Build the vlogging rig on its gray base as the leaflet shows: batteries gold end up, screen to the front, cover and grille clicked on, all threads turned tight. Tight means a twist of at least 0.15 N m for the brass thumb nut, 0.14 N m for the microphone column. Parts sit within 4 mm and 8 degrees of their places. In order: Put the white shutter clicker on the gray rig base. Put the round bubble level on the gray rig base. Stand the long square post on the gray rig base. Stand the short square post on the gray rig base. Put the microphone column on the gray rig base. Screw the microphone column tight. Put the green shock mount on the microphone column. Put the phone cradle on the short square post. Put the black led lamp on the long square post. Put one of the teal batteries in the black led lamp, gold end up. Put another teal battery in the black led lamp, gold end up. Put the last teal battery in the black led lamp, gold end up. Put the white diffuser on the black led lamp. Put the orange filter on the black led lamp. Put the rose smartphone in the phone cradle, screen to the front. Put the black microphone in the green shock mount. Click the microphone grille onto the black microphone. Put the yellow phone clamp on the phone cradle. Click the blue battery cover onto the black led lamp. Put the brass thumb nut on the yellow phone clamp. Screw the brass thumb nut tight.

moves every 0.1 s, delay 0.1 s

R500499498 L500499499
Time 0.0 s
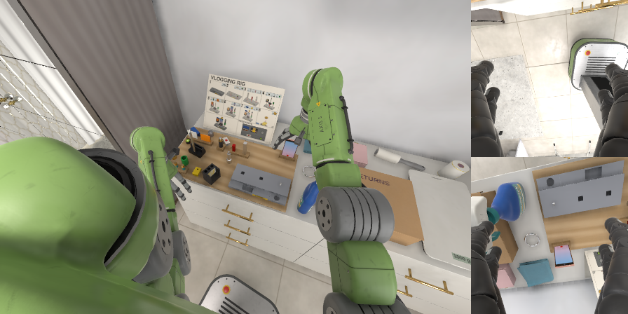C552 R553631356500600500413500549126t518426647i518574647m482574647r482426647e550584281 L437664341500600500587500451126t518574647i518426647m482426647r482574647e461620270 E530552

R501495498t500506500i500494500m500494500r500506500
R503488497t500512500i500489500m500489500r500511500e501497501
R510483493501503500500t500511500i500489500m500489500r500511500e505497497 L501499498
R519480486502508501500t500509499i500490499m500490499r500510499e509497492
R530482479502512501500t500506500i500489500m500489500r500511500
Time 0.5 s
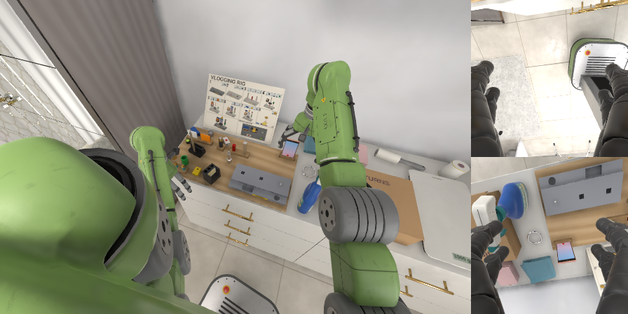C553 R556625355500600501415499552108t518438647i518562647m482562647r482438647e551583280 L437664341500600500587500451126t518574647i518426647m482426647r482574647e461620270 E530552

R539488472502515501500t500505500i500489500m500489500r500511500
R544492469502517501500t500505500i500488500m500488500r500512500
R546494468502518500500t500507500i500489500m500489500r500511500
R546494469502518500500t500508500i500489500m500489500r500511500
R546494469503518500500t500508500i500488500m500488500r500512500
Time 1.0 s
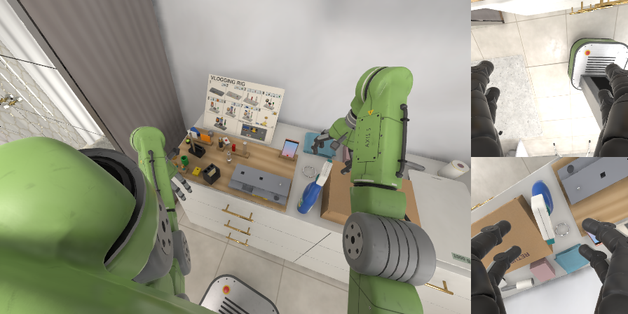C552 R577620341500600507434495575081t518448647i518545647m482545647r482455647e560586268 L437664341500600500587500451126t518574647i518426647m482426647r482574647e460620270 E530552

R546494469503518500500t500509500i500488500m500488500r500512500
R546494468502518499500t500509500i500488500m500488500r500512500
R546494468502517499500t500509500i500488500m500488500r500512500
R545494469502517499500t500511500i500488500m500488500r500512500
R546494469502518499500t500512500i500494500m500494500r500506500
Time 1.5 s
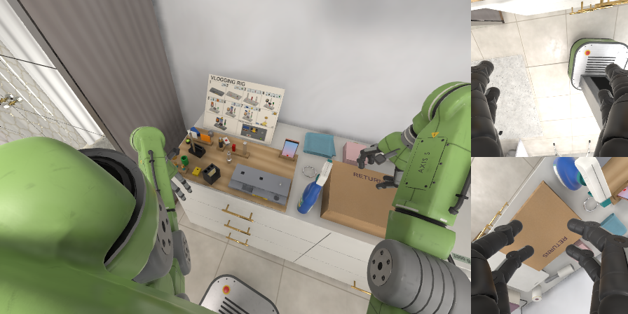C552 R602617325503599513462489592049t518462647i518527647m482527647r482473647e568589256 L437664341500600500587500451126t518574647i518426647m482426647r482574647e460620270 E530552

R545494469502518498500t500512500i500494500m500494500r500506500
R544494469503518498500t500512500
R544494469503517498500t500504498i500490497m500490497r500510497
R545494470502517498500t500514494i500476490m500476490r500524490
R544495470502517497500t500502499i500498499m500498499r500502499
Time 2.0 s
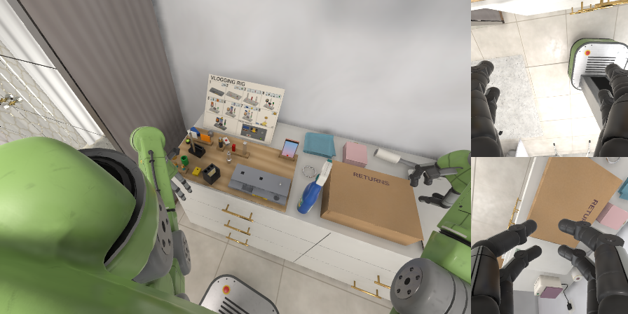C552 R627613308510598516494485599021t518478646i518516645m482516645r482484645e576591249 L437664341500600500587500451126t518574647i518426647m482426647r482574647e460620270 E530552

R543497470502517497500t500509498i500492497m500492497r500508497
R541500471502516497500t500496503i500513505m500512504r500488504e516504493
R533502477501513498500m500510504
R522503484501509498500r500490504
R511501492501505498500
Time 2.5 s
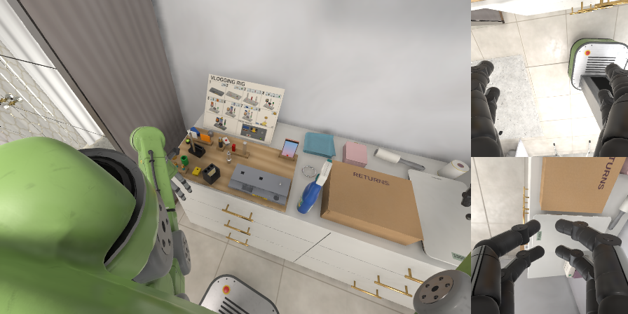C552 R648613295518597515521481596019t518482646i518516646m482517646r482484645e585593245 L437664342500600500587500451126t518574647i518426647m482426647r482574647e460620271 E530552

R503501496500502499500m500501500
hold
hold
hold
hold
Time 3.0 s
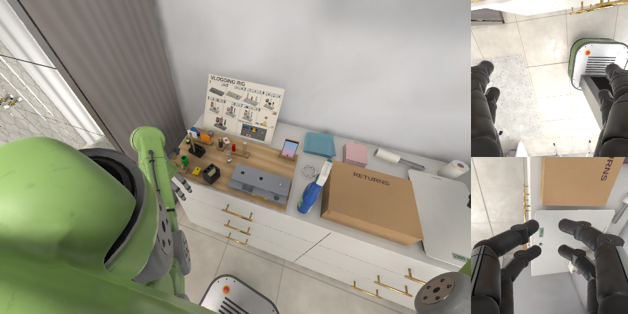C552 R650614293519597515523481595022t518481646i518519646m482519647r482481647e586594245 L437664341500600500587500451126t518574647i518426647m482426647r482574647e460620270 E530552

hold
R499499499
hold
hold
R499499498
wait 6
B502503502
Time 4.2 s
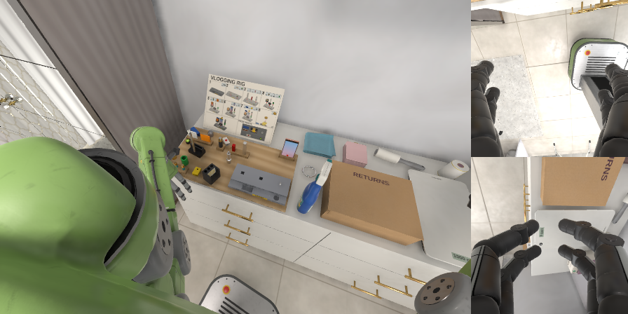C552 R650614293519597515523481595022t518481646i518519646m482519647r482481647e586594245 L437664342500600500587500451126t518574647i518426647m482426647r482574647e460620271 E530552

B507512508
B515524517
B522536526
B527545531
R495499508 B528548533
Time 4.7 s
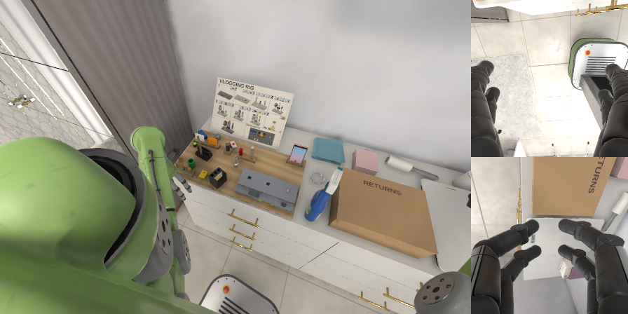C552 R649614295519597516523480595022t518481646i518519646m482519647r482481647e584595248 L436663343499600501587501450126t518574647i518426647m482426647r482574647e458621275 E530552

B527545531
B523538527
B516527519
B508513510
hold
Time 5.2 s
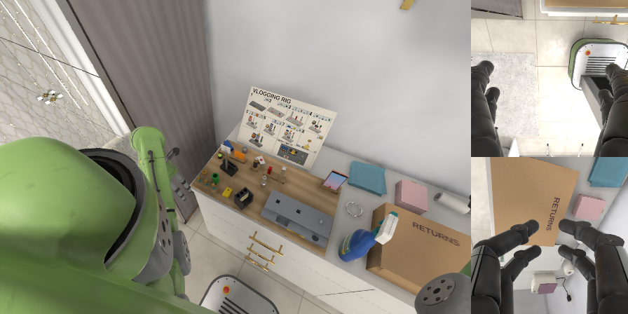C553 R651613292520597514523482596022t518481646i518519646m482519647r482481647e588594241 L438665340500600499587499451126t518574647i518426647m482426647r482574647e462620266 E530552

hold
hold
hold
hold
hold
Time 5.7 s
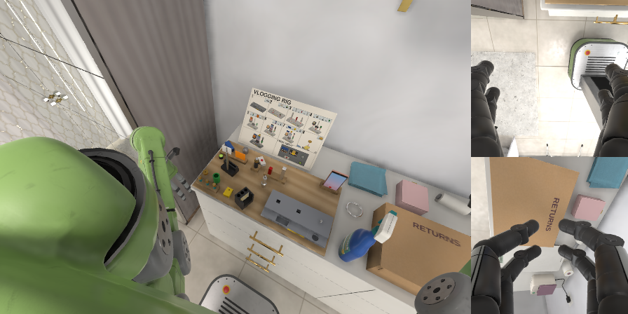C552 R650614294519597515523481595022t518481646i518519646m482519647r482481647e585594246 L437664342500600500587500451126t518574647i518426647m482426647r482574647e459620272 E530552

hold
hold
hold
hold
E488503
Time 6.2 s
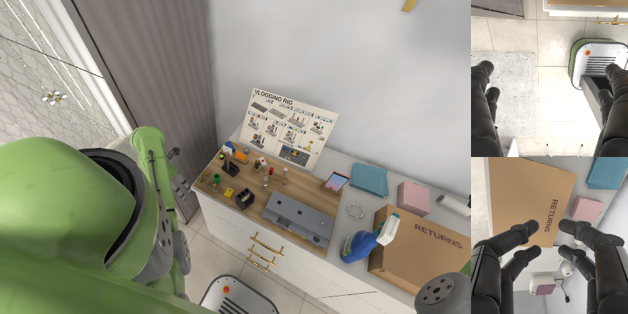C552 R650614293519597515523481595022t518481646i518519646m482519647r482481647e586594244 L437664341500600500587500451126t518574647i518426647m482426647r482574647e460620270 E530552

E464509
E438516
E426519
E437516
hold
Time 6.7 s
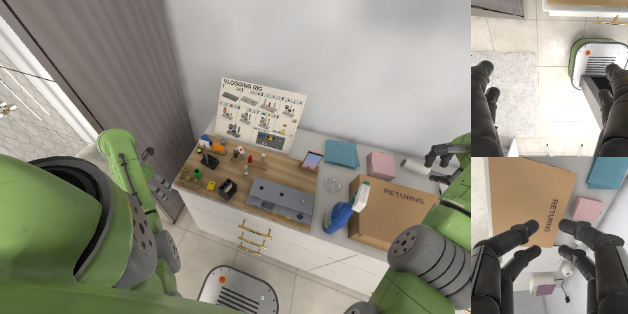C556 R634613324516597518503481598022t518481646i518519646m482519647r482481647e582593263 L415663327500600500595500469126t518574647i518426647m482426647r482574647e453619262 E518555

hold
hold
hold
hold
hold
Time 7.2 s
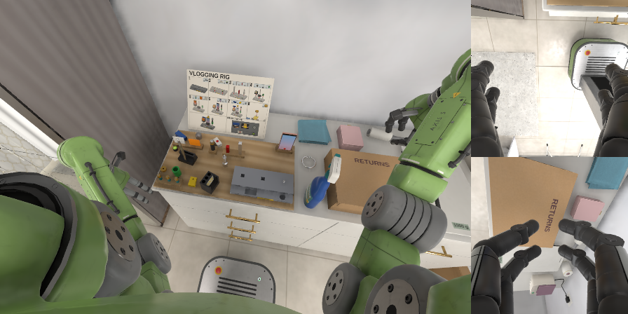C557 R620612341513597520490481598022t518481646i518519646m482519647r482481647e576593274 L403662316500600500598500482126t518574647i518426647m482426647r482574647e449619256 E510557

hold
L496499504500504500500t500495500i500505500m500505500r500495500
L490499511500509500500t500489500i500511500m500511500r500489500
L484499522500516500500t500488500i500512500m500512500r500488500
L481499530500523500500t500491500i500511500m500511500r500489500
L488495535499530501500t500494500i500511500m500511500r500489500
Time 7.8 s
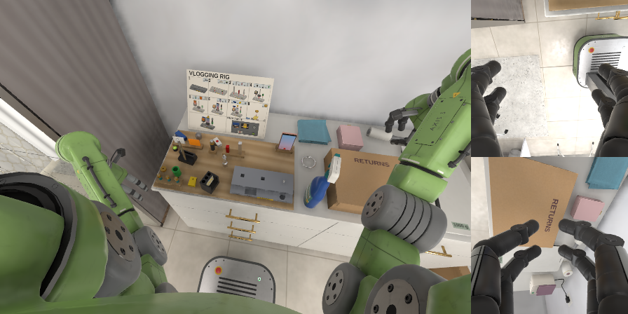C557 R620612341513597520490481598022t518481646i518519646m482519647r482481647e576593274 L399662321500600499595500469111t518564647i518436647m482436647r482564647e444619262 E510557

L501490536499536502500t500495500i500511500m500511500r500489500
L517484535498540502500t500495500i500511500m500511500r500489500
L530481534498543503500t500493500i500511500m500511500r500489500
L535479534499545504500t500492500i500511500m500511500r500489500
L536479534499545504500t500492500i500510500m500510500r500490500
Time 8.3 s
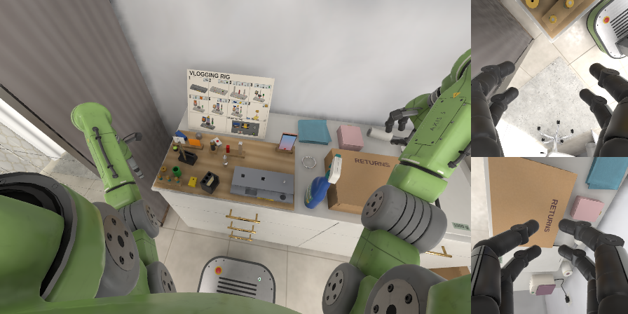C557 R620612341513597520490481598022t518481646i518519646m482519647r482481647e577593274 L403657340496600497554499416085t518554647i518453647m482453647r482547647e440616276 E510557

L536479534500545505500t500491500i500505500m500505500r500495500
L534481533500544505500t500491500i500503500m500503500r500497500
L534480533501544504500t500501500
L534481533502544503500t500494499i500515497m500515497r500485497
L535485532503545504500t500498500i500501500m500501500r500499500
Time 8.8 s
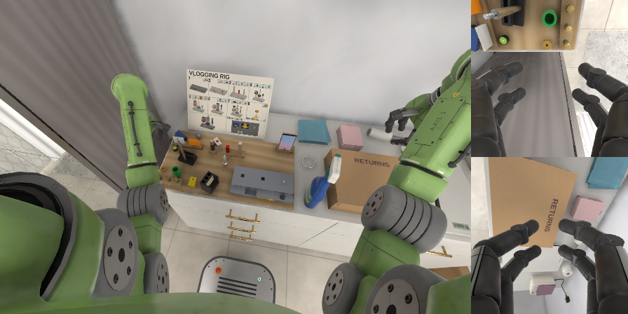C557 R620612341513597520490481598022t518481646i518519646m482519647r482481647e576593274 L422646359486599504472500404064t518542647i518462647m482462647r482538647e445614287 E510557

L536490531503546504500t500495500
L537499530504546503500
L537506529505546502500
L538511528505546501500
L538513528505545500500
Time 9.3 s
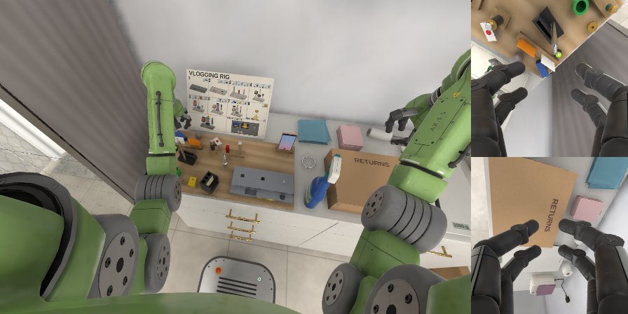C557 R620612341513597520490481598022t518481646i518519646m482519647r482481647e576593274 L442643377490597520409499459059t518538647i518463647m482463647r482537647e451619297 E510557

L536518525506543499500
L534524521506540499500
L532531517505536499500
L531536513504533498500
L530539512504531497500
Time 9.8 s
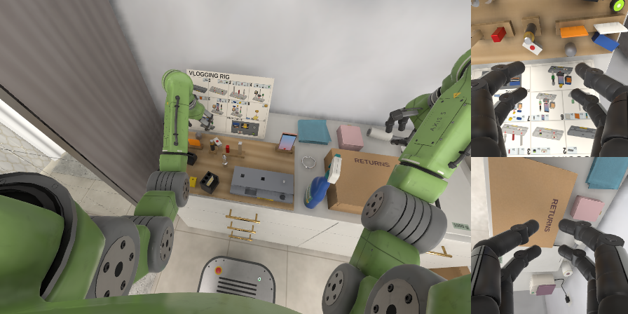C557 R620612341513597520490481598022t518481646i518519646m482519647r482481647e576593273 L463654391510595528406499535059t518538647i518463647m482463647r482537647e454624301 E510557

L530540511504530497500
L527539510503527497500
L522537508503523497500
L514531505502515498500
L506525501501507499500
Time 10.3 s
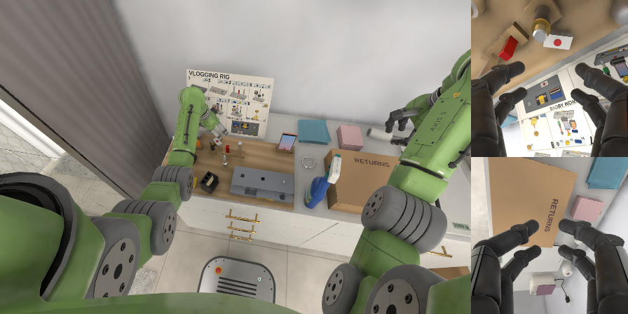C557 R620612341513597520490481598022t518481646i518519646m482519647r482481647e576593273 L479675397528593522438500578059t518538647i518463647m482463647r482537647e456624306 E510557

L501517499501502499500
L499510498
L499505498
hold
L499500499
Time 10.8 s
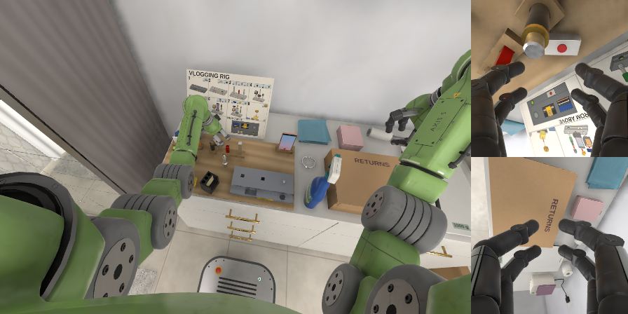C557 R620612341513597520490481598022t518481646i518519646m482519647r482481647e576593273 L481684398531593521443500582059t518538647i518463647m482463647r482537647e456624307 E510557

hold
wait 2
L499498498
L498498498
hold
hold
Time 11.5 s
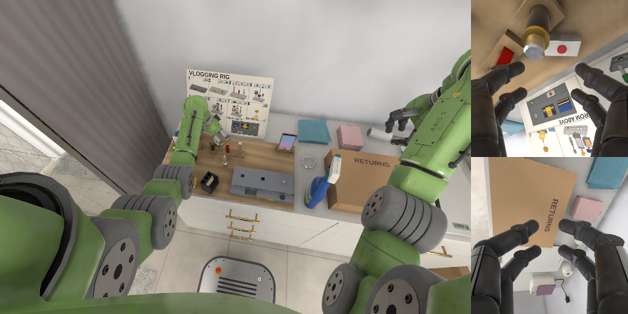C557 R620612341513597520490481598022t518481646i518519646m482519647r482481647e576593273 L481684398531593521443500582059t518538647i518463647m482463647r482537647e456624307 E510557

hold
L500501501
L499503503
L498505506
R499499499 L498508508
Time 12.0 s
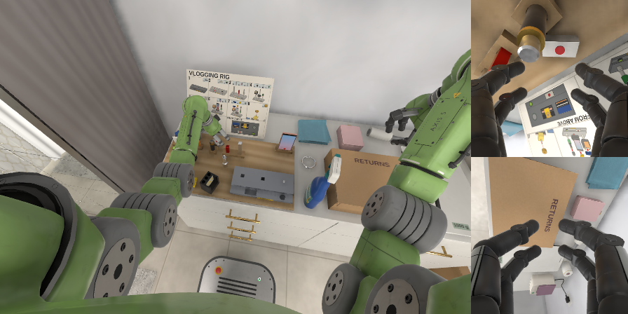C557 R620612341513597520490481598022t518481646i518519646m482519647r482481647e576593273 L480685399531593521443500582059t518538647i518463647m482463647r482537647e456623308 E510557

L498511507
L498513505
L499513502
L499513499
L500510498
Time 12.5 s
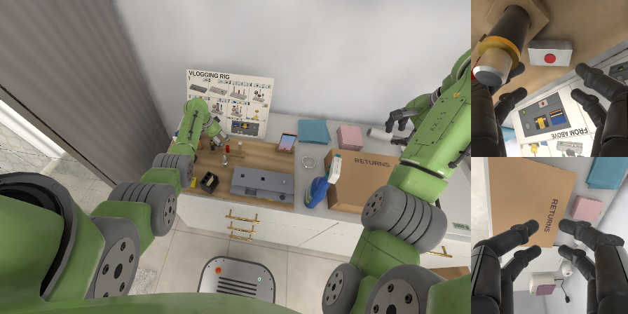C557 R620612341513597520490481598022t518481646i518519646m482519647r482481647e576593273 L480692402531593521443500582059t518538647i518463647m482463647r482537647e456619313 E510557

L500506498
hold
L499500499
hold
hold
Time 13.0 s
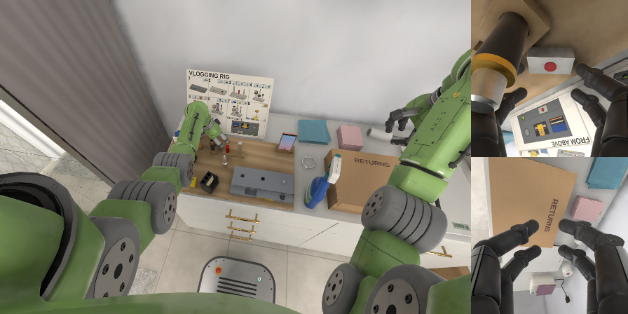C557 R620612341513597520490481598022t518481646i518519646m482519647r482481647e576593273 L480695402531593521443500582059t518538647i518463647m482463647r482537647e456619314 E510557

Lt500497500i500503500m500503500r500497500
Lt500491500i500509500m500509500r500491500
Lt500488500i500512500m500512500r500488500
Lt500487500i500513500m500513500r500487500
Lt500498499i500502499m500506499r500495499
Lt500486495i500521493m500516494r500484494
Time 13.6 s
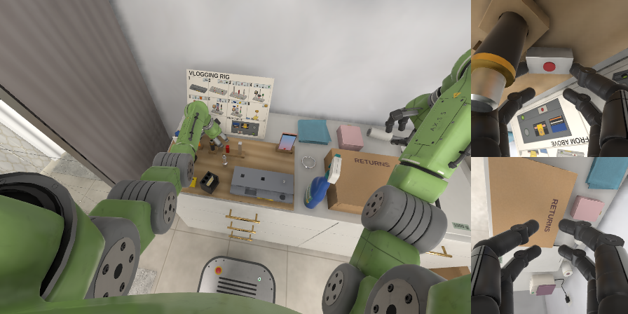C557 R620612341513597520490481598022t518481646i518519646m482519647r482481647e576593273 L480695403531593521443500582046t518530648i518468648m482476647r482524647e456619314 E510557

Lt500474489i500539483m500530485r500470485
Lt500465484i500549474m500538477r500462477
Li500548475m500525485r500474485
Lt500463484i500551473m500521488r500478488
Lt500464484m500521489r500479489
Li500551474r500479488
hold
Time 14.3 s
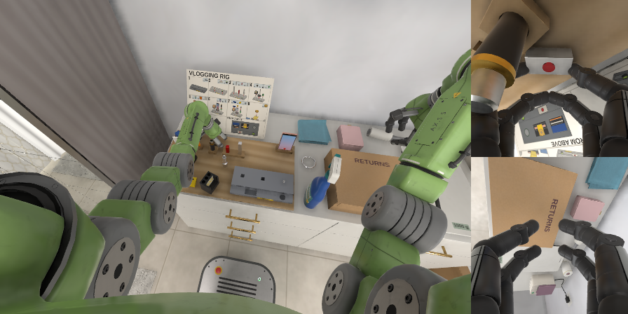C557 R620612341513597520490481598022t518481646i518519646m482519647r482481647e576593273 L480695402531593521443500582043t518528646i518469646m482495639r482505639e456619314 E510557

Lm500522487r500478487
L500496498
L500491498
L501484496
L502477493500498500500
L506470486500496500500
L511466478500493500500
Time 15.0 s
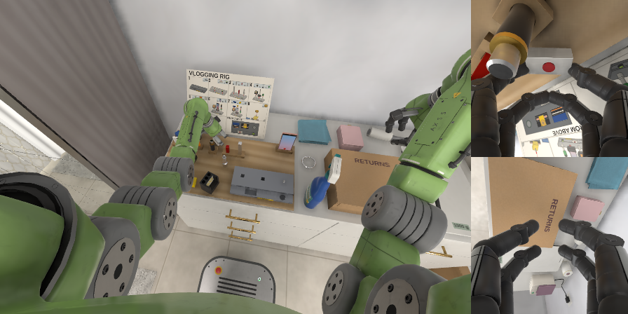C558 R620612341513597520490481598022t518481646i518519646m482519647r482481647e576592273 L480688401531593522442500582043t518528646i518469646m482495640r482505640e456621310 E510557

L517469470500490500500
L520474464499488500500
L523480458499487499500
L524485456499486499500
L524490455499485499500
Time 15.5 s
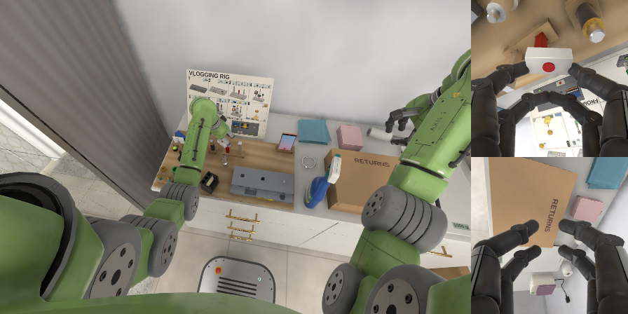C557 R620612341513597520490481598022t518481646i518519646m482519647r482481647e576592273 L489673385525593528427499569043t518528646i518469646m482495640r482505640e460632293 E510557

L525494456499485500500
L524502456499485500500
L524511457499486499500
L523518457499486499500
L523520458499486500500
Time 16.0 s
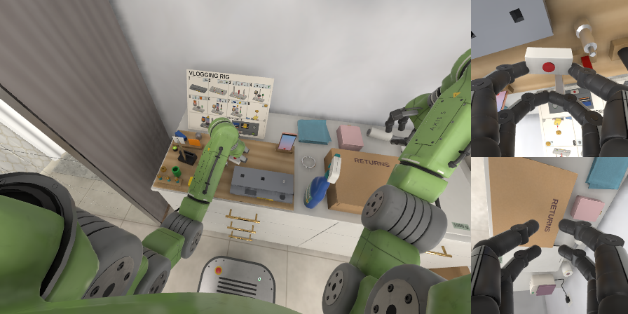C557 R620612341513597520490481598022t518481646i518519646m482519647r482481647e576592274 L502672362517593534411500546043t518528646i518469646m482495640r482505640e462638273 E510557

L523521457499486500500
L522522459500487499500
L518521465500489499500
L514519472499491500500
L508514484500494500500
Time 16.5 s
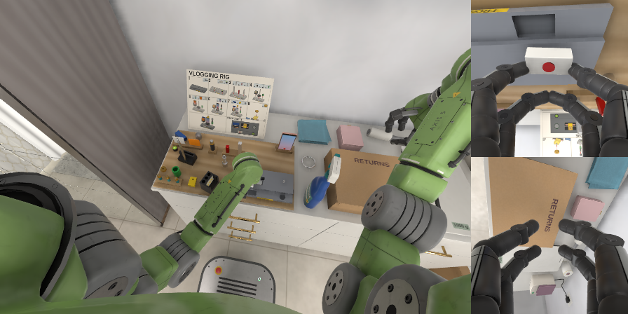C557 R620612341513597520490481598022t518481646i518519646m482519647r482481647e576593274 L513683342509593537403500524043t518528646i518469646m482495640r482505640e460641260 E510557

L503509492
L500504497499500499500
hold
hold
hold
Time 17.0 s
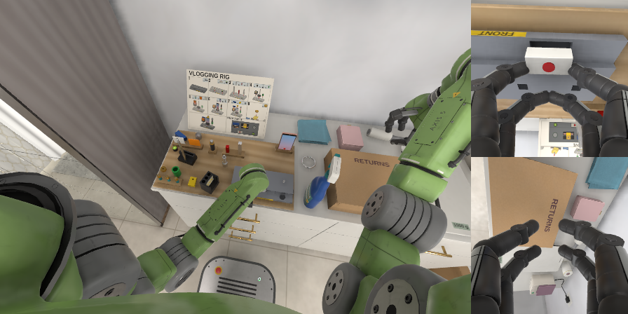C557 R620612341513597520490481598022t518481646i518519646m482519647r482481647e576593274 L516688336506593537401500517043t518528646i518469646m482495640r482505640e459642258 E510557

L499500499
L498502499
L498503499
L498504499
L498504499
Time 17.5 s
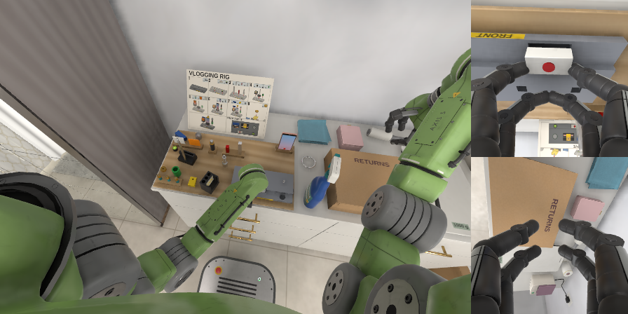C557 R620612341513597520490481598022t518481646i518519646m482519647r482481647e576593274 L516690336507593536401500517043t518528646i518469646m482495640r482505640e459642258 E510557

L499504499
L499503499
L499502499
L499502499
L499502499
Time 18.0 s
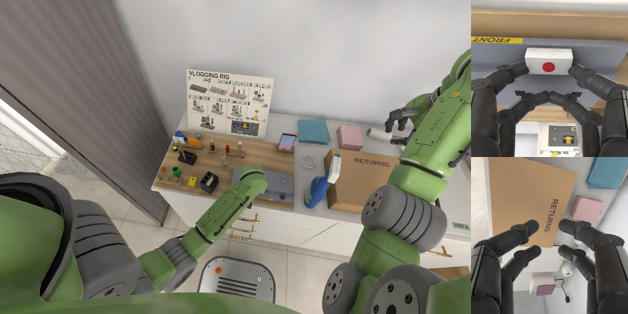C557 R620612341513597520490481598022t518481646i518519646m482519647r482481647e576593274 L516692336506593536401500517043t518528646i518469646m482495640r482505640e459642258 E510557

L499501499
hold
L499500499
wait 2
Lt500481494i500529491m500512494r500488494
Lt500501500i500501500m500501500r500499500
Li500499500m500499500r500501500
Lt500501500i500499500m500499500r500501500
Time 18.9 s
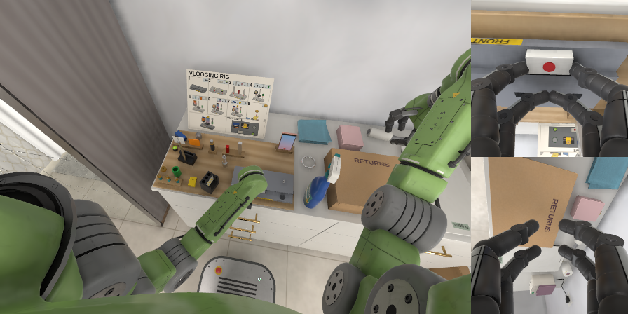C557 R620612341513597520490481598022t518481646i518519646m482519647r482481647e576593274 L516692336507593536401500517046t518530646i518468647m482494641r482506641e459642258 E510557

Lt500501500i500498500m500499500r500501500
Lt500502500i500498500m500498500r500502500
Lt500508500i500491500m500484503r500516503
Lt500509500i500489500m500476505r500524505
Lt500505500i500489500m500477504r500523504
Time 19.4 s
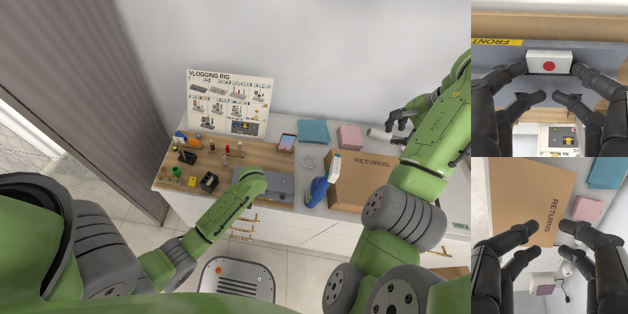C557 R620612341513597520490481598022t518481646i518519646m482519647r482481647e576593274 L516692336507593536401500517056t518536646i518464646m482484643r482515643e459642258 E510557

Lt500499500i500492500m500485503r500515503
Lt500497500i500495500m500492501r500508501
hold
Li500499500r500502500
hold
Li500501500
hold
Li500502500
Li500503500m500499500
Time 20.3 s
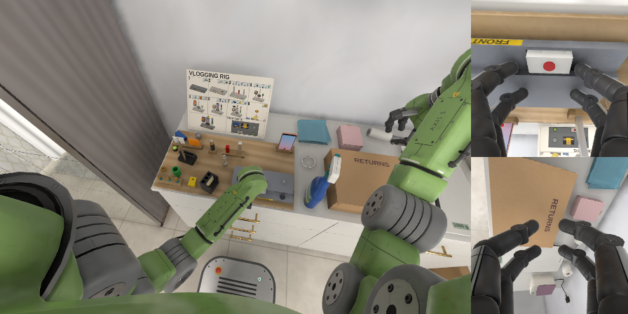C557 R620612341513597520490481598022t518481646i518519646m482519647r482481647e576593274 L516692336507593536401500517064t518537646i518456646m482464646r482536646e458642258 E510557

hold
L499500500i500503501
Li500503501
Li500503501
hold
Li500503500
hold
L497497500i500503500
L495492501500497500500
L488483506500490500500
L479476511500482500500t500497500i500503499m500503500r500497500
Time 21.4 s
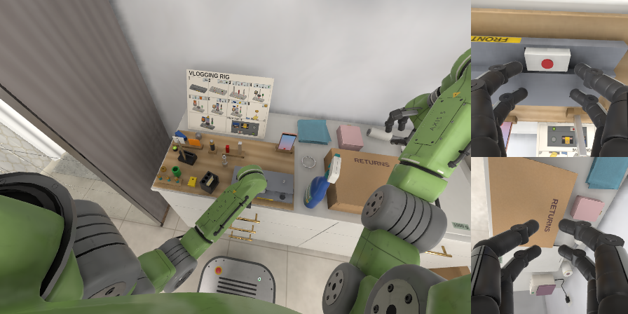C557 R620612341513597520490481598022t518481646i518519646m482519647r482481647e576593274 L515691337506593536401501515060t518537646i518460647m482464646r482536646e459642258 E510557

L469472516499473500500t500492500i500508499m500508500r500492500e508496512
L463470519498467500500t500488500i500512500m500512500r500488500e510495518
L460468522499464500500t500490500i500512500m500511500r500490500
L460469522499464501500t500495500i500510500m500505500r500495500
L460469522498464500500t500498500i500505500m500503500r500497500
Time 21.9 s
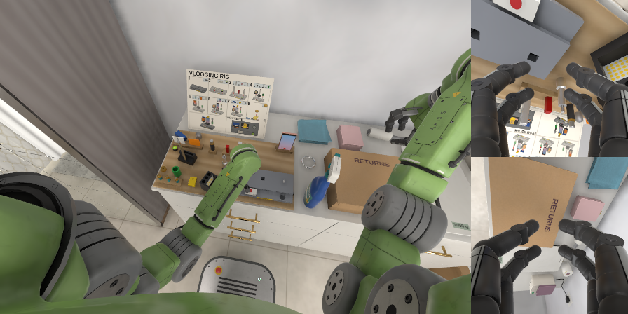C557 R620612341513597520490481598022t518481646i518519646m482519647r482481647e576592274 L498676345489594533406501466038t518525646i518471647m482474646r482526646e462639264 E510557

L459468522499464500500t500498499i500503499m500503499r500497499
L458468522499463500500t500492498i500509497m500511497r500489497
L459470522499463499500t500498500i500503500m500502500r500497500
L458472523499463499500t500495499i500508498m500507498r500493498
L457474524499463499500t500504501i500496502m500495502r500506502
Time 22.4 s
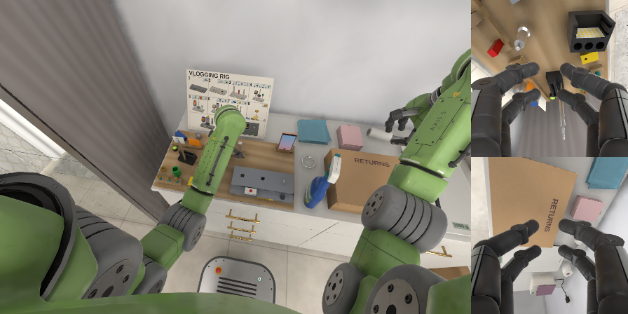C557 R620612341513597520490481598022t518481646i518519646m482519647r482481647e576592274 L476660357473595517449501414022t518519645i518481645m482482645r482517645e465628280 E510557

L455479524500461499500
L453483524500459499500
L452486524500459499500
L451486525501459499500
L451488524502459499500
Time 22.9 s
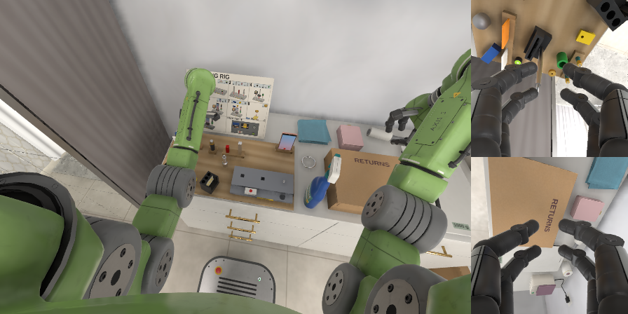C557 R620612341513597520490481598022t518481646i518519646m482519647r482481647e576593274 L452649370471596493520499402029t518523646i518478647m482478647r482523647e459608300 E510557

L454492523502461499500
Re501501502 L459504521502465499500e475467533
L464518518502470500500e477479528
L471531514502476500500
L478538511503481500500
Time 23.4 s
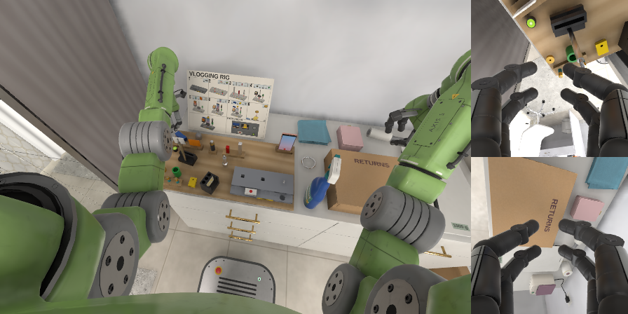C557 R620612341513597520490481598022t518481646i518519646m482519647r482481647e576593273 L429650382484596477579499438029t518523646i518477647m482477647r482523647e446590318 E510557

L485531508503487500500
L491521504502492500500
L496511501
hold
hold
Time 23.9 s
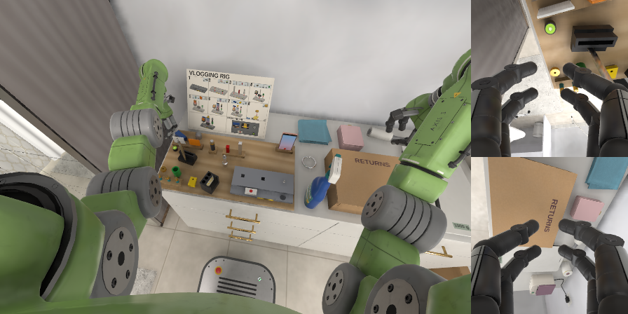C558 R620612341513597520490481598022t518481646i518519646m482519647r482481647e577593273 L421663385489596475591499458029t518523646i518477647m482477647r482523647e440590325 E510557

hold
hold
hold
L501499499
Le501508499
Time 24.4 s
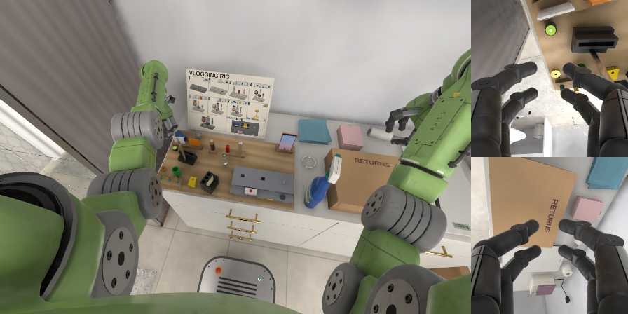C557 R620612341513597520490481598022t518481646i518519646m482519647r482481647e576593273 L421664386489596476591500458029t518523646i518477647m482477647r482523647e440591325 E510557

L501499498
L501499497
hold
hold
R500501499 L500501498e500504500
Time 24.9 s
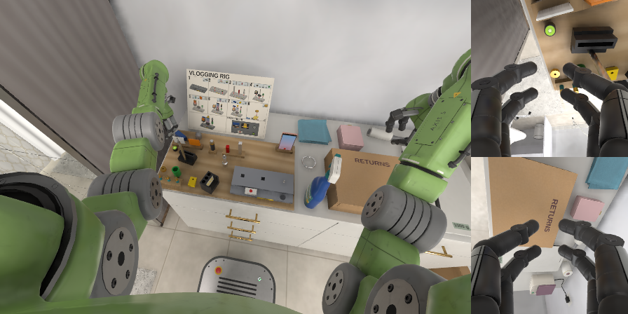C557 R620612341513597520490481598022t518481646i518519646m482519647r482481647e576593273 L421664386489597476591500457029t518523646i518477647m482477647r482523647e440592325 E510557

R500507499 L500507498e500510500
R500514498e500513500 L500514498e500516501
R500521498e500520500 L500520499e500521502
R499526499e500526501 L500525499e500524502
R500529499e500529501 L500529498e500524502
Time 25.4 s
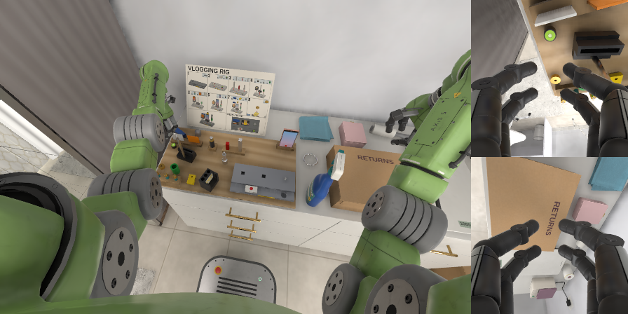C557 R620612341513597520490481598022t518481646i518519646m482519647r482481647e576591273 L421664386489596476590500457029t518523646i518477647m482477647r482523647e440592325 E510557

R500526499e500526501 L500526498e500522501
R500522499e501523502 L500522498e500521501
R500520499e501521502 L500520498e501521501
R500520498e500521502 L501520498e501521501
R500518498e501520502 L501519498e501520501
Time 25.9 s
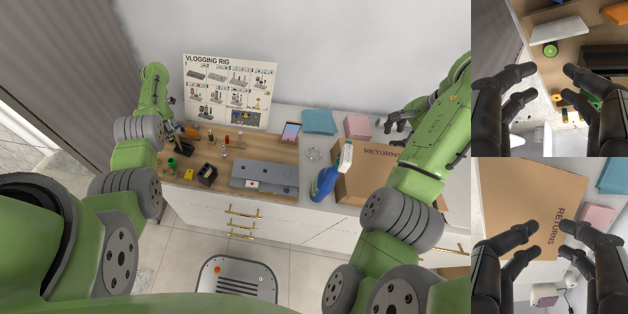C557 R620614341513597520490481598022t518481646i518519646m482519647r482481647e576593273 L421666386489596476591500458029t518523646i518477647m482477647r482523647e440593325 E510557

R500513499e501515502 L500513498e500518501
R500506499e501508502 Le500510501
L500500498
hold
hold
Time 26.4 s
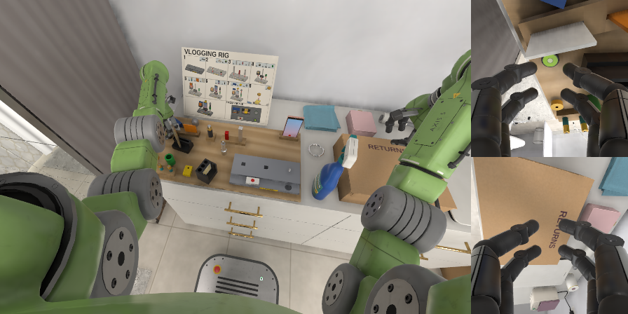C558 R620612341513597520490481598022t518481646i518519646m482519647r482481647e576593273 L421664386489597476591500457029t518523646i518477647m482477647r482523647e441595324 E510557

hold
L500502498
L500505498501499500500
L500509498
L499512498
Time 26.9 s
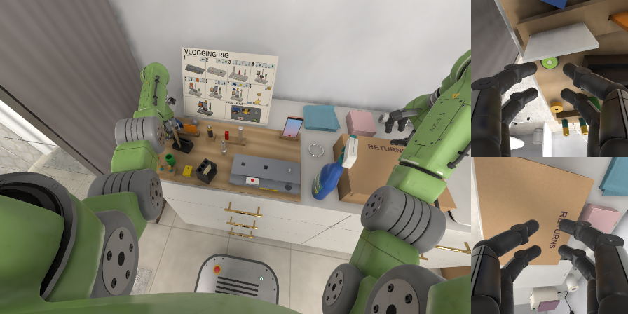C557 R620612341513597520490481598022t518481646i518519646m482519647r482481647e576593273 L421666386489597477591500458029t518523646i518477647m482477647r482523647e440595324 E510557

L499510498
L500506498
L501503498
hold
hold
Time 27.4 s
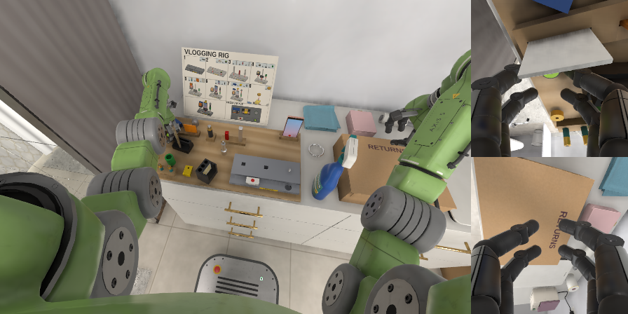C557 R620612341513597520490481598022t518481646i518519646m482519647r482481647e576593273 L421670385489597477591500458029t518523646i518477647m482477647r482523647e440597324 E510557

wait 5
Lt500495500i500506500m500506500r500494500
Lt500490500i500511500m500511500r500489500
Lt500489500i500511500m500511500r500489500
Lt500493497i500513495m500512495r500488495
Lt500481490i500530483m500525485r500475485
Lt500471482i500543470m500535475r500465475
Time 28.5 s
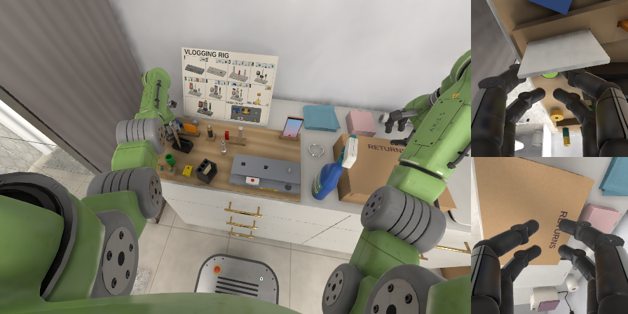C557 R620612341513597520490481598022t518481646i518519646m482519647r482481647e576593273 L421670386489597477591500458019t518517647i518482648m482489646r482511646e440597325 E510557

Lt500469482
Lt500467481i500543471m500531479r500469479
Lt500468482
Li500544471
hold
R499497499 L500497498
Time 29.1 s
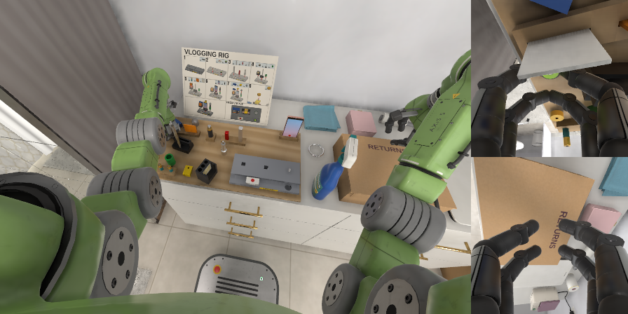C557 R620612341513597520490481598022t518481646i518519646m482519647r482481647e576593273 L421670385489597477591500458017t518517646i518484646m482495642r482505642e440597324 E510557

R499492499e500493501 L500491498e500491501
R500485498e500485501 L500484498e500483502
R500478498e501478501 L500477497e500476502
R500473498e501475502 L500473497e501475501
R500470498e501473503 L500470498e501474501
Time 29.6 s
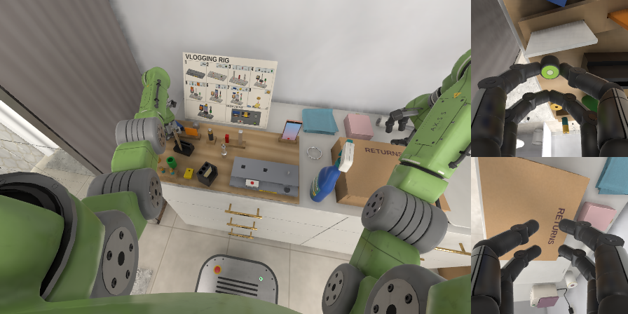C558 R620612341513597520490481598022t518481646i518519646m482519647r482481647e576594273 L421669385489597477591500458017t518517646i518484646m482495642r482505642e440598324 E510557

R500473499e501475502 L500473498e501475502
R500477499e501478502 L500477498e500476502
R500480499e500480502 L500479498e500477502
R500479499e500479502 L500478498e501477502
R499480498e500480501 L501479498e501477502
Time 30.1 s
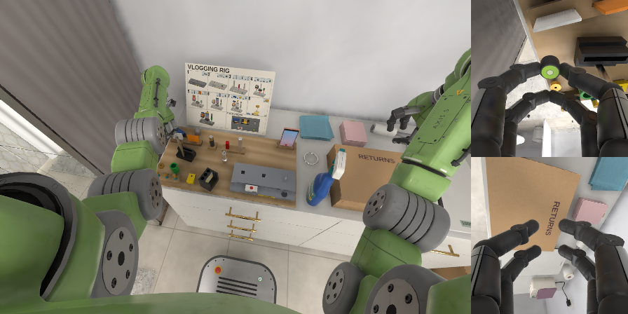C557 R620610341513597520490481598022t518481646i518519646m482519647r482481647e576592273 L421668385489597477591500458017t518517646i518484646m482495642r482505642e440597324 E510557

R499483498e500484501 L501483498e501479503
R500491498e500491502 L500491498e500487503
hold
L500499498
R500499500
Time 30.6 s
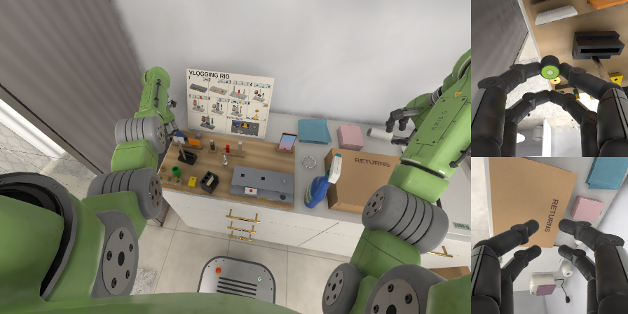C557 R620611341513597520490481598022t518481646i518519646m482519647r482481647e576592273 L421669386489597477591500458017t518517646i518484646m482495642r482505642e440596325 E510557

hold
hold
L503495498500504500500
L506491498500509500500
L513485498500519500500
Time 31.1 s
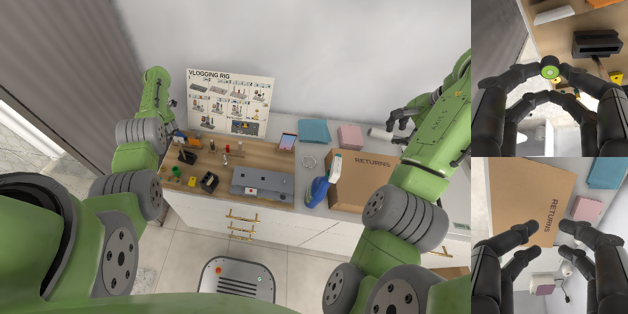C557 R620611341513597520490481598022t518481646i518519646m482519647r482481647e576592273 L422668385488597477589500454017t518517646i518484646m482495642r482505642e441596324 E510557

L519479499500529500500
L523474499500535500500
L525471499500538500500
L525472498499540501500
L525475498499540501500
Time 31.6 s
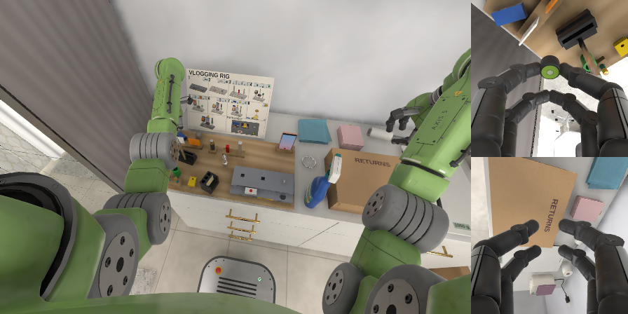C557 R620611341513597520490481598022t518481646i518519646m482519647r482481647e576592273 L433656386478597489548501412017t518517646i518484646m482495642r482505642e449601317 E510557

L524485497499539500500
L522496495499539500500
L521507493499539500500
L521515491500540500500
L520520490500540500500
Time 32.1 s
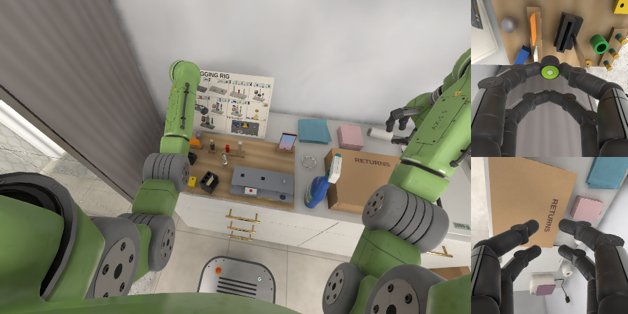C557 R620611341513597520490481598022t518481646i518519646m482519647r482481647e576592273 L445653385475597507475500403017t518517646i518484646m482495642r482505642e456610307 E510557

R499499498 L520520490499540500500
L519520490499540500500
L519522489500539499500
L517527488500538499500
L515533486500536500500
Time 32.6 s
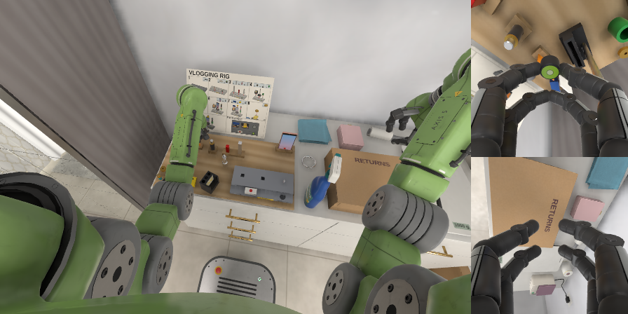C557 R620611341513597520490481598022t518481646i518519646m482519647r482481647e576592274 L457664380486597522416500446017t518517646i518484646m482495642r482505642e457624293 E510557

L513539484500533500500
L511544482500532500500
L509544482500529500500
L508540484500525499500
L506530488500518499500
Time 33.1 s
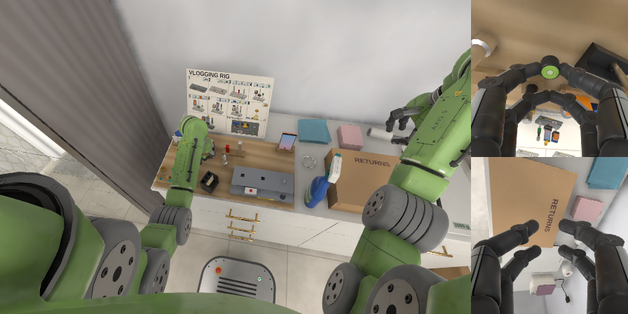C557 R620611341513597520490481598022t518481646i518519646m482519647r482481647e576592274 L464687372500597525400500502017t518517646i518484646m482495642r482505642e456635280 E510557

L503519492501511500500
L501509497501505500500
hold
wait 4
L499499500
hold
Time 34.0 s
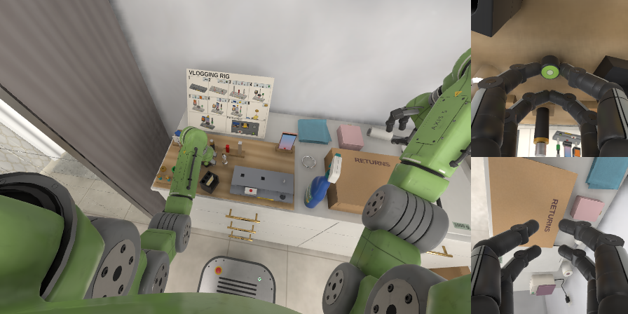C557 R620611341513597520490481598022t518481646i518519646m482519647r482481647e576592274 L465694369505597525401500517017t518517646i518484646m482495642r482505642e455637276 E510557

hold
L499500499
hold
L499501499
L500502499
L500502500499500499500
L500502500
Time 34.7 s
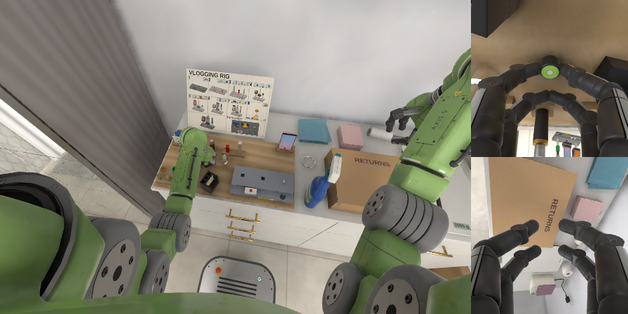C557 R620611341513597520490481598022t518481646i518519646m482519647r482481647e576592274 L465695370505597525401500517017t518517646i518484646m482495642r482505642e455637277 E510557

L499502499
L499502499
L499502499
hold
hold
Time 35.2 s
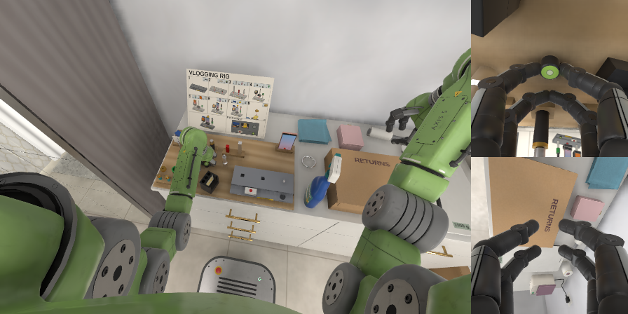C557 R620611341513597520490481598022t518481646i518519646m482519647r482481647e576592274 L465696370505597525401501517017t518516646i518484646m482495642r482505642e455637278 E510557

L499500500
hold
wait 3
L499499499
Lm500530479r500470479
Lm500529479r500471479
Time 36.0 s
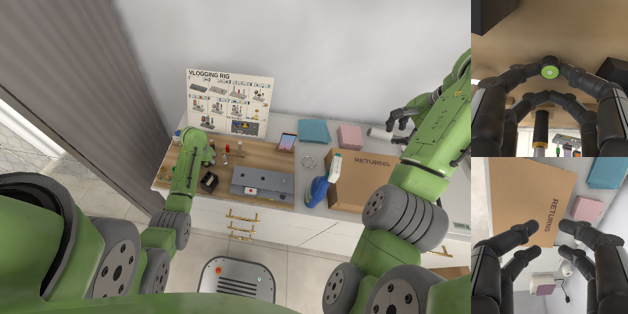C557 R620611341513597520490481598022t518481646i518519646m482519647r482481647e576592274 L465696370505597524401501517017t518517646i518484646m482495642r482505642e455637278 E510557

Lm500528478r500471478
Lt500479491i500529486m500517489r500483489
Lt500496499i500506499m500500499r500500499
Lt500501500i500499500m500496500r500505500
L500500499t500501500m500495501r500505501
Lt500502499i500499499m500495500r500505500
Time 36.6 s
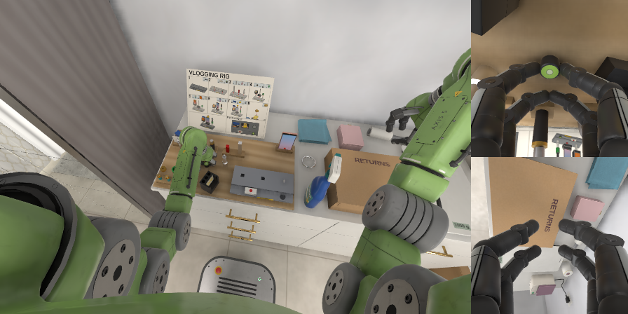C557 R620611341513597520490481598022t518481646i518519646m482519647r482481647e576592274 L465696370505597525401501517020t518518646i518482647m482493642r482507642e455637278 E510557

Lt500502500i500499500m500496501
Lt500505500i500496500m500491502r500509502
Li500496500m500489504r500510504
Lm500490504r500510504
Lt500499500
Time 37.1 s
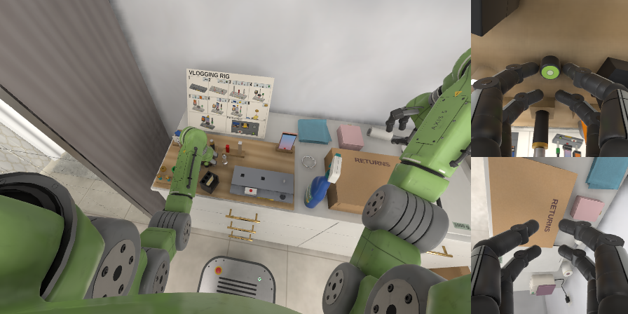C557 R620611341513597520490481598022t518481646i518519646m482519647r482481647e576592274 L465696370505597524401501517029t518523646i518478647m482483644r482517644e455637277 E510557

Lm500497501
hold
hold
L499498499
L499496499501500500500
L499491498503500500500
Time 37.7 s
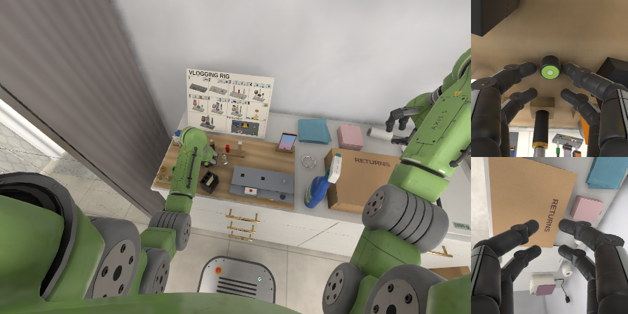C557 R620611341513597520490481598022t518481646i518519646m482519647r482481647e576592274 L465696370505597525401501517029t518522646i518477647m482477646r482523646e455637277 E510557

L499486498505500499500t500502500i500499500m500499500r500502500
L500486497507500499500
L500489497508500499500i500499500m500499500
L499494498506501499500i500499500
L499499499504501500500
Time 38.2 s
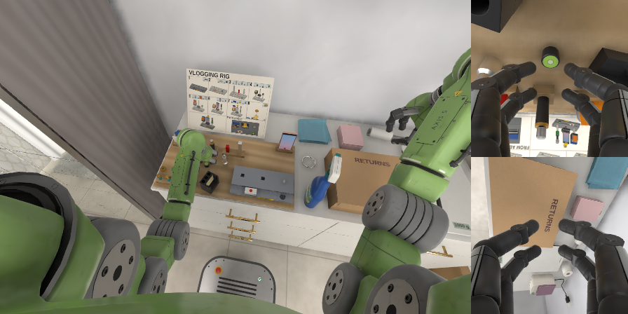C557 R620611341513597520490481598022t518481646i518519646m482519647r482481647e576592274 L465690369506594534401501517032t518524646i518476647m482476647r482524646e454638271 E510557

L499501499502500500500
L500500499
hold
hold
hold
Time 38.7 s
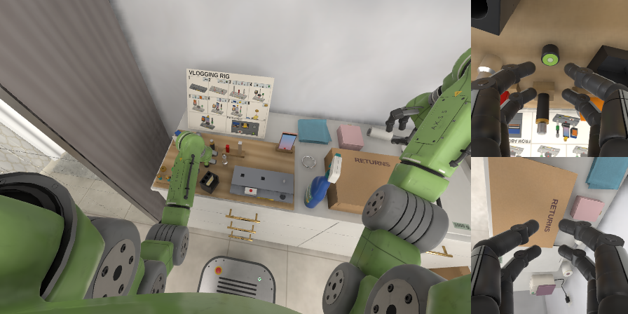C557 R620611341513597520490481598022t518481646i518519646m482519647r482481647e576592274 L465689369507592537402500517033t518524646i518476647m482476647r482525646e454639269 E510557

hold
L499502500
L499504500
L499507500
L499510500
L500509499
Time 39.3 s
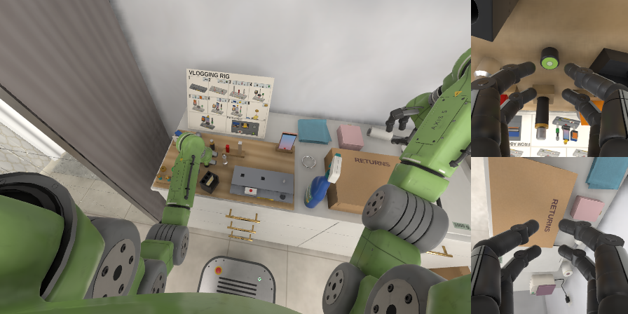C557 R620611341513597520490481598022t518481646i518519646m482519647r482481647e576592274 L465692370507593537402500517033t518524646i518476647m482476647r482525646e454639269 E510557

L500506499500499500500
hold
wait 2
Lt500496501i500506500m500505500r500495501
Lt500490501i500511500m500511500r500490501
Lt500489500i500512500m500512500r500488500
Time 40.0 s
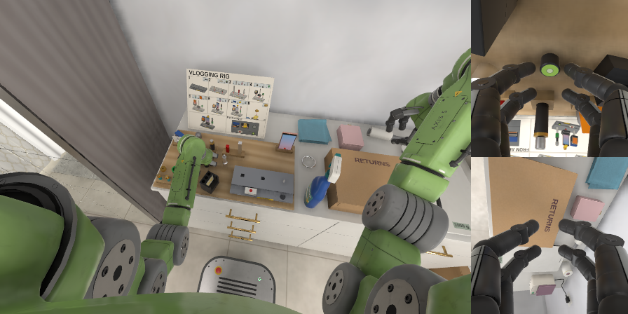C557 R620611341513597520490481598022t518481646i518519646m482519647r482481647e576592274 L465694370507593537401500517031t518523646i518477647m482477647r482524646e454640269 E510557

Lt500496499i500505499m500505499r500495499
Lt500486493i500522490m500518491r500481491
Lt500475486i500537477m500531480r500468480
Lt500469481i500544470m500535475r500464474
Lt500470482i500543471m500529480r500471479
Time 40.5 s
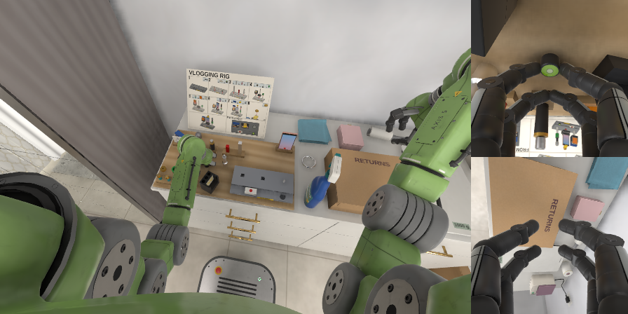C557 R620611341513597520490481598022t518481646i518519646m482519647r482481647e576592274 L465694370507593537401500517018t518517646i518483646m482495641r482506642e454640269 E510557

Lt500468482i500544470m500530480r500470479
hold
Li500545470
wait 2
L501495499
L503488497
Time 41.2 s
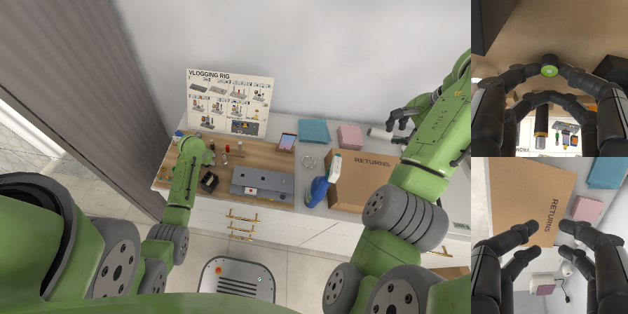C557 R620611341513597520490481598022t518481646i518519646m482519647r482481647e576592274 L465694370507593537401500517017t519516645i518483646m482496641r482505641e454640269 E510557

L509477494
L516468491
L524466487
L532470484
L539479481
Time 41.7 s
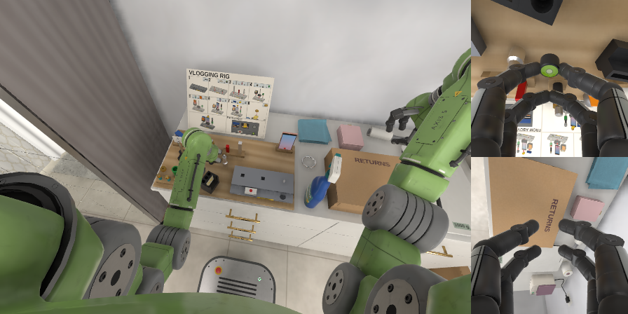C557 R620611341513597520490481598022t518481646i518519646m482519647r482481647e576592274 L474680365506592538401500516017t519516645i518483646m482496641r482505641e455638268 E510557

L545489478
L548495476
L549496475
L548499475
L547502475
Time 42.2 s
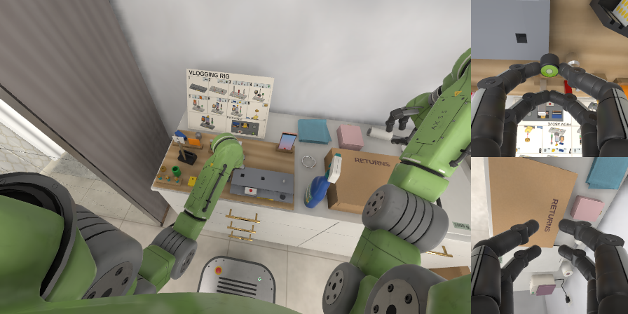C557 R620611341513597520490481598022t518481646i518519646m482519647r482481647e576592274 L499675353506592538401500516017t519516645i518483646m482496641r482505641e459637264 E510557

L547505476
L547509476
L547512476
L547513476
L547513477500501499500
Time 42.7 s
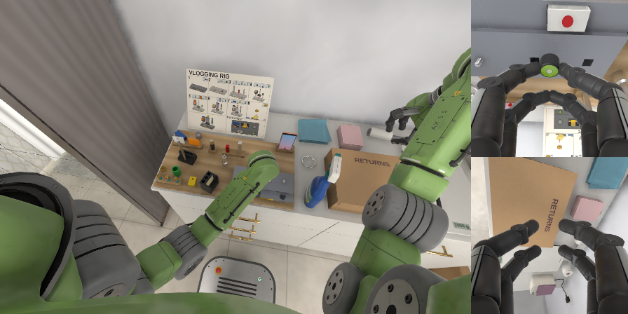C557 R620611341513597520490481598022t518481646i518519646m482519647r482481647e576592274 L525680341506592538401500516017t519516645i518483646m482496641r482505641e465636264 E510557

L546513477
L541512478
L535512481
L523509487
L512506493
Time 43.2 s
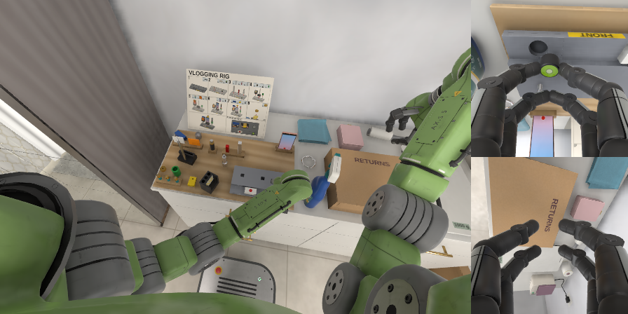C557 R620611341513597520490481598022t518481646i518519646m482519647r482481647e576592274 L547687330506592538401500517017t519516645i518483646m482496641r482505641e476634266 E510557

L504503497
hold
hold
Lt500469483
hold
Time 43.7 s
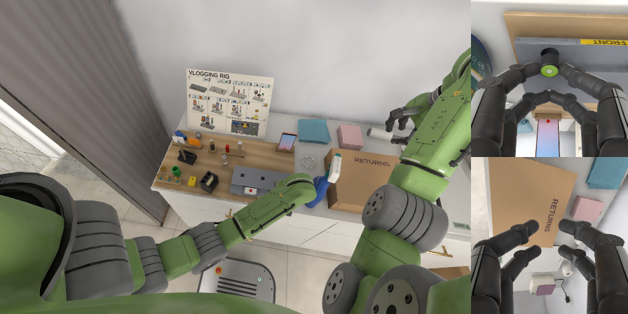C557 R620611341513597520490481598022t518481646i518519646m482519647r482481647e576592274 L550688329507592537401500517017t519516645i518483646m482496641r482505641e479634267 E510557

L499501499499500499500
L499502499
L498503500500501499500
L498503500500501499500
L498503499
L499503499
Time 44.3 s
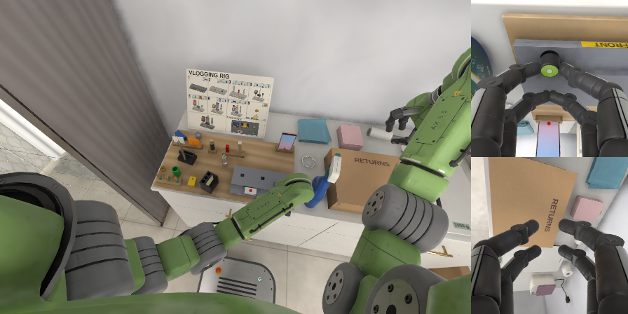C557 R620611341513597520490481598022t518481646i518519646m482519647r482481647e576592274 L550690329508593536402502518017t519516645i518483646m482496641r482505641e478634266 E510557

L499503499
L499502500
L499501500
L499501499
hold
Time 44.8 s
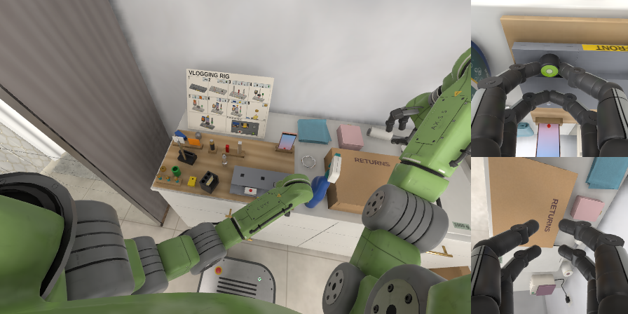C557 R620611341513597520490481598022t518481646i518519646m482519647r482481647e576592274 L550691329508593536402502518017t519516645i518483646m482496641r482505641e478635267 E510557

hold
Lt500476489i500536480m500523486r500476486
Lt500492497i500514495m500509496r500491496
Lt500501500i500500501m500500501r500500499
Lt500501500i500499500m500499500r500501500
Lt500501499i500498499m500499499r500501499
Lt500501499i500498499m500498499r500501499
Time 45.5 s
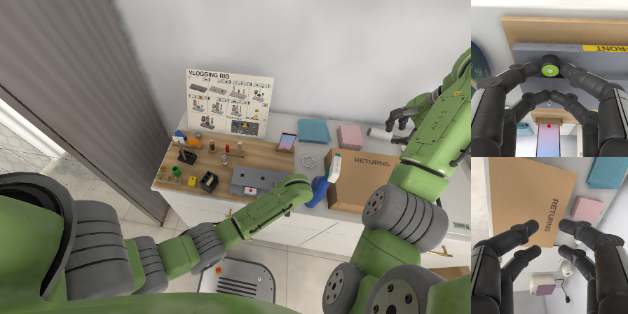C557 R620611341513597520490481598022t518481646i518519646m482519647r482481647e576592274 L550691329508593536402502518021t519519646i518482647m482494642r482508642e478635267 E510557

Lt500504500i500495500m500493501r500506501
Lt500506501i500495500m500488503r500511503
Lt500507502i500495501m500487504r500512504
Lt500507501m500490503r500509503
Lt500506501i500499500m500494502r500505502
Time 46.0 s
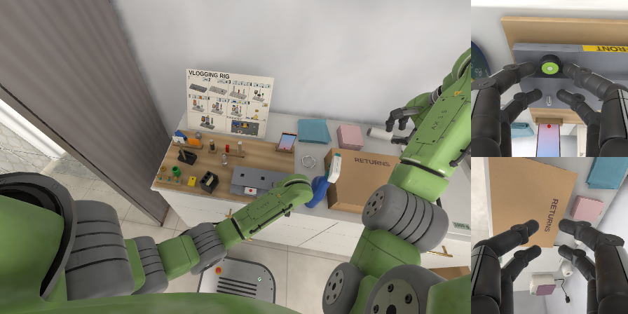C557 R620611341513597520490481598022t518481646i518519646m482519647r482481647e576592274 L550692329508593536402502518032t519524646i518476647m482482645r482519645e478635267 E510557

Li500501500r500503501
Lt500501501m500498501
Lt500498500i500505499m500504499r500496499
Lt500491498i500513496m500512496r500488496
L499500500t500486496i500520493m500519493r500481493
L498496501t500499500i500496501m500495501r500506501
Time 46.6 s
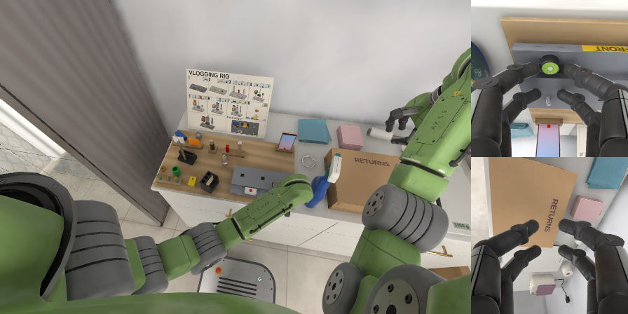C557 R620611341513597520490481598022t518481646i518519646m482519647r482481647e576592274 L550692329508593536402502518022t518521645i518483645m482485644r482515644e478634267 E510557

L496491503t500504502i500491503m500488504r500512504
L491484509498500500500t500506502i500490503
L484477518496500500500t500499501i500498501m500497501r500502501e501497511
L477476528495500501500t500496499i500507498m500506499r500494499e501495516
L472478536494500502500t500498500i500503500m500502500r500498500e502491522
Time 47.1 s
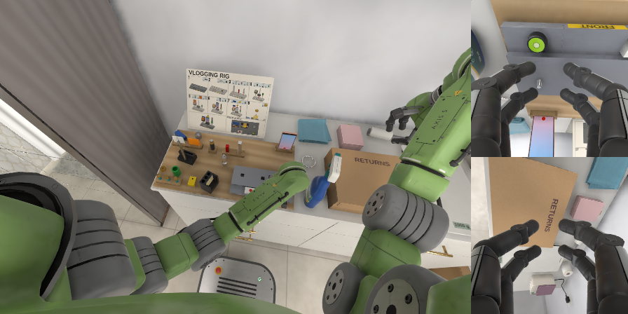C557 R620611341513597520490481598022t518481646i518519646m482519647r482481647e576591274 L545684335508594532402502518030t518522647i518477647m482478646r482522646e477633269 E510557

L469481540492500502500t500494498i500508497m500507498r500493498e503488527
L467484541492499502500t500500501i500499501m500498501r500502501
L467484542493499502500
L467483541493500502500t500503501i500497501
L467484540493500502500t500501500
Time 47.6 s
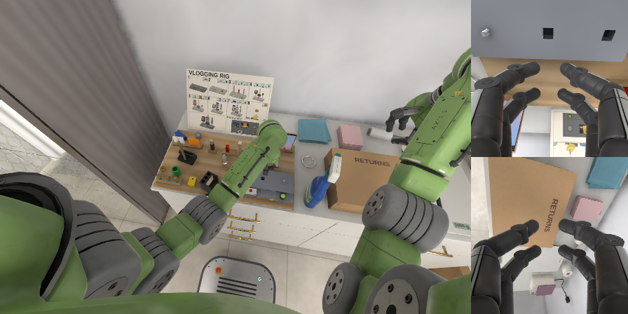C557 R620611341513597520490481598022t518481646i518519646m482519647r482481647e576592274 L528675357505598519401502517023t518520647i518480647m482480647r482519647e478627282 E510557

L467484541493500502500
L467485541492500503500
L468487540493500502500
L471493536494500502500
L475500530495499502500
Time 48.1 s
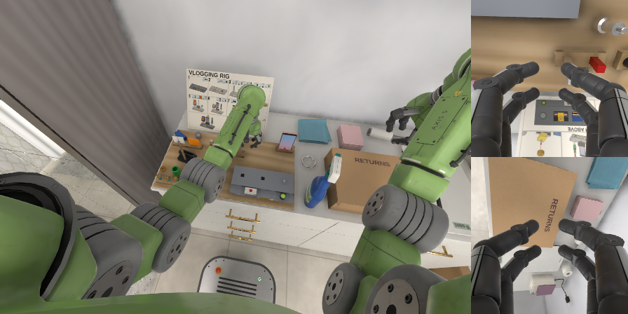C557 R620611341513597520490481598022t518481646i518519646m482519647r482481647e576592273 L511668379501600504402501517025t518520647i518480646m482480647r482520647e478614303 E510557

L483504519497499501500
L491504508
L496503501
hold
hold
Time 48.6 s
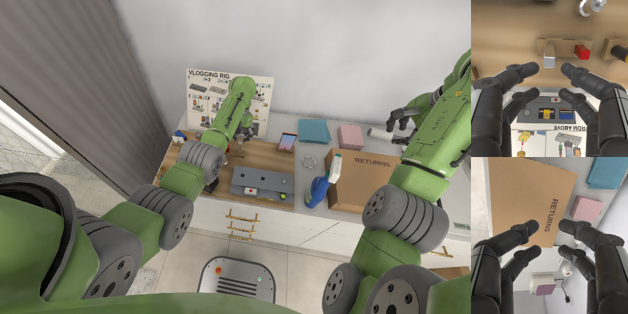C557 R620611341513597520490481598022t518481646i518519646m482519647r482481647e576592273 L504670386500600500401500517025t518520647i518480646m482480647r482520647e476607313 E510557

L500499499500500500500
hold
hold
L499501499
L499504499
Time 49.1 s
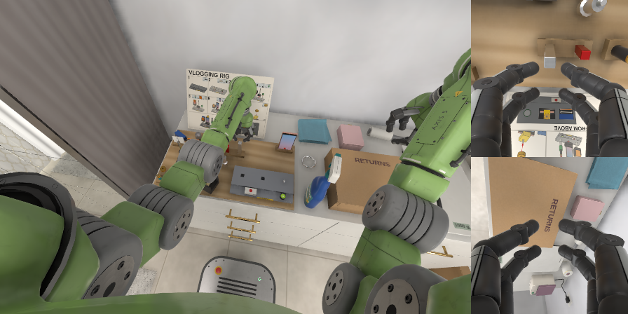C557 R620611341513597520490481598022t518481646i518519646m482519647r482481647e576592273 L505670386500600500401500517025t518520647i518480646m482480647r482520647e477607314 E510557

L499508498
L499511498
L498513499
L498512499
L499509499
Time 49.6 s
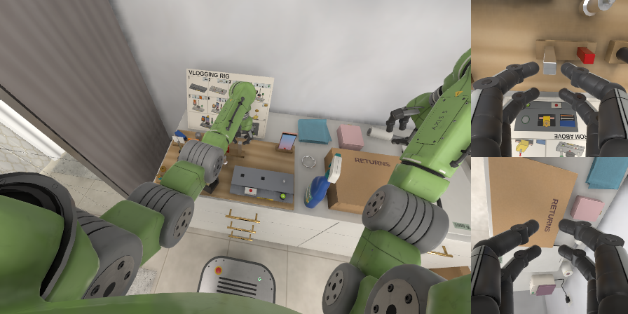C557 R620611341513597520490481598022t518481646i518519646m482519647r482481647e576592273 L505675386500600500401500517025t518520647i518480646m482480647r482520647e477608314 E510557

L499506499
hold
hold
hold
hold
Lt500495500i500505500m500506500r500494500
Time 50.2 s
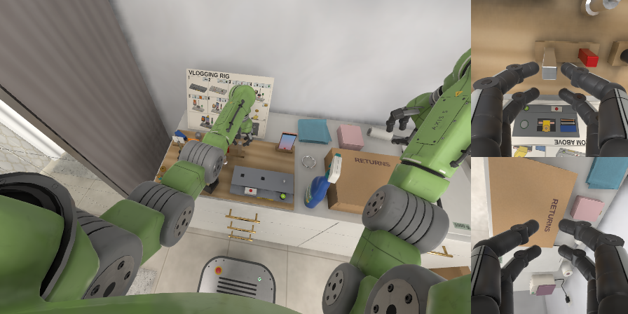C557 R620611341513597520490481598022t518481646i518519646m482519647r482481647e576592273 L505678386500600500401500517025t518520647i518480646m482480647r482520647e477608314 E510557

hold
Lt500495500m500506500r500494500
Lt500495500i500505500m500506500r500494500
L499499498t500495500i500505500m500506500r500494500
Lt500499500i500499500m500506500r500494500
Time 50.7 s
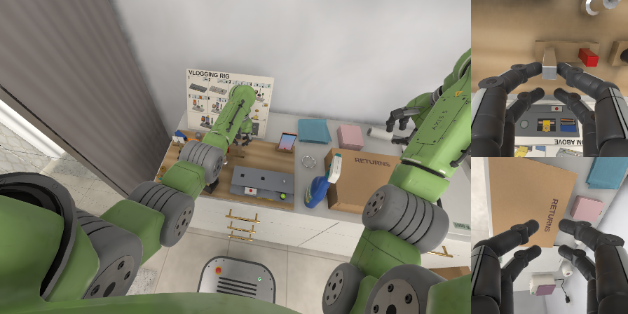C557 R620611341513597520490481598022t518481646i518519646m482519647r482481647e576592273 L505678386500600500401500517014t518514647i518485647m482487647r482513647e477608314 E510557

Li500500499m500506499r500494499
Lt500498499i500502499r500496499
Lt500485494i500520492m500517491r500483491
Lt500474486i500536480m500531479r500469479
Lt500467479i500545469m500540468r500460468
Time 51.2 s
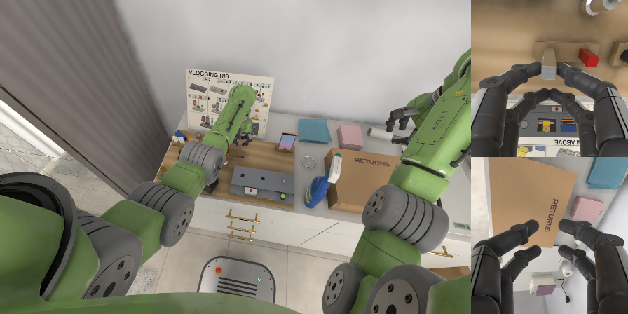C557 R620611341513597520490481598022t518481646i518519646m482519647r482481647e576592273 L505678386500600500401500517011t518512647i518485646m482495645r482505645e477608314 E510557

hold
Lt500469480m500538470r500462470
hold
hold
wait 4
L499495498
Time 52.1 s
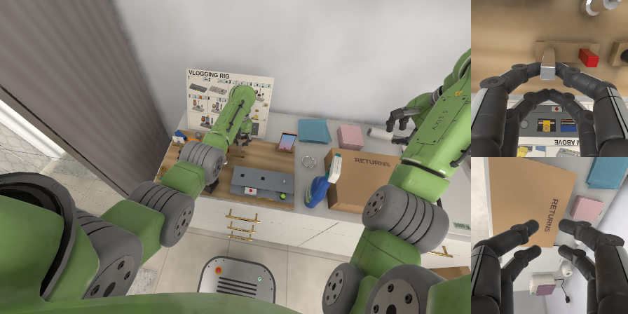C557 R620611341513597520490481598022t518481646i518519646m482519647r482481647e576592273 L505678386500600500401500517009t518511646i518486646m482495645r482505645e477609314 E510557

L499491497
L499485494
L499480488
L500478476
L502481464
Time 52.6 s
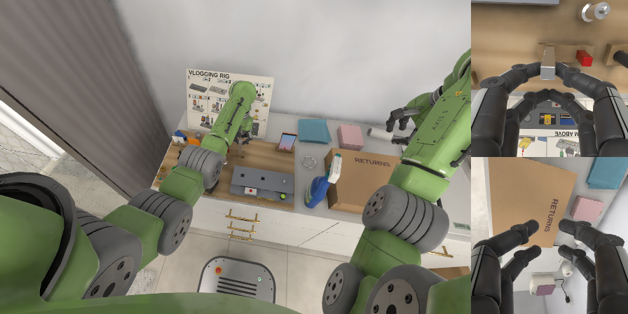C558 R620611341513597520490481598022t518481646i518519646m482519647r482481647e576592273 L505671383500600501401500517009t518511646i518486646m482495645r482505645e476610311 E510557

L503487454e495520467
L503493450
L502501454499501500500
L502507461
L501509474
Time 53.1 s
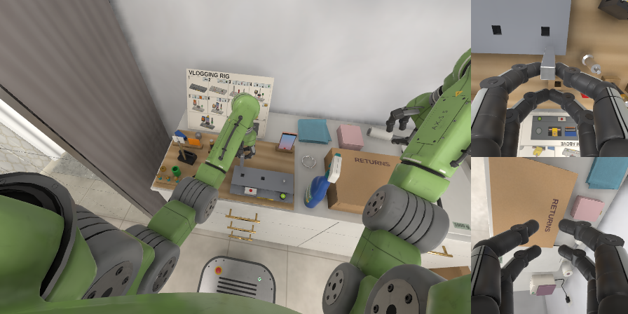C557 R620611341513597520490481598022t518481646i518519646m482519647r482481647e576592274 L507667360500600502402500517009t519511646i518486646m482495645r482505645e473620293 E510557

L500508486
L500505494
hold
L499499498499500500500
hold
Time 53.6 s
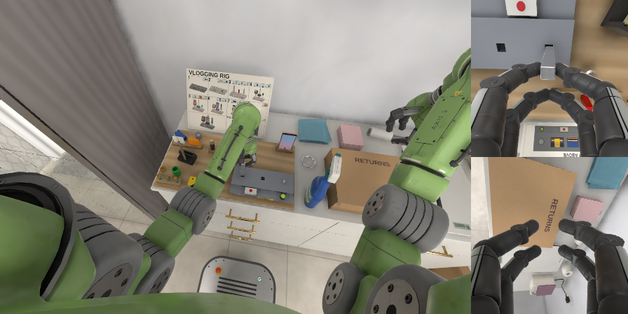C557 R620611341513597520490481598022t518481646i518519646m482519647r482481647e576592274 L507670354500600500402500517009t519511646i518486646m482495645r482505645e471623287 E510557

hold
hold
L499501500500500499500
L499502500
L498503500499500498500
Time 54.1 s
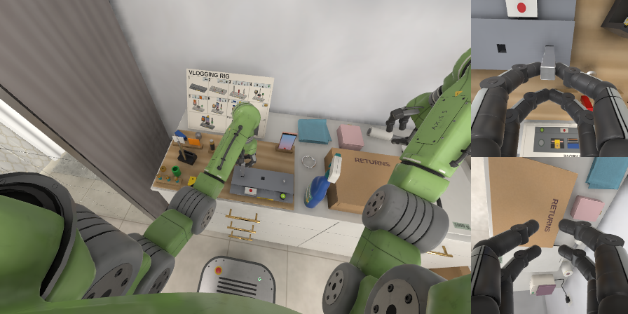C557 R620611341513597520490481598022t518481646i518519646m482519647r482481647e576592274 L507670354501600500402501517009t519511646i518486646m482495645r482505645e471622287 E510557

L498504499
L499504499500500499500
L499503499
L499503499
L499503499
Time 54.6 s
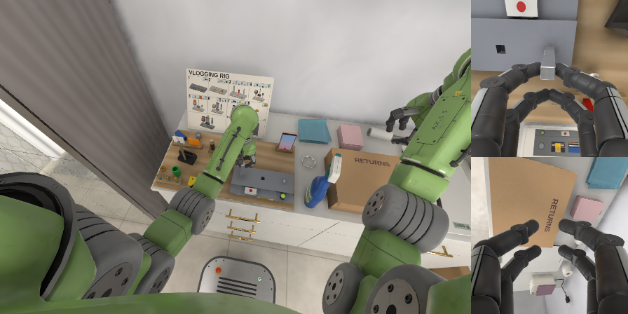C557 R620611341513597520490481598022t518481646i518519646m482519647r482481647e576592274 L507673354503600499402503517009t519511646i518486646m482495645r482505645e471623287 E510557

L499504499t500470481i500545468
L499505499
L499505499
L499504499
L499504499
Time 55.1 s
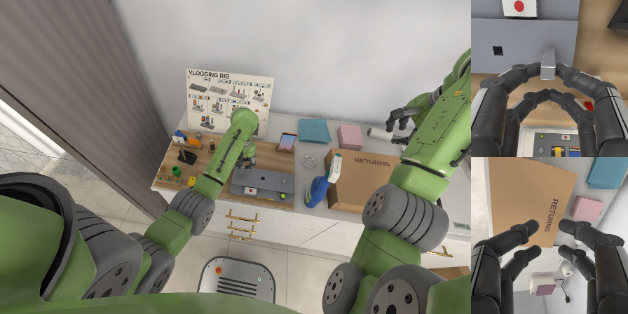C557 R620611341513597520490481598022t518481646i518519646m482519647r482481647e576592274 L507675354503600499402503517009t519511646i518486646m482495645r482505645e470624286 E510557

L499504499
L499503499
hold
L498503499
L499499499
L499499499
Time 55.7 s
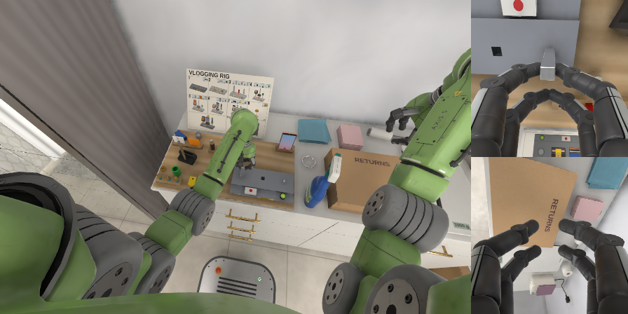C557 R620611341513597520490481598022t518481646i518519646m482519647r482481647e576592274 L507677355503600499402503517009t519511646i518486646m482495645r482505645e471625287 E510557

hold
hold
hold
hold
L499500499t500482492i500528486m500524486r500476486
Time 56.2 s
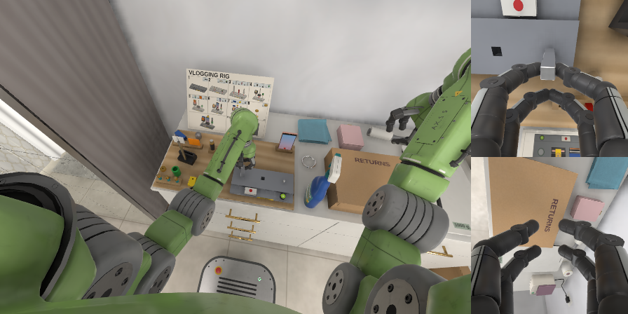C557 R620611341513597520490481598022t518481646i518519646m482519647r482481647e576592274 L507676354503600499402503517009t519511646i518486646m482495645r482505645e470625287 E510557

Lt500498499i500503499m500503499r500497499
Lt500501500i500499500m500499500r500501500
Lt500501500i500499500m500499500r500501500
Lt500501499i500499499m500499499r500501499
Lt500502499i500499499m500498499r500502499
Lt500507500i500494500m500490500r500510500
Lm500490501r500510501
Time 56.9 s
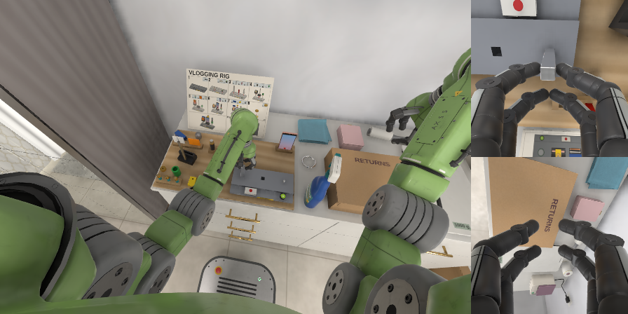C557 R620611341513597520490481598022t518481646i518519646m482519647r482481647e576592274 L507677354503600499402503517016t519515646i518482646m482492645r482508645e470625286 E510557

Lt500504501i500497501m500491502r500509502
Li500501500r500505501
hold
Li500502500
Lm500499500
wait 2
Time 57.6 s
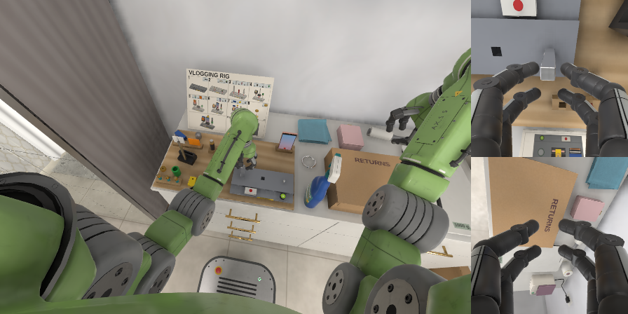C557 R620611341513597520490481598022t518481646i518519646m482519647r482481647e576592274 L507677354503600499402503517024t519520647i518480647m482481647r482519646e470625286 E510557

L499496499
L498492499
L497487501
L496483505i500499500m500499500r500501500
L491484515
L486488526500499501500
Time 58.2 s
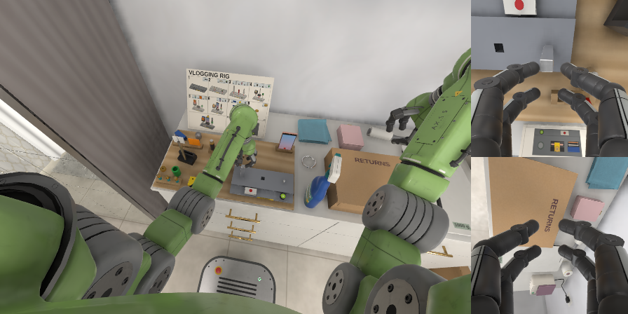C557 R620611341513597520490481598022t518481646i518519646m482519647r482481647e576592274 L506672355503600499402503517024t519520647i518480647m482481647r482519646e471623288 E510557

L481496536
L478504542501499501500
L477510544501498501500
L477513542
L480516535502499501500
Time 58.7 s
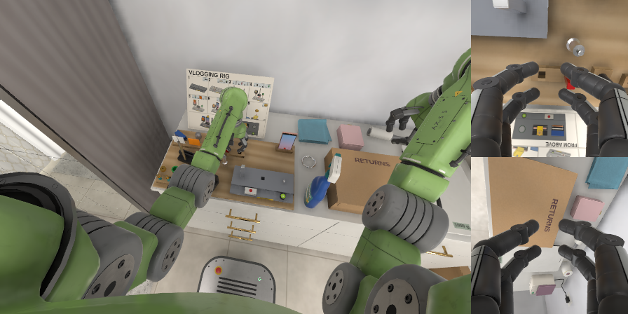C557 R620611341513597520490481598022t518481646i518519646m482519647r482481647e576592273 L497671375501600499401501515025t519520647i518479647m482480647r482520646e471616303 E510557

L484518527
L490514517
L494509508
hold
L499502499
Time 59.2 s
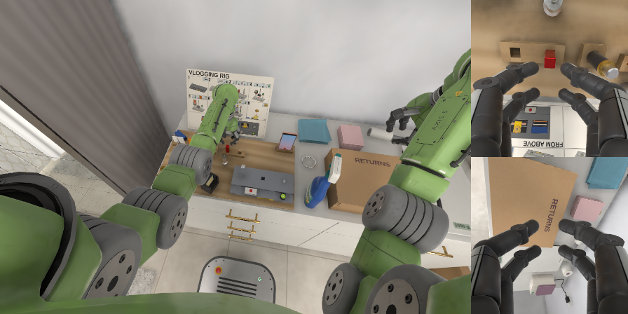C558 R620611341513597520490481598022t518481646i518519646m482519647r482481647e576592273 L490679388500600499401500514025t519520647i518479647m482480647r482520646e469611314 E510557

L500500499
hold
hold
hold
L499501499
L500504499500501500500
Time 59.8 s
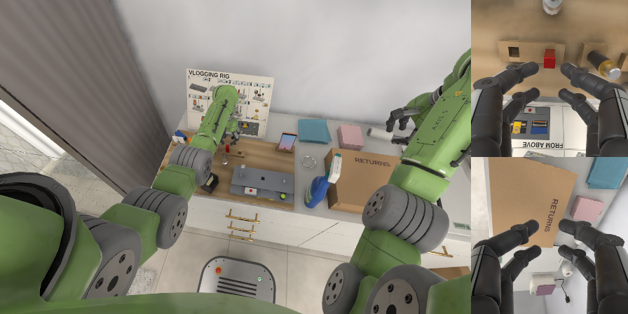C557 R620611341513597520490481598022t518481646i518519646m482519647r482481647e576592273 L490680388500600500401500514025t519520647i518479647m482480647r482520646e469611313 E510557

L500508498500502500500
L499511498500502500500
L499512499
L499511499
L499509499
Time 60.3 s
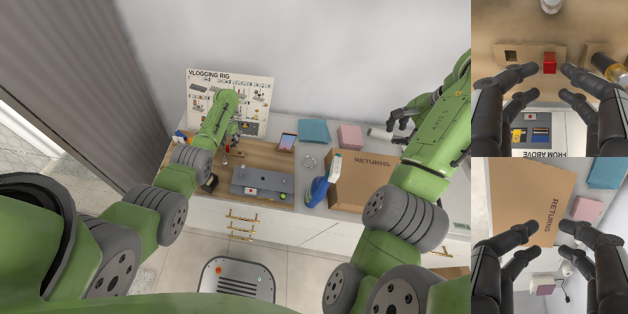C557 R620611341513597520490481598022t518481646i518519646m482519647r482481647e576592273 L490685389500600500401500517025t519520647i518479647m482480647r482520646e470612314 E510557

L499505498
hold
L499500498
hold
hold
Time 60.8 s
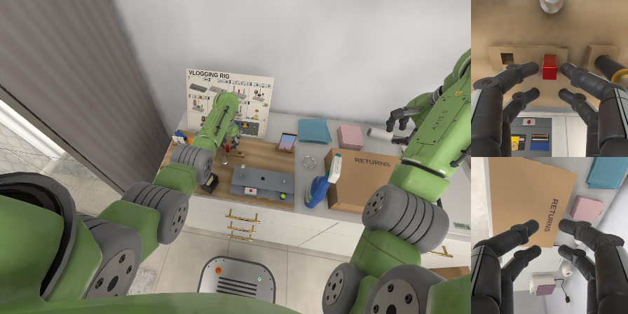C557 R620611341513597520490481598022t518481646i518519646m482519647r482481647e576592273 L490688389500600500401500517025t519520647i518479647m482480647r482520646e470612314 E510557

Lt500497500i500503500m500503500r500498500
Lt500495500i500505500m500505500r500495500
Lt500495500i500505500m500505500
Lt500495500i500505500m500505500r500495500
Lt500495500i500505500m500505500r500495500
Lt500499500i500501500m500505500r500495500
Lm500506500r500495500
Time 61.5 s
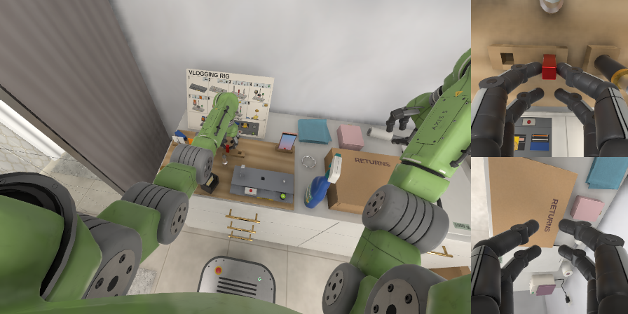C557 R620611341513597520490481598022t518481646i518519646m482519647r482481647e576592273 L490688389500600500401500517013t519514647i518484647m482486647r482514646e470612314 E510557

Lt500501499m500506500r500495500
Lm500506500r500495500
Lr500495500
Lt500493498i500510497m500509496r500492497
Lt500481491i500527486m500525484r500476485
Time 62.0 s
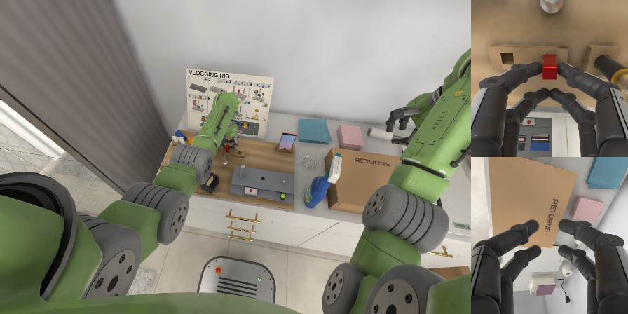C557 R620611341513597520490481598022t518481646i518519646m482519647r482481647e576592273 L490688388500600500401500517015t519515647i518485647m482494647r482507647e470612314 E510557

Lt500471483i500540473m500538470r500463471
Lt500469481i500543469m500540467r500460468
hold
Li500542470
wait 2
L499495499
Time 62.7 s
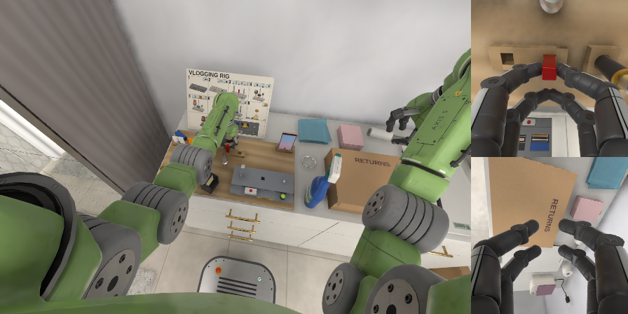C557 R620611341513597520490481598022t518481646i518519646m482519647r482481647e576592273 L490688388500600500401500517009t519512645i518487646m482496645r482505645e470612314 E510557

L500491498
L503485495
L507480491
L516479483
L525482474
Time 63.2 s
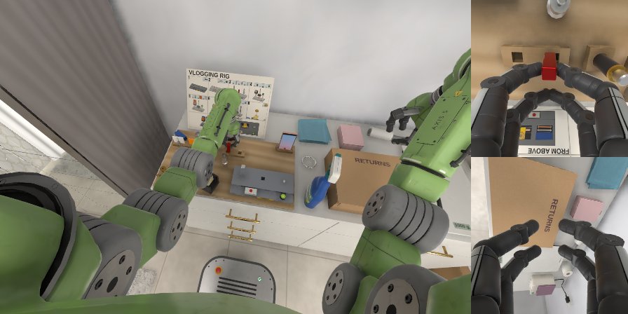C558 R620611341513597520490481598022t518481646i518519646m482519647r482481647e576592273 L492681386500600501401500517009t519512645i518487646m482496645r482505645e470613312 E510557

L532488467
L536493463
L537495462
L537496462e513508480
L537497462e513507482
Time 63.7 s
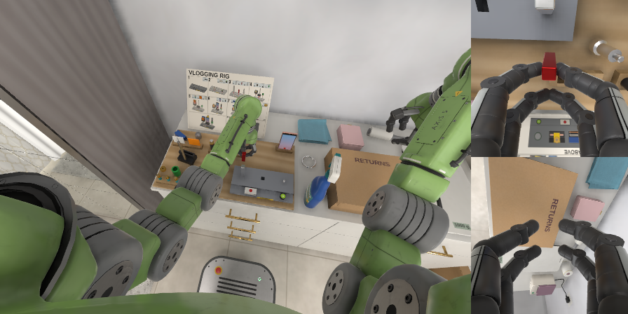C557 R620611341513597520490481598022t518481646i518519646m482519647r482481647e576592274 L511676368500600501401500517009t519512645i518487646m482496645r482505645e475618300 E510557

L536499463e513505483
L533503467
L527508472
L517510481
L508508490
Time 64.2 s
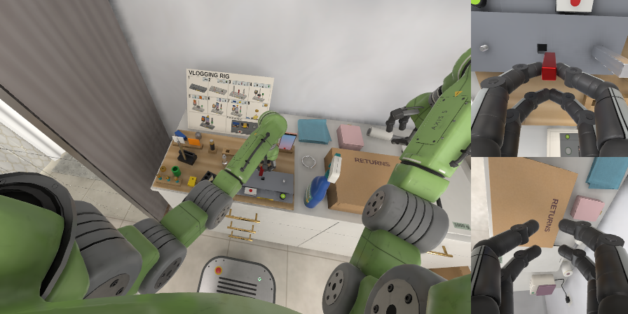C557 R620611341513597520490481598022t518481646i518519646m482519647r482481647e576592274 L528678352500600501401500517009t519512645i518487646m482496645r482505645e481621290 E510557

L502504496
hold
hold
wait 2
L499500499
L499502499500501499500
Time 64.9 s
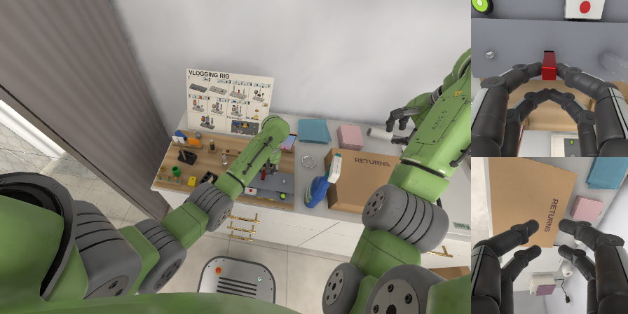C557 R620611341513597520490481598022t518481646i518519646m482519647r482481647e576592274 L530680350500600500401500517009t519512645i518487646m482496645r482505645e482622289 E510557

L499503500
L499503500
L499503499
L499503499
L499503499
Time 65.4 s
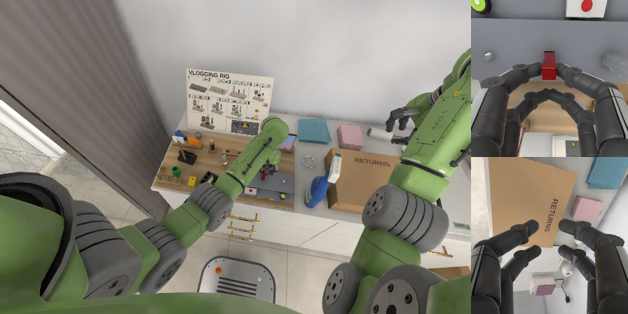C557 R620611341513597520490481598022t518481646i518519646m482519647r482481647e576592274 L530681350501600500402501517009t519512645i518487646m482496645r482505645e482623289 E510557

L499503499
L499504499
L499505499
L499505499
L498505499
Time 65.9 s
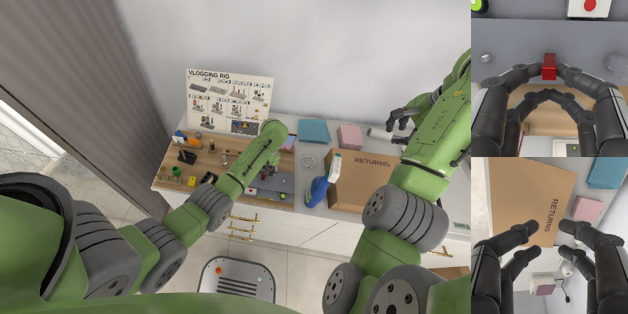C557 R620611341513597520490481598022t518481646i518519646m482519647r482481647e576592274 L530684350501600500402501518009t519512645i518487646m482496645r482505645e482623289 E510557

L499504499
L499504499
L499503499
hold
L498502499
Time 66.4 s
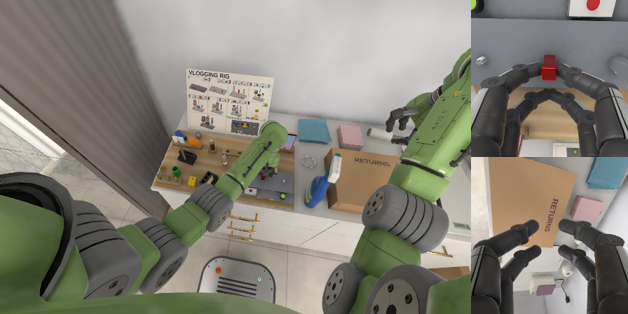C557 R620611341513597520490481598022t518481646i518519646m482519647r482481647e576592274 L530686350501600500402501518009t519512645i518487646m482496645r482505645e482624289 E510557

hold
L499499500
L499499499
hold
hold
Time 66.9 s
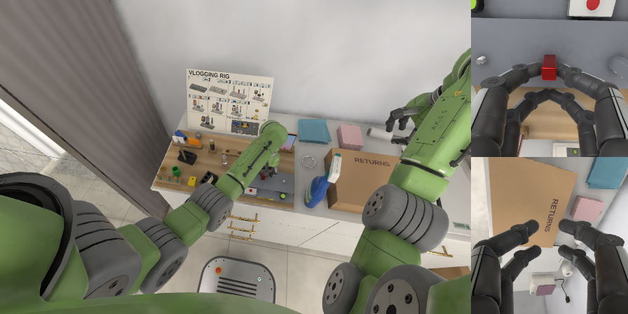C557 R620611341513597520490481598022t518481646i518519646m482519647r482481647e576592274 L530686350501600500402501518009t519512645i518487646m482496645r482505645e482624289 E510557

hold
hold
Lt500472483i500541472m500538470r500463471
Lt500486494i500522490m500521489r500480489
Lt500501500i500501500m500501500r500499500
Li500499500m500499500r500501500
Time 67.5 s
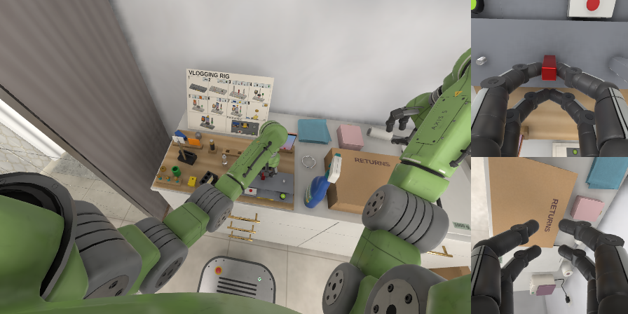C557 R620611341513597520490481598022t518481646i518519646m482519647r482481647e576592274 L530686350501600500402501518009t519512645i518487646m482496646r482505645e482624289 E510557

Lt500501500i500499500m500499500r500501500
Lt500501499i500498499m500499499r500501499
Lt500503499i500498499m500498499r500502499
L499500499t500507500i500494500m500490500r500510500
Lt500506501i500495501m500489501r500510501
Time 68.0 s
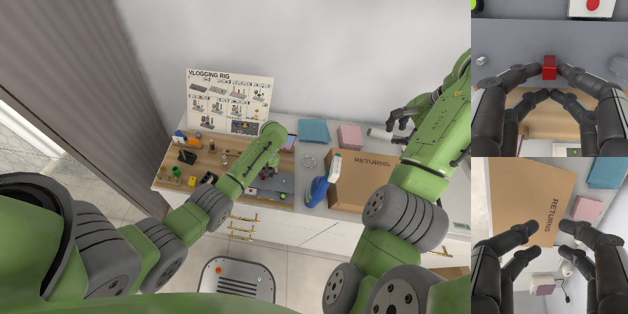C557 R620611341513597520490481598022t518481646i518519646m482519647r482481647e576592274 L530686350501600500402501518016t519516645i518484646m482493646r482508645e482624289 E510557

Lt500503501i500498501m500490501r500509501
Lt500499501
Li500501500
hold
hold
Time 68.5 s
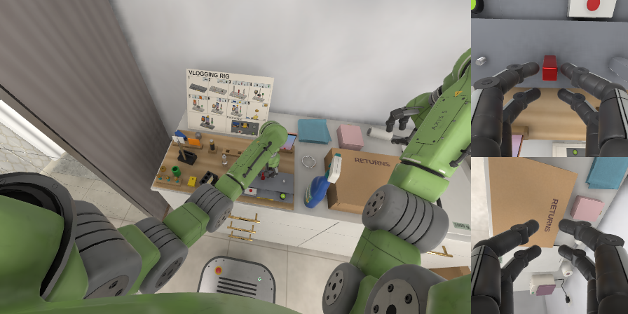C557 R620611341513597520490481598022t518481646i518519646m482519647r482481647e576592274 L530686350501600500402501518024t519520646i518480647m482481647r482519646e482624289 E510557

L499495499
L498491499t500503500i500497500m500497500r500503500
L496484500500497500500t500506500i500495500m500494500r500506500
L492476502500493500500t500505500
L484469505500484500500
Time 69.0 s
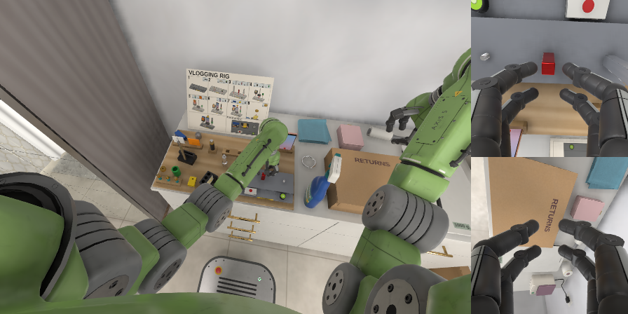C557 R620611341513597520490481598022t518481646i518519646m482519647r482481647e576592274 L529681350501600500401501514031t519524647i518477647m482477647r482523646e481623289 E510557

L476467507499476500500
L471471509499470500500
L467478510500466500500
L466487510500465500500
L467494510499465500500
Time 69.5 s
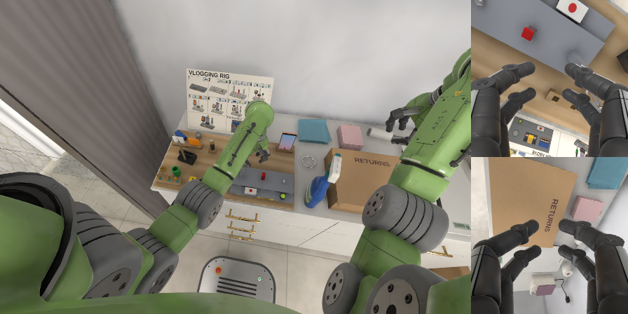C557 R620611341513597520490481598022t518481646i518519646m482519647r482481647e576592274 L515667355501600501407501464034t519525647i518475647m482475647r482525646e476618289 E510557

L467498511499465501500
L467499511500465501500
L467499510501465500500
L467500509500465500500
L467503510500465500500e489500505
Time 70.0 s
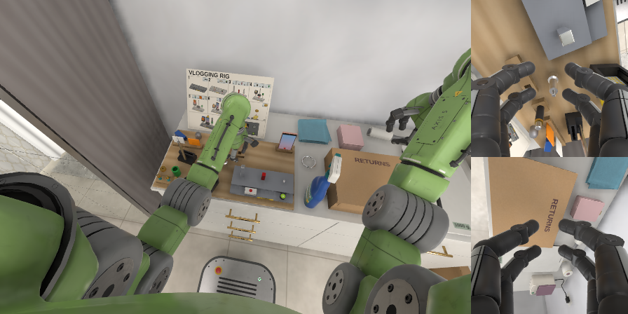C557 R620611341513597520490481598022t518481646i518519646m482519647r482481647e576592274 L498666361501600501449501414034t519525647i518475647m482475647r482525646e469616290 E510557

L467508510500466501500e490502505
L470512509500470501500e491503504
L476514508500475500500e492503504
L484512504501483500500e495504502
L491507502501491500500e498503501
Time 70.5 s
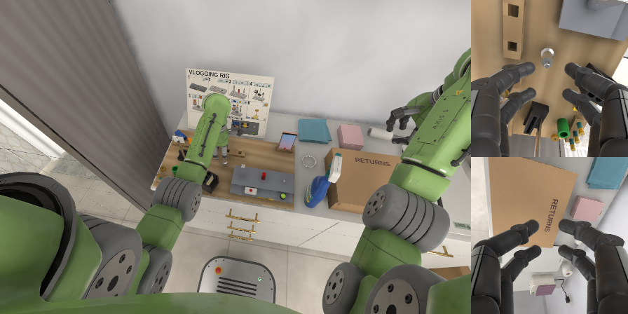C557 R620611341513597520490481598022t518481646i518519646m482519647r482481647e576591274 L483672366500600500503500400034t519525647i518475647m482475647r482525646e463616292 E510557

L496504499
hold
L500499499
hold
L499500499
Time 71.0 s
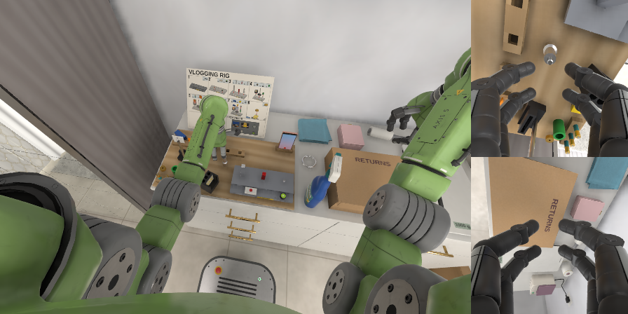C557 R620610341513597520490481598022t518481646i518519646m482519647r482481647e576591274 L482673367500600501507501400034t519525647i518475647m482475647r482525646e462616291 E510557

L499504499
L499509499
L500516499
L500522499500500501500
L500525499
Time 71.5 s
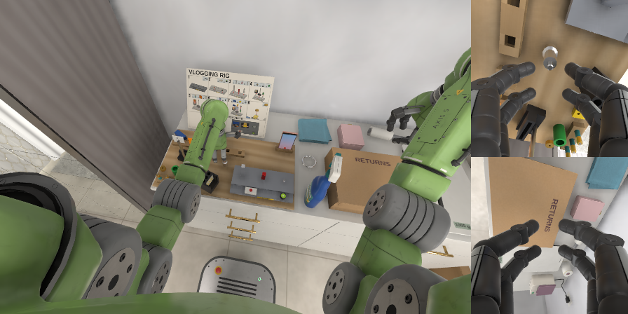C557 R620610341513597520490481598022t518481646i518519646m482519647r482481647e576591274 L482678367500600500507500400034t519525647i518475647m482475647r482525646e463618291 E510557

L499526499
L499526499
L499524499
L499518498
L499511499
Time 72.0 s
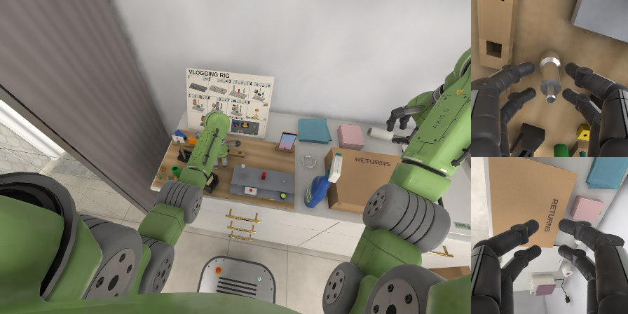C557 R620610341513597520490481598022t518481646i518519646m482519647r482481647e576591274 L482692367499600500507500400034t519525647i518475647m482475647r482525646e463622292 E510557

L500505499
hold
L499500499
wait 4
L500500499
hold
hold
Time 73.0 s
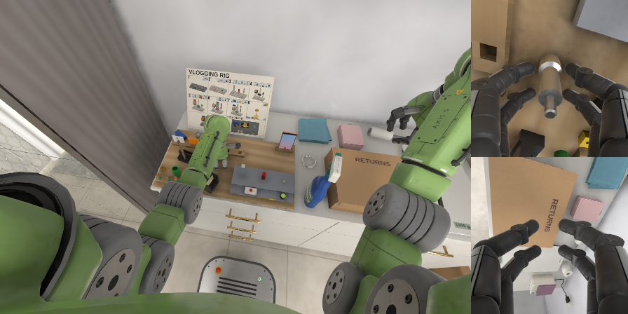C557 R620610341513597520490481598022t518481646i518519646m482519647r482481647e576591274 L482695367499600500507500400034t519525647i518475647m482475647r482525646e463623292 E510557

hold
Lt500495500i500506500m500506500r500495500
Lt500489500i500511500m500511500r500489500
Lt500488500i500512500m500512500r500488500
Lt500497500i500502500m500502500r500498500
Lt500489494i500518491m500515492r500486493
Lt500477487i500535480m500529482r500472483
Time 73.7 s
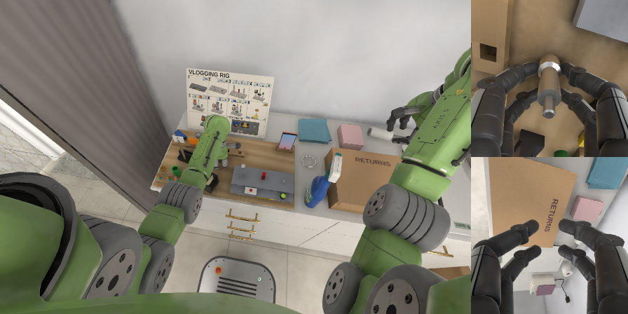C557 R620610341513597520490481598022t518481646i518519646m482519647r482481647e576591274 L482695367499600500507500400022t519518648i518481648m482485647r482515647e463623292 E510557

L499499500t500469482i500544471m500537474r500463475
Li500541473m500527481r500473481
Lt500468482i500543472m500528481r500471481
hold
hold
L500495499
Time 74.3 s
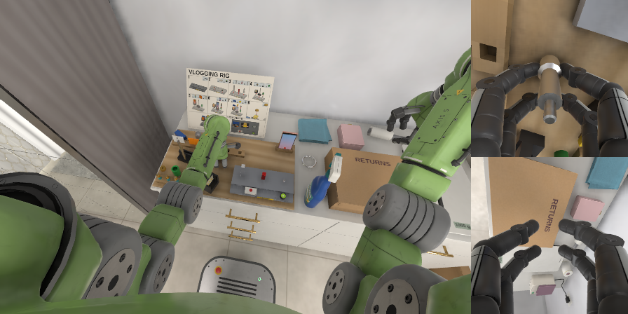C557 R620610341513597520490481598022t518481646i518519646m482519647r482481647e576591274 L482695367499600500507500400018t519517645i518483645m482496640r482505641e463623292 E510557

L501491499
L505483500500498499500
L512475500500495499500
L523469499500491500500
L532466499500487500500
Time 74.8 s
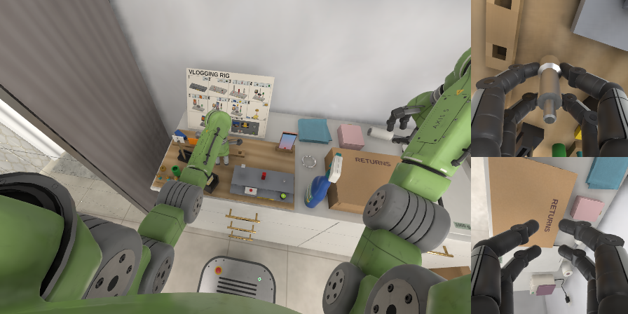C557 R620610341513597520490481598022t518481646i518519646m482519647r482481647e576591274 L485688367500600501511501401018t519516645i518483646m482496640r482505641e464621292 E510557

L539468497500484500500
L542472494499482500500
L544479488499480500500
L546487483500478500500
L546496477500477499500
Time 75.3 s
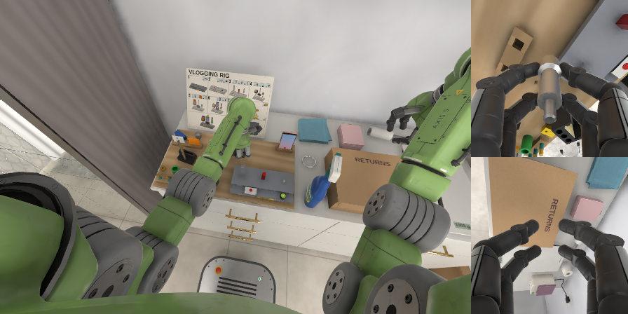C557 R620610341513597520490481598022t518481646i518519646m482519647r482481647e576591274 L505673365499600500540501409018t519516645i518483646m482496640r482505641e473611294 E510557

L545501475500477499500
L544506473500477499500
L543511471500477499500e519500493
L541514470500477500500e519502492
L540514470500478499500e520500493
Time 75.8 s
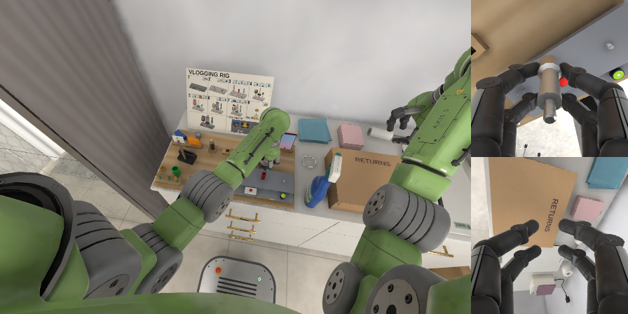C557 R620610341513597520490481598022t518481646i518519646m482519647r482481647e576591274 L531675351499600500575501434018t519516645i518483645m482496640r482505641e483608290 E510557

L537514472500479499500e519499494
Re501499501 L532513477500482499500e518500496
L521510484500488499500
L510506491500494499500
L503503495
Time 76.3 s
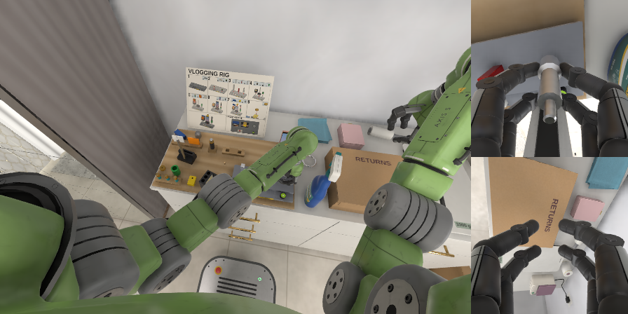C557 R620609341513597520490481598022t518481646i518519646m482519647r482481647e575590274 L549681339499600500593501464018t519516645i518483645m482496640r482505641e492607287 E510557

L500500498500499499500
hold
hold
hold
L499500499
L498502499
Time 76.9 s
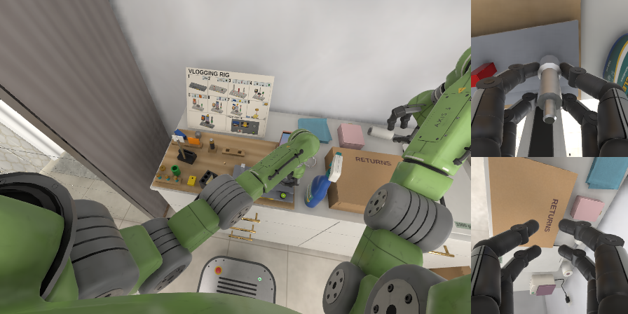C557 R620609341513597520490481598022t518481646i518519646m482519647r482481647e576590274 L551682337500600499594500466018t519516645i518483645m482496640r482505641e493608287 E510557

L498503500
L498503500499500500500
L499503499
L499502499
L499502499
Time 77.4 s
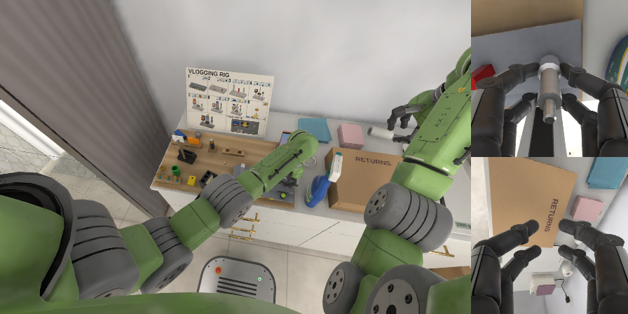C557 R620609341513597520490481598022t518481646i518519646m482519647r482481647e576590274 L550684338499600498594500466018t519516645i518483645m482496640r482505641e493608288 E510557

L499502499
L499503499
L498504499
L498504499
L499503500
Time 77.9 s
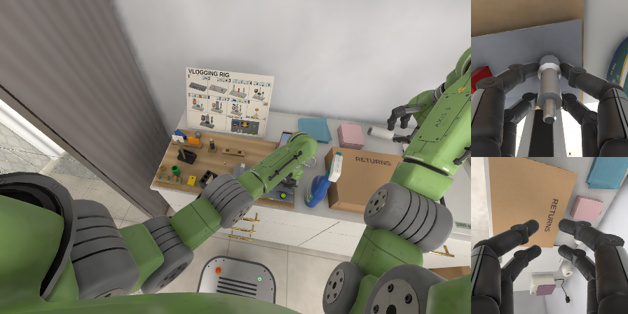C557 R620609341513597520490481598022t518481646i518519646m482519647r482481647e576590274 L550686338499600498594500466018t519516645i518483645m482496640r482505641e494609288 E510557

L499502500
L499499499
hold
L499499500
hold
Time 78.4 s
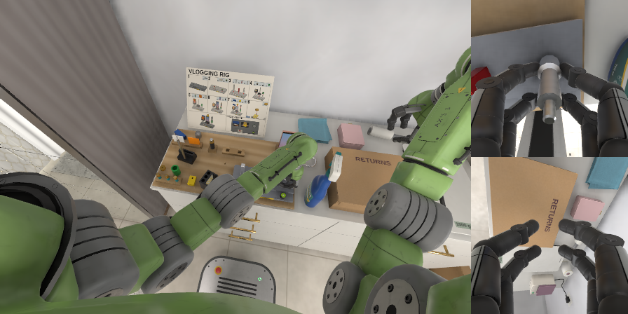C557 R620609341513597520490481598022t518481646i518519646m482519647r482481647e576590274 L550687338499600499594500466017t519516645i518483645m482496640r482505641e494609288 E510557

hold
hold
L497499501500512500500
L495499502500526500500
L494499503500540500500
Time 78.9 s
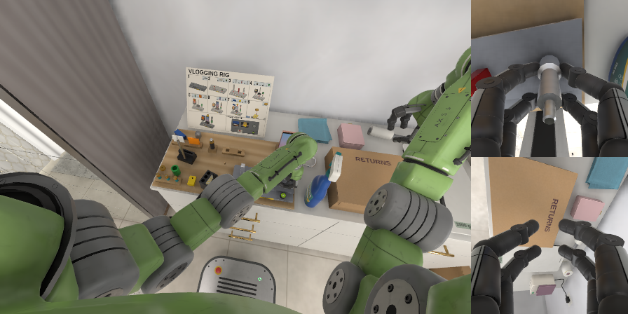C557 R620609341513597520490481598022t518481646i518519646m482519647r482481647e576590274 L550687338499600498591500460017t519516645i518483645m482496640r482505641e494609288 E510557

L493499505500551500500
L494499507500557499500
L495499508500558499500
L497499508501557500500
L499499508501557500500
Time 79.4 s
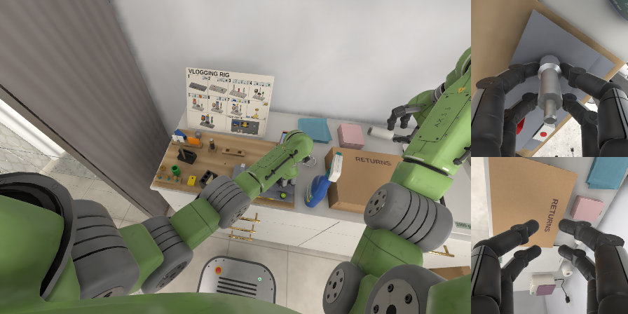C557 R620609341513597520490481598022t518481646i518519646m482519647r482481647e576590274 L547687341499600499522500403017t519516645i518483645m482496640r482505641e492612289 E510557

L501499508500557500500
L503499507500557500500
L504499506500557500500
L506499505500558500500
L507499503500557500500
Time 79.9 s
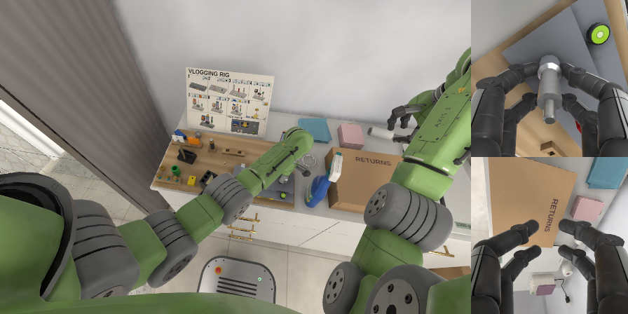C557 R620609341513597520490481598022t518481646i518519646m482519647r482481647e576590274 L549687345499600501425500433017t519516645i518483645m482496640r482505641e494613291 E510557

L507499501500557500500
L507499500500557500500
L507499498500558499500
L507499496500557499500
L506499494501557500500
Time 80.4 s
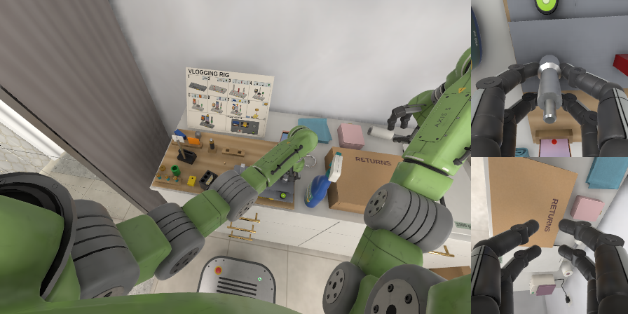C557 R620609341513597520490481598022t518481646i518519646m482519647r482481647e575590274 L553687346500600501406500534017t519516645i518483646m482496640r482505641e497613293 E510557

L505499493501557500500
L503499492500557500500
L501499491500557500500
L499499490500558500500
L497499491500558500500t499469483i501544472
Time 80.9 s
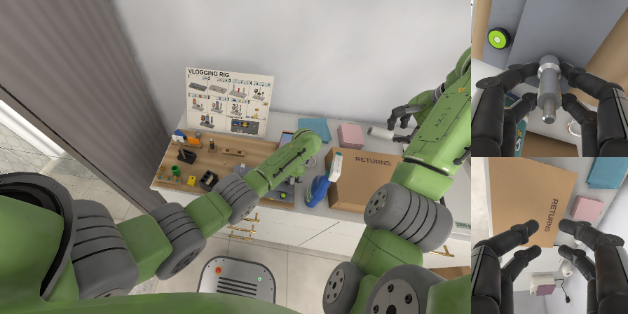C557 R620609341513597520490481598022t518481646i518519646m482519647r482481647e575590274 L556687342501600500485500599017t519516645i518483646m482496640r482505641e497616291 E510557

L496499491500557500500
L494499492500557500500i501544472
L493499493500555500500
L493499495500546500500
L494499497500533500500
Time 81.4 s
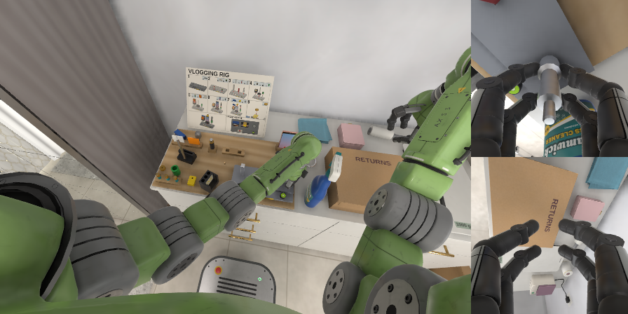C557 R620609341513597520490481598022t518481646i518519646m482519647r482481647e575590274 L555687338501600499579500561017t518516645i518483646m482496640r482505641e495620288 E510557

L496499498500517500500
L498499499500506500500
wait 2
Lt500476489i501535482m500522487r500478487
Lt500492497i500513496m500508497r500492497
Lt500501500i500500501m500499500r500500501
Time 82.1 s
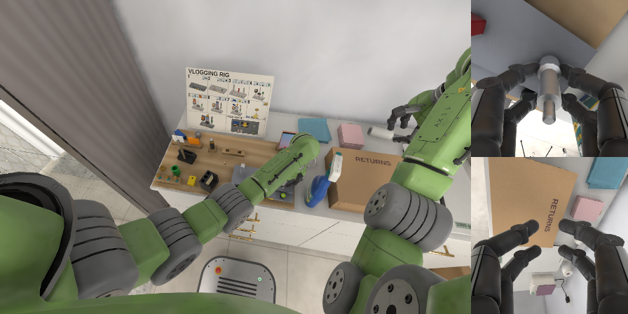C557 R620609341513597520490481598022t518481646i518519646m482519647r482481647e576590274 L553687338500600498594500533019t518517646i518482646m482495641r482506642e495621288 E510557

Lt500501500i500499500r500501500
Lt500501499i500499499m500499499r500501499
Lt500501499i500499499m500499499r500502499
Lt500504500i500496500m500493501r500507501
Lt500506501i500495500m500488504r500511503
Lt501504501i500496500m500487504r500512504
Li500499500m500490503r500510503
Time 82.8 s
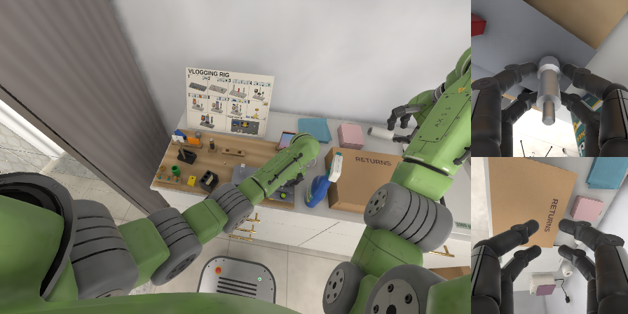C557 R620609341513597520490481598022t518481646i518519646m482519647r482481647e575590274 L553687338500600498594500533029t518523646i518477646m482487642r482513643e494621288 E510557

L499499499500498500500m500494502
L500499500500488500500r500504501
L502499501500475500500m500498501
L504499503501460500500
L505498505501448500500
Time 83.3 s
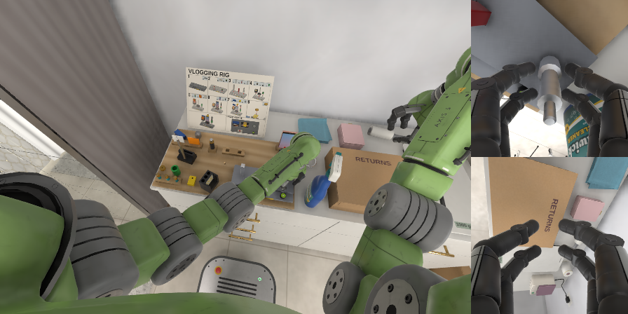C557 R620609341513597520490481598022t518481646i518519646m482519647r482481647e576590274 L554687338500600498586501550032t519524646i518476646m482477646r482523646e495620288 E510557

L504498506500443500500
L502498507500443500500m500499500
L500499507500442500500
L498499507500442500500
L497497508501442500500
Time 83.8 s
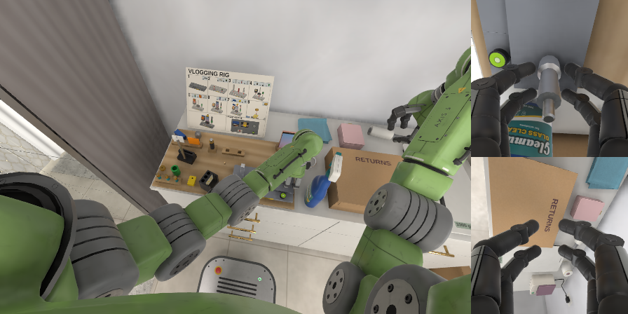C557 R620609341513597520490481598022t518481646i518519646m482519647r482481647e575590274 L556687342501600499501501600032t519524646i518476646m482476646r482524646e498615291 E510557

L495498507501442500500
L493499505500442500500
L491499504500442500500
L491498503500443500500
L490498501500443500500
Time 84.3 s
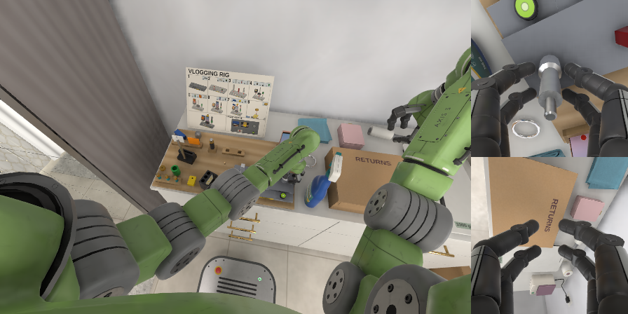C557 R620609341513597520490481598022t518481646i518519646m482519647r482481647e575590274 L554687345500600500417500556032t519524646i518476646m482476646r482524646e497611293 E510557

L490498499500442500500
L490498497500442500500
L491499495500442500500
L492499494500442499500
L493498493500442499500
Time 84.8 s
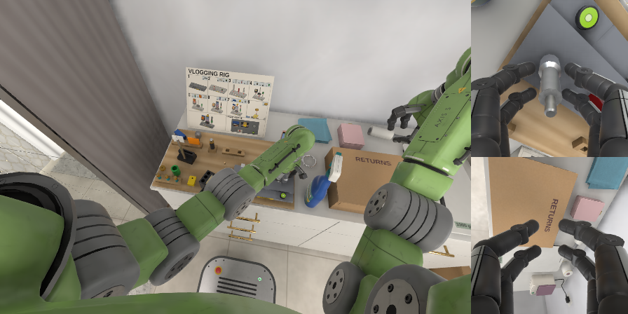C557 R620609341513597520490481598022t518481646i518519646m482519647r482481647e576590274 L549686345499600500417500444032t519524646i518476646m482476646r482524646e495609292 E510557

L494498491500442500500
L496499490500442500500
L498499490500442500500
L500498491500442500500
L502498492500444500500
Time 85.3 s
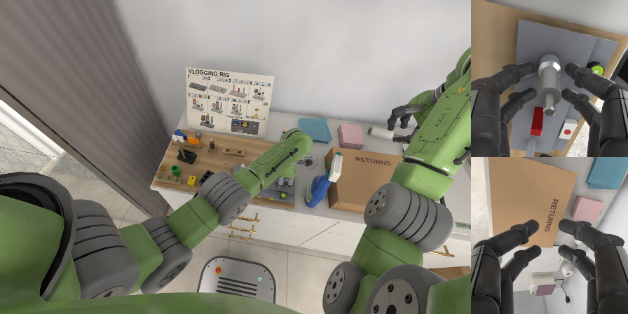C557 R620609341513597520490481598022t518481646i518519646m482519647r482481647e576590274 L547686341500600500512500401032t519524646i518476646m482476646r482524646e492607289 E510557

L503499493500455499500
L502499495500467499500
L500499497500482500500
hold
L499499499
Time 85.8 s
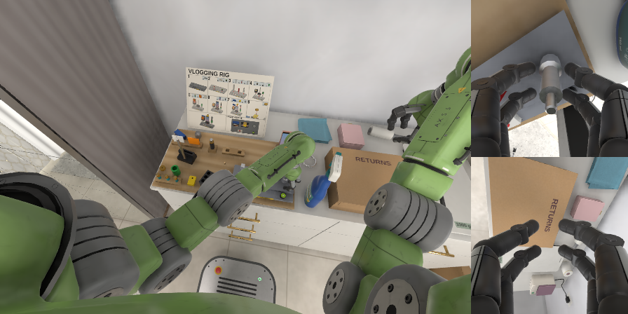C557 R620609341513597520490481598022t518481646i518519646m482519647r482481647e576590274 L549685338500600500576500435032t519524646i518476646m482476646r482524646e493603288 E510557

L499499499500500500500
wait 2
L499501499
L499502499e500504501
Le500504501
Lt500498500i500502500m500502500r500498500
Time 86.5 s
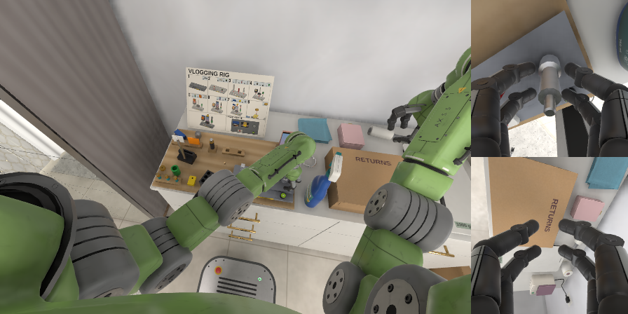C557 R620609341513597520490481598022t518481646i518519646m482519647r482481647e576590274 L549686338500600500576500435032t519524646i518476646m482476646r482524646e493604288 E510557

Lt500492500i500507500m500508500r500492500
Lt500489500i500511500m500511500r500489500
Lt500489500i500511500m500511500r500489500
Lt500493497i500511496m500510496r500491496
Lt500482490i500528485m500523487r500477487
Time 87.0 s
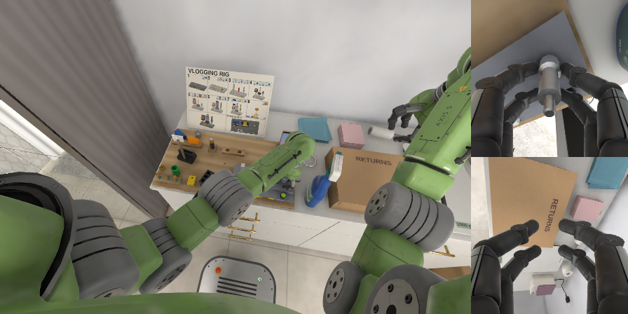C557 R620609341513597520490481598022t518481646i518519646m482519647r482481647e576589274 L549685338500600500576500435022t519518648i518481648m482485647r482514647e493604288 E510557

Lt500471482i500542472m500534476r500466476
Lt500470482i500542472
L498499499500502500500t499467482i500543472m500530480r500470480
L497499500500512500500
L495499502500525500500
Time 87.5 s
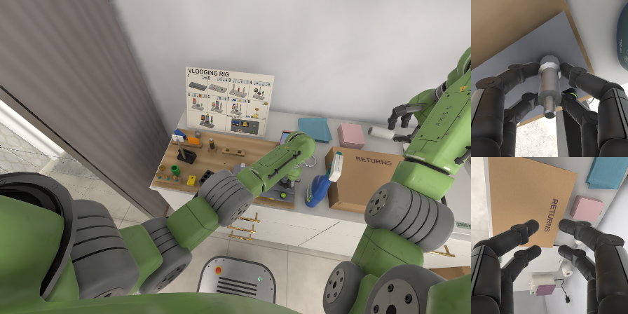C557 R620609341513597520490481598022t518481646i518519646m482519647r482481647e575589274 L549685338500600500575500434019t519517646i518483646m482495641r482505641e493604288 E510557

L494499504500540500500i500544472
L494499506500552500500
L496499508500557500500
L497499508500558500500
L499499508500558500500
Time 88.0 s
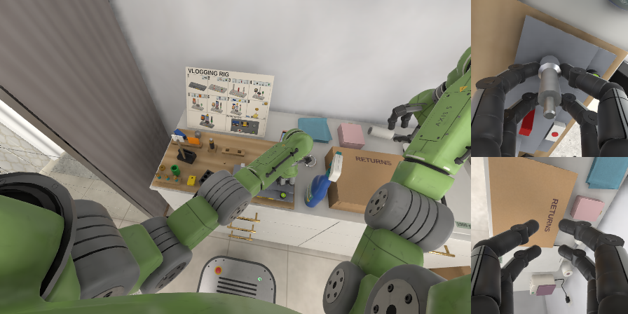C557 R620609341513597520490481598022t518481646i518519646m482519647r482481647e575589274 L547686341500600500508500400018t518517646i518483646m482495641r482504641e492606289 E510557

L501499508500558500500
L503499507500558500500
L504499506500555500500
L504499504500542500500
L502499502500528499500
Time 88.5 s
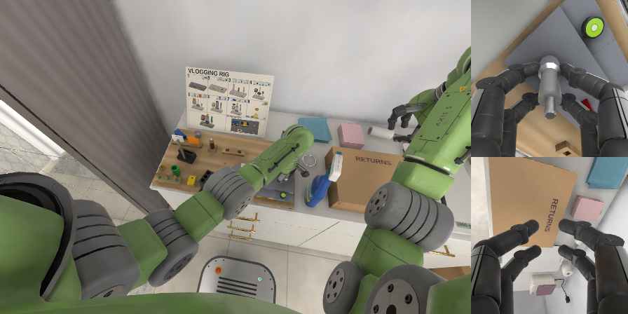C557 R620609341513597520490481598022t518481646i518519646m482519647r482481647e575589274 L549686345500600499416499446018t518517646i518482646m482495641r482504641e495608293 E510557

L501499501501521499500
L501499501501519500500
L502499501500519500500
L502499501500522500500
L504499500500535500500
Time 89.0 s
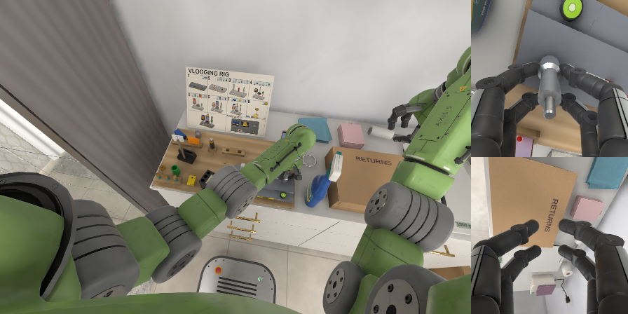C557 R620609341513597520490481598022t518481646i518519646m482519647r482481647e576589274 L551686346500600499401500487018t518517646i518482646m482495641r482504641e496608294 E510557

L507499499501550500500
L507499497501556500500
L507499495500558500500
L506499494500559500500
L504499492500558499500
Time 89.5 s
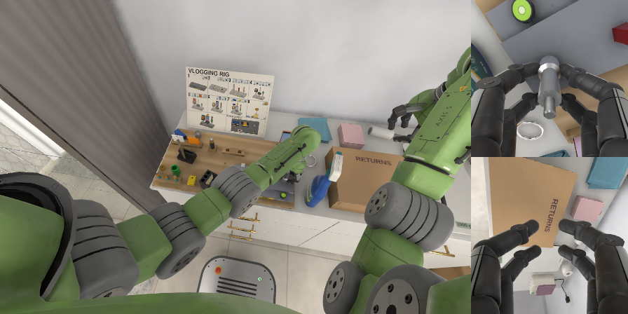C557 R620609341513597520490481598022t518481646i518519646m482519647r482481647e576589274 L555686345499600500427500568018t518517646i518482646m482495641r482504641e499609294 E510557

L502499491500558499500
L501499491500558500500
L499499490500557500500
L497499490500557499500
L495499491500558499500
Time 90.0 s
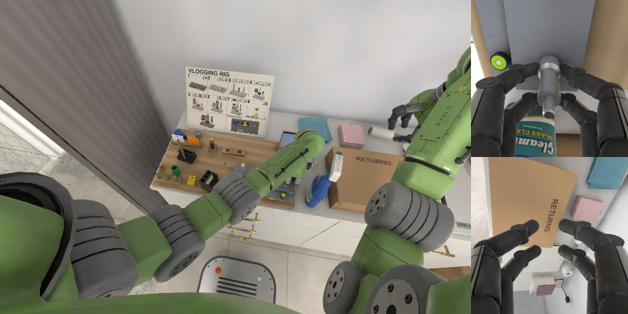C557 R620609341513597520490481598022t518481646i518519646m482519647r482481647e576589274 L556686341499600500527500596018t518517646i518482646m482495641r482504641e498613290 E510557

L493499492500556500500i499544471
L493499494500547500500i499544471
L495499496500533500500t501468482i499544471
L496499497500518500500i499544471
Li499544471
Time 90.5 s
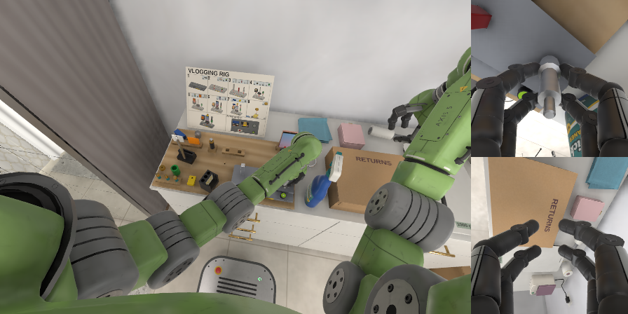C557 R620609341513597520490481598022t518481646i518519646m482519647r482481647e576589273 L553686338500600500592500538018t518517646i518482646m482495641r482504641e495618287 E510557

Li499544471
Li499544471
Lt499475488i499535481m500523486r500477486
Lt500491497i500513495m500509496r500491496
Lt500501500i500500501m500500501r500500501
Lt500501500i500499500m500499500r500501500
Lt500501499i500499499m500499499r500501499
L499500499t500501499i500498499m500499499r500501499
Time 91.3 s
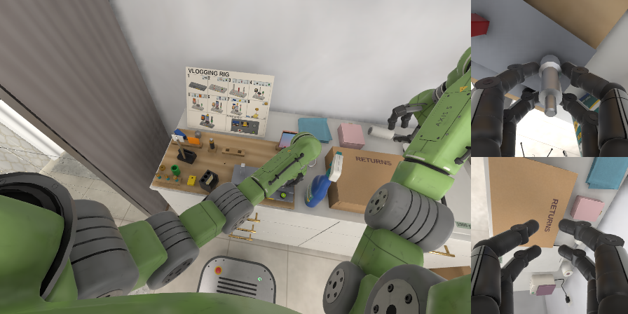C557 R620609341513597520490481598022t518481646i518519646m482519647r482481647e576589274 L553686338500600500594500533023t519520646i518481647m482493643r482507643e494619287 E510557

Lt500504500i500495500m500493501r500507501
Lt499506501i500495501m500488503r500512503
Lt499504501i500497501m500487504r500513504
Lt499500501m500490503r500510503
L499499499500498500500t500499500r500506502
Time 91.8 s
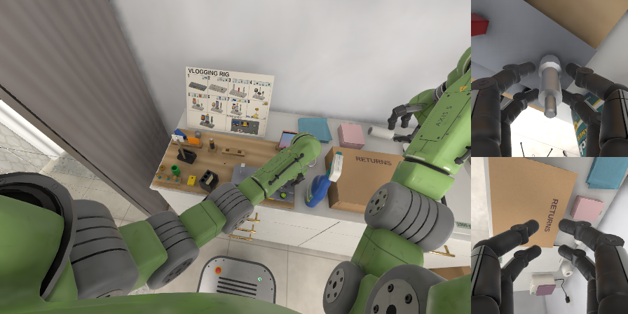C557 R620609341513597520490481598022t518481646i518519646m482519647r482481647e576589274 L553686337500600500594500533034t519525647i518476647m482481645r482519645e494619287 E510557

L501499500500488500500m500497501r500504501
L503499501500475500500
L504499503500460500500
L504499505501448500500m500499500
L503499507501443500500
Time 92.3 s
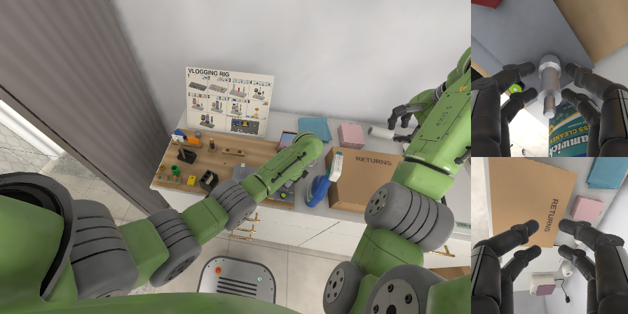C557 R620609341513597520490481598022t518481646i518519646m482519647r482481647e576589274 L555686339500600500569500572033t519524647i518476647m482477647r482524647e496616288 E510557

L502499507500442499500
L501498508500442499500
L499499508500443500500
L497499507500442500500
L494499507500442500500
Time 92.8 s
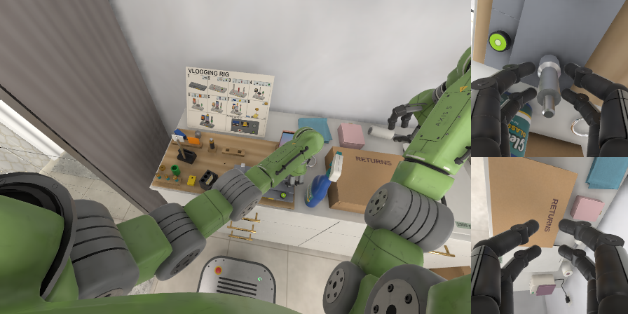C557 R620609341513597520490481598022t518481646i518519646m482519647r482481647e576589274 L556686343500600499469500595033t519524647i518476647m482476647r482524647e499610292 E510557

L492499506500442500500
L492498504501442500500
L491499502500442500500
L490499501500442500500e496498501
L490499499500442500500
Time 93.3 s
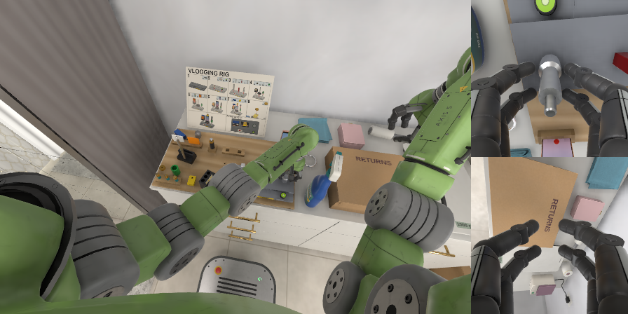C557 R620609341513597520490481598022t518481646i518519646m482519647r482481647e576589274 L553686346500600500401500516033t519524647i518476647m482476647r482524647e498607294 E510557

L490499497500443500500e494503497
L490499495500442500500e493506496
L492499494500442500500
L494499493500442500500
L495500491500442500500e496503494
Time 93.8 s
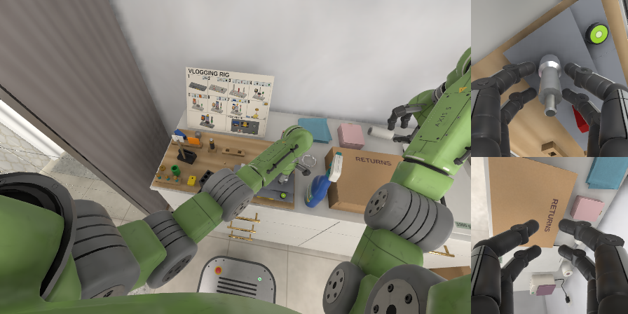C557 R620609341513597520490481598022t518481646i518519646m482519647r482481647e576590274 L548686345500600500432500427033t519524647i518476647m482476647r482524647e494609292 E510557

L496500490500443500500e496506494
L498499490500443500500
L501499491500442500500e500499496
L502500491500444500500e501502497
L502499493500455500500
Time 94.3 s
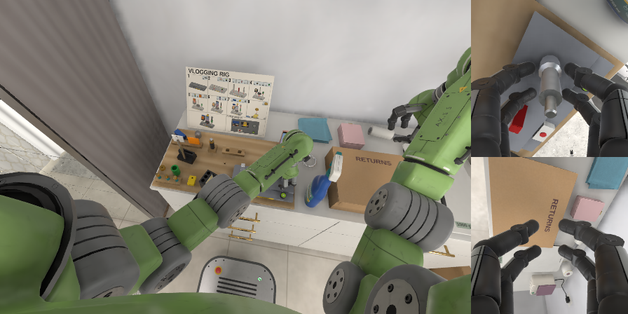C557 R620609341513597520490481598022t518481646i518519646m482519647r482481647e576589274 L548686340500600500543500410033t519524647i518476647m482476647r482524647e492609288 E510557

L502499495500467500500
L501499497500482500500
L499499499500494500500
hold
hold
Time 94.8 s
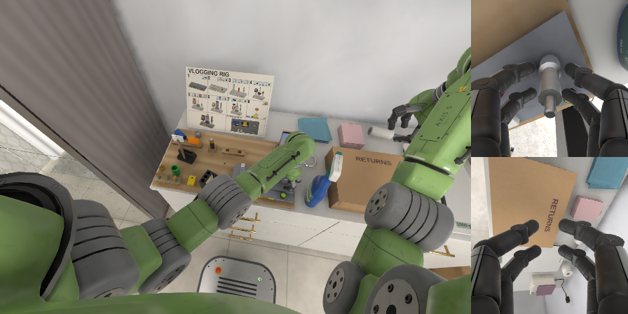C557 R620609341513597520490481598022t518481646i518519646m482519647r482481647e576589274 L549686338500600500576500435033t519524647i518476647m482476647r482524647e492608287 E510557

L499499499t500497500i500503500m500503500r500497500
Lt500492500i500509500m500509500r500491500
Lt500488500i500512500m500512500r500488500
Lt500497499i500506498m500505498r500494498
Lt500486494i500521490m500519491r500481491
Lt500475486i500537478m500532480r500468480
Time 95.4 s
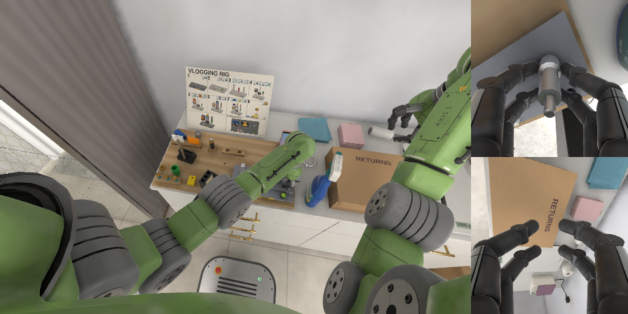C557 R620609341513597520490481598022t518481646i518519646m482519647r482481647e576589274 L549686338500600500576500435022t519519648i518481648m482485646r482514647e492608287 E510557

L498499499500502500500t500469482i500543472m500535476r500466476
L497498500500512500500m500528480r500472480
L496498502500525500500t500468482i500544471m500530480r500470480
L495498504501540499500
L495498507501552499500
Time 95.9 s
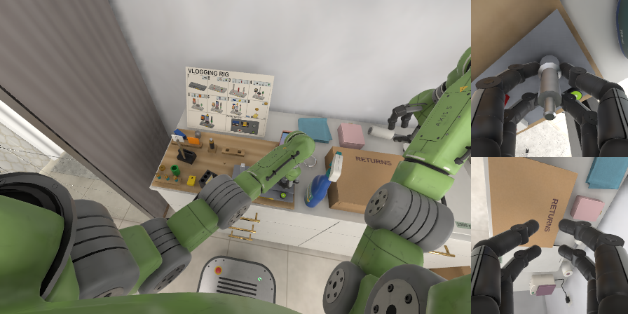C557 R620609341513597520490481598022t518481646i518519646m482519647r482481647e575589273 L548686339500600499562500422019t519517646i518482646m482495641r482505641e492609287 E510557

L496498508500557500500
L498498509500558500500
L500498509500558500500
L502498508500558500500
L503498507500557499500
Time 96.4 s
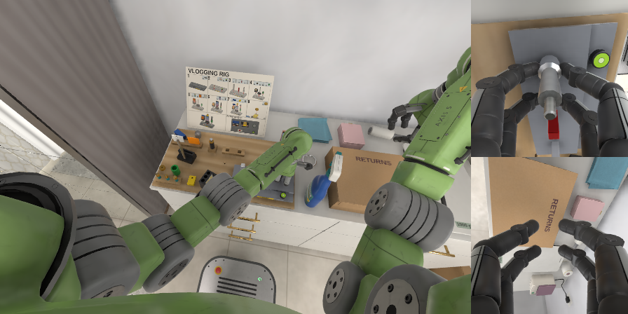C557 R620609341513597520490481598022t518481646i518519646m482519647r482481647e575590274 L548686343500600500464499407019t519517646i518482646m482495641r482504641e493611290 E510557

L505498506500558499500
L506498504501558500500
L507498502501558500500
L508498501500558499500
Re501499501 L508498499500558499500e507503503
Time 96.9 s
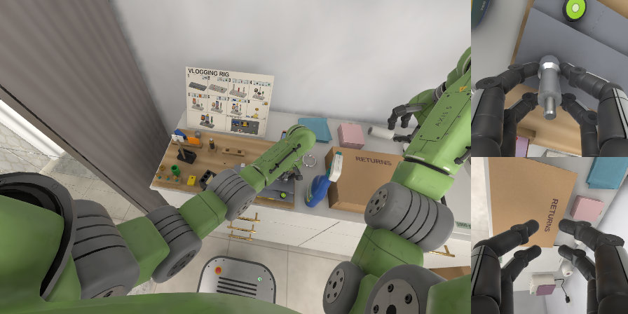C557 R620609341513597520490481598022t518481646i518519646m482519647r482481647e575589274 L551686346499600500401499489019t519517646i518482646m482495641r482504641e496611293 E510557

L507498497500558500500
L507498495500558500500
L506498493500558500500
L504498492500559500500
L502498491500558499500
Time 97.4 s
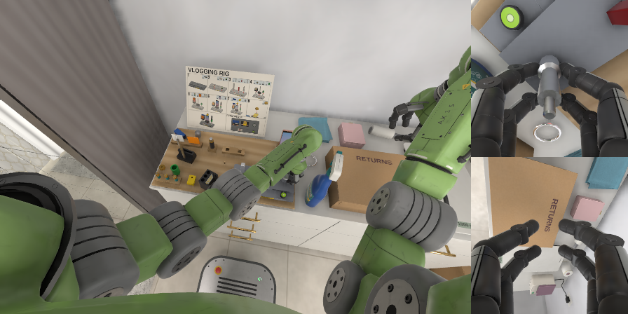C557 R620608341513597520490481598022t518481646i518519646m482519647r482481647e575588274 L555685344499600500444500583019t519517646i518482646m482495641r482504641e498612293 E510557

L500498490500558499500
L498498490500559500500
L496498491500558500500
L495498491500558500500i501545471r500470479
L493498493500556500500
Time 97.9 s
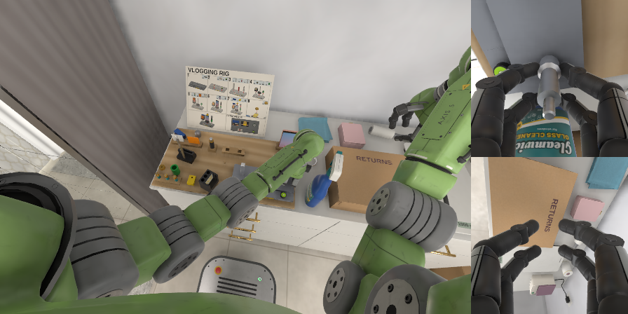C557 R620608341513597520490481598022t518481646i518519646m482519647r482481647e575588273 L555685340500600500548500588019t519517646i518482646m482495641r482504641e497617289 E510557

L493498495500546500500
L494498496500533500500i501545471
L496498498501518500500i501545471
Lt499468482i501544471
L499498499500501500500i501545471
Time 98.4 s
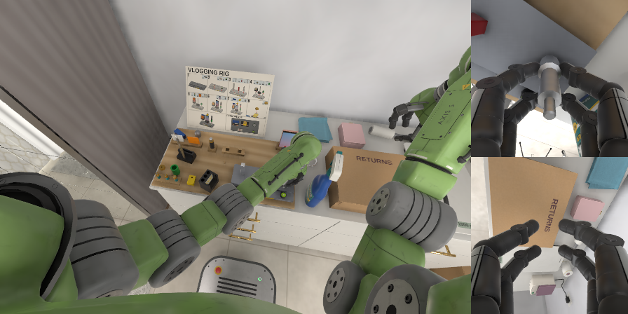C557 R620608341513597520490481598022t518481646i518519646m482519647r482481647e575588273 L553685337500600500594500533019t519517646i518482646m482495641r482504641e494620287 E510557

Li502545471
Li502545471
Li502545471
Li502545471
Li502545471
L498497498i502545471
Li502545471
Li502544471
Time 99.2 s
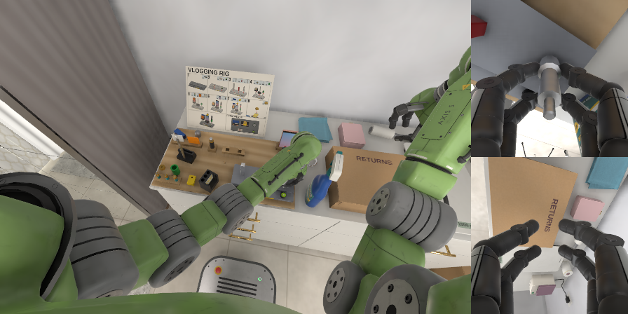C557 R620608341513597520490481598022t518481646i518519646m482519647r482481647e575588273 L553685337500600500595500532019t519517646i518482646m482495641r482504641e494620287 E510557

Li502545471
Li502545471
Lt500483493i501525489m500516491r500484491
Lt500499500i500501500m500501500r500499500
Lt500501500i500499500m500499500r500501500
Lt500501500i500499500m500499500r500501500
Lt500501499i500499499m500499499r500501499
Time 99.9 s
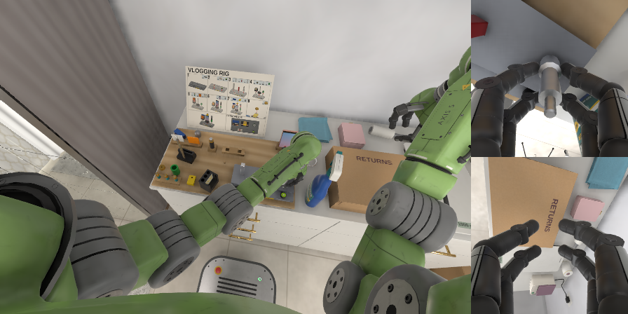C557 R620608341513597520490481598022t518481646i518519646m482519647r482481647e575588273 L553685337500600500595500532022t519519647i518481647m482494642r482506642e494620287 E510557

Lt500501499i500498499m500498499r500502499
Lt500505500i500495500m500490502r500511502
Lt500506500m500487503r500513503
Lt500503501i500498501m500488504r500512504
L499499499t500499500m500492502r500508502
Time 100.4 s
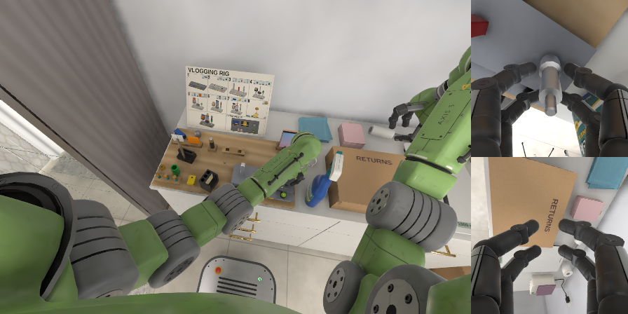C557 R620608341513597520490481598022t518481646i518519646m482519647r482481647e575588274 L553685337500600500595500532032t519525646i518476646m482485644r482515644e494620287 E510557

L500499500500493500500t500498500m500495502r500505502
L502499500500482500500t500499500
L503499502500467500500
L504499504501453500500r500501500
L504499506501445500500
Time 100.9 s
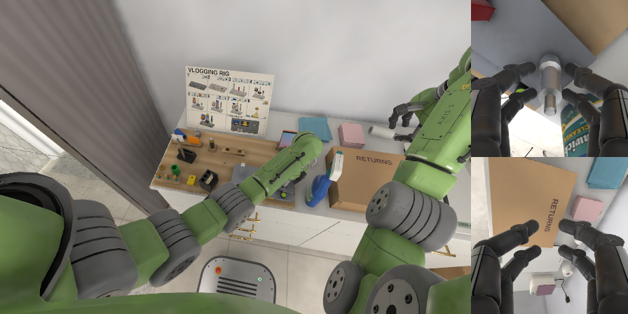C557 R620608341513597520490481598022t518481646i518519646m482519647r482481647e576588274 L554685338500600500583500556032t519524646i518476647m482476647r482524647e495619288 E510557

L504499506500443500500
L501499508500442500500
L499499508500442499500
L498498507501442499500
L496498507500443500500
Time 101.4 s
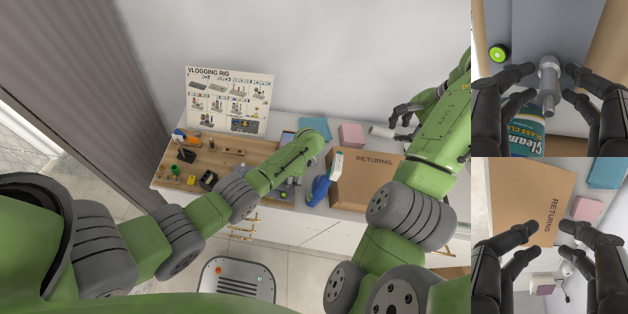C557 R620608341513597520490481598022t518481646i518519646m482519647r482481647e575588274 L556685342500600500491500600032t519524647i518476647m482476647r482524646e498613291 E510557

L494499507500442500500
L492499505500442500500
L491499503500442500500
L491499502500443500500
L490499500500442500500
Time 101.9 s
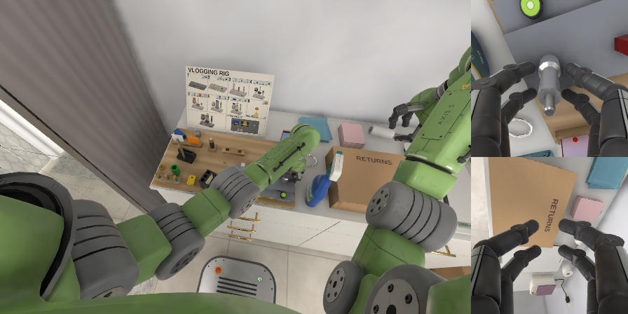C557 R620608341513597520490481598022t518481646i518519646m482519647r482481647e575588273 L553685346500600500407500538032t519524647i518476647m482476647r482524646e497609293 E510557

L489499498500442500500
L490499497500442500500
L491500495500442500500
L493499493500442500500
L494499491500443500500
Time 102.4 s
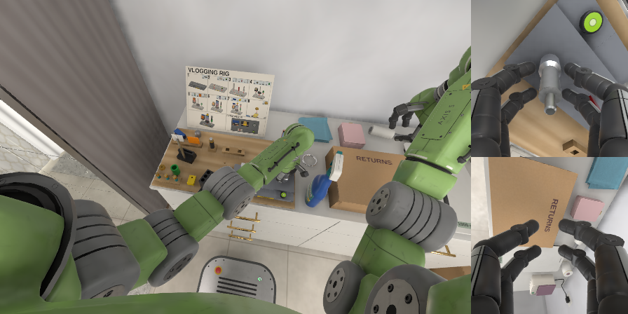C557 R620608341513597520490481598022t518481646i518519646m482519647r482481647e576588274 L549685345500600500424500435032t519524647i518476647m482476647r482524646e494607292 E510557

L496499491500443500500
L497500490500442500500
L499499490500442500500
L501499491500441500500
L502499493500448500500
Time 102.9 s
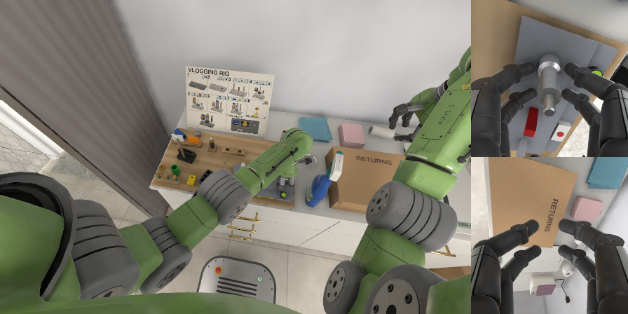C557 R620608341513597520490481598022t518481646i518519646m482519647r482481647e576588274 L547685341500600500522500402032t519524647i518476647m482476647r482524646e492604289 E510557

L502500494500460500500
L501499496500475500500
hold
L499499499500498500500
L499499499
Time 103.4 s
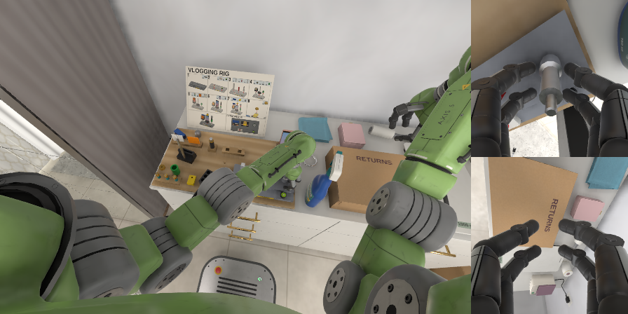C557 R620608341513597520490481598022t518481646i518519646m482519647r482481647e575588274 L549685338500600500575500434032t519524647i518476647m482476647r482524646e493602288 E510557

hold
Lt500495500i500507500m500506500r500495500
Lt500489500i500512500m500511500r500489500
Lt500488500i500512500m500512500r500488500
Lt500501500i500501499m500505500r500495500
Lm500504500r500495500
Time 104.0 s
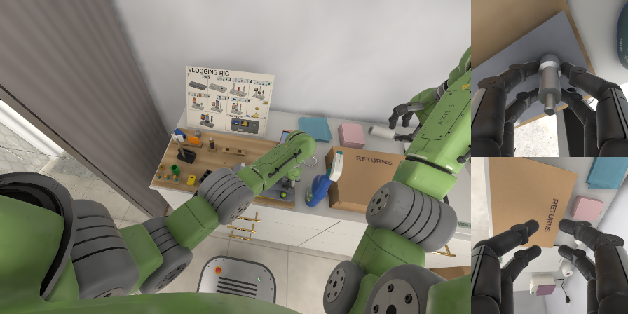C557 R620608341513597520490481598022t518481646i518519646m482519647r482481647e576588274 L549684338500600500575500434022t519519648i518481649m482486647r482514647e493601288 E510557

Lt500484494i500523491m500516493r500485493
Lt500471487i500538481m500531482r500469482
Lt500463480i500548469m500538471r500462472
L498499500500506500500t500464479i500547468m500533474r500467475e499505500
L497499501500518500500m500533475
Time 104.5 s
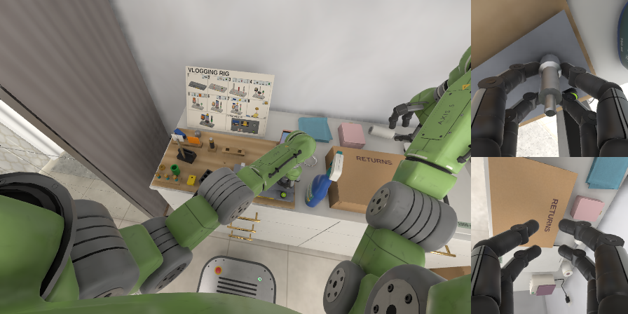C557 R620608341513597520490481598022t518481646i518519646m482519647r482481647e575588274 L549685338500600500574500433019t519517647i518483647m482496643r482505643e493601288 E510557

L496499503500533500500t500465480r500468477
L495499506500547500500
L496499508500555499500
L498499508500558499500
L499499508500557500500
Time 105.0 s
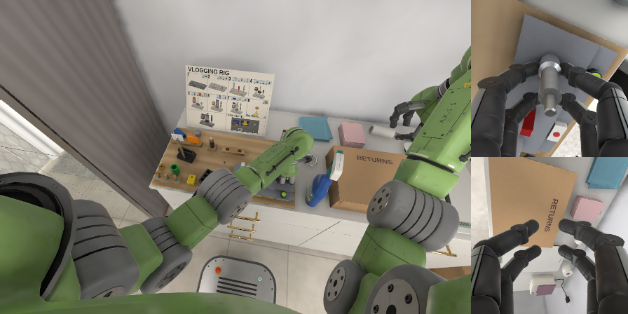C557 R620607341513597520490481598022t518481646i518519646m482519647r482481647e576587274 L547684341500600500506500400019t519517647i518483647m482496643r482505642e492604289 E510557

L501499508500558500500
L503499507500558500500
L505499506500558500500
L506499504500558499500
L507499502500558499500
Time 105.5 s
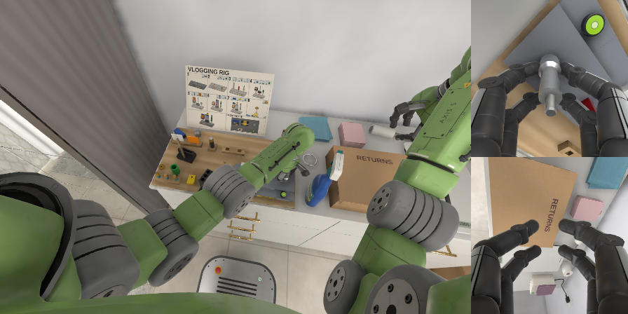C557 R620607341513597520490481598022t518481646i518519646m482519647r482481647e576587274 L549684346500600499414499449019t519517647i518483647m482496643r482505642e495606293 E510557

L508499501500558500500
L508499498500558500500
L507499496500558499500
L506499495500558499500
L505499493501558500500
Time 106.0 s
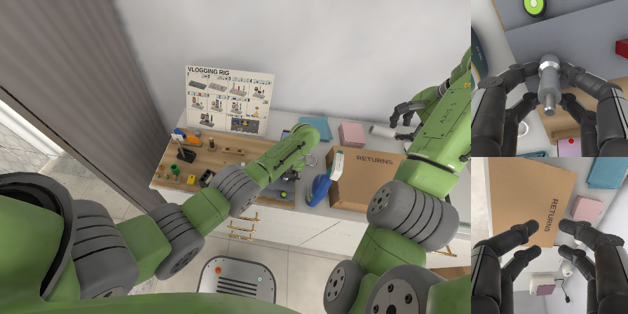C557 R620607341513597520490481598022t518481646i518519646m482519647r482481647e575587273 L554684346500600499410500543019t519517647i518483647m482496643r482505642e498607294 E510557

L504499492501559500500
L502499491500558500500
L500499490500558500500
L498499490500558500500
L496499490500558500500
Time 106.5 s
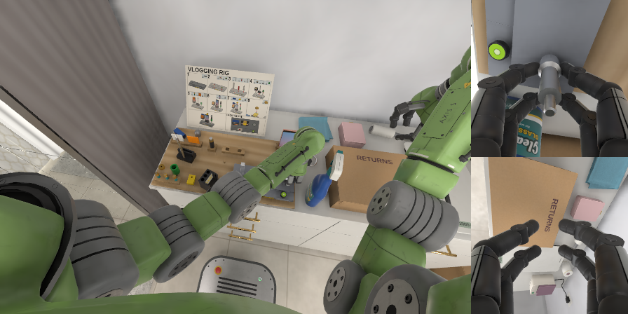C557 R620607341513597520490481598022t518481646i518519646m482519647r482481647e575587274 L556684341500600500507500600019t519517647i518483647m482496643r482505642e498611291 E510557

L495499491500558500500
L493499492500558500500
L492499494500551500500
L493499496500539500500
L495499498500525500500
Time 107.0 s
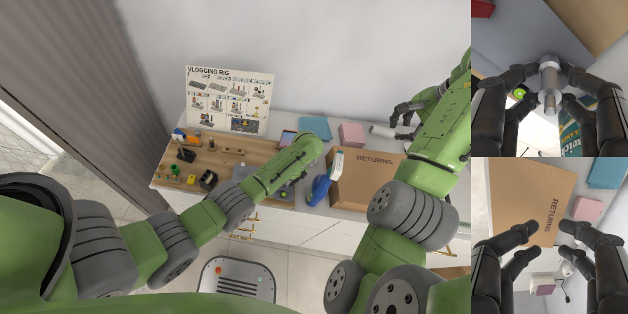C557 R620607341513597520490481598022t518481646i518519646m482519647r482481647e575587274 L554684338500600500585500553019t519517647i518483647m482496643r482505642e495617287 E510557

L497499499500511500500
hold
hold
Lt499473486i501538479m500526483r500474483
Lt500490496i500514495m500510495r500490495
Lt500501500i500500501m500500501r500500501
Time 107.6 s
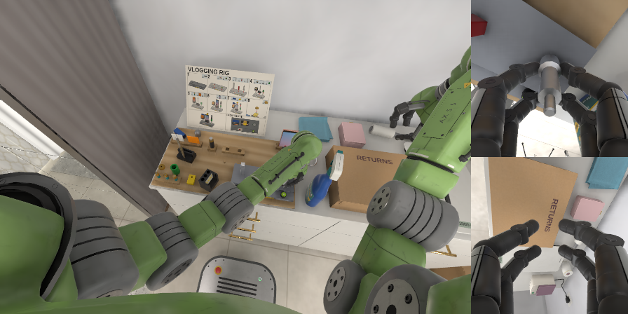C557 R620607341513597520490481598022t518481646i518519646m482519647r482481647e575587274 L553684337500600500595500532019t519517647i518482647m482496643r482505643e494618287 E510557

Li500499500m500499500r500501500
Lt500501500i500499500m500499500r500501500
Lt500501499i500498499m500499499r500501499
Lt500505499i500495499m500493500r500507500
Lt500507500i500494499m500487502r500513502
Lt500505500i500496500m500486503r500513503
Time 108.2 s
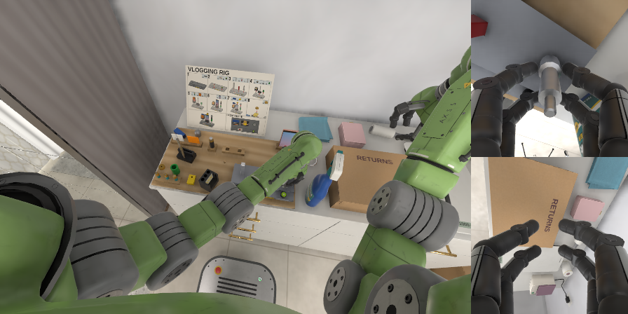C557 R620607341513597520490481598022t518481646i518519646m482519647r482481647e576587274 L553684338500600500595500532029t519523646i518478647m482490644r482511643e494618287 E510557

Lt499500500i500499500m500490502r500510502
L499499499500498500500t500498500m500494501r500506501
L500499500500488500500
L502499501500476500500r500502501
L504499503500461500500
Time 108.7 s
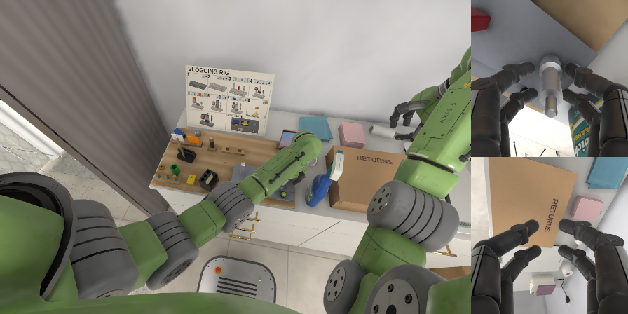C557 R620607341513597520490481598022t518481646i518519646m482519647r482481647e576587274 L553684338500600500590500544033t519524647i518475647m482477646r482523646e495617287 E510557

L505499504500449500500
L504499506501445500500
L503498507501443500500m500499500
L501498507500443499500
L498499508500443499500
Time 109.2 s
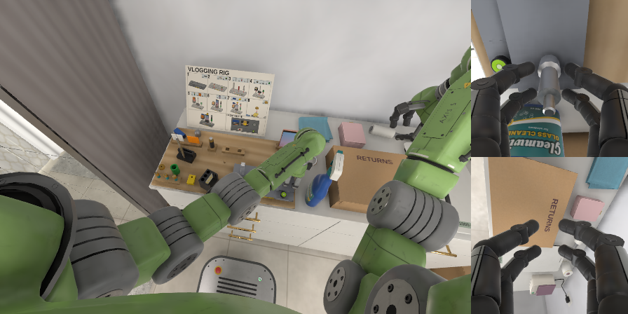C557 R620607341513597520490481598022t518481646i518519646m482519647r482481647e575587274 L556684341500600500515500599033t519524647i518475647m482476646r482524647e498612290 E510557

L496499507500444500500
L495499507500443500500
L494499506500443500500
L492499505500443500500
L492499503501444500500
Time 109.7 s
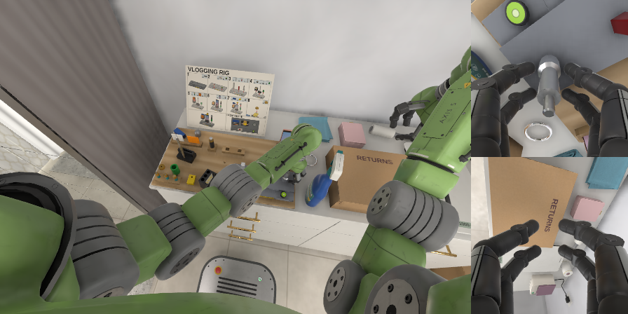C557 R620607341513597520490481598022t518481646i518519646m482519647r482481647e575587274 L554684345500600500420500560033t519524647i518475647m482476646r482524647e498607294 E510557

L490499501500444500500
L490499499500443500500
L490499498500443500500
L490500496500444500500
L491499495500443500500
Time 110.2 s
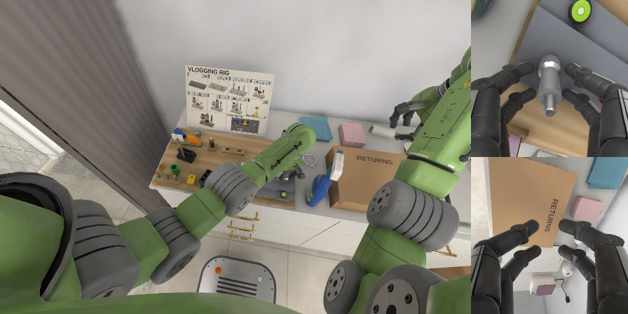C557 R620607341513597520490481598022t518481646i518519646m482519647r482481647e576587274 L550684346500600500409500459033t519524647i518475647m482476646r482524647e496604293 E510557

L493499493500443500500
L494499491500443500500
L496499490500444500500
L498499491500445500500
L499499493500455500500
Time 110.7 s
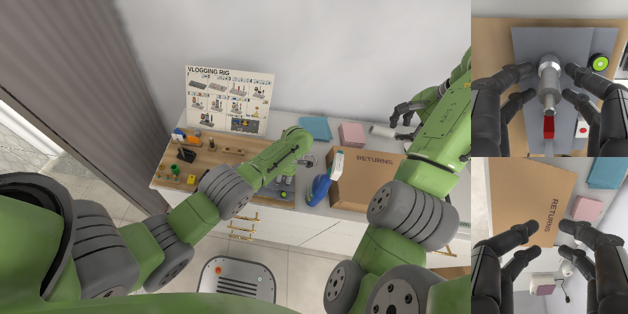C557 R620607341513597520490481598022t518481646i518519646m482519647r482481647e576587274 L547684342500600500492500400033t519524647i518475647m482476646r482524647e493601290 E510557

L499499495500468500500
L499500496500483500500
L499499498500494500500
hold
hold
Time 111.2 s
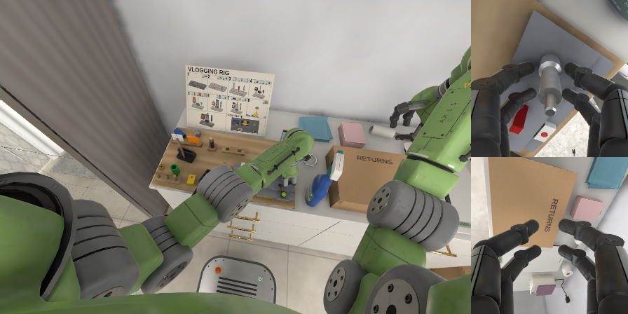C557 R620607341513597520490481598022t518481646i518519646m482519647r482481647e576587274 L547684340500600500532500405033t519524647i518475647m482476646r482524647e493601289 E510557

hold
hold
L499500499
L498501499
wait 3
L499499499t500494500i500506500m500505500r500494500
Lt500489500i500512500m500510500r500488500
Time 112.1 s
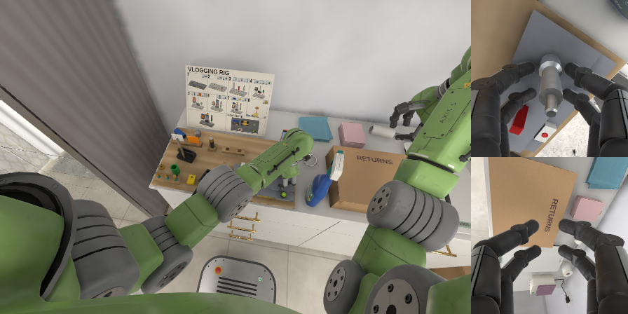C557 R620607341513597520490481598022t518481646i518519646m482519647r482481647e576587274 L547684340500600500532500405033t519524647i518475647m482476646r482524647e493601289 E510557

Lt500488500i500513500m500511500r500488500
Lt500497498i500504498m500503499r500496498
Lt500485493i500521490m500516492r500483491
Lt500474485i500537477m500530481r500470480
Lt500468482i500543471m500535476r500466476
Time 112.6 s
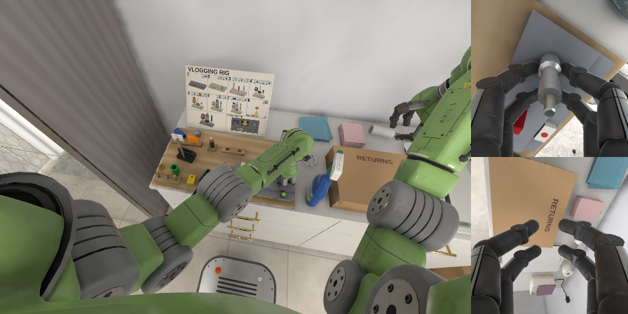C557 R620607341513597520490481598022t518481646i518519646m482519647r482481647e576587274 L547684340500600500532500405021t519518647i518482647m482488644r482510644e493601289 E510557

Li500542472m500528481r500473481
L499497501500506499500t500467482i500544472m500529482r500472482
L498497502500517499500
L498497505501531500500m500529481r500472481
L499497507501545500500
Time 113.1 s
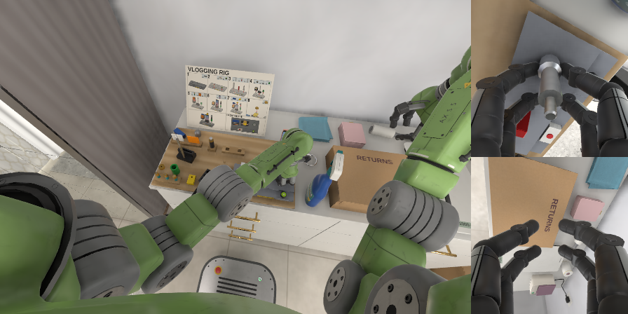C557 R620607341513597520490481598022t518481646i518519646m482519647r482481647e575587274 L547685341500600499520499402018t519517646i518482646m482494641r482504641e493601289 E510557

L500497508500552499500
L502497508500554499500
L504497507500555499500
L505497505500556499500
L506497504501556499500
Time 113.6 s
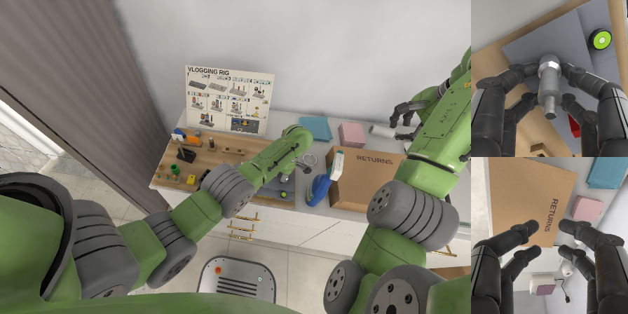C557 R620607341513597520490481598022t518481646i518519646m482519647r482481647e575587274 L548685345500600499433499426018t519517646i518483646m482494641r482504641e494604292 E510557

L507497502501555500500
L507497500500555500500
L507497498499555500500
L507497496500555499500
L506497495500556499500
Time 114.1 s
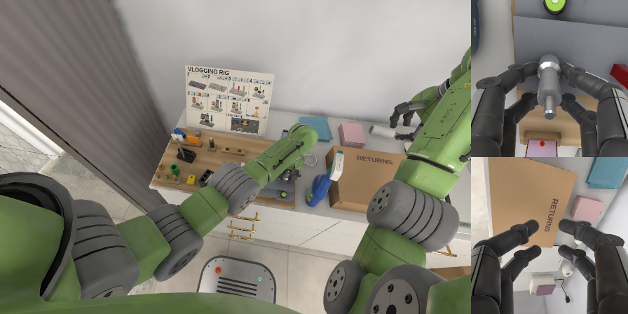C557 R620607341513597520490481598022t518481646i518519646m482519647r482481647e575587273 L552685346499600500402499521018t519516646i518482646m482494641r482504641e498605294 E510557

L505497493500556500500
L504497492500555500500
L502497492500549500500
L500497493500538500500
L498497494500526500500
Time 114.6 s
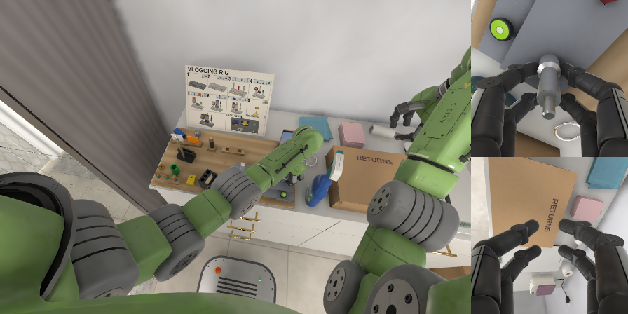C557 R620607341513597520490481598022t518481646i518519646m482519647r482481647e575587273 L556685343500600500465500594018t519516646i518482646m482494641r482504641e498609292 E510557

L498497496500517501500
L498497497500514501500
L498497496500517500500
L497497496500519500500
L497497496500520500500
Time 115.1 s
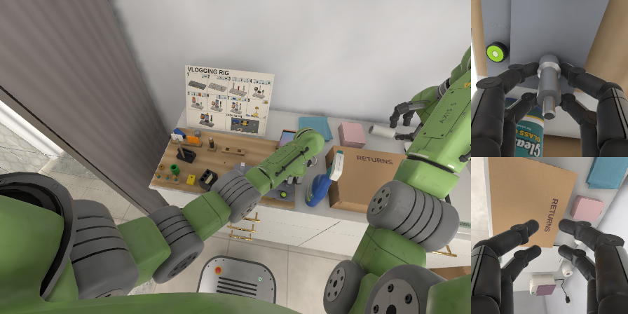C557 R620607341513597520490481598022t518481646i518519646m482519647r482481647e575587273 L556685341500600500504500600018t519516646i518482646m482494641r482504641e498610291 E510557

L497497496500521501500
L496497496500521501500
L496497496500521500500
L496497496500521500500
L495497497501519501500
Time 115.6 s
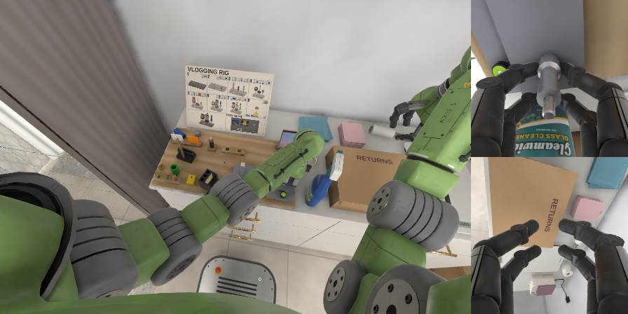C557 R620607341513597520490481598022t518481646i518519646m482519647r482481647e575587273 L556685340500600500537500593018t520516646i518482646m482494641r482504641e497612290 E510557

L496497497501515501500
L496498498500509501500
L497498499500504500500t498468482i501545471r500471480
hold
hold
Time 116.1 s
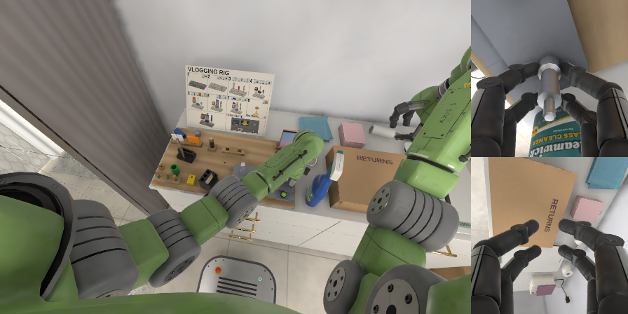C557 R620607341513597520490481598022t518481646i518519646m482519647r482481647e575587273 L555685339500600500560500580018t520517646i518483646m482494641r482504641e496613289 E510557

Lt499475487i501536480m500523486r500478486
Lt500491497i500513495m500508496r500492496
Lt500501500i500500501m500500501r500500501
Lt500501500i500499500m500499500r500501500
Lt500501500i500499500m500499500r500501500
Lt500501499i500499499m500499499r500501499
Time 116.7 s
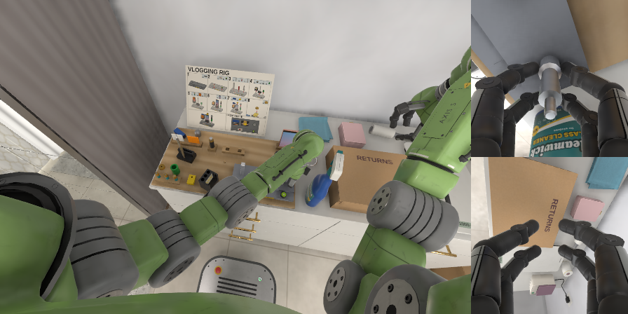C557 R620607341513597520490481598022t518481646i518519646m482519647r482481647e576587274 L555684339500600500560500580023t520520647i518480647m482492643r482506642e496613289 E510557

Lt499505500i500495500m500493501r500508501
Lt499506500i500495500m500489503r500513503
Lt499503500i500497500m500488503r500513504
Lm500491503r500510503
Lr500506502
Lm500497501r500504501
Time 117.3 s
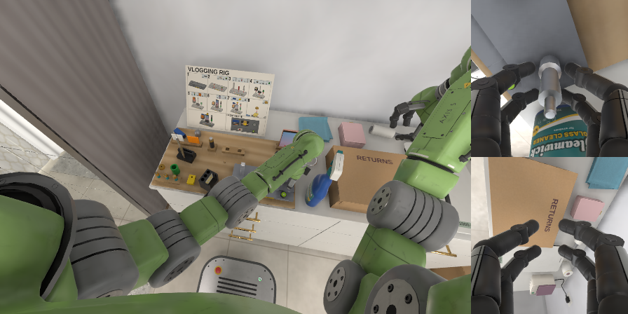C557 R620607341513597520490481598022t518481646i518519646m482519647r482481647e575587274 L555685339500600500560500580033t519525646i518476647m482480645r482520645e496613289 E510557

hold
hold
L499495499m500499500
L499491499
L499486499
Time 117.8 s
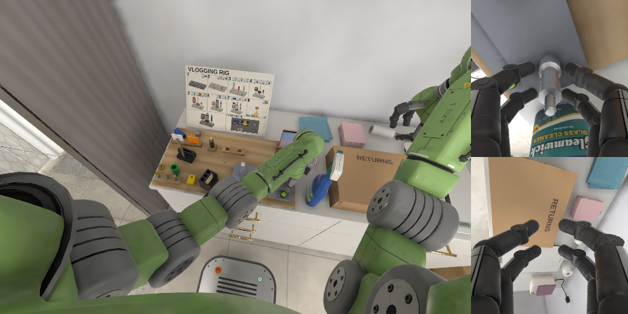C557 R620607341513597520490481598022t518481646i518519646m482519647r482481647e576587274 L555683339500600500560500580033t519524646i518476647m482477646r482523646e496613289 E510557

L499481499
L498477499
L498476499
L498475499
L495476500500498500500t500503500i500497500m500496500r500504500
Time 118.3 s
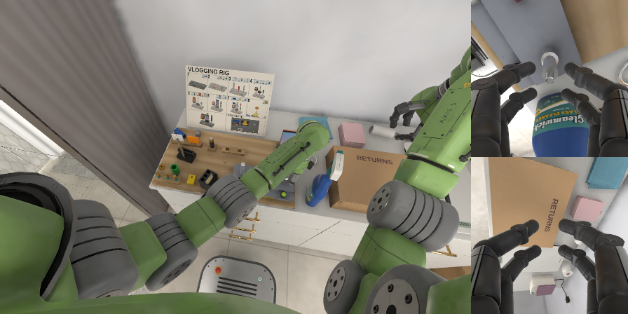C557 R620607341513597520490481598022t518481646i518519646m482519647r482481647e576587274 L555673339500600500560500580033t519524646i518476647m482476646r482524646e496610288 E510557

L486479501500493500500t500505500i500495500m500494500r500506500
L476482503499488500500i500495500
L463486505499482501500
L453489507500476501500
L448492507500473500500
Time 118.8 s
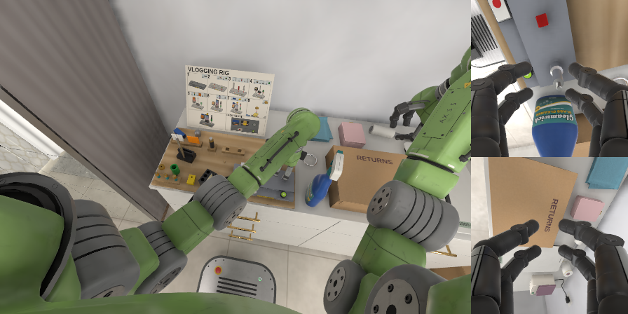C557 R620607341513597520490481598022t518481646i518519646m482519647r482481647e575587274 L543663341500600500541500591043t519529646i518471647m482471646r482529646e489608287 E510557

L448494506499473500500
L447498504499473501500
L447502503499473501500
L447504501499472501500
L446505501500472501500
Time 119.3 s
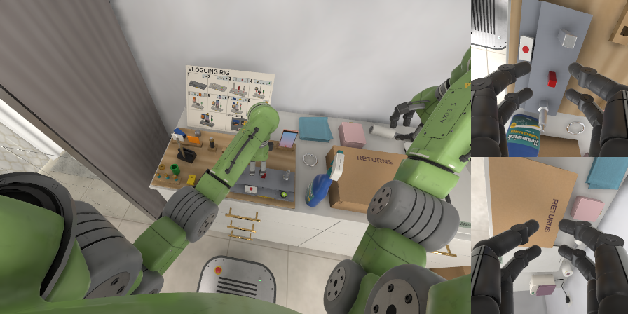C557 R620607341513597520490481598022t518481646i518519646m482519647r482481647e576587274 L515661344501600500492500600043t519529646i518470647m482470646r482529646e473610281 E510557

L446505501500473501500
L446505501499473501500
L447505500499473501500
L447506501500473501500
L447506503500473501500
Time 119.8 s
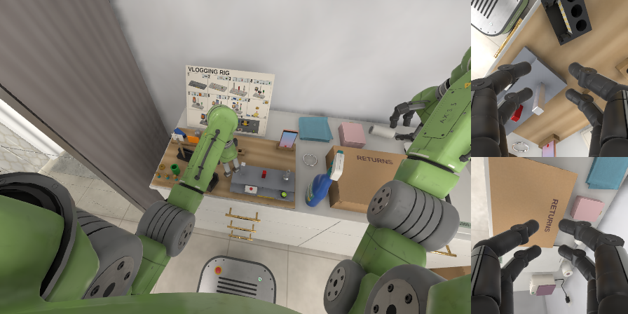C557 R620607341513597520490481598022t518481646i518519646m482519647r482481647e576587274 L487664345500600500444500583043t519529646i518470647m482470646r482529646e461612273 E510557

L449508506500473501500
L450510510500473501500
L450512513500473501500
L452512515500474500500
L452512515501474501500
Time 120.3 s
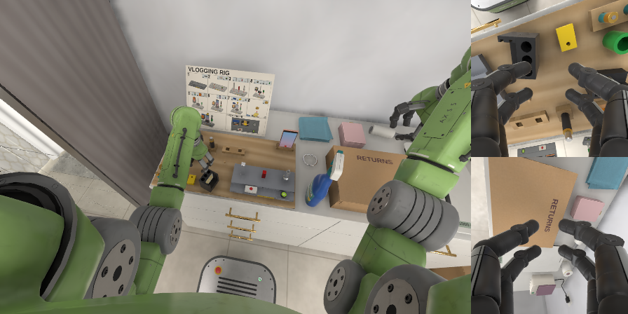C557 R620607341513597520490481598022t518481646i518519646m482519647r482481647e576587274 L459670350500600499410501544043t519529646i518470647m482470646r482529646e455613273 E510557

L452512515501474501500
L452512515501475501500
L458512514500478501500
L466512511500481501500
L478510507501487501500
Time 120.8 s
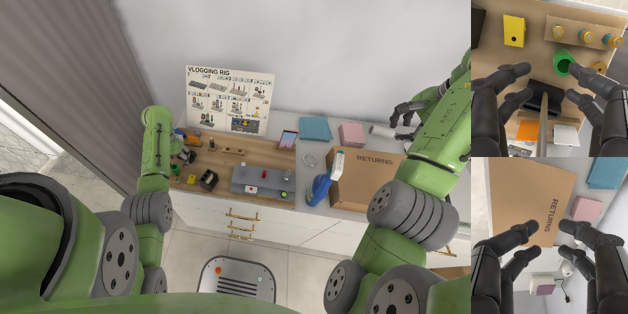C557 R620607341513597520490481598022t518481646i518519646m482519647r482481647e576587274 L435676358501600498400501500043t519529646i518470647m482470646r482529646e448613281 E510557

L489507503501494501500
L496503501
hold
hold
hold
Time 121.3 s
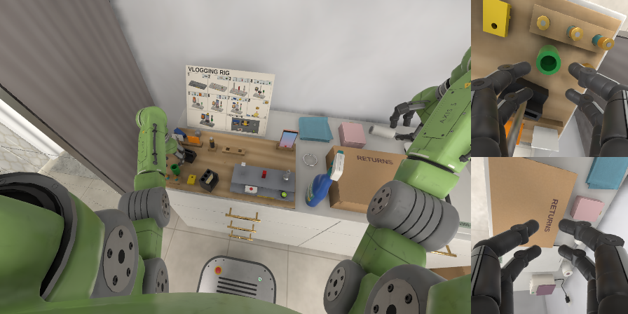C557 R620607341513597520490481598022t518481646i518519646m482519647r482481647e576587274 L431679359500600499400500491043t519529646i518470647m482470646r482529646e446614284 E510557

hold
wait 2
L501499499
hold
L500500499
hold
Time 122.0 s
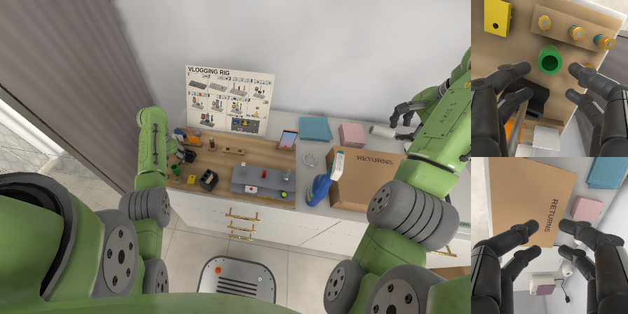C557 R620607341513597520490481598022t518481646i518519646m482519647r482481647e576587274 L431679360500600499400500492043t519529646i518470647m482470646r482529646e446614284 E510557

hold
L500501500
L500504500
L500508499
L499511499
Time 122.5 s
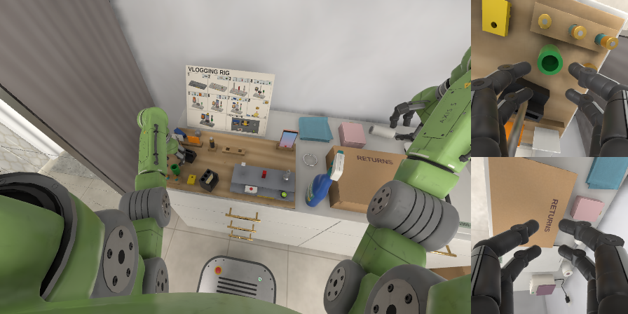C557 R620607341513597520490481598022t518481646i518519646m482519647r482481647e576587274 L431681360500600499400500492043t519529646i518470647m482470646r482529646e446614284 E510557

L499513499
L500512499
L500509499
L500506500501500500500
L500503499
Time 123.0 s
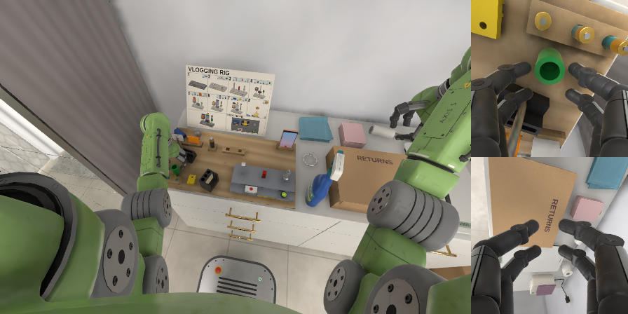C557 R620607341513597520490481598022t518481646i518519646m482519647r482481647e576587274 L431687360500600499400500492043t519529646i518470647m482470646r482529646e446617285 E510557

hold
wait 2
Lt500498500i500503500m500502500r500498500
Lt500492500i500509500m500508500r500492500
Lt500489500i500512500m500512500r500488500
Lt500489500i500512500m500512500r500488500
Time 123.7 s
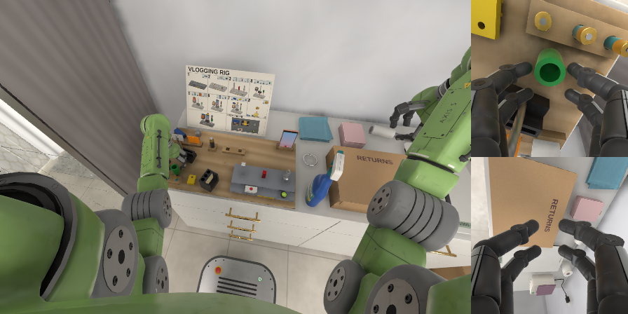C557 R620607341513597520490481598022t518481646i518519646m482519647r482481647e576587274 L431688360500600500400500492037t519526646i518473647m482473646r482527646e446617284 E510557

Lt500495498i500508497m500506498r500494498
Lt500483492i500527488m500521490r500479490
Lt500472485i500542475m500533479r500467479
Lt499468483i500545473m500533479r500467479
Lt499466483i500546472m500526484
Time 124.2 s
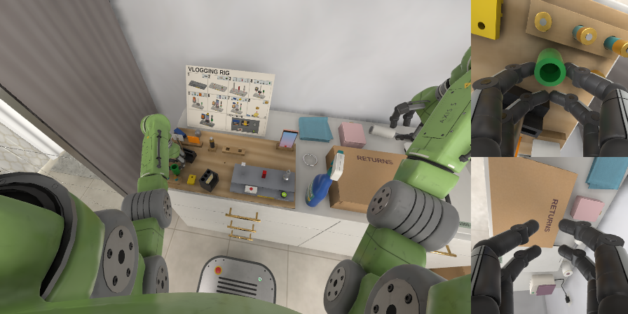C557 R620607341513597520490481598022t518481646i518519646m482519647r482481647e576587274 L431688360500600500400500492027t519521646i518479646m482495640r482505640e446617284 E510557

Lr500474485
hold
Lr500474483
hold
Le499494502
L500496499
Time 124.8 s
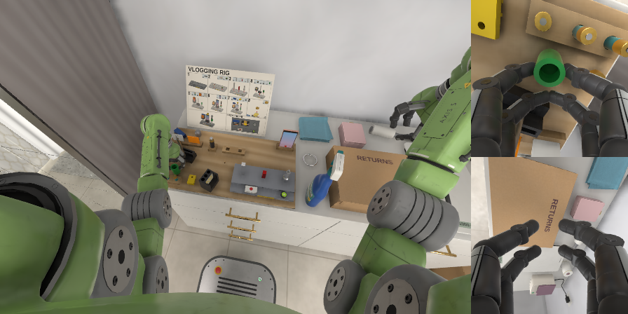C557 R620607341513597520490481598022t518481646i518519646m482519647r482481647e576587274 L431688360500600500400500492026t518521646i518479646m482495640r482505640e446617284 E510557

L502491499
L510485497
L519477497500501500500
L529473496500502499500
L537472495500502499500
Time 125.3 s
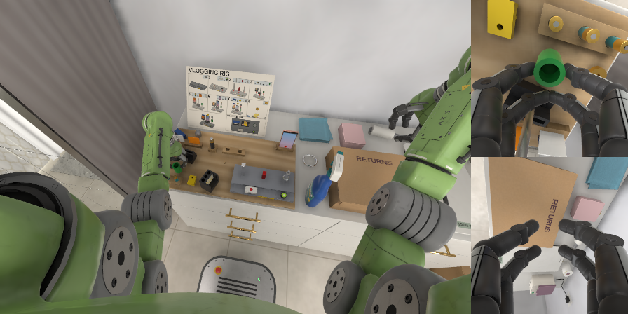C557 R620608341513597520490481598022t518481646i518519646m482519647r482481647e576588273 L435682359500600500400500492026t518521646i518479646m482495640r482505640e448615283 E510557

L544476494499503500500
L548481494499503500500
L549484494500503499500
L549485493500503499500t501467483i499547471
L549485493499503499500
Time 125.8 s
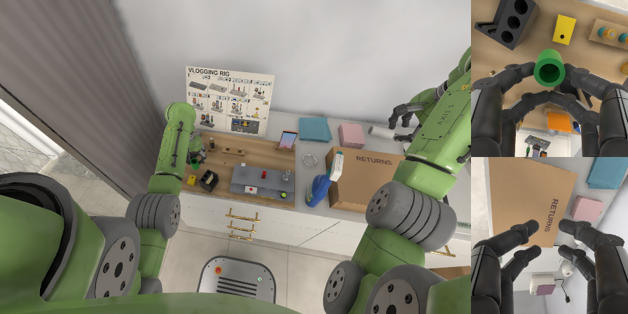C557 R620608341513597520490481598022t518481646i518519646m482519647r482481647e576588274 L459671357500600500400500497026t518521646i518479646m482495640r482505640e454610279 E510557

L549486493499503499500
L549485494500503499500i499547471
L549486493500503500500i499547471
L549485494500503499500i499547471
L549486494499503499500
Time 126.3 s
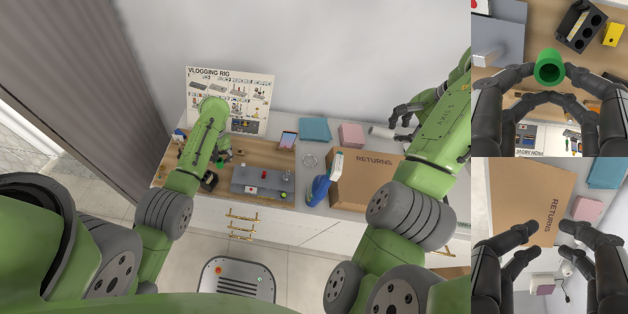C557 R620608341513597520490481598022t518481646i518519646m482519647r482481647e576588274 L486663354499600501400499503026t519521646i518479646m482495640r482505640e462605280 E510557

L548487494499503499500
L549489493500503499500
L549492493500503499500
L549496493500503499500
L550498493500504499500
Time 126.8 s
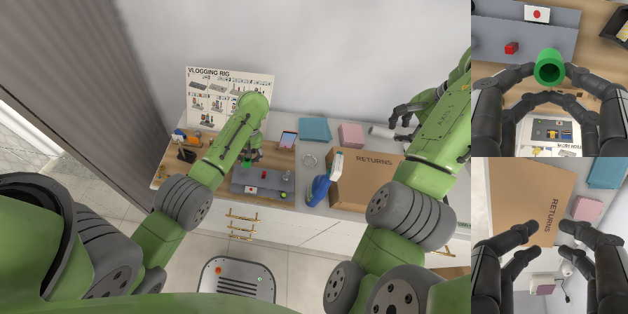C557 R620608341513597520490481598022t518481646i518519646m482519647r482481647e576588274 L513657351500600500400500508026t519521646i518479646m482495640r482505640e473600285 E510557

L550500493500504499500
L549500494501503499500
L549500494501503499500
L544501494501503499500
L537503495500502499500
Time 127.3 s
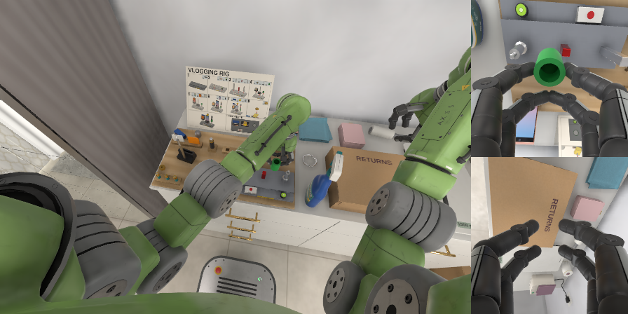C557 R620608341513597520490481598022t518481646i518519646m482519647r482481647e576588273 L541657348499600500401499515026t519521646i518479646m482495640r482505640e489595291 E510557

L524503497
L512503498501501499500
hold
L499500499
L498499499500500499500
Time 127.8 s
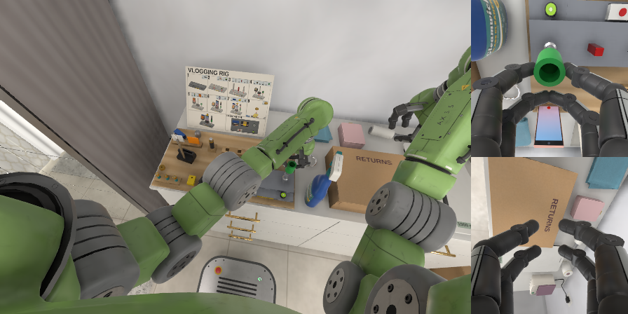C557 R620608341513597520490481598022t518481646i518519646m482519647r482481647e575588273 L553659346499600500401499517026t519521646i518479646m482495640r482505640e496593293 E510557

hold
hold
L499500500
L498501500e500505501
L498502499501500499500
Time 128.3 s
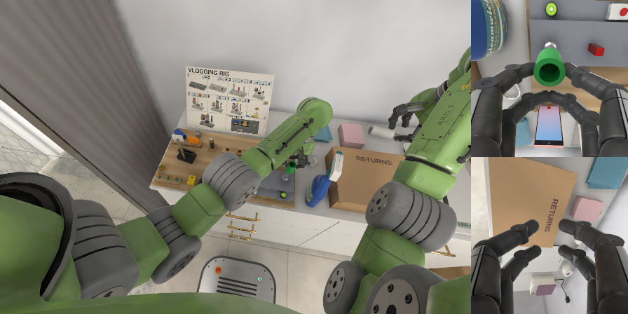C557 R620608341513597520490481598022t518481646i518519646m482519647r482481647e575588273 L553659346500600500401500517026t519521646i518479646m482495640r482505640e496593293 E510557

L498503499
L498503499
L498504499
L499503499
L499502499
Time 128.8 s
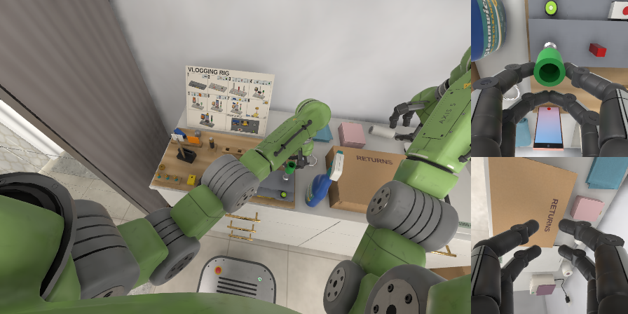C557 R620607341513597520490481598022t518481646i518519646m482519647r482481647e576588274 L553660346501600501401501517026t519521646i518479646m482495640r482505640e496595293 E510557

L499504498
L499505499
L499504499
L499504499
L499504499
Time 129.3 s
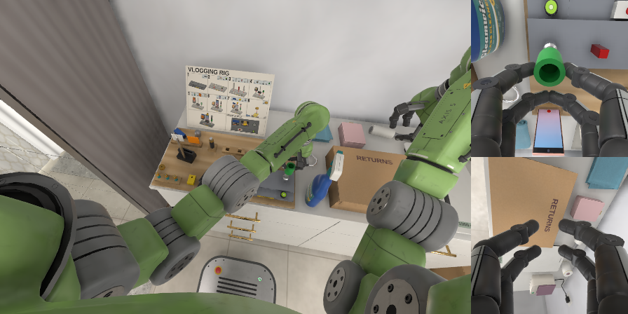C557 R620607341513597520490481598022t518481646i518519646m482519647r482481647e576588274 L553663346501600501401501517026t519521646i518479646m482495640r482505640e496596293 E510557

L499503499
L499502499
hold
hold
hold
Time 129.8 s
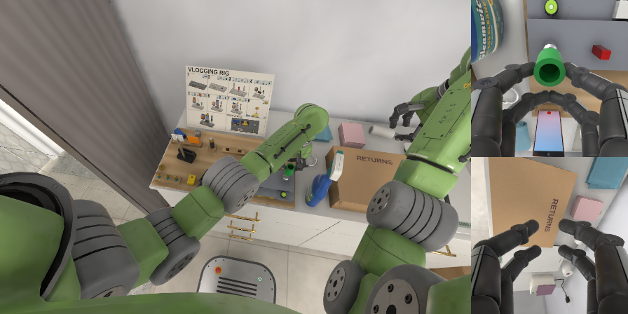C557 R620607341513597520490481598022t518481646i518519646m482519647r482481647e576588274 L553664347501600501401501517026t519521646i518479646m482495640r482505640e496597293 E510557

L499502499t499482493i500526489m500514492r500486492
Lt500499500i500501500m500501500r500499500
Lt500501500i500499500m500499500r500501500
Lt500501500i500499500m500499500r500501500
Lt500501500i500499500m500499500r500501500
Lt500502500i500498500m500498500r500502500
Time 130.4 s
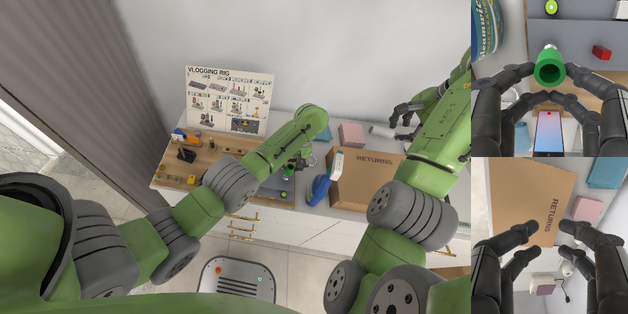C557 R620607341513597520490481598022t518481646i518519646m482519647r482481647e576588274 L553665347501600500401501517031t519523646i518476647m482493641r482507641e496597293 E510557

L498499499t500507500i500494500m500487503r500514503
Lt500508500i500495500m500484504r500517504
Lt499504500i500497500m500485504r500516504
Lt499499500m500490502r500510502
Lm500494501
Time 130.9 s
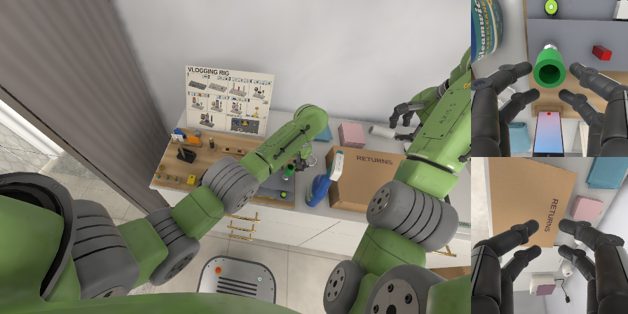C557 R620607341513597520490481598022t518481646i518519646m482519647r482481647e576588274 L553665346501600501401501517044t519531646i518471647m482478645r482522645e496597293 E510557

Lr500503501
Lm500498501
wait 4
L498499499
hold
L498499498
hold
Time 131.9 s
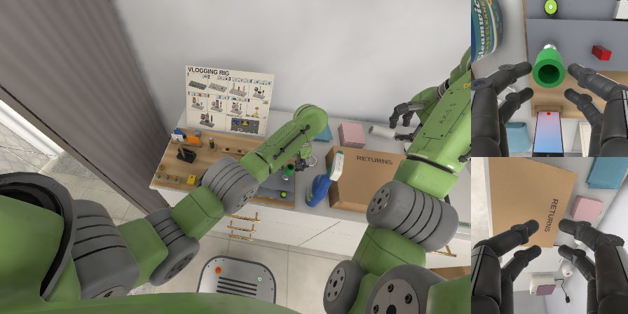C557 R620607341513597520490481598022t518481646i518519646m482519647r482481647e576588274 L552665346501600501401501517042t518529646i518471647m482472647r482528647e496597292 E510557

hold
L499495499
L498491500
L497485500
L493481500500498500500
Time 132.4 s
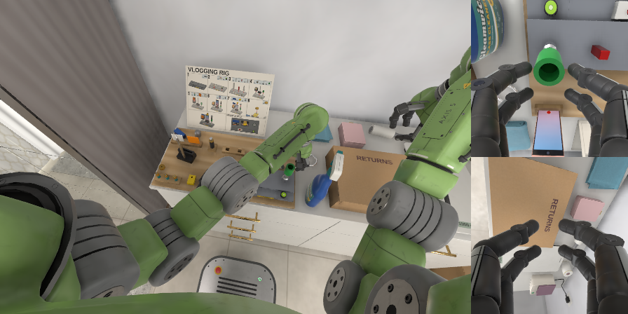C557 R620607341513597520490481598022t518481646i518519646m482519647r482481647e576588274 L552663346501600501401501517042t518529646i518471647m482472647r482528647e495597292 E510557

L483478502500495500500
L471479505499491500500t500498500i500503500m500503500r500497500
L460483508499487500500t500492500i500505500m500505500r500495500
L452487510500485501500t500496500i500505500m500505500r500495500
L449491511500484501500t500496500i500505500m500505500r500495500
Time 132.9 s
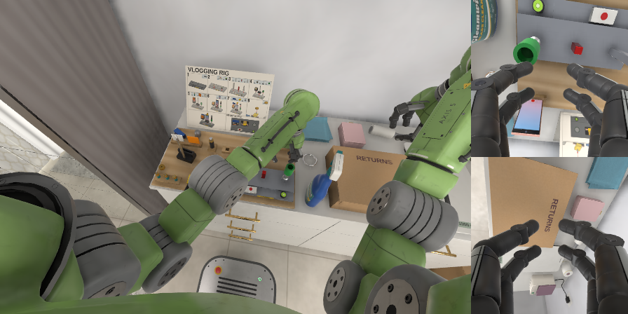C557 R620607341513597520490481598022t518481646i518519646m482519647r482481647e575588274 L541653349502600501400501504036t518526646i518474647m482474647r482526647e488593291 E510557

L448493511499483501500t500496500i500505500m500505500r500495500
L447494511499482501500t500492498i500512496m500512496r500488496
L446495511499482501500t500499500i500502500m500502500r500498500
L447495511500483500500t500496499i500508498m500508498r500492498
L447495511500483500500t500502502i500497502m500496502r500504502
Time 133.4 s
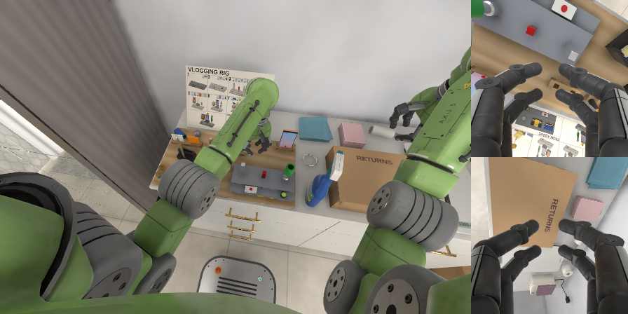C557 R620607341513597520490481598022t518481646i518519646m482519647r482481647e576588274 L514649355501600501404501473018t518518645i518484645m482484645r482515645e474593288 E510557

L447495511499483501500t500501501i500497501
L447495511499482501500
L448494512500482501500
L448494511500483501500
L447494511500483501500
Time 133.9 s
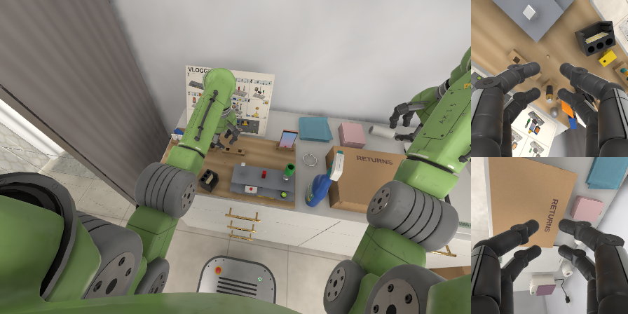C557 R620607341513597520490481598022t518481646i518519646m482519647r482481647e576588274 L486646362501600500418501443022t518519647i518481646m482481647r482519647e463593288 E510557

L448495511500483501500
L448495511500483501500
L448495511500483501500
L449496511500483500500
L450499511500484500500
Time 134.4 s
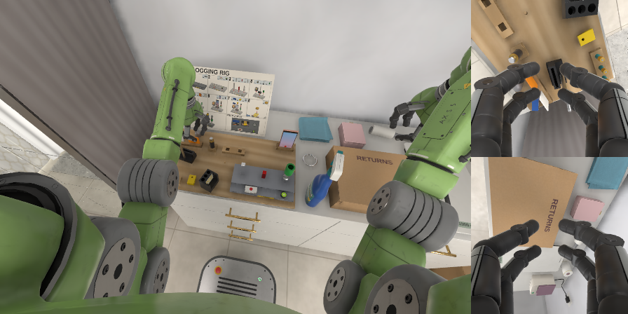C557 R620607341513597520490481598022t518481646i518519646m482519647r482481647e576588274 L457643369500600500440500420023t518519647i518481646m482481647r482519647e454591292 E510557

L455504509501486501500
L463507507501488501500
L477507504500492501500
L489506502500496501500
L496503500
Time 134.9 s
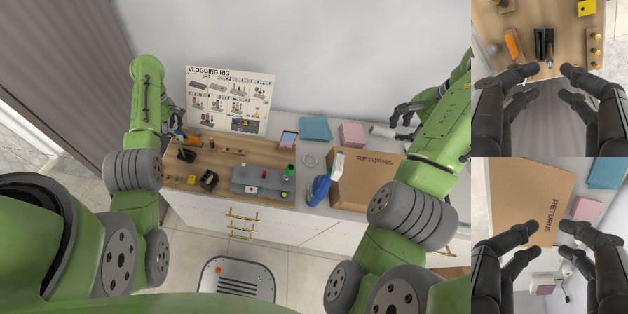C557 R620607341513597520490481598022t518481646i518519646m482519647r482481647e576588273 L436646373501600499461499408023t518519647i518481646m482481647r482519647e446591297 E510557

L499500499
L500500498501500500500
hold
L500499499
hold
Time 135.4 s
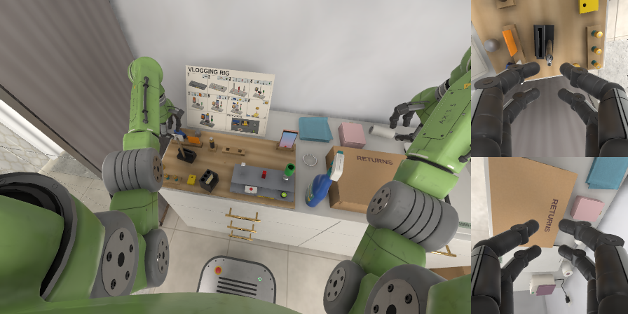C557 R620607341513597520490481598022t518481646i518519646m482519647r482481647e576588274 L435647374500600500463500407023t518519647i518481646m482481647r482519647e446592297 E510557

hold
L501499499
L502499499
hold
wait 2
L499503499
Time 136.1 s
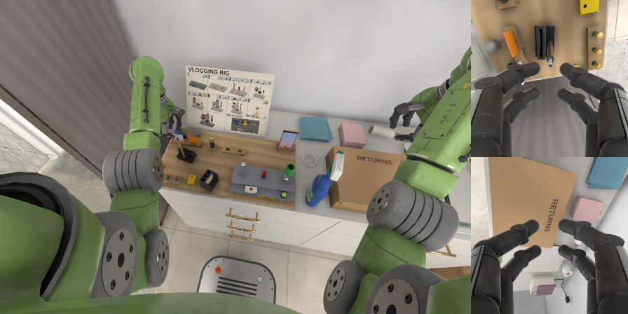C557 R620607341513597520490481598022t518481646i518519646m482519647r482481647e576588274 L435647374500600500463500407023t518519647i518481646m482481647r482519647e446591297 E510557

L499507499
L499513499
L500518498
L500521498
L500522498
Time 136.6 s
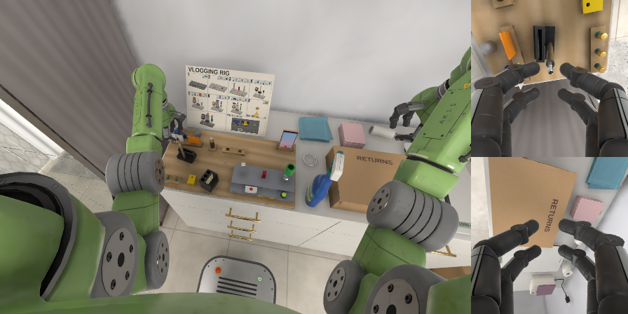C557 R620607341513597520490481598022t518481646i518519646m482519647r482481647e576588273 L435654374500600500463500407023t518519647i518481646m482481647r482519647e446594297 E510557

L500521499
L500520499
L500514499
L499509499
hold
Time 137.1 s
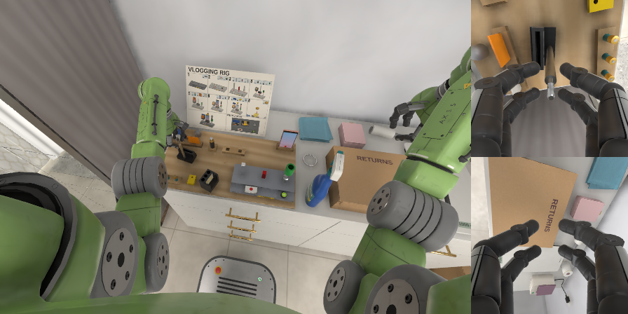C557 R620607341513597520490481598022t518481646i518519646m482519647r482481647e576588273 L435664374500600500463500407023t518519647i518481646m482481647r482519647e446599297 E510557

L500501498
hold
hold
Lt500497500i500502500m500503500r500497500
Lt500495500i500505500m500505500r500495500
Lt500495500m500506500r500495500
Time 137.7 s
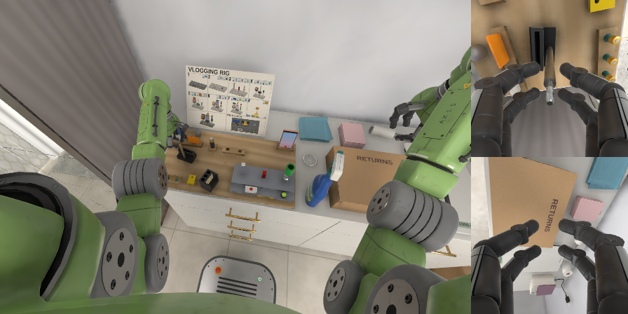C557 R620607341513597520490481598022t518481646i518519646m482519647r482481647e576588274 L435664374500600500463500407022t518519647i518481646m482481647r482519647e446600297 E510557

Lt500495500i500505500m500506500r500495500
Lt500495500i500505500m500506500r500495500
Lt500495500i500505500m500506500r500494500
L500499499t501500500i500501500m500506500r500494500
Lm500506500r500494500
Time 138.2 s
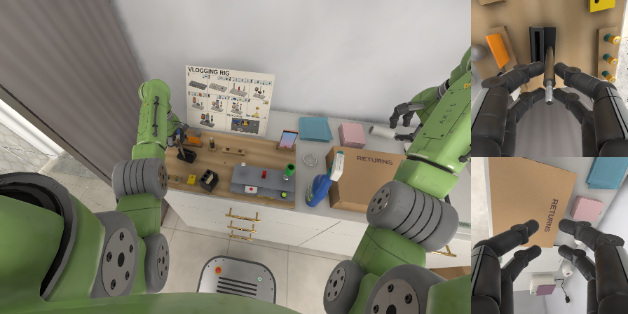C557 R620607341513597520490481598022t518481646i518519646m482519647r482481647e576588274 L435664374500600500463500407009t518512647i518487647m482490647r482511647e446600297 E510557

Lt500493497i500509496m500508496r500492496
Lt500479491i500526487m500524486r500476486
Lt499469482i500540474m500536472r500464472
Lt500468479i500544468m500540468r500461468
Lt500471482i500542472m500537472r500464473
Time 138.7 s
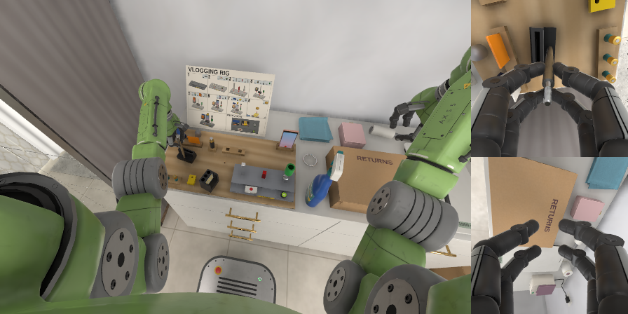C557 R620607341513597520490481598022t518481646i518519646m482519647r482481647e576588273 L435664374500600500463500407005t519509646i518488646m482495645r482505645e446600297 E510557

Lt500477487i500534479m500529480r500471481
Lt500484492i500526487m500521488r500479488
Lt500486493i500523489m500519490r500482490
Lm500519490
Lt500485493
L501496499500501500500
L505491498500504500500e502501500
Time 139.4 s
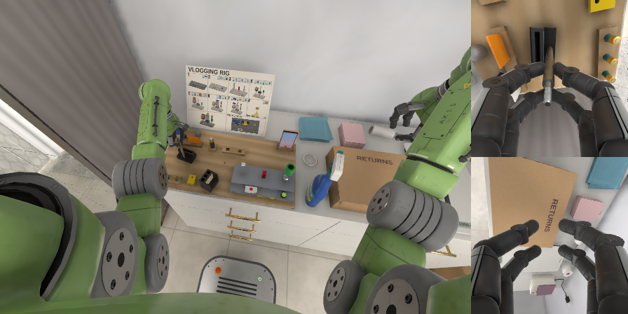C557 R620607341513597520490481598022t518481646i518519646m482519647r482481647e576588273 L435664374500600500463500407006t519510646i518488646m482495645r482505645e446600297 E510557

L515484497500512500500
L525478496500521500500
L535473495500528500500t500483492i501526487m500521488r500479489
L541472494500533500500t500480489i501530483m500525484r500475485
L544471495500536500500t500477487i501534480m500529481r500471481
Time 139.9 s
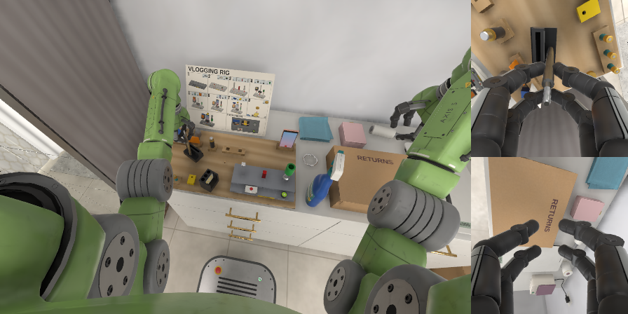C557 R620606341513597520490481598022t518481646i518519646m482519647r482481647e576587273 L448653372500600500433500426005t519510646i518488646m482495645r482505645e450598295 E510557

L545472495499537499500t500474484i501537476m500533477r500467477
L544472495499537499500t500471482i501541472m500536473r500464473
L544472494499537500500t500469480i501544468m500539469r500461470
L544472494499536500500
L544473494499537499500i501544468
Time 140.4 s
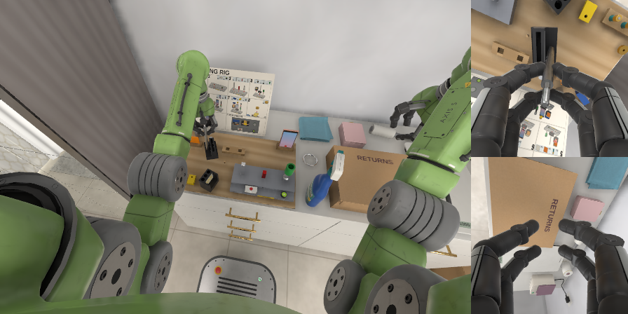C557 R620606341513597520490481598022t518481646i518519646m482519647r482481647e576587273 L472639370499600500401499486004t519509646i518489646m482496645r482505645e459592294 E510557

L544475493500537499500i501544468
L545479491500537499500
L546484489500539500500
L546488488500540500500
L545491487500539499500
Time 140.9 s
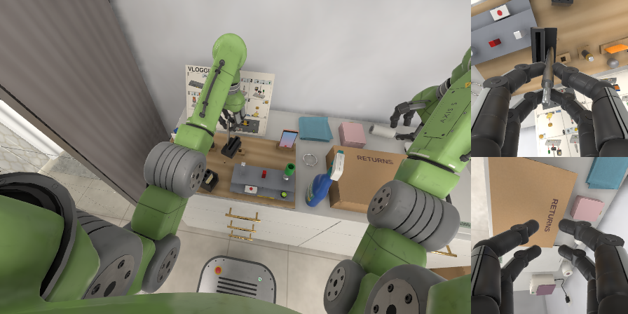C557 R620606341513597520490481598022t518481646i518519646m482519647r482481647e576587273 L497628366499600500416499555004t519509646i518489646m482496645r482505645e469587296 E510557

L544495485499539499500
L542504483500537499500
L539513481500535499500
L535522479500534500500
L533527478500532499500e513517491
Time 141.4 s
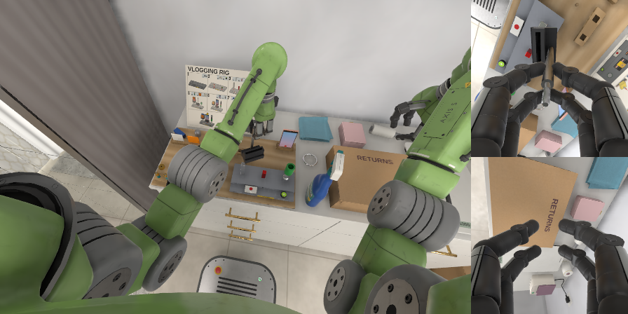C557 R620607341513597520490481598022t518481646i518519646m482519647r482481647e576587273 L520630357500600500473500596004t519509646i518489646m482496645r482505645e479589295 E510557

L529529479500528499500
L524526482500524500500
L516518488500516499500
L508511493500509499500
L502504497
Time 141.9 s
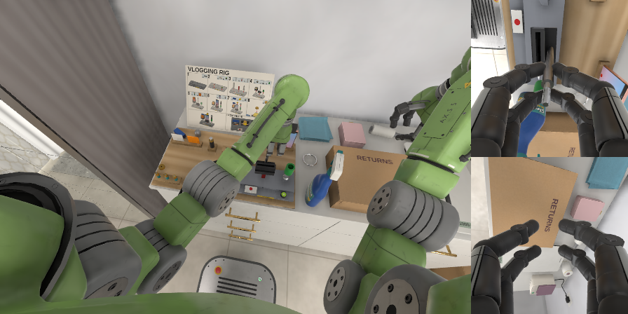C557 R620607341513597520490481598022t518481646i518519646m482519647r482481647e576587274 L534644349500600500515500599004t519509646i518489646m482496645r482505645e485598291 E510557

L499500498
hold
hold
L499499499
Li501544468
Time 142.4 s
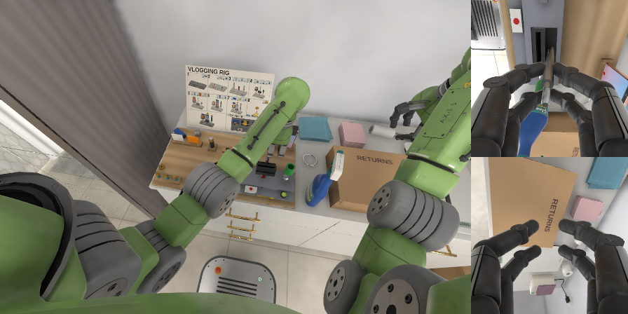C557 R620607341513597520490481598022t518481646i518519646m482519647r482481647e576587274 L534645348500600500517500599004t519509646i518489646m482496645r482505645e486600291 E510557

Li501544468
L498501499499501500500i501544468
L498502500498501500500i501544468
L498503500497500501500i501544468
L498503500498500501500i501544468
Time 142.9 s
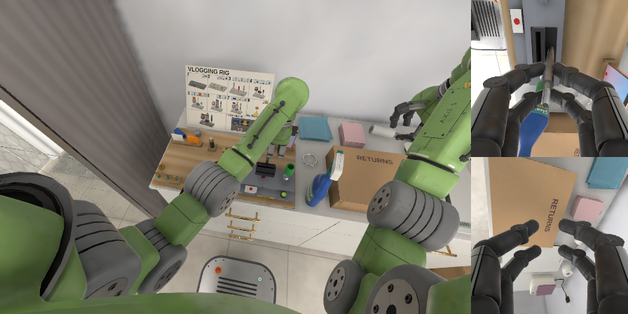C557 R620607341513597520490481598022t518481646i518519646m482519647r482481647e576587274 L534646349500600498518502598004t519509646i518489646m482496645r482505645e486600291 E510557

L498503500i501544468
L498503499i501544468
L498503498i502544468
L499503499i502544468
L499504499i502544468
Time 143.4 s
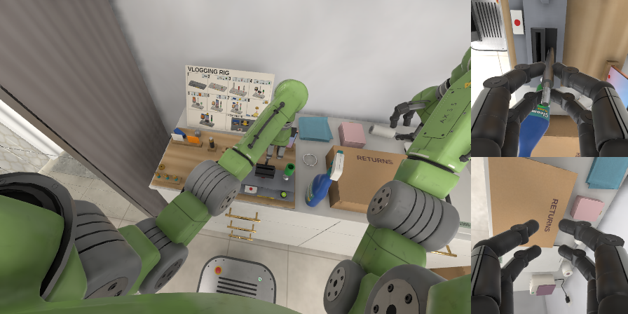C557 R620607341513597520490481598022t518481646i518519646m482519647r482481647e576587274 L534648349499600496518504598004t519509646i518489646m482496645r482505645e486600292 E510557

L499505499t499470481i502544468
L498505499i502544468
L498504499i502544468
L499504499t500470481i502544468
L499503499i502544468
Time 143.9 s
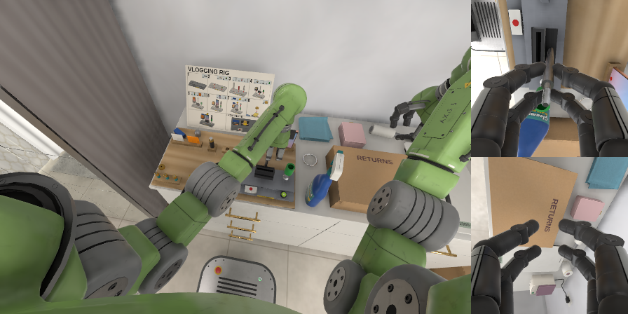C557 R620607341513597520490481598022t518481646i518519646m482519647r482481647e576587274 L534651349499600496518504598004t518509646i518489646m482496645r482505645e486602292 E510557

L499502499i502544468
Li502544468
Li502544468
Li501544468
Li501544468
Li501544468
L499499499i501544467
Li501544467
Li501544467
Li501544467
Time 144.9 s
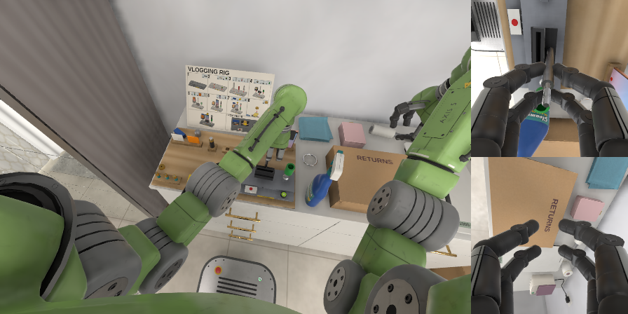C557 R620607341513597520490481598022t518481646i518519646m482519647r482481647e576587274 L534652349499600496518504598004t518509646i518489646m482496645r482505645e486602292 E510557

Lt500481490i501530483m500526484r500474484
Lt500497499i500506498m500505498r500495498
Lt500501500i500499500m500499500r500501500
Lt500501500i500499500m500498500r500502500
Lt500501499i500499499m500498499r500502499
Lt500502499i500499499m500498499r500502499
Lt500506500i500494500m500491501r500508501
Lt500506500m500491501r500509501
Lt501503500m500492501r500507501
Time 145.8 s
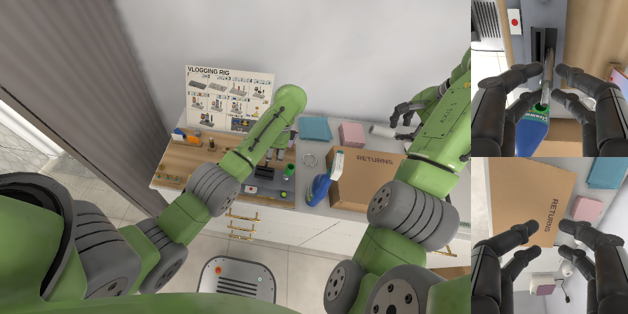C557 R620607341513597520490481598022t518481646i518519646m482519647r482481647e576587274 L534652349499600496518504598014t518514646i518485646m482490645r482510645e486602292 E510557

Lt501501500i500499500
Li500502500r500502501
Li500502500
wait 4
L497499499
hold
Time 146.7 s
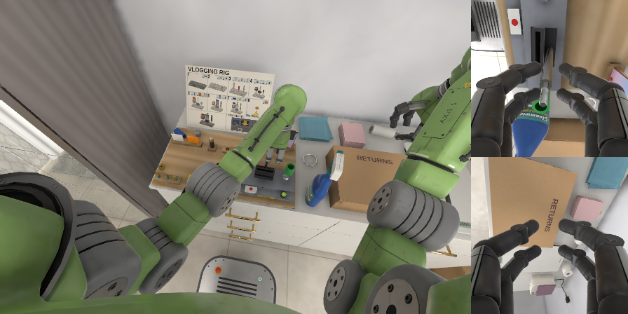C557 R620607341513597520490481598022t518481646i518519646m482519647r482481647e576587274 L534652349499600496518504598019t519518646i518483647m482482646r482518647e486602292 E510557

hold
hold
L498497499
L498493498
L498486498
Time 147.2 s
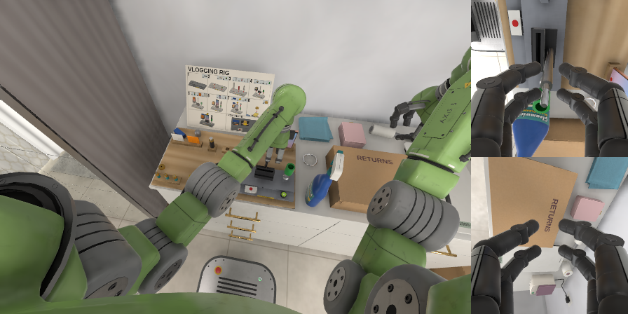C557 R620607341513597520490481598022t518481646i518519646m482519647r482481647e576587274 L534651349499600496518504598019t519518646i518483647m482482646r482518647e486602292 E510557

L499480499
L499476499
L498476499t500503500i500496500m500497500r500503500
L495480498499496500500t500509500i500491500m500491500r500509500
L490485498499489500500t500514500i500486500m500486500r500514500
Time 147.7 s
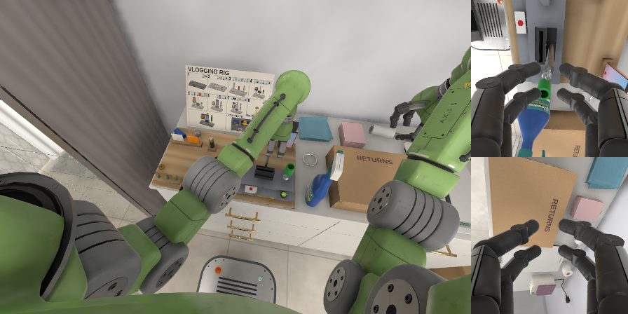C557 R620607341513597520490481598022t518481646i518519646m482519647r482481647e576587274 L533640349499600497517504598023t519520646i518481647m482481646r482519647e486596292 E510557

L482496497500479500500t500517500i500483500m500483500r500517500
L474507496501470500500t500517500i500482500m500482500r500518500
L469514495500464500500t500514500i500485500m500485500r500515500
L467517494500461500500i500490500m500490500
L466519494500459500500
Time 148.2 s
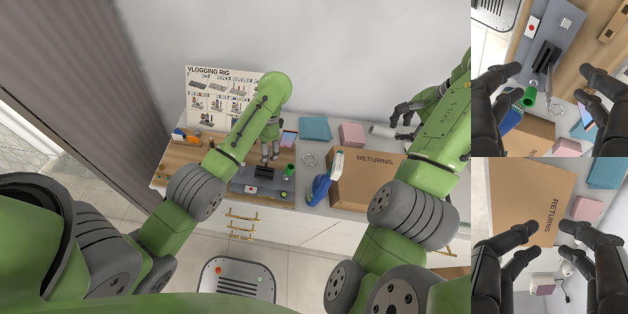C557 R620607341513597520490481598022t518481646i518519646m482519647r482481647e576587274 L522642347502600497467503594071t519544646i518457647m482457647r482543647e478595288 E510557

L467519495500459501500
L467518495500459501500
L467518495500460501500
L467518494500460501500
L466519494500459501500
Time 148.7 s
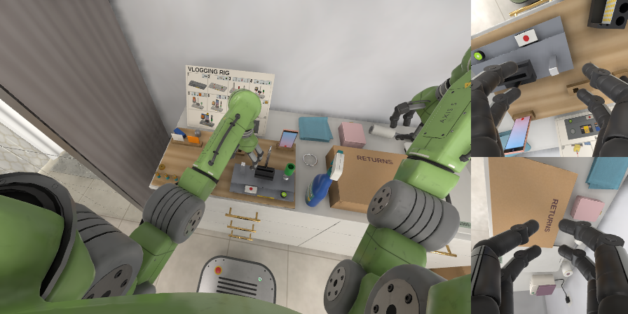C557 R620607341513597520490481598022t518481646i518519646m482519647r482481647e576587274 L504652345502600499410502544076t519546646i518454647m482454646r482545647e467600279 E510557

L466519494500459501500
L467518495500460501500
L467518495500459501500
L467518495500459501500
L467518494500460501500
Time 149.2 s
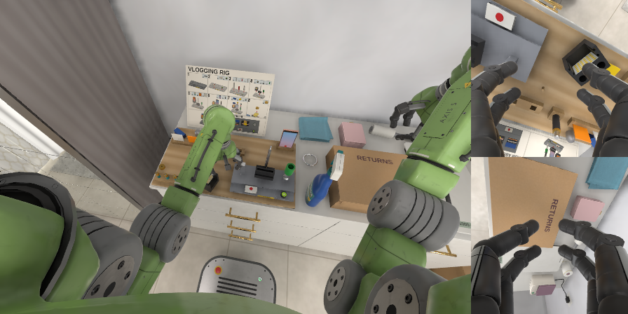C557 R620607341513597520490481598022t518481646i518519646m482519647r482481647e576587274 L486663342501600500405501468076t519546646i518454647m482454646r482545647e460607270 E510557

L467518494500460501500
L471518495500464501500
L476517496500470500500
L483514497500480500500
L492508498500490501500
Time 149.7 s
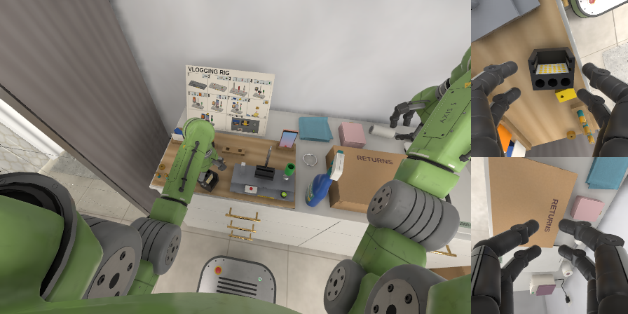C557 R620607341513597520490481598022t518481646i518519646m482519647r482481647e576587274 L471672340501600500444500417076t519546646i518454647m482454646r482545647e455610265 E510557

L497504498
L499501499
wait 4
L500500499
hold
hold
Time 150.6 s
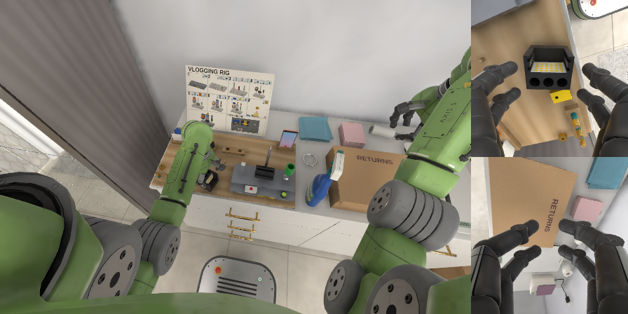C557 R620607341513597520490481598022t518481646i518519646m482519647r482481647e576587274 L470674340499600500449500414076t519546646i518454647m482454646r482545647e455611264 E510557

hold
L500502499
L500505499500499499500
L500509499
L501512500
L501514500
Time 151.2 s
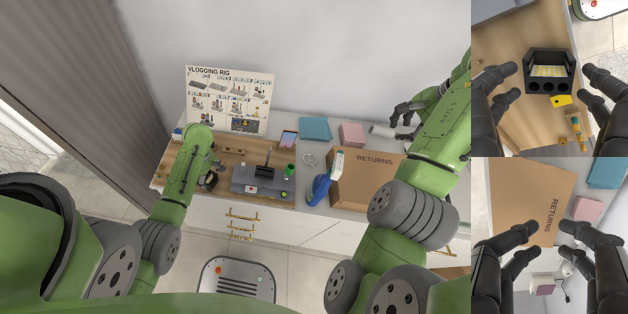C557 R620607341513597520490481598022t518481646i518519646m482519647r482481647e576587274 L471677340500600500450500414076t519546646i518454647m482454646r482545647e455612264 E510557

L499513499
L499510499
L499506499
L500503499
hold
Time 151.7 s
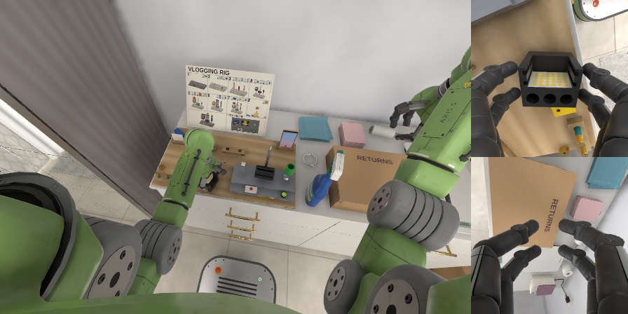C557 R620607341513597520490481598022t518481646i518519646m482519647r482481647e576587274 L471683340500600500450500414076t519546646i518454647m482454646r482545647e455614265 E510557

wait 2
Lt500494500i500505500m500506500r500495500
Lt500489500i500511500m500511500r500490500
Lt500491500i500512499m500513499r500488499
Lt500480497i500529494m500529494r500471494
Lt500469491i500544484m500544484r500456484
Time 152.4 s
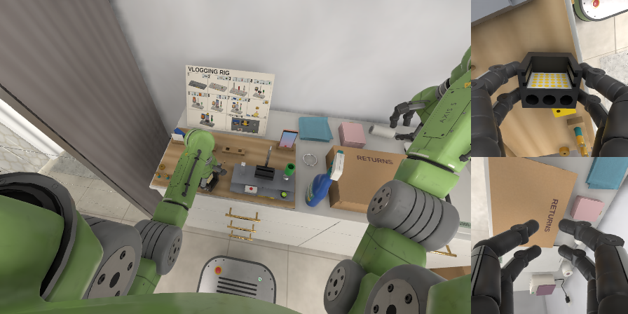C557 R620607341513597520490481598022t518481646i518519646m482519647r482481647e576587274 L471683340500600500450500414063t519539647i518460647m482461647r482539647e455614265 E510557

Lt500466489i500547482m500547482r500452481
Lt500469490i500544484m500544484r500456483
Lt500472492i500540486m500540486r500460486
Lt500474493i500538488m500538488r500463488
L499499499t500476494i500535490m500536490r500465490
Lt500477494i500534490m500534490r500466490
L500496499500501500500t500478495i500533491m500533491r500467491
L501492500500502500500r500468491
L507483501500507500500
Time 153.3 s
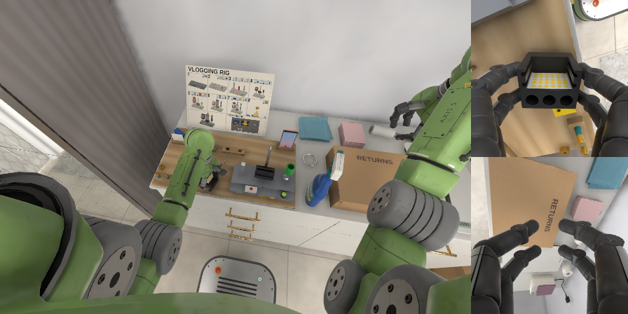C557 R620607341513597520490481598022t518481646i518519646m482519647r482481647e576587274 L471682340500600500449500414060t519538646i518462646m482462646r482538646e455614264 E510557

L514472503500514500500
L522463505500521500500
L529459507500528499500
L533458508500533500500
L535459509500534500500
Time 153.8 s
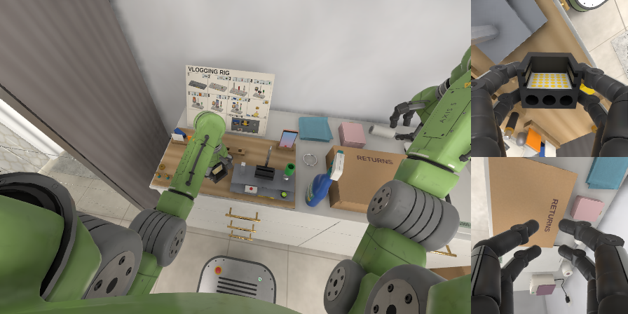C557 R620607341513597520490481598022t518481646i518519646m482519647r482481647e576587274 L482665343500600500421501439060t519538646i518462646m482462646r482538646e458609268 E510557

L535466509499534500500
L535476509499534500500
L533487508500533499500
L530498506500530499500
L523503505500523499500
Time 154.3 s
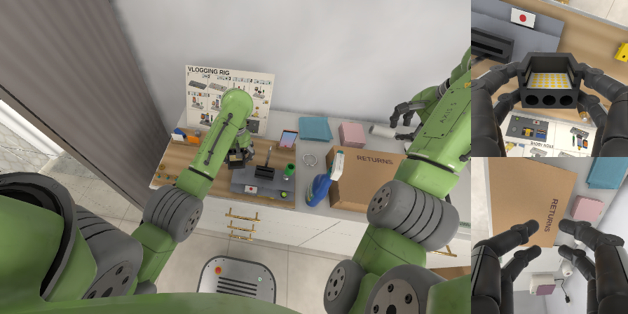C557 R620607341513597520490481598022t518481646i518519646m482519647r482481647e576587274 L499652348500600500400500492060t519538646i518462646m482462646r482538646e466604279 E510557

L513504503501514499500
L505502500501507499500
L501500499
hold
hold
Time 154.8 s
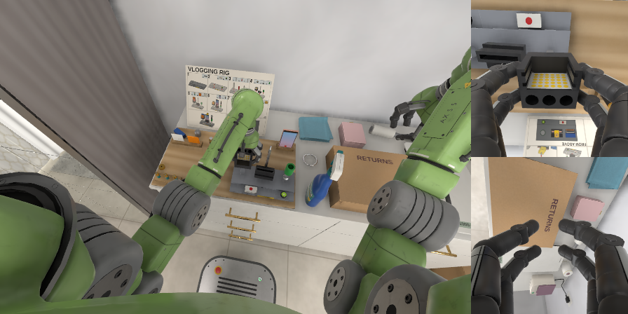C557 R620607341513597520490481598022t518481646i518519646m482519647r482481647e576587274 L507654349500600500401501517060t519538646i518462646m482462646r482538646e470605283 E510557

hold
hold
hold
L498499499
hold
L498499499
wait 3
L499500499
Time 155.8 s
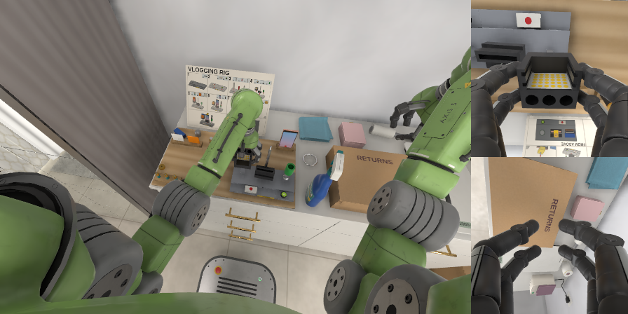C557 R620607341513597520490481598022t518481646i518519646m482519647r482481647e576587274 L507654349501600500401501517060t519538646i518462646m482462646r482538646e470605283 E510557

L499502498
L499503498501501500500
L499503498
L499503498
L499503499
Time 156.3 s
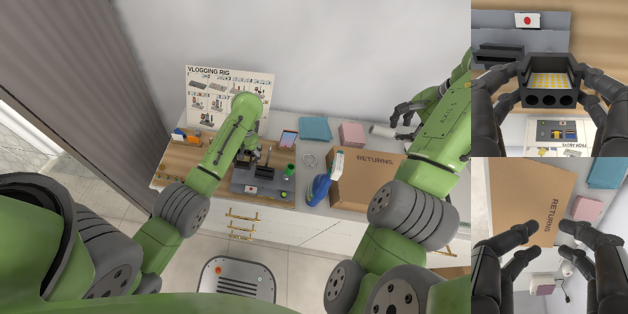C557 R620607341513597520490481598022t518481646i518519646m482519647r482481647e576587274 L507656349500600501402500518060t519538646i518462646m482462646r482538646e469606282 E510557

L499503499
L499503499
L499504499
L499505499
L499505499
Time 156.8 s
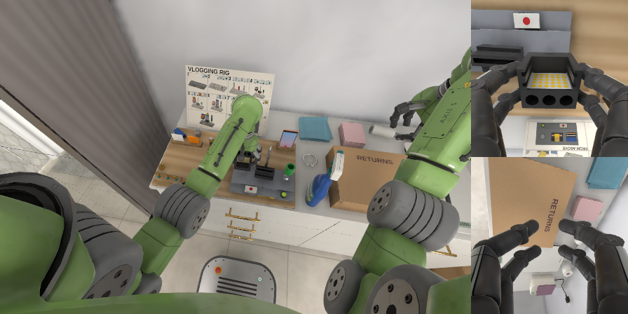C557 R620607341513597520490481598022t518481646i518519646m482519647r482481647e576587274 L507658349500600500402500518060t519538646i518462646m482462646r482538646e469607282 E510557

L499504499
L499504499
L499504499
L499503499
hold
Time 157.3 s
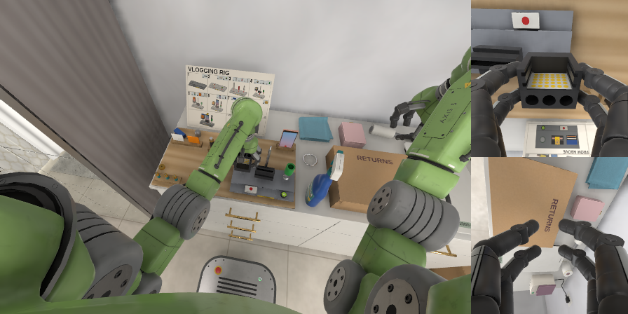C557 R620607341513597520490481598022t518481646i518519646m482519647r482481647e576587274 L507661349500600501402500518060t519538646i518462646m482462646r482538646e469609282 E510557

hold
hold
L499499500
hold
hold
hold
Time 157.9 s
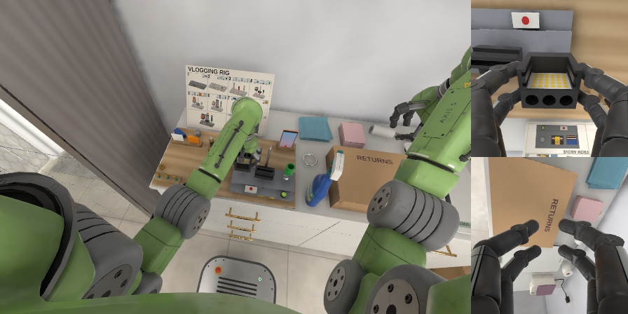C557 R620607341513597520490481598022t518481646i518519646m482519647r482481647e576587274 L507661350500600500402500518060t519538646i518462646m482462646r482538646e469608282 E510557

hold
L499500498t500485497i500522496m500522496r500478496
Lt500497500i500505500m500505500r500495500
L499500499t500501500i500499500m500499500r500501500
Lt500501500i500499500m500499500r500501500
Lt500501500i500499500m500499500r500501500
Lt500502500i500498500m500498500r500502500
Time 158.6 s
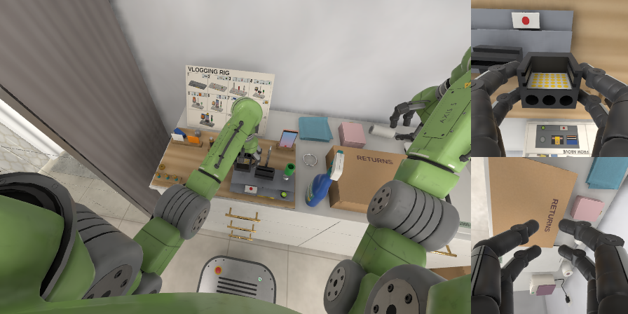C557 R620607341513597520490481598022t518481646i518519646m482519647r482481647e576587274 L507661349500600501402500518065t519540646i518459647m482460647r482540647e469608282 E510557

Lt500505500i500495500m500495500r500505500
Li500496500
Lm500497500r500503500
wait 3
L499497499e500495501
L498494499
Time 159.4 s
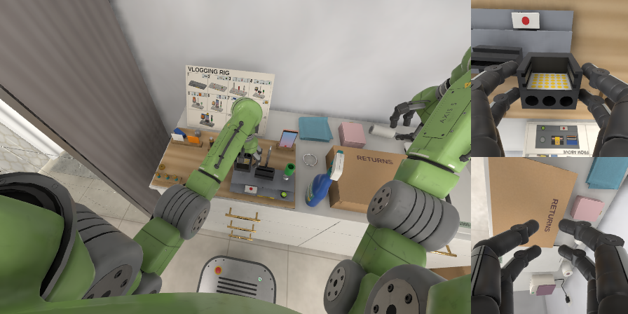C557 R620607341513597520490481598022t518481646i518519646m482519647r482481647e576587274 L507661349500600501402500518073t519545646i518455647m482455647r482545647e469609282 E510557

L496488498
L493483498500502500500
L483481499500505500500
L471485498499509500500t500497500i500503500m500503500r500497500
L458491497499513501500t500491500i500501500m500509500r500492500
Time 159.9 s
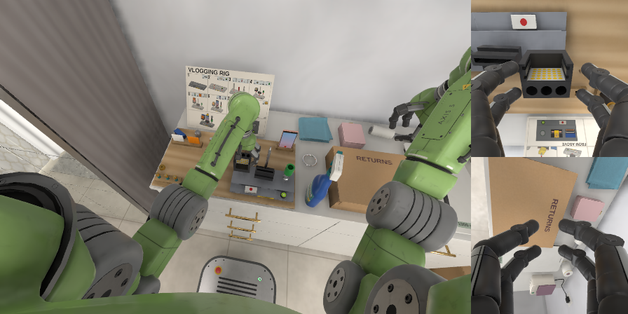C557 R620608341513597520490481598022t518481646i518519646m482519647r482481647e576588274 L503655349501600501402500521074t519545646i518455647m482455647r482545647e468606281 E510557

L449496497500516501500t500488500i500499500m500499500r500488500
L446502496500517500500t500488500m500497500r500488500
L447507496500517500500t500488500i500498500r500488500
L449513497500516501500t500488500r500488500
L451519497499516502500t500492500i500501500m500501500
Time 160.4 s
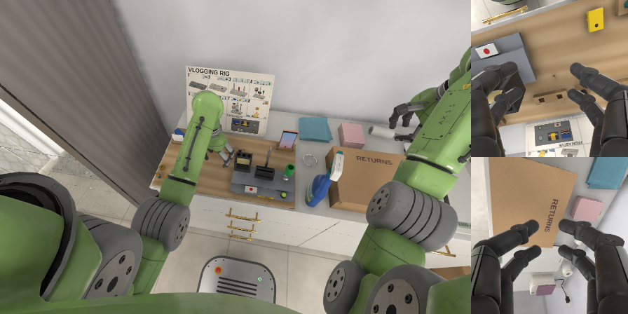C557 R620608341513597520490481598022t518481646i518519646m482519647r482481647e576588274 L478654348501600501412501548059t519529646i518454647m482456647r482531647e459609274 E510557

L453524497499515501500t500493498i500516499m500517499r500488497
L454528497500514501500t500499500i500502500m500502500r500498500
L454530497501515501500t500498500i500504500m500504500r500498500
L456529497501514501500t500499501i500505500m500505500r500500501
L460527497500512501500i500512500m500512500
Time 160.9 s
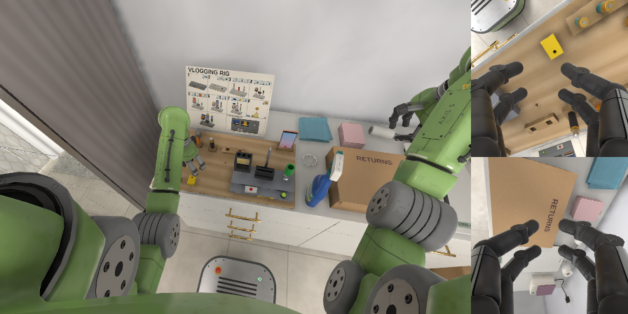C557 R620608341513597520490481598022t518481646i518519646m482519647r482481647e576588274 L452668346500600500430501571044t519520646i518460647m482462647r482520646e452619271 E510557

L467524498500511501500i500512500m500512500
L479518499501507501500i500512500m500512500
L489511499501503501500i500511500m500505500
L496505499i500505500m500505500
Lt500499500i500503500m500502500r500499500
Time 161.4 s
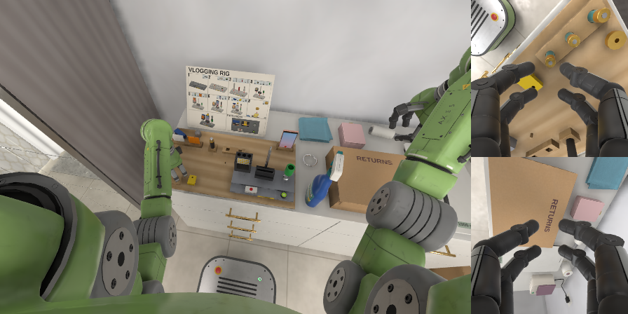C557 R620608341513597520490481598022t518481646i518519646m482519647r482481647e576588274 L438679346500600499442500581026t519519646i518477647m482478647r482519646e450625270 E510557

Lt500488496i500516494m500518494r500483494
Lt499500500i500502500m500502500r500500501
Lr500504501
Lt500507502
hold
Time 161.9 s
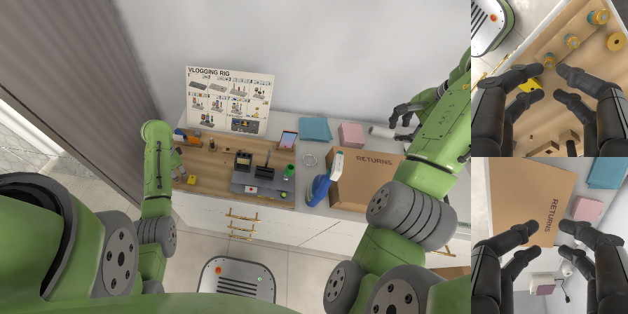C557 R620608341513597520490481598022t518481646i518519646m482519647r482481647e576588274 L437680346499600500442500581013t518515645i518485645m482486645r482513645e450625270 E510557

hold
hold
L501502499500501500500e500495500
L501505499
L500509499
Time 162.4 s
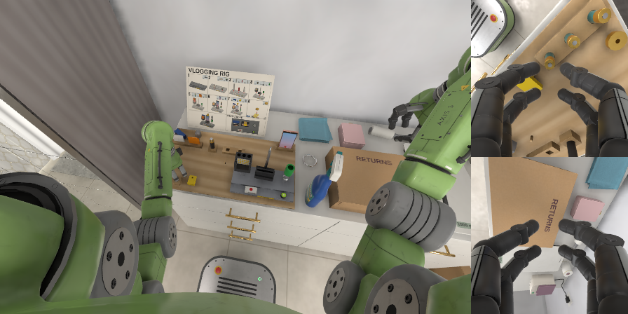C557 R620609341513597520490481598022t518481646i518519646m482519647r482481647e576589274 L438681346499600499443500582022t519519646i518481647m482481647r482519646e450625270 E510557

L500512499
L500510500501500499500
L500506500
hold
L499500499
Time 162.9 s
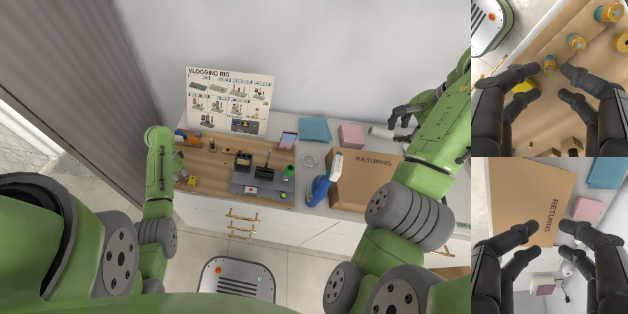C557 R620609341513597520490481598022t518481646i518519646m482519647r482481647e576589274 L438686346500600500443500582022t519519646i518481647m482481647r482519646e450627270 E510557

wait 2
L500499499t500498500i500503500m500503500r500498500
Lt500495500i500505500m500505500r500495500
Li500505500
Lt500495500i500505500m500505500r500495500
Lt500495500i500505500m500505500r500495500
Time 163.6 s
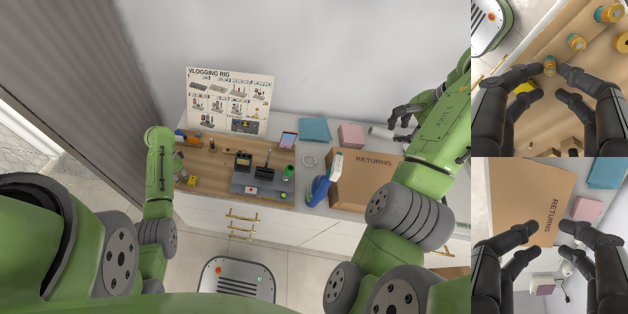C557 R620609341513597520490481598022t518481646i518519646m482519647r482481647e576589274 L438686346500600500443500582013t519515646i518485647m482486647r482515646e450627269 E510557

Lt499500500i500501500m500505500r500495500
Lt500501500m500505500r500495500
Lm500505500r500495500
Lm500505500r500495500
Lt500498499i500502499m500501499r500499499
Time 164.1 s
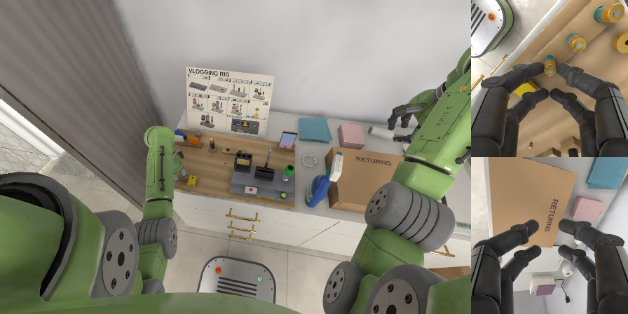C557 R620609341513597520490481598022t518481646i518519646m482519647r482481647e576589274 L438686346500600500443500582013t518515647i518486647m482493647r482508647e450627270 E510557

Lt500486494i500519491m500517491r500483491
Lt500475487i500535480m500532478r500468479
Lt500468480i500543469m500540467r500460468
Lt500469481m500539468r500461469
Lm500539469
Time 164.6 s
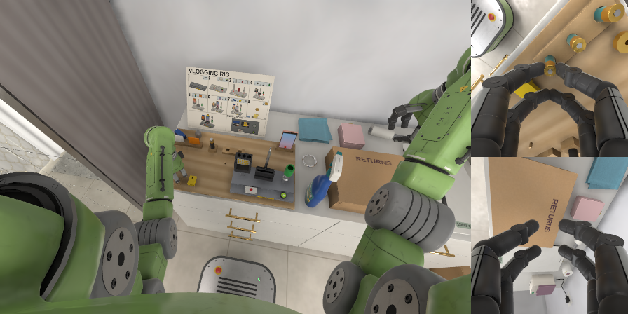C557 R620609341513597520490481598022t518481646i518519646m482519647r482481647e576589274 L438686346500600500443500582007t519512646i518489646m482496645r482505645e450627269 E510557

hold
hold
L500496499e500492501
L500492499e500491502
L503485499500501500500e501494502
L508478499500503500500
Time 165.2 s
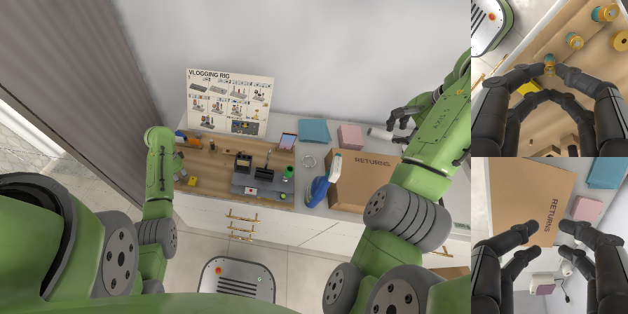C557 R620611341513597520490481598022t518481646i518519646m482519647r482481647e576591273 L438686346500600500443500582007t519512646i518489646m482496645r482505645e450626269 E510557

L518472501500506500500
L528470502500509500500
L537470503500512500500
L543473503499514500500
L546474503499515500500
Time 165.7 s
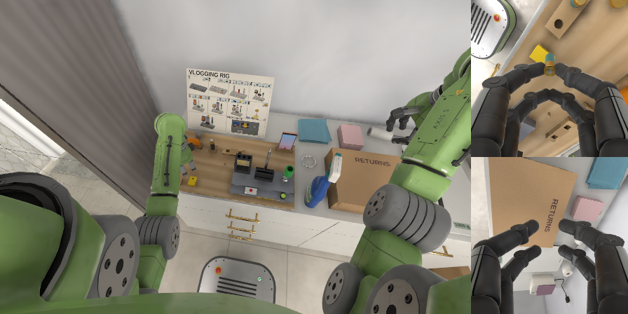C557 R620611341513597520490481598022t518481646i518519646m482519647r482481647e576591274 L452671347500600501457499590007t519512646i518489646m482496645r482505645e452622270 E510557

L546475504500516499500
L546475504500515499500
L547475503500515499500
L546475503500515499500
L546475504500515499500
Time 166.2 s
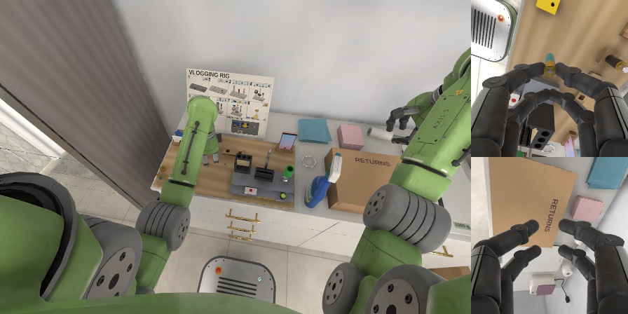C557 R620611341513597520490481598022t518481646i518519646m482519647r482481647e576591273 L478658350500600501484499599007t519511646i518489646m482496645r482505645e458615276 E510557

L546476504500515499500
L545478503500515499500
L542484502500514500500
L537491502500512500500
L524497501500508499500
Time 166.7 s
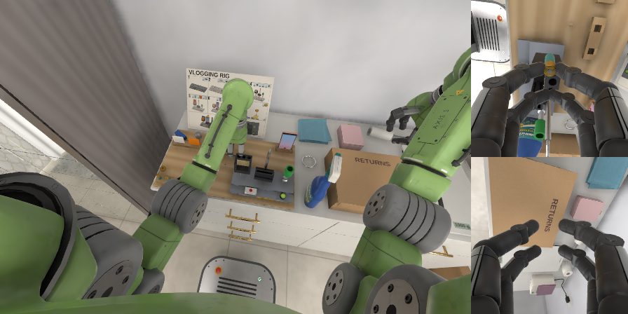C557 R620611341513597520490481598022t518481646i518519646m482519647r482481647e576591273 L502647352499600501511500599007t519512646i518489646m482496645r482505645e468606284 E510557

L512501500500505499500
L504501500
hold
L498499499501500499500
hold
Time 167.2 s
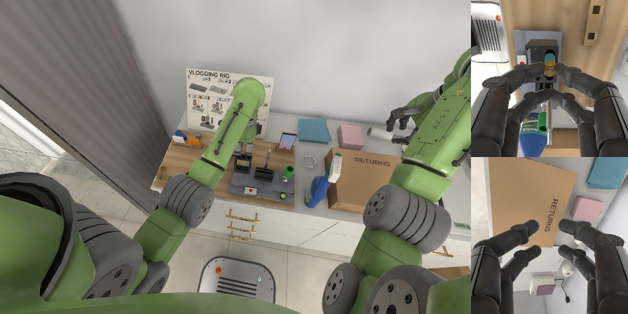C557 R620611341513597520490481598022t518481646i518519646m482519647r482481647e576591273 L507647352500600500518500598007t519512646i518489646m482496645r482505645e472605287 E510557

hold
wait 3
L498499499
hold
hold
hold
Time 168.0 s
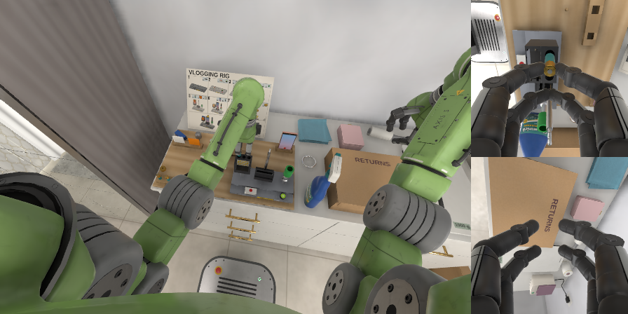C557 R620611341513597520490481598022t518481646i518519646m482519647r482481647e576591273 L507647352500600501518499598007t519512646i518489646m482496645r482505645e471606286 E510557

L499500499
L499502499
L498503500499500501500
L498504500
L498504499
L499503499
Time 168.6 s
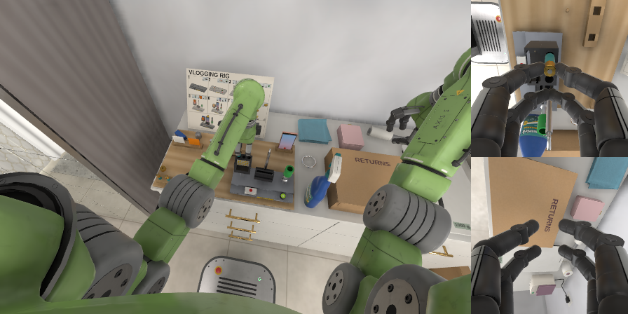C557 R620611341513597520490481598022t518481646i518519646m482519647r482481647e576591273 L507649353499600500518500598007t519512646i518489646m482496645r482505645e472606287 E510557

L499503499
L499503499
L499504499
L499505499
L499505499
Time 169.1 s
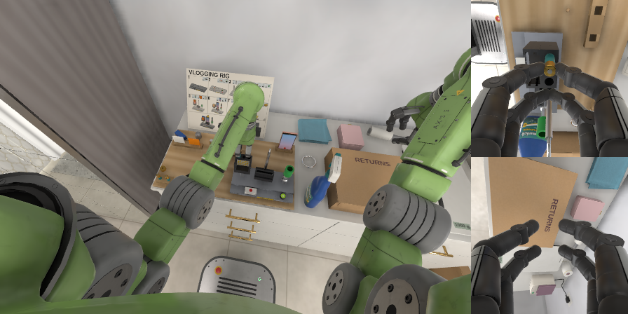C557 R620611341513597520490481598022t518481646i518519646m482519647r482481647e576591273 L507651353499600500518500598007t519512646i518489646m482496645r482505645e472607287 E510557

L499505499
L499504499
L499505498
L498505498
L498505499
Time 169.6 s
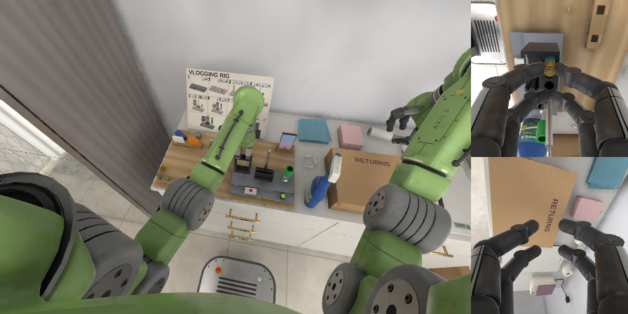C557 R620611341513597520490481598022t518481646i518519646m482519647r482481647e576591273 L507654353499600500518500598007t519512646i518489646m482496645r482505645e471609286 E510557

L499505500
L499505499
L499505499
L499504499
L499503499
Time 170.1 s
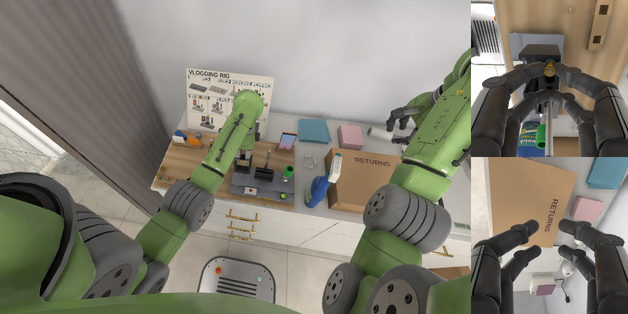C557 R620611341513597520490481598022t518481646i518519646m482519647r482481647e576591273 L507658353499600500518500598007t519512646i518489646m482496645r482505645e471611286 E510557

L499502499
L499502498
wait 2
L499502499
hold
L499499499500500500500
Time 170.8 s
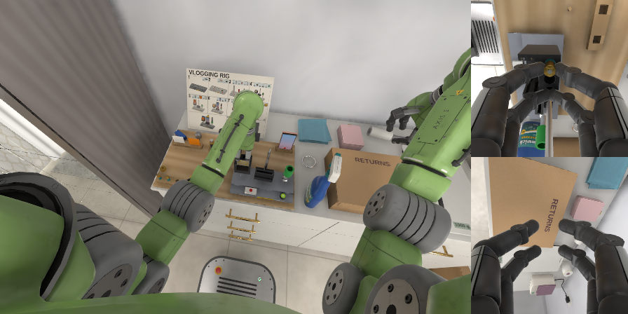C557 R620611341513597520490481598022t518481646i518519646m482519647r482481647e576591273 L507658353499600500518500598007t519511645i518489646m482496645r482505645e471611286 E510557

hold
L499500499
hold
Lt500481490i501528484m500526484r500474484
Lt500497499i500506498m500505498r500495498
Lt500501500i500499500m500499500r500501500
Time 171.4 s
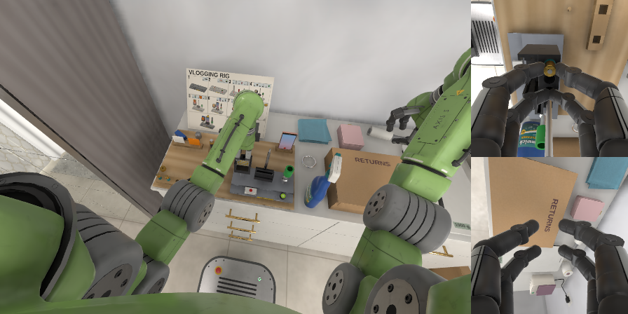C557 R620611341513597520490481598022t518481646i518519646m482519647r482481647e576591273 L507658353499600500518500598008t519512646i518488646m482495645r482505645e471611286 E510557

Lt500501500i500499500m500498500r500502500
Lt500501500i500499500m500498500r500502500
Lt500502500i500498500m500498500r500503500
Lt500506500i500495500m500491500r500509500
Lt500506500i500494500m500490501r500510501
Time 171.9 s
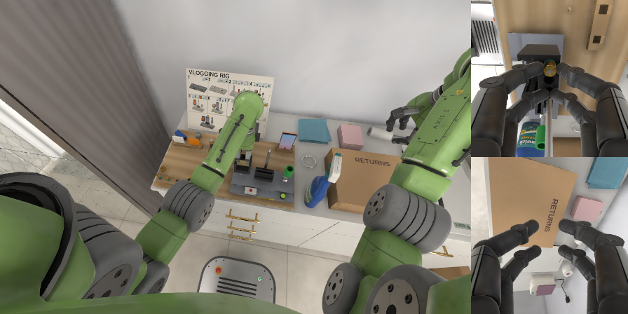C557 R620611341513597520490481598022t518481646i518519646m482519647r482481647e576591273 L507658353499600500518500598014t519515646i518485646m482492646r482509646e471611286 E510557

Lt500503500i500496500m500491501
Lt500499501
Li500501500
Lt500499500m500498500
Lm500498500
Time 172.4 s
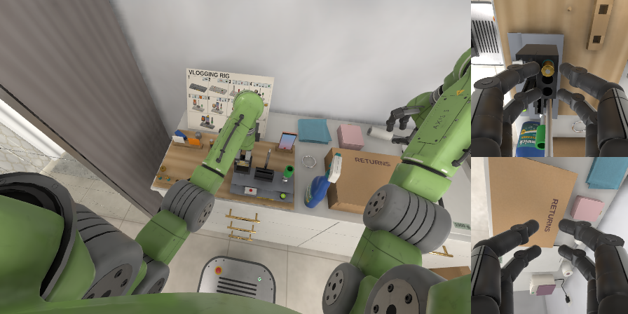C557 R620611341513597520490481598022t518481646i518519646m482519647r482481647e576591273 L507658353499600500518500598021t519518647i518481646m482482646r482518646e471611286 E510557

hold
hold
hold
Lm500501500
hold
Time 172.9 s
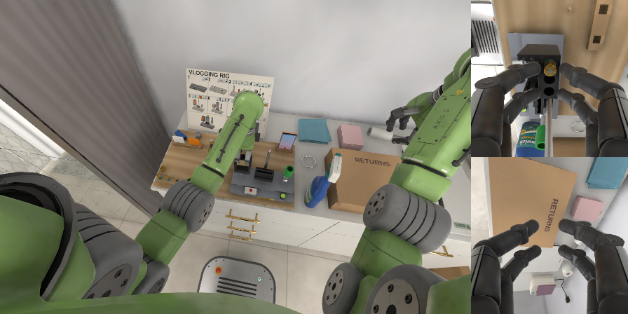C557 R620611341513597520490481598022t518481646i518519646m482519647r482481647e576591273 L507658353499600500518500598021t519518646i518482646m482481646r482518646e471611286 E510557

L499499499
L498496499
L496492498t500501500i500499500m500499500r500501500
L489485498
L479482497
L466488495
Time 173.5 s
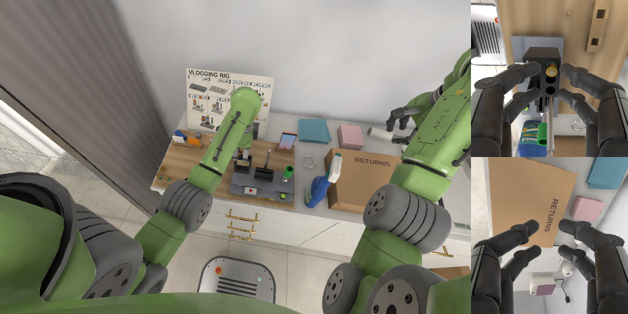C557 R620611341513597520490481598022t518481646i518519646m482519647r482481647e575591273 L504653352499600501518499598022t519519646i518481646m482481646r482519646e470610285 E510557

L456498494
L451509494
L448517494499499500500
L448521494
L448521494
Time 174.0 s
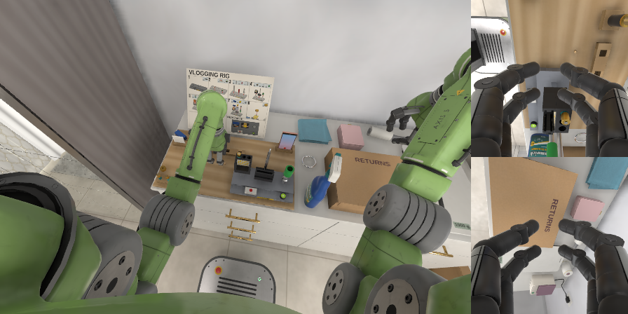C557 R620611341513597520490481598022t518481646i518519646m482519647r482481647e576591274 L482655350500600500517500599023t519519646i518481646m482481646r482519646e461613278 E510557

L448521494
L448520493
L449520493
L449521493500500500500
L449521494
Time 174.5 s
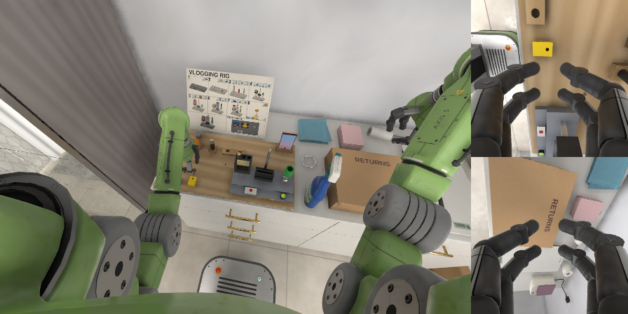C557 R620611341513597520490481598022t518481646i518519646m482519647r482481647e576591273 L452668347501600500517500599023t519519646i518481646m482481646r482519646e453621272 E510557

L451523495
L459525495
L467524496
L480517497
L491510498
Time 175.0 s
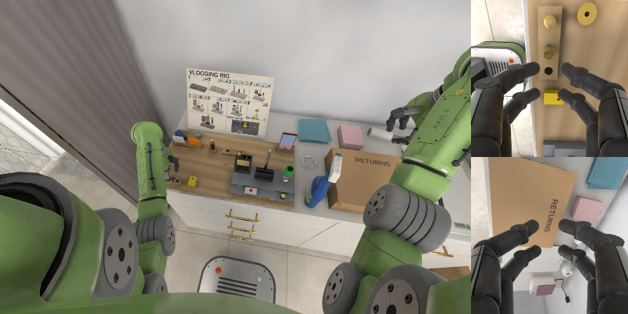C557 R620611341513597520490481598022t518481646i518519646m482519647r482481647e576591273 L430681344501600499517501599023t519519646i518481646m482481646r482519646e448628270 E510557

L497505499
hold
hold
hold
L500499499
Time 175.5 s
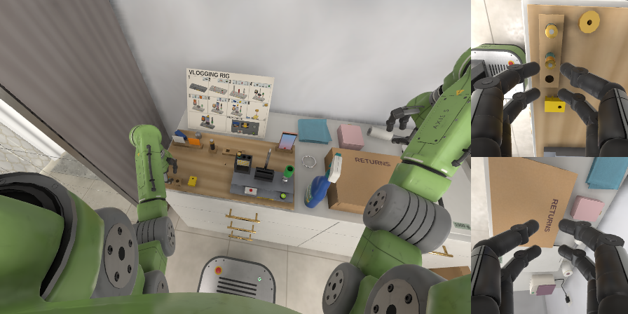C557 R620611341513597520490481598022t518481646i518519646m482519647r482481647e576591273 L428683344500600500517500599023t519519646i518481646m482481646r482519646e448629270 E510557

hold
L501499499
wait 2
L500502499
L500505499
L500509499
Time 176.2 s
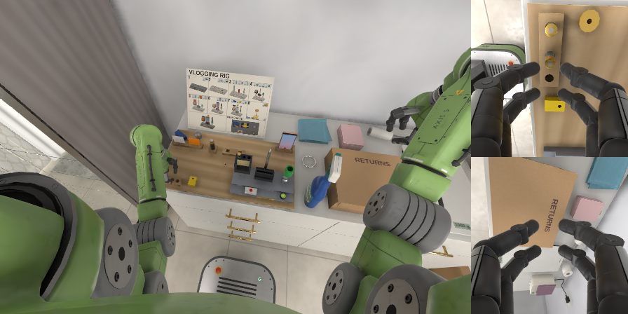C557 R620611341513597520490481598022t518481646i518519646m482519647r482481647e576591274 L429683344500600500517500599023t519519646i518481646m482481646r482519646e448629270 E510557

L500511499
L499510499
L499506500
L500503499
hold
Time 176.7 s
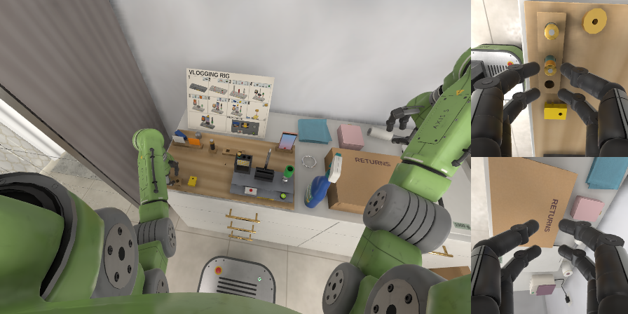C557 R620611341513597520490481598022t518481646i518519646m482519647r482481647e576591273 L429688344500600499517500599023t519519646i518481646m482481646r482519646e448631270 E510557

hold
hold
Lt500495500i500504500m500504500r500495500
hold
Lt500495500i500504500m500504500r500495500
Lt500495500i500504500m500504500r500495500
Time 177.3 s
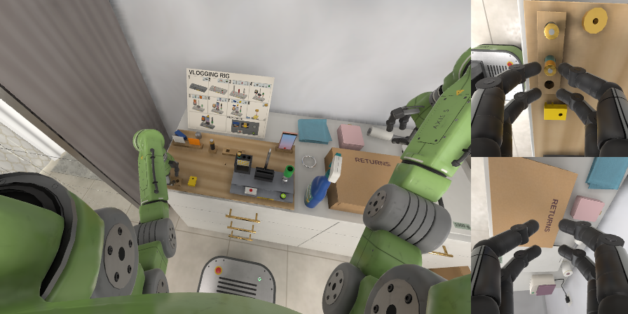C557 R620611341513597520490481598022t518481646i518519646m482519647r482481647e576591274 L429688344500600500517500599016t519516646i518483646m482483646r482516647e448631270 E510557

Lt500495500i500504500m500504500r500495500
Lt499500500i500499500m500504500r500495500
Lt500501500m500505500r500495500
Lm500505500r500495500
Lm500505500r500495500
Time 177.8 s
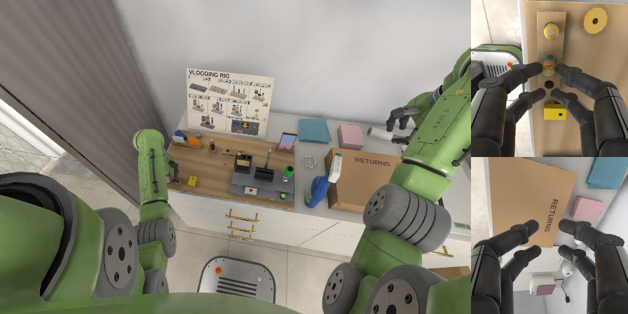C557 R620611341513597520490481598022t518481646i518519646m482519647r482481647e576591274 L429688344500600500517500599013t518513647i518484647m482489646r482509647e448631270 E510557

Lm500505500
Lt500494498i500508498m500507497r500492497
Lt500481491i500526488m500524486r500475485
Lt500471483i500539476m500538472r500462471
Lt500469480i500542470m500541467r500459465
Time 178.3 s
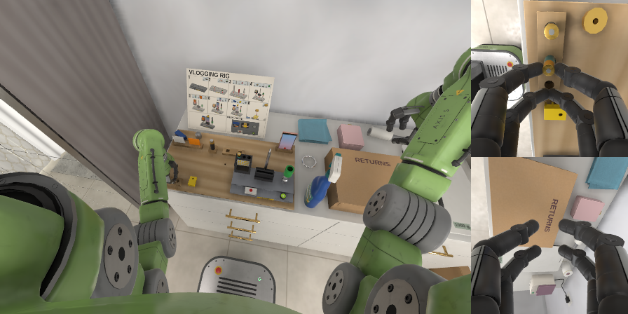C557 R620611341513597520490481598022t518481646i518519646m482519647r482481647e576591273 L429688344500600500517500599009t519511646i518486646m482494646r482505646e448631270 E510557

Li500542471m500540468r500459467
hold
Lt500471482
Lm500540469r500460467
hold
L500498499
L500494499
L502488499
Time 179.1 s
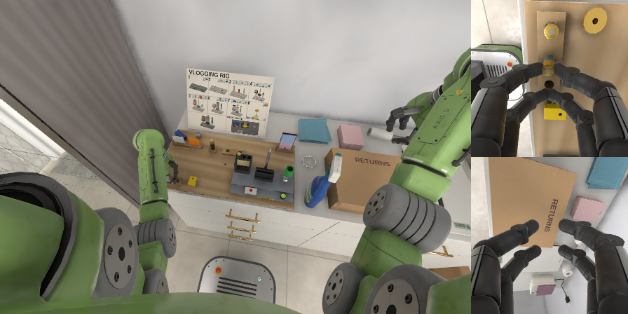C557 R620611341513597520490481598022t518481646i518519646m482519647r482481647e576591273 L429688344500600500517500599007t519510645i518487646m482495645r482504645e448631270 E510557

L505482500
L513476501
L523472501500501500500
L533471502
L540472503
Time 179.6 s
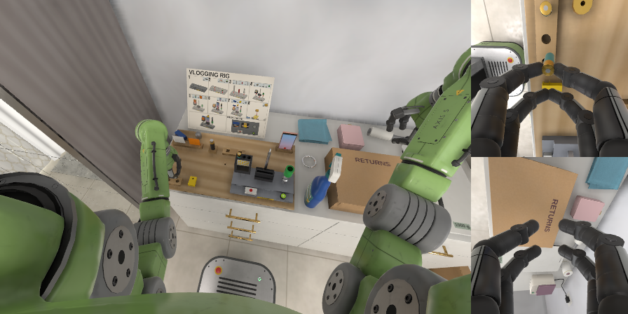C557 R620611341513597520490481598022t518481646i518519646m482519647r482481647e576591273 L437676345500600500518500598007t519510645i518487646m482495645r482504645e449627270 E510557

L544473504
L546475504
L546476504
L545476503
L545475503
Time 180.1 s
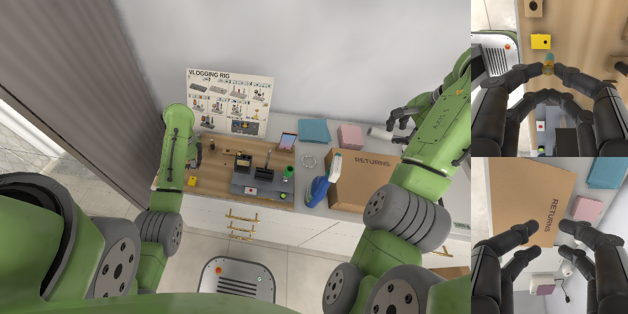C557 R620611341513597520490481598022t518481646i518519646m482519647r482481647e576591274 L461662348499600500518500598007t519510645i518487646m482495645r482504645e454619272 E510557

L545475504
L546475504500500498500e514484516
L545476503
L545476503
L545476504
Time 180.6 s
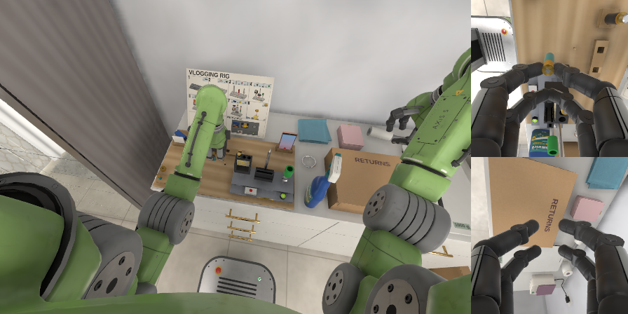C557 R620611341513597520490481598022t518481646i518519646m482519647r482481647e576591273 L486650350500600500518500598007t519510645i518487646m482495645r482504645e461610279 E510557

L544480504
L543488503
L538498502
L529507502500500499500
L518512501
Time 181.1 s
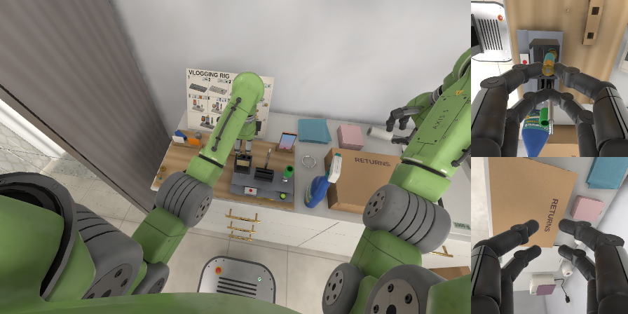C557 R620611341513597520490481598022t518481646i518519646m482519647r482481647e575591273 L508644352500600500518500598007t519510645i518487646m482495645r482504645e471602286 E510557

L506511500
L500506499
hold
hold
hold
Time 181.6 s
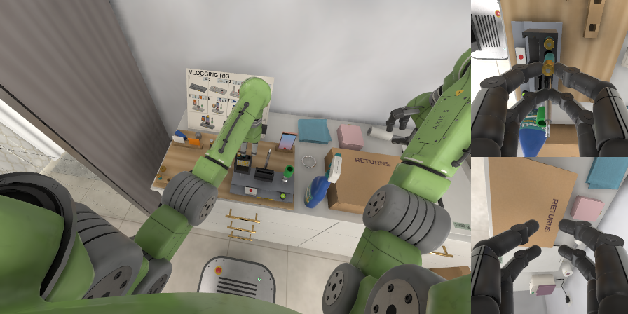C557 R620611341513597520490481598022t518481646i518519646m482519647r482481647e576591273 L512648352501600500517500598007t519510645i518487646m482495645r482504645e474604288 E510557

hold
hold
Li500542470
L497500499
hold
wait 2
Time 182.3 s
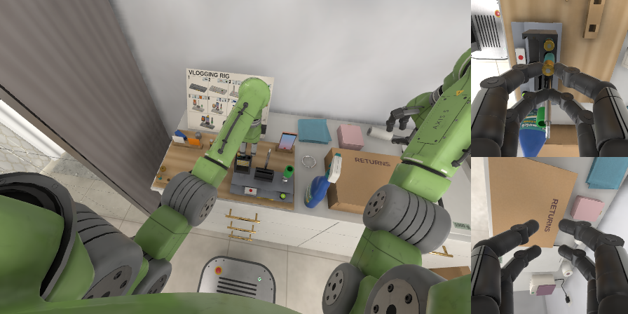C557 R620611341513597520490481598022t518481646i518519646m482519647r482481647e576591273 L512648352501600500518500598007t519510645i518487646m482495645r482504645e473604288 E510557

L500500499499500500500
L500501499499500501500
L500502499498500502500
L500503499498500502500
L500503499
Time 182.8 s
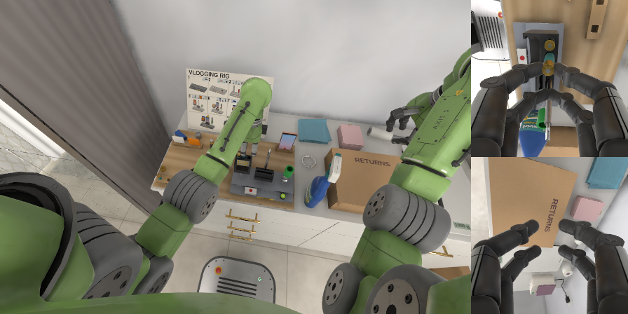C557 R620611341513597520490481598022t518481646i518519646m482519647r482481647e576591273 L512649352499600497518503598007t519510645i518487646m482495645r482504645e474604289 E510557

L499503499
L499503499500500500500
L499503499
L499504499
L498505499500500500500
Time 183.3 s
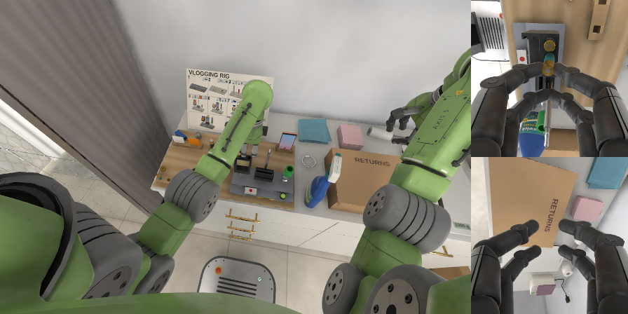C557 R620611341513597520490481598022t518481646i518519646m482519647r482481647e576591273 L512651352498600497517504598007t519510645i518487646m482495645r482504645e475604289 E510557

L498505499
L499505499
L499505499
L499504499
L499505499
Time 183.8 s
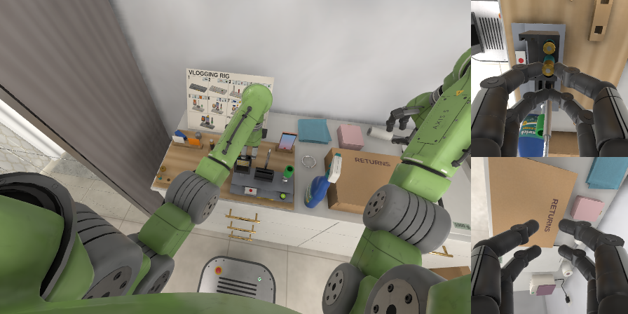C557 R620611341513597520490481598022t518481646i518519646m482519647r482481647e576591273 L512654352498600496517504598007t519510645i518487646m482495645r482504645e475606289 E510557

L499505499
L499505499
L498504499
L498504499
L499505499
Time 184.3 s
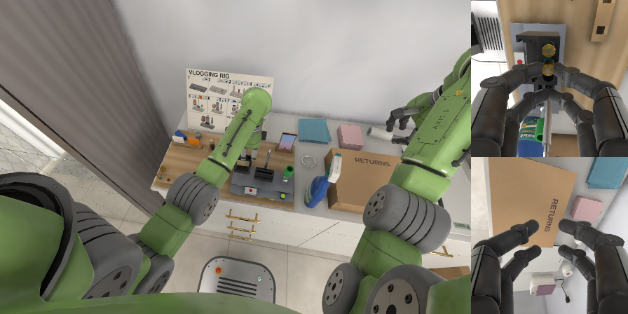C557 R620611341513597520490481598022t518481646i518519646m482519647r482481647e576591273 L512657352498600496517504598007t519510645i518487646m482495645r482504645e474608289 E510557

L499504499
L499502499
hold
hold
L499499499
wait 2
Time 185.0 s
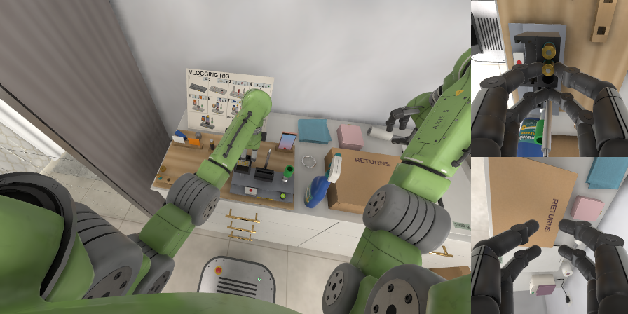C557 R620611341513597520490481598022t518481646i518519646m482519647r482481647e576591273 L512658353498600496517504598007t519510645i518487645m482495645r482504645e475608289 E510557

hold
Lt500482491i500528485m500527484r500473483
Lt500497499i500506498m500505498r500495498
Lt500501500i500499500m500499500r500501500
Lt500501500i500499500m500498500r500502500
Lt500501499i500499499m500498499r500502499
Lt500502499i500498499m500497499r500502499
Lt500506500i500494500m500491500r500509500
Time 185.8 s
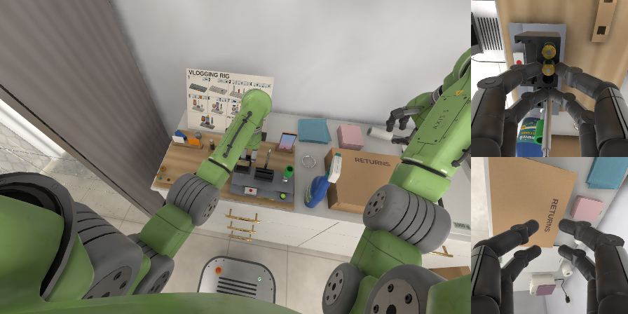C557 R620611341513597520490481598022t518481646i518519646m482519647r482481647e576591273 L512658352498600496517504598013t519513646i518484646m482491645r482507646e474608289 E510557

Lt500507501i500494501m500491501r500511501
Lt500504501i500496501m500493501r500510501
Lt500501501i500500501r500505501
Li500503500r500502500
Li500503500
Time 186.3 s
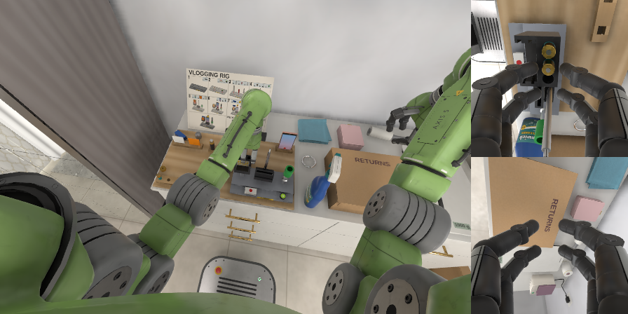C557 R620611341513597520490481598022t518481646i518519646m482519647r482481647e576591273 L512658352498600496517504598024t519519647i518479646m482482646r482518647e474608289 E510557

hold
hold
L498497499
L498494499i500499500m500499500r500501500
L495487498
L489482498500499500500
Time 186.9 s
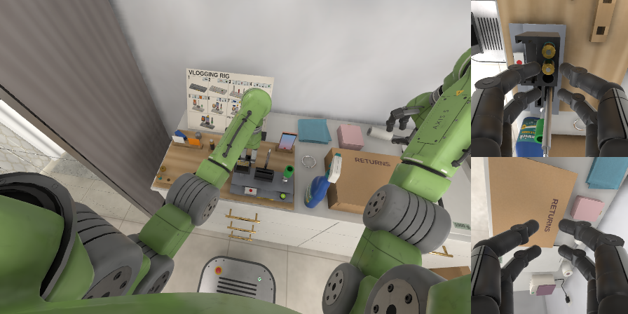C557 R620611341513597520490481598022t518481646i518519646m482519647r482481647e576591273 L512657352498600497517504598021t519519647i518482646m482482646r482519646e474608289 E510557

L477482498500498500500
L465487497500497500500
L456496497500496500500
L451506497500496500500
L449513496500496500500
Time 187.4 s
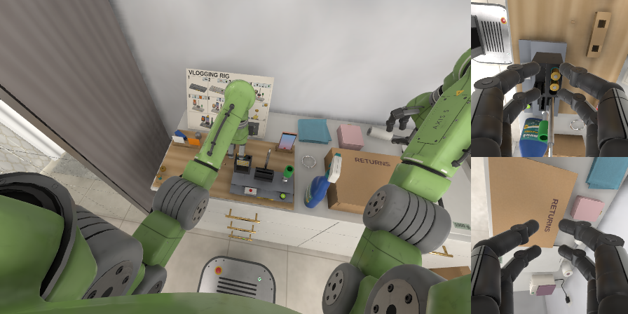C557 R620611341513597520490481598022t518481646i518519646m482519647r482481647e576591273 L498650352499600497513503599022t519519647i518481646m482481646r482519646e468606285 E510557

L449516496500496500500
L449517496500496500500
L450518496501496501500
L450518496501496501500
L451517496500496500500
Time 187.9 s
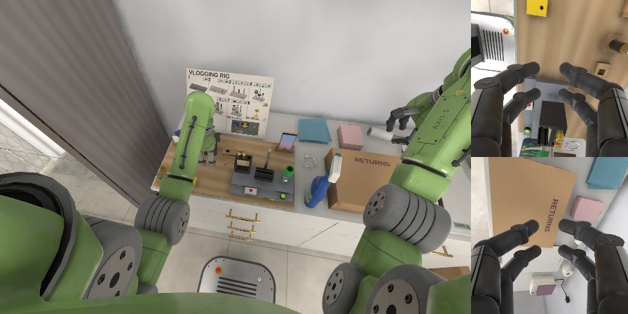C557 R620611341513597520490481598022t518481646i518519646m482519647r482481647e576591273 L471659350500600498506502600022t519519647i518481646m482481646r482519646e457613277 E510557

L450517496500496501500
L450517497501496501500
L450517497501496501500
L450517496501496500500
L451518496501496501500
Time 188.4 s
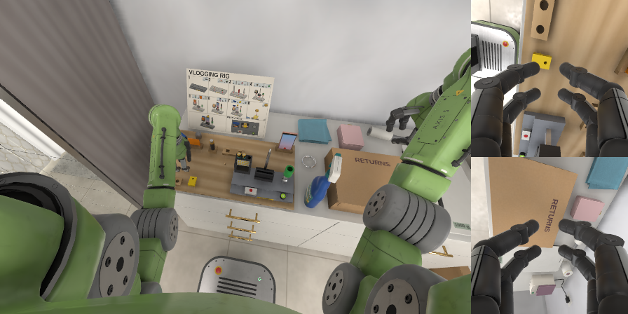C557 R620611341513597520490481598022t518481646i518519646m482519647r482481647e576591273 L444668349500600498498502600022t519519647i518481646m482481646r482519646e451620274 E510557

L453520496501497501500
L459521497501497501500
L468521498501497501500
L479516499
L490510499
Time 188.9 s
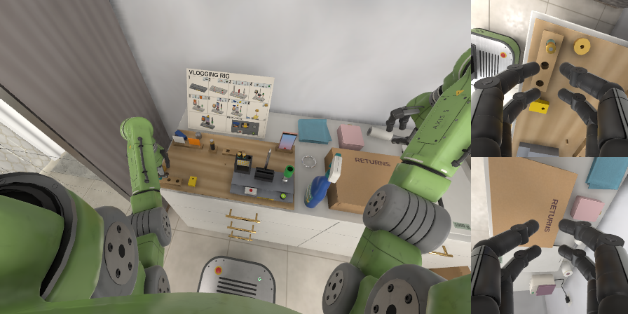C557 R620611341513597520490481598022t518481646i518519646m482519647r482481647e576591273 L421680347501600499492501600022t519519647i518481646m482481646r482519646e445625275 E510557

L497504499
hold
hold
hold
hold
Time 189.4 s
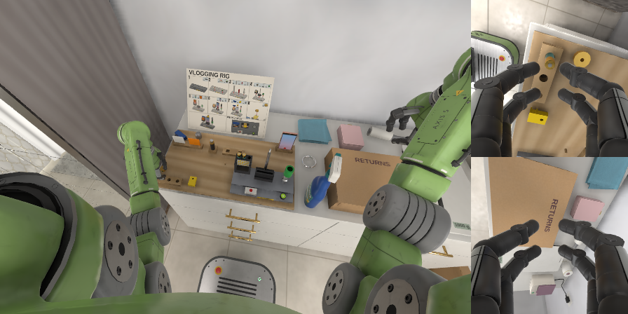C557 R620611341513597520490481598022t518481646i518519646m482519647r482481647e576591273 L418682347500600500491500600022t519519647i518481646m482481646r482519646e444626275 E510557

L500500499
L501500499
L501500499
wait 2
L500502499
L500506499
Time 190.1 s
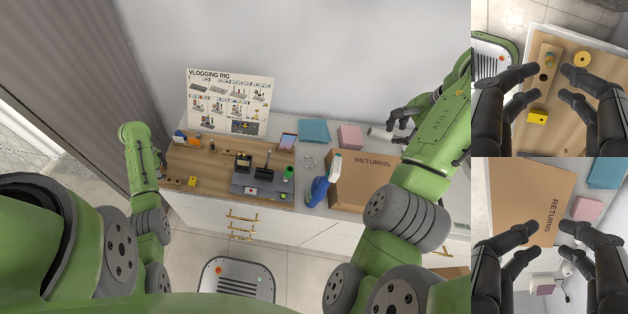C557 R620611341513597520490481598022t518481646i518519646m482519647r482481647e576591273 L419683347500600500491500600022t519519647i518481646m482481646r482519646e444626275 E510557

L500510499
L501513499
L500511499
L500507499
L500503499
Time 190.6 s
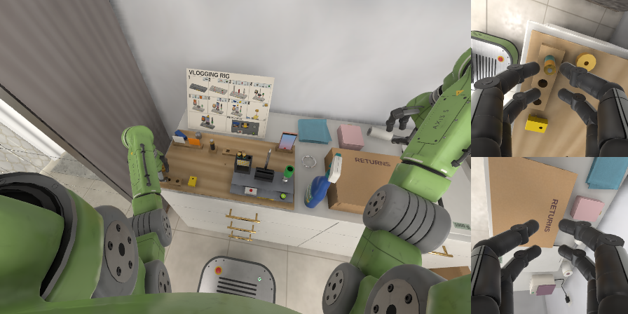C557 R620611341513597520490481598022t518481646i518519646m482519647r482481647e576591273 L419688347500600499491501600022t519519647i518481646m482481646r482519646e444628274 E510557

hold
hold
Lt500497500i500502500m500502500r500498500
Lt500495500i500504500m500504500r500495500
Lt500494500i500504500
Lt500495500i500504500m500504500r500495500
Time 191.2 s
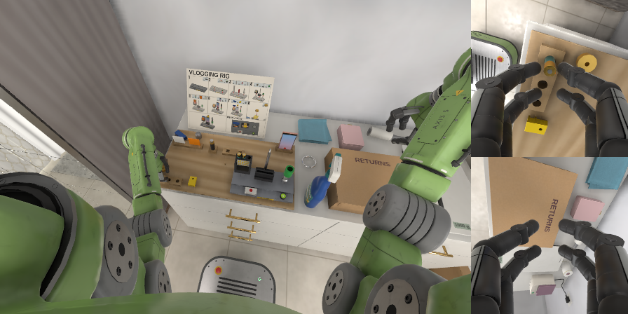C557 R620611341513597520490481598022t518481646i518519646m482519647r482481647e576591273 L419689347500600500491500600018t519516647i518482646m482483646r482518646e445628274 E510557

Lt500495500i500504500m500504500r500495500
Lt500499499i500499500m500504500r500495500
Lt500500499m500504500r500495500
Lm500504500r500495500
Li500501500m500504500r500495500
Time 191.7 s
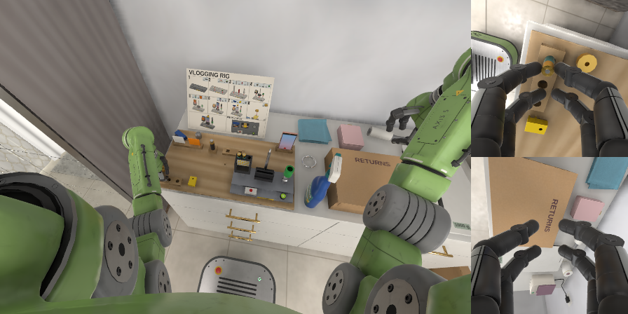C557 R620611341513597520490481598022t518481646i518519646m482519647r482481647e576591273 L419689347500600500491500600013t519512646i518483647m482489646r482509647e444628274 E510557

Lm500504500r500495500
Li500501500m500504500
Li500502499m500501499r500498499
Lt500488495i500519492m500517491r500482490
Lt500476487i500535481m500533478r500467477
Lt500469480i500542471m500541468r500459466
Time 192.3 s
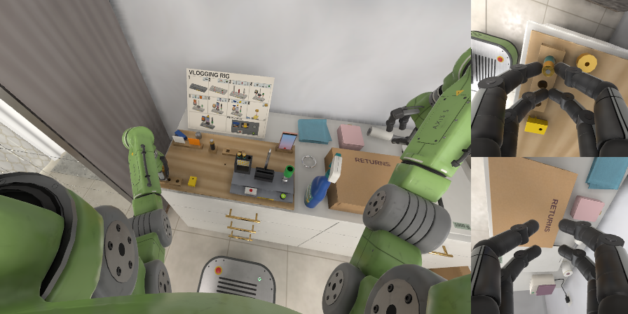C557 R620611341513597520490481598022t518481646i518519646m482519647r482481647e576591273 L419689347500600500491500600010t519512646i518486646m482493646r482505646e445628274 E510557

Li500541472r500460467
Lt500470481
hold
Lt500471482
hold
L500496499
L500492499e500501501
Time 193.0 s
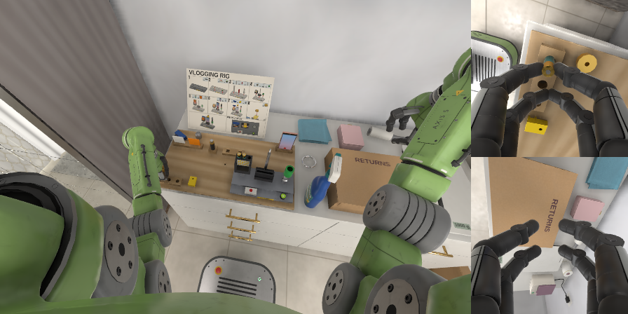C557 R620611341513597520490481598022t518481646i518519646m482519647r482481647e576591273 L419689347500600500491500600007t519510645i518487645m482495645r482504645e445628274 E510557

L503485499e501499501
L509479499
L520474500500501500500
L531473500500503500500
L539473501500503500500
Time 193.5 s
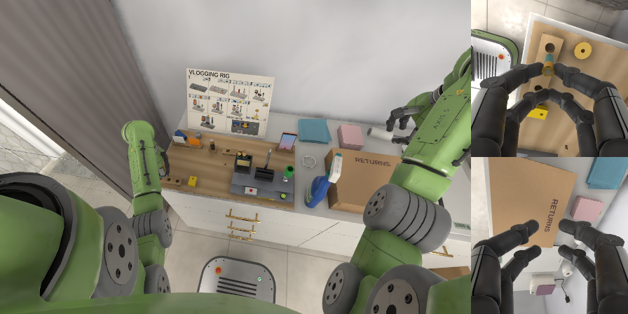C557 R620611341513597520490481598022t518481646i518519646m482519647r482481647e576591273 L424680347500600500492500600007t519510645i518487645m482495645r482504645e446626273 E510557

L544474501499503499500
L547476501499504499500
L548479502499504499500
L548479502500504499500
L548479501500504499500
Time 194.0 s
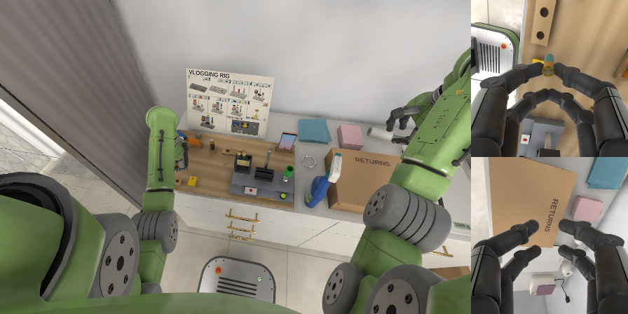C557 R620611341513597520490481598022t518481646i518519646m482519647r482481647e576591274 L447667349499600500499500600007t519510645i518487645m482495645r482504645e451620273 E510557

L548479501499504499500
L548478501499503499500
L549478501500503499500
L548478501500504499500
L548478502500504499500
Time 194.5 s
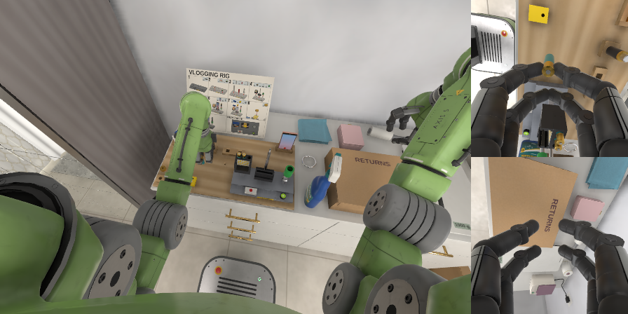C557 R620611341513597520490481598022t518481646i518519646m482519647r482481647e576591273 L473655349499600500505500600007t519510645i518487645m482495645r482504645e458612276 E510557

L547478501500504499500
L547479501500504499500
L547480501500503499500
L546487501500503500500
L544495501500504500500
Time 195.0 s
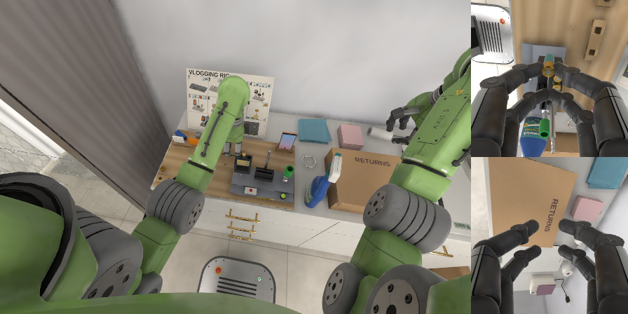C557 R620611341513597520490481598022t518481646i518519646m482519647r482481647e576591273 L500644351500600500512500599007t519510645i518487645m482495645r482504645e468602284 E510557

L535505501500503499500
L525512500
L512512499500501499500
L503508499
L499504499
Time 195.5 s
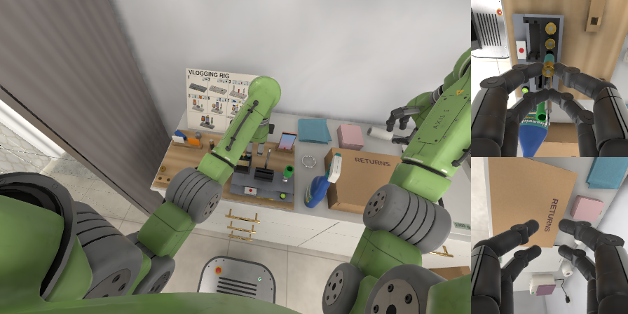C557 R620611341513597520490481598022t518481646i518519646m482519647r482481647e575591273 L517647351499600499517501599007t519510645i518487645m482495645r482504645e476601288 E510557

L498501499501500499500
hold
hold
hold
hold
hold
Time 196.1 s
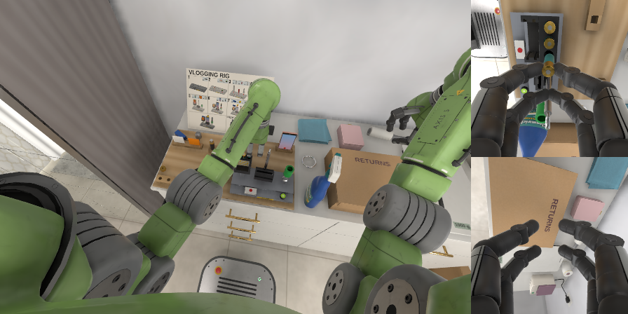C557 R620611341513597520490481598022t518481646i518519646m482519647r482481647e576591273 L517648352500600500517500599007t519510645i518487645m482495645r482504645e476603288 E510557

L497499499
hold
hold
hold
L499500499
L499501499499500501500
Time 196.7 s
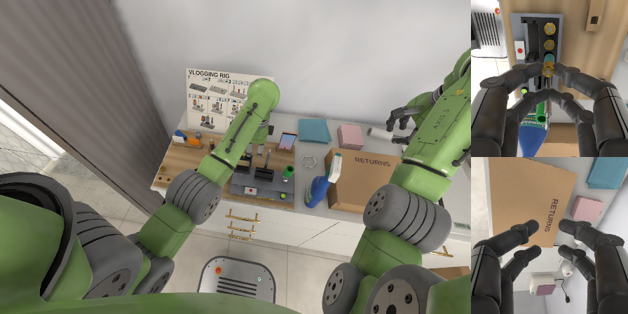C557 R620611341513597520490481598022t518481646i518519646m482519647r482481647e576591273 L517648352500600500517500599007t519510645i518487645m482495645r482504645e476603288 E510557

L499502499498500502500
L499503499
L499503499
L498503499
L498503499
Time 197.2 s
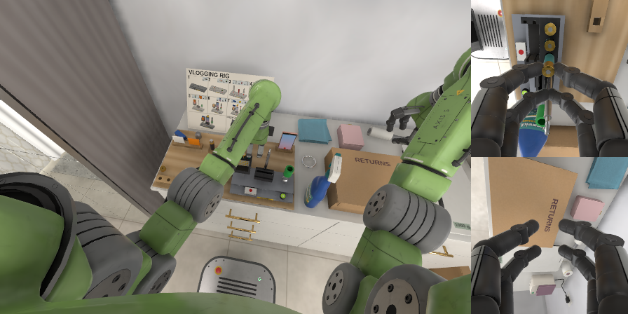C557 R620611341513597520490481598022t518481646i518519646m482519647r482481647e576591273 L517650351498600498517503599007t519510645i518487645m482495645r482504645e477602289 E510557

L499504499500500500500
L499504499
L499504499
L499505499
Re500499501 L499505499e501507502
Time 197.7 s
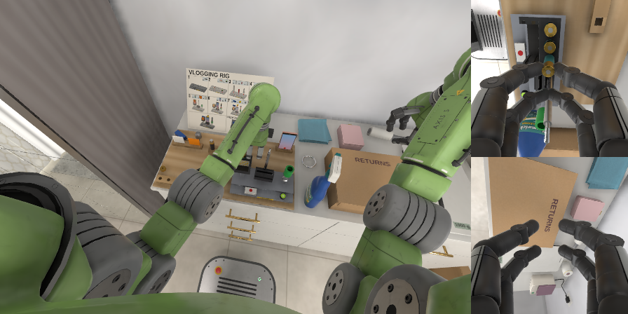C557 R620611341513597520490481598022t518481646i518519646m482519647r482481647e576591273 L517652351498600498517503599007t519510645i518487645m482495645r482504645e477604289 E510557

L498504499
L498504499
L499505499
L499505499
L499505499
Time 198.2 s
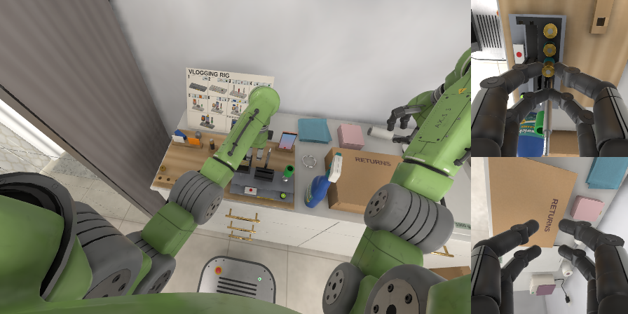C557 R620610341513597520490481598022t518481646i518519646m482519647r482481647e576590273 L517655351498600498517503599007t519510645i518487645m482495645r482504645e477606289 E510557

L499505499500500500500
L498505499
L498504499
L499503499
L499502499
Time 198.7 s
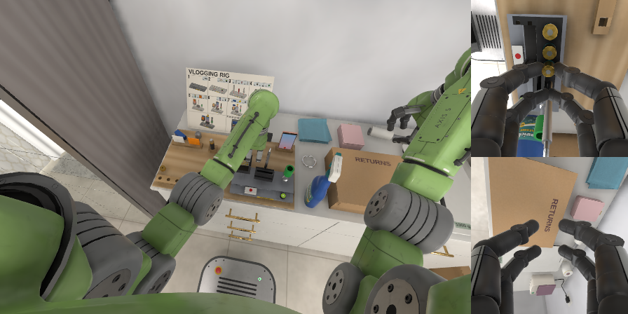C557 R620610341513597520490481598022t518481646i518519646m482519647r482481647e575590273 L517657351498600497517503599007t519510645i518487645m482495645r482504645e477607289 E510557

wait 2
Lt500484492i501523489m500522487r500477486
Lt500499500i500501500m500501500r500499500
Lt500501500i500499500m500499500r500501500
Lt500501500i500499500m500499500r500501500
Lt500501499i500499500m500499499r500501499
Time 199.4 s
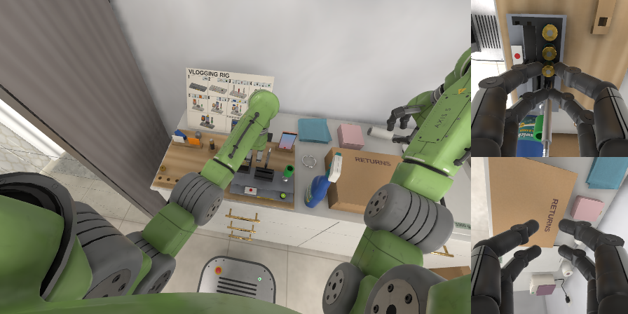C557 R620610341513597520490481598022t518481646i518519646m482519647r482481647e575590273 L517657352498600498517503599011t519512646i518485646m482493646r482506646e477608289 E510557

Lt500502499i500498500m500498499r500502499
Lt500506500i500493501m500492500r500509500
Lt500508501i500492501m500491501r500511501
Lt500505501i500491502
Lt500500501i500491502m500496501r500505501
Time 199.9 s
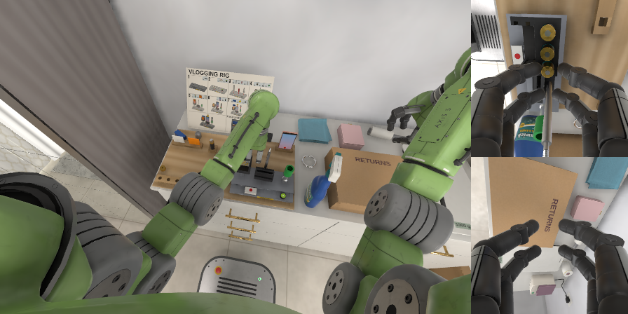C557 R620610341513597520490481598022t518481646i518519646m482519647r482481647e575590273 L517658352498600498517503599018t519517645i518483645m482488645r482511646e477608289 E510557

hold
Li500493502
Lm500499500r500501500
hold
L499500499i500502500
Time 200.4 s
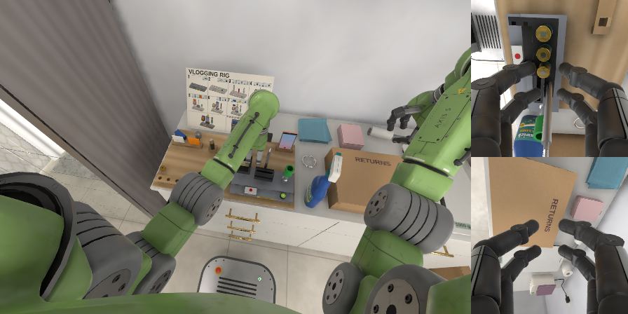C557 R620610341513597520490481598022t518481646i518519646m482519647r482481647e575590273 L517658352498600497517503598028t519518647i518474647m482482646r482518647e477608289 E510557

Li500505499
Li500505499
Li500504500
Li500503500
L499497499i500503500
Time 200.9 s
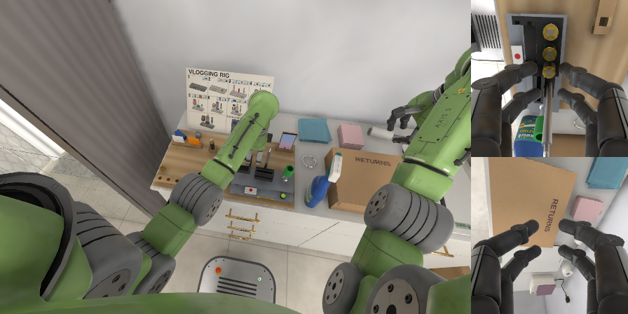C557 R620610341513597520490481598022t518481646i518519646m482519647r482481647e575590273 L517658351498600497517503598024t519518647i518478647m482482646r482518647e477608289 E510557

L499494499i500503500
L496488500500499499500t500506500i500496500m500494500r500506500
L492482503500497498500t500512500i500490500m500489500r500512500
L483480507499492496500t500516500i500485500m500484500r500516500
L471482514499486493500t500515500i500485500m500484500r500516500
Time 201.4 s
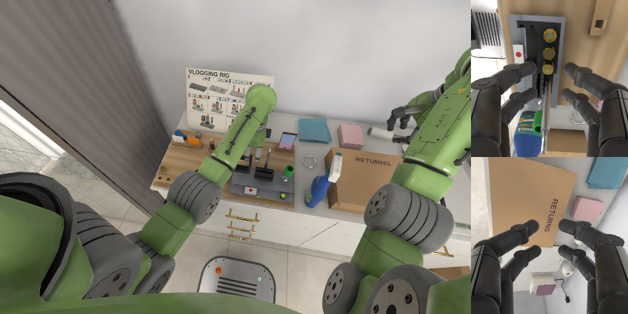C557 R620610341513597520490481598022t518481646i518519646m482519647r482481647e575590273 L515652353500600497514503599037t519527647i518474647m482474647r482526647e476605289 E510557

L461490519500482491500
L455499522501479489500
L452507523502477488500m500498500
L451511523503476489500
L451514523504476489500i500499500
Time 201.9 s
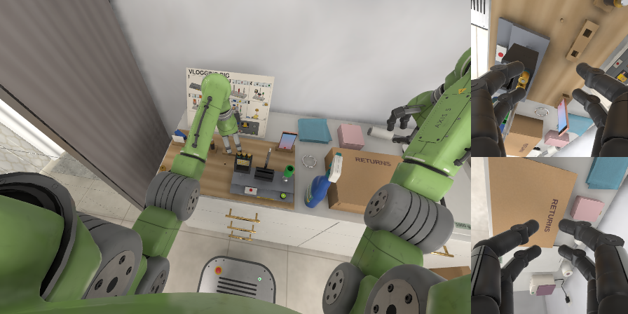C557 R620610341513597520490481598022t518481646i518519646m482519647r482481647e576590273 L494651364520598502477502597061t519539647i518462647m482461646r482539647e464606290 E510557

L452514523506476489500
L453514523507476490500
L453513523508476491500
L452514522508476491500
L453514522509476492500
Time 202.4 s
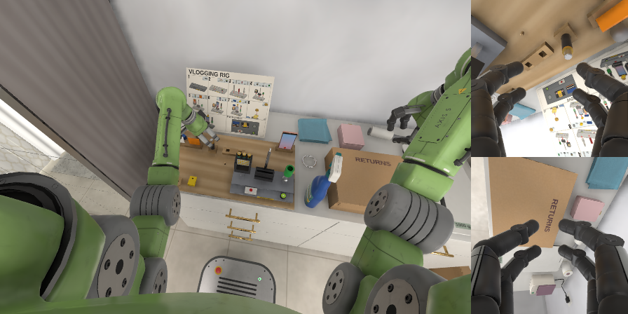C557 R620610341513597520490481598022t518481646i518519646m482519647r482481647e576590273 L468658378533591525437502577062t519539647i518461647m482461647r482539647e452614287 E510557

L454514522510476493500
L454514523511476494500
L455515522512476495500
L456516522512476496500
L460519520511477497500
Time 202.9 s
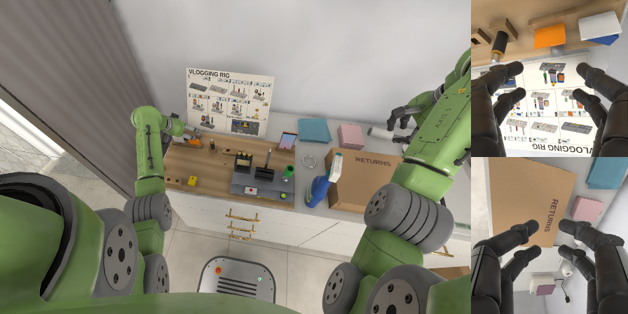C557 R620610341513597520490481598022t518481646i518519646m482519647r482481647e576590273 L443666391526580554410501543062t519539647i518461647m482461647r482539647e445621283 E510557

L465520518511480498500
L475518513508486499500
L486514507505492500500
L495507503503496501500
L500503500
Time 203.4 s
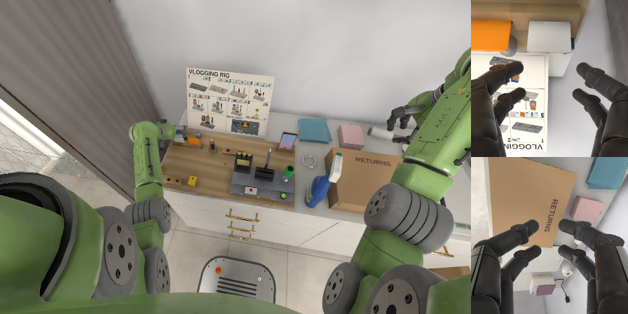C557 R620610341513597520490481598022t518481646i518519646m482519647r482481647e576590273 L428675399513571569402500518062t519539647i518461647m482461647r482539647e443627282 E510557

hold
hold
hold
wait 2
L501499499
L502499499
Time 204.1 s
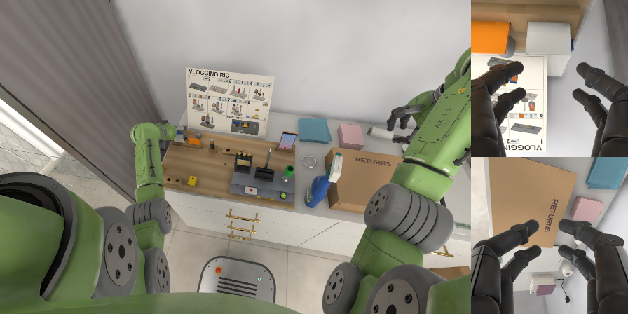C557 R620610341513597520490481598022t518481646i518519646m482519647r482481647e576590273 L428675400512571570401500517062t519539647i518461647m482461647r482539647e443627282 E510557

hold
hold
hold
L499502499e499493502
L499506499e499494503
L500510499e499499503
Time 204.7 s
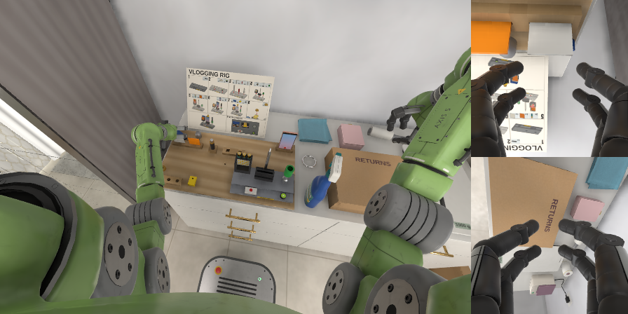C557 R620611341513597520490481598022t518481646i518519646m482519647r482481647e576590273 L429677400512571570401500517062t519539647i518461647m482461647r482539647e443627282 E510557

Re500500501 L500514499e500504502
L500510499
L500506499
L500503499
hold
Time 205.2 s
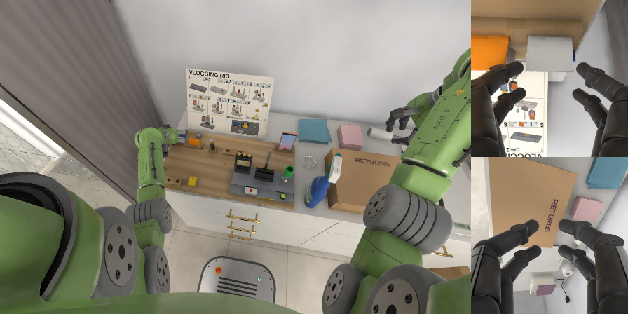C557 R620611341513597520490481598022t518481646i518519646m482519647r482481647e576590273 L429682400512571570401500517062t519539647i518461647m482461647r482539647e443628282 E510557

hold
hold
Lt500494500i500506500m500506500r500494500
Lt500489500i500511500m500511500r500489500
Lt500488500i500512500m500512500r500488500
Lt499500500i500500499m500512500r500487500
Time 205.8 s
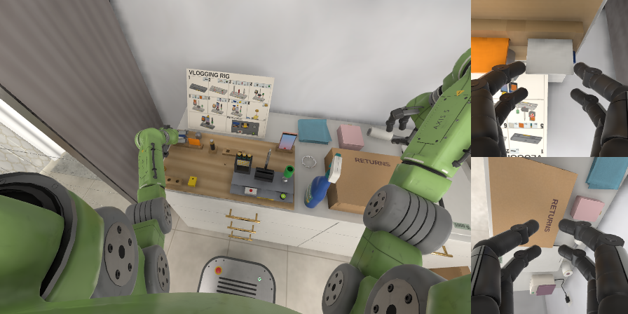C557 R620611341513597520490481598022t518481646i518519646m482519647r482481647e576590273 L429683400512571570401500517053t519534647i518465647m482466647r482534647e443628282 E510557

Lt500493498i500510498m500507498r500492498
Lt500479494i500530491m500522492r500477491
Lt500467488i500545481m500535482r500464481
Lt500464485i500550476m500535480r500466480
Lt500461483i500553474m500523487r500478487
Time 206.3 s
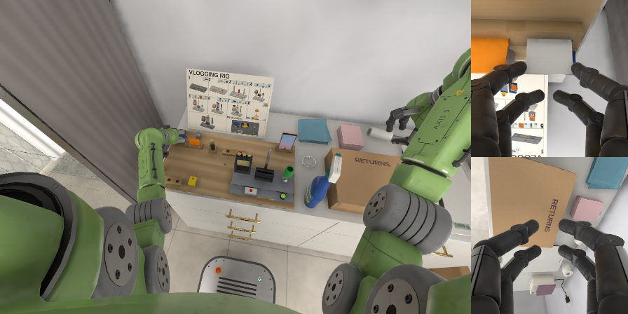C557 R620611341513597520490481598022t518481646i518519646m482519647r482481647e576590273 L429683400512571570401500517050t519532647i518466647m482493639r482506639e443628282 E510557

Lt500462484r500480489
hold
hold
L500496499
L500491499
L503484497498500500500
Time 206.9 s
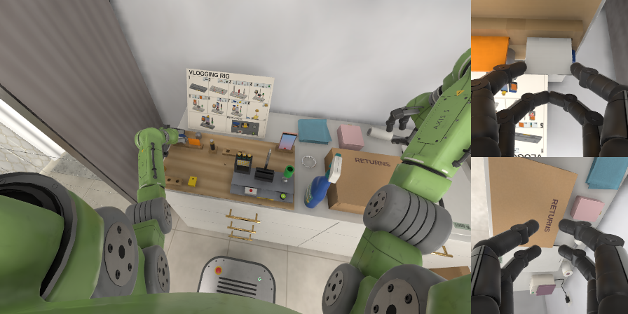C557 R620611341513597520490481598022t518481646i518519646m482519647r482481647e576590273 L429682400512571570401500517049t519531646i518466646m482495639r482505639e443628282 E510557

L509478494495500500500
L519474489490500501500
L528471483484500503500
L534470480480501503500
L537469478478501503500
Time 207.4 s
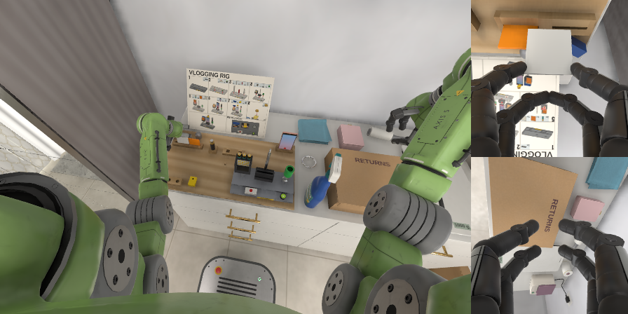C557 R620611341513597520490481598022t518481646i518519646m482519647r482481647e576590273 L438670394509582556401500517049t519531646i518466646m482495639r482505639e446623282 E510557

L538470477478500504500
L538469477477500504500
L538470477477501504500
L538470477478501504500
L539471476480501503500
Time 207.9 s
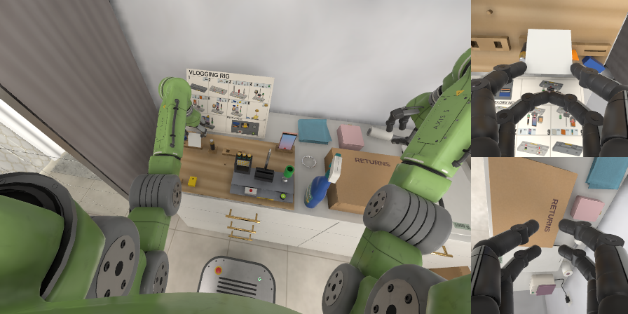C557 R620611341513597520490481598022t518481646i518519646m482519647r482481647e576590273 L458654381503598520401499517049t519531646i518466646m482495639r482505639e453608291 E510557

L540473475484501502500
L541478473493501501500
L541482471503500499500
L540489470513500497500
L539494470521501496500
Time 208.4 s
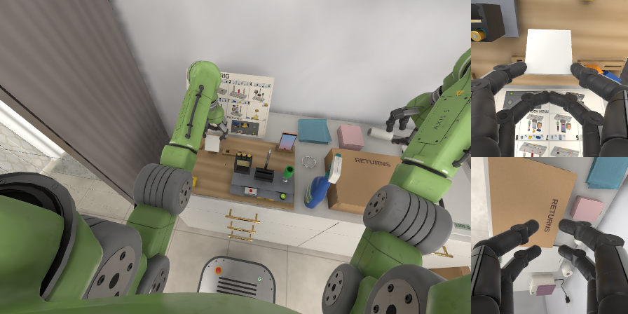C558 R620611341513597520490481598022t518481646i518519646m482519647r482481647e575590272 L480642367501599510402499518049t519531646i518466646m482495639r482505639e461597289 E510557

L539497470527501495500
L539498470530500494500
L537500472530500494500
L533501475527501494500
L523502482519501496500
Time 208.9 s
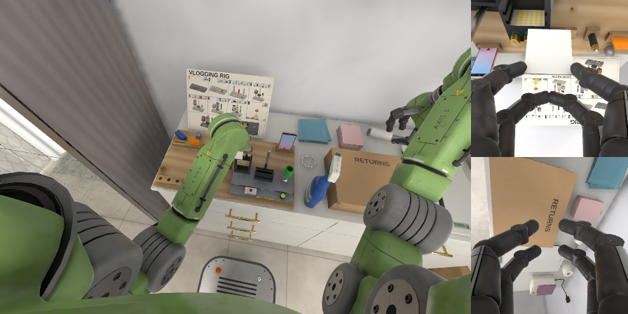C557 R620611341513597520490481598022t518481646i518519646m482519647r482481647e576590274 L501641354509581557402498517049t519531646i518466646m482495639r482505639e457613259 E510557

L513503490512500497500
L506503496
hold
hold
hold
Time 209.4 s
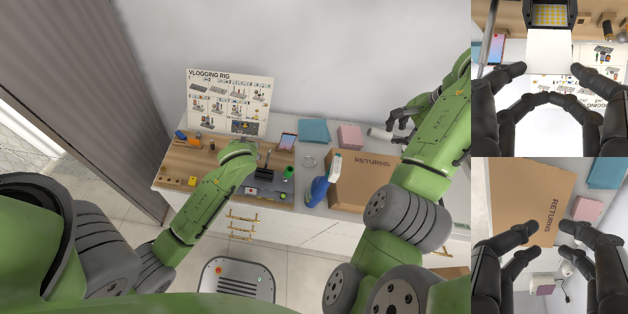C557 R620611341513597520490481598022t518481646i518519646m482519647r482481647e576590273 L507642351511572569401499517049t519531646i518466646m482495639r482505639e452618251 E510557

hold
hold
L498499498
hold
hold
hold
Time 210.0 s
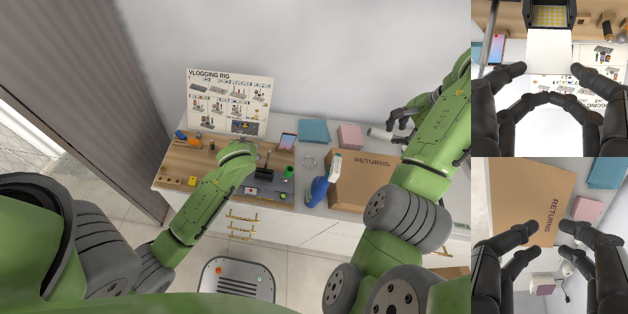C557 R620611341513597520490481598022t518481646i518519646m482519647r482481647e576590273 L507642350512572569402499517049t519531646i518466646m482495639r482505639e452618250 E510557

L499501499
L499502499
L499503499
L499503500
L499503500
L499503499
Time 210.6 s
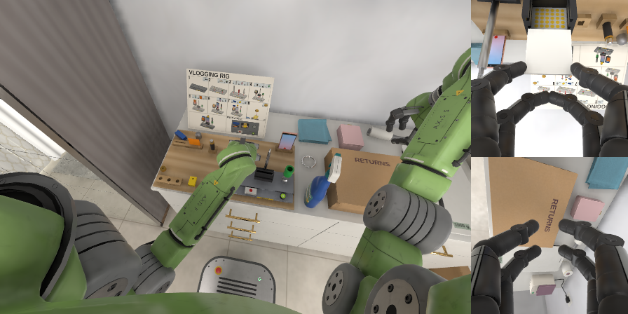C557 R620611341513597520490481598022t518481646i518519646m482519647r482481647e576590273 L507643350512572569402499517049t519531646i518466646m482495639r482505639e451619250 E510557

L499503498
L499504498
L499504499
L499504499
L499504499
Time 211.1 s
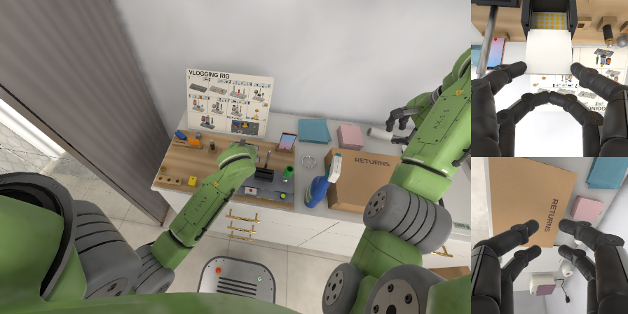C557 R620611341513597520490481598022t518481646i518519646m482519647r482481647e576590273 L507645350512572569402499517049t519531646i518466646m482495639r482505639e451619250 E510557

L499505499
L499505499
L499505499
L499505499
L499505499i499552474r500479487
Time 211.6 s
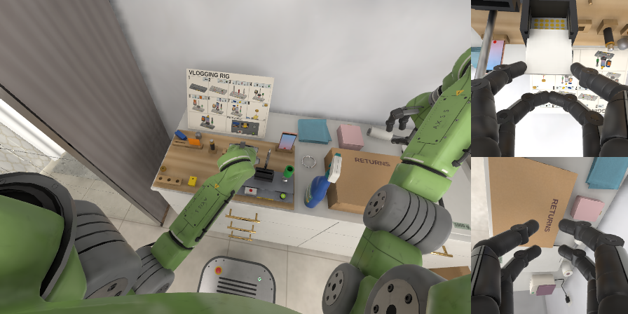C557 R620611341513597520490481598022t518481646i518519646m482519647r482481647e576590273 L507648350512572569402499517049t519531646i518466646m482495639r482505639e451620249 E510557

L499504499
L499504499
L499505499
L499505499
L498505498
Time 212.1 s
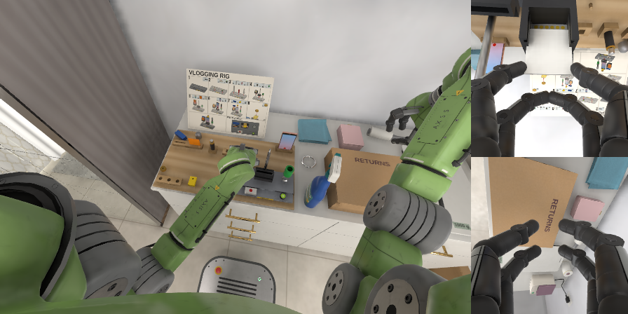C557 R620611341513597520490481598022t518481646i518519646m482519647r482481647e576590273 L507651350512572569402499517049t519531646i518466646m482495639r482505639e451621249 E510557

L499505498
L499505499i499552474
L499504499i499552474
L499504499i499552474
L499504499i499552474
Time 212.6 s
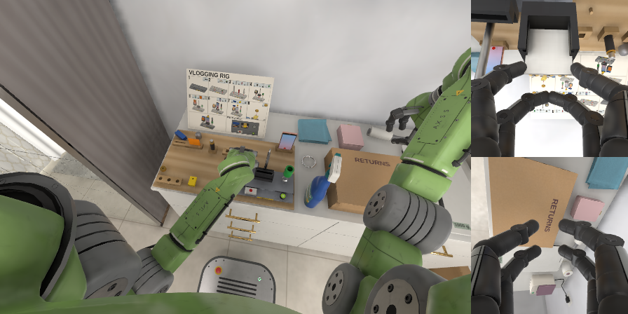C557 R620611341513597520490481598022t518481646i518519646m482519647r482481647e576590273 L506654350512572569402499517049t519531646i518466646m482495639r482505639e450621249 E510557

L499503499i499552474
L499502499i499552474
Li499552474
Li499552474
Li499552474
Li499552474
Lt500467488i499546481m500518490r500482490
Lt500486496i499521495m500508496r500492496
Lt500501500i500500501m500501500r500500501
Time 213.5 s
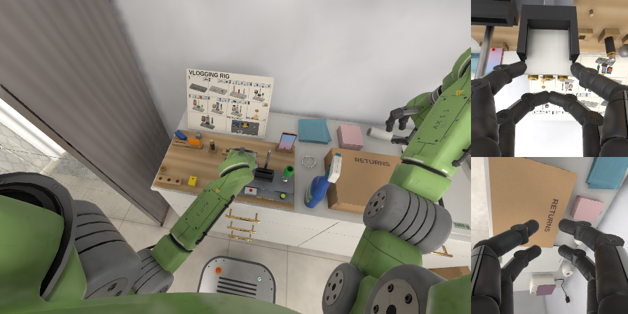C557 R620611341513597520490481598022t518481646i518519646m482519647r482481647e576590274 L506655350512572569402499517049t519531646i518466646m482495640r482505639e450622249 E510557

Lt500501500i500499500m500499500r500501500
Lt500501500i500499500m500499500r500501500
Lt500501500i500499500m500499500r500501500
Lt500504500i500497500m500495500r500505500
Lt500511500i500490499m500479504r500521504
Lt500508500m500474505r500527505
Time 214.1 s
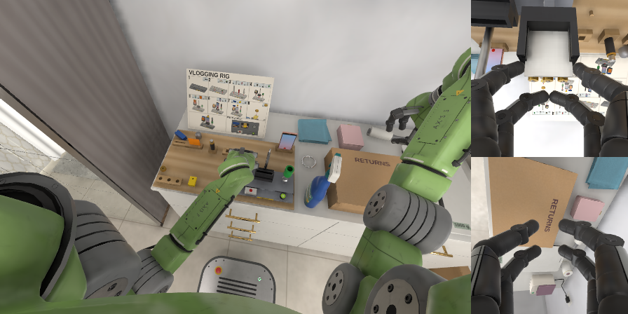C557 R620611341513597520490481598022t518481646i518519646m482519647r482481647e576590273 L506656350512572569402499517056t519535646i518463647m482491640r482508640e450622248 E510557

Lt500503500i500495500m500477505r500523505
Lt500498500i500501500m500486502r500514502
Lt500497500i500504500m500493501r500507501
Li500505500
Li500504500m500498500
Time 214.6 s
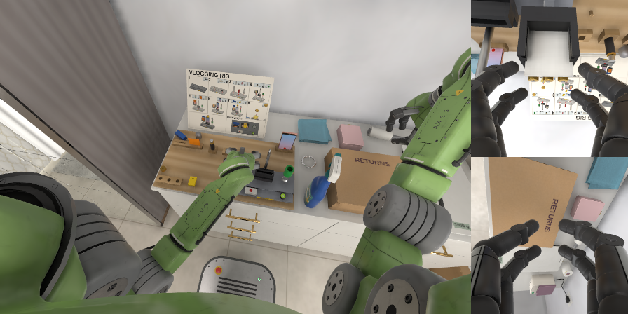C557 R620611341513597520490481598022t518481646i518519646m482519647r482481647e576590273 L506656350512572569402499517068t519541647i518457646m482463646r482537646e450622248 E510557

Lt500499500
Lm500499500
L499497499
L499494499
L497488501
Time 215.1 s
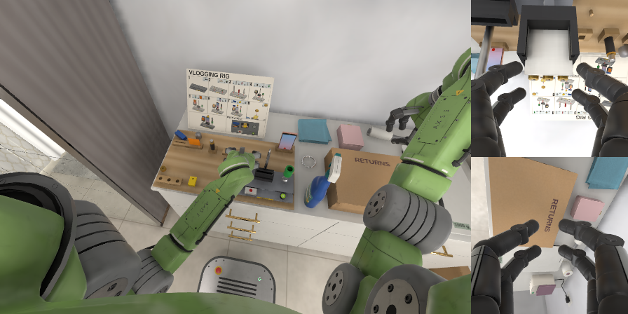C557 R620611341513597520490481598022t518481646i518519646m482519647r482481647e576590273 L506655350512572569402499517063t519539647i518460646m482461646r482538646e450622248 E510557

L495482503t500501500m500499500r500502500
L487481509499500500500
L478484516497500500500
L471492523496500500500
L466502527496499501500
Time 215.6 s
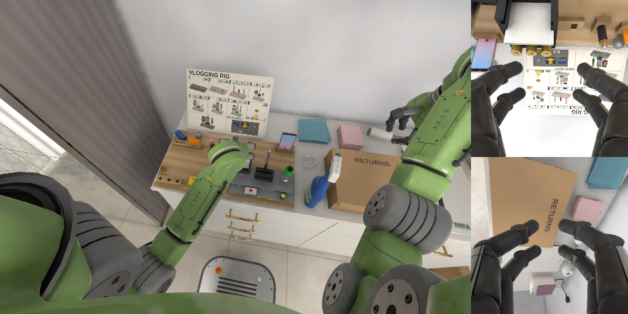C557 R620611341513597520490481598022t518481646i518519646m482519647r482481647e576590274 L500647356512574567402500518064t519540647i518460646m482461646r482540646e452620250 E510557

L463509529496499501500
L462514530496500501500
L462515530496500501500
L462515529496500501500
L462516529496500501500
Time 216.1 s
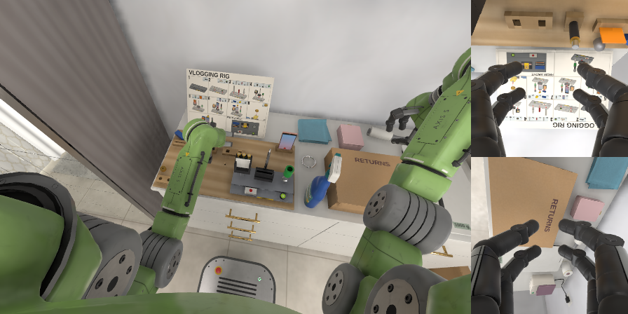C557 R620611341513597520490481598022t518481646i518519646m482519647r482481647e576590273 L480654372511579560402500518064t519540647i518460646m482461646r482540646e455620259 E510557

L462516529496499501500
L462516529496499501500
L463516529496499501500
L465519528496500501500
L468523525496500501500
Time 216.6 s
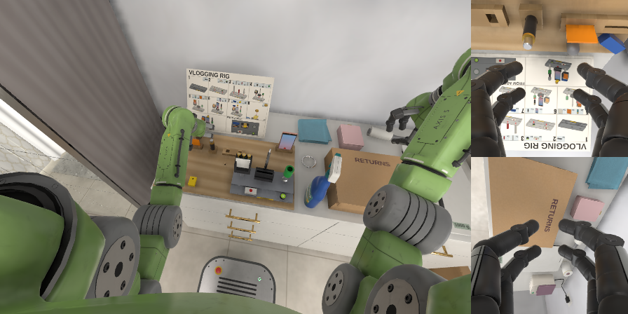C557 R620611341513597520490481598022t518481646i518519646m482519647r482481647e576590273 L460663388510584553402500517064t519540647i518460646m482461646r482540646e453619276 E510557

L473526520
L480528515498499501500
L488523508
L494514503
Re501499502 L498507500e500507503
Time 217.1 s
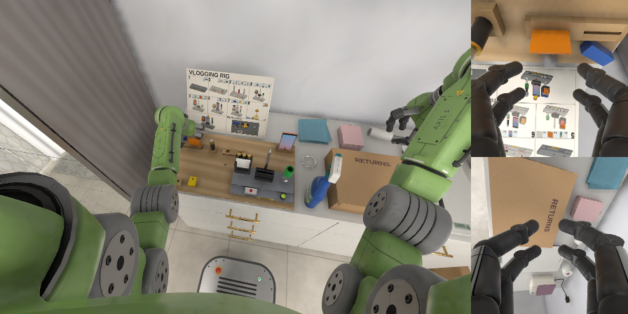C557 R620611341513597520490481598022t518481646i518519646m482519647r482481647e576590273 L448676397509587549401501517064t519540647i518460646m482461646r482540646e449619289 E510557

hold
hold
hold
hold
hold
L500502499e500494502
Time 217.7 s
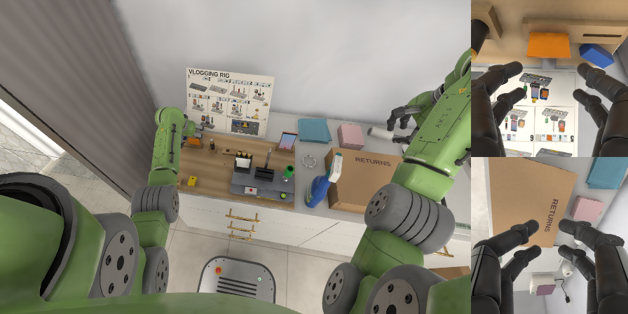C557 R620610341513597520490481598022t518481646i518519646m482519647r482481647e576589273 L448676397508586549401500517064t519540647i518460646m482461646r482540646e449620289 E510557

L501505499e500495502
L501510499
L500513498
L500511499
L500508499
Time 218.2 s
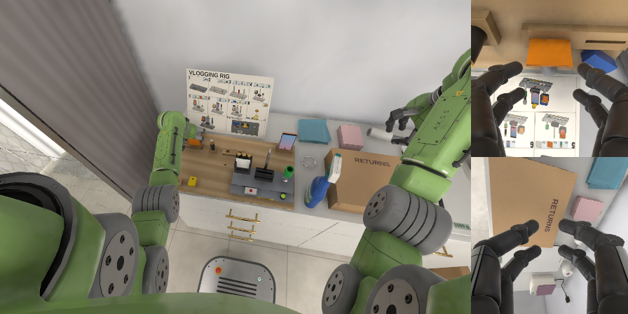C557 R620611341513597520490481598022t518481646i518519646m482519647r482481647e576590273 L448682397508587549401500517064t519540647i518460646m482461646r482540646e449620289 E510557

hold
hold
hold
hold
Lt500497500i500503500m500503500r500497500
Lt500492500i500508500m500508500r500492500
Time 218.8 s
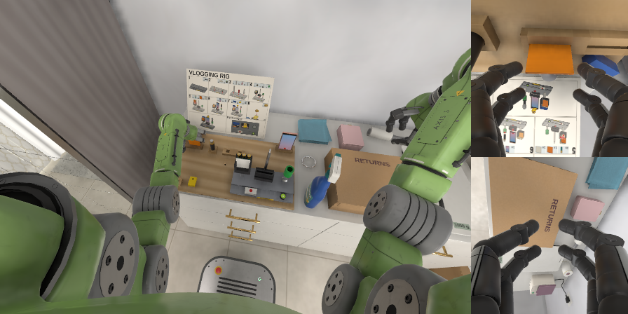C557 R620611341513597520490481598022t518481646i518519646m482519647r482481647e576590273 L448684397508586550401500517064t519540647i518460646m482461646r482540646e449621289 E510557

Lt500488500i500512500m500512500r500488500
Lt500488500i500512500m500512500r500488500
Lt500501500i500499500m500512500r500489500
Lt500493498i500510498m500507499r500493499
Lt500479494i500530491m500522492r500478492
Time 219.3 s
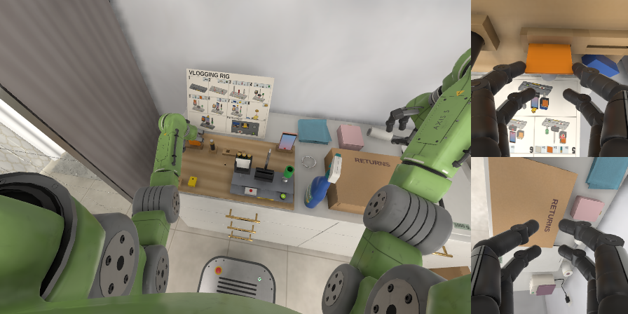C557 R620611341513597520490481598022t518481646i518519646m482519647r482481647e576590273 L448684397508586550401500517053t519534647i518465647m482476646r482525646e449621289 E510557

Lt500467487i500545480m500535481r500465481
Lt500464485i500549477m500534480r500466480
Lt500462484i500552475m500522487r500478488
Lm500521489
hold
Lm500521487
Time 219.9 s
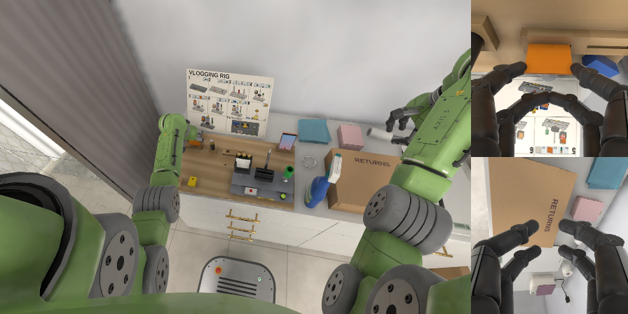C557 R620611341513597520490481598022t518481646i518519646m482519647r482481647e576590273 L449684397508586550401500517049t519531646i518466646m482495640r482505639e449621289 E510557

hold
L500496499
L500491499
L503483496
L507477492
L515471486
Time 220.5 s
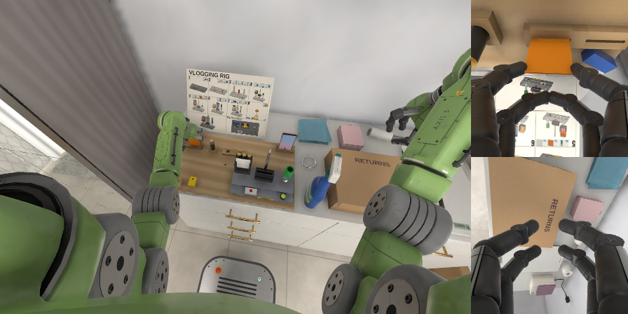C557 R620611341513597520490481598022t518481646i518519646m482519647r482481647e576590272 L449679396508586550401500517049t519531646i518466646m482495640r482505639e450620288 E510557

L522468478
L527468471
L530470467
L531471466
L531472466
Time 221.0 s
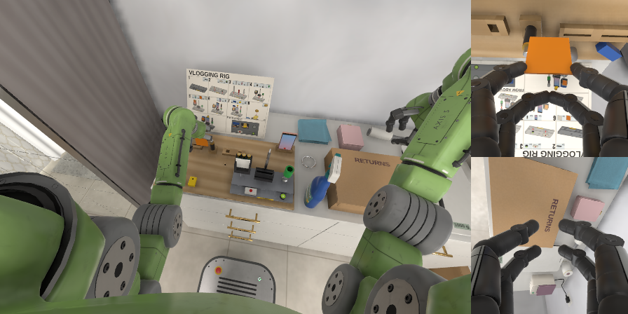C557 R620611341513597520490481598022t518481646i518519646m482519647r482481647e575590273 L463662383508586550401499516049t519531646i518466646m482495640r482505639e453618276 E510557

L531473465
L531473465
L531472465
L531472465
L531472465
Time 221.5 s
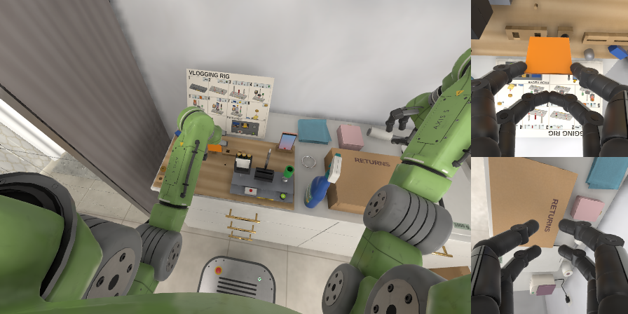C557 R620611341513597520490481598022t518481646i518519646m482519647r482481647e575590273 L480647364508586550401499516049t519531646i518466646m482495640r482505639e455615262 E510557

L531473465
L532480469
L534488475
L534501484
L531513493
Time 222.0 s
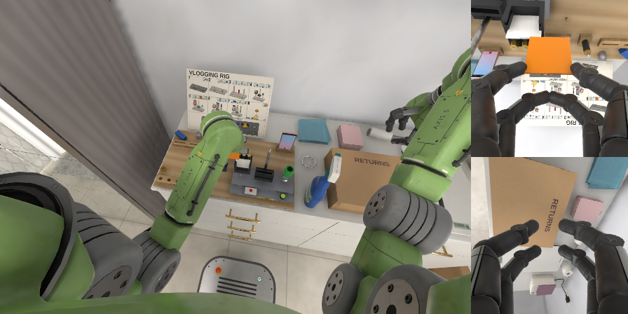C557 R620611341513597520490481598022t518481646i518519646m482519647r482481647e576590273 L498637349508586550401500517049t519531646i518466646m482495640r482505639e455612256 E510557

L522515498499501499500
L512511499
L504505498
Le507525509
Le507524509
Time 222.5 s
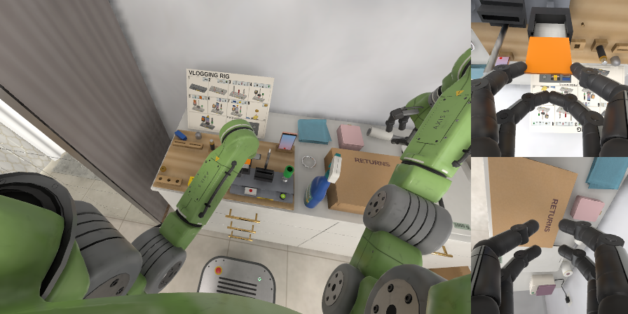C557 R620611341513597520490481598022t518481646i518519646m482519647r482481647e575590273 L506643348509587549401500517049t519531646i518466646m482495640r482505639e457613258 E510557

Le507524510
hold
hold
hold
L499500500
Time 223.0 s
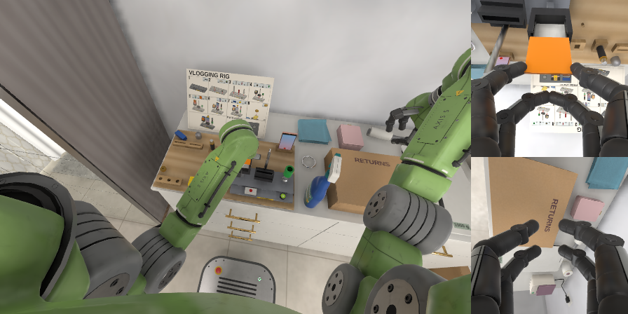C557 R620611341513597520490481598022t518481646i518519646m482519647r482481647e575590273 L506643348509587549402500517049t519531646i518466646m482495640r482505639e457613258 E510557

L499501500e502503503
L498503499499500500500
L498503499
L499503500
L499504499
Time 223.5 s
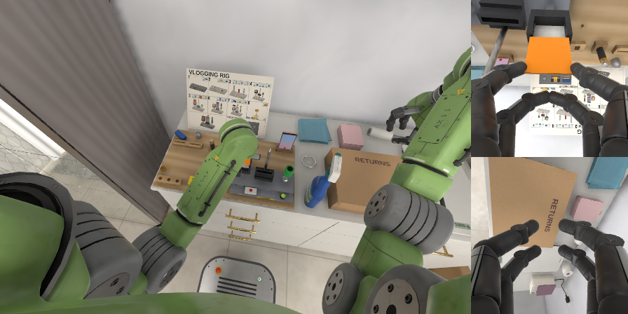C557 R620611341513597520490481598022t518481646i518519646m482519647r482481647e575590273 L506644348509587548402500517049t519531646i518466646m482495640r482505639e458613258 E510557

L499504499
L499504499
L499504499
L499505499
L499506499
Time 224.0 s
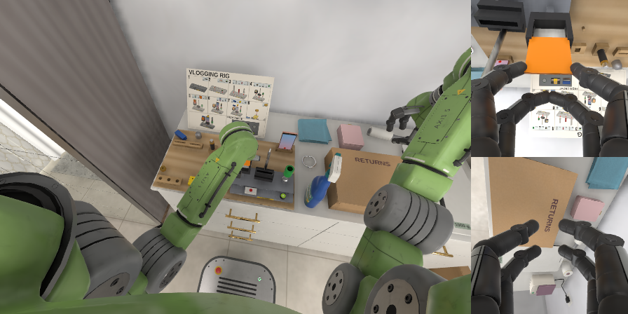C557 R620611341513597520490481598022t518481646i518519646m482519647r482481647e575590273 L506646348509587548402500517049t519531646i518466646m482495640r482505639e457614258 E510557

L499505499
L499505499
L499505499
L499505499
L499505499
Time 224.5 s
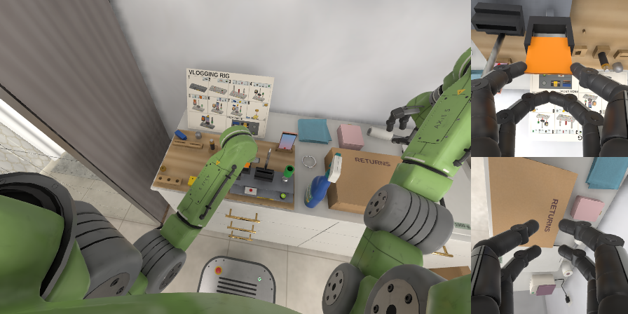C557 R620611341513597520490481598022t518481646i518519646m482519647r482481647e575590273 L506650348509587548402500517049t519531646i518466646m482495640r482505639e457615258 E510557

L499505499
L499505499
L499505499
L499505499
L499505499
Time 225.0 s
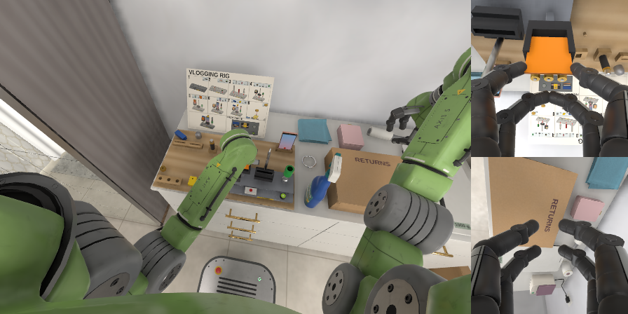C557 R620611341513597520490481598022t518481646i518519646m482519647r482481647e575590273 L506653348509587548402500517049t519531646i518466646m482495640r482505639e457616257 E510557

L499505499
L499505499
L499504499
L499503499
L499502499
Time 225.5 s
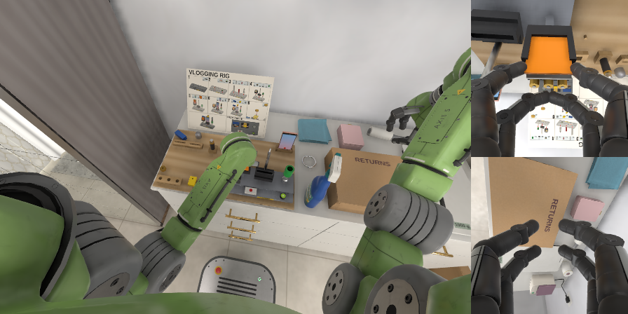C557 R620611341513597520490481598022t518481646i518519646m482519647r482481647e575590273 L506655348509587548402500517049t519531646i518466646m482495640r482505639e456617257 E510557

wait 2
Lt500480495i501529492m500511494r500489494
Lt500501500i500501500m500501500r500499500
Li500499500m500499500r500501500
Lt500501500i500499500m500499500r500501500
Lt500501500i500499500m500499500r500501500
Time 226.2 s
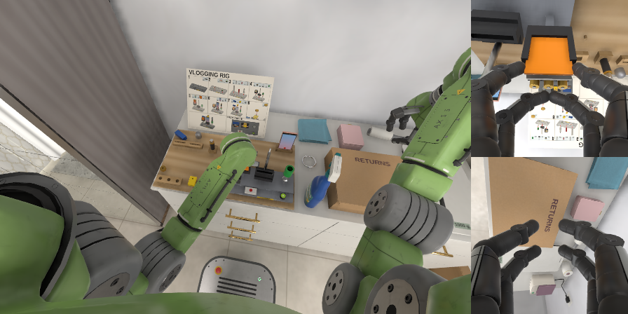C557 R620611341513597520490481598022t518481646i518519646m482519647r482481647e576590273 L506656348509587548402500517053t519533646i518464647m482493640r482507640e456617257 E510557

Lt500502500i500499500m500498500r500502500
Lt500509500i500492500m500484504r500516504
Lt500510500i500490500m500473505r500527505
Lt500506500i500494500m500474505r500525505
Lt499500500i500499500m500482502r500518503
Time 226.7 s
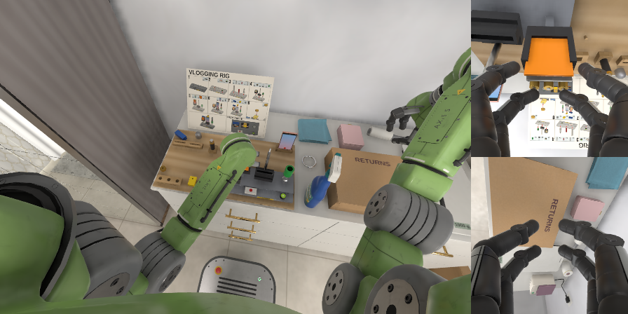C557 R620611341513597520490481598022t518481646i518519646m482519647r482481647e575590273 L506656348509587548402500517071t519542646i518456647m482474645r482526645e456618257 E510557

Lt500497500i500503500m500491501
Lt500497500i500504500
Li500504500m500498500r500502500
Li500503500
Lm500499500
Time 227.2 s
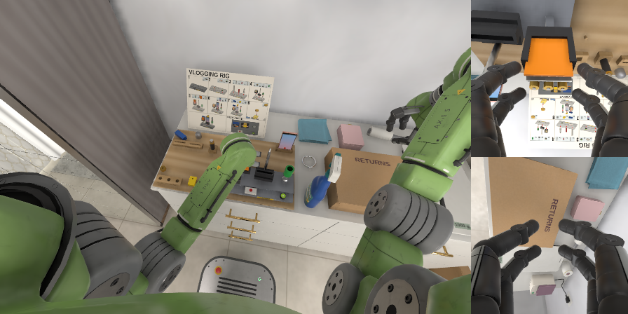C557 R620611341513597520490481598022t518481646i518519646m482519647r482481647e575590273 L506656348509587548402500517065t519540646i518459647m482461646r482539647e456618257 E510557

hold
hold
hold
hold
R498500500
R494503503500501500500 L499497499
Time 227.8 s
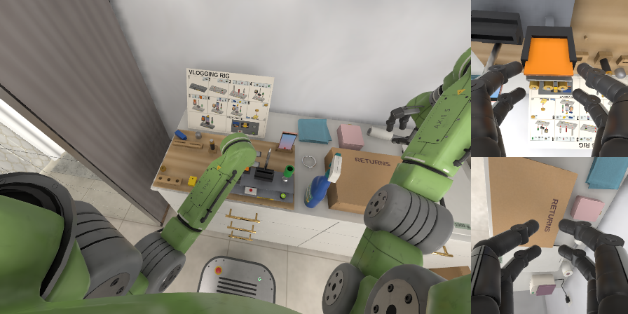C557 R620611341513597520490481598022t518481646i518519646m482519647r482481647e575590273 L506656348509587548402500517064t519540646i518460647m482461646r482539647e456618257 E510557

R488506508499502501500 L499493499e502501503
R478513515498502501500e498501505 L497487502499500500500e504503506
R469519523497503502500e493499504 L493484506498500501500e507503512
R464522527497505502500e492497506 L487484516495500501500e510499520
R462523529497505502500 L480488525492500501500t500497500i500503500m500503500r500497500e512492529
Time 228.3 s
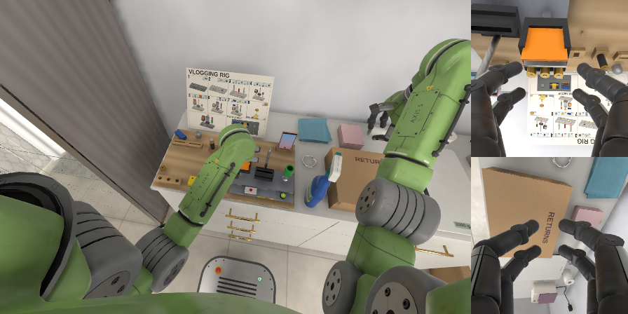C557 R610617350511598516495484599022t518481646i518519646m482519647r482481647e572590277 L504650350508588546402500518064t519540646i518460647m482461646r482539647e458618259 E510557

R461524529497504502500 L474496533489500502500t500492500i500508500m500508500r500492500e511488537
R462524529497504503500 L471504537488500502500t500488500i500512500m500512500r500488500
R463524529497505503500 L471512537488500502500t500488500i500512500m500512500r500488500
R463524529498505503500 L472517535489500502500t500497499i500505499m500505499r500495499
R462524528498504503500 L472521534489500503500t500486496i500521494m500520494r500479494
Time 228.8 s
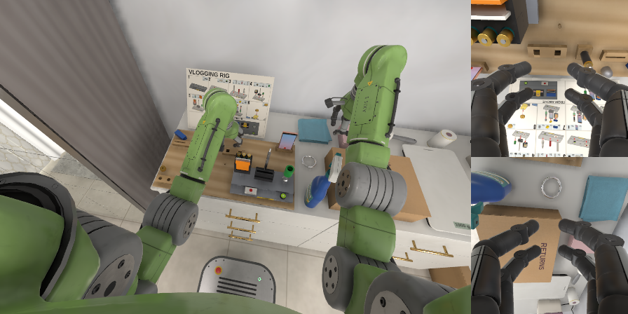C557 R589631365508599508505492600022t518481646i518519646m482519647r482481647e565592287 L490653368505596526402501518039t519527647i518472647m482473647r482527647e463613279 E510557

R462523527498504503500 L473524533490500502500t500497500i500504500m500503500r500497500
R462523528498505503500 L473526533490500502500t500491498i500513497m500513497r500487497
R463523528498505503500 L474527532491500502500t500504502i500494503m500494503r500507503
R465523527499504503500 L478525529492500502500r500506502
R468521525499503503500 L482522523494499502500i500493502
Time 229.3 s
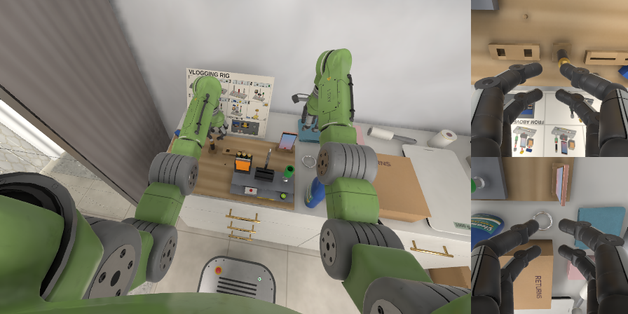C557 R569645381503600501514498599022t518481646i518519646m482519647r482481647e559592302 L476667386502600506402501518023t519521645i518482645m482482645r482518645e462606303 E510557

R476515518500503503500 L489515513497500501500
R485508509501502502500 L495509504499500501500
R493503502 L499504499
hold
hold
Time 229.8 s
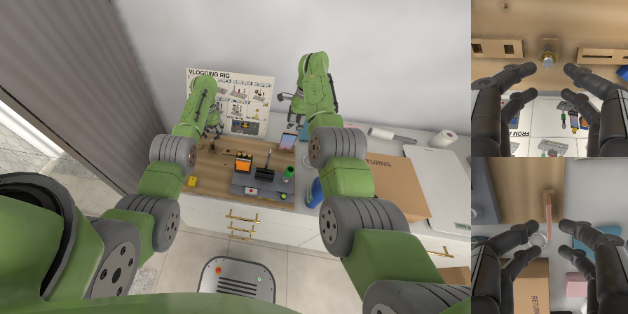C558 R560651388501600500517500599022t518481646i518519646m482519647r482481647e555589310 L471673391500600500402500517031t519524646i518477647m482477647r482523647e461601314 E510557

hold
Re501505504
Re500505504
L501499499
L501499499
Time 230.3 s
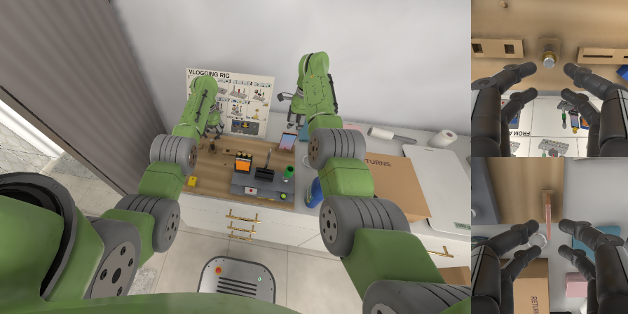C558 R560651388500600500517500599022t518481646i518519646m482519647r482481647e555590310 L472673391500600500402500517031t519524646i518477647m482477647r482523647e461602314 E510557

hold
hold
hold
Re500500504 L500500498
R500504498e501505503 L500504498e500505503
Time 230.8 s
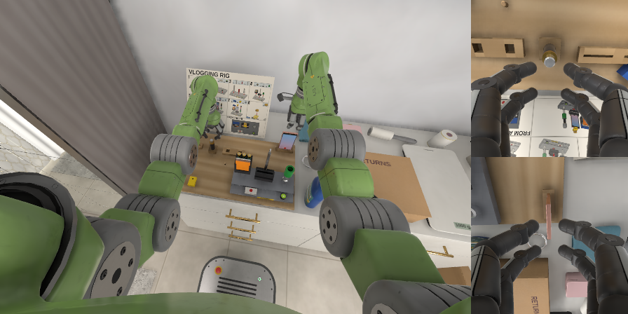C558 R560651388500600500517499599022t518481646i518519646m482519647r482481647e555590310 L472673392500600500402500517031t519524646i518477647m482477647r482523647e461602315 E510557

R500512498e501512503 L500512498e500513503
R500518497e501517503 L500518498e500519503
R500518498e501517503 L500518499e500518503
R500514498e501512501 L500513499e500512503
Re501503501 Le500504503
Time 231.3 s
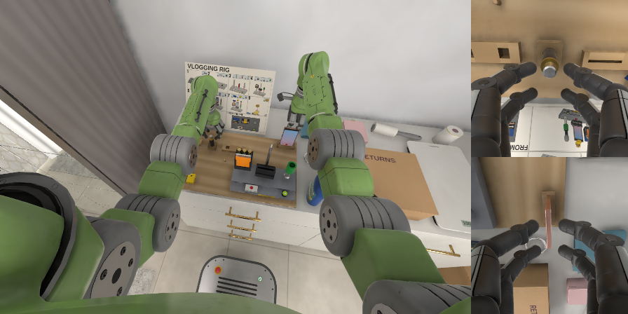C558 R560651388500600500517500599022t518481646i518519646m482519647r482481647e555590310 L472673392500600500402500517031t519524646i518477647m482477647r482523647e461601315 E510557

hold
R500499496
hold
hold
R501503498
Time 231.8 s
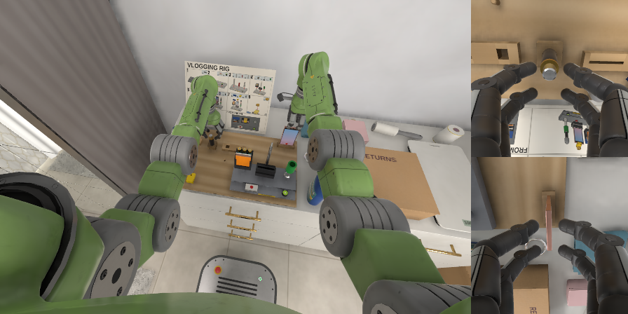C557 R560651388500600501517499599022t518481646i518519646m482519647r482481647e555591310 L472673392500600500402500517031t519524646i518477647m482477647r482523647e461602315 E510557

R501506498499500501500
R502511497
R501514497
R501512497
R500507498
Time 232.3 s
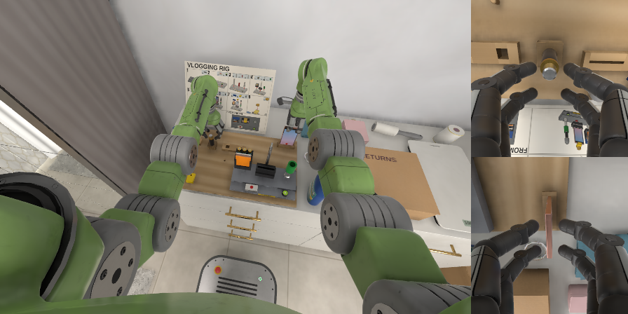C558 R560657388500600499517501599022t518481646i518519646m482519647r482481647e555591311 L472673392500600500402500517031t519524646i518477647m482477647r482523647e461602315 E510557

R500504497
hold
hold
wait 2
R501499496
hold
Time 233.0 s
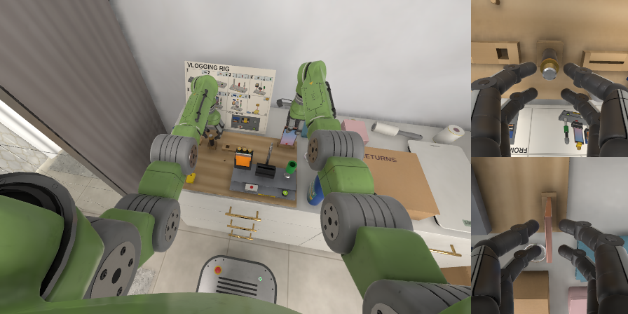C558 R560659388500600500517501599022t518481646i518519646m482519647r482481647e555592311 L472673392500600500402500517031t519524646i518477647m482477647r482523647e461602315 E510557

hold
R500498497
hold
Rt500502500i500498500m500497500r500504499
Rt500504500i500495500m500495500r500506499
Rr500505500
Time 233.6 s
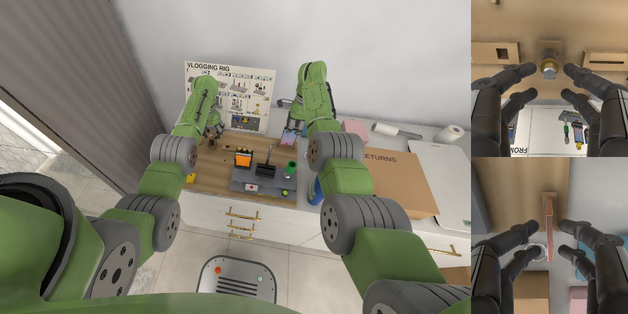C558 R560658388500600500517500599022t518481646i518518646m482518647r482482647e555593310 L472673392500600500402500517031t519524646i518477647m482477647r482523647e461602315 E510557

Rt500504500i500495500m500495500r500504500
Rt500504500i500495500m500495500r500504500
Rt500504500i500495500m500495500r500505500
Rt500504500i500495500m500495500r500505500
Rt500504500i500495500m500495500r500500499
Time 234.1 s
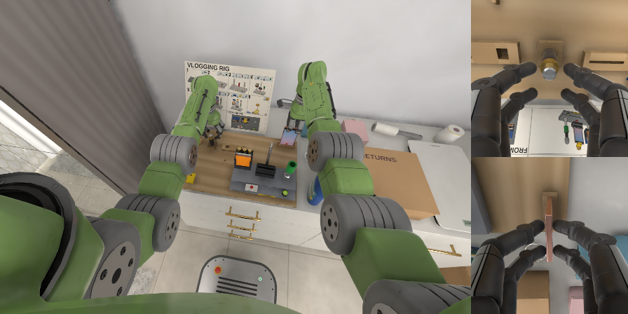C558 R560658388500600500517501599008t518488646i518511647m482511647r482489647e555593310 L472673392500600500402500517031t519524646i518477647m482477647r482523647e461602315 E510557

Rt500499500i500498499m500498499r500502499
Rt500511494i500482490m500481490r500520490
Rt500524486i500467478m500467478r500536478
Rt500531480i500459468m500458467r500544467
Ri500460470m500459468r500543468
Rr500542469 L500499498
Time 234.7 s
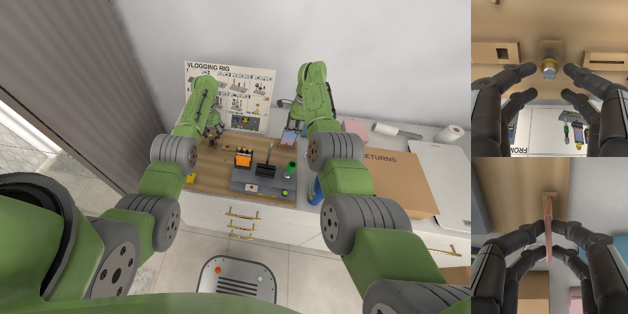C558 R560659388500600499517501599001t518491645i518508645m482508646r482491646e555593310 L472673392500600500402500517031t519524646i518477647m482477647r482523647e461602315 E510557

Rt500528482
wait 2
R500496497e500495502 L500497498e500497503
R500489497e500489502 L500490498e500491503
R500482497e500482502 L500482498e500484503
R500478497e500478503 L500479498e500480503
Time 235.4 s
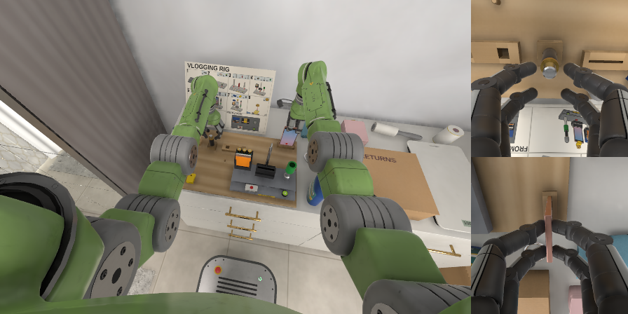C558 R560658387500600499517501599001t518491645i518508645m482508646r482491646e555593310 L472673392500600500402500517031t519524646i518477647m482477647r482523647e461602314 E510557

R500480497e500479503 L500482498e500480503
R500488497e500484503 L500489498e500486504
R500496498e500491501
Re500496501
hold
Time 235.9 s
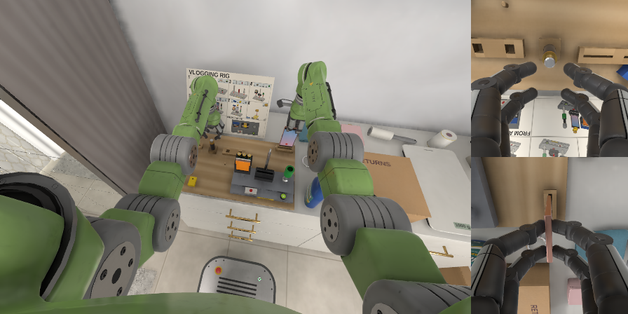C557 R560659388500600500517500599001t518491645i518508645m482508646r482491646e555593310 L472673392500600500402500517031t519524646i518477647m482477647r482523647e461602315 E510557

hold
R500497496
R499493494
R498488491501500500500
R494479483503500500500
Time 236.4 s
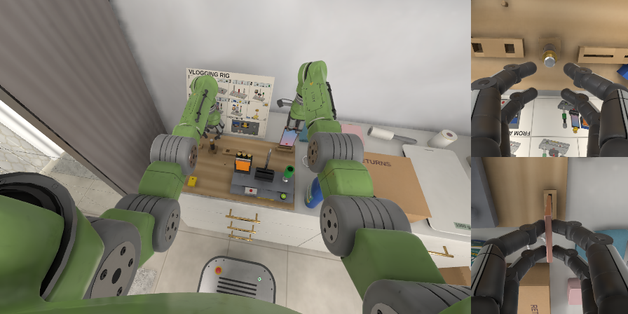C558 R560658387500600500517501599001t518491645i518508645m482508646r482491646e555593309 L472673392500600500402500517031t519524646i518477647m482477647r482523647e461602315 E510557

R491472473503500500500
R489468466504500500500
R487466463504500500500
R486466462504500500500
R486466464504500500500
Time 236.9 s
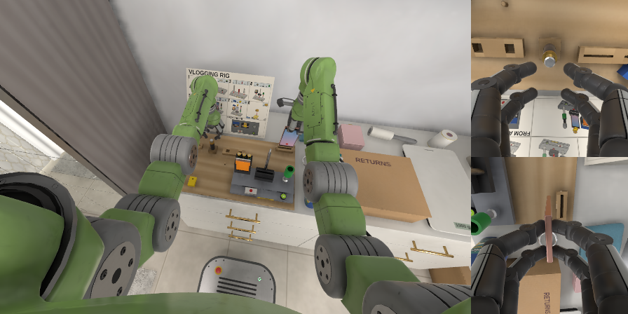C558 R556643374500600508517492598001t518491645i518508645m482508646r482491646e552604294 L472673392500600500402500517031t519524646i518477647m482477647r482523647e461602315 E510557

R487469465503500500500
R488472464503500500500
R489479464503500500500
R490486465503500500500
R491494465502500500500
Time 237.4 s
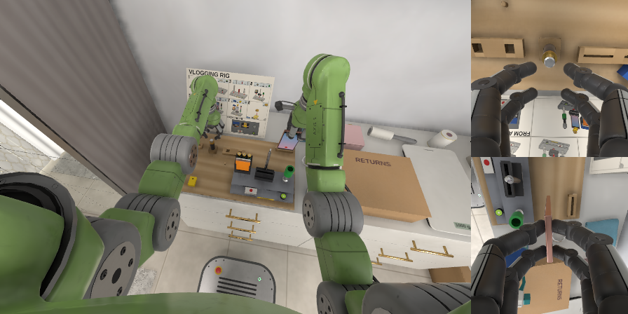C558 R549628355500598517517483597001t518491645i518508645m482508646r482491646e550604277 L472673392500600500402500517031t519524646i518477647m482477647r482523647e461602315 E510557

R492498465502500501500e498500466 Le500500502
R492499466502500501500e499502467
R492500468e499507472
R489504474500500501500e498509481 Le500501501
R486506483499500501500
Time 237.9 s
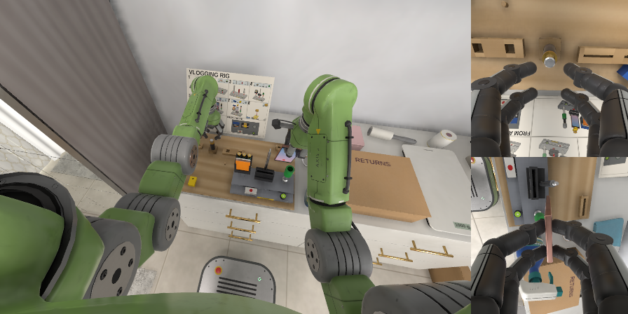C557 R544626338499597523518478596001t518491645i518508645m482508646r482491646e549608259 L472673392500600500402500517031t519524646i518477647m482477647r482523647e461602316 E510557

R483510492497500501500
R481512500495500500500
R482513505494500500500
R484513509493500500500
R487513513492500500500
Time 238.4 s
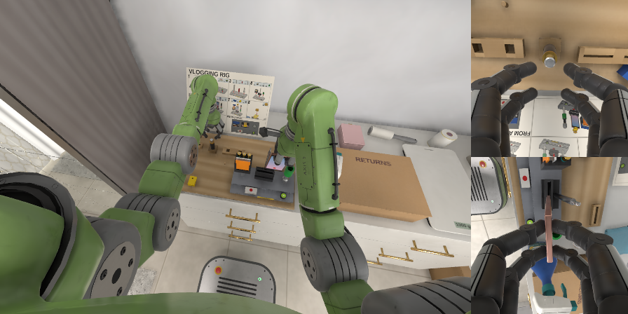C557 R535631334498599517518483597001t518491645i518508645m482508646r482491646e546609258 L472672392500600500402500517031t519524646i518477647m482477647r482523647e462602316 E510557

R490512516491500500500
R492512515492500499500e495489526
R494511512493500499500e495491521
R497508507e497496514
R499506503499500500500e499499505 Le500500502
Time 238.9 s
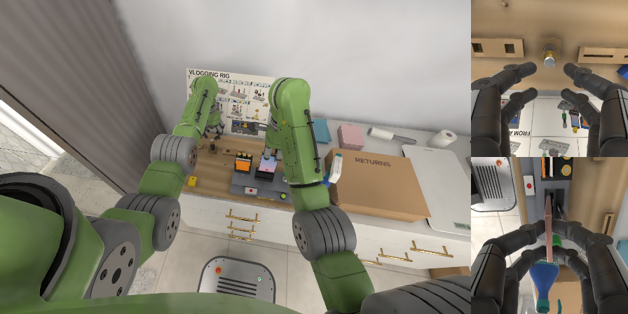C558 R530640342500600500518500598001t518491645i518508645m482508646r482491646e543605270 L472674392500600500402500517031t519524646i518477647m482477647r482523647e462602315 E510557

hold
R500499498
hold
hold
hold
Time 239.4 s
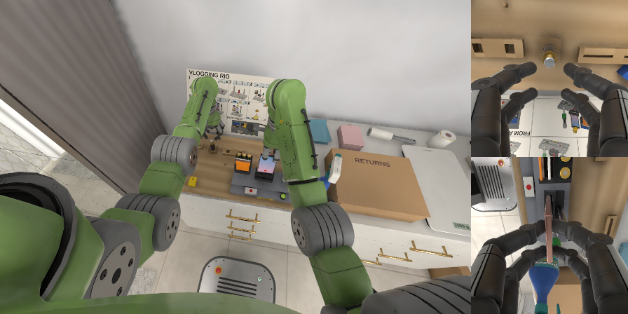C557 R529642343500600499518501598001t518491645i518508645m482508646r482491646e543605271 L472674392500600500402500517031t519524646i518477647m482477647r482523647e462603315 E510557

hold
R501499500
R501499500
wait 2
R500500499
R500500499501501500500
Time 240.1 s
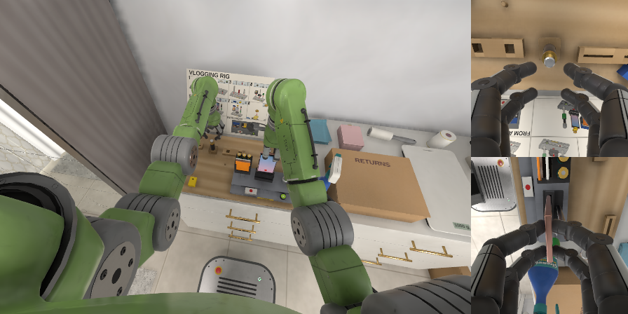C557 R530642343500600499518501598001t518491645i518508645m482508646r482491646e543605272 L472674392500600500402500517031t519524646i518477647m482477647r482523647e462603315 E510557

R500500498501502500500e500500498 Le500500502
R500501498501502499500e500499498
R500500498501502499500e500501500
R500500498e500502501
R501499499501501500500
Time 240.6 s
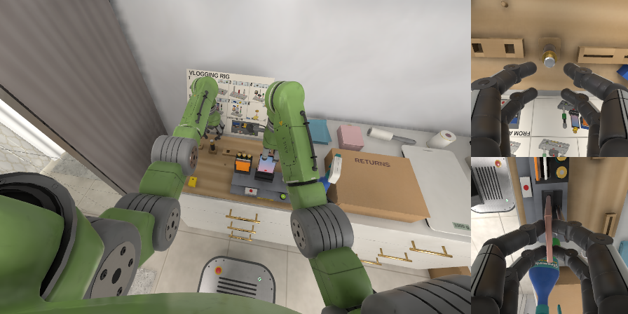C557 R530643343501600501521499598001t518491645i518508645m482508646r482491646e543606271 L472674392500600500402500517031t519524646i518477647m482477647r482523647e462603315 E510557

R501499499
hold
hold
hold
R500500499
R500500499499500500500
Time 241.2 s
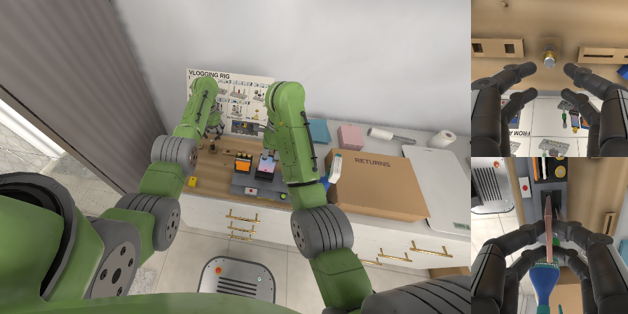C557 R530643343501600502522498598001t518491645i518508645m482508646r482491646e543606270 L472674392500600500402500517031t519524646i518477647m482477647r482523647e462603315 E510557

R500501499
R501501499499501501500
R501502499
R500502499
R500503498m500458467
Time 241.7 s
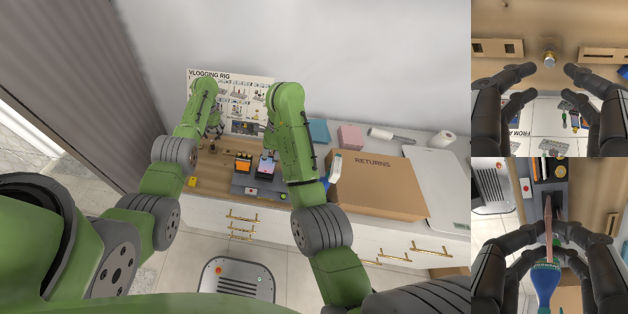C557 R530645343500600500523500597001t518491645i518508645m482508646r482491646e543606271 L472674392500600500402500517031t519524646i518477647m482477647r482523647e462603315 E510557

R500504498
R500504498
R500504499
R501505499
R501504499
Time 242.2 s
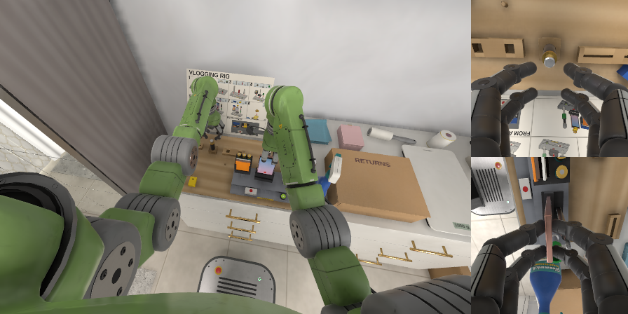C557 R530647343500600500523500597001t518491645i518508645m482508646r482491646e543608271 L472674392500600500402500517031t519524646i518477647m482477647r482523647e462603315 E510557

R500504499
R500504498
R500504498
R500504499
R501502499
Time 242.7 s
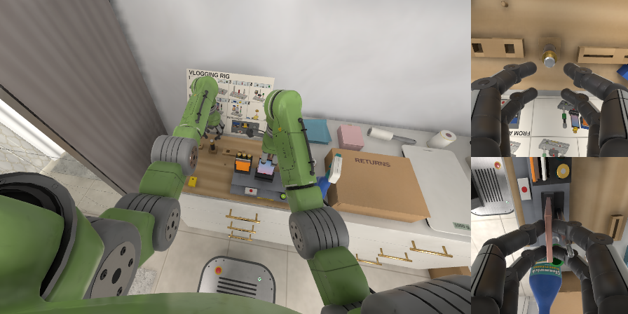C557 R530650343500600500522500597001t518491645i518508645m482508646r482491646e543610271 L472674392500600500402500517031t519524646i518477647m482477647r482523647e462603315 E510557

R501502498
hold
hold
R501499499
hold
hold
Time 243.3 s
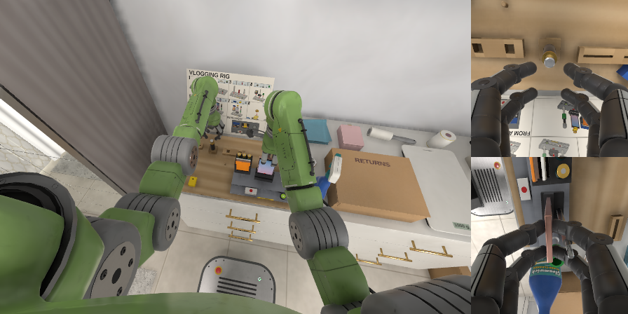C557 R530650344500600500522500597001t518491645i518508645m482508646r482491646e543611271 L472674392500600500402500517031t519524646i518477647m482477647r482523647e462603316 E510557

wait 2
Rt500521489i500470482m500468480r500532481
R500500499t500506497i500490496m500489496r500510496
Rt500499500i500501500m500501500r500499500
Rt500499500
Rt500499500i500501500m500501500r500499500
Rt500498500i500501500m500501500r500499500
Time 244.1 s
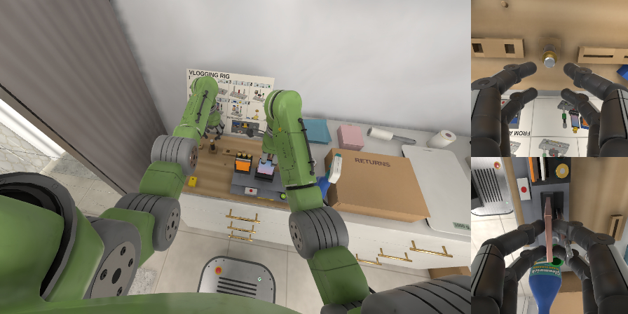C557 R530650344500600500523500597006t518489645i518510646m482510646r482489646e543611271 L472674392500600500402500517031t519524646i518477647m482477647r482523647e462603315 E510557

Ri500501499m500501499
Rt500499499i500501499m500501499r500499499
Rt500501500i500501500
hold
Rt500500501i500502501m500503501r500498501
Rt500498501i500503501r500498501
Rm500503501r500498501
Rt500498500
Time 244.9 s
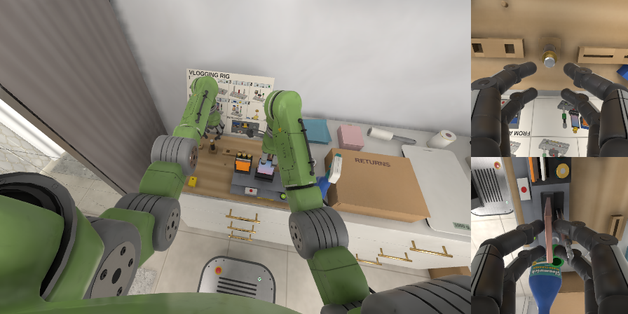C557 R530651344500600500523500597011t518487646i518514646m482514646r482486646e543611271 L472674392500600500402500517031t519524646i518477647m482477647r482523647e462603315 E510557

R500497498r500499500
R500493498t500499500i500501500r500499500
R500487498
R501481499
R505476498502500499500
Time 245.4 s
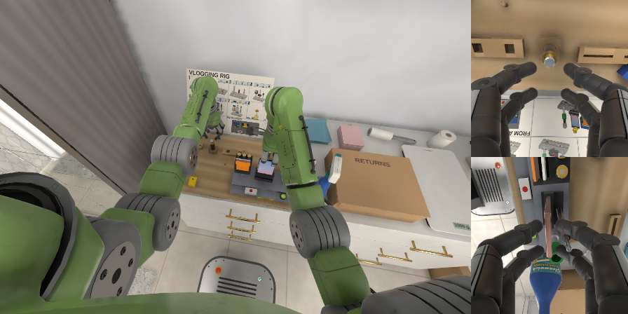C557 R530647343500600500522500597014t518485646i518515647m482515647r482485646e543609271 L472674392500600500402500517031t519524646i518477647m482477647r482523647e462603315 E510557

R510473497504499499500
R520472494506498499500
R530471493508498499500
R538474491509497497500
R543479490508497495500e511504488 Le500498502
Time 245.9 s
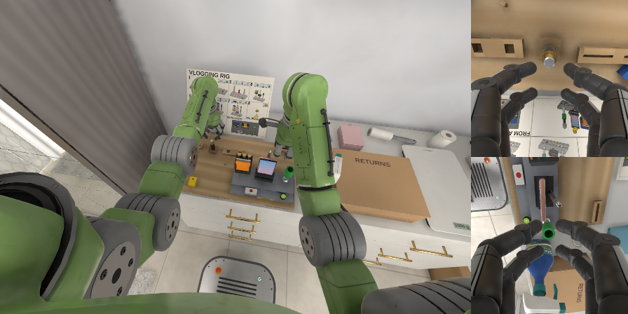C557 R540632342502599511520488597014t518485646i518515647m482515647r482485647e546603266 L472674392500600500402500517031t519524646i518477647m482477647r482523647e462603315 E510557

R547484490506497494500e511507492 Le500497502
R548487491505497494500
R549488491504497493500
R549489490504497493500
R550489489505497493500
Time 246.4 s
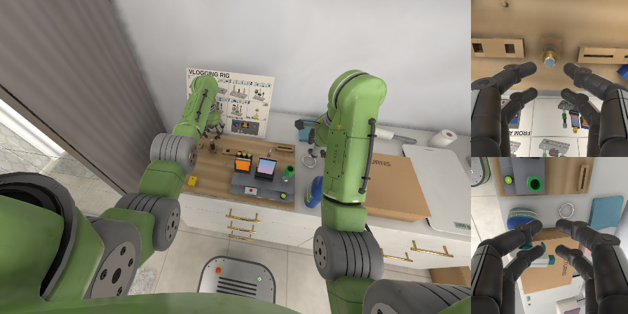C557 R566623338511597523512476596014t518485646i518515647m482515647r482485647e552605259 L472673392500600500402500517031t519524646i518477647m482477647r482523647e461602315 E510557

R550489489504496494500
R549490490502496495500
R550491491500496496500
R550493491497496498500
R550494491496497498500
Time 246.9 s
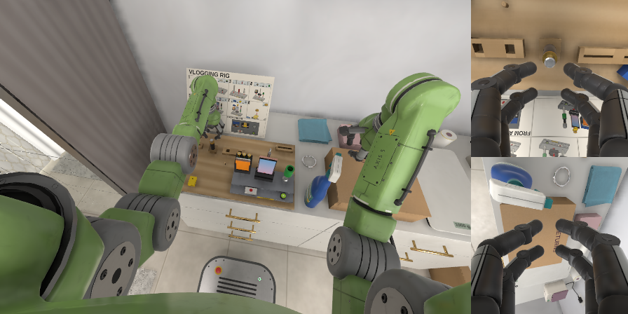C557 R593618333516595528502471596014t518485646i518515647m482515647r482485647e559605258 L472673392500600500402500517031t519524646i518477647m482477647r482523647e461602316 E510557

R550494491496497498500
R550495490496496499500e525491513 Le500498502
R550494490496496499500
R549494491496496498500
R547494491496496498500
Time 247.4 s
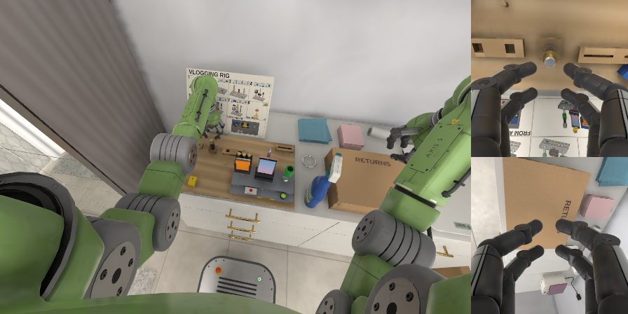C557 R621615328516596521495479598014t518485646i518515647m482515647r482485647e571599263 L472673392500600500402500517031t519524646i518477647m482477647r482523647e461601315 E510557

R542495492497497498500
R530496494498498498500
R518497496e509493503
R507498498 Le500501502
R500498498500500499500
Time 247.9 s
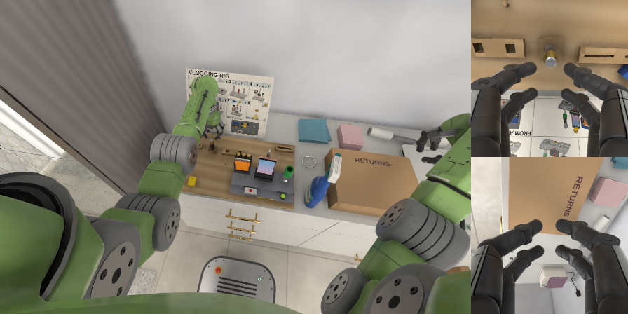C557 R638614325516597518490484598014t518485646i518515647m482515647r482485647e581594266 L472674392500600500402500517031t519524646i518477647m482477647r482523647e461602315 E510557

hold
hold
hold
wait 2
R498499499
hold
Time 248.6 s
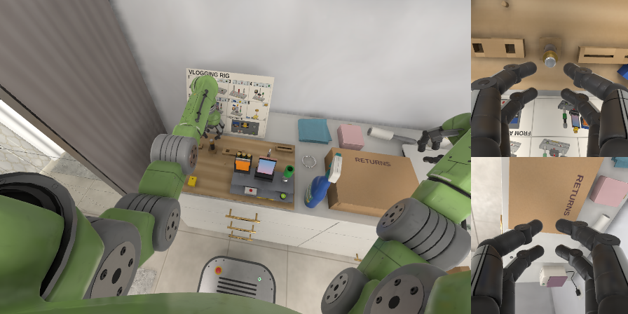C557 R638613325517597517490484598014t518485646i518515647m482515647r482485647e581593266 L472673392500600500402500517031t519524646i518477647m482477647r482523647e461602315 E510557

hold
hold
L499502499
L499506498
L499511498
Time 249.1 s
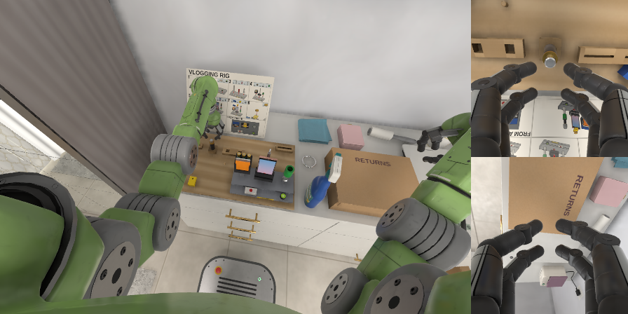C557 R638613325517597517490484598014t518485646i518515647m482515647r482485647e581593267 L472674392500600500402500517031t519524646i518477647m482477647r482523647e461602316 E510557

L498516498500500499500
L499518499501500499500
L499517499
L499512499
L499508498
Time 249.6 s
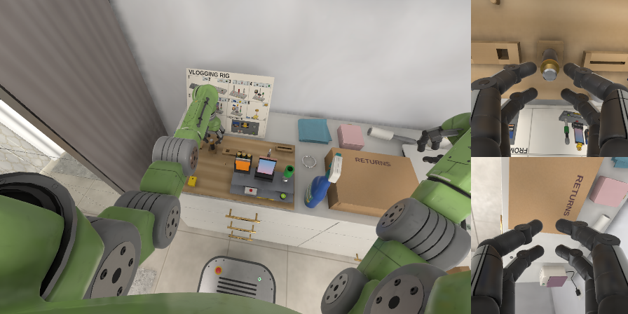C557 R638613325517597517490484598014t518485646i518515647m482515647r482485647e581593266 L472683392501600500402501517031t519524646i518477647m482477647r482523647e461605316 E510557

hold
hold
hold
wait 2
L498499498
hold
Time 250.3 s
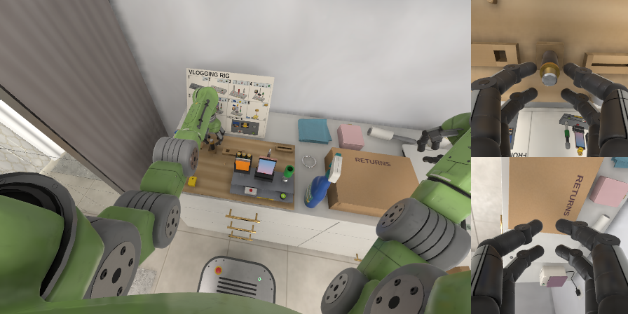C557 R638613325517597517490484598014t518485646i518515647m482515647r482485647e581593267 L472684392501600501402501517031t519524646i518477647m482477647r482523647e461606316 E510557

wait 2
Lt500495500i500505500m500505500r500495500
hold
Lt500495500i500505500m500505500r500495500
Lt500495500i500505500m500505500r500495500
Lt500495500i500505500m500505500r500495500
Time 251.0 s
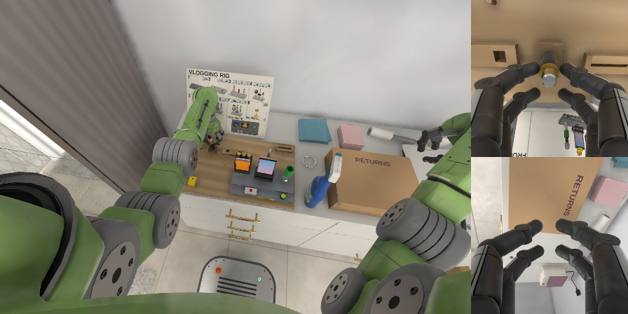C557 R638613325517597517490484598014t518485646i518515647m482515647r482485647e581593267 L471684392501600501402501517022t519519646i518481647m482481647r482519647e461606316 E510557

Lt500501500i500500499m500505500r500495500
Lt500501500m500505500r500495500
Lt500493498i500510497m500508497r500493497
Lt500480491i500527488m500524487r500476487
Lt500470484i500541476m500535476r500464476
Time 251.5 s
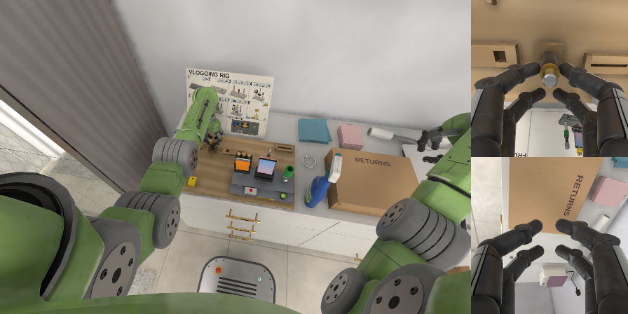C557 R638613325517597517490484598014t518485646i518515647m482515647r482485647e581593267 L471684392501600501402501517019t519517647i518482646m482489646r482511646e461606316 E510557

Lt500467480i500545470m500534474r500466474
Lt500468482m500533476r500467476
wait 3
L499496498
L500491498
L502484498
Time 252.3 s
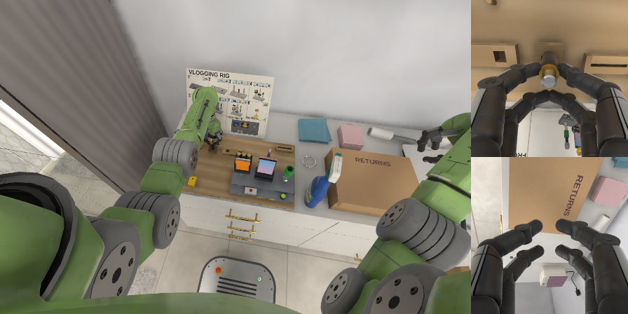C557 R638613325517597517490484598014t518485646i518515647m482515647r482485647e581593266 L471684392501600501402501517015t519515646i518484646m482495643r482505642e461606315 E510557

L507479496
L518476492
L529475488
L537476484499500500500
L543476482
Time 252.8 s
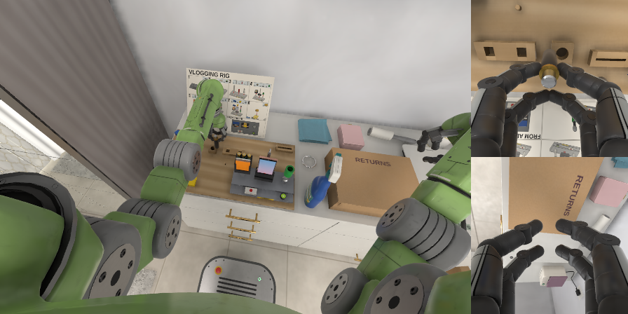C557 R638613325517597517490484598014t518485646i518515647m482515647r482485647e582593266 L479673389501600501402500517015t519515646i518484646m482495643r482505642e464604312 E510557

L545476482
L545476482
Re501499501 L545476482e521490496
L545476481
L545477480
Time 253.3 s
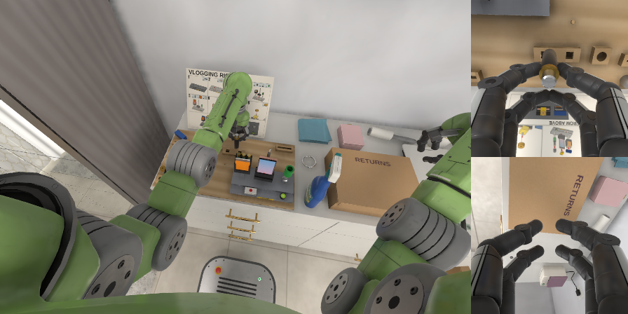C557 R638613326517597517490484598014t518485646i518515647m482515647r482485647e581592267 L503660380500600501402500517015t519515646i518484646m482495642r482505642e474599307 E510557

L545478479
L544480477
L544481475
L543482474
R498499499 L543482473499500500500
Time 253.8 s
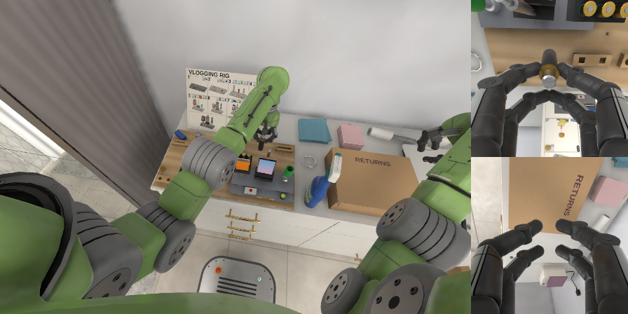C557 R637613326517597517490484598014t518485646i518515647m482515647r482485647e581592267 L528649368500600501402500517015t519515646i518484646m482495643r482505642e486592303 E510557

L540486471
L536491469499500499500
L528500467
L519507468
L510509476
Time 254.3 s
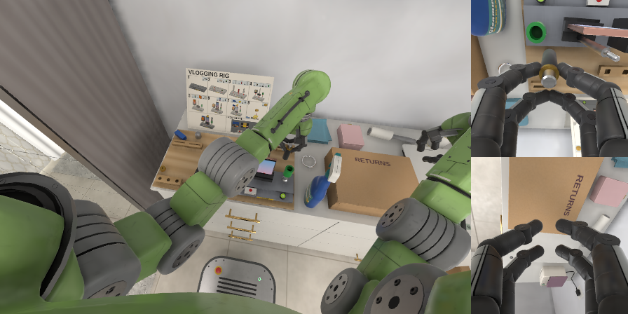C557 R637614326517597517490484598014t518485646i518515647m482515647r482485647e581592267 L549644353501600500402501517015t519515646i518484646m482495643r482505642e495587296 E510557

L504506486
L501503494
L499501498
hold
hold
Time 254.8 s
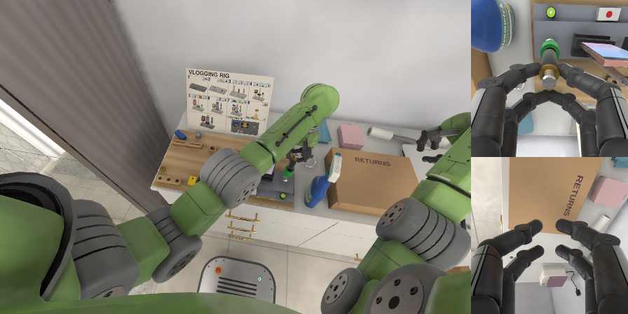C557 R637613326517597517490484598014t518485646i518515647m482515647r482485647e581592267 L553648346501600500402501517015t519515646i518484646m482495643r482505642e496589293 E510557

L498499499
L498500499
L498501499e501504502
L498503499
L498504499
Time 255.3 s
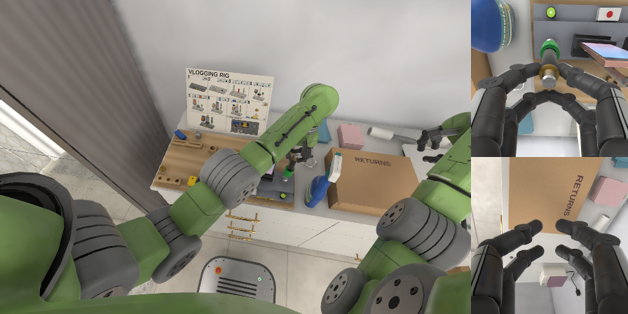C557 R637613326517597517490484598014t518485646i518515647m482515647r482485647e581592267 L552648346501600499402501517015t519515646i518484646m482495643r482505642e496589293 E510557

L499503499
L499503499
L499503499
L498503499
L498503498
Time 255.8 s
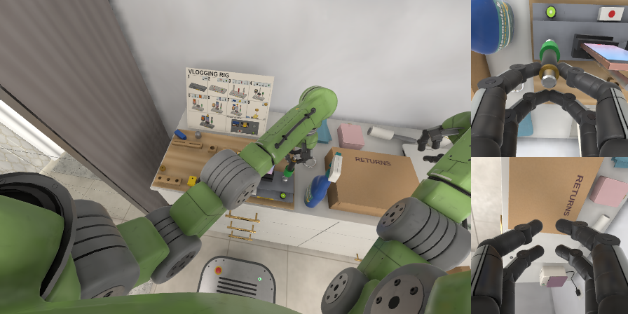C557 R637613326517597517490484598014t518485646i518515647m482515647r482485647e581592267 L552650346501600499402501517015t519515646i518484646m482495643r482505642e496591293 E510557

L498504499
L499505499
L499505499
L499504499
L498504499
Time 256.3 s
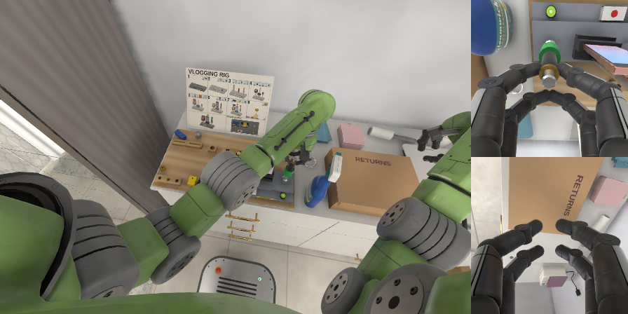C557 R637613326517597517490484598014t518485646i518515647m482515647r482485647e581592267 L552653346501600499402501517015t519515646i518484646m482495643r482505642e496592293 E510557

L498504498
L498504498
L499503499
L499502499
L498502499
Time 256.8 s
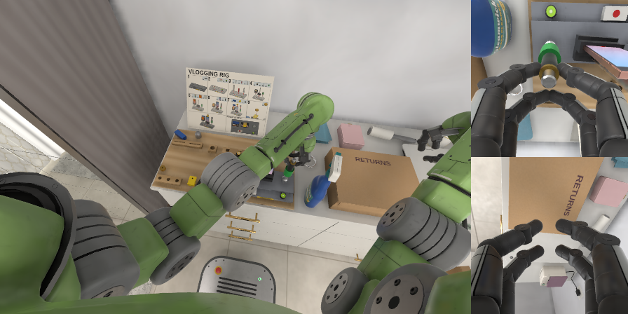C557 R637613326517597518490484598014t518485646i518515647m482515647r482485647e581592267 L553655346501600500402501517014t519514646i518484646m482495643r482505642e496593293 E510557

hold
Lt500470483i500545469
hold
L499499499
hold
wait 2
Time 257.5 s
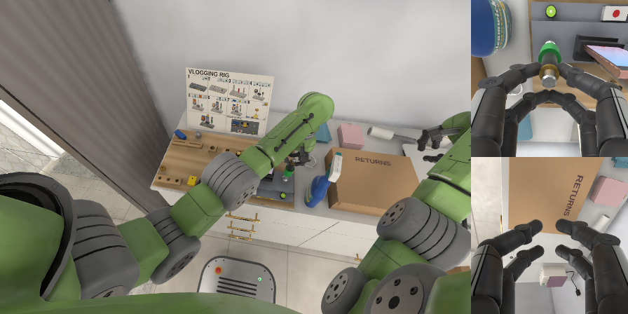C557 R637613326517597517490484598014t518485646i518515647m482515647r482485647e581592267 L552654346501600499402501517015t519515646i518484646m482495643r482505642e496593293 E510557

Lt500473486i500540475m500529480r500471480
Lt500488495i500519492m500513493r500487493
Lt500501500i500500501m500499500r500501500
Lt500501500i500499500m500498500r500502500
Lt500501500i500499500m500497500r500503500
Lt500501500i500499500
Lt500504499i500497499m500495500r500505500
Lt500507500i500494500m500489502r500511502
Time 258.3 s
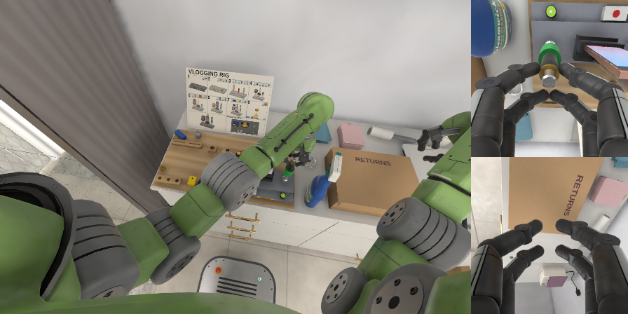C557 R637613326517597517490484598014t518485646i518515647m482515647r482485647e581592267 L552655346501600499402501517020t519518646i518481647m482492643r482508643e496593293 E510557

Lt500505500i500495500m500488503r500512503
Lt500501501i500498501m500490503r500509503
hold
Li500501500r500502501
hold
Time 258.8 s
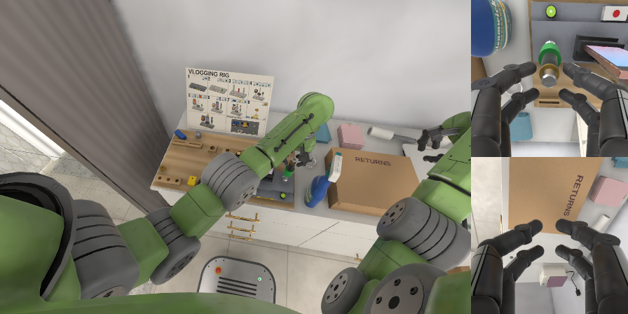C557 R637613326517597517490484598014t518485646i518515647m482515647r482485647e581592267 L552655346501600499402501517030t519522647i518477647m482478646r482521646e496593293 E510557

Lr500501500
Lr500501500
hold
L498498499
L498495499
Re501499501 L498489499e501502501
Re501498501 L498481500501500500500t500502500i500499500m500498500r500502500e502502502
L494477508t500506500i500494500m500493500r500506500e501494506
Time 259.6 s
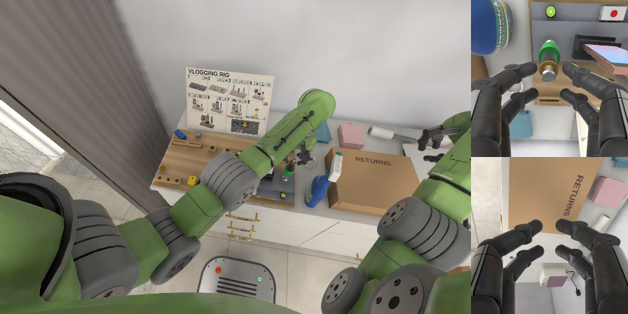C557 R637612326517597517490484598014t518485646i518515647m482515647r482485647e581591267 L552651346501600500402501517029t519522647i518477647m482478646r482522646e496593293 E510557

L490474517502500500500r500506500e500488510
L482478526503500500500
L475483533505500499500
L467492534506500499500
L461501531506500499500
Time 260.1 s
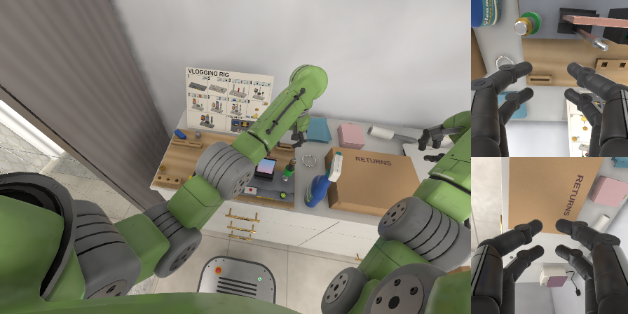C557 R637612326517597517490484598014t518485646i518515647m482515647r482485647e580591267 L544640359502600506402501517040t519528647i518472647m482471646r482528647e493590297 E510557

L457507528507500499500
L455509527507500499500
L454510526507500499500
L455510527507500499500
L455512527507499499500
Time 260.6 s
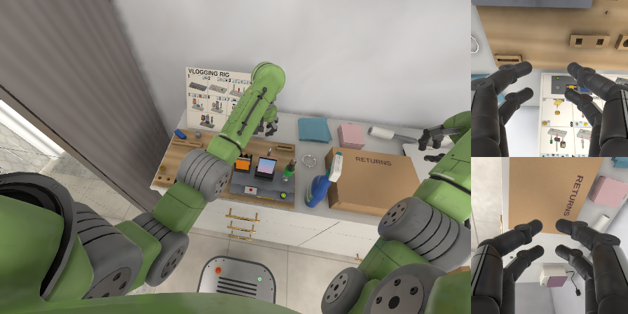C557 R637612326517597517490484598014t518485646i518515647m482515647r482485647e581591267 L521644376504598518402501518041t519528647i518471647m482471646r482528647e481598299 E510557

L455513526507499499500
L455517524507500499500
L455520522507500499500
L455523520507500499500
L456524520507500499500
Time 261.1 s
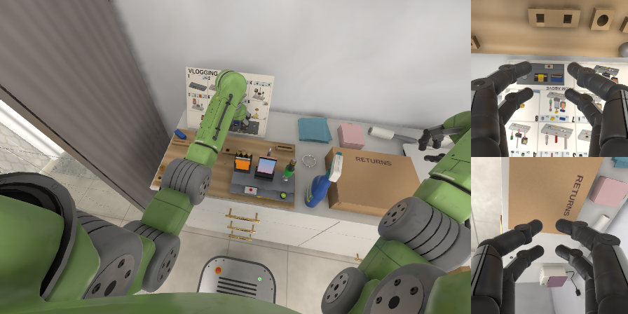C557 R638612326517597517490484598014t518485646i518515647m482515647r482485647e581591266 L497654390506596529402501517041t519528647i518471647m482471646r482528647e470607299 E510557

L456525520507500500500
L456525519507499500500
L457525519507499499500
L457525519506500499500
L457525520506500499500
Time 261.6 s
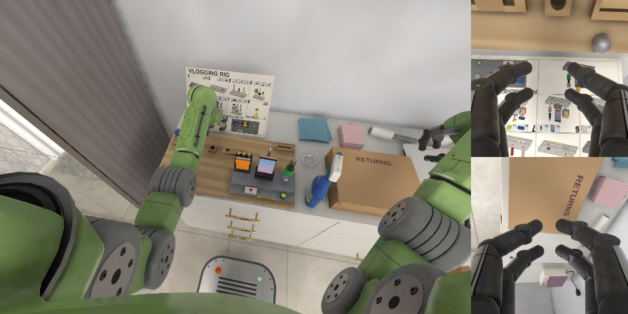C557 R638612326517597518490484598014t518485646i518515647m482515647r482485647e581591267 L473667401507592539401500517041t519528647i518471647m482471646r482528647e460615300 E510557

L457525520507500499500
L460524517507500499500
L466522514506499499500
L477517510
L488512505502500500500
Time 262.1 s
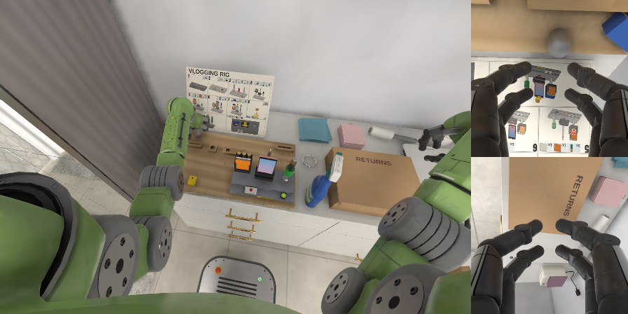C557 R638612326517597518490484598014t518485646i518515647m482515647r482485647e581591266 L453680411509587548401501517041t519528647i518471647m482471646r482528647e451619303 E510557

L496505501
hold
L500499499
hold
Le500493502
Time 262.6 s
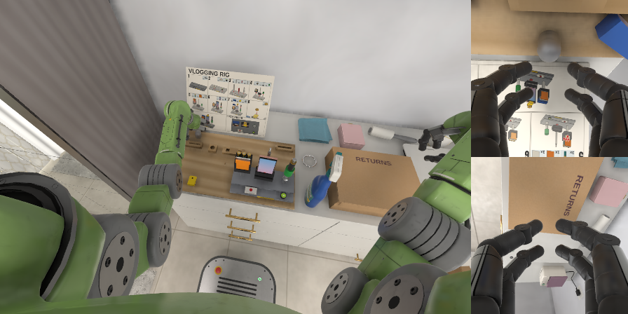C557 R638612326517597517490484598014t518485646i518515647m482515647r482485647e581591266 L451683412509587549402500517041t519528647i518471647m482471646r482528647e449619305 E510557

L500502499
L501504500
L501509499
L501511500
L500514500
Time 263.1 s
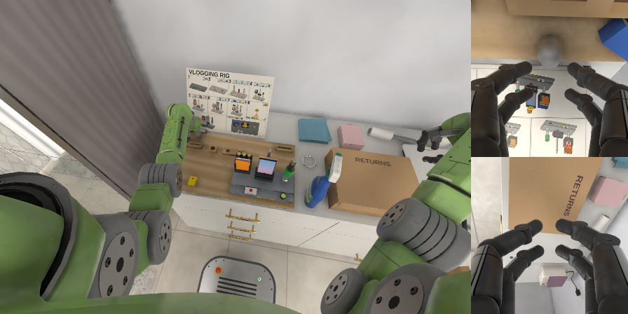C557 R638613326517597517490484598014t518485646i518515647m482515647r482485647e581592266 L451687413509587549401500517041t519528647i518471647m482471646r482528647e449619305 E510557

L500514499
L500511499
L500507498
L499503498501499500500
hold
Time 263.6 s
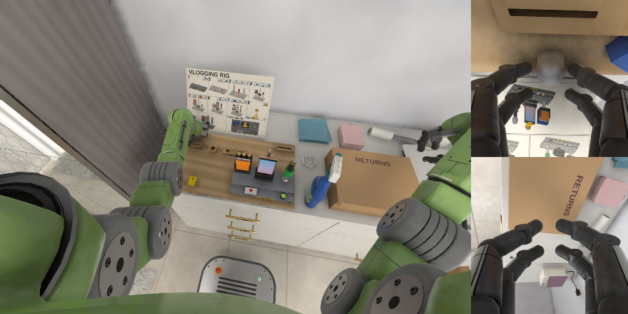C557 R638613326517597517490484598014t518485646i518515647m482515647r482485647e581592266 L451693413509587549401500517041t519528647i518471647m482471646r482528647e450619307 E510557

L500499499
hold
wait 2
Lt500495500i500505500m500504500r500496500
Lt500489500i500510500m500510500r500490500
Lt500487500i500512500m500512500r500488500
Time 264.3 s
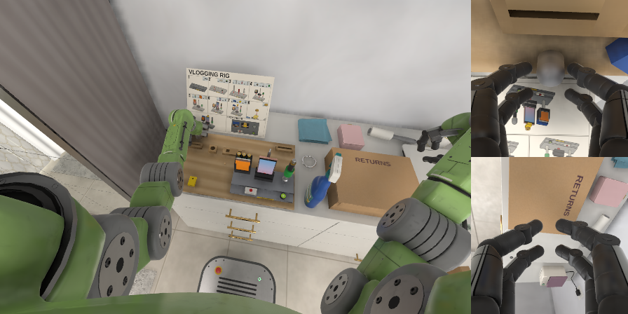C557 R638613326517597517490484598014t518485646i518515647m482515647r482485647e581592266 L451693413508586550401500516039t519527647i518472647m482472646r482528647e450620306 E510557

Lt500494500i500511500m500512500r500488500
Lt500490496i500515495m500511496r500489496
Lt500478489i500532484m500525487r500475486
Lt500467481i500545471m500535476r500465475
Lt500471483i500539474m500531479r500469479
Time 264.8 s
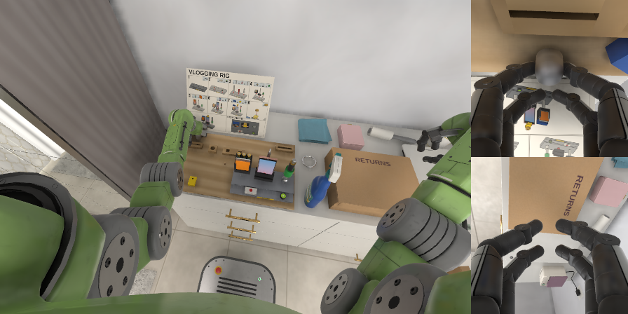C557 R638613326517597517490484598014t518485646i518515647m482515647r482485647e581592266 L451693413508586550401500516010t519513645i518487644m482493642r482507642e450620307 E510557

Lt500480489i500526484m500527483r500473484
Lt500507505i500490507m500492506r500508507
Lt500500501i500502502m500503501r500498501
Lt500506503i500491505m500493504r500508504
Lt500504502m500495503r500506503
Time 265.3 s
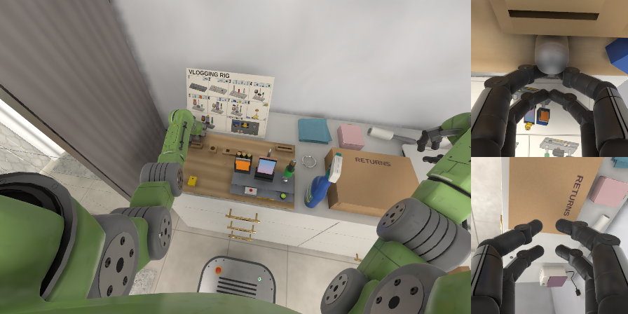C557 R638613326517597517490484598014t518485646i518515647m482515647r482485647e581592266 L451693413508586550401500516000t519509644i518494643m482492644r482507644e450620306 E510557

hold
Lt500508501i500491501m500492501r500509501
Lt500512500i500488500m500487500r500513500
Lt500514500i500485500m500485500r500515500
hold
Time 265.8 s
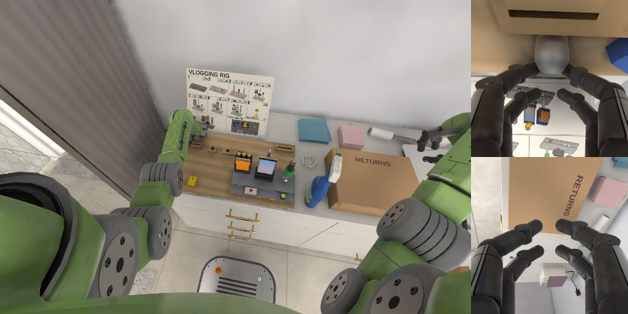C557 R638613326517597517490484598014t518485646i518515647m482515647r482485647e581592266 L451693413508586550401500516025t519521646i518480646m482480646r482520646e450620306 E510557

hold
Li500498500
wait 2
L500496499
L500492499
L499485499
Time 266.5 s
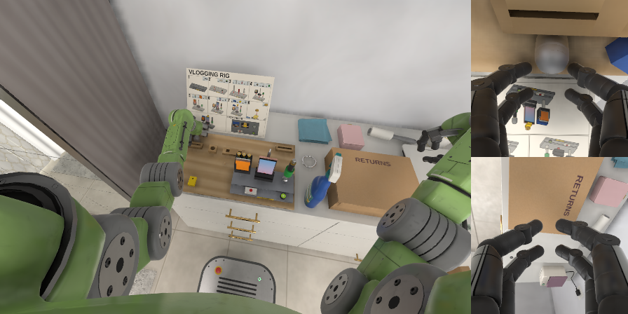C557 R638613326517597517490484598014t518485646i518515647m482515647r482485647e581592266 L451693413508586550401500516041t519528646i518471646m482472647r482528647e450620306 E510557

L499480498
L499479498
L500483499
L499489499499501500500
L499496499
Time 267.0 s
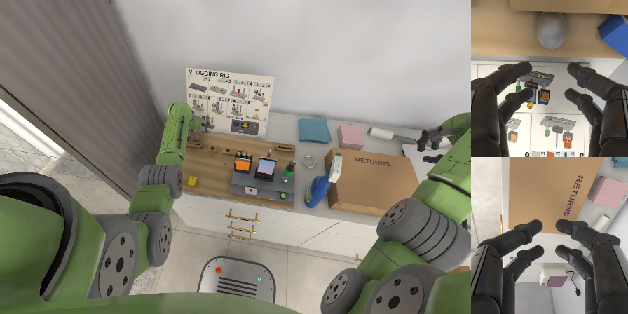C557 R638613326517597517490484598014t518485646i518515647m482515647r482485647e581592266 L451684413508586550401500516041t519528646i518471646m482472647r482528647e450619305 E510557

hold
hold
hold
hold
L499498495496500501500
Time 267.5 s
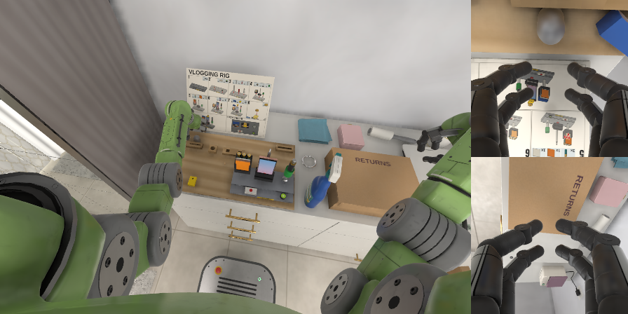C557 R638613326517597517490484598014t518485646i518515647m482515647r482485647e581592266 L451683413509587549401500517041t519528646i518471646m482472647r482528647e450618305 E510557

L499497492491500502500
L499498490486500502500
L498500489483500503500
L498501491487500502500
L498502494493500501500
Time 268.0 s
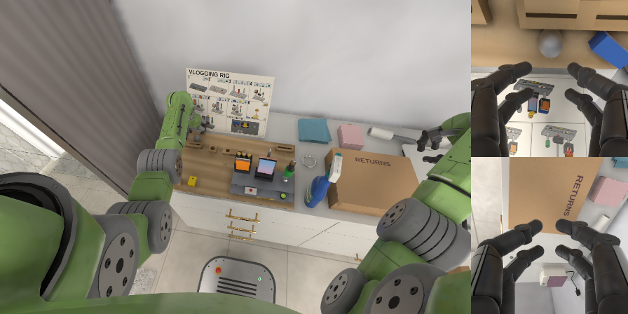C557 R638613326517597517490484598014t518485646i518515647m482515647r482485647e581592266 L451683408505595530402500517041t519528646i518471646m482472647r482528647e450611312 E510557

L498501496497500501500
hold
hold
hold
hold
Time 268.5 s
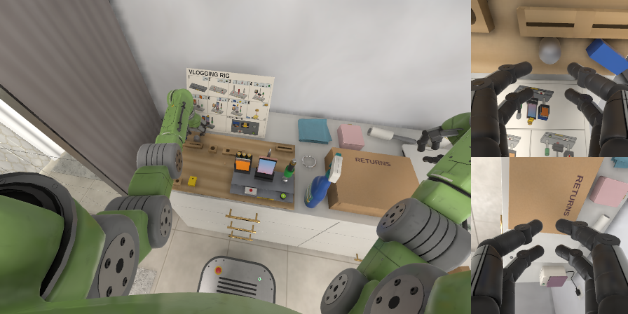C557 R638613325517597518490484598014t518485646i518515647m482515647r482485647e581592266 L450684407504597526401500517041t519528646i518471646m482472647r482528647e450609315 E510557

hold
L500499500
hold
L500499499
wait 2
L500502498
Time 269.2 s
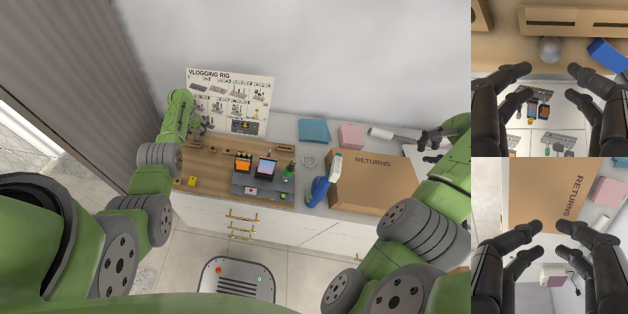C557 R638613325517597517490484598014t518485646i518515647m482515647r482485647e581592266 L450684407504597526401500517041t519528646i518471646m482472647r482528647e450609315 E510557

L499506498
L499511498
L499514498
L500515498
L500515499
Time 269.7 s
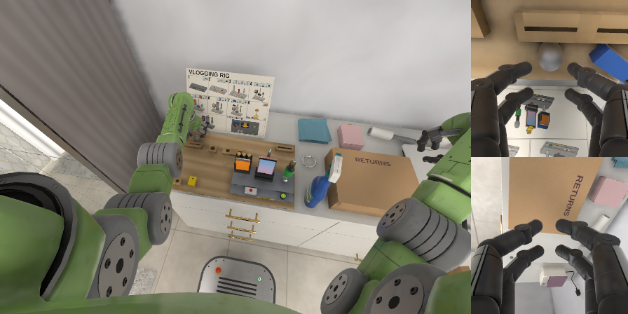C557 R638613326517597517490484598014t518485646i518515647m482515647r482485647e581592266 L450689407504597526402500517041t519528646i518471646m482472647r482528647e450609315 E510557

L500512498
L499507499
L499503499
hold
hold
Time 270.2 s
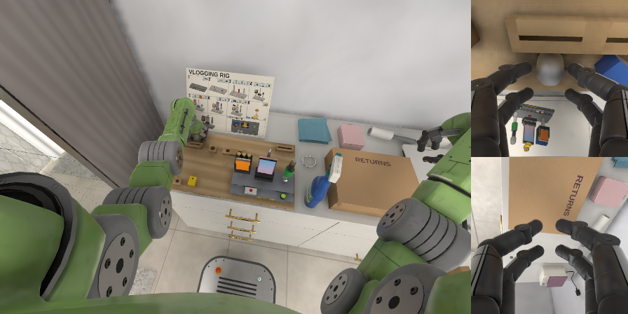C557 R638613325517597517490484598014t518485646i518515647m482515647r482485647e581592266 L450694407504597526401500517041t519528646i518471646m482472647r482528647e450610317 E510557

hold
L500499498
Lt500498500i500502500m500503500r500497500
Lt500492500i500508500m500508500r500492500
Lt500489500i500511500m500512500r500488500
Lt500489500i500511500m500512500r500488500
Lt500496499i500507498m500508498r500493498
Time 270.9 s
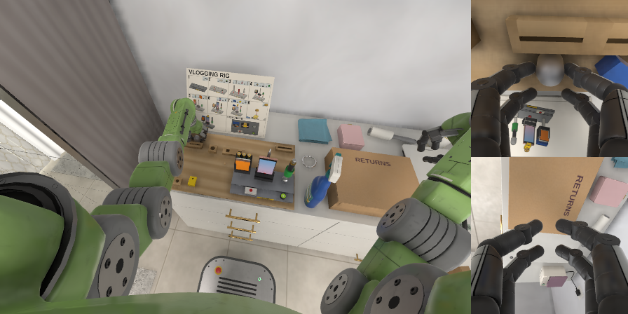C557 R638613325517597517490484598014t518485646i518515647m482515647r482485647e581592266 L450694407504597526401500517028t519521646i518477647m482478647r482522647e450610317 E510557

Lt500484492i500525488m500522489r500478489
Lt499473485i500540476m500534478r500466478
Lt499469483i500543474m500532478r500468478
Lt500467482i500544473m500528481r500472481
Lm500528482r500472482
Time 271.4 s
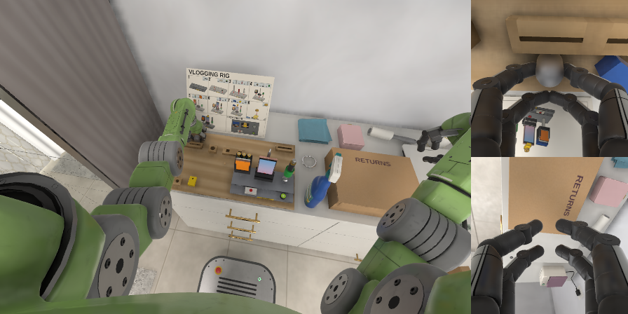C557 R638613325517597517490484598014t518485646i518515647m482515647r482485647e581592266 L450694407504597526401500517023t518519646i518480646m482495640r482505640e450610317 E510557

hold
hold
hold
hold
L499498498
hold
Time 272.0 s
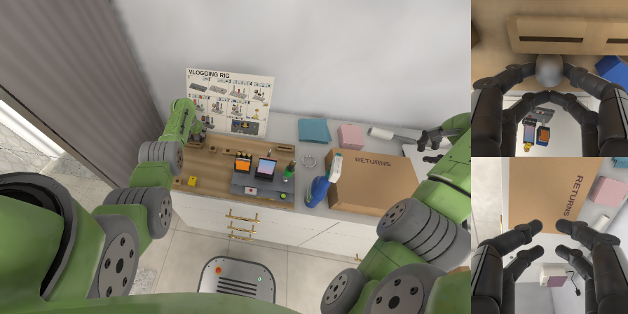C557 R638613325517597517490484598014t518485646i518515647m482515647r482485647e581592266 L450694407504597526401500517023t519519646i518480646m482495641r482505641e450610317 E510557

hold
L500499498
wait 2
L499495499
L500490498
L506484496
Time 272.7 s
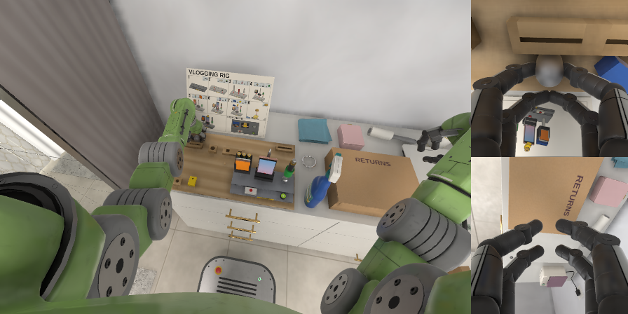C557 R638613325517597517490484598014t518485646i518515647m482515647r482485647e581592266 L450694407504597526402500517023t519519646i518480646m482495641r482505641e450610316 E510557

L513480492
L524475488
L535474483
L542474481
L544474480
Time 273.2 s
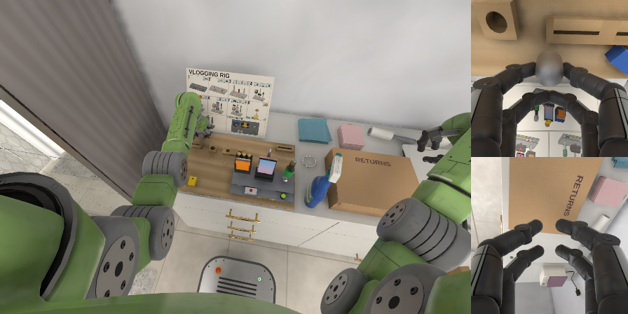C557 R638613325517597517490484598014t518485646i518515647m482515647r482485647e581592266 L460683402504596526401500517023t519519646i518480646m482495641r482505641e455612309 E510557

L545474479
L545475479
L545475480
L544474480
L544474479
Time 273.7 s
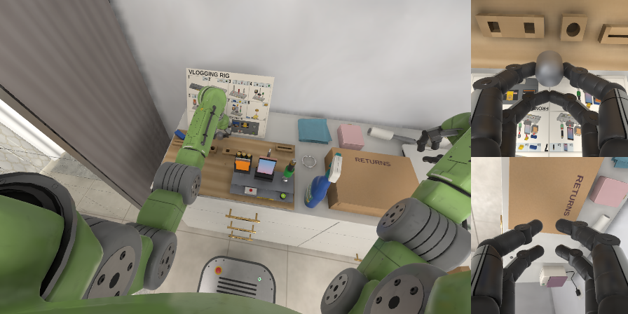C557 R638613326517597517490484598014t518485646i518515647m482515647r482485647e581592266 L484669392504596527401499517023t519519646i518480646m482495641r482505641e464611300 E510557

L545475479
L545476478498500500500
L544476476
L544477475
L543479473
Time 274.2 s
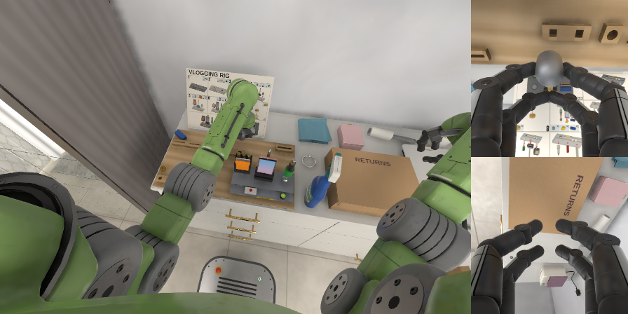C557 R638613326517597517490484598014t518485646i518515647m482515647r482485647e581592266 L509655380504597526401499517023t519519646i518480646m482495641r482505641e473606295 E510557

L543479473
L543478473
L542478473
L542480473
L540483470
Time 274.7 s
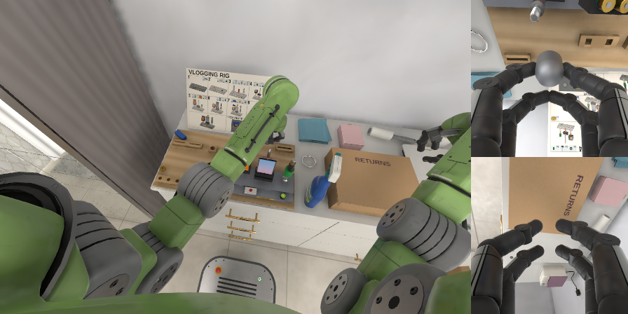C557 R637613326517597517490484598014t518485646i518515647m482515647r482485647e581592267 L533644366503597525401499517023t519519646i518480646m482495641r482505641e483599291 E510557

L536488467
L529496465
L521503466
L512506475
L506506486
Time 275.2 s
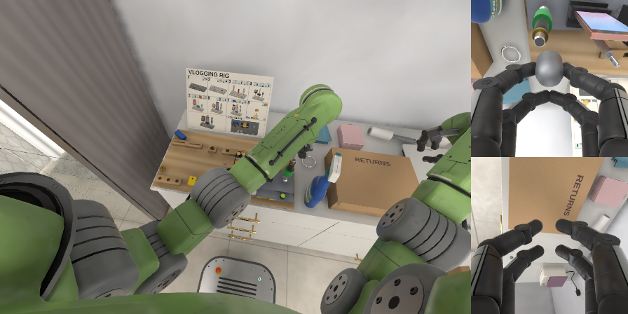C557 R637613326517597517490484598014t518485646i518515647m482515647r482485647e580592267 L551640349504597525401499517023t519519646i518480646m482495641r482505641e491596284 E510557

L502503494
hold
hold
hold
hold
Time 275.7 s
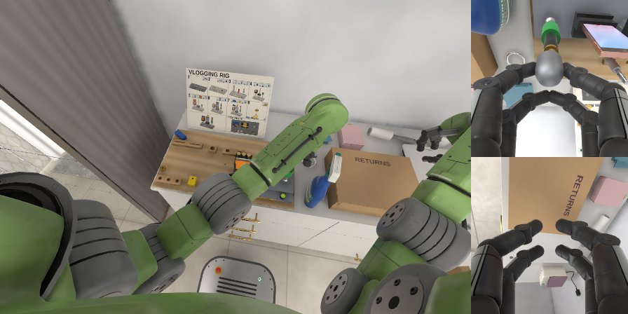C557 R637613326517597517490484598014t518485646i518515647m482515647r482485647e581592267 L553642346504597525401499517023t519519646i518480646m482495641r482505641e491597282 E510557

hold
L498499499
L497499500
hold
hold
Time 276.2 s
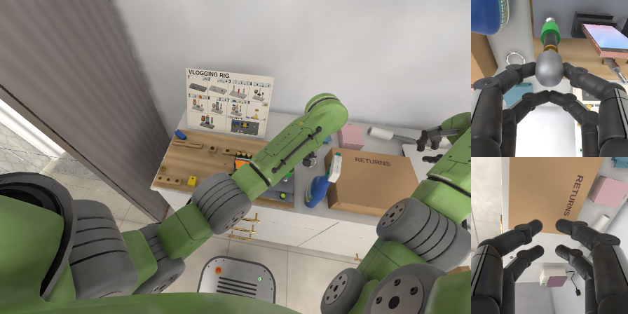C557 R637613326517597517490484598014t518485646i518515647m482515647r482485647e581592267 L553642346504597525401499517023t519519646i518480646m482495641r482505641e491597283 E510557

hold
L499500498
L499501499
L498502499
L498503500501500500500
L499503500
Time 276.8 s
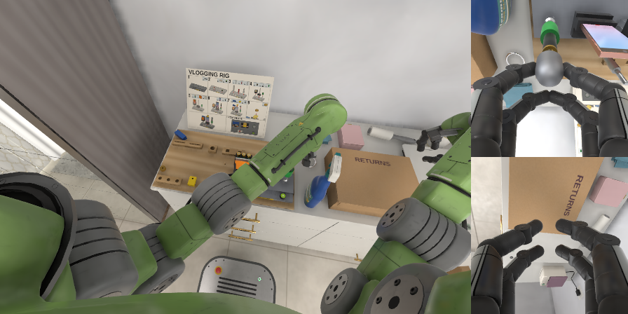C557 R637613326517597517490484598014t518485646i518515647m482515647r482485647e581592267 L553642346504597525401499517023t519519646i518480646m482495641r482505641e491597283 E510557

L499503499
L498503499
L498503499
L499503499
L499504499
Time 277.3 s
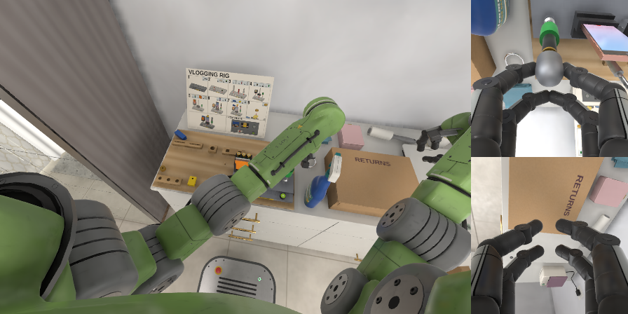C557 R637613326517597517490484598014t518485646i518515647m482515647r482485647e581592267 L552644346504597526401499517023t519519646i518480646m482495641r482505641e491598282 E510557

L499504499
L498504499
L498504499
L498504499
L499503499
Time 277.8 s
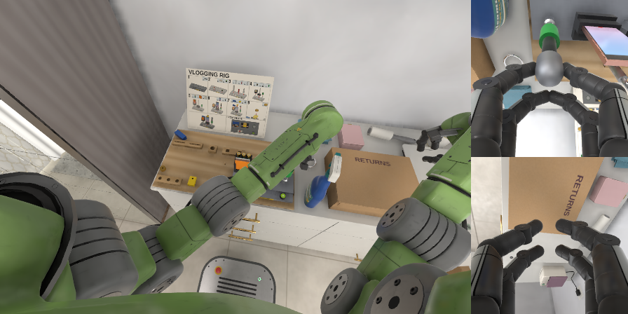C557 R637613326517597517490484598014t518485646i518515647m482515647r482485647e581592267 L552647346504597526401499517023t519519646i518480646m482495641r482505641e491600282 E510557

L499502498
L499502498
hold
hold
L499503499
L499504499
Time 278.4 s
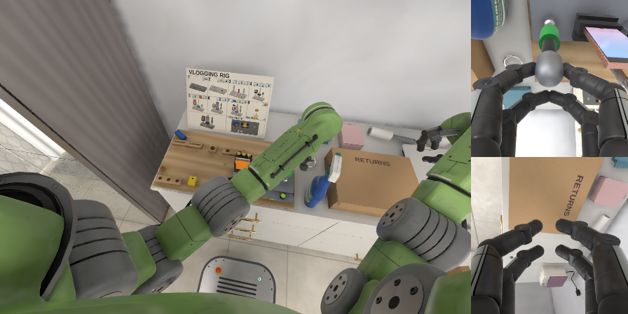C557 R637613326517597518490484598014t518485646i518515647m482515647r482485647e581592267 L553648346504597526401499517023t519519645i518480645m482495641r482505641e491600282 E510557

L498506499
L498507499
L498508499
L498509499
L498511499
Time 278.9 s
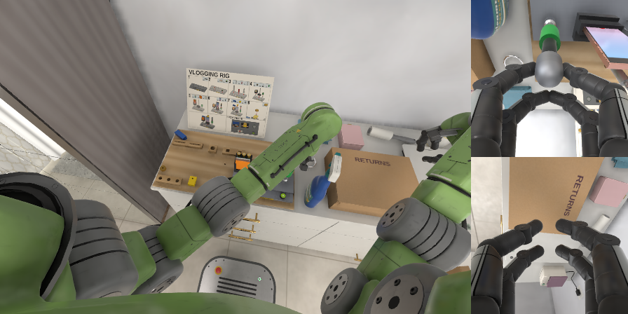C557 R637613326517597518490484598014t518485646i518515647m482515647r482485647e581592267 L553648346504597526401500517022t519518645i518480645m482495641r482505641e491600283 E510557

L498512499
hold
hold
L498508499
L498505499
L498502499
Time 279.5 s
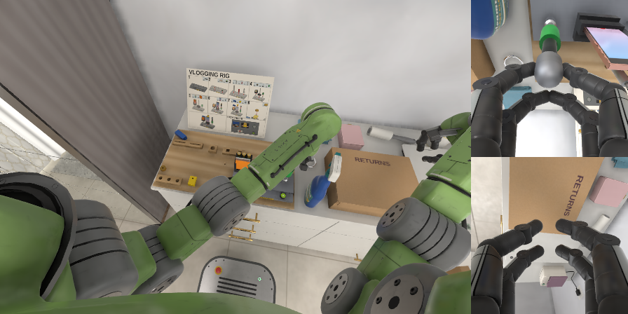C557 R638613326517597518490484598014t518485646i518515647m482515647r482485647e581592268 L553648347504597526401500517022t519518645i518480645m482495641r482505641e491600283 E510557

L498500498
L498500498
hold
hold
Lt500483493i500525490m500515492r500485492
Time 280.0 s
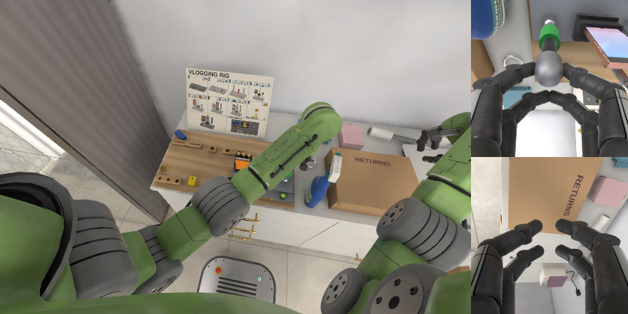C557 R637613326517597517490484598014t518485646i518515647m482515647r482485647e581592267 L552648346504597526401499517022t519518645i518480646m482495641r482505641e490600282 E510557

Lt499500500i500501500m500501500r500499500
Lt500501500i500499500m500499500r500501500
Lt500501500i500499500m500499500r500501500
Lt500501500i500499500m500499500r500501500
Lt500502500i500499500m500498500r500502500
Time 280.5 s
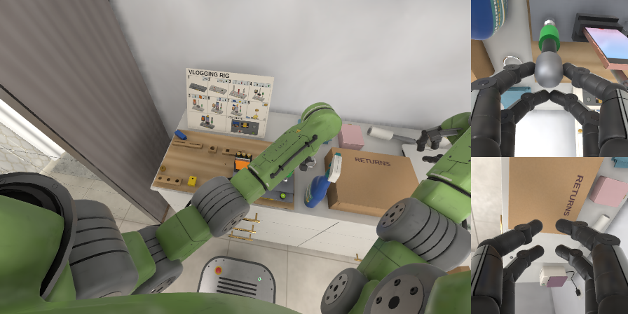C557 R637613326517597517490484598014t518485646i518515647m482515647r482485647e581592267 L552648346504597526401499517028t519521646i518477646m482493642r482507642e490600282 E510557

L499499499t500508500i500494500m500487502r500513502
Lt500508500i500494500m500484503r500516503
Lt500504500i500496500m500485503r500514503
Lt500500501i500500501m500490503r500509503
Lr500505502
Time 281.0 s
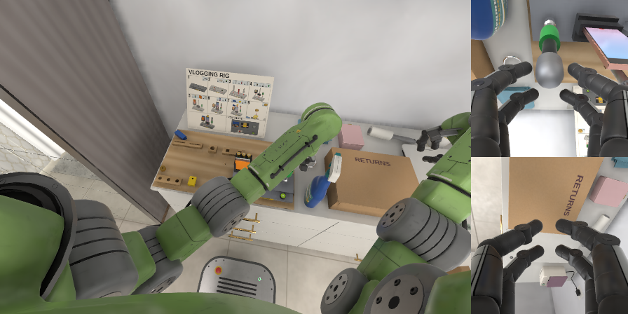C557 R637613326517597517490484598014t518485646i518515647m482515647r482485647e581592267 L553648346504597526401499517041t519528646i518471646m482477645r482523645e490600282 E510557

Li500501500m500497501r500503501
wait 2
L499496499r500501500
L498491499
L496484499
L492479499
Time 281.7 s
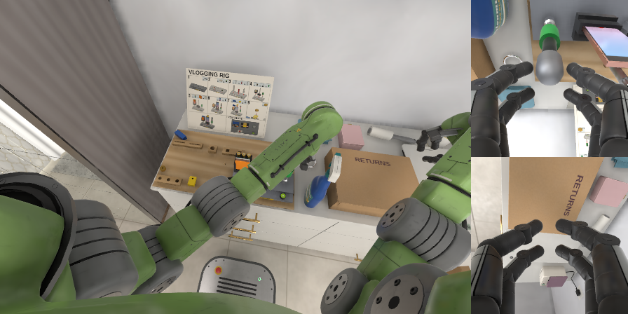C557 R637613326517597517490484598014t518485646i518515647m482515647r482485647e581592267 L553647346504597526401499517039t519527647i518473647m482473647r482527647e491600282 E510557

L483476500499500500500e493494501
L471475500498500500500e488496501
L460475501497500500500e483498500
L453478502496500501500e480501500
L450487502496500501500
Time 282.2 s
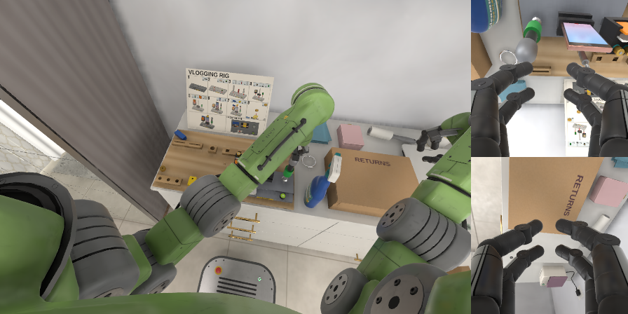C557 R637613326517597517490484598014t518485646i518515647m482515647r482485647e580592267 L541634346504597524402500517039t519527647i518473647m482473647r482527647e484597281 E510557

L450498502496499501500
L450510501496499502500
L450519501496500502500
L448523502496500501500
L449523502496500501500
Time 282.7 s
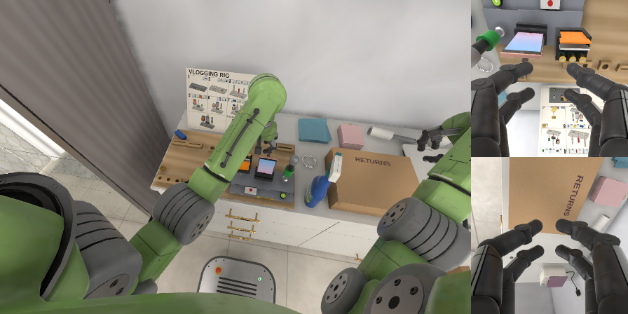C557 R637613326517597517490484598014t518485646i518515647m482515647r482485647e581591267 L515635347503598517401500517039t519527647i518473647m482473647r482527647e471600278 E510557

L450523501496500501500
L450524501496500501500
L453527501497500501500
L457531501497499502500
L460536501497499502500
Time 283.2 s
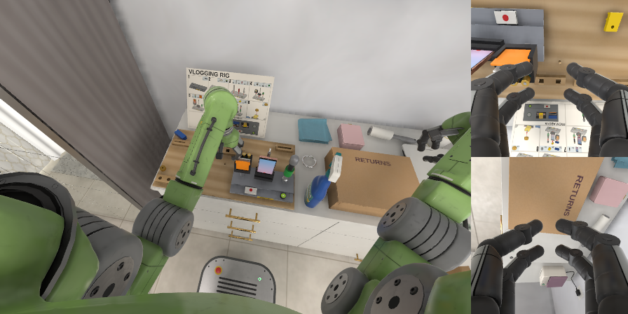C557 R638613326517597517490484598014t518485646i518515647m482515647r482485647e581592267 L489648348503599510402501517039t519527647i518473647m482473647r482527647e461608273 E510557

L461538501497500501500
L462539500
L462539501498500501500
L462540500498500501500
L463539501498500501500
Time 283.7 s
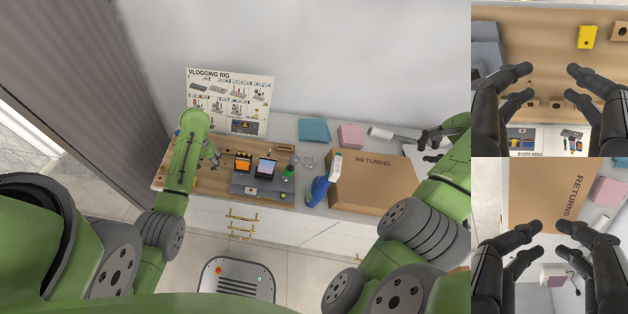C557 R638613326517597518490484598014t518485646i518515647m482515647r482485647e581592267 L468669349501600504401501517039t519527647i518473647m482473647r482527647e455617271 E510557

L467536501498500501500
L473532501
L482523500500500501500
L490513499
L496505499
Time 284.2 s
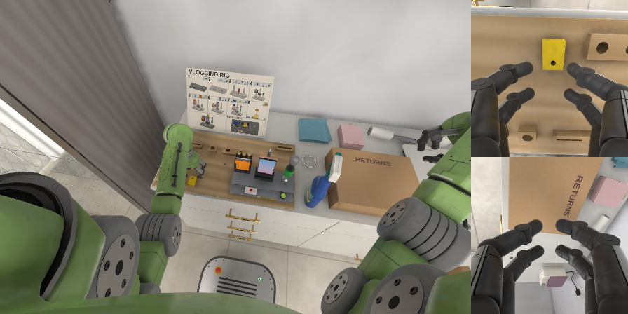C557 R638613326517597517490484598014t518485646i518515647m482515647r482485647e581592267 L452688350501600500401501517039t519527647i518473647m482473647r482527647e452623272 E510557

Le500521502
hold
hold
Le500520503
Le500520503
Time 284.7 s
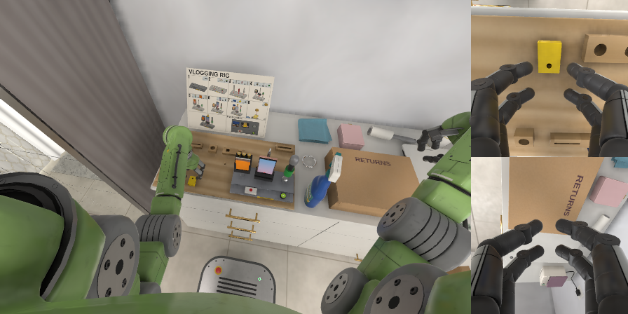C557 R638613326517597517490484598014t518485646i518515647m482515647r482485647e581592267 L451689350500600501401500517039t519527647i518473647m482473647r482527647e452624272 E510557

L500500500
hold
hold
Le500520503
Le500520503
Le500520503
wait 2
L500503499
L500506499
L500510499
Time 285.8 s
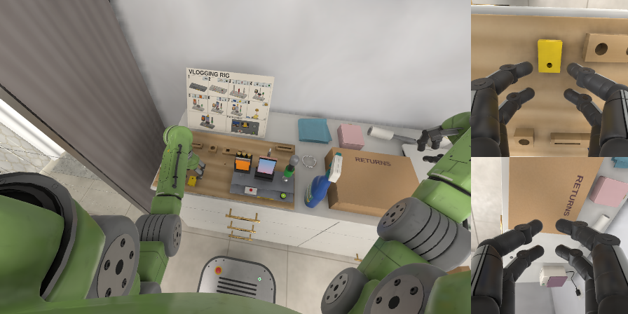C557 R638613326517597517490484598014t518485646i518515647m482515647r482485647e581592267 L452690350500600501401500517039t519527647i518473647m482473647r482527647e452624272 E510557

L500512499
L499511499
L499507500500500500500
hold
hold
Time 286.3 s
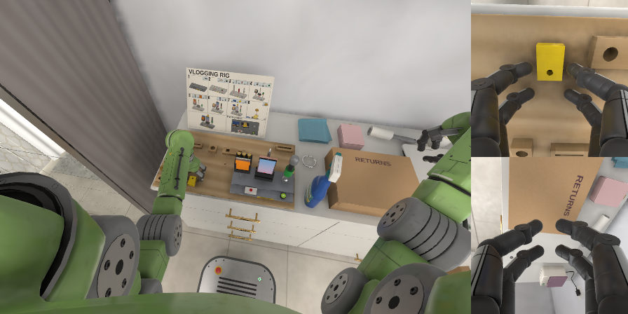C557 R638613326517597517490484598014t518485646i518515647m482515647r482485647e581592267 L452695350500600500401500517039t519527647i518473647m482473647r482527647e452626272 E510557

hold
Lt500494500i500505500m500505500r500495500
Lt500489500i500511500m500511500r500489500
Lt500488500i500512500m500512500r500488500
Lt500497500i500506500m500505500r500495500
Lt500488495i500518493m500514494r500486494
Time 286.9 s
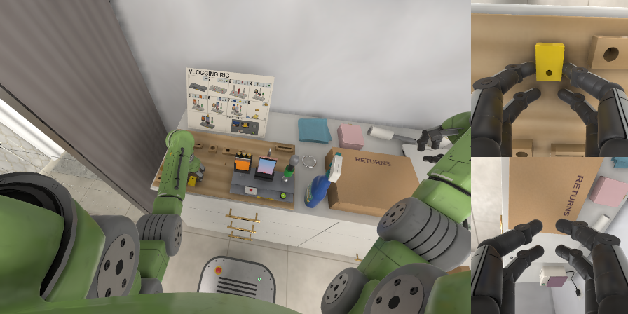C557 R638613326517597517490484598014t518485646i518515647m482515647r482485647e581592267 L452695350500600501401500517026t519520648i518478648m482483647r482517647e452626273 E510557

Lt500476487i500534481m500528483r500472483
Lt500468481i500544471m500537475r500463475
L499500499t500469482i500543473m500526482r500474482
Lt500466482i500545472m500528483r500472483
hold
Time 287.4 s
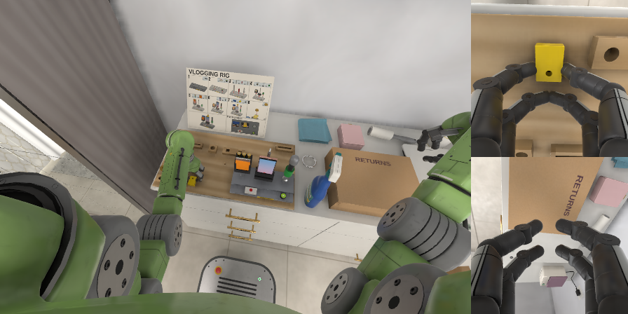C557 R638613326517597517490484598014t518485646i518515647m482515647r482485647e581592267 L452695350500600500401500517023t519518646i518480646m482495640r482505640e452626272 E510557

Lt500467482
hold
Lm500528481r500472481
L500497499
L500494499
L505486500
L512477500
L521468500
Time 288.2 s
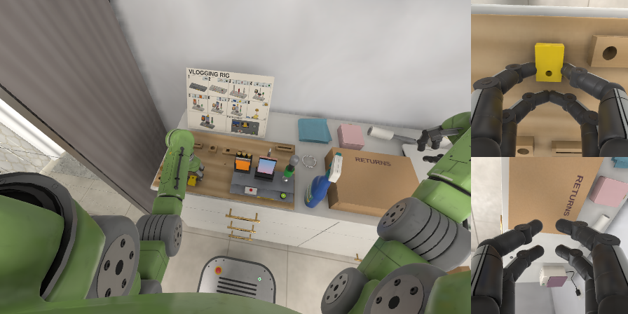C557 R638613326517597517490484598014t518485646i518515647m482515647r482485647e581592267 L453692350500600501401500517023t519518646i518480646m482495641r482505641e453625272 E510557

L529463500
L534460500
L537460500499501499500
L537460501
L536459501
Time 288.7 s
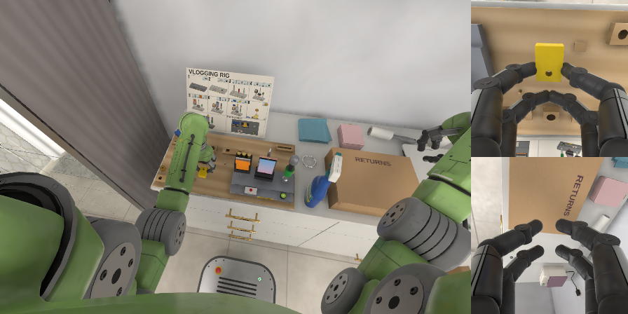C557 R638613326517597517490484598014t518485646i518515647m482515647r482485647e581592267 L468673350500600501402500518023t519518646i518480646m482495641r482505641e456617274 E510557

L537459500499501500500e513482514
L538459500e514485515
L539461501e516485518
L541465501500501499500
L544470501
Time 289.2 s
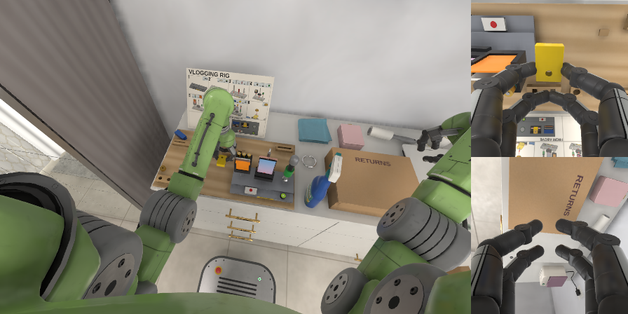C557 R638613326517597517490484598014t518485646i518515647m482515647r482485647e581592267 L489652351500600501402500519023t519518646i518480646m482495641r482505641e463608280 E510557

L547474501
L548476501500501499500
L549477500500501499500
L547483500500501499500
L543491500500501499500
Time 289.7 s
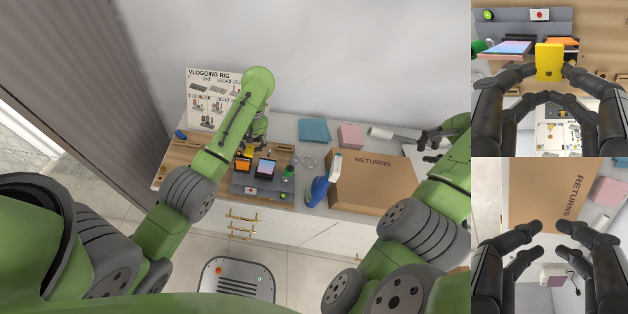C557 R638613326517597517490484598014t518485646i518515647m482515647r482485647e581592267 L515638352500600500402500520023t519518646i518480646m482495641r482505641e476596288 E510557

L532498500
L519503500
L508504499
hold
L498500499
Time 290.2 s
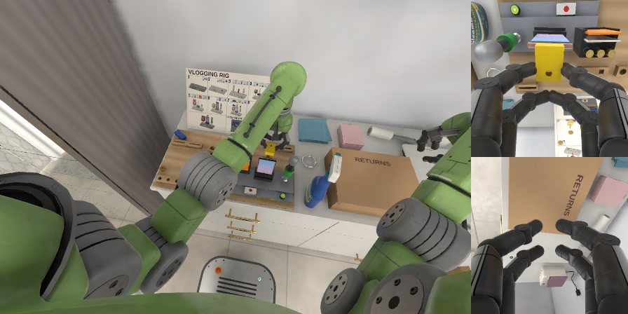C557 R637613326517597517490484598014t518485646i518515647m482515647r482485647e580592266 L531637352500600500402500521023t519518646i518480646m482495641r482505641e484592293 E510557

hold
hold
hold
hold
L498500500499500501500
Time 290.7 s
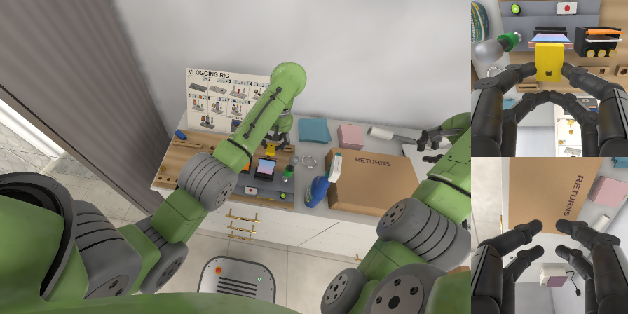C557 R637613326517597517490484598014t518485646i518515647m482515647r482485647e581592267 L531637352501600500402501521023t519518646i518480646m482495641r482505641e484593293 E510557

L498502501498500501500
L499503501497500501500
L499504501497499502500
L499504501498499502500
L499504500
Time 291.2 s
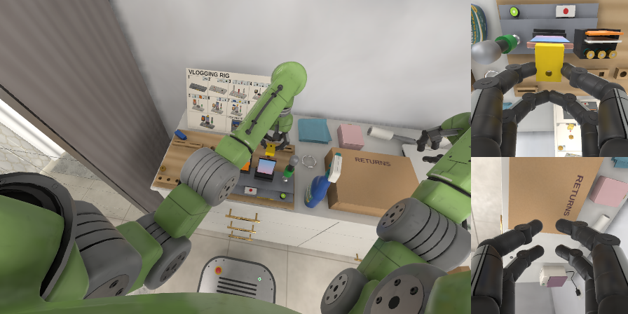C557 R637613326517597517490484598014t518485646i518515647m482515647r482485647e581592267 L531639353498600496402499521023t519518646i518480646m482495641r482505641e486591295 E510557

L498503500499500500500
L498499499500500500500
hold
hold
hold
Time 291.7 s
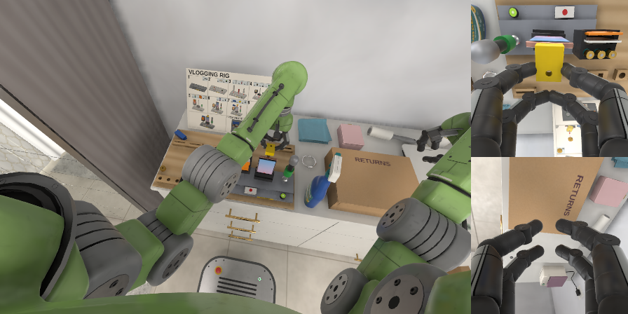C557 R637613326517597518490484598014t518485646i518515647m482515647r482485647e581592267 L531639354497600495402498521023t519518646i518480646m482495641r482505641e486591296 E510557

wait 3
L498500499
L498501499
L498502499
L498503499
L498505499
L498507498499500500500t500468483i501546471m500528480
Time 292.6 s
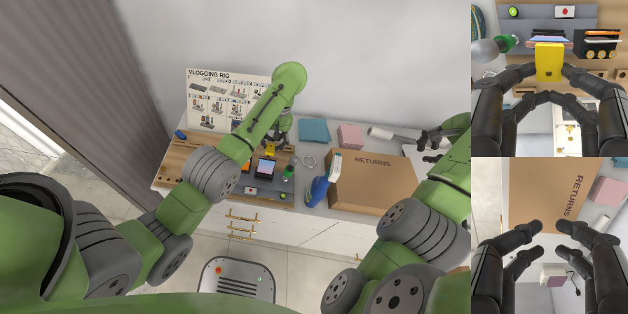C557 R637613326517597518490484598014t518485646i518515647m482515647r482485647e581592267 L531639354497600495402498520023t519518646i518479646m482495641r482505641e486591296 E510557

L499499499500500500500
hold
hold
hold
L498500498
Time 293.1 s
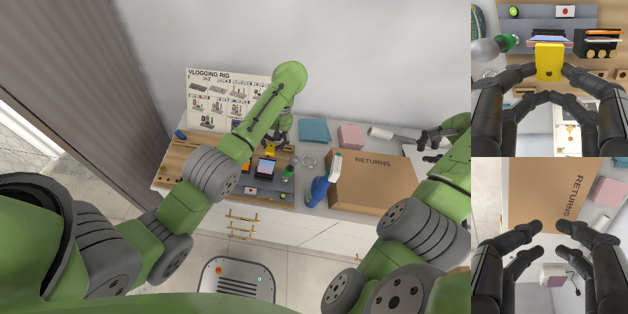C557 R637613326517597517490484598014t518485646i518515647m482515647r482485647e581592266 L531639354497600495402498520023t519518646i518480646m482495641r482505641e486591296 E510557

hold
hold
L499499499
L499498499499500500500
L498498498499500499500
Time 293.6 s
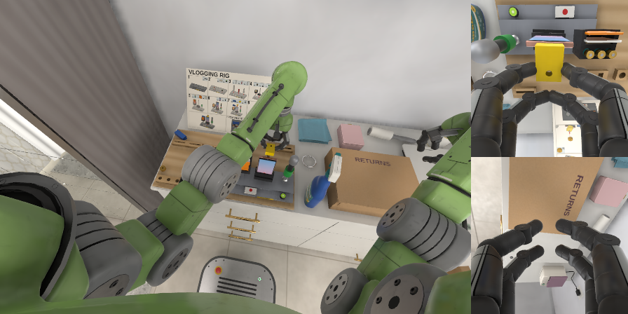C557 R637613326517597517490484598014t518485646i518515647m482515647r482485647e581592267 L531639354497600495402498521023t519518646i518480646m482495641r482505641e486591296 E510557

L497497498499500499500
L498498497499500499500
L498498497499500499500
L498499498
hold
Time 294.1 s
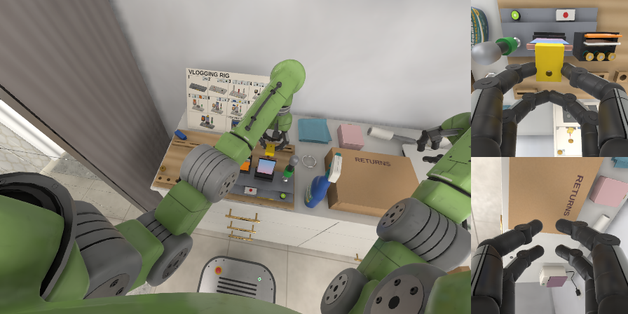C557 R637613326517597517490484598014t518485646i518515647m482515647r482485647e581592266 L530638353499600493402500521023t519518646i518480646m482495641r482505641e486590296 E510557

hold
hold
L499500499499500500500
L499501499497500501500
L499502500495500501500e505496510
L499502500495500501500
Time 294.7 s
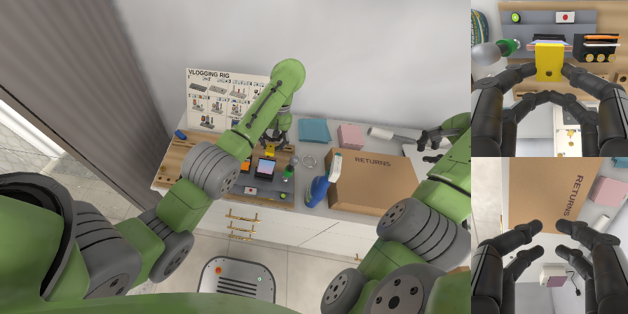C557 R637613326517597518490484598014t518485646i518515647m482515647r482485647e581592267 L530639353498599490402500521023t519518646i518480646m482495641r482505641e486589297 E510557

L498502500497500501500
L498503499
L498503498
L499503498500500500500
L499503499
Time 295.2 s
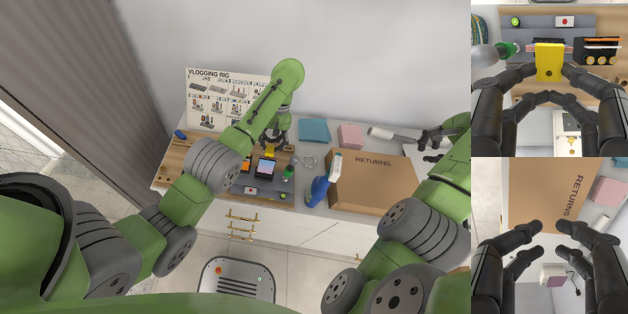C557 R637613326517597517490484598014t518485646i518515647m482515647r482485647e581591266 L530640353497599486402500520023t519518646i518480646m482495641r482505641e487588299 E510557

L499504499
Re501499502 L499505499e501507502
Re501498501 L498505499e501507502
Re500498501 L498505499e501505502
L498504499
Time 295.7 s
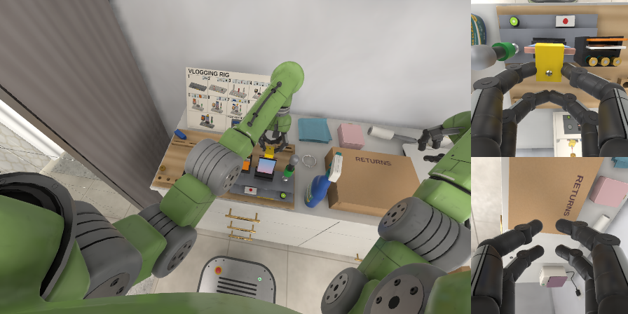C557 R637612326517597517490484598014t518485646i518515647m482515647r482485647e581591266 L530643353496599486402499521023t519518646i518480646m482495641r482505641e487590299 E510557

L499505498
L499506498
L498499499
hold
hold
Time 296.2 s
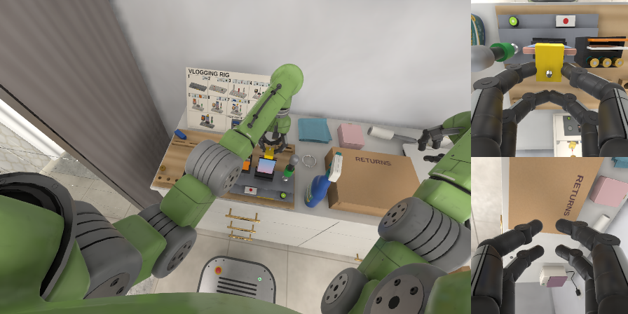C557 R637612326517597517490484598014t518485646i518515647m482515647r482485647e581590266 L530643353496599486402499520023t519518646i518480646m482495641r482505641e487591300 E510557

Li501546471
Li501546471
Li501546471
Li501546471
L499499499i501546471
L499500499i501546471
Li501546471
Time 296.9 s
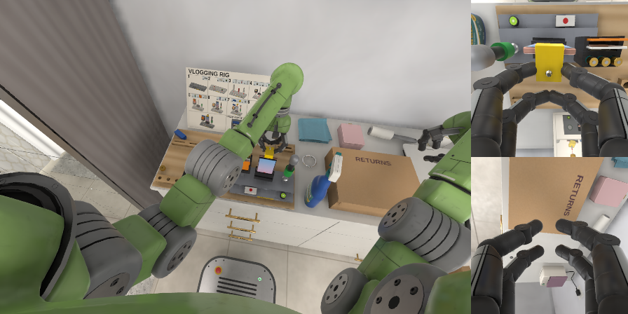C557 R637612326517597517490484598014t518485646i518515647m482515647r482485647e580590266 L530643353496599486402499520023t519518646i518480646m482495641r482505641e487590300 E510557

L498502498i501546471
L498503498i501546471
L499503499i501546471
L499503499i501546471
L499503499i501546471
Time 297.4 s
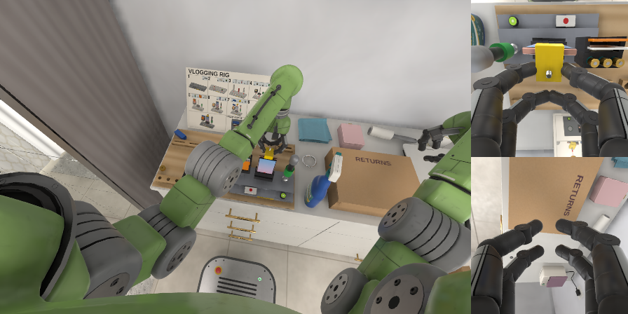C557 R637612326517597517490484598014t518485646i518515647m482515647r482485647e581590266 L530645353496599486402499521023t519518646i518480646m482495641r482505641e487591299 E510557

L499504499i502546471
L498499499i502546471
Li502546471
Li502546471
Li502546471
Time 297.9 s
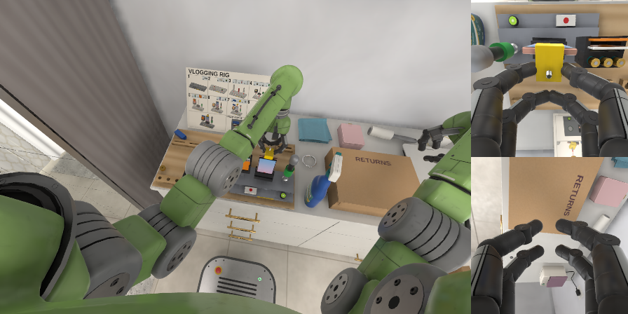C557 R637612326517597517490484598014t518485646i518515647m482515647r482485647e580590266 L530645353496599486402500521023t519518646i518480646m482495641r482505641e487591300 E510557

Li502546471
Li502546471
Li502546471
L499500499i502546471
L499501499i502546471
L499502499500501500500i502546471
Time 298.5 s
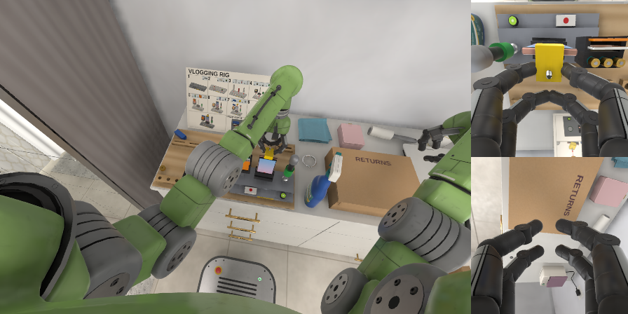C557 R637612326517597517490484598014t518485646i518515647m482515647r482485647e580590266 L530645353496599486402499520023t519518646i518480646m482495641r482505641e487591300 E510557

L499503498i502546471
L498503498i502546471
L498504499i502546471
Li502546471
L498505499t499468484i502546471
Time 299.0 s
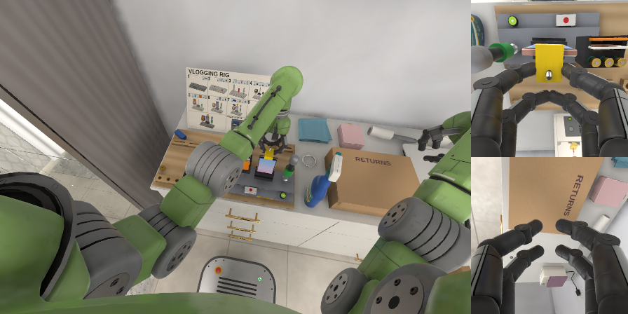C557 R637612326517597518490484598014t518485646i518515647m482515647r482485647e581590267 L531645353496599486402500521023t519518646i518480646m482495641r482505641e487592300 E510557

Li502546471
L499500500i502546471
L499500499i502546471
Li502546470
L498500498i502546470
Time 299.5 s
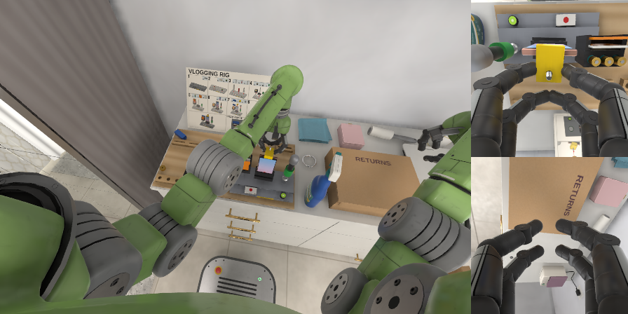C557 R637613326517597517490484598014t518485646i518515647m482515647r482485647e581590267 L531645353496599485402499521023t518519646i518480646m482495641r482505641e488591300 E510557

Li502546470
Li502546470
Lt501467483i501546471
Li501546471
L499499498i501546470
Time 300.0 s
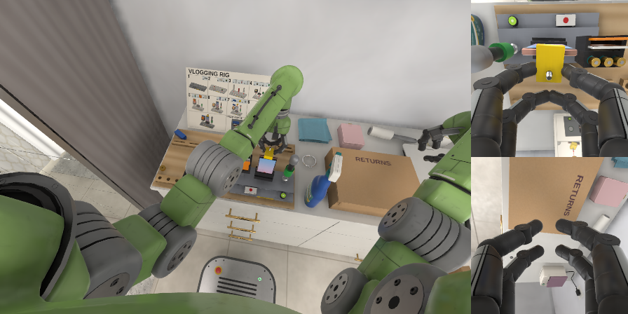C557 R637612326517597518490484598014t518485646i518515647m482515647r482485647e581590266 L531645353496599486402499521023t518519646i518480646m482495641r482505641e488591300 E510557

L498498498i501546470
L498496499i501546470
L499494499i501546470
L499492499i501546470
L498492499i501546470
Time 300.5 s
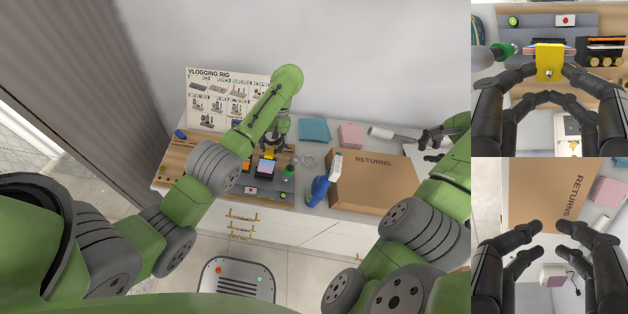C557 R637612326517597517490484598014t518485646i518515647m482515647r482485647e580590266 L530644353496599486402499521023t519519646i518480646m482495641r482505641e487590299 E510557

L498492499i501546470
L499493499i501546470e502498502
L499493499i501546470e502500503
L499493499i501546470e502498502
L499492499i501546470e502496502
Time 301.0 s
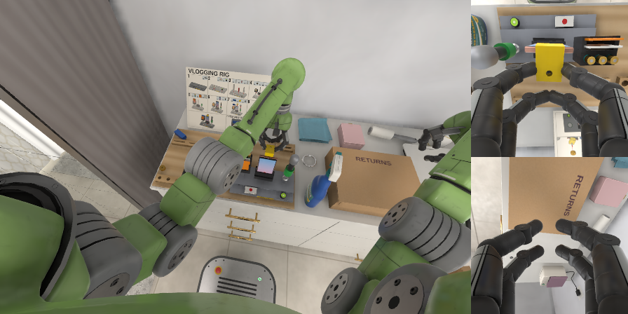C557 R637612326517597517490484598014t518485646i518515647m482515647r482485647e581590266 L530640353496599486402499521023t519519646i518480646m482495641r482505641e487588300 E510557

L498493499501499500500i501546470e501497501
L498494498502498500500i501546470e500500498
L498496498503498499500i501546470
L499498499504498499500i501546470
Li501546470
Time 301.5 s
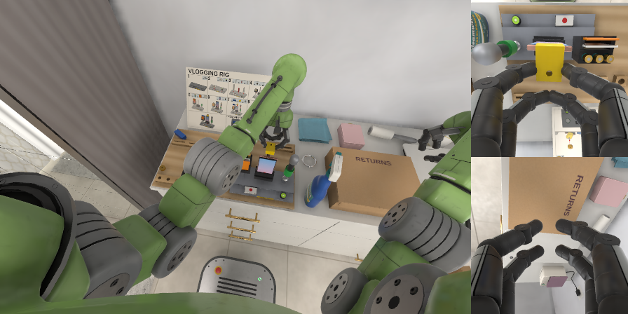C557 R637612326517597517490484598014t518485646i518515647m482515647r482485647e580590266 L530637353497599488402499519023t519519646i518480646m482495641r482505641e487588298 E510557

L499499499501499500500i501546470
Li501546470
Li501546470
Li501546470
Li501546470
Li501546470
L497500498i501546470
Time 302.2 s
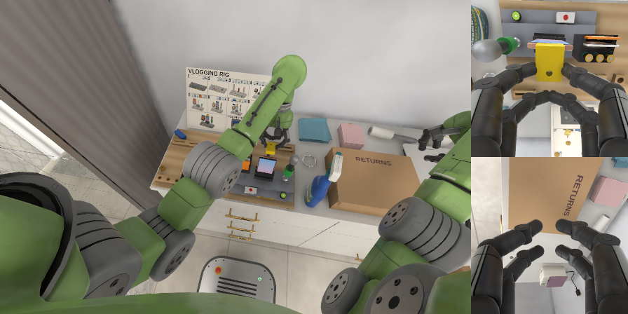C557 R637612326517597517490484598014t518485646i518515647m482515647r482485647e580590266 L530637353497600491402499518023t519519646i518480646m482495641r482505641e487589298 E510557

Li501546470
Li501546470
Li501546470
Li501546470
Li501546470
L499498498503501499500i501546470
L499498498505501499500i501546470
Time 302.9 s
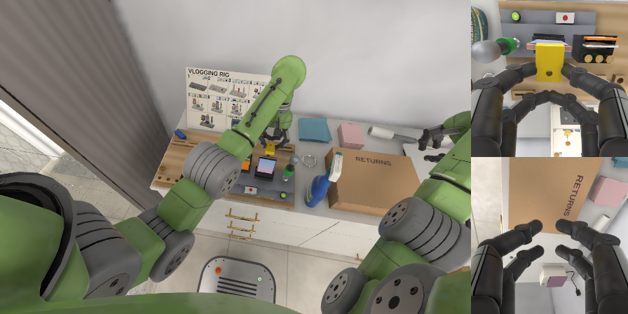C557 R637612326517597517490484598014t518485646i518515647m482515647r482485647e580590266 L530637353497600491402499518023t519519646i518480646m482495641r482505641e486590297 E510557

L499499497506501499500i501546470
L499500498506502499500i501546470
L499501499i501546470
L499503499i501546470
L498504499i501546470
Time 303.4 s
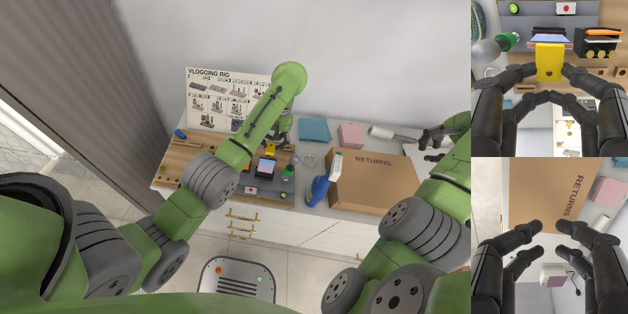C557 R637612326517597517490484598014t518485646i518515647m482515647r482485647e581590267 L531637353499600500402499520023t519519646i518480646m482495641r482505641e485594294 E510557

L498504499i501546470
L499504499i501546470
L499504499i501546470
L499504499i501546470
L498504499i501546470
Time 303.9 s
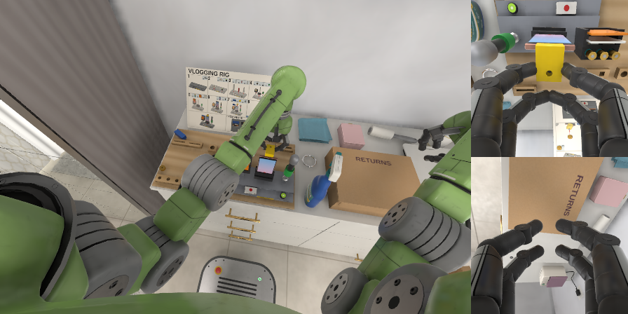C557 R637612326517597517490484598014t518485646i518515647m482515647r482485647e581590266 L531640353499600500402499520023t519519646i518480646m482495641r482505641e485596293 E510557

L498505499i501546470
L499505499i501546470
L499505499i501546470
L499504499i501546470
L498505498i501546470
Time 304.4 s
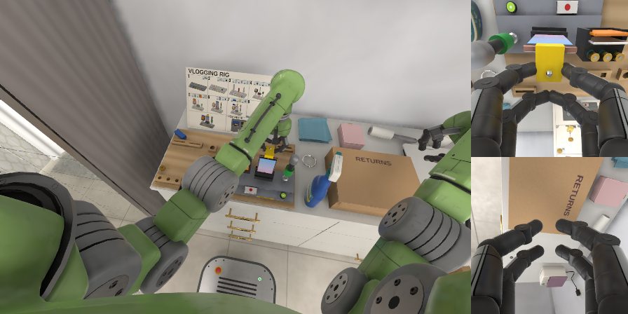C557 R637612326517597517490484598014t518485646i518515647m482515647r482485647e581590266 L531642353499600500402499520023t519519646i518480646m482495641r482505641e485598293 E510557

L498499499i501546470
Li501546471
Li501546471
Li501546471
Li501546471
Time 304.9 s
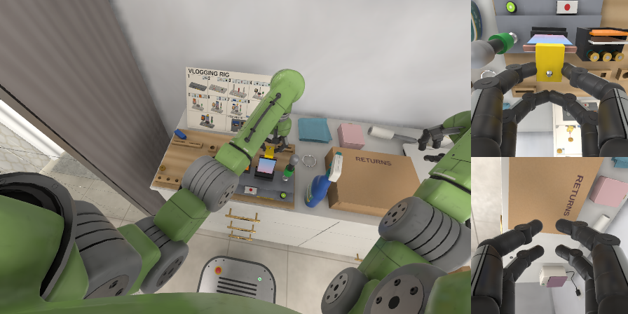C557 R637612326517597517490484598014t518485646i518515647m482515647r482485647e581590266 L530642353499600500402499520023t519519646i518480646m482495641r482505641e485597293 E510557

Li501546471
L499500498i501546471
Li501546471
L498501499i501546471
L498502499i501546471
L498503498i501546471
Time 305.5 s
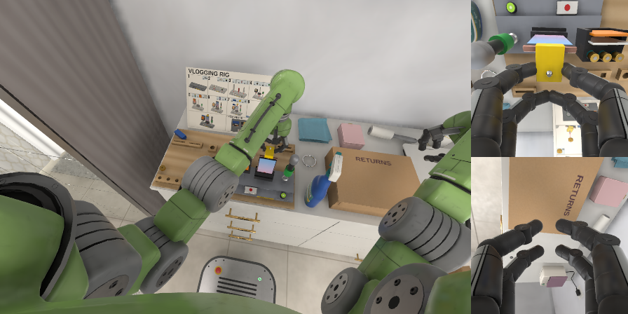C557 R637612326517597517490484598014t518485646i518515647m482515647r482485647e581590266 L530642353499600500402499520023t519519646i518480646m482495641r482505641e485597293 E510557

L498505498i501546471
L498506498i501546471
L499503499501499499500i501546471
L499502498i501546471
Li501546471
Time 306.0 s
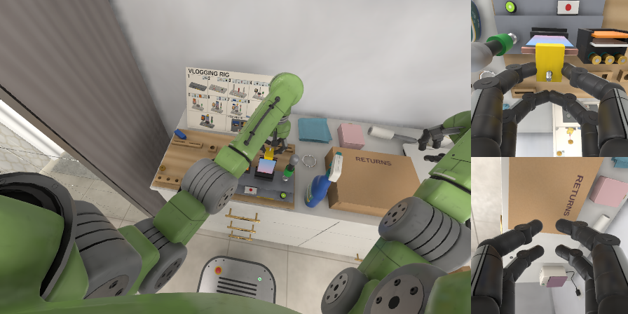C557 R637612326517597517490484598014t518485646i518515647m482515647r482485647e581590266 L530644352500600500402500519023t519519646i518480646m482495641r482505641e484599293 E510557

Li502546471
Li502546471
Li502546471
Li502546471
Li502546471
L499499499i502546471
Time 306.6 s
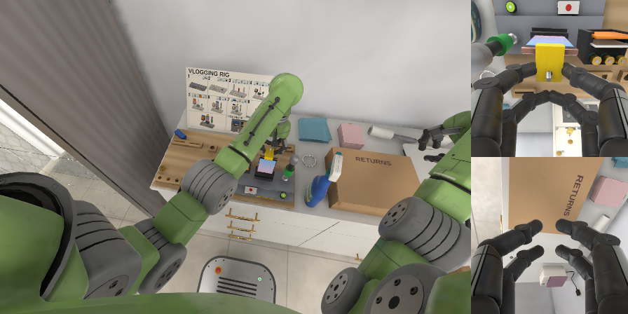C557 R637612326517597517490484598014t518485646i518515647m482515647r482485647e581590266 L530644352500600500402500519023t519519646i518480646m482495641r482505641e484599293 E510557

Li502546471
Li502546471
Li502546471
Lt500478491i501533484m500519489r500481489
Lt500495499i500509498m500505498r500495498
Lt500501500i500499500m500499500r500501500
Li500499500m500498500r500502500
Lt500501499i500499499m500498499r500502499
Lt500502500i500499500m500498500r500502500
Lt500506500i500494500m500489502r500511502
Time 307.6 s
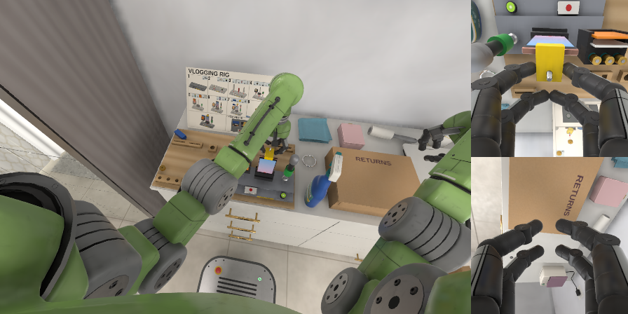C557 R637612326517597517490484598014t518485646i518515647m482515647r482485647e581590266 L531644352500600500402500519028t519522646i518477646m482493642r482508642e484599293 E510557

Lt500507500i500493500m500485504r500515504
Lt500504500i500496500m500485504r500514504
Lt500499500i500501500
Lt500498500i500502500m500495501r500505501
Lt500499500
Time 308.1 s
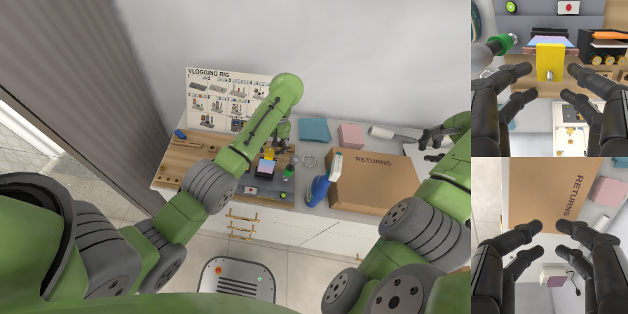C557 R637612326517597517490484598014t518485646i518515647m482515647r482485647e581590266 L531644352500600500402500519039t519528646i518472646m482477646r482523646e484599293 E510557

hold
Lm500499500
hold
L498499499
L498497499
L498491499
L497481500
L492475504501498500500t500499500i500501500m500501500
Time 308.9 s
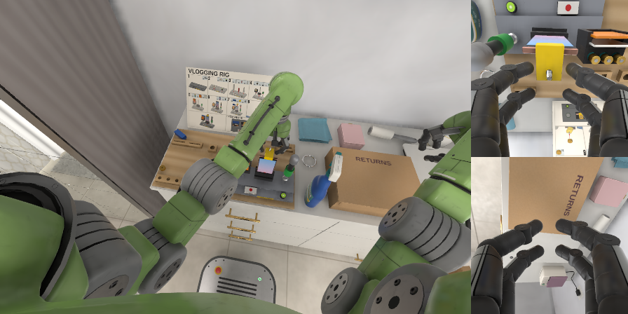C557 R637612326517597517490484598014t518485646i518515647m482515647r482485647e581590266 L530643352500600500402500519037t519526646i518474646m482474646r482526646e484598293 E510557

L482478511502495500500t500495499i500506499m500506499r500494499
L472485518504492499500t500499500i500501500m500500501r500500501
L462496525505489499500m500499501
L457503529506488500500i500498501
L455506531507487500500m500499500r500501500
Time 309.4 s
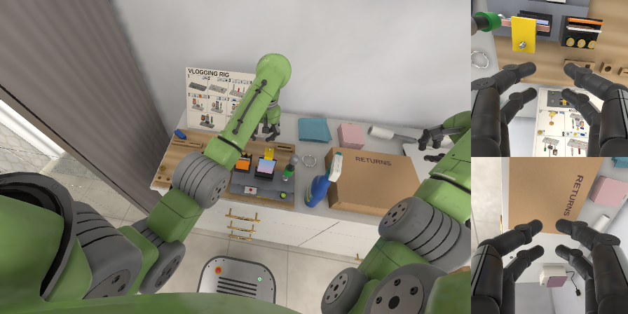C557 R637612326517597518490484598014t518485646i518515647m482515647r482485647e580590266 L519634361500600506400500508033t519524646i518476646m482476647r482524647e479594295 E510557

L455505531507487500500
L456505530507487501500
L456505530507487501500
L456506530507487501500
L456507530508487502500
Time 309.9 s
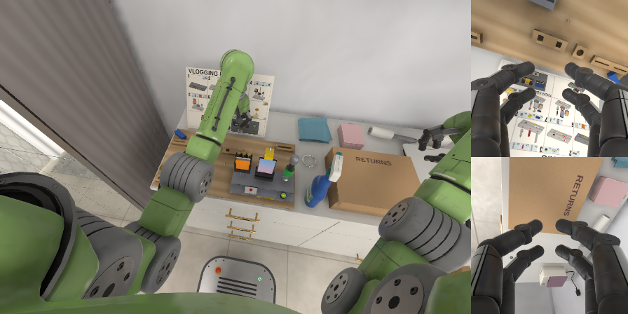C557 R638612326517597517490484598014t518485646i518515647m482515647r482485647e581590266 L495637378497599517401500483035t519525646i518474647m482475647r482525647e471600299 E510557

L456512527507488502500
L456518523507488502500
L458524520507488503500
L459529517506489503500
L458531516506490503500
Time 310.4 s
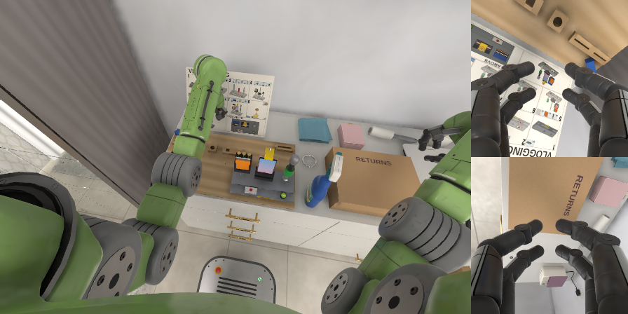C557 R638612326517597518490484598014t518485646i518515647m482515647r482485647e581590266 L472646393488596526408500461035t519525646i518475647m482475647r482525647e464605303 E510557

L459532515506490503500
L459532516506489503500
L459531516506489503500
L459531516506490503500
L459532516506490504500
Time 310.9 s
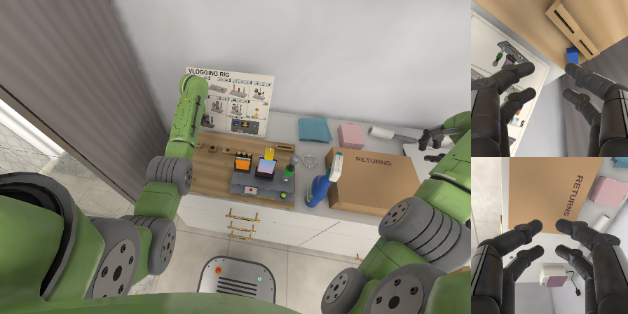C557 R638612326517597518490484598014t518485646i518515647m482515647r482485647e581590266 L449663402478592531418499443035t519525646i518475647m482475647r482525647e457612306 E510557

L460531516505489504500
L462531515505489504500
L465529514505491503500
L472526511504493503500
L483517506503496502500
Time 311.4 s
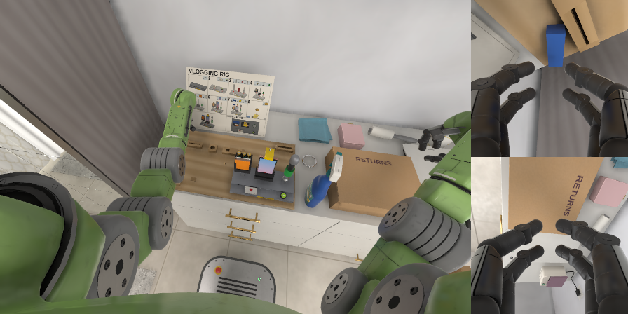C557 R638612326517597518490484598014t518485646i518515647m482515647r482485647e581590266 L428680411466588532431499428035t519525646i518475647m482475647r482525647e451611314 E510557

L492510502502498501500
hold
L500499499
hold
hold
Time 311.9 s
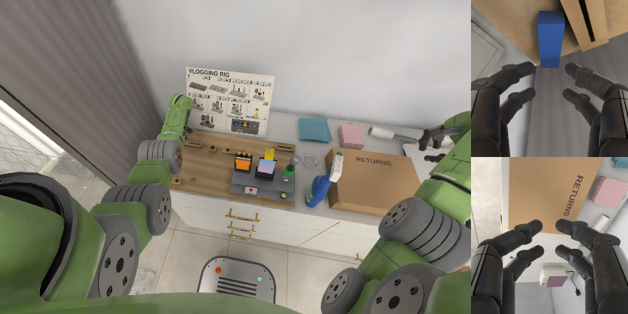C557 R638612325517597517490484598014t518485646i518515647m482515647r482485647e581590266 L423685413463587533434500425035t519525646i518475647m482475647r482525647e449610318 E510557

hold
hold
L501499499
hold
L501499498
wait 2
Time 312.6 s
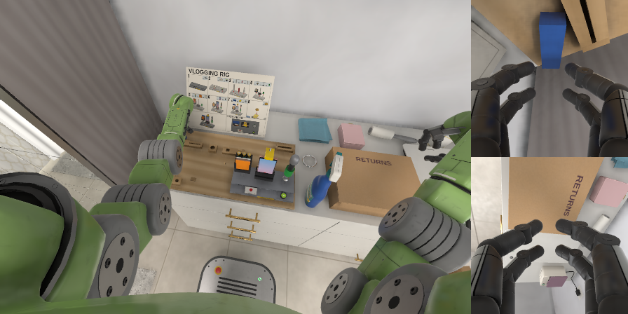C557 R638612325517597517490484598014t518485646i518515647m482515647r482485647e581590266 L423686413463587533434500425035t519525646i518475647m482475647r482525647e450610318 E510557

L499501498e500489506
L498505498e500489507
L498508498e500494507
L499512498
L500509498
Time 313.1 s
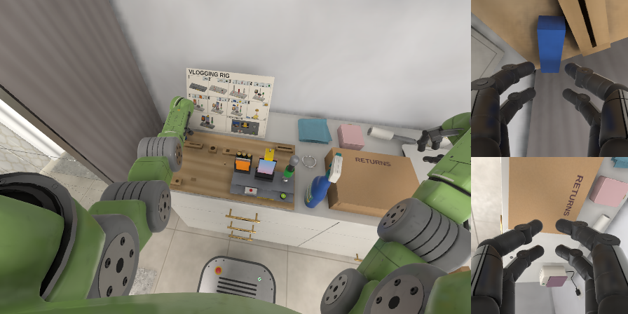C557 R638613325517597517490484598014t518485646i518515647m482515647r482485647e581591266 L423689413463587533434500425035t519525646i518475647m482475647r482525647e449608319 E510557

L500505498
hold
hold
hold
hold
hold
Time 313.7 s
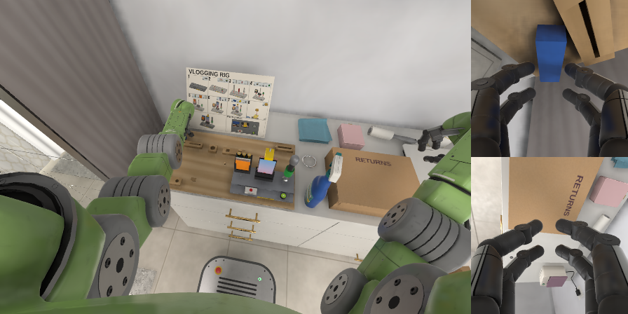C557 R638613325517597517490484598014t518485646i518515647m482515647r482485647e581591266 L423692413463587533434500425035t519525646i518475647m482475647r482525647e449607321 E510557

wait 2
L499499497t500495500i500506500m500506500r500494500
Lt500489500i500512500m500511500r500489500
Lt500488500i500513500m500512500r500488500
Lt500497499i500505498m500505498r500495498
Lt500487494i500522490m500519491r500481491
Lt500475486i500538477m500532480r500468480
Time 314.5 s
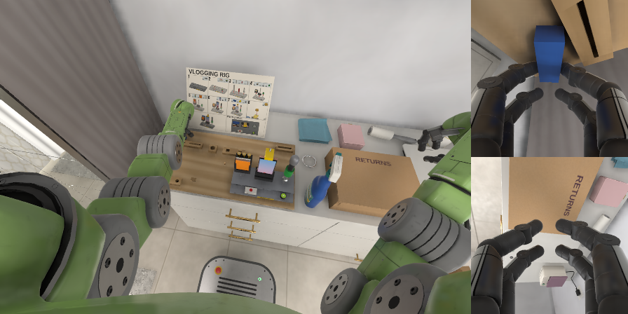C557 R638613325517597517490484598014t518485646i518515647m482515647r482485647e581591266 L423692413463587533434500425021t519518647i518481648m482486646r482514646e449608320 E510557

Lt500468482i500543472m500535476r500465476
Lt500469482m500528480r500472480
L500498498t500468482i500544471m500530480r500470480
hold
hold
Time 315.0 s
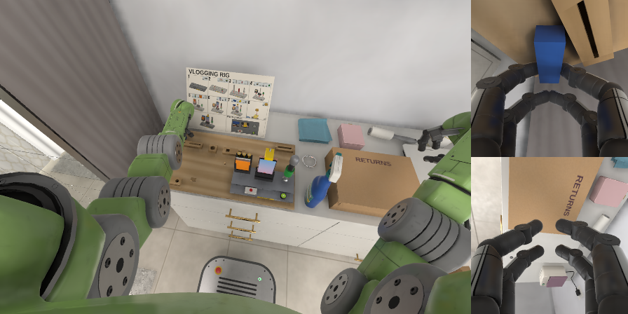C557 R638613325517597517490484598014t518485646i518515647m482515647r482485647e581591266 L423692413463587533434500425018t519516646i518483646m482495641r482505641e449608320 E510557

hold
L500496498
L500491498
L503486494
L507483488
L515484478e508520473
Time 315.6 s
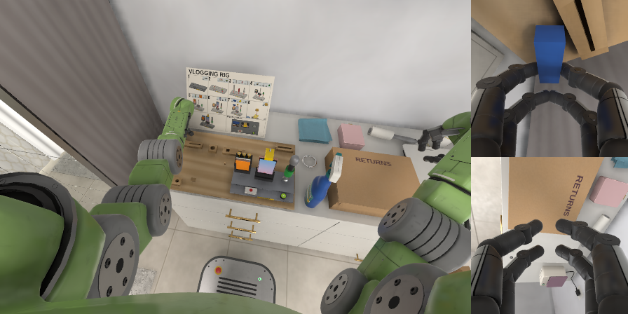C558 R638613325517597517490484598014t518485646i518515647m482515647r482485647e581591266 L424688411463587533434500425018t519516646i518483646m482495641r482505641e450609318 E510557

L522487469e511526466
L528494463
L531500460
L532505459
L530508460
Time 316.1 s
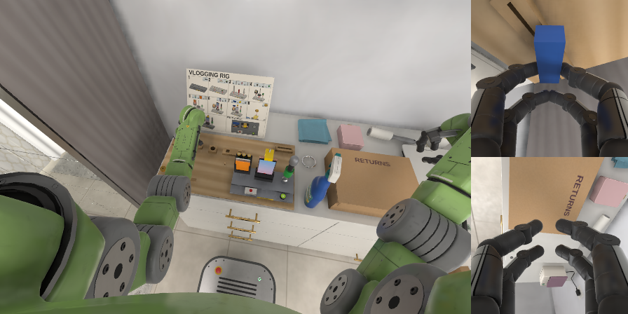C557 R638614326517597517490484598014t518485646i518515647m482515647r482485647e581592266 L438685394463587534433501425018t519516646i518483646m482495641r482505641e455623298 E510557

L527512464
L523514471
L515513480
L507509489
L502505495
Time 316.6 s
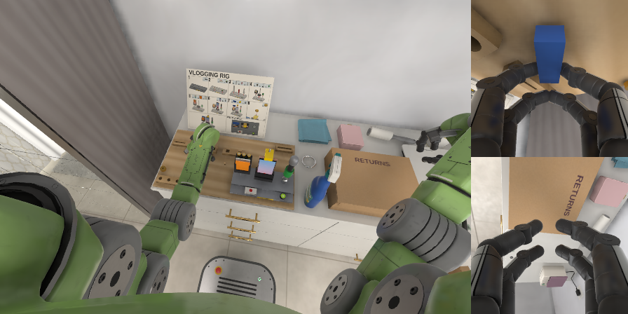C557 R638614326517597517490484598014t518485646i518515647m482515647r482485647e581592266 L450691379463586534434500425018t519516646i518483646m482495641r482505641e458630283 E510557

hold
hold
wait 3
L499500500
hold
hold
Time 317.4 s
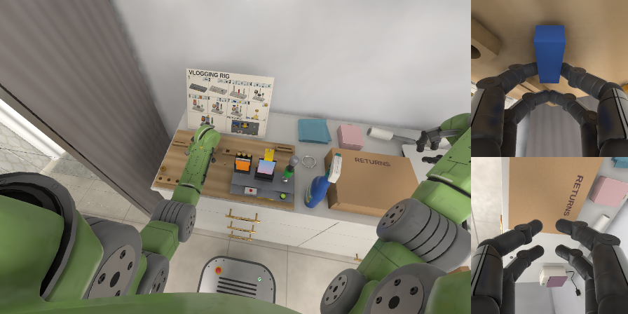C557 R638614326517597517490484598014t518485646i518515647m482515647r482485647e581592266 L450692379463587533434500425018t519516646i518483646m482495641r482505641e459630282 E510557

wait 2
L499500500
L499502500500501500500
L499503500
L499502500
L500502500
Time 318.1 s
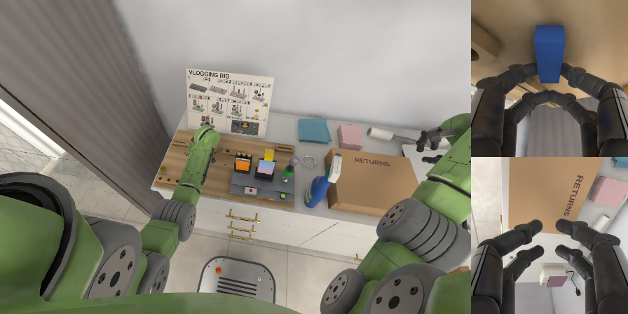C557 R638614326517597517490484598014t518485646i518515647m482515647r482485647e581592266 L450693379463587533433500426018t519516646i518483646m482495641r482505641e459630283 E510557

L500502499
hold
hold
L499502499
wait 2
L499500499
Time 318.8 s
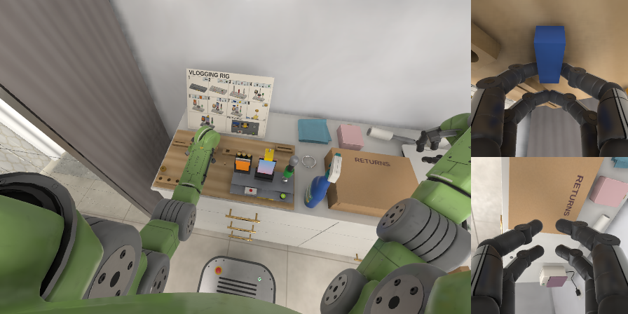C557 R638614326517597518490484598014t518485646i518515647m482515647r482485647e581592267 L450694380463587534433500426018t519516646i518483646m482495641r482505641e458630283 E510557

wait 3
L499499499
hold
hold
Lm500528479r500472479
Lt500477489i500534483m500520487r500480487
Lt500493498i500511497m500504497r500496497
Lt500501500i500499500m500496500r500504500
Lt500501500m500495500r500505500
Lt500501499i500499499m500495500r500505500
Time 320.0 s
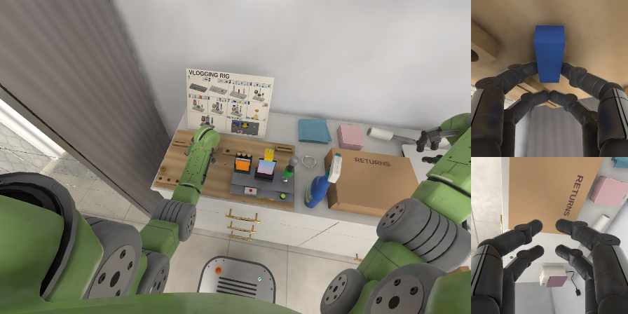C557 R638614326517597517490484598014t518485646i518515647m482515647r482485647e581592266 L450693379463587533433500426022t519518646i518481647m482493641r482507641e458630283 E510557

Lt500502500i500499500m500497501r500503501
Lt500505500i500496500m500492502r500508502
Lt500506500i500495500m500489503r500511503
Lt500503500i500497500m500489503r500511503
Lm500492503r500508503
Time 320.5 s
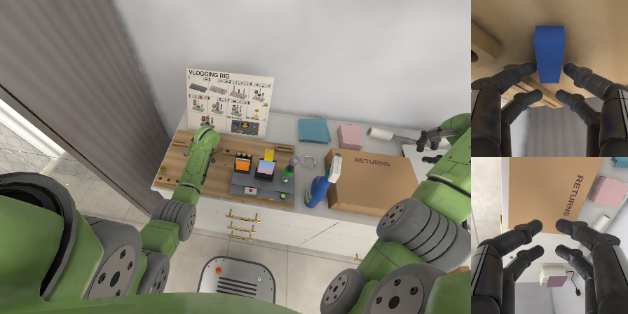C557 R638614326517597517490484598014t518485646i518515647m482515647r482485647e581592266 L450693379463587533433500426032t519524646i518476646m482482644r482518644e458630283 E510557

Lt500499501
hold
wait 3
L500498499
L500495499t500503499i500498500m500497500r500503500
L500491499499496499500t500509499i500492500m500491500r500509500
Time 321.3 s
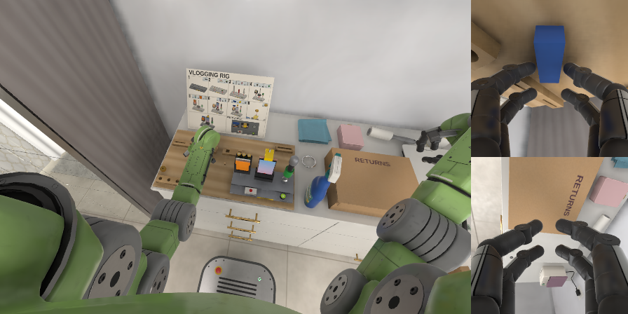C557 R638614326517597517490484598014t518485646i518515647m482515647r482485647e581592266 L450693379463587533433500426032t519524647i518476646m482476646r482524646e459630283 E510557

L500489498498491498500t500514500i500487500m500486500r500514500
L500490498497484496500t500516500i500483500m500483500r500517500
L500493497496478493500t500513500i500486500m500486500r500514500
L500496497495473491500
L499498496496470491500
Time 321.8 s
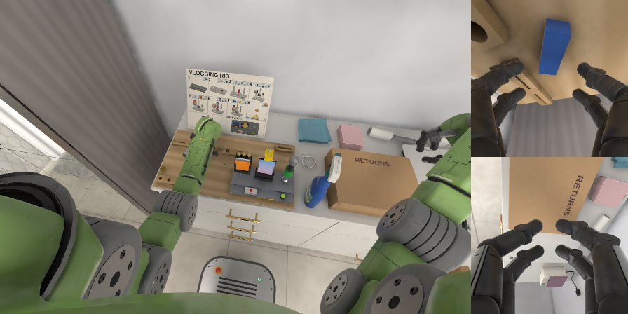C557 R638614326517597517490484598014t518485646i518515647m482515647r482485647e581592266 L450689378462590522451500413067t519542646i518459647m482459646r482541646e460626289 E510557

L499498496497470490500
L500497495498470490500
L499497495499470490500
L499498495501470490500
L499498495502470490500
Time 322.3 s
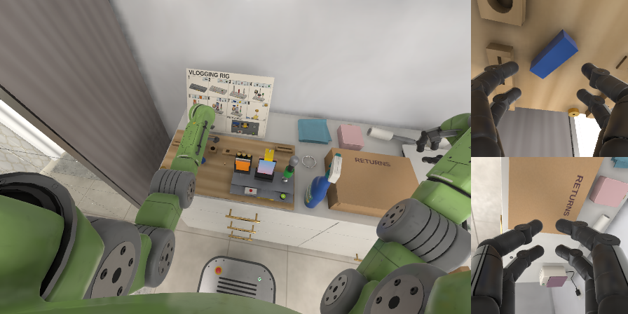C557 R638614326517597517490484598014t518485646i518515647m482515647r482485647e581592266 L451688375474597498506500400074t519545646i518455647m482455646r482545646e458617300 E510557

L500498494503471490500
L499499494504471490500
L499499494505471491500
L500500494505474493500
L500502495504479494500
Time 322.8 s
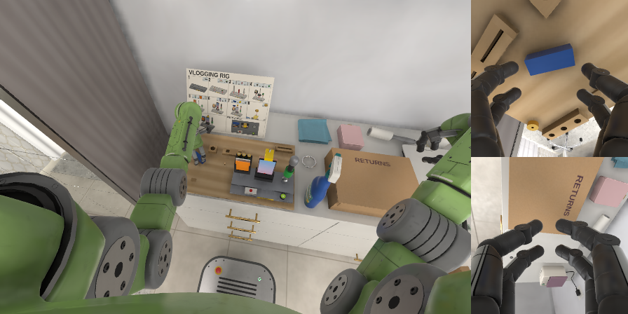C557 R638614326517597517490484598014t518485646i518515647m482515647r482485647e581592266 L452688373494600496558500419074t519545646i518455647m482455646r482545646e454615298 E510557

L500504497503487496500
L499504498502494498500
L499502499
hold
L500500499500500500500
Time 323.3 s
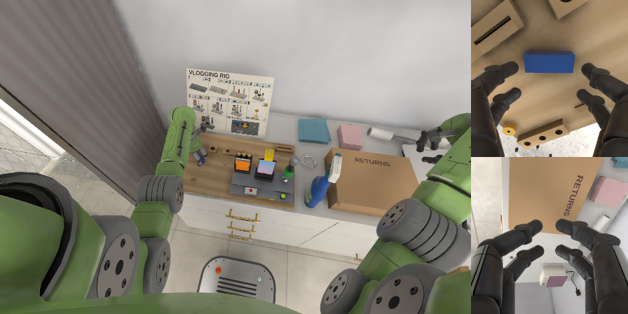C557 R638614326517597517490484598014t518485646i518515647m482515647r482485647e581592266 L452689372501600500575500433074t519545646i518455647m482455646r482545646e452617295 E510557

hold
hold
L499502498
L498506498500499501500
L498510499
L499513499500499500500
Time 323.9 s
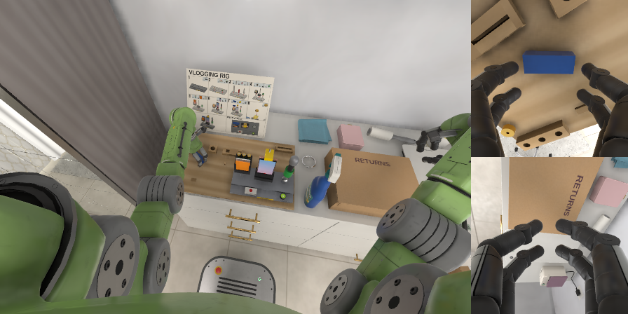C557 R638614326517597517490484598014t518485646i518515647m482515647r482485647e581592266 L452691372500600500575500434074t519545646i518455647m482455646r482545646e452617295 E510557

L499511499
L499507499
hold
hold
L500499499
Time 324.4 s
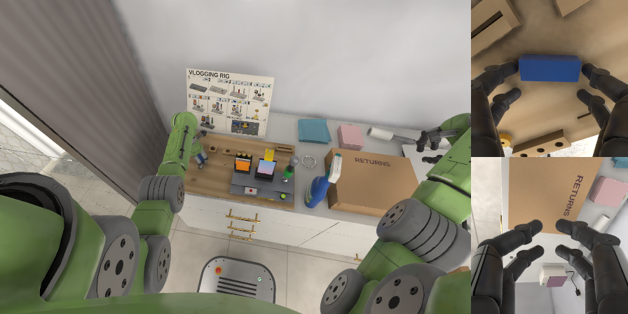C557 R638614326517597517490484598014t518485646i518515647m482515647r482485647e581592266 L452696372500600500576500435074t519545646i518455647m482455646r482545646e452618295 E510557

hold
Lt500497500i500503500m500503500r500497500
Lt500491500i500508500m500509500r500491500
Lt500487500i500512500m500512500r500488500
Lt500488500i500512500m500512500r500488500
Lt500502500i500499500m500512500r500488500
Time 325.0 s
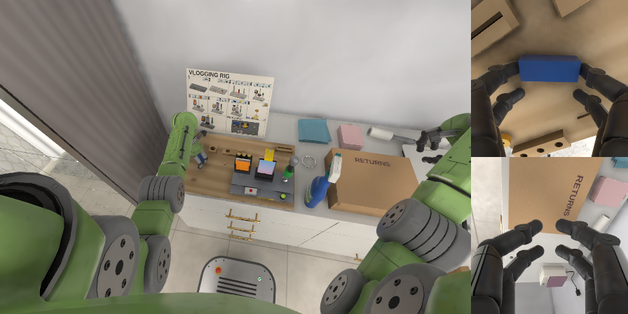C557 R638614326517597517490484598014t518485646i518515647m482515647r482485647e581592266 L452696372500600500576500435063t519539646i518460647m482462646r482538646e452618295 E510557

Lt500499499i500501499m500504500r500496500
Lt500486497i500521496m500515496r500485496
Lt500471492i500539488m500531487r500469487
Lt500463487i500551480m500540479r500460479
Lm500528485r500472485
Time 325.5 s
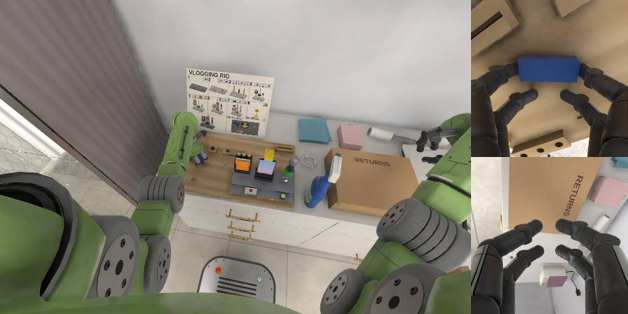C557 R638614326517597517490484598014t518485646i518515647m482515647r482485647e581592266 L452696372500600500576500435060t519537646i518461646m482484642r482516642e452618295 E510557

Lt500461486i500554477m500518491r500482491
Lm500518492r500482492
Lm500518491r500482491
hold
L501495499500502500500
L503490498500505500500
L510480496500514500500
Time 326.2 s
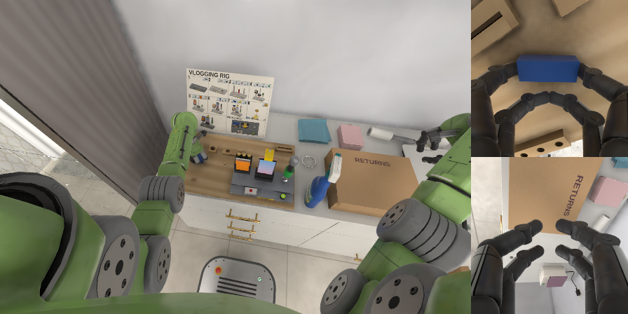C557 R638614326517597517490484598014t518485646i518515647m482515647r482485647e581592266 L452696372500600500575500434059t519535646i518461646m482495639r482505639e452618295 E510557

L517471495500523500500
L523465493500531500500
L527462492500536500500e510494495
L529460492499539500500e510494497
L529460492499540500500
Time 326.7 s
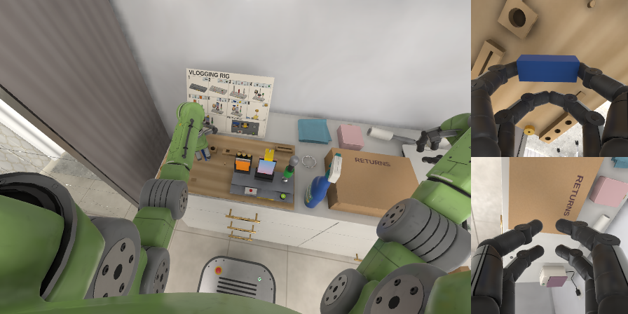C557 R638614326517597517490484598014t518485646i518515647m482515647r482485647e581592266 L462680369500600501538501407059t519535646i518461646m482495639r482505639e456616291 E510557

L529461492499540500500
L530462492499540500500
L529466492499539500500
L529470491499539500500
L529477491498539500500
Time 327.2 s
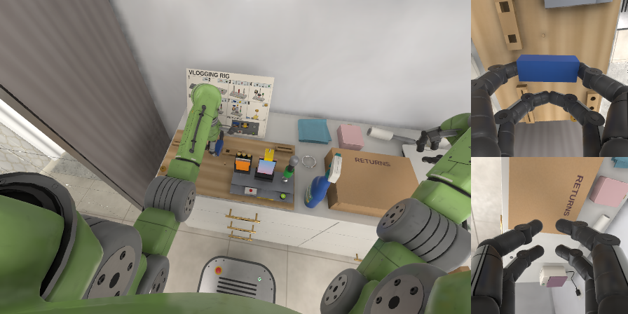C557 R638614326517597517490484598014t518485646i518515647m482515647r482485647e581592266 L478659365500600501465501406059t519535646i518461646m482495639r482505639e461610290 E510557

L529482492499540500500
L528485492499540499500
L529486492499539499500
L529488492499539500500
L528491492500538500500
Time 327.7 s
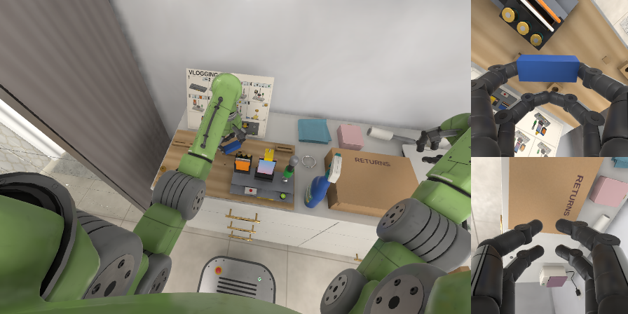C557 R638614326517597517490484598014t518485646i518515647m482515647r482485647e581592266 L494650361500600500411500455059t519535646i518461646m482495639r482505639e467606291 E510557

L525498492500535500500
L521504493500530499500
L513507495500520499500
L507506497500511499500
hold
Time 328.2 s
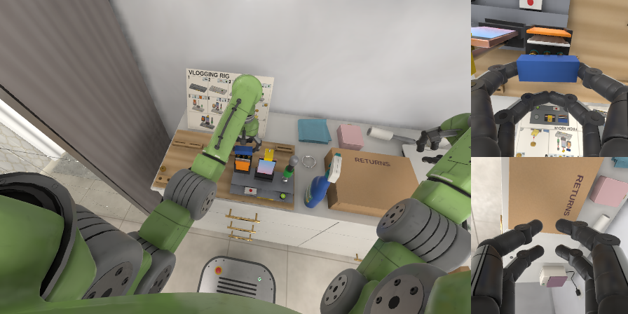C557 R637614326517597517490484598014t518485646i518515647m482515647r482485647e580592266 L507649358500600500401500513059t519535646i518461646m482495639r482505639e473608292 E510557

hold
L499500498500500500500
hold
hold
L498500499
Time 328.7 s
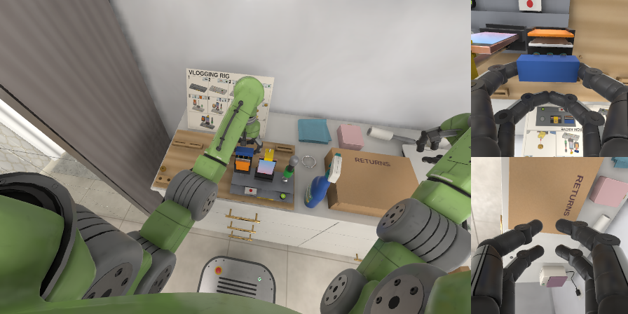C557 R638614326517597517490484598014t518485646i518515647m482515647r482485647e581592266 L508650357500600500401500517059t519535646i518461646m482495639r482505639e473609291 E510557

L498502499501500500500
L498503499501501500500
L498504499
L498503499
L499503499
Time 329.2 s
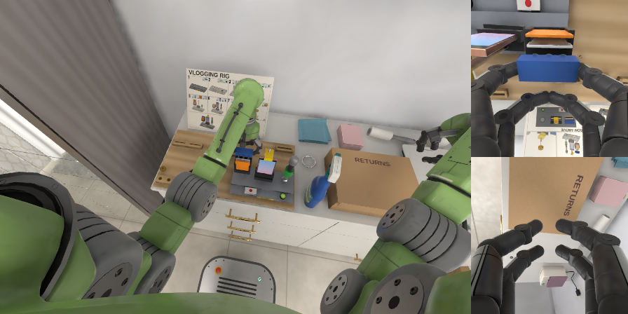C557 R637614326517597517490484598014t518485646i518515647m482515647r482485647e581592266 L508652357500600500402500517059t519535646i518461646m482495639r482505639e473610291 E510557

L499503499i501554478m500519489r500481489
L499503499
L499504499i501554478
L499505499i501554478
L499505499501500499500i501554478
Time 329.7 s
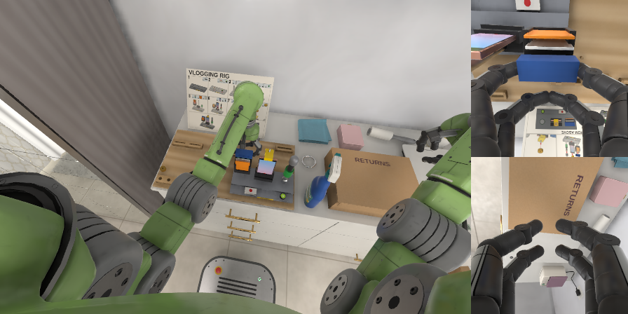C557 R638614326517597517490484598014t518485646i518515647m482515647r482485647e581592266 L508654357500600500402500517059t519535646i518460646m482495639r482505639e473611291 E510557

L498505499i501554478
L498504499i501554478
L499504499i501554478
L499503499i501554478
Li501554478
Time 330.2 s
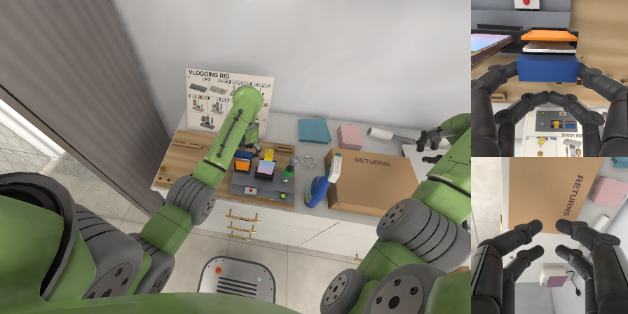C557 R638614326517597517490484598014t518485646i518515647m482515647r482485647e581592266 L508657358501600501402501517059t519535646i518460646m482495639r482505639e472613290 E510557

L499503499i501554478
Li501554478
Li502554478
Li502554478
Li502554478
L498504498i502554478
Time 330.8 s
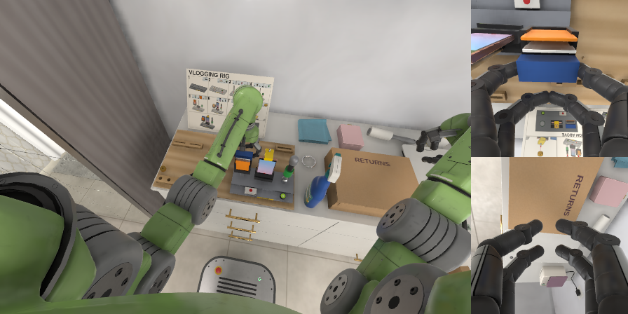C557 R638614326517597518490484598014t518485646i518515647m482515647r482485647e581592266 L508657358501600501402501517059t519535646i518460646m482495639r482505639e473613291 E510557

L498505498i502554478
L499507498i502554478
L499508498i502554478
L498509498i502554478
L498510498i502554478
L498511498i502554478
L498512498
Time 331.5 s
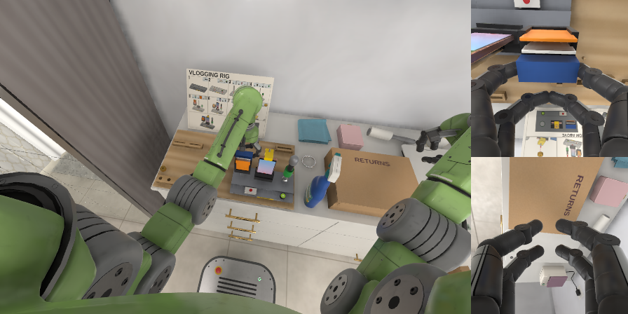C557 R638614326517597518490484598014t518485646i518515647m482515647r482485647e581592267 L508657359501600501402501517059t519535646i518460646m482495639r482505639e473613291 E510557

L498512497
hold
L498509497
L498506497
L498503497
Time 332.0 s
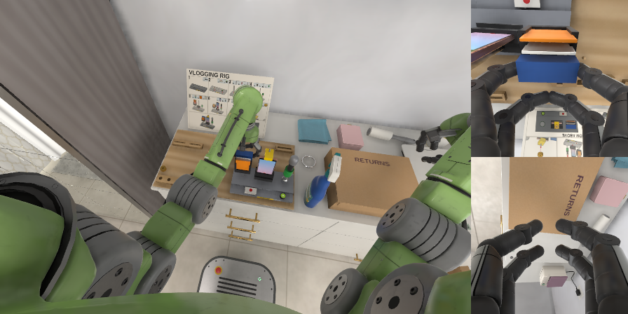C557 R638614326517597518490484598014t518485646i518515647m482515647r482485647e581592267 L508657359501600501402501517059t519535646i518460646m482495639r482505639e473613292 E510557

L498501497
hold
L499501498
hold
hold
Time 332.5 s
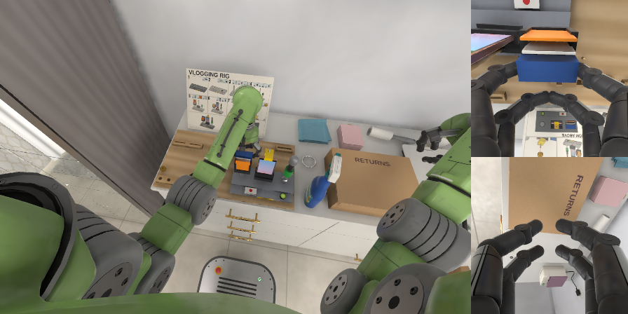C557 R638614326517597517490484598014t518485646i518515647m482515647r482485647e581591266 L508657358501600501402501517059t519535646i518460646m482495639r482505639e472613290 E510557

L499501499500500500500t499470491i500543486m500515492r500485492
Lt500490498i500516498m500505497r500495497
Lt500501500i500500501m500499500r500501500
Li500499500
Lt500501500i500499500m500499500r500501500
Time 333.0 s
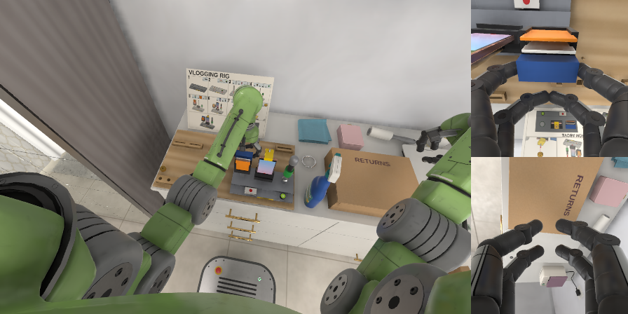C557 R638614326517597517490484598014t518485646i518515647m482515647r482485647e581592266 L508657358501600501402500517063t519537646i518458647m482493640r482507640e473613290 E510557

Lt500502500i500499500m500498500r500502500
Lt500505500i500496500m500492502r500508502
Lt500512500i500489500m500476505r500524505
Lt500510501i500491500m500469506r500531506
Lt500505501i500496500m500474504r500526504
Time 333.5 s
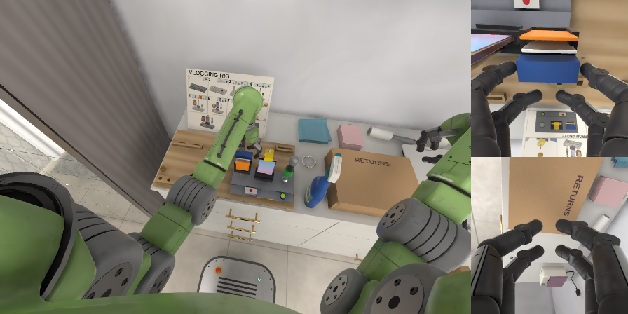C557 R638614326517597517490484598014t518485646i518515647m482515647r482485647e581591266 L508658358501600501402500517079t519546646i518451647m482478644r482522644e472613290 E510557

Lt500499501i500501500m500484502r500516502
Lt500496500i500503500
Li500504500m500496500r500504500
Li500505500
Li500505500
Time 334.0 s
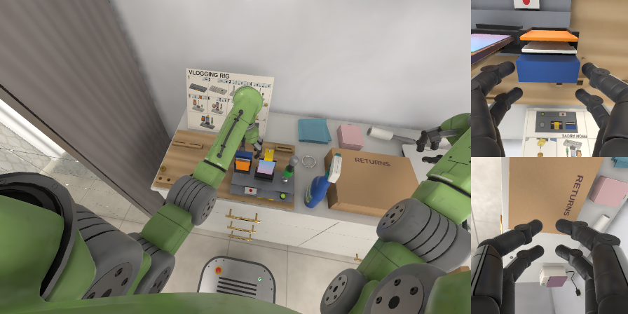C557 R638614326517597517490484598014t518485646i518515647m482515647r482485647e581591266 L508657358501600501402500517078t519545647i518452647m482456647r482543647e472613290 E510557

hold
hold
L499496499
L498492499
L495486499
L489481499
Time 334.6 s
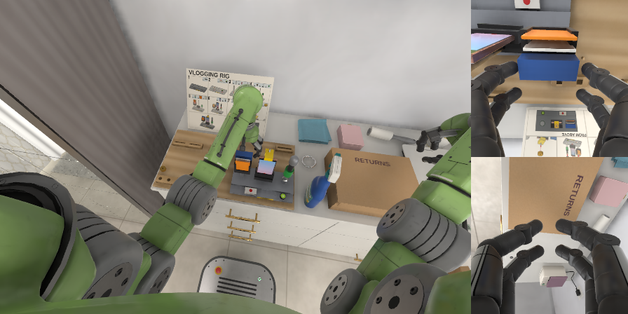C557 R638614326517597517490484598014t518485646i518515647m482515647r482485647e581591266 L508656358501600501402501517074t519545646i518455647m482456646r482544646e472612290 E510557

L477482500500499500500
L464487502500498500500t499497500i500503500m500503500r500497500
L454497503499498500500t499492500i500508500m500509500r500491500
L449506503499497500500t500488500i500512500m500512500r500488500
L448512503500497501500t500488500i500512500m500512500r500488500
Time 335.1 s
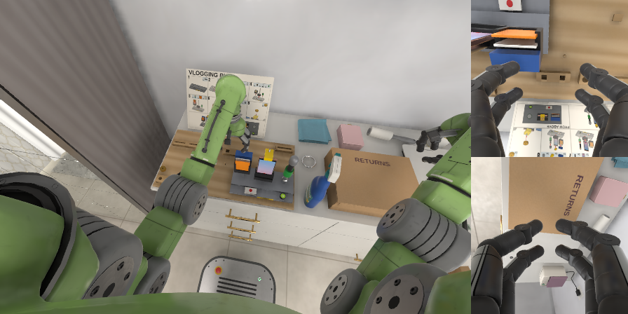C557 R637614326517597517490484598014t518485646i518515647m482515647r482485647e580592266 L496649359501600502401501516070t518543647i518457647m482457646r482543646e466610289 E510557

L448515504500498501500t500488500i500512500m500512500r500489500
L447517504500498501500t500496499i500507499m500507499r500493499
L448518503500497501500t500485496i500522494m500522494r500478494
L450520502500497501500t500498500i500502500m500502500r500498500
L451523502500498500500t500490498i500513497m500513497r500488497
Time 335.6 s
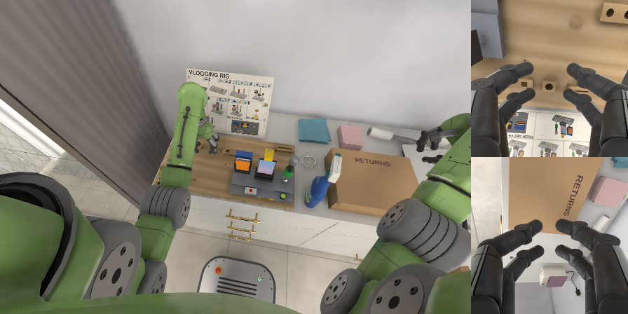C557 R638614326517597517490484598014t518485646i518515647m482515647r482485647e581592266 L465658361501600501401501510032t518525645i518477645m482477645r482523645e456616287 E510557

L452526503500498500500t500505502i500492503m500492503r500508503
L453528503501498501500
L454529503501498501500
L454530503501498501500
L455529503501497501500i500499500
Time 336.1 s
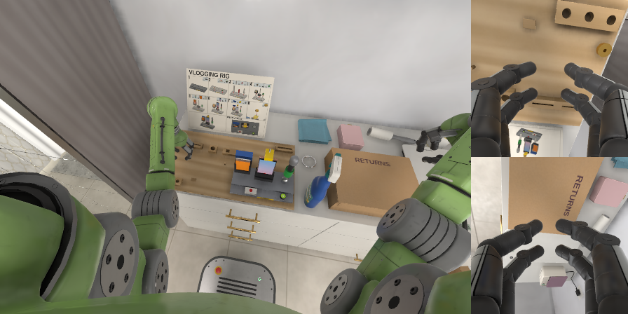C557 R638614326517597518490484598014t518485646i518515647m482515647r482485647e581592266 L439672363501600500400501507034t518525646i518476647m482476647r482524647e448623287 E510557

L455528503
L459527502501498501500
L466525502501498501500
L478518501
L489511500
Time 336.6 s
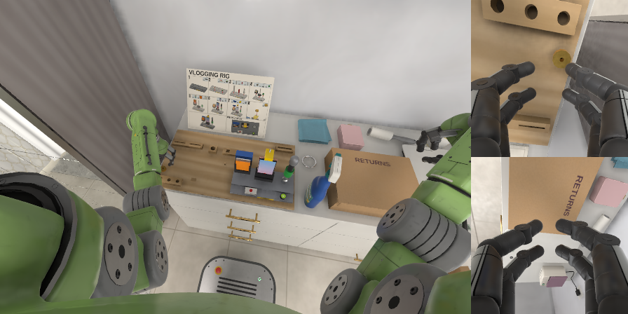C557 R638614326517597518490484598014t518485646i518515647m482515647r482485647e581592266 L417688364501600500400501502035t518526646i518475647m482475647r482525647e440626291 E510557

hold
L500500499
hold
hold
hold
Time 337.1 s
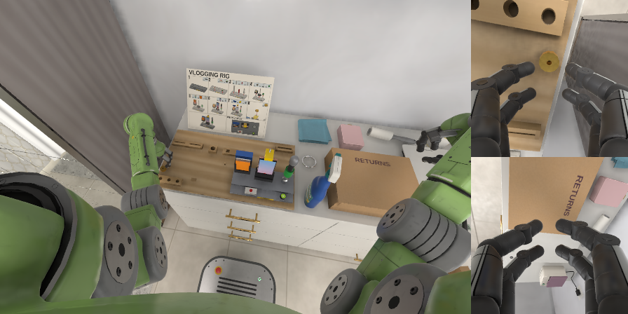C557 R638614326517597517490484598014t518485646i518515647m482515647r482485647e581592266 L414691365500600501400500502035t518526646i518475647m482475647r482525647e439627291 E510557

hold
L500502500
L500505499
L500509499
L500512499
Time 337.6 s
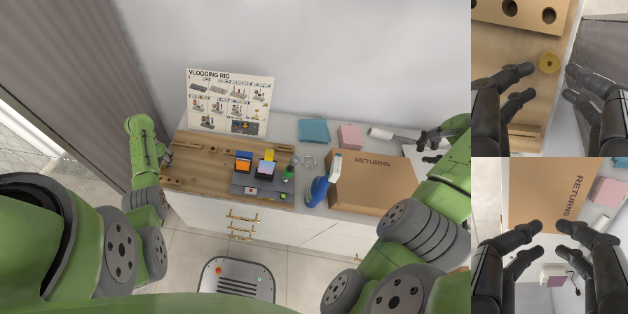C557 R638614326517597517490484598014t518485646i518515647m482515647r482485647e581592266 L414692365500600501400500502035t518526646i518475647m482475647r482525647e439627291 E510557

L500511499499501500500
L500507498
hold
hold
hold
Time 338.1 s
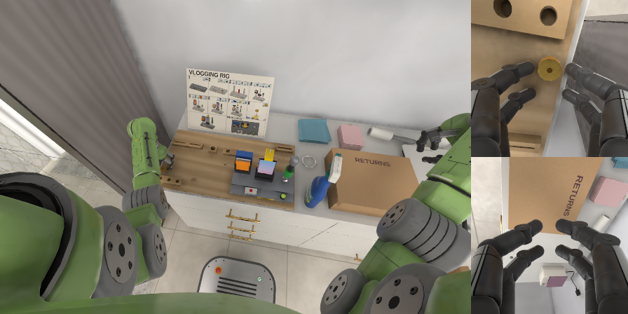C557 R638614326517597517490484598014t518485646i518515647m482515647r482485647e581592266 L414697364500600500400500503035t518526646i518475647m482475647r482525647e439628292 E510557

L500500499
Lt500497500i500503500m500503500r500497500
Lt500492500i500509500m500509500r500491500
Lt500488500i500512500m500512500r500488500
Lt500494500i500506500m500505500r500494500
Lt500489495i500518492m500516493r500484493
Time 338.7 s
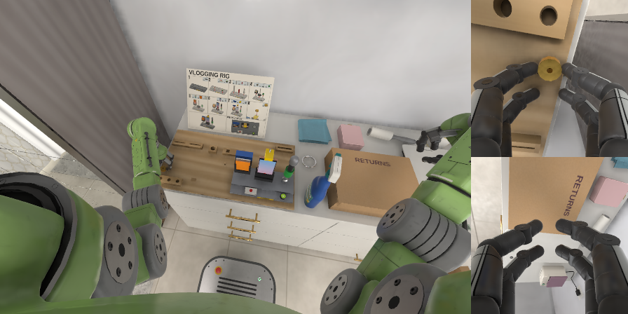C557 R638614326517597517490484598014t518485646i518515647m482515647r482485647e581592266 L414697365500600500400500503024t518520647i518480647m482482647r482518647e439628292 E510557

Lt500478488i500535480m500529482r500471482
Lt500469482i500544470m500537474r500463474
Li500542473m500528481r500472481
Lt500467482i500543473m500529481r500471481
hold
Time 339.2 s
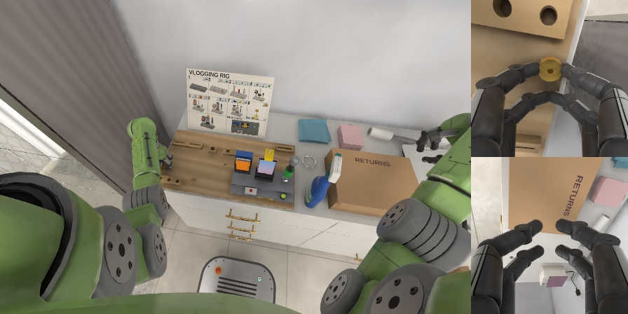C557 R638614326517597517490484598014t518485646i518515647m482515647r482485647e581592266 L414697364500600500400500503019t518518646i518483646m482495640r482505640e439628292 E510557

hold
L502495499500498500500
L506489498500496500500
L515481496501490500500
L526474494500484500500
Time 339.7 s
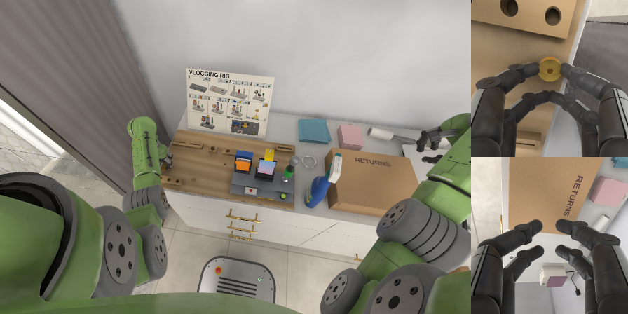C557 R638614326517597517490484598014t518485646i518515647m482515647r482485647e581592266 L416695364500600500400500500019t518518646i518483646m482495641r482505641e440628291 E510557

L536470492500478500500
L542469491500474500500
L545471490499472499500
L547473490499471499500
L547475490499470499500e514492492
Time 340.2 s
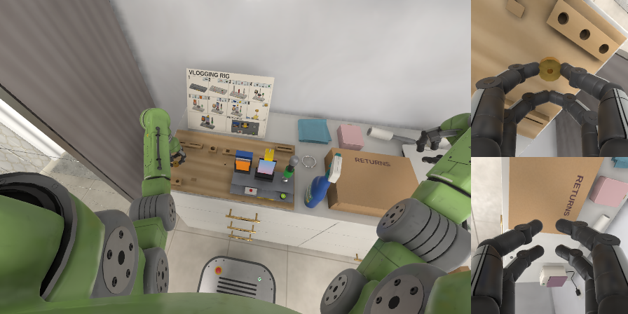C557 R638614326517597517490484598014t518485646i518515647m482515647r482485647e581592266 L434680361499600501408499460019t518518646i518483646m482495641r482505641e447625284 E510557

L547475489499470498500
L547474490499471498500
L547474490499471499500
L548474490500470499500
L547475489500470499500
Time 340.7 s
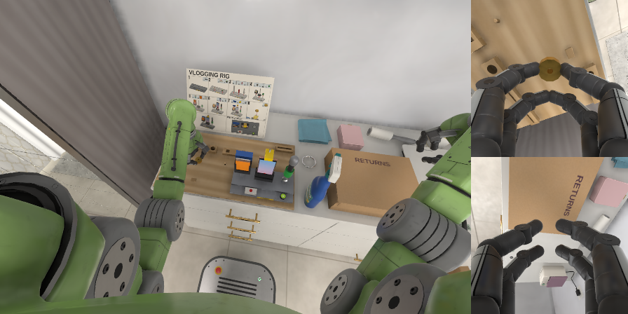C557 R638614326517597517490484598014t518485646i518515647m482515647r482485647e581592266 L460666356500600501443500418019t518518646i518483646m482495641r482505641e455618280 E510557

L547474489499470499500
L547474490499471499500e514481504
L547474490499470499500e515487506
Re500501501 L547474490500470499500e516488507
Re501502501 L547474490500471499500e518487507
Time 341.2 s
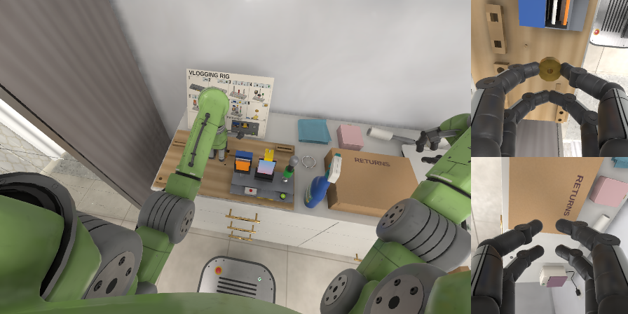C557 R638614326517597517490484598014t518485646i518515647m482515647r482485647e581592266 L486652351499600501495501400019t518518646i518483646m482495641r482505641e462609279 E510557

L546474489500471499500
L546476489500470499500e520483509
L547477489500470499500
L543483490500472499500
L537489492500475499500
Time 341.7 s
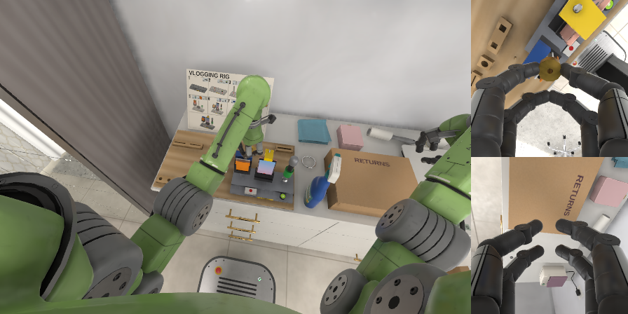C557 R638615326517597517490484598014t518485646i518515647m482515647r482485647e581593267 L512640345499600501549501413019t518518646i518483646m482495641r482505641e472600283 E510557

L525495494500483499500
L513499496500491499500
L504500498500496499500
hold
hold
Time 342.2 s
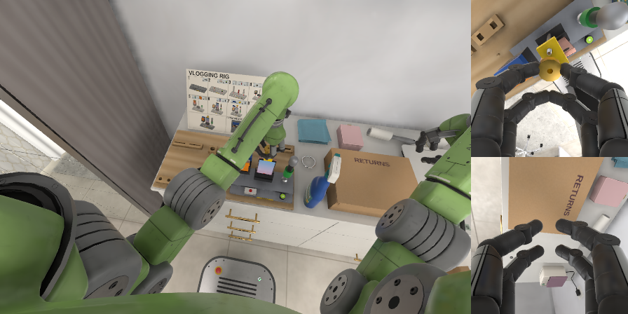C557 R637615326517597517490484598014t518485646i518515647m482515647r482485647e580593266 L524637343499600500571501430019t518518646i518483646m482495641r482505641e478594284 E510557

hold
hold
L500500500
L501501501
L501501502
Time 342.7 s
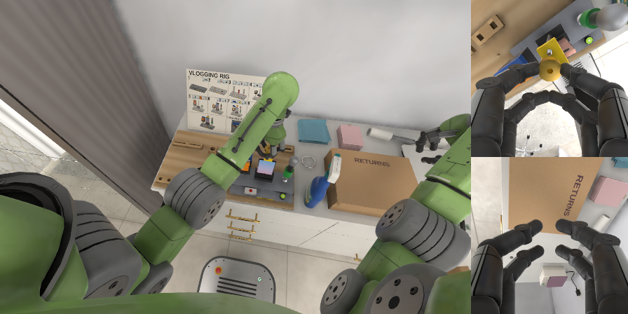C557 R637615326517597517490484598014t518485646i518515647m482515647r482485647e581593266 L525637343500600500571500429019t518518646i518483646m482495641r482505641e478595284 E510557

L502501503
L502501503e505503506
L502501502e504503506
L502502502e504501505
L501502502500500500500e503501504
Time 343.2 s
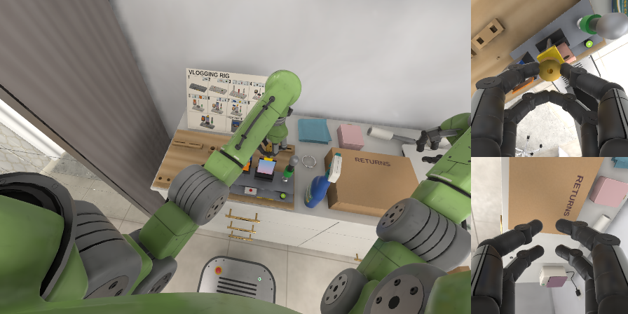C557 R637614326517597517490484598014t518485646i518515647m482515647r482485647e581592266 L526637345500600500571500429019t518518646i518483646m482495641r482505641e480595286 E510557

L499503500e502502503
L499502499e501502501
L499503499e501503501
Re501499501 L498503499e501504501
L498504499
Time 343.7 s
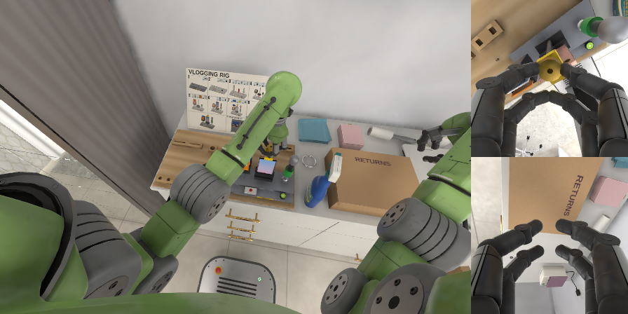C557 R637613326517597517490484598014t518485646i518515647m482515647r482485647e581591267 L527639346500600500571500429019t518518646i518483646m482495641r482505641e481595287 E510557

L499504499
L499504499
L499503499
L498502499
hold
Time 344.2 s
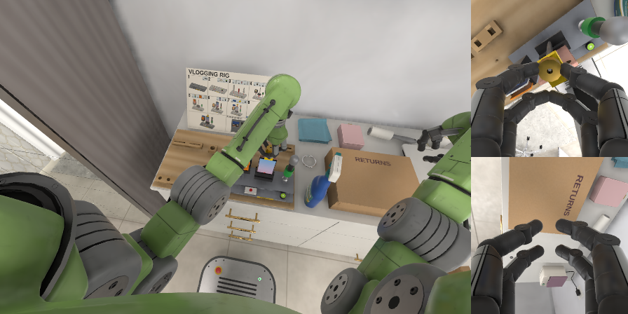C557 R637613326517597518490484598014t518485646i518515647m482515647r482485647e581591267 L527641346500600500571500429019t518518646i518482646m482495641r482505641e480596287 E510557

L498502499
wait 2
L497502500500512500500
L496502501500525500500
L495502503500539501500
L494502506500550501500
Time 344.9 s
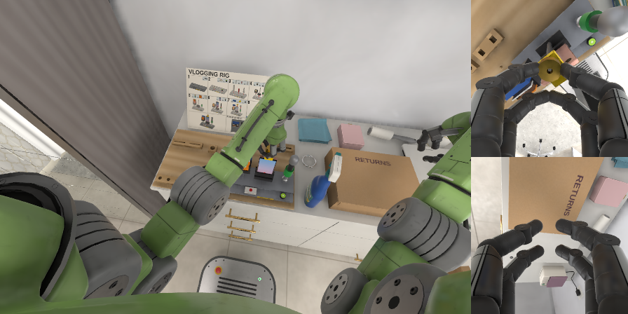C557 R637613326517597517490484598014t518485646i518515647m482515647r482485647e581591267 L527641347500600501557500418019t518517646i518482646m482495641r482505641e480598287 E510557

L496502507499554501500e502502507
L498502508499555501500
L499502507500556500500e504501507
L501502506500556500500
L503502505500556500500
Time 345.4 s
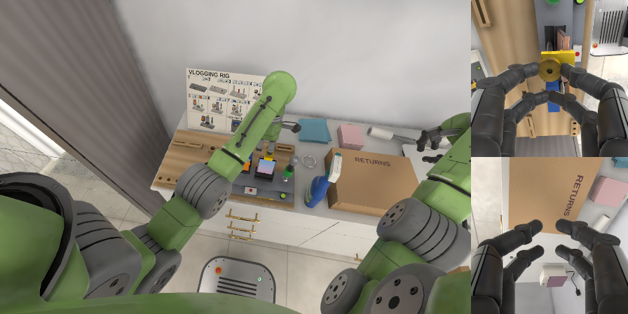C557 R637614326517597517490484598014t518485646i518515647m482515647r482485647e581592266 L526641351500600500463500407019t518517646i518482646m482495641r482505641e481600291 E510557

L504502505500555500500e506502507
L505502504500556500500e506499504
L506502501501556500500e506499503
L507502499501556500500
L507502498500556500500
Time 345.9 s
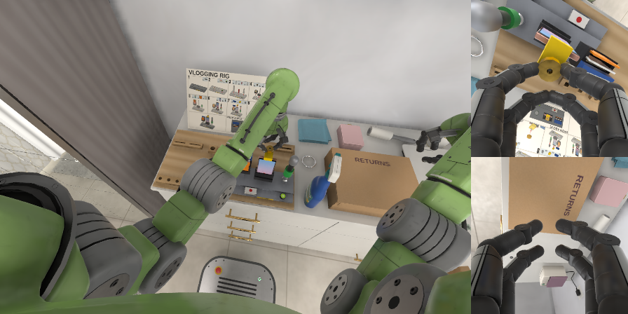C557 R637614326517597517490484598014t518485646i518515647m482515647r482485647e581592266 L529642353501600500401501484019t518517646i518482646m482495641r482505641e484600294 E510557

L506502496500556500500e505503502
L506502495501556500500e504501499
L505502493501555500500e503502499
L503502491500556500500e502502498
L502502491500556500500e501502497
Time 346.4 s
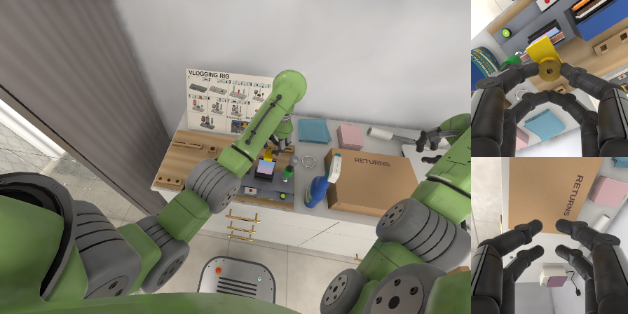C557 R637614326517597517490484598014t518485646i518515647m482515647r482485647e580592266 L533642352500600500436500577019t518517646i518482646m482495641r482505641e486601294 E510557

Re501501501 L500503491500556500500e499500495
L498503490500556500500
L497502490500556500500
L496502490500556500500
L494503491499555500500
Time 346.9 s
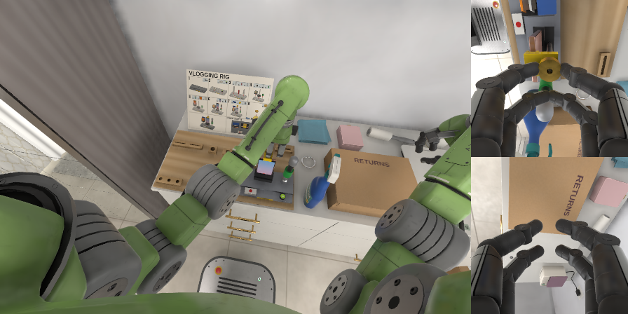C557 R637615326517597517490484598014t518485646i518515647m482515647r482485647e581593267 L534643348500600500535500594019t518517646i518482646m482495641r482505641e486603291 E510557

L492502493499556500500
L491502494499554500500
L492503496500544500500
L494503497500532500500
L496502498499518501500
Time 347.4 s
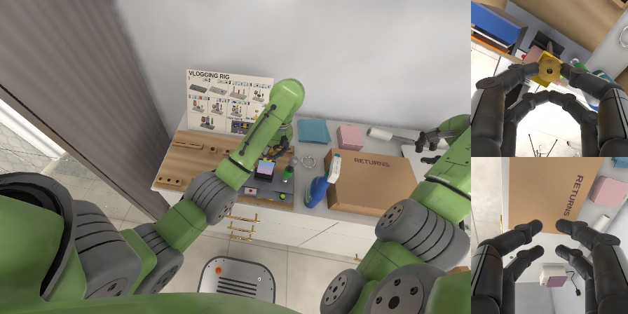C557 R637615326517597517490484598014t518485646i518515647m482515647r482485647e581593267 L531643345500600501597500525019t518517646i518482646m482495641r482505641e484608289 E510557

hold
L498502499499501500500
hold
L499499499500500500500
hold
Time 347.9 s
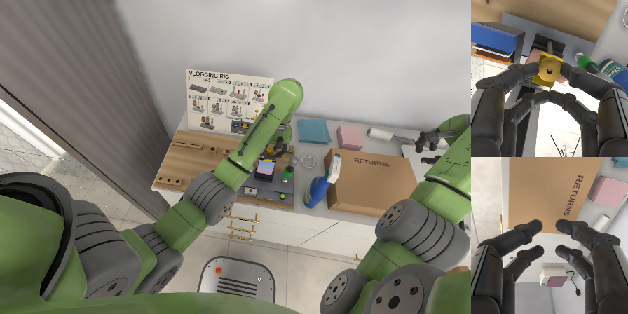C557 R637615326517597517490484598014t518485646i518515647m482515647r482485647e581593267 L530643345500600500600500510019t518517646i518482646m482495641r482505641e484608289 E510557

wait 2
L498500499t500472486i500538479m500526484r500475484
Lt500488495i500518493m500512494r500489494
Lt500501500i500500501m500499500r500501500
Lt500501500i500499500m500498500r500502500
Lt500501500i500499500m500497500r500502500
Lt500501500i500499500m500498500r500502500
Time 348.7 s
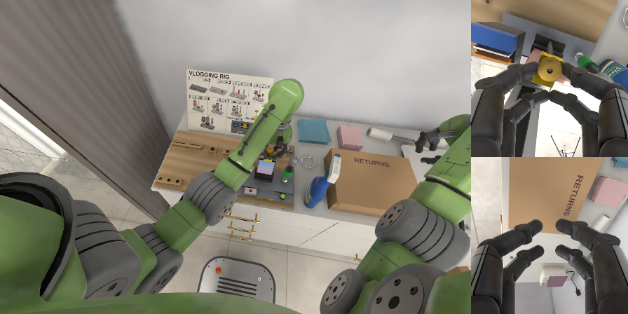C557 R637615326517597517490484598014t518485646i518515647m482515647r482485647e581593267 L530643345500600500600500510023t519520646i518480647m482493642r482507642e484608289 E510557

Lt500504500i500497500m500495501r500505501
Lt500507500i500494500m500488503r500513503
Li500496499m500486503r500514503
Lt500501500i500498500m500488503r500512503
L499499499500499500500
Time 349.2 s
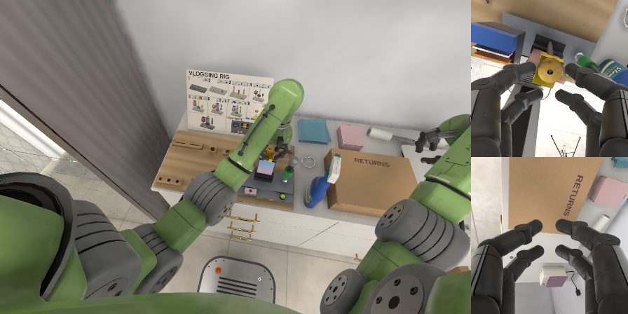C557 R637615326517597517490484598014t518485646i518515647m482515647r482485647e581593266 L530643345500600500600500510035t519526646i518475647m482482644r482518644e484608289 E510557

L500500499500491500500
L501501499500479500500
L503501500500464500500m500499501r500501501
L505500502500452500500
L506499504500446499500
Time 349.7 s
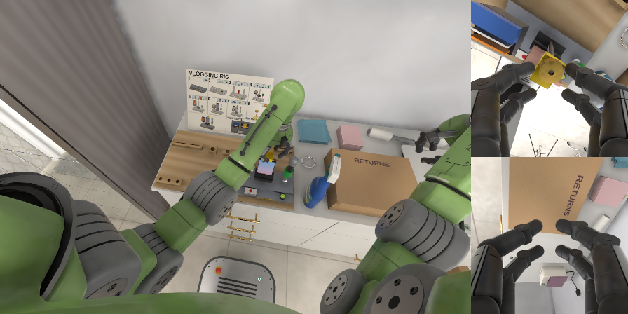C557 R637615326517597517490484598014t518485646i518515647m482515647r482485647e581593266 L531644345499600500592501540034t519525646i518475647m482475646r482525646e484607289 E510557

L504499506500444499500
L502498507500444500500
L501498507501444500500
L500499507501444500500
L500499506500444499500
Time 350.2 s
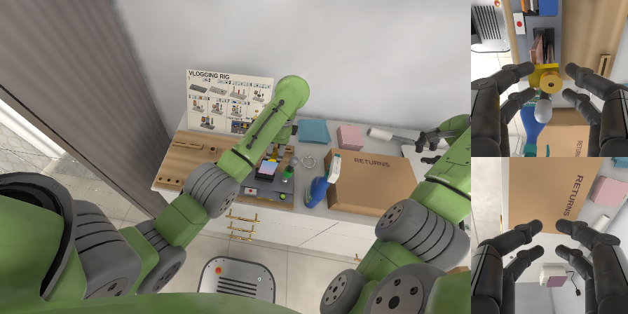C557 R637615326517597517490484598014t518485646i518515647m482515647r482485647e581593266 L533643349500600500512500599035t519525646i518474647m482475647r482525647e486600291 E510557

L502498506500444498500
L502499507501444499500
L496500506501444500500i500499500
L492499503500443500500e497495501
L489498501500444500500e497500501
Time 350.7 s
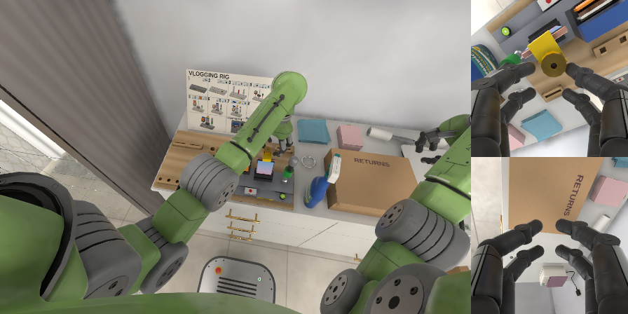C557 R637615326517597517490484598014t518485646i518515647m482515647r482485647e580593266 L532643353500600500419500559034t519525646i518475647m482475647r482525647e484593292 E510557

L487498500500444500500e497502500
L488499498500444500500e496501499
L491499497500444500500e496501498
L493499495500444500500e496502497
L494499494500444500500e496501496
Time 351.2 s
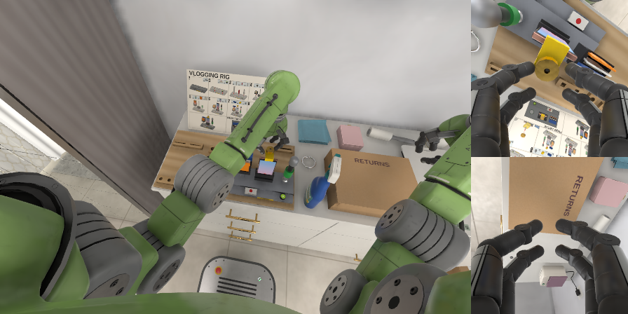C557 R638615326517597517490484598014t518485646i518515647m482515647r482485647e581593266 L528643353500600500409500459034t519525646i518475647m482475647r482525647e483593291 E510557

L494499492500444500500e496502495
L494499491500444500500e497503495
L496499491500444500500e498503495
L498499491500444500500e499502496
L500499490500444500500e500501496
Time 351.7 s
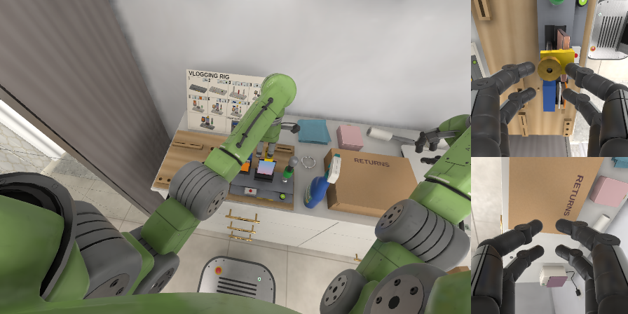C557 R637615326517597517490484598014t518485646i518515647m482515647r482485647e581593266 L525643349500600500492500400034t519525646i518475647m482475647r482525647e480595288 E510557

L502499491500445500500e501501497
L503499493500453500500e501500499
L502500495500465500500e502501500
L500499497500480500500e501501501
hold
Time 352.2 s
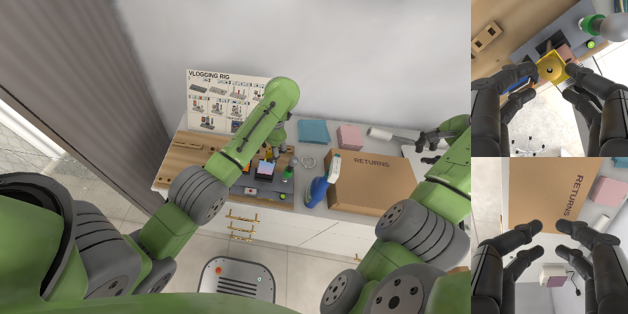C557 R637615326517597517490484598014t518485646i518515647m482515647r482485647e580593266 L527642346499600500573500432034t519525646i518475647m482475647r482525647e480595286 E510557

hold
hold
L500499499500500500500
Lt500498501i500503500m500504500r500497500
Lt500493501i500508500m500509500r500491500
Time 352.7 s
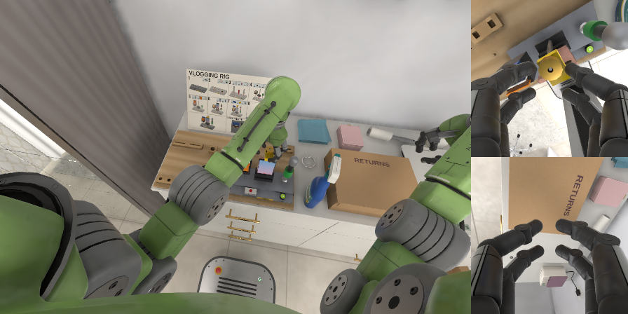C557 R637615326517597517490484598014t518485646i518515647m482515647r482485647e581593266 L527642346499600500577500436034t519525646i518475647m482475647r482525647e480595286 E510557

Lt500489500i500512500m500513500r500488500
Lt500495499i500503499m500503499r500497499
Lt500490496i500514494m500514494r500487494
Lt500479489i500532483m500528484r500472484
Lt500469482i500544471m500539473r500461474
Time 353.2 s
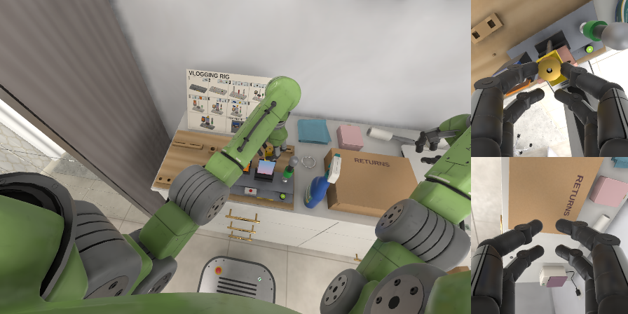C557 R637615326517597517490484598014t518485646i518515647m482515647r482485647e581593266 L527642345499600500577500436021t519518646i518481646m482490644r482511643e480595286 E510557

Li500543472m500529479r500471480
L499498499500502499500t500469483i500545472m500530480r500470481
L498498500500512499500
L496498501500524500500
L495498504500538500500
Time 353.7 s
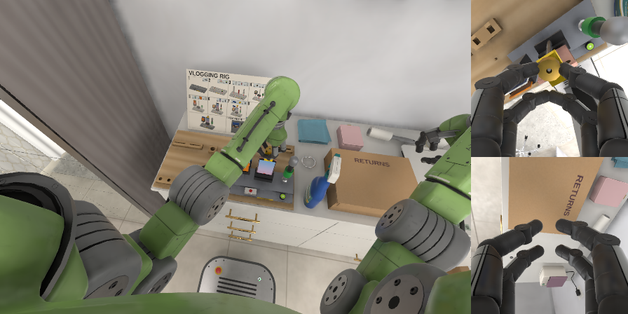C557 R637615326517597517490484598014t518485646i518515647m482515647r482485647e581593266 L527642346500600499569500427019t519517646i518482646m482495642r482505641e480595286 E510557

L495498506500550500500
L496498507500555499500
L498498508500556499500
L500498508500556500500
L501498507501556500500
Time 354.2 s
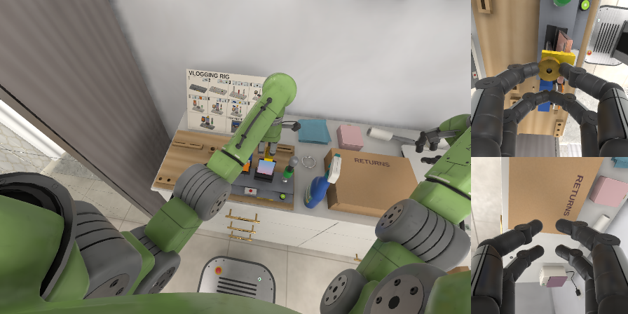C557 R637615326517597517490484598014t518485646i518515647m482515647r482485647e581593266 L526642350499600500481499402019t519517646i518482646m482495642r482505642e481599289 E510557

L503498506500557499500e504502508
L504498504500556499500e505498507
L506498503500556500500e506497505
Re501499502 L507498502500556500500e507500506
Re501498501 L507499500500556500500e506501505
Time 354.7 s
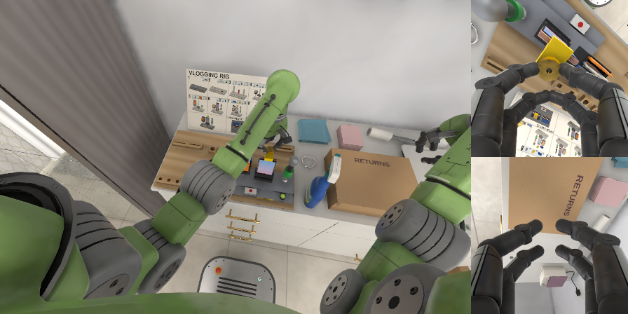C557 R637614326517597517490484598014t518485646i518515647m482515647r482485647e581593266 L528642353499600500405499469019t519517646i518482646m482495642r482505642e483600293 E510557

Re501498501 L507498498500556499500e505500503
L507498497500556500500
L506498495500556500500e505499500
L505498493500556500500e503497498
L504499492500557500500e502498498
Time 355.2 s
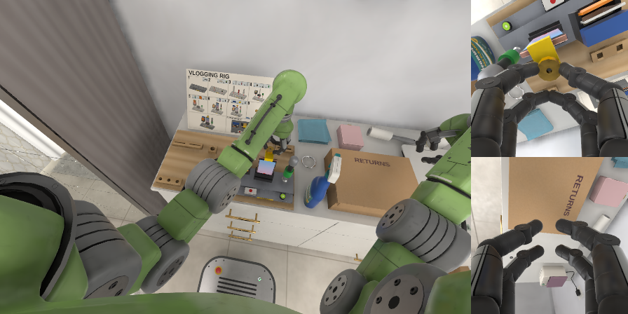C557 R637615326517597517490484598014t518485646i518515647m482515647r482485647e580592266 L533642352500600500426500567019t519517646i518482646m482495642r482505642e486601293 E510557

L502499491500557500500e502500499
L501498491500556500500e500500498
L499499491500556500500e499500497
Re501501501 L497499491500556500500e498498495
L495498491500556500500
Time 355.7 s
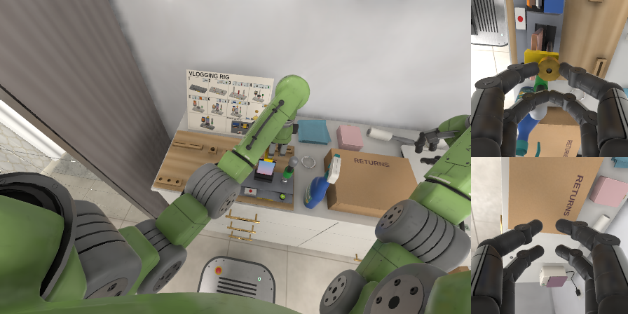C557 R637616326517597517490484598014t518485646i518515647m482515647r482485647e580593266 L534643348501600500522500597019t519517646i518482646m482495642r482505642e486602291 E510557

L494498491500556500500
L493499492500556500500
L492499494500554500500
L492499497500545500500
L494499498500532500500
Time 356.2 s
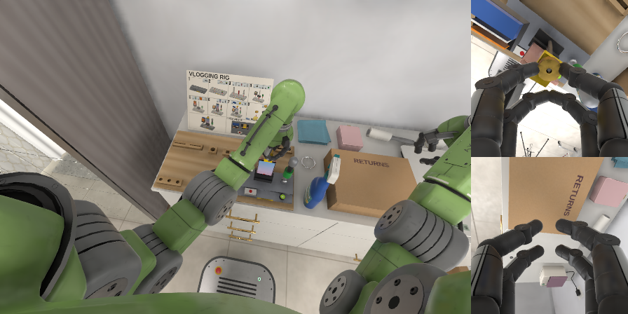C557 R637616326517597517490484598014t518485646i518515647m482515647r482485647e580593266 L531644344500600499595500532019t519517646i518482646m482495642r482505642e484606289 E510557

L496498499500517500500
hold
hold
hold
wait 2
L498497498i501545471m500530479r500470479
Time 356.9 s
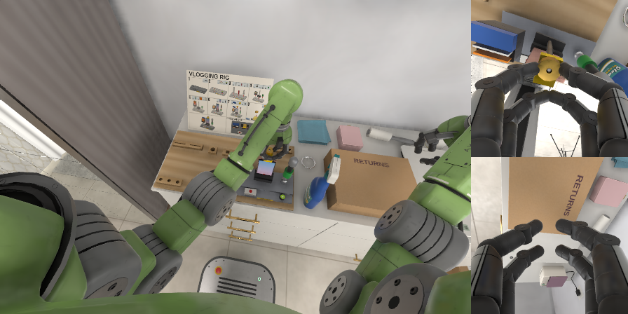C557 R637616326517597517490484598014t518485646i518515647m482515647r482485647e580593266 L530644344500600499599500510019t519517646i518482646m482495642r482505642e484607289 E510557

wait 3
Lt500484493i500526489m500517491r500484491
Lt500499500i500501500m500501500r500499500
Lt500501500i500499500m500499500r500501500
Lt500501500i500499500r500501500
Lt500501499i500499499m500499499r500501499
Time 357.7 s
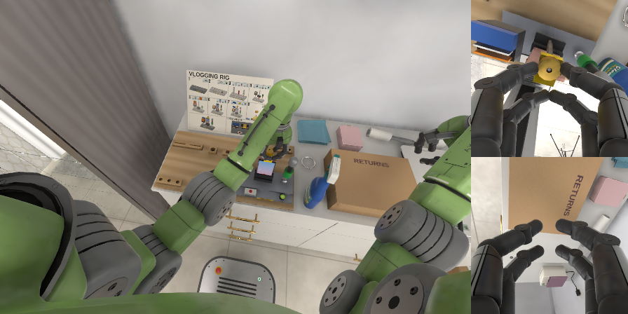C557 R637616326517597517490484598014t518485646i518515647m482515647r482485647e580593266 L530643344500600499599500510023t519519646i518480647m482493643r482507643e483607289 E510557

Lt500502499i500499499m500498499r500502499
Lt500507500i500494500m500488502r500512502
Lm500486504r500514504
Lt500504501i500497501m500487504r500513504
Lt500500501m500492502r500508502
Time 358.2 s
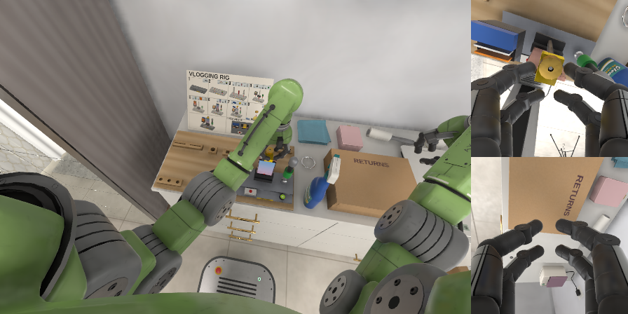C557 R637616326517597517490484598014t518485646i518515647m482515647r482485647e580593266 L530643344500600499599500510034t519525646i518475646m482484644r482516644e483607289 E510557

L499500499500494500500i500501500m500495501
L501499500500483500500r500503501
L503499501500469500500
L505499502500455500500
L506500503500447500500
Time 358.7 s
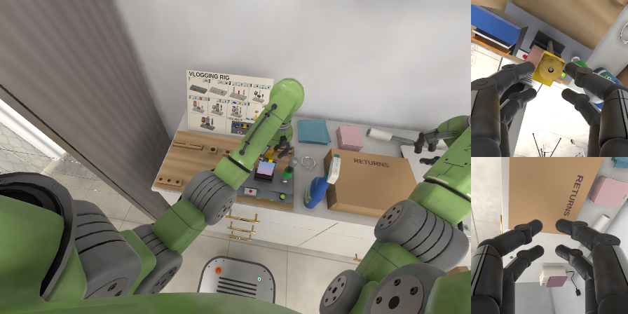C557 R637616326517597517490484598014t518485646i518515647m482515647r482485647e580593266 L531643345500600499594500535034t519525647i518475647m482475646r482525647e484605289 E510557

L505499505501444500500
L503499506501444500500
L501499506500444500500
L499499507500444500500
L498499508501444500500
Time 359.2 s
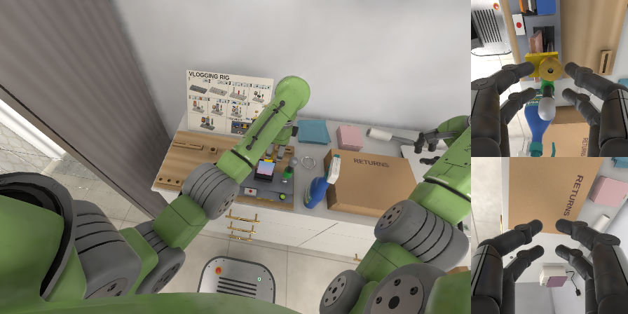C557 R637616326517597517490484598014t518485646i518515647m482515647r482485647e580593266 L534643348500600500517500598034t519525647i518475647m482475646r482525647e485599290 E510557

L496499507501445500500
L495499506500445500500
L493499505500444500500e499497504
L492499504500444500500e498503504
L491499503500444500500e497502502
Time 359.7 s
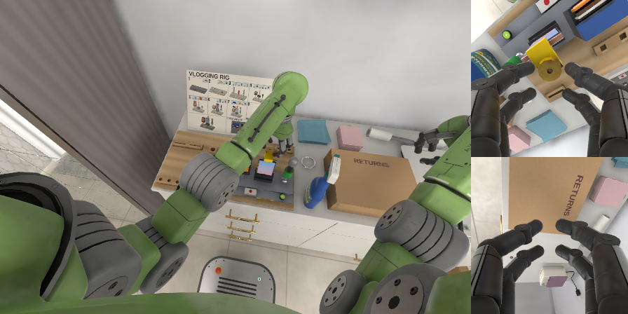C557 R637615326517597517490484598014t518485646i518515647m482515647r482485647e580593266 L532643352500600500423500563034t519525647i518475647m482475646r482525647e485593292 E510557

L491498502501445500500e496500501
L490500499500444500500e495502499
L490500497500444500500e495502498
L491499495500444500500e495502497
L492499494500444500500e495499496
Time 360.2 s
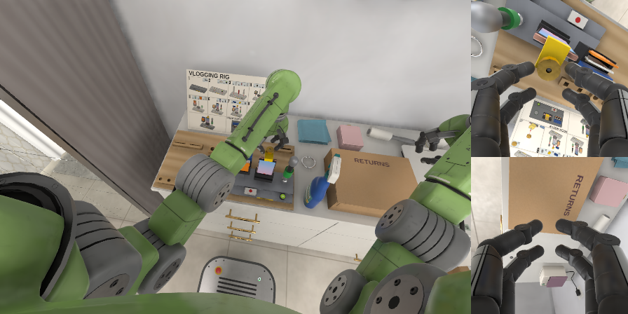C557 R637615326517597517490484598014t518485646i518515647m482515647r482485647e580593266 L528642353500600500407500464034t519525647i518475647m482475646r482525647e483593292 E510557

L493499493500444500500e495500495
L494500492500444500500e496503495
L496500491500444500500e497504495
L498499490500444500500e498503495
L500499490500444500500e499503495
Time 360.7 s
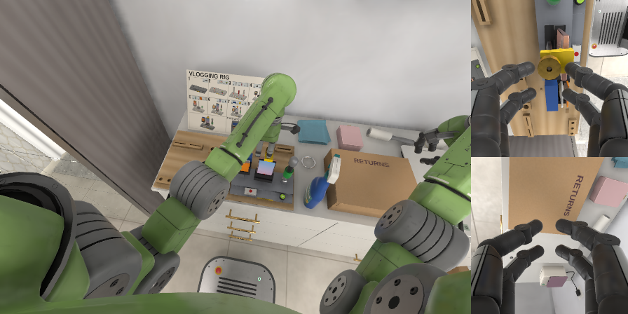C557 R637616326517597517490484598014t518485646i518515647m482515647r482485647e580593266 L525643349500600500486500401034t519525647i518475647m482475646r482525647e480595288 E510557

L501500491500444500500e500503496
L502499493500450500500e501503498
L502499494500461500500e501501499
L501499496500476499500
L500499498500490499500
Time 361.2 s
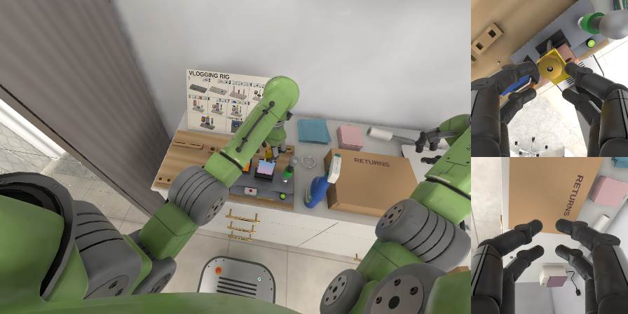C557 R637615326517597517490484598014t518485646i518515647m482515647r482485647e580593266 L526642346500600500571500430034t519525647i518475647m482475646r482525647e480596286 E510557

L499500499
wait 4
L498500499
hold
L499500499
hold
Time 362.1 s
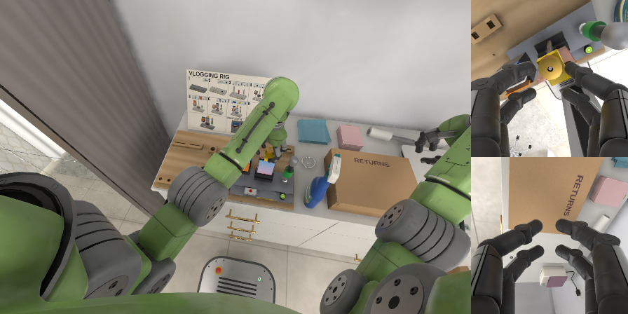C557 R637615326517597517490484598014t518485646i518515647m482515647r482485647e580593266 L527642345501600500577499437034t519525647i518475647m482475646r482525647e479596286 E510557

hold
Lt499497500i500503500m500503500r500497500
Lt499491500i500509500m500508500r500491500
Lt500487500i500512500m500512500r500487500
Lt500497500i500503500m500503500r500497500
Lt500491496i500515494m500512495r500487495
L498500499t500479489i500533483m500527485r500473484
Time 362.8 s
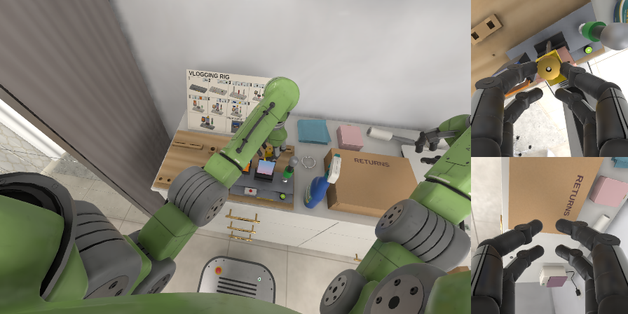C557 R637615326517597517490484598014t518485646i518515647m482515647r482485647e580593266 L527642345501600500577499437023t518518648i518480648m482484646r482516647e480596286 E510557

Lt500468481i500544471m500539474r500461473
Lm500529480r500471480
L499499499500502500500t500467481i500545471m500530480r500470480
L497498500500511500500t500468482
L496498502500524500500i500546471
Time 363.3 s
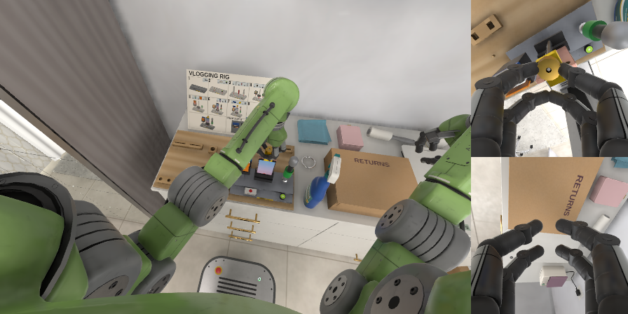C557 R637615326517597517490484598014t518485646i518515647m482515647r482485647e580593266 L527643345500600500575500434019t518516646i518481646m482495641r482505641e479596286 E510557

L495499504500539500500
L495499506500550500500
L496499508500555500500
L498499508500556499500
L500499507500556499500
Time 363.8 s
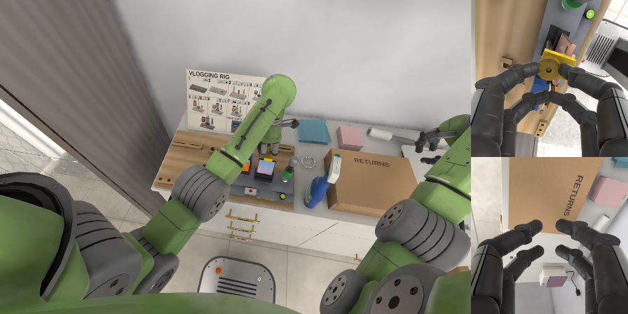C557 R637615326517597517490484598014t518485646i518515647m482515647r482485647e580593266 L525643349500600499501499400019t518516646i518481646m482495641r482505641e480599289 E510557

L501499507500556500500
L503499506500556500500e506501509
L504499505500556500500e505498507
L505499503500556500500e506497505
L507499502500556499500
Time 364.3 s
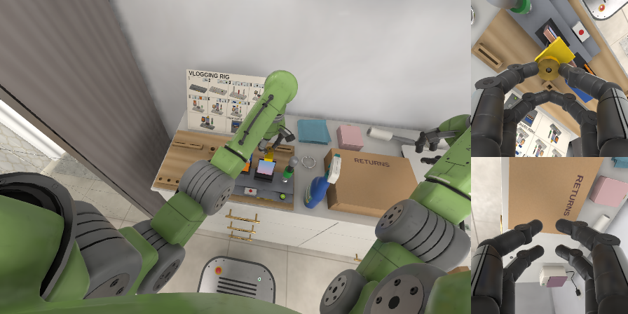C557 R637615326517597517490484598014t518485646i518515647m482515647r482485647e580593266 L527643353499600499414499449019t518516646i518481646m482495641r482505641e483600293 E510557

L507499500500556499500e506501505
L507499498500556500500e506500502
L507499497500556500500e506500501
L506499495500556500500e505500499
L505499493500556500500e503499497
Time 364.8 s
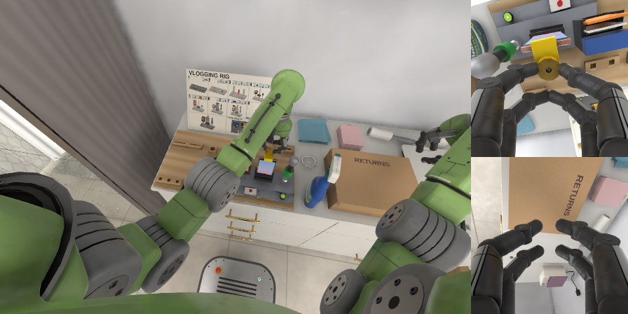C557 R637614326517597517490484598014t518485646i518515647m482515647r482485647e580592266 L532642353499600500413500550019t518516646i518481646m482495641r482505641e486600294 E510557

L504499492500556500500e502501496
L503499491500557499500e501502496
L501499491500556499500e500502496
L499499491500556500500e499501495
L497499490500557500500e498501495
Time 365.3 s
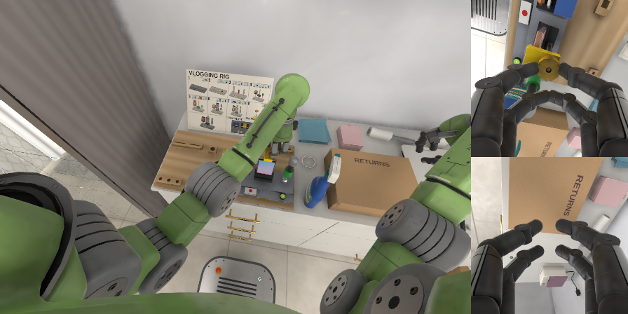C557 R637615326517597517490484598014t518485646i518515647m482515647r482485647e580592266 L534643349500600500501500600019t518516646i518481646m482495641r482505641e486601292 E510557

L495499491500556500500e496501495
Re501501501 L493499492500556500500e495500494
L492499493500556500500e495503496
L492499494500554500500e496507497
L493499496500544500500
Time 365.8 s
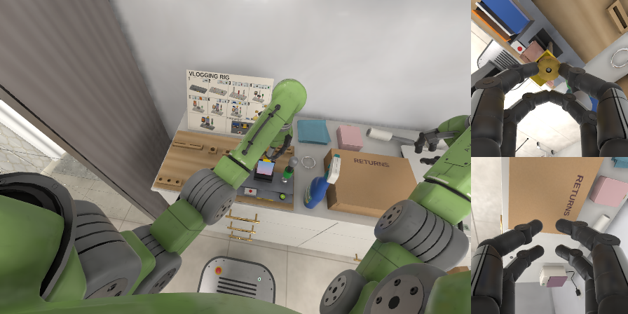C557 R637615326517597517490484598014t518485646i518515647m482515647r482485647e580593266 L532643345500600500588500548019t518516646i518481646m482495641r482505641e484603288 E510557

L494499498500532500500
L496499499500517500500
L498499499500506500500
hold
hold
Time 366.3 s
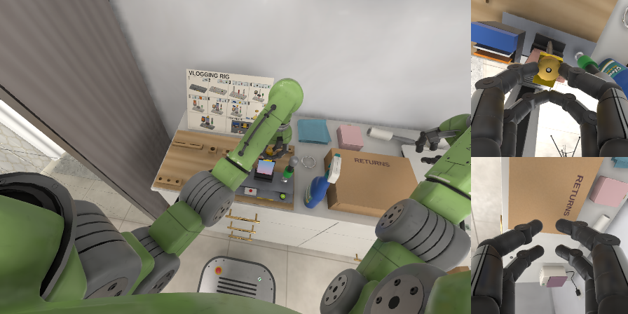C557 R637615326517597517490484598014t518485646i518515647m482515647r482485647e581593266 L530643344500600500600500510019t518516646i518481646m482495641r482505641e483605288 E510557

Lt500476488i500537480m500523486r500476485
Lt500491497i500514495m500509496r500491496
Lt500501500i500500501m500500501r500500501
Lt500501500i500499500m500499500r500501500
Lt500501499i500499499m500499499r500501499
Lt500501499i500498499m500499499r500501499
Lt500505500i500495500m500492501r500508501
Lt500507500i500494500m500487503r500513503
Lt500505500i500496500m500487503r500514503
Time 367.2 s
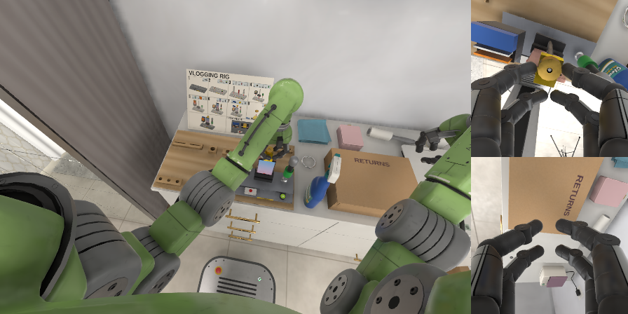C557 R637615326517597517490484598014t518485646i518515647m482515647r482485647e581593266 L530643344500600500599500510030t518522646i518476646m482489643r482511643e483605288 E510557

Lt500502501i500499500m500490503r500510503
L499499499500498500500i500501500m500494502r500506502
L500499499500488500500m500496501r500504501
L502499500500476500500
L504499502500461500500
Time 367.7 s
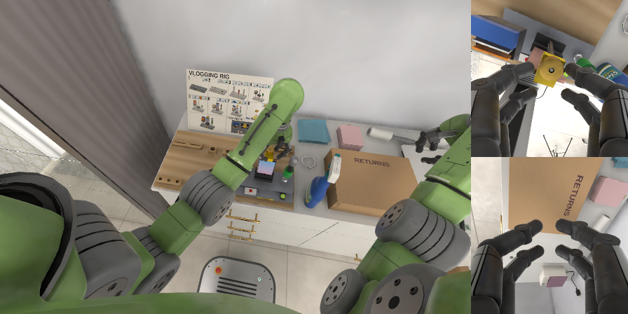C557 R637615326517597517490484598014t518485646i518515647m482515647r482485647e581593266 L530642345500600500597500522035t518526647i518474646m482476646r482524646e483604288 E510557

L506499503500450500500
L505499504501445500500
L504499505501444500500
L502499506500445500500
L501499507500445500500
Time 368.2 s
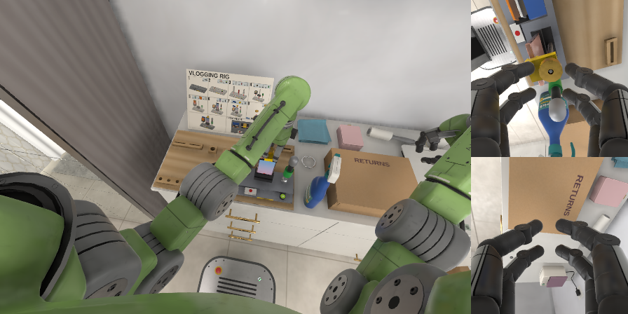C557 R637615326517597517490484598014t518485646i518515647m482515647r482485647e580593266 L534642347500600500537500593035t518525647i518475646m482475646r482525646e484598289 E510557

L499499508501444499500
L497499507501444499500e501493505
L495499507500444500500e501497506
L494499506500444500500e500500506
L492500505500444500500e499501504
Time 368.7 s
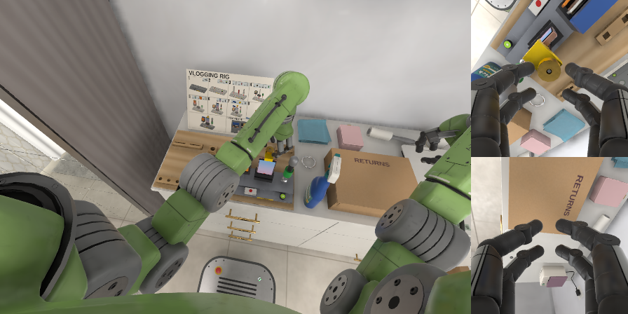C557 R637615326517597517490484598014t518485646i518515647m482515647r482485647e580593266 L533642352500600500438500578035t518525647i518475646m482475646r482525646e485592292 E510557

L491499503500444500500e497500503
L491499501500444500500e497501501
L490500500500444500500e496501500
L490500498500444500500e495501499
L491499497501444500500e495501497
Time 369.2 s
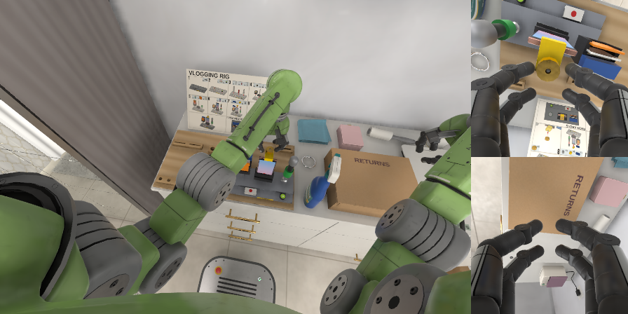C557 R637615326517597517490484598014t518485646i518515647m482515647r482485647e580593266 L529643353500600499401500484035t518525647i518475646m482475646r482525646e483593292 E510557

L491499495501444500500e495502496
L492499493500444500500e495502496
L494500492500444500500e496503496
L495499492500444500500e497502495
L497499491500444500500e497502495
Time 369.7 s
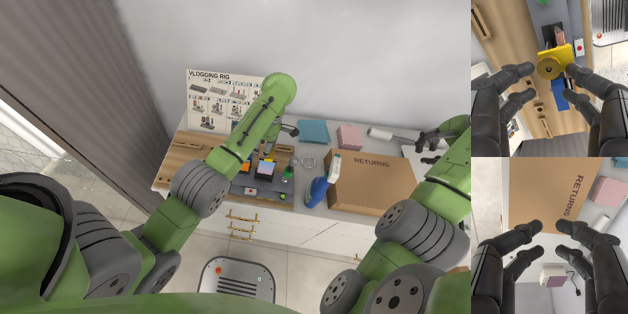C557 R637615326517597517490484598014t518485646i518515647m482515647r482485647e581593266 L525643350500600500466500406035t518525647i518475646m482475646r482525646e480594289 E510557

L499499490500444500500e499502495
L501500490500444500500e500503496
L502499492500446499500e500501497
L502500494500456500500e501501499
L502500495500468500500e502500500
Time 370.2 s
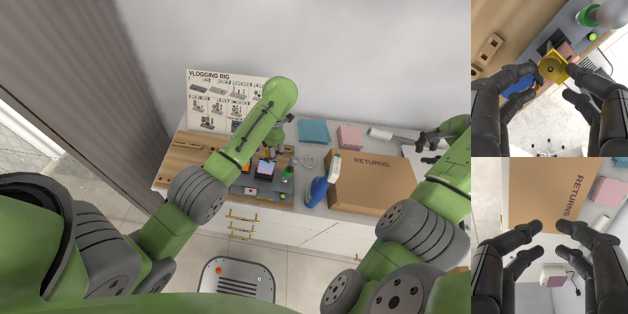C557 R637615326517597517490484598014t518485646i518515647m482515647r482485647e581593266 L526643346500600500562500421035t518525647i518475646m482475646r482525646e479595286 E510557

L501499497500483500500e501500500
L499499498500494500500
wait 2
L499499499
L500499499t500496499i500502500m500502500r500497500
Lt500491499i500508500m500508500r500492500
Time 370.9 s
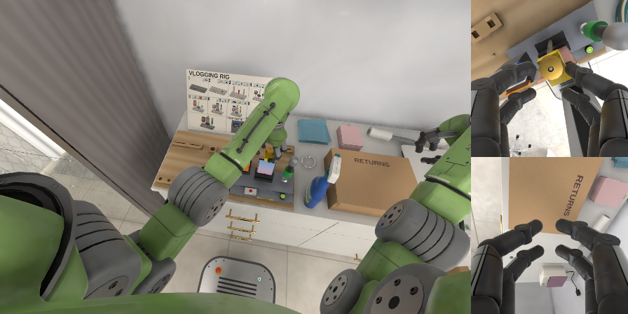C557 R637615326517597517490484598014t518485646i518515647m482515647r482485647e581593266 L527643345500600500578500437035t518525647i518475646m482475646r482525646e480595286 E510557

Lt500487500i500511500m500511500r500488500
Li500511500m500511500r500489500
Lt500496498i500509497m500507497r500493497
Lt500484491i500528486m500521488r500479488
L498500500500502500500t500473483i500541474m500532478r500467477
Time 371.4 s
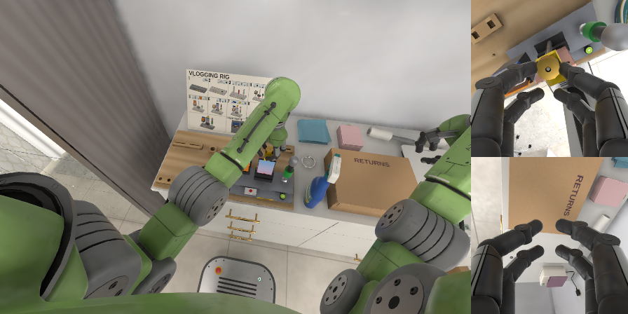C557 R637615326517597517490484598014t518485646i518515647m482515647r482485647e581593266 L527642345500600500578500437022t518517648i518479648m482487646r482512646e480595286 E510557

L497499501500512500500t500469482i500541473m500530480r500470479
L496499502500524500500t500467481i500544472m500529481r500471480
L495499504500539499500t500468482r500471481
L495499506500550499500
L496499507500555500500
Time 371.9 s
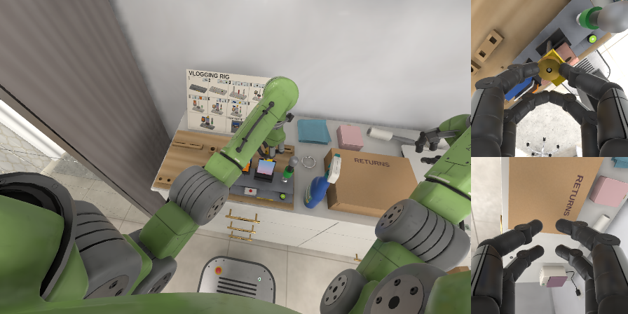C557 R637615326517597517490484598014t518485646i518515647m482515647r482485647e580593266 L526643347500600500551500414019t518517646i518482646m482495641r482505641e480597287 E510557

L498499507500556500500
L499499508500556500500
L501499507500556500500
L503499506500556500500e506502508
L505499505500556499500e506498506
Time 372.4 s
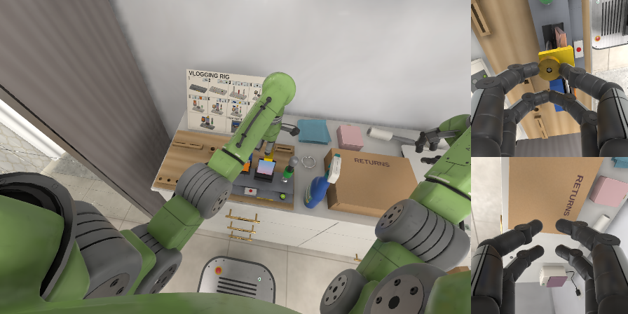C557 R637615326517597517490484598014t518485646i518515647m482515647r482485647e581593266 L526643351499600500451499413019t518517646i518482646m482495641r482504641e482601291 E510557

L506499504500556499500e506498506
L506499502500556500500
L507499500500557500500e507501504
L507499498500556500500
L507499497500556500500e505500501
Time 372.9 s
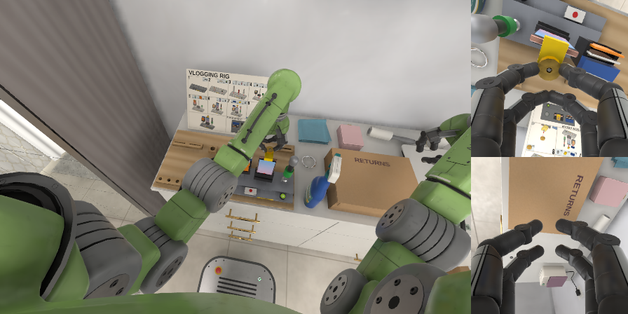C557 R637614326517597518490484598014t518485646i518515647m482515647r482485647e581592266 L530642353500600500400500500019t518517646i518482646m482495641r482504641e485600294 E510557

L506499495500556499500e504499499
L505499493500557500500e503500498
L504499492500557500500e503501497
L503499491500556500500e501501497
L501499491500556500500e500501495
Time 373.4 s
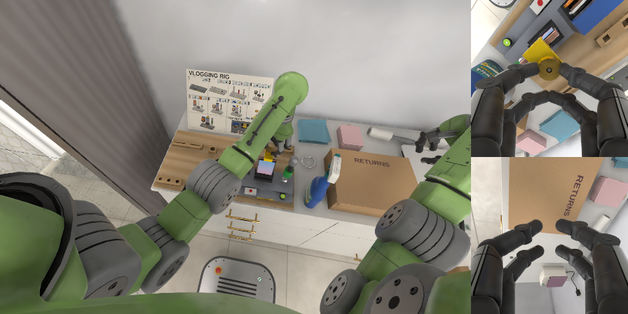C557 R637615326517597517490484598014t518485646i518515647m482515647r482485647e580593266 L533643351500600500452500587019t518517646i518482646m482495641r482504641e486601293 E510557

L499499491500556500500e498502496
L497499490500556500500e497501495
L495499491500556500500
L494499492500556500500
L492499493500556500500
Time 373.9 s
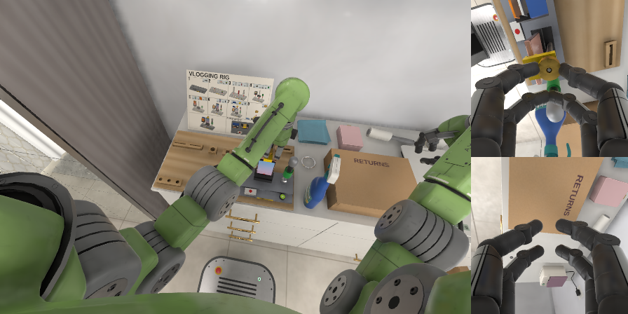C557 R637616326517597517490484598014t518485646i518515647m482515647r482485647e580593266 L533644347500600500552500585019t518517646i518482646m482495641r482504641e485603290 E510557

L491499494500554500500
L492499496500544500500
L494499498499532500500
L496499499499517500500
L498499499500505500500
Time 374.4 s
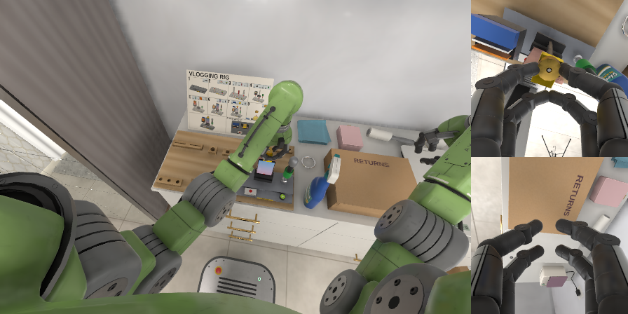C557 R637616326517597517490484598014t518485646i518515647m482515647r482485647e580593266 L530644344500600500599500514019t518517646i518482646m482495641r482504641e483608289 E510557

L499499499
hold
Lt500475488i500535482m500523487r500477486
Lt500491497i500513496m500508496r500492496
Lt500501500i500500501m500500499r500501500
Lt500501500i500499500m500499500
Lt500501500i500499500m500499500r500501500
Lt500501500i500498499m500499500r500501500
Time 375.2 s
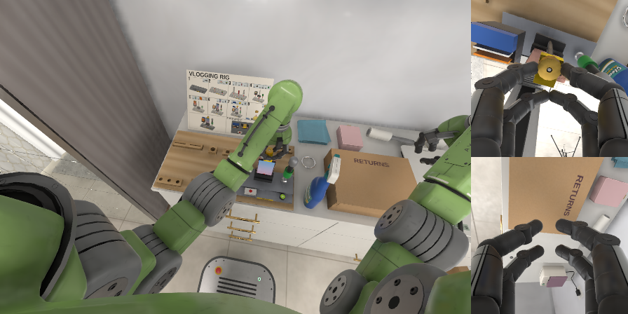C557 R637616326517597517490484598014t518485646i518515647m482515647r482485647e580593266 L530644345500600500600500510024t518519646i518480647m482493642r482507642e483608289 E510557

Lt500505499i500495499m500492501r500508501
Lt500507500i500494500m500488503r500513503
Lt500505500i500496500m500487503r500514503
Lt500501501i500499500m500490503r500510503
L499499499500498500500m500493502r500506502
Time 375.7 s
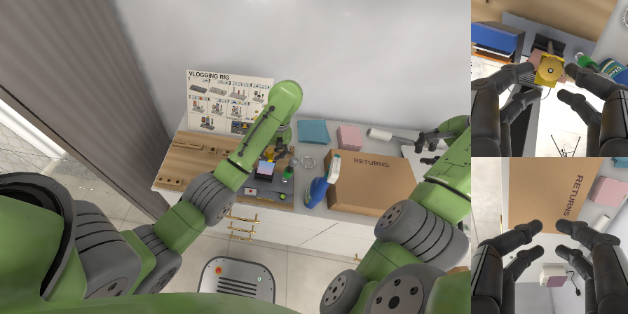C557 R637616326517597517490484598014t518485646i518515647m482515647r482485647e580593266 L530644344500600500600500510036t518526646i518474646m482481644r482520645e483608289 E510557

L500499499500489500500r500504501
L502499500500476500500m500498501
L504499501500461500500
L506499503500450500500
L505499505501445500500
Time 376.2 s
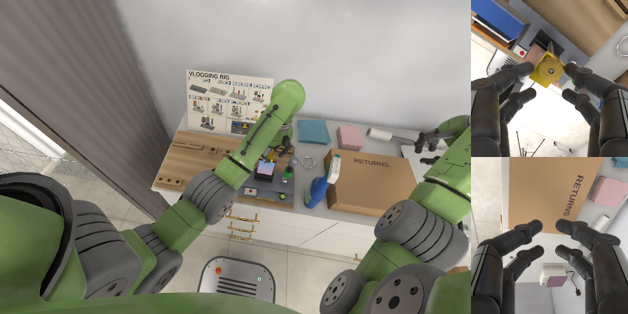C557 R637616326517597517490484598014t518485646i518515647m482515647r482485647e580593266 L532644345500600500585500552035t518525647i518474646m482475646r482525646e484606289 E510557

L504499506501444500500
L503499506500444500500
L501499507500444500500
L499499507501444500500
L497499507501444500500
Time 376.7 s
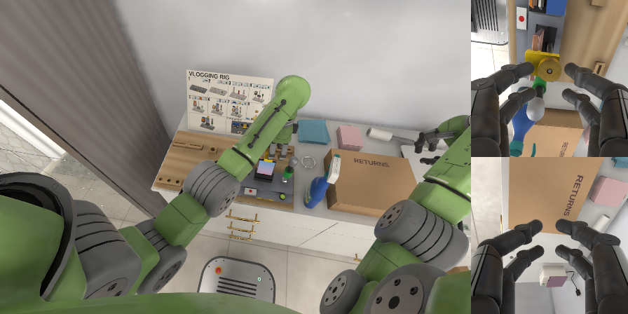C557 R637616326517597517490484598014t518485646i518515647m482515647r482485647e580593266 L534644349499600500497500600035t518525647i518474646m482475647r482525646e486598291 E510557

L495499507500444499500
L494499506500444499500
L492499505501445500500e498495503
L491499503501445500500e498500502
L490500501500444500500e497501502
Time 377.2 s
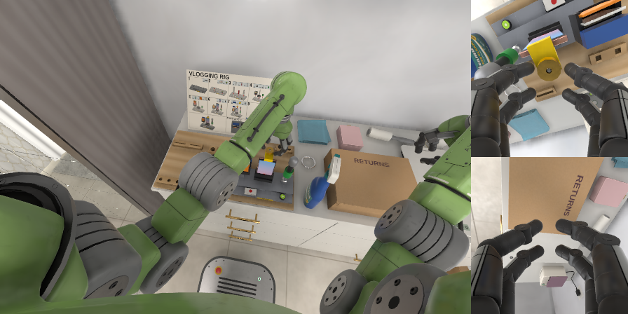C557 R637615326517597517490484598014t518485646i518515647m482515647r482485647e580593266 L532643353500600500411500546035t518525647i518474646m482475647r482525646e485592292 E510557

L490500500500444500500e497503501
L490499498500444500500e496502499
L491499497500444500500e495501498
L492499495500444500500e495501497
L492500493500444500500e495502495
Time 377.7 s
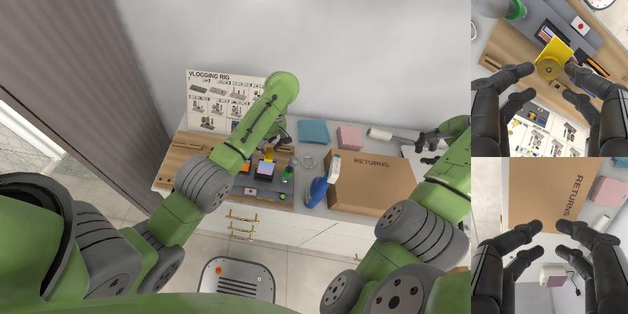C557 R637615326517597517490484598014t518485646i518515647m482515647r482485647e580593266 L527644353499600500416499446035t518525647i518474646m482475647r482525646e482593291 E510557

L494499492500444500500e495502495
L495499491500444500500e497503495
L497499491500444500500e497502495
L499500491500444500500e498502495
L501500491500444500500e499503496
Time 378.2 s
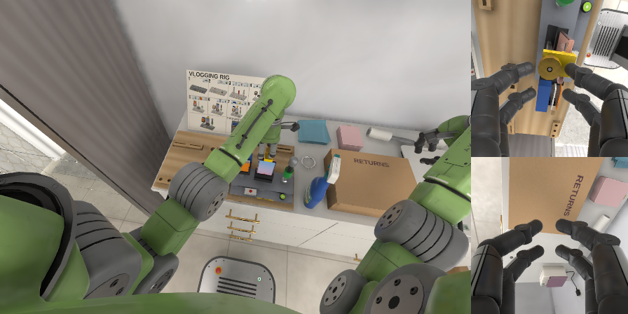C557 R637616326517597517490484598014t518485646i518515647m482515647r482485647e581594266 L525644349500600500506500400035t518525647i518474646m482475647r482525646e480595288 E510557

L502499491500445500500e500503496
L502499493500455500500e501501498
L501500495500468500500e501499500
L500499497500483500500
hold
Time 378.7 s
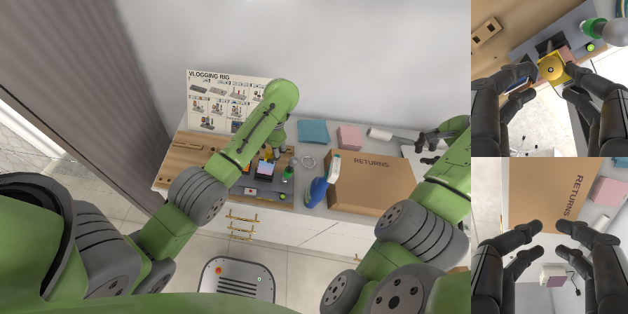C557 R637616326517597517490484598014t518485646i518515647m482515647r482485647e580593266 L527644346500600500576500435035t518525647i518474646m482475647r482525646e479596286 E510557

hold
L500499499500500500500
Lt500497500i500502500m500503500r500498500
Lt500491500i500508500m500508500r500492500
L499500499t500487500i500511500m500512500r500489500
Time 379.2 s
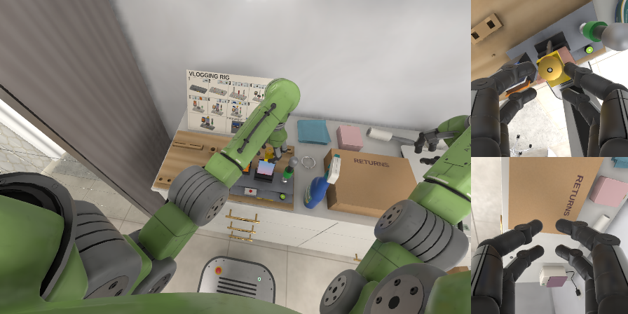C557 R637616326517597517490484598014t518485646i518515647m482515647r482485647e580593266 L527644345500600500577500436032t518523647i518475646m482477647r482524646e480595286 E510557

Lt500494500i500511500m500511500r500489500
Lt500500499i500499500m500505500r500495500
Lt500498499i500503499m500501500
Lt500483493i500519492m500516492r500485493
Lt500472487i500536482m500531481r500470482
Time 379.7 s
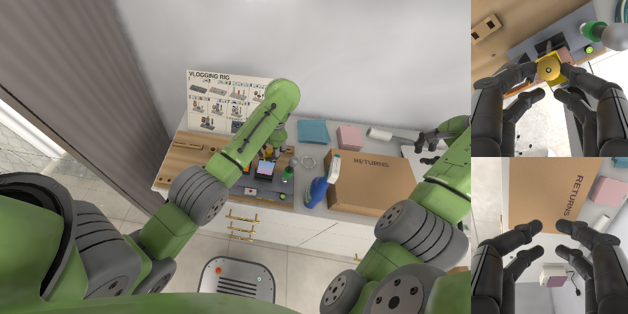C557 R637616326517597517490484598014t518485646i518515647m482515647r482485647e580593266 L527644346500600500577500436023t518518647i518479647m482487646r482513646e480595286 E510557

L498499499500502499500t500465479i500547470m500539471r500462472
L497499500500512499500t500467480m500532476r500467476
L496499502500524500500t500468481m500531478r500468478
L495499505500539500500r500469478
L495499507500550500500
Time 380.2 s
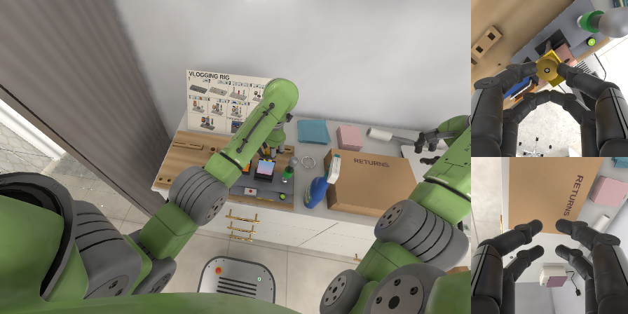C557 R637616326517597517490484598014t518485646i518515647m482515647r482485647e580593266 L526644346500600499558500419019t518514646i518479647m482496642r482505642e480596286 E510557

L496499507500555500500
L498499508500556499500
L500499508500557499500
L501499507501557500500
L503499506501556500500
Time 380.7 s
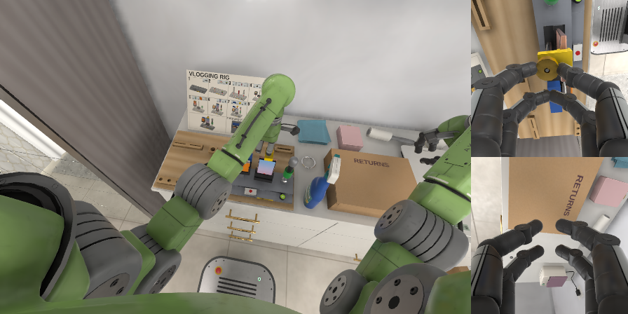C557 R637616326517597517490484598014t518485646i518515647m482515647r482485647e580593266 L526644351500600500460500409019t518514646i518479647m482496642r482506642e481600290 E510557

L504499505500554500500
L503499502500540500500
L502499501500526500500
Re501501501 L502499500500520500500e502495502
L502499500500519500500
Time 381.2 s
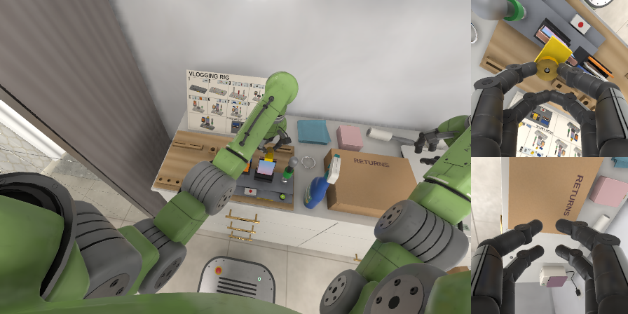C557 R637616326517597517490484598014t518485646i518515647m482515647r482485647e580594266 L528644353500600500408500462019t518514646i518479647m482496642r482506642e483603293 E510557

L501499499500518500500
L502499499500521500500
L504499499500534500500
L506499499500548500500
L507499497500555500500
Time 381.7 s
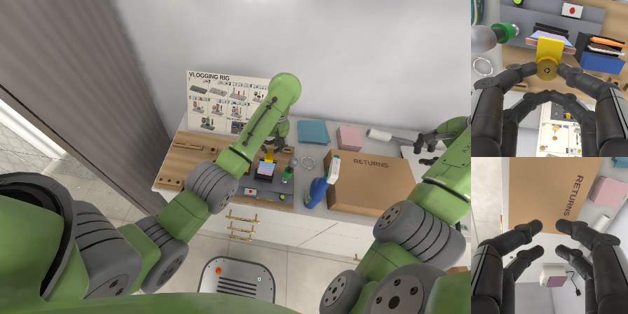C557 R637617326517597517490484598014t518485646i518515647m482515647r482485647e581595266 L530645353499600500401499512019t518514646i518479647m482496642r482506642e485603294 E510557

L506499495500554500500
L504499494500544500500
L502499495500533500500
L500499496500522500500
L500499497500516500500
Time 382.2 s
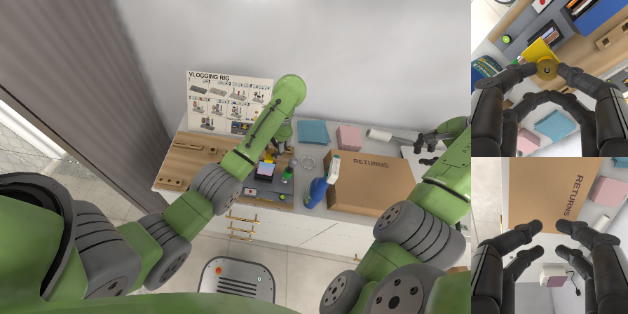C557 R637617326517597517490484598014t518485646i518515647m482515647r482485647e580595266 L533645352500600500441500581019t518514646i518479647m482496642r482506642e487607294 E510557

L500499497500517500500
L500499496500520500500
L500499496500522500500
L500499495500523500500
L499499495500523500500
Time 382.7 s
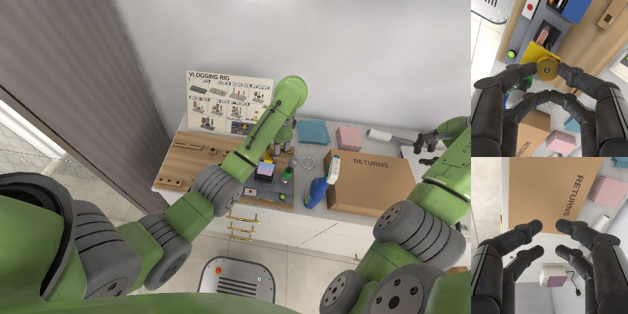C557 R637617326517597517490484598014t518485646i518515647m482515647r482485647e580595266 L534645350500600500474500596019t518514646i518479647m482496642r482506642e488608294 E510557

L499499495500522500500t500469482
L498499496500517500500
L498499497500511500500
L498499498500508500500
L499499498500507500500
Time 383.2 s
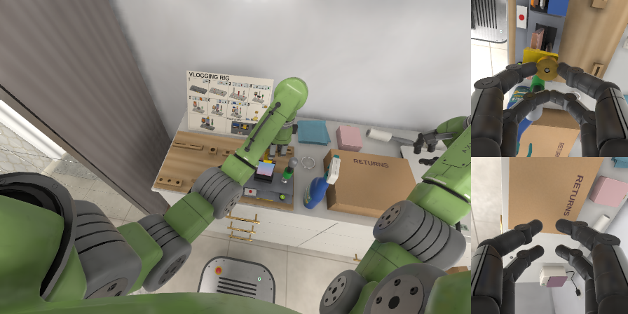C557 R637617326517597517490484598014t518485646i518515647m482515647r482485647e580595266 L534645349500600500505500600019t519514646i518479647m482496642r482506642e488610293 E510557

L499499498500507500500
L499499497500508500500
L498499497500508500500
L498499498500508500500
L498499498500508499500
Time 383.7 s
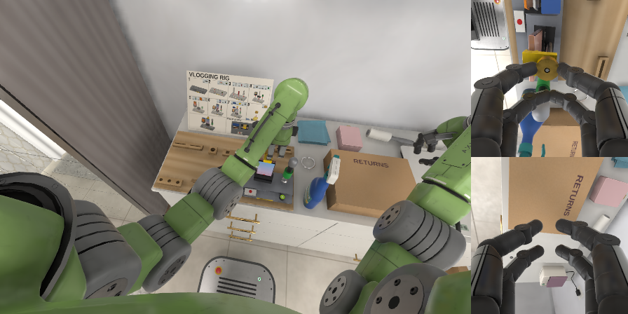C557 R637617326517597517490484598014t518485646i518515647m482515647r482485647e580595266 L534645348500600500519500598019t519514646i518479647m482496642r482506642e488610293 E510557

L498499498500508499500
L498499498500508500500
L498499497500509500500
L498499496500514500500
L497499496500520500500
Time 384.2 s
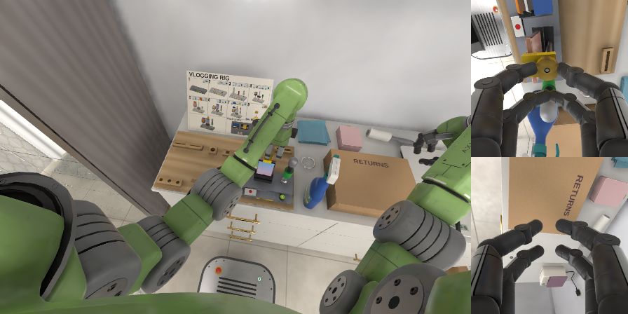C557 R637617326517597517490484598014t518485646i518515647m482515647r482485647e580595266 L534645347500600500534500594019t519514646i518479647m482496642r482506642e487610292 E510557

L497499496500523500500
L497499496500522500500
L497499497501516500500
L497499498501509500500
L499499499500497500500
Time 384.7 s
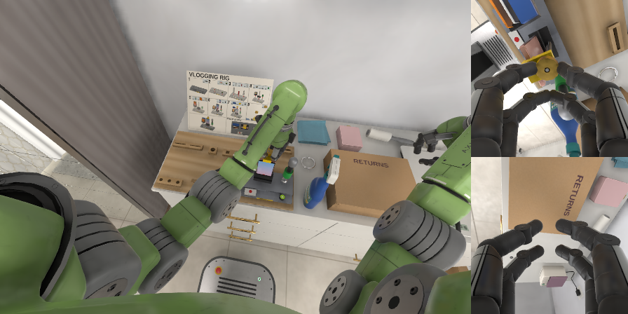C557 R637617326517597517490484598014t518485646i518515647m482515647r482485647e580595266 L533645346500600500564500577019t519514646i518479647m482496642r482506642e486610291 E510557

hold
Lt499469483i501547469
hold
Li501547470
L499499499500498500500i501546470
L500499500500492500500i501546470
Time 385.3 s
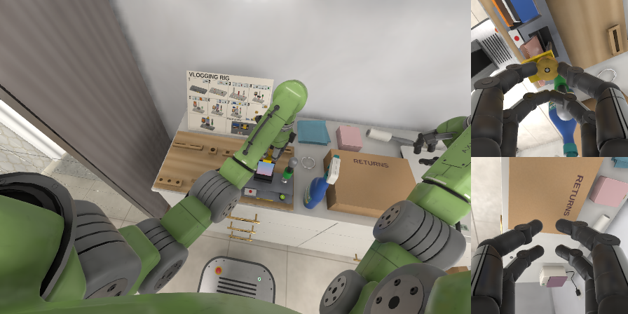C557 R637617326517597517490484598014t518485646i518515647m482515647r482485647e580595266 L533645346500600500560500580019t519515646i518480646m482496642r482506642e486610291 E510557

L501499501500487500500i501546471r500469479
L500499502500485500500t499469483i502546471
L500499502500487499500i502546471
L499499501500493500500i502546471m500530479
L499499499500498500500i502546471
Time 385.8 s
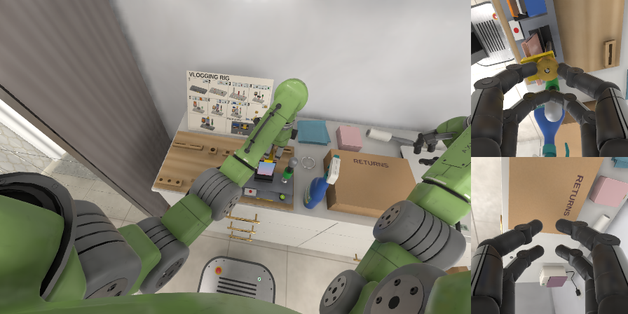C557 R637617326517597517490484598014t518485646i518515647m482515647r482485647e580595266 L534645348500600500541500591019t518514646i518480646m482496642r482506642e487609292 E510557

Li502546471
Li502546471
Lt500481492i501531486m500520489r500480489
Lt500497499i500506499m500504499r500496499
Lt500501500i500499500m500499500r500501500
Li500499500
Lt500501499i500498499m500499499r500501499
Lt500502499m500498499r500502499
Lt500507500i500493500m500489502r500510502
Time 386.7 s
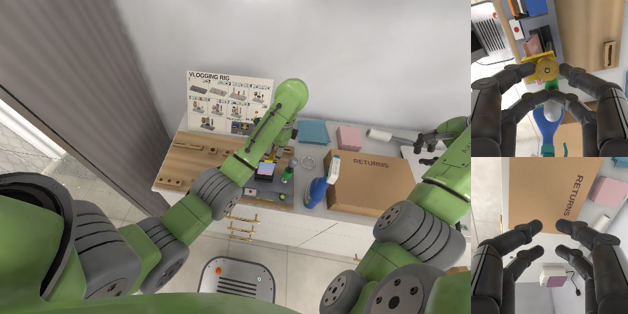C557 R637617326517597517490484598014t518485646i518515647m482515647r482485647e580595266 L534645348500600500541500591025t518518647i518477647m482493643r482508643e487608292 E510557

Lt500508500m500485503r500513503
Lt501505500i500496500m500486503r500512503
Li500501500m500491502r500508502
Li500503500m500495501r500505501
Li500503500m500497501
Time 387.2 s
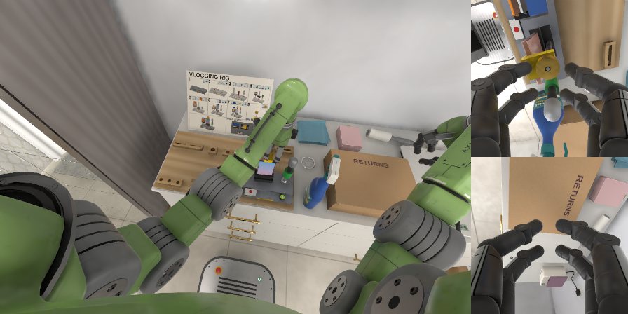C557 R637617326517597517490484598014t518485646i518515647m482515647r482485647e580595266 L534645348500600500541500591037t519525646i518472647m482477646r482522646e487608292 E510557

Li500502500
hold
Lr500501500
L499498499
L498494499
L495489501500498500500
L488484504500494499500
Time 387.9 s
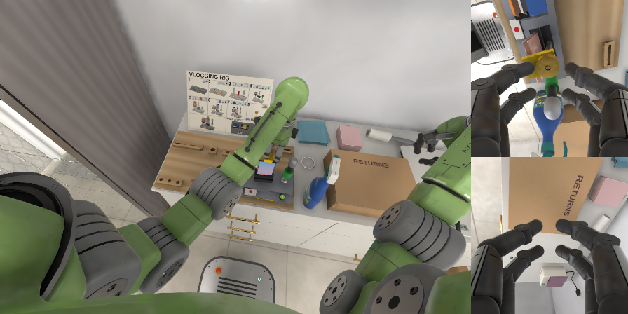C557 R637617326517597517490484598014t518485646i518515647m482515647r482485647e580595266 L534643348500600500540500591034t519525646i518475647m482476647r482525646e487608292 E510557

L478483509501489499500
L466486515501483499500
L457491520501478498500
L452496522501475498500
L450500523502474498500
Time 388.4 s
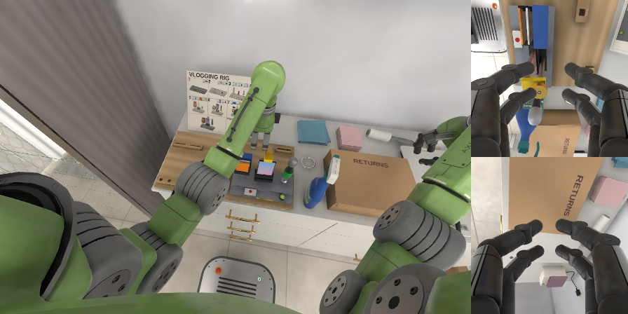C557 R637617326517597517490484598014t518485646i518515647m482515647r482485647e580595266 L518637356503600502512498599034t519525646i518475647m482476647r482525646e480603293 E510557

L451501523502474499500
L452502522502475499500
L455505521502477499500
L462507517502480500500
L474507512502486500500
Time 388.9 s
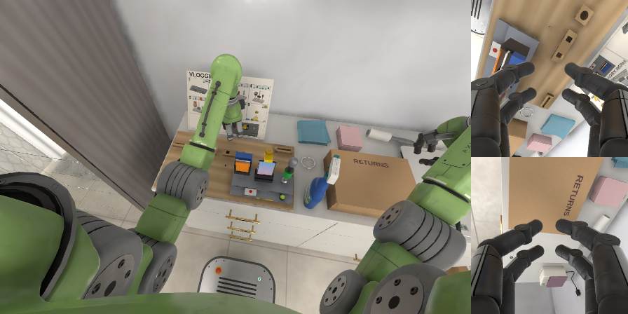C557 R638617326517597517490484598014t518485646i518515647m482515647r482485647e581595266 L493639368504600506466495594034t519525646i518475647m482475647r482525646e468605296 E510557

L485506506502492500500
L493503502
L498501499
Le499475494
hold
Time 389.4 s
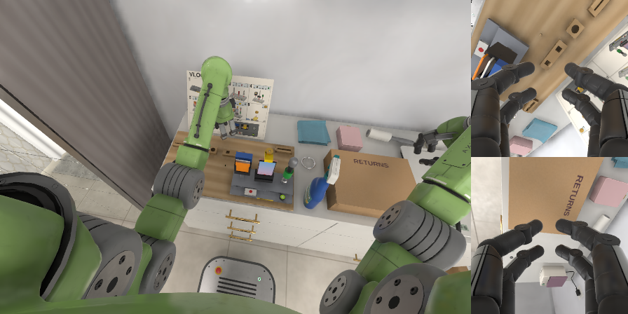C557 R638617326517597517490484598014t518485646i518515647m482515647r482485647e581595266 L488641371503600509456494590034t519525646i518475647m482475647r482525646e466607297 E510557

hold
hold
hold
hold
hold
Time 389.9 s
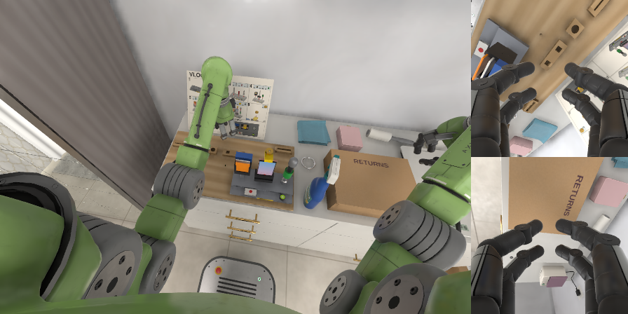C557 R638617326517597517490484598014t518485646i518515647m482515647r482485647e581595266 L488641371503600509456493590034t519525646i518475647m482475647r482525646e466607297 E510557

hold
hold
hold
hold
hold
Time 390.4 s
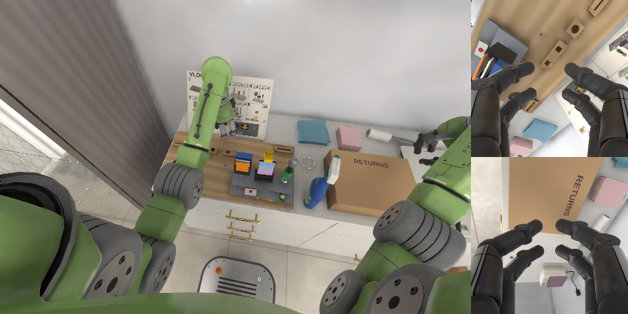C557 R638617326517597517490484598014t518485646i518515647m482515647r482485647e581595266 L488641371503600509456493590034t519525646i518475647m482475647r482525646e466607297 E510557

done
